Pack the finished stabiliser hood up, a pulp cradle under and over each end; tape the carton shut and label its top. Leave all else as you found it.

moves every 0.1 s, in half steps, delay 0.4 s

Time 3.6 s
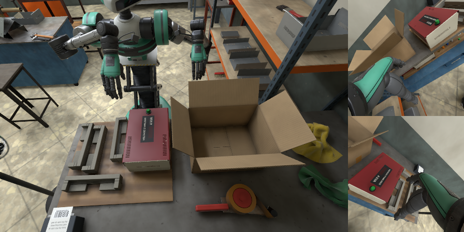C553 R438623386500600500502500400096t515488623i521606624m504606625r487607622l472604602e363607438 L523647438500600501498499600096t515512623i521394624m504394625r487393622l472396602e546659515

hold
R499494502 L500494500
R500482503e497470508 L499482502e496490495
R500466503e497446515 L500466503e494478495
R500448503497500500500e496430519 L500454503498500499500e494462498
R499446504e499432519 L499448504e500454497
R499444502e501436518 L499444502e502450494
R498452499e501444516 L500450500e500454497
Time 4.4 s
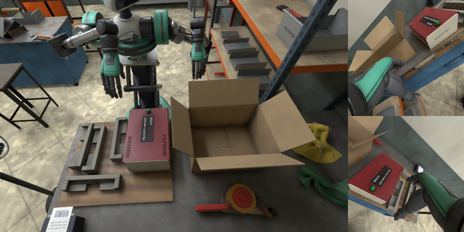C553 R439619386500600500502500400096t515488623i521606624m504606625r487607622l472604602e363601440 L523643438500600501498499600096t515512623i521394624m504394625r487393622l472396602e546656514

R500456497e502446514 L500456497e499456502
R500460500e501450513 L498458499e498456503
R500458500e502448511 L500456500e499456502
R500460500e502450511 L500458500e498460503
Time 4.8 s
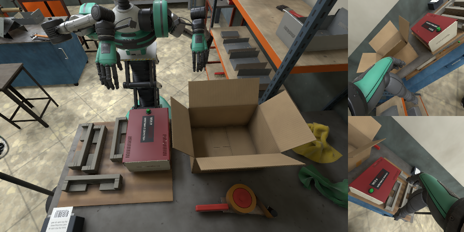C553 R438607386500600499502499400096t515488623i521606624m504606625r487607622l472604602e363587444 L523631439500600500498500600096t515512623i521394624m504394625r487393622l472396602e546646513

R498460499e503450510 L500458500e497460500
R500460497e501452508 L500460500e497460500
R501462498501500498500e501454508 L501462498e497462500
R500472500e500458507 L500470497502500501500e493468502
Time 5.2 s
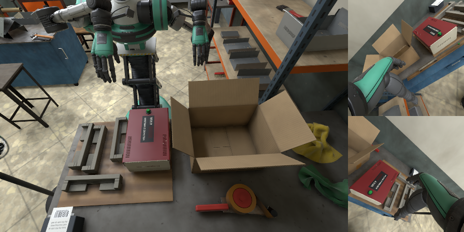C553 R438599386500600499502499400096t515488623i521606624m504606625r487607622l472604602e364577446 L523622439500600500499500600096t515512623i521394624m504394625r487393622l472396602e546637514

R500484500e499466504 L498482499e490478503
Le493494502
R498502499
hold
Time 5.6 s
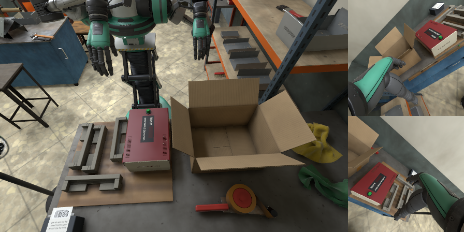C553 R438591386500600500502500400096t515488623i521606624m504606625r487607622l472604602e364567448 L523615438500600501499499600096t515512623i521394624m504394625r487393622l472396602e545629514

hold
hold
hold
R502498504501500498500
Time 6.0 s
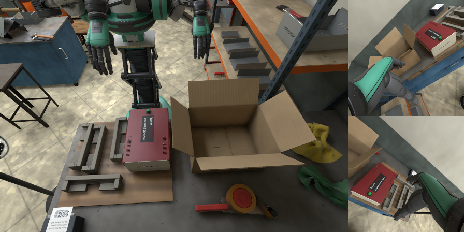C553 R438591386500600500502500400096t515488623i521606624m504606625r487607622l472604602e364565448 L523614438500600501499499600096t515512623i521394624m504394625r487393622l472396602e544628514

R506502505505498496500
R511506508508496493500e497500500
R515508513509496487500e492498501
R520508517512494484500e492498501
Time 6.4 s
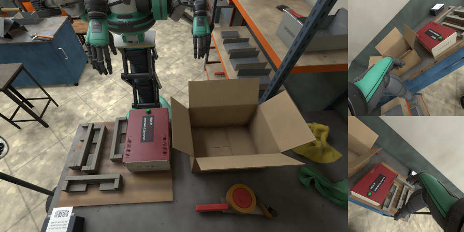C553 R439591386501600500502500400096t515488623i521606624m504606625r487607622l472604602e364565448 L523614439500600501498499600096t515512623i521394624m504394625r487393622l472396602e544628514

R525510523515494479500e489500502
R529508528519494474500e487502501
R534508532521494471500e484504501
R536506536525494466500e482504501
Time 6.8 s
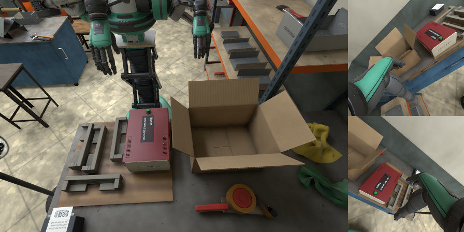C553 R442593389509599507505506400096t515488623i521606624m504606625r487607622l472604602e363565448 L523614438500600501498499600096t515512623i521394624m504394625r487393622l472396602e544628514

R539498541528496461500e479506502
R541490545532496459500e480504503
R541480545536498454500e482504501
R540470544538502451500e475506504
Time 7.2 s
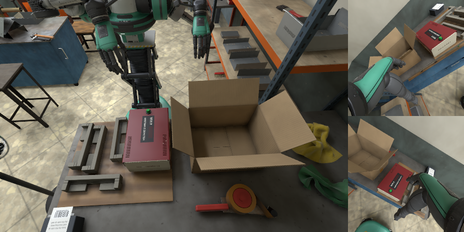C553 R450594396528593522512519403096t515488623i521606624m504606625r487607622l472604602e360566448 L523614438500600501498499600096t515512623i521394624m504394625r487393622l472396602e544628514

R538460540542506449500e475506504
R534450535547510445500e475508504
R528438526550514442500e471508506
R521428515553516442500e471512506
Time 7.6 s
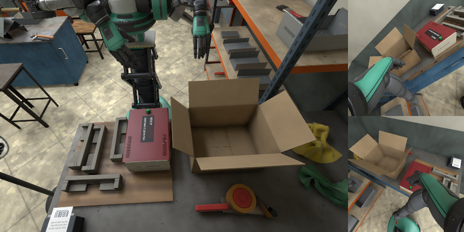C553 R460590406555572543523537410096t515488623i521606624m504606625r487607622l472604602e355567449 L523614438500600501498499600096t515512623i521394624m504394625r487393622l472396602e544628514

R510420500557522443500e470510508
R497418483563526442500e470510508
R485420467565530441500e468508509
R472424447567534442500e468512509
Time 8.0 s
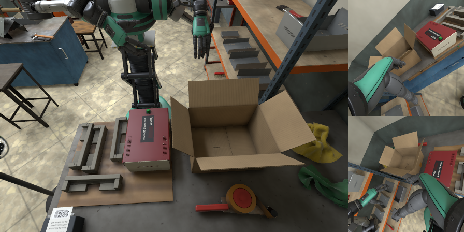C553 R467576412580526554534554423096t515488623i521606624m504606625r487607622l472604602e350568450 L523614438500600501499499600096t515512623i521394624m504394625r487393622l472396602e544628514

R458436429572538446500e467514511
R444452417575540448500e470512510
R433474406577542452500e468510514
R422496400580544455500e472510512
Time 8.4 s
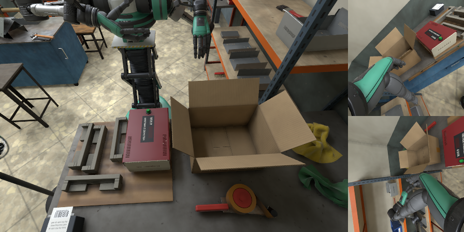C553 R465557405588468535547568444096t515488623i521606624m504606625r487607622l472604602e343570452 L523614438500600501498499600096t515512623i521394624m504394625r487393622l472396602e544628514

R417520404584544457500e471512513
R416544411586542461500
R418560425586538464500
R424572442586536467500e478504513
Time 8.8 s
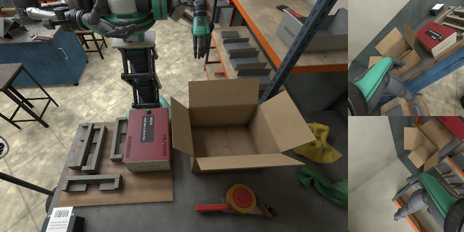C553 R451549384572434481559574468096t515488623i521606624m504606625r487607622l472604602e337572455 L523614438500600501498499600096t515512623i521394624m504394625r487393622l472396602e544628514

R431582459587532469500e482502511
R437594478587530472500e481504513
R433606493587530472500e478512513
R423616503589532473500e473518517
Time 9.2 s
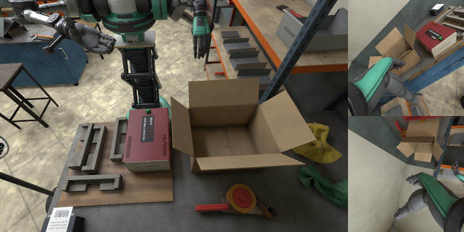C553 R432561365541448425574567494096t515488623i521606624m504606625r487607622l472604602e331574458 L523614438500600501499499600096t515512623i521394624m504394625r487393622l472396602e544628514

R411620514589532476500e466524522 L500498500
R402624525589532476500e465526527
R399622540588532475500
R403616555585530475500
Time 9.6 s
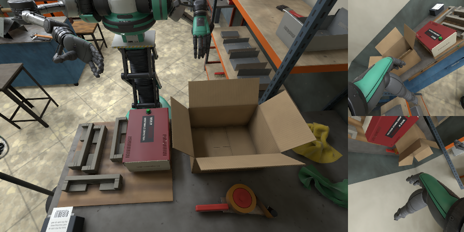C553 R417585362516499401587547513096t515488623i521606624m504606625r487607622l472604602e326576461 L523614438500600501498499600096t515512623i521394624m504394625r487393622l472396602e544628514

R414594566579528476500
R426580574575524476500
R438564578569518476500
R448548578564514477500
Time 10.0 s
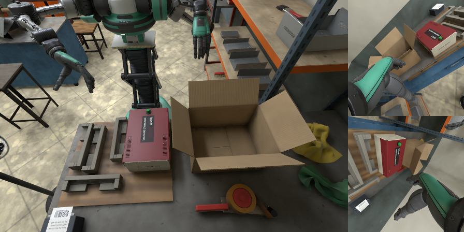C553 R396613370500557418597520515096t515488623i521606624m504606625r487607622l472604602e318582467 L523614438500600501498499600096t515512623i521394624m504394625r487393622l472396602e544628514

R458534574555512479500
R466520567550510479500
R473512560543506482500
R477506552536504484500
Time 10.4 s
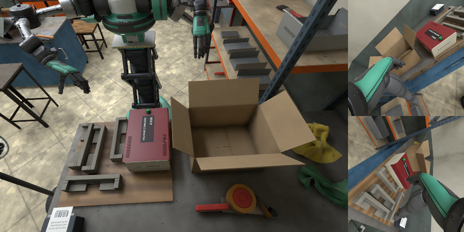C553 R382629388505589455600497506096t515488623i521606624m504606625r487607622l472604602e312587475 L523614439500600501498499600096t515512623i521394624m504394625r487393622l472396602e544628514

R481502543529504487500
R484500535524504488500
R488498526519502491500
R493498517512500494500
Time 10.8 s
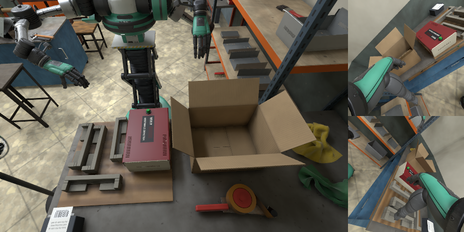C553 R377632403517597484598483498096t515488623i521606624m504606625r487607622l472604602e308590481 L523614438500600501498499600096t515512623i521394624m504394625r487393622l472396602e544628514

R497498508
R500498503503500500500
hold
R500500500
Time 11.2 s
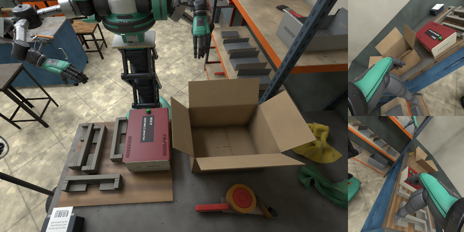C553 R374632409524597497597476494096t515488623i521606624m504606625r487607622l472604602e306590484 L523614439500600501498499600096t515512623i521394624m504394625r487393622l472396602e544628514

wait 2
Rr500497501
Ri501500500m501500500r500476499l501488505
Ri502500500m502500500r501442481l505457504
Ri502500500r502441455l507438480
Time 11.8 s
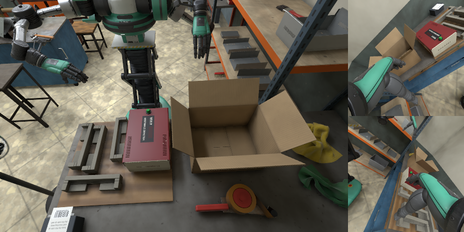C553 R374632409524597499597476493096t515488623i521606624m504606625r487607622l472604602e306590484 L523614438500600501498499600096t515512623i521394624m504394625r487393622l472396602e544628514

Rr503464451l505451456
Rl503480459
hold
Rl500502494
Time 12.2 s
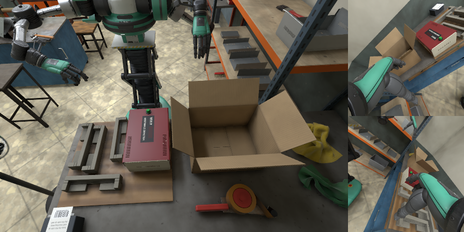C553 R374632409524597499597476493096t515488623i523605624m506606625r489549601l476559604e306590484 L523614438500600501498499600096t515512623i521394624m504394625r487393622l472396602e544628514

Rr500500498l500501497 B501500500
Rr500501496l500500497 B505503502
B511506504
Rr500500498 B519511506
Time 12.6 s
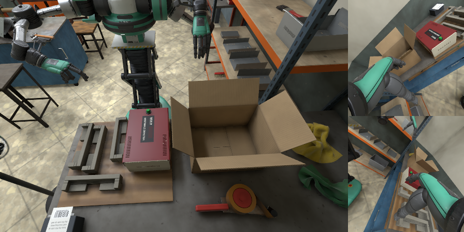C553 R374632409524597498597476493096t515488623i523606624m506606625r490539570l479539563e306590484 L523614438500600501498499600096t515512623i521394624m504394625r487393622l472396602e544628514

Rr500500499l500500499 B526514508
B532518511
B536520512
B540522513
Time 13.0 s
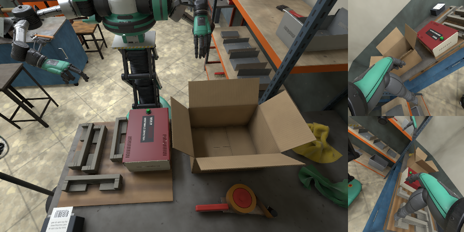C553 R377632406524597498597476494096t515488623i523606624m506606625r490540567l479539560e309590479 L526613436500600501497499600096t515512623i521394624m504394625r487393622l472396602e547628511

B542523514
B542523514
B541523514
B539522513
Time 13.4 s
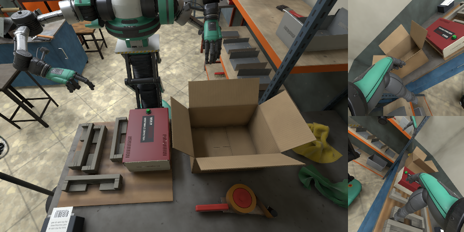C553 R390632389524597499597476497096t515488623i523606624m506606625r490540566l479539560e319590460 L538614424500600501494499600096t515512623i521394624m504394625r487393622l472396602e556628500

B536520512
B531517510
B526514509
B519510506
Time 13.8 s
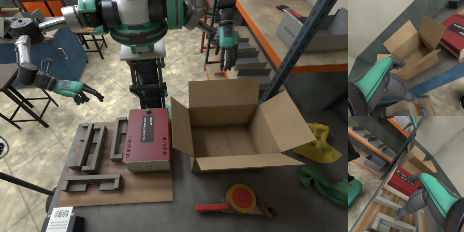C553 R406632370524597501597476501096t515488623i523606624m506606625r490540566l479539560e332590439 L552614411500600501490499599096t515512623i521394624m504394625r487393622l472396602e567628488

B512506504
hold
hold
R496504505i500498501 L490496503497502500500
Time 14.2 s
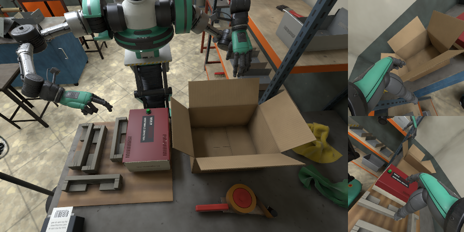C553 R417632358524597501597476504096t515488623i523606624m506606625r490540566l479539560e341590425 L561614403500600501487499599096t515512623i521394624m504394625r487393622l472396602e574628481

R498534503t500506501i500491501m500494500 L469490485489514502500e506492509
R499566502t500511501i500486501m500488500 L447484464478528503500e504494505
R502584501t500512501i501488500m500488500 L435480450471536506500e498504493
R500586503t500513500i501490500m500488500 L432478448470538508500
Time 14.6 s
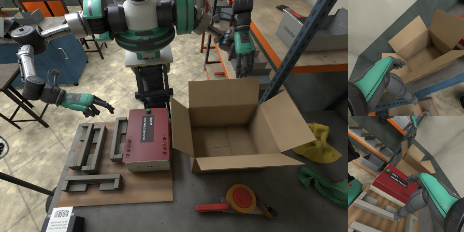C553 R417632358524597501597476504096t515488623i523605624m506606625r490540566l479539560e341591424 L561614403500600500488500599096t515512623i521394624m504394625r487393622l472396602e574628480

R498584506t500512500i500489500m500488500 L429478451470538508500
R496584505498500499500t500513500i500489500m500488500 L426478456470538508500
R496584505t500504500i500499500m500499500 L416476466468538506500
R499580504t501513499i500496499m500495499r500500498l500500498 L407478474468536506500
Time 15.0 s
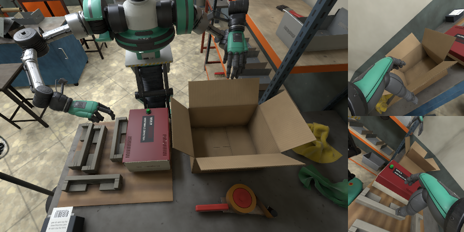C553 R417648358524597501597476504074t515502624i524589626m506592625r490540566l479539560e342594424 L549610393494598484510517598096t515512623i521394624m504394625r487393622l472396602e575628479

R500550503t500502500i500498500m500496500r499500500l501500500 L402480485470536508500
R499518502t500506500i500495500m500495500r499500500 L405480495472536507500
Rt500514498i499491499m500491499r500501498l500501498 L438486499481524506500
Rt500498500i500501500m501499500r500500501l500500501 L474494501
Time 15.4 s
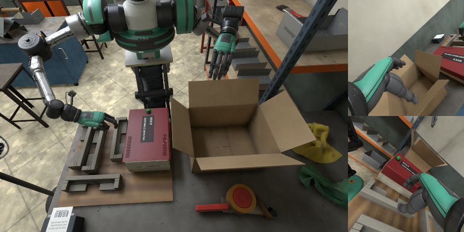C553 R417666359524597501597476504054t515513624i524581625m506584625r490540566l479539559e343600422 L531605385483593466534538586096t515512623i521394624m504394625r487393622l472396602e572632474

Ri500503500l500500501
hold
hold
hold
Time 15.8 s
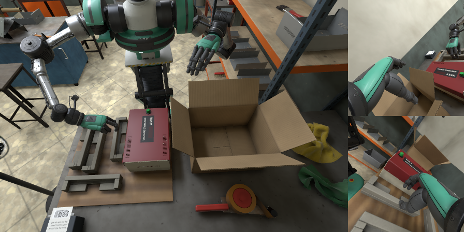C553 R417668359524597501597476504036t515524623i523574625m506575625r490540565l479540558e344601422 L518603384474587458546550573096t515512623i521394624m504394625r487393622l472396602e569635471

R501498498 L501500498
hold
R501498498
L503498500
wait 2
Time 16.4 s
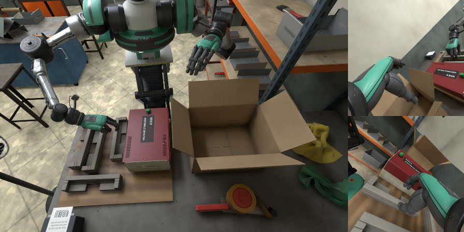C553 R417668358524597501597476504049t515515624i524578625m507578625r490540566l479539560e344601422 L518603384473587458546550573096t515512623i521394624m504394625r487393622l472396602e569635471

R506546502500494500500e516510482
R512588504500490500500
R510590503
R504564501
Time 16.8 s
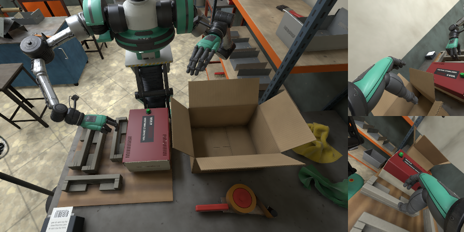C553 R417668358524597501597476504049t515515624i524578625m507578625r490540566l479539560e344601422 L518603384473586458546550573096t515512623i521394624m504394625r487393622l472396602e569635471

R500532500
R499510502
hold
hold
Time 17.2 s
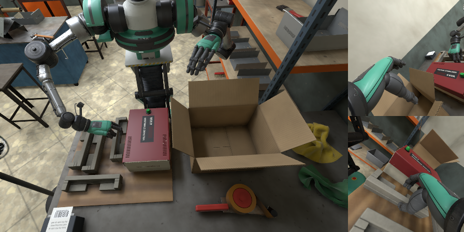C553 R419683358524597502597476509049t515515624i524578625m507578625r490540566l479539560e349607418 L518603384473587458546550573096t515512623i521394624m504394625r487393622l472396602e569635471

R500504500t500504500i500497500m500497500
R500510500t500506500i500495500m500495500
hold
Rt500504500i500495500m500495500
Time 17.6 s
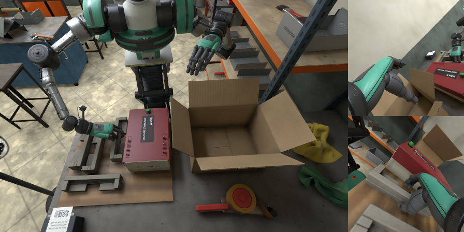C553 R419686359524597502597476508049t515515624i524578625m507578625r490540566l479539560e349608418 L518602384473586458546550573096t515512623i521394624m504394625r487393622l472396602e569635471

Rt500504500i500496500m500495500
Ri500496500m500495500
R500500500t500504500i500496500m500495500
Rt499504500i500496500m500495500
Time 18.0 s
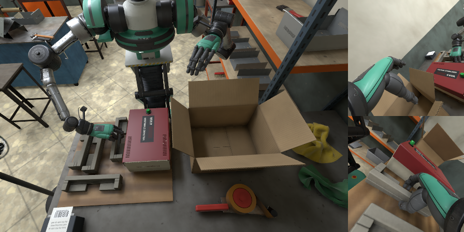C553 R419687359524597502597476508039t515520624i524574625m507574625r490540566l479539560e350608417 L518603384473587458546550573096t515512623i521394624m504394625r487393622l472396602e569635471

Rt499504500i500496500m500495500
Rt500504500i500496500m500495500
Rt500504500i500496500m500495500
Rt500505500i500496500m500495500
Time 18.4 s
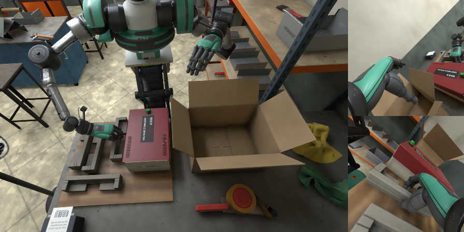C553 R419687359524597502597476508029t516524624i524568625m507567625r490540566l479539560e350608417 L518603384473586458546550573096t515512623i521394624m504394625r487393622l472396602e569635471

R500492500t500499500i500495500m499500500
R500456500t500499500i500495500
R500418497t500505499i500499500m500497499
R500396497t501514497i499498499m500494498r500500498l500500498e477452511
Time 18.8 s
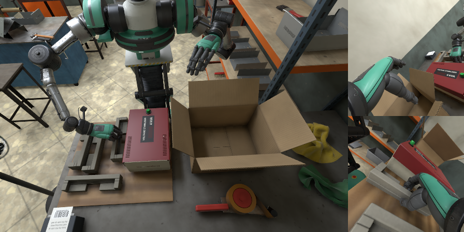C553 R419687359524597502597476508020t515528625i524563625m507562626r490540566l479539560e350609417 L518603384473586458546550573096t515512623i521394624m504394625r487393622l472396602e569635471

R500394500t502520495i499496498m500491497r500500497l501500497 L499500502
R500394500t502520494i499493497m499490496
R504396498t501518494i499492497m499489496r500500497l501501497
R513400492502506501500r500500497
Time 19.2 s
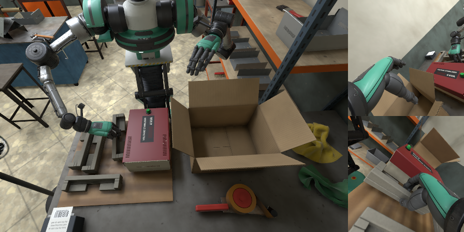C553 R419676358524597501597476509019t515528625i524560626m506562626r490540566l479539560e346602419 L518603384473587458546550573096t515512623i521394624m504394625r487393622l472396602e569635471

R524406488501514506500r500500497l500500498
R544414480500526510500r500500497l500500498
R561422475501534513500e511462481
R570424469502540514500r500501497l500501498e521458471
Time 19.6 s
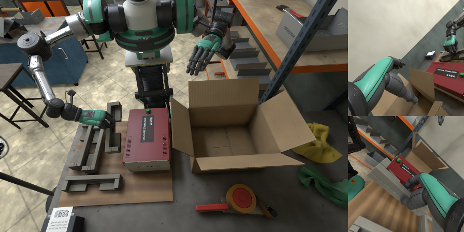C553 R419654358524597501597476508016t516530624i524561625m506561626r490540562l479540556e343596422 L518603384473586458546550573096t515512623i521394624m504394625r487393622l472396602e569635471

R571426468501542516500
R572426466502542514500
R571428468504542515500r500501499l500501498
R571426468505542514500
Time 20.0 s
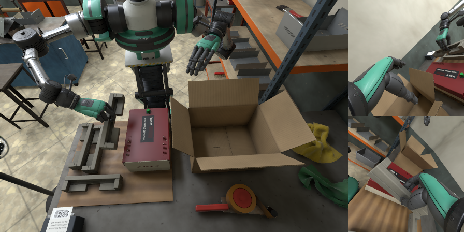C553 R428637354516599498598483489016t516530624i524561625m506560626r490540559l478540554e346589418 L518603384473586458546550573096t515512623i521394624m504394625r487393622l472396602e569636471

R567430470505538514500
R543456482504524508500t500518495r500501499
R516484495500510503500
hold
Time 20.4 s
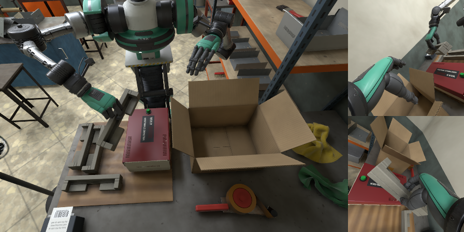C553 R443621347505600498591495460016t516530624i524561625m506560626r490541557l478541551e356579408 L518603384473587458546550573096t515512623i521394624m504394625r487393622l472396602e569635471

hold
hold
hold
R503500500
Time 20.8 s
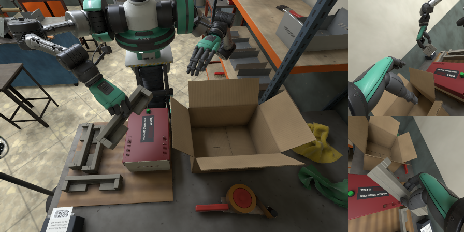C553 R450614344499600500585500447016t516530625i523561625m506560626r490542556l478542551e362574405 L518603384473586458546550573096t515512623i521394624m504394625r487393622l472396602e569635471

hold
hold
Rt499518494i499493498m500490495r500501499
hold
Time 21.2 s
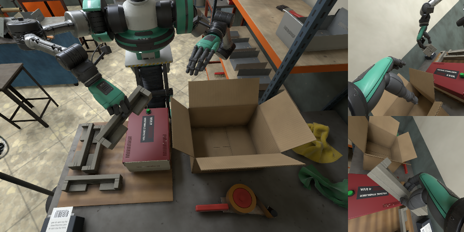C553 R450614344500600499585500447016t516530625i523561625m506560626r490542556l478542551e362574405 L518603384473587458546550573096t515512623i521394624m504394625r487393622l472396602e569635471

hold
R476530512500486500500e479512512
R450560521500474500500e462528522
R434574526501468498500
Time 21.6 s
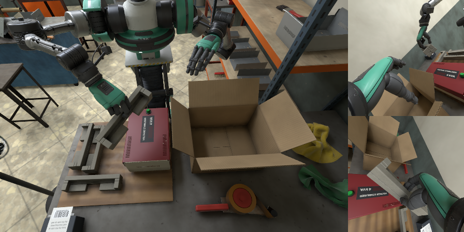C553 R450614344500600499585500447016t515530625i523560625m506560625r490543556l478542551e362574405 L518603384473586458546550573096t515512623i521394624m504394625r487393622l472396602e569635471

R434574526501468498500
R437572525500466500500
R441572526502466501500
R442574525502466501500
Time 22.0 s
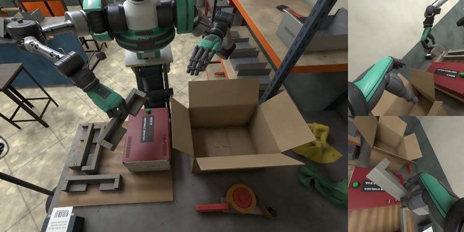C553 R442624347500600499592500460016t515530625i523560625m506560625r490543555l478542551e355579409 L518603384473586458546550573096t515512623i521394624m504394625r487393622l472396602e569635471

R443576523500468500500
R450578521501474498500e485524517
R457584518501480498500e492522511
R468590514502486501500e498522503
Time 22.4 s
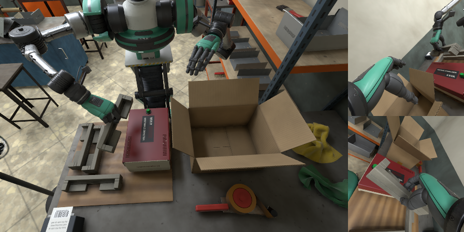C553 R429640352500600499599500483016t515530625i523560625m506560625r490543555l478542551e348588415 L518603384473586458546550573096t515512623i521394624m504394625r487393622l472396602e569635471

R476592512499490502500
R479596512500490500500
R480588510500490500500
R487570508
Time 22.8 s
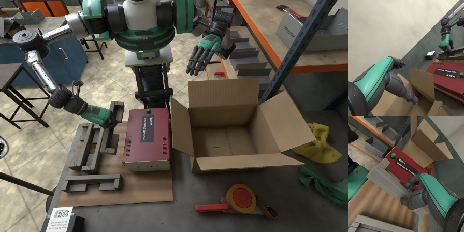C553 R420657356500600500600500499016t515530625i523560625m506560625r490543555l478542551e346592417 L518602384473586457546550573096t515512623i521394624m504394625r487393622l472396602e569635471

R496548505
R500536500
R500534500
R502534501
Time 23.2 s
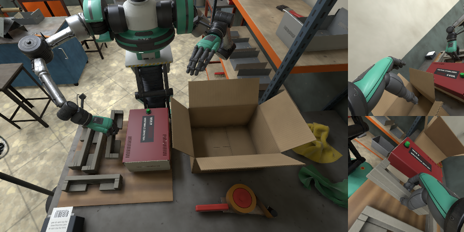C553 R416676358500600500600500505016t515530625i523560625m506560625r490543555l478542551e347599417 L518603384473587458546550573096t515512623i521394624m504394625r487393622l472396602e569635471

R502532501
R500520500
hold
Rt500519494i499495499m500492498
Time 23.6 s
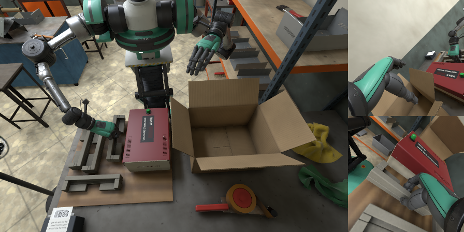C553 R416683358500600500600500505015t515530625i523560625m506559624r490543555l478542551e349602416 L518603384473586458546550573096t515512623i521394624m504394625r487393622l472396602e569635471

hold
Rt500515496i500496499m499494498
Rt500505499i500499499m499498499
Rt500499500i500501500m500500499
Rt500499500i500501500m500501500
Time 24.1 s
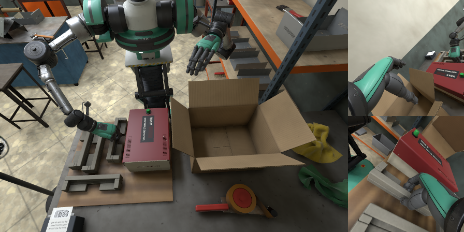C553 R416686358500600500600500504015t515529625i523560625m507559625r490543555l478542551e349603416 L518603384473586458546550573096t515512623i521394624m504394625r487393622l472396602e569635471

Rt500499500i500502500m500502500
Rt500498500i500503500m500503500
Rt500495499i500506500m500506500r500499501l500499501
Rt500496499i500507500m500507500r500499502l501497503
Rt500498499r500499505l500499504
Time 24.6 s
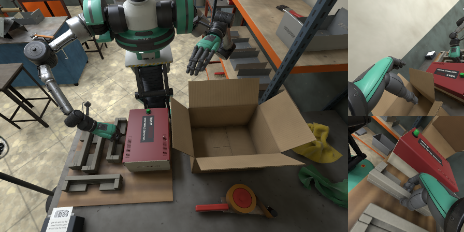C553 R416686358500600500600500504019t515527625i524561625m506560625r490543555l478542551e349603416 L518603384473586458546550573096t515512623i521394624m504394625r487393622l472396602e569635471

Rm500503501r500499504l500499503
Rt500501500r500499506l501500505
Rr500499505
Rr500499505l501500504
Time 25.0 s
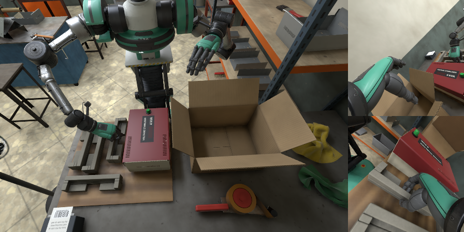C553 R416686358500600500600500504030t515523624i524568625m506567625r490542557l478540552e349603416 L518603384473586458546550573096t515512623i521394624m504394625r487393622l472396602e569635471

Rr500500502l500500502
hold
hold
Rt500504500i500496500m500494500
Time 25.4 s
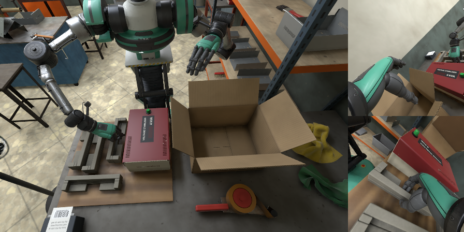C553 R416686358500600500600500504031t515524624i524569625m506569626r490540564l479539558e349603416 L518603384473586458546550573096t515512623i521394624m504394625r487393622l472396602e569635471

R500502500
Rt500504500i500496500m500494499
Rt500504500i500496500m500494499
Rt500504500i500496500m500495500
Rt500501500i500496500m500501500
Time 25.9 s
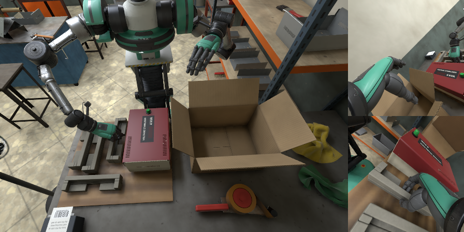C553 R416686358500600500600500504024t515527624i524566625m506565626r490541566l479539559e350603416 L518603384473586458546550573096t515512623i521394624m504394625r487393622l472396602e569635471

Rt500499500i500496500m500501500
Rt500501500i500499500m500499500
Rt501508498i500498499m500495499
Rt501515496i499496498m500492497r500500497l500500497
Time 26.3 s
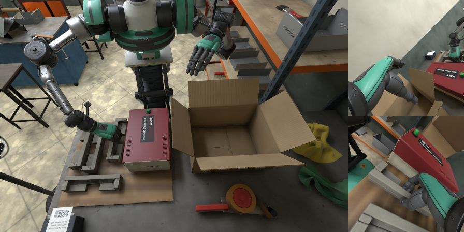C553 R416686358500600500600500504018t515529625i524562625m506561626r490541566l479539559e350604416 L518603384473586458546550573096t515512623i521394624m504394625r487393622l472396602e569635471

Rt502519494i499493497m499491496l501500497
Rt501517495r500500497
R500492500i499493498r500500497l501501498e500492500
R500456500l500500498e491476506
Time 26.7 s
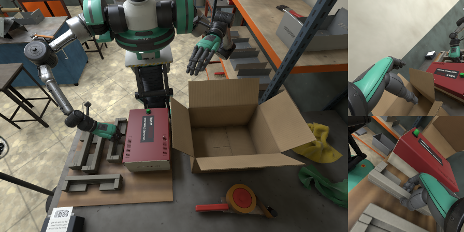C553 R416686358500600500600500504016t515530624i524561625m507560625r490541565l479539559e350604416 L518603384473586458546550573096t515512623i521394624m504394625r487393622l472396602e569635471

R500416500r499500497l500500498e482462511
R500396500r499500497l500500498
R500392500
R501392498r500501498l500501498
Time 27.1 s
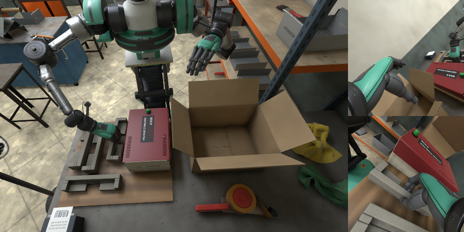C553 R416683358500600500600500504015t515531624i524561625m506560625r491540561l479540555e349601416 L518603384473587458546550573096t515512623i521394624m504394625r487393622l472396602e569635471

R504396495
R514400491500506500500e498466499
R527406487500514500500r500501499l500501499
R547418480502524501500
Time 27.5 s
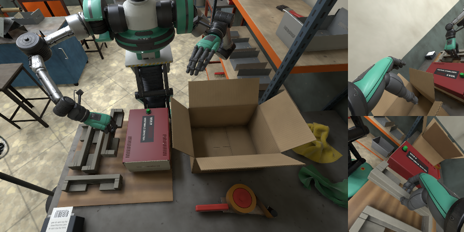C553 R416661358500600499600500504015t515531624i524561625m506560625r490541558l479540553e345594419 L518603384473586458546550573096t515512623i521394624m504394625r487393622l472396602e569635471

R565424473500532500500
R572430469500538500500r500501499
R572430469500538500500
R575430468500538500500
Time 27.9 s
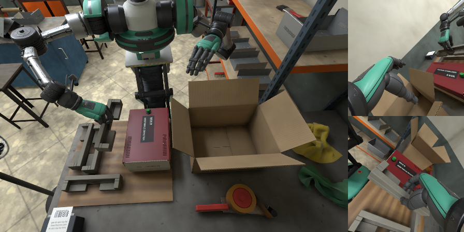C553 R422641356500600500600500495015t515531624i524561625m506560625r490542557l478542551e346588418 L518603384473587458546550573096t515512623i521394624m504394625r487393622l472396602e569635471

R575430468500538500500
R574430470498538499500e549454467
R568436471498536499500e551450471
R543458482498524499500e532468484
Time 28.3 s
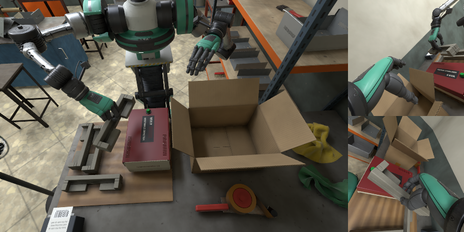C553 R437627349500600500595500469015t515531624i524561625m506560625r490543556l478542551e353582411 L518603384473587458546550573096t515512623i521394624m504394625r487393622l472396602e569635471

R516486495
hold
hold
hold
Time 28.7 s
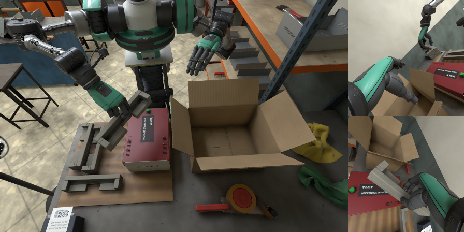C553 R450614343500600500585500447015t515531624i524561625m506560625r490543556l478542551e362573405 L518603384473587458546550573096t515512623i521394624m504394625r487393622l472396602e569635471

hold
B501501503
B503504513
B505508526
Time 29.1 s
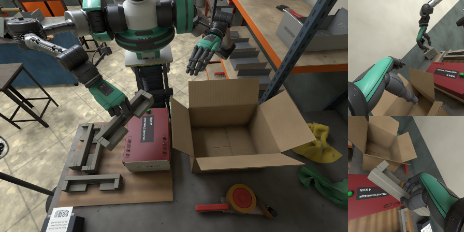C553 R450614343500600500585500447015t515531624i524561625m506560625r490543556l478542551e362574405 L518603384473587458546550573096t515512623i521394624m504394625r487393622l472396602e569635471

B507511540
L508502499500500500500 B509515551
B510518562
B511520569
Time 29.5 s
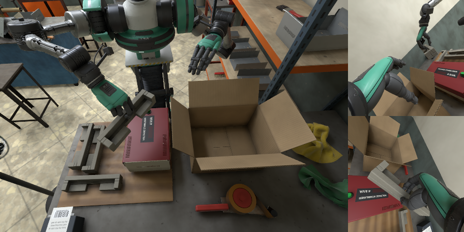C553 R456614342501600500587499450015t515531624i524561625m506560625r490543556l478542551e366574401 L522602386475587457543550575096t515512623i521394624m504394625r487393622l472396602e571635474

B511521575
L499498502 B512522578
B512523578
B512522575
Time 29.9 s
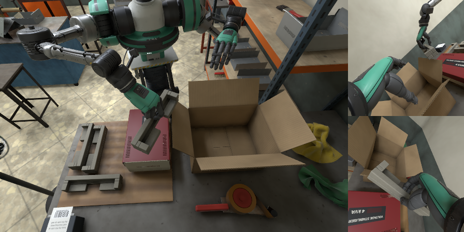C553 R487614341500600500594500466015t515531624i524561625m506560625r490543556l478542551e388574383 L545603395483587453530550581096t515512623i521394624m504394625r487393622l472396602e577635491

B511520569
B510517562
B509515552
Rt500516495i498492497 B507511540
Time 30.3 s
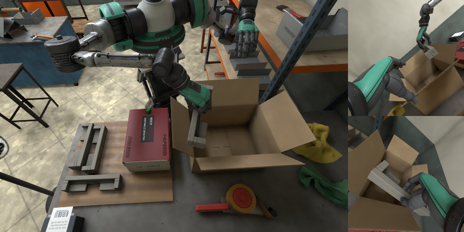C553 R527614348500600500599500487015t515531624i524561625m506560625r490543556l478542551e421574367 L571603413494587450511550586096t515512623i521394624m504394625r487393622l472396602e580635514

B504507526
B502503513
hold
hold
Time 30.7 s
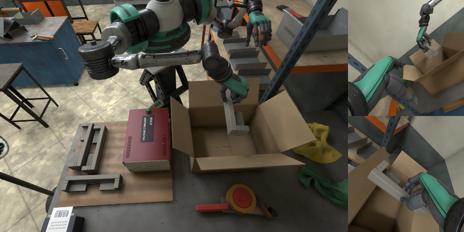C553 R553614358500600500600500503015t515531624i523561625m506560625r490543556l478542551e445574360 L586603429501586450497550586096t515512623i521394624m504394625r487393622l472396602e580635530

hold
hold
hold
hold
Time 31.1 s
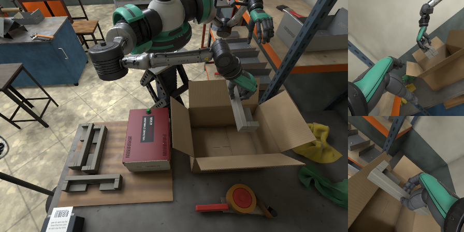C553 R556614359500600500600500505015t514531624i523561625m506560625r490543556l478542551e449574359 L588603432503587450496550586096t515512623i521394624m504394625r487393622l472396602e579635532

hold
hold
R468508469
R441522439500502500500
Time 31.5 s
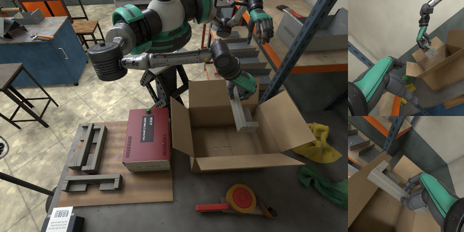C553 R556614360500600500600500505015t514531624i523561625m506560625r490543556l478542551e449574359 L588603432503587450495550586096t515512623i521394624m504394625r487393622l472396602e579635532

R440540436
R460554453
R486570475e488520499
R505578494
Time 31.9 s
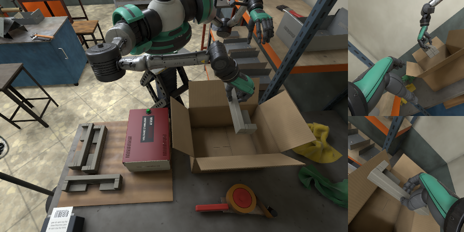C553 R550616354500600500600500505015t514531624i523561625m506560625r490543556l478542551e443576359 L588603432503587450496550586096t515512623i521394624m504394625r487393622l472396602e579635532

R509554502
hold
hold
hold
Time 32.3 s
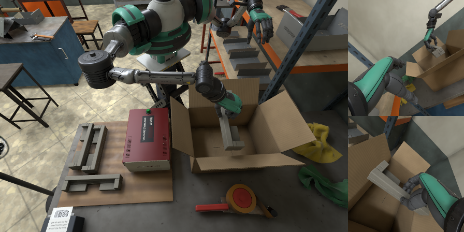C553 R546630347500600500600500505015t514531624i523561625m506560625r490543556l478542551e439581358 L588603432503587450496550586096t515512623i521394624m504394625r487393622l472396602e579635532

hold
hold
R500498500
hold
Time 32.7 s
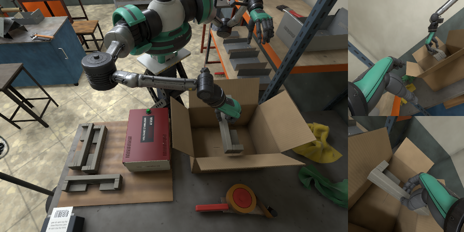C553 R546633347500600500600500504015t514531624i523561625m506560625r490543556l478542551e440582358 L588603432503587450496550586096t515512623i521394624m504394625r487393622l472396602e580635532

R497498500
hold
hold
R496512505492496501500
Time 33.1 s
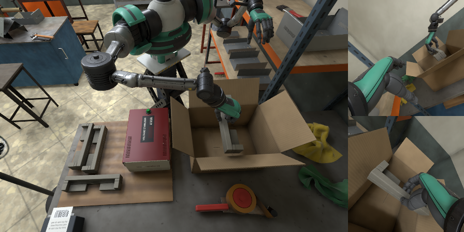C553 R546633347500600500600500504015t514531624i523561625m506560625r490543556l478542551e440582358 L588603432503587450496550586096t515512623i521394624m504394625r487393622l472396602e580635532

R493528510483494500500
R493540510484494498500
R492546507490496500500
R496550505
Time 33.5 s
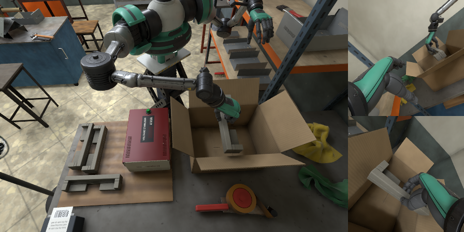C553 R546634347500600498600500505015t514531624i523561625m506560625r490543556l478542551e439582358 L588603432503587450496550586096t515512623i521394624m504394625r487393622l472396602e580635532

R499554502
R500564500e508514499
R500574503t500516495i500494498
R499596502500500500500
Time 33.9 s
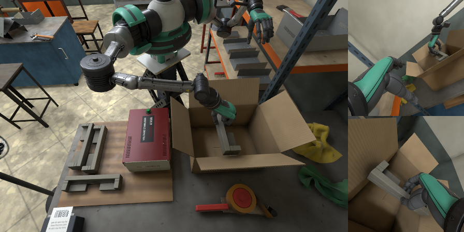C553 R545643348500599490600501508015t514531624i523561625m506560625r490543556l478542551e438585358 L588603432503587450496550586096t515512623i521394624m504394625r487393622l472396602e580635532

R500596500
R500596500
R498592503e523530499
R498582503
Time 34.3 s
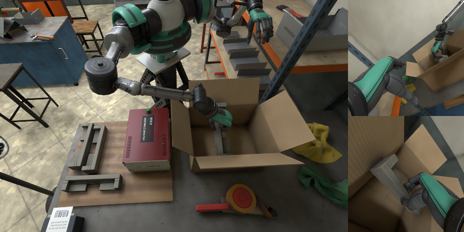C553 R545658349500599490600501508015t514530624i523560624m506560625r490543556l478542551e440589358 L588603432503587450496550586096t515512623i521394624m504394625r487393622l472396602e579635532

R499568502
R499556502
R496552502t503518495
R494544501
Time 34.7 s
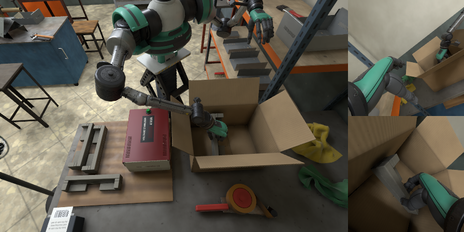C553 R545677348501599490600500508015t514530624i523560624m505559624r490543556l478542551e444596358 L588603432503587450496550586096t515512623i521394624m504394625r487393622l472396602e580635532

R498522499
hold
hold
hold
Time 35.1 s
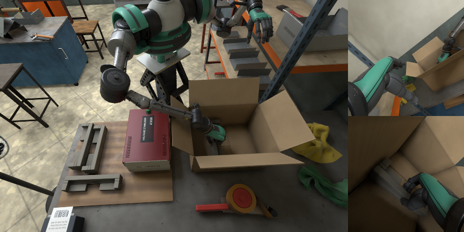C553 R545686349501599490600500508015t514530624i524560624m506559624r490543556l478542551e446600358 L588603432503587450495550586096t515512623i521394624m504394625r487393622l472396602e579635532

hold
Rt501508498i499496499m500496499
Rt499500500i500499500m500499500
Rt500499500i500501500m500501500
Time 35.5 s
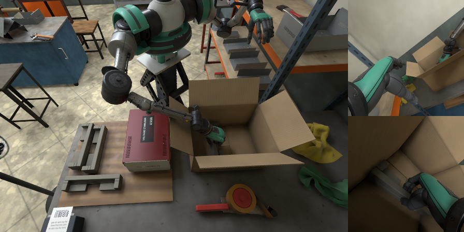C553 R545686349501599489600500508015t514530624i524560624m506560625r490543556l478542551e446600358 L588603432503587450496550586096t515512623i521394624m504394625r487393622l472396602e580635532

Rt500499500i500502500m500502500
Rt500499500i500502500
Rm500501500
hold
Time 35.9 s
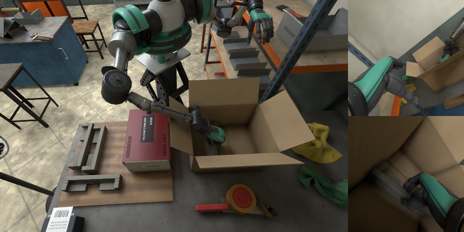C553 R545686349501599489600500508018t513528625i524561625m506560625r490543556l478542551e446600358 L588603432503587450496550586096t515512623i521394624m504394625r487393622l472396602e580635532

Rm500502500r500500501l500500501
Rt501501500i500501500m500503500r500500503l501498503
Rr500499503
R500486500r500500503l501498502
R501460498r500500502l500500502
R508452499501500506500r500500502
R520464500504500518500r500499501
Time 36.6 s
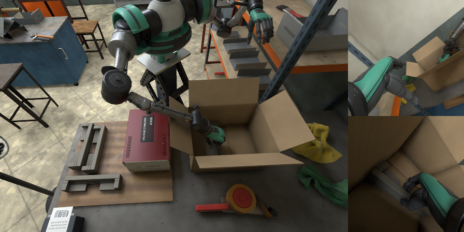C553 R545686349501599490600500508022t514527625i524563625m506564625r490542558l479540553e446600358 L588603432503587450496550586096t515512623i521394624m504394625r487393622l472396602e580635532

R533482502506502529500i500501500r500500502l500500502
R542494501505502534500r500500502e594486507
R543502499506502536500t501500500i500501501
R540506500504502538500r500500502l500500502
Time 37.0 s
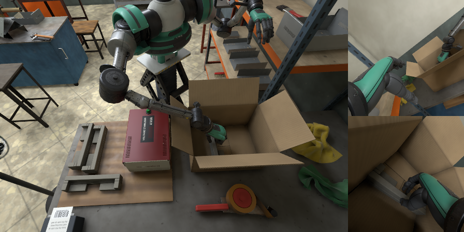C553 R545679348498599490600503508022t514528625i524564625m506565625r490542561l478540555e448597358 L588603432503587450496550586096t515512623i521394624m504394625r487393622l472396602e580635532

R532516504505502531500
R519532504503500517500
R506546502r500499501
R496552499499500502500l501499501
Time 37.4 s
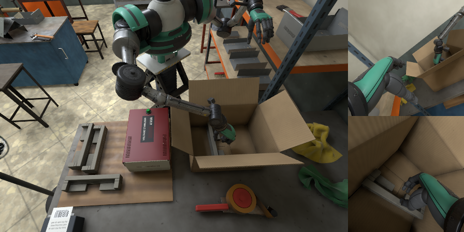C553 R553678348473596495596527507022t515528625i524565625m506565625r490542563l478540557e468596361 L588603432503587450496550586096t515512623i521394624m504394625r487393622l472396602e579635532

R484542498
R470522498r500499501
R460504498
R454500499
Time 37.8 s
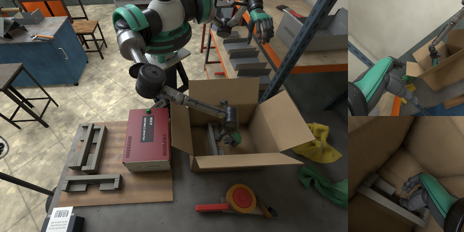C553 R556685349462593498592538508022t515528625i524565626m506565625r490541565l478540559e477601365 L588603432503587450496550586096t515512623i521394624m504394625r487393622l472396602e579635532

R452500497e457484484
R454500499
R455500497
R455500497
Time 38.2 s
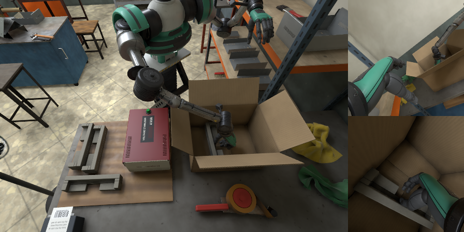C553 R550689349462592497592538507022t515528624i524565626m506565625r490540566l479539560e470601362 L588603432503587450496550586096t515512623i521394624m504394625r487393622l472396602e579635532

R455500497
R454500499
R455500497t499499500
R455500497
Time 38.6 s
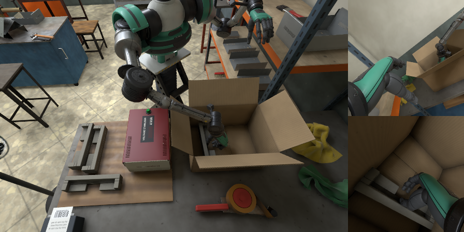C553 R540689348462593497592538507022t515529624i524565626m506565625r490540566l479539560e461599359 L588603432503587450496550586096t515512623i521394624m504394625r487393622l472396602e579635532

R466500500
R483500500
Rt500498500
hold
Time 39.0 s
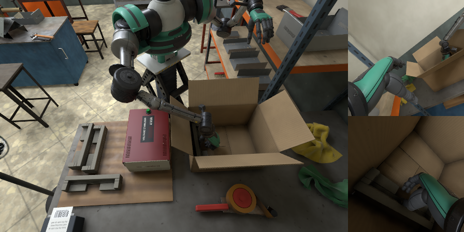C553 R531689348462593497592538507022t515529624i524565626m506565625r490540566l479539560e452597358 L588603432503587450496550586096t515512623i521394624m504394625r487393622l472396602e579635532

R500498500
R510484500t500494500i500506500m501506500
R530458500t500487500i500511500m501511500
R542430501501500496500i500512500m500512500e514470498
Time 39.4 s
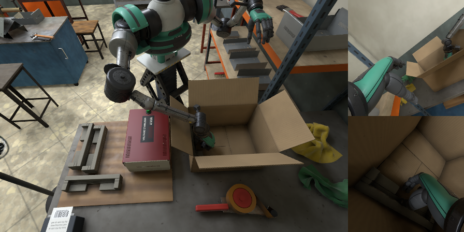C553 R527689348462592497592538507023t515528624i524565626m506565625r490540566l479539560e450597358 L588603432503587450496550586096t515512623i521394624m504394625r487393622l472396602e579635532

R536410502502500491500m500508500e497460498
R522394501501502486500
R510378500501502481500t501500500
R501374498503502480500
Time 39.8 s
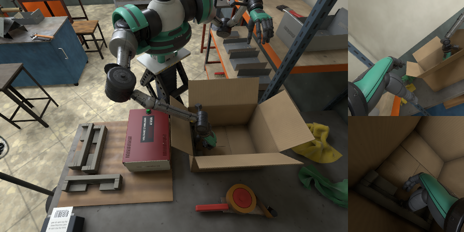C553 R531684348463593497592538507039t515519624i524573626m507573625r490540566l479539560e452594358 L588603432503587450496550586096t515512623i521394624m504394625r487393622l472396602e579635532

R500372497501502478500e446464503
R501372498502502477500e451464506
R503374500504502478500e457470508
R504370498504502478500
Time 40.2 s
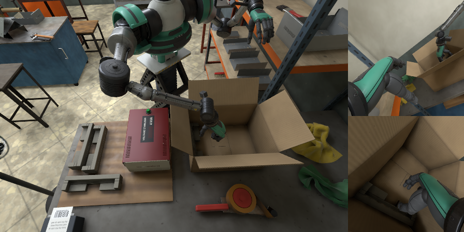C553 R536661348473596498596527507049t515515624i524578626m506579625r490540566l479539560e444586358 L588603432503587450496550586096t515512623i521394624m504394625r487393622l472396602e579635532

R502376501503504480500
R500402500502502484500
R500450500502500491500
hold
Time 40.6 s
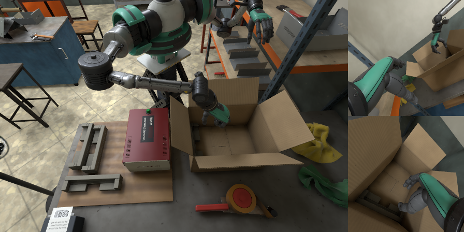C553 R537634348490599499599510506049t515515624i524578626m506579625r490540566l479539560e434580359 L588602432503587450496550586096t515512623i521394624m504394625r487393622l472396602e579635532

R503502500
hold
R500500500 B499499497
B497495488
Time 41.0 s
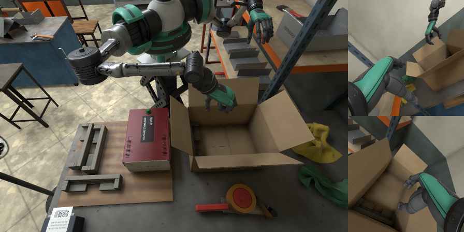C553 R537618348500600500600500505049t515515624i524578626m506579625r490540566l479539560e431578360 L588603432503587450496550586096t515512623i521394624m504394625r487393622l472396602e579635532

B493490474
B490485460
B486480448
B483476439
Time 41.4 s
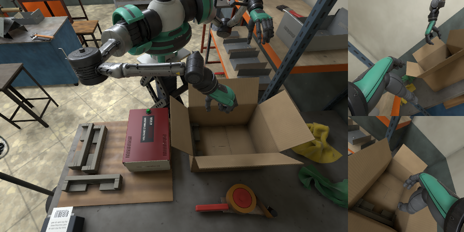C553 R536618348499600500600501504049t515515624i524578626m506579625r490540566l479539560e429578361 L588603431502587450496550586096t515512623i521394624m504394625r487393622l472396602e579635531

B481473431
B480472425
B479471422
B478471422
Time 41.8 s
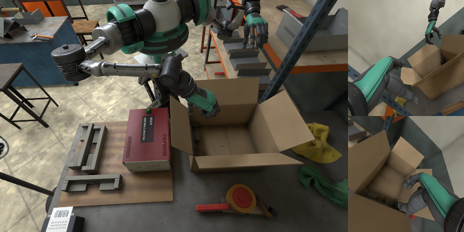C553 R512618341499600500600501492049t515515624i524578626m506579625r490540566l479539560e405578369 L574603417496587450507550586096t515512623i521394624m504394625r487393622l472396602e577635516

B479472425
B481474430
B484477438
B486480449
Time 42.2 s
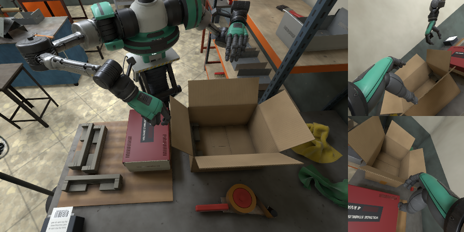C553 R468618337500600501595500470049t515515624i524578626m506579625r490540566l479539560e369578388 L545603398485587452525550583096t515512623i521394624m504394625r487393622l472396602e570635493

B490485461
B493490473
B497495487
hold
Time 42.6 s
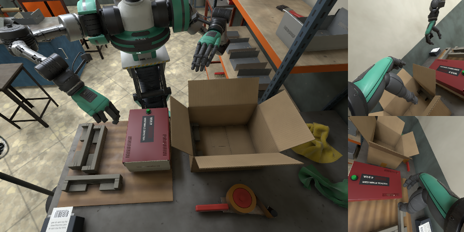C553 R429618343500600500588500452049t515515624i524578626m506579625r490540566l479539560e343578410 L515602388477587456541550576096t515512623i521394624m504394625r487393622l472396602e560635476

hold
hold
hold
hold
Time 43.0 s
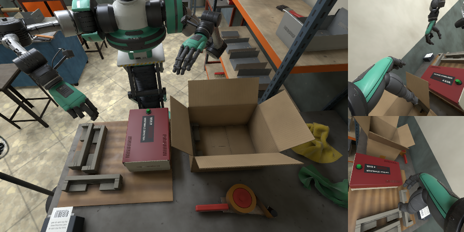C553 R416618346500600500584500446049t515515624i524578626m506579625r490540566l479539560e337578416 L506602385474587457546550573096t515512623i521394624m504394625r487393622l472396602e557635472

hold
hold
hold
R480536500500476500500
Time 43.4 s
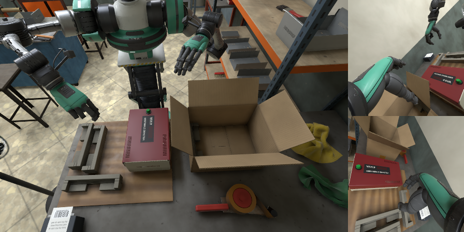C553 R417618346500600501584500447049t515515624i524578626m506579625r490540566l479539560e337578416 L507603385473587458546550573096t515512623i521394624m504394625r487393622l472396602e557635472

R456572500500452500500
R442590497501442498500
R444588499501442498500
R453590500500444500500
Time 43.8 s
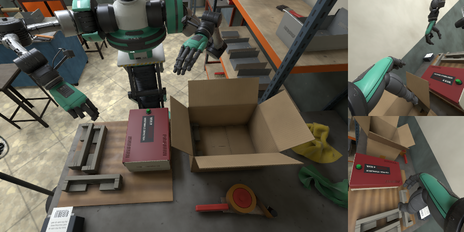C553 R417618346500600500585500448049t515515624i524578626m506579625r490540566l479539560e337579416 L506603385474587457546550573096t515512623i521394624m504394625r487393622l472396602e557635472

R463592500498450499500e515532483
R477596501500470500500e514528488
R487600501e510528493
R496600502500498500500e510530493
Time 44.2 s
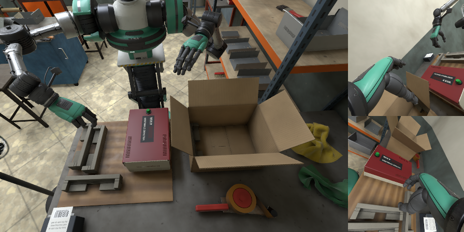C553 R405637345500600500599500486049t515515624i524578626m506579625r490540566l479539560e337588415 L506603385474587457546550573096t515512623i521394624m504394625r487393622l472396602e557635472

R498598503e512532491
R499560502e507522498
R500520500
hold
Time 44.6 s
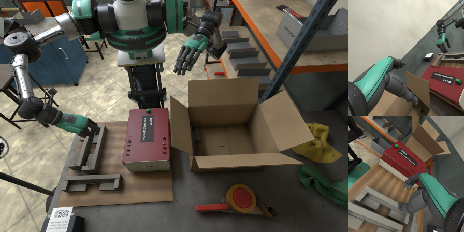C553 R401657345500600500600500504049t515515624i524578626m506579625r490540566l479539560e340594413 L506603385474587457546550573096t515512623i521394624m504394625r487393622l472396602e557635472

hold
R500540500
R500578497
R500584497
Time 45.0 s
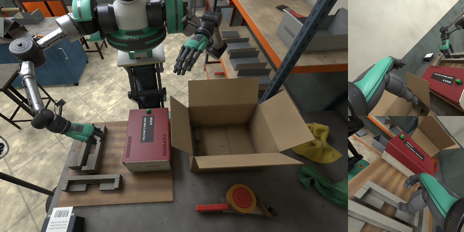C553 R401668345500600500600500504049t515515624i524578626m506579625r490540566l479539560e341597412 L506603385474587458546550573096t515512623i521394624m504394625r487393622l472396602e557635472

R500560497
R499532502
hold
hold
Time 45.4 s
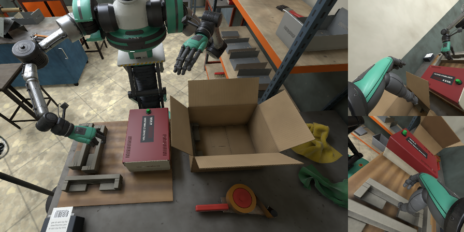C553 R401678345500600501600500504049t515515624i524578626m506579625r490540566l479539560e344603410 L506603385474587457546550573096t515512623i521394624m504394625r487393622l472396602e557635472

hold
R501504498t500503500i500496500m500497500
R501510498t500505500i500494500m500495500
Rt500505500i500494500m500495500
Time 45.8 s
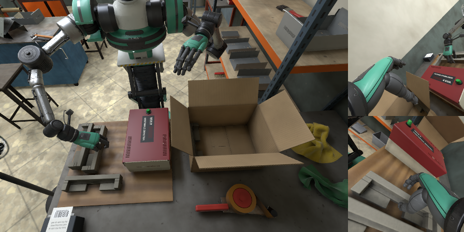C553 R401684345500600500600500504049t515515624i524578626m506579625r490540566l479539560e345605410 L506603385474587457546550573096t515512623i521394624m504394625r487393622l472396602e557635472

R499502502t500504500i500494499m500495500
R499500502t500504500i500493500m500495500
Rt500504500m500495500
Rt500504500i500495500m500495500
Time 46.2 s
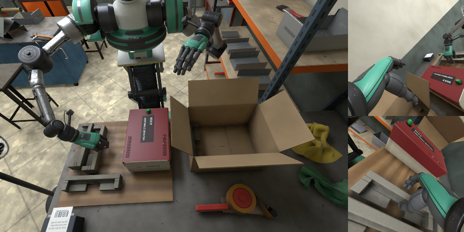C553 R401685345500600500600500504041t515518624i524574626m506575625r490540566l479539560e345606410 L506603385474587458546550573096t515512623i521394624m504394625r487393622l472396602e557635472

Rt499504500i500494500m500495500
Rt499504500i500494500m500495500
Rt500505500i500494500m500495500
Rt500505500i500494500m500495500
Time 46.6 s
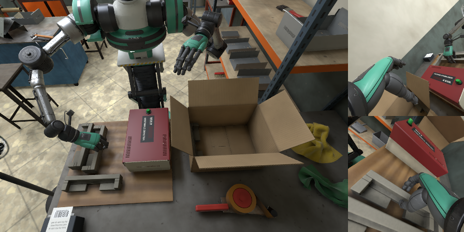C553 R401685345500600500600500504030t516523624i524566626m506569625r490540566l479539560e345606410 L506603385474587457546550573096t515512623i521394624m504394625r487393622l472396602e557635472

Rt500501500i500497500m500495500
R500492500i500499499m500495500
R500454500m500495500e487474501
R501410498t501507499i499495499m500499499e477456508
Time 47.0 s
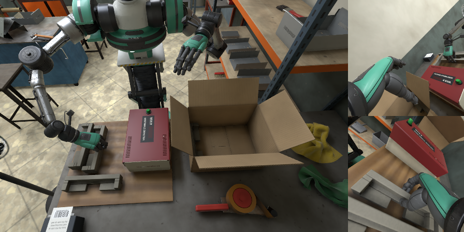C553 R401685345500600500600500504019t515527625i524560626m506563625r490540566l479539560e345606410 L506603385474587457546550573096t515512623i521394624m504394625r487393622l472396602e557635472

R501386498t501514497i499492499m500497498r500500498l500501498e476452509
R501384498t501520494i498490497m499494496r500500497l501500497e480456510
R506390499t502520494i498489496m499492496l501500497e487460508
R512394497500502500500t503520494i498489496m499491496r500500497l501500497
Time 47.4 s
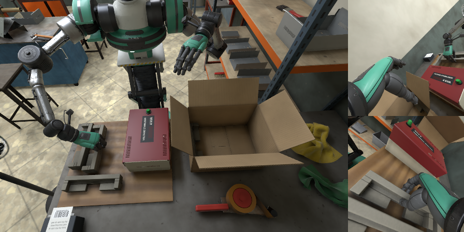C553 R401679345500600500600500504018t515526625i524559625m506558626r490540566l479539560e343601411 L506603385474587457546550573096t515512623i521394624m504394625r487393622l472396602e557635472

R532402494500512500500r500500497
R552414491500524500500l500500498
R573422489500530500500i497489496r500500497l500500498
R587428487500532500500e527462477
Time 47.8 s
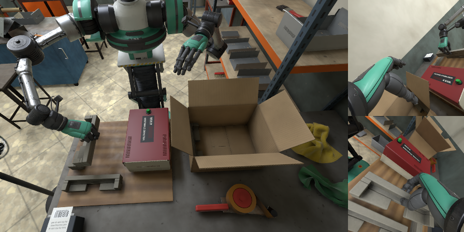C553 R402656345500600500600500504015t514529624i524557626m506559625r491540563l479539557e339592413 L506603385474587458546550573096t515512623i521394624m504394625r487393622l472396602e557635472

R591432487500534500500r499501497l500501498 Le499500502
R589430486500536500500
R588436488500536500500e542460474
R591428485498536499500r500501499l500501499
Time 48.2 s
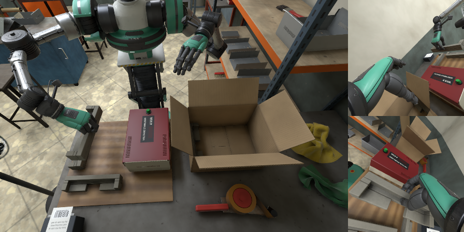C553 R413638343500600500599500487015t514528625i524557626m506559625r491540560l479539554e342586410 L506603385474587458546550573096t515512623i521394624m504394625r487393622l472396602e557635472

R589432486498534499500
R583436489500532500500
R552458493500522500500r500501499l500501499
R520484497
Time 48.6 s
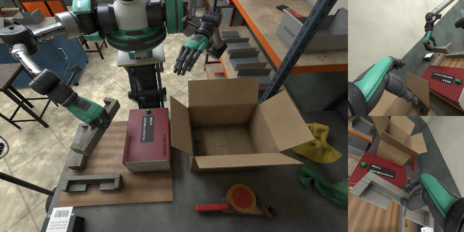C553 R432624340500600500593500463015t514528625i524557626m506559625r490541557l479540552e351577404 L506603385474587458546550573096t515512623i521394624m504394625r487393622l472396602e557635472

hold
R496500499498500499500
hold
hold
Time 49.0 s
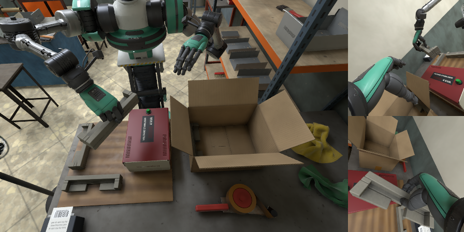C553 R446613338500600501584500446015t514528625i524557626m506559625r490542556l478542551e359571401 L507603385473587457546550573096t515512623i521394624m504394625r487393622l472396602e557635472

R502498501
R502498501 B502503507
B505507519
B508513533
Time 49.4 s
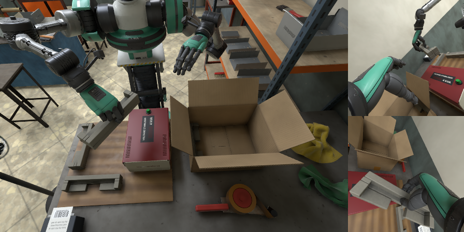C553 R446614338500600500584500446015t514528625i524557626m506559625r490542556l478542551e359572401 L506603385474587458546550573096t515512623i521394624m504394625r487393622l472396602e557635472

B510518546
B513523557
B515526566
B516529573
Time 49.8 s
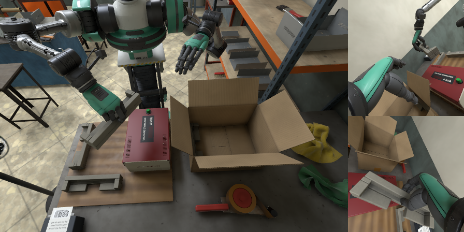C553 R452613337501600500586499449015t514528625i524557626m506559625r490542556l478542551e366572396 L510602387475587456544550575096t515512623i521394624m504394625r487393622l472396602e560635476

B517531577
B517531578
B517530576
B515528572
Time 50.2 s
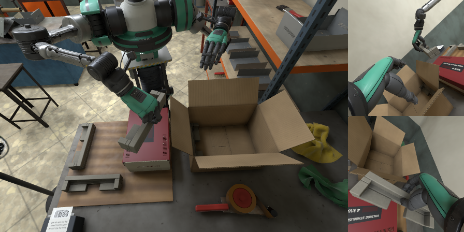C553 R487614336500600500593500464015t514528625i524557626m506559625r490542556l478542551e393572378 L537603395483587453530550581096t515512623i521394624m504394625r487393622l472396602e569635494

B514526565
B512522556
B511517545
B508512533
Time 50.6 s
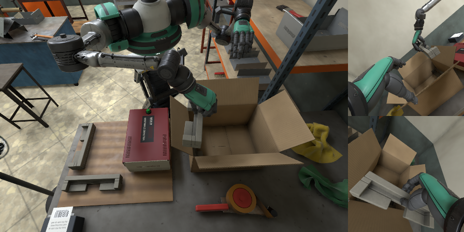C553 R532614344500600500599500486015t514528625i524557626m506559625r490542556l478542551e430572364 L567603412494587450511550586096t515512623i521394624m504394625r487393622l472396602e576635516

B505507519
hold
hold
hold
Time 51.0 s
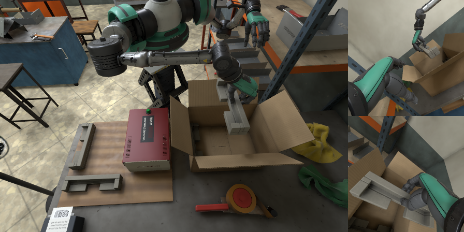C553 R561613356500600500600500502015t514528625i524557626m506559625r490542556l478542551e454571360 L585603429501586450497550586096t515512623i521394624m504394625r487393622l472396602e578635530

hold
hold
hold
hold
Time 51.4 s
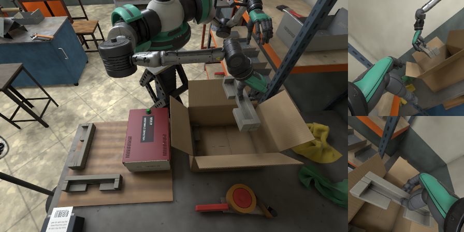C553 R564613357500600500600500504015t514528625i524557626m506559625r490542556l478542551e456571360 L586603431502587450496550586096t515512623i521394624m504394625r487393622l472396602e578635531

hold
hold
R533514479
R566530461
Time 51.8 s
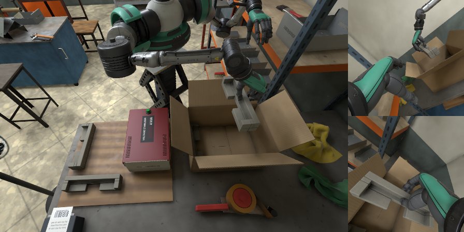C553 R564613358500600500600500504015t514528625i524557626m506559625r490542556l478542551e456572360 L587603431502587450496550586096t515512623i521394624m504394625r487393622l472396602e578635531

R573548462
R560558472
R542570486e545530510
R528570496e533526509
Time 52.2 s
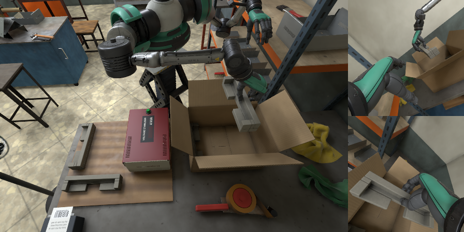C553 R568615355500600500600500504015t514528625i524557626m506558625r490542556l478542551e463574361 L586602431503587450496550586096t515512623i521394624m504394625r487393622l472396602e578635531

R514548501
hold
hold
hold
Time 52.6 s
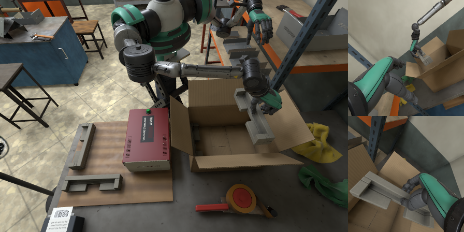C553 R579628350500600500600500504015t514528625i524557626m506558625r490542556l478542551e474580363 L587603431503587450496550587096t515512623i521394624m504394625r487393622l472396602e578635531

R508518499503504502500
R517538497505508506500
R513550499505508506500
R507550500
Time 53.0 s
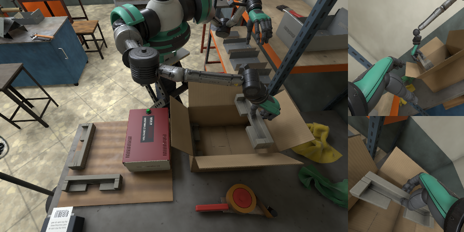C553 R581632350500600500600500504015t514528625i524557626m506558625r490542556l478542551e474581363 L586603431503587450496550586096t515512623i521394624m504394625r487393622l472396602e578635531

R500554500
R499556502
R497564500
R499572502t504520494i497488496m500492497r499501500e505534504
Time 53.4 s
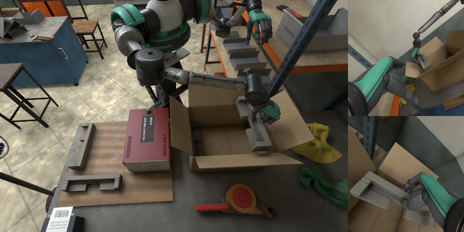C553 R583640349497600503600503499015t514528625i524557626m506558625r490542556l478542551e479586365 L586603431503587450496550586096t515512623i521394624m504394625r487393622l472396602e578635531

R500584500e510536507
R500590500e512544511
R499590502e514548515
R499588502e516548519
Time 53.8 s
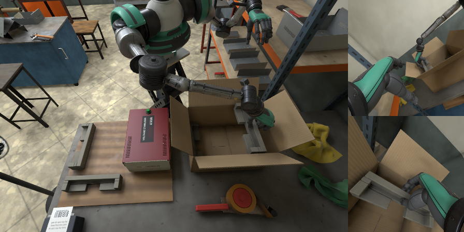C553 R583653349497600503600503499015t514528625i524557626m506558625r490542556l478542551e480593366 L586603431503587450496550586096t515512623i521394624m504394625r487393622l472396602e578635531

R499580502e517544520
R500566503e515540521
R500548503e511530515
R499534502e509520512
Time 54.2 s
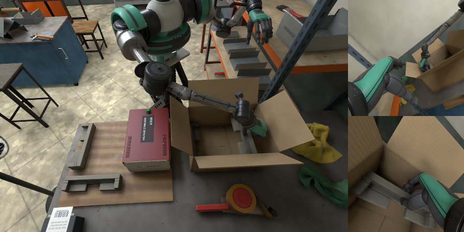C553 R583672349497600503600503499015t515528625i523557626m506558625r489543556l478542551e483602369 L586603431503587450496550586096t515512623i521394624m504394625r487393622l472396602e578635531

R500518500e505512506
Re502504504
hold
hold
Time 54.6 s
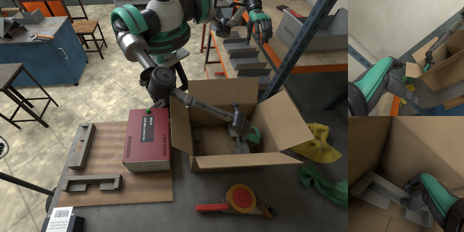C553 R583685349497600503600503499015t515528625i523557626m506558626r489543556l478542551e486609372 L586603431503587450496550586096t515512623i521394624m504394625r487393622l472396602e578635531

Rt502515496i499491497m500495498
Rt501505499i500497499m500498499
Rt500499500i500501500m500501500
Ri499502500m500502500
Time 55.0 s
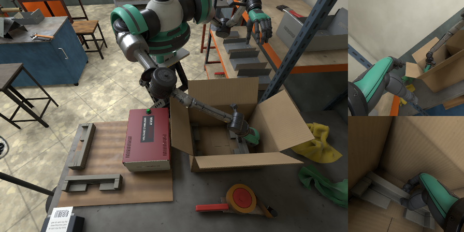C553 R583686349497600503600503499015t515528625i523557626m506558625r489543556l478542551e486609373 L586602431503587450496550586096t515512623i521394624m504394625r487393622l472396602e578635531

Rt500499500i499503500m500503500
Rt500499500i500503500m500503500
Rt500496500i500507500m500507500r500499501l500499501
Rt500493499i500512499m500510500r500499504
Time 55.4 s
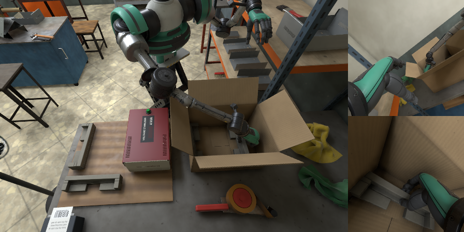C553 R583686349497600503600503499018t515525625i523558626m507558625r489543556l478542551e486609373 L586603431503587450496550586096t515512623i521394624m504394625r487393622l472396602e578635531

Rt500495499i500509499l501498505
Rt500499499r500499507l501499503
Rt500503500i501501500l501499506
Rr500499505
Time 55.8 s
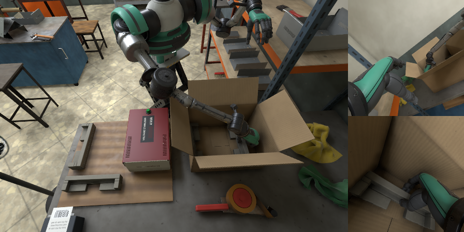C553 R583686349497600503600503499026t515523625i523564626m507564625r490542557l478541551e486610373 L586603431503587450496550586096t515512623i521394624m504394625r487393622l472396602e578635531

Rr500500502
hold
R500496500m499501500l500500501
R498474499
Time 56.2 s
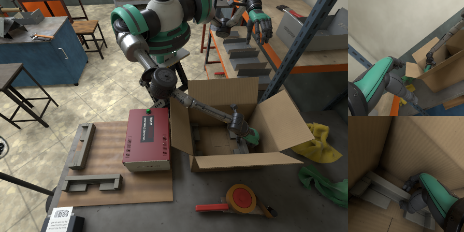C553 R583686349497600503600503499035t515521624i523571625m507570625r490541564l479539557e486610373 L586603431503587450496550586096t515512623i521394624m504394625r487393622l472396602e578635531

R494450498501498498500
R470454498498500493500
R442474497497500488500r500500501e417466447
R427496498496500485500m501499500
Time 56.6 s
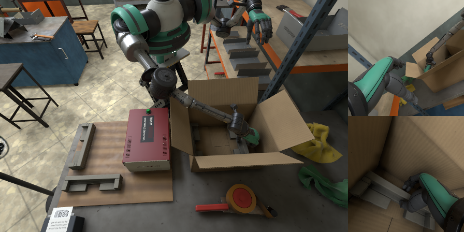C553 R583684349497600503600503499034t515522624i524571625m506571625r490541566l478539559e485608372 L586603431503587450496550586096t515512623i521394624m504394625r487393622l472396602e578635531

R431512499498500486500
R454538501499500492500
R484554501
R508554503
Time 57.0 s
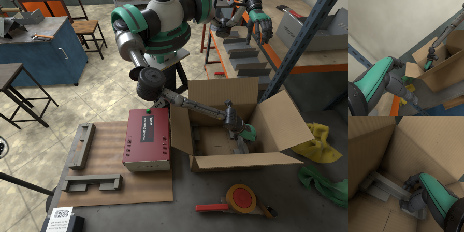C553 R574678349505600500600495499034t515522624i524571625m506571625r490541566l478539560e471602363 L586603431502587450496550586096t515512623i521394624m504394625r487393622l472396602e578635531

R520540503
R530522502
R539508501m500501500
R545500503
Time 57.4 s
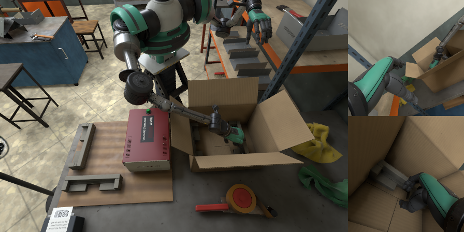C553 R569687349508600500600492499033t515522624i524571625m507570625r490541566l478539560e466607362 L586603431503587450496550586096t515512623i521394624m504394625r487393622l472396602e578635531

R545500503
R546500501
R544500500m499501501
R529500501
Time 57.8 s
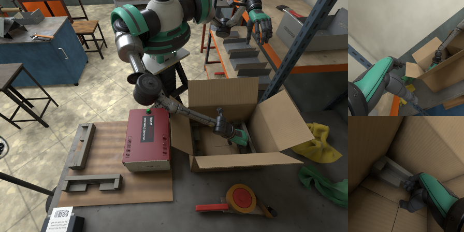C553 R576690349508600500600492499033t515522624i524571625m507570625r490541566l478539560e474611366 L586603431503587450496550586096t515512623i521394624m504394625r487393622l472396602e578635531

hold
hold
Rm500502500
R494498498
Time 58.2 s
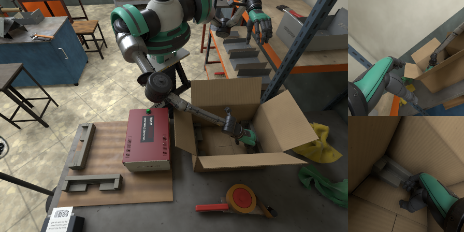C553 R584690350508600500600492499033t515522624i524571625m506570625r490541566l478539560e482614372 L586603431503587450496550586096t515512623i521394624m504394625r487393622l472396602e578635531

R469486495e465476470
R440476493500500503500e438458452
R422480492501498516500
R419490492502496528500m500499500
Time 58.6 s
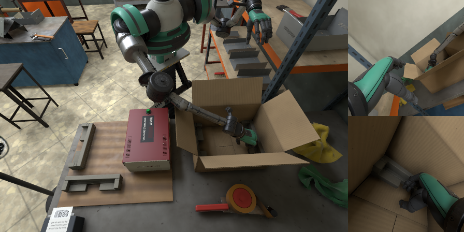C553 R584690349508600500600492499034t515522624i524571625m506571625r490541566l478539560e482613371 L586603431503587450496550586096t515512623i521394624m504394625r487393622l472396602e578635531

R422498492500496537500
R423502490498496540500
R422504492499496542500
R420506491500496540500e496474495
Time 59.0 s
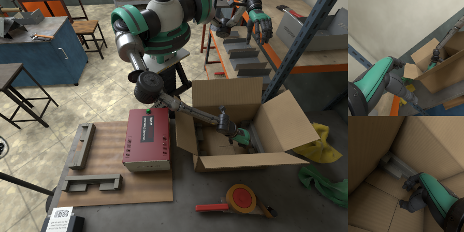C553 R570687348499600500600501500034t515522624i524571625m506571625r490541566l478539560e472605364 L586602431503587450496550586096t515512623i521394624m504394625r487393622l472396602e578635531

R427504491500498537500
R434504492499498532500
R446504495
R457502498
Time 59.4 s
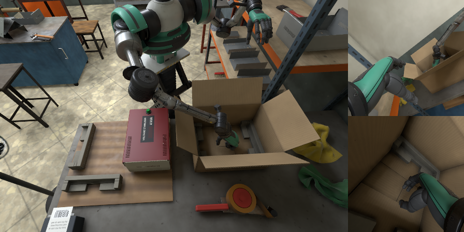C553 R552688347471596499596529503033t515522624i524571625m506571625r490541566l478539560e469600362 L586603431502587450496550586096t515512623i521394624m504394625r487393622l472396602e578635531

R464500498500500503500
R464500498
R466502500
R466502500
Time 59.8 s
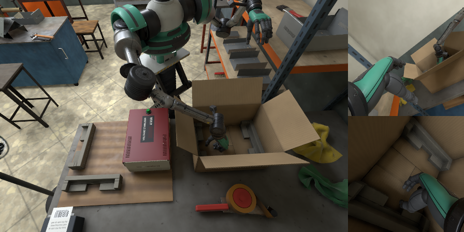C553 R540689346458591498591542504033t515522624i524571625m506571625r490541566l478539560e465597360 L586603431503587450496550586096t515512623i521394624m504394625r487393622l472396602e578635531

R467502498
R472498497
R508482506500500500500
R548462515500500497500e529482504
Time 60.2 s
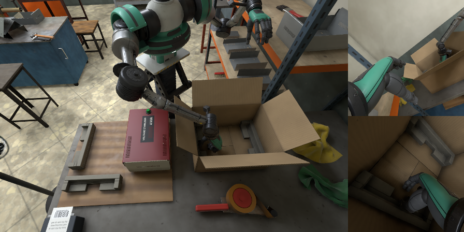C553 R533689345458591498590542504033t515522624i524571625m506571625r490541566l478539560e459596359 L586603431503587450496550586096t515512623i521394624m504394625r487393622l472396602e578635531

R566450528500498490500e529476504
R559450538501498481500
R550448547502500470500
R544448552503500465500
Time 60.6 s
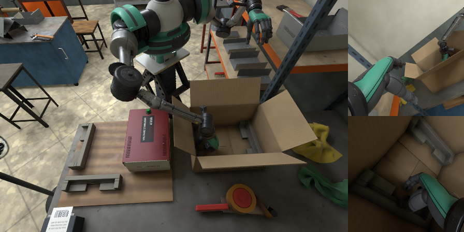C553 R534685346459591498591542504033t515523624i524571625m506571625r490541566l478539560e459594358 L586603431503587450496550586096t515512623i521394624m504394625r487393622l472396602e578635531

R541448555503498462500
R540452554503498462500
R534462552502498470500e480488497
R525472551502498477500
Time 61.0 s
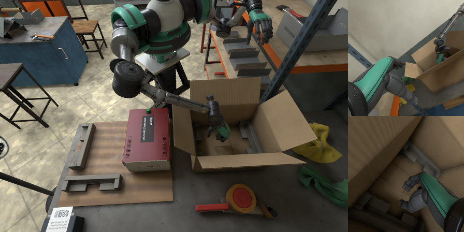C553 R546675356476597499597524505033t515523624i524571625m506571625r490541566l478539560e457591358 L586603431502587450496550586096t515512623i521394624m504394625r487393622l472396602e578635531

R512484548
R501494546
R497500545
R497500545
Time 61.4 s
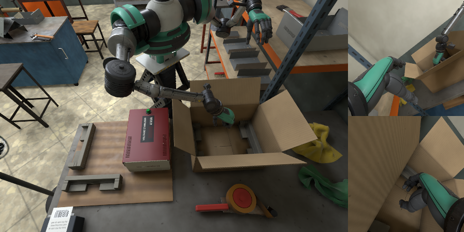C553 R554667367498600500600502507033t515523624i524571625m506571625r490541566l478539560e453589357 L586603431503587450496550586096t515512623i521394624m504394625r487393622l472396602e578635531

R499500546
R499500546500500500500
R497498548
R498494540e507494500
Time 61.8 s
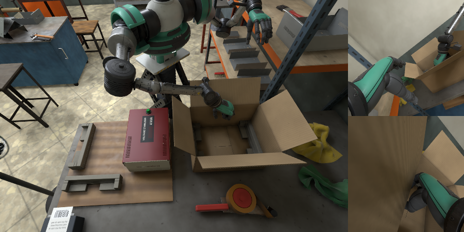C553 R554666376500600500600500507033t515523624i524571625m506571625r490541566l478539560e453589357 L586603431503587450496550586096t515512623i521394624m504394625r487393622l472396602e578635531

R499474502
R502448460
R503428442
R501420451
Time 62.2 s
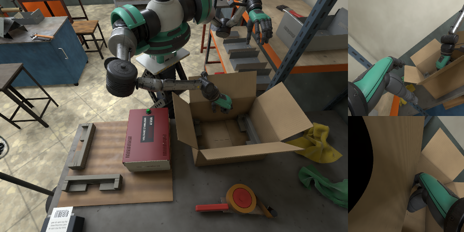C553 R554666385500600500600500506033t515523624i524571625m506571625r490541566l478539560e455589358 L586603431503587450496550586096t515512623i521394624m504394625r487393622l472396602e578635531

R498406469
R496392482e479456505
R496386492
R496386492
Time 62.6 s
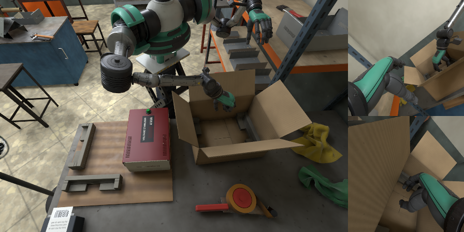C553 R554653377500600500600500507033t515523624i524571625m506571625r490541566l478539560e450583357 L586603431503587450496550586096t515512623i521394624m504394625r487393622l472396602e578635531

R496386492
R496394492e494464508
R496432495
hold
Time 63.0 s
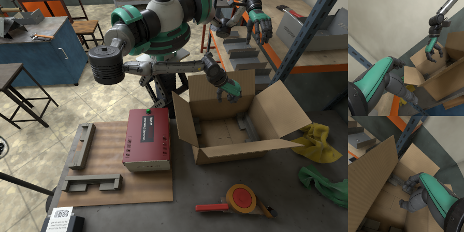C553 R553629374500600500600500507033t515523624i524571625m506571625r490541566l478539560e446575358 L586603431503587450496550586096t515512623i521394624m504394625r487393622l472396602e578635531

hold
hold
R500500500
hold
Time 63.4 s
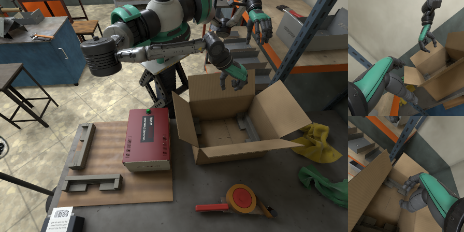C553 R552615373500600500600500507033t515523624i524571625m506571625r490541566l478539560e445570360 L586603431503587450496550586096t515512623i521394624m504394625r487393622l472396602e578635531

Lr500502500
Li501500500m501500500r500520501l501508504
Li502500500r501552487l503537506
Li502500500m502500500r502562457l507561486
Lr502540448l506552460
Lr502513462l504525456
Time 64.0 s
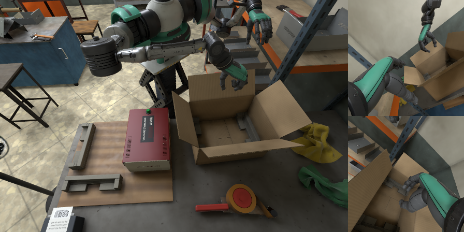C553 R552615373500600500600500507033t515523624i524571625m506571625r490541566l478539560e445570360 L586603431503587450496550586096t515512623i521394624m504394625r488395622l472396602e578635531

Lr501501488l500503475
Lr500500498l501500492
Lr500499497l500500495
Lr500500498l500500498 B498498500
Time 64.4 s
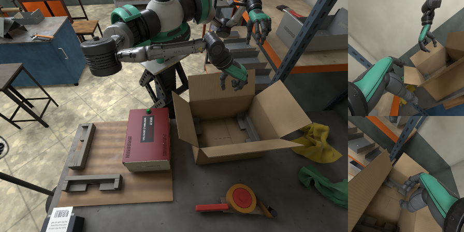C553 R553615373500600500600500507033t515523624i524571625m506571625r490541566l478539560e445570360 L586603431503587450496550586096t515512623i523394624m506394625r490460575l479461578e578635531

Lr500500498l500500498 B495493499
Lr500500499l500500499 B490488497
B486483496
B482479495
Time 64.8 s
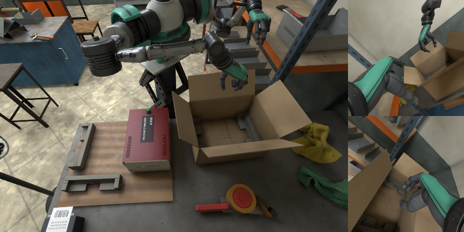C553 R552615373500600500600500507033t515523624i524571625m506571625r490541566l478539560e445570360 L586603431503587450496550586096t515512623i523394624m506394625r490460568l479461561e578635531

B479474494
B476471493
B474468493
B471465492
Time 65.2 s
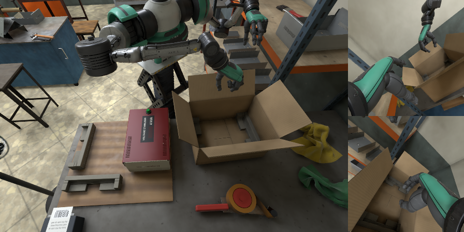C553 R545615372500600500600500506033t515523624i524571625m506571625r490541566l478539560e435570359 L579603430502587450496550586096t515512623i523394624m506394625r490460566l478461560e570635530

B469462491
B467460491
B466459491
B466458490
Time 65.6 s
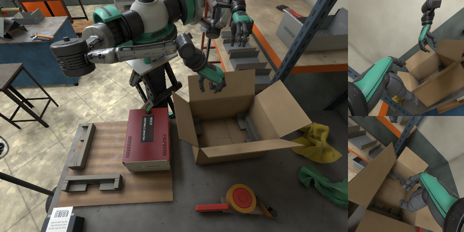C553 R527615370500600500600500504033t515523624i524571625m506571625r490541566l478539560e416570360 L562603427501587450498550587096t515512623i523394624m506394625r490460566l478461560e554635527

B466458490
B466459490
B467460491
B468462491
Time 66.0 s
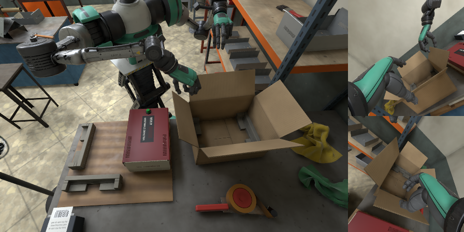C553 R502615368500600500600500501033t515523624i524571625m506571625r490541566l478539560e391570360 L539603424500587450501550587096t515512623i523394624m506394625r490460566l478461560e533635524

B470464492
B472467492
B476470493
B479473494
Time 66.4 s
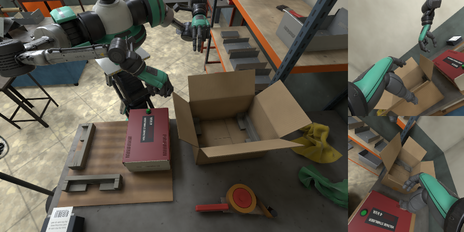C553 R476615366500600500600500498033t515523624i524571625m506571625r490541566l478539560e366570362 L515603421498587450503550587096t515512623i523394624m506394625r490460566l478461560e513635522

B482477495
B485482496
B489487497
B493492498
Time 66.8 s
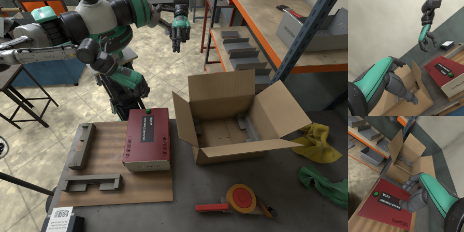C553 R456615366500600500600500496033t515523624i524571625m506571625r490541566l478539560e347570364 L496602420497587450505550586096t515512623i523394624m506394625r490460566l478461560e497635520

hold
hold
hold
R502520460500512500500t500494500i500506500m501506500 L509532457506486502500
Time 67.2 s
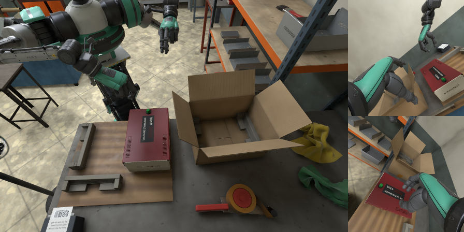C553 R446615365500600500600500495033t515523624i524571625m506571625r490541566l478539560e338570365 L486602419497587450506550586096t515512623i523394624m506394625r490460566l478461560e490635520

R499540420500524500500t500489500i500511500m501512500 L507564416513472502500e524484468
R497552399500530500500t500484500i500516500m500516500 L492580400518464503500e523494442
R500552398500528500500t501483500i500517500m500517500 L474580407518464503500e508512422
R502552400500528500500t501482500i500515500m500517500 L454582427516464505500
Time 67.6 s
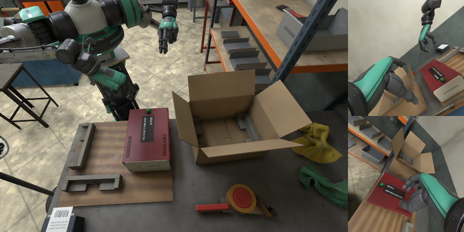C553 R447615365500600500600500494033t515523624i524571625m506571625r490541566l478539560e338570364 L487603418497587450505550587096t515512623i523394624m506394625r490460566l478461560e491634519

R502552402499530502500t501484499i500517499m500517499 L439580448515464503500
R501550407497530500500t500487499i500513499m500513500 L434578472515462503500
R500550408498530499500t500492499e531518495 L439574488516462502500
R501556411498528499500m500503500e535520496 L465572497518458506500
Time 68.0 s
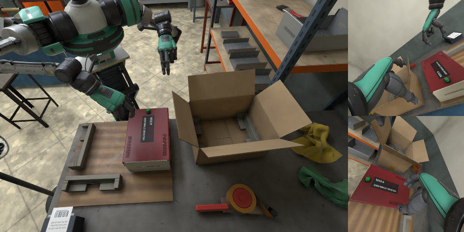C553 R446625344500600501597500474071t515504624i524590626m506590626r490541566l478539560e340575363 L484620399505593462482538591096t515512623i523394624m506394625r490460566l478461560e493636504

R502564422497526500500e540524497 L495568496519452511500
R502580450497516500500e532532496 L520566493520448517500
R502584474498506499500 L534558488520448517500
R500558490 L540544482517456515500
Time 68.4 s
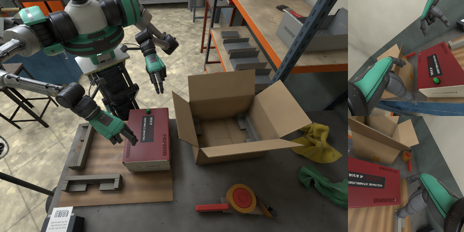C553 R446636324500600501589501454096t515488623i524604625m507606626r490541566l478539560e347579362 L472637395511596476457527586096t515512623i523394624m506394625r490460566l478461560e485643492

R500522497 L539530477512466511500
L540516472508476509500
R500498503 L537508470507484508500
L524502481
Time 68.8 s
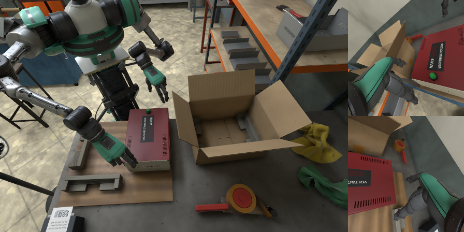C553 R446652315500600501584501446096t515488623i524604625m507606625r490541566l478539560e351586362 L477650393506600493426509567096t515512623i523394624m506394625r490460566l478461560e479646482

L509500492500498500500
hold
hold
hold
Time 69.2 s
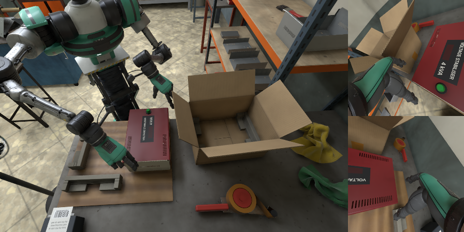C553 R446653315500600500584500446096t515488623i524604625m507606625r490541566l478539560e351586362 L484653388499600500416499554096t515512623i523394624m506394625r490460566l478461560e478644475

hold
L499500502
hold
hold
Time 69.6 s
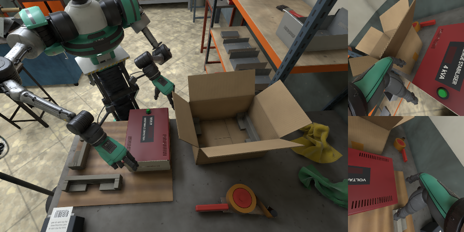C553 R446653315500600500584500446096t515488623i524604625m507606625r490541566l478539560e351586362 L485653387500600500416500554096t515512623i523394624m506394625r490460566l478461560e478644475

hold
Le520486503
Le548464508
L500498500e565444510
Le566434508
Le561430508
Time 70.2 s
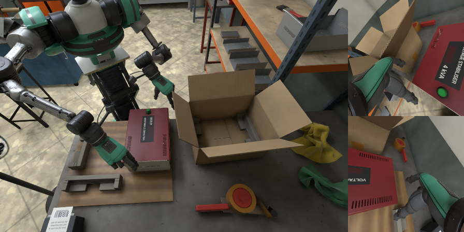C553 R446653315500600500584500446096t515488623i524604625m507606625r490541566l478539560e351586362 L484654388500600500416500554096t515512623i523394624m506394625r490460566l478461560e479644476

Le555430506
Le548428503
Le542426501
Le536422499
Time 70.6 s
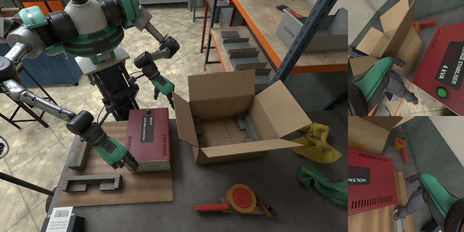C553 R446653315500600500584500446096t515488623i524604625m507606625r490541566l478539560e351586362 L484653387500600500416500554096t515512623i523394624m506394625r490460566l478461560e492631477

L502498501e530422497
Le525422496
Le519422494
L500498500499500502500e513420492
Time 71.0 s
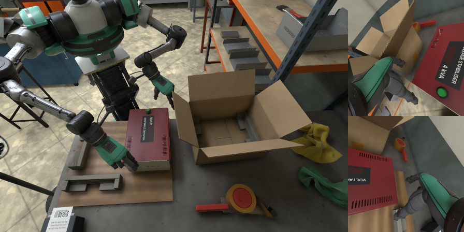C553 R446653315500600500584500446096t515488623i524604625m507606625r490541566l478539560e351586362 L484654388500600500416500554096t515512623i523394624m506394625r490460566l478461560e501615477

Le507422490
Le501420486
Le498436489
hold
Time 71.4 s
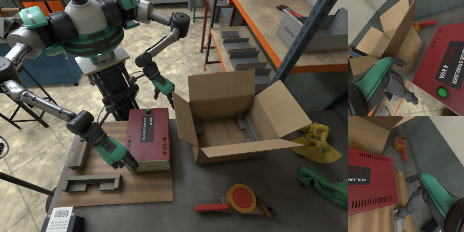C553 R446653315500600500584500446096t515488623i524604625m507606625r490541566l478539560e351586362 L484653388500600500416500554096t515512623i523394624m506394625r490460566l478461560e506599476

hold
L500500500
hold
R499502502 L500502500
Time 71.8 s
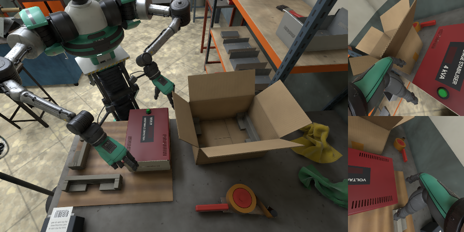C553 R446653315500600500584500446096t515488623i524604625m507606625r490541566l478539560e351586362 L484653388500600499416500554096t515512623i523394624m506394625r490460566l478461560e506587474

R496518502 L497518500
R490542503 L494540501501500498500
R490556503500502500500 L496556499
R496560502 L497558500e495522489
R499552502 L500552500e496518492
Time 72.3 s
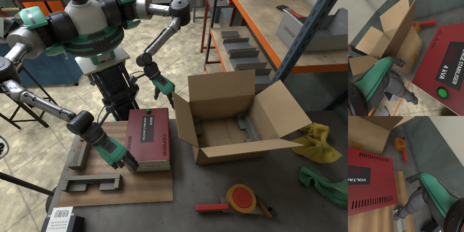C553 R446655315500600500584500446096t515488623i524604625m507606625r490541566l478539560e351586362 L484655388500600500416500554096t515512623i523394624m506394625r490460566l478461560e506587474

R500544503 L502544501e496516492
R500532503 L500534500
R499524504 L498524499
R500512503 L498512496
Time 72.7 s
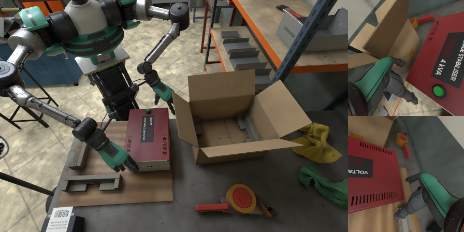C553 R445667315500600500584500445096t515488623i524604625m507606625r490541566l478539560e352591362 L484666388500600500416500554096t515512623i523394624m506394625r490460566l478461560e505592472

L498504499
hold
hold
R502498504t500506501i500499500m500498500 L497498498t500498500i500505501m500502500
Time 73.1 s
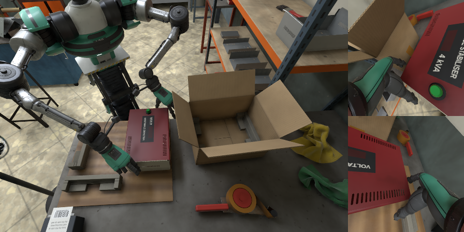C553 R445672316500600500584500445096t515488623i524604625m507606625r490541566l478539560e353594362 L483672387500600500416500554096t515512623i523394624m506394625r490460566l478461560e504595470

R504500508t500510502i500495501m500495500e502492501 L495498494t500495501i500508501m500505500
R505500511i500497500e502490501 L494500491i500507501m500505500
R505498511t499506500i500500499m500495500 L496498492t500493501i501505500m500505500
R505500511t499504500i500504498m500495500 L496498492t500494501i501505500m500505500
R506500512t500503500i501508498m500495500 L496498492t500499500i500504500m500505500
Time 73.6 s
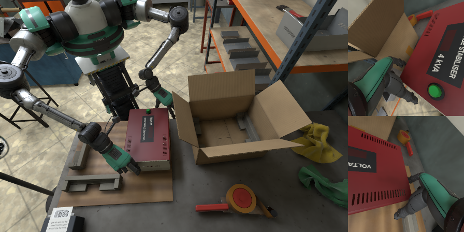C553 R446672316500600500584500445093t516493624i524599626m507604625r490541566l478539560e354594362 L483672387500600500416500554096t515510623i523400625m506396625r490460566l478461560e504595470

R507500515t500504500m500495500 L494498491t502502500i500505500m500505500
R507502515t500504500m500495500 L495498489i500505500m500505500
R507502515t500504500m500495500 L494498488i500504500m500505500
R508502516t500504500m500495500 L494498488i500505500m500505500
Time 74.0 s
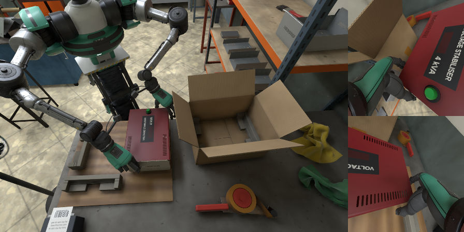C553 R446672318500600500583500445083t515500625i522598627m506598625r490541566l478539560e354593362 L482672385500600500416500554084t511504624i524407625m506403625r490460566l478461560e503595468

R510502517t500504500i503500500m500495500 L493496485i500505500m500505500
R510502520t500504500m500495500 L493496485i500499500m500505500
R510502520t500504500m500495500 Lm500505500
Rt500499500m500495500 Lm500505500
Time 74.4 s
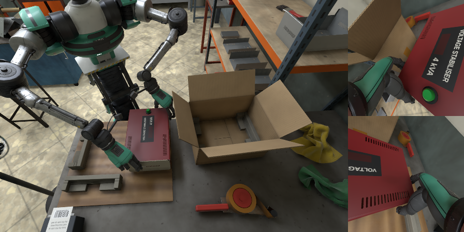C553 R447672319500600500582500443079t515505625i520605624m506591625r490541566l478539560e354592362 L481672384500600500416500554083t506509623i524412625m506409625r490460566l478461560e502595467

Rt501498500m500495500 Lm500505500
Rm500495500 Lm500505500
Rm500495500 Lm500505500
Rm500495500 Lm500505500
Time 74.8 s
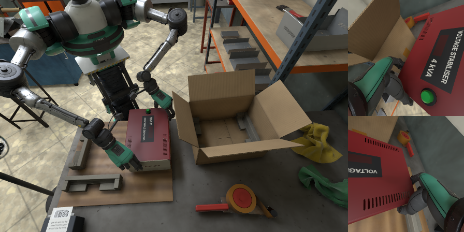C553 R447672320500600501582500443074t514507624i519607624m506585625r490541566l478539560e354592362 L481672383500600500416500555083t502511621i523411625m506415625r490460566l478461560e502595467

Rm500495500 Lm500505500
Rm500495500 Lm500505500
Rm500495500 Lm500502500
Rm501500500 Lt512483505i500505500m500504499r500500499l501500499
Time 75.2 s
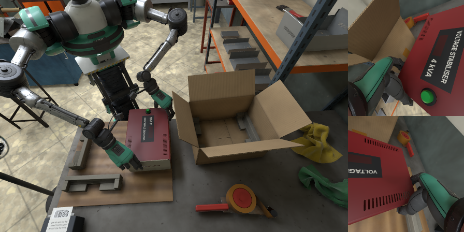C553 R448672320500600501582500442073t515505624i519607624m506579625r490541566l478539560e354592362 L481672383500600500417500555080t502511621i523410625m506422625r490460566l478461560e502595467

Rt501512500i504493503m500495499r500500498l501500499 Lt512470505i500511500m500509497r500500497l501500497
Rt501524498i504487504m500490497r500500497l501500497 Lt513461504i499516500m500514496
Rt502531496i504483504m500485495 Lm500514496r500500497l501500497
R511502518m500487496r500500497l501500497 L497496488r500500497l501500497
R513502522i504487503r500500497 L495496486t513469503r500500497
R515502523l500500498 L495496484r500500497l500500498
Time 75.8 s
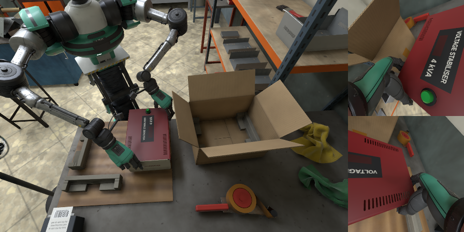C553 R447672320500600501582500442068t514508625i519605624m506575625r490541565l479539559e354592362 L481672383500600500416500555073t502506622i523411625m506424625r490460564l479461558e502595467

R517502525t505525496r500500497l500500498 L493496482r500500497l500500498
R517502527l500500498 L493494482
R519502529 L491494481r500499498l500499498
Rr500501497l500501498
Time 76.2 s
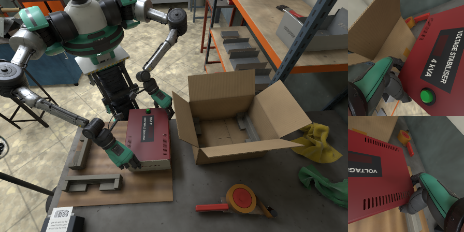C553 R447672320500600501582501442059t511512624i518599626m505573625r490540562l479539555e354592362 L481672383501600500416501554068t500502622i522412626m506424625r490460561l479461555e502595466

hold
Lr499499499l500499499
hold
Rr500501499l500501499
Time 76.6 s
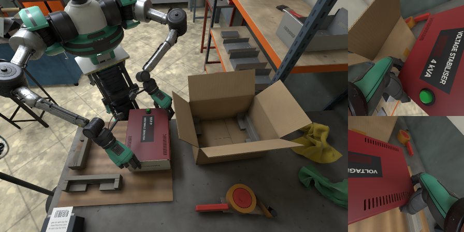C553 R447672320500600501581501442059t510512624i518600626m505573625r490540559l479540553e354592362 L481672383501600500416501554068t498502622i522412626m505424625r491460558l479460553e502595466

R522500528 L491492481r500499499l500499499
R523496529 L490488480
R523494529r500502499 L489486477
R525490531 L489482477
R524488532 L489480475
R525484533 L489476475
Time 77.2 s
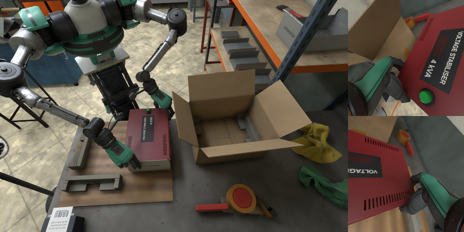C553 R447672320499600501581501441059t510512624i518600626m505573625r490542556l478541551e354592362 L481672383501600500416501554068t498502622i522412626m505424625r490458556l478459551e502595466

R527482535 L487474473
R530480534 L487472473
hold
hold
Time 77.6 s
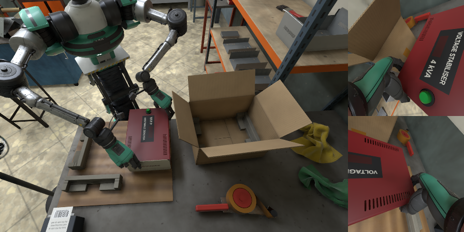C553 R447671320499600501581501441059t509513624i517600626m504573625r490543556l478541551e354592362 L481672383501600501416500554067t496501622i521413626m505424626r490458556l478458551e501595466

R526480536
hold
hold
R526476536 L487472478
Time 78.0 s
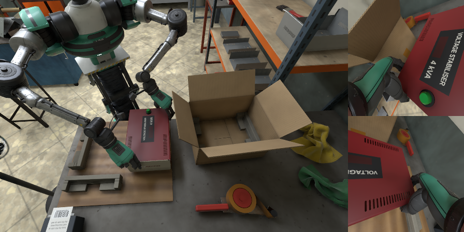C553 R448671320498600501581502441058t508513624i517600626m504574625r490543556l478541551e355592362 L481671382501600502415500553066t495500622i521413626m505424626r490458556l478458551e501595465

R524474535 L485470479
R524474535 L483470480
R521474535496486495500 L479476482
R517474535496484495500 L472476484496498502500
R512474534496484495500 L463476486496496502500
R506476532496482495500 L452476487496494502500
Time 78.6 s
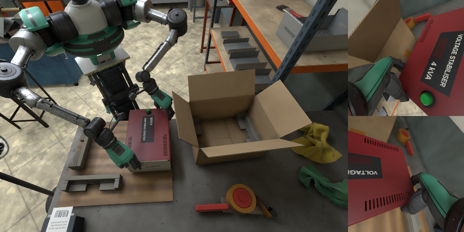C553 R448671320498600502581503441058t508514624i517600625m504574626r490543556l478541551e355591362 L481670382501600502416500554064t495499622i521414626m505425626r490458556l478458551e501595465

R502476531496482495500 L443478486497494500500e478494462
R497478528496480495500 L435478487497492500500t520473503r500499500e475492457
R493478527498478493500 L431478486496490502500
R490478527498478493500e477490498 L428478487496490502500
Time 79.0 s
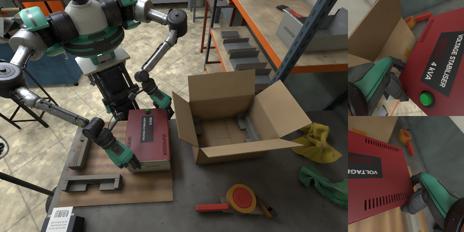C553 R446671320498600501582503443058t508514624i517600625m504574626r490543556l478541551e353591362 L479670382501600502414500551064t494498622i521413626m505424626r490458556l478458551e501595464

R490478527496478495500 L428478487496490502500
R490480527498478496500 L428478487496490502500
R490480527499478494500 L429480485496490502500
R489482529499478494500 L431480486496490502500
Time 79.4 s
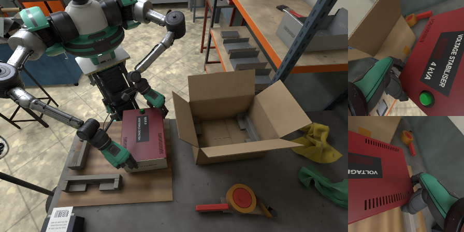C553 R442671319498600501586502449057t508515624i517600625m504574626r490543556l478541551e348591362 L470670384501600502411500545064t493497622i521413626m505424626r490457556l478458551e497596458

R490482530498478496500 L433480486496490502500
R492482531498480496500 L439480485496492502500
R493482530498482496500 L445480484496494502500
R498482530498484496500 L453482483494494501500
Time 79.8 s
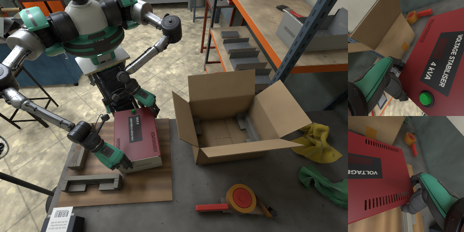C553 R436670318498600501590502456057t507515624i517600625m504574626r490543556l478541551e342592362 L459670385501600502407500538064t493497622i521412626m505423626r490457556l478458551e492598452

R502484531498484496500 L461482482494496501500
R506484532 L470482480496498502500
R509484532501488496500 L477482481e483490483
hold
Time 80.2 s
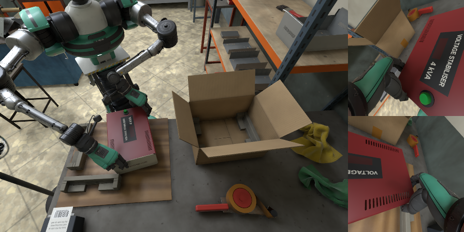C553 R431670318498600500593502463057t507515624i517600625m504574626r490543556l478541551e339593362 L450670386500600502405500532064t493496622i520412626m505423626r490457556l478458551e487600447

L487482481
R515484533498490496500
hold
hold
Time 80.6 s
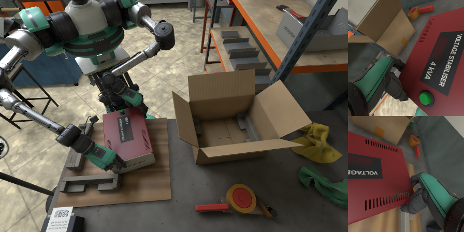C553 R430670317498600501594502465057t507515624i517600625m504574626r490543556l478541551e338593362 L446670386500600502405500530064t493496622i520412626m504423626r490457556l478458551e485600446

R509500532t507517498i504492502m501490496 L492496487t514481503i501511499m501511496
R504512528t503506500i501497501m501497499 L495510494t505494502i501504500m500504499
R499514514t500499500i500501500m500501500 L496512505497500500500t500501500i500499500m500499500
R497512498t501498500m500501500 L499512519i500499500m500499500
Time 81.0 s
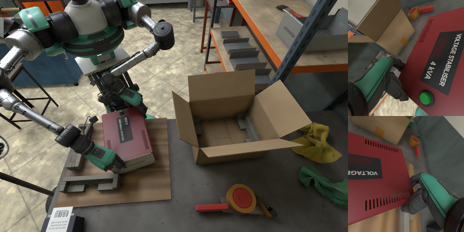C553 R430670317498600500594502465057t506515624i517600625m504574626r490543556l478541551e338593362 L446670386500600502405500530064t494497622i520412626m504424626r490457556l478458551e485600445

R493510482t501498500i502499501m501502500 L503512530t500502500i500498500m500498500
R490506473t501498500i502499500m500502500 L506506532i500498500m500497500
R493500480t501493500i502501500m500507500r500499501l500499501 L503500522t509509501i501492500m501488500r500501504l500501501
R497494490t505485500i504503499m501517500r500499502 L500496510t514511501i502487499m501479499l501502505
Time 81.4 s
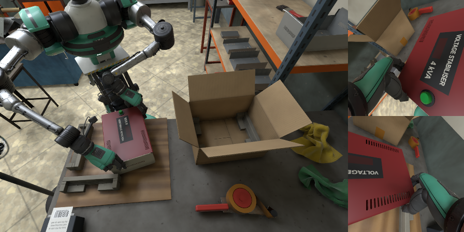C553 R430671317500600500594500466061t505514624i515604624m503576625r490543556l478541551e338595362 L445671387500600500404500530066t493498621i520411626m504422626r490457556l478458551e486602446

R500486497t506482501i505504499m502523500r500498506l501498505 L499486502t514509501i503488499m502476500r500503504l500501504
R500474500t506483499i504503499m502522499r500499504l501499504 L500474500t511505500r500501505l500500504
R500454500t504489498i503504499r500498506e491474498 L500456500t508503500i502497499r500501505l500501504e507472500
R500438500r500499505l500501503e491468498 L500440500m500498499r500499503l501501504e507452498
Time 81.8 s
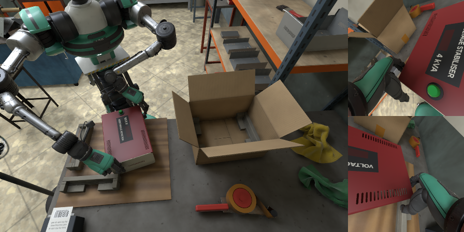C553 R428672313500600500595500469068t507509624i518602625m503581626r490543556l478541551e339597362 L446672392500600500405500530080t499504622i520405626m505414626r490458558l478459551e488602449

R500424500m501502500e487466501 L500424500t503501500r500500502e505430496
R500424500t501499500l500500502e489470502 L500422500e502420497
R498450499l500500501 L499450502l500500501e500446500
Le500480500
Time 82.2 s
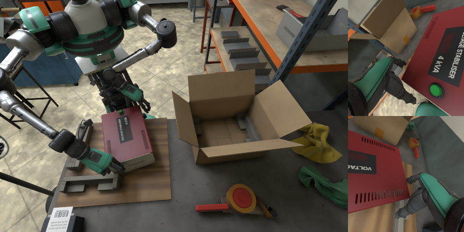C553 R428665313500600500595500469096t514489623i523604625m506605625r490540563l479540556e337592362 L446665392500600500405500530096t513512623i523395624m506394626r490460564l478461557e489597448

Rl500499501 L500498500
R502504501
hold
Rl501500501
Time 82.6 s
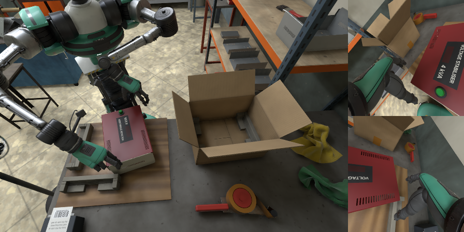C553 R428653313500600500595500469096t515488623i523606624m506607625r490540566l478540558e335588363 L446653392500600500405500530096t515512623i524394624m506393625r490460566l479461559e489585448

R499498502
hold
hold
hold
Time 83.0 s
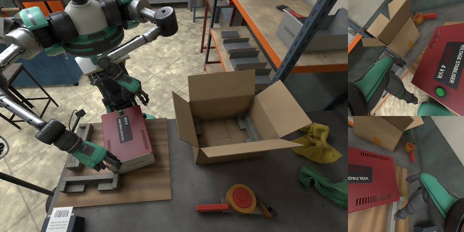C553 R428653313500600500595500469096t515488623i523606624m506607625r490540566l478539559e335588362 L446653392500600501405500530096t515512623i524394624m506393625r490460566l479461560e489586448

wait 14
R500492503e496516502 L500492500e504522505
R500476503e492536507 L500478500e507554515
R500462500e495540511 L500464500e502568521
R498458499e502532514 L500460503e496550519
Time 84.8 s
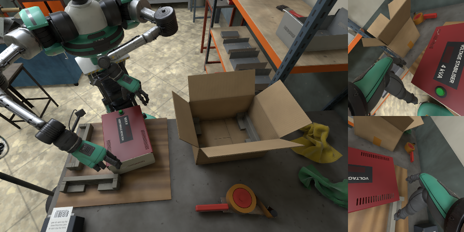C553 R428653313500600500595500469096t515488623i523606624m506607625r490540566l479539560e335588362 L446653392500600501405500530096t515512623i524394624m506393625r490460566l479461560e489586448

R498462499e507528515 L500464503e493512512
R500472500e511532515 L500474500e495488506
R498490499e512538514
Re508528509
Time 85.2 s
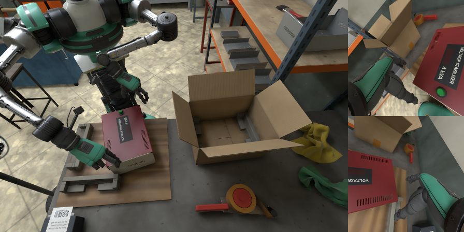C553 R428647313500600500595500469096t515488623i523606624m506607625r490540566l479539560e335595364 L446647392500600501405500530096t515512623i524394624m506393625r490460566l479461560e489596451

hold
hold
hold
hold
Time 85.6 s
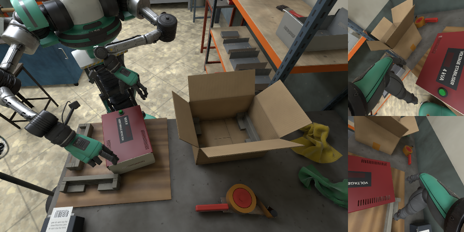C553 R428643313500600500595500469096t515488623i523606624m506607625r490540566l479539560e337602367 L446643392500600501405500530096t515512623i524394624m506393625r490460566l479461560e489595452

hold
B500500499
B499503494
B499508484
B500515472
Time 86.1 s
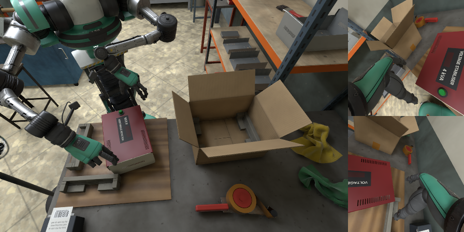C553 R428643313500600500595500469096t515488623i523606624m506607625r490540566l479539560e337602367 L446643392500600500405500530096t515512623i524394624m506393625r490460566l479461560e489595452

B500521461
B500526451
B500530442
B501534434
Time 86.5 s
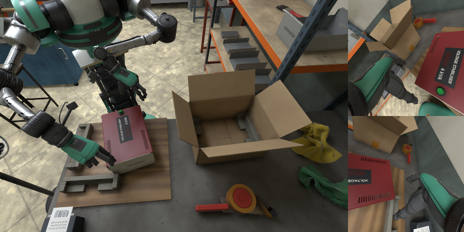C553 R423643313500600500594500465096t515488623i523606624m506607625r490540566l479539560e335602371 L444643391500600501406500534096t515512623i524394624m506393625r490460566l479461560e490595450

B501538428
B502541423
B502542420
B502543418
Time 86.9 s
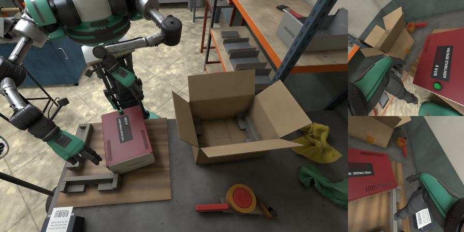C553 R408643317500600500587500450096t515488623i523606624m506607625r490540566l479539560e329602388 L442643390500600500413500549096t515512623i524394624m506393625r490460566l479461560e495595440

B501543418
B501542420
B501540423
B502537428
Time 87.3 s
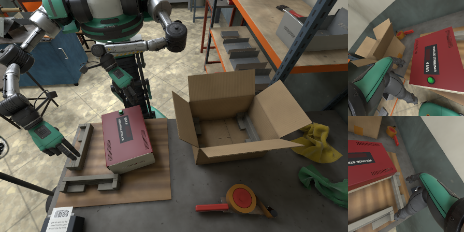C553 R387643326500600500573500432096t515488623i523606624m506607625r490540566l479539560e327602413 L437643389500600500426500567096t515512623i524394624m506393625r490460566l479461560e501595426

B501534434
B501530442
B500526451
B500520461
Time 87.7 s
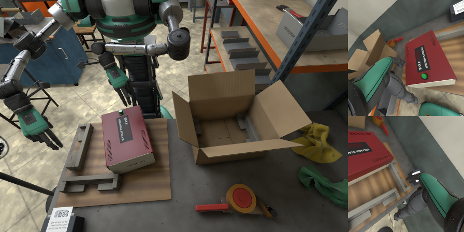C553 R369643339500600500556500417096t515488623i523606624m506607625r490540566l479539560e330602438 L432643390500600500443500582096t515512623i524394624m506393625r490460566l479461560e502595411

B499515472
B500509483
hold
hold
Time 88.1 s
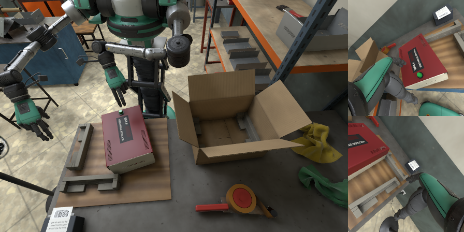C553 R359643349500600500543500410096t515488623i523606624m506607625r490540566l479539560e335602453 L429643390500600500456500590096t515512623i524394624m506393625r490460566l479461560e501595401

hold
hold
hold
hold
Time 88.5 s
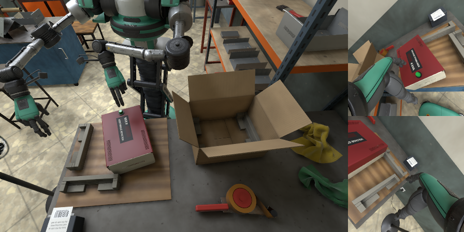C553 R357643352500600500540500408096t515488623i523606624m506607625r490540566l479539560e336602456 L428643390500600500459500591096t515512623i524394624m506393625r490460566l479461560e501595399

hold
hold
hold
hold
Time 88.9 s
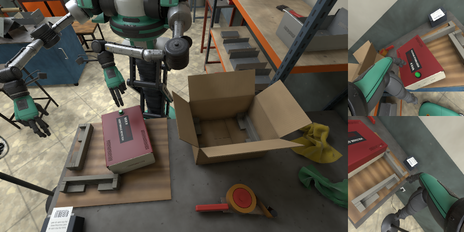C553 R357643352500600500540500408096t515488623i523606624m506607625r490540566l479539560e336602456 L428643391500600500459500591096t515512623i524394624m506393625r490460566l479461560e501595399

hold
R536500522500522500500 L523500465500516500500e539464494
R574500542500546500500 L545500429500532500500e582452496
R594500551499556502500 L558498414500540500500e601458505
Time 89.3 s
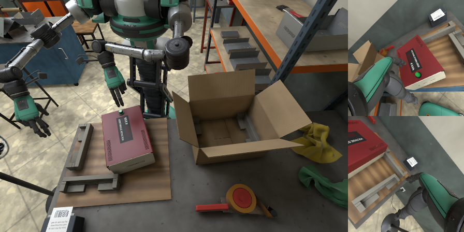C553 R357643352500600500540500408096t515488623i523606624m506607625r490540566l479539560e336602456 L428643391500600500459500591096t515512623i524394624m506393625r490460566l479461560e501595399

R595500553500556500500 L560500415500540500500e598480515
R594502551500556500500 L558500414500540500500e591492522
R591502549501556498500 L555500414500540500500
R588500549500556500500 L554500413500542500500
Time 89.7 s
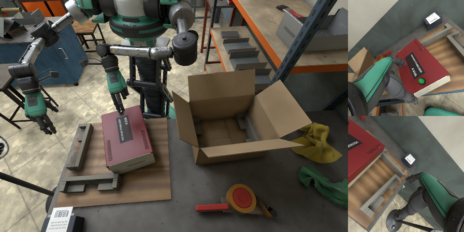C553 R368643358499600500516500401096t515488623i523606624m506607625r490540566l479539560e334602461 L434643379501600500476500597096t515512623i524394624m506393625r490460566l479461560e514588398

R589500551500556500500 L554500413499540502500
R588504549500556500500 L557500413499540502500
R583512546501554498500 L557502413497540500500
R561536535503538500500 L557502413497540500500
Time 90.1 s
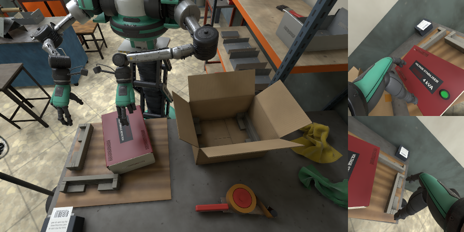C553 R387644369500600500476500403096t515488623i523606624m506607625r490540566l479539560e338607458 L446644361501600501505499600096t515512623i524394624m506393625r490460566l479461560e531586403

R536558522503520500500 L555502414500540500500
R514546508502508501500 L551504416500540500500
R505518504 L546512424499538502500
L533536445499526502500e486510492
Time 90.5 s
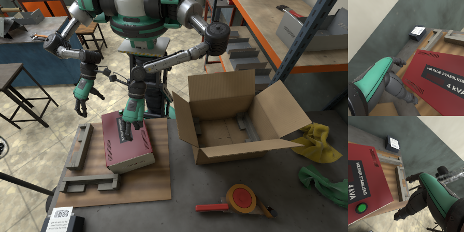C553 R404647378500600499444499417096t515488623i523606624m507607625r490540566l479539560e350615449 L457644343501600500534500594096t515512623i524394624m506393625r490460566l479461560e540585408

L522554467498514499500
L511542485498506499500
hold
L500500500
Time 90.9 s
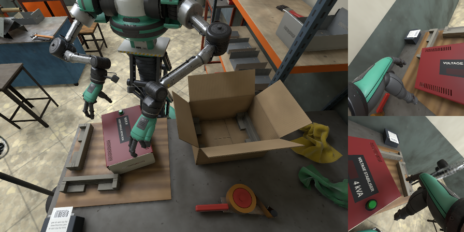C553 R406653379500600500441500419096t515488623i523606624m507607625r490540566l479539560e352618449 L466648327500600501556500583096t515512623i524394624m506393625r490460566l479461560e539586407

hold
hold
hold
R500500497
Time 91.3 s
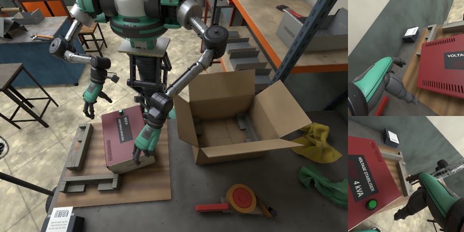C553 R406653379500600500441500419096t515488623i523606624m507607625r490540566l479539560e352618449 L468653325500600500559500581096t515512623i524394624m506393625r490460566l479461560e537588407

hold
R500500500
hold
hold
R500500500
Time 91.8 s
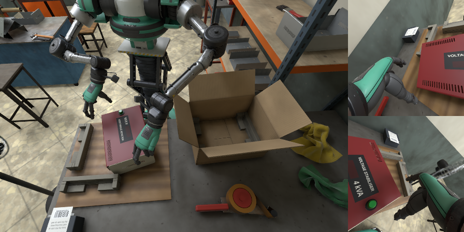C553 R406653379500600500441500419096t515488623i523606624m507607625r490540566l479539560e352618449 L468653325500600500558500581096t515512623i524394624m506393625r490460566l479461560e538588407

hold
Re495486494
Re490476490
hold
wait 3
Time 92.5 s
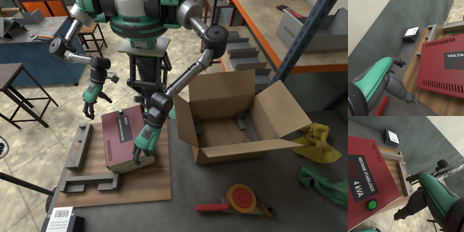C553 R406653379500600500441500419096t515488623i523606624m507607625r490540566l479539560e351615448 L468653325500600500558500581096t515512623i524394624m506393625r490460566l479461560e538588407

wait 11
R499522504 L496524502
R498546506 L495548504
R498560506501500498500 L498562503
R499558502 L500558500
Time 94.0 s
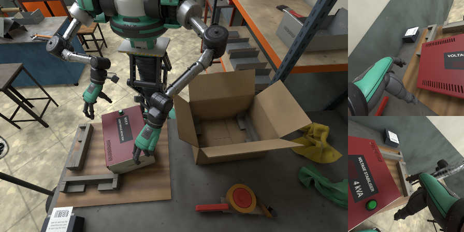C553 R406653379500600500441500419096t515488623i523606624m507607625r490540566l479539560e351615448 L468653325500600500559500581096t515512623i524394624m506393625r490460566l479461560e537588407

R499552502 L500552500
R502542501e503508502 L500542500
R503530500 L499530502
R502520497 L498522503
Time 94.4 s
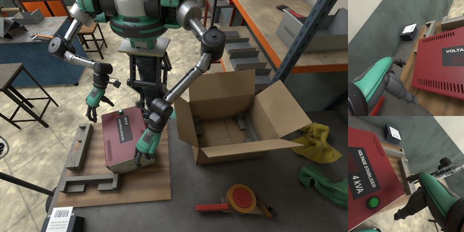C553 R405664380501600500441501419096t515488623i523606624m507607625r490540566l479539560e351618451 L467664326500600500558500581096t515512623i524394624m506393625r490460566l479461560e535593406

hold
R500504500 L499502502
hold
hold
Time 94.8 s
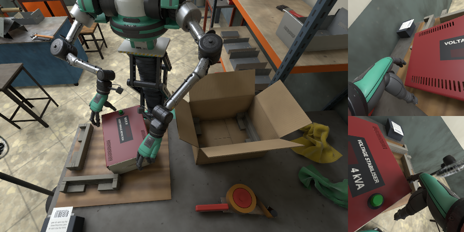C553 R406671379501600500441501419096t515488623i523606624m507607625r490540566l479539560e352620451 L467672326500600500558500581096t515512623i524394624m506393625r490460566l479461560e533596406

hold
hold
R504498498t500509501i500496501m500496500 L498500503t500491501i500509501m500505500
R505498496t500511501i500495501m500494500 L494500505t500490501i500510501m500506500
R506498495t500509501i500495501 L492500507t500491501i500508501m500506500
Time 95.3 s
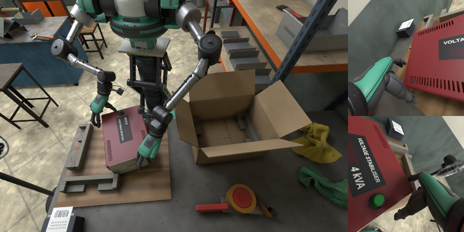C553 R406672379501600500441501419096t515488623i523606624m507607625r490540566l479539560e352620451 L467672326500600500558500581096t515512623i524394624m506393625r490460566l479461560e533596406

R508498493t500508500i500494500m500494500 L490498507t500493500i500507500m500506500
R509498494t500507500m500494500 L491498508t500493500i500506500m500506500
R509498494t500507500i500496500m500494500 L492500507t500493500i500506500m500506500e500494500
R506498495t500507500i500495500m500494500 L492500507t500493500i500506500m500506500e496492495
R506498495t500507500i500495500m500495500 L490498507t500499500i500506500m500506500e497496498
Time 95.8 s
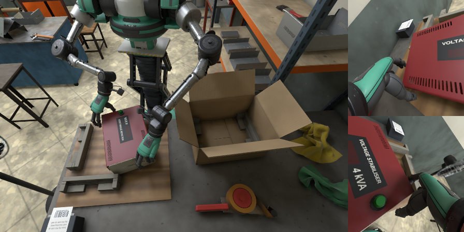C553 R407672378501600500441501419087t515498624i523600625m506601625r490540566l479539560e353620450 L466672327500600500558500581085t515502624i524404625m506400625r490460566l479461560e533596406

R506500495t500502500i501495500m500495500 L487500508i500506500m501505500
R508498493i501501500m500495500 L487500508i500501500m501505500
R510498493m500495500 L486500509m500505500
R510498493m500495500 L485500511m500505501
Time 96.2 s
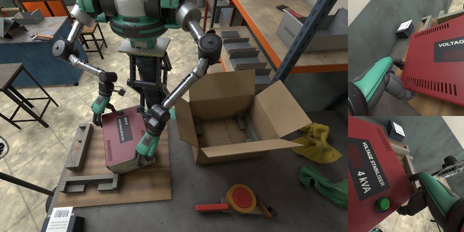C553 R409672377501600500441501419071t515507624i523593625m506593625r490540566l479539560e355620449 L464672328500600500558500581070t513496624i524413625m506408625r490460566l479461560e533595406

R509498494t504502501m500495500 Lm500505501
Rm500495500 L486500509i503501501m500505500
Rt506502501m500495500 Lt504498501m500505500
Rt506507501i501496501m500499500 Li503501501m500506500
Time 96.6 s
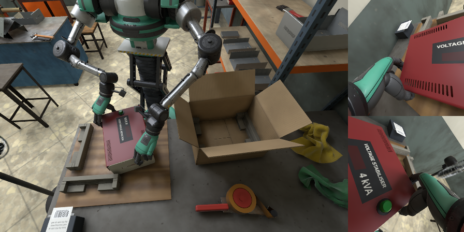C553 R409672376500600501441501420070t510505623i523595625m506587625r490540566l479539560e356620448 L463672329500600500558500582069t511498624i521412625m506414625r490460566l479461560e533596406

Rt507520500i500491501m500494499r500500498l500500498 L490500507i503500500m500505500
Rt507531498i500485501m500489498r500500497 Lt504498501i503500500m500506500
Rt508534497i500483501m500487497l501500497 Li503500500m500506499
Rt509530497i500483501m500487497r500500497 Lt503499500m500506499
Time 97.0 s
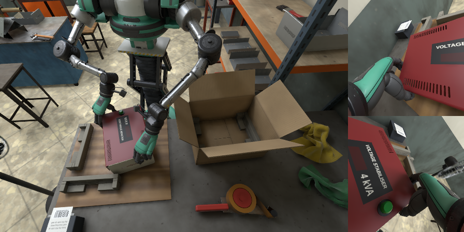C553 R410672376501600500441500419071t509503623i523595625m506582625r490540566l479539560e356620448 L463672329500600500557500582068t511498624i521410625m506421626r490460566l479461560e533596406

Ri500484500m500487497r500500497l501500497 Lt503492501i502505501m500503499
Rt511525497m500488497 Lt504480500i502511501m500507498r500500498l500500498
Rr500500497l500500498 Lt505469498i502517501m500512496r500500497l501500497
Rt512525497l500500498 Lt505467497i502518500m500514495
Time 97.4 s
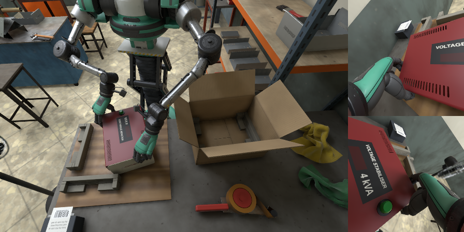C553 R410672376500600500441500419059t506512623i522592626m506580625r490540563l479539557e356620448 L463672330500600500557500582066t512498624i521407625m506426626r490460566l479461560e533596406

Rr499501497l500500498 Lt505469497r500500497l501499497
R509498494 L486500509r500500497
R510496493m500490498l500501498 L482500511t507471497l500500498
R512496491 L478500513r500500497l500500498
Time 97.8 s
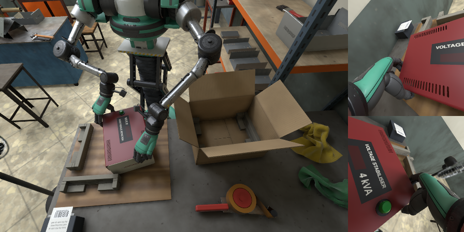C553 R409672376500600500441500419057t506513623i522590625m506578624r491540559l479539554e356620448 L463672329500600500557500582062t511495624i521408625m506428625r490460563l479461557e533596406

R512496491t513525497r500501499l500501499 L475500517
R514496491t510526497i501487501m500491498l500501499 L473500517t507471497m500512496r500499497l500499498
L471500519
Rr500502499
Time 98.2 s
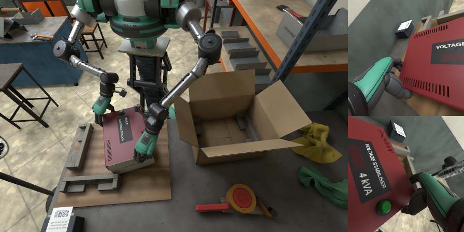C553 R410672376500600500441500419057t506512623i522590625m506578625r490541557l479540552e356620448 L463672329501600500557500582059t510493624i521410625m506429625r490460560l479460555e533596406

Lt508471497r499499499l500499499
hold
hold
R513492489 L470498518r500499499l500499499
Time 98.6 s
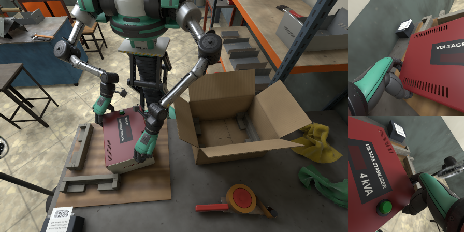C553 R410672376500600500440500420056t504513623i522590626m505578625r490542556l478541551e357621448 L463672330501600499556500583059t508493624i520410625m505428625r491459557l479459552e533596406

R514490488 L467496518
R515488486 L464492518
R515486486 L464490518
R516482485 L461488519
R517480483 L461486519
R517478483 L459484519
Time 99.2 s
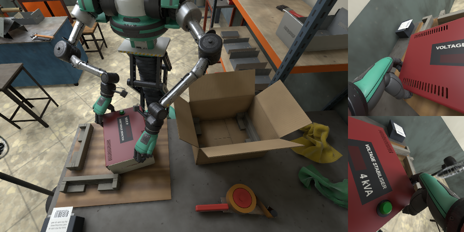C553 R410672376499600500440500420056t503513623i521590626m505578625r490543556l478541551e357621448 L463672330501600500556500583058t507493624i520410625m505428625r490458556l478458551e533596406

R520476483 L459482519
L460480520
hold
hold
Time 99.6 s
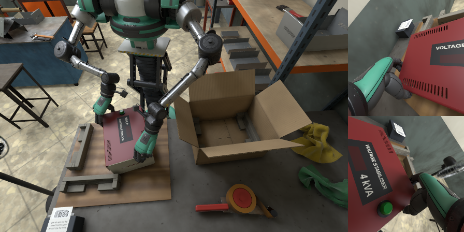C553 R410671376499600501440500420056t502513622i521590626m505578625r490543556l478541551e357621448 L463672330501600500555499583058t506492624i519410625m505428625r490458556l478458551e533595406

R521476485500494497500 L462482524
R520476483500492497500 L464482526499506504500
R518476479498490499500 L469480529499500504500
R517476473497486498500 L473480530499496504500
R517474470498480496500 L476478532499494504500
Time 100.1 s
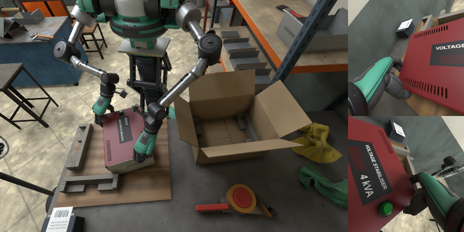C553 R410671375499600501440500420055t501514622i521590626m505578625r490543556l478541551e357620448 L463672329502600500555499583058t506492624i519409625m505428625r490458556l478458551e533595406

R518474466498478496500 L478478536499492504500
R517474463500476497500 L480478537499488504500
R520474463500474497500 L480476537499488504500
R522472464498474496500 L477476538499488504500
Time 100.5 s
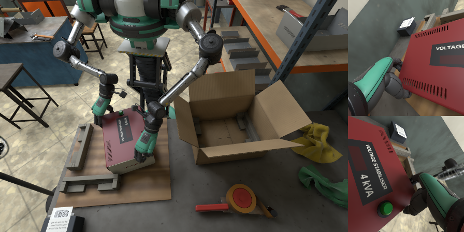C553 R409671373499600501444500417055t501513622i520589626m505578625r490543556l478541551e356619448 L464672331502600500550499587058t505490624i519409625m505427626r490458556l478458551e535595407

R525472466498476496500 L476476537498490506500e509490502
R527472470498478496500 L472474534496492505500e506494502
R529472474498480496500 L470474530496496505500e504496501
R530472480497486498500 L465474527498500506500
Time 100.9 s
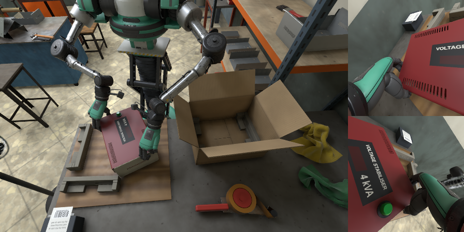C553 R407671368499600502457501410055t501514622i520589626m505578625r490543556l478541551e354618448 L468671334502600501537498593057t504490624i519408625m505426626r490458556l478458551e539596409

R532472486498490496500 L463474523
R533472489498492496500
hold
hold
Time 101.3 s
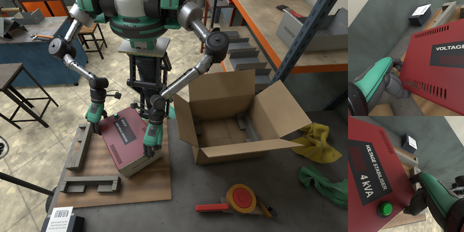C553 R406671364499600501467501406055t500514622i520589626m505578625r490543556l478541551e353617447 L471671337502600501525499597057t504490624i519408625m505426626r490458556l478458551e541595410

hold
R532472494498494499500 L459474519496508505500
R532472491498492499500 L457474521496506505500
R529472487498488496500e510486483 L458474524498504506500
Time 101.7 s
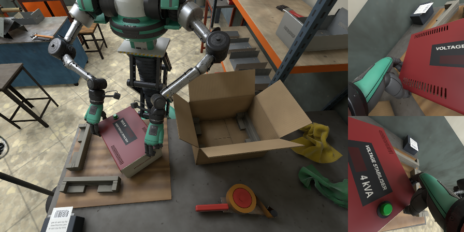C553 R406671363499600501469501405055t500514622i520589626m505578625r490543556l478541551e353616447 L472671338502600501524498597057t505490624i519408625m505426626r490458556l478458551e542595411

R526472485498484496500e507484483 L458474526498500506500
R525474479498480496500 L458474531496496505500
R523474475498478496500 L458474534496494505500
R525474473498476496500 L457474535498492506500
R526474472498476496500 L456474532496492505500
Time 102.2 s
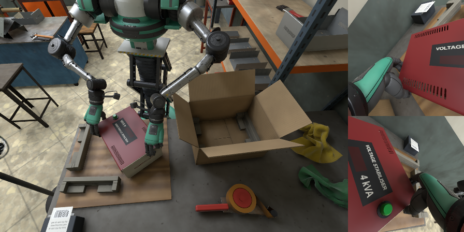C553 R405671362499600501472501404055t500514622i520589626m505578625r490543556l478541551e352615447 L472671339502600501520498598057t504490624i519408625m505426626r490458556l478458551e542595411

R527474473498476496500 L456474532496492505500
R529476474497476498500 L455474531496492505500
R531474478497478498500 L454472528496494505500
R533474482498482496500 L457472525496498505500
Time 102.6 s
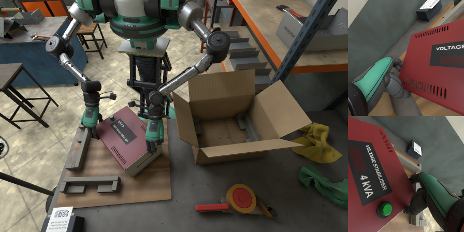C553 R403671358499600501484501401055t500514622i520589626m505578625r490543556l478541551e351613447 L472671343502600501508498600057t504490623i519408625m505426626r490458556l478458551e542596411

R537476487498486496500 L457472521496502505500
R538476493500490497500 L458472516496504505500
R540476497500492497500
hold
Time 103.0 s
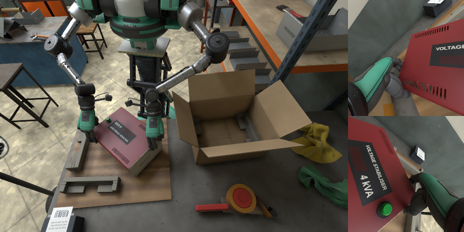C553 R401671353499600501496501400055t500514622i520589626m505578625r490543556l478541551e351612446 L471671346503600501496499600057t504490623i519408625m505426626r490458556l478458551e541597411

hold
R542474501
R542472501 L457470508
L457468508
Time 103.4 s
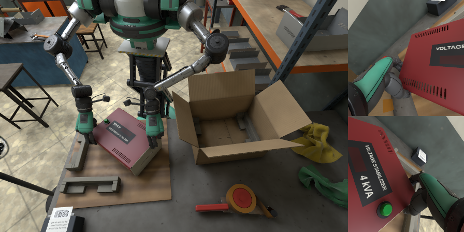C553 R401671352499600501499501400055t500514622i520589626m505578625r490543556l478541551e351612446 L471671348503600502493499600057t504490623i519408625m505426626r490458556l478458551e541597411

R499496504500500500500 L499496504500500500500
hold
hold
Rt509525495i500481498m500485497l500501500 Lt506472494i501518498m500516495r500499500
R514496501m500485496
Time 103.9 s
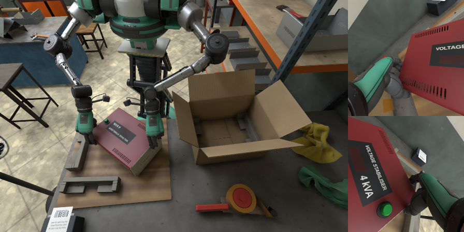C553 R400671352500600501499501400054t502514622i521589626m505578625r490543556l478541551e351612446 L472671347502600502492498600056t505490624i520410625m505427625r490458556l478458551e541598411

Rt508524495i500484499m500487497 Lt505474495i501517499m500515496
R511496505500498497500t505511499i500493500m500495499 L488494499498512503500t503488499i500507500m500506498
R503498510498500496500t501499500i500502500m500502500l500499500 L494492491497522508500t501501501i500498501m500498500r500501500
R503500510498500496500t502498500i500503500m500503500 L495492489496522509500t502502500i500497500
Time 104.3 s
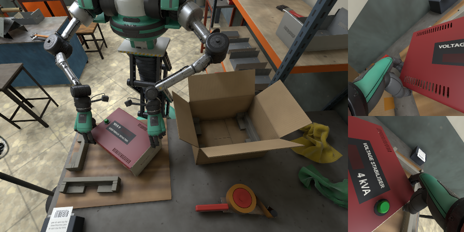C553 R399671352498600501498501400046t504519623i523585626m506574624r490543556l478542551e351612446 L473671348503600502491498600047t508485624i522415625m506432624r490457556l478458551e542598412

R502500507t501497500i500503500m500503499 Lt502502500i501496500m500496500
R502502504t501497501i500502501m500502500 L497498498t502500500i501497500m500496500
R502504501t501496500i500503500m500503500 L496502499500502500500t502501500i501497500m500496500
Rt505487501i501510500m500514501r500499502l501500501 L497504500t505507501i502491500m500486501r500501502l500501501
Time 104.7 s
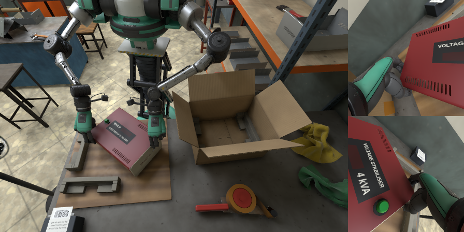C553 R399671353500600500498500400049t504519623i522589626m505576625r490543556l478541551e350612447 L473671346500600500501500600052t507489624i521413626m506431625r490458556l478458551e544597413

R500502500t507484501i501512499m501518501r500498506l501498505 Lt508513501i502488500m500478501r500501506l501503503
Rt507487501i501511498m501513500r500498504l501499504 Lt509513500i502490500r500501505l501502506
Rt505493500i501510496r500498506l501499506 Lt504505500i502493499m501490500l500501504
Rt503497500i501505498r500499505 Lt500499500i502496499r500500502l500500502
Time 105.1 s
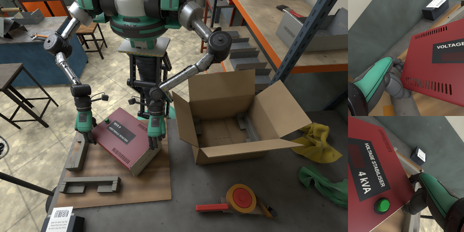C553 R399671354500600500498500400062t506512623i522595626m505583625r490543556l478541551e350612447 L472671346499600499503501600063t509493624i522407625m506424625r490458556l478458551e544597413

Rt502499500i501497501r500499505l500499504 Lr500500502l500500502
Ri500493501
Rt501505501i500497501m500498500l500500501 Li501501500r500500502
Rt501510501i500499500m500495500r500501498l500501499 Lr500500502l500500502
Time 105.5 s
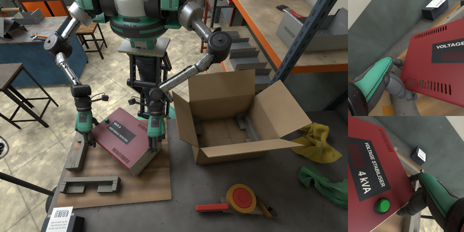C553 R399672354500600500499500400087t513499624i523606624m506595625r490540564l479539558e350613447 L472671346499600499503501600088t516503625i524394624m506406626r490459562l478460556e544597413

Rt501515501i500499500m500493500r500500497l501500497 Li501501501r500500502
Ri500498500r500500497l501501497
Rt502508500i501497501m500497500r500500497 Li500499500r500501501l501501501
R499500502t503514500i501492502m500494500r500500497l500500498 L503500500t500496500m500504500
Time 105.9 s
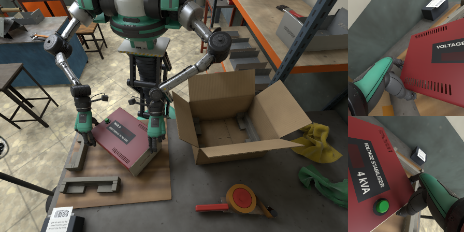C553 R399672353500600500498500400081t514501625i523600626m506593625r490540566l478539559e350612447 L472671346499600499503501600086t515502625i524395625m507406626r490459564l478460558e544597413

R494502501t503524498i500487502m500489499r500500497l500500498 L507502498501498498500i500501501
R497502500t503524497i499487502r500500497l500500498 L506504499i500501500m500505500
R506500499t504525495i499484499m500488498r500500497l500501498 L497502500t500497500i500499500m500505500
R514498498t506523494i500484497m500488498r500501498l500501498 L492500501t500497500m500505500
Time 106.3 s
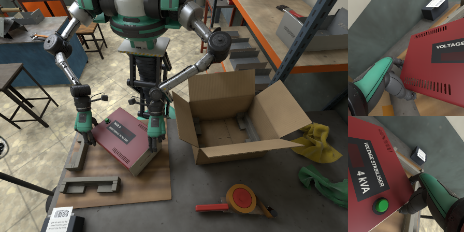C553 R398671354500600500499500400068t513509625i523597627m506587625r490540562l479540556e349612448 L472671346499600499503501600085t515501625i524394624m507406626r490460566l479461560e544597413

R518496496t507523494i500485497m500490498r500501498l500501498 L490498500t500502500m500505500
R522496497498500499500t508524493i500485497m499490498l500501498 L489498502m500505500
R524494498t509526493i500484497m499489498r499501499 L486498502m500505500
R528494498m500490498 L482498504t502501500m500505500
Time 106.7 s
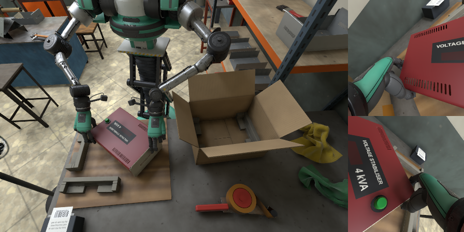C553 R397672354500600501498501400042t511522624i522584627m506573623r490540558l479541553e349613448 L472672346500600500502500600079t513497625i523394624m507413626r490460566l479461560e543598413

R531494498t511526493r499501499 L479498505m500506500
Rt509527492i501487498r500501499 Lt503500500m500506499
R530492500 Lt503491501i504509503m500504499l500500499
Lt504478501i504515504m500509497r500500498l500500498
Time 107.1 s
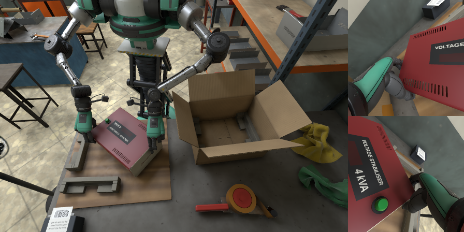C553 R398672353499600501497501400039t508522623i521582626m505571624r490541557l478542551e350613447 L471672346501600500500500600080t512501624i520393623m506419626r490460566l479461560e543598412

Lt505467499i503520505m500514496r500500497l501500497
Lt505467499i503519505m500514496r500500497
L481498506r500500497l501500497
L481498506r500500497
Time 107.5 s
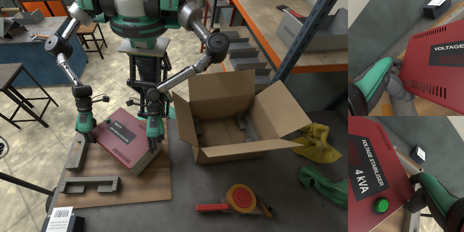C553 R399672353498600501496500400038t506523623i521582625m505571624r490542556l478542551e351613447 L471672346500600500499500600077t511500624i519395624m506421625r490460565l479461559e542598412

Lr500500497l500500497
hold
Lr500500497l500500498
hold
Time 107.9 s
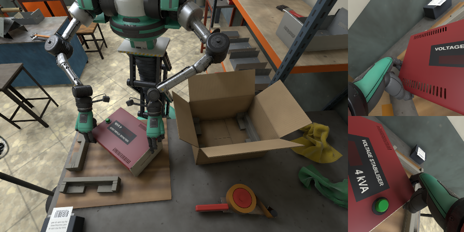C553 R399672354498600500496500400038t506524623i521582625m505571624r490542556l478542551e351613447 L471672346500600500499500600073t509497624i519394624m505423625r491460561l480461556e542598412

hold
R528492498 L477498508r499499499l500499499
R531492498 L475498507
L474498508
R533490499 L472498507r500498499l500499499
R534490498 L471498509
hold
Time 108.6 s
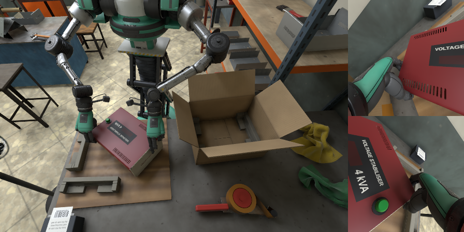C553 R399672354498600500496500400038t506524623i521582625m505571624r490542556l478542551e351613447 L472672346501600500499500600073t508497624i519395624m505424625r490460558l479461552e542598412

hold
R521492498t508517496i501492499m500494498 L484498505t505481501i502512504m501508498l500499500
R508492499t502504500i500498500m500498500 L496498502t501495501i501503501m500502500l500499500
R497494500t500499500i500501500m500501500 L509500502t500501500i500499500m500499500l500501500e508492503
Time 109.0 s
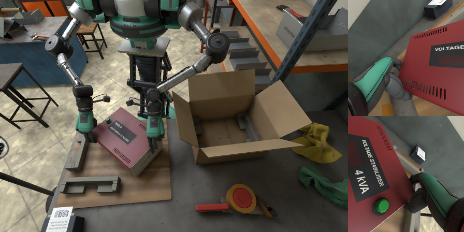C553 R399672354498600501496500400038t505524623i521582625m505571624r490542556l478542551e351613447 L472672346501600500498500600073t507497624i518395624m505423625r490458556l478459551e542598412

R486496502t500498500i500502500m500502500 L520502497t500501500i500499500m500498500l500501500e512486504
R484498508500502500500t500498500i500502500m500503500 L526502492500506500500t500503500m500497500e512492507
R485498511500506500500t501494500i500504500m500505500r500499501l500499501 L524500488500508500500t502506500i502499500m500491500r500501502l501500502
R492498507t505487501i501509500m501511501r500497503 L514496491t505511500i504500500m501480500r500503503l501501503
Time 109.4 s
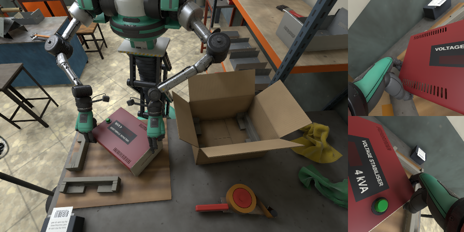C553 R399672353500600500498500400039t505523623i521582625m505571624r490542556l478542551e350613447 L472672346500600500501500600073t507498624i518395624m505424625r490458556l478459551e544598413

R498500503500502500500t507483501i502514500m501516501r500499506l501498505 L505498496t506511499i504500500m501474500r500501506
Rt507481501i502516500m501518501r500499505l501499504 Lt505508499i503500500r500500504l500501505
Rt505485501i502512499m500518500l501498504 Lr500501503
Rt503484499i501506499m500517500r500500502l501499503 Lr500500502l500500503
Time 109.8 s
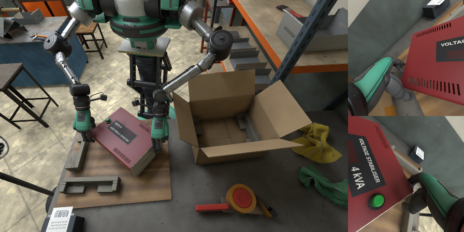C553 R396672355500600500495500400051t507516623i521588625m505577624r490541557l478541552e348613449 L477672344500600500505500600086t509505624i520394624m505413625r490459558l478460553e546596414

R500500500r500500502 Lt501500500i501497499r500500502l501500502
Rr500500502l500500502 Lm501500500r500500502
Rr500500502 Lr500500502
Rt500499500r500500502 Ll500500501
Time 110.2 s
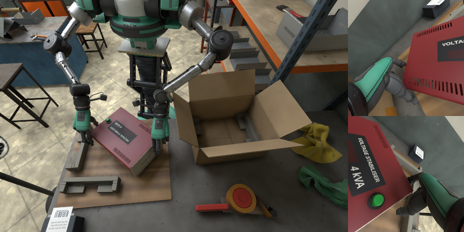C553 R396672355500600500495500400094t514494624i523604625m506601625r490540563l479538557e348613449 L477672344500600500505500600096t514512623i523397625m506394625r490461563l478461558e546596414

Rl500501501
hold
hold
hold
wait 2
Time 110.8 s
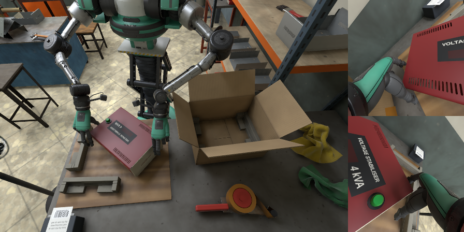C553 R396672355500600500495500400096t515488623i524605624m506606625r490540566l479539560e348613449 L477672344500600500505500600096t515512623i523396625m507394625r490460566l479461560e546596414

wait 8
R504500501t500507501i500495501m500495500 L496500502t500490501i500505500m500505500
R508500499 L492500501
R511498498t500508501i500495500m500495500 L489498502t500492501i500503500m500505500
R510498500t500504501i500495500m500495500 L489498502t500494500m500505500
R510498500i500495500m500495500 L489498502t500494500i501496498m500505500
R510500500t500496500i500495500m500495500 L490500503t500499500i501495498m500505500
R511498498i500495500m500495500 L489500502i501491497m500505500
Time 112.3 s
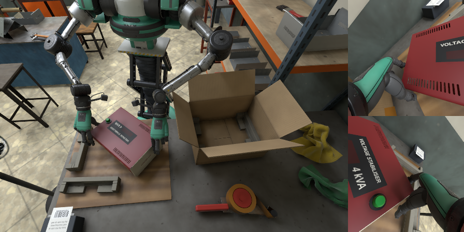C553 R398672355500600500495500400092t515494624i523600625m506601625r490540566l479539560e349613449 L475672344500600500505500600086t515503624i523404627m507399625r490460566l479461560e545597414

R514498498i500495500m500495500 L486498502i501492498m500505500
R511498498i500495500m500495500 L483498503m500505500
R513500499i501500500m500495500 L482498504m500505500
R514500501m501495500 L482498504m500505500
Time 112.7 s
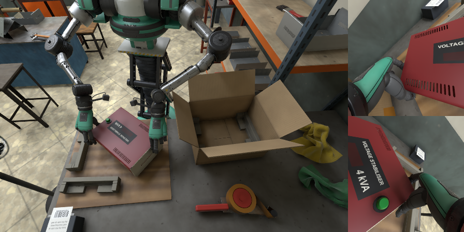C553 R400672355500600500495500400086t513493624i523593625m506595625r490540566l479539560e350614448 L474672344500600500504500600082t513501624i523403627m506405625r490460566l479461560e544597413

R517498500m501495500 L482498504m500505500
Rm500495500 Li503500500m500505500
Rm500495500 L485500504m500505500
Rm500495500 Lm500505500
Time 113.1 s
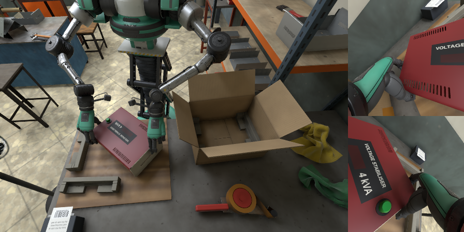C553 R401672354500600500495500400086t510490623i523593625m506589625r490540566l479539560e351614447 L472672345500600500504500600084t512502624i521395624m506412625r490460566l479461560e543597413

Rm500495500 Lm500505500
Rm500495500 Lm500505500
Rt507510504i501496501m500498500 Lm500505500
Rt507523505i500490501m500494499r500501498l500500498 Lm500505500
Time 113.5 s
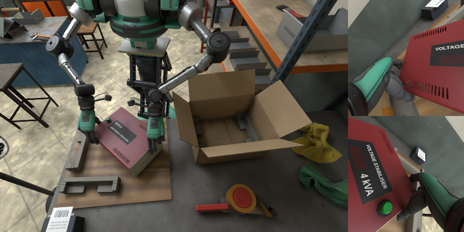C553 R402672354500600500495500400084t508489622i523593625m506582625r490540566l479539560e351614447 L472672345500600500503500600082t511503624i521394624m506418625r490460566l479461560e543598412

Rt507535505i500484501m500488497r500500497 Lm500505500
Rt508536504i500482500m500486496r500500497l501500497 Lt504487502i503507502m500504499r500499499l500500499
R511500498t509530503i500481500m499486496r500500497 Lt504474501i502512504m500508498r500500497l500500497
Rt510524502m499486496r500500497l501501498 Lt505464499i502517505m500513496l501500497
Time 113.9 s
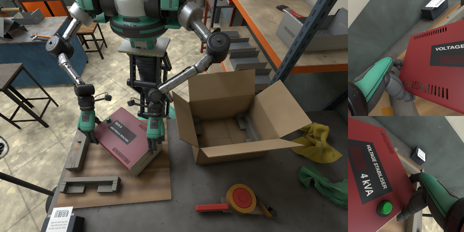C553 R402671354500600499495499400082t508490623i523593625m506581625r490540566l479539559e351614447 L472672345500600500503500600079t511503624i521394624m506423625r490460566l479461560e543598412

Rt510522502i500482500r500500497l500500498 Lr500500497
Lt506469498i503516504m500513496r500500497l501499497
R517500497m501489497r500500497l500500498 L480498503r500500497
R521498498 L476498505
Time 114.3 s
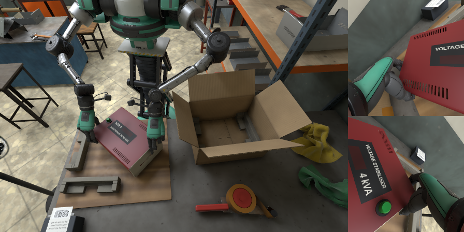C553 R401671354500600499495499400066t506503625i523590626m505577624r490540562l479540556e351614447 L472672345500600500503500600073t510498624i520396625m506425625r490460563l479461557e543598412

R524496498t509525502i500487500m501491498r500501498l500501498e511494485 L472496504t507470498m500510496r500500497l500500498
R527494497 L469494505
R528492496 L466492505
R531492495r499501499l500501499 L464492506r499499499l500499498
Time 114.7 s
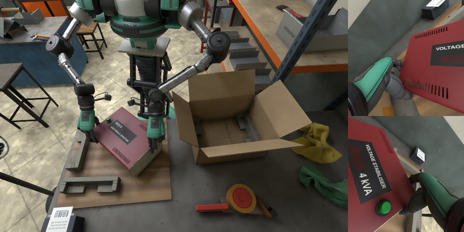C553 R401671354500600499495499400065t505502625i523589626m506576624r490540559l479540553e351614447 L472672345500600500502500600069t509496624i520398625m506427625r491460560l479460554e543598412

hold
R529492494
Rt512525502r500501499l500501499 Lt510471499r500499499l500499499
hold
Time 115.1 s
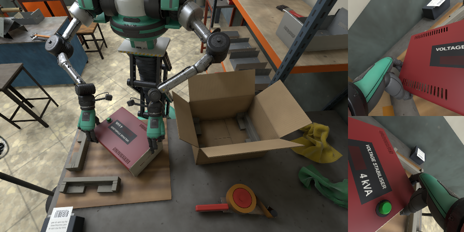C553 R402671355499600499494499400066t503502625i522589626m505577625r490541557l478541552e351613447 L472671345501600500501500600068t506496624i519397625m505426625r490460558l479460552e542598412

L464490506
R528490493 Lr500498499
R528486493 L462488504
R529486491 L459484505
R530484492
R529482494 L461482506
R531480495 L460480508
R534478495 L460478508
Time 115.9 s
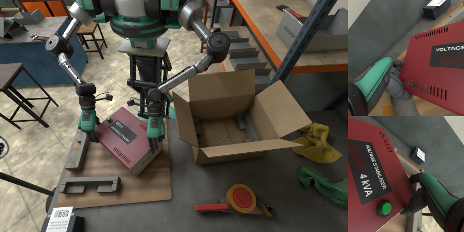C553 R402671355499600499494499400064t502504625i522589626m505577625r490542556l478542551e351613446 L472671345501600500501500600068t505495624i518397625m505426625r490457556l478458551e542598412

R534476495 L458476506
L460476508499510502500
hold
hold
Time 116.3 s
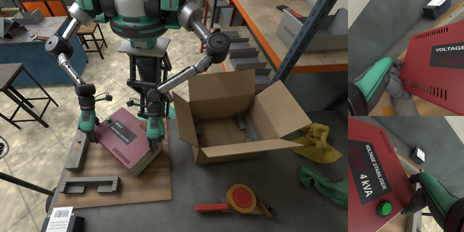C553 R402671354499600500494500400063t501505624i522589626m505577625r490542556l478542551e351613446 L472671344501600501501499600068t505495624i518397625m504426625r490457556l478458551e542598412

R534476498 L460476510
hold
R534476498 L458474509
R534474498
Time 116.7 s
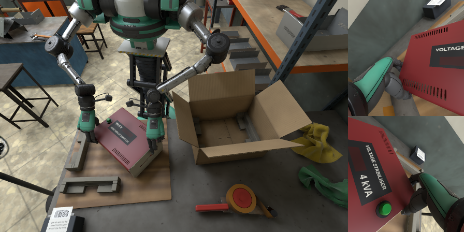C553 R402671354499600500494500400063t500505624i521589626m505577625r490542556l478542551e351613446 L472671344501600501501499600067t505494624i518397625m504425625r490457556l478458551e542598412

L458474509
R537474497
R536474499 L460474510
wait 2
R534474498 L460472510
R536474499
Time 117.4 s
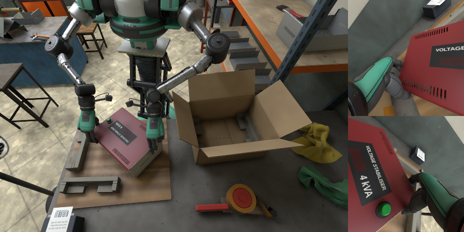C553 R402670354499600500494500400062t500506624i521588626m505577625r490542556l478542551e352613446 L472671344502600501501499600067t504493624i518397625m504425625r490457556l478458551e542597412

R536472499 L458470509
R536472499
L459472512
hold
hold
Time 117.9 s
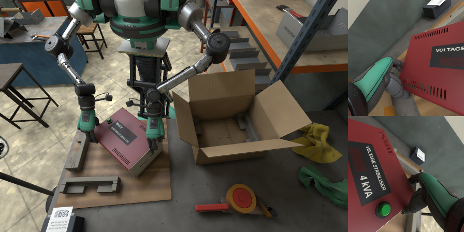C553 R402670353499600500494500400062t499506624i521588626m505576625r490542556l478542551e352613446 L472670344502600502501498600066t504493624i518398625m504425625r490457556l478458551e542597412

hold
R536478499
L457474511
R536476499
R536476499 L457472511
R536474499 L457470511
hold
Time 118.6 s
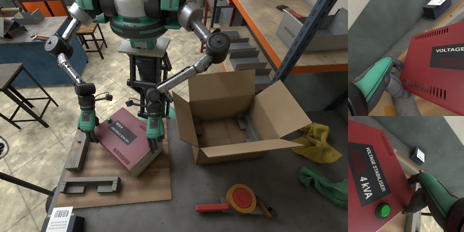C553 R403669353499600501494501400061t498506624i521587626m505576625r490542556l478542551e352613445 L472670344502600502500498600065t503492624i518398625m504424625r490457556l478458551e542597412

R536472499 L457468511
L457468511
hold
R533480502
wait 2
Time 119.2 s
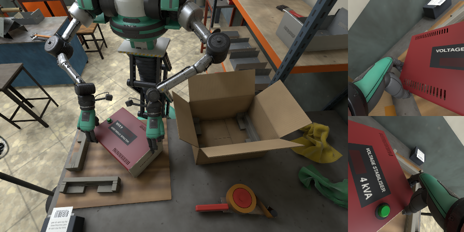C553 R403668353499600500494500400061t497506624i521587626m505576625r490542556l478542551e352612445 L472669344502600502500498600065t503492624i518399625m504424625r490457556l478458551e542597412

R529488504 L460478510
R526494505 L462484512e492492491
R524500505 L466490512
R522508504 L466496512
R518514506 L469504512
R517520507 L471508513
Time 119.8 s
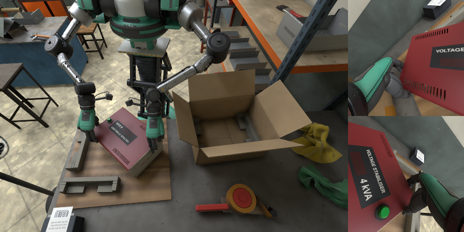C553 R403668353499600500494500400061t497506624i521587626m505576625r490542556l478542551e352612445 L472670344502600501501499600065t503492624i518399626m504424625r490457556l478458551e542597412

R515522506 L471510513
hold
hold
R502518507t508510502i501494500m500496499 L478506509t506488500i502506502m501507498
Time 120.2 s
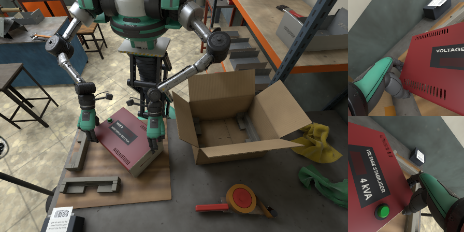C553 R404668353499600500494500400060t498506624i521587626m506576625r490542556l478542551e352613445 L472670344501600500501500600064t503491624i518399625m504424625r490457556l478458551e542596412

R490516507t499500500i499500500m500500501 L490504507t501500500i500499500m500501500
R477516508t499499500i500501500m500501500 L501502506t500501500m500499500
R470508508t499497500i500502500m500502500 L510500503t500502500i500499500m500499500
R465494504t501495500i500504500m500504500r500500501l500499501 L520496500t500502500m500498500
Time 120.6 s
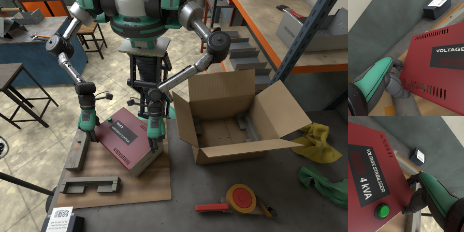C553 R404668354500600500494500400060t499507624i521588626m506576625r490542556l478542551e352613445 L473670344501600500502500600065t503491624i518398625m504424625r490457556l478458551e543596412

R469492505t508488499i501511500m500515500r500500503l501498503 L526492499t499503500m500497500
R480494503t512487499i502514499m500525500r500499504l501498505 L520494497t504510501i503499500m501487500r500502504l500501503
Rt512489499i502511499m500524500r500498507l500499503 Lt508516500i504498500m501477501r500501504
Rt508493499i501506499r500499505l501498503 Lt509514499i504498500m501476500r500502507l501502506
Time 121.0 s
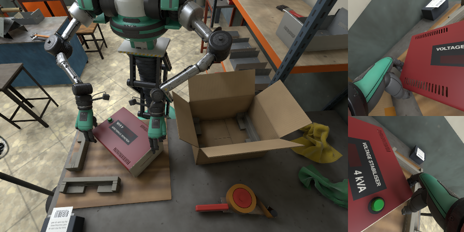C553 R398670355500600500495500400065t499504624i521590626m506578625r490542556l478542551e349613448 L474670344500600500505500600068t504493624i518397625m504422625r490457556l478458551e545596413

Rr500501503l501498503 L500500500t507508499i503498500l500501504
Rt503498500i501501500r500500502 Lt504504499m501493499r500500503l500500503
Rt502499500r500500502l500500502 Lm501498500r500500502l500500502
Lt501501500r500500502
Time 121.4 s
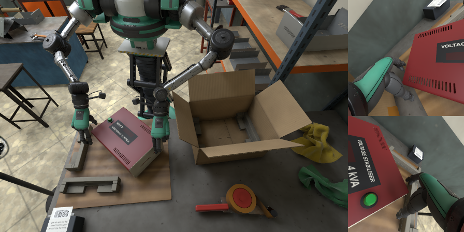C553 R396669355500600500495500400096t512490623i523605625m506605625r490540563l478540556e347612449 L477669344500600500505500600095t510508624i521396625m505400626r490459560l478460554e547595414

Rr500500501
R500500500l500501501 Lt501500500r500500502l501500501
hold
L501500498
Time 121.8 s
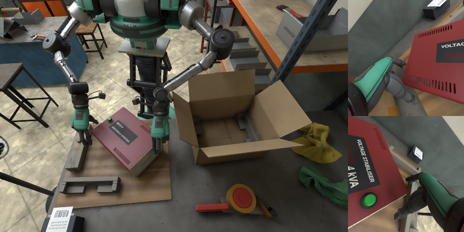C553 R396669355500600500495500400096t515488623i524604625m506606625r490541565l479538559e347612449 L477669344500600500505500600096t514512623i523396625m506394625r490459565l478460558e547595414

hold
hold
L500498500
hold
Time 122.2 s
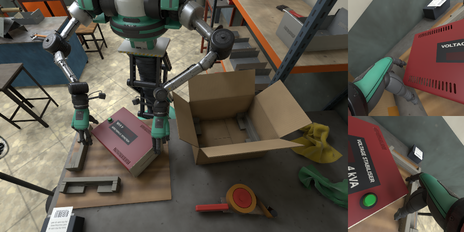C553 R396669355500600500495500400096t515488623i524604625m506606625r490541566l478539560e347612449 L477669344500600500505500600096t515512623i523396625m506394625r490459566l479461559e547595414

hold
R502502507493504492500e490500510 L501504496500504500500
R506504512489508485500 L502508491500506500500
R507506515486508482500 L500512490500508500500
R505504514486508482500 L500510490500508500500
R503502510491504488500 L499506494
hold
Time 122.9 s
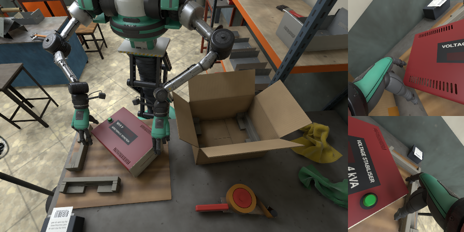C553 R396670356503600497493497400096t515488623i524604625m506606625r490541566l478539560e345613452 L477670343500600500507500600096t515512623i523396625m506394625r490459566l479461559e546596414

R503500500 L500500500
R501500498500500500500
Rt500503501i500497501m500497500 Lt500495502i501503501m500503500
R504500501t500505501i500495500m500495500 L496500502t500492502i501505501m500505500
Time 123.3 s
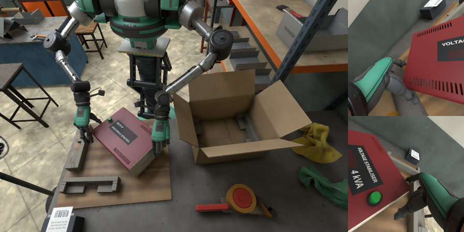C553 R397670358513598489488490401096t515488623i524604625m506606625r490541566l478539560e343615456 L477672341500600500511500599096t515512623i523396625m506394625r490459566l479461559e546596414

R507500500i500496500m500495500 L490498503t500493501i500504500
R511500498t500505500m500495500 L488498503t500496500i500501499m500505500
R511498498t500505500m500495500 L490498503t500497500m500505500
R511498498t500506500i500508498m500495500 L490500503t500501500m500505500
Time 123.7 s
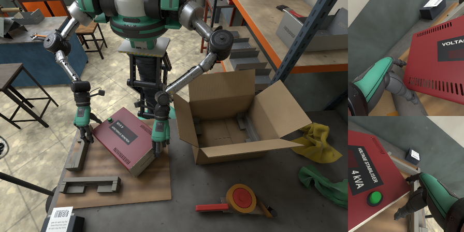C553 R398670357513598489488490401096t515489624i524602625m506604625r490541566l478539560e344615456 L477672341500600500511500599096t515509624i524398626m506395625r490459566l479461559e546596414

R513498499t500506500m500495500 L490500503i501491498m500505500
R513500499t500506500m500495500 L488500503m500505500
R510500500t500506500m501495500 L488500503i501493498m500505500
R508500499t500506500m501495500 L485498504m500505500
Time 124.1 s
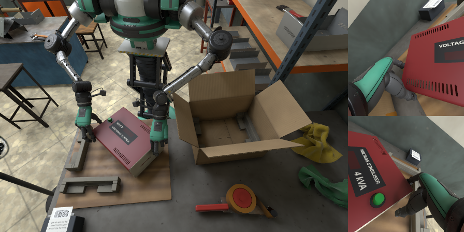C553 R399670357513598489488490401085t515497624i523596627m506598625r490541566l478539560e345616455 L475672342500600500511500599085t515503625i523405627m506402625r490459566l479461559e545597413

R510500497t500501500m500495500 L483498503m500505500
R511498498m500495500 L482500504m500505500
R512498497m500495500 L480500503m500505500
R511500498m500495500 L482500504m500505500
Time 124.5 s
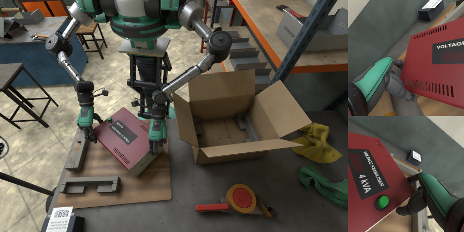C553 R402670357513598489488490401079t515503624i523604625m506591625r490541566l478539560e346616454 L474672342500600500510500599088t513506624i523398625m506408625r490459566l479461559e544597413

Rm500495500 Lm500505500
Rt506510501i501497501m500498500 Lm500505500
Rt506522501i501491503m500494499r500500497l501500498 Lm500505500
Rt507534498i500485504m500488498 Lm501505500
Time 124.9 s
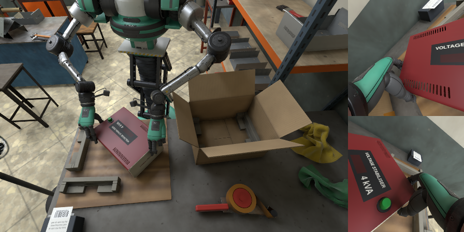C553 R403670356513599489488490401080t510501623i522605625m506585625r490541566l478539560e347616453 L473672342500600500509500600087t511507624i521396625m506414625r490459566l479461559e543597412

Rt507536497i500485503m500487497r500500497l501500497 Lm501505500
Ri500484503m500486497r500500497 Lm500505500
Rt512530496i500486502m500486497r500500497l500500498 Lm500501500
Rt513529496r500500497l500500498 Lt504486502i503507502m500505498r500500498
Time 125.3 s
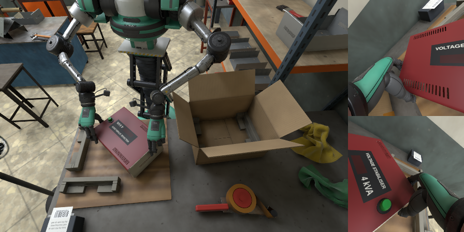C553 R403670356513599489488490401076t509503624i522603625m506583625r490541564l479539559e347616453 L473672342500600500509500600084t511507624i520395624m506421625r490459566l479461559e543597412

Ri500491501r500500497l500500498 Lt504474503i502513504m500510497r500500497l500500497
L485498507t504466501i502518504m500514495
R513498499t514528496r500501497l500501498 L486498509m500513496r500500497
R516496499 L485498511t505472501m500513496r500500497l501500498
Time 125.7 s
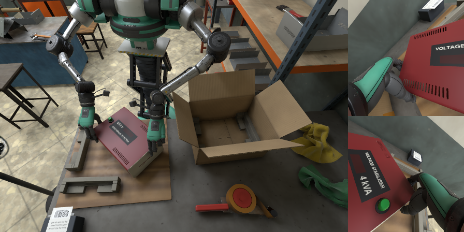C553 R403670356512599489488491401062t506510624i522594627m506579625r490540561l479539555e347616453 L473672342500600500509500600081t511506624i520395624m506424625r490459566l479461559e543597412

R517496497 L482498511t506477501m500514496l501499498
R520494497t515528496i500494501r499501499l500501498 L478496509r500500497l500499498
R521492498 L476496509t505476500m500512496l500500498
R522492497t510528496i501492501m500489497r500501499l500501499 L473496510r500500497l500500498
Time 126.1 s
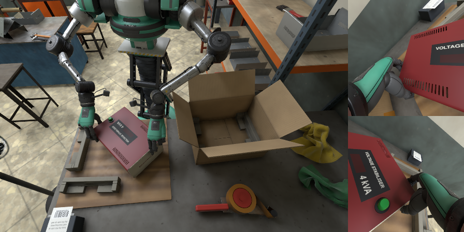C553 R403670357512599489488491401061t506511624i522593627m506579625r490541557l479540553e347616453 L473671343500600500509500600067t510495625i520400626m506426625r490459562l479460556e544597413

R524490498 L471494509
R524490498 L470494510
R524490498 Lt507476500r499499498l500499499
R524490498
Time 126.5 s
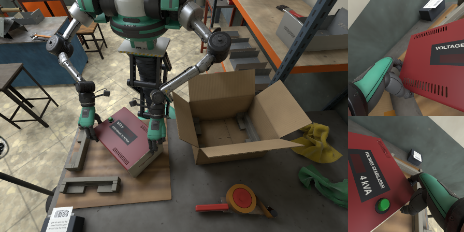C553 R403670356512599490488491401061t505510624i521593627m506579625r490542556l478541551e347616453 L473671343501600500508500600067t509495625i519400626m505426625r491460559l479460553e543597413

L471492509
Le490496493
Lr500498499l500499499
hold
hold
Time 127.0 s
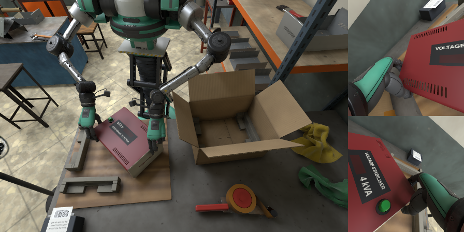C553 R403670356512599490487491401060t503511623i521592627m505579625r490542556l478542551e347617453 L473671343501600500507500600067t508494625i519400626m505425625r490459557l478459552e543597412

R526488499
R527486497 L468490509
R530484497 L467488508
R530482497 L466486510
R531480495 L466484510
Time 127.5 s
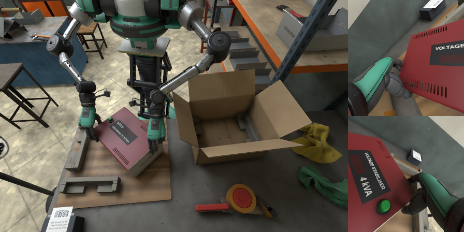C553 R403670356512599490487491401060t503511623i521592627m505579625r490542556l478542551e348616453 L473671343501600500507500600067t508494625i519400626m505425625r490457556l478458551e543597412

R534480495 L464482508
R534478495 L463482510
R535476496 L461480509
hold
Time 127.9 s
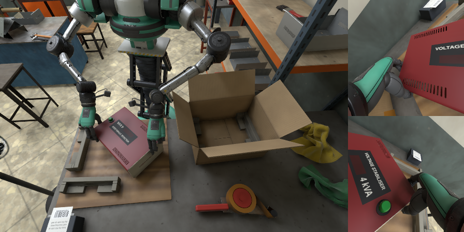C553 R404670356511599490486492401060t502511623i520592627m505579625r490542556l478542551e348616452 L473671343501600500507500600067t507494625i518400626m505425625r490457556l478458551e543597412

hold
R534474498 L461478509
R535472496 L460476510
hold
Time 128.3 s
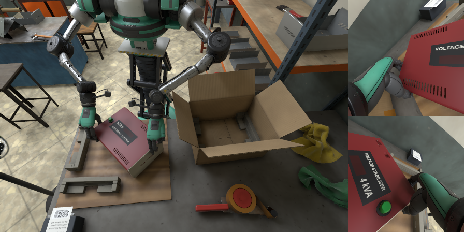C553 R404670356511599490486492401060t501511623i520592627m504579625r490542556l478542551e348616452 L473671343501600501507499600066t506494625i518400626m504425625r490457556l478458551e543597412

R535470496 L460474510
R537468497 L460472510
R537466497 L460472510
L460472510
hold
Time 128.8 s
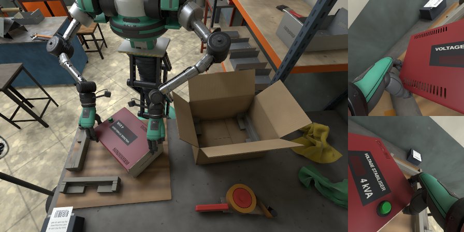C553 R404670356511599490486492401060t500511623i520592627m504579625r490542556l478542551e348616452 L473671343501600501507499600066t506493625i518400626m504425625r490457556l478458551e543597412

hold
hold
L461474513
R540470500 L459474512
R540468500 L459474512
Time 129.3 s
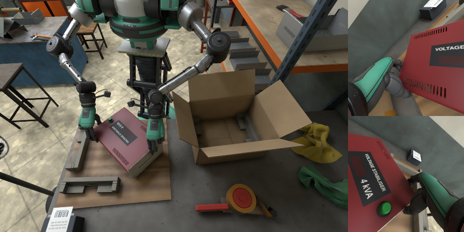C553 R404669355511599490486492401059t499511622i520592627m504579625r490542556l478542551e348616452 L472670342502600502507498600065t505492625i518400626m504424626r490457556l478458551e543596412

L461472513
R540466500 L461472513
R540464500 L461472513
R540462500 L461472513
R501496506500500500500 L501496506500500500500
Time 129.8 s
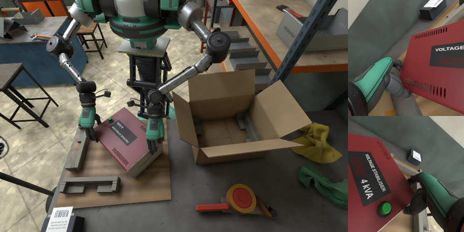C553 R404669355511599490486492401060t498511622i520592627m504579625r490542556l478542551e348616452 L472670342502600502506498600064t505491625i518400626m504424626r490457556l478458551e543596412

Rt518527498r499501500
Lt509477499i503512503m501515496
Rt510529495i501486499m500483496 Lt504480498i501510502
hold
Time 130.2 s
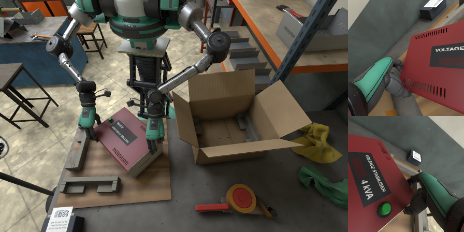C553 R404669355511599490486492401059t499512622i521592627m505579625r490542556l478542551e348616452 L473670342502600502506498600063t506492625i519402626m505425625r490457556l478458551e543596412

Rt508521497i501491500m500487498 Lt503485499i501509502m500509498
R510494503t504506500i500500501m500498500 L491496506t502495500i501502500m500502499
R506494505t502498500i500503501m500503500 L496496505t501500501i500498500m500499500
R500496503t502497501i500504501m500504500 L500498503t501501501i500499500m500498500
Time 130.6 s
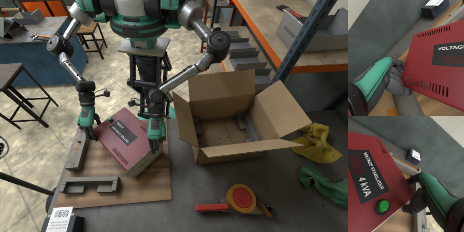C553 R403669356510599491485493401051t502516623i522588627m506576624r490543556l478542551e348616452 L474670342503600502505498600057t509489626i521404627m505429625r490457556l478458551e543596412

R495496504t502497500i500503500 L505498504t501501501i501498500m500497500
R492496504t502497500i500502500m500503500 L509498502t501501501m500497500
R490498503t503493500i500505499m500508500r500499501l500499501 L510498500t502507500i501498500m500492500r500501501l500501501
R492500501t507484501i501508498m501515500r500500503l500500503 L507498498t504515498i502495499m501482501r500501502l501503503
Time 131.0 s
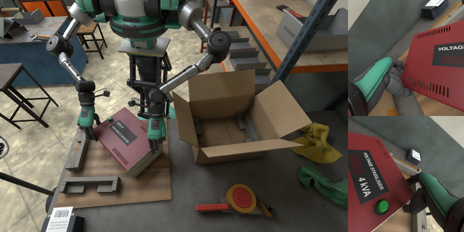C553 R403669356511599491486492401057t501514623i522593627m505579625r490543556l478542551e348616452 L474669342502600502506498600061t508491626i520402627m505427625r490457556l478458551e543596412

R494500501t509483502i501508498m501519500r500498505l500499503 L504500498t504516497i502494498m501477500r500502506l501503504
Rt508482499i501506498m501518500r500499503l501497504 Lt503513497m501477500r500501504l501501505
R499498502r501497504l501498504 Lt502507498i501496499l500500504
R499498502t503494499r501498504l500500503 L502498501t502504499r500502503l500500502
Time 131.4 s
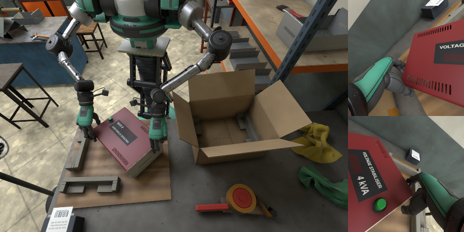C553 R401669357511599491486492401073t506506623i522599626m506588625r490542557l478541552e347616453 L476669343502600502506498600075t511498626i522399626m505417625r490458557l478459552e544596413

Ri501503499r500499503l500501503 Lm500498500r500502503l500500502
Rr500500502l501500502 Lr500501503
Rr500501502 Ll500500502
Lr500499502
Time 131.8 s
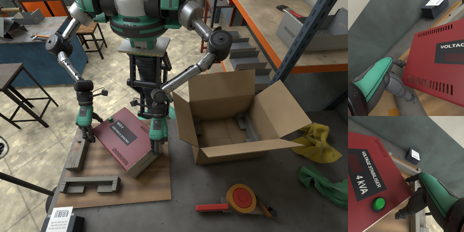C553 R401669357511599491486492401096t514488623i523603625m506606625r490539563l478539557e346616454 L476669342502600502506498600096t514511623i523395625m506395625r490460562l478461557e544596413

Ll501500501
hold
hold
hold
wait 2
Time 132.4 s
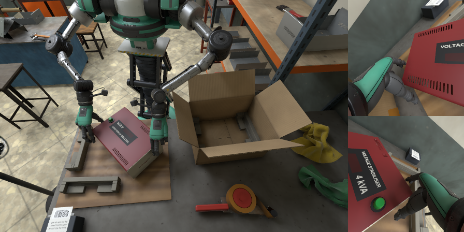C553 R401669357511599491486492401096t515488623i524604625m506606625r490540566l479539559e346616454 L476669342502600502506498600096t515512623i523394624m506394626r490460566l479461559e545596413

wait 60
R496502502498500496500 L504500498500498507500
R492502504498500493500 L508502496499496514500
R488504506499502492500 L510502497500496517500
R490504507499502492500 L508502499501496518500
R490504507499502492500 L508502496501494518500
R489502505498500493500 L508502496500494517500
R493502502498500496500 L506502499
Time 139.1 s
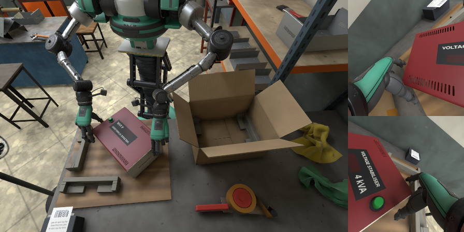C553 R400669357514598489485491401096t515488623i524604625m506606625r490540566l479539559e345616456 L477670342496600502505499600096t515512623i523394624m506394626r490460566l479461559e547596415

hold
L501500498
hold
hold
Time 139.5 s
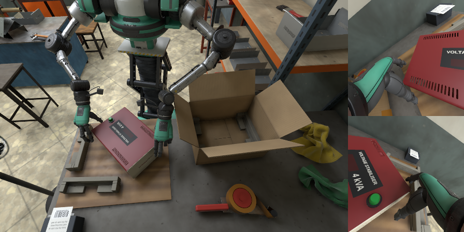C553 R398670358519597488484491402096t515488623i524604625m506606625r490540566l479539559e343616458 L478670341484599502501498600096t515512623i523394624m506394626r490460566l479461559e549597417

hold
R506500499t500509501i500495500m500495500 L496498502t500496501i500507501m500504500
R508500499t500510501 L490498503m500505500
R511498498t500508501i500497500m500494500 L488498503t500496501i500507501
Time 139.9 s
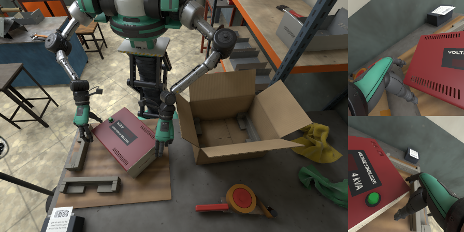C553 R398670359519597488484491402096t515488623i524604625m506606625r491540566l479539559e343616458 L478670341483599502501498600096t515512623i523394624m506394626r490460566l479461559e549597417

R511498498t500507500m500494500 L488500503t500494500i500505500m500504500
R511498498t500506500i500503498m500495500 L489500505t500494500i500505500m500504500
R511500498t500506500i500504498m500495500 L489500505t500495500i500504500m500505500
R511500498t500506500i501508498m500495500 L490498503t500495500i500504500m500505500
R511498498t500506500m500495500 L490498503t500495500i500504500m500505500
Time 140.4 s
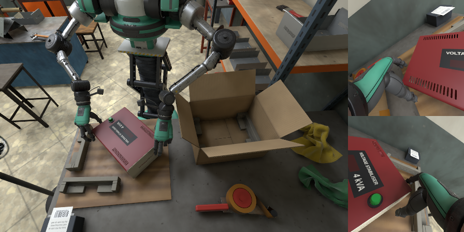C553 R399670358519597488484491402086t515497624i523596627m506600625r490540566l479539559e344617457 L476670341483599502501498600092t515507624i523403626m506399626r490460566l479461559e549597417

R511498498t500506500m500495500 L489500505t500495500i500504500m500505500
R511498498t501500500m500495500 L486500505t500500501i501499500m500505500
R511498498m500495500 L485498504t501501500m500505500
R512500497m500495501 L484500505m500505500
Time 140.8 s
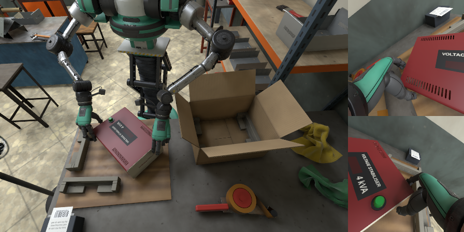C553 R401670358519597488484491402076t515505624i523600626m506593625r490540566l479539559e345617456 L474670342484599502501498600078t515500624i523408626m506405625r490460566l479461559e548597416

R511500498m500495500 L486500505500502503500t501501500i502501500m500505500
Rm500495500 Lm500505500
Rt506502501m500500499 Li503502501m500505500
Rt506514501i500495502m500495499r500500499l500500499 Lm500505500
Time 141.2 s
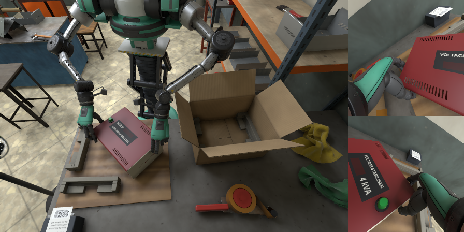C553 R403670357519597488484491402076t510505624i524604625m506587625r490540566l479539559e346618456 L473670343484599502500499600077t513500624i522406625m506411625r490460566l479461559e547598416

Rt507526499i499489503m500490498r500500497l500500498 Lt502495501i502505501m500502500
Rt508535496i499485503m500486497l500500497 L490498503t502483501i502512501m500507498r500500498l500500498
R508498499m500486497r500500497 L488498503t503471499i502518501m500512497r500500497
R514496498500500497500t510531496i500486502m500485497r500500497l501501498 L485498504t503468498i502520501m500514496r500500497l500500497e495494494
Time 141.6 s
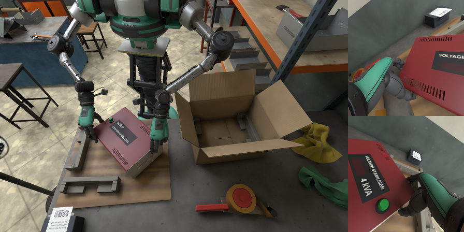C553 R404670357519598488484491402075t509504623i524603625m506584625r491540566l479539559e347618455 L472670343483599502500498600077t513502624i521403625m506417626r490460566l479461559e547598416

R517494497t512529496i500489501m500484497l501501498 L481496506t506471498i502520501m500513497r500500497
R521494498m500485497r499500497l500501498 L480494507t508473499i501520501r500500497l501499498
R523492499t513530495i501493501l500500498 L477494508t510474499m501513497r500500497l501499498
R526492499t511530495i501491501m500487497r500501497l500500498 L474492508t507473498i502519501r500500497l500499498
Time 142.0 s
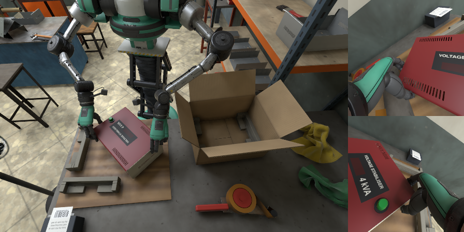C553 R403670357518598489484492402061t505512623i522595627m506580624r491540562l479539556e347618455 L472670343483599502500498600069t510495624i521404625m505419625r490460563l479461557e547598415

hold
Rr500501498l500501498 Lr500499497l500500498
R523492499
Ll500499498
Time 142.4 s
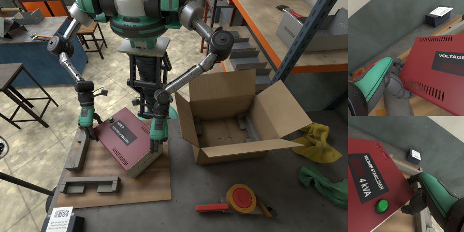C553 R403670357518598489483492402060t504511623i522593627m505579625r490540559l479540553e347618455 L472670343484599502499498600068t508495624i520404625m505419625r490460560l479459554e546597415

Rr500501499l500501499
R526490499 L473492510r499499499l500499499
R528488498 L470490510
R530486500r499502499 L468488509
R531484498 L466486510t509474499r500498500
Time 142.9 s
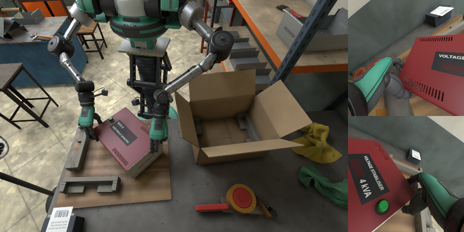C553 R404670357518598489482492402059t503512623i522592627m505579625r490541557l478541551e347618455 L472670342484599502498498600068t507494624i520404625m505418625r490459557l478459552e546597415

R534484498 L465486511
R537482497 L465484511
R536480499e507494488 L463482510
R534478498 L463480510
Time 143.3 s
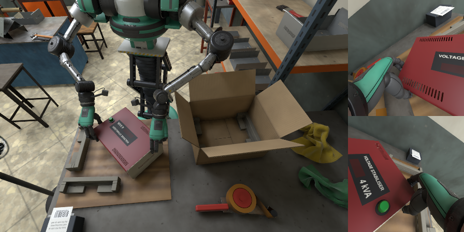C553 R404670356518598489482492402059t501512623i521592627m504579625r490543556l478542551e348618454 L472670342485599502498498600068t506494624i520404625m504418625r490458556l478458551e546597415

R534474498 L463478510
R534472498 L463476510
hold
hold
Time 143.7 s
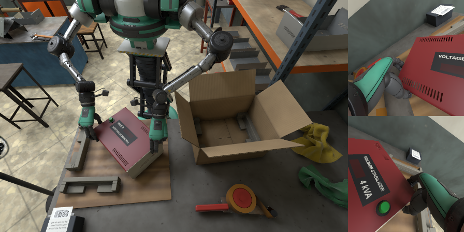C553 R404669356517598489481493402058t500512623i521592627m504579625r490543555l478542551e348617454 L472670342485599502497498600068t505494624i519404625m504418625r490457556l478458551e546597414

L465476511
hold
hold
hold
R534472500 L463474513
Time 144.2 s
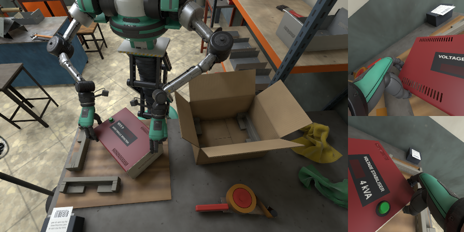C553 R404669356517598490481493402058t500513622i521591627m504579625r490543555l478542551e348617453 L472670342485599503497497600067t504493624i519403625m504417625r490457556l478458551e546597414

hold
R534470500 L463472513
hold
R534468500 L462470512
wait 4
R536470502 L463472513
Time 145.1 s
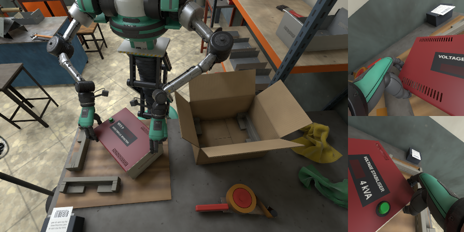C553 R404669356517598490481493402058t499513622i521591627m504579625r490543555l478542551e348617453 L471669342485599503497497600067t504492624i519403625m504417625r490457556l478458551e546597414

R536468502
L463470513
R534468500
R534468500 L463470513
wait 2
R534466500
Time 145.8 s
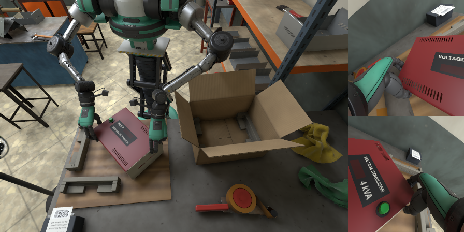C553 R404669356517598490481493402058t499513622i521591627m504579625r490543555l478542551e348617453 L471669342485599503497497600067t504492624i519403625m504417625r490457556l478458551e546597414

L463470513
R534466500
R534466500 L465470514
L465470514
R536466499 L463470513
R534466500 L465470511
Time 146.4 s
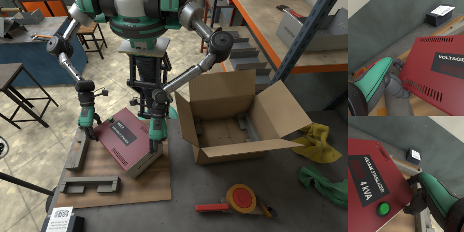C553 R404668356517598490481493402057t498513622i521591627m504579625r490543555l478542551e347617453 L471668342485599503497497600067t504492624i519403625m504417625r490457556l478458551e546597414

hold
hold
hold
R537468500 L463472513
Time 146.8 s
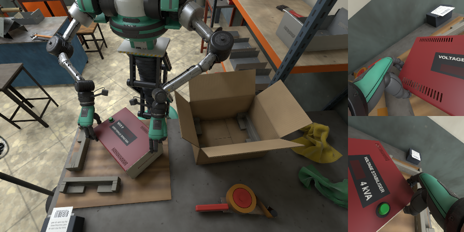C553 R404668356517598490482493402057t498513622i521591627m504579625r490543555l478542551e347617453 L471668342485599503497497600067t504492624i519403625m504417625r490457556l478458551e546597414

hold
L463470513
R537466500
L462468512
R536464502 L462468512
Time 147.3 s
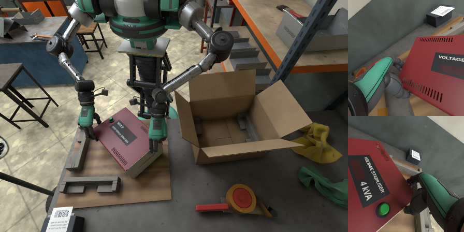C553 R404668356517598490482493402057t497513622i521591627m504579625r490543555l478542551e348617453 L471668342485599503497497600067t503492624i519403625m503417625r490457556l478458551e546597414

R534464500 L462468512
R536464499 L462468514
R536464499
L463470513
hold
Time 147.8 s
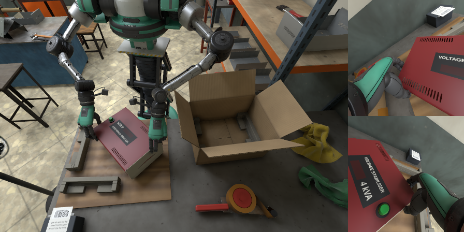C553 R405667356517598490482493402057t497513622i521591627m504579625r490543555l478542551e347617453 L471667342485599503497497600067t503492624i519403625m503417625r490457556l478458551e546596414

hold
R536466502 L463468513
R536464502 L463466513
R534462500 L463466513
R536462499 L463466513
R536462499 L462466512
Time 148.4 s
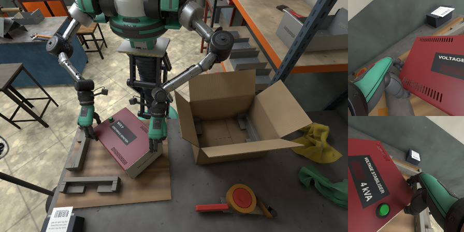C553 R405667356517598490482493402057t496513622i521591627m504579625r490543555l478542551e347616453 L471667342485599503497497600066t503492624i519403625m503417625r490457556l478458551e546596414

R534462500 L462466512
hold
hold
hold
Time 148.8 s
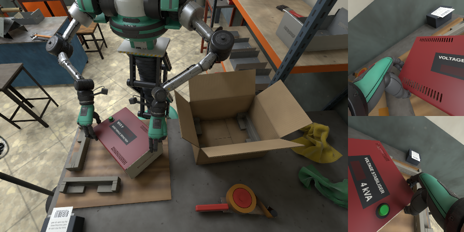C553 R405666356517598490482493402057t496513622i521591627m504579625r490543555l478542551e347616453 L471666342485599503497497600066t503491624i519403625m503417625r490457556l478458551e546596414

hold
L463470513
hold
hold
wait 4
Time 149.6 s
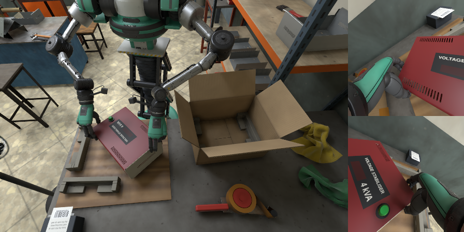C553 R405665356517598490482493402057t496513622i521591627m504579625r490543555l478542551e347616453 L471666342485599503497497600066t503491624i519403625m503417625r490457556l478458551e546596414

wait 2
R534472500 L463476513
R534478500 L463482513
R534484500 L463488513
R534484500 L463488513
R533486502 L466488512
R529492504 L468488514
R525498506 L469492515
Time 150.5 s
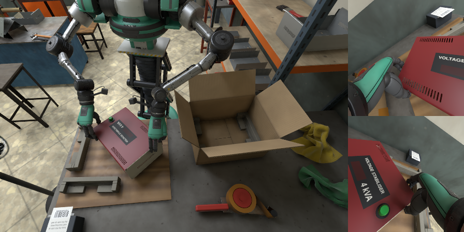C553 R405667356517598490482493402057t495513621i521591627m504579625r490543555l478542551e347617453 L471667342485599503497497600066t503491624i519403625m504417625r490457556l478458551e546597414

R522504507 L471494516
R521508508493496492500 L471496516
R520512507493496490500 L471498513
R518514506494496488500 L471498513
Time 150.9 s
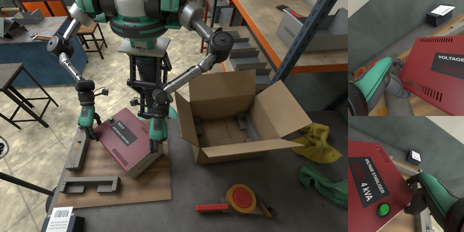C553 R405667355518598489482492402057t496514621i521592627m504579625r490543555l478542551e348617453 L472669342485599503497497600066t503491624i519403625m504417625r490457556l478458551e546597414

R518518506495496486500 L471500513
R515520506495496486500 L471500513
R515522506495496486500 L471502513
R515524506497496488500
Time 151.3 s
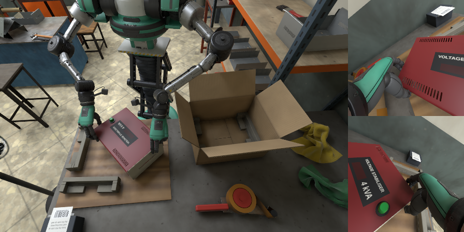C553 R405668356521597487483490402056t497516621i522593627m505580625r490543555l478542551e347618455 L472669342485599502498497600066t504490624i519403624m504416625r490457556l478458551e546598415

R515524506497496488500 L469504512
R516514505 L469504512
R516506505
R516504502
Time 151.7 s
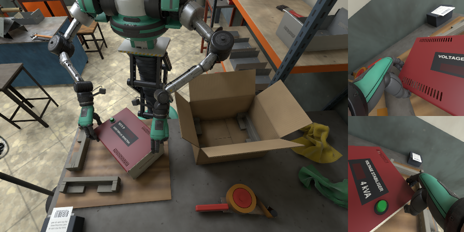C553 R405669356527595484483488402053t498518621i523593627m505579624r490543555l478542551e346619457 L473669342484599502498498600066t504490624i519403624m504416625r490457556l478458551e546598415

hold
hold
R522502501 L468500514
R527500500 L466498512
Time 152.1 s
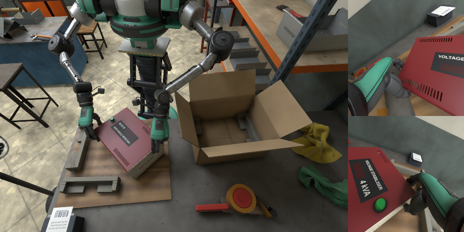C553 R405670356530594484484488402052t499519621i523593627m505579624r490543555l478542551e345619458 L473669342484599502498498600066t504491624i519403625m504417625r490457556l478458551e546598415

R530498500
R533496499 L466496512
R537496497 L465494511
R538494498 L463492513
R538490498 L462490512
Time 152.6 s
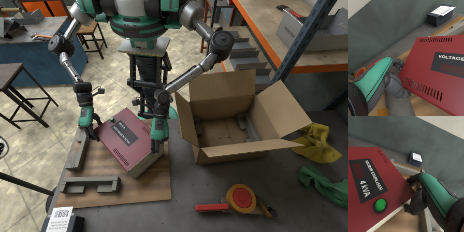C553 R405669356529594484483489402052t498519621i523592627m505579624r490543555l478542551e346619458 L473669342485599502498498600066t503490624i519403625m504416625r490457556l478458551e546598415

R538488498e508500489 L462486512
R536484499e507498488 L462484512
R536482499 L460482510
L460480510
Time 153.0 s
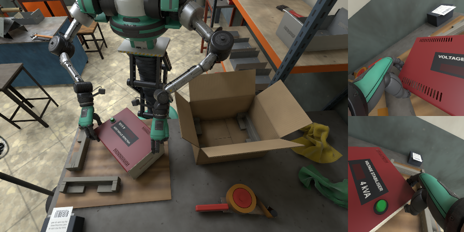C553 R405669356529595484482489402052t497518621i522591627m504578624r490543555l478542551e346619457 L473669342485599502497498600066t503490624i519403624m504416625r490457556l478458551e546598415

hold
hold
R534480500
R534478500 L459478512
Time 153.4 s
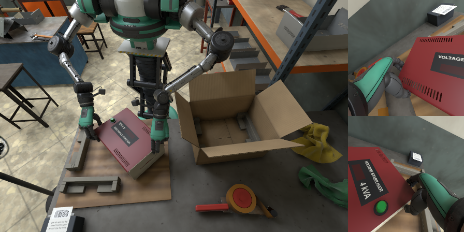C553 R406669355529595485482490402052t496517621i521591628m504578625r490543555l478542551e346618457 L473669342485599503497497600066t502491624i519403625m504416625r490457556l478458551e546598415

R534476500 L459476512
R534474500 L461474513
R534472500 Le495490494
R533470502 L459472512
R533468502 L459470512
R534466500 L461470513
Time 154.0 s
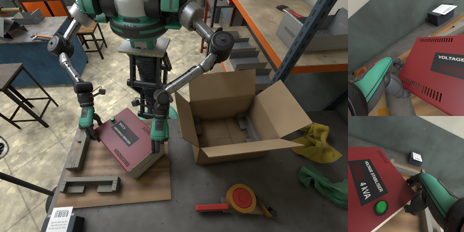C553 R406669355529595485482490402052t496517621i521591628m504577625r490543555l478542551e346618456 L473669342486599503497497600066t502490624i519403624m504416625r490457556l478458551e547597415

hold
hold
hold
R536466502 L463472513
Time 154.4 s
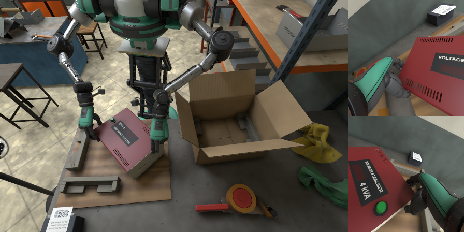C553 R406669355529595485482490402053t496516621i521590628m504577625r490543555l478542551e346618457 L473669342485599503497497600066t502490624i519403625m504416625r490457556l478458551e546596415

L463470513
R536464502 L463468513
R536462499 L463466513
R536460499 L465466511
L465466511
R536464502 L465468511
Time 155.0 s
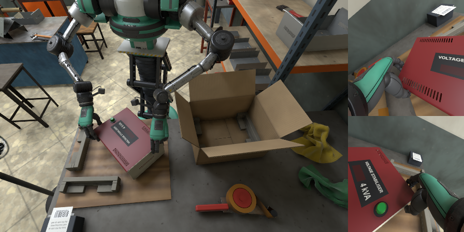C553 R406668355529595485482490402053t495516621i521590628m504577625r490543555l478542551e346618457 L473668342485599503497497600066t502490624i519403625m504416625r490457556l478458551e547596415

R534464500
L463470513
R534466500495496494500
hold
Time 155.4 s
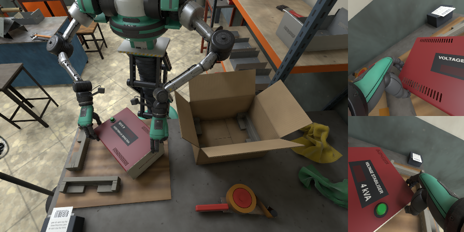C553 R406667355529595485482490402054t494515621i521590628m504577625r490543555l478542551e346617457 L473667342485599503498497600066t502490624i519403625m504416625r490457556l478458551e547596415

hold
R536472499 L465476511
R534476500 L465482511
R536480502 L466484512
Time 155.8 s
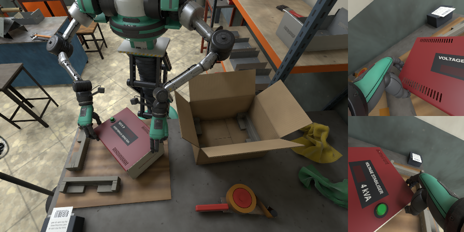C553 R406667355529595485482490402054t494515621i521590628m504577625r490543555l478542551e345617457 L473667342485599503498497600066t502490624i519403625m504416625r490457556l478458551e547596415

R533482502 L465486514
R532488504 L465488514
R529496504 L465492514
R528502506 L467494515
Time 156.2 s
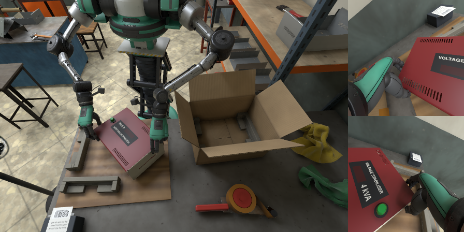C553 R406667355529595485482490402054t494515621i521590628m504577625r490543555l478542551e346618457 L473668342485599503497497600066t502490624i519403625m504416625r490457556l478458551e546596415

R527508507 L467500515
R525510506501504496500 L467502515
R525512506505512496500
R525516506507516498500
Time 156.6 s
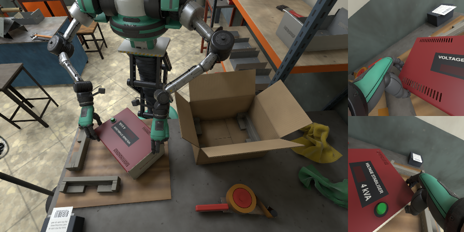C553 R406668355529594484483489402053t494516621i522591627m504578625r490543555l478542551e346618457 L473669342485599502497497600065t502490624i519403624m504416625r490457556l478458551e546597415

R525518506507516498500
R522520507508516499500t521521499 L464502516
R521520505508516499500t522525498i499488499m500482496
R522520504504512498500
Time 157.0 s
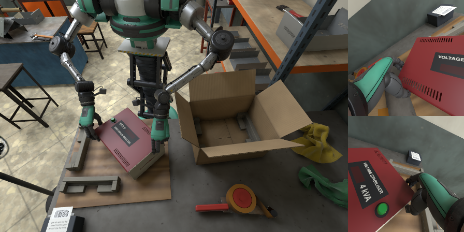C553 R407668356527595485475492404051t494519620i523591628m505579625r490543555l478542551e348619456 L474669342485599502497498600065t502490624i519402624m504416625r490457556l478458551e546597415

R522522504
R519524504
R519524504
R519526504
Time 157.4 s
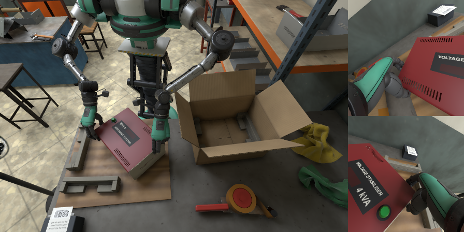C553 R407670356524596487465496407045t493523619i523587627m506578625r490543555l478542551e351621454 L474669342485599502497498600065t502489624i519402624m504416625r490457556l478458551e547597415

hold
R518516503t522524497i500490499m500481496
R518506503e504500495
hold
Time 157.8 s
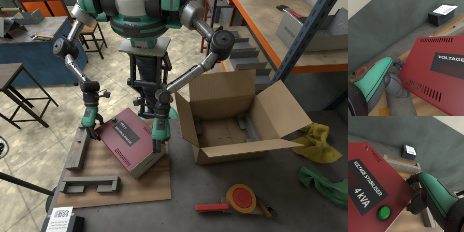C553 R407670356523596486464495407043t494524620i523586627m506577625r490543555l478542551e351621454 L475669342485599502497498600065t502489624i519402624m504415625r490457556l478458551e547597415

hold
hold
R520502500 L457500515
R523500499 L459498515
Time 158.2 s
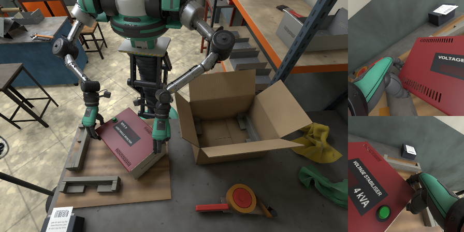C553 R407670357523596487464496407042t494524620i523584626m506576625r490543555l478542551e351621454 L475669342485599502497498600065t501489624i519402624m503416625r490457556l478458551e547597415

R524496501
R527494500 L461496516
R529492501 L464494516
R532488501 L464492516
R532486501 L464490516
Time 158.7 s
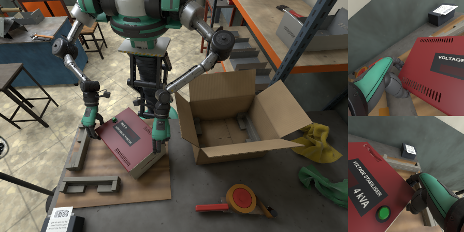C553 R407670357523596487463496407042t494523620i523584626m506576625r490543555l478542551e351621454 L475669342485599502497498600065t501489624i519402624m503415625r490457556l478458551e547597415

R532484501 L464488516
R533482499 L462486514
R533480499 L462482514
R534478500 L462480514
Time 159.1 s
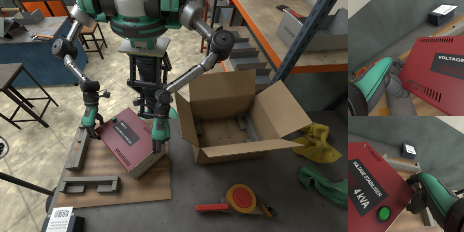C553 R407670357523597488463497407042t493523620i522584626m505576626r490543555l478542551e351621453 L474669342485599502497497600065t501489624i519402624m503415625r490457556l478458551e547597415

R534476500 L461478513
R534476500
hold
R534476500
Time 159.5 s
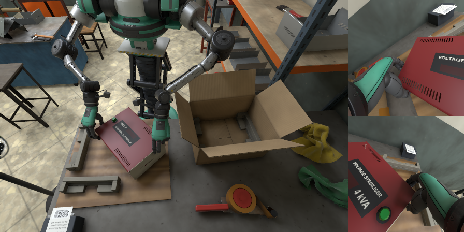C553 R407670356523597488463497407042t493523620i522584626m505576626r490543555l478542551e351621453 L474669342485599503497497600065t501489624i519402624m503415625r490457556l478458551e547597416

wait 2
R534474500
R534472500 L462476514
R534470500 L462474514
R534468500 L461472513
R536466499 L462470512
R536466499
R536466499 L463470513
hold
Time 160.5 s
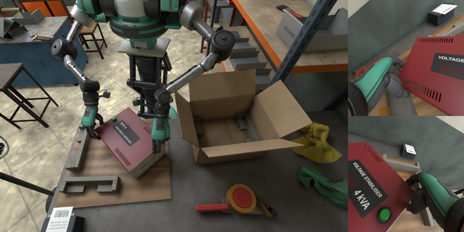C553 R407669356523597488463497407042t492522620i522584626m505576626r490543555l478542551e351621453 L474669342486599503497496600065t501489624i519402624m503416625r490457556l478458551e547597416

hold
hold
R536466499
L463470513
R536462499 L463468513
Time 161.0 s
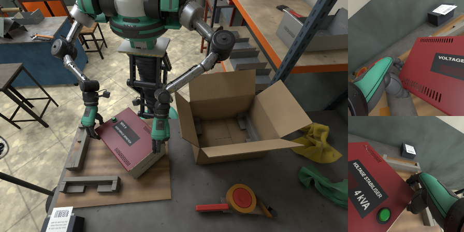C553 R407669356523597488463498407042t492523620i522584626m505576626r490543555l478542551e351621453 L474668342485599503497497600065t501489624i519402624m503415625r490457556l478458551e547596416

R534462500 L462464512
R534460500 L461464513
R534460500 L462464514
hold
R534464498 L462468514
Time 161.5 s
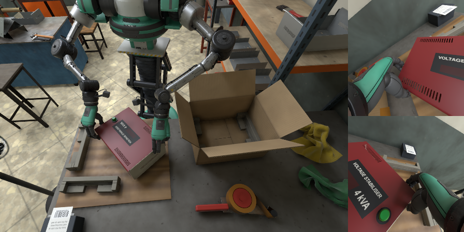C553 R407668356523597488463498407042t492523620i522584626m505576626r490543555l478542551e351620453 L474667342485599503497497600065t501489624i519402624m503416625r490457556l478458551e548596416

hold
hold
hold
R534466500
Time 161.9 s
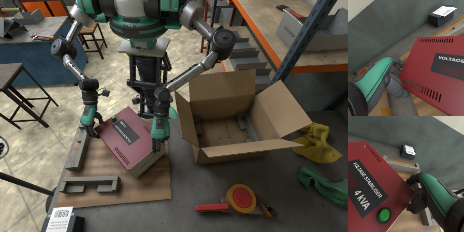C553 R407667356523597488463498407042t492523620i522584626m505576626r490543555l478542551e351620453 L474666342485599503497497600065t501489624i519402624m503415625r490457556l478458551e548596416

R534464500 L462470514
R533460499495494494500 L462466514495508506500
R531458498 L464462516
R530454497496492495500 L463460517497506508500
R530452497496492495500 L463458517498506506500
R530450497 L461456519496506505500
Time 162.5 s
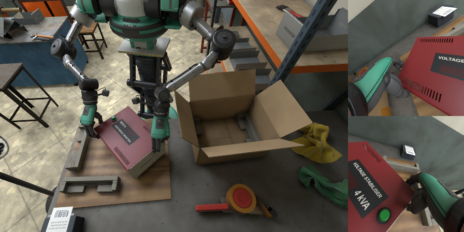C553 R407667356523597488463498407042t492523620i522584626m505576626r490543555l478542551e350620453 L474666342485599503497497600065t501489624i519402624m503415625r490457556l478458551e548596416

R530452497495492494500 L463454517495506506500
R528452498 L461454519497506508500
R531452498496492495500 L463456517497506508500
R531456498496492495500 L463458517496506505500e496486492
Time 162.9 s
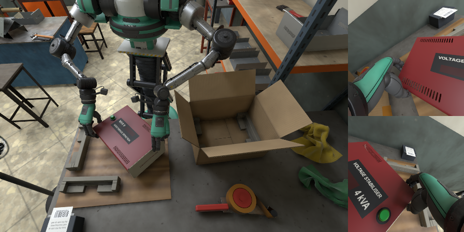C553 R406664356523597489465498406042t492523620i522584626m505576626r490543555l478542551e350619453 L474663343486599502495497600065t501489624i519402624m504415625r490457556l478458551e548595416

R531458498 L464462516496506505500
R532460501 L464464516
L465468514
hold
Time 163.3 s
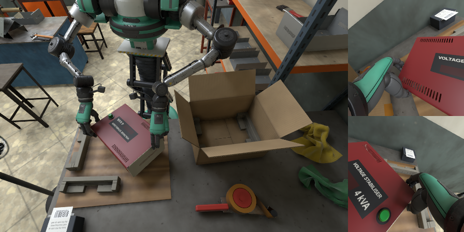C553 R406660355524597490467498406042t492523620i522584626m505576626r490543555l478542551e349617452 L474660344485599502493497600065t501489624i519402624m503415625r490457556l478458551e549594416

R534468500
hold
hold
R532466501 L465470514495508506500
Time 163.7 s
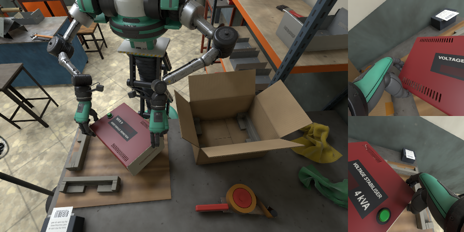C553 R405659355524597490468498405042t492523620i522584626m505576626r490543555l478542551e348617452 L473658344486599502492497600065t501489624i519402624m504415625r490457556l478458551e549593416

R532462501496494495500 L465466514
R532456501 L464460516
R530450500494492495500 L465454517495506506500
R528444498e499482484 L464446518495504506500
R528438498496492495500 L463440520495504506500
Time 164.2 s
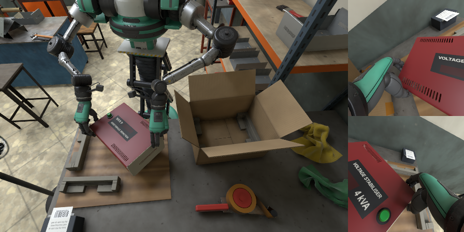C553 R405659355524597490468498405042t492523620i522584626m505576626r490543555l478542551e348617452 L473658344486599502492497600065t501489624i519402624m504415625r490457556l478458551e549593416

R526432499496490495500 L463434520496504505500
R526428499496490495500 L462432522498504506500
R526426499496490495500 L463430523495502506500
R527428500496490495500 L465430521495502506500
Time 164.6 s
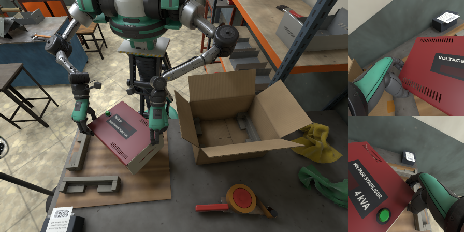C553 R404654354524597490471498404042t492523620i522584626m505576626r490543555l478542551e347614451 L473653345485599501489497599065t501489624i519402624m503415625r490457556l478458551e550592416

R527428500496490495500 L465430521495502506500
R527428500496490495500 L465432521496504505500
R527432500496490495500 L465434521496504505500
R527436500495490496500 L466436520495504506500e494478491
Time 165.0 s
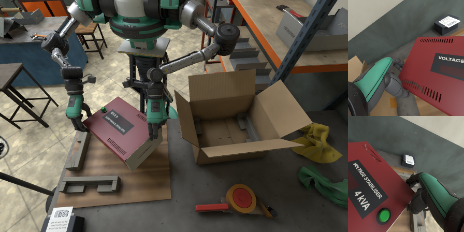C553 R403645353525596491475498403042t492523620i522584626m505576626r490543555l478542551e345611450 L472644347485599500485497599065t501489624i519402624m503415625r490457556l478458551e550589416

R528442503 L466444520495504506500
R529448504496492495500 L468452516
R529454504 L468458516
R531462505 L469464515496508505500
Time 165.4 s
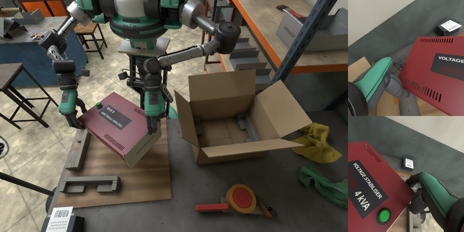C553 R402637352525596492479498402042t491523620i522584626m505576626r490543555l478542551e345608449 L471637349485599500481497598065t501489624i519402624m503415625r490457556l478458551e550587415

L471468513
hold
hold
hold
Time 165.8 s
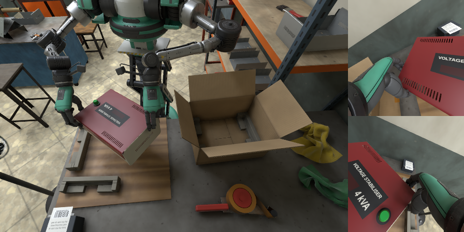C553 R402634352526596493480498402042t491523620i522584626m505576626r490543555l478542551e344607449 L471633350485599500479497598065t501489624i519402624m503415625r490457556l478458551e550585415

R532466506 L472470512
R532464506 L472466512
R531458505 L472460512
R531452505 L472454512
R530444507 L472448512
R530440507e506476482 L472442512
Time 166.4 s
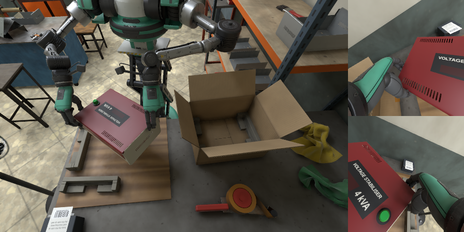C553 R402633352526596493480498402042t491523620i522584626m505576626r490543555l478542551e344607448 L471633350485599500479497598065t501489624i519402624m503415625r490457556l478458551e550585415

R530434507 L471436513
R528428508 L471430513
R528422508 L472426512
R528422508 L473424513
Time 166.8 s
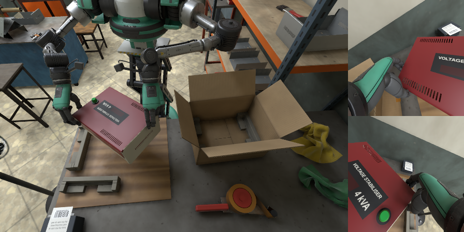C553 R402629352526596493480498402042t491523620i522584626m505576626r490543555l478542551e344604448 L471629350485599500479497598065t501489624i519402624m503415625r490457556l478458551e550584414

R528420506 L473422513
R528420508 L473422513
R528422508 L473422513
R528422508 L473422513
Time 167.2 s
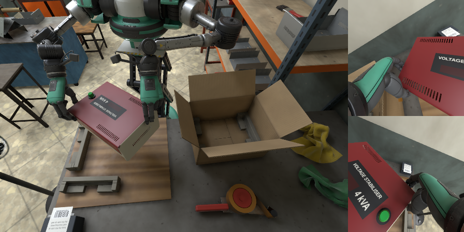C553 R401620352526596493480498402042t491523620i522584626m505576626r490543555l478542551e344601446 L470620350485599500479497598065t501489624i519402624m503415625r490457556l478458551e549581414

R528424508 L475426514
R526424509 L475428514
R527432510 L475434514e487476491
R526436509 L475438514e490478490
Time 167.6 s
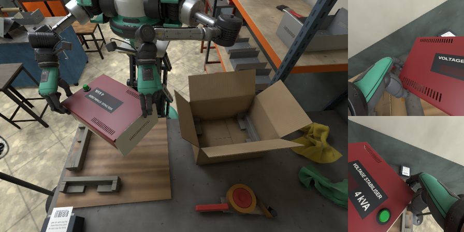C553 R401610352526596493480498402042t491523620i522584626m505576626r490543555l478542551e345597443 L470609350485599500480497598065t501489624i519402624m503415625r490457556l478458551e548578413

R527444510 L476446512e489480495
R527452510 L475454514
R528460508 L476460512
R528464508 L476464512
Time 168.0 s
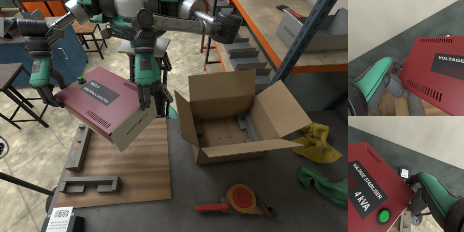C553 R401601352526596493481498402042t491523620i522583626m505576626r490543555l478542551e346592441 L470600350485599500480497598065t501489624i519402624m504415625r490457556l478458551e546575412

hold
hold
R527472510
hold
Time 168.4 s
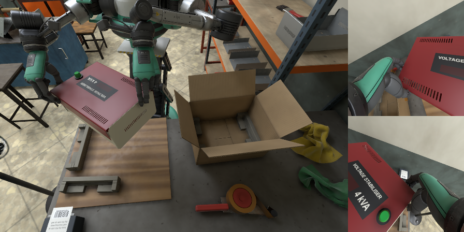C553 R401597352526596493481498402042t491523620i522584626m505576626r490543555l478542551e346591441 L470596350485599500480497598065t501489624i519402624m503415625r490457556l478458551e546573411

hold
B501502506
B503504517
B506507530
B508510541
B510514552
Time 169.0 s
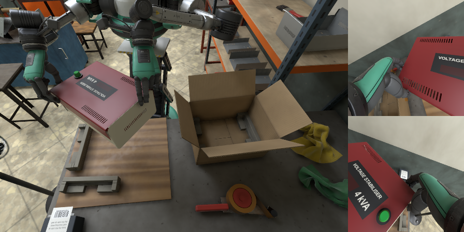C553 R401596352527596493481498402042t491523620i522583626m505576626r490543555l478542551e347591440 L470596350485599500479497598065t502489624i519402624m504416625r490457556l478458551e546573412

B512517562
B513518569
B514519574
B514521578
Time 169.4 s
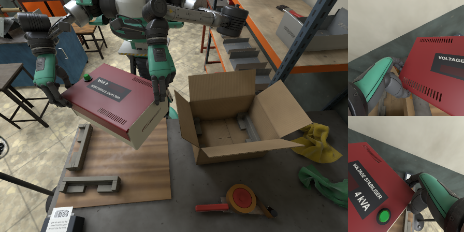C553 R419596344527596496492498400042t491523620i522583626m505576626r490543555l478542551e356591425 L488596349485599499469497595065t502489624i519402624m504416625r490457556l478458551e557573419

B515521581
B514521580
L475474507493508502500 B514520578
B514520573
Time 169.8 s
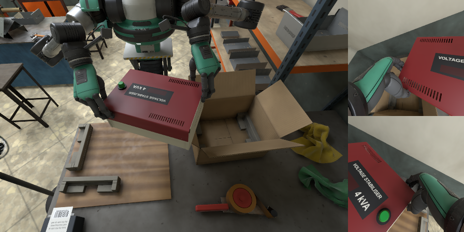C553 R458596333527596502513498401042t491523620i522584626m505576626r490543555l478542551e378591399 L524596353486599495449497586065t501489624i519402624m504415625r490457556l478458551e576573437

B513518568
B511515559
B509512550
B507510539
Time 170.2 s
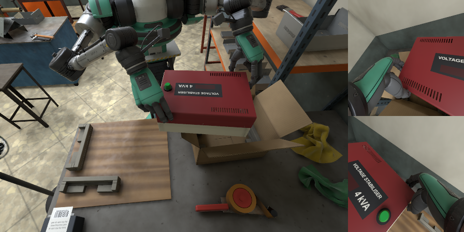C553 R500596332526596508536498407042t491523620i522584626m505576626r490543555l478542551e406591378 L560596366487599492431497572065t501489624i519402624m503415625r490457556l478458551e591573459

B505507528
B503504515
hold
hold
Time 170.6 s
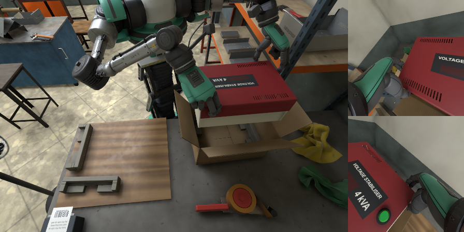C553 R528597337524596512549498413042t491523620i522584626m505576626r490543555l478542551e428591368 L582596380488599490421497561065t501489624i519402624m503415625r490457556l478458551e598573476

hold
hold
hold
hold
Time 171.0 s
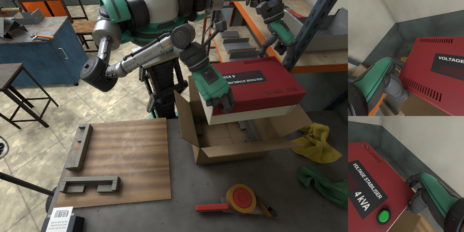C553 R532596338524596512552498414042t491523620i522584626m505576626r490543555l478542551e432591366 L585596382489599490419497559065t501489624i519402624m503415625r490457556l478458551e599573479

R515476526 L475478497
R514478525 L472482494
R511484525 L472486494
R511490525 L472492494
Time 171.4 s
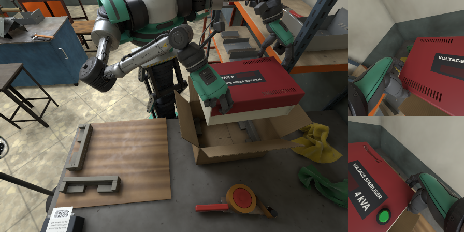C553 R532596338524596512552498414042t491523620i522584626m505576626r490543555l478542551e432591366 L584596382489599490419497559065t501489624i519402624m503415625r490457556l478458551e599573479

R513496527 L475498494
R515502526 L475504494
R517508527 L476510495
R516512529498498496500 L476516495493508502500
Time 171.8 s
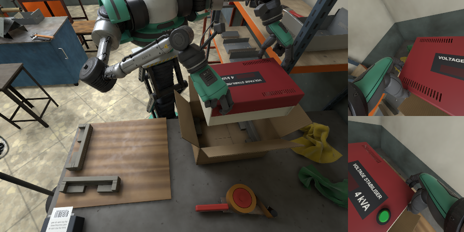C553 R532598338525596512552498414042t491523620i522583626m505576626r490543555l478542551e431592366 L584598382489599490419497559065t502489624i519402624m504416625r490457556l478458551e599574480

R516518529 L475522494
R514522528500496497500 L472528494
R514526528 L472530494
R517526527498496496500 L473530493492510501500
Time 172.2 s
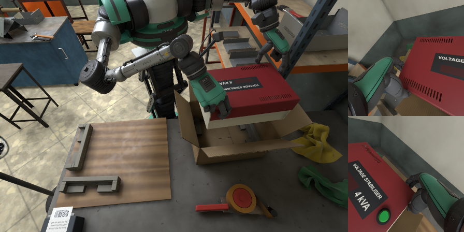C553 R532605338524596512551498414042t491523620i522584626m505576626r490543555l478542551e430595367 L585605382488599490419496559065t501489624i519402624m504415625r490457556l478458551e599577481

R519528529 L476530492
R519526529 L476530492
R519526529 L473530493e500506500
R519526529500496497500 L472530492
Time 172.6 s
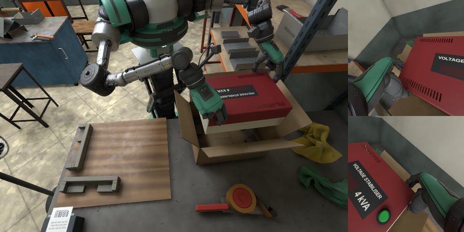C553 R532616338523597511551498414042t491523620i522584626m505576626r490543555l478542551e428600368 L585616383488599489419496559065t501489624i519402624m504415625r490457556l478458551e600581483

R519526529 L472528492
R519524529 L473528490492508501500
R519520529e508508503 L473522490
R520516530 L473518490
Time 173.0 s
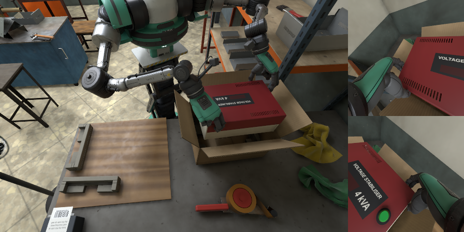C553 R532627339522597511551498414042t491523620i522584626m505576626r490543555l478542551e427604370 L585627383487599489420496559065t501489624i519402624m504415625r490457556l478458551e600584485

R522508528499498494500 L471510489
R520504527 L471506489
R520496527499496494500 L471498489
R520490527 L471492489493510502500
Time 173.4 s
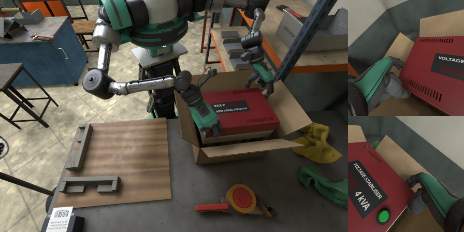C553 R532637339522597511551498414042t491523620i522584626m505576626r490543555l478542551e425607371 L585638383487599489420496559065t501489624i519402624m504415625r490457556l478458551e600587486

R520484527 L472486487
R520478527
R520476527 L469476488
hold
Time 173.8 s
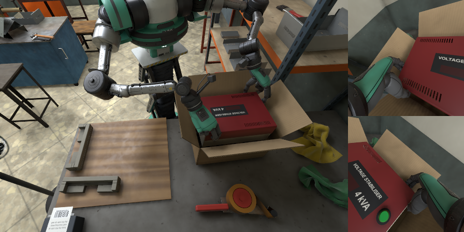C553 R532642339522597510551498414042t491523620i522584626m505576626r490543555l478542551e425609372 L585644383487598489420496560065t501489624i519402624m504415625r490457556l478458551e599589486

L469474488492508501500
R521470525
hold
hold
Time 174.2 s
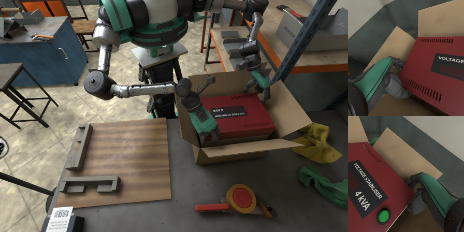C553 R532643339522597510551498414042t491523620i522584626m505576626r490543555l478542551e425610373 L586645383486598489420496560065t501489624i519402624m504415625r490457556l478458551e599589486

R521474525 L469474488
R521476525 L469476488
R518482526 L469482488
R518486526 L468488486493508500500
R519492524 L467492488
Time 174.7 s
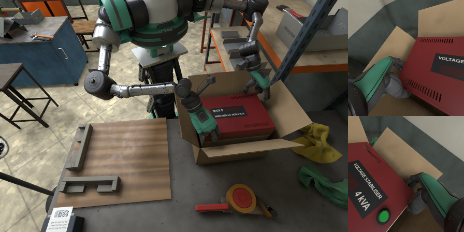C553 R532644339522597510551498414042t491523620i522584626m505576626r490543555l478542551e425610373 L586645383486598488420496559065t501489624i519402624m504415625r490457556l478458551e599590486

R519494524499494494500 L468494486
R519496524 L468496486
R519496524 L466496485492508501500
R519492524499496492500 L466492485
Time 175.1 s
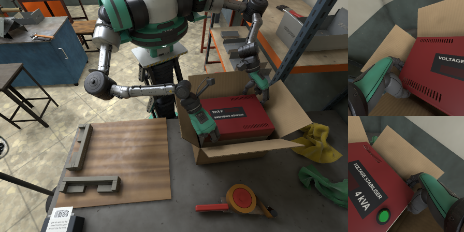C553 R532646339522597510551498414042t491523620i522583626m505576626r490543555l478542551e425611373 L585648383487598488420496559065t501489624i519402624m504415625r490457556l478458551e599591486

R521488525 L468488486491506498500
R521484525 L468484486
R521478525 L468480486
hold
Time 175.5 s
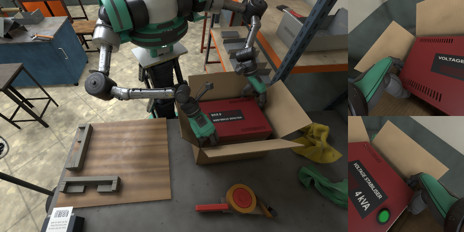C553 R532651338522597510551497414042t491523620i522584626m505575626r490543555l478542551e424613374 L585652383487598488419497559065t501489624i519402624m504415625r490457556l478458551e599593485

hold
hold
R523472527 L471472486
R523474527 L471474486
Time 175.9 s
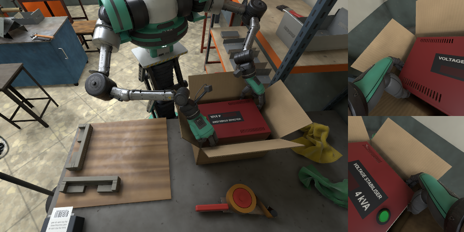C553 R532653338522597509552496414042t491523620i522584626m505575626r490543555l478542551e424613375 L584654383488599488419498558065t501489624i519403624m504415625r490457556l478458551e598593485

R523476527 L471478486
R521478525 L468480486
R521482525 L468482486
R523486527500496493500 L469484485
R524486525 L471486486
R524488525 L471486486
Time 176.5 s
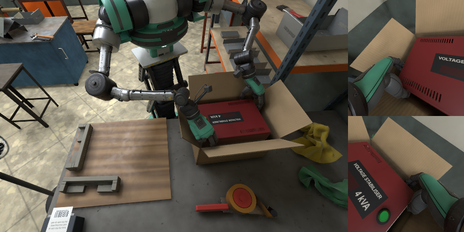C553 R532654339522597509552496414042t491523620i522583626m505575626r490543555l478542551e424614375 L584655383488599488419498558065t501489624i519403624m504415625r490457556l478458551e598594485

R524490525 L471488486e500496490
R524492525502496494500 L471490486
R524490525 L471488486492510501500
R524490525 L471490486
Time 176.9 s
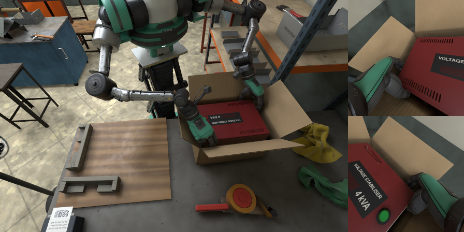C553 R532655339523597508552495415042t491523620i522584626m505575626r490543555l478542551e424615375 L584657383488599487419498558065t501489624i519402624m504415625r490457556l478458551e598594485

hold
hold
R525488523 L471488486
R525486523 L471486486
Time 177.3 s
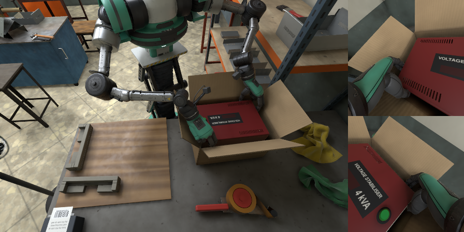C553 R531656339523597507552494415042t491523620i522584626m505576627r490543555l478542551e423615376 L584657383489599487419498559065t501489624i519402624m504415626r490457556l478458551e598594484

R525484523 L471484486492508501500
R525480523 L470480483
R526476522 L470476483
R526472522 L472470484
R526466522 L473466483
R526462522e515488493 L471462482
R525460523 L470460483
R524462525 L469460485
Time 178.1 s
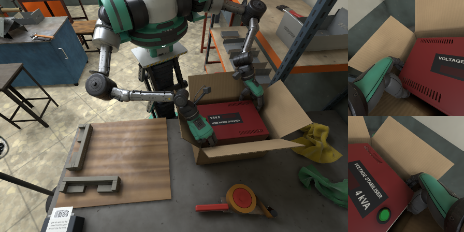C553 R532656339523597508552495415042t491522620i522583626m505575627r490543555l478542551e424615375 L584657383488599488419498558065t501489624i519402624m504415626r490457556l478458551e598594484

R523464527
L469468485
hold
hold
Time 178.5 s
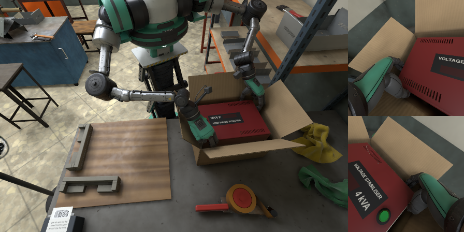C553 R532654338523597509552495415042t491522620i522583626m505575627r490543555l478542551e424613375 L585655383489598487419498558065t501489624i519402624m504415626r490457556l478458551e598593485

L469470485
hold
hold
R523468527
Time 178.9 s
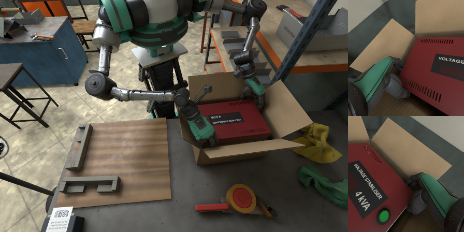C553 R532654338523597509552496414042t491522620i522583626m505575627r490543555l478542551e424613375 L585655383489598487419498558065t501489624i519403624m504415626r490457556l478458551e598593485

hold
R523468527498496493500
R523468527 L469470488490508500500
R523468527498494493500 L468470489488508499500
R523466527
R523466527499494492500 L468470486490508500500
R523466527499496492500 L468470486490508500500
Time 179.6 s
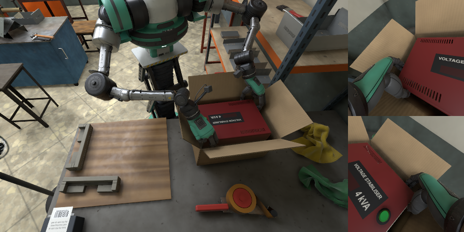C553 R532653338523597508552495415042t491522620i522583626m505575627r490543555l478542551e424613375 L585654383489598486419499558065t501489624i519403624m504415626r490457556l478458551e598593485

R521468525498496493500
hold
R523470527
hold
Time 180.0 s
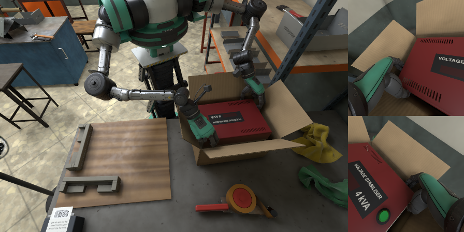C553 R532653338524597507552493415042t491522620i522583626m505575627r490543555l478542551e423613375 L584654383490598484418501558065t501489624i519403624m504415626r490457556l478458551e598593486

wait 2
R523472527
R523474527 L471474486
R523478527 L471478486
R523480527 L471480486
R523480527 L471480486
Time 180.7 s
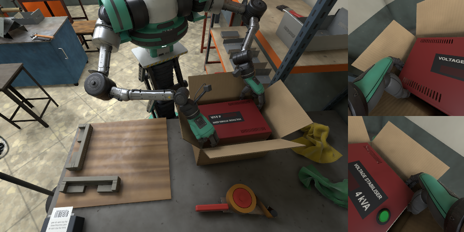C553 R532653338524597506553492415042t491522620i522583626m505575627r490543555l478542551e423613375 L584654383490598484418501558065t501489624i519403624m504415626r490457556l478458551e598593486

R524478528 L469480485
R523478527500496493500 L469480485
R523478527
L469476485
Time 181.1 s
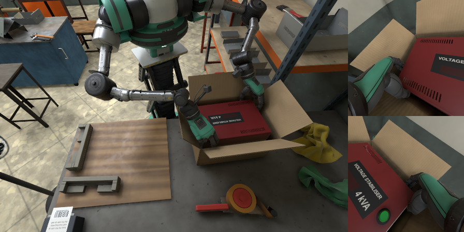C553 R532654338524597506553492415042t491522620i522583626m505575627r490543555l478542551e423614375 L585656383490598484418501558065t501489624i519403625m504415626r490457556l478458551e598594486

hold
hold
hold
R523474527
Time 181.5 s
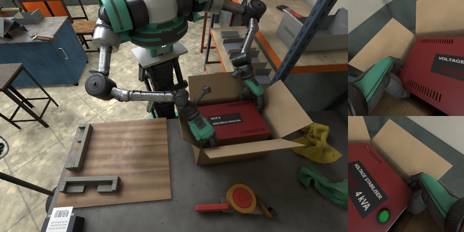C553 R532655338524597506553492415042t491522620i522583626m505575627r490543555l478542551e423614375 L585657383490598484418502558065t501489624i519403625m504415626r490457556l478458551e598594485

R523476527 L469476485
R524478525 L469478485
R525478526 L471480486
R525478526 L471480486
R525478526
hold
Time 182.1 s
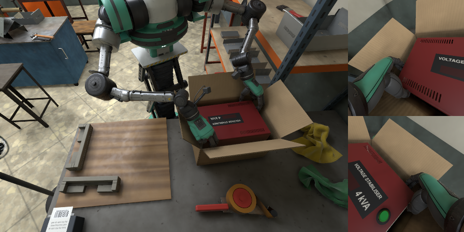C553 R532656338524597506553492415042t491522620i522583626m505575627r490543555l478542551e423614375 L585657383491598484418502558065t501489624i519403625m504415626r490457556l478458551e598594485

hold
hold
L471478486
hold
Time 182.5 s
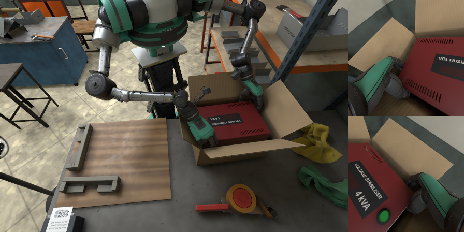C553 R532656338524597505553491415042t491522620i522583626m505575627r490543555l478542551e423615376 L585658383491598484418502558065t501489624i519403625m504415626r490457556l478458551e598595485

R527472525502496497500 L473480485492508504500
R528472526
R528472526502496497500 L475480487491508506500
R529470528
R529470528501496496500 L474480488494508505500
L474480488494508505500
R527470527501496496500
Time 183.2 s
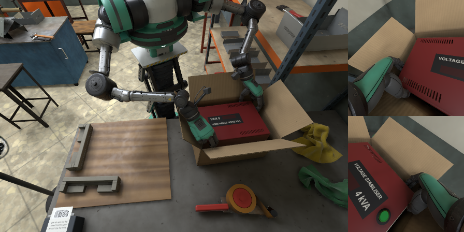C553 R532656338523597505553492415042t491522620i522583626m505575627r490543555l478542551e424615375 L585658383490598483418502558065t501489624i519403625m504415626r490457556l478458551e598595486

hold
hold
hold
R527470527 L473478485494508505500
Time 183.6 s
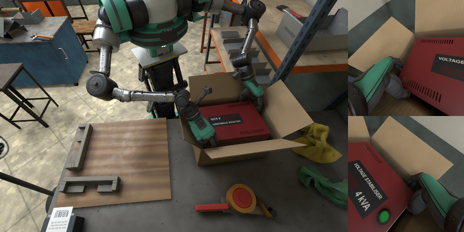C553 R533656338522597505553493415042t491522620i522583626m505575627r490543555l478542551e425614375 L585658383489598483418501558065t501489624i519403625m504415626r490457556l478458551e598595486

R527470527502494494500 L475478487495508506500
R528470526504494495500 L475476487498508506500
R528470526 L473476485500508507500
R528470526504496495500 L475474484500508507500
R528470526504496495500 L475474484500508507500
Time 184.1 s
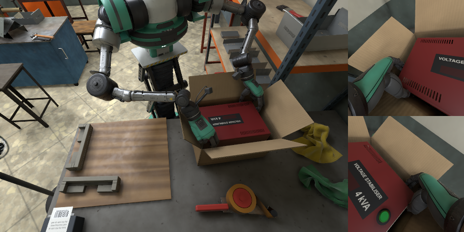C553 R533656338522597505553493415042t491522620i522583626m505575627r490543555l478542551e425614375 L585658383489598484418500558065t501489624i519403625m504415626r490457556l478458551e598595486

L475474484
R527472525504496495500 L473474485498508506500
hold
L473474485
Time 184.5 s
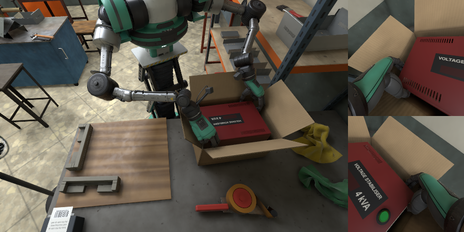C553 R534655338521597507553494415042t491522620i522583626m505575627r490543555l478542551e426614375 L586658383488598487418497557065t501489624i519403624m504415626r490457556l478458551e598594485

R525470526
hold
hold
hold
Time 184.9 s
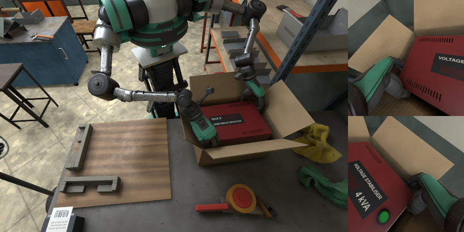C553 R534655338521598507553495415042t491522620i522583626m505575627r490543555l478542551e426614375 L586658383488599489418496557065t501489624i519402624m504415626r490457556l478458551e598594484

R525472526
R527472525502494494500 L472472484496508505500
R528472523
L472470484496506505500
hold
R525472526 L471472486495508504500
R525474526 L471472486496508502500
R523476527 L469472485
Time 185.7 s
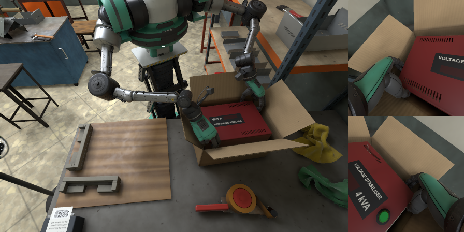C553 R534656337521598508554495416042t491522620i522583626m505575627r490543555l478542551e427614375 L586658383487599490418496557065t501489624i519402624m504415626r490457556l478458551e598594484

R523478527 L470472483498508503500
R522480524 L467472484
hold
R522480524504496495500 L469474482
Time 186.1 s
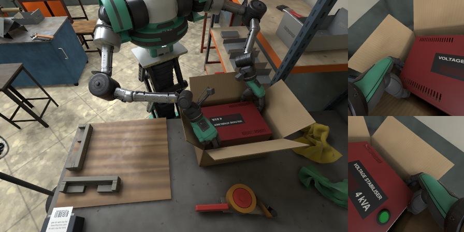C553 R535656337521597508554495416042t491522620i522583626m505575627r490543555l478542551e427614375 L586658383488599491418495556065t501489624i519402624m504415626r490457556l478458551e598594483

hold
hold
R523476527 L470472483
R523474527
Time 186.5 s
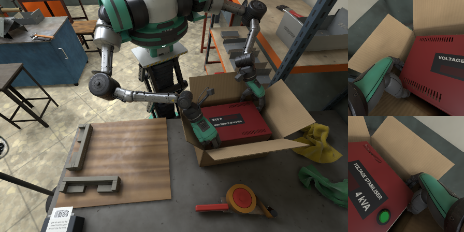C553 R535656337521598507554494416042t491522620i522583626m505575627r490543555l478542551e427614375 L586657383488599492417495556065t501489624i519402624m504415626r490457556l478458551e598594482

R524470525 L470470483
R524468525 L472468484
hold
hold
R524468528
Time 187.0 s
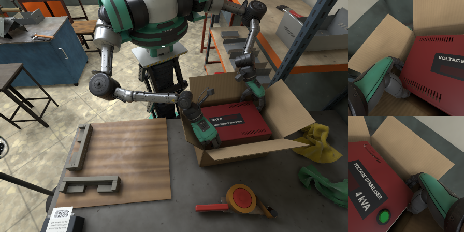C553 R535656337521598507554495416042t491523620i522583626m505575627r490543555l478542551e427614375 L586657383488599492417495556065t501489624i519402624m504415626r490457556l478458551e598594482

R526468529 L473470485
R529468528 L476470485
hold
hold
hold
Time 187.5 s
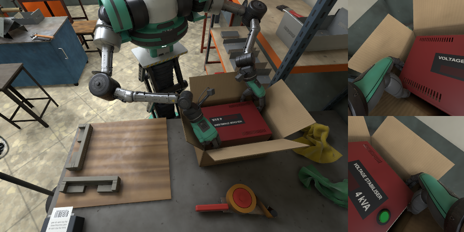C553 R535656337521598508554496416042t491522620i522583626m505575627r490543555l478542551e427614375 L586657383488599492418494556065t501489624i519402624m504415626r490457556l478458551e598594482

L471472486
hold
R523470529 L469472488496508502500
R523472529
R523474527
R523474527
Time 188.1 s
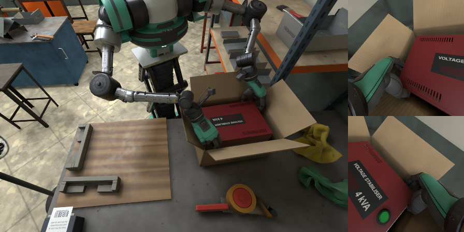C553 R535656337521597508554496416042t491522620i522583626m505575627r490543555l478542551e428614375 L587657383488599492418494556065t501489624i519402624m504415626r490457556l478458551e598594483

R522476528 L469472485496508502500
R522478528
hold
R523480527 L470474483
hold
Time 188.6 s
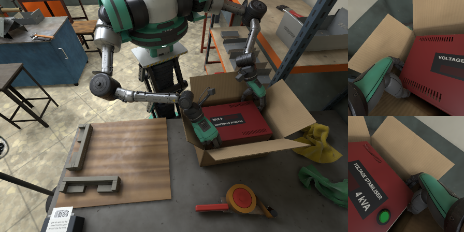C553 R535656337521597508554495416042t491523620i522583626m505575627r490543555l478542551e428614375 L586657383488599493418494556065t501489624i519402624m504415626r490457556l478458551e598594482

hold
R521480525 L470472483
hold
hold
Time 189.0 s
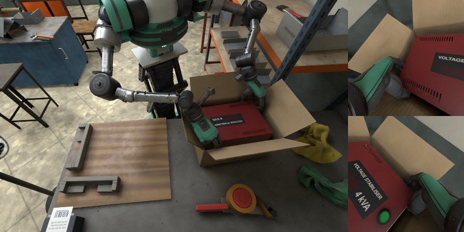C553 R535656337521598507554494416042t491523620i522583626m505575627r490543555l478542551e428614375 L586657384489599494417494556065t501489624i519402624m504415626r490457556l478458551e598594482

R523476527
R523472527 L472470484
R523470529 L472468484
R523468529 L471468486
R524468532 L472468487
R522468534 L471468489494510501500
R521468535502498494500 L470470490
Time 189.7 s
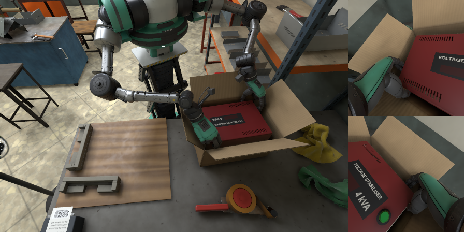C553 R535656337521598507554495416042t491523620i522583626m505575627r490543555l478542551e428614375 L586657384489599494417494556065t501489624i519402624m504415626r490457556l478458551e598594482

R520468534 L470470490495510504500
R521470533
R520472530
hold
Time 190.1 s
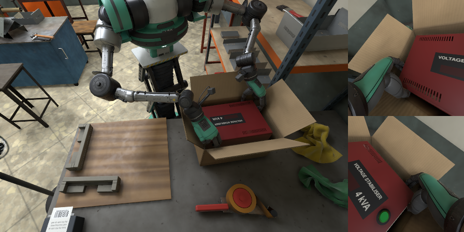C553 R535656338521597508554495416042t491523620i522583626m505575627r490543555l478542551e427614375 L587657384489599494418494557065t501489624i519402624m504415626r490457556l478458551e598594483

R522474528 L469472485
R522476528501498496500
R520478527
R520480527
L467474484
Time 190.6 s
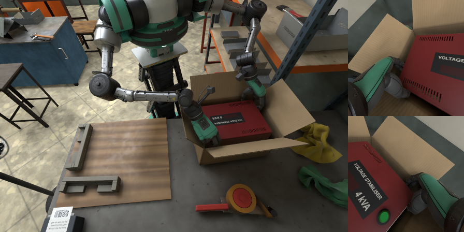C553 R535656339521597508553495416042t491523620i522583626m505575627r490543555l478542551e427615375 L587657385488599495418493557065t501489624i519402624m504415626r490457556l478458551e598594483

R520482527
R520482527
R520482527
R520482527505498494500
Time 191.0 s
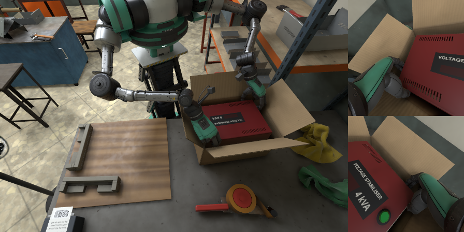C553 R535656339521598507553495415042t491523620i522583626m505575627r490543555l478542551e427615375 L586657385488599495418493557065t501489624i519402624m504415626r490457556l478458551e598594483

hold
hold
R520480527500498497500
R520478530495498496500e512496497
R520476530492500494500e512496497
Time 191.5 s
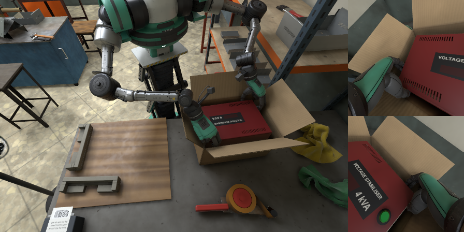C553 R535656339521597507553494415042t490523620i522583626m506575627r490543555l478542551e427615375 L586657385488599495418493557065t501489624i519402624m504415626r490457556l478458551e598594483

R522472531492500494500
R522470531491500496500
R522468531489498495500 L469470488
R522468531492498494500
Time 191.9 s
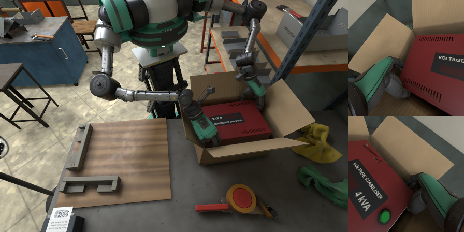C553 R535657339520598503552492415041t490523620i522583626m505575627r490543555l478542551e427615375 L586657385488599495418493557065t501489624i519402624m504415626r490457556l478458551e598594483

R523472529496498495500
R523474529495498496500t526531494i500487498m500477492 L469474485
R523474529494498495500
R523474529494498495500 L468476486
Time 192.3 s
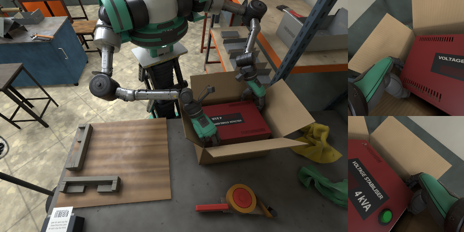C553 R535657339520598496551486415041t490523620i522583626m505575627r490543555l478542551e427615375 L586657385488599495418493557065t501489624i519402624m504415626r490457556l478458551e598594483

R523474529494496495500 Le501488488
R523474529
R523472529496496495500 L469472485
R523470529498498493500
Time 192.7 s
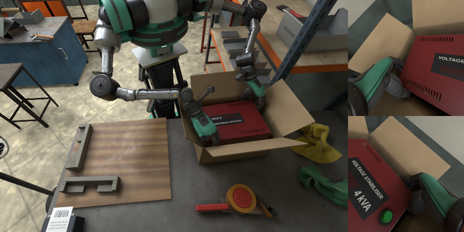C553 R535658339519598493550484415040t490523620i522581626m505573627r490543555l478542551e427616376 L586658385488599495418493557065t501489624i519402624m504415626r490457556l478458551e598594483

hold
hold
hold
hold
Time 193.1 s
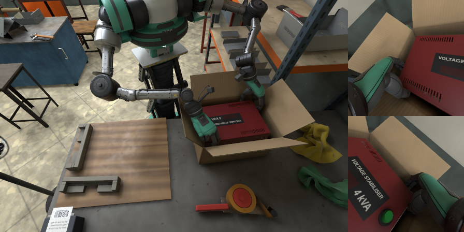C553 R535658339518598490551482416039t490523620i522581626m505573627r490543555l478542551e427616376 L586658385488599495418493557065t501489624i519402624m504415626r490457556l478458551e598593483

R523470529 L468472486492506501500
hold
R523470529499494494500 L469474488493508502500
R525470531 L469474488
R525472531 L469476488
L471476486
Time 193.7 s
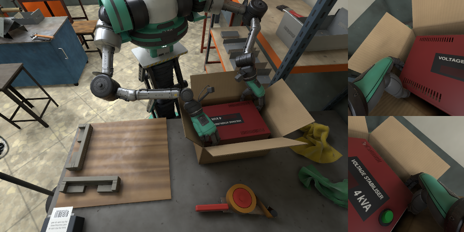C553 R534658339519598490550482415039t490523620i522581626m505573627r490543555l478542551e427616376 L586658385489599494418494557065t500488624i519402624m504415626r490457556l478458551e598593483

L471476486
R525470531
R525472531 L469476488
hold
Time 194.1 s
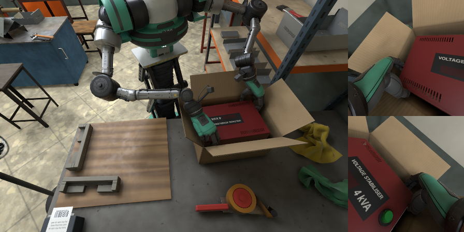C553 R535659339518598490551482416039t490523620i522581626m505573627r490543555l478542551e427616376 L586659386488599495418494557065t501489624i519402624m504415626r490457556l478458551e598593483

hold
L471474486
hold
hold
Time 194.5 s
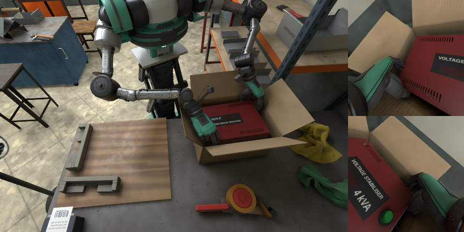C553 R535659340518598490551482416039t490523620i522581626m505573627r490543555l478542551e427617376 L586659386489599495418494557065t500488624i519402624m504415626r490457556l478458551e598593484

hold
L472474484496508502500
R526472529 L472476484497508500500
R527474527498496496500 L473478483497508500500
R528476526 L473480483497508500500
R528476526 L474482481498508499500
R527478525 L474482481498508499500
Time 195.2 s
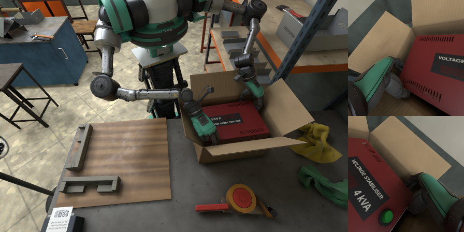C553 R535659340519598490551482416039t490523620i522581626m505573627r490543555l478542551e427617376 L586659386490599496418494557065t500488624i519402624m504415626r490457556l478458551e598593483

R527480525498498496500 L474482481500508500500
R528482523498498496500 L475484479500508500500
R528484523 L475484479500508500500
L475484479
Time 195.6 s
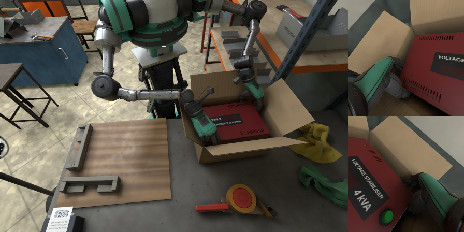C553 R535660340518598489551481416039t490523620i522581626m505573627r490543555l478542551e428617376 L586660386492600498418495557065t500488624i519402624m504415626r490457556l478458551e598594481

hold
R527482525
hold
hold
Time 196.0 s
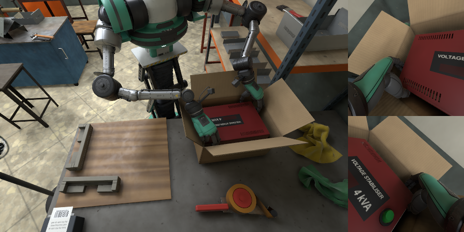C553 R535661339518598487550480416039t490523620i522581626m506573627r490543555l478542551e429618377 L587661385495600502418495557064t500488624i519402624m504415626r490457556l478458551e597594479

R525484521t526526497i500492499m500482493 L477484483t514485501i504518502m502514497
R523486519t526523499i501494500m500483494 L479484485t514489501i504516502m502512497
R520486517t525520499i501495499m500485494 L482486487t514491501i504515501m502511497
R518488516t525519500i501496499 L484488488t514494502i504514502m502511498
R515490513t525518500m500486494 L485488489t513495502m502510498
R513490512t524517501i500496500m500486495 L489490492t513496502i504513502
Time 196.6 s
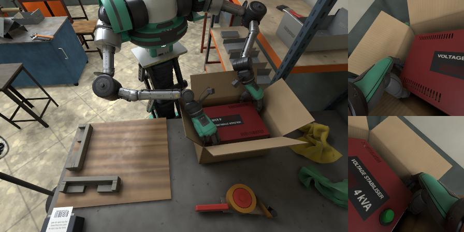C553 R535661339518598487551479416039t490523620i522581626m506573628r490543555l478542551e428618377 L587661385495600501418495557065t501488624i519402625m504415626r490457556l478458551e597594479

R510492510t523516500i500496500 L490492493m501510497
R508494509i500497500m500487495 L492494494498504503500t511496501i504513502
R507496508t523515500 L494494495
R505496504 L495496496t509497500
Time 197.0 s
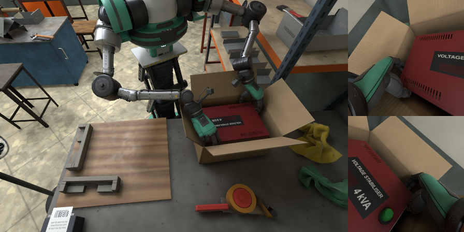C553 R535661339519597487551479417040t492522621i523582625m506573628r490543555l478542551e428618377 L587661386495600501419495558067t504490625i519401624m505414627r490457556l478458551e597594479

R503498502 L497496498
R502500501t521515500 L498498499t507497500
L498498499t506497501
Lt505497501
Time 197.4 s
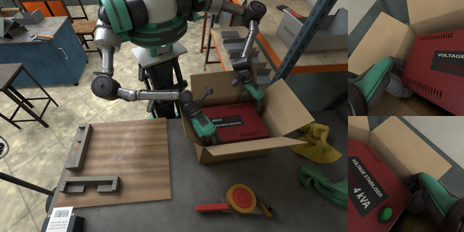C553 R535661339519597486552478417041t494522621i523583625m507573628r490543555l478542550e427618377 L587662386496600501419497559067t507490625i520401624m506414627r490457556l478458551e597594480

hold
Lt504497500m499508497
R502498501t517515499m499487495 Lt503498500i502509501m499506498
R502496501t516511500i500496500m499490496r500499502l500499501 L503496500t501499500i501503500m500502499
R503494500t515504502i500493500m499496497r500498506l500498505 L506494502t500501500i500499500m500499500
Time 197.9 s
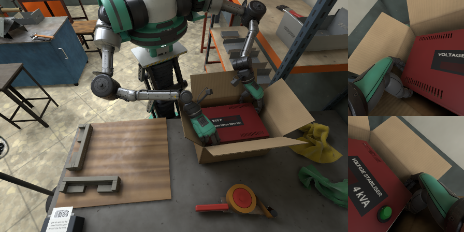C553 R534661339518597486553478418041t495522622i523583625m507573628r490543555l479542550e427618377 L587662386496600500420497559068t508490625i521401625m507414627r490457556l478458551e597594480

R504490501t514499502i500491500m499500497r500499506l500497509 L506490499
R504484501t515498502i500490500m499500497r500498508 L506484499
R504476501t517499502i500489499l499499506 L505478496
R505468504t519502502i500487499m498499497l499500504 L504472498
R505456504t520506502i500498499m499493497l500500501 L503464500
R505446504t516511501m499493498r500500498l501501498e501478488 L500456503t501501500i500502500m500498499r500501501l500501501
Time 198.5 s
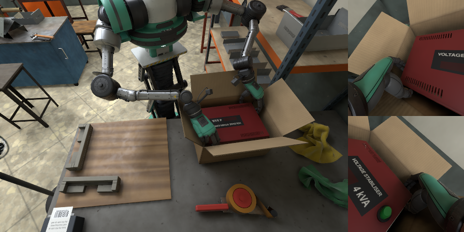C553 R534661339518597486552479418044t496520622i523583626m508574628r490542561l479539556e427617377 L587661386495600501420496560070t508491625i521398624m507412628r490457556l478458551e598594481

R509432504m500499500r500500497e506474485 L503442502t504504500i501504501m500494499r500500503l500500503
R506422499r500500497l501500497e505470484 L504426501t505506500i502506501r500501504l500501504
R501408498t500496501i500494501m500506501r500500502l500500501e506468482 L500410500t505505500i502506501r500501503
R498396496r500500502e509462482 L498396499t503504500i501505500m499499499r500503504l501503504
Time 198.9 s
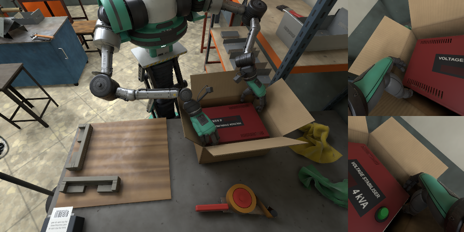C553 R534655339519597488552479417042t506516624i523576625m506570625r490540566l479539560e427615375 L587655385494600500420495560070t508491625i521399624m507413627r490457556l478458551e598592482

R497392498i500495500r500500502l500500502e513462482 L497390500r500502504l501502503
R500392500r500500501e515460483 L497392500r500502503l501501503
R502406501 L499408502t501501500r500500502
R502424501 L502426501r500500502
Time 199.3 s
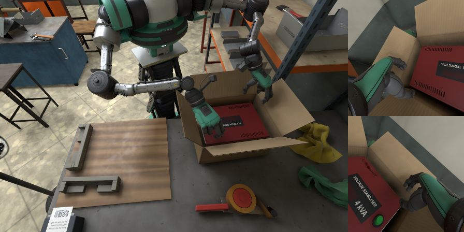C553 R536638339520597488551479417037t515523624i523577626m506572625r490540564l479539558e428608372 L588639386494600500420495559074t513496625i523406626m507408626r490458560l478459555e599586482

R500458500 L503456500l500500501
hold
hold
L497500500
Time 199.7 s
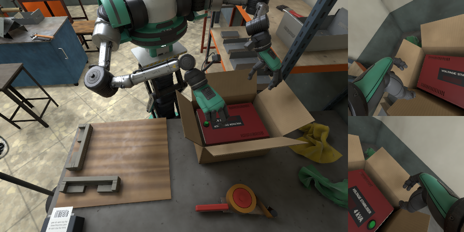C553 R535617339520597488551479417039t515520625i523574625m506574625r490540566l479539559e431601369 L588618386494600500420495560075t515498625i523408625m506408625r490460564l479461559e599580481

R500498500
L500500500499500502500
hold
R500498500
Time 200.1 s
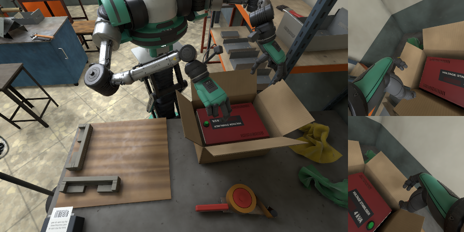C553 R535614339520597488551480417039t515520625i523574625m506574625r490540566l479539559e431600369 L588614386494600500420495560075t515498625i523408625m506408625r490460566l479461560e599579481

hold
hold
hold
B499498496
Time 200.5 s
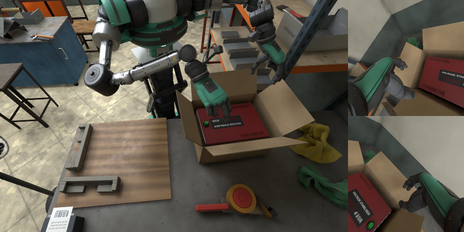C553 R535613339520597488551480417039t515520625i523574625m506574625r490540566l479539559e432600369 L588614386493600500420495560075t515498625i523408625m506408625r490460566l479461560e599579481

B496491484
B492482467
R490498497 B487473451
B484467440
B482463433
B481462431
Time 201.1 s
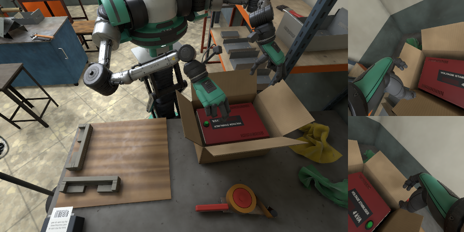C553 R530613338519597488549480415039t515520625i523574625m506574625r490540566l479539559e423600370 L585615383492600500422494562075t515498625i523408625m506408625r490460566l479461560e596579475

B481464433
B484468441
B488475454
B493484470
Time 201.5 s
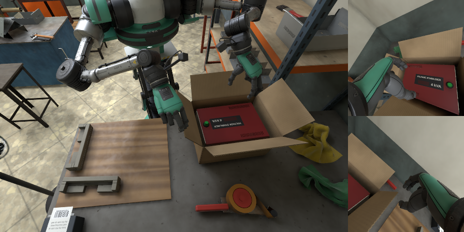C553 R488613329517597485533480408039t515520625i523574625m506574625r490540566l479539559e389600382 L550614364493600501434495575075t515498625i523408625m506408625r490460566l479461560e579579452

B497493487
hold
hold
hold
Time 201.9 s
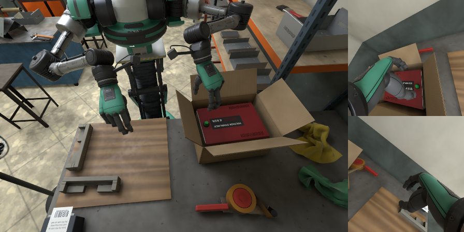C553 R452613330515597482518479404039t515520625i523574625m506574625r490540566l479539559e366600395 L518614354494600502446495584075t515498625i523408625m506408625r490460566l479461560e563579438

hold
hold
hold
hold
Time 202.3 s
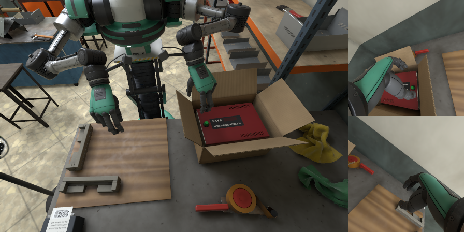C553 R452613329514597482517480404039t515520625i523574625m506574625r490540566l479539559e365600395 L518615353493600502447494585075t515498625i523408625m506408625r490460566l479461560e563579437

hold
hold
hold
R458514514503476502500t500495500i500505500m500505500 L480464497487504521500t500496500i501506500m500506500
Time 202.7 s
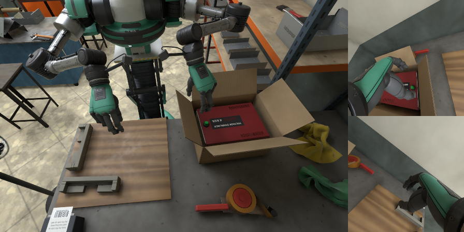C553 R450613330514597482517480404039t515520625i523574625m506574625r490540566l479539559e365600395 L516614353494600502447495585075t515498625i523408625m506408625r490460566l479461560e563579437

R415530527505452506500 L460430493476506542500t500490500i501511500m500511500
R392536535505442506500 L452414495471508553500t500490500i500506500m500510500
R393534538505440506500 L449416495471510553500t500497500i500505500m500505500
R397534536507440508500 L453418493471510553500t500498500m500502500
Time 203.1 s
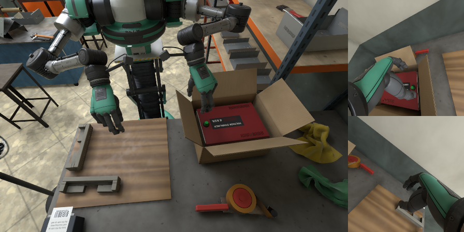C553 R451613330514597482519480404039t515520625i523574625m506574625r490540566l479539559e362600396 L517614353492600502448494585075t515498625i523408625m506408625r490460566l479461560e563579439

R400536535506440509500 L457420491471508553500i500502500
R401536534504440508500 L457422488470508555500t500492499i499504500m500504499r500499499l500499498
R398536534502440507500 L454422489470508555500t500498500i500501500m501500500r500499500l501500500e507502520
R398534534501440508500 L453422490471508553500t500496500i500502500m500502500
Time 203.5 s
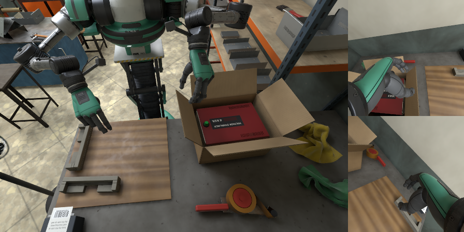C553 R429621337514599492557485419048t515516625i523578625m506579625r490540566l479539559e340599411 L505596351456589484455494589057t515490625i524418625m506418625r490460566l479461560e567580445

R397534536501440508500 L453428493472508549500t500502500i500498500m500498501r500500501l500500501
R398536537501440508500 L469456495482506531500
R401540537500440510500
R413548531498444509500
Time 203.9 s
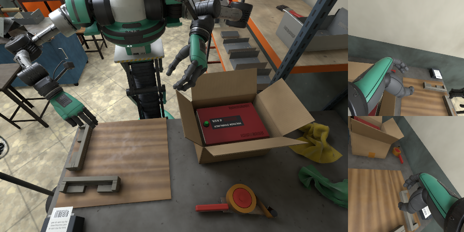C553 R408629345510600499586491449048t515516625i523579625m506579625r490540566l479539559e330595422 L495579348426560472462497593050t515485624i524421625m506420625r490460565l479461559e568581449

R431560526500452507500
R454578519499470504500
R475594511
R488606506
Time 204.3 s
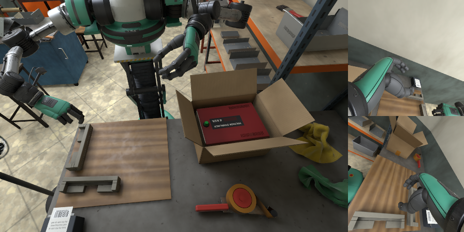C553 R388636352503600500599497489048t515516625i523579625m506579625r490540566l479539559e327594427 L489570347415543469466500594053t515487624i523419625m506419626r490460566l478461560e568582449

R498604503e511526495
R500566503
R500522500
hold
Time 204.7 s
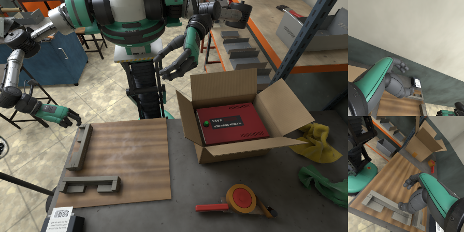C553 R379654355500600500600500507048t515516625i523579625m506579625r490540566l479539559e328598428 L489570347415543469465500594053t515487624i523419625m506419626r490460566l478461560e568582449

hold
hold
hold
hold
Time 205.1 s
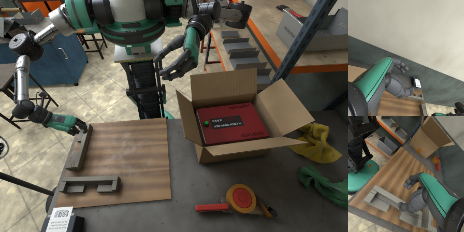C553 R379666356500600500600500507048t515516625i523579625m506579625r490540566l479539559e329600427 L489570347415543469465500594053t515487624i523419625m506419626r490460566l478461560e568582449

L498498499
hold
hold
hold
R501546496
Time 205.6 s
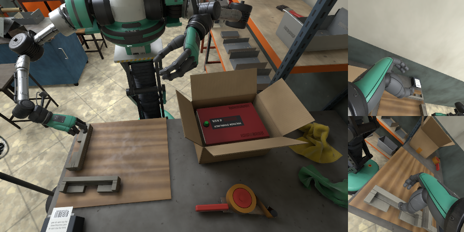C553 R379665356500600500600500506048t515516625i523579625m506579625r490540566l479539559e329600427 L489570347415543469465500594053t515487624i523419625m506419626r490460566l478461560e568582449

R502590491
R504592495
R501564498
R499532502
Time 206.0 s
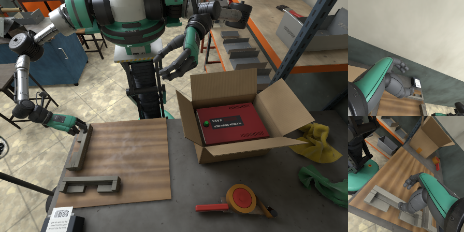C553 R379668355500600499600500506048t515516625i523579625m506579625r490540566l479539559e330602427 L489570347415543469465500594053t515487624i523419625m506419626r490460566l478461560e568582449

R500510503
hold
hold
R500506500t500505500i500497500m500497500
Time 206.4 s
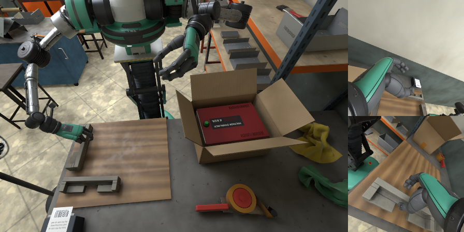C553 R379683354500600500600500506048t515516625i523579625m506579625r490540566l479539559e334608425 L489570347415543469465500594053t515487624i523419625m506419626r490460566l478461560e568582449

R498510499t500507500i500495500m500495500
R500508500m500495500
Rt500505500i500495500m500495500
Rt500505500i500495500m500495500
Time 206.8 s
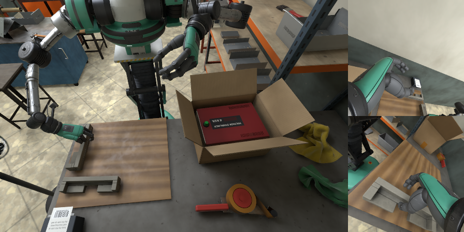C553 R379683354500600500600500506047t515516625i523578625m506578625r490540566l479539559e334609425 L489570347415543469465500594053t515487624i523419625m506419626r490460566l478461560e568582449

Rt500505500i500495500m500495500
Rt500505500i500495500m500495500
Rt500505500i500495500m500495500
Rt500505500i500495500m500495500
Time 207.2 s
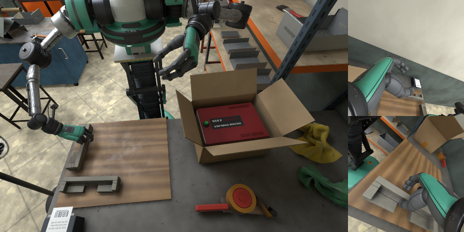C553 R379685354500600500600500506033t515524625i523571625m506571625r490540566l479539559e334609425 L489570347415543469465500594053t515487624i523419625m506419626r490460566l478461560e568582449

Rt500505500i500495500m500495500
Rt500506500i500495500m500495500
Rt500502500i500499500m500499500
Rt501508497i500497499m500497498r500500499
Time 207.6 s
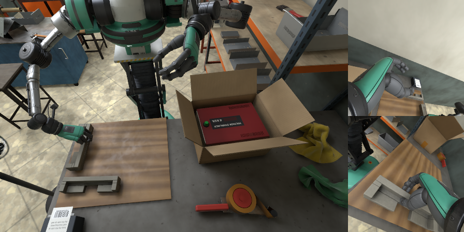C553 R379685354500600500600500506020t515530625i523565625m506565625r490540566l479539559e334609425 L489570347415543469465500594053t515487624i523419625m506419626r490460566l478461560e568582449

Rt501515495i499494498m500494497r500500497l500500497
R500502500t502519493i499492497m500492496
R500502500i499492497r500500497
Ri499491497m499491497r500500497l501501498
Rl501501498
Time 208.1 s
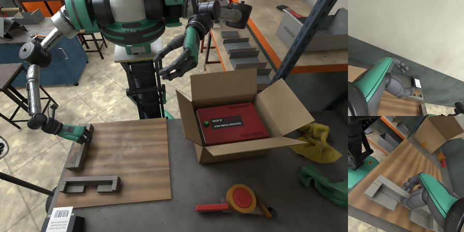C553 R379684354500600500600500506016t515532625i524563626m506563625r490540565l479539559e334609425 L489570347415543469465500594053t515487624i523419625m506419626r490460566l478461560e568582449

Rr500500497l501501498
Rl500500498
R500476500r500501497l500500498
R500434500 L497500500
R502400497l500501498
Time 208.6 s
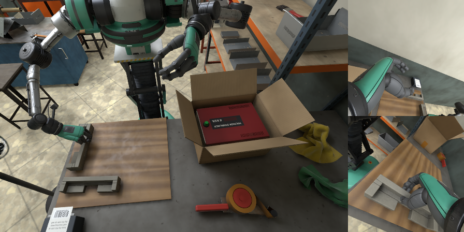C553 R379685354500600500600500506015t515533624i524563625m506562625r490540560l479540555e335609425 L489570347415543469465500594053t515487624i523419625m506419626r490460566l478461560e568582449

R506392495 L499500502
R514396488502510501500r499501499
R527402477502532501500e484462501
R540410470500550500500
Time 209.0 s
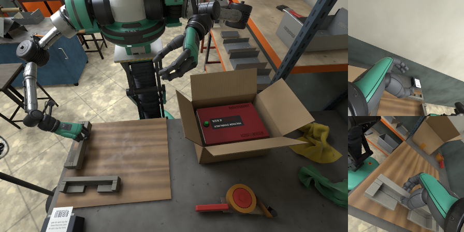C553 R379673354500600499600500506015t515533624i524563625m506563625r490541558l479541552e331605426 L488570347415543469466500594053t515487624i523419625m506419626r490460566l478461560e568582449

R547416463500560500500r500501499l500501499
R552416459500564500500
R556416457498566499500
R558418458498566499500
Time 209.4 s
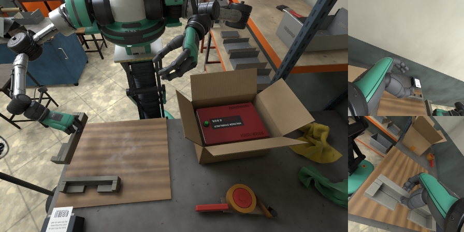C553 R384653350499600500599501486015t515533624i524563625m506562625r490542557l478541551e328597426 L488570347415543469465500594053t515487624i523419625m506419626r490460566l478461560e568583449

R556418457500564500500
R555420459500564500500
R554424463497566500500
R552432469502558494500
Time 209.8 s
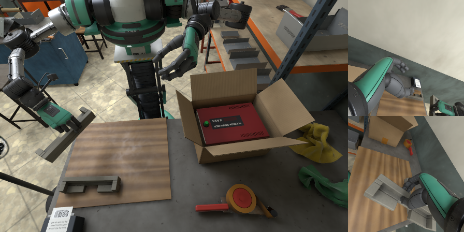C553 R396635342500600500583500444015t515533624i524563625m506562625r490542556l478542551e329595423 L488570347415543469465500594053t515487624i523419625m506419626r490460566l478461560e568583449

R549440477510544480500
R543448482518528466500
R539454487523514452500
R537458490524504443500
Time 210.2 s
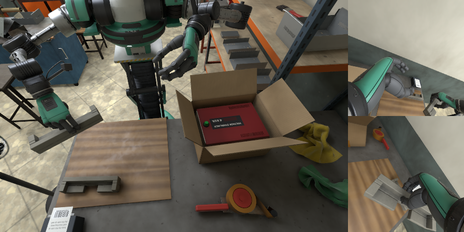C553 R407620334502600501550500414015t515533624i524563625m506562625r490542556l478542551e337594413 L488570347415543469465500594053t515487624i523419625m506419626r490460566l478461560e568583449

R535464493524502441500e507518500
R535466496524502441500e506520502
R537468497524502441500e509526502
R538470498525502439500e513534502
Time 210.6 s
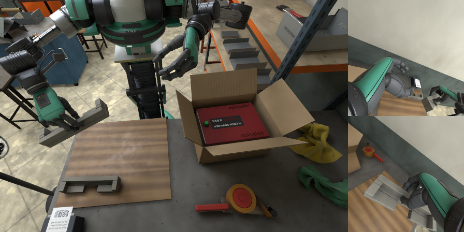C553 R417609331533593514539500408015t515533624i524563625m506563625r490542556l478542551e341596408 L488570347415543469465500594053t515487624i523419625m506419626r490460566l478461560e568583449

R540472500525502439500
R538474498524502441500
R540474500524502441500
R542472501524502441500 L490504497
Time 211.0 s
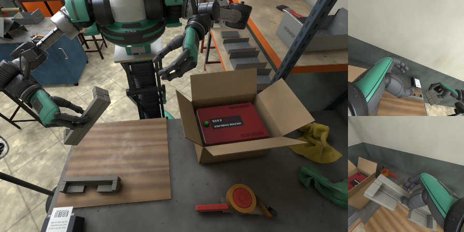C553 R426601331569567527537499407015t515533624i524563625m506563625r490542556l478542551e344601409 L488570347415543469465500594053t515487624i523419625m506419626r490460566l478461560e568583449

R543474502524502441500 L474512491
R543474502525502439500 L461520486
R546474501525502439500 L457522484
R546474501524502441500 L457522484
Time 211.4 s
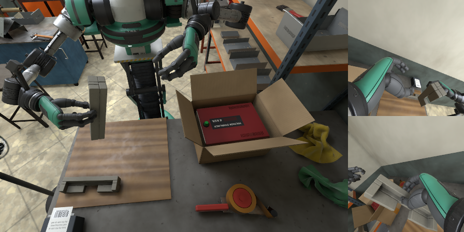C553 R435594331590526535536499407015t515533624i524563625m506563625r490542556l478542551e349611409 L488571347415543469465500594053t515487624i523419625m506419626r490460566l478461560e568583448

R548474503524502441500e570560516 L457520484
R539480504520502453500e558546515 L456520485
R519488504511500475500 L456522485
R503496502 L467516488
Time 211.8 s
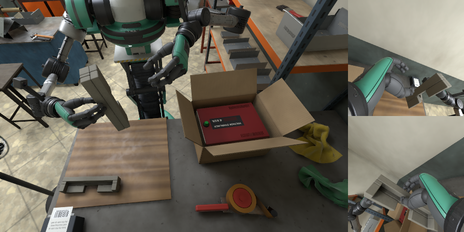C553 R445587331592480534535500406015t515533624i524563625m506563625r490542556l478542551e361624412 L479575343415543469465500594053t515487624i523419625m506419626r490460566l478461560e565585442

L482506494
hold
hold
hold
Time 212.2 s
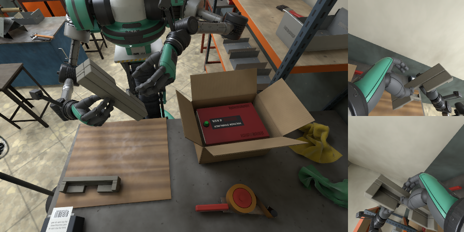C553 R449583331585457531535500406015t515533624i524563625m506563625r490542556l478542551e368630414 L471579340415542469466500594053t515487624i523419625m506419626r490460566l478461560e560588435

L502500501
hold
R502498501 L500500500
hold
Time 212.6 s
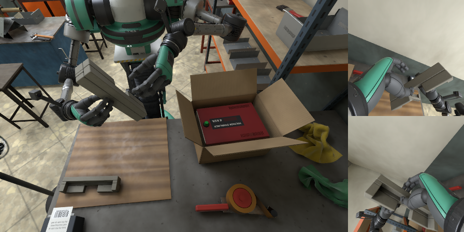C553 R449583331585458531535500406015t515533624i524563625m506563625r490542556l478542551e368630414 L470579340415543469465500594053t515487624i523419625m506419626r490460566l478461560e560588435

Rt502516495m500491496r500501500
hold
hold
L485512497502502501500t500497500i500503500m500503500
L472524492504502501500t500495500i500505500m500505500e485500479
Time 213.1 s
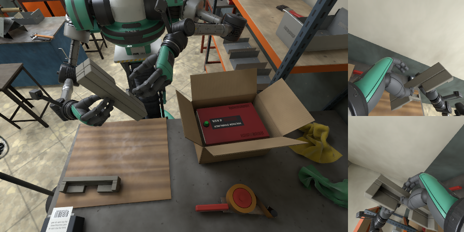C553 R450583331585458531535500406015t515533624i524563625m506563625r490542556l478542551e368630414 L470579340415543469465500594053t515487624i523419625m506419626r490460566l478461560e560588435

L464530488506502499500t500495500m500506500e480502473
L465526487506502499500t500496500i500505500m500506500
L471520489t500496500i500505500m500506500
L478514493t500496500i500505500m500506500
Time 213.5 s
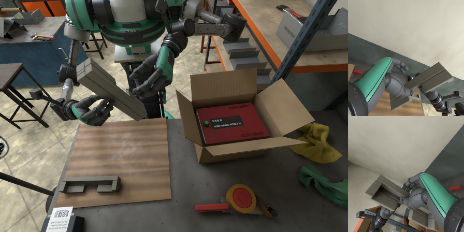C553 R450583331585458531535500406015t515533624i524562625m507562625r490543556l478542551e368630414 L469581340415542470466499594050t515486624i523421625m506420626r490460566l478461560e559588433

L482510494t500496500i500505500m500506500
L482508494t500496500i500505500m500506500
L488506496t500496500i500505500m500506500
Lt500501500i500505500m500506500
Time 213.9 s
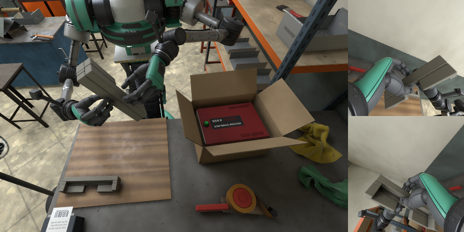C553 R450583331585458531535500406015t515533624i524562625m507562625r490543556l478542551e368631414 L462586337414544472467496594037t515480624i523427625m506428626r490460566l478461560e555590429

Li500505500m500500499
Li500505500
Lt500494499i500501500m500504499
R500498500 Lt500486497i499504498m500508498r500500498l501500498
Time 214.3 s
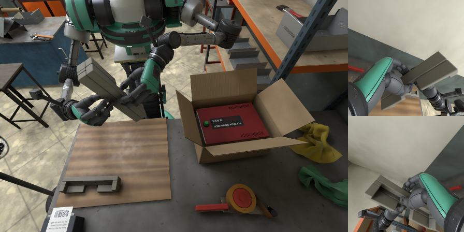C553 R450583331585458531535500406015t515533624i524562625m507562625r490543556l478542551e368631414 L459588336414544472467496594029t515478625i523433625m506434626r490460566l478461560e554591427

Lt501479495i499508497m500511497r500500497
Lt501478495i499510497m499511496r500500497l501500497
Rt501513496i499493498m499494497 Lr500500497
Rt500504499i500498499m500498499 Lt501480495m499512495r500500497l500500498
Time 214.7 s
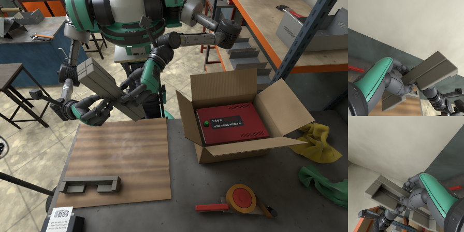C553 R450583331585458532535500406015t515532624i524562625m507562625r490543556l478542551e368631414 L459588336414544472467496594028t515478624i524435626m506436625r490460566l478461560e554591427

Rt500499500i500501500m500501500 Lr500500497l500500498
Rt500499500i500501500m500501500 Lr500500497l500500498
Rt500499500i500502500m500502500
Rt500498500i500503500m500502500 Lr500499497l500499498
Rt500494500i500506500m500506500r500499501l500499501
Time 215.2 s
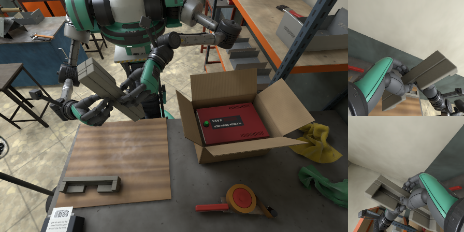C553 R450583331585458531535500406016t515531625i524563625m507562625r490543556l478542551e368630414 L459588336414544472467496594025t515476624i524436625m506436626r490460561l479461556e554591427

Rt500489499i500511500m500511500r500500503l501497503
Rt500488499i500511500m500512500r500499504l501498505 Lr499499499l500499498
Rt500491500r500498507l500499503
Rl500501504
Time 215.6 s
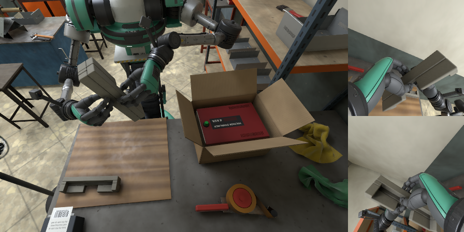C553 R450583331585458531535500406021t515529625i524566625m507565625r490543556l478542551e368630414 L459588336414544472467496594025t515476624i524436625m506436626r490459558l479460553e554591427

Rr500499504l500500503 Lr500499499
Rr500500502
Rr500500502l500500502
R494502498l500500501
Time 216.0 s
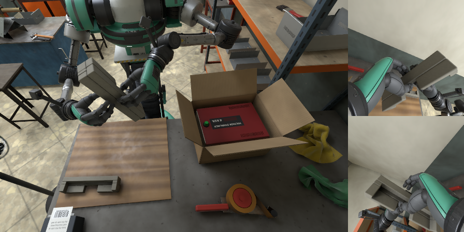C553 R450583331585458531535500406046t515516624i524577625m507577625r490541562l478540555e368631414 L459588336414544472467496594025t515476624i524436625m506436626r490458557l478459551e554591427

R465518487
R433534476l501499501
R418544470
R422544470498500506500 L505498504502498497500
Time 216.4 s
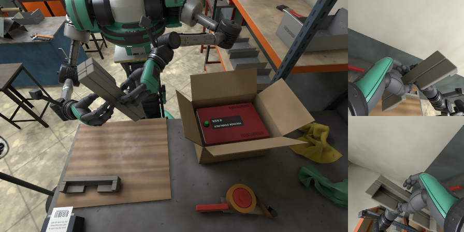C553 R449583331585458531535500406048t515515624i524578625m507578625r490540566l478540559e368631414 L459588336414544472467496594025t515476624i524436625m506436626r490458556l478459551e554591427

R438542472494502528500 L541500515510482490500
R453538476489506552500e441448482 L582500528517464483500
R465536480487506562500e436436483 L604502534521454478500
R471536482487506565500e447438484 L607502536522452477500
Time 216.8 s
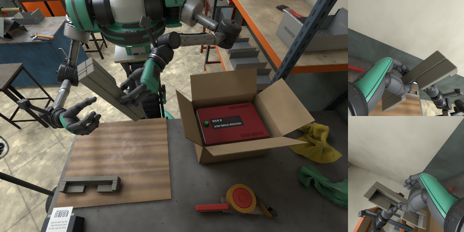C553 R434592326586459531535501406048t515515624i524578625m507578625r490540566l479539559e366630414 L459588337415545472467496594025t515476624i524436625m506436626r490458556l478459551e554591427

R473538480487506565500e456442485 L606502535523454475500
R473538480486508567500 L604504531525454476500
R475540479486508567500 L602504530525452476500
R477538481487506565500 L603504528523452475500e505474506
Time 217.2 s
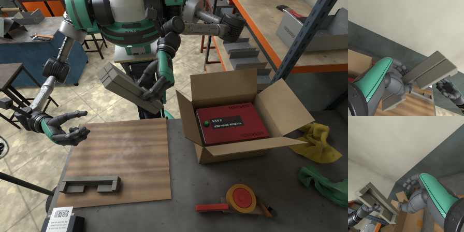C553 R427601321596499529529506405048t515515624i524578625m507578625r490540566l479539560e354619411 L479589342433560456440491579025t515476624i524436625m506436626r490458556l478459551e560585433

R479538482487506565500 L605504530523452475500e505472506
R480538480487508565500 L605506530522452477500
R481540481487508565500 L605510530524454478500
R481540481486506567500 L604512527523458479500
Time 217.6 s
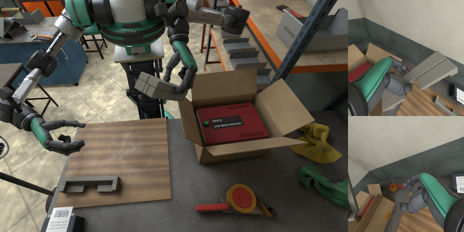C553 R421612316586545522520509403048t515515624i524578625m507578625r490540566l479539560e348608408 L502591348461577450416492553025t515476624i524436625m506436626r490458556l478459551e562580436

R483544480486506567500 L605516525519466481500
R484546481487506565500 L607520526513474485500e520498537
R489550485487506565500 L607522526511478488500e521496543
R489554487487506562500 L607522526511478488500
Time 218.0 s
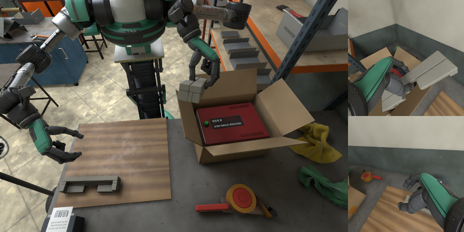C553 R416622312557581513511508401048t515515624i524578625m507578625r490540566l479539560e348600404 L525593354490589455403501523025t515476624i524436625m506436626r490458556l478459551e563577438

R491564488489506549500 L607524526511478488500
R490578490494504532500 L604526527511478488500
R493592492497502518500 L604524524510478490500
R497604498 L602524523510478490500
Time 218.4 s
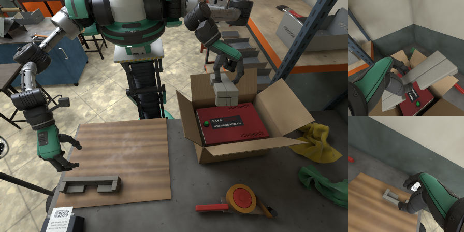C553 R411633308515599503503503400048t515515624i524578625m507578625r490540566l479539560e353597400 L548597359506593463401509507025t515476624i524436625m506436626r490458556l478459551e567577446

R499610502e510534507 L599528523509478487500
R500604503 L593534521511480485500e505502516
R500566503 L581550512514484481500
L565564503518486476500
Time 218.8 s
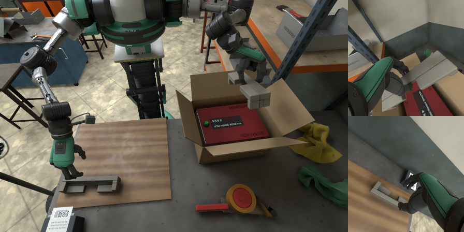C553 R409652306499600500501500400048t515515624i524578625m507578625r490540566l479539560e358603399 L570603365518594472402516492025t515476624i524436625m506436626r490458556l478459551e570578453

R500502500 L546588494521490468500
L531594488522492467500
L514566488514496478500t502480495m500513494r500499500l500499500
hold
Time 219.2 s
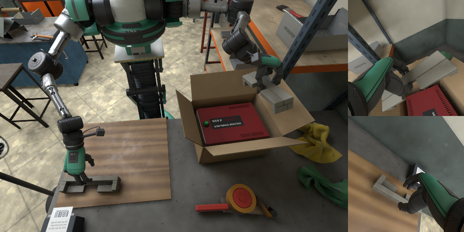C553 R409666306500600500501500400048t515515624i524578625m507578625r490540566l479539560e360607400 L588613368533593485406530482025t515476624i524436625m506436626r490458556l478459551e570580453

L497502500
L498498503500500500500
hold
hold
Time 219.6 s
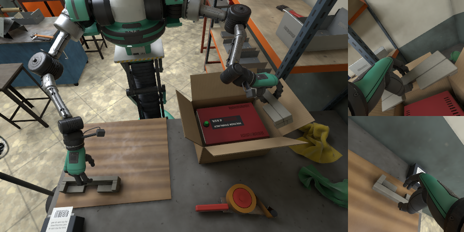C553 R409666306500600500501500400048t515515624i524578625m507578625r490540566l479539560e360607400 L593626366548588495413547483025t516477625i524436625m507437625r490457556l478458551e567585447

R498500499
L498498499
R498498499 L498498499
hold
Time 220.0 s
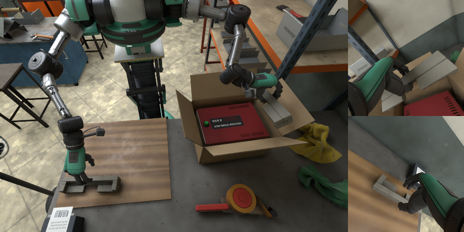C553 R409666306500600500501500400048t515515624i524578625m507578625r490540566l479539560e360607400 L593626367548588495413547483025t516477625i524436625m507437625r490457556l478458551e567585447

hold
hold
L504524501505502506500
L508550499511502513500
L506560499509502512500
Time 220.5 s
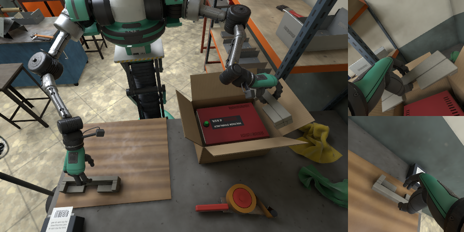C553 R409666306500600500501500400048t515515624i524578625m507578625r490540566l479539560e360607400 L593626366548588495413547483025t516477625i524436625m507437625r490457556l478458551e567585447

L502554501
L498532506
L497510510
L497500515e506490509
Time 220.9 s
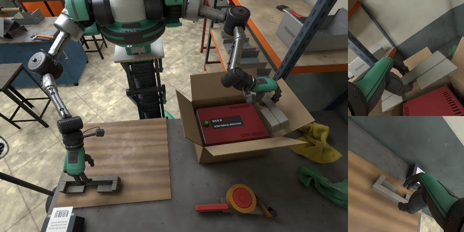C553 R409666306500600500501500400048t515515624i524578625m507578625r490540566l479539560e360607400 L594635366542591499410542486025t516477625i524436625m507437625r490457556l478458551e566587446

L499500514
L501502506504500501500
L503508500510500500500
L501512496512500501500
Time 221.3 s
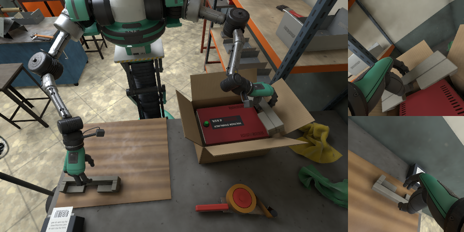C553 R409666306500600500501500400048t515515624i524578625m507578625r490540566l479539560e360607400 L593639368542591499410542486025t516477625i524436625m507437625r490457556l478458551e567588447

L501512496512500501500
L501512496512498501500
L502510497512498501500
L504512495
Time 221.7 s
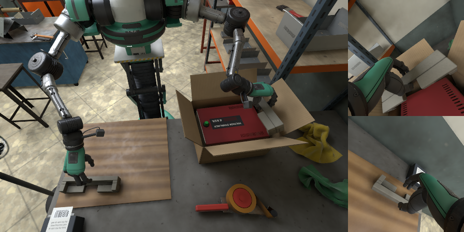C553 R409666306500600500501500400048t515515624i524578625m507578625r490540566l479539560e360607400 L594640368542591504410542489025t517477625i524436625m507437625r490457556l478458551e566588445

L505516496
L505516496t499479494i498509497
L506516499
L503518500
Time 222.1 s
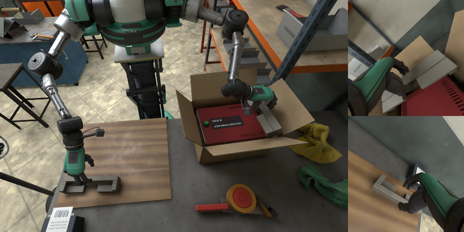C553 R409666306500600500501500400048t515515624i524578625m507578625r490540566l479539560e360607400 L594643367541591511410542491025t517477625i524436625m507437625r490457556l478458551e564589442

L500520500
L500518500
L500518500
L500520500
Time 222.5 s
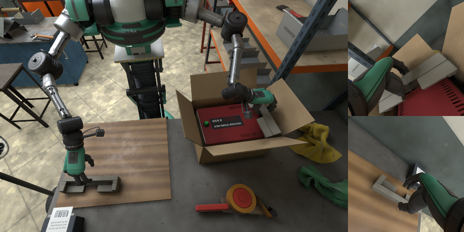C553 R409666306500600500501500400048t515515624i524578625m507578625r490540566l479539560e360607400 L595647366541591511410542491025t516477625i523436625m507437625r490457556l478458551e563591441

R500500500 L500518500
L499512502
hold
hold
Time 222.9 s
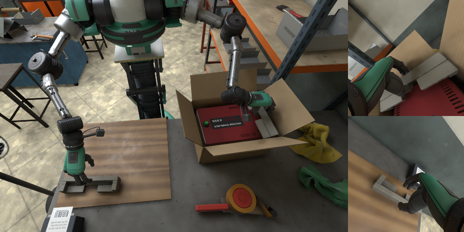C553 R409666306500600500501500400048t515515624i524578625m507578625r490540566l479539560e360607400 L595651366541591511410542491025t516477624i523437625m507437625r490457556l478458551e563592440

hold
hold
Li499508498
Lt500489498i500504499m499506498
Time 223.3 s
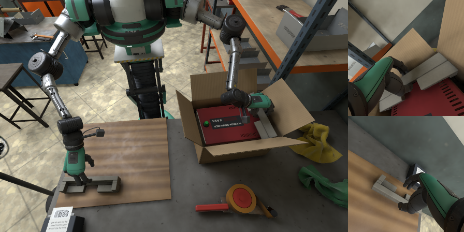C553 R409666306500600500501500400048t515515624i524578625m507578625r490540566l479539560e360607400 L595653366541591511410542491027t515478625i523436625m507436625r490457556l478458551e562593440

Lt500501500i500501500m500501500
Li500499500m500499500
Lt500501500i500498500m500499500
Lt500501500i500498500m500498500
Lt500502500i500498500m500498500
Lt500507500i500491500m500488500r500502503l501502502
Lt500507500i500489500m500488500r500503504l500501502
Lt500504500i500491500r500502507l500501504
Lm499497500l500501503
Lt500499500r500500504l501502504
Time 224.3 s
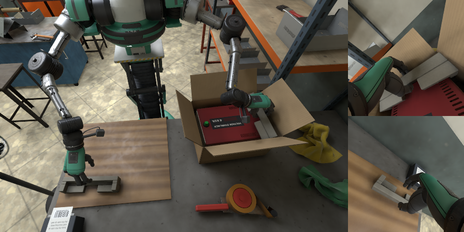C553 R409666306500600500501500400048t515515624i524578625m507578625r490540566l479539560e360607400 L595653366541591511410542491032t516480625i523433625m507433625r490457556l478458551e562593440

Lr500500502l501502503
Lr500500502l501501504
Ll500500502
L497494500498502499500r500500501
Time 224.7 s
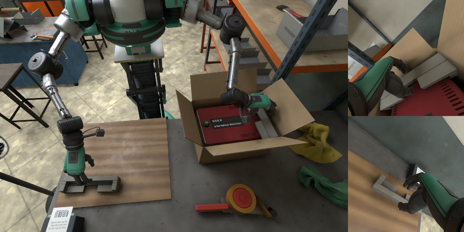C553 R409666306500600500501500400048t515515624i524578625m507578625r490540566l479539560e360607400 L595653366541591511410542491049t515486625i524422625m507422625r490460563l478460555e562593440

L490482500496502495500
L486474499493500492500l500500501
L483472500493500492500
L492474501495500494500
L507478500
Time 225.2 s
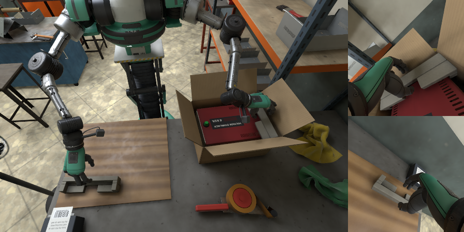C553 R409666306500600500501500400048t515515624i524578625m507578625r490540566l479539560e360607400 L595652366542590510410543491048t515485625i524422625m506422625r490460566l478461559e563592441

L519480501
L523480502
L520488503
L516502502
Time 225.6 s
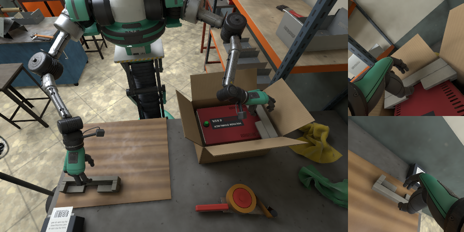C553 R409666306500600500501500400048t515515624i524578625m507578625r490540566l479539560e360607400 L593646366546588506412547489048t515485625i524422625m506422625r490460566l478461560e564591442

L512512501
L509516502
L512516501
L516516502
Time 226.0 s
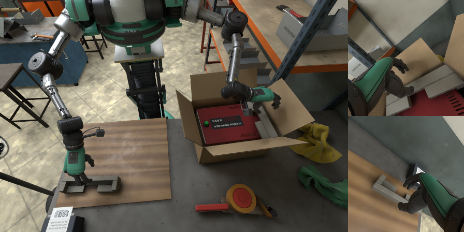C553 R409666306500600500501500400048t515515624i524578625m507578625r490540566l479539560e360607400 L597643366546588506412547489048t515485625i524422625m506422625r490460566l478461560e565590443

L518514503
L519514504e500496500
L515510503
L509506502
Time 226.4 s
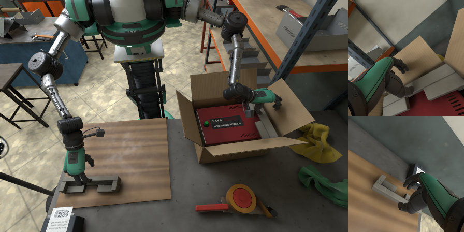C553 R409666306500600500501500400048t515515624i524578625m507578625r490540566l479539560e360607400 L600647367546588506412547489048t515485625i524422625m506422625r490460566l478461560e564592443

Li500498500
L506504502500500500500i501497500m500498500
hold
L506506502
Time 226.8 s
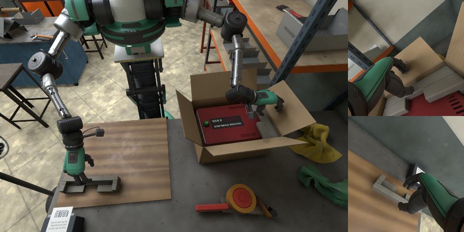C553 R408666306500600500501500400048t515515624i524578625m507578625r490540566l479539560e360607400 L602649367547588506412547489047t515485625i523423625m506423625r490460566l478461560e564591443

L509510502i501496501
L510514503m501498501
L510516503i501495501
L510514503m501498501
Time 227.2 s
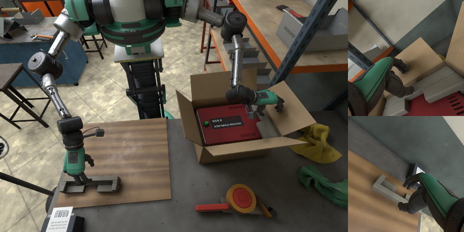C553 R408666306500600500501500400048t515515624i524578625m507578625r490540566l479539560e360607400 L603649367547588506412547489047t515485625i524424625m506423625r490460566l478461560e564591443

hold
Lt499501500i500496500m500497501
hold
hold
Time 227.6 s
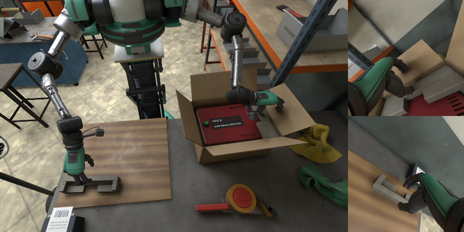C553 R408666306500600500501500400048t515515624i524578625m507578625r490540566l479539560e360607400 L603650367547588505413547489047t515484625i524422626m507422625r490460566l478461560e564592443

L500480500t499502500
L490446500
L480422497t500501500i499500500
L468414496i499502500m500501500
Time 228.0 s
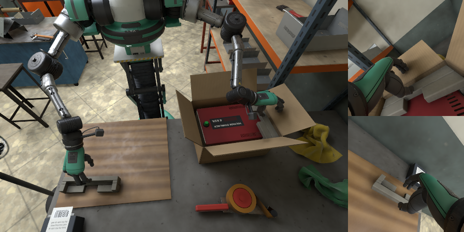C553 R408666306500600500501500400048t515515624i524578625m507578625r490540566l479539560e360607400 L603650367547588505413547489048t515484624i524420626m506422625r490460566l478461560e564592443

L455412497i500503500
L448412494m500502499e500472493
L446412493e498468489
L450418493e495476484
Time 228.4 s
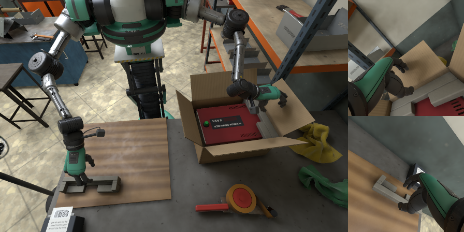C553 R409666306500600500501500400048t515515624i524578625m507578625r490540566l479539560e360607400 L600637367547588505412547489051t515485624i523419626m507419626r490460566l478461560e566588445

L468448496
hold
hold
hold
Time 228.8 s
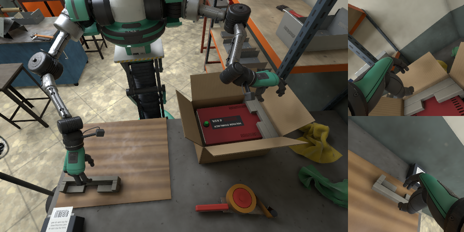C553 R409666306500600500501500400048t515515624i524578625m507578625r490540566l479539560e360607400 L589619365547588505412547490049t515485624i524421626m506422625r490460566l478461560e566582443

hold
hold
R501544496
R503586490
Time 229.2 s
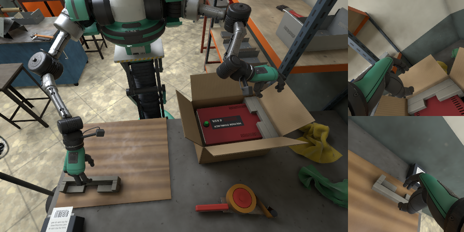C553 R409666306500600500501500400048t515515624i524578625m507578625r490540566l479539560e360607400 L587616365547588506412547489049t515485624i524421626m506422625r490460566l478461560e565582442

R502590494
R502562497
R500534500
hold
hold
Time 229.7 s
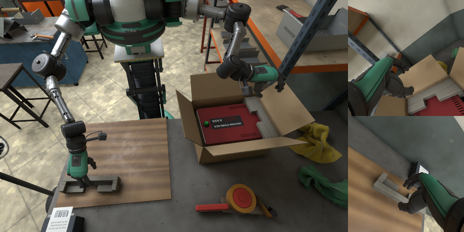C553 R409677304500600500501500400048t515515624i524578625m507578625r490540566l479539560e365611400 L587616365547588506412547489049t515485624i524421626m506422625r490460566l478461560e565582442

R499500502
hold
hold
R500504500t500505500i500495500m500496500
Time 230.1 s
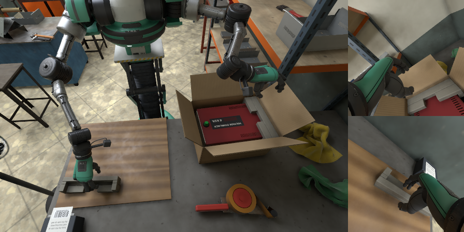C553 R409683304500600500501500400048t515515624i524578625m507578625r490540566l479539560e367613400 L587616365547588506412547490049t515485624i524421626m506422625r490460566l478461560e565582442

R500510500
Rt500505500i500495500m500496500
Rt500505500i500495500m500496500
Rt500504500i500496500m500496500
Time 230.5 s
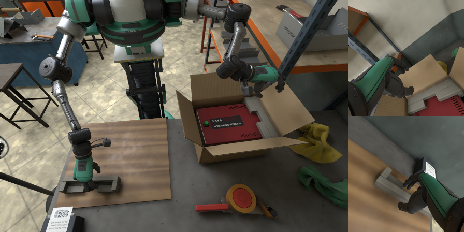C553 R409684304500600500501500400046t515516625i524577625m507577625r490540566l479539560e367613400 L587616365547588506412547490049t515485624i524421626m506422625r490460566l478461560e565582442

Rt500504500i500496500m500496500
Rt500505500i500496500m500496500
Rt500505500i500496500m500496500
Rt500505500i500496500m500496500
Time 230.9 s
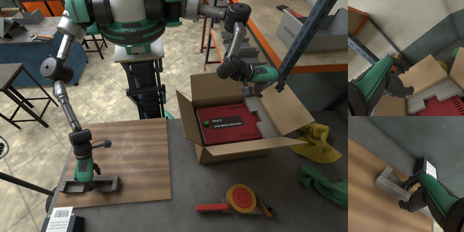C553 R409685304500600500501500400033t515523625i524570625m507571625r490540566l479539560e368613400 L587616365547588506412547490049t515485624i524421626m506422625r490460566l478461560e565582442

Rt500505500i500495500m500496500
Rt500505500i500495500m500496500
Rt500505500i500495500m500496500
R500492500t500500499i499500500m500496501 L494496498499502502500t500502500i500498500m500498500
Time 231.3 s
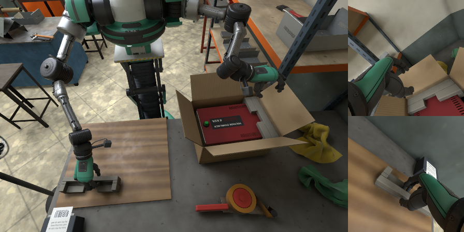C553 R409685304500600500501500400023t515528625i524565625m507566625r490540566l479539560e368613400 L587616365547588506412547490049t515485624i524421626m506422625r490460566l478461560e565582442

R500456500t500505498i499498499m500499499 L463480493492516511500
R500412500t501512496i499495498m499497498r500500498l500500498 L429464488482530521500m500498500
R496388505t501518495i499491498m499494497r500500497 L412454488477538528500
R499386512t502518495i499491498m499492497r500500497l501500497e460458498 L409452488479540529500
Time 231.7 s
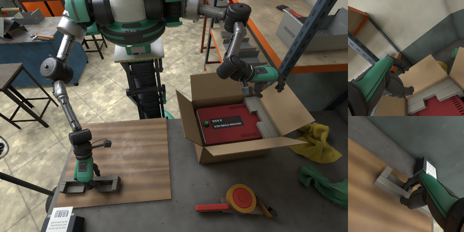C553 R409684304500600500501500400018t515530625i524562626m507563626r490540566l479539560e368613400 L587616365546588505412547490049t515486624i524421626m506421625r490460566l478461560e565582442

R501392523501492498500t502517495i498490497r500500497e456458502 L411452487479540529500e512484531
R501396533501484498500r500500497l501501497e451462509 L411456482478540531500e512484528
R499400542500478500500r500500497e449464515 L411454482478540531500
R501402550502476501500r500500497l500500498 L413456483478540531500
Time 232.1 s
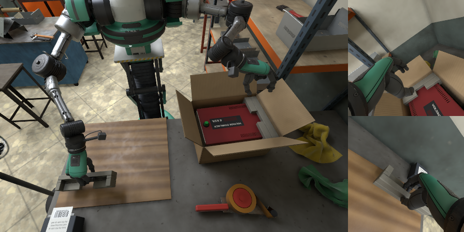C553 R409664305500600499501499400015t515532624i524562626m506563625r490540564l479539557e360607400 L570608362529594483405530507052t515487624i524420626m507419625r490460566l478461560e568580449

R501402556502474501500r500500497l500500498 L413454483476540529500
R501402556501474498500 L413458483477540528500
R503406554503474500500 L411458482479540529500
R506408549503476500500r499501498l500501499 L414458479478540531500
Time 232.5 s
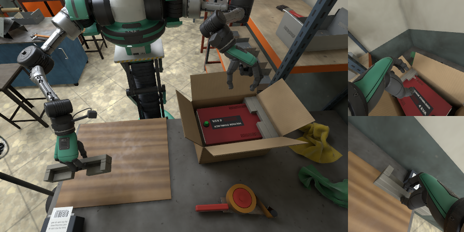C553 R409643314500600499515499401015t515532624i523562626m506563625r490540560l479540554e350599403 L550599357501593464406513531053t515487624i524420626m507419625r490460566l478461560e570577454

R514420538505480489500 L414458479478540531500
R520432527509484477500 L414460479478540531500
R524444515517492460500r500502499l500501499 L412460478478540531500
R526450509522498447500e491500508 L413460476477540528500e499500492
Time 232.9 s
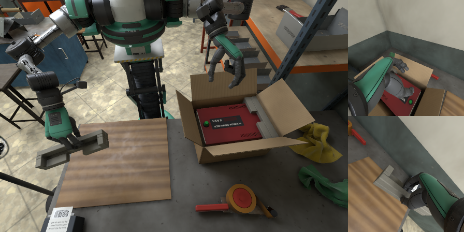C553 R410624325500600500532500405015t515532624i523562626m506563625r490540558l479540552e342593407 L531590354470584454417501556053t515487624i524420626m507419625r490460566l478461560e571577457

R528458506525500439500e494508508 L412460475477540528500
R530462502525502439500e498516506 L412460475476540529500
R536466499525502439500 L412460475478540531500
R538470498525502439500 L419464475479538529500
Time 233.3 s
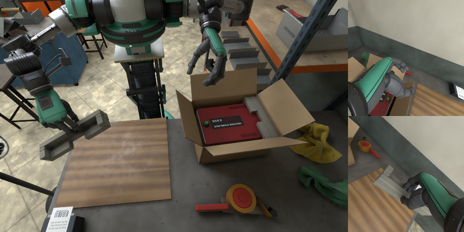C553 R416611330525596510539499408015t515532624i523562626m506563625r490542556l478542551e341592408 L511581349441567455437496577053t515487624i524420626m507419625r490460566l478461560e571577456

R540470500526502437500 L449476482486524519500
R540472500525502439500
R542472501525502439500
R543472502525502439500 L499502502
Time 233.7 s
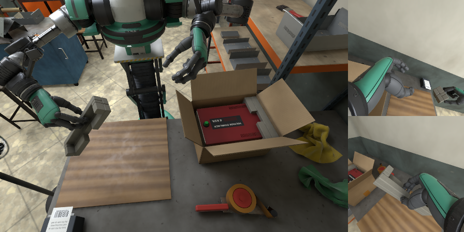C553 R425603331564573525538499407015t515532624i523562626m506563625r490542556l478542551e341596409 L492571345418546467462499592053t515487624i524420626m507419625r490460566l478461560e569580449

R543472502525502439500 L484508495
R543474502525502439500 L465516487
R544474500525502439500e544560508 L457522481
R546474501525502439500e553562509 L456524482
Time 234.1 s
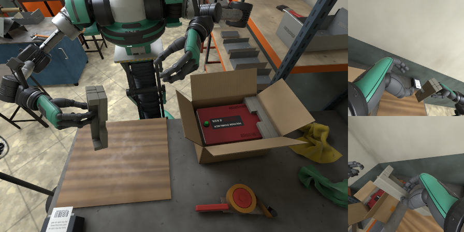C553 R434595331588533534536499407015t515532624i523562626m506562625r490542556l478542551e346606409 L489570344415542469465500594053t515487624i524420626m506419625r490460566l478461560e568581448

R548474503525502439500e565566513 L457522484
R546476504523502442500t501516495m500492496e571566515 L458520486
R530484502514502463500e549542511 L459520485
Re519518504 L461520486
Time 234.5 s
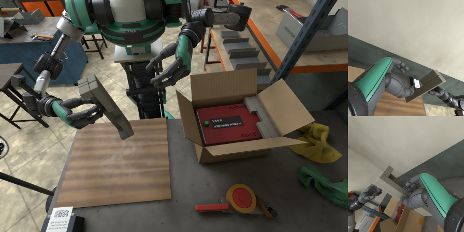C553 R443588331593486535535499406015t515532624i523562626m506562625r490542556l478542551e355619411 L481574341415542469465500594053t515487624i524420626m506419625r490460566l478461560e565582442

L473512490
R497498500
hold
hold
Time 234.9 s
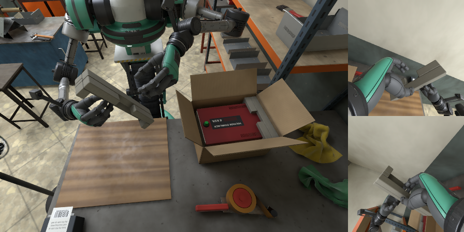C553 R450583331585458531534500406015t515532624i523561626m506562624r490542556l478542551e365628413 L473579338415542469465500594053t515487624i524420626m506419625r490460566l478461560e561584435

hold
hold
R499500502
R500500503 L500498503
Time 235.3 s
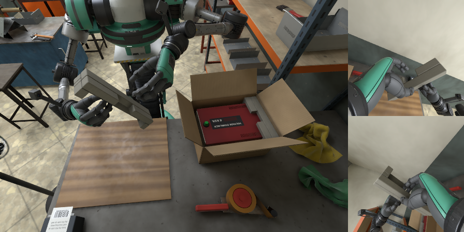C553 R449583331585458531534500406015t515532624i523561626m506562624r490542556l478542551e364628413 L471579338415542468465500594053t515487624i524420626m506419625r490460566l478461560e560585434

hold
R502498501
hold
hold
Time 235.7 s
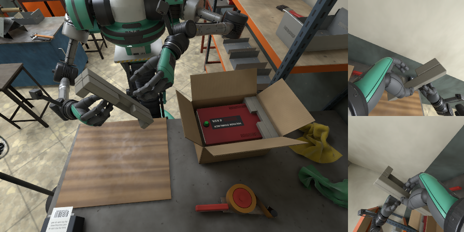C553 R449583331585458531534500406015t515532624i523561626m506562624r490542556l478542551e364628413 L471579338415542469465500594053t515487624i524420626m506419625r490460566l478461560e561585435

L485508497502500494500t500495500i500505500m500505500
L470518493504498488500
L462522492503496485500t500495500i500505500m500505500
L464522491503496485500t500496500i500506500m500505500e478494472
L472518492t500496500i500506500m500505500e482494477
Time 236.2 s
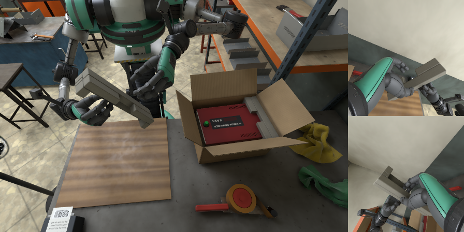C553 R450583331585458531534500406015t515532624i523561626m506562624r490542556l478542551e364628413 L471579338415542468465500594052t515487624i524420626m506419625r490460566l478461560e560585434

L479512492t500496500i500506500m500505500
L482516494t500496500i500507500m500505500
L484510495t500496500i500506500m500505500
L490506497501500498500t500495500i500507500m500505500
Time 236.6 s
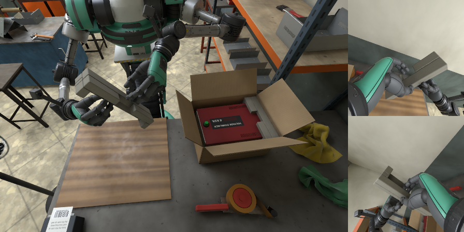C553 R450583331585458531534500406015t515532624i523561626m506562624r490542556l478542551e365627413 L464584336420551468463501593039t515481624i524427626m506427625r490460566l478461560e555584428

Ri499491497m500494498 L496502499t500500499i500501499m500505500
Lt500496499i499504499m500501500
Lt501488497i499507497m500503498r500500498l501499498
Lt502480495i498511497m499506497r500500497
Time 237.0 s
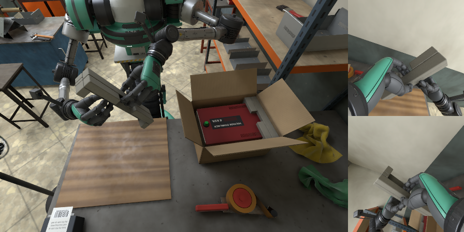C553 R450583331585458531534500406015t515532624i523561626m506562624r490542556l478542551e364628413 L461587335421552468463501593029t515477625i524434626m506433625r490460566l478461560e553585426

Lt502479495i498512497m499508497r500500497l501500497
Lr500500497l501500497
Lm500508497r500500497
Rt500513496i499493497m500495498 Li499513496r500500497l500500498
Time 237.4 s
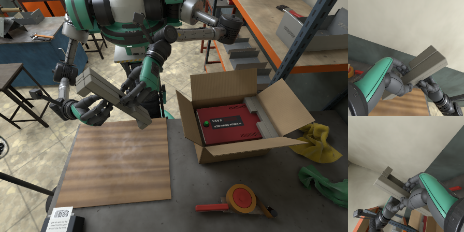C553 R450583331585458531534500406015t515532624i524561626m506562624r490542556l478542551e364628413 L461587335421552468463501593026t515476624i524435625m507434625r490460565l479461559e553585425

Rt500504499i500498499m500498499 Lm500509497r500500497l500500498
Rt500499500i500501500m500501500
Rt500499500i500502500m500502500 Lr500499497l500499498
Rt500499500i500502500m500502500
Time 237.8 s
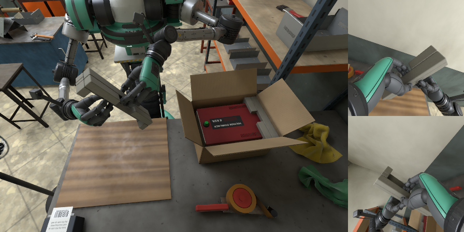C553 R450583331585458531534500406015t515532624i524561625m506562624r490542556l478542551e364628413 L460587335421552468463501593025t515475624i524434626m506434625r490460561l479461555e553585425

Rt500498500i500503500m500503500
Rt501495499i500506500m500506500r500499501l500499501 Lr499499499l500499499
Rt501488499i500511500m500511501r500497503l500500503
Rt501488500i500512500m500512501r500498506l500499503
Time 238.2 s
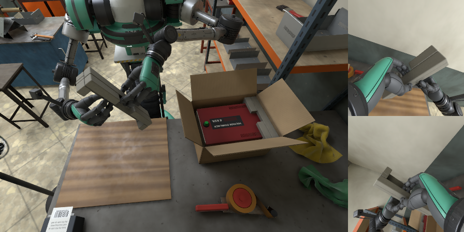C553 R450583331585458531534500406019t514529625i524563625m506563624r490542556l478542551e364628413 L461587335421552468463500593025t515475624i525435626m506434625r490459558l479460553e553585425

Rl501498506 Lr500499499l500499499
Rt500497500m500503500r500500503
Rr500500502l500500503
Rr500500502l500500502
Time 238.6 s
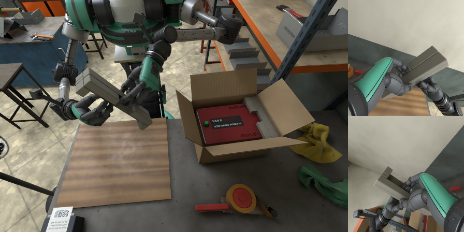C553 R450583331585458531534500406036t515521624i524572625m506572625r490540558l478541553e364628413 L460587335421552468463500593025t514475624i525435626m506434625r490458557l478459552e553585425

Rr500500502
R494502498r500500502
R465518487r500500502
R433534476
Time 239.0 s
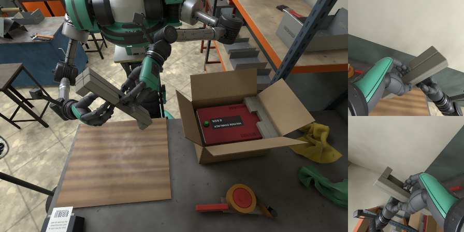C553 R450583331585458531534500406047t515516624i524578625m506578625r490540564l478539559e364628413 L460587335421552468463501593025t514475624i525435626m506434625r490458556l478458551e553585425

R423540476
R430536484496498502500 L503500502503498500500
R448526497483492517500e496488492 L540508517514484498500
R467516508465486534500e493470475 L579514531528468496500
R481510519455482541500e486456468 L600516539534460495500
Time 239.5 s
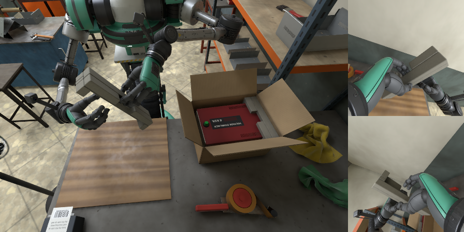C553 R441588328585458531534500406047t515516624i524578625m506578625r490540566l479539559e363628414 L461587335421552468463501593025t514475624i525435626m506434625r490458556l478458551e553585425

R487508525454480543500 L602518540536460494500t504480494r500499500
R487506528454480543500 L600518539536460494500
R489506529454482543500 L599518538538460493500
R492508528454482543500 L599518538538460493500
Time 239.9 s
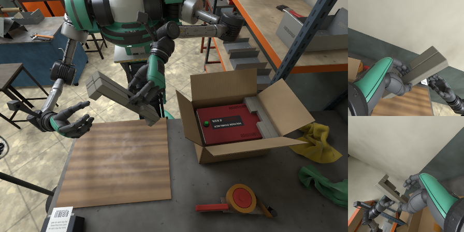C553 R431594328588478542541491409047t515516624i524578625m506578625r490540566l479539559e361623411 L471589338427558464450490586025t514475624i525435626m506434625r490458556l478458551e558582431

R492506531454482543500 L600520539538460493500e513480522
R495506534454482543500 L602520537538458493500e510480517
R495506534454482543500 L602518537538458493500e506482512
R495506534454482543500 L600518536538460493500
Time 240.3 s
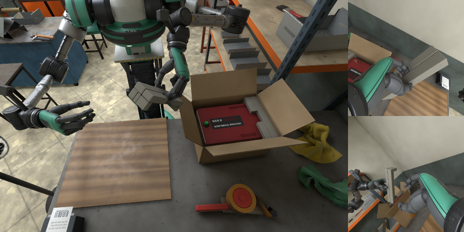C553 R428597335582521553557478421047t515516624i524578625m506578625r490540566l479539559e357615406 L493594346441571462427473563025t515475624i525435626m506435625r490457556l478458551e562579437

R495508534455482544500 L598522535538460493500
R495508534455482544500 L589530531538458493500
R496508536455482541500 L575540523536462494500
R497510538455482541500 L551560512526476505500
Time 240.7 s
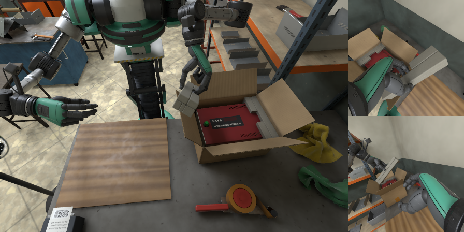C553 R427601341562562549574475438047t515516624i524578625m506578625r490540566l479539559e352608405 L514599354456583467411465530025t515475624i525435626m506435625r490457556l478458551e565576441

R497512538455482541500 L528580503513492512500
R497512538455482541500 L508596496507502518500
R497512538458482541500 L494596491504504518500e502528507
R498506523474488525500e488482503 L492564494502502511500e500514503
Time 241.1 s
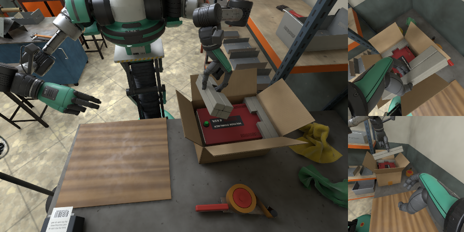C553 R425604348532590529588483455047t515516624i524578625m506578625r490540566l479539559e347603406 L532606360466592478406465496025t516475624i525435626m506435625r490457556l478458551e565577441

hold
R498498499500500500500 L498500499
R497500500500500500500 Lt502480495
hold
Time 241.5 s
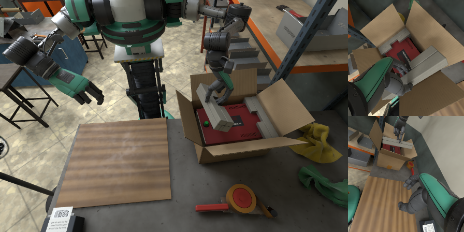C553 R423607354501600501595499469047t515516624i524578625m506578625r490540566l479539559e344599408 L533625359455588484411454494025t516475624i525435626m506435625r490457556l478458551e566583443

L500502500
L499522502504502498500
L498544503506506495500
L496554502
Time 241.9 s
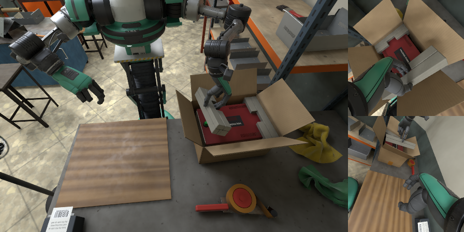C553 R422607354500600500595500470047t515516624i524578625m506578625r490540566l479539559e343598408 L532626359455588483412454494025t515475624i525435626m506435625r490457556l478458551e566582443

L496550502
L498532506
L501512513
L499500514
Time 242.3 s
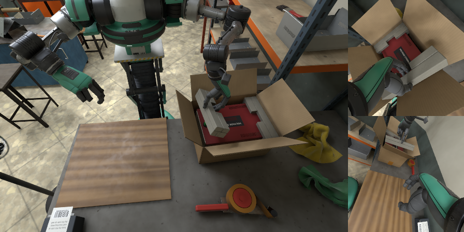C553 R423607355500600500595500470047t515516624i524578625m506578625r490540566l479539559e343598408 L532632359456589487411456496025t515475624i525435626m506435625r490457556l478458551e565585442

L499500514
L497504508506500499500
L497510500512500501500
L497514498513500502500
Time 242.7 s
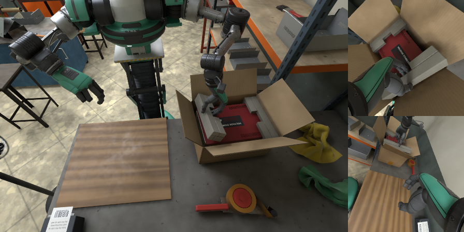C553 R423607355500600500595500470047t515516624i524578625m506578625r490540566l479539559e343598408 L532638361457589487410456496025t515475624i525435626m506435625r490457556l478458551e566586444

R500498503 L498514499513500502500
L497512498512500501500
L497512498512500501500
L496514499
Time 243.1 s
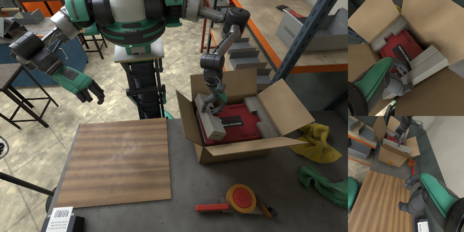C553 R423607354500600500595500470047t515516624i524578625m506578625r490540566l479539559e343598408 L532639361456589490411456494025t516475624i525435626m507435625r490457556l478458551e564586442

L494516501
L493518500t500480494
L493520500
L496522502
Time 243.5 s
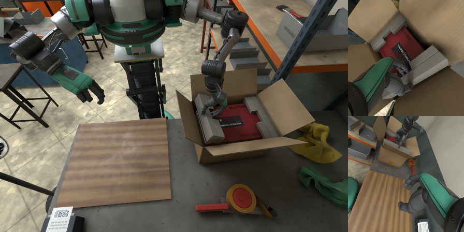C553 R423607354500600500595500470047t515516624i524578625m506578625r490540566l479539559e344598408 L532642359456590497411456490025t516475624i525435626m507435625r490457556l478458551e562587438

L496524505
L498526506
L497526508
L498520506
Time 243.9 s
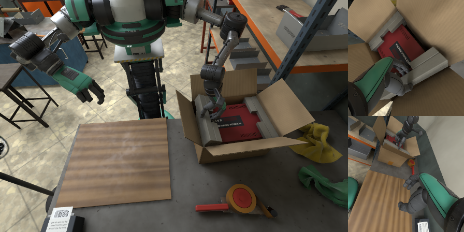C553 R423607354500600500595500470047t515516624i524578625m506578625r490540566l479539559e343598408 L531645358456590497411455490025t516475624i525435626m507435625r490457556l478458551e561589437

L498510506
hold
hold
L500502507497500500500
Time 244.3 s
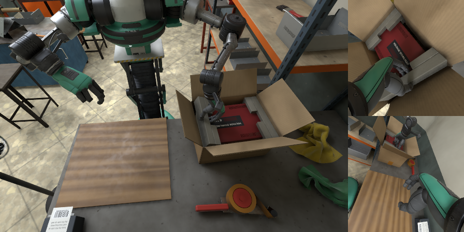C553 R423607354500600500595500470047t515516624i524578625m506578625r490540566l479539559e343598408 L530650358456590497411455490025t517476624i525435626m506435624r490457556l478458551e561590437

L500504507494498501500e509494512
L500506507493498502500t498480495m500506498
L500506507492498504500
L501504506490498503500
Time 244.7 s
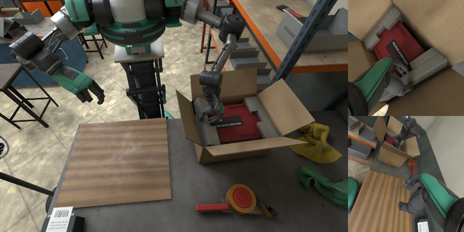C553 R423607354500600500595500470047t515516624i524578625m506578625r490540566l479539559e343598408 L530650358455589497411455491025t517476624i525435626m506435624r490457556l478458551e561590437

L501502506492496501500
L499502504494498501500
hold
hold
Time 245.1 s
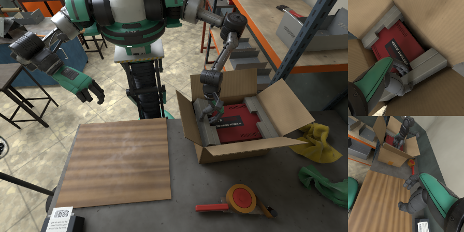C553 R423607354500600500595500470047t515516624i524578625m506578625r490540566l479539559e344599408 L530651359454588491412453492025t516476624i525435626m507435624r490457556l478458551e563590440

Lt498479494
Lt498484496i498509497m500505498
L500496503t499495499i499503499m500502499
L500494503t500501500i500499500m500499500
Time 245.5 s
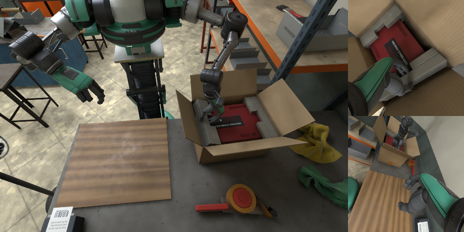C553 R423607354500600500595500470047t515516624i524578625m506578625r490540566l479539559e344599408 L530652359454588488412452492025t516476624i525435626m507435624r490457556l478458551e564590441

L503494502t500501500i500499500m500499500
L503492502500500500500t500502500i500499500m500499500
L506486502503500500500t500502500i500498500m500498500
L509480502507500500500t500505500i500493500m500494500r500501501l500501501
L510478500509500502500t499508500i500489500m500490501r500500503l500500503
L508478499509500502500t499505500m499491501r500501504l500501504
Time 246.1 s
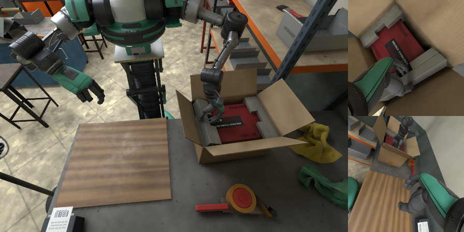C553 R423607355500600500595500470047t515516624i524578625m506578625r490540566l479539559e344599408 L531651359454588488412453492029t516478625i525433626m507433624r490457556l478458551e564590441

L497478498506500499500i499495500r500503504l501502506
L482480497r500502505
L474482495m500499500r500500504l500500502
L474486495r500499503l500500502
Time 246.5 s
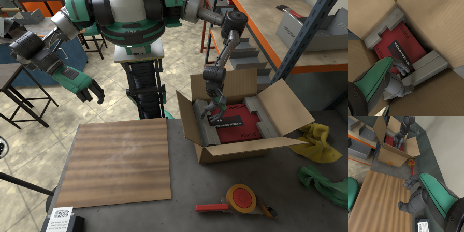C553 R423607355500600500595500470047t515516624i524578625m506578625r490540566l479539559e344599408 L533647359453588492413453490044t516484625i525424626m507425625r490457558l478458553e563589440

L481496496r500500502
L487508498r500500502
L491516498r500501501l501501501
L488518499
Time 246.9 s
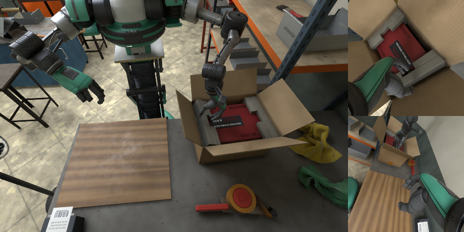C553 R423607355500600500595500470047t515516624i524578625m506578625r490540566l479539559e344599408 L529643359454588494412453489048t515485625i524421626m506422625r490459564l478460558e562588437

L486516499
L481516499
L478522499i500499500
L480524497i500497500
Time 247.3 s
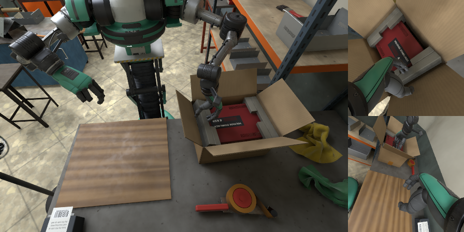C553 R423607355500600500595500470047t515516624i524578625m506578625r490540566l479539559e344599408 L526645358454588494412453489048t515485625i524421626m506422625r490460566l479461560e561589436

L486520499i501494500m500497501
L493518500i501492501m500495502
L498508499i500498500m500498500
Lm500500499
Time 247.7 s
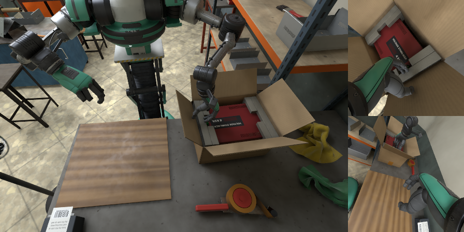C553 R423607355500600500595500470047t515516624i524578625m506578625r490540566l479539559e344599408 L523646358454589493412454489043t515484625i523427625m506425624r490460566l479461560e560590434

Lt500499500i500501500m500501500
L496508499i500501500
L493512500
L490516500
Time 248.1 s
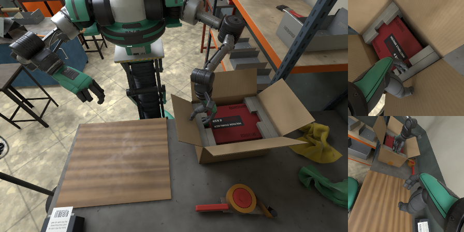C553 R423607355500600500595500470047t515516624i524578625m506578625r490540566l479539559e344599408 L522649357453588494412453489050t515486625i524421625m506421625r490460566l479461560e559591434

L490516500
L493514500t500499500
hold
hold
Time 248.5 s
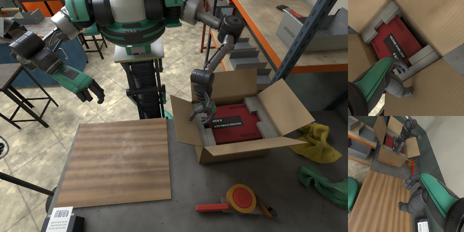C553 R423607355500600500595500470047t515516624i524578625m506578625r490540566l479539559e344599408 L521649357453588493413453489049t515485624i524422625m506422626r490460566l479461560e559591434

hold
L506476502m500500499e505486504
L515444503i500499500e510472507
L526420505498500499500t500499500
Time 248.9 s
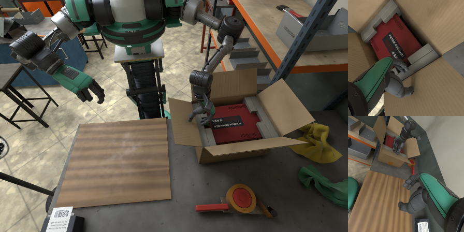C553 R423607355500600500595500470047t515516624i524578625m506578625r490540566l479539559e344599408 L521650357453588493413453489048t515485624i524422625m506422626r490460566l479461560e559592434

L532416506496500499500t500501500
L543412509488500499500m500500501
L549412511487502498500
L553412512484500498500
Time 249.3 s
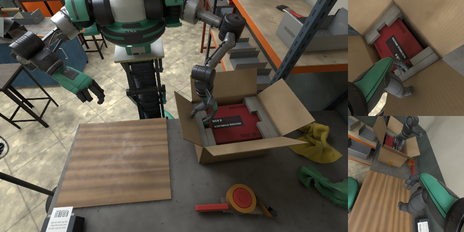C553 R423607354500600500595500470047t515516624i524578625m506578625r490540566l479539559e343599408 L523641358454588493412453489047t515484624i524421625m506422625r490460566l479461560e560587435

L550418509486500499500
L531448505491500498500
hold
L500498497
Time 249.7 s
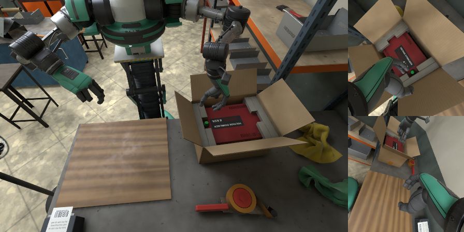C553 R423607355500600500595500470047t515516624i524578625m506578625r490540566l479539559e343599408 L533623359455588485412453494048t515485624i524421625m506422626r490460566l479461560e565582442

hold
L500500500
Le498510496
Le496524495
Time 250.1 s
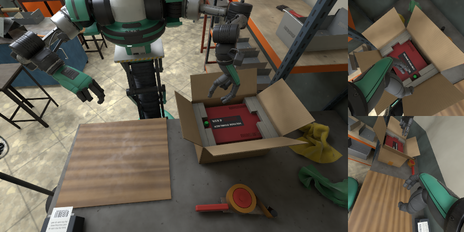C553 R423607355500600500595500470047t515516624i524578625m506578625r490540566l479539559e344599408 L537616360455587482412454495048t515485624i524421625m506422626r490460566l479461560e567580445

Le495532494
Le492538491
L498500499e488542486
Le487542488
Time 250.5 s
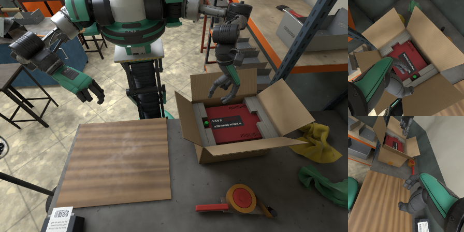C553 R423607355500600500595500470047t515516624i524578625m506578625r490540566l479539559e344599408 L537616360455587482412454495048t515485624i524421625m506422626r490460566l479461560e566582444

Le485542487
Le484540488
hold
hold
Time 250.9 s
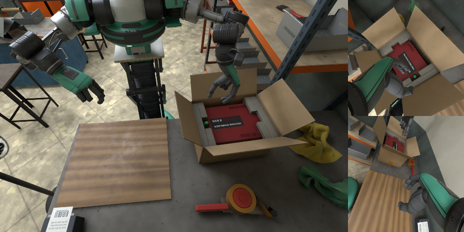C553 R423607355500600500595500470047t515516624i524578625m506578625r490540566l479539559e344599408 L537616359455587482412454495048t515485624i524421625m506422626r490460566l479461560e564591442

hold
hold
B501501502
B505510514
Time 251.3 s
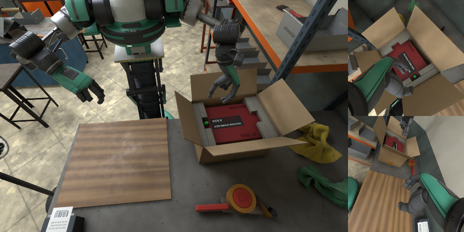C553 R423607355500600500595500470047t515516624i524578625m506578625r490540566l479539559e344598408 L537616360455587482412454495048t515485624i524421625m506422626r490460566l479461560e562596441

B511523532
B516536548
B518543557
B519544559
B517538551
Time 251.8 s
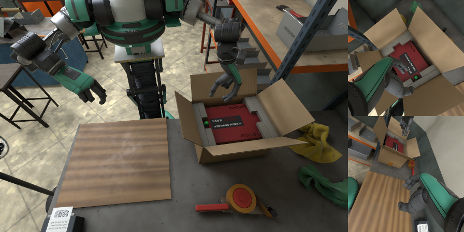C553 R429607353501600500597499474047t515516624i524578625m506578625r490540566l479539559e351599402 L544615363457588480411455492048t515485624i524421625m506422626r490460566l479461560e568596444

B512526536
B504511516
hold
hold
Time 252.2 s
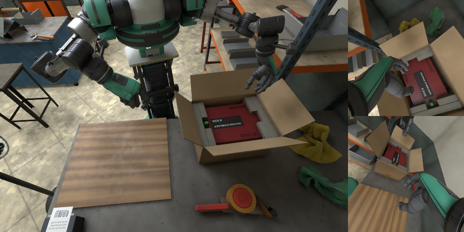C553 R472607347499600500600501490047t515516624i524578625m506578625r490540566l479539559e382599383 L584617375459587473415453477048t515485624i524421625m506422626r490460566l479461560e589596460

hold
hold
hold
hold
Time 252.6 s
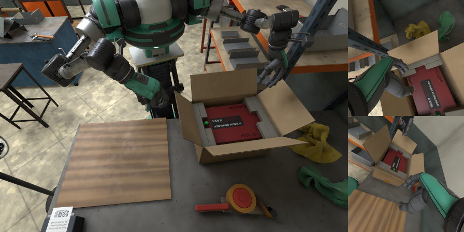C553 R475607348500600500600500493047t515516624i524578625m506578625r490540566l479539559e387598381 L586615379461587472415454475048t515485624i524421625m506422626r490460566l479461560e592596464

hold
L492496501
hold
hold
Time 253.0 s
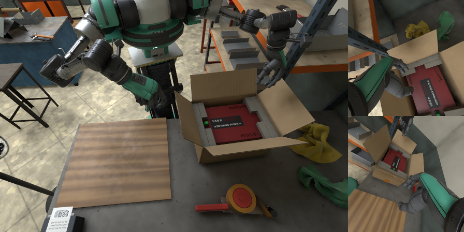C553 R477607347500600500600500493047t515516624i524578625m506578625r490540566l479539559e387599381 L588616378460587472415453475048t515485624i524421625m506422626r490460566l479461560e592596463

Rt500494500i500506500m500506500 L535492466506520485500e497476473
Rt500488500i500511500m500512500 L565484431511540468500e489458440
Rt500484500i500516500m500516500 L575478414512550459500e482456427
Rt500483500i500517500m500517500 L574480413514552458500e477462433
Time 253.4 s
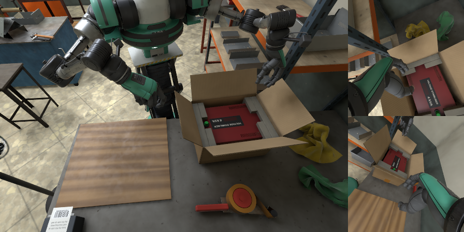C553 R476607347500600500600500493047t515516624i524578625m506578625r490540566l479539559e387598381 L586616378461588472415454475048t515485624i524421625m506422626r490460566l479461560e592596463

Rt500484499i500513500m500517500 L573480417512550457500
Rt500488499i500507500 L576480424511548458500
Ri500506499 L586488444509538467500
R507498508 L595498465505526476500
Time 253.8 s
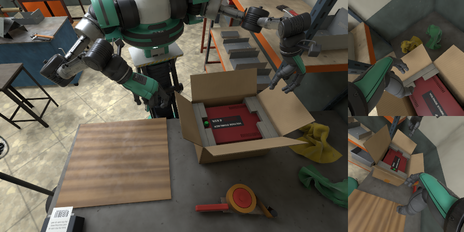C553 R476607347500600500600500493081t515499624i524595626m506595625r490540566l479539559e387598381 L601613363477597490403477502048t515485624i524421625m506422626r490460566l479461560e589587450

R536502529500494500500 L603510488501514488500
R567504554500486500500 L602522506
R585504570500482500500 L582548510
R587504574500484500500 L550574507
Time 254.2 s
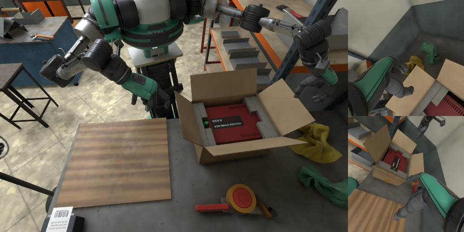C553 R476607348500600500600500493096t515488623i524604625m507606625r490540566l479539559e387599381 L619611351498600501404498529048t515485624i524421625m506422626r490460566l479461560e583582441

R584506571500484500500 L516592502
R578512567501484498500 L488592499500502497500
R556536549501488498500 L452558495500512497500
R533566529 L414520489500524500500
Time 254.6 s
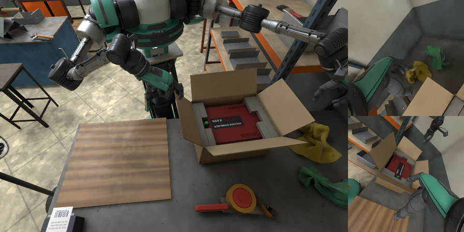C553 R492608360499600500600501503096t515488623i524604625m506606625r490540566l479539559e398601377 L635620352499600500405499531048t515485624i524421625m506422626r490460566l479461560e582584439

R515592513500498497500 L385506485500532500500
R509600504500498497500 L371514483503536500500t504517502e514520532
R527580500 L371536487504546498500t506525503e516522536
R557550500 L384556492504554498500t505525502
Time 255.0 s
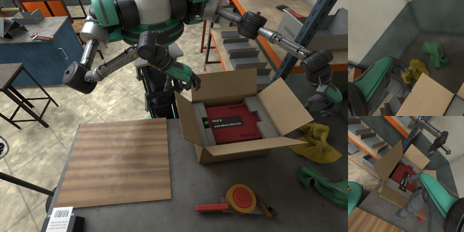C553 R505616371499600500599501512096t515488623i524604625m507606625r490540566l479539559e407605376 L629630351500600499408500538034t512471623i524421625m506422626r490460566l479461560e584590444

R588514508 L416546493498538499500t503514500
R603488516 L440562498
R613488521t498512505 L466574500
R617498516t499514505 L488574496t502506500
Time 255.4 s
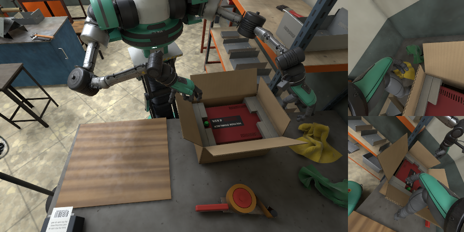C553 R511632371500600500599500512096t515486622i524604625m506606625r490540566l479539559e410612378 L603633349500600501425500566049t515486624i524421625m506422626r490460566l479461560e587594450

R612502513t500511503 L500550497500500500500t500503500
R605512512t500508502e591480515 Lt498498500
R597528514 Lt497495500
R585542515t500505502 Lt497493500
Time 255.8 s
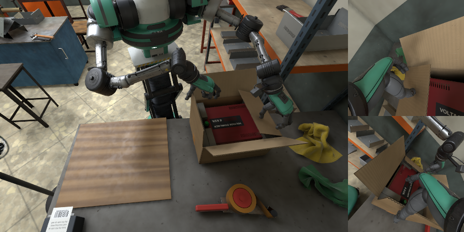C553 R533630375499600500599501513096t515486622i524604625m506606625r490540566l479539559e431609377 L594645349500600500429500570058t518494624i524421625m506422626r490460566l479461560e586600451

R566554511 L504502501t497492500
R547560507e531504518 Lt498492500
R529562504e515494503 Lt498492500
R519556501e505490496 Lt499493500
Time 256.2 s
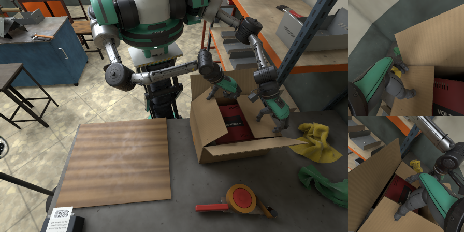C553 R553635377499600500599500513096t514487622i524604625m506606625r490540566l479539559e449607381 L594648349500600500429500571056t517493624i524421625m506422626r490460566l479461560e586600452

R507536500e502496497 Lt500494500
Rt501505501m500501500e498500499 Lt500499500
R500504500 L503496500500500500500t501502500
L503500500
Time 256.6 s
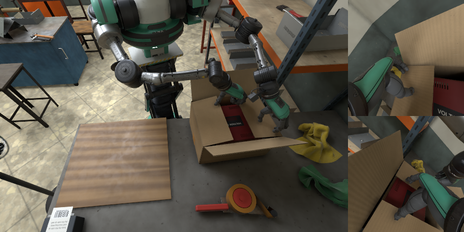C553 R560647378500600500599500512096t515489623i524604625m507606625r490540566l479539559e454606383 L594648349500600500429500571048t514484624i524421625m506422626r490460566l479461560e586601452

Rt501503500
Rt501502500m499502500
Rt501502501
Rt500501501
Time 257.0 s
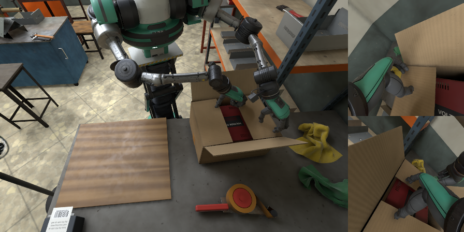C553 R560648378500600500599500512096t515490623i524604625m507606625r490540566l479539559e454605383 L594648349500600500429500571048t515484624i524421625m506422626r490460566l479461560e586600452

hold
hold
Rt500501500
Rm500501500
Rt501500500 L500476500497508498500t500506500i500495500m500494500
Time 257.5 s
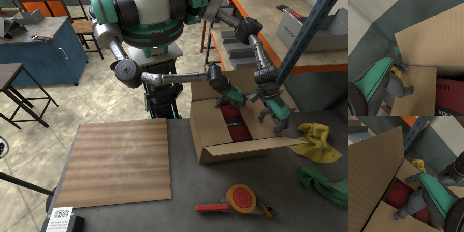C553 R561648378501600500599499512096t515489623i524604625m506606625r490540566l479539559e454605383 L595648348500600500429500571048t515485624i524421625m506422626r490460566l479461560e586600452

L497436500490524493500t500508500i500493500m500492500
Rm501501500 L494404501485536489500
Rt500499500 L493394502484538488500t500503500e526464539
L494400495483538490500
Rm500501501 L492414484483536490500
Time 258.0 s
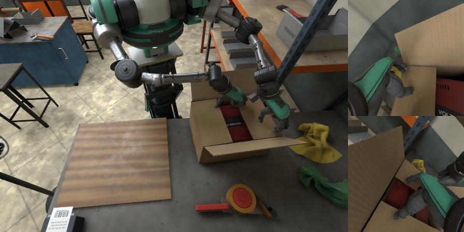C553 R561649378501600500599499512096t515489623i524604625m506607625r490540566l479539559e454605383 L595645348501600498432502573054t515488624i524418625m506419626r490460566l479461560e588599454

L490440460483532490500
Rt500499499 L489472430483524493500
L487498409482518494500
Rm501500499 L489508400482514494500
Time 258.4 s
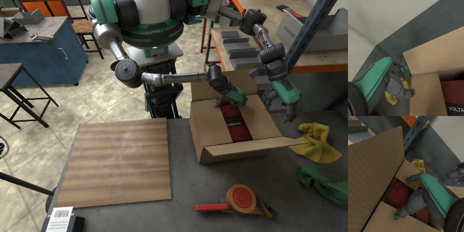C553 R561649378501600500599499512096t515489623i524604625m506607625r490540566l479539559e454606383 L593624347507599485456517588063t515492624i524414625m506414626r490460566l479461560e592593460

Rt503499499 L489516403482514494500
L489524410482514494500
Rt502500500m500499500 L491546434485510497500
Rt499501500 L496574465e477522478
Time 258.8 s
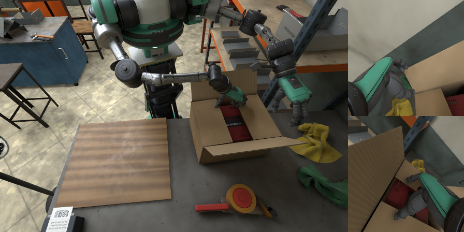C553 R561648378501600500599499512096t515488623i524604625m506607626r490540566l479539559e454606383 L591618332509595471472530591063t515492624i524414625m506414626r490460566l479461560e587594450

Rt501501500 L502582501500500500500
Rt499503501m499499501 L507560535507500500500
Rt502503501 L511526563513500502500
Rt500503501 L514498582519500504500
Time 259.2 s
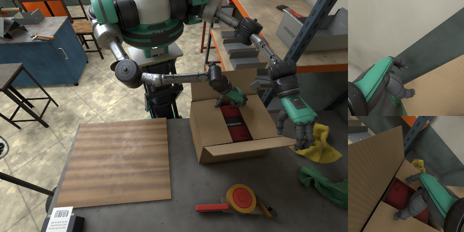C553 R561649378501600500599499512096t516488622i524604625m507607625r490540566l479539559e454606383 L589625315508592461481540590063t515492624i524414625m506414626r490460566l479461560e580598440

Rt503503500m499498500 L516480593522500507500
Rt501503500 L517480602527498507500
Rt503502500 L517486602533498509500i499505501
Rt502502501 L514492599542500511500i499505501
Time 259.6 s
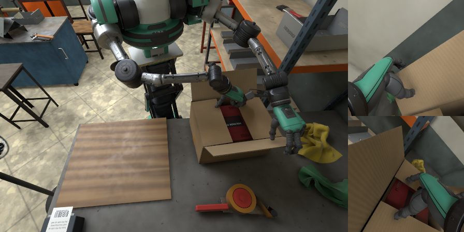C553 R561648378501600500599499512096t515489622i524604625m507607625r490540566l479539559e454606383 L590635324508594466481535592064t515492624i524413625m506414626r490460566l479461560e585599449

R486484502t503502501m500498501 L507508595538500508500i499505501
R459448505t502502501 L501534587524500505500m500503499e517490555
R442418505t500501500 L501548570m499508499e514496555
R442404505t499497501 L503544547i498514501m499514500r500499501
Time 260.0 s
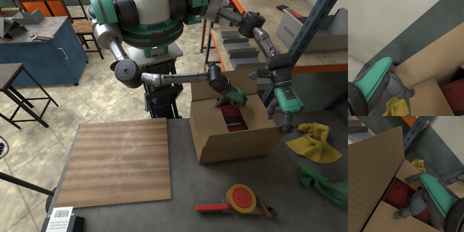C553 R561649378501600500599499512096t516490622i524604625m506607625r490540566l479539559e454606383 L593631344503599486479515597065t515492624i524413625m506412626r490460566l479461560e591594460

R448400504t498497500m500501499 L502544531i498521501m498520500
R450398503t499497500 L503544527i498525501m499525500
R448404497500502503500t498499500m500501500 L501548526i498528501m499528500
R442416487500506503500 L501550526i498531500m499531499
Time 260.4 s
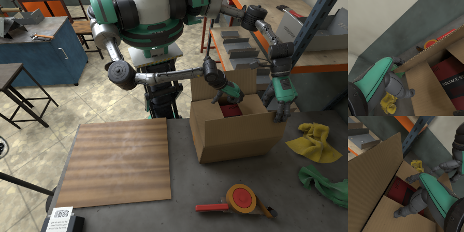C553 R552637378501600500599499512096t517491623i524604625m506605626r490540566l479539559e445602378 L593633357501600495480505598079t515492624i525399624m507398624r490460565l479461560e594592469

R435436474499518502500e443474480 L500558527i498532500m499532499
R426458458498534499500e426482483 L500574530i498533500m499534498
R420476444497544498500 L501588533i498535499m498535497
R419484438497546498500 L501602536i497537499m498537497
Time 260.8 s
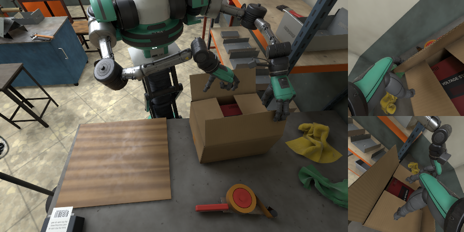C553 R541618378501600500599499511096t515488623i524604625m506606625r490540566l479539559e437596373 L593634358502600493480508598077t515492624i524401623m507400624r490460566l479461560e594593470

R532506521502486501500 L506500502502500501500t500504500i498534500m499535498r499499501
Li498536500
Lr499499502
Lr499497505
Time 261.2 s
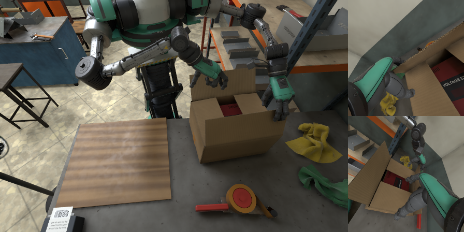C553 R524610368503600498599497486096t515488623i524604625m506606626r490540566l479539559e419594371 L593635358503599488479512597075t515492624i524403623m506402623r491460565l479461560e594594472

hold
L498510509i497526497m499525494r500495507
L500510507i497525497m499524494
R505498506499500502500 L500510507i498525497m500524494r499495507
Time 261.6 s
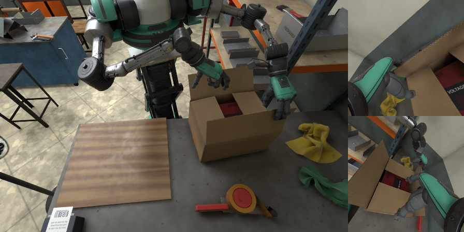C553 R531611372501600499600499496096t515488623i524604625m506606626r490540566l479539559e427595371 L594633356503599485479516597069t515496624i524412626m506412626r490463562l479461560e594594472

L502508507i498524497r499495507
L501508506m500523494
R499500502 L499508504m500523494r499494507
L499508504i499523498r499494507
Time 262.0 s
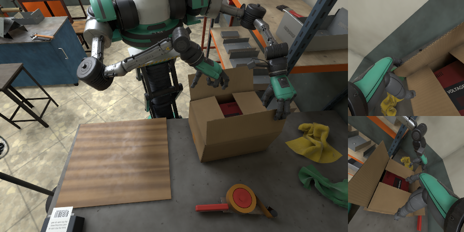C553 R530611372502600499600498497096t515488623i524604625m506606626r490540566l479539559e427594371 L594633356503599485478515596070t515496624i523412626m505411626r491462563l479461560e594594472

L501508506m500522494r499495506
L501508506r499495507
L501506506i498522498r499495507
R526516512500494500500
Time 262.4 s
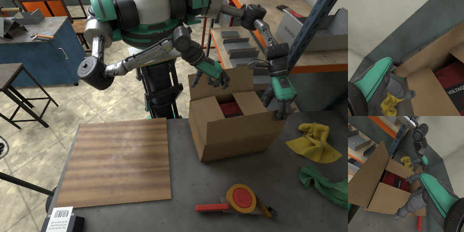C553 R530611372501600499600499497096t515488623i524604625m506606626r490540566l479539559e428594371 L594633355503599486478514596070t515496624i523412626m506411626r490461564l479461560e594594471

R559540524500486500500 L500508507
R584558534502480501500 Lm501522494r499495506
R588560535502478501500 Li499522498
R584562534500478500500 L500508507
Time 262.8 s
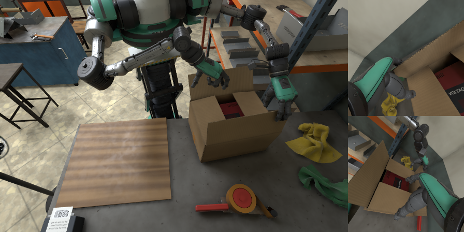C553 R531611372501600499600499497096t515488623i524604625m506606626r490540566l479539559e429595372 L594633355503599486478514597070t515496624i524411626m506410626r490460566l479461560e594594470

R578566532498480499500 L500508503
R561576525498488499500 L500506500i498522498
R541586515e532524524 L501508498
R523580509 L501508498i498521498r500496504
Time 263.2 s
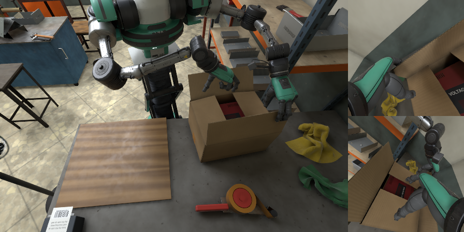C553 R547623377500600501599500511096t515488623i524604625m506606626r490540566l479539559e445598376 L594633354503599486478514597071t515496624i524410625m507410625r489459567l479461560e594594470

R511560505 L500508500
R505544504500500500500 Li498519498
R500536503 L498508506i498518499m499520496
R499526502t501500500 Lm499519496r500497503
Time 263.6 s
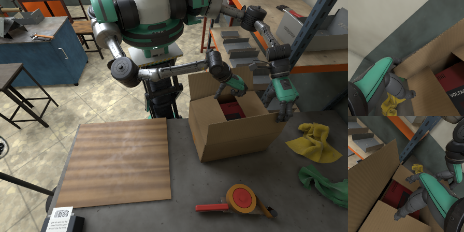C553 R559640381500600500598500518096t515488623i524604625m506606626r490540566l479539559e453603382 L594633353503599486478514597070t515496624i524412625m507411625r489459568l479461560e593594468

R499514502 Lm500519496
Rm501501500 Li499517499
Lm501518497r499498503
Li499516500
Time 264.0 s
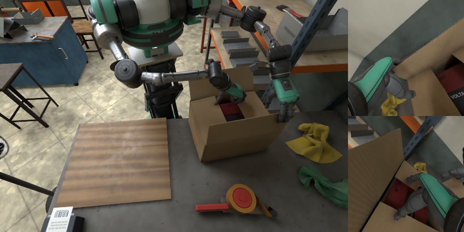C553 R560648382500600500598500518096t514488623i524604625m506606626r490540566l479539559e453606383 L594633352503599487478514597069t515496624i523412625m506412625r490459567l479461560e593594467

R499504502 Lr499498502
R499506502m501501499 Li499515500m500517497r500498502
L500506517508502503500r500499502
Rt501499500 L498504533514498505500i499514500r500499502
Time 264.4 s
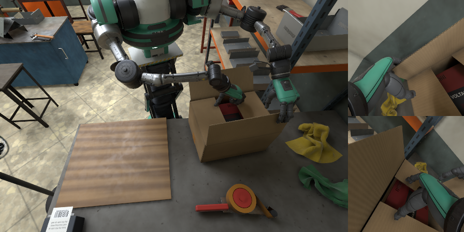C553 R560649381500600500598500518096t515488623i524604625m506606626r490540566l479539559e453606383 L594633352503599487478514597069t515496624i524412625m506412625r490459567l479461560e593594467

Rm500501500 L500504544516498505500m500517498
Rt501498499 L499508549516498505500
Rm499501501 L501514550516498505500i498518500
Rt500498499 L501522550518498503500i497521500m499524497
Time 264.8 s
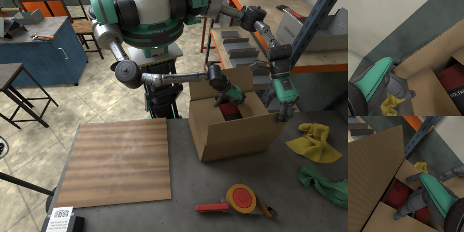C553 R560649381500600500598500518096t515489623i524604625m507606624r490540566l479539559e453606383 L594633355502599489477511597071t515496624i524410625m506410625r490460566l479461560e594594469

L502530548518498503500i497524500m498528497
L503538547518498503500i496527500m498531496r499496504
Rt501499499m499500500 L502534534515500503500i497521499m498524496r499497503
Li499506499m499511497r500500499
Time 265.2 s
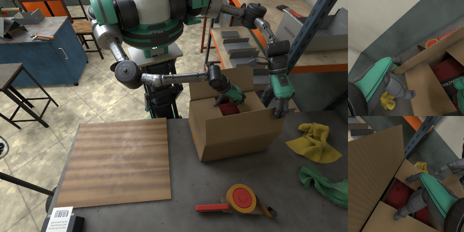C553 R560649381500600500598500518096t516487623i524604625m507607625r490540566l479539559e453606383 L593634362500600495475505597080t515496624i526402625m508401625r491461564l479461560e595592473

Rt502501500 Li500499500m499502500r500501499
Rm501500500 Li500495501m500497501
Rt502499499 Li501492501m500493502r500501499
Rt502498499 Li501488500m500490502
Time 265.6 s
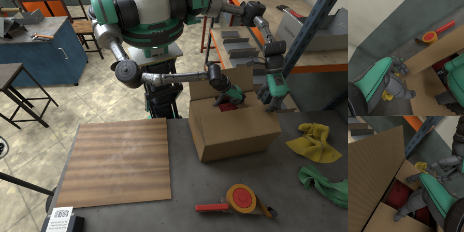C553 R560649382500600500598500518096t515486621i524604625m506606625r490540566l479539559e454606384 L593639369499600502474498597053t515496624i522427625m506429622r490458568l479461560e595592476

Rt501497499 Li501488500m500488503r500501499
Rt500499500 Li501491500m501487503
Lm501489502
Rm500499501 Lm501492501
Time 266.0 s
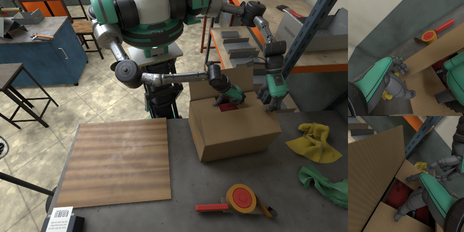C553 R560649382500600500598500518096t516485621i524604625m506607625r490540566l479539559e453606384 L593639369499600503474497597060t515496624i523419626m506424623r490459567l479461560e595592476

Rt499500500 Lm500495501
Rm500498501
hold
R490492500t499500500m501498500 Lm500501500
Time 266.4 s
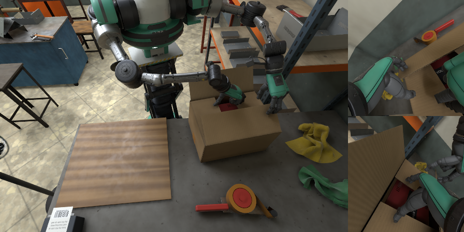C553 R560649382500600500598500518096t516484621i524604625m506607625r490540566l479539559e453607384 L593639369499600503475497597072t515497624i523410626m506409625r490460566l479461560e595592476

R467460501 Lm500502500
R447426501t499501501 Lm500503500
R441406499t500502502
R445400497t500503502m500501500 L500510500m500504500
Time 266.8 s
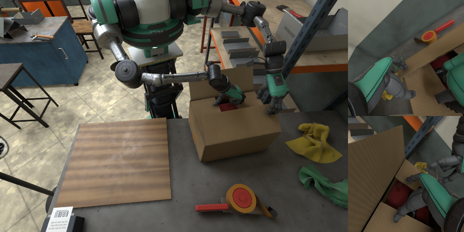C553 R559649382500600500598500518096t515484621i524604625m506607626r490540566l479539559e453606383 L593639369499600503475497597074t515497624i524409626m506406626r490460566l479461560e595592476

R449398495e463458473 L502526501
R449404492 L502546501m500504500
R443416483500506500500 L500556500m500503501
R437432471500514500500 L501540498
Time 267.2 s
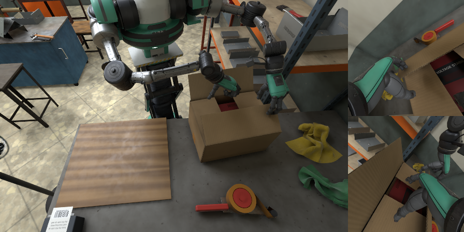C553 R548632382501600500598499518096t515487623i524604625m507605626r490540566l479539559e443602377 L593639369499600502475498597073t515497624i524410626m506407625r490460566l479461560e595592476

R427452454498530499500 L502482494
R421470439498542499500 L503428490m500497501e504478488
R415484433497548498500 L499400487m499497500
R415488433497548498500 L492400487m499499500
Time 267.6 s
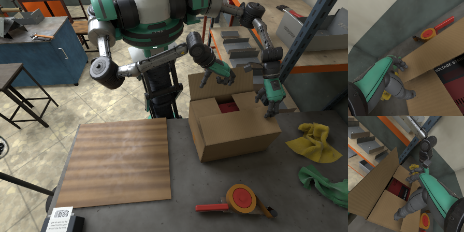C553 R536615379501600499599499514096t515488623i524604625m507606626r490540566l479539559e434596373 L593646369499600502474498597070t515497624i524410626m507414625r490460566l479461560e595594476

R415488433497548498500 L472414484499498502500
R416488431497548498500e422488508 L448434479496496499500
R415490430496548499500e426484510 L425454474494496498500
R415488430496548499500 L409466468494496498500
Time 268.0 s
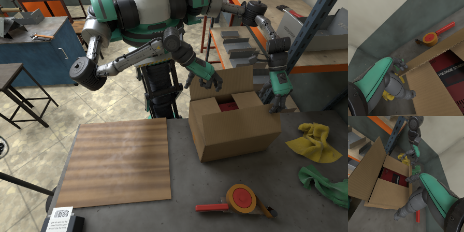C553 R519610366503600497598497481096t515488623i524604625m507606626r490540566l479539559e416595371 L593629367499600503474497597071t515497624i524410626m506410626r490460566l479461560e595590473

R415490430497548498500 L403474466494496498500
R416490431497548498500 L400474467494496498500e482498440
R415490433497548498500 L400474467494496498500e479494437
R416488431495548496500 L402472468494496498500
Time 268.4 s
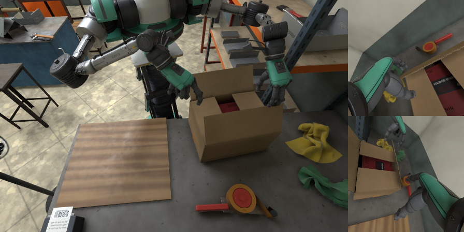C553 R501608351503600493585494448096t515488623i524604625m507606626r490540566l479539559e400592374 L579618362500600499472501596072t515497624i524410626m506410626r490460566l479461560e594589466

R416490431494548498500 L404474469494496498500
R416490431496548499500 L402474471494494498500
R416488431497548498500 L402472468494494498500
R416488431497548498500 L402472468494496498500
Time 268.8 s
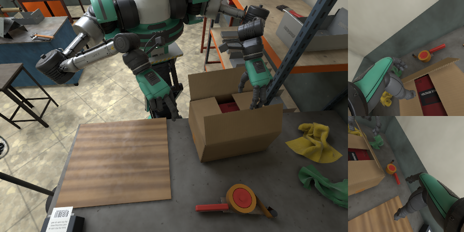C553 R483605337503599490562490422096t515488623i524604625m507606626r490540566l479539559e388590378 L558613355501600495469505595072t515497624i524410626m506410626r490460566l479461560e590589453

R416490431496548499500 L402472468492496497500e448482429
R416490431494548498500e485488507 L402474468492496497500e442478433
R416490431495548496500e490488503 L402472468494496498500e436476435
R416486431495550496500e497490500 L402472468494496498500
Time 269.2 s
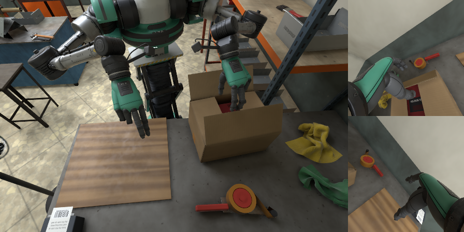C553 R466603322501599487531487406096t515488623i524604625m507606626r490540566l479539559e382589381 L538607348503600491465510593072t515497624i524410626m506410626r490460566l479461560e581588438

R416490431497550498500e506492495 L402474471494496498500
R428490440496542499500 L415476475494496498500
R459494465497524500500 L450484483
hold
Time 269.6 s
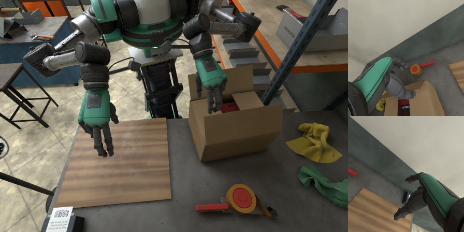C553 R447601308499599484496484401096t515488623i524604625m507606626r490540566l479539559e380587382 L517601341505599487462514591072t515497624i524410626m506410626r490460566l479461560e567583424

L503500502
hold
hold
hold
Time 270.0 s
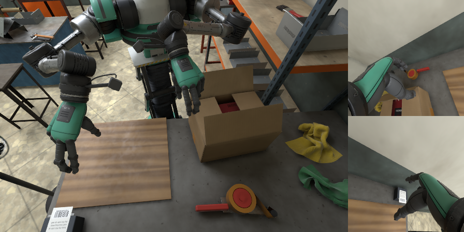C553 R437600299496599483476483404096t515488623i524604625m507606626r490540566l479539559e381586381 L505598337507599484461517590072t515497624i524410626m506410626r490460566l479461560e558580418

hold
R498500499
hold
hold
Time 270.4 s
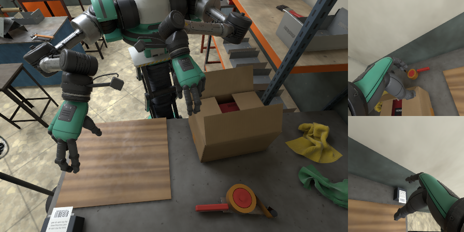C553 R438599300496598483477483404096t515488623i524604625m507606626r490540566l479539559e382586381 L506598338506599484461517590072t515497624i524410626m506410626r490460566l479461560e558580418

hold
R500500500
B500503507
B499510522
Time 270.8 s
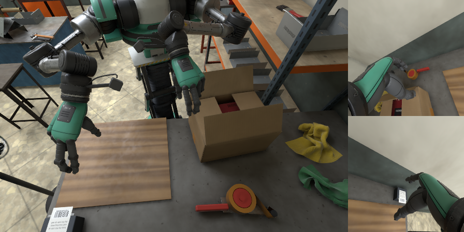C553 R438600300496598483477483404096t515488623i524604625m507606626r490540566l479539559e382586381 L506598338506599484461517590072t515497624i524410626m506410626r490460566l479461560e558581418

B497517541
B495523554
B494525559
B495524555
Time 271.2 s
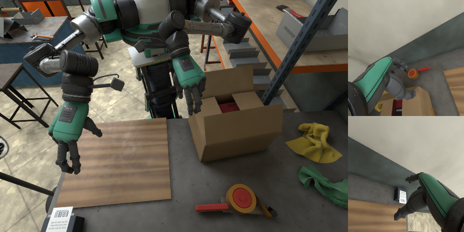C553 R442600299497599483479483404096t515488623i524604625m507606626r490540566l479539559e385586379 L509598339507599484459517589072t515497624i524410626m506410626r490460566l479461560e561581421

B497518542
B498510524
B501504513
B506504520
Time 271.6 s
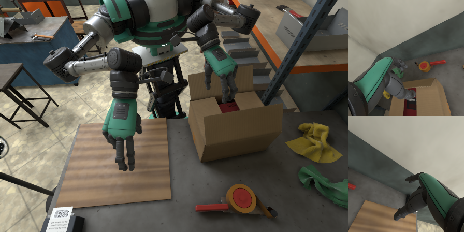C553 R480599303499598483495482402096t515488623i524604625m507606626r490540566l479539559e408586373 L540598353509599485445517581072t515497624i524410626m506410626r490460566l479461560e575580442

B512508537
B515512553
B517515559
B516515556
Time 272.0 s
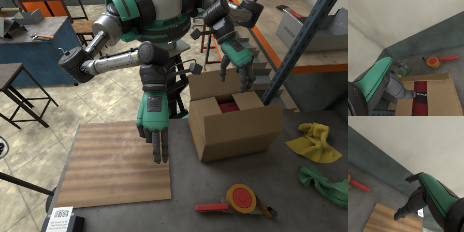C553 R491599305500598482501482402096t515488623i524604625m507606626r490540566l479539559e418586370 L548598359510598486440517578072t515497624i524410626m506410626r490460566l479461560e580581449

B513511544
B507506526
L481494499500500497500
hold
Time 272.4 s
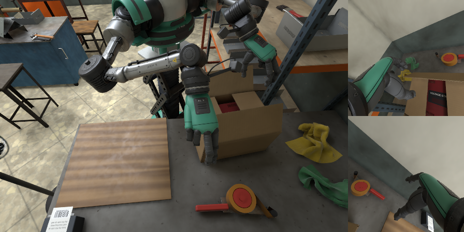C553 R529600306502599483517483403096t515488623i524604625m507606626r490540566l479539559e444586359 L576599368512599488428517567072t515497624i524410626m506410626r490460566l479461560e591580463

hold
hold
hold
hold
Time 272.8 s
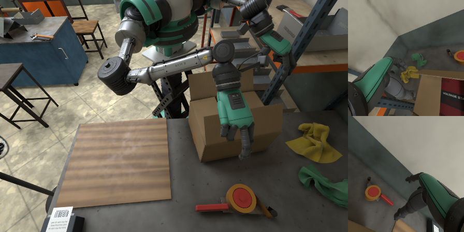C553 R537600308503598483521483404096t515488623i524604625m507606626r490540566l479539559e451586356 L582598372513598488425518564072t515497624i524410626m506410626r490460566l479461560e593581467

hold
hold
hold
hold
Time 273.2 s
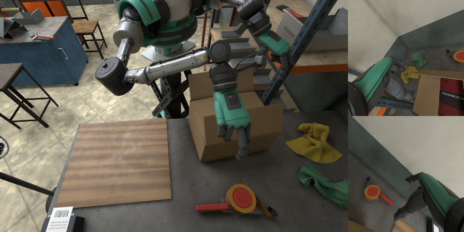C553 R538600308503598483521483404096t515488623i524604625m507606626r490540566l479539559e451586356 L582598372513598488425517564072t515497624i524410626m506410626r490460566l479461560e593581467

R502500501
R503510500e507524500 L503510500e495530494
R502526501e513556502 L500526500e489568487
R500544500e518578503 L500544500e486594485
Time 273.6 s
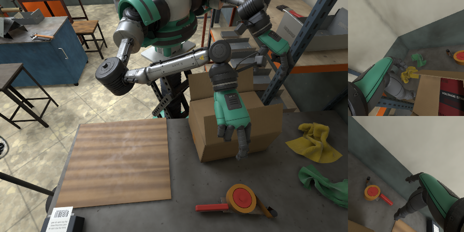C553 R537600308504598483521483404096t515488623i524604625m507606626r490540566l479539559e451586356 L582598372513598488425518564072t515497624i524410626m506410626r490460566l479461560e593581467

R498554499e515582503 L498554499e485598484
R501550498e516576502 L501552498e486588485
R500544500e516570502 L500544500e488578486
R502536501e516564502 L500536500500500500500e488568486
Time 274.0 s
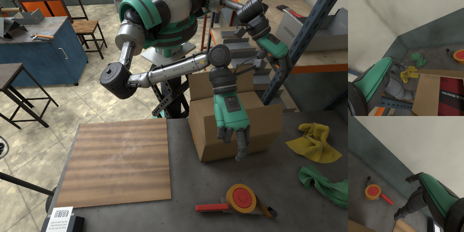C553 R537605308504598483521483404096t515488623i524604625m507606626r490540566l479539559e453596357 L582603372513598488425517564072t515497624i524410626m506410626r490460566l479461560e591592465

R499534502e514560501 L499534502e488564486
R499534502e519564501 L499534502e486568485
R499528502e523566502 L499528502e483568480
Re525552503 L497514500e480554480
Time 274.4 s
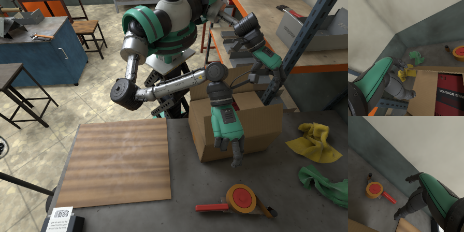C553 R537615307504598483522483404096t515488623i524604625m507606626r490540566l479539559e456611357 L582614372513599488425517564072t515497624i524410626m506410626r490460566l479461560e589609463

Le485526487
R499496502
hold
hold
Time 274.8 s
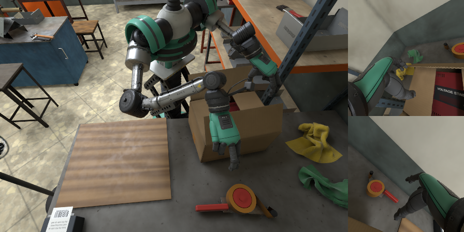C553 R537621308504598483522483404096t515488623i524604625m507606626r490540566l479539559e460624358 L582619372512599488425517564072t515497624i524410626m506410626r490460566l479461560e585623459

hold
Rm499500500
Ri499501500r500498507l500500502
Ri498501500m498500500r499505533l501498521
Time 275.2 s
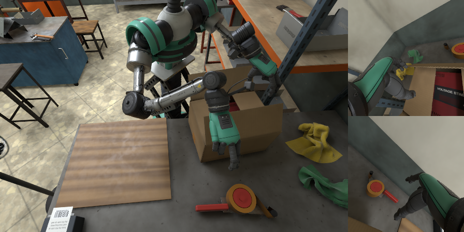C553 R537620308504598483522482404096t515488623i524604625m507606626r490540566l479539559e460624358 L582619372513598488425517564072t515497624i524410626m506410626r490460566l479461560e585623459

Rr496533553l498517544
Ri498501500m498500500r499561544l492552543
Rr499555521l492564519
Rr499530502l496542499
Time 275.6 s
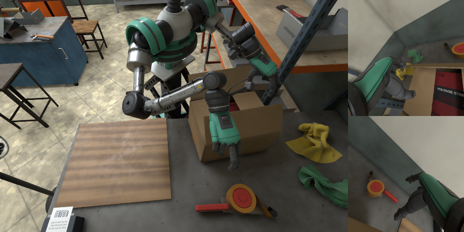C553 R537621308504598483522482404096t515488623i523605624m506606626r489537579l479537566e460624358 L582619372513599488425517564072t515497624i524410626m506410626r490460566l479461560e585624459

Rr500514498l500519493
R500502500t500502500i500495501m500498499r500503498l501492503 Lt500498500i500501500m501501500
R504522478504504501500t500507501i500489501m500493499r500495499l500485505 Lt500493500i500506500m501507500
R510552453509510502500t500512501i500485501m500488500r500489500 Lt500488500i500511500m500512500
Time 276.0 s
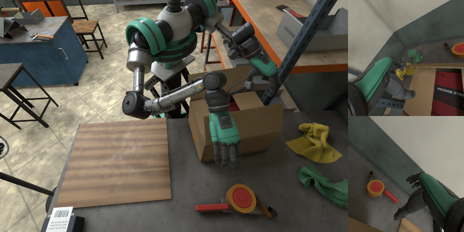C553 R537621308504598483522482404096t515488623i521606624m504606626r488598623l472597606e460624358 L582619372513598488425517564072t515497624i524410626m506410626r490460566l479461560e585624459

R513570438513514502500t500515501i500487500m500487500r500488500 Lt500488500i500511500m500512500
R514574433513514502500t500513500i500489500m500487500r500488500 L501500498t500489500i500511500m500513500
R513574435513514502500t500511500i500495500m500489500r500495500 Lt500490500i500512500m500513499
R512574437512514501500t500506500i500496500m500495500r500495500 Lt500491500i500513500m500513499
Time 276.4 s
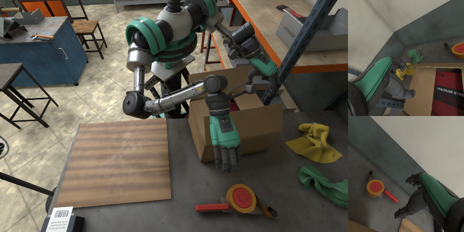C553 R538625303503599486519486403087t515495624i521594625m504599625r488596622l472587609e462625358 L582619372513598488425517564059t515490624i524416626m507416626r490460566l479461560e585624459

R510574443510512500500t500501500i500499500m500500501 Lt500490500i500513500m500513500
R509580450507508500500t500506500i500495500m500499500 Lt500490500i500511500m500507500
R507586460504506501500t500501500i500499500m500499500 Lt500490500m500505500
R504590468t500505500i500498500m500497500 Lt500496499i500504499m500503499l500500499
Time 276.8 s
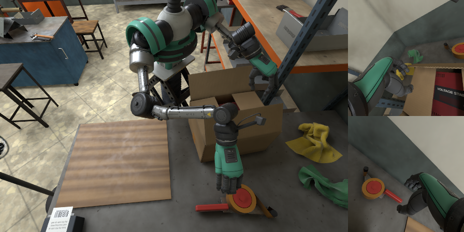C553 R541641290500600496509496400060t515510624i521584625m504585625r488586622l472585609e471626359 L582619372513598488425517564030t515477625i524431626m506433625r490460566l479461560e585623459

R502592474t500498500i500502500 Lt500499500m500501500
R501592476i500501500 Lt500498499i500502499m500501499
R499564484 Lt501490497i499504498m500504498r500500498l500499499
R499526494 Lt500498500i500500501m500501500r500499500l500500501
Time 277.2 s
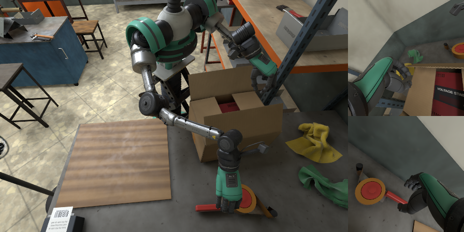C553 R542658281500600501504501400055t515513624i521582625m504584625r488584622l472585609e477627360 L582619372513598488425517564009t515466624i524442626m506441625r490460566l479461560e585623459

Lt500497499i500501500m500501500r500500499l501500500
Lt500494498i499503499m499503499r500500497l500500498
R500500500 Lt499502501i500499500m500499501r500500501l500500501
Ll500500501
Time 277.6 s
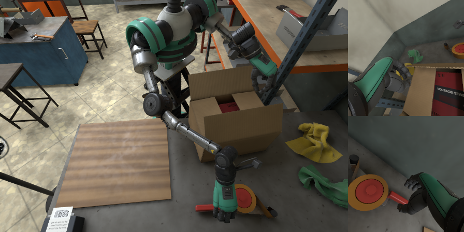C553 R542671277500600501504501400057t515511624i521582625m504583625r488584622l472585609e480629362 L582619372513599488425517564001t516461623i523445624m506444624r490460565l479461559e585623459

R501506498t500505500i500496500m500495500r500496500l501495500 Li501497501r500500502
R502522497i500495500r500495500l501494500 Lt500502501
R502536497t500505500i500495500m500495500r500495500
R502544497t500504500i500498500m500499500l500498500
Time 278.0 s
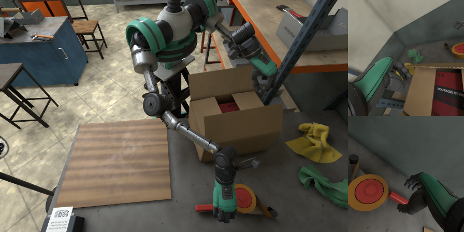C553 R542672277500600500504500400057t515511624i521582625m504583625r488584622l472585609e480629362 L582619372513598488425517564003t515462624i523444625m506444625r490460566l479461559e585623459

R502544497t499500500m500499500
R501542498t500502500i500498500m500498500
R500540500t499500500i500499500m500499500
R500540500t500501500
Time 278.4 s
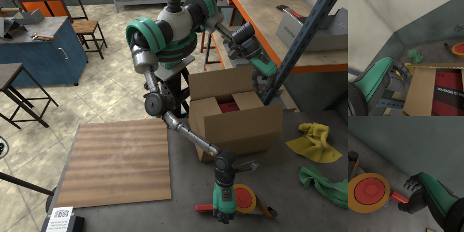C553 R543678276500600501504501400046t515516624i521577625m504577626r488578622l473579609e482630363 L582619372513598488425517564006t515464625i524443625m506443625r490460566l479461559e585623459

R499534502
R499518502
R500506500
hold
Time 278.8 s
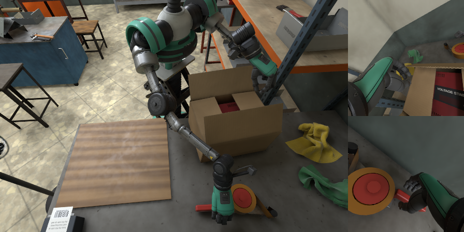C553 R543687276500600501504501400044t515517624i521576625m504576626r488578622l473579609e485631365 L582619372513598488425517564006t515464625i524443625m506443625r490460566l479461559e585623459

hold
Rt500504500i500495500m500495500r500496500l500495500
Rt500505500r500495500
Ri500495500m500495500r500495500l500495500
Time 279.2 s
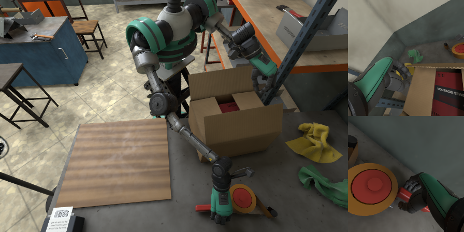C553 R543689276500600500504500400044t515517624i521576625m504576626r488578622l473579609e486631365 L582619372513598488425517564006t515464625i524443625m506443625r490460566l479461559e585623459

Rt500504500i500495500m500494500r500495500l500495500
Rt500504500i500495500m500495500r499495500l500495500
Rt500504500i500495500m500494500r499495500l500495500
Rt500505500i500495500m500494500r500495500l500495500
Rt500505500i500495500m500494500r500495500l500495500
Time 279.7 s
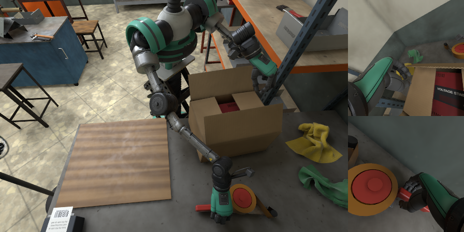C553 R543689276500600500504500400034t515522624i521571625m504571626r488573622l473574609e486631365 L582619372513599488425517564006t515464625i524443625m506443625r490460566l479461559e585623459

Rt500505500i500495500m500494500r500495500l500495500
Rt500499500i500495500m500499500r500495500l500495500
Rt500504499i500498499m500498499r500494500l500494500
Rt501516496i500494498m500495498r500493500l500494500
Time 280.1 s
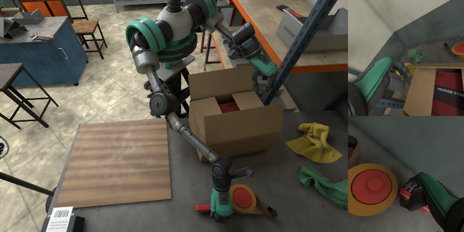C553 R543689276500600500504500400022t515527625i521564626m504563626r487566622l472567609e486631365 L582619372513599488425517564006t515464625i524443625m506443625r490460566l479461559e585623459

Rt503527491i500489496m500493497r500497499
Rt503532488i500486495m501492497r501495498l501498500
Rr501494498l501498499
Rt503531488i499485495m501491497r501495498
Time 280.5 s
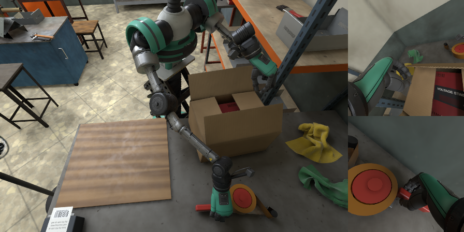C553 R543689276500600500504500400019t515527625i521561625m504561626r487560622l472560609e486631365 L582619372513599488425517564006t515464625i524443625m506443625r490460566l479461559e585623459

R500500500500500500500
Rl500499500
Rt502531487i499485494m500492496
hold
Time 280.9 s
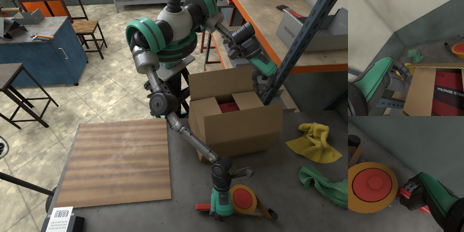C553 R543689276500600500504500400016t516529625i522560625m505560626r487559622l472558609e486631365 L582619372513598488425517564006t515464625i524443625m506443625r490460566l479461559e585623459

hold
hold
R501492496495496504500
R500484490490490510500t501531488l501499500
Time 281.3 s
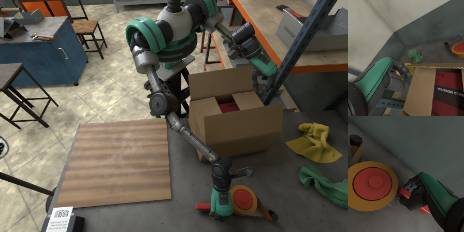C553 R543689276500600500504500400016t516529624i521560625m504560626r488559622l472558609e486631365 L582619372513599488425517564006t515464625i524443625m506443625r490460566l479461559e585623459

R502474484484486515500
R503466480478482516500
R505460479474478518500
R505458479475478521500
R507458480473478523500
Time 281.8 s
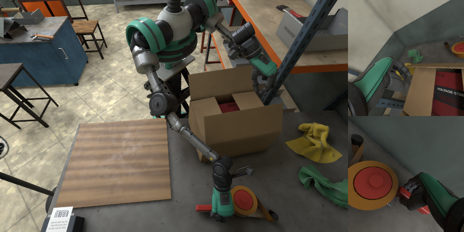C553 R543687274494600494510494401016t517529624i521560625m504560626r488559622l473558609e486631365 L582619372513599488425517564006t515464625i524443625m506443625r490460566l479461559e585623459

R509460482475476521500
R512462484473476520500
R512462484473476520500e488492493
R512462487473476523500t499531488r500497499l500499500e488492493
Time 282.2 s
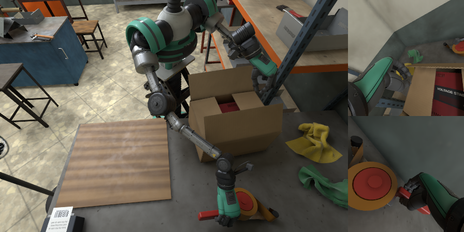C553 R543679269481595473528479406016t517529624i521560625m504560625r488558621l473557609e484630364 L582619372513599488425517564006t515464625i524443625m506443625r490460566l479461559e585623459

R514460488473476523500e488494493
R516464492475478521500e489496495
R516462492475478521500
R516464495475476521500
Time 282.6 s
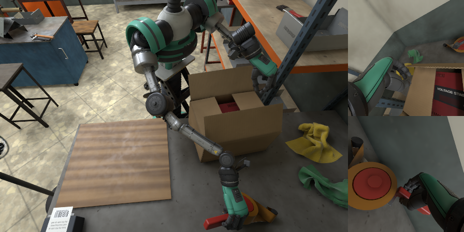C553 R545671264474584452548468418016t517529625i521560625m504559625r488558621l473557609e481629363 L582619372513599488425517564006t515464625i524443625m506443625r490460566l479461559e585623459

R515464496473476520500
R517466500473476520500
R517468500475476521500
R519470501475476521500
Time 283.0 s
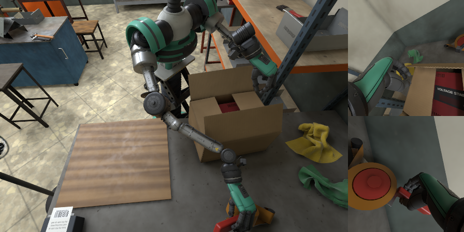C553 R549663261471568432566463435016t517529625i521560625m504559625r487558621l473557609e479629362 L582619372513599488425517564006t515464625i524443625m506443625r490460566l479461559e585623459

R521466505475476521500t498531488m500493498l500498499
R520458510473476520500
R522450514473476520500
R521444515475478521500
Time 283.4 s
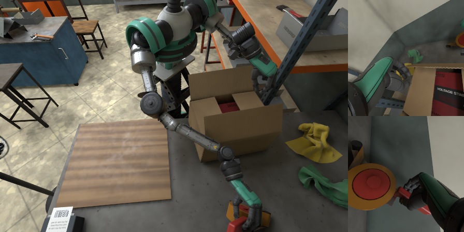C553 R552656261475548416582464455016t517529625i521560625m504559625r487558621l473557609e476628361 L582619372513599488425517564006t515464625i524443625m506443625r490460566l479461559e585623459

R520436517475478521500l501499500
R519432519475476521500
R520428520473476520500
R520428520473476520500e475468487
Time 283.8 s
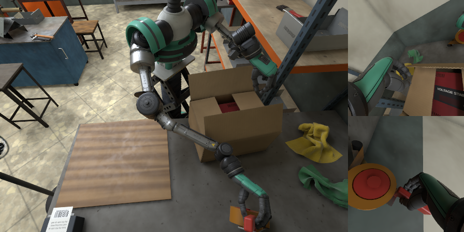C553 R557646262484528405593471476016t516529625i521560625m504559626r487558621l473556609e472627359 L582619372513599488425517564006t515464625i524443625m506443625r490460566l479461559e585623459

R517430520475478521500
R509454512485486514500
hold
hold
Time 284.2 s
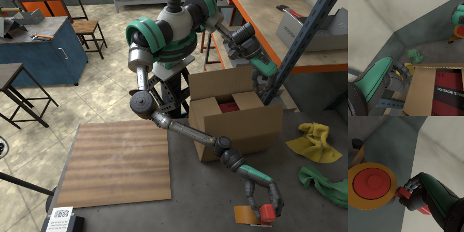C553 R562631266498507400599484497016t516529625i521560625m504559626r487558621l473556609e466622357 L582619372513599488425517564006t515464625i524443625m506443625r490460566l479461559e585623459

hold
R500498503t497531488l502499499
hold
Le511488505
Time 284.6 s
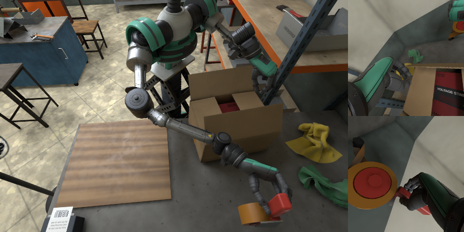C553 R564625267504500400599490504016t517529625i521560625m504559626r487558621l473556609e464619356 L582619372513599488425517564006t515464625i524443625m506443625r490460566l479461559e585624459

Rt496531488l500501500 Le529462514
Le541442522
Le541432525
L500498503e537428524
Le531426525
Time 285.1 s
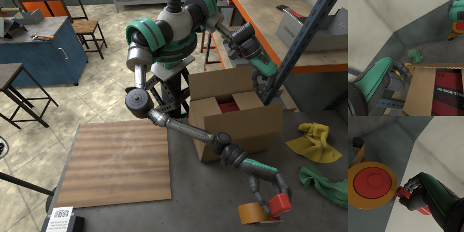C553 R564626267504500400599490503016t516529625i521560625m504559626r487558621l474557609e464619356 L582619372513598488425517564006t515464625i524443625m506443625r490460566l479461559e587620460

Le522422521
Le516424522
L500498503e508448513
hold
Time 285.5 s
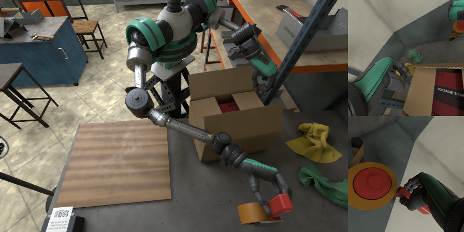C553 R564626268504500400599490503016t516529625i521560625m504560626r487559621l474558609e464619356 L582619372513598488425518564006t515464625i524443625m506443625r490460566l479461559e595605465

hold
hold
B500500499
R499496502 B497498491
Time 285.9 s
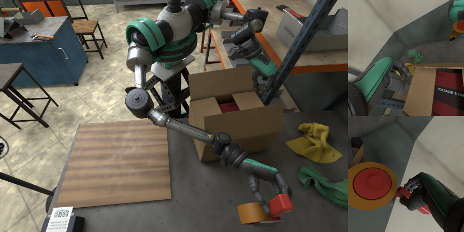C553 R564626267503500400599490503016t516529625i521560625m504560626r487559622l474558609e464619356 L582619372513598489425517564006t515464625i524443625m506443625r490460566l479461559e597594467

B492495479
Ri499484494l499500500 B486492465
B481489453
B477487442
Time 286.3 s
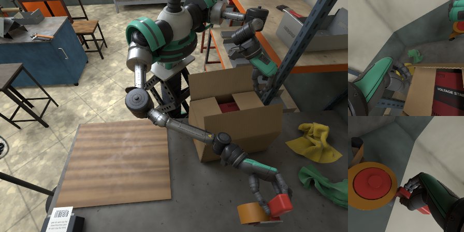C553 R562626267503501400599490503016t516529625i521561625m504560626r487559621l474558609e463619356 L581619371513599488426517565006t515464625i524443625m506443625r490460566l479461559e596595467

B474485433
B471484427
B470483423
B469483422
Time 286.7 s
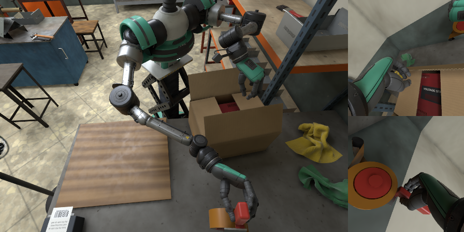C553 R527626262490501401599490490016t516529625i521561626m504560626r487559622l473558609e440619363 L559619363511599487435517574006t515464625i524443625m506443625r490460566l479461559e587595456

L499496504 B470484423
B471485427
R504494505499500502500 B474486433
B477487442
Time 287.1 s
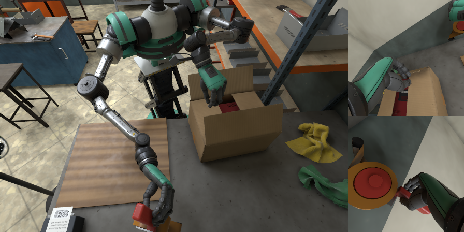C553 R466626263468501405594490468016t516529625i521561625m504560626r487559622l473558609e404619382 L520619355508599485452517586006t515464625i524443625m506443625r490460566l479461559e567595439

B482489453
B487492465
B492495478
Rt496530488
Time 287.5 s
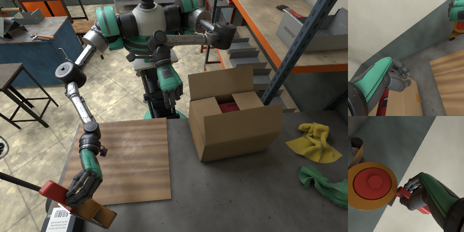C553 R413625277450500413586490451016t516529625i521561625m504560626r487559622l473558609e376619405 L484619356505598483470517594006t515464625i524443625m506443625r490460566l479461559e547595429

R507498498
hold
hold
hold
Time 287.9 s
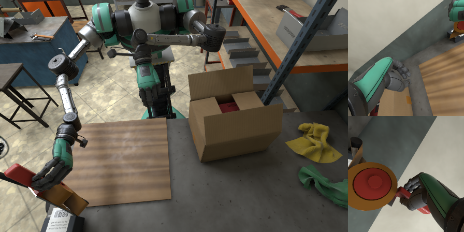C553 R394625285444500417583490444016t515529625i521561625m504560626r487559622l473558609e367619414 L471619358504598483477517596006t515464625i524443625m506443625r490460566l479461559e540595426

hold
hold
hold
hold
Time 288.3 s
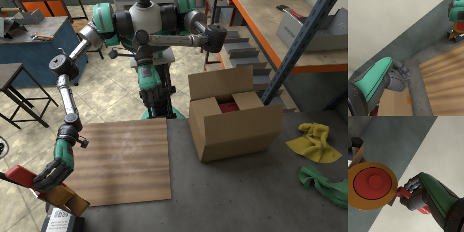C553 R396626284444500417583490445016t515529625i521561625m504560626r487559622l473558609e367619414 L472619358504599483477517596006t515464625i524443625m506443625r490460566l479461559e540595426

L546498509502494501500
L588496515503490502500
L613494518503488502500
L613494518503488502500e571500542
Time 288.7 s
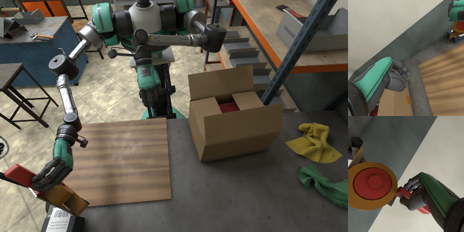C553 R396625284444500417583490444016t515529625i521561625m504560626r487559622l473558609e367619414 L472619358504599483477517596006t515464625i524443625m506443625r490460566l479461559e540595426

L611494517504486501500
L610494516504486501500
L609498518506488502500
L609494518505488504500
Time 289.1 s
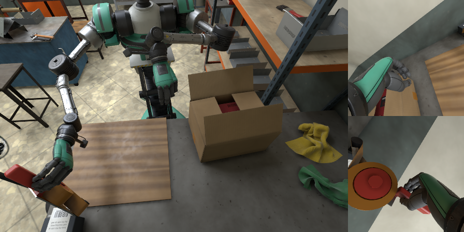C553 R396625284444500417583490445016t515529625i521561625m504560626r487559622l473558609e367619414 L492618361503599485469515594006t515464625i524443625m506443625r490460566l479461559e554596434

L610494516503488502500e553498556
L610494516504486501500
L610494519504486501500
R502494507 L609494518504488501500
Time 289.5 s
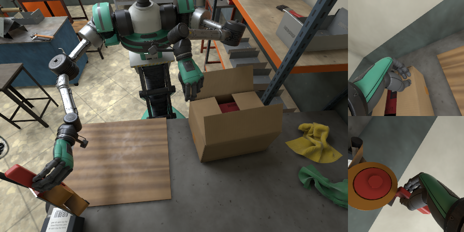C553 R395626284444500417583490444016t515529625i521561625m504560626r487559622l473558609e367619414 L515618364503599489460511591006t515464625i524443625m506443625r490460566l479461559e567598444

R514490532500492497500t495530487m501492496r501496498l501499500 L609496518504488501500
R528486560499484492500 L610494516503486502500
R533482574498480489500 L610494519503486502500
R534480575498480489500 L609494520503488502500e521494545
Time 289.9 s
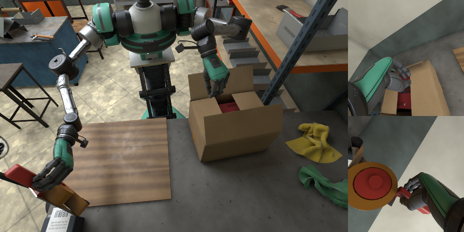C553 R396625284444500417583490445016t515529625i521561625m504560626r487559622l473558609e367619414 L538617367503600492452508587006t515464625i524443625m506443625r490460566l479461559e576598456

R534480575498480489500 L610496519504488501500e518492543
R537482574498480489500 L610496516504486501500
R536480573499480492500 L610494516503486502500
R536484573499480492500 L610496516503486502500
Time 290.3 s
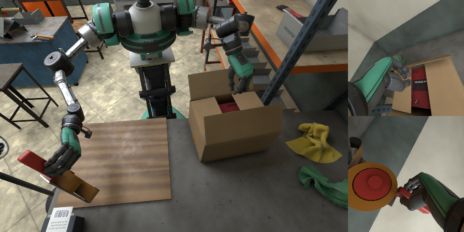C553 R403623297456503410588484456016t515529624i521560625m505560626r488559621l474558609e357618422 L561616370502600495444505583006t515464625i524443625m506443625r490460566l479461559e582598466

R534480575498480489500 L607502514504488501500
R536482573498478489500 L600512509505486504500
R536480573498478489500 L594530500510480510500
R536482573498480489500 L589544491517476517500
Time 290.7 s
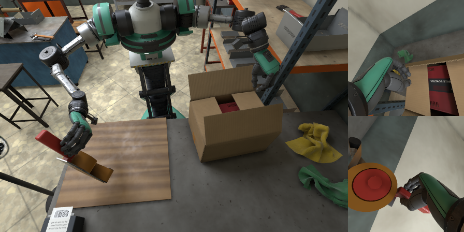C553 R411620312469504405592477469016t515529624i521560625m505560626r488559621l474559609e349616430 L584615373500600499436501577006t515464625i524443625m506443625r490460566l479461559e584597472

R537482572498480489500t497530488m500493497r501497499 L585556483519474521500
R535484570498480489500 L576562481517474520500
R534482572498478489500 L549576487513480512500
R536482573497478490500 L525588493506490505500e489518482
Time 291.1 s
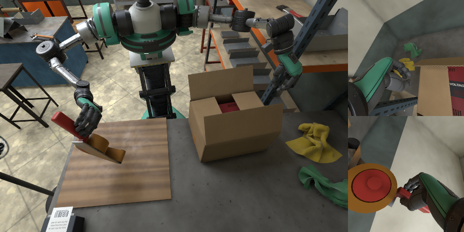C553 R419617328484505401594470483016t515529624i521560625m505560625r488559621l474559609e343613438 L604621373492600506427490568006t515464625i524443625m506443625r490460566l479461559e582598467

R536482573497480490500 L507596498
R534482569498482489500 L500598500
R521488545500488493500 L496600499
L496592499
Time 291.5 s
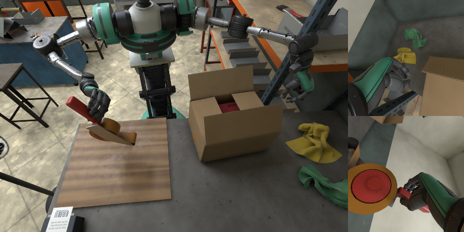C553 R428614342500505400593463498016t515529624i521560625m504560626r488560622l474559609e339610444 L615636370480597514420475555006t515464625i524443625m506443625r490460566l479461559e577599457

L490558497
Rt498531488 L481522496
L477500498
L475496497
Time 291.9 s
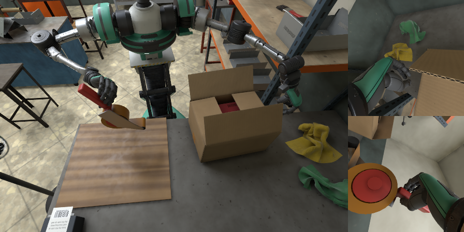C553 R433612352509504400591459506016t514529624i521560625m504560626r488560622l474559609e338607447 L614657370480597514420476555006t515464625i524443625m506443625r490460566l479461559e578607458

L467496491
L456500485
R500498500t499531488m500493498 L444500479
L433500473t508509503e492498487
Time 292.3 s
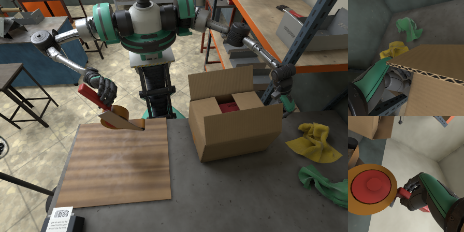C553 R433612352509504400591459506016t514528624i521560625m504560626r488560622l474559609e338607447 L610660369480597514420476555006t515464625i524443625m506443625r490460566l479461559e578609459

L422500470t509513504e492498484
L422500470t513515504
L426500473t513516504
L427500474t514517505
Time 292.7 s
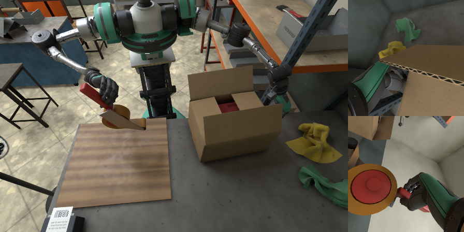C553 R435612352509504400591459507016t514528624i521560625m504560626r488560622l474559609e338607447 L604659368480597513420476554000t506454621i524443625m507442626r490460566l479461559e578609459

L429500475t516517505
L431500476t516517504
Rt500531488l500497499 L429500475t515516503
L431500476t514515503
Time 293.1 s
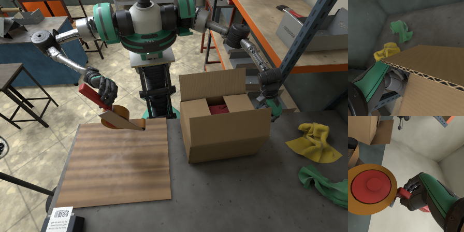C553 R433612352509504400591459506016t514528624i521560625m504560626r488560622l474559609e338607447 L593660363480597514420476555000t510458622i524443625m506442626r490460566l479461559e576609456

L446498483
L465498490t511514502
Lt508512501
Lt507511501
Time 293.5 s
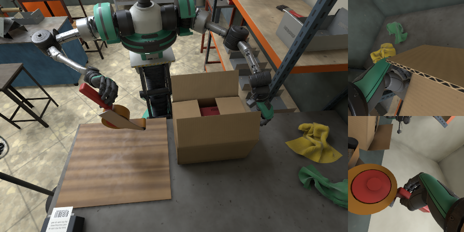C553 R434612352509504400591459506016t515528624i521560625m504560626r488560622l473559609e338607447 L583660359480597514420475555005t516463624i524443625m506443626r490460566l479461559e573610452

Lt506511501
Lt505510501
R492498501 Lt504510501
R489498502 Lt503510502
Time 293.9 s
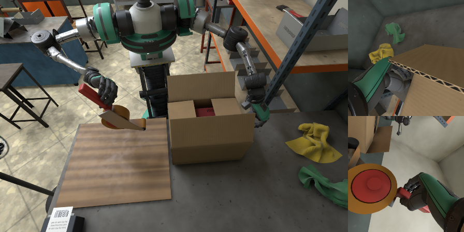C553 R433612352509504400591459506016t515528624i521560625m504560626r488560622l473558609e338607447 L581660358480597514420475555008t519466625i524443625m506443626r490460566l479461559e572610451

Lt503510502
Lt503510502
R494498501498500499500t501531488r500497499l501498499 Lt503510502
Lt502509502
L490496500t502512501i500497500m500497500
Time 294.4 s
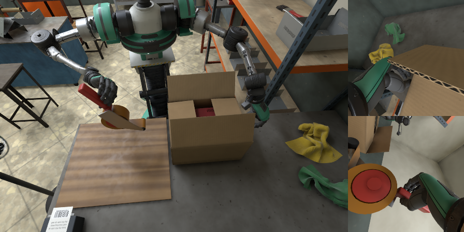C553 R433612352509504400591459506016t515528625i521560625m504560626r488560622l473558609e338606448 L580660358480597514420475555007t518465625i524443625m506443626r490460566l479461559e572610451

L514490501t502518500i500491500m500492500
Rr500497499l500499500 L538476503t502526499i500486500m500487500
L538448508497506498500t501529497i500483500m500484500
R500496503 L528424513496514495500t498513499i500483501m500483500e517466517
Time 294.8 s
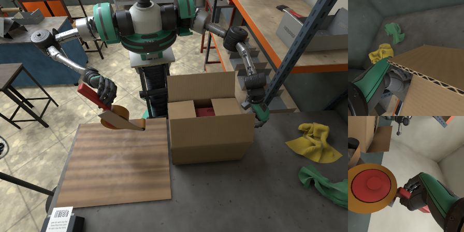C553 R432612352509503400591459507016t515528625i521560625m504560626r488560622l474558609e338606448 L580660358480597514420475555007t516465625i524443625m506442625r490460566l479461559e572610451

L514406515495518494500t497507500i500483500m500482500
L507400515495520494500t499506501i500483500m500482500
L501398516496520495500t498511501i500485500m500483500
L499398514496522495500t499514499i500487500m500483500
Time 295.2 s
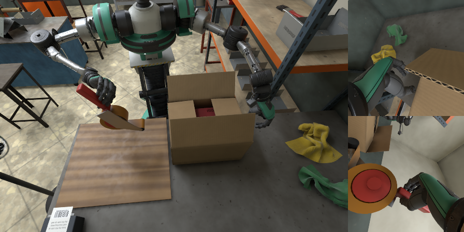C553 R431612352509503400591458506016t515528625i521560625m504560626r488560622l474559609e337606448 L586653359481597513422477558052t519493624i524426625m507427626r490460566l479461559e574606453

L495408521496522495500t499511498i500490500m500487500
L488426531495522496500
L476450547497528500500i500496498
L466470560499536504500
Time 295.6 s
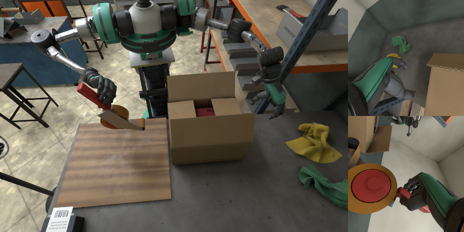C553 R432612352509503400591458507016t515528625i521560625m504560626r488560622l474559609e338606448 L588632362487598512430482569085t515504625i524404626m507404626r490460566l479461559e577599457

L458488568502540507500e527502565
L453498575501540508500e527500572
L449502579501538508500
L449504579501538508500
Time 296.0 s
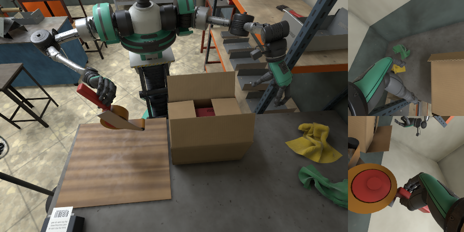C553 R432612352509503400591458507016t515528625i521560625m504560626r488560622l474559609e338606448 L584618369491599511444486582096t515512623i524398626m507394626r490460566l479461559e581598465

L448502578501540508500
L449504577503540510500
L448504578504540508500
L450506575502538507500
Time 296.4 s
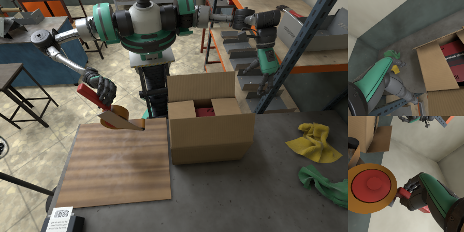C553 R432612352509503400591458507016t515528625i521560625m504560626r488560622l474559609e338606448 L575617385491599514470484594096t515513623i524399626m507393626r490460566l479461559e586598480

L458520561502532507500
L470538545502524507500
L483564523
L496578502499504502500
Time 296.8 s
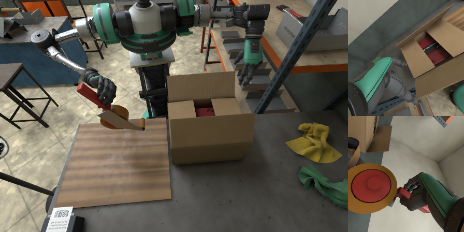C553 R432612352509503400591458507016t515528625i521560625m504560626r488560622l474559609e338606448 L564618401491598518499482598096t515513623i524399626m507393626r490460566l479461559e588598494

L503556475490500503500
L506520455480500503500
L506486438472500504500
L508468429468500504500
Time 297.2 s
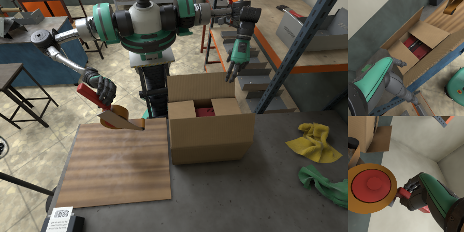C553 R432612352509503400591458507016t515528625i521560625m504560626r488560622l474559609e338606448 L559628409491597520513481597096t515513623i524399626m507393626r490460566l479461559e587598502

L507460423465500504500
L509464420465500504500t499495502
L510470415459500505500t498492503
L510478415454500506500t498490503
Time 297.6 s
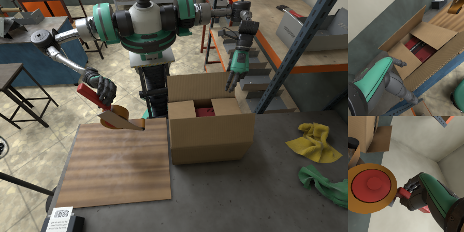C553 R432612352509503400591458507016t515528625i521560625m504560626r488560622l474559609e338606448 L560631398488599506514496599096t516515622i524399626m507393626r490460566l479461559e588599499

L511490421456500505500t498490503
L509500427464500506500t498493502e499508477
Rt502531488 L508508434478500503500
L507520440493500500500t498493502
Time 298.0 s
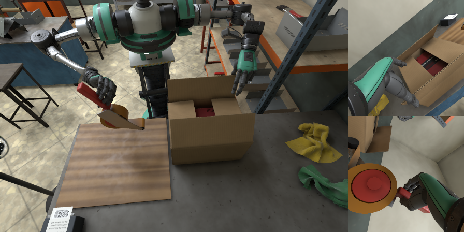C553 R432612352509503400591458507016t515528625i521560625m504560626r488560622l474559609e338606448 L561622381485597480514522597096t516516622i524399626m507393626r490460566l479461559e588601494

L502540450510500497500t498491503
L501550458522500497500t497490503
L500554470528498496500t497489503
L499556482528498496500
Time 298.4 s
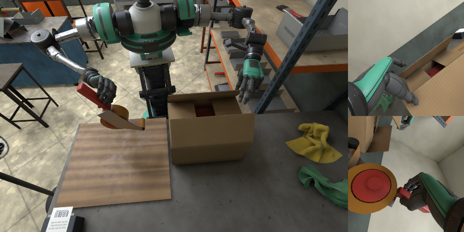C553 R432612352509503400591458507016t516528625i521560625m504560626r488560622l474559609e338606448 L562623366482590461513542590096t516515622i524399626m507393626r490460566l479461559e587603487

L500556493525500496500i500495498
L499554502522500497500
L500554507522500497500t500499500i500495498
L498556509521500498500t501502500e494500481
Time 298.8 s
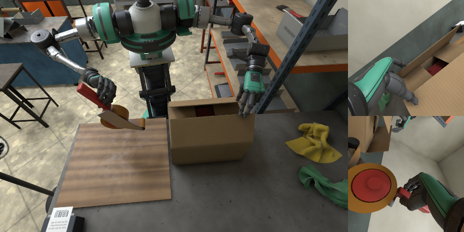C553 R432612352509503400591458506016t516528625i521560625m504560626r488560622l474559609e338606448 L562632359484596475513527596096t514511623i524398626m507393626r490460566l479461559e585606475

L500556507521500498500t502504499
L501556508520500497500t502506499
L501542508514500498500t502507498
Lt502507498m499502500
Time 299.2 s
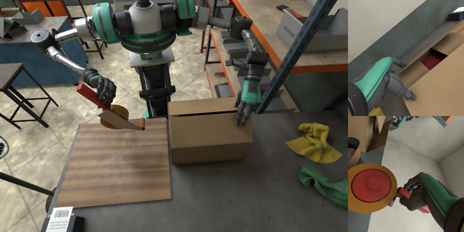C553 R432612352509503400591458507016t516528625i521560625m504560626r488560622l474559609e338606448 L562642359486599491514511598094t513504625i523396625m507393626r490460566l479461559e583606470

Lt502506498i500497499m499503500
Lt501506498i500498499
L501518506m498504501
Lt501504498
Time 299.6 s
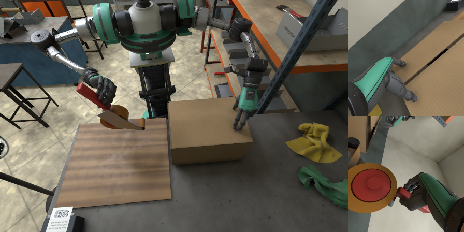C553 R432612352509503400591458507016t516528625i521560625m504560626r488560622l474559609e338606448 L562648360488599499514503599096t514508624i523396625m507392625r490460566l479461559e582607467

Lt501502499m498505502
Lt502500499i501496498
Lt502498500i501495498
Lt497497500m498505502
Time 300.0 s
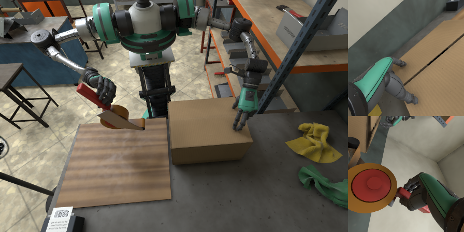C553 R432612352509503400591458507016t516528625i521560625m504560626r488560622l474559609e338606448 L562648360488599499514503599096t515513622i523398625m507392624r490460566l479461559e582607467

Lt498497501i500496499m498506502
R503500500501500498500 Lt502497501
R507522498501500486500 Lm499507502
R514552498502500467500e514538478 Lt504497501
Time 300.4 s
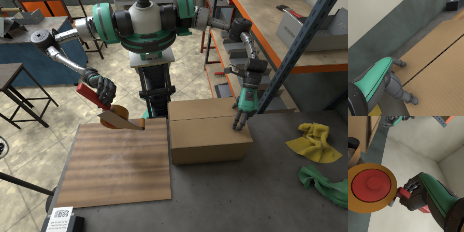C553 R432612352509503400591458507016t516528625i521560625m504560626r488560622l474559609e338606448 L562648360488599499514503599096t515513621i524398625m507392624r490460566l479461559e582607467

R517572500504500458500e522558474 Lt502497501m499508502
R517572500503500455500e528568476 Lt503498501
R517576500504502454500t501531488l499498499e533578479 Lt502497501m498508502
R517570500503502455500e537574480 Lt499497501m498509502
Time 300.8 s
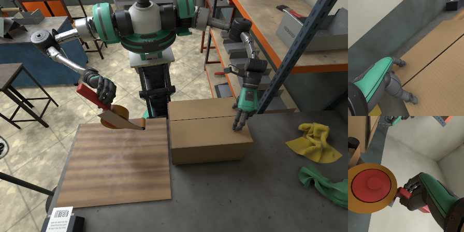C553 R432615352509503400588452506016t516528625i521560625m504560626r488560622l474559609e339610446 L562648360488599499514503599096t515512622i524394624m507391625r490460566l479461559e582607467

R520550503502500470500 Lt503497501
R528518503 Lt503497501
R530498502 Lt502497501m498509501
R530494502 Lt501496501
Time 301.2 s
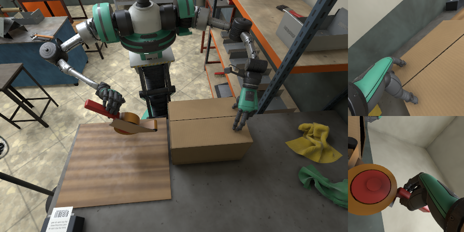C553 R436631352510502400567426505016t515528625i521559625m504560626r488560622l473559609e345625441 L562648360488599499514503599096t516512622i524394624m507392625r490460566l479461559e582607467

R530494502 Lt498496501m498510501
R530496502 Lt503497501
R532496501
R530496502500500497500t503531488i498487495l501498499 Lt502496501
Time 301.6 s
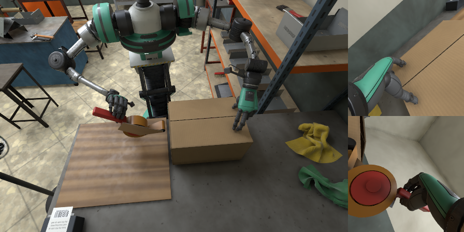C553 R441635352510502401560420505016t515528625i521559625m504560626r488560622l473559609e349631439 L562648360488599499514503599096t516512622i524394624m506393625r490460566l479461559e582607467

R523496502 Lt499496501
Rt507534488i499492497m500495498 Lt503496501
Ri500493498l500497499 Lt502496501
Lt504497501
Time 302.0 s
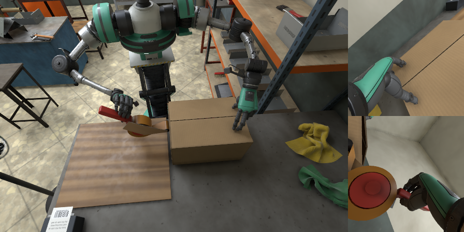C553 R447635352510502400561421505017t513526625i521557625m504559626r488560622l473560609e353635437 L562648360488599499514503599096t516512622i524394624m506394625r490460566l479461559e582607467

Lt503497501
Rt509534487i500493497l500497500 Lt501497501m499508502
hold
Lt502497501
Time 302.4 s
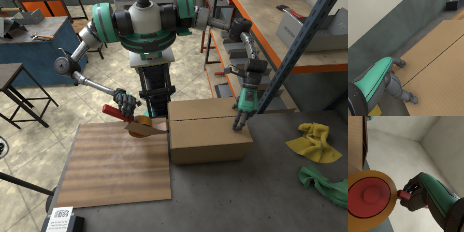C553 R449635353510501400560420505017t511526625i520556625m504559626r488561622l473562609e354635436 L562648360488599499514502599096t516512621i524394624m506394625r490460566l479461559e582607467

Rt510534487l499496499 Lm500507501
Lt499496501m500506501
Lt503497501
Lt502497501
Rt511535487 Lt503497501
Lm500505501
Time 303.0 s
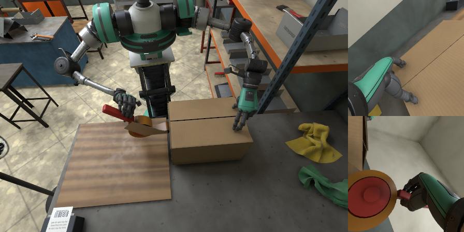C553 R449635353510501400561421505017t512526625i520556624m504559626r488561622l473562609e354635436 L562649360488599499514502599096t516512621i524394624m506395626r490460566l479461559e582607467

Lt501497501
hold
Lt502497501
Rt512535486r500495498l499496499 Lm499504501
Lt498496501
Lt503497501
Lt502497501
Rt513535486i499494497r500496499
Lt503497501
Lm500504501
Lt501497501m500503501
Rt513535486i500494498 Lt503497501
Lt502497501
Lt499497501
hold
Lt502497501
hold
Rt514535486m500495498r500495498l498496499 Lt503497501m499503500
hold
Lt501497501m499502500
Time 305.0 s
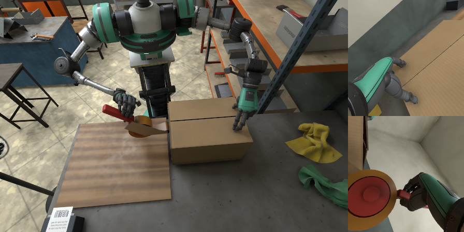C553 R448635353510501400561421505017t513526625i520557624m504559625r487561622l473561609e354635436 L562649360488599500514502599096t516511622i524394624m506394625r490460566l479461559e582607467

Ri500495499 Lt503497501
Lt502497501
Rt515536486m500496499r500496499 Lt499497501m500502501
hold
Lt502497501
Lm500502502
Rm500495498r500495498 Lt503498501
hold
Lt501497501
Lt502498500
Rr500496498 Lt501498501m499502500
hold
Lt498497501
Rt515536485r501497499 Lt503497500
Lt503497501
Lt499497501
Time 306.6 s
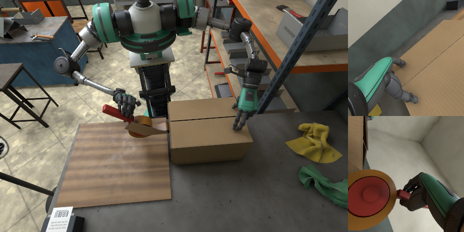C553 R448635353510501400561421505017t514526625i520557625m504559626r487561621l473562609e353635436 L562649360488599500514502599096t516511622i524394624m506394626r490460566l479461559e582607467

Lt503498501m500501501
Lt503498501
Lt502497501
Lt500497500
Lt503498500
Lt502498500
Lt501498501
Lt503498501m499501500
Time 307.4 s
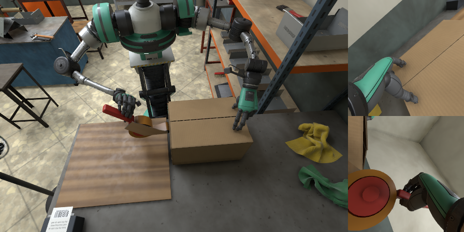C553 R448635353510501400561421505018t515526625i520557625m504559626r488562621l473562609e354635436 L562649360488599500514502599096t516510622i524394624m506394626r490460566l479461559e582607467

hold
Lt502498501
Lt501497501
hold
Lt498497500
Lt503498501
Lt503498501
Rt515536485i500496498l496496499
Lt501498501m500501501
hold
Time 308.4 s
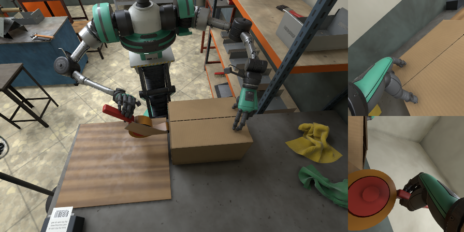C553 R448635353510501400561421505018t515526625i520557625m504559626r488562621l473562609e353635436 L562649360488599500514502599096t516511622i524394624m506394625r490460566l479461559e582607467

Lt503498501
Rl497495500 Lt502498500
Ri500496499
Rr499497499 Lt502498500
Rl497494499 Lt500498500
Lt498497500
Rl497494499 Lt503498501
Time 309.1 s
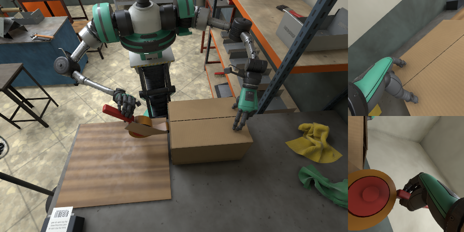C553 R448635353509501400561421505018t515526625i520557624m504559626r488562621l473561609e354635436 L562649360488599500514502599096t516511622i524394624m506394625r490460566l479461559e582607467

Rl497494499 Lt503498501
Rl497493499 Lt501498501
Lt503498501
Lt502498501
Rm500496499 Lt501498501
Rr501497499
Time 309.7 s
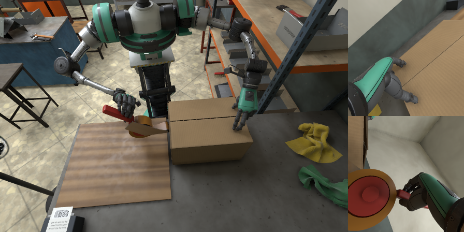C553 R448635353509501400561421505018t515526625i520557624m504559626r487562621l473561610e353635436 L562649360488599500514502599096t516511622i524394624m506394625r490460566l479461559e582607467

Lt503498500
Rt513536485 Lt502498500
Lt500497500
Lt498497501
Lt502498501
hold
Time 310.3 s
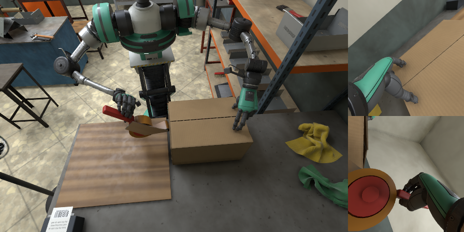C553 R448635352509501400562421505018t516525625i520557624m504560626r487561621l473560610e353635436 L562649360488599500514502599096t517511622i524394624m506394625r490460566l479461559e582607467

Rt512536485 Lt501497501m500501500
Lt502498501
Lt501498501
hold
Lt498497500
Ri500497499l498494498 Lt502498500
hold
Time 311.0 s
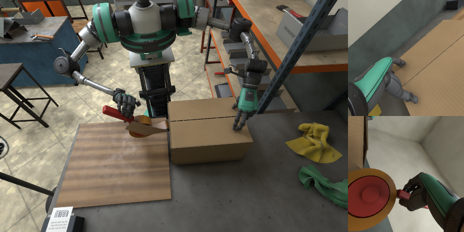C553 R448635352509501400562421505018t516525625i520557624m504560626r487561621l473560610e353635436 L562649360488599500514502599096t516511622i524394624m506394625r490460566l479461559e582607467

Lt503498501
Rm500495498l497493498
Rt511536485 Lt501498501m499501501
Lt498497501
Rr500498499 Lt503498501
Lt503498500
Lt502498501
Lt500498500
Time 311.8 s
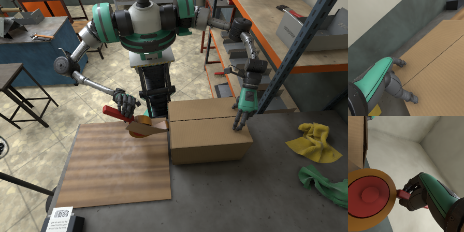C553 R448635353510501400562421505018t516525625i520557624m504559626r487561621l473560609e353635436 L562649360488599500514502599096t516511622i524394624m506394625r490460566l479461559e582607467

Rr500498500 Lt498497501
Lt503498501
Lt503498501
Rr500497499 Lm500500501
Lt500497500
Lt503498500
R506494499 Lt502498501
R506484499t510536485 Lt498498501
R507474498501500496500 Lt501498501
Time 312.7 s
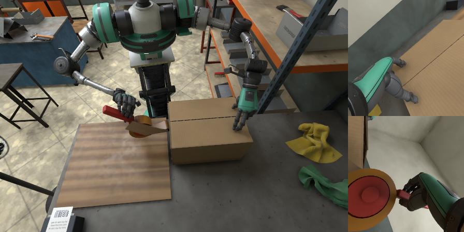C553 R448635353510501400562421505018t516525625i520557624m504559626r487561621l473560609e353635436 L562649360488599500514502599096t517511622i524394624m506394625r490460566l479461559e582607467

R507470498 Lt500498500
R507468498502500497500 Lt502498500
R505468496
R506468495 Lt503498501
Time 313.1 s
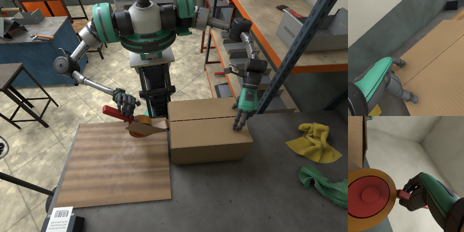C553 R448633352510501400562421505018t516525625i520557624m504559626r487561621l473560609e353634436 L562649360488599500514502599096t516510622i524394624m506394626r490460566l479461559e582607467

R508468496500498497500 Lt501498501
R510464497499500502500 Lt500498501
R516454499499500512500 Lt498497501m500501500
R523444499498500523500l498493498 Lt502498501
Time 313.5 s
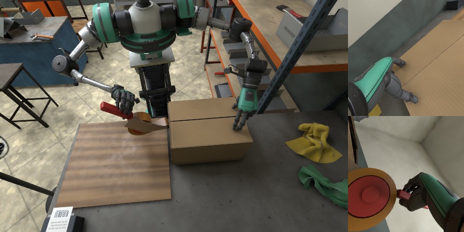C553 R448627352509502400562422504018t516526625i520557624m504560626r487561621l473560609e352632436 L562649360488599500514502599096t516510622i524394624m506394626r490460566l479461559e582607467

R527438500499500529500i500496499e497464478
R530442500498500530500t507535486i500494498 Lt501498500
R538450503496500532500i500493498l499496499 Lt500498500
R543458502498500533500t499528488i499483494m500492496r501498500 Lt502498500
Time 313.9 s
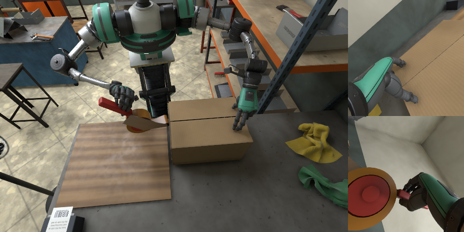C553 R450619351509502400569427505018t517526625i520558625m504560626r487561621l473559609e351629434 L562649360488599500514502599096t516510622i524394624m506394625r490460566l479461559e582607467

R545462503498500536500t496525490i499479493m501490496l501499500 Lt502498501
R545462503497498535500 Lt501498501
R546464504497498535500t495525489r500498499l502498499 Lt497497501
R546468501497500535500 Lt502498501m499501501
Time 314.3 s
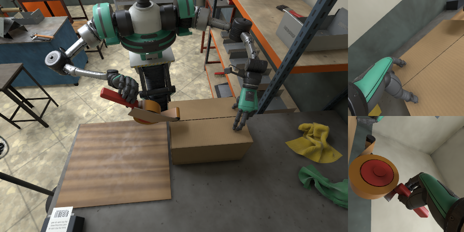C553 R457608352509502400584446506014t525535623i521565627m504562627r487559621l472554608e353622427 L562649360488599500514502599096t517510622i524394624m507393625r490460566l479461559e582607467

R548476503498500533500t494528488i500483494m500491496r500499500l503498499 Lt502498500
R549484504499498532500 Lt501498500
R549488504498498530500t493528488i500482494l502499500 Lt500498500m499501500
R550488502498500530500e546456464 Lt498497501
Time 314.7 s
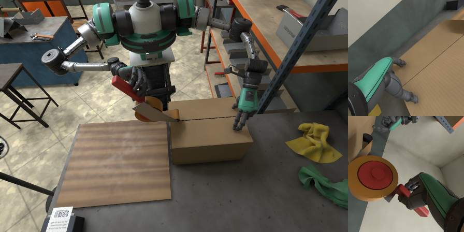C553 R466601353508502400595470507015t523533624i520563626m505560626r488558620l473554608e359613419 L562649360488599500514502599096t516510622i524394624m507394625r490460566l479461559e582607467

R550490502499500529500t491527488r500498499l502500499e549452467 Lt502498501
R545490503498500526500 Lm499501501
R526494502 Lt502498501
Rt490527488l501501500 Lt501497501
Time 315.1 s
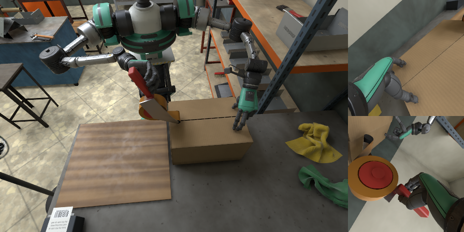C553 R476598353508503400599493508015t523533624i520564626m504560626r488558621l474554608e367605411 L562649360488599500514502599096t517511622i524394624m507394625r490460566l479461559e582607467

R498498499500498500500 Lt500498501
Rt489527488l501501500 Lt497497501
Lt502498501
R503498500502500501500t488527488l501501500
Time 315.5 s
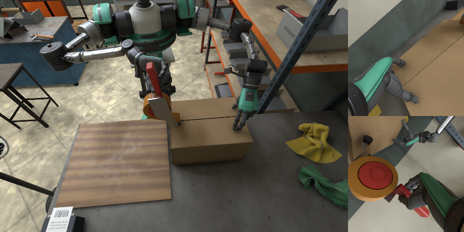C553 R484596354507503400599507507015t522533624i520564626m504560626r488557621l475554607e373600407 L562649360488599500514502599096t517511622i524394624m507394625r490460566l479461559e582607467

hold
Lt500498500
Lt502498500
Rt488527488i500483494l500501500
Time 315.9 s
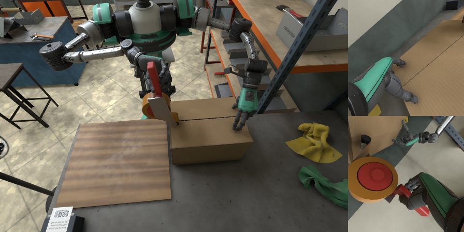C553 R483596354508503400599507508015t521532624i520564626m504561626r487558621l475556608e373600407 L562649360488599500514502599096t516511622i524394624m506394625r490460566l479461559e582607467

Lt501498501
Lt500498501
Lt497497501
Lt502498501
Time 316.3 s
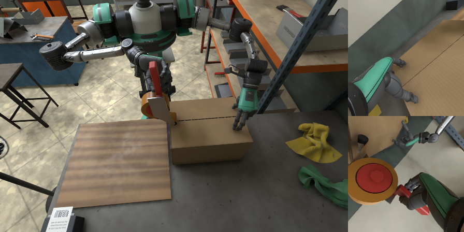C553 R484596354508503400599508508015t519532624i520563626m504561626r487559621l475558608e373599407 L562649360488599500514502599096t517511622i524394624m506394625r490460566l479461559e582607467

Lt502498501
R501500498 Lt501498500
Lt498497500
Lt502498500
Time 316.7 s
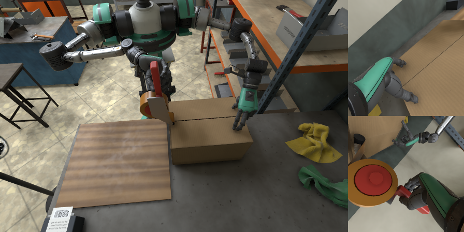C553 R484596354508503400599508508016t518531624i521563626m504561626r487560621l474559608e373600407 L562649360488599500514502599096t517511623i524394624m506394625r490460566l479461559e582607467

R500498500499502502500 Lt501498501
Lt503498501
Lt502498501
Rt489527488m501490495r501495498
R501500498 Lt500498501
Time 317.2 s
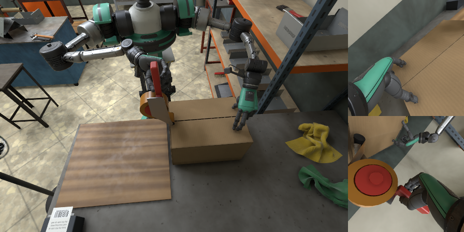C553 R483596354507503400599508508016t518531624i521563626m504561626r487560621l474559608e373600407 L562649360488599500514502599096t517511622i524394624m506394625r490460566l479461559e582607467

hold
Lt497497500
Ri500485495m500490496l499500500 Lt502498500
Lt501498500
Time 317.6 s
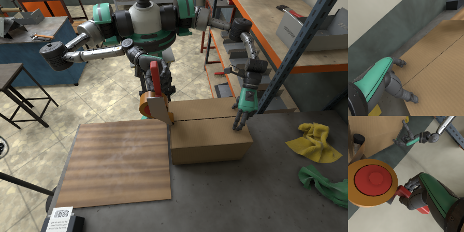C553 R483596354507503400599508507016t518531624i521562626m505561626r487560621l475559608e373600407 L562649360488599500514502599096t517511622i524394624m506394625r490460566l479461559e582607467

Lt500498501
Lt502498501
Lt502498501
Lt501498501
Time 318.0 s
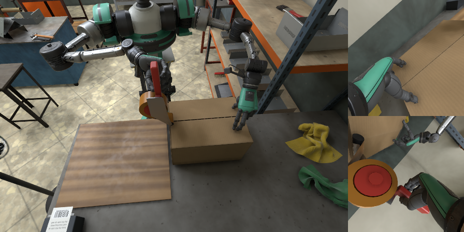C553 R483596354507503400599508507016t518531624i522562626m504561626r488560621l474560608e373600407 L562649360488599500514502599096t517511622i524394624m506394625r490460566l479461559e582607467

Lt500498501
Lt498497500
Lt502498500
Lt501498500
Lt500498501
Lt498497501
Lt502498501
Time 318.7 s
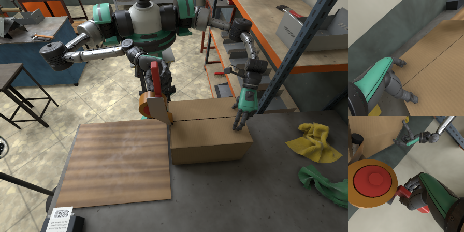C553 R483596354507503400599508507016t517531624i522562626m504561626r488560621l474560608e373600407 L562649360488599500514502599096t517511622i524394624m506394625r490460566l479461559e582607467

Lm499500500
Lt500498501
Lt498497500
Lt502498501
hold
Lt501498501m499501501
Lt500497501
Lt502498500
Lt501498501
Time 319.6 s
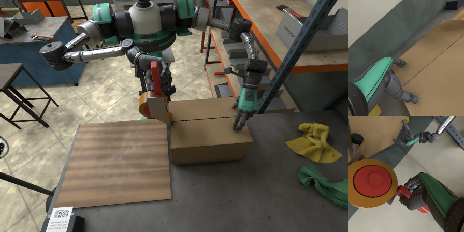C553 R483596354507503400599508507016t517531624i522562626m504561626r488560621l474560608e373600407 L562649360488599500514502599096t517511622i524394624m506393625r490460566l479461559e582607467

Lt499498501
Lt497497501
Lt502498500
Lt502498500
Lt498497500
Rr501494497 Lt502498501
Lt502498501
Lt501498501
Lt500498500
Ri499484494r501495498 Lt497497500
Lt502498501
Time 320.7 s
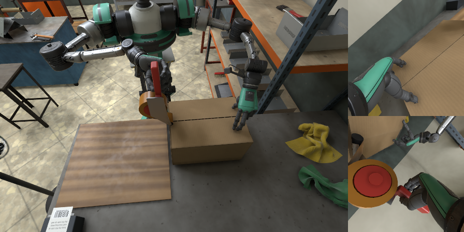C553 R483596354507503400599508507016t517531624i522562626m504561626r488560621l474560608e373600407 L562649360488599500514502599096t517511622i524394624m506394625r490460566l479461559e582607467

Lt502498501
hold
Lt498497500
Lt502498501
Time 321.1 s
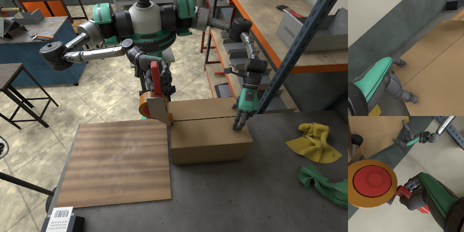C553 R483596354507503400599508507016t517531624i522562626m504561626r488560621l474560608e373600407 L562649360488599500514502599096t516510622i524394624m506394625r490460566l479461559e582607467

Lt502498501
Lt501498501
Lt500498500
Lt497497500
Lt502498501
Lt502498501
hold
Lt501498500
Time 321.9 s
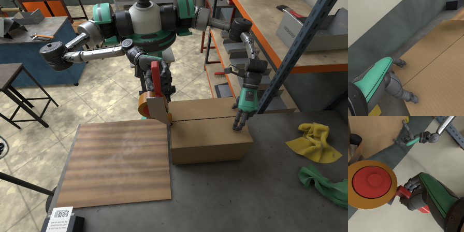C553 R483596354507503400599508507016t517531624i522562626m504561626r488560621l474560608e373600407 L562649360488599500514502599096t516510622i524394624m506394625r490460566l479461559e582607467

Lt499498501
Rm501489495r500496498l501500500 Lt497497500
Lt502498501
hold
Lt501498501
Lt500497501m500501500
Lt502498500
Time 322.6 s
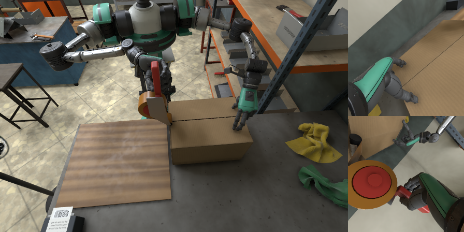C553 R483596354507503400599508507016t517531624i522562626m505561626r488561620l474560608e373600407 L562649360488599500514502599096t516511622i524394624m506394625r490460566l479461559e582607467

Lt501498500
Lt499498501
Lt497497501m499501501
Lt502498501
hold
Lt502498501
Rt490527489m500490496l499500500 Lt501498500
Lt497497500
Lt501498500
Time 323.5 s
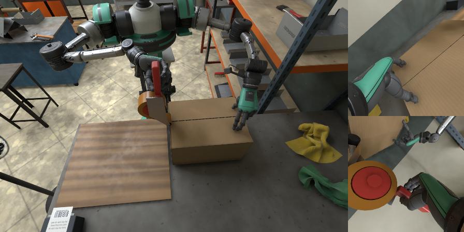C553 R483596354507503400599508507016t516530624i522562626m505561626r488561620l474560608e373600407 L562649360488599500514502599096t517511622i524394624m506394625r490460566l479461559e582607467

Lt501498501m499501501
Lt501498501
Lt500498501
Lt497497501
Lt502498501
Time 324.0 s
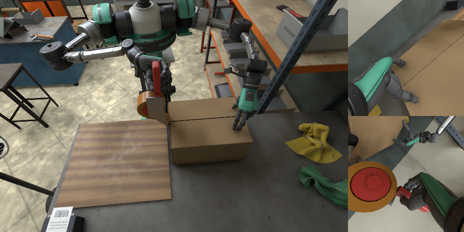C553 R483596354507503400599508507016t515530624i522561626m505561626r488561620l474561608e373600407 L562649360488599500514502599096t517511622i524394624m506394625r490460566l479461559e582607467

Lt502498501
hold
Lt501498500
Lt497497500
Lt501498500
Lt500498501
Lt502498501
hold
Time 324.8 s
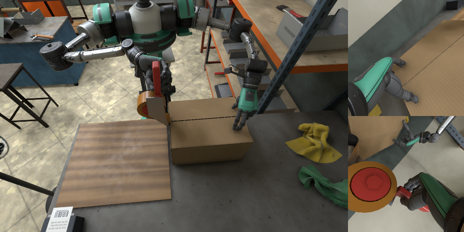C553 R483596354507503400599508507016t514530624i522561626m505561626r488561620l474561608e373600407 L562649360488599500514502599096t517510622i524394624m506394625r490460566l479461559e582607467

hold
Lt500498501
hold
R485502497500500493500t494528489m500490495l501500500 Lt497497500m499501500
R459506495501500481500 Lt502498500
R439508492503500472500 Lt501498501
R433510493504500471500m500489496l498501501
R433510493503500472500 Lt499497501
R435510494501500471500 Lt497497500
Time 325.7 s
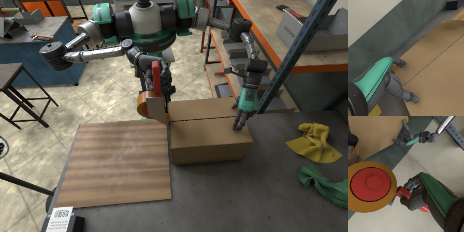C553 R481597354507503400600504507016t514530624i522561626m505561626r488561620l474561608e369602409 L562649360488599500514502599096t517511622i524394624m506394625r490460566l479461559e582607467

R442516495501500471500t495529489r501495498l500499500 Lt502498500
R450530493502500470500 Lt501498501
R456538495502502470500t497529488i499488495l499498500 Lt500498501
R458540494503502472500e476530539
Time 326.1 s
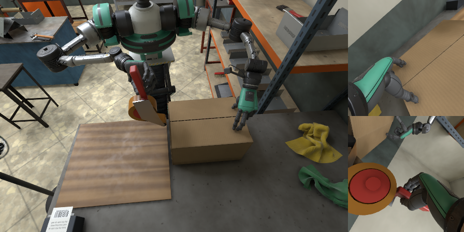C553 R467599353508503400598483508016t514529624i522560625m505561626r488561620l473562609e357610420 L562649360488599500514502599096t517511622i524394624m506394625r490460566l479461559e582607467

R459538495501502471500e480526537 Lt497497500
R458538496501500471500t498530488i499489496r500496498l500497499e483522537 Lt502498501
R458538496501500471500e484520535 Lt502498501m500501501
R458538496501500471500e485514531 Lt501498501
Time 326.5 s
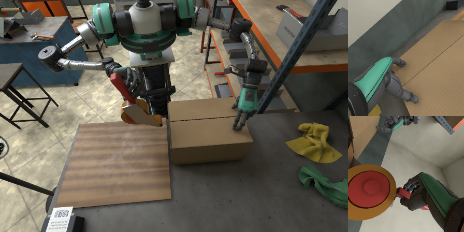C553 R456605352509503400592461507017t513528625i522559625m505560626r489561620l472562609e350617429 L562649360488599500514502599096t517511622i524394624m506394625r490460566l479461559e582607467

R459538495502500470500t499530489l500498500 Lt499498500
R459538495502502470500 Lt497497500m499501501
R468544496502502470500 Lt502498501
R481556499502500470500t501531489m499491496l501497499 Lt502498501
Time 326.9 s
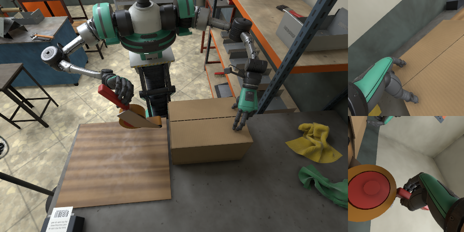C553 R447614351509502400582444506017t513528625i522559625m505560626r488561620l472561609e346621437 L562649360488599500514502599096t517511622i524394624m506393625r490460566l479461559e582607467

R491564498504500471500
R496564499503500472500 Lt500498501
R503548500501500478500 Lt499498501
R513522499 Lt497497500
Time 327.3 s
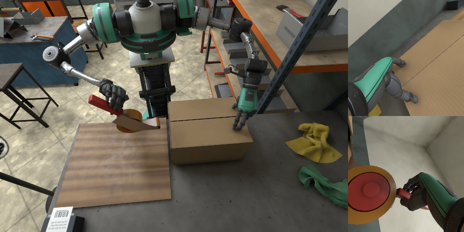C553 R439623351509502400568427505017t513527625i522558625m505560626r488561620l472561610e346625440 L562649360488599500514502599096t517510622i524394624m506393625r490460566l479461559e582607467

R520504500t503532488i499492497r500497499l500498500 Lt501498500
R522500501
R520494500501500498500 Lt500498501
R520484500 Lt497497501
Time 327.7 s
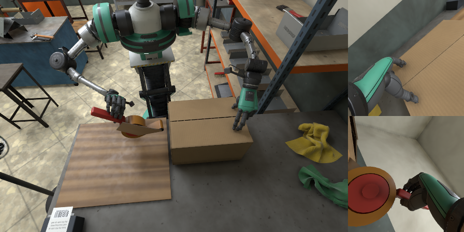C553 R439635351510501401555417505017t512527625i522557624m504559625r488561620l472561609e350633440 L562649360488599500514502599096t517511622i524394624m506394626r490460566l479461559e582607467

R517478500 Lt502498501
R517476500501500498500t504532488l501497499 Lt501498500
R517476500 Lt501498501
R519476501 Lt500498500m500501500
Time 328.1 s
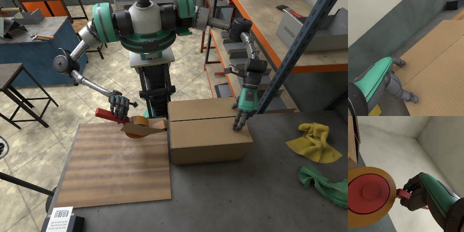C553 R443634351510501401555416504017t512527625i521557624m504559625r488561620l472561610e352635439 L562649360488599500514502599096t517511622i524394624m506394626r490460566l479461559e582607467

R519476501t506533488l501497499 Lt497497501
R519476501 Lt502498501
R516482502t508534487i499495498 Lt502498501
Rt510534488l500496499 Lt501497501
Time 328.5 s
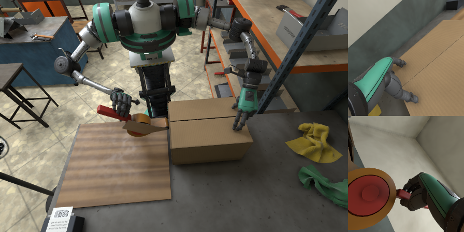C553 R446630351510502400555416504017t512526625i521557624m504559625r488561620l472562609e353636437 L562649360488599500514502599096t517511622i524394624m506394626r490460566l479461559e582607467

hold
Lt497497501
Rt512535487i500496499m501492497r500496499l499496499 Lt502498501
R504498498501500496500 Lt502498501
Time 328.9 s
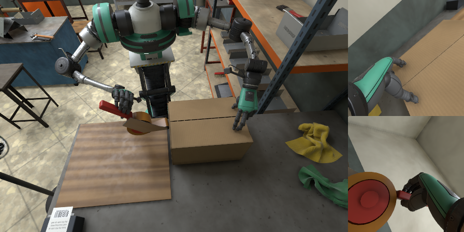C553 R449626351510502400555417504017t510525625i521556624m504559625r488562620l473564610e354636436 L562649360488599500514502599096t518511622i524394624m506394625r490460566l479461559e582607467

Lm500501501
Rt513535487m500493497 Lt499497500
R504500501 Lt502498500
Rt514535487l498496499
Lt501498501
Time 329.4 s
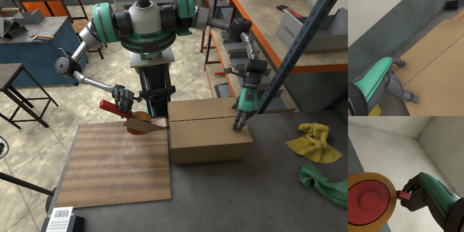C553 R449626351510501400555417504017t511525625i521556624m505559625r488563620l473564609e354636436 L562649360488599500514502599096t518511622i524394624m506394625r490460566l479461559e582607467

Rt514536487 Lt500498501
Rt515536487 Lt499498501
Rt515536486 Lt497497501
Rt516536486 Lt502498501
Lt501498501
Lt500498501
R504500501 Lt502498500
Rt517536486
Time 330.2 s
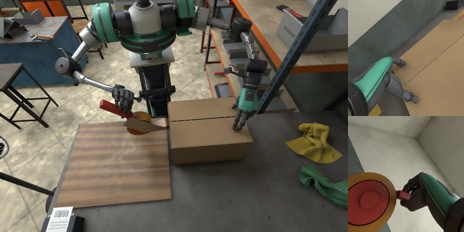C553 R449626351510501400555417504018t512525625i521556624m505559625r488563620l473564609e354636436 L562649360488599500514502599096t517511623i524394624m506394625r490460566l479461559e582607467

Lt500498500
Lt499497501
Lt497497501
Rt518537485i500497499 Lt502498501
Lt502498500
Lt501498500
Lt499498501
Lt497497501
Lt502498501
Lt502498500
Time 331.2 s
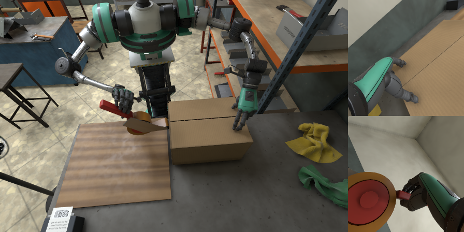C553 R449626351510501400555417504018t512525625i521556624m505559625r488563620l473564609e354636436 L562649360488599500514502599096t517511622i524394624m506394625r490460566l479461559e582607467

Lt501498500
Lt500498500
Lt497497501
Lt502498501
hold
Lt502498501
Lt500497501
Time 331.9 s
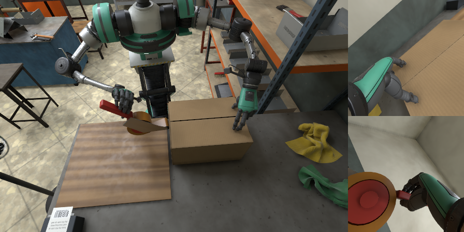C553 R449626351510501400556417504018t513525625i521556624m505559625r488563620l473564609e354636436 L562649360488599500513502599096t517511622i524394624m506394625r490460566l479461559e582607467

hold
Lt497497501
Lt502498501
Ri499498499m499494498r499496498l499496500 Lt502498501
Lm500501500
Lt499498500
Rr500497499l498496499 Lt502498500
Lt501498500
hold
Lt499497501
Lt497497501
Lt500498501
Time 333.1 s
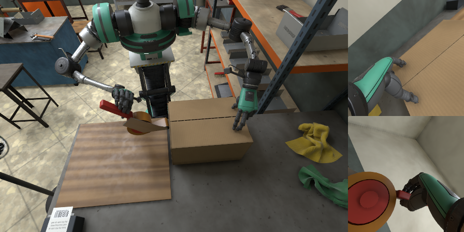C553 R449626351510501400556417504018t513525625i520557624m504560626r487563620l473564609e354636436 L562649360488599500514502599096t517511622i524394624m506393625r490460566l479461559e582607467

Rl497496500 Lt501498501m500501501
Lt500498501
Lt501498501
hold
Ri500498500l496495499 Lt500497501
Lt502498501
Rr500497499 Lt501498501
Rl497495499 Lt500498500
Lt502498500
Lt500498500
Lt502498501
Lt501498501
Rl496495499
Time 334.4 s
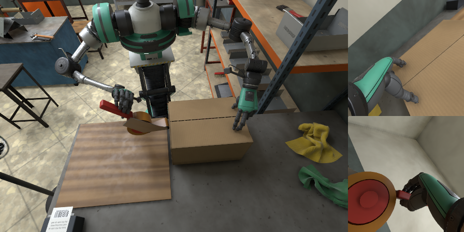C553 R449626351509501400556417504018t513525625i520557625m504560626r487563620l473564609e354636436 L562649360488599500514502599096t517511622i524394624m506394625r490460566l479461559e582607467

R506498502
R506490505502504494500e505500494 L501518506498500499500t497497500
R506482505502506494500e506502492 L501520506496500499500t501498500
R507476508501508496500 L501520506497500500500t500497501
R508480506501508496500 Lt500498501
R509494504500506493500 Lt501498501
R512508501 Lt500498501
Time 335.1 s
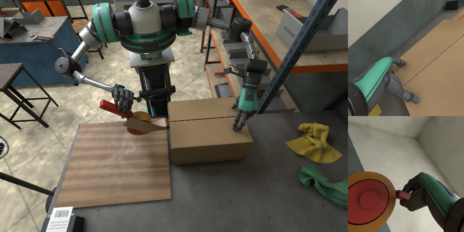C553 R449625352508501400556417503018t513525625i520557625m504560626r487563620l473564609e354635435 L562649360489599498514504599096t517510622i524394624m506394625r490460566l479461559e582607469

R513516502
R513516502502502494500 Lt497498500
Ri500498499r500497499 Lt502498500
Lt501498500
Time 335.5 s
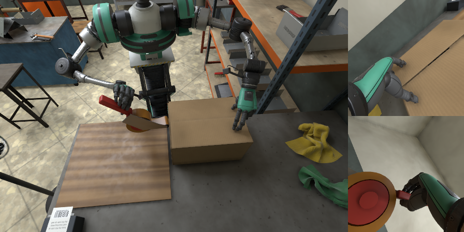C553 R449622353503501400556417501018t513525625i520557625m504560626r487563620l473564609e356637435 L562650360489599496514506599096t517510622i524394624m506394625r490460566l479461559e583608469

Rl495495499 Lt502498501
Lt500498501
Rr500497499 Lm501500501
Lt498497501
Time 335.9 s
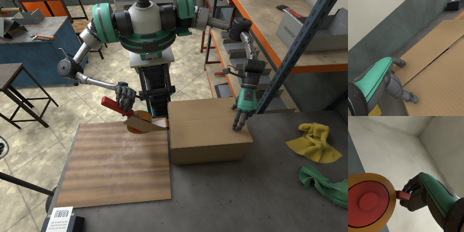C553 R450625353501502400556417500018t513525625i521556625m504560626r487564620l473565609e357638435 L562650360489599496513506599096t517510622i524394624m506394625r490460566l479461559e583608469

Lt502498501
hold
Lt501498500
Lt499498500
Lt502498501
Lt501498501
Lt500498501m500500499
Lt499498500
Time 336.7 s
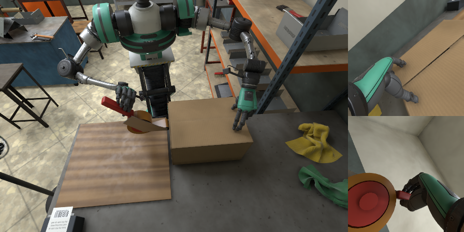C553 R450625353501502400556417500018t513525625i521556625m504560626r487564620l473565609e357638435 L562650360489599496513506599096t517510622i524394624m507394626r490460566l479461559e583608469

Lt502498500
Lt501498501
Lt501498501m500500501
Lt500498501
Lt497497500
Lt502498500
Lt501498501
Lt500498501m501500501
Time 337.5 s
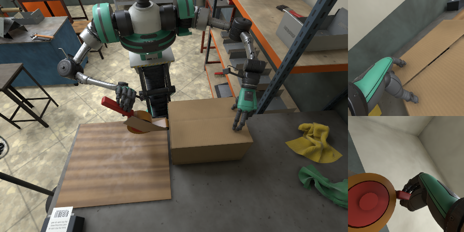C553 R450625353501502400556417500018t513525625i521557625m504560626r487564620l473565609e357638435 L562650360489599496513506599096t516510622i524394624m506393625r490460566l479461559e583608469

hold
Lt497497500
Lt502498501
Lt502498501
Lt501498501
Lt499498500
Lt502498500
Lt501498500
L500514503
Rl494494499 Lt499498501
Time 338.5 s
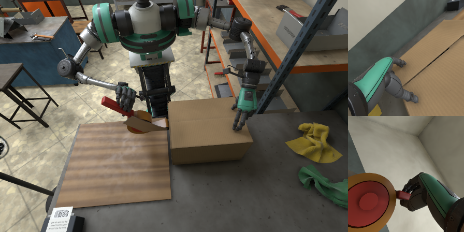C553 R450625353501502400556417500018t513525625i521556625m504560626r487564620l473565609e357638435 L562650360489599496513506599096t517510622i524394624m506394626r490460566l479461559e583608469

Lt501498501
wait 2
R500492497500496497500l495494499 Lt499498501
R490484493500492500500 Lt497498501
R486478492500490503500t516537485i500497499r499498500 Lt502498501
R486478492501492506500m500493497l495494499 Lt501498501m499500500
R502470494501494513500i500495499 Lt500498500
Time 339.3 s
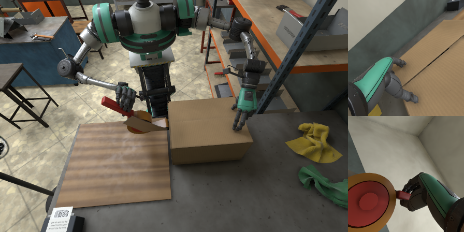C553 R450625353502502400557418500018t513525625i521556625m504560626r487564620l472565609e356638435 L562650360489599496513506599096t517510622i524394624m507394626r490460566l479461559e583608469

R520460497500496520500i500493498m500492497r500498500l498496500 Lt502498500
R526454499498498526500t503529487i499483494m500490496r501500501l504497500 Lt502498500
R526456499497498528500t498525489i498480493r501500501 Lt499498501
R526456499497498528500 Lt497497501
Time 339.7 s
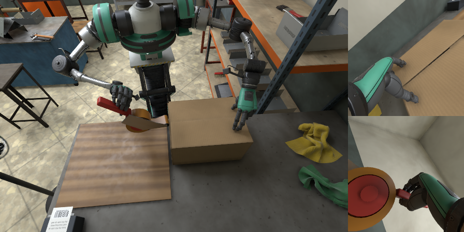C553 R447621351507502400562422503017t521530624i521561626m504561626r486562620l469560609e351631436 L562650360489599496513506599096t517510623i524394624m506394625r490460566l479461559e583608469

R529456501497498528500t498526488i499481493r501498500 Lt501498501
R540460502498498533500
R552464503498500536500t497526489r500498500 Lt500498500
R559468504496500539500e531454448
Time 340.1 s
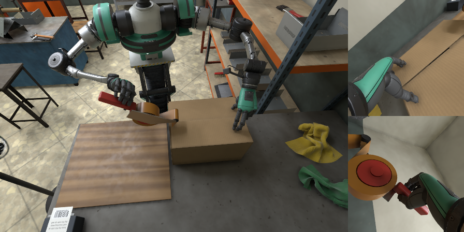C553 R452612351509502400576436505014t525534623i521564627m503561626r487562621l472557609e351626432 L562650360488599496514506599096t517510622i524394624m506394625r490460566l479461559e583608469

R559470504498498540500t496527488i499483494m502490495r500498500e532450449 Lt502498501
R558470503498498540500e537444450 Lt501498501
R556472504498500540500t494527489r500498499l501499500e543446452
R548480503496500532500
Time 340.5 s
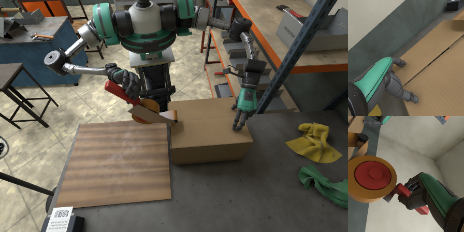C553 R461604352508503400590456506015t524533624i521563626m503561626r488560621l472556609e356619423 L562650360488599496514506599096t517510622i524394624m506394625r490460566l479461559e583608469

R540488502498498523500 Lt497497500
R533496502500498517500t492527489 Lt502498501
R532496501500500517500 Lt501498501
R532496501499500519500t491527489 Lt500498501
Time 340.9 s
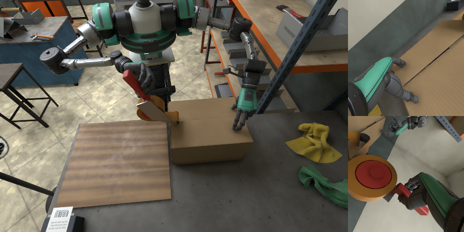C553 R473598353507503400599485507015t524533624i521563626m504561626r488559621l473556609e364609414 L562650360488599496514506599096t517511622i524394624m506394625r490460566l479461559e583607469

R532498501499500519500t490527489l501499500 Lm500500501
R526504502499500512500 Lt502498500
R516512499501500506500t489527489i500482494 Lt501498500
R508516499500500503500 Lt499498500
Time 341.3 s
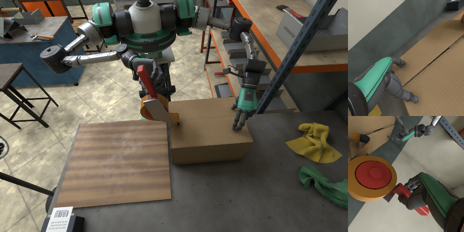C553 R480597353507503400600499507015t523532624i521563626m504560626r488559620l473556609e370604409 L562650360488599496514506599096t517511622i524394624m506394625r490460566l479461559e583607469

R510514500500500503500t488527488l502499499 Lt497498501
R522510501 Lt501498501m500500499
R532506501500502503500
R536506499t487527488r501499500l500501500
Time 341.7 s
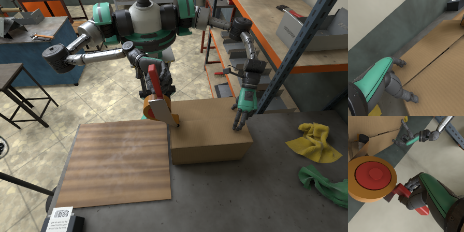C553 R484599354507503400600506507015t522532624i521563626m504560626r487559620l473556609e374604407 L562650360488599496514506599096t518510622i524394624m507394626r490460566l479461559e583607469

R537504500500504503500t486527488l498502501 Lt501498501
R537504500 Lt499498500
R536502502502502501500e539492487 Lt497498500
R539502501 Lt502498501
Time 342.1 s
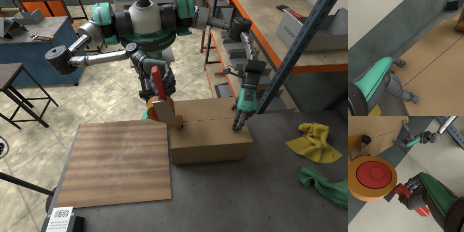C553 R488600354506503400600507506015t521532624i522563626m504560625r488558620l475555608e379604405 L562650360488599497514504599096t517510622i524394624m506394625r490460566l479461559e582607469

R543502502t487527488l500499500 Lt502498501
R545502503
R545502503 Lt500498500
R545502503
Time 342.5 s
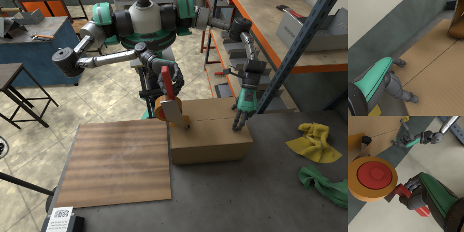C553 R496600354504503400600506504015t520532624i522564626m504560625r488558620l473557609e388604402 L562650360488599497514504599096t516510622i524394624m506394625r490460566l479461559e582608468

R545502503 Lt497498501
R543502502 Lt502498501m500500501
R543502502
R545502503 Lt502498500
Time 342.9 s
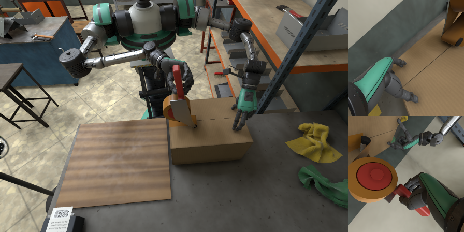C553 R505600355504503400600506504015t519532624i522563626m504560625r488558621l473556609e397604400 L562650360488599498514504599096t517510622i524394624m507393625r490460566l479461559e582608468

R542502504 Lt500498501
R526502502 Lm499500500
R510500500 Lt497498500
Lt502498500m499500499
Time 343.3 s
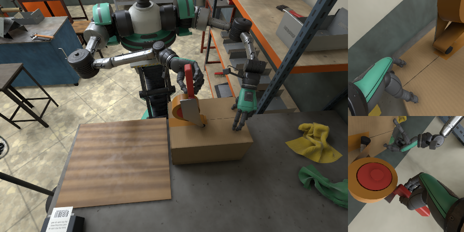C553 R514600355504503400600506504016t518532624i522563626m504560625r488559621l473556609e406605400 L562650360489599497514504599096t517510622i524394624m507393626r490460566l479461559e582608469

Lt501498500
Lt501498501m500501500
Lt500498501
Lt497497501
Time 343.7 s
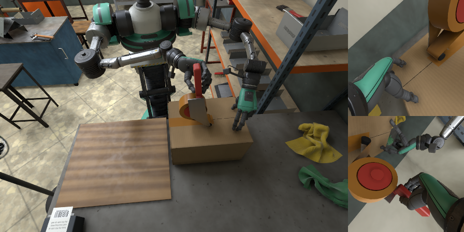C553 R518600356504503400600506504016t518532624i522564626m504560625r488558621l473556609e409605400 L562650360488599497514504599096t517510622i524394624m506393626r490460566l479461559e582608469

Lt502498501
Ri499481493m501491497 Lt501498501
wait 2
Lt497498500
Lt502498500
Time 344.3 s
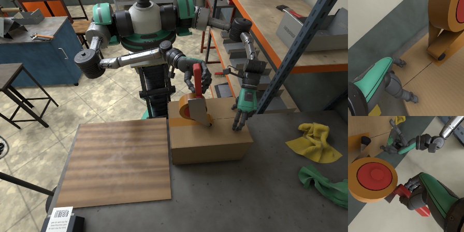C553 R518600356504503400600506505016t518532624i521564626m504561626r488559621l473556609e409605400 L562650360488599497514504599096t517510622i524394624m506394625r490460566l479461559e582608469

Lt501498500m501500500
Lt500498501
hold
Lt497497501
Lt502498501
Lt501498501m500500501
hold
Lm499500500
Lt497498500
Lt501498500
Lt500498500
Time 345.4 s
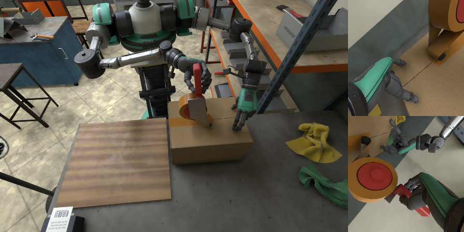C553 R518600356504503400600506505016t518532624i522564626m505561626r488559621l473556609e409605400 L562650360488599497514504599096t518510623i524394624m507394626r490460566l479461559e582608469

Lt500498501
Lt497498501
Lt500498501
hold
Lt497497500
Lt502498501
hold
Lt501498501
hold
Lt497497500
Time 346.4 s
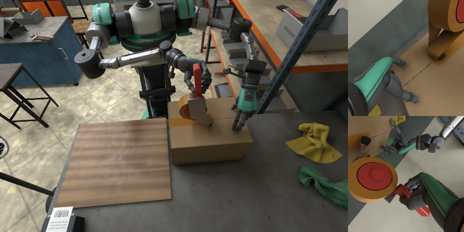C553 R518600356504503400600506505016t518532624i522564626m505561626r488559621l473556609e409605400 L562650360488599497514504599096t517510622i524394624m506393625r490460566l479461559e582608469

Ri499480492r500499500 Lt501498500
Lt500498501
Lt500498501
hold
Lt497497500m501501500
Lt502498501
Lt501498501
Lt500498501
hold
Lt497497500m499500500
Lt501498500
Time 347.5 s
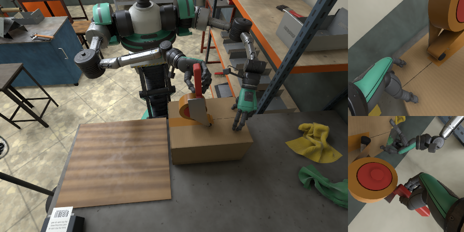C553 R518600356504503400600506505016t518532624i522563626m505561626r488559621l473556609e409605400 L562650360488599498514504599096t518510622i524394624m507394625r490460566l479461559e582608469

hold
Lt501498501
hold
Lt500498501m500500501
Lt497497501
Lt502498501
Lt501498501
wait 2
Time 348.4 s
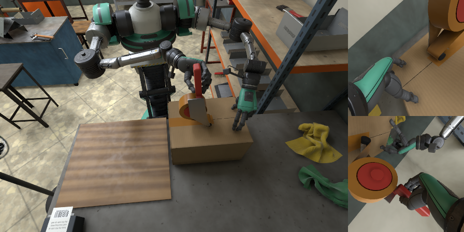C553 R518600356504503400600506505016t518532624i522563626m505561626r488559621l473556609e409605400 L562650360488599497514504599096t517510622i524394624m506394625r490460566l479461559e582608469

Lt497498500
Lt501498500m499499499
Lt500498500
Lt500498501
Lt497498501
Lm501500500
Lt502498501
Lt502498501
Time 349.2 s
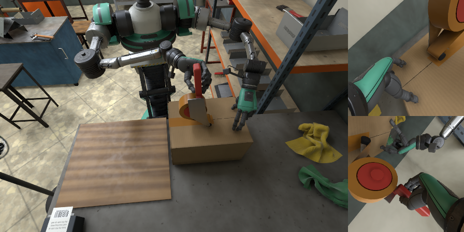C553 R518600356504503400600506505016t518532624i522563626m505561626r488559621l473556609e409605400 L562650360488599497514504599096t517510622i524394624m506393625r490460566l479461559e582608469

Lt501498501
Lt499498500
Lt502498500
Lt501498500
Lt500498501
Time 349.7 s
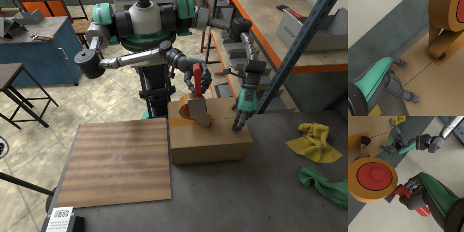C553 R518600356504503400600506505016t518532624i522563626m505561626r488559621l473556609e409605400 L562650360488599498514504599096t518510622i524394624m507393625r490460566l479461559e582608468

Lt499498501
Lt497497501m499501501
Lt501498501
Lm500501500
Lt501498501
Lt499498500
Lt502498500
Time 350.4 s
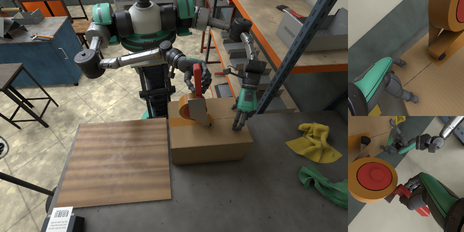C553 R518600356504503400600506505016t518532624i522563626m505561626r488559621l473556609e409605400 L562650360488599497514504599096t517510622i524394624m506393625r490460566l479461559e582608469

Lt501498500
Lt500498501
Lt499498501
Lt497497501m500500501
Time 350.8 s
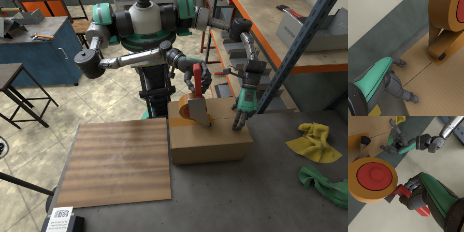C553 R518600356504503400600506505016t518532624i522563626m505561626r488559621l473556609e409605400 L562650360488599497514504599096t518510622i524394624m506394625r490460566l479461559e582608469

Lt501498501
hold
Lt500498501
hold
Lt502498500
Lt501498500
Lt499498500
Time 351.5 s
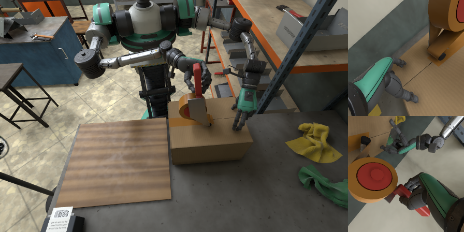C553 R518600356504503400600506505016t518532624i522563626m505561626r488559621l473556609e409605400 L562650360488599497514504599096t517510622i524394624m506394626r490460566l479461559e582608469

Lt497498501m499499500
Lt501498501
Lm500499499
Lt500498500
Rt488527488i499479491r500498499
Lt497498501
Lt502498501m500501500
hold
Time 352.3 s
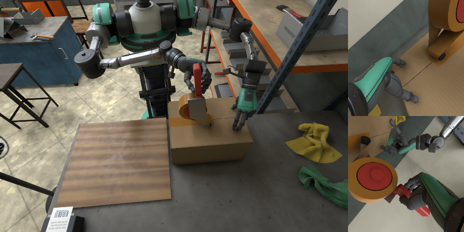C553 R518600356504503400600506505016t518532624i522563626m505561626r488559621l473556609e409605400 L562650360488599497514504599096t517510622i524394624m506393625r490460566l479461559e582608469

Lt501498500
Lt500498501
Lm500500501
Lt497497501
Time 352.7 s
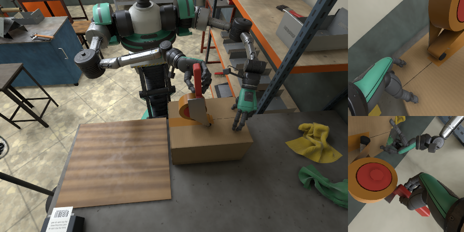C553 R518600356504503400600506505016t518531624i522563626m505560626r488558620l473556609e409605400 L562650360488599498514504599096t518511622i524394624m506394625r490460566l479461559e582608468

Lt502498500
Lt501498501
Lt501498501e498522506
Lt499498501e495538504
Lt502498500e492546501
Lt501498500e489552502
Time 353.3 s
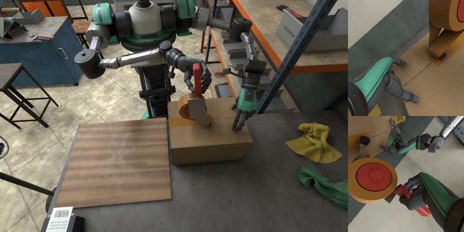C553 R518600356504503400600506505016t518531624i522563626m505560626r488558620l473556609e409605400 L562650360488599497514504599096t517510622i524394624m506394626r490460566l479461559e582608469

Lt499498500e487552498
L498512503t497498500m500501499e482552497
Lt501498501e478554493
Lt500498501e473556490
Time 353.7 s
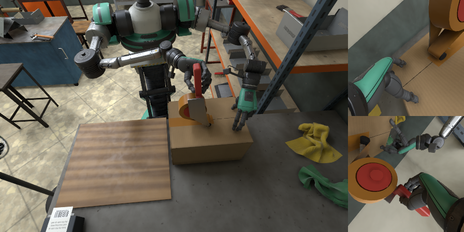C553 R518600356504503400600506505016t518531624i522563626m505560626r488558620l473556609e409604400 L562650360488599497514504599096t518510622i524394624m506393626r490460566l479461559e581616468

Le469560488
R501502498 Lt502498501m500499501e463560486
Lt499497501e457558484
Lt503498501e451556482
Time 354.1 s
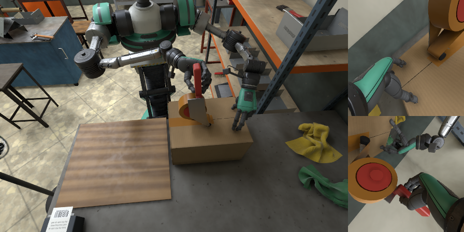C553 R518600356504503400600506505016t518531624i522563626m505560626r488558620l473556609e409604400 L562650360488599497514504599096t516511622i524394624m506394625r490460566l479461559e576626466

L499512502500500500500t501498501e448554477
Lt500498501e443550473
Lt498498500e440544473
Lt502498500e456530485
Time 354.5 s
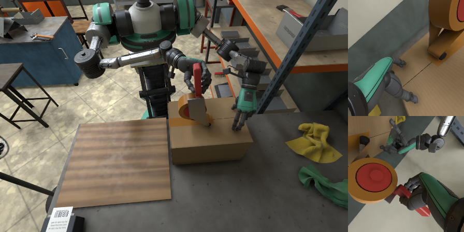C553 R518600356504503400600506505016t518531624i522563626m505560626r488558620l473556609e409604400 L562650360488599497514505599096t516510622i524394624m506394625r490460566l479461559e567637461

hold
Lt501497501
Lt502498501m500501500
L500512503t502498501
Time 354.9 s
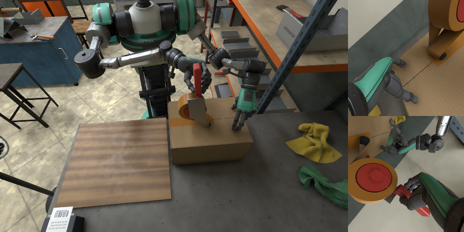C553 R518600356504503400600506505016t517531624i522563626m505560626r488558620l473556609e409605400 L562650360488599497514505599096t516511622i524394624m506393626r490460566l479461559e557644455

Lt498497501
Lt501498501m500501500
L500498510
Ri498480492m500491496r501500500 L499460524t498497501
L494432545494502501500t503499500
L488432568487508501500t500502500
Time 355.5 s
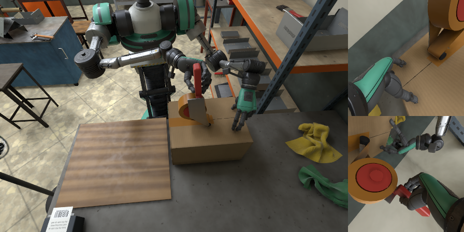C553 R518600356504503400600506505016t517531624i522563626m505560626r488558620l473556609e409605400 L562650360489599497514504599096t516511622i524394624m506393625r490460566l479461559e557644455

L478458588480512500500t500504500
L474480603473516500500e490560582
L471492610470518500500t502502500
L469498614470520500500t499501500
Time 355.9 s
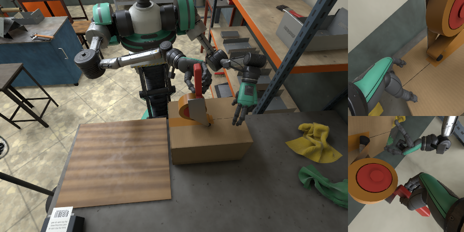C553 R518601355504503400600506505016t516531624i521563626m504560626r489559621l473556609e409605400 L561641366489599495515507599096t517508623i524394624m506394625r490460566l479461559e559645459

R507500500 L467502610472520502500
R525500503e526488502 L464514600473520503500e432554589
R544500508499500504500 L460532585475522504500e416550580
R551502508499498504500l496500500 L456556567480526507500e410540575
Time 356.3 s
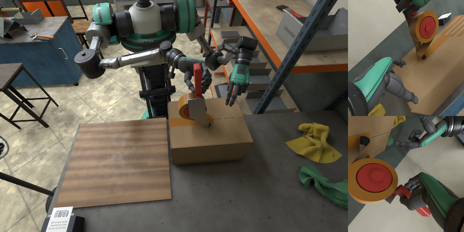C553 R518601355504503400600506505016t516531624i521563626m504560626r489559621l473556609e409605400 L556636387487596476526527593096t517512623i524394624m506394625r490460566l479461559e555658478

R551502508 L449576552485530511500e422526579
R551502508499498504500 L446586543487532511500e446508597
R551502508l500501500 L443590537486530509500e464494603
R551502508502498504500t492528489l502500500 L441586533485530511500e476484594
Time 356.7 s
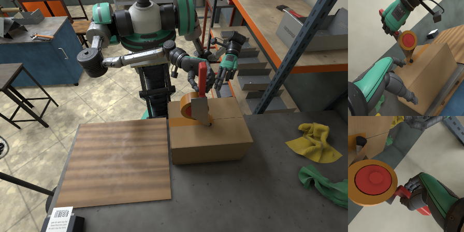C553 R524600356504503400600507504016t515530624i521562625m504560626r489559621l472556609e416603400 L548640406481589459538545581096t515512623i524394624m506394625r490460566l479461559e539668496

R552502506502498504500 L435578527487528511500e483482574
R554502505e548478515 L424566516491524508500e493482554
R554504505500498503500r499499500l502498499e549472518 L412556505495520506500e486492532
R554504505500496503500e549480521 L405548497496520505500e499492522
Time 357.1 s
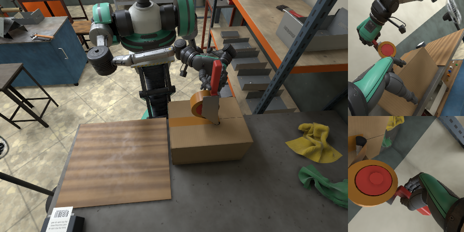C553 R535600358505502400599509505016t514530624i521562625m504560626r489559621l469557610e426602402 L536657414466583455550556565096t515512623i524394624m506394625r490460566l479461559e530668516

R554502505i500485494l503496499 L400542494498520503500e502494511
R554502505m501492497r500497499l504495499 L399540493498518503500e493502500
R546502504500498503500 L399540493498518503500e478510489
R525502503t499531488i498487495m500493497 L399540493498518503500e486510485
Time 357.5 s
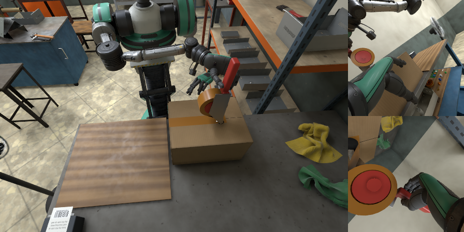C553 R546600359506503400599510506016t509528625i521558624m504559625r488560621l469559610e437598406 L519670418453577457557563553096t515512623i524394624m506394625r490460566l479461559e528666524

R507502500 L414530492496516502500e508502486
Rt501531488l504494498 L452518495e516500492
hold
Rt502531488 L500500500
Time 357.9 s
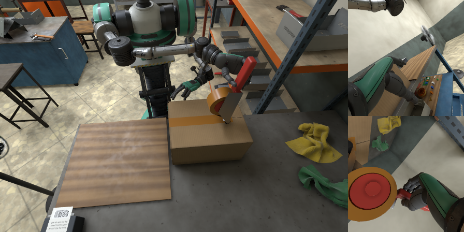C553 R556600359507503400599512507016t508527625i522557624m505559625r488560621l470559610e445597411 L497679417446575463562566543096t515512623i524394624m506394625r490460566l479461559e526667523

hold
R500500500t504531488l503496499
R497500498 B500500501
R494500495500502500500 B501501503
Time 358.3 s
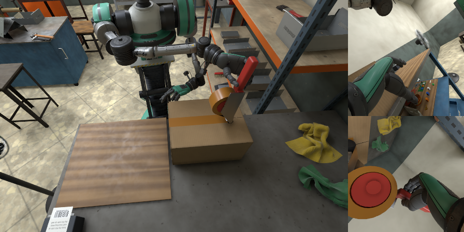C553 R556600359507503400599512508017t508527624i520558625m504559625r488560621l471558610e445597411 L488682416444575464563567539096t515512623i524394624m506394625r490460566l479461559e528667522

R488502493t503531489i500485494l503497499 B501502504
R485500494498502499500 B501503506
R480498490500504500500 B501504507
R476498492t501530489i499482493 B502504509
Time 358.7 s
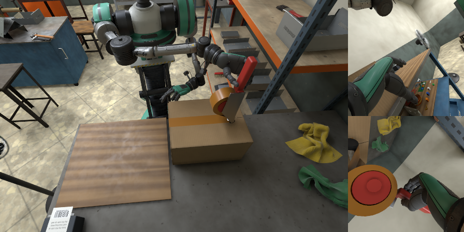C553 R556600359507503400599512508017t511528624i520559625m504559625r488559621l472556609e445597410 L488682416444574464563567539096t515512623i524394624m506394625r490460566l479461559e528667522

R471498489499504502500 B502505510
R466500485499506502500 B503505512
R462500484499506502500l499500500 B503506513
R461498486500506500500 B503506515
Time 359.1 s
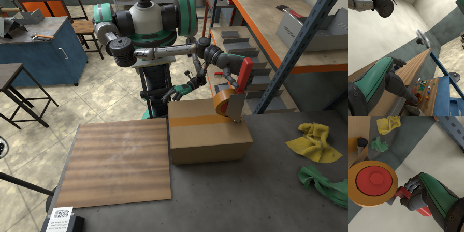C553 R556600359507504400599511508017t514529624i521561625m504559626r488558621l473555609e445597408 L491682416444574463562567540096t515512623i524394624m506394625r490460566l479461559e529667523

R456498482500506500500 B503507516
R453498483499508502500t502530489l496501500e465494484 B504508517
R448498479499508502500e463492483 B504509518
R448498477500508500500t501529489l501500500e460494483 B504509520
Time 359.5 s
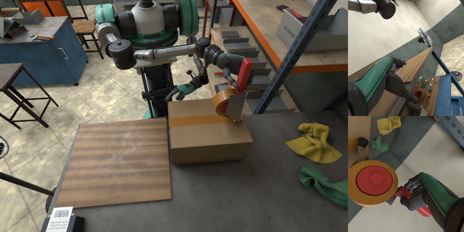C553 R555600359507503400599511508017t514529624i521561625m504559626r488558621l473555609e444598403 L496682417446574461561567543096t515512623i524394624m506394625r490460566l479461559e530667525

R445498477500508500500 B504509521
R441498479499510502500 B504510522
R438498477499510502500 B504510522
R438498477500510500500 B505511523
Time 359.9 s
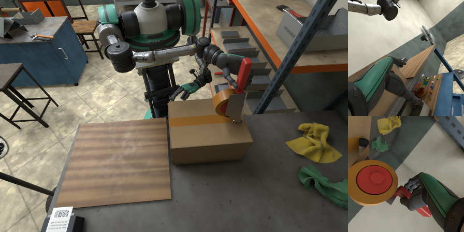C553 R555600359507503400599511508016t515529624i521562626m504560626r488558621l469556609e445597398 L503682418448574459559567546096t515512623i524394624m506394625r490460566l479461559e532667528

R435498474500510500500 B505511523
R433498473499510502500e449494485 B505511524
R433498473499510502500 B505511525
R430498474502512501500 B505511525
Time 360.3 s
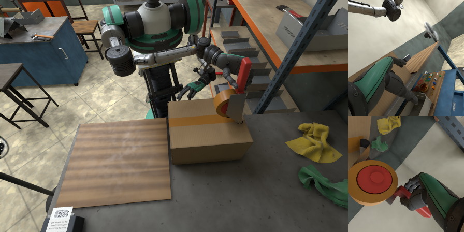C553 R555600359508503400599511508016t515529624i521562626m504560626r488558621l473555609e445598392 L512682420450574455556567549096t515512623i524394624m506394625r490460566l479461559e533666532

R430498474502512501500 B505512525
R430498474499510502500 B505512525
R430498474499510502500 B505512526
R430498474500512500500e446494493 B505511526
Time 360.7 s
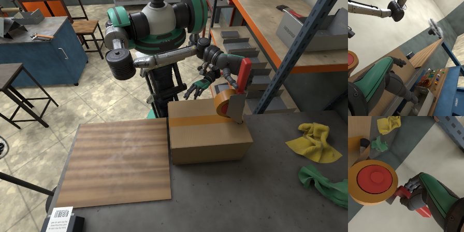C553 R555600359508503400599511508016t515529624i521562626m504560626r488558621l473555609e446598387 L522682423454574452552567553096t515512623i524394624m506394625r490460566l479461559e535667536

R430498474500512500500 B506511526
R430498474500510500500 B506511525
R431498472500510503500 B505512525
R435498474499510502500 B504512524
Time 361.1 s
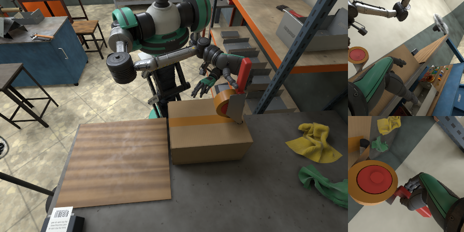C553 R556600359508503400599511508016t515529624i521562626m504560626r488558621l473555609e448598382 L532682427457574449548567557096t515512623i524394624m506394625r490460566l479461559e537667541

R435498477500510500500t501529489i499480492 B505511524
R437498478500510500500e446494500 B505510523
R437498474500510500500 B505510522
R440498473500510500500 B504510521
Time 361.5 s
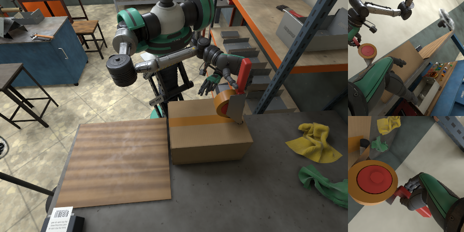C553 R556601359508503400599511508016t515529624i521562626m504560626r488558621l473555609e449599379 L542682431461574446543567560096t515512623i524394624m506394625r490460566l479461559e538667545

R442498477499510502500 B504510521
R446496483499508502500 B504509520
R450496483500508500500 B504508519
R453496480500508500500 B504508518
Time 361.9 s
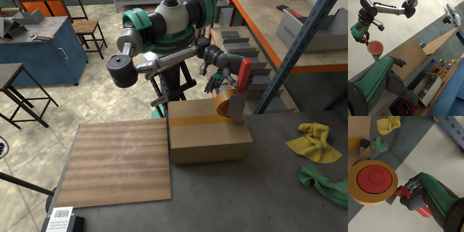C553 R556601359508503400599511508016t515529624i520562626m504560626r488558621l473555609e449598377 L550682436465574443539567563096t515512623i524394624m506394625r490460566l479461559e539666549

R454498481500508500500 B503508516
R457498484500506503500 B503507515
R462498487500506503500 B503506514
R467496488499506502500 B503505513
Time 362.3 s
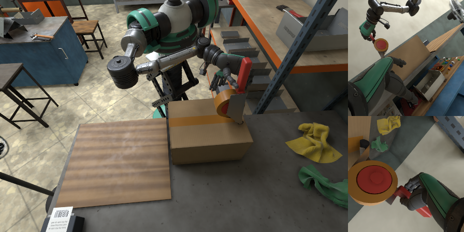C553 R556601359508503400599511508016t515529624i520562626m504560626r488558620l473555609e450599377 L557682441468574441536567565096t515512623i524394624m506394625r490460566l479461559e540666553

R469498488500506500500 B502505511
R475498489500504500500 B502504509
R479498492500504500500 B502504507
R482496494 B501503506
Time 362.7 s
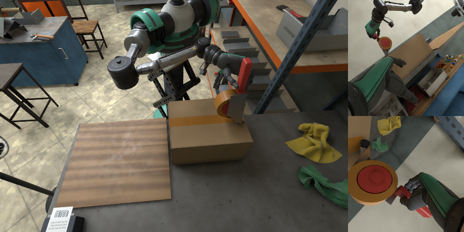C553 R556601359508503400599512508016t515529624i520562626m504560626r488558620l473555609e450599377 L563682444471574440533567567096t515512623i524394624m506394625r490460566l479461559e540666555

R486498495499502502500 B501502505
R491498498 B501501503
hold
R498498499
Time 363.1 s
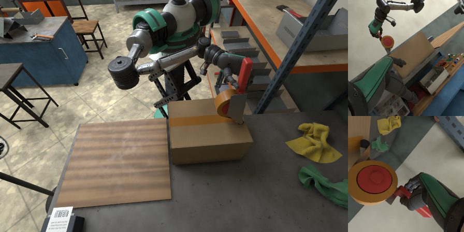C553 R556601359507503400599511508016t515529624i520562626m504560626r488558620l473555609e450599377 L566682446473574439531567568096t515512623i524394624m506394625r490460566l479461559e540666557

hold
hold
R515498503
R531498505
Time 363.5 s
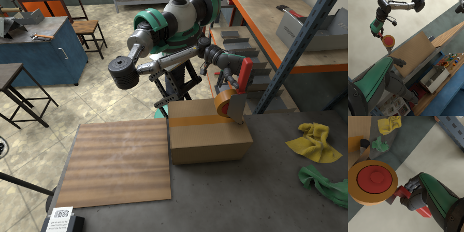C553 R556601359508503400599512508016t515529624i520562626m504560626r488558620l473555609e450599377 L566682447473574439531567568096t515512623i524394624m506394625r490460566l479461559e540666557

R540500507500500503500
R540498507
R538498508500500503500
R538498508
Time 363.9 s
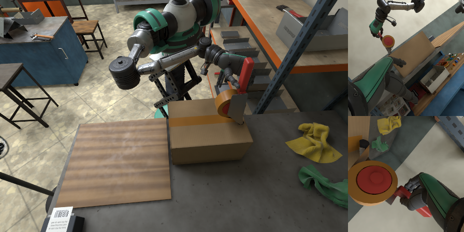C553 R559601359508503400599512508016t515529624i520562626m504560626r488558620l473555609e454599376 L566682447473574439531567568096t515512623i524394624m506394625r490460566l479461559e540666557

R540496507499500504500
R542496504498500509500
R544496505497500510500
R544498505498500509500
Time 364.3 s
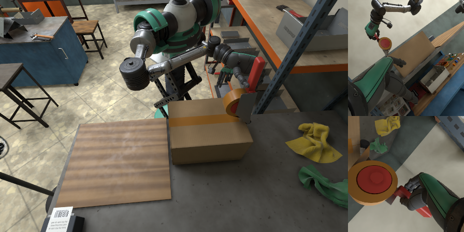C553 R567601360507503400599514508016t515529624i520562626m504560626r488558620l473555609e463599375 L566682447473574439531567568096t515512623i524394624m506394625r490460566l479461559e540666557

R542496506498498509500
R542496506499498512500
R542498506499498519500e546480509
R542500506498498526500
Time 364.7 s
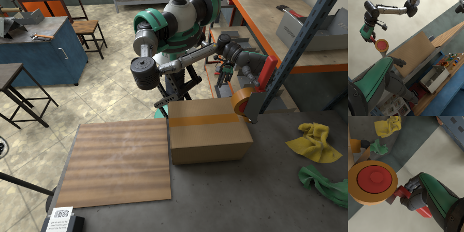C553 R577601361507503400598520507016t515529624i520562626m504560626r488558620l473555609e473599376 L566682447473574439531567568096t515512623i524394624m506394625r490460566l479461559e540666557

R542502506496498529500
R544504505498498530500
R544502505498498530500
R542502506498498530500
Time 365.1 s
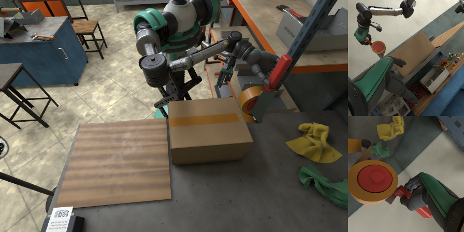C553 R586600362507503400594532508016t515530624i520562626m504560626r488558620l473555609e483595377 L566682447473574439531567568096t515512623i524394624m506394625r490460566l479461559e540666557

R542504506496498532500
R541504505496498532500t498528489m501494497r500499500
R534510505498498530500
R525518506500496530500
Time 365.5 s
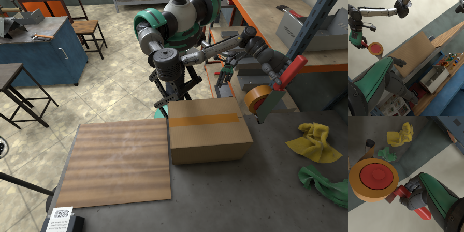C553 R595602363507503400585552508016t517530624i520563626m504560626r488557620l473555609e494592381 L566682447473574439531567568096t515512623i524394624m506394625r490460566l479461559e540666557

R519522504502494528500t496527489i500478491r500499500
R516522505500494530500
R506522505498494533500
R495520506497494538500
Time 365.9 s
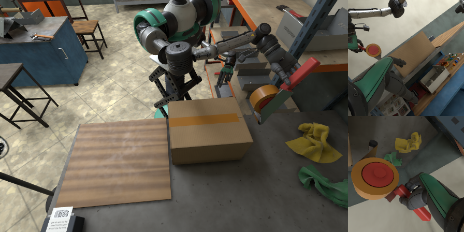C553 R603604363508503400572569508016t518531624i520564626m505560626r488557620l473555609e504590386 L566682447473574439531567568096t515512623i524394624m506394625r490460566l479461559e540666557

R494518505496494536500
R498514506495496534500t494526490i501476491m500493498r500499500
R502516504496498522500
R500520503t493526490i500477492
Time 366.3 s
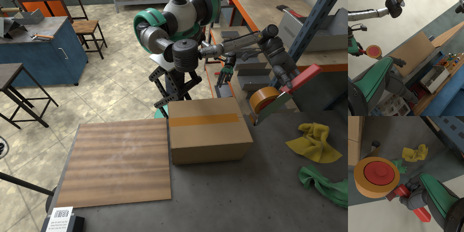C553 R605610364512505401553584511016t518531624i519565626m505560626r488556620l473555609e509590389 L566682447473574439531567568096t515512623i524394624m506394625r490460566l479461559e540666557

R499522502
R497520500
R497520500t490525490i499475490m500494497r500499500
R497520500
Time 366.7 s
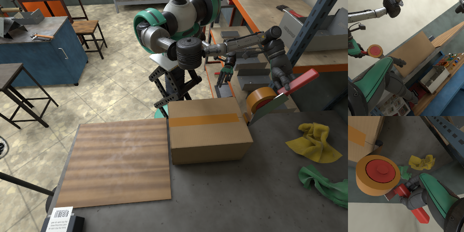C553 R605614365513505401540591509016t520532624i522565626m505559626r488555620l473555609e512590392 L566682447473574439531567568096t515512623i524394624m506394625r490460566l479461559e540666557

R497522500500500503500t490526489i499477491e498502499
R494528501
R491530498
R494520498
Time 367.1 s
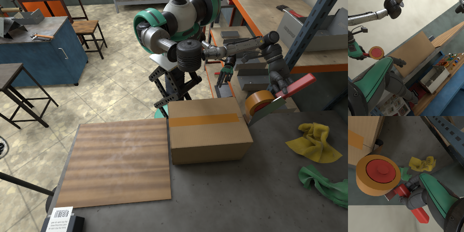C553 R605618365513504401540591509016t519531625i522565626m504559626r488554620l473555609e512592391 L566682447473574439531567568096t515512623i524394624m506394625r490460566l479461559e540666557

R497518500t490526490r500499500
R498518503
R500512503
hold
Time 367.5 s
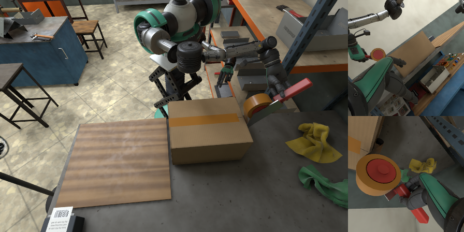C553 R605623365513505401540591510016t519531624i521565626m504559626r488554620l473555609e512594391 L566682447473574439531567568096t515512623i524394624m506394625r490460566l479461559e540667557

R497498500t489526489
hold
R497496500499500504500
R499494502499504512500
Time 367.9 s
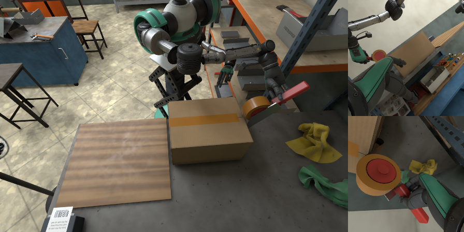C553 R605626365513505401540591510016t519531624i521565626m504560626r488554621l473555609e512595391 L566682447473574439531567568096t515512623i524394624m506394625r490460566l479461559e540667557

R500492503498506516500
R501486506498504513500
R499480502498502509500
R497474500
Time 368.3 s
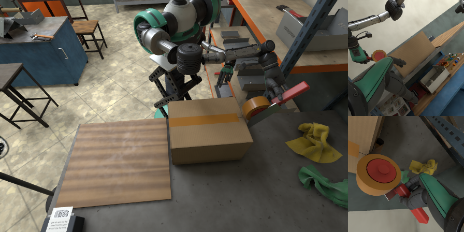C553 R605626365512505401538592509016t519532624i521566626m504560626r488554621l473555609e513595392 L566682447473574439531567568096t515512623i524394624m506394625r490460566l479461559e540667557

R497474500
R497474500
R497474500
R497474500
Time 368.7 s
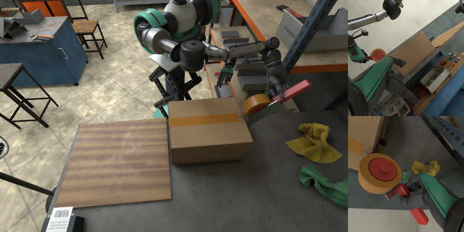C553 R605623365509505401534594508016t520532624i521566626m504560626r488553621l473555609e515593394 L566682447473574439531567568096t515512623i524394624m506394625r490460566l479461559e540667557

R497474500
R497474500
R499474502
R499476502
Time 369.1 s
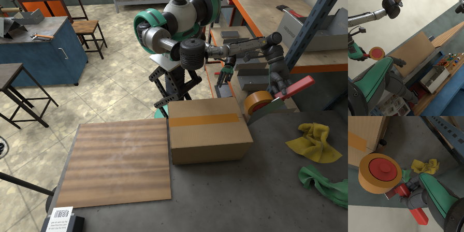C553 R605618365509505401534594508016t520532624i521566626m504560626r488553621l473555609e515591394 L566682447473574439531567568096t515512623i524394624m506394625r490460566l479461559e540667557

R497476500500500500500
R496472499502502484500
R494470498502504467500
R492468497504504458500e465494474
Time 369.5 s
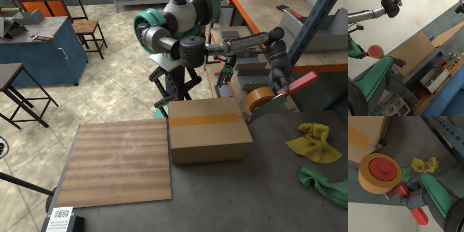C553 R605613365509505401534594508016t520532624i521566626m504560626r488553620l473555609e515589394 L566682447473574439531567568096t515512623i524394624m506394625r490460566l479461559e540667557

R488470496505502456500
R477468498503502462500t490525489i498476491m501492496r500496498
R462468497501504468500
R455464497500504473500
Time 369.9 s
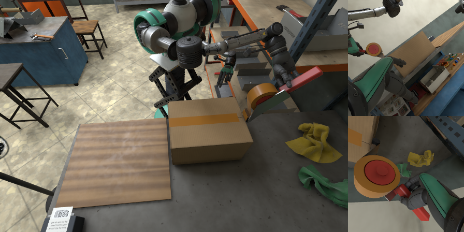C553 R604608365508505400553584509016t517532624i522566626m504561626r488556621l473555609e510589390 L566682447473574439531567568096t515512623i524394624m506394625r490460566l479461559e540667557

R452464495500504473500
R452464497500504473500
R452470497500504473500
R451480496499502477500
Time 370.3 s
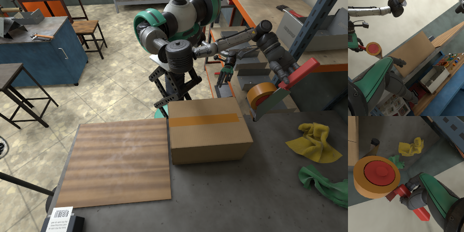C553 R597601364508504400573567509016t516531624i520565626m505560626r487555621l473555609e500589384 L566682447473574439531567568096t515512623i524394624m506394625r490460566l479461559e540666557

R446490495500502480500
R444498496501502481500m500493498
R444498496501500481500
R444498496501500481500e438508489
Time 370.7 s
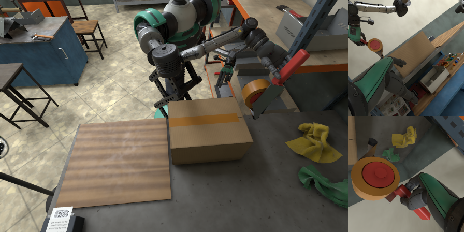C553 R587595363507503400585551507017t516531624i520564626m505560626r487555621l473555609e488590379 L566682447473574439531567568096t515512623i524394624m506394625r490460566l479461559e540666557

R444498496501500481500e434506492
R444498496501502481500
R445498497500502483500
R445496497500500483500
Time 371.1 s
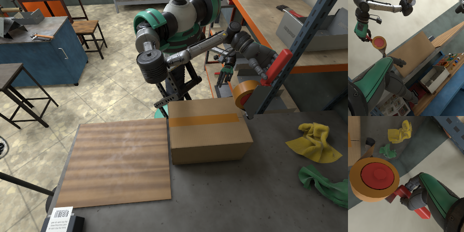C553 R575595362507503400592538508017t515530624i520563626m505560626r487556621l473555609e475593376 L566682447473574439531567568096t515512623i524394624m506394625r490460566l479461559e540666557

R448500497502500484500
R461504496502500487500
R478510499i500480492m500493497r501495498l498500500
R490516500500502497500
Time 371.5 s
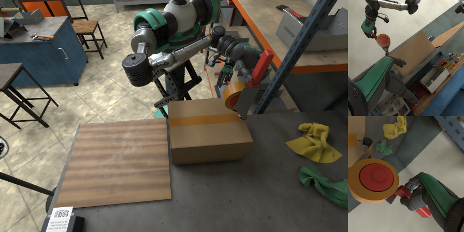C553 R564595362507503400596525508017t514530624i520562626m505560626r487557621l473555609e461595376 L566682447473574439531567568096t515512623i524394624m506394625r490460566l479461559e540666557

R493516500500502497500
R490514500
R487514501501500498500
R492508501
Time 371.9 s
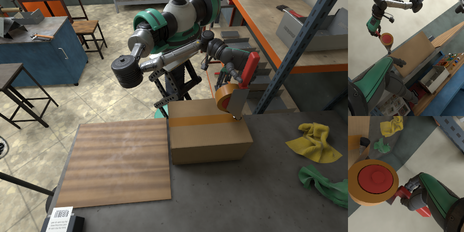C553 R558598361507503400598518508017t513529624i520562625m504560626r487557621l471556609e454598376 L566682447473574439531567568096t515512623i524394624m506394625r490460566l479461559e540666557

Rl502500500
R502502501500500500500
hold
hold
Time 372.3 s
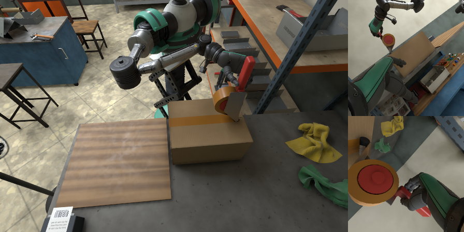C553 R556600361507503400598516507017t513529624i520562625m504560626r487557621l471556609e452599377 L566682447473574439531567568096t515512623i524394624m506394625r490460566l479461559e540666557

R508502499t496528489r501494497l500499500
R517502500
R523502502500500503500t497528490i500482493l498500500
R523502502r501495498l501500500
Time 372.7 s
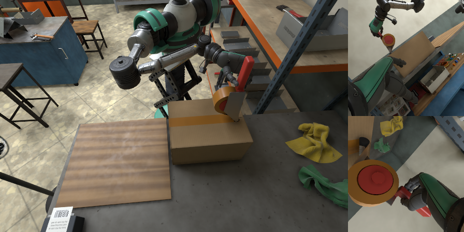C553 R556601361507503400599515507017t512529624i520561625m504560626r487557621l473556609e452599377 L566682447473574439531567568096t515512623i524394624m506394625r490460566l479461559e540666557

R523502502
R523502502
R524502501t498530489m500495498
R524504501500500503500
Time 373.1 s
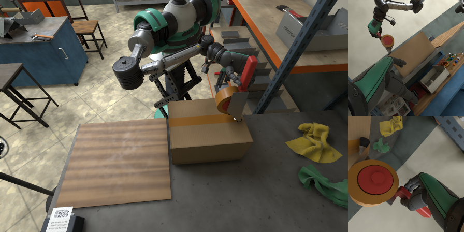C553 R560600361507503400598516507017t512528624i521561625m504559626r487556621l472556609e456599376 L566682447473574439531567568096t515512623i524394624m506394625r490460566l479461559e540666557

R523504499t500530489i499484494l497500500
R522504501
R522504501e518494499
R524504501
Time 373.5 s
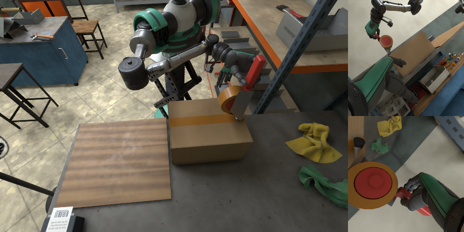C553 R565600362507503400598516507017t511528625i522560625m504559626r487557621l473556609e462599375 L566682447473574439531567568096t515512623i524394624m506394625r490460566l479461559e540666557

R524504501t502530489i498485494l501500500
R524504501
R523504502
R523494502499500502500i499482493l501500500
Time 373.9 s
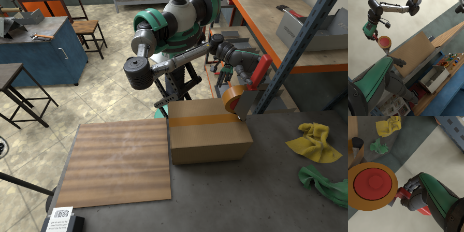C553 R569600362507503400598517507017t511527625i522559625m504559626r487557621l470556609e466598375 L566682447473574439531567568096t515512623i524394624m506394625r490460566l479461559e540666557

R519494504
R519494504
R522496504
R525498503500498503500
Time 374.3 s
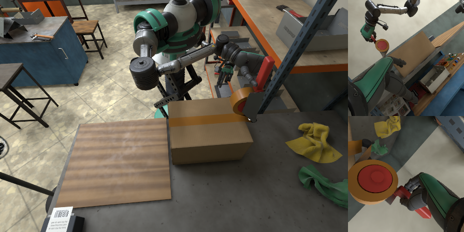C553 R574601362507503400598518507017t515528625i520561626m504559626r488555620l472556609e471599375 L566682447473574439531567568096t515512623i524394624m506394625r490460566l479461559e540666557

R534500505499498514500
R542500504497498528500
R548500505495498534500
R550500507497498535500
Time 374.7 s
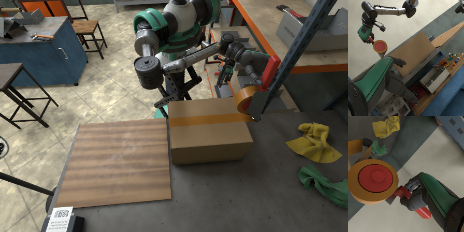C553 R579601362507503400598518508017t515529625i520561626m504559626r488555620l472556609e476599376 L566682447473574439531567568096t515512623i524394624m506394625r490460566l479461559e540666557

R550500507497498535500
R550502507497498535500i501480492l500499500
R548502505497498535500e563474529
R547502507497498535500e561472532
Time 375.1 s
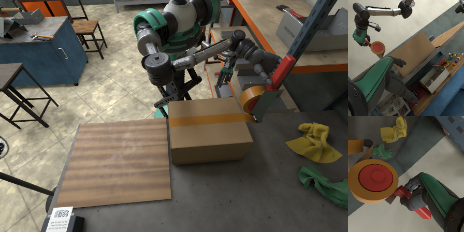C553 R589602363507503400592539508017t515529624i520562626m504559626r488555620l472556609e487595378 L566682447473574439531567568096t515512623i524394624m506394625r490460566l479461559e540666557

R535506506499496532500
R524516505500496530500t496529489i497481492l500501500
R516522505502494528500
R514520505502494528500
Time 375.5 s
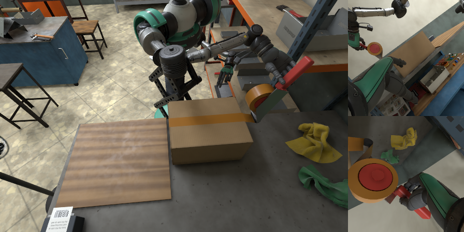C553 R599602364507503400579561507017t516529625i523562626m504559626r488555620l472555609e500590384 L566682447473575439531567568096t515512623i524394624m506394625r490460566l479461559e540666557

R505518504498494536500
R495516504494494545500t495527490i499478491l500499500
R495514506491494556500
R500510507492494558500
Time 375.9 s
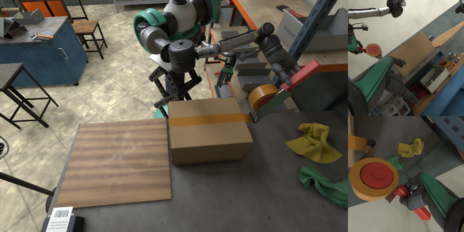C553 R604607365510505401565575511016t517530624i522564626m504559626r488554620l472556609e506589388 L566682447473574439531567568096t515512623i524394624m506394625r490460566l479461559e540666557

R501506506495496541500t492526490i498478492r500501501
Rt488525490i498477492l500501500
R497498500
Rt485524490i499476491m500497498
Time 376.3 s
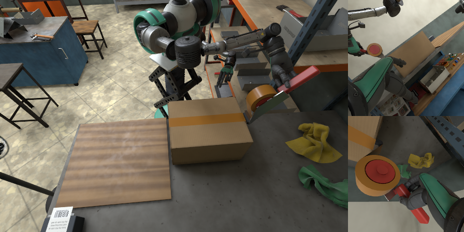C553 R604610366513505401534594509016t522531624i522566626m504558626r488552619l473555609e513587393 L566682447473574439531567568096t515512623i524394624m506394625r490460566l479461559e540666557

hold
R500502500499502504500
R503506500500502507500
R503508500498502509500
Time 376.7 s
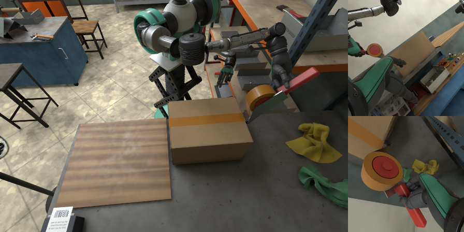C553 R604610366513505401527596508015t523532624i521567627m504558626r488554620l473556609e514587394 L566682447473574439531567568096t515512623i524394624m506394625r490460566l479461559e540666557

R502508501498502509500
R499512502
R499514502
R497514500
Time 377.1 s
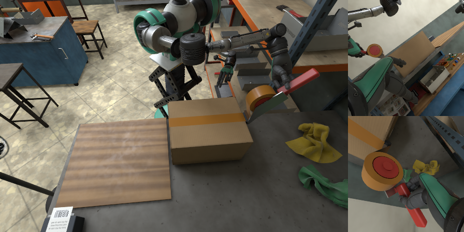C553 R605612365512505401525596508016t522533624i520567627m504559625r488554620l473556609e516588395 L566682447473574439531567568096t515512623i524394624m506394625r490460566l479461559e540666557

R497514500
R497516500
R497518500t485524489i501475491r500499500l500499500
R497516500
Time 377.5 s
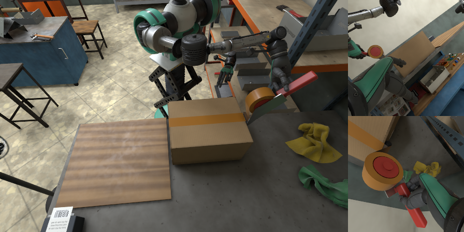C553 R605615366511505401524597507016t522533624i519568627m504559625r488554620l473556609e517589396 L566682447473574439531567568096t515512623i524394624m506394625r490460566l479461559e540666557

R497514500
R499514502
R497516500
R496516502
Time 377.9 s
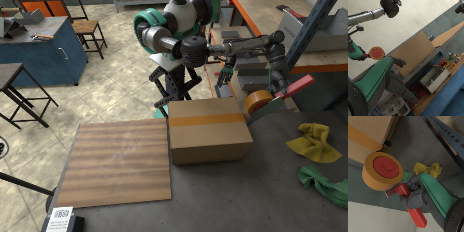C553 R605619365511505401524597508016t522533624i520568627m504559625r488553620l473556609e516591395 L566682447473574439531567568096t515512623i524394624m506394625r490460566l479461559e540666557

R496516502
R497516500
R497512500500500500500
R498498499501502481500
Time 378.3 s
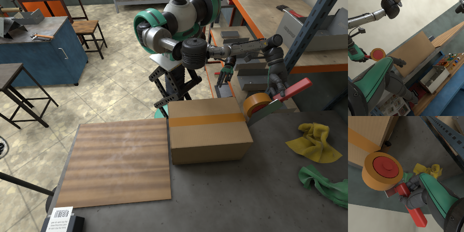C553 R605623365511505401524597507016t522533624i520568627m504559625r488553620l473555609e516593395 L566682447473574439531567568096t515512623i524394624m506394625r490460566l479461559e540666557

R498482499505502459500e470498473
R497474498508504449500m501494498e459496468
R497468498508504449500i498473490m501492498r500498499
R497456498503504465500i498475491r500495498
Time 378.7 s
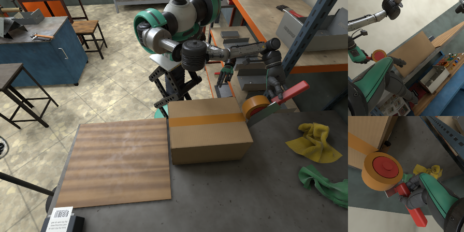C553 R605625365511505401530595508016t521533624i521568627m504560626r488553620l473555609e515594394 L567682447473574439531567568096t515512623i524394624m506394625r490460566l479461559e540666557

R496442499501502481500
R496432499502502491500
R496432499499502494500
R496432499499502494500
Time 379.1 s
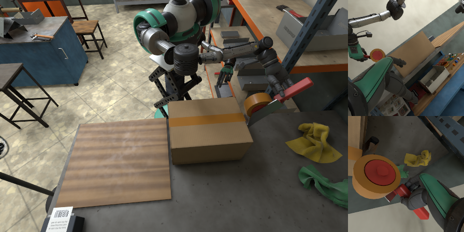C553 R604619365510505401561578510016t517532624i521566626m504561627r487555621l473555609e508594388 L566682447473574439531567568096t515512623i524394624m506394625r490460566l479461559e540666557

R490436497502502491500
R471448496502502484500
R449462495501502478500e447492471
R438468494499502474500e435496467
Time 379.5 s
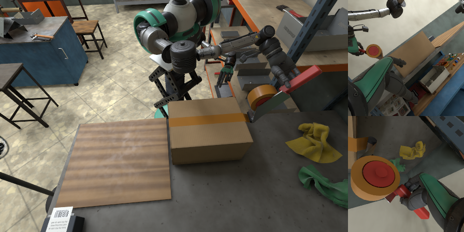C553 R604605364509505401567574510017t516531624i522564626m504560627r487556621l473555609e506589388 L566682447473574439531567568096t515512623i524394624m506394625r490460566l479461559e540666557

R436468493500504473500e432498470
R438472494500504473500i498479491m501494497r502494498e436502475
R439468495500504473500
R439470495501504476500
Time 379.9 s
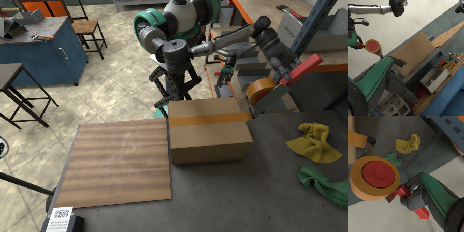C553 R595596363509504400577563510017t516530624i522564626m504560626r487556621l473555609e496587382 L566682447473574439531567568096t515512623i524394624m506394625r490460566l479461559e540666557

R442472495501504476500
R464480496501502486500
R487492498
hold
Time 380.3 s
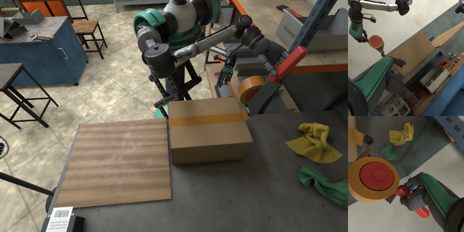C553 R582591362507503400589546508017t515530624i522562625m505560626r488556622l473555609e482588378 L566682447473574439531567568096t515512623i524394624m506394625r490460566l479461559e540666557

hold
Rt493528489m500495498r501493497
R499496502500500500500
R500496503
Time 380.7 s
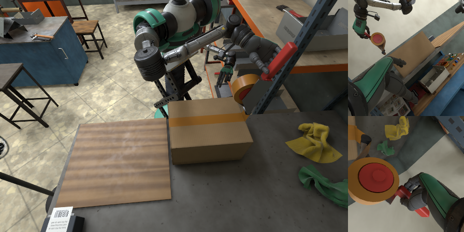C553 R577589362507503400592539507017t514529624i522562625m505560626r488556622l473555609e477589377 L566682447473574439531567568096t515512623i524394624m506394625r490460566l479461559e540666557

R502496504
R502498504
hold
hold
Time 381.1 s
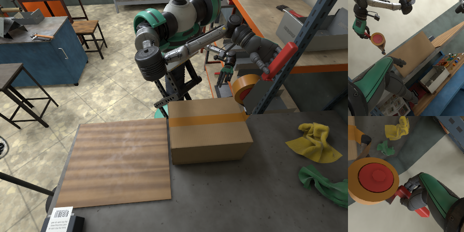C553 R577589362507503400592539507017t514529624i522562625m505560626r488556622l473555609e477589377 L566682447473574439531567568096t515512623i524394624m506394625r490460566l479461559e540666557

hold
R476494499500500493500
R452492497502500484500
R439490495501500481500t494528489r500493496
R439490495501500481500
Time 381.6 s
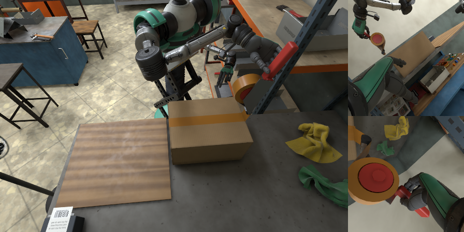C553 R578589362507503400592539507017t514529624i522562625m505560626r488556622l473555609e478589377 L566682447473574439531567568096t515512623i524394624m506394625r490460566l479461559e540666557

R441490496501502481500
R447490498501502481500
R467494498
R487496501
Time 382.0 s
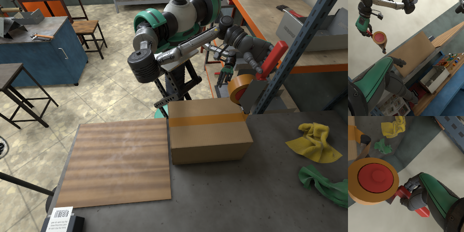C553 R568588362507503400595529508017t514529624i522562625m505559626r488556621l473555609e465592376 L566682447473574439531567568096t515512623i524394624m506394625r490460566l479461559e540666557

R499496502500500500500
Rt496528489i498481493m500496499
hold
R500498500 Lt517489503i501494497m500497500r500500501
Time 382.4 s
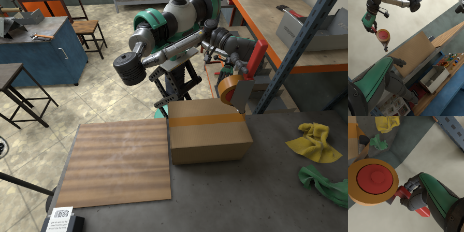C553 R559586361507503400598518508017t514529624i522561625m505559626r487556621l473555609e457594376 L566682447473574439531567568096t515512623i524394624m506394625r490460566l479461559e540666557

Lt547462497i501485493m499484497r500500517l501502505
Lt559432479i502471481m499471491r496473548l497493528
Lt537414459i502473480m498463482r493422546l487458544
Lt495420455m499475486r493403514l479422522
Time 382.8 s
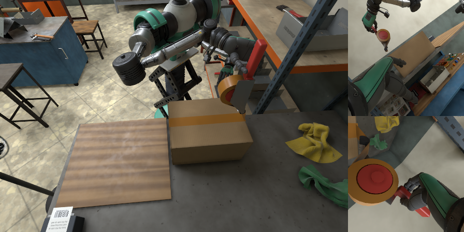C553 R559586361507503400598518508017t514529624i522561625m505559626r487556621l473555609e457594376 L566682447473574439531567568096t516512623i524394624m506394625r490460566l479461559e540666557

Lt477450471i501491491m499487489r497426483l483430499
Rt497529489 Li501494494m500492492r499468480l496458481
Lt490494498i501495494r500489490l501487489
R503498502500500503500 L500496500502500504500t496498499i500497497l501494494
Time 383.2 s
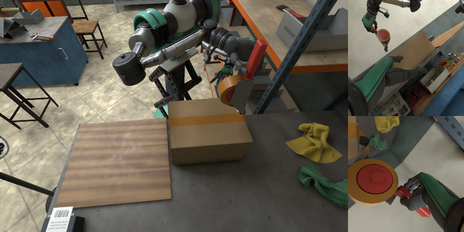C553 R559586361507503400598518508017t514529624i522561625m505559626r487556621l473555609e457594376 L566682447473574439531567568054t581431595i526366607m505358612r484409622l468439602e540666557

R529502504499500512500 L502486491507496525500i500500499
R555508506499498522500e560482497 L504472481512492548500i500496495
R571512508500496527500 L505466476513490559500
R573512509499498529500 L505466476515490561500
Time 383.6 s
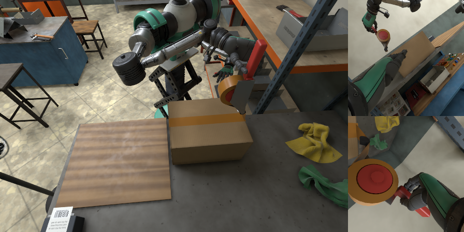C553 R559586361507503400598518508017t514529624i522561625m505559626r487556621l473555609e457594376 L566682447473574439530567568028t557397575i526360602m505346602r483356598l460379587e540667557

R570512509499498529500 L504468478517490562500
R569510511499496529500t498528489 L502466477517490562500e522502494
R568510508499496529500 L502466477515488561500e523500499
R570510509497496528500 L501468478515488561500
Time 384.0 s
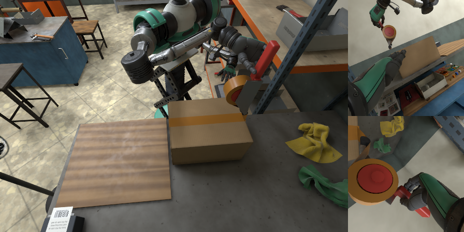C553 R571588362508504400594533509017t514529624i522561626m505559626r487556620l473555609e472590376 L566677443452567443504566575029t555396574i527357598m505346602r483355598l460378585e543669552

R570512509497496528500 L501468478514488562500
R567512510500496527500 L501468476514490562500
R554524507499498524500 L501470476515490561500
R538536506498498523500i498479491r501494497 L501472471515490561500e514500501
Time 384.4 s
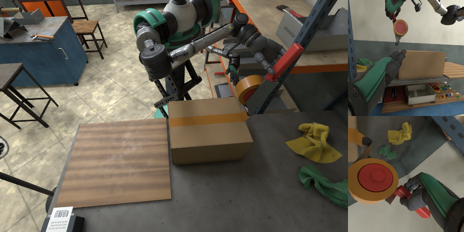C553 R586591363508505400585551510017t516529624i522562626m505559626r487555620l473555609e488587380 L566669438430547446471551581030t555396574i527357597m505346602r483355598l460377585e546669550

R531542505496498522500 L503474465515490558500e522500497
R531544505499500522500 L506478455513492549500
R532544504499500522500 L512480437508498530500
R529542504498498523500t494528490r501495498 L516484420503504510500e557508433
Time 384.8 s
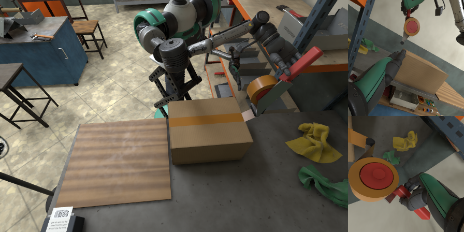C553 R599596364509505401574566510017t517529624i522563626m505559626r488554620l473555609e501587385 L566662433419519444448523582030t555396574i526357597m505346602r483355598l460377585e546670548

R518532503497498525500 L521490407502506501500e574500426
R505524504497498525500 L523494405501506498500e568494418
R498516503498496526500 L518494414501506498500e562488426
R495514504498496526500 L512496427500504497500e552484439
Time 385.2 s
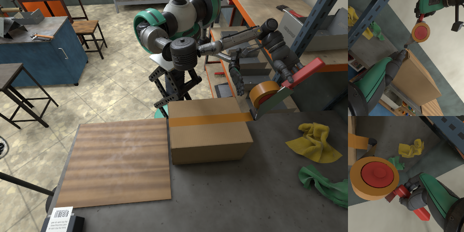C553 R605605365508505400564577509017t517529624i522563626m505559626r488553619l473555609e510589390 L568657421418499443443500582030t555396574i526357597m505346602r483355598l460377585e553671539

R495506504497498518500 L509498440500502497500e544482450
L506498448e538482458
L505498452500502500500e537482463
R499498502 L504498454e534480463
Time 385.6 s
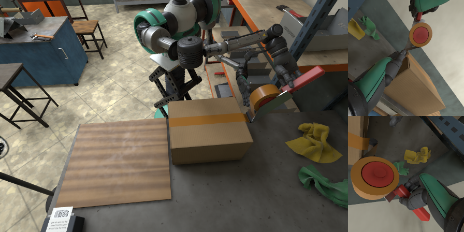C553 R607611365509506401549587509017t517530625i522563626m505559626r488553620l473555609e513589393 L571655403415500447447499585030t555396574i526357597m505346602r483355598l460377585e566669523

Rt492527489i498477490r501496498 L503498455501502498500e530478462
R499498502500500503500 L502498460e525478466
R499498502 L502498474e515486479
Le508494493
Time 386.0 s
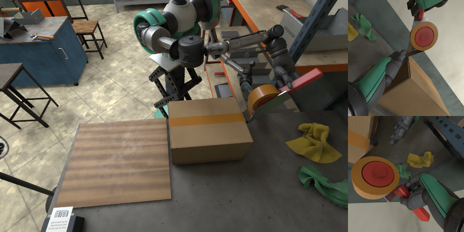C553 R607611366510505401545589509017t517530625i522563626m505559626r488553620l473555609e514589393 L573655391414499449449500586030t555396574i526357597m505346602r483355598l460377585e574665514

hold
hold
Rr500497499
hold
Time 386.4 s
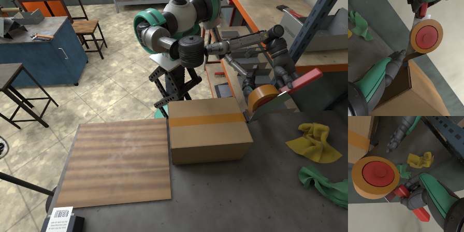C553 R607612366510505401544589509017t517530625i521563626m505559626r489553620l473555609e514589394 L573655384414500450450500586030t555396574i526357597m505346602r483355598l460377585e577662509

R500504500 L496506499
R501516498500504503500 L491516498
R501528498 L487522498500502500500
R501530498499504504500 L487524498
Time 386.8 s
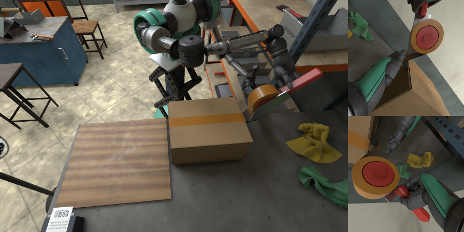C553 R607611366510505401544589509017t517530625i521563626m505559626r489553620l473555609e514589394 L573655384414500450450500586030t555396574i526357597m505346602r483355598l460377585e578662510

R502528497498504503500 L487526498500502500500
R502528497498504503500 L487526498500502500500
R501524498500502503500 L484520498
L483510500500502500500
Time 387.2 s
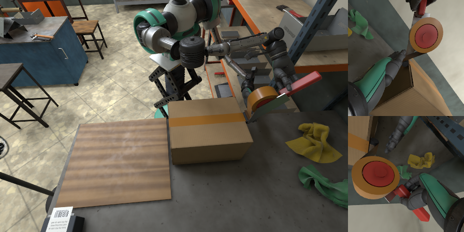C553 R607616365508506400544589508017t517530625i521564626m505559626r488554620l473555609e515591394 L571658384413500450450500587030t555396574i526357597m505346602r483355598l460377585e575663509

R499502502 L483504500
L480502500500502500500
R499504502 L484504501500502500500
R499508502 L492508501
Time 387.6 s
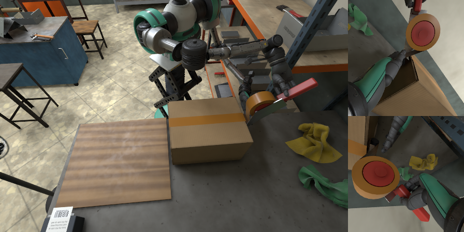C553 R608622364505505400543590507017t517530625i521564626m505559626r488554620l473555609e517594395 L568663383413500451451500587030t555396574i526357597m505346602r483355598l460377585e573664508

R499512502e503496502 L497512500
R499512502e502500501 L499514502
R499510502t491527489e500504500 L499514502
R497512500e500506500 L499514502i500501501
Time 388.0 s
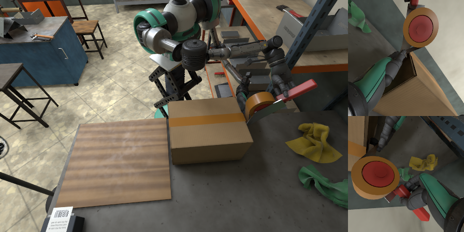C553 R608623364505505400543590507017t517530625i521563626m505559626r488554620l473555609e517594395 L565664383412500452452500588030t555396574i527356596m505346602r483355598l460377585e571664508

R499512502 L498514499
R499512502 L500514500
R499510502 L499510502i500501501
L499504502
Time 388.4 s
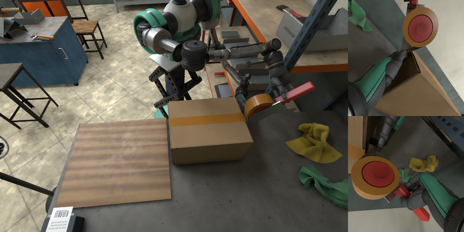C553 R608626364505505400543590507017t517530625i521563626m505559626r488554620l473555609e517595395 L565667383412500452452500588030t555396574i527356596m505346602r483355598l460377585e570665507

hold
Li500501501
hold
L494498501500502500500
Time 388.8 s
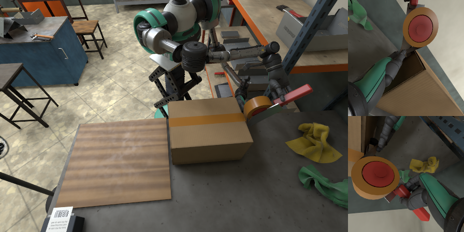C553 R608628364505505400543590507017t517530625i521563626m505559626r488554620l473555609e517596395 L565670383412500452452500588030t555396574i527356596m505346602r483355598l460377585e569665507

R500494500 L487496501500504500500
R500492500 L486492499
R499486502 L490488500
R499484502 L492488501i499503504m500499499
R497482500 L493486502m500501500
R497482500 L494486501i498504505
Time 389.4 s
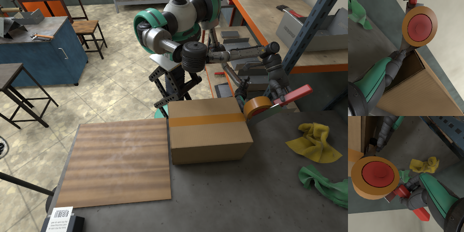C553 R608628364505505400543590507017t517530625i521563626m505559626r488554620l473555609e517596395 L564669383412500453453500588031t555396574i528354594m505346602r483355598l460377585e569665507

R499484502 L494486501i498505507m500499499
R499488502 L494488501i497506507m500500501
R499492502 Li497507508m500501501
Li498507508m500501501
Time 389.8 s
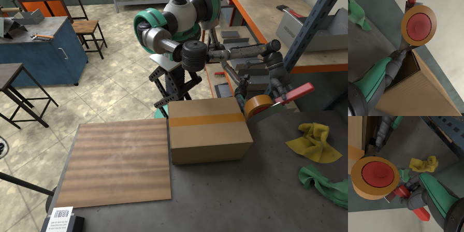C553 R608625364505505400543590507017t517530625i521563626m505559626r488554620l473555609e517595395 L564667383412500453453500588031t555396574i528354593m504347602r483355598l460377585e570665507

Lm500499498
Li498507507m501500500
R500498503498502496500 L492498501
R509504504498502486500 L490496500500506500500i498508508m500501501
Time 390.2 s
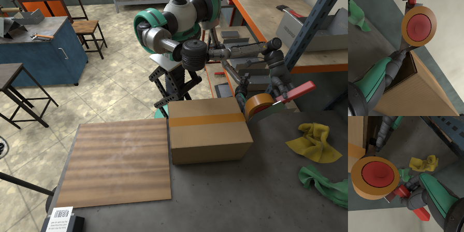C553 R608624364505505400543590507017t517530625i521563626m505559626r488554620l473555609e517594395 L564665383412500453453500588030t555396574i527355595m504346602r483355598l460377585e571665508

R515508506495502479500 L488496499i498507508
R515508506495502476500 L487494498501508498500
R511508505497502480500 L484498498
R505510504i498481492m500495498r501493497l499500500 L486508499i498509510
R502514504 L487516501i498510511
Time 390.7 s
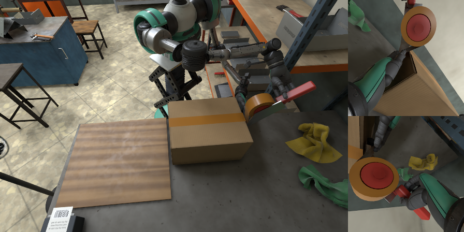C553 R609625365504504400549587506017t515529625i522562625m505560626r488556621l473555609e517596395 L564665383412500453453500588030t555396574i527355595m504346601r483355598l460377585e571664507

R500512503 L487516501m501501501
R499512502t498530489i499483493r501493497 L487516501i498511512
R499512502 L487516501i498512512
R498510503 L486512499i498512513m501501501
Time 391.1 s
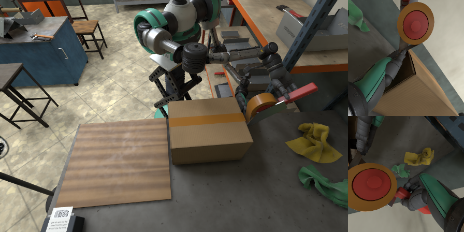C553 R611628365504501400558582503017t511528625i521559625m505559626r488557621l472557610e517598395 L564665383412500453453500588031t555396574i527354593m504346601r483355598l460377585e571664507

Rt499530489r500494497 L484506501i498512513
L484502501i498512513m501501502
R499496502 Li497514514
Rt501530489i500484494m500496499r501495498 Li497513513m501500501
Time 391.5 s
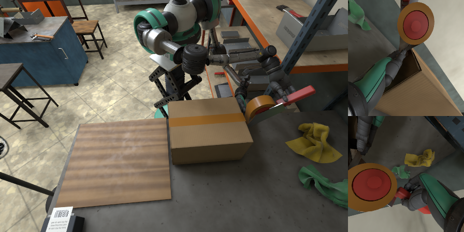C553 R611631365504501400558582503017t511528625i520559625m505559626r489558621l472557610e517599396 L564668383412500453453500588030t555396574i527355594m504347602r483355598l460377585e569665506

R493490502502498501500 L489500502500506500500i497514514
R484480501502496507500 L495500504500504500500i497514514m502501501
R477472501505494511500 L500500503500500500500i498514513m501500500
R473470500503494512500 L505500504502498501500m500500499
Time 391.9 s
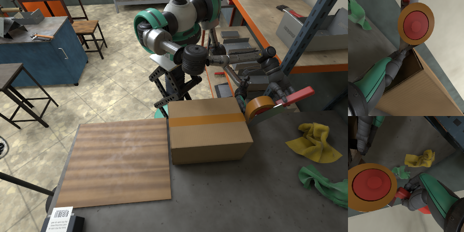C553 R611631365504501400558582503017t511528625i520559625m505559626r488558620l472557610e517599396 L564669383412500453453500588030t555396574i527355595m504347603r483355598l460377585e569665506

R477460498504496508500t499528489i500481492m500495497l501500500 L510500510503498500500m499499498
R484446498503498500500e482472487 L515500521501500498500i498509508
R488432499502500491500e481466489 L520502530500500500500i498508506
R490430500500500490500i499478491m500494498r500497499e478470489 L525502531500498500500i500498498
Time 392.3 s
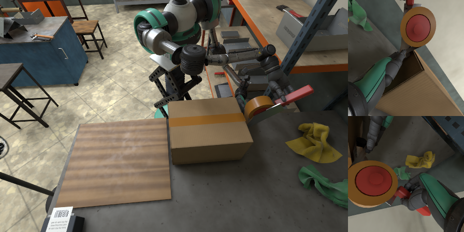C553 R608628365507504400553584507017t514529625i520562626m505560627r489557620l472556609e514597392 L566669383413500451451501587027t555396574i527361601m506347603r483355598l460377585e569665507

R484426498501502486500e475472487 L522498524500496500500i501489490
R476428499503502480500e467478481 Li502489490
R471424496503500475500t494525490i502476491l500499499e458478476 Li501492493
R469420495502500474500e457478478 Li501496496
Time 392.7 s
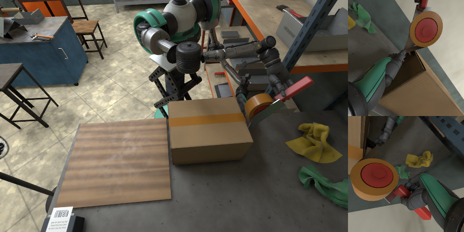C553 R605617365508505400555583509016t518531624i520564626m504560626r489555619l473556610e510591390 L570669387414500449449500586022t555396574i525371610m505347602r483355598l460377585e570666512

R461430496500502473500t492525490e452484477
R448446497501504471500e443494473
R439456495501504471500e434498472
R436460493500504470500e435502474 L499498502
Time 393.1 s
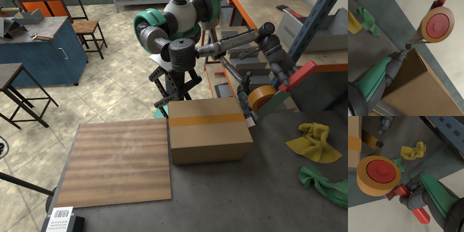C553 R600602364509506401568573511016t518531624i519565626m504560626r489555619l473556609e502586385 L572669389415500448448500585029t555396574i526358598m505346602r483355598l460377585e571666513

R436460493500504470500e432504478
R436462493500504470500e434504482
R449468495499504477500e449506488
R474482498e476502495
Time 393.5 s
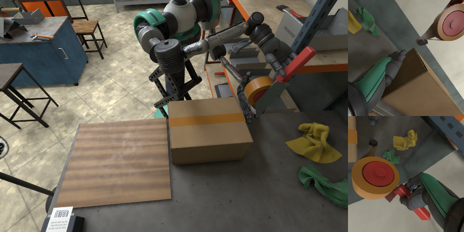C553 R589592364509505400582556510016t516531624i521564626m504560626r489556620l473555609e488586380 L572669389415500448448500585029t555396574i527357597m505346602r483355598l460377585e571666513

Re496500499
hold
hold
R525508503499500512500 L500488497
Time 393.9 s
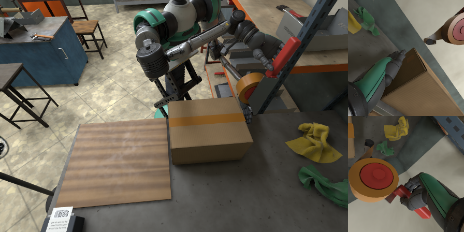C553 R577585362507503400592539508017t515530624i521563626m504560626r489557620l473555609e478587377 L572669389415500448448500585029t555396574i527357597m505346602r483355598l460377585e571666513

R547518507499498522500 L499478494500502500500
R562524511500496527500 L503474492e521488498
R563526509500496527500 L505474494e526486499
R560524509500496527500 L505474494e524488501
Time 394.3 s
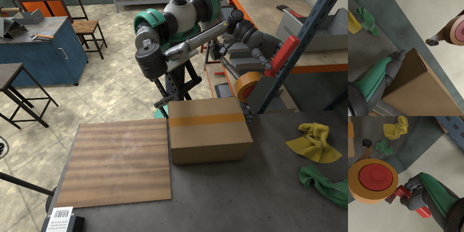C553 R578585362507503400591540507017t515530624i521562626m504560626r489557620l473555609e480587378 L572669389415500448448500585029t555396574i527357597m505346602r483355598l460377585e571666513

R556526509500496527500 L502474494e521490498
R544532508499496524500 L500474493e518490496
R535540506498498523500 L500474493e515490493
R531548505498498523500t496527490i499479491 L500476493500502500500
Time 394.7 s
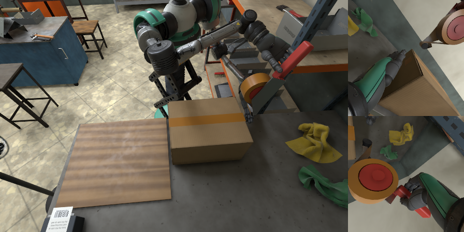C553 R591590363508504400582556509017t515530624i521562626m504560626r489557620l473555609e493585382 L572664387414500449449500586029t555396574i527357597m505346602r483355598l460377585e575664513

R531546505497498520500 L500474493
R529546504497500520500 L503474492
R526544505499500522500 L500476493
R518534503498500523500 L492484494500502500500
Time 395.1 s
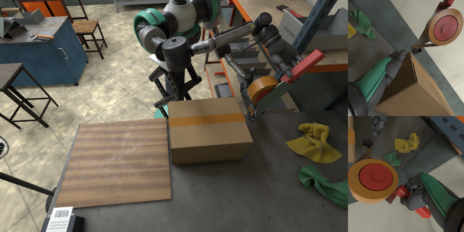C553 R600598364509505401571569510017t515530624i521562626m504560626r489557620l473555609e503586386 L573659386414500449449500586029t555396574i527357597m505346602r483355598l460377585e579662512

R506522502497500525500 L484494495500504500500
R500516500497502525500 L478498496500506500500
R498512499498502523500 L475498497
R500508500501502516500 L475498497500504500500
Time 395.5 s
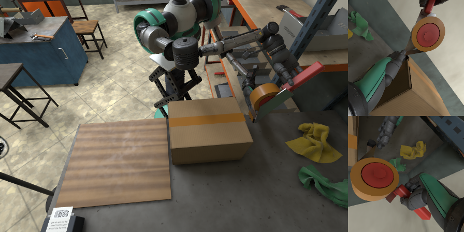C553 R606608365508506400560579509017t516530624i520563626m504560626r489556620l473555609e511589391 L573654384414500450450500586029t555396574i527357597m505346602r483355598l460377585e580661510

R499502502500500507500 L474500498
L471500499498502499500
L470498500498502499500
R499498502 L480500500500502500500
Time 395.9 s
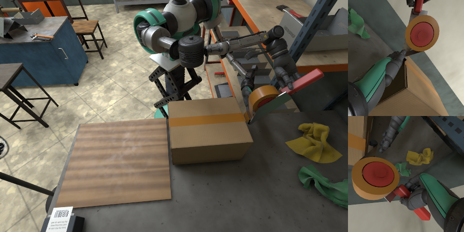C553 R607612364506505400547588507017t516530624i520564626m504560626r489556620l473555609e515589394 L568654383412500452452500588029t555396574i527357597m505346602r483355598l460377585e580661509

R499502502 L489504502m501502502
R499504502 L492508501
R497504500t494526490i500477491m500494497r500499500 L493508502m502502503
R497504500 L493506500i498504505m502502503
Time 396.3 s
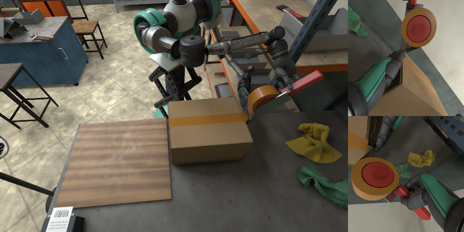C553 R607612365506505400546588507017t516530624i520564626m504560626r489556620l473555609e515589394 L564654383412500453453500588032t555396574i527354593m503345599r483355598l460377585e578661509

R497504500 L496506502
L510506510500500500500i497505506m503503504
L525508516500498500500i497505506
L535508520500496500500i498505506
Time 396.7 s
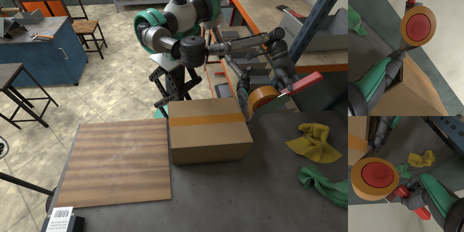C553 R607614365506505400546588507017t516530624i520564626m504560626r489556620l473555609e515590394 L564655383412500453453500588032t555396574i528354593m503345600r483355598l460377585e578662509

R496492502500500500500 L538510523500494500500i500501501m499499499
R489474502501500488500 L525516523i501498498
R477452501502500477500e463482473 L511524523500498500500m499499498
R470440498501498471500e452478467 L501528523500498500500i501498498
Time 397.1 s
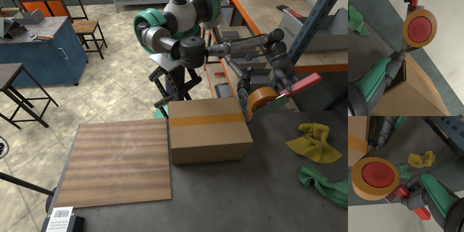C553 R607615364506505400546588507017t516530624i520564626m504560626r489556620l473555609e515590394 L567657385412500452452500588028t555396574i526358599m506348604r483355598l460377585e578662512

R467440498502498470500e451482469 L498528523500498500500
R470440500502498470500e451484472 L498516516
R470442500504500471500
R458448496501502471500
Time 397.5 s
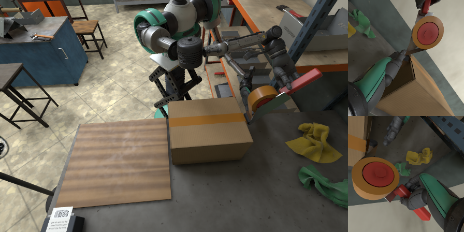C553 R604608365507505400556582508017t516530624i520564626m504560626r489556620l473555609e508587389 L572661389414500449449500586029t555396574i526357597m505347603r483355598l460377585e577664516

R443458493501504471500 L500502500
R436460493500504470500
R434460492500504470500
R436460493500504470500
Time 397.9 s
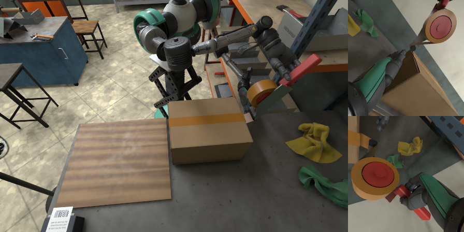C553 R597596364509506401574567511017t516530624i520564626m504560626r489556620l473555609e497585384 L572664392414500448448500586029t555396574i527357597m505347602r483355598l460377585e575665518

R440462493500504473500
R462474497499504484500
hold
R500498503t495527490r500497499
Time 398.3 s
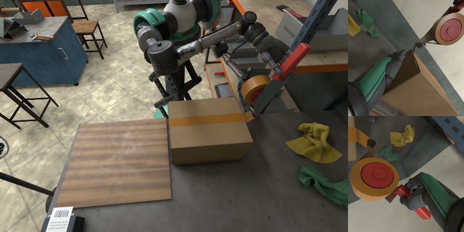C553 R584589363508504400587548509017t516530624i520563626m504560626r489556620l473555609e483587378 L572664392414500448448500586029t555396574i527357597m505347602r483355598l460377585e575665518

hold
R496498495501500498500 L498498509
R476500465502500484500 L490500547500496500500
R454504431501502471500e424526489 L482504589500492500500
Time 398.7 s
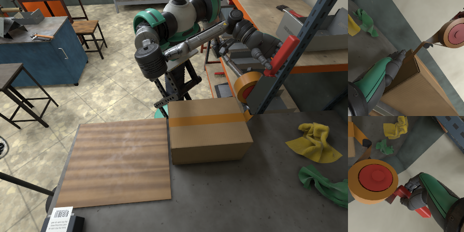C553 R577585362507503400592539507017t514530625i520563626m504560626r489557620l473555609e478587377 L572664392414500448448500586029t555396574i527357597m505347602r483355598l460377585e575665518

R441506412502502464500e406530493 L475506608498492499500
R439506411502502464500 L476504607497494498500
R441508412502502464500 L483506591495498486500
R447508417502502467500t497528489m501494498r500496498l499500500 L489510576491502471500
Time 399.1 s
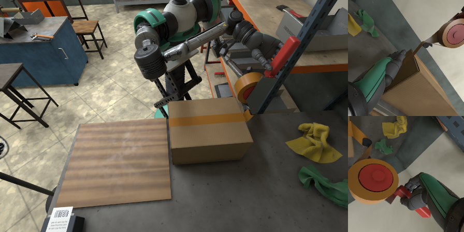C553 R575585357506503400594532507017t514530625i520562626m504560626r488557621l473555609e470590376 L571665398415500447447499585029t555396574i527357597m505347602r483355598l460377585e574666528

R467504446501502478500 L493510560486508455500
L495512551484510444500
L497512545483512438500
Rt499529489i500482492m500495498r500497499 L496514542482512437500
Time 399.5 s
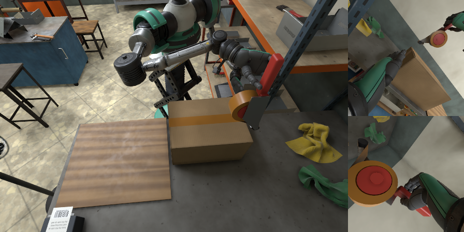C553 R562587339505503400600506506017t513529625i520561625m504560626r488557621l473556609e452597377 L567666418418505443443505582029t555396574i527357597m505347602r483355598l460377585e568665547

L496514539482512437500
L493516540483512435500
R497498500500500500500t500530489i498483493l500499500 L493516540483512435500
L494516538482510437500
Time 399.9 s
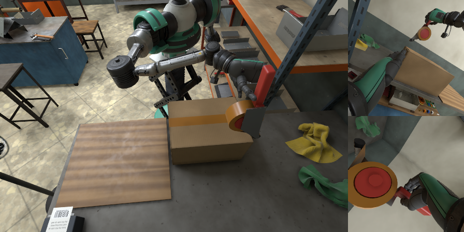C553 R560588334505503400600499505017t512528625i520560625m505559626r488557620l472556609e450598377 L566670429422532446457536583029t555396574i527357597m505347602r483355598l460377585e566664553

L493516540483510438500
Rt501530489 L493518540485510437500
L493518540485512437500
L493518537484512441500
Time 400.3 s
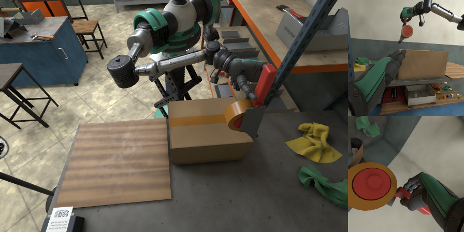C553 R559588334505503400600499505017t512528625i521559625m504559626r488557620l472556609e450598377 L566674437439558446487560579029t555396574i527357597m505347602r483355598l460377585e564662560

L495512524490506463500
L498504509495502486500
Rt502530489l501499500
L500498500
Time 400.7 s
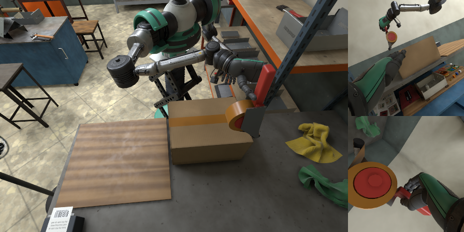C553 R559588334505503400600499505017t513528625i521560625m504559626r488557620l472556609e450598377 L566679445465573441522568570029t555396574i527357597m505347602r483355598l460377585e561658567

hold
Lt511508504i499505505m500502502
Lt523532520i497513513m499513511r501506506l501501501
Lt514562538i495528522m499529519r502513512l503503504
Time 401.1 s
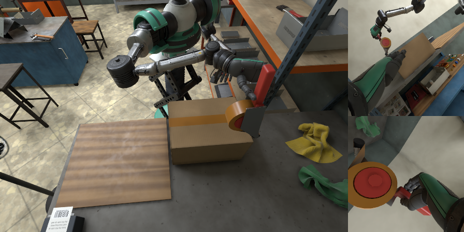C553 R559588334505503400600499505017t513528625i521560625m504559626r488557620l472556609e450598377 L566680447472574439531567567029t555396574i527357597m505347602r483355598l460377585e560658568

Rt503530489m500496499r500496499 Lt479585545i496529520m499532518r504528519l507509510
Lt441585530i498520512m500526511r504529517l510517515
Lt447556511i499512506m500518505l508512510
Lt472527499m500512502r501511504l504506505
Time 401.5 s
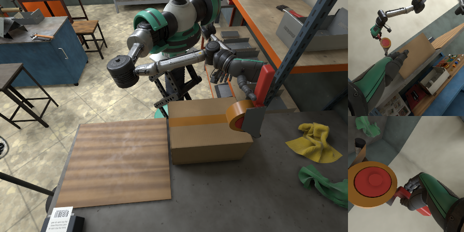C553 R559588334505503400600499505017t513528625i521560625m504559626r488557620l472555609e450598377 L566680447472574439531567567039t573414586i525366606m504355610r483359601l461378586e560658568

Lt489510497l501503502
Lt494504499l501503502 B501499500
B505491502
R500498500 Ll501501501 B511478506
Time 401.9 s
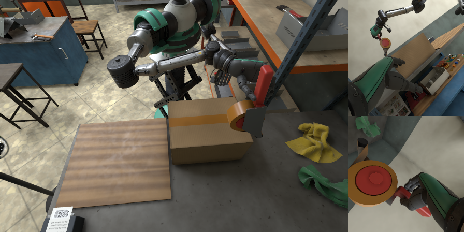C553 R559588334505503400600499505017t514528625i521560625m504559626r488556620l472555609e450598377 L566680447472574439531567567096t523506625i522392624m504389625r487389621l471393600e560658568

B518466510
Ll501500500 B522460512
L495500489503500500500 B521462511
Rr501496498l500501500 B515472508
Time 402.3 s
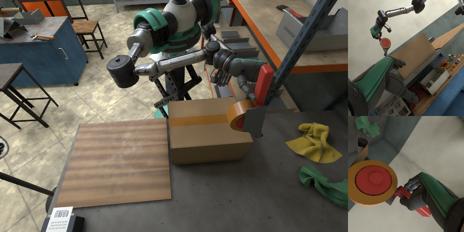C553 R560587333506502400600499506017t514528625i521560625m504559626r488556620l472555609e450598373 L565680446472574438530568567096t515513623i521396625m504394625r488393621l472396602e558658565

Ll499499500 B507487503
L504498518
hold
hold
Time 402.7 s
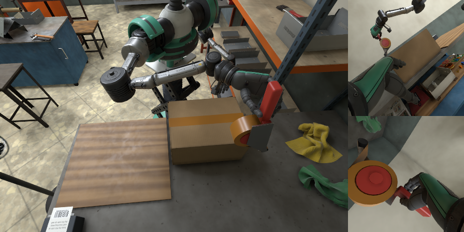C553 R559589314509504400600499509017t515528625i521561625m504559626r488556620l472555609e449598354 L561680428474575439528566569096t515512623i521396625m504394625r488393621l473396603e552658550

hold
hold
hold
hold
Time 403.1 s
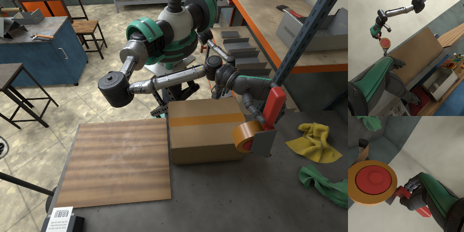C553 R560587317509502400600499509017t515528625i521561625m504559626r488556620l472556609e449598354 L562680429474574438528567568096t515512623i521396625m504394625r488393621l472396602e551658550

hold
hold
hold
R504514458500502497500
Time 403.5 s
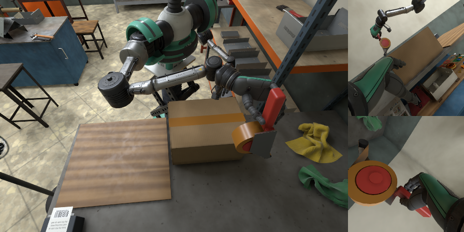C553 R559588314509503400600499509017t515528625i521561625m504559626r488556620l472556609e449598354 L561680427474575438528567569096t515512623i521396625m504394625r488393621l471396602e551658549

R509528417499502494500
R510538398499502494500
R512536399498502493500
R512536402498504493500t502530489m500496498r500498499l500499500
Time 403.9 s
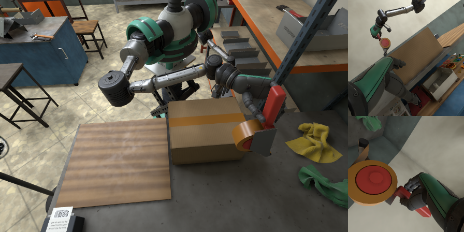C553 R560588315509503400600499509017t515528625i521561625m504559626r488556620l472556609e449598354 L561680428474574438528567569096t515512623i521396625m504394625r488393621l471396602e551658549

R511536404498504493500
R509542410498502493500
R508552419499502494500
R506568435e532526501
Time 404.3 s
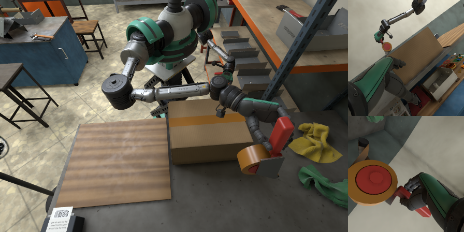C553 R562595293506502400600494506017t515528625i521561625m504559626r488556620l472556609e453602353 L561680428474574438528567569096t515512623i521396625m504394625r488393621l471396602e551658549

R504582451e528532503
R503594462e525542506
R499596467501500498500e526548509
R492588474510510490500e525542511
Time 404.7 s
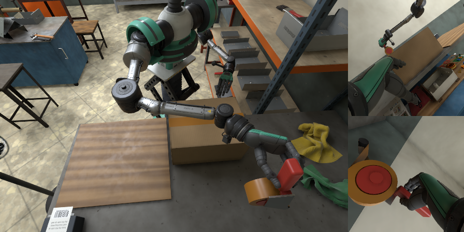C553 R563605275504501400599490504017t515528625i521561625m504559626r488556620l472555609e459608353 L561680428474574438528567569096t515512623i521396625m504394625r488393621l471396602e551658549

R484576481520518483500
R482566484525522479500
R479564485525524479500
R477560483525524479500
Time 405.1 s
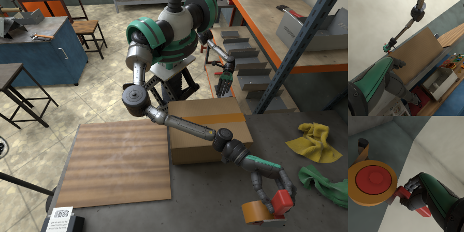C553 R563625266503502400599489503017t515528625i521561625m504559626r488556620l473555609e465617355 L561680428474574438528567569096t515512623i521396625m504394625r488393621l471396602e551658549

R478556486525522479500
R488534493517514487500
R496510499506506495500
hold
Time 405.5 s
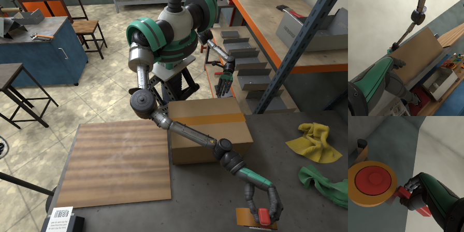C553 R559641262489520403596475484017t515528625i521561625m504559626r488556620l473555609e470622357 L561680428474574438528567569096t515512623i521396625m504394625r488393621l471396602e551658549

hold
hold
hold
R491516496512510491500
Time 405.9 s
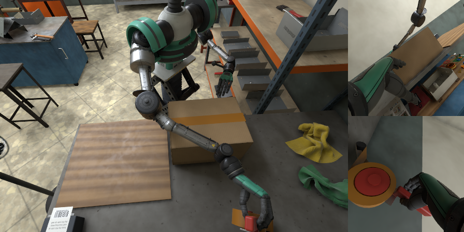C553 R557648261483530406592470473017t515528625i521560625m504559626r488556620l472555609e472624358 L561680428474574438528567569096t515512623i521396625m504394625r488393621l471396602e551658549

R482536491523520482500
R479540492527524477500
R481530496527524477500t503530489r500498500l499501500
R481524499527524477500
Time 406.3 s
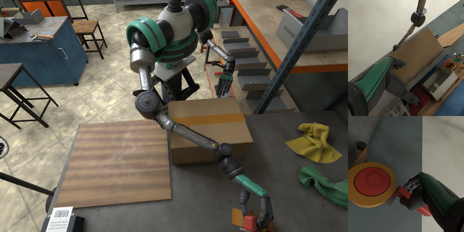C553 R556648261482531407591470473017t515528625i521560625m504559626r488557620l472555609e473624358 L561680428474574438528567569096t515512623i521396625m504394625r488393621l471396602e551658549

R482524504527524477500
R481526506527524477500e512498501
R482528507528522478500r501497499l501500500
R482530507528522478500
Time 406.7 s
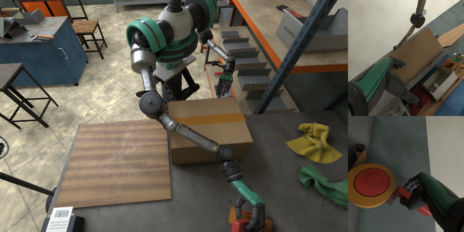C553 R552657259474552418579463452017t514528625i521560625m504559626r488557620l472555609e476626359 L561680428474574438528567569096t515512623i521396625m504394625r488393621l471396602e551658549

R484534508528524478500
R485534511528524478500
R486534512528524478500
R487534515527524480500
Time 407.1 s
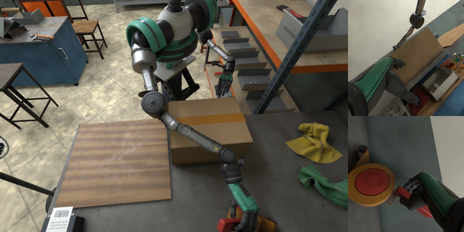C553 R548664261472570435563463432017t515528625i521561625m504559625r488556620l472556609e478626360 L561680428474574438528567569096t515512623i521396625m504394625r488393621l471396602e551658549

R488532516525524479500
R490534520525522479500
R489536519527522480500
R492536521528524478500
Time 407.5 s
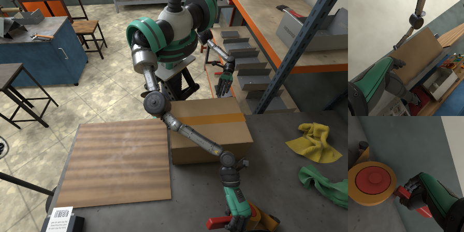C553 R545672264475586455544469416017t515528625i521561625m504559626r489556620l473556609e481627361 L561680428474574438528567569096t515512623i521396625m504394625r488393621l471396602e551658549

R495536521527524477500
R496534522524522481500
R496532522523520482500
R497524520519516487500
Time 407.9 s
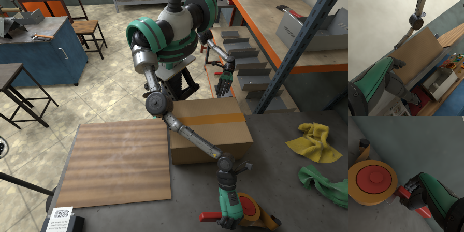C553 R543680268484596477525481405017t515528625i521561625m504559626r489556620l473556609e483628362 L561680428474574438528567569096t515512623i521396625m504394625r488393621l471396602e551658549

R499514514514512491500
R501504508506506495500
hold
hold
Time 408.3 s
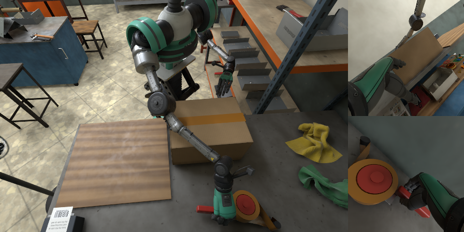C553 R543687273497600495508496400017t515529625i521561625m504559626r489556620l473556609e485629363 L561680428474574438528567569096t515512623i521396625m504394625r488393621l471396602e551658549

hold
hold
R498498499502500501500
hold
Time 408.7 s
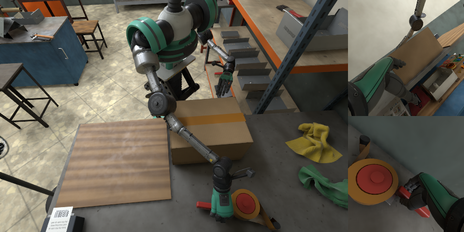C553 R543689275500600500504500400017t515528625i521561625m504559626r489556620l473556609e484629363 L561680428474574438528567569096t515512623i521396625m504394625r488393621l471396602e551658549

hold
R500498500
hold
hold
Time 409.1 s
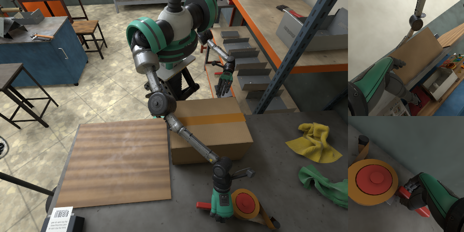C553 R543689275500600500504500400017t515528625i521561625m504559626r489556620l473556609e485629363 L561680428474574438528567569096t515512623i521396625m504394625r488393621l471396602e551658549

Rt502523492i500486495m500497499l500499500 L503474492t500493502i500503501m500503500r500504500l501502501
Rt501508498i500495499m500499500r500499500l500499500 L507448488t500487502i500508501m500508500r500509500l501506503
Rt500499500i500501500m500501500r500501500l500501500 L509434484t500485501i500511500m500512500r500513500l501508504
Rt500499500i499501500m500501500l500502500 L507434483t500489500m500512500r500513500l500506503
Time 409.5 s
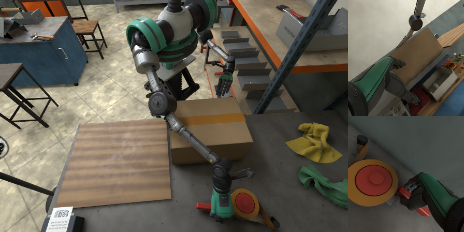C553 R543689275500600500504500400017t515528625i521561625m504559626r489557620l473556609e485629363 L561680428474574438528567569096t515512623i521396625m504394625r488393621l471396602e551658549

Rt500499500i500502500m500502500r500502500l500503500 L507436483t500491499i500504498m500512500r500513500l500504502
Rt500499500i500502500m500503500r500503500l500503500 L507436483t500489499i500507499m500512500r500513500l500507503
Rt500496499i500506499m500507499r500507500l500507500 L507436483t500487500i500512500m500512500r500512500l500512503
Rt500493499i500511500m500512499r500513501l500516500 L507436483t500488500i500513500m500512500r500512500l500516502
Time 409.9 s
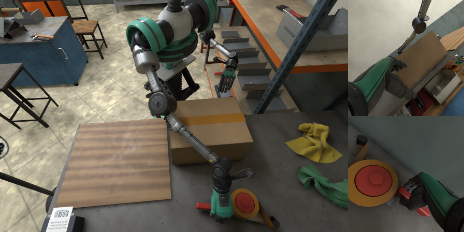C553 R543689275500600500504500400021t515526625i521562625m504561626r488558621l473556609e485629363 L563668425474575439528567569075t515497625i521408626m504406625r488407621l472403606e558657548

Rt500492499i500511500m500512499l500513501 L509436484t500490500i500512500m500512500r500512500l500513500
R500496500t500495500m500508500r499510501l500512500 L509436484t500491500i500512500m500512500r500512500l500510500
R500472500r499506500l500507500 L507436483t500492500i500512500m500512500r500512500l500511500
R498446499 L509436482t500491500i500512500m500511500r500505500l500512500
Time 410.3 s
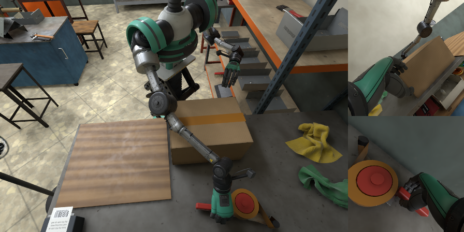C553 R543688275500600500504500400031t515522624i521569625m504568625r488566621l473565609e485629363 L564655421474575439528567569047t515483624i521419625m504421625r488423621l472417610e565656544

R497432500 L507434483t500491500i500505500m500505500r500505500l500510500
R499432502e478482486 L507434483t500497500i500505500m500504500r500503500
R501432506 L507436483t500497500i500503500
R503432512497498498500 L507438483t500497499i500504499m500503499
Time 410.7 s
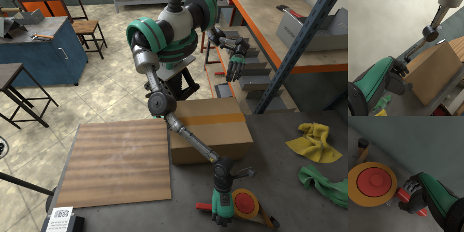C553 R543683275500600500504500400044t515517624i521576625m504576625r488576622l473578609e483628362 L566641417474575439529566569022t515472624i521434625m504436626r488436622l472432609e574655538

R505432526485492494500 L507436483t500498500i500502500m500501500
R504434542471484489500 L506440485
R504432562460478483500 L504460491m500499500
R506430576454474481500
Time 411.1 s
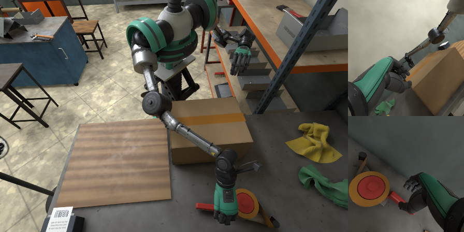C553 R543669276501600499505499400044t515517624i521576625m504576625r488576622l473578609e478625359 L568628414474575439529566569012t515467624i521440625m504440625r488439622l472437610e582653529

R509428586451472482500
R511430587453472480500e411490509
R512432585453472480500e421484509
R511432583453472480500e435484512
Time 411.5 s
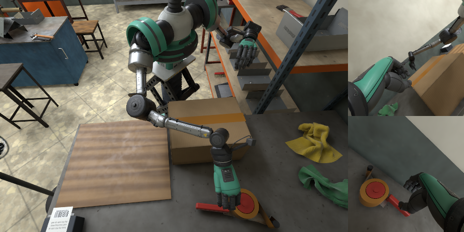C553 R544655287512596473517471406044t515517624i521576625m504576625r488576622l473578609e458630359 L569620411474575439529566569011t515466624i521440626m504440625r488439622l472437610e587650523

R511434583453472480500e443486513
R510432581451472479500e452484512
R510434581450472481500e459486512
R510438577451474482500e468488509
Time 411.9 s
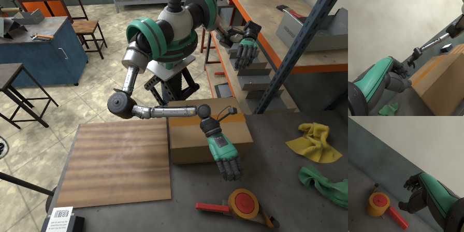C553 R547639304531578446528438426044t515517624i521576625m504576625r488576622l473578609e441628362 L569620412474575439528567569011t515466624i521441626m504440625r488439621l472437610e587650524

R507456552469482488500e481492506
R505484521
R502498501498498499500
hold
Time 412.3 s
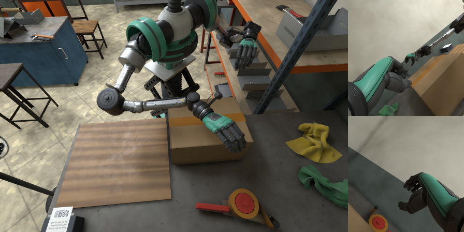C553 R550624320552550431529414459044t515517624i521576625m504576625r488576622l473578609e432624364 L569620412474575439529567569011t515466624i521441626m504440625r488439621l472437610e587650524

hold
hold
Rt500498500i500504501m500501500
Rt500490501i501511502m501508501r500491497l501496499
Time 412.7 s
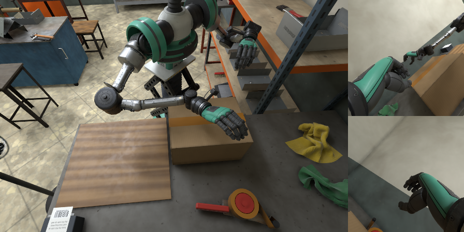C553 R551622323555546430528411464044t515517624i521576625m504576625r488576622l473578609e431624364 L569620412474575439529567569011t515466624i521441626m504440625r488439621l472437610e587650524

Rt500480501i502521501m501519501r501470479l504475492
Rt501478500i502521499m502526500r502466459l506463474
Rt501481497i502517497m502522499r503477455l504470458
Rr501494468l502488463
Rl501498478
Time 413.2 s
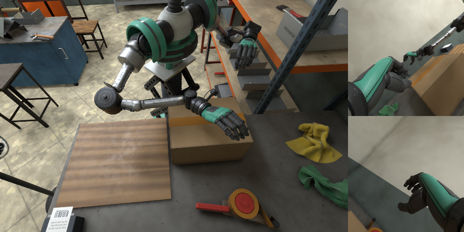C553 R551622323555546430528411464065t514507626i522589627m505585626r487562615l474569608e431624364 L569620412474575439529567569011t515466624i521441626m504440625r488439621l472437610e587650524

Rl500500493
Rr500500498l501499497
Rl500500498
B500499499
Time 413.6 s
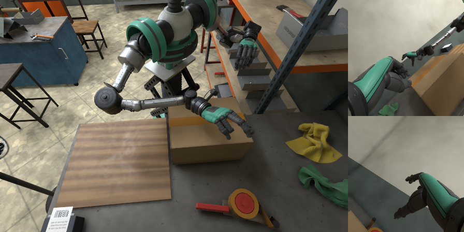C553 R551622323555546430528411464096t515489623i524605624m506606626r490540568l478539563e431624364 L569620412474575439529567569011t515466624i521441626m504440625r488439621l472437610e587650524

B496496493
B490489482
R496498499 B483481468
B476474457
B471470449
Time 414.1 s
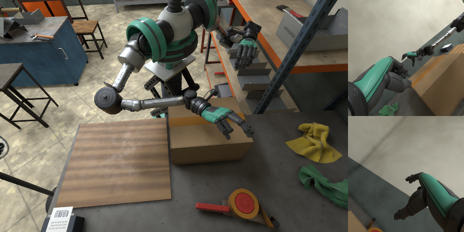C553 R550623322554546430528411464096t515488623i524605624m507607625r490540566l478539560e430624365 L568620411474575439529567569011t515466624i521441626m504440625r488439621l472437610e587650523

B469468446
B470468446
B472471449
B476475456
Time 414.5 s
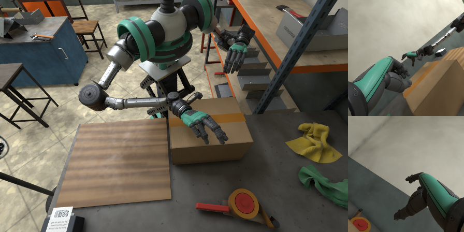C553 R518623316546546424524411461096t515488623i524605624m507607625r490540566l478539559e405624372 L547620402467575442537567565011t515466624i521441626m504440625r488439621l472437610e579650511

B482481466
B489488479
B495494490
B498492490
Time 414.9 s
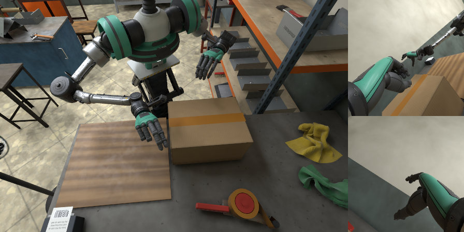C553 R477622313535546418517411458096t515488623i524605624m507607625r490540566l478539559e374624386 L519620395459575448546566559011t515466624i521441626m504440625r488439621l472437610e567650498

B497483480
B494472466
B491464455
B489458448
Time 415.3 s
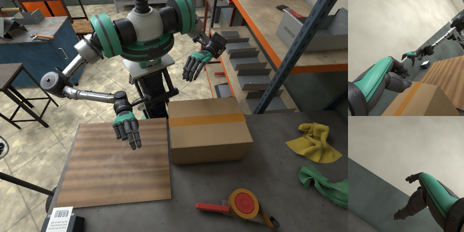C553 R466622314531546417516411457096t515488623i524605624m507607625r490540566l478539559e365624391 L511620393456575450549567557011t515466624i521441626m504440625r488439621l472437610e563650493

B488455445
B489457446
B490461450
B492468458
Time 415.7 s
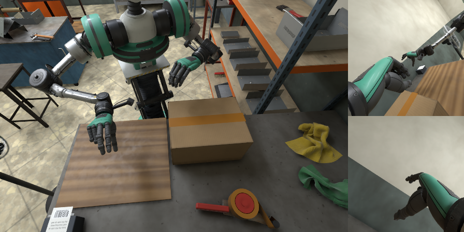C553 R432623310520546413510411455096t515488623i524605624m507607625r490540566l478539559e342624399 L486620383451575455555567550011t515466624i521441626m504440625r488439621l472437610e551650477

B495476470
B497487483
R509498502499500502500 L509500502
hold
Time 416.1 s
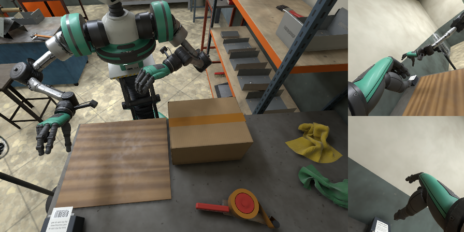C553 R392623311508546411504411454096t515488623i524605624m507607625r490540566l478539559e316624412 L456620376445575463562566542011t515466624i521441626m504440625r488439621l472437610e534650459

hold
hold
hold
hold
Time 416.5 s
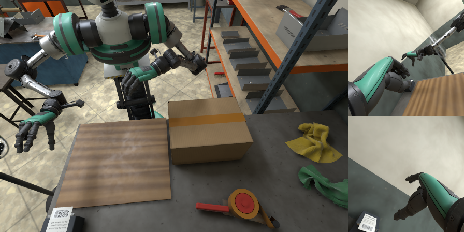C553 R384622313505545411503411455096t515488623i524605624m507607625r490540566l478539559e311624416 L451620375444575465563566540011t515466624i521441626m504440625r488439621l472437610e530650456

hold
hold
hold
hold
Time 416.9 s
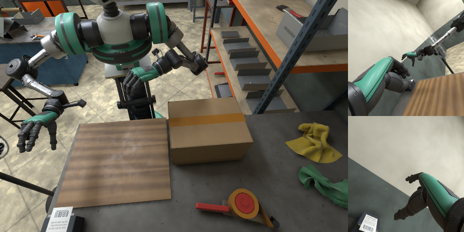C553 R384622313505545411503411455096t515488623i524605624m507607625r490540566l478539559e311624416 L450620375444575465563566540011t515466624i521441626m504440625r488439621l472437610e530650456

hold
hold
hold
hold
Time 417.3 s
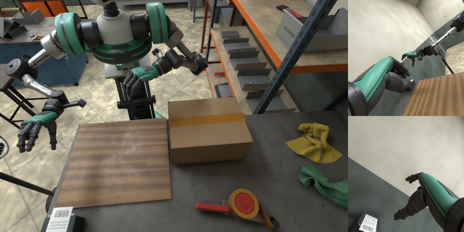C553 R385622313505545411503411455096t515488623i524605624m507607625r490540566l478539559e311624416 L451620375444575465563567540011t515466624i521441626m504440625r488439621l472437610e530650456

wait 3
R501536496t500510502i500494501m500496500
R502572491t500515502i500489501m500491500
R502592487t500517501i500486500m500488500
R502590484t500512500i500489500m500488500
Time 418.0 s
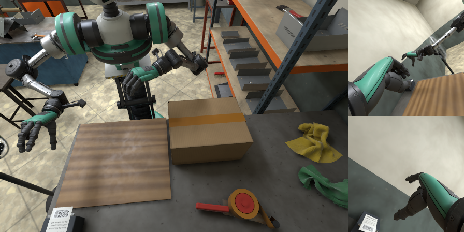C553 R385622313505545411503411455096t515488623i524605624m507607625r490540566l478539559e311624416 L451620375444575465563567540011t515466624i521441626m504440625r488439621l472437610e530650456

R503586480t499511500i500489500m500488500
R505580474t499513500i500487500m500488500e528536493
R504574464t500508500i500488500m500488500
R504568458t500504500i500490500m500488500
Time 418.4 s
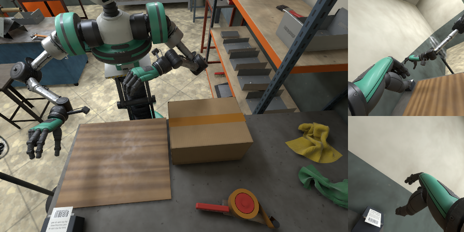C553 R385637310505545411503411455075t516504625i524591625m506596625r490540566l478539559e314632417 L451620375444575465563567540011t515466624i521441626m504440625r488439621l472437610e530650456

R503568455t500502500i500495500m500495500
R504564454t500503500i500497500m500495500
R504562451t500503500m500496500
R503560455500498500500t500501500i500498500m500498500
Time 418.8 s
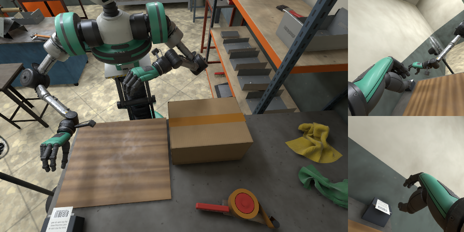C553 R385653304505545411503411455047t515516624i524577625m506581626r490540566l478539559e321641415 L451620375444575464563567540011t515466624i521441626m504440625r488439621l472437610e530650456

R503538472t501507499i500496499m500496499r500500499l501501499
Rt500502500i500501500m500499500r501500500l501500500
Ri500502500r500500501
Rr500500501
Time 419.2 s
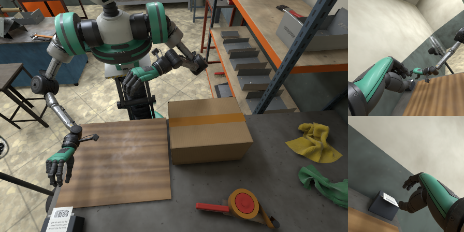C553 R386667293505545411503411455039t515519625i524573625m506573625r490540566l478539559e331647410 L451620375444575465563567540011t515466624i521441626m504440625r488439621l472437610e530650456

R498502499t500502500i500497500m500497500
R499512487t500503500i500499500m500498500
R501522476t501510498i499495499m500495498r500501498l500501498
R501528471t500501500i500499500m500499500r500500499l500501500
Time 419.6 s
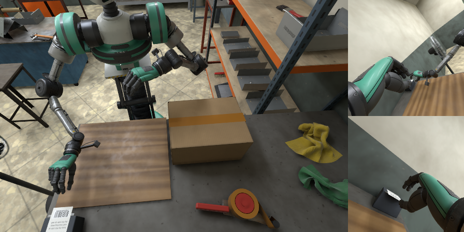C553 R386670291506545411503411455036t515522624i524572625m506572625r490540566l479539559e332648410 L451620375444575465563567540011t515466624i521441626m504440625r488439621l472437610e530650456

R501528471t500506499i500497500m500497499r500500499l500500499
R504518471t499497501i500500501m500501501r500500501l500499501
R502508470
R502504470m500501501l500500501
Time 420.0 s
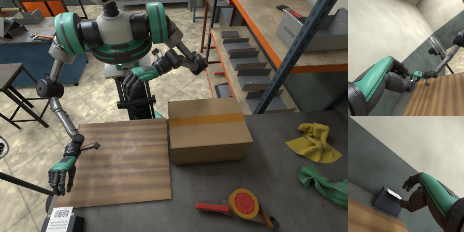C553 R386673288506545411503411455026t516527624i523569625m506568624r490540565l479539559e336649407 L451620375444575465563567540011t515466624i521441626m504440625r488439621l472437610e530650456

R502504470
R502502470
R503502472
R501500481
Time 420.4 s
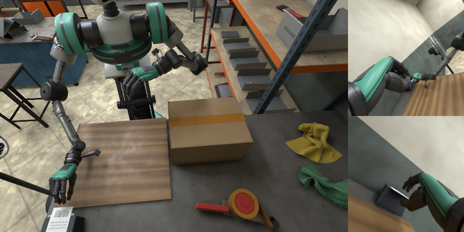C553 R387677281506545411503411455028t515526624i523569626m506569625r490540566l479539559e342649403 L451620375444575465563567540011t515466624i521441626m504440625r488439621l472437610e530650456

hold
hold
hold
hold
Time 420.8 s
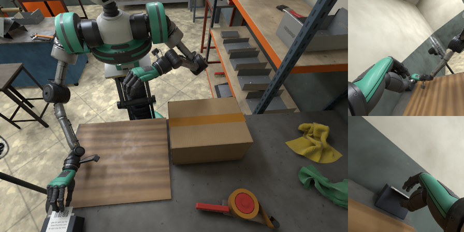C553 R387677275506545411503411455029t515525625i523569626m506569626r490540566l478539560e347648399 L451620375444575465563567540011t515466624i521441626m504440625r488439621l472437610e530650456

hold
R500502500
hold
R502500501500498500500
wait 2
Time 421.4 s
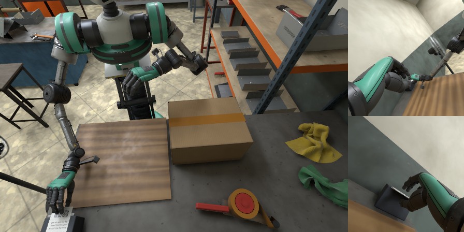C553 R387677275506545411503411455029t515525625i523569626m506569626r490540566l478539560e347648399 L451620375444575465563567540011t515466624i521441626m504440625r488439621l472437610e530650456

Rt500504500i500496500m500497500
Rt500506500i500494500m500494500
Rt500506500i500494500
Rt500505500i500494500m500494500
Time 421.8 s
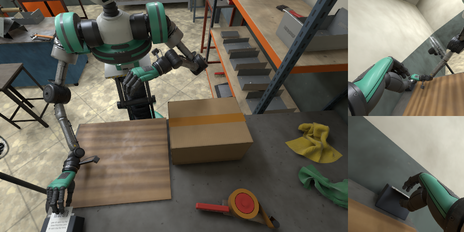C553 R387678275506545411503411455029t515525625i523569626m506569626r490540566l478539560e347648399 L451620375444575465563567540011t515466624i521441626m504440625r488439621l472437610e530650456

Rt500505500i500494500m500494500
Rt500505500i500494500m500494500
Rt500505500i500493500m500494500
Rt500505500i500493500m500494500
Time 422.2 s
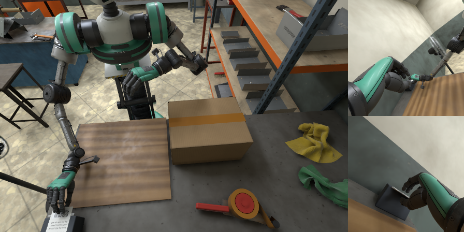C553 R387678275506545411503411455017t515531625i523563626m506563626r490540566l478539560e347648399 L451620375444575465563567540011t515466624i521441626m504440625r488439621l472437610e530650456

Rt500505500m500494500
Rt500505500i500498499m500499500
Rt500505498i499494498m500497498
Rt501510496i499492497m499495497r500500498l501500498
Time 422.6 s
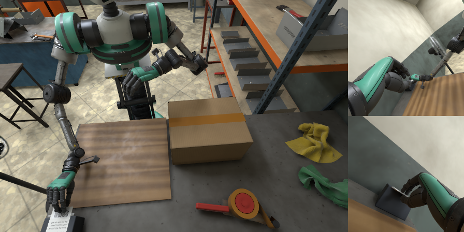C553 R387678275506545411503411455004t515537625i524555626m506556626r490540566l478539560e347648399 L451620375444575465563567540011t515466624i521441626m504440625r488439621l472437610e530650456

Rt502514494i498489496m499492495r500500497
Rt502515494m499492496r500500497l501500497
Rr500500497
Rt501513495r500500497l501500497
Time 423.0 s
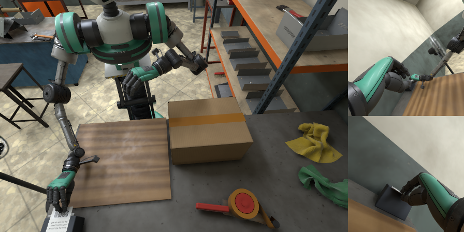C553 R387677275506545411503411455001t515538625i524553626m507554626r490540566l478539560e347648399 L451620375444575465563567540011t515466624i521441626m504440625r488439621l472437610e530650456

Ri496490496r500500497
Rr500500497l500500498
Rr500500497l500500498
hold
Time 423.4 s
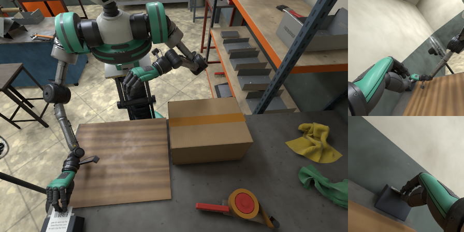C553 R387677275506545411503411455000t515540624i525552626m506553625r490540562l479539556e347648399 L451620375444575465563567540011t515466624i521441626m504440625r488439621l472437610e530650456

Rr500501498l500501498
hold
hold
Rr499501499l500501499
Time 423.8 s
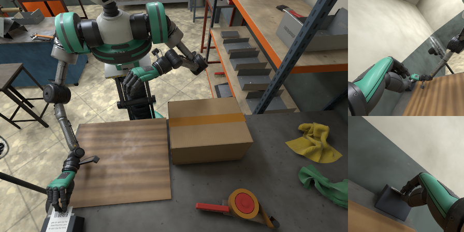C553 R387677275506545411503411455000t515540624i524552626m506553625r491540559l479539553e347648399 L451620375444575465563567540011t515466624i521441626m504440625r488439621l472437610e530650456

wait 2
R499498514r500502499l500501500
R497492528
R498490540
R495484541
R497484538
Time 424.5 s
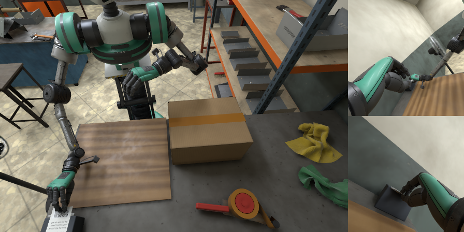C553 R387677275506545411503410455000t515540624i524552626m506552625r490542556l478541551e347648399 L451620375444575465563567540011t515466624i521441626m504440625r488439621l472437610e530650456

R498484533e466494520
R497478535
R497470538
R496460542
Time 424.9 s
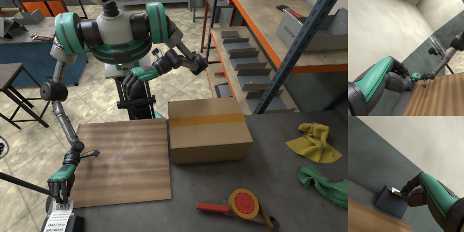C553 R387674284506545411503411455000t515541623i524551626m506552625r490543556l478542551e339649405 L451620375444575465563567540011t515466624i521441626m504440625r488439621l472437610e530650456

R497456545
R497454545
R495452544
R496448542
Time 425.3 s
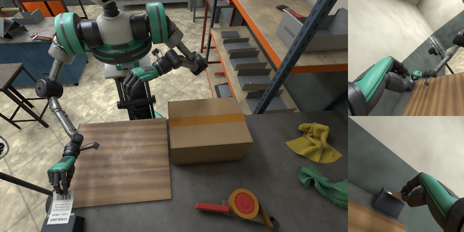C553 R386668291506545411503411455000t515541623i524551626m506552625r490543556l478542551e331647410 L451620375444575465563567540011t515466624i521441626m504440625r488439621l472437610e530650456

R496444539e463468513
R497436535e464464508
R498426530500502500500e468462506
R497418528e470460503
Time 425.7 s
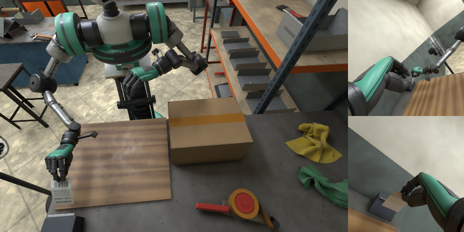C553 R385658301506545411503411455000t515541623i523551626m506552625r490543556l478542551e323643415 L451620375444575465563567540011t515466624i521441626m504440625r488439621l472437610e530650456

R498412526e472456502
R498412523e474456501
R499416522
R501446513
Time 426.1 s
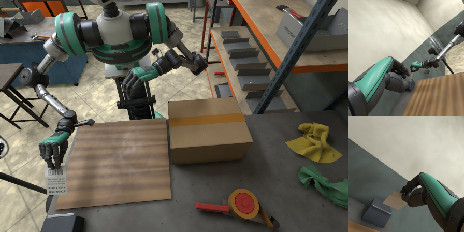C553 R385644308506546411503411455000t515541623i523551626m506552625r490543556l478542551e316634416 L451620375444575465563567540011t515466624i521441626m504440625r488439621l472437610e530650456

R501480506t502511497
hold
hold
hold
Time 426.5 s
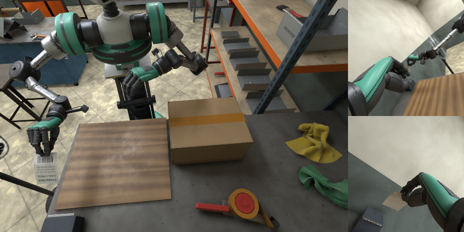C553 R385628313506546411503411454000t515541623i523551626m506552625r490543556l478542551e312627417 L451620375444575465563567540011t515466624i521441626m504440625r488439621l472437610e530650456

hold
R535494523502482501500 L536494502508486496500
R571488549503464502500 L572490503515472489500
R590484563503454502500 L590490506519464487500
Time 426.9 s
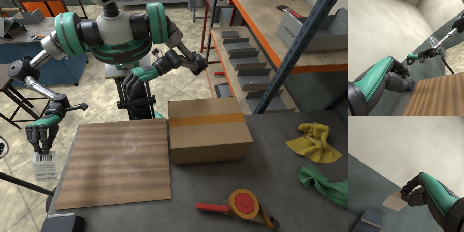C553 R385628312506546411503411455000t515541624i523551626m506552625r490543556l478542551e311627417 L451620375444575465563567540011t515466624i521441626m504440625r488439621l472437610e530650456

R591486562503454502500 L588488508519464487500
R589486561503454502500e499488494 L588490505521464485500
R589486558503454502500e503492490 L588490502521466485500
R589488558502454504500 L589490501521466485500
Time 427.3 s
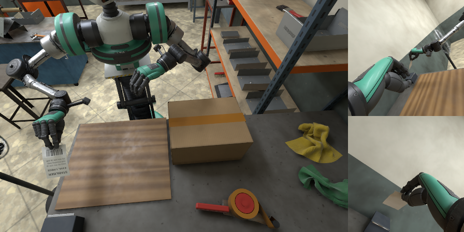C553 R397626320523547415514412455000t515541624i523551626m506552625r490543556l478542551e310624418 L463619375454581463559559556011t515466624i521441626m504440625r488439622l472437610e536644461

R589488558502454504500 L588488502519464487500
R591486559505454504500 L588490502519464487500
R592484557505454504500 L588490502521464485500
R592484557503454502500 L588490502521464485500
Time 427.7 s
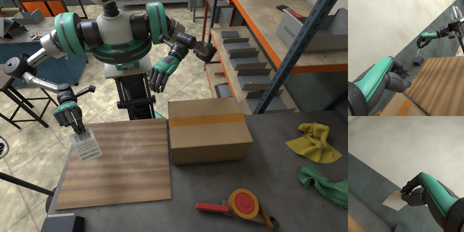C553 R417623333547550427530413460000t515541624i523551626m506552625r490543556l478542551e310623416 L482617376472590466547543577011t515466624i521441626m504440625r488439621l472437610e544635467

R593486556503454502500 L588490502518464486500
R593486556503454502500 L589490501518466486500e516450509
R593486556502454504500 L590490502521466485500e515446503
R593486556504454505500 L590492502521464485500
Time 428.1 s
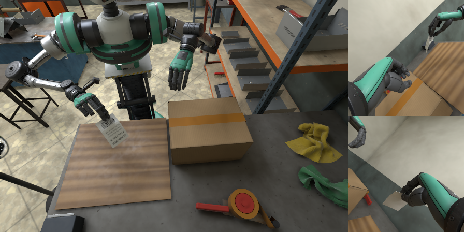C553 R437621346567553447544415470000t515541624i523551626m506552625r490543556l478542551e315624409 L501615377489596475528527592011t515466624i521441626m504440625r488439621l472437610e549624471

R593486556504454505500 L589492501521464485500
R594488554505454504500 L589490501519464487500
R597492551503456502500 L583490501517468487500
R598496545502460504500 L552496501512480491500
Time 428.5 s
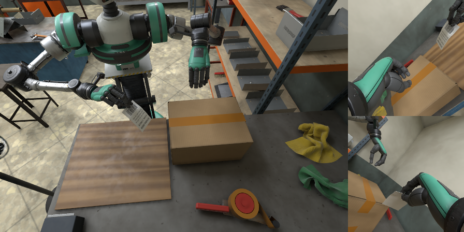C553 R457618359578556472553417484000t515541624i523551626m506552625r490543556l478542551e325619395 L521614378504599488506512599011t515466624i521441626m504440625r488439621l472437610e552613472

R600502539502468504500
R602510530502482501500 L500500500
R604518524
R603526516500500500500
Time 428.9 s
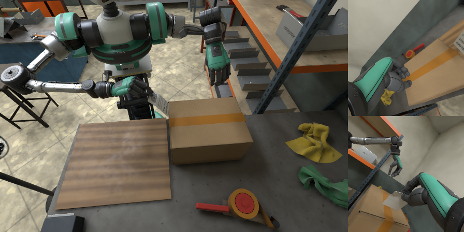C553 R477617370581558499558419500000t515541624i523551626m506552625r490543556l478542551e341610382 L537612378513599502485500599011t515466624i521441626m504440625r488439621l472437610e552610468

R592530510
R561538505
R527544500
R506546499
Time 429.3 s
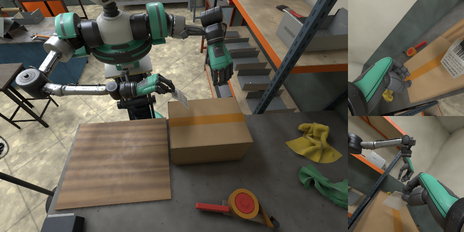C553 R499620376581559507559419505000t515541624i523551626m506552625r490543556l478542551e363611376 L537612378514599502484500599011t515466624i521441626m504440625r488439621l472437610e552610467

R496544499
R491538498
R490530497
R488526499
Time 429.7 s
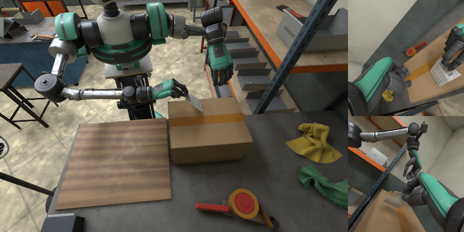C553 R507629376581559507559419504000t515541624i523551626m506552625r490543556l478542551e371619377 L537612378514599502484500599011t515466624i521441626m504440625r488439621l472437610e552610467

R487524501
R486524499
R486524499
R486524499
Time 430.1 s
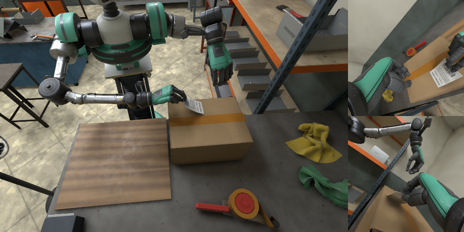C553 R505636376581559506559419504000t515541624i523551626m506552625r490543556l478542551e369624379 L537612378514599502484500599011t515466624i521441626m504440625r488439621l472437610e552610468

R486524499
R486522499
R486522499e489520512
hold
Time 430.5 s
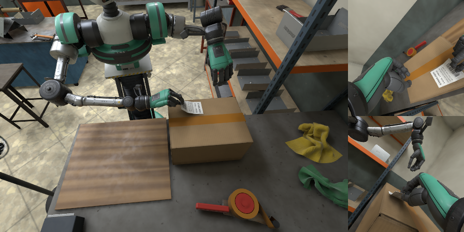C553 R502641376581559506559419504000t515541624i523551626m506552625r490543556l478542551e367628381 L537612378514599502484500599011t515466624i521441626m504440625r488439621l472437610e552610468

R496506499
hold
hold
L475534497
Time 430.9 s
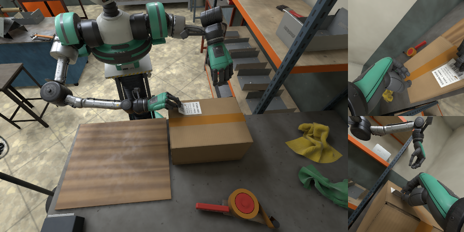C553 R499646375581559506559419504000t515540624i523551626m506552625r490543556l478542551e365631383 L537612378514599502484500599011t515466624i521441626m504440625r488439621l472437610e552610468

L449570495
L436590495
L438586497
L444582496
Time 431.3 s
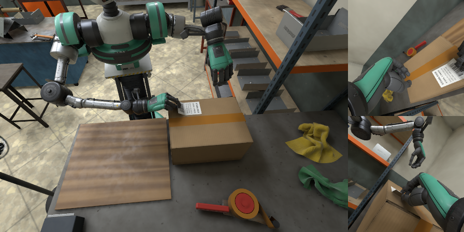C553 R499646375581559506559419504000t514540624i523551626m506552625r490543556l478542551e365631383 L535615378514599502484500599011t515466624i521441626m504440625r488439621l472437610e552610468

L451574496
L468560496
L486546499
L496540502
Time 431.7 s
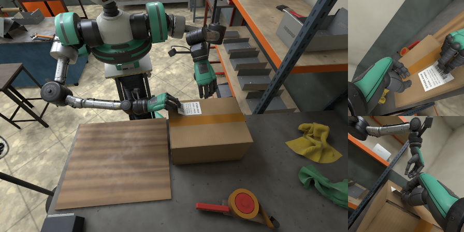C553 R499646375581559506559419504000t514540624i523551626m506552625r490543556l478542551e365631383 L523633377514599502484500599011t515466624i521441626m504440625r488439622l472437610e551614470

L499536502
L500534500
L500532500
L500522500
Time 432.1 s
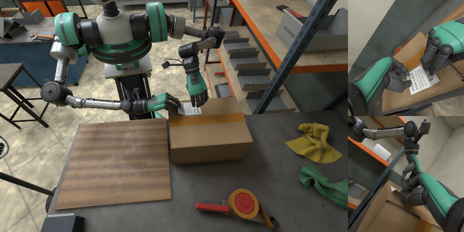C553 R499646375581559506559419504000t514540624i523551626m506552625r490543556l478542551e365631383 L518644377514599502484500599011t515466624i521441626m504440625r488439621l472437610e551617471

Rt502512495i498491496m500495497 Li500499500
hold
Li500498500
Rt501510497i498494498m499497499
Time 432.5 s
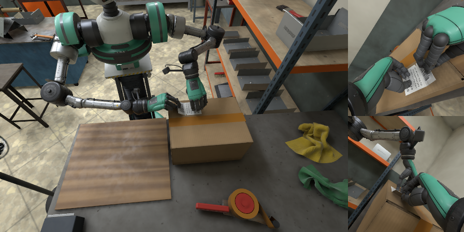C553 R499646375581559506559419504000t514540624i523551626m506551625r490543556l478542551e365631383 L518649376514599501484501599010t515466624i521441625m504440625r488439621l472437610e551617472

Rt500504499i499498499m500499499 Lt500501500
Rt500499500i500501500m500501500
Rt500499500i500501500m500501500 Li501499501
Rt501498500i500502500m500502500
Rt501498500i500503500m500503500 Lt501498500
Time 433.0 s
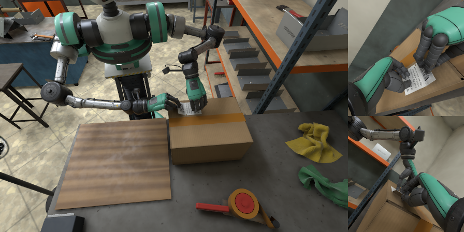C553 R499646375581559506559419504000t514540624i524551626m506551625r490543556l478542551e365631383 L518649377514599502484501599010t515465624i521440625m504440625r488439621l472437610e551617472

Rt501494500i500508500m500507500r500499501l500499501 Lt501494499i500501500m500502500
Rt502488500i500513501m500512501r500500503l500500503
Rt502483499i500513500m500514501r500499505l501498505 Lt500496499
Rt502483499i500510500r500497505l500499503 Lt499500500
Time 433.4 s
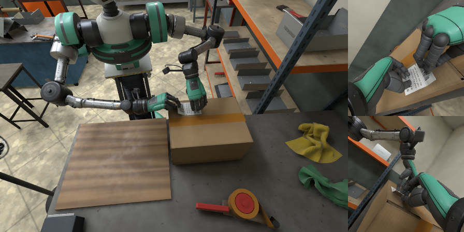C553 R499646376581559506559419504000t513537624i524552625m506553625r490543556l478542551e365631383 L518649376514599501484501599010t515466624i521441625m504440625r488439621l472437610e551617472

Rt502483500r500498505l501498504 Lt499502500i500499500m500499500
Rt503483501r500499505 Lt500505501i500497501m500498500
Rt503483502r500500502l501499503 Lt500505501
Rt503482502r500500502 Lt500505501
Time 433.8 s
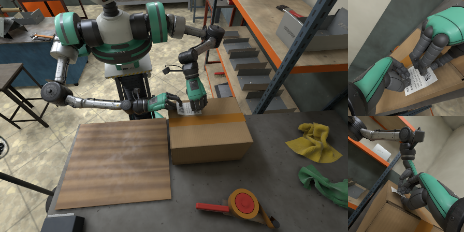C553 R500645375581559506558419504021t514530623i524566626m506567625r490542560l478540555e365631383 L518649376514599501484501599004t516461623i521442625m504442625r488439621l472437610e551617472

Rt503482502l500500501 Lt500505501i500497501
Rt503482502 Lt500505501
Rt502482502 Lt500505502i500496502
Rt502482503
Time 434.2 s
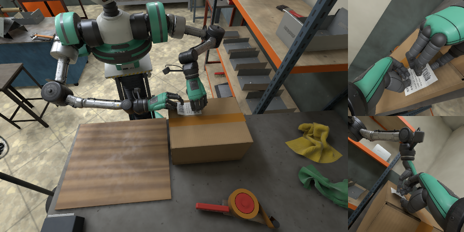C553 R500645376581558506558419505028t514527622i524569626m506569626r490540565l479539559e365631383 L518649376514599501484502599007t515463623i521442625m504440625r488439621l472437610e551617472

R497510498t502481503 Lt501505502
R482512497
R466512495 Lt501506501i501495501
R456512495t501481501
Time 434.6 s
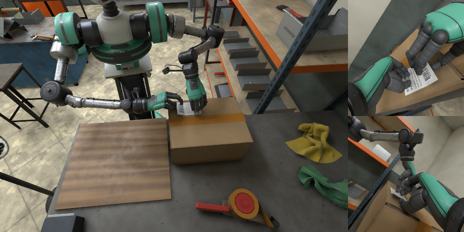C553 R499644376581558506558419505030t516525623i524569626m506569626r490540566l479539559e365631382 L518649376514599501484501599009t515465624i521442625m504440625r488439621l472437610e551617472

R453512493t500480501 Lt501507501
R451508489t499479501
R446504485t498479500 Li501495502
R443492480t497495500 Lt500507502
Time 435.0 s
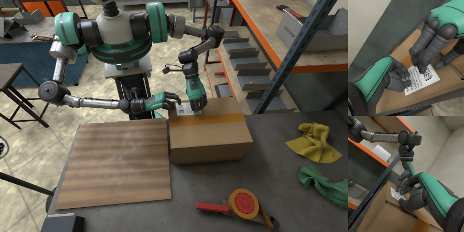C553 R495644375581558506558419505029t518525624i524569626m506569626r490540566l479539559e359630383 L518649376514599501484501599009t515464624i521441625m504440625r488439621l472437610e551617472

R439480475t498513500
R429468468t499516500 Li500494501
R421462462t500512499 Li500494501
R418458457t500506499 Li500494501
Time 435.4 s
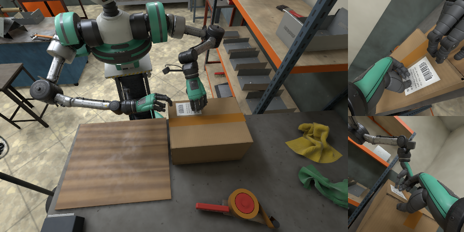C553 R484645374581559506559419504048t516506625i524569626m506569626r490540566l479539559e349629385 L518649376514599501484501599010t515466624i521442625m504440625r488439621l472437610e551617472

R424460459
R453474473
R484490488 Lt501507501i501495502
hold
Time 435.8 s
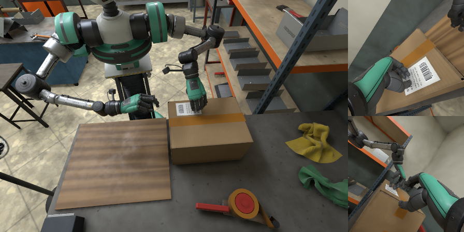C553 R469638367581559506558419504032t515522625i524569626m506569626r490540566l479539559e336620388 L518649376514599501484501599011t515466624i521440625m504440625r488439621l472437610e551617472

hold
hold
Lt501504501
R503502500 Lt501503501
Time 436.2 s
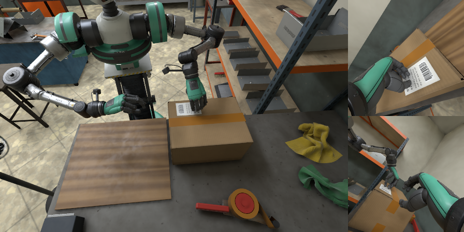C553 R460633363581558506558419504031t515524625i524569626m506569626r490540566l479539559e332617389 L518649376514599501484501599012t515467625i521440625m504440625r488439621l472437610e551617472

R504502498 Lt501502501
hold
Lt501502500i500495501
Lt501501500
hold
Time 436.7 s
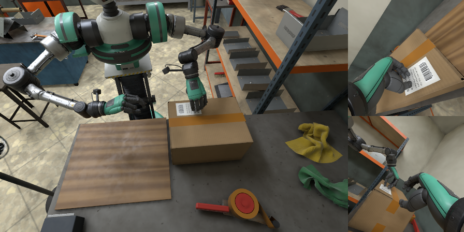C553 R460633363581559506558419504031t515524625i524569626m506569626r490540566l479539559e332617389 L518649377514599501484501599013t515468625i521440626m504440625r488439621l472437610e551617472

L497512500i500495501
L490510500t501500500
L481508499
L470508498t502500500
L462508497t501499500
L461508499i501498500
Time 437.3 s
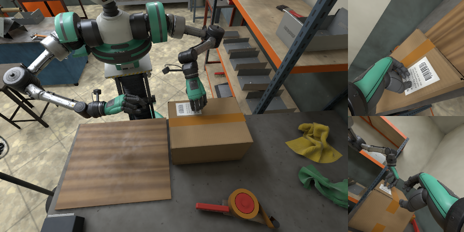C553 R460633363581559506558419504031t515524625i524569626m506569626r490540566l479539559e332617389 L518649377514599501484501599013t514468625i520439626m504440625r488439621l472437610e551618472

L462508497t501499500
L462508497i501499500
L462508497i501500500
L462508497i501500501
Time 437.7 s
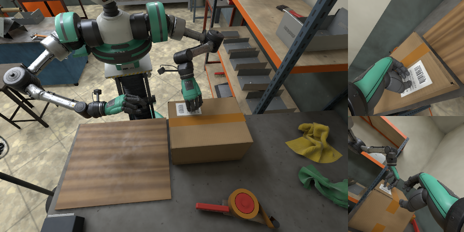C553 R460633362581559506558419504031t515524625i524569626m506569626r490540566l479539559e332617389 L512649376514599501484501599013t515467624i520438626m504440625r488439621l472437610e549623467

L461508499i501500501
L461508499i501500501
L468500499
L484490498
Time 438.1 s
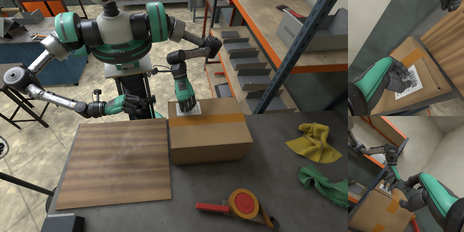C553 R461633363581559506558419504031t515524625i524569626m506569626r490540566l479539559e332617389 L505649375514599501484501599012t514466624i521439625m504440625r488439621l472437610e546628461

L497476500
L504468501t499500500i499501500
L502474501
Li499501499
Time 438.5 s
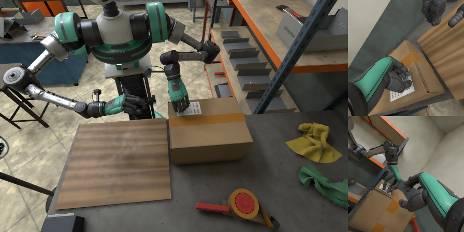C553 R460633362581559506558419504031t515524625i524569626m506569626r490540566l479539559e332617389 L499648375514599502484500599012t516466624i522439626m504440625r488439621l472437610e544631456

L500496500
hold
hold
R488494489t500495500i500505500m500505500 L516468502t500506500i500494500m500494500r500494500l500494500
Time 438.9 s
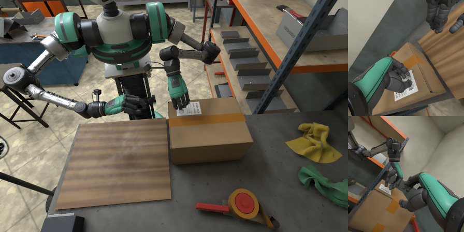C553 R460633362581559506558419504031t515524625i524569626m506569626r490540566l479539559e332617389 L499643375514599502484500599011t515466624i521440626m504440625r488439621l472437610e544630454

R478486479t500489500i500511500m500511500 L532436504t500511500i500488500m500489500r500491500l501491500
R472482474t500485500i500515500m500516500 L541420508t500516500i500484500m500484500r500485500l500489500
R470482473t500483500i500517500m500517500 L545426513499500502500t500517500i500483500m500483500r500484500l500486500
R472482474t500482500i500517500m500517500 L549432521494500505500t500518500i500483500m500485500r500487501l500481499
R473482475t500482499i500514500m500517499 L556438529490500507500t500518500i500483500m500483500r500482500l500481497
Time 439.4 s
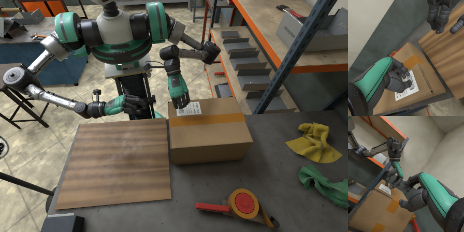C553 R459632361581559506558419504036t515521625i524572626m506572626r490540566l479539559e331616389 L501639375514599502484500599017t515469624i521437625m504437625r488436622l472434610e545628454

R475482474t500485498i500512499m500515499 L561442535486500509500t500518500i500484500m500482500r500484500l500484495
R475484477 L560442539486500509500t501515499i500484499m500482500r500483499l500487494
R483488485i500505499m500504500 L559444538486502509500t500513498i500488499m500487500r500485499l500490495
Ri500503499 L556448536486502509500
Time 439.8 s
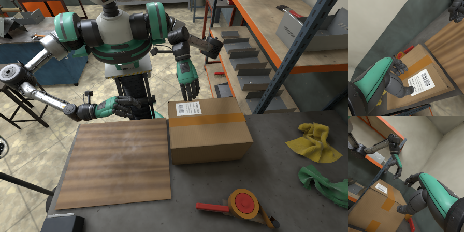C553 R453629355581558506558419504080t515499625i524594626m507594626r490540566l479539559e329613390 L511624378511599499484503599060t515491625i521415625m504416625r488418622l472413609e549621461

L538468523t500504499r500495500
hold
hold
hold
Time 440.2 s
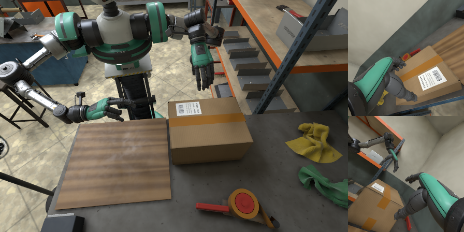C553 R449626352581558506558419504096t515488623i524605625m507606625r490540566l479539559e327611391 L523612386504599488485512598096t515510623i521395624m504395625r488396622l472397603e550621474

L500498500
R500500500
hold
hold
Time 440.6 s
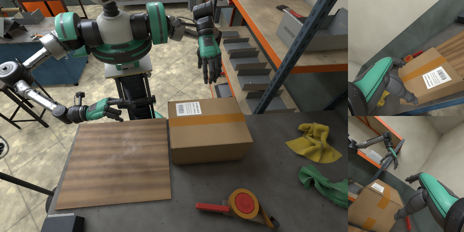C553 R449626351581558506558419504096t515488623i524604625m507606625r490540566l479539559e327611391 L526610387502599486485514598096t515512623i521395624m504394625r487393622l472396602e549622474

hold
hold
hold
hold
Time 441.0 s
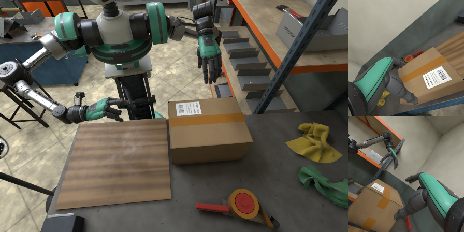C553 R449626351581558506558419504096t515488623i524604625m507606625r490540566l479539559e328611391 L527610387503599486485514598096t515512623i521395624m504394625r487393622l472396602e549622474

hold
hold
hold
hold
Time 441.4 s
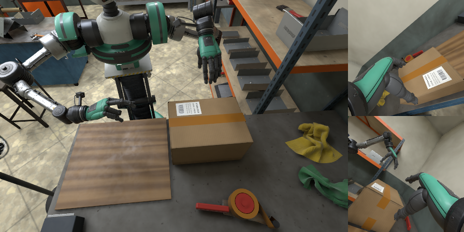C553 R449626351581558506558419504096t515488623i524604625m507606625r490540566l479539559e328611391 L527610387503599486485514598096t515512623i521395624m504394625r487393622l472396602e549622474

hold
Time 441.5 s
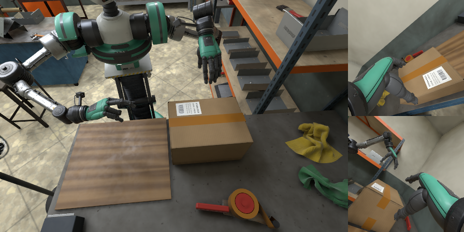C553 R449626351581558506558419504096t515488623i524604625m507606625r490540566l479539559e328611391 L527610387503599486485514598096t515512623i521395624m504394625r487393622l472396602e549622474

hold
hold
hold
hold
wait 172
done
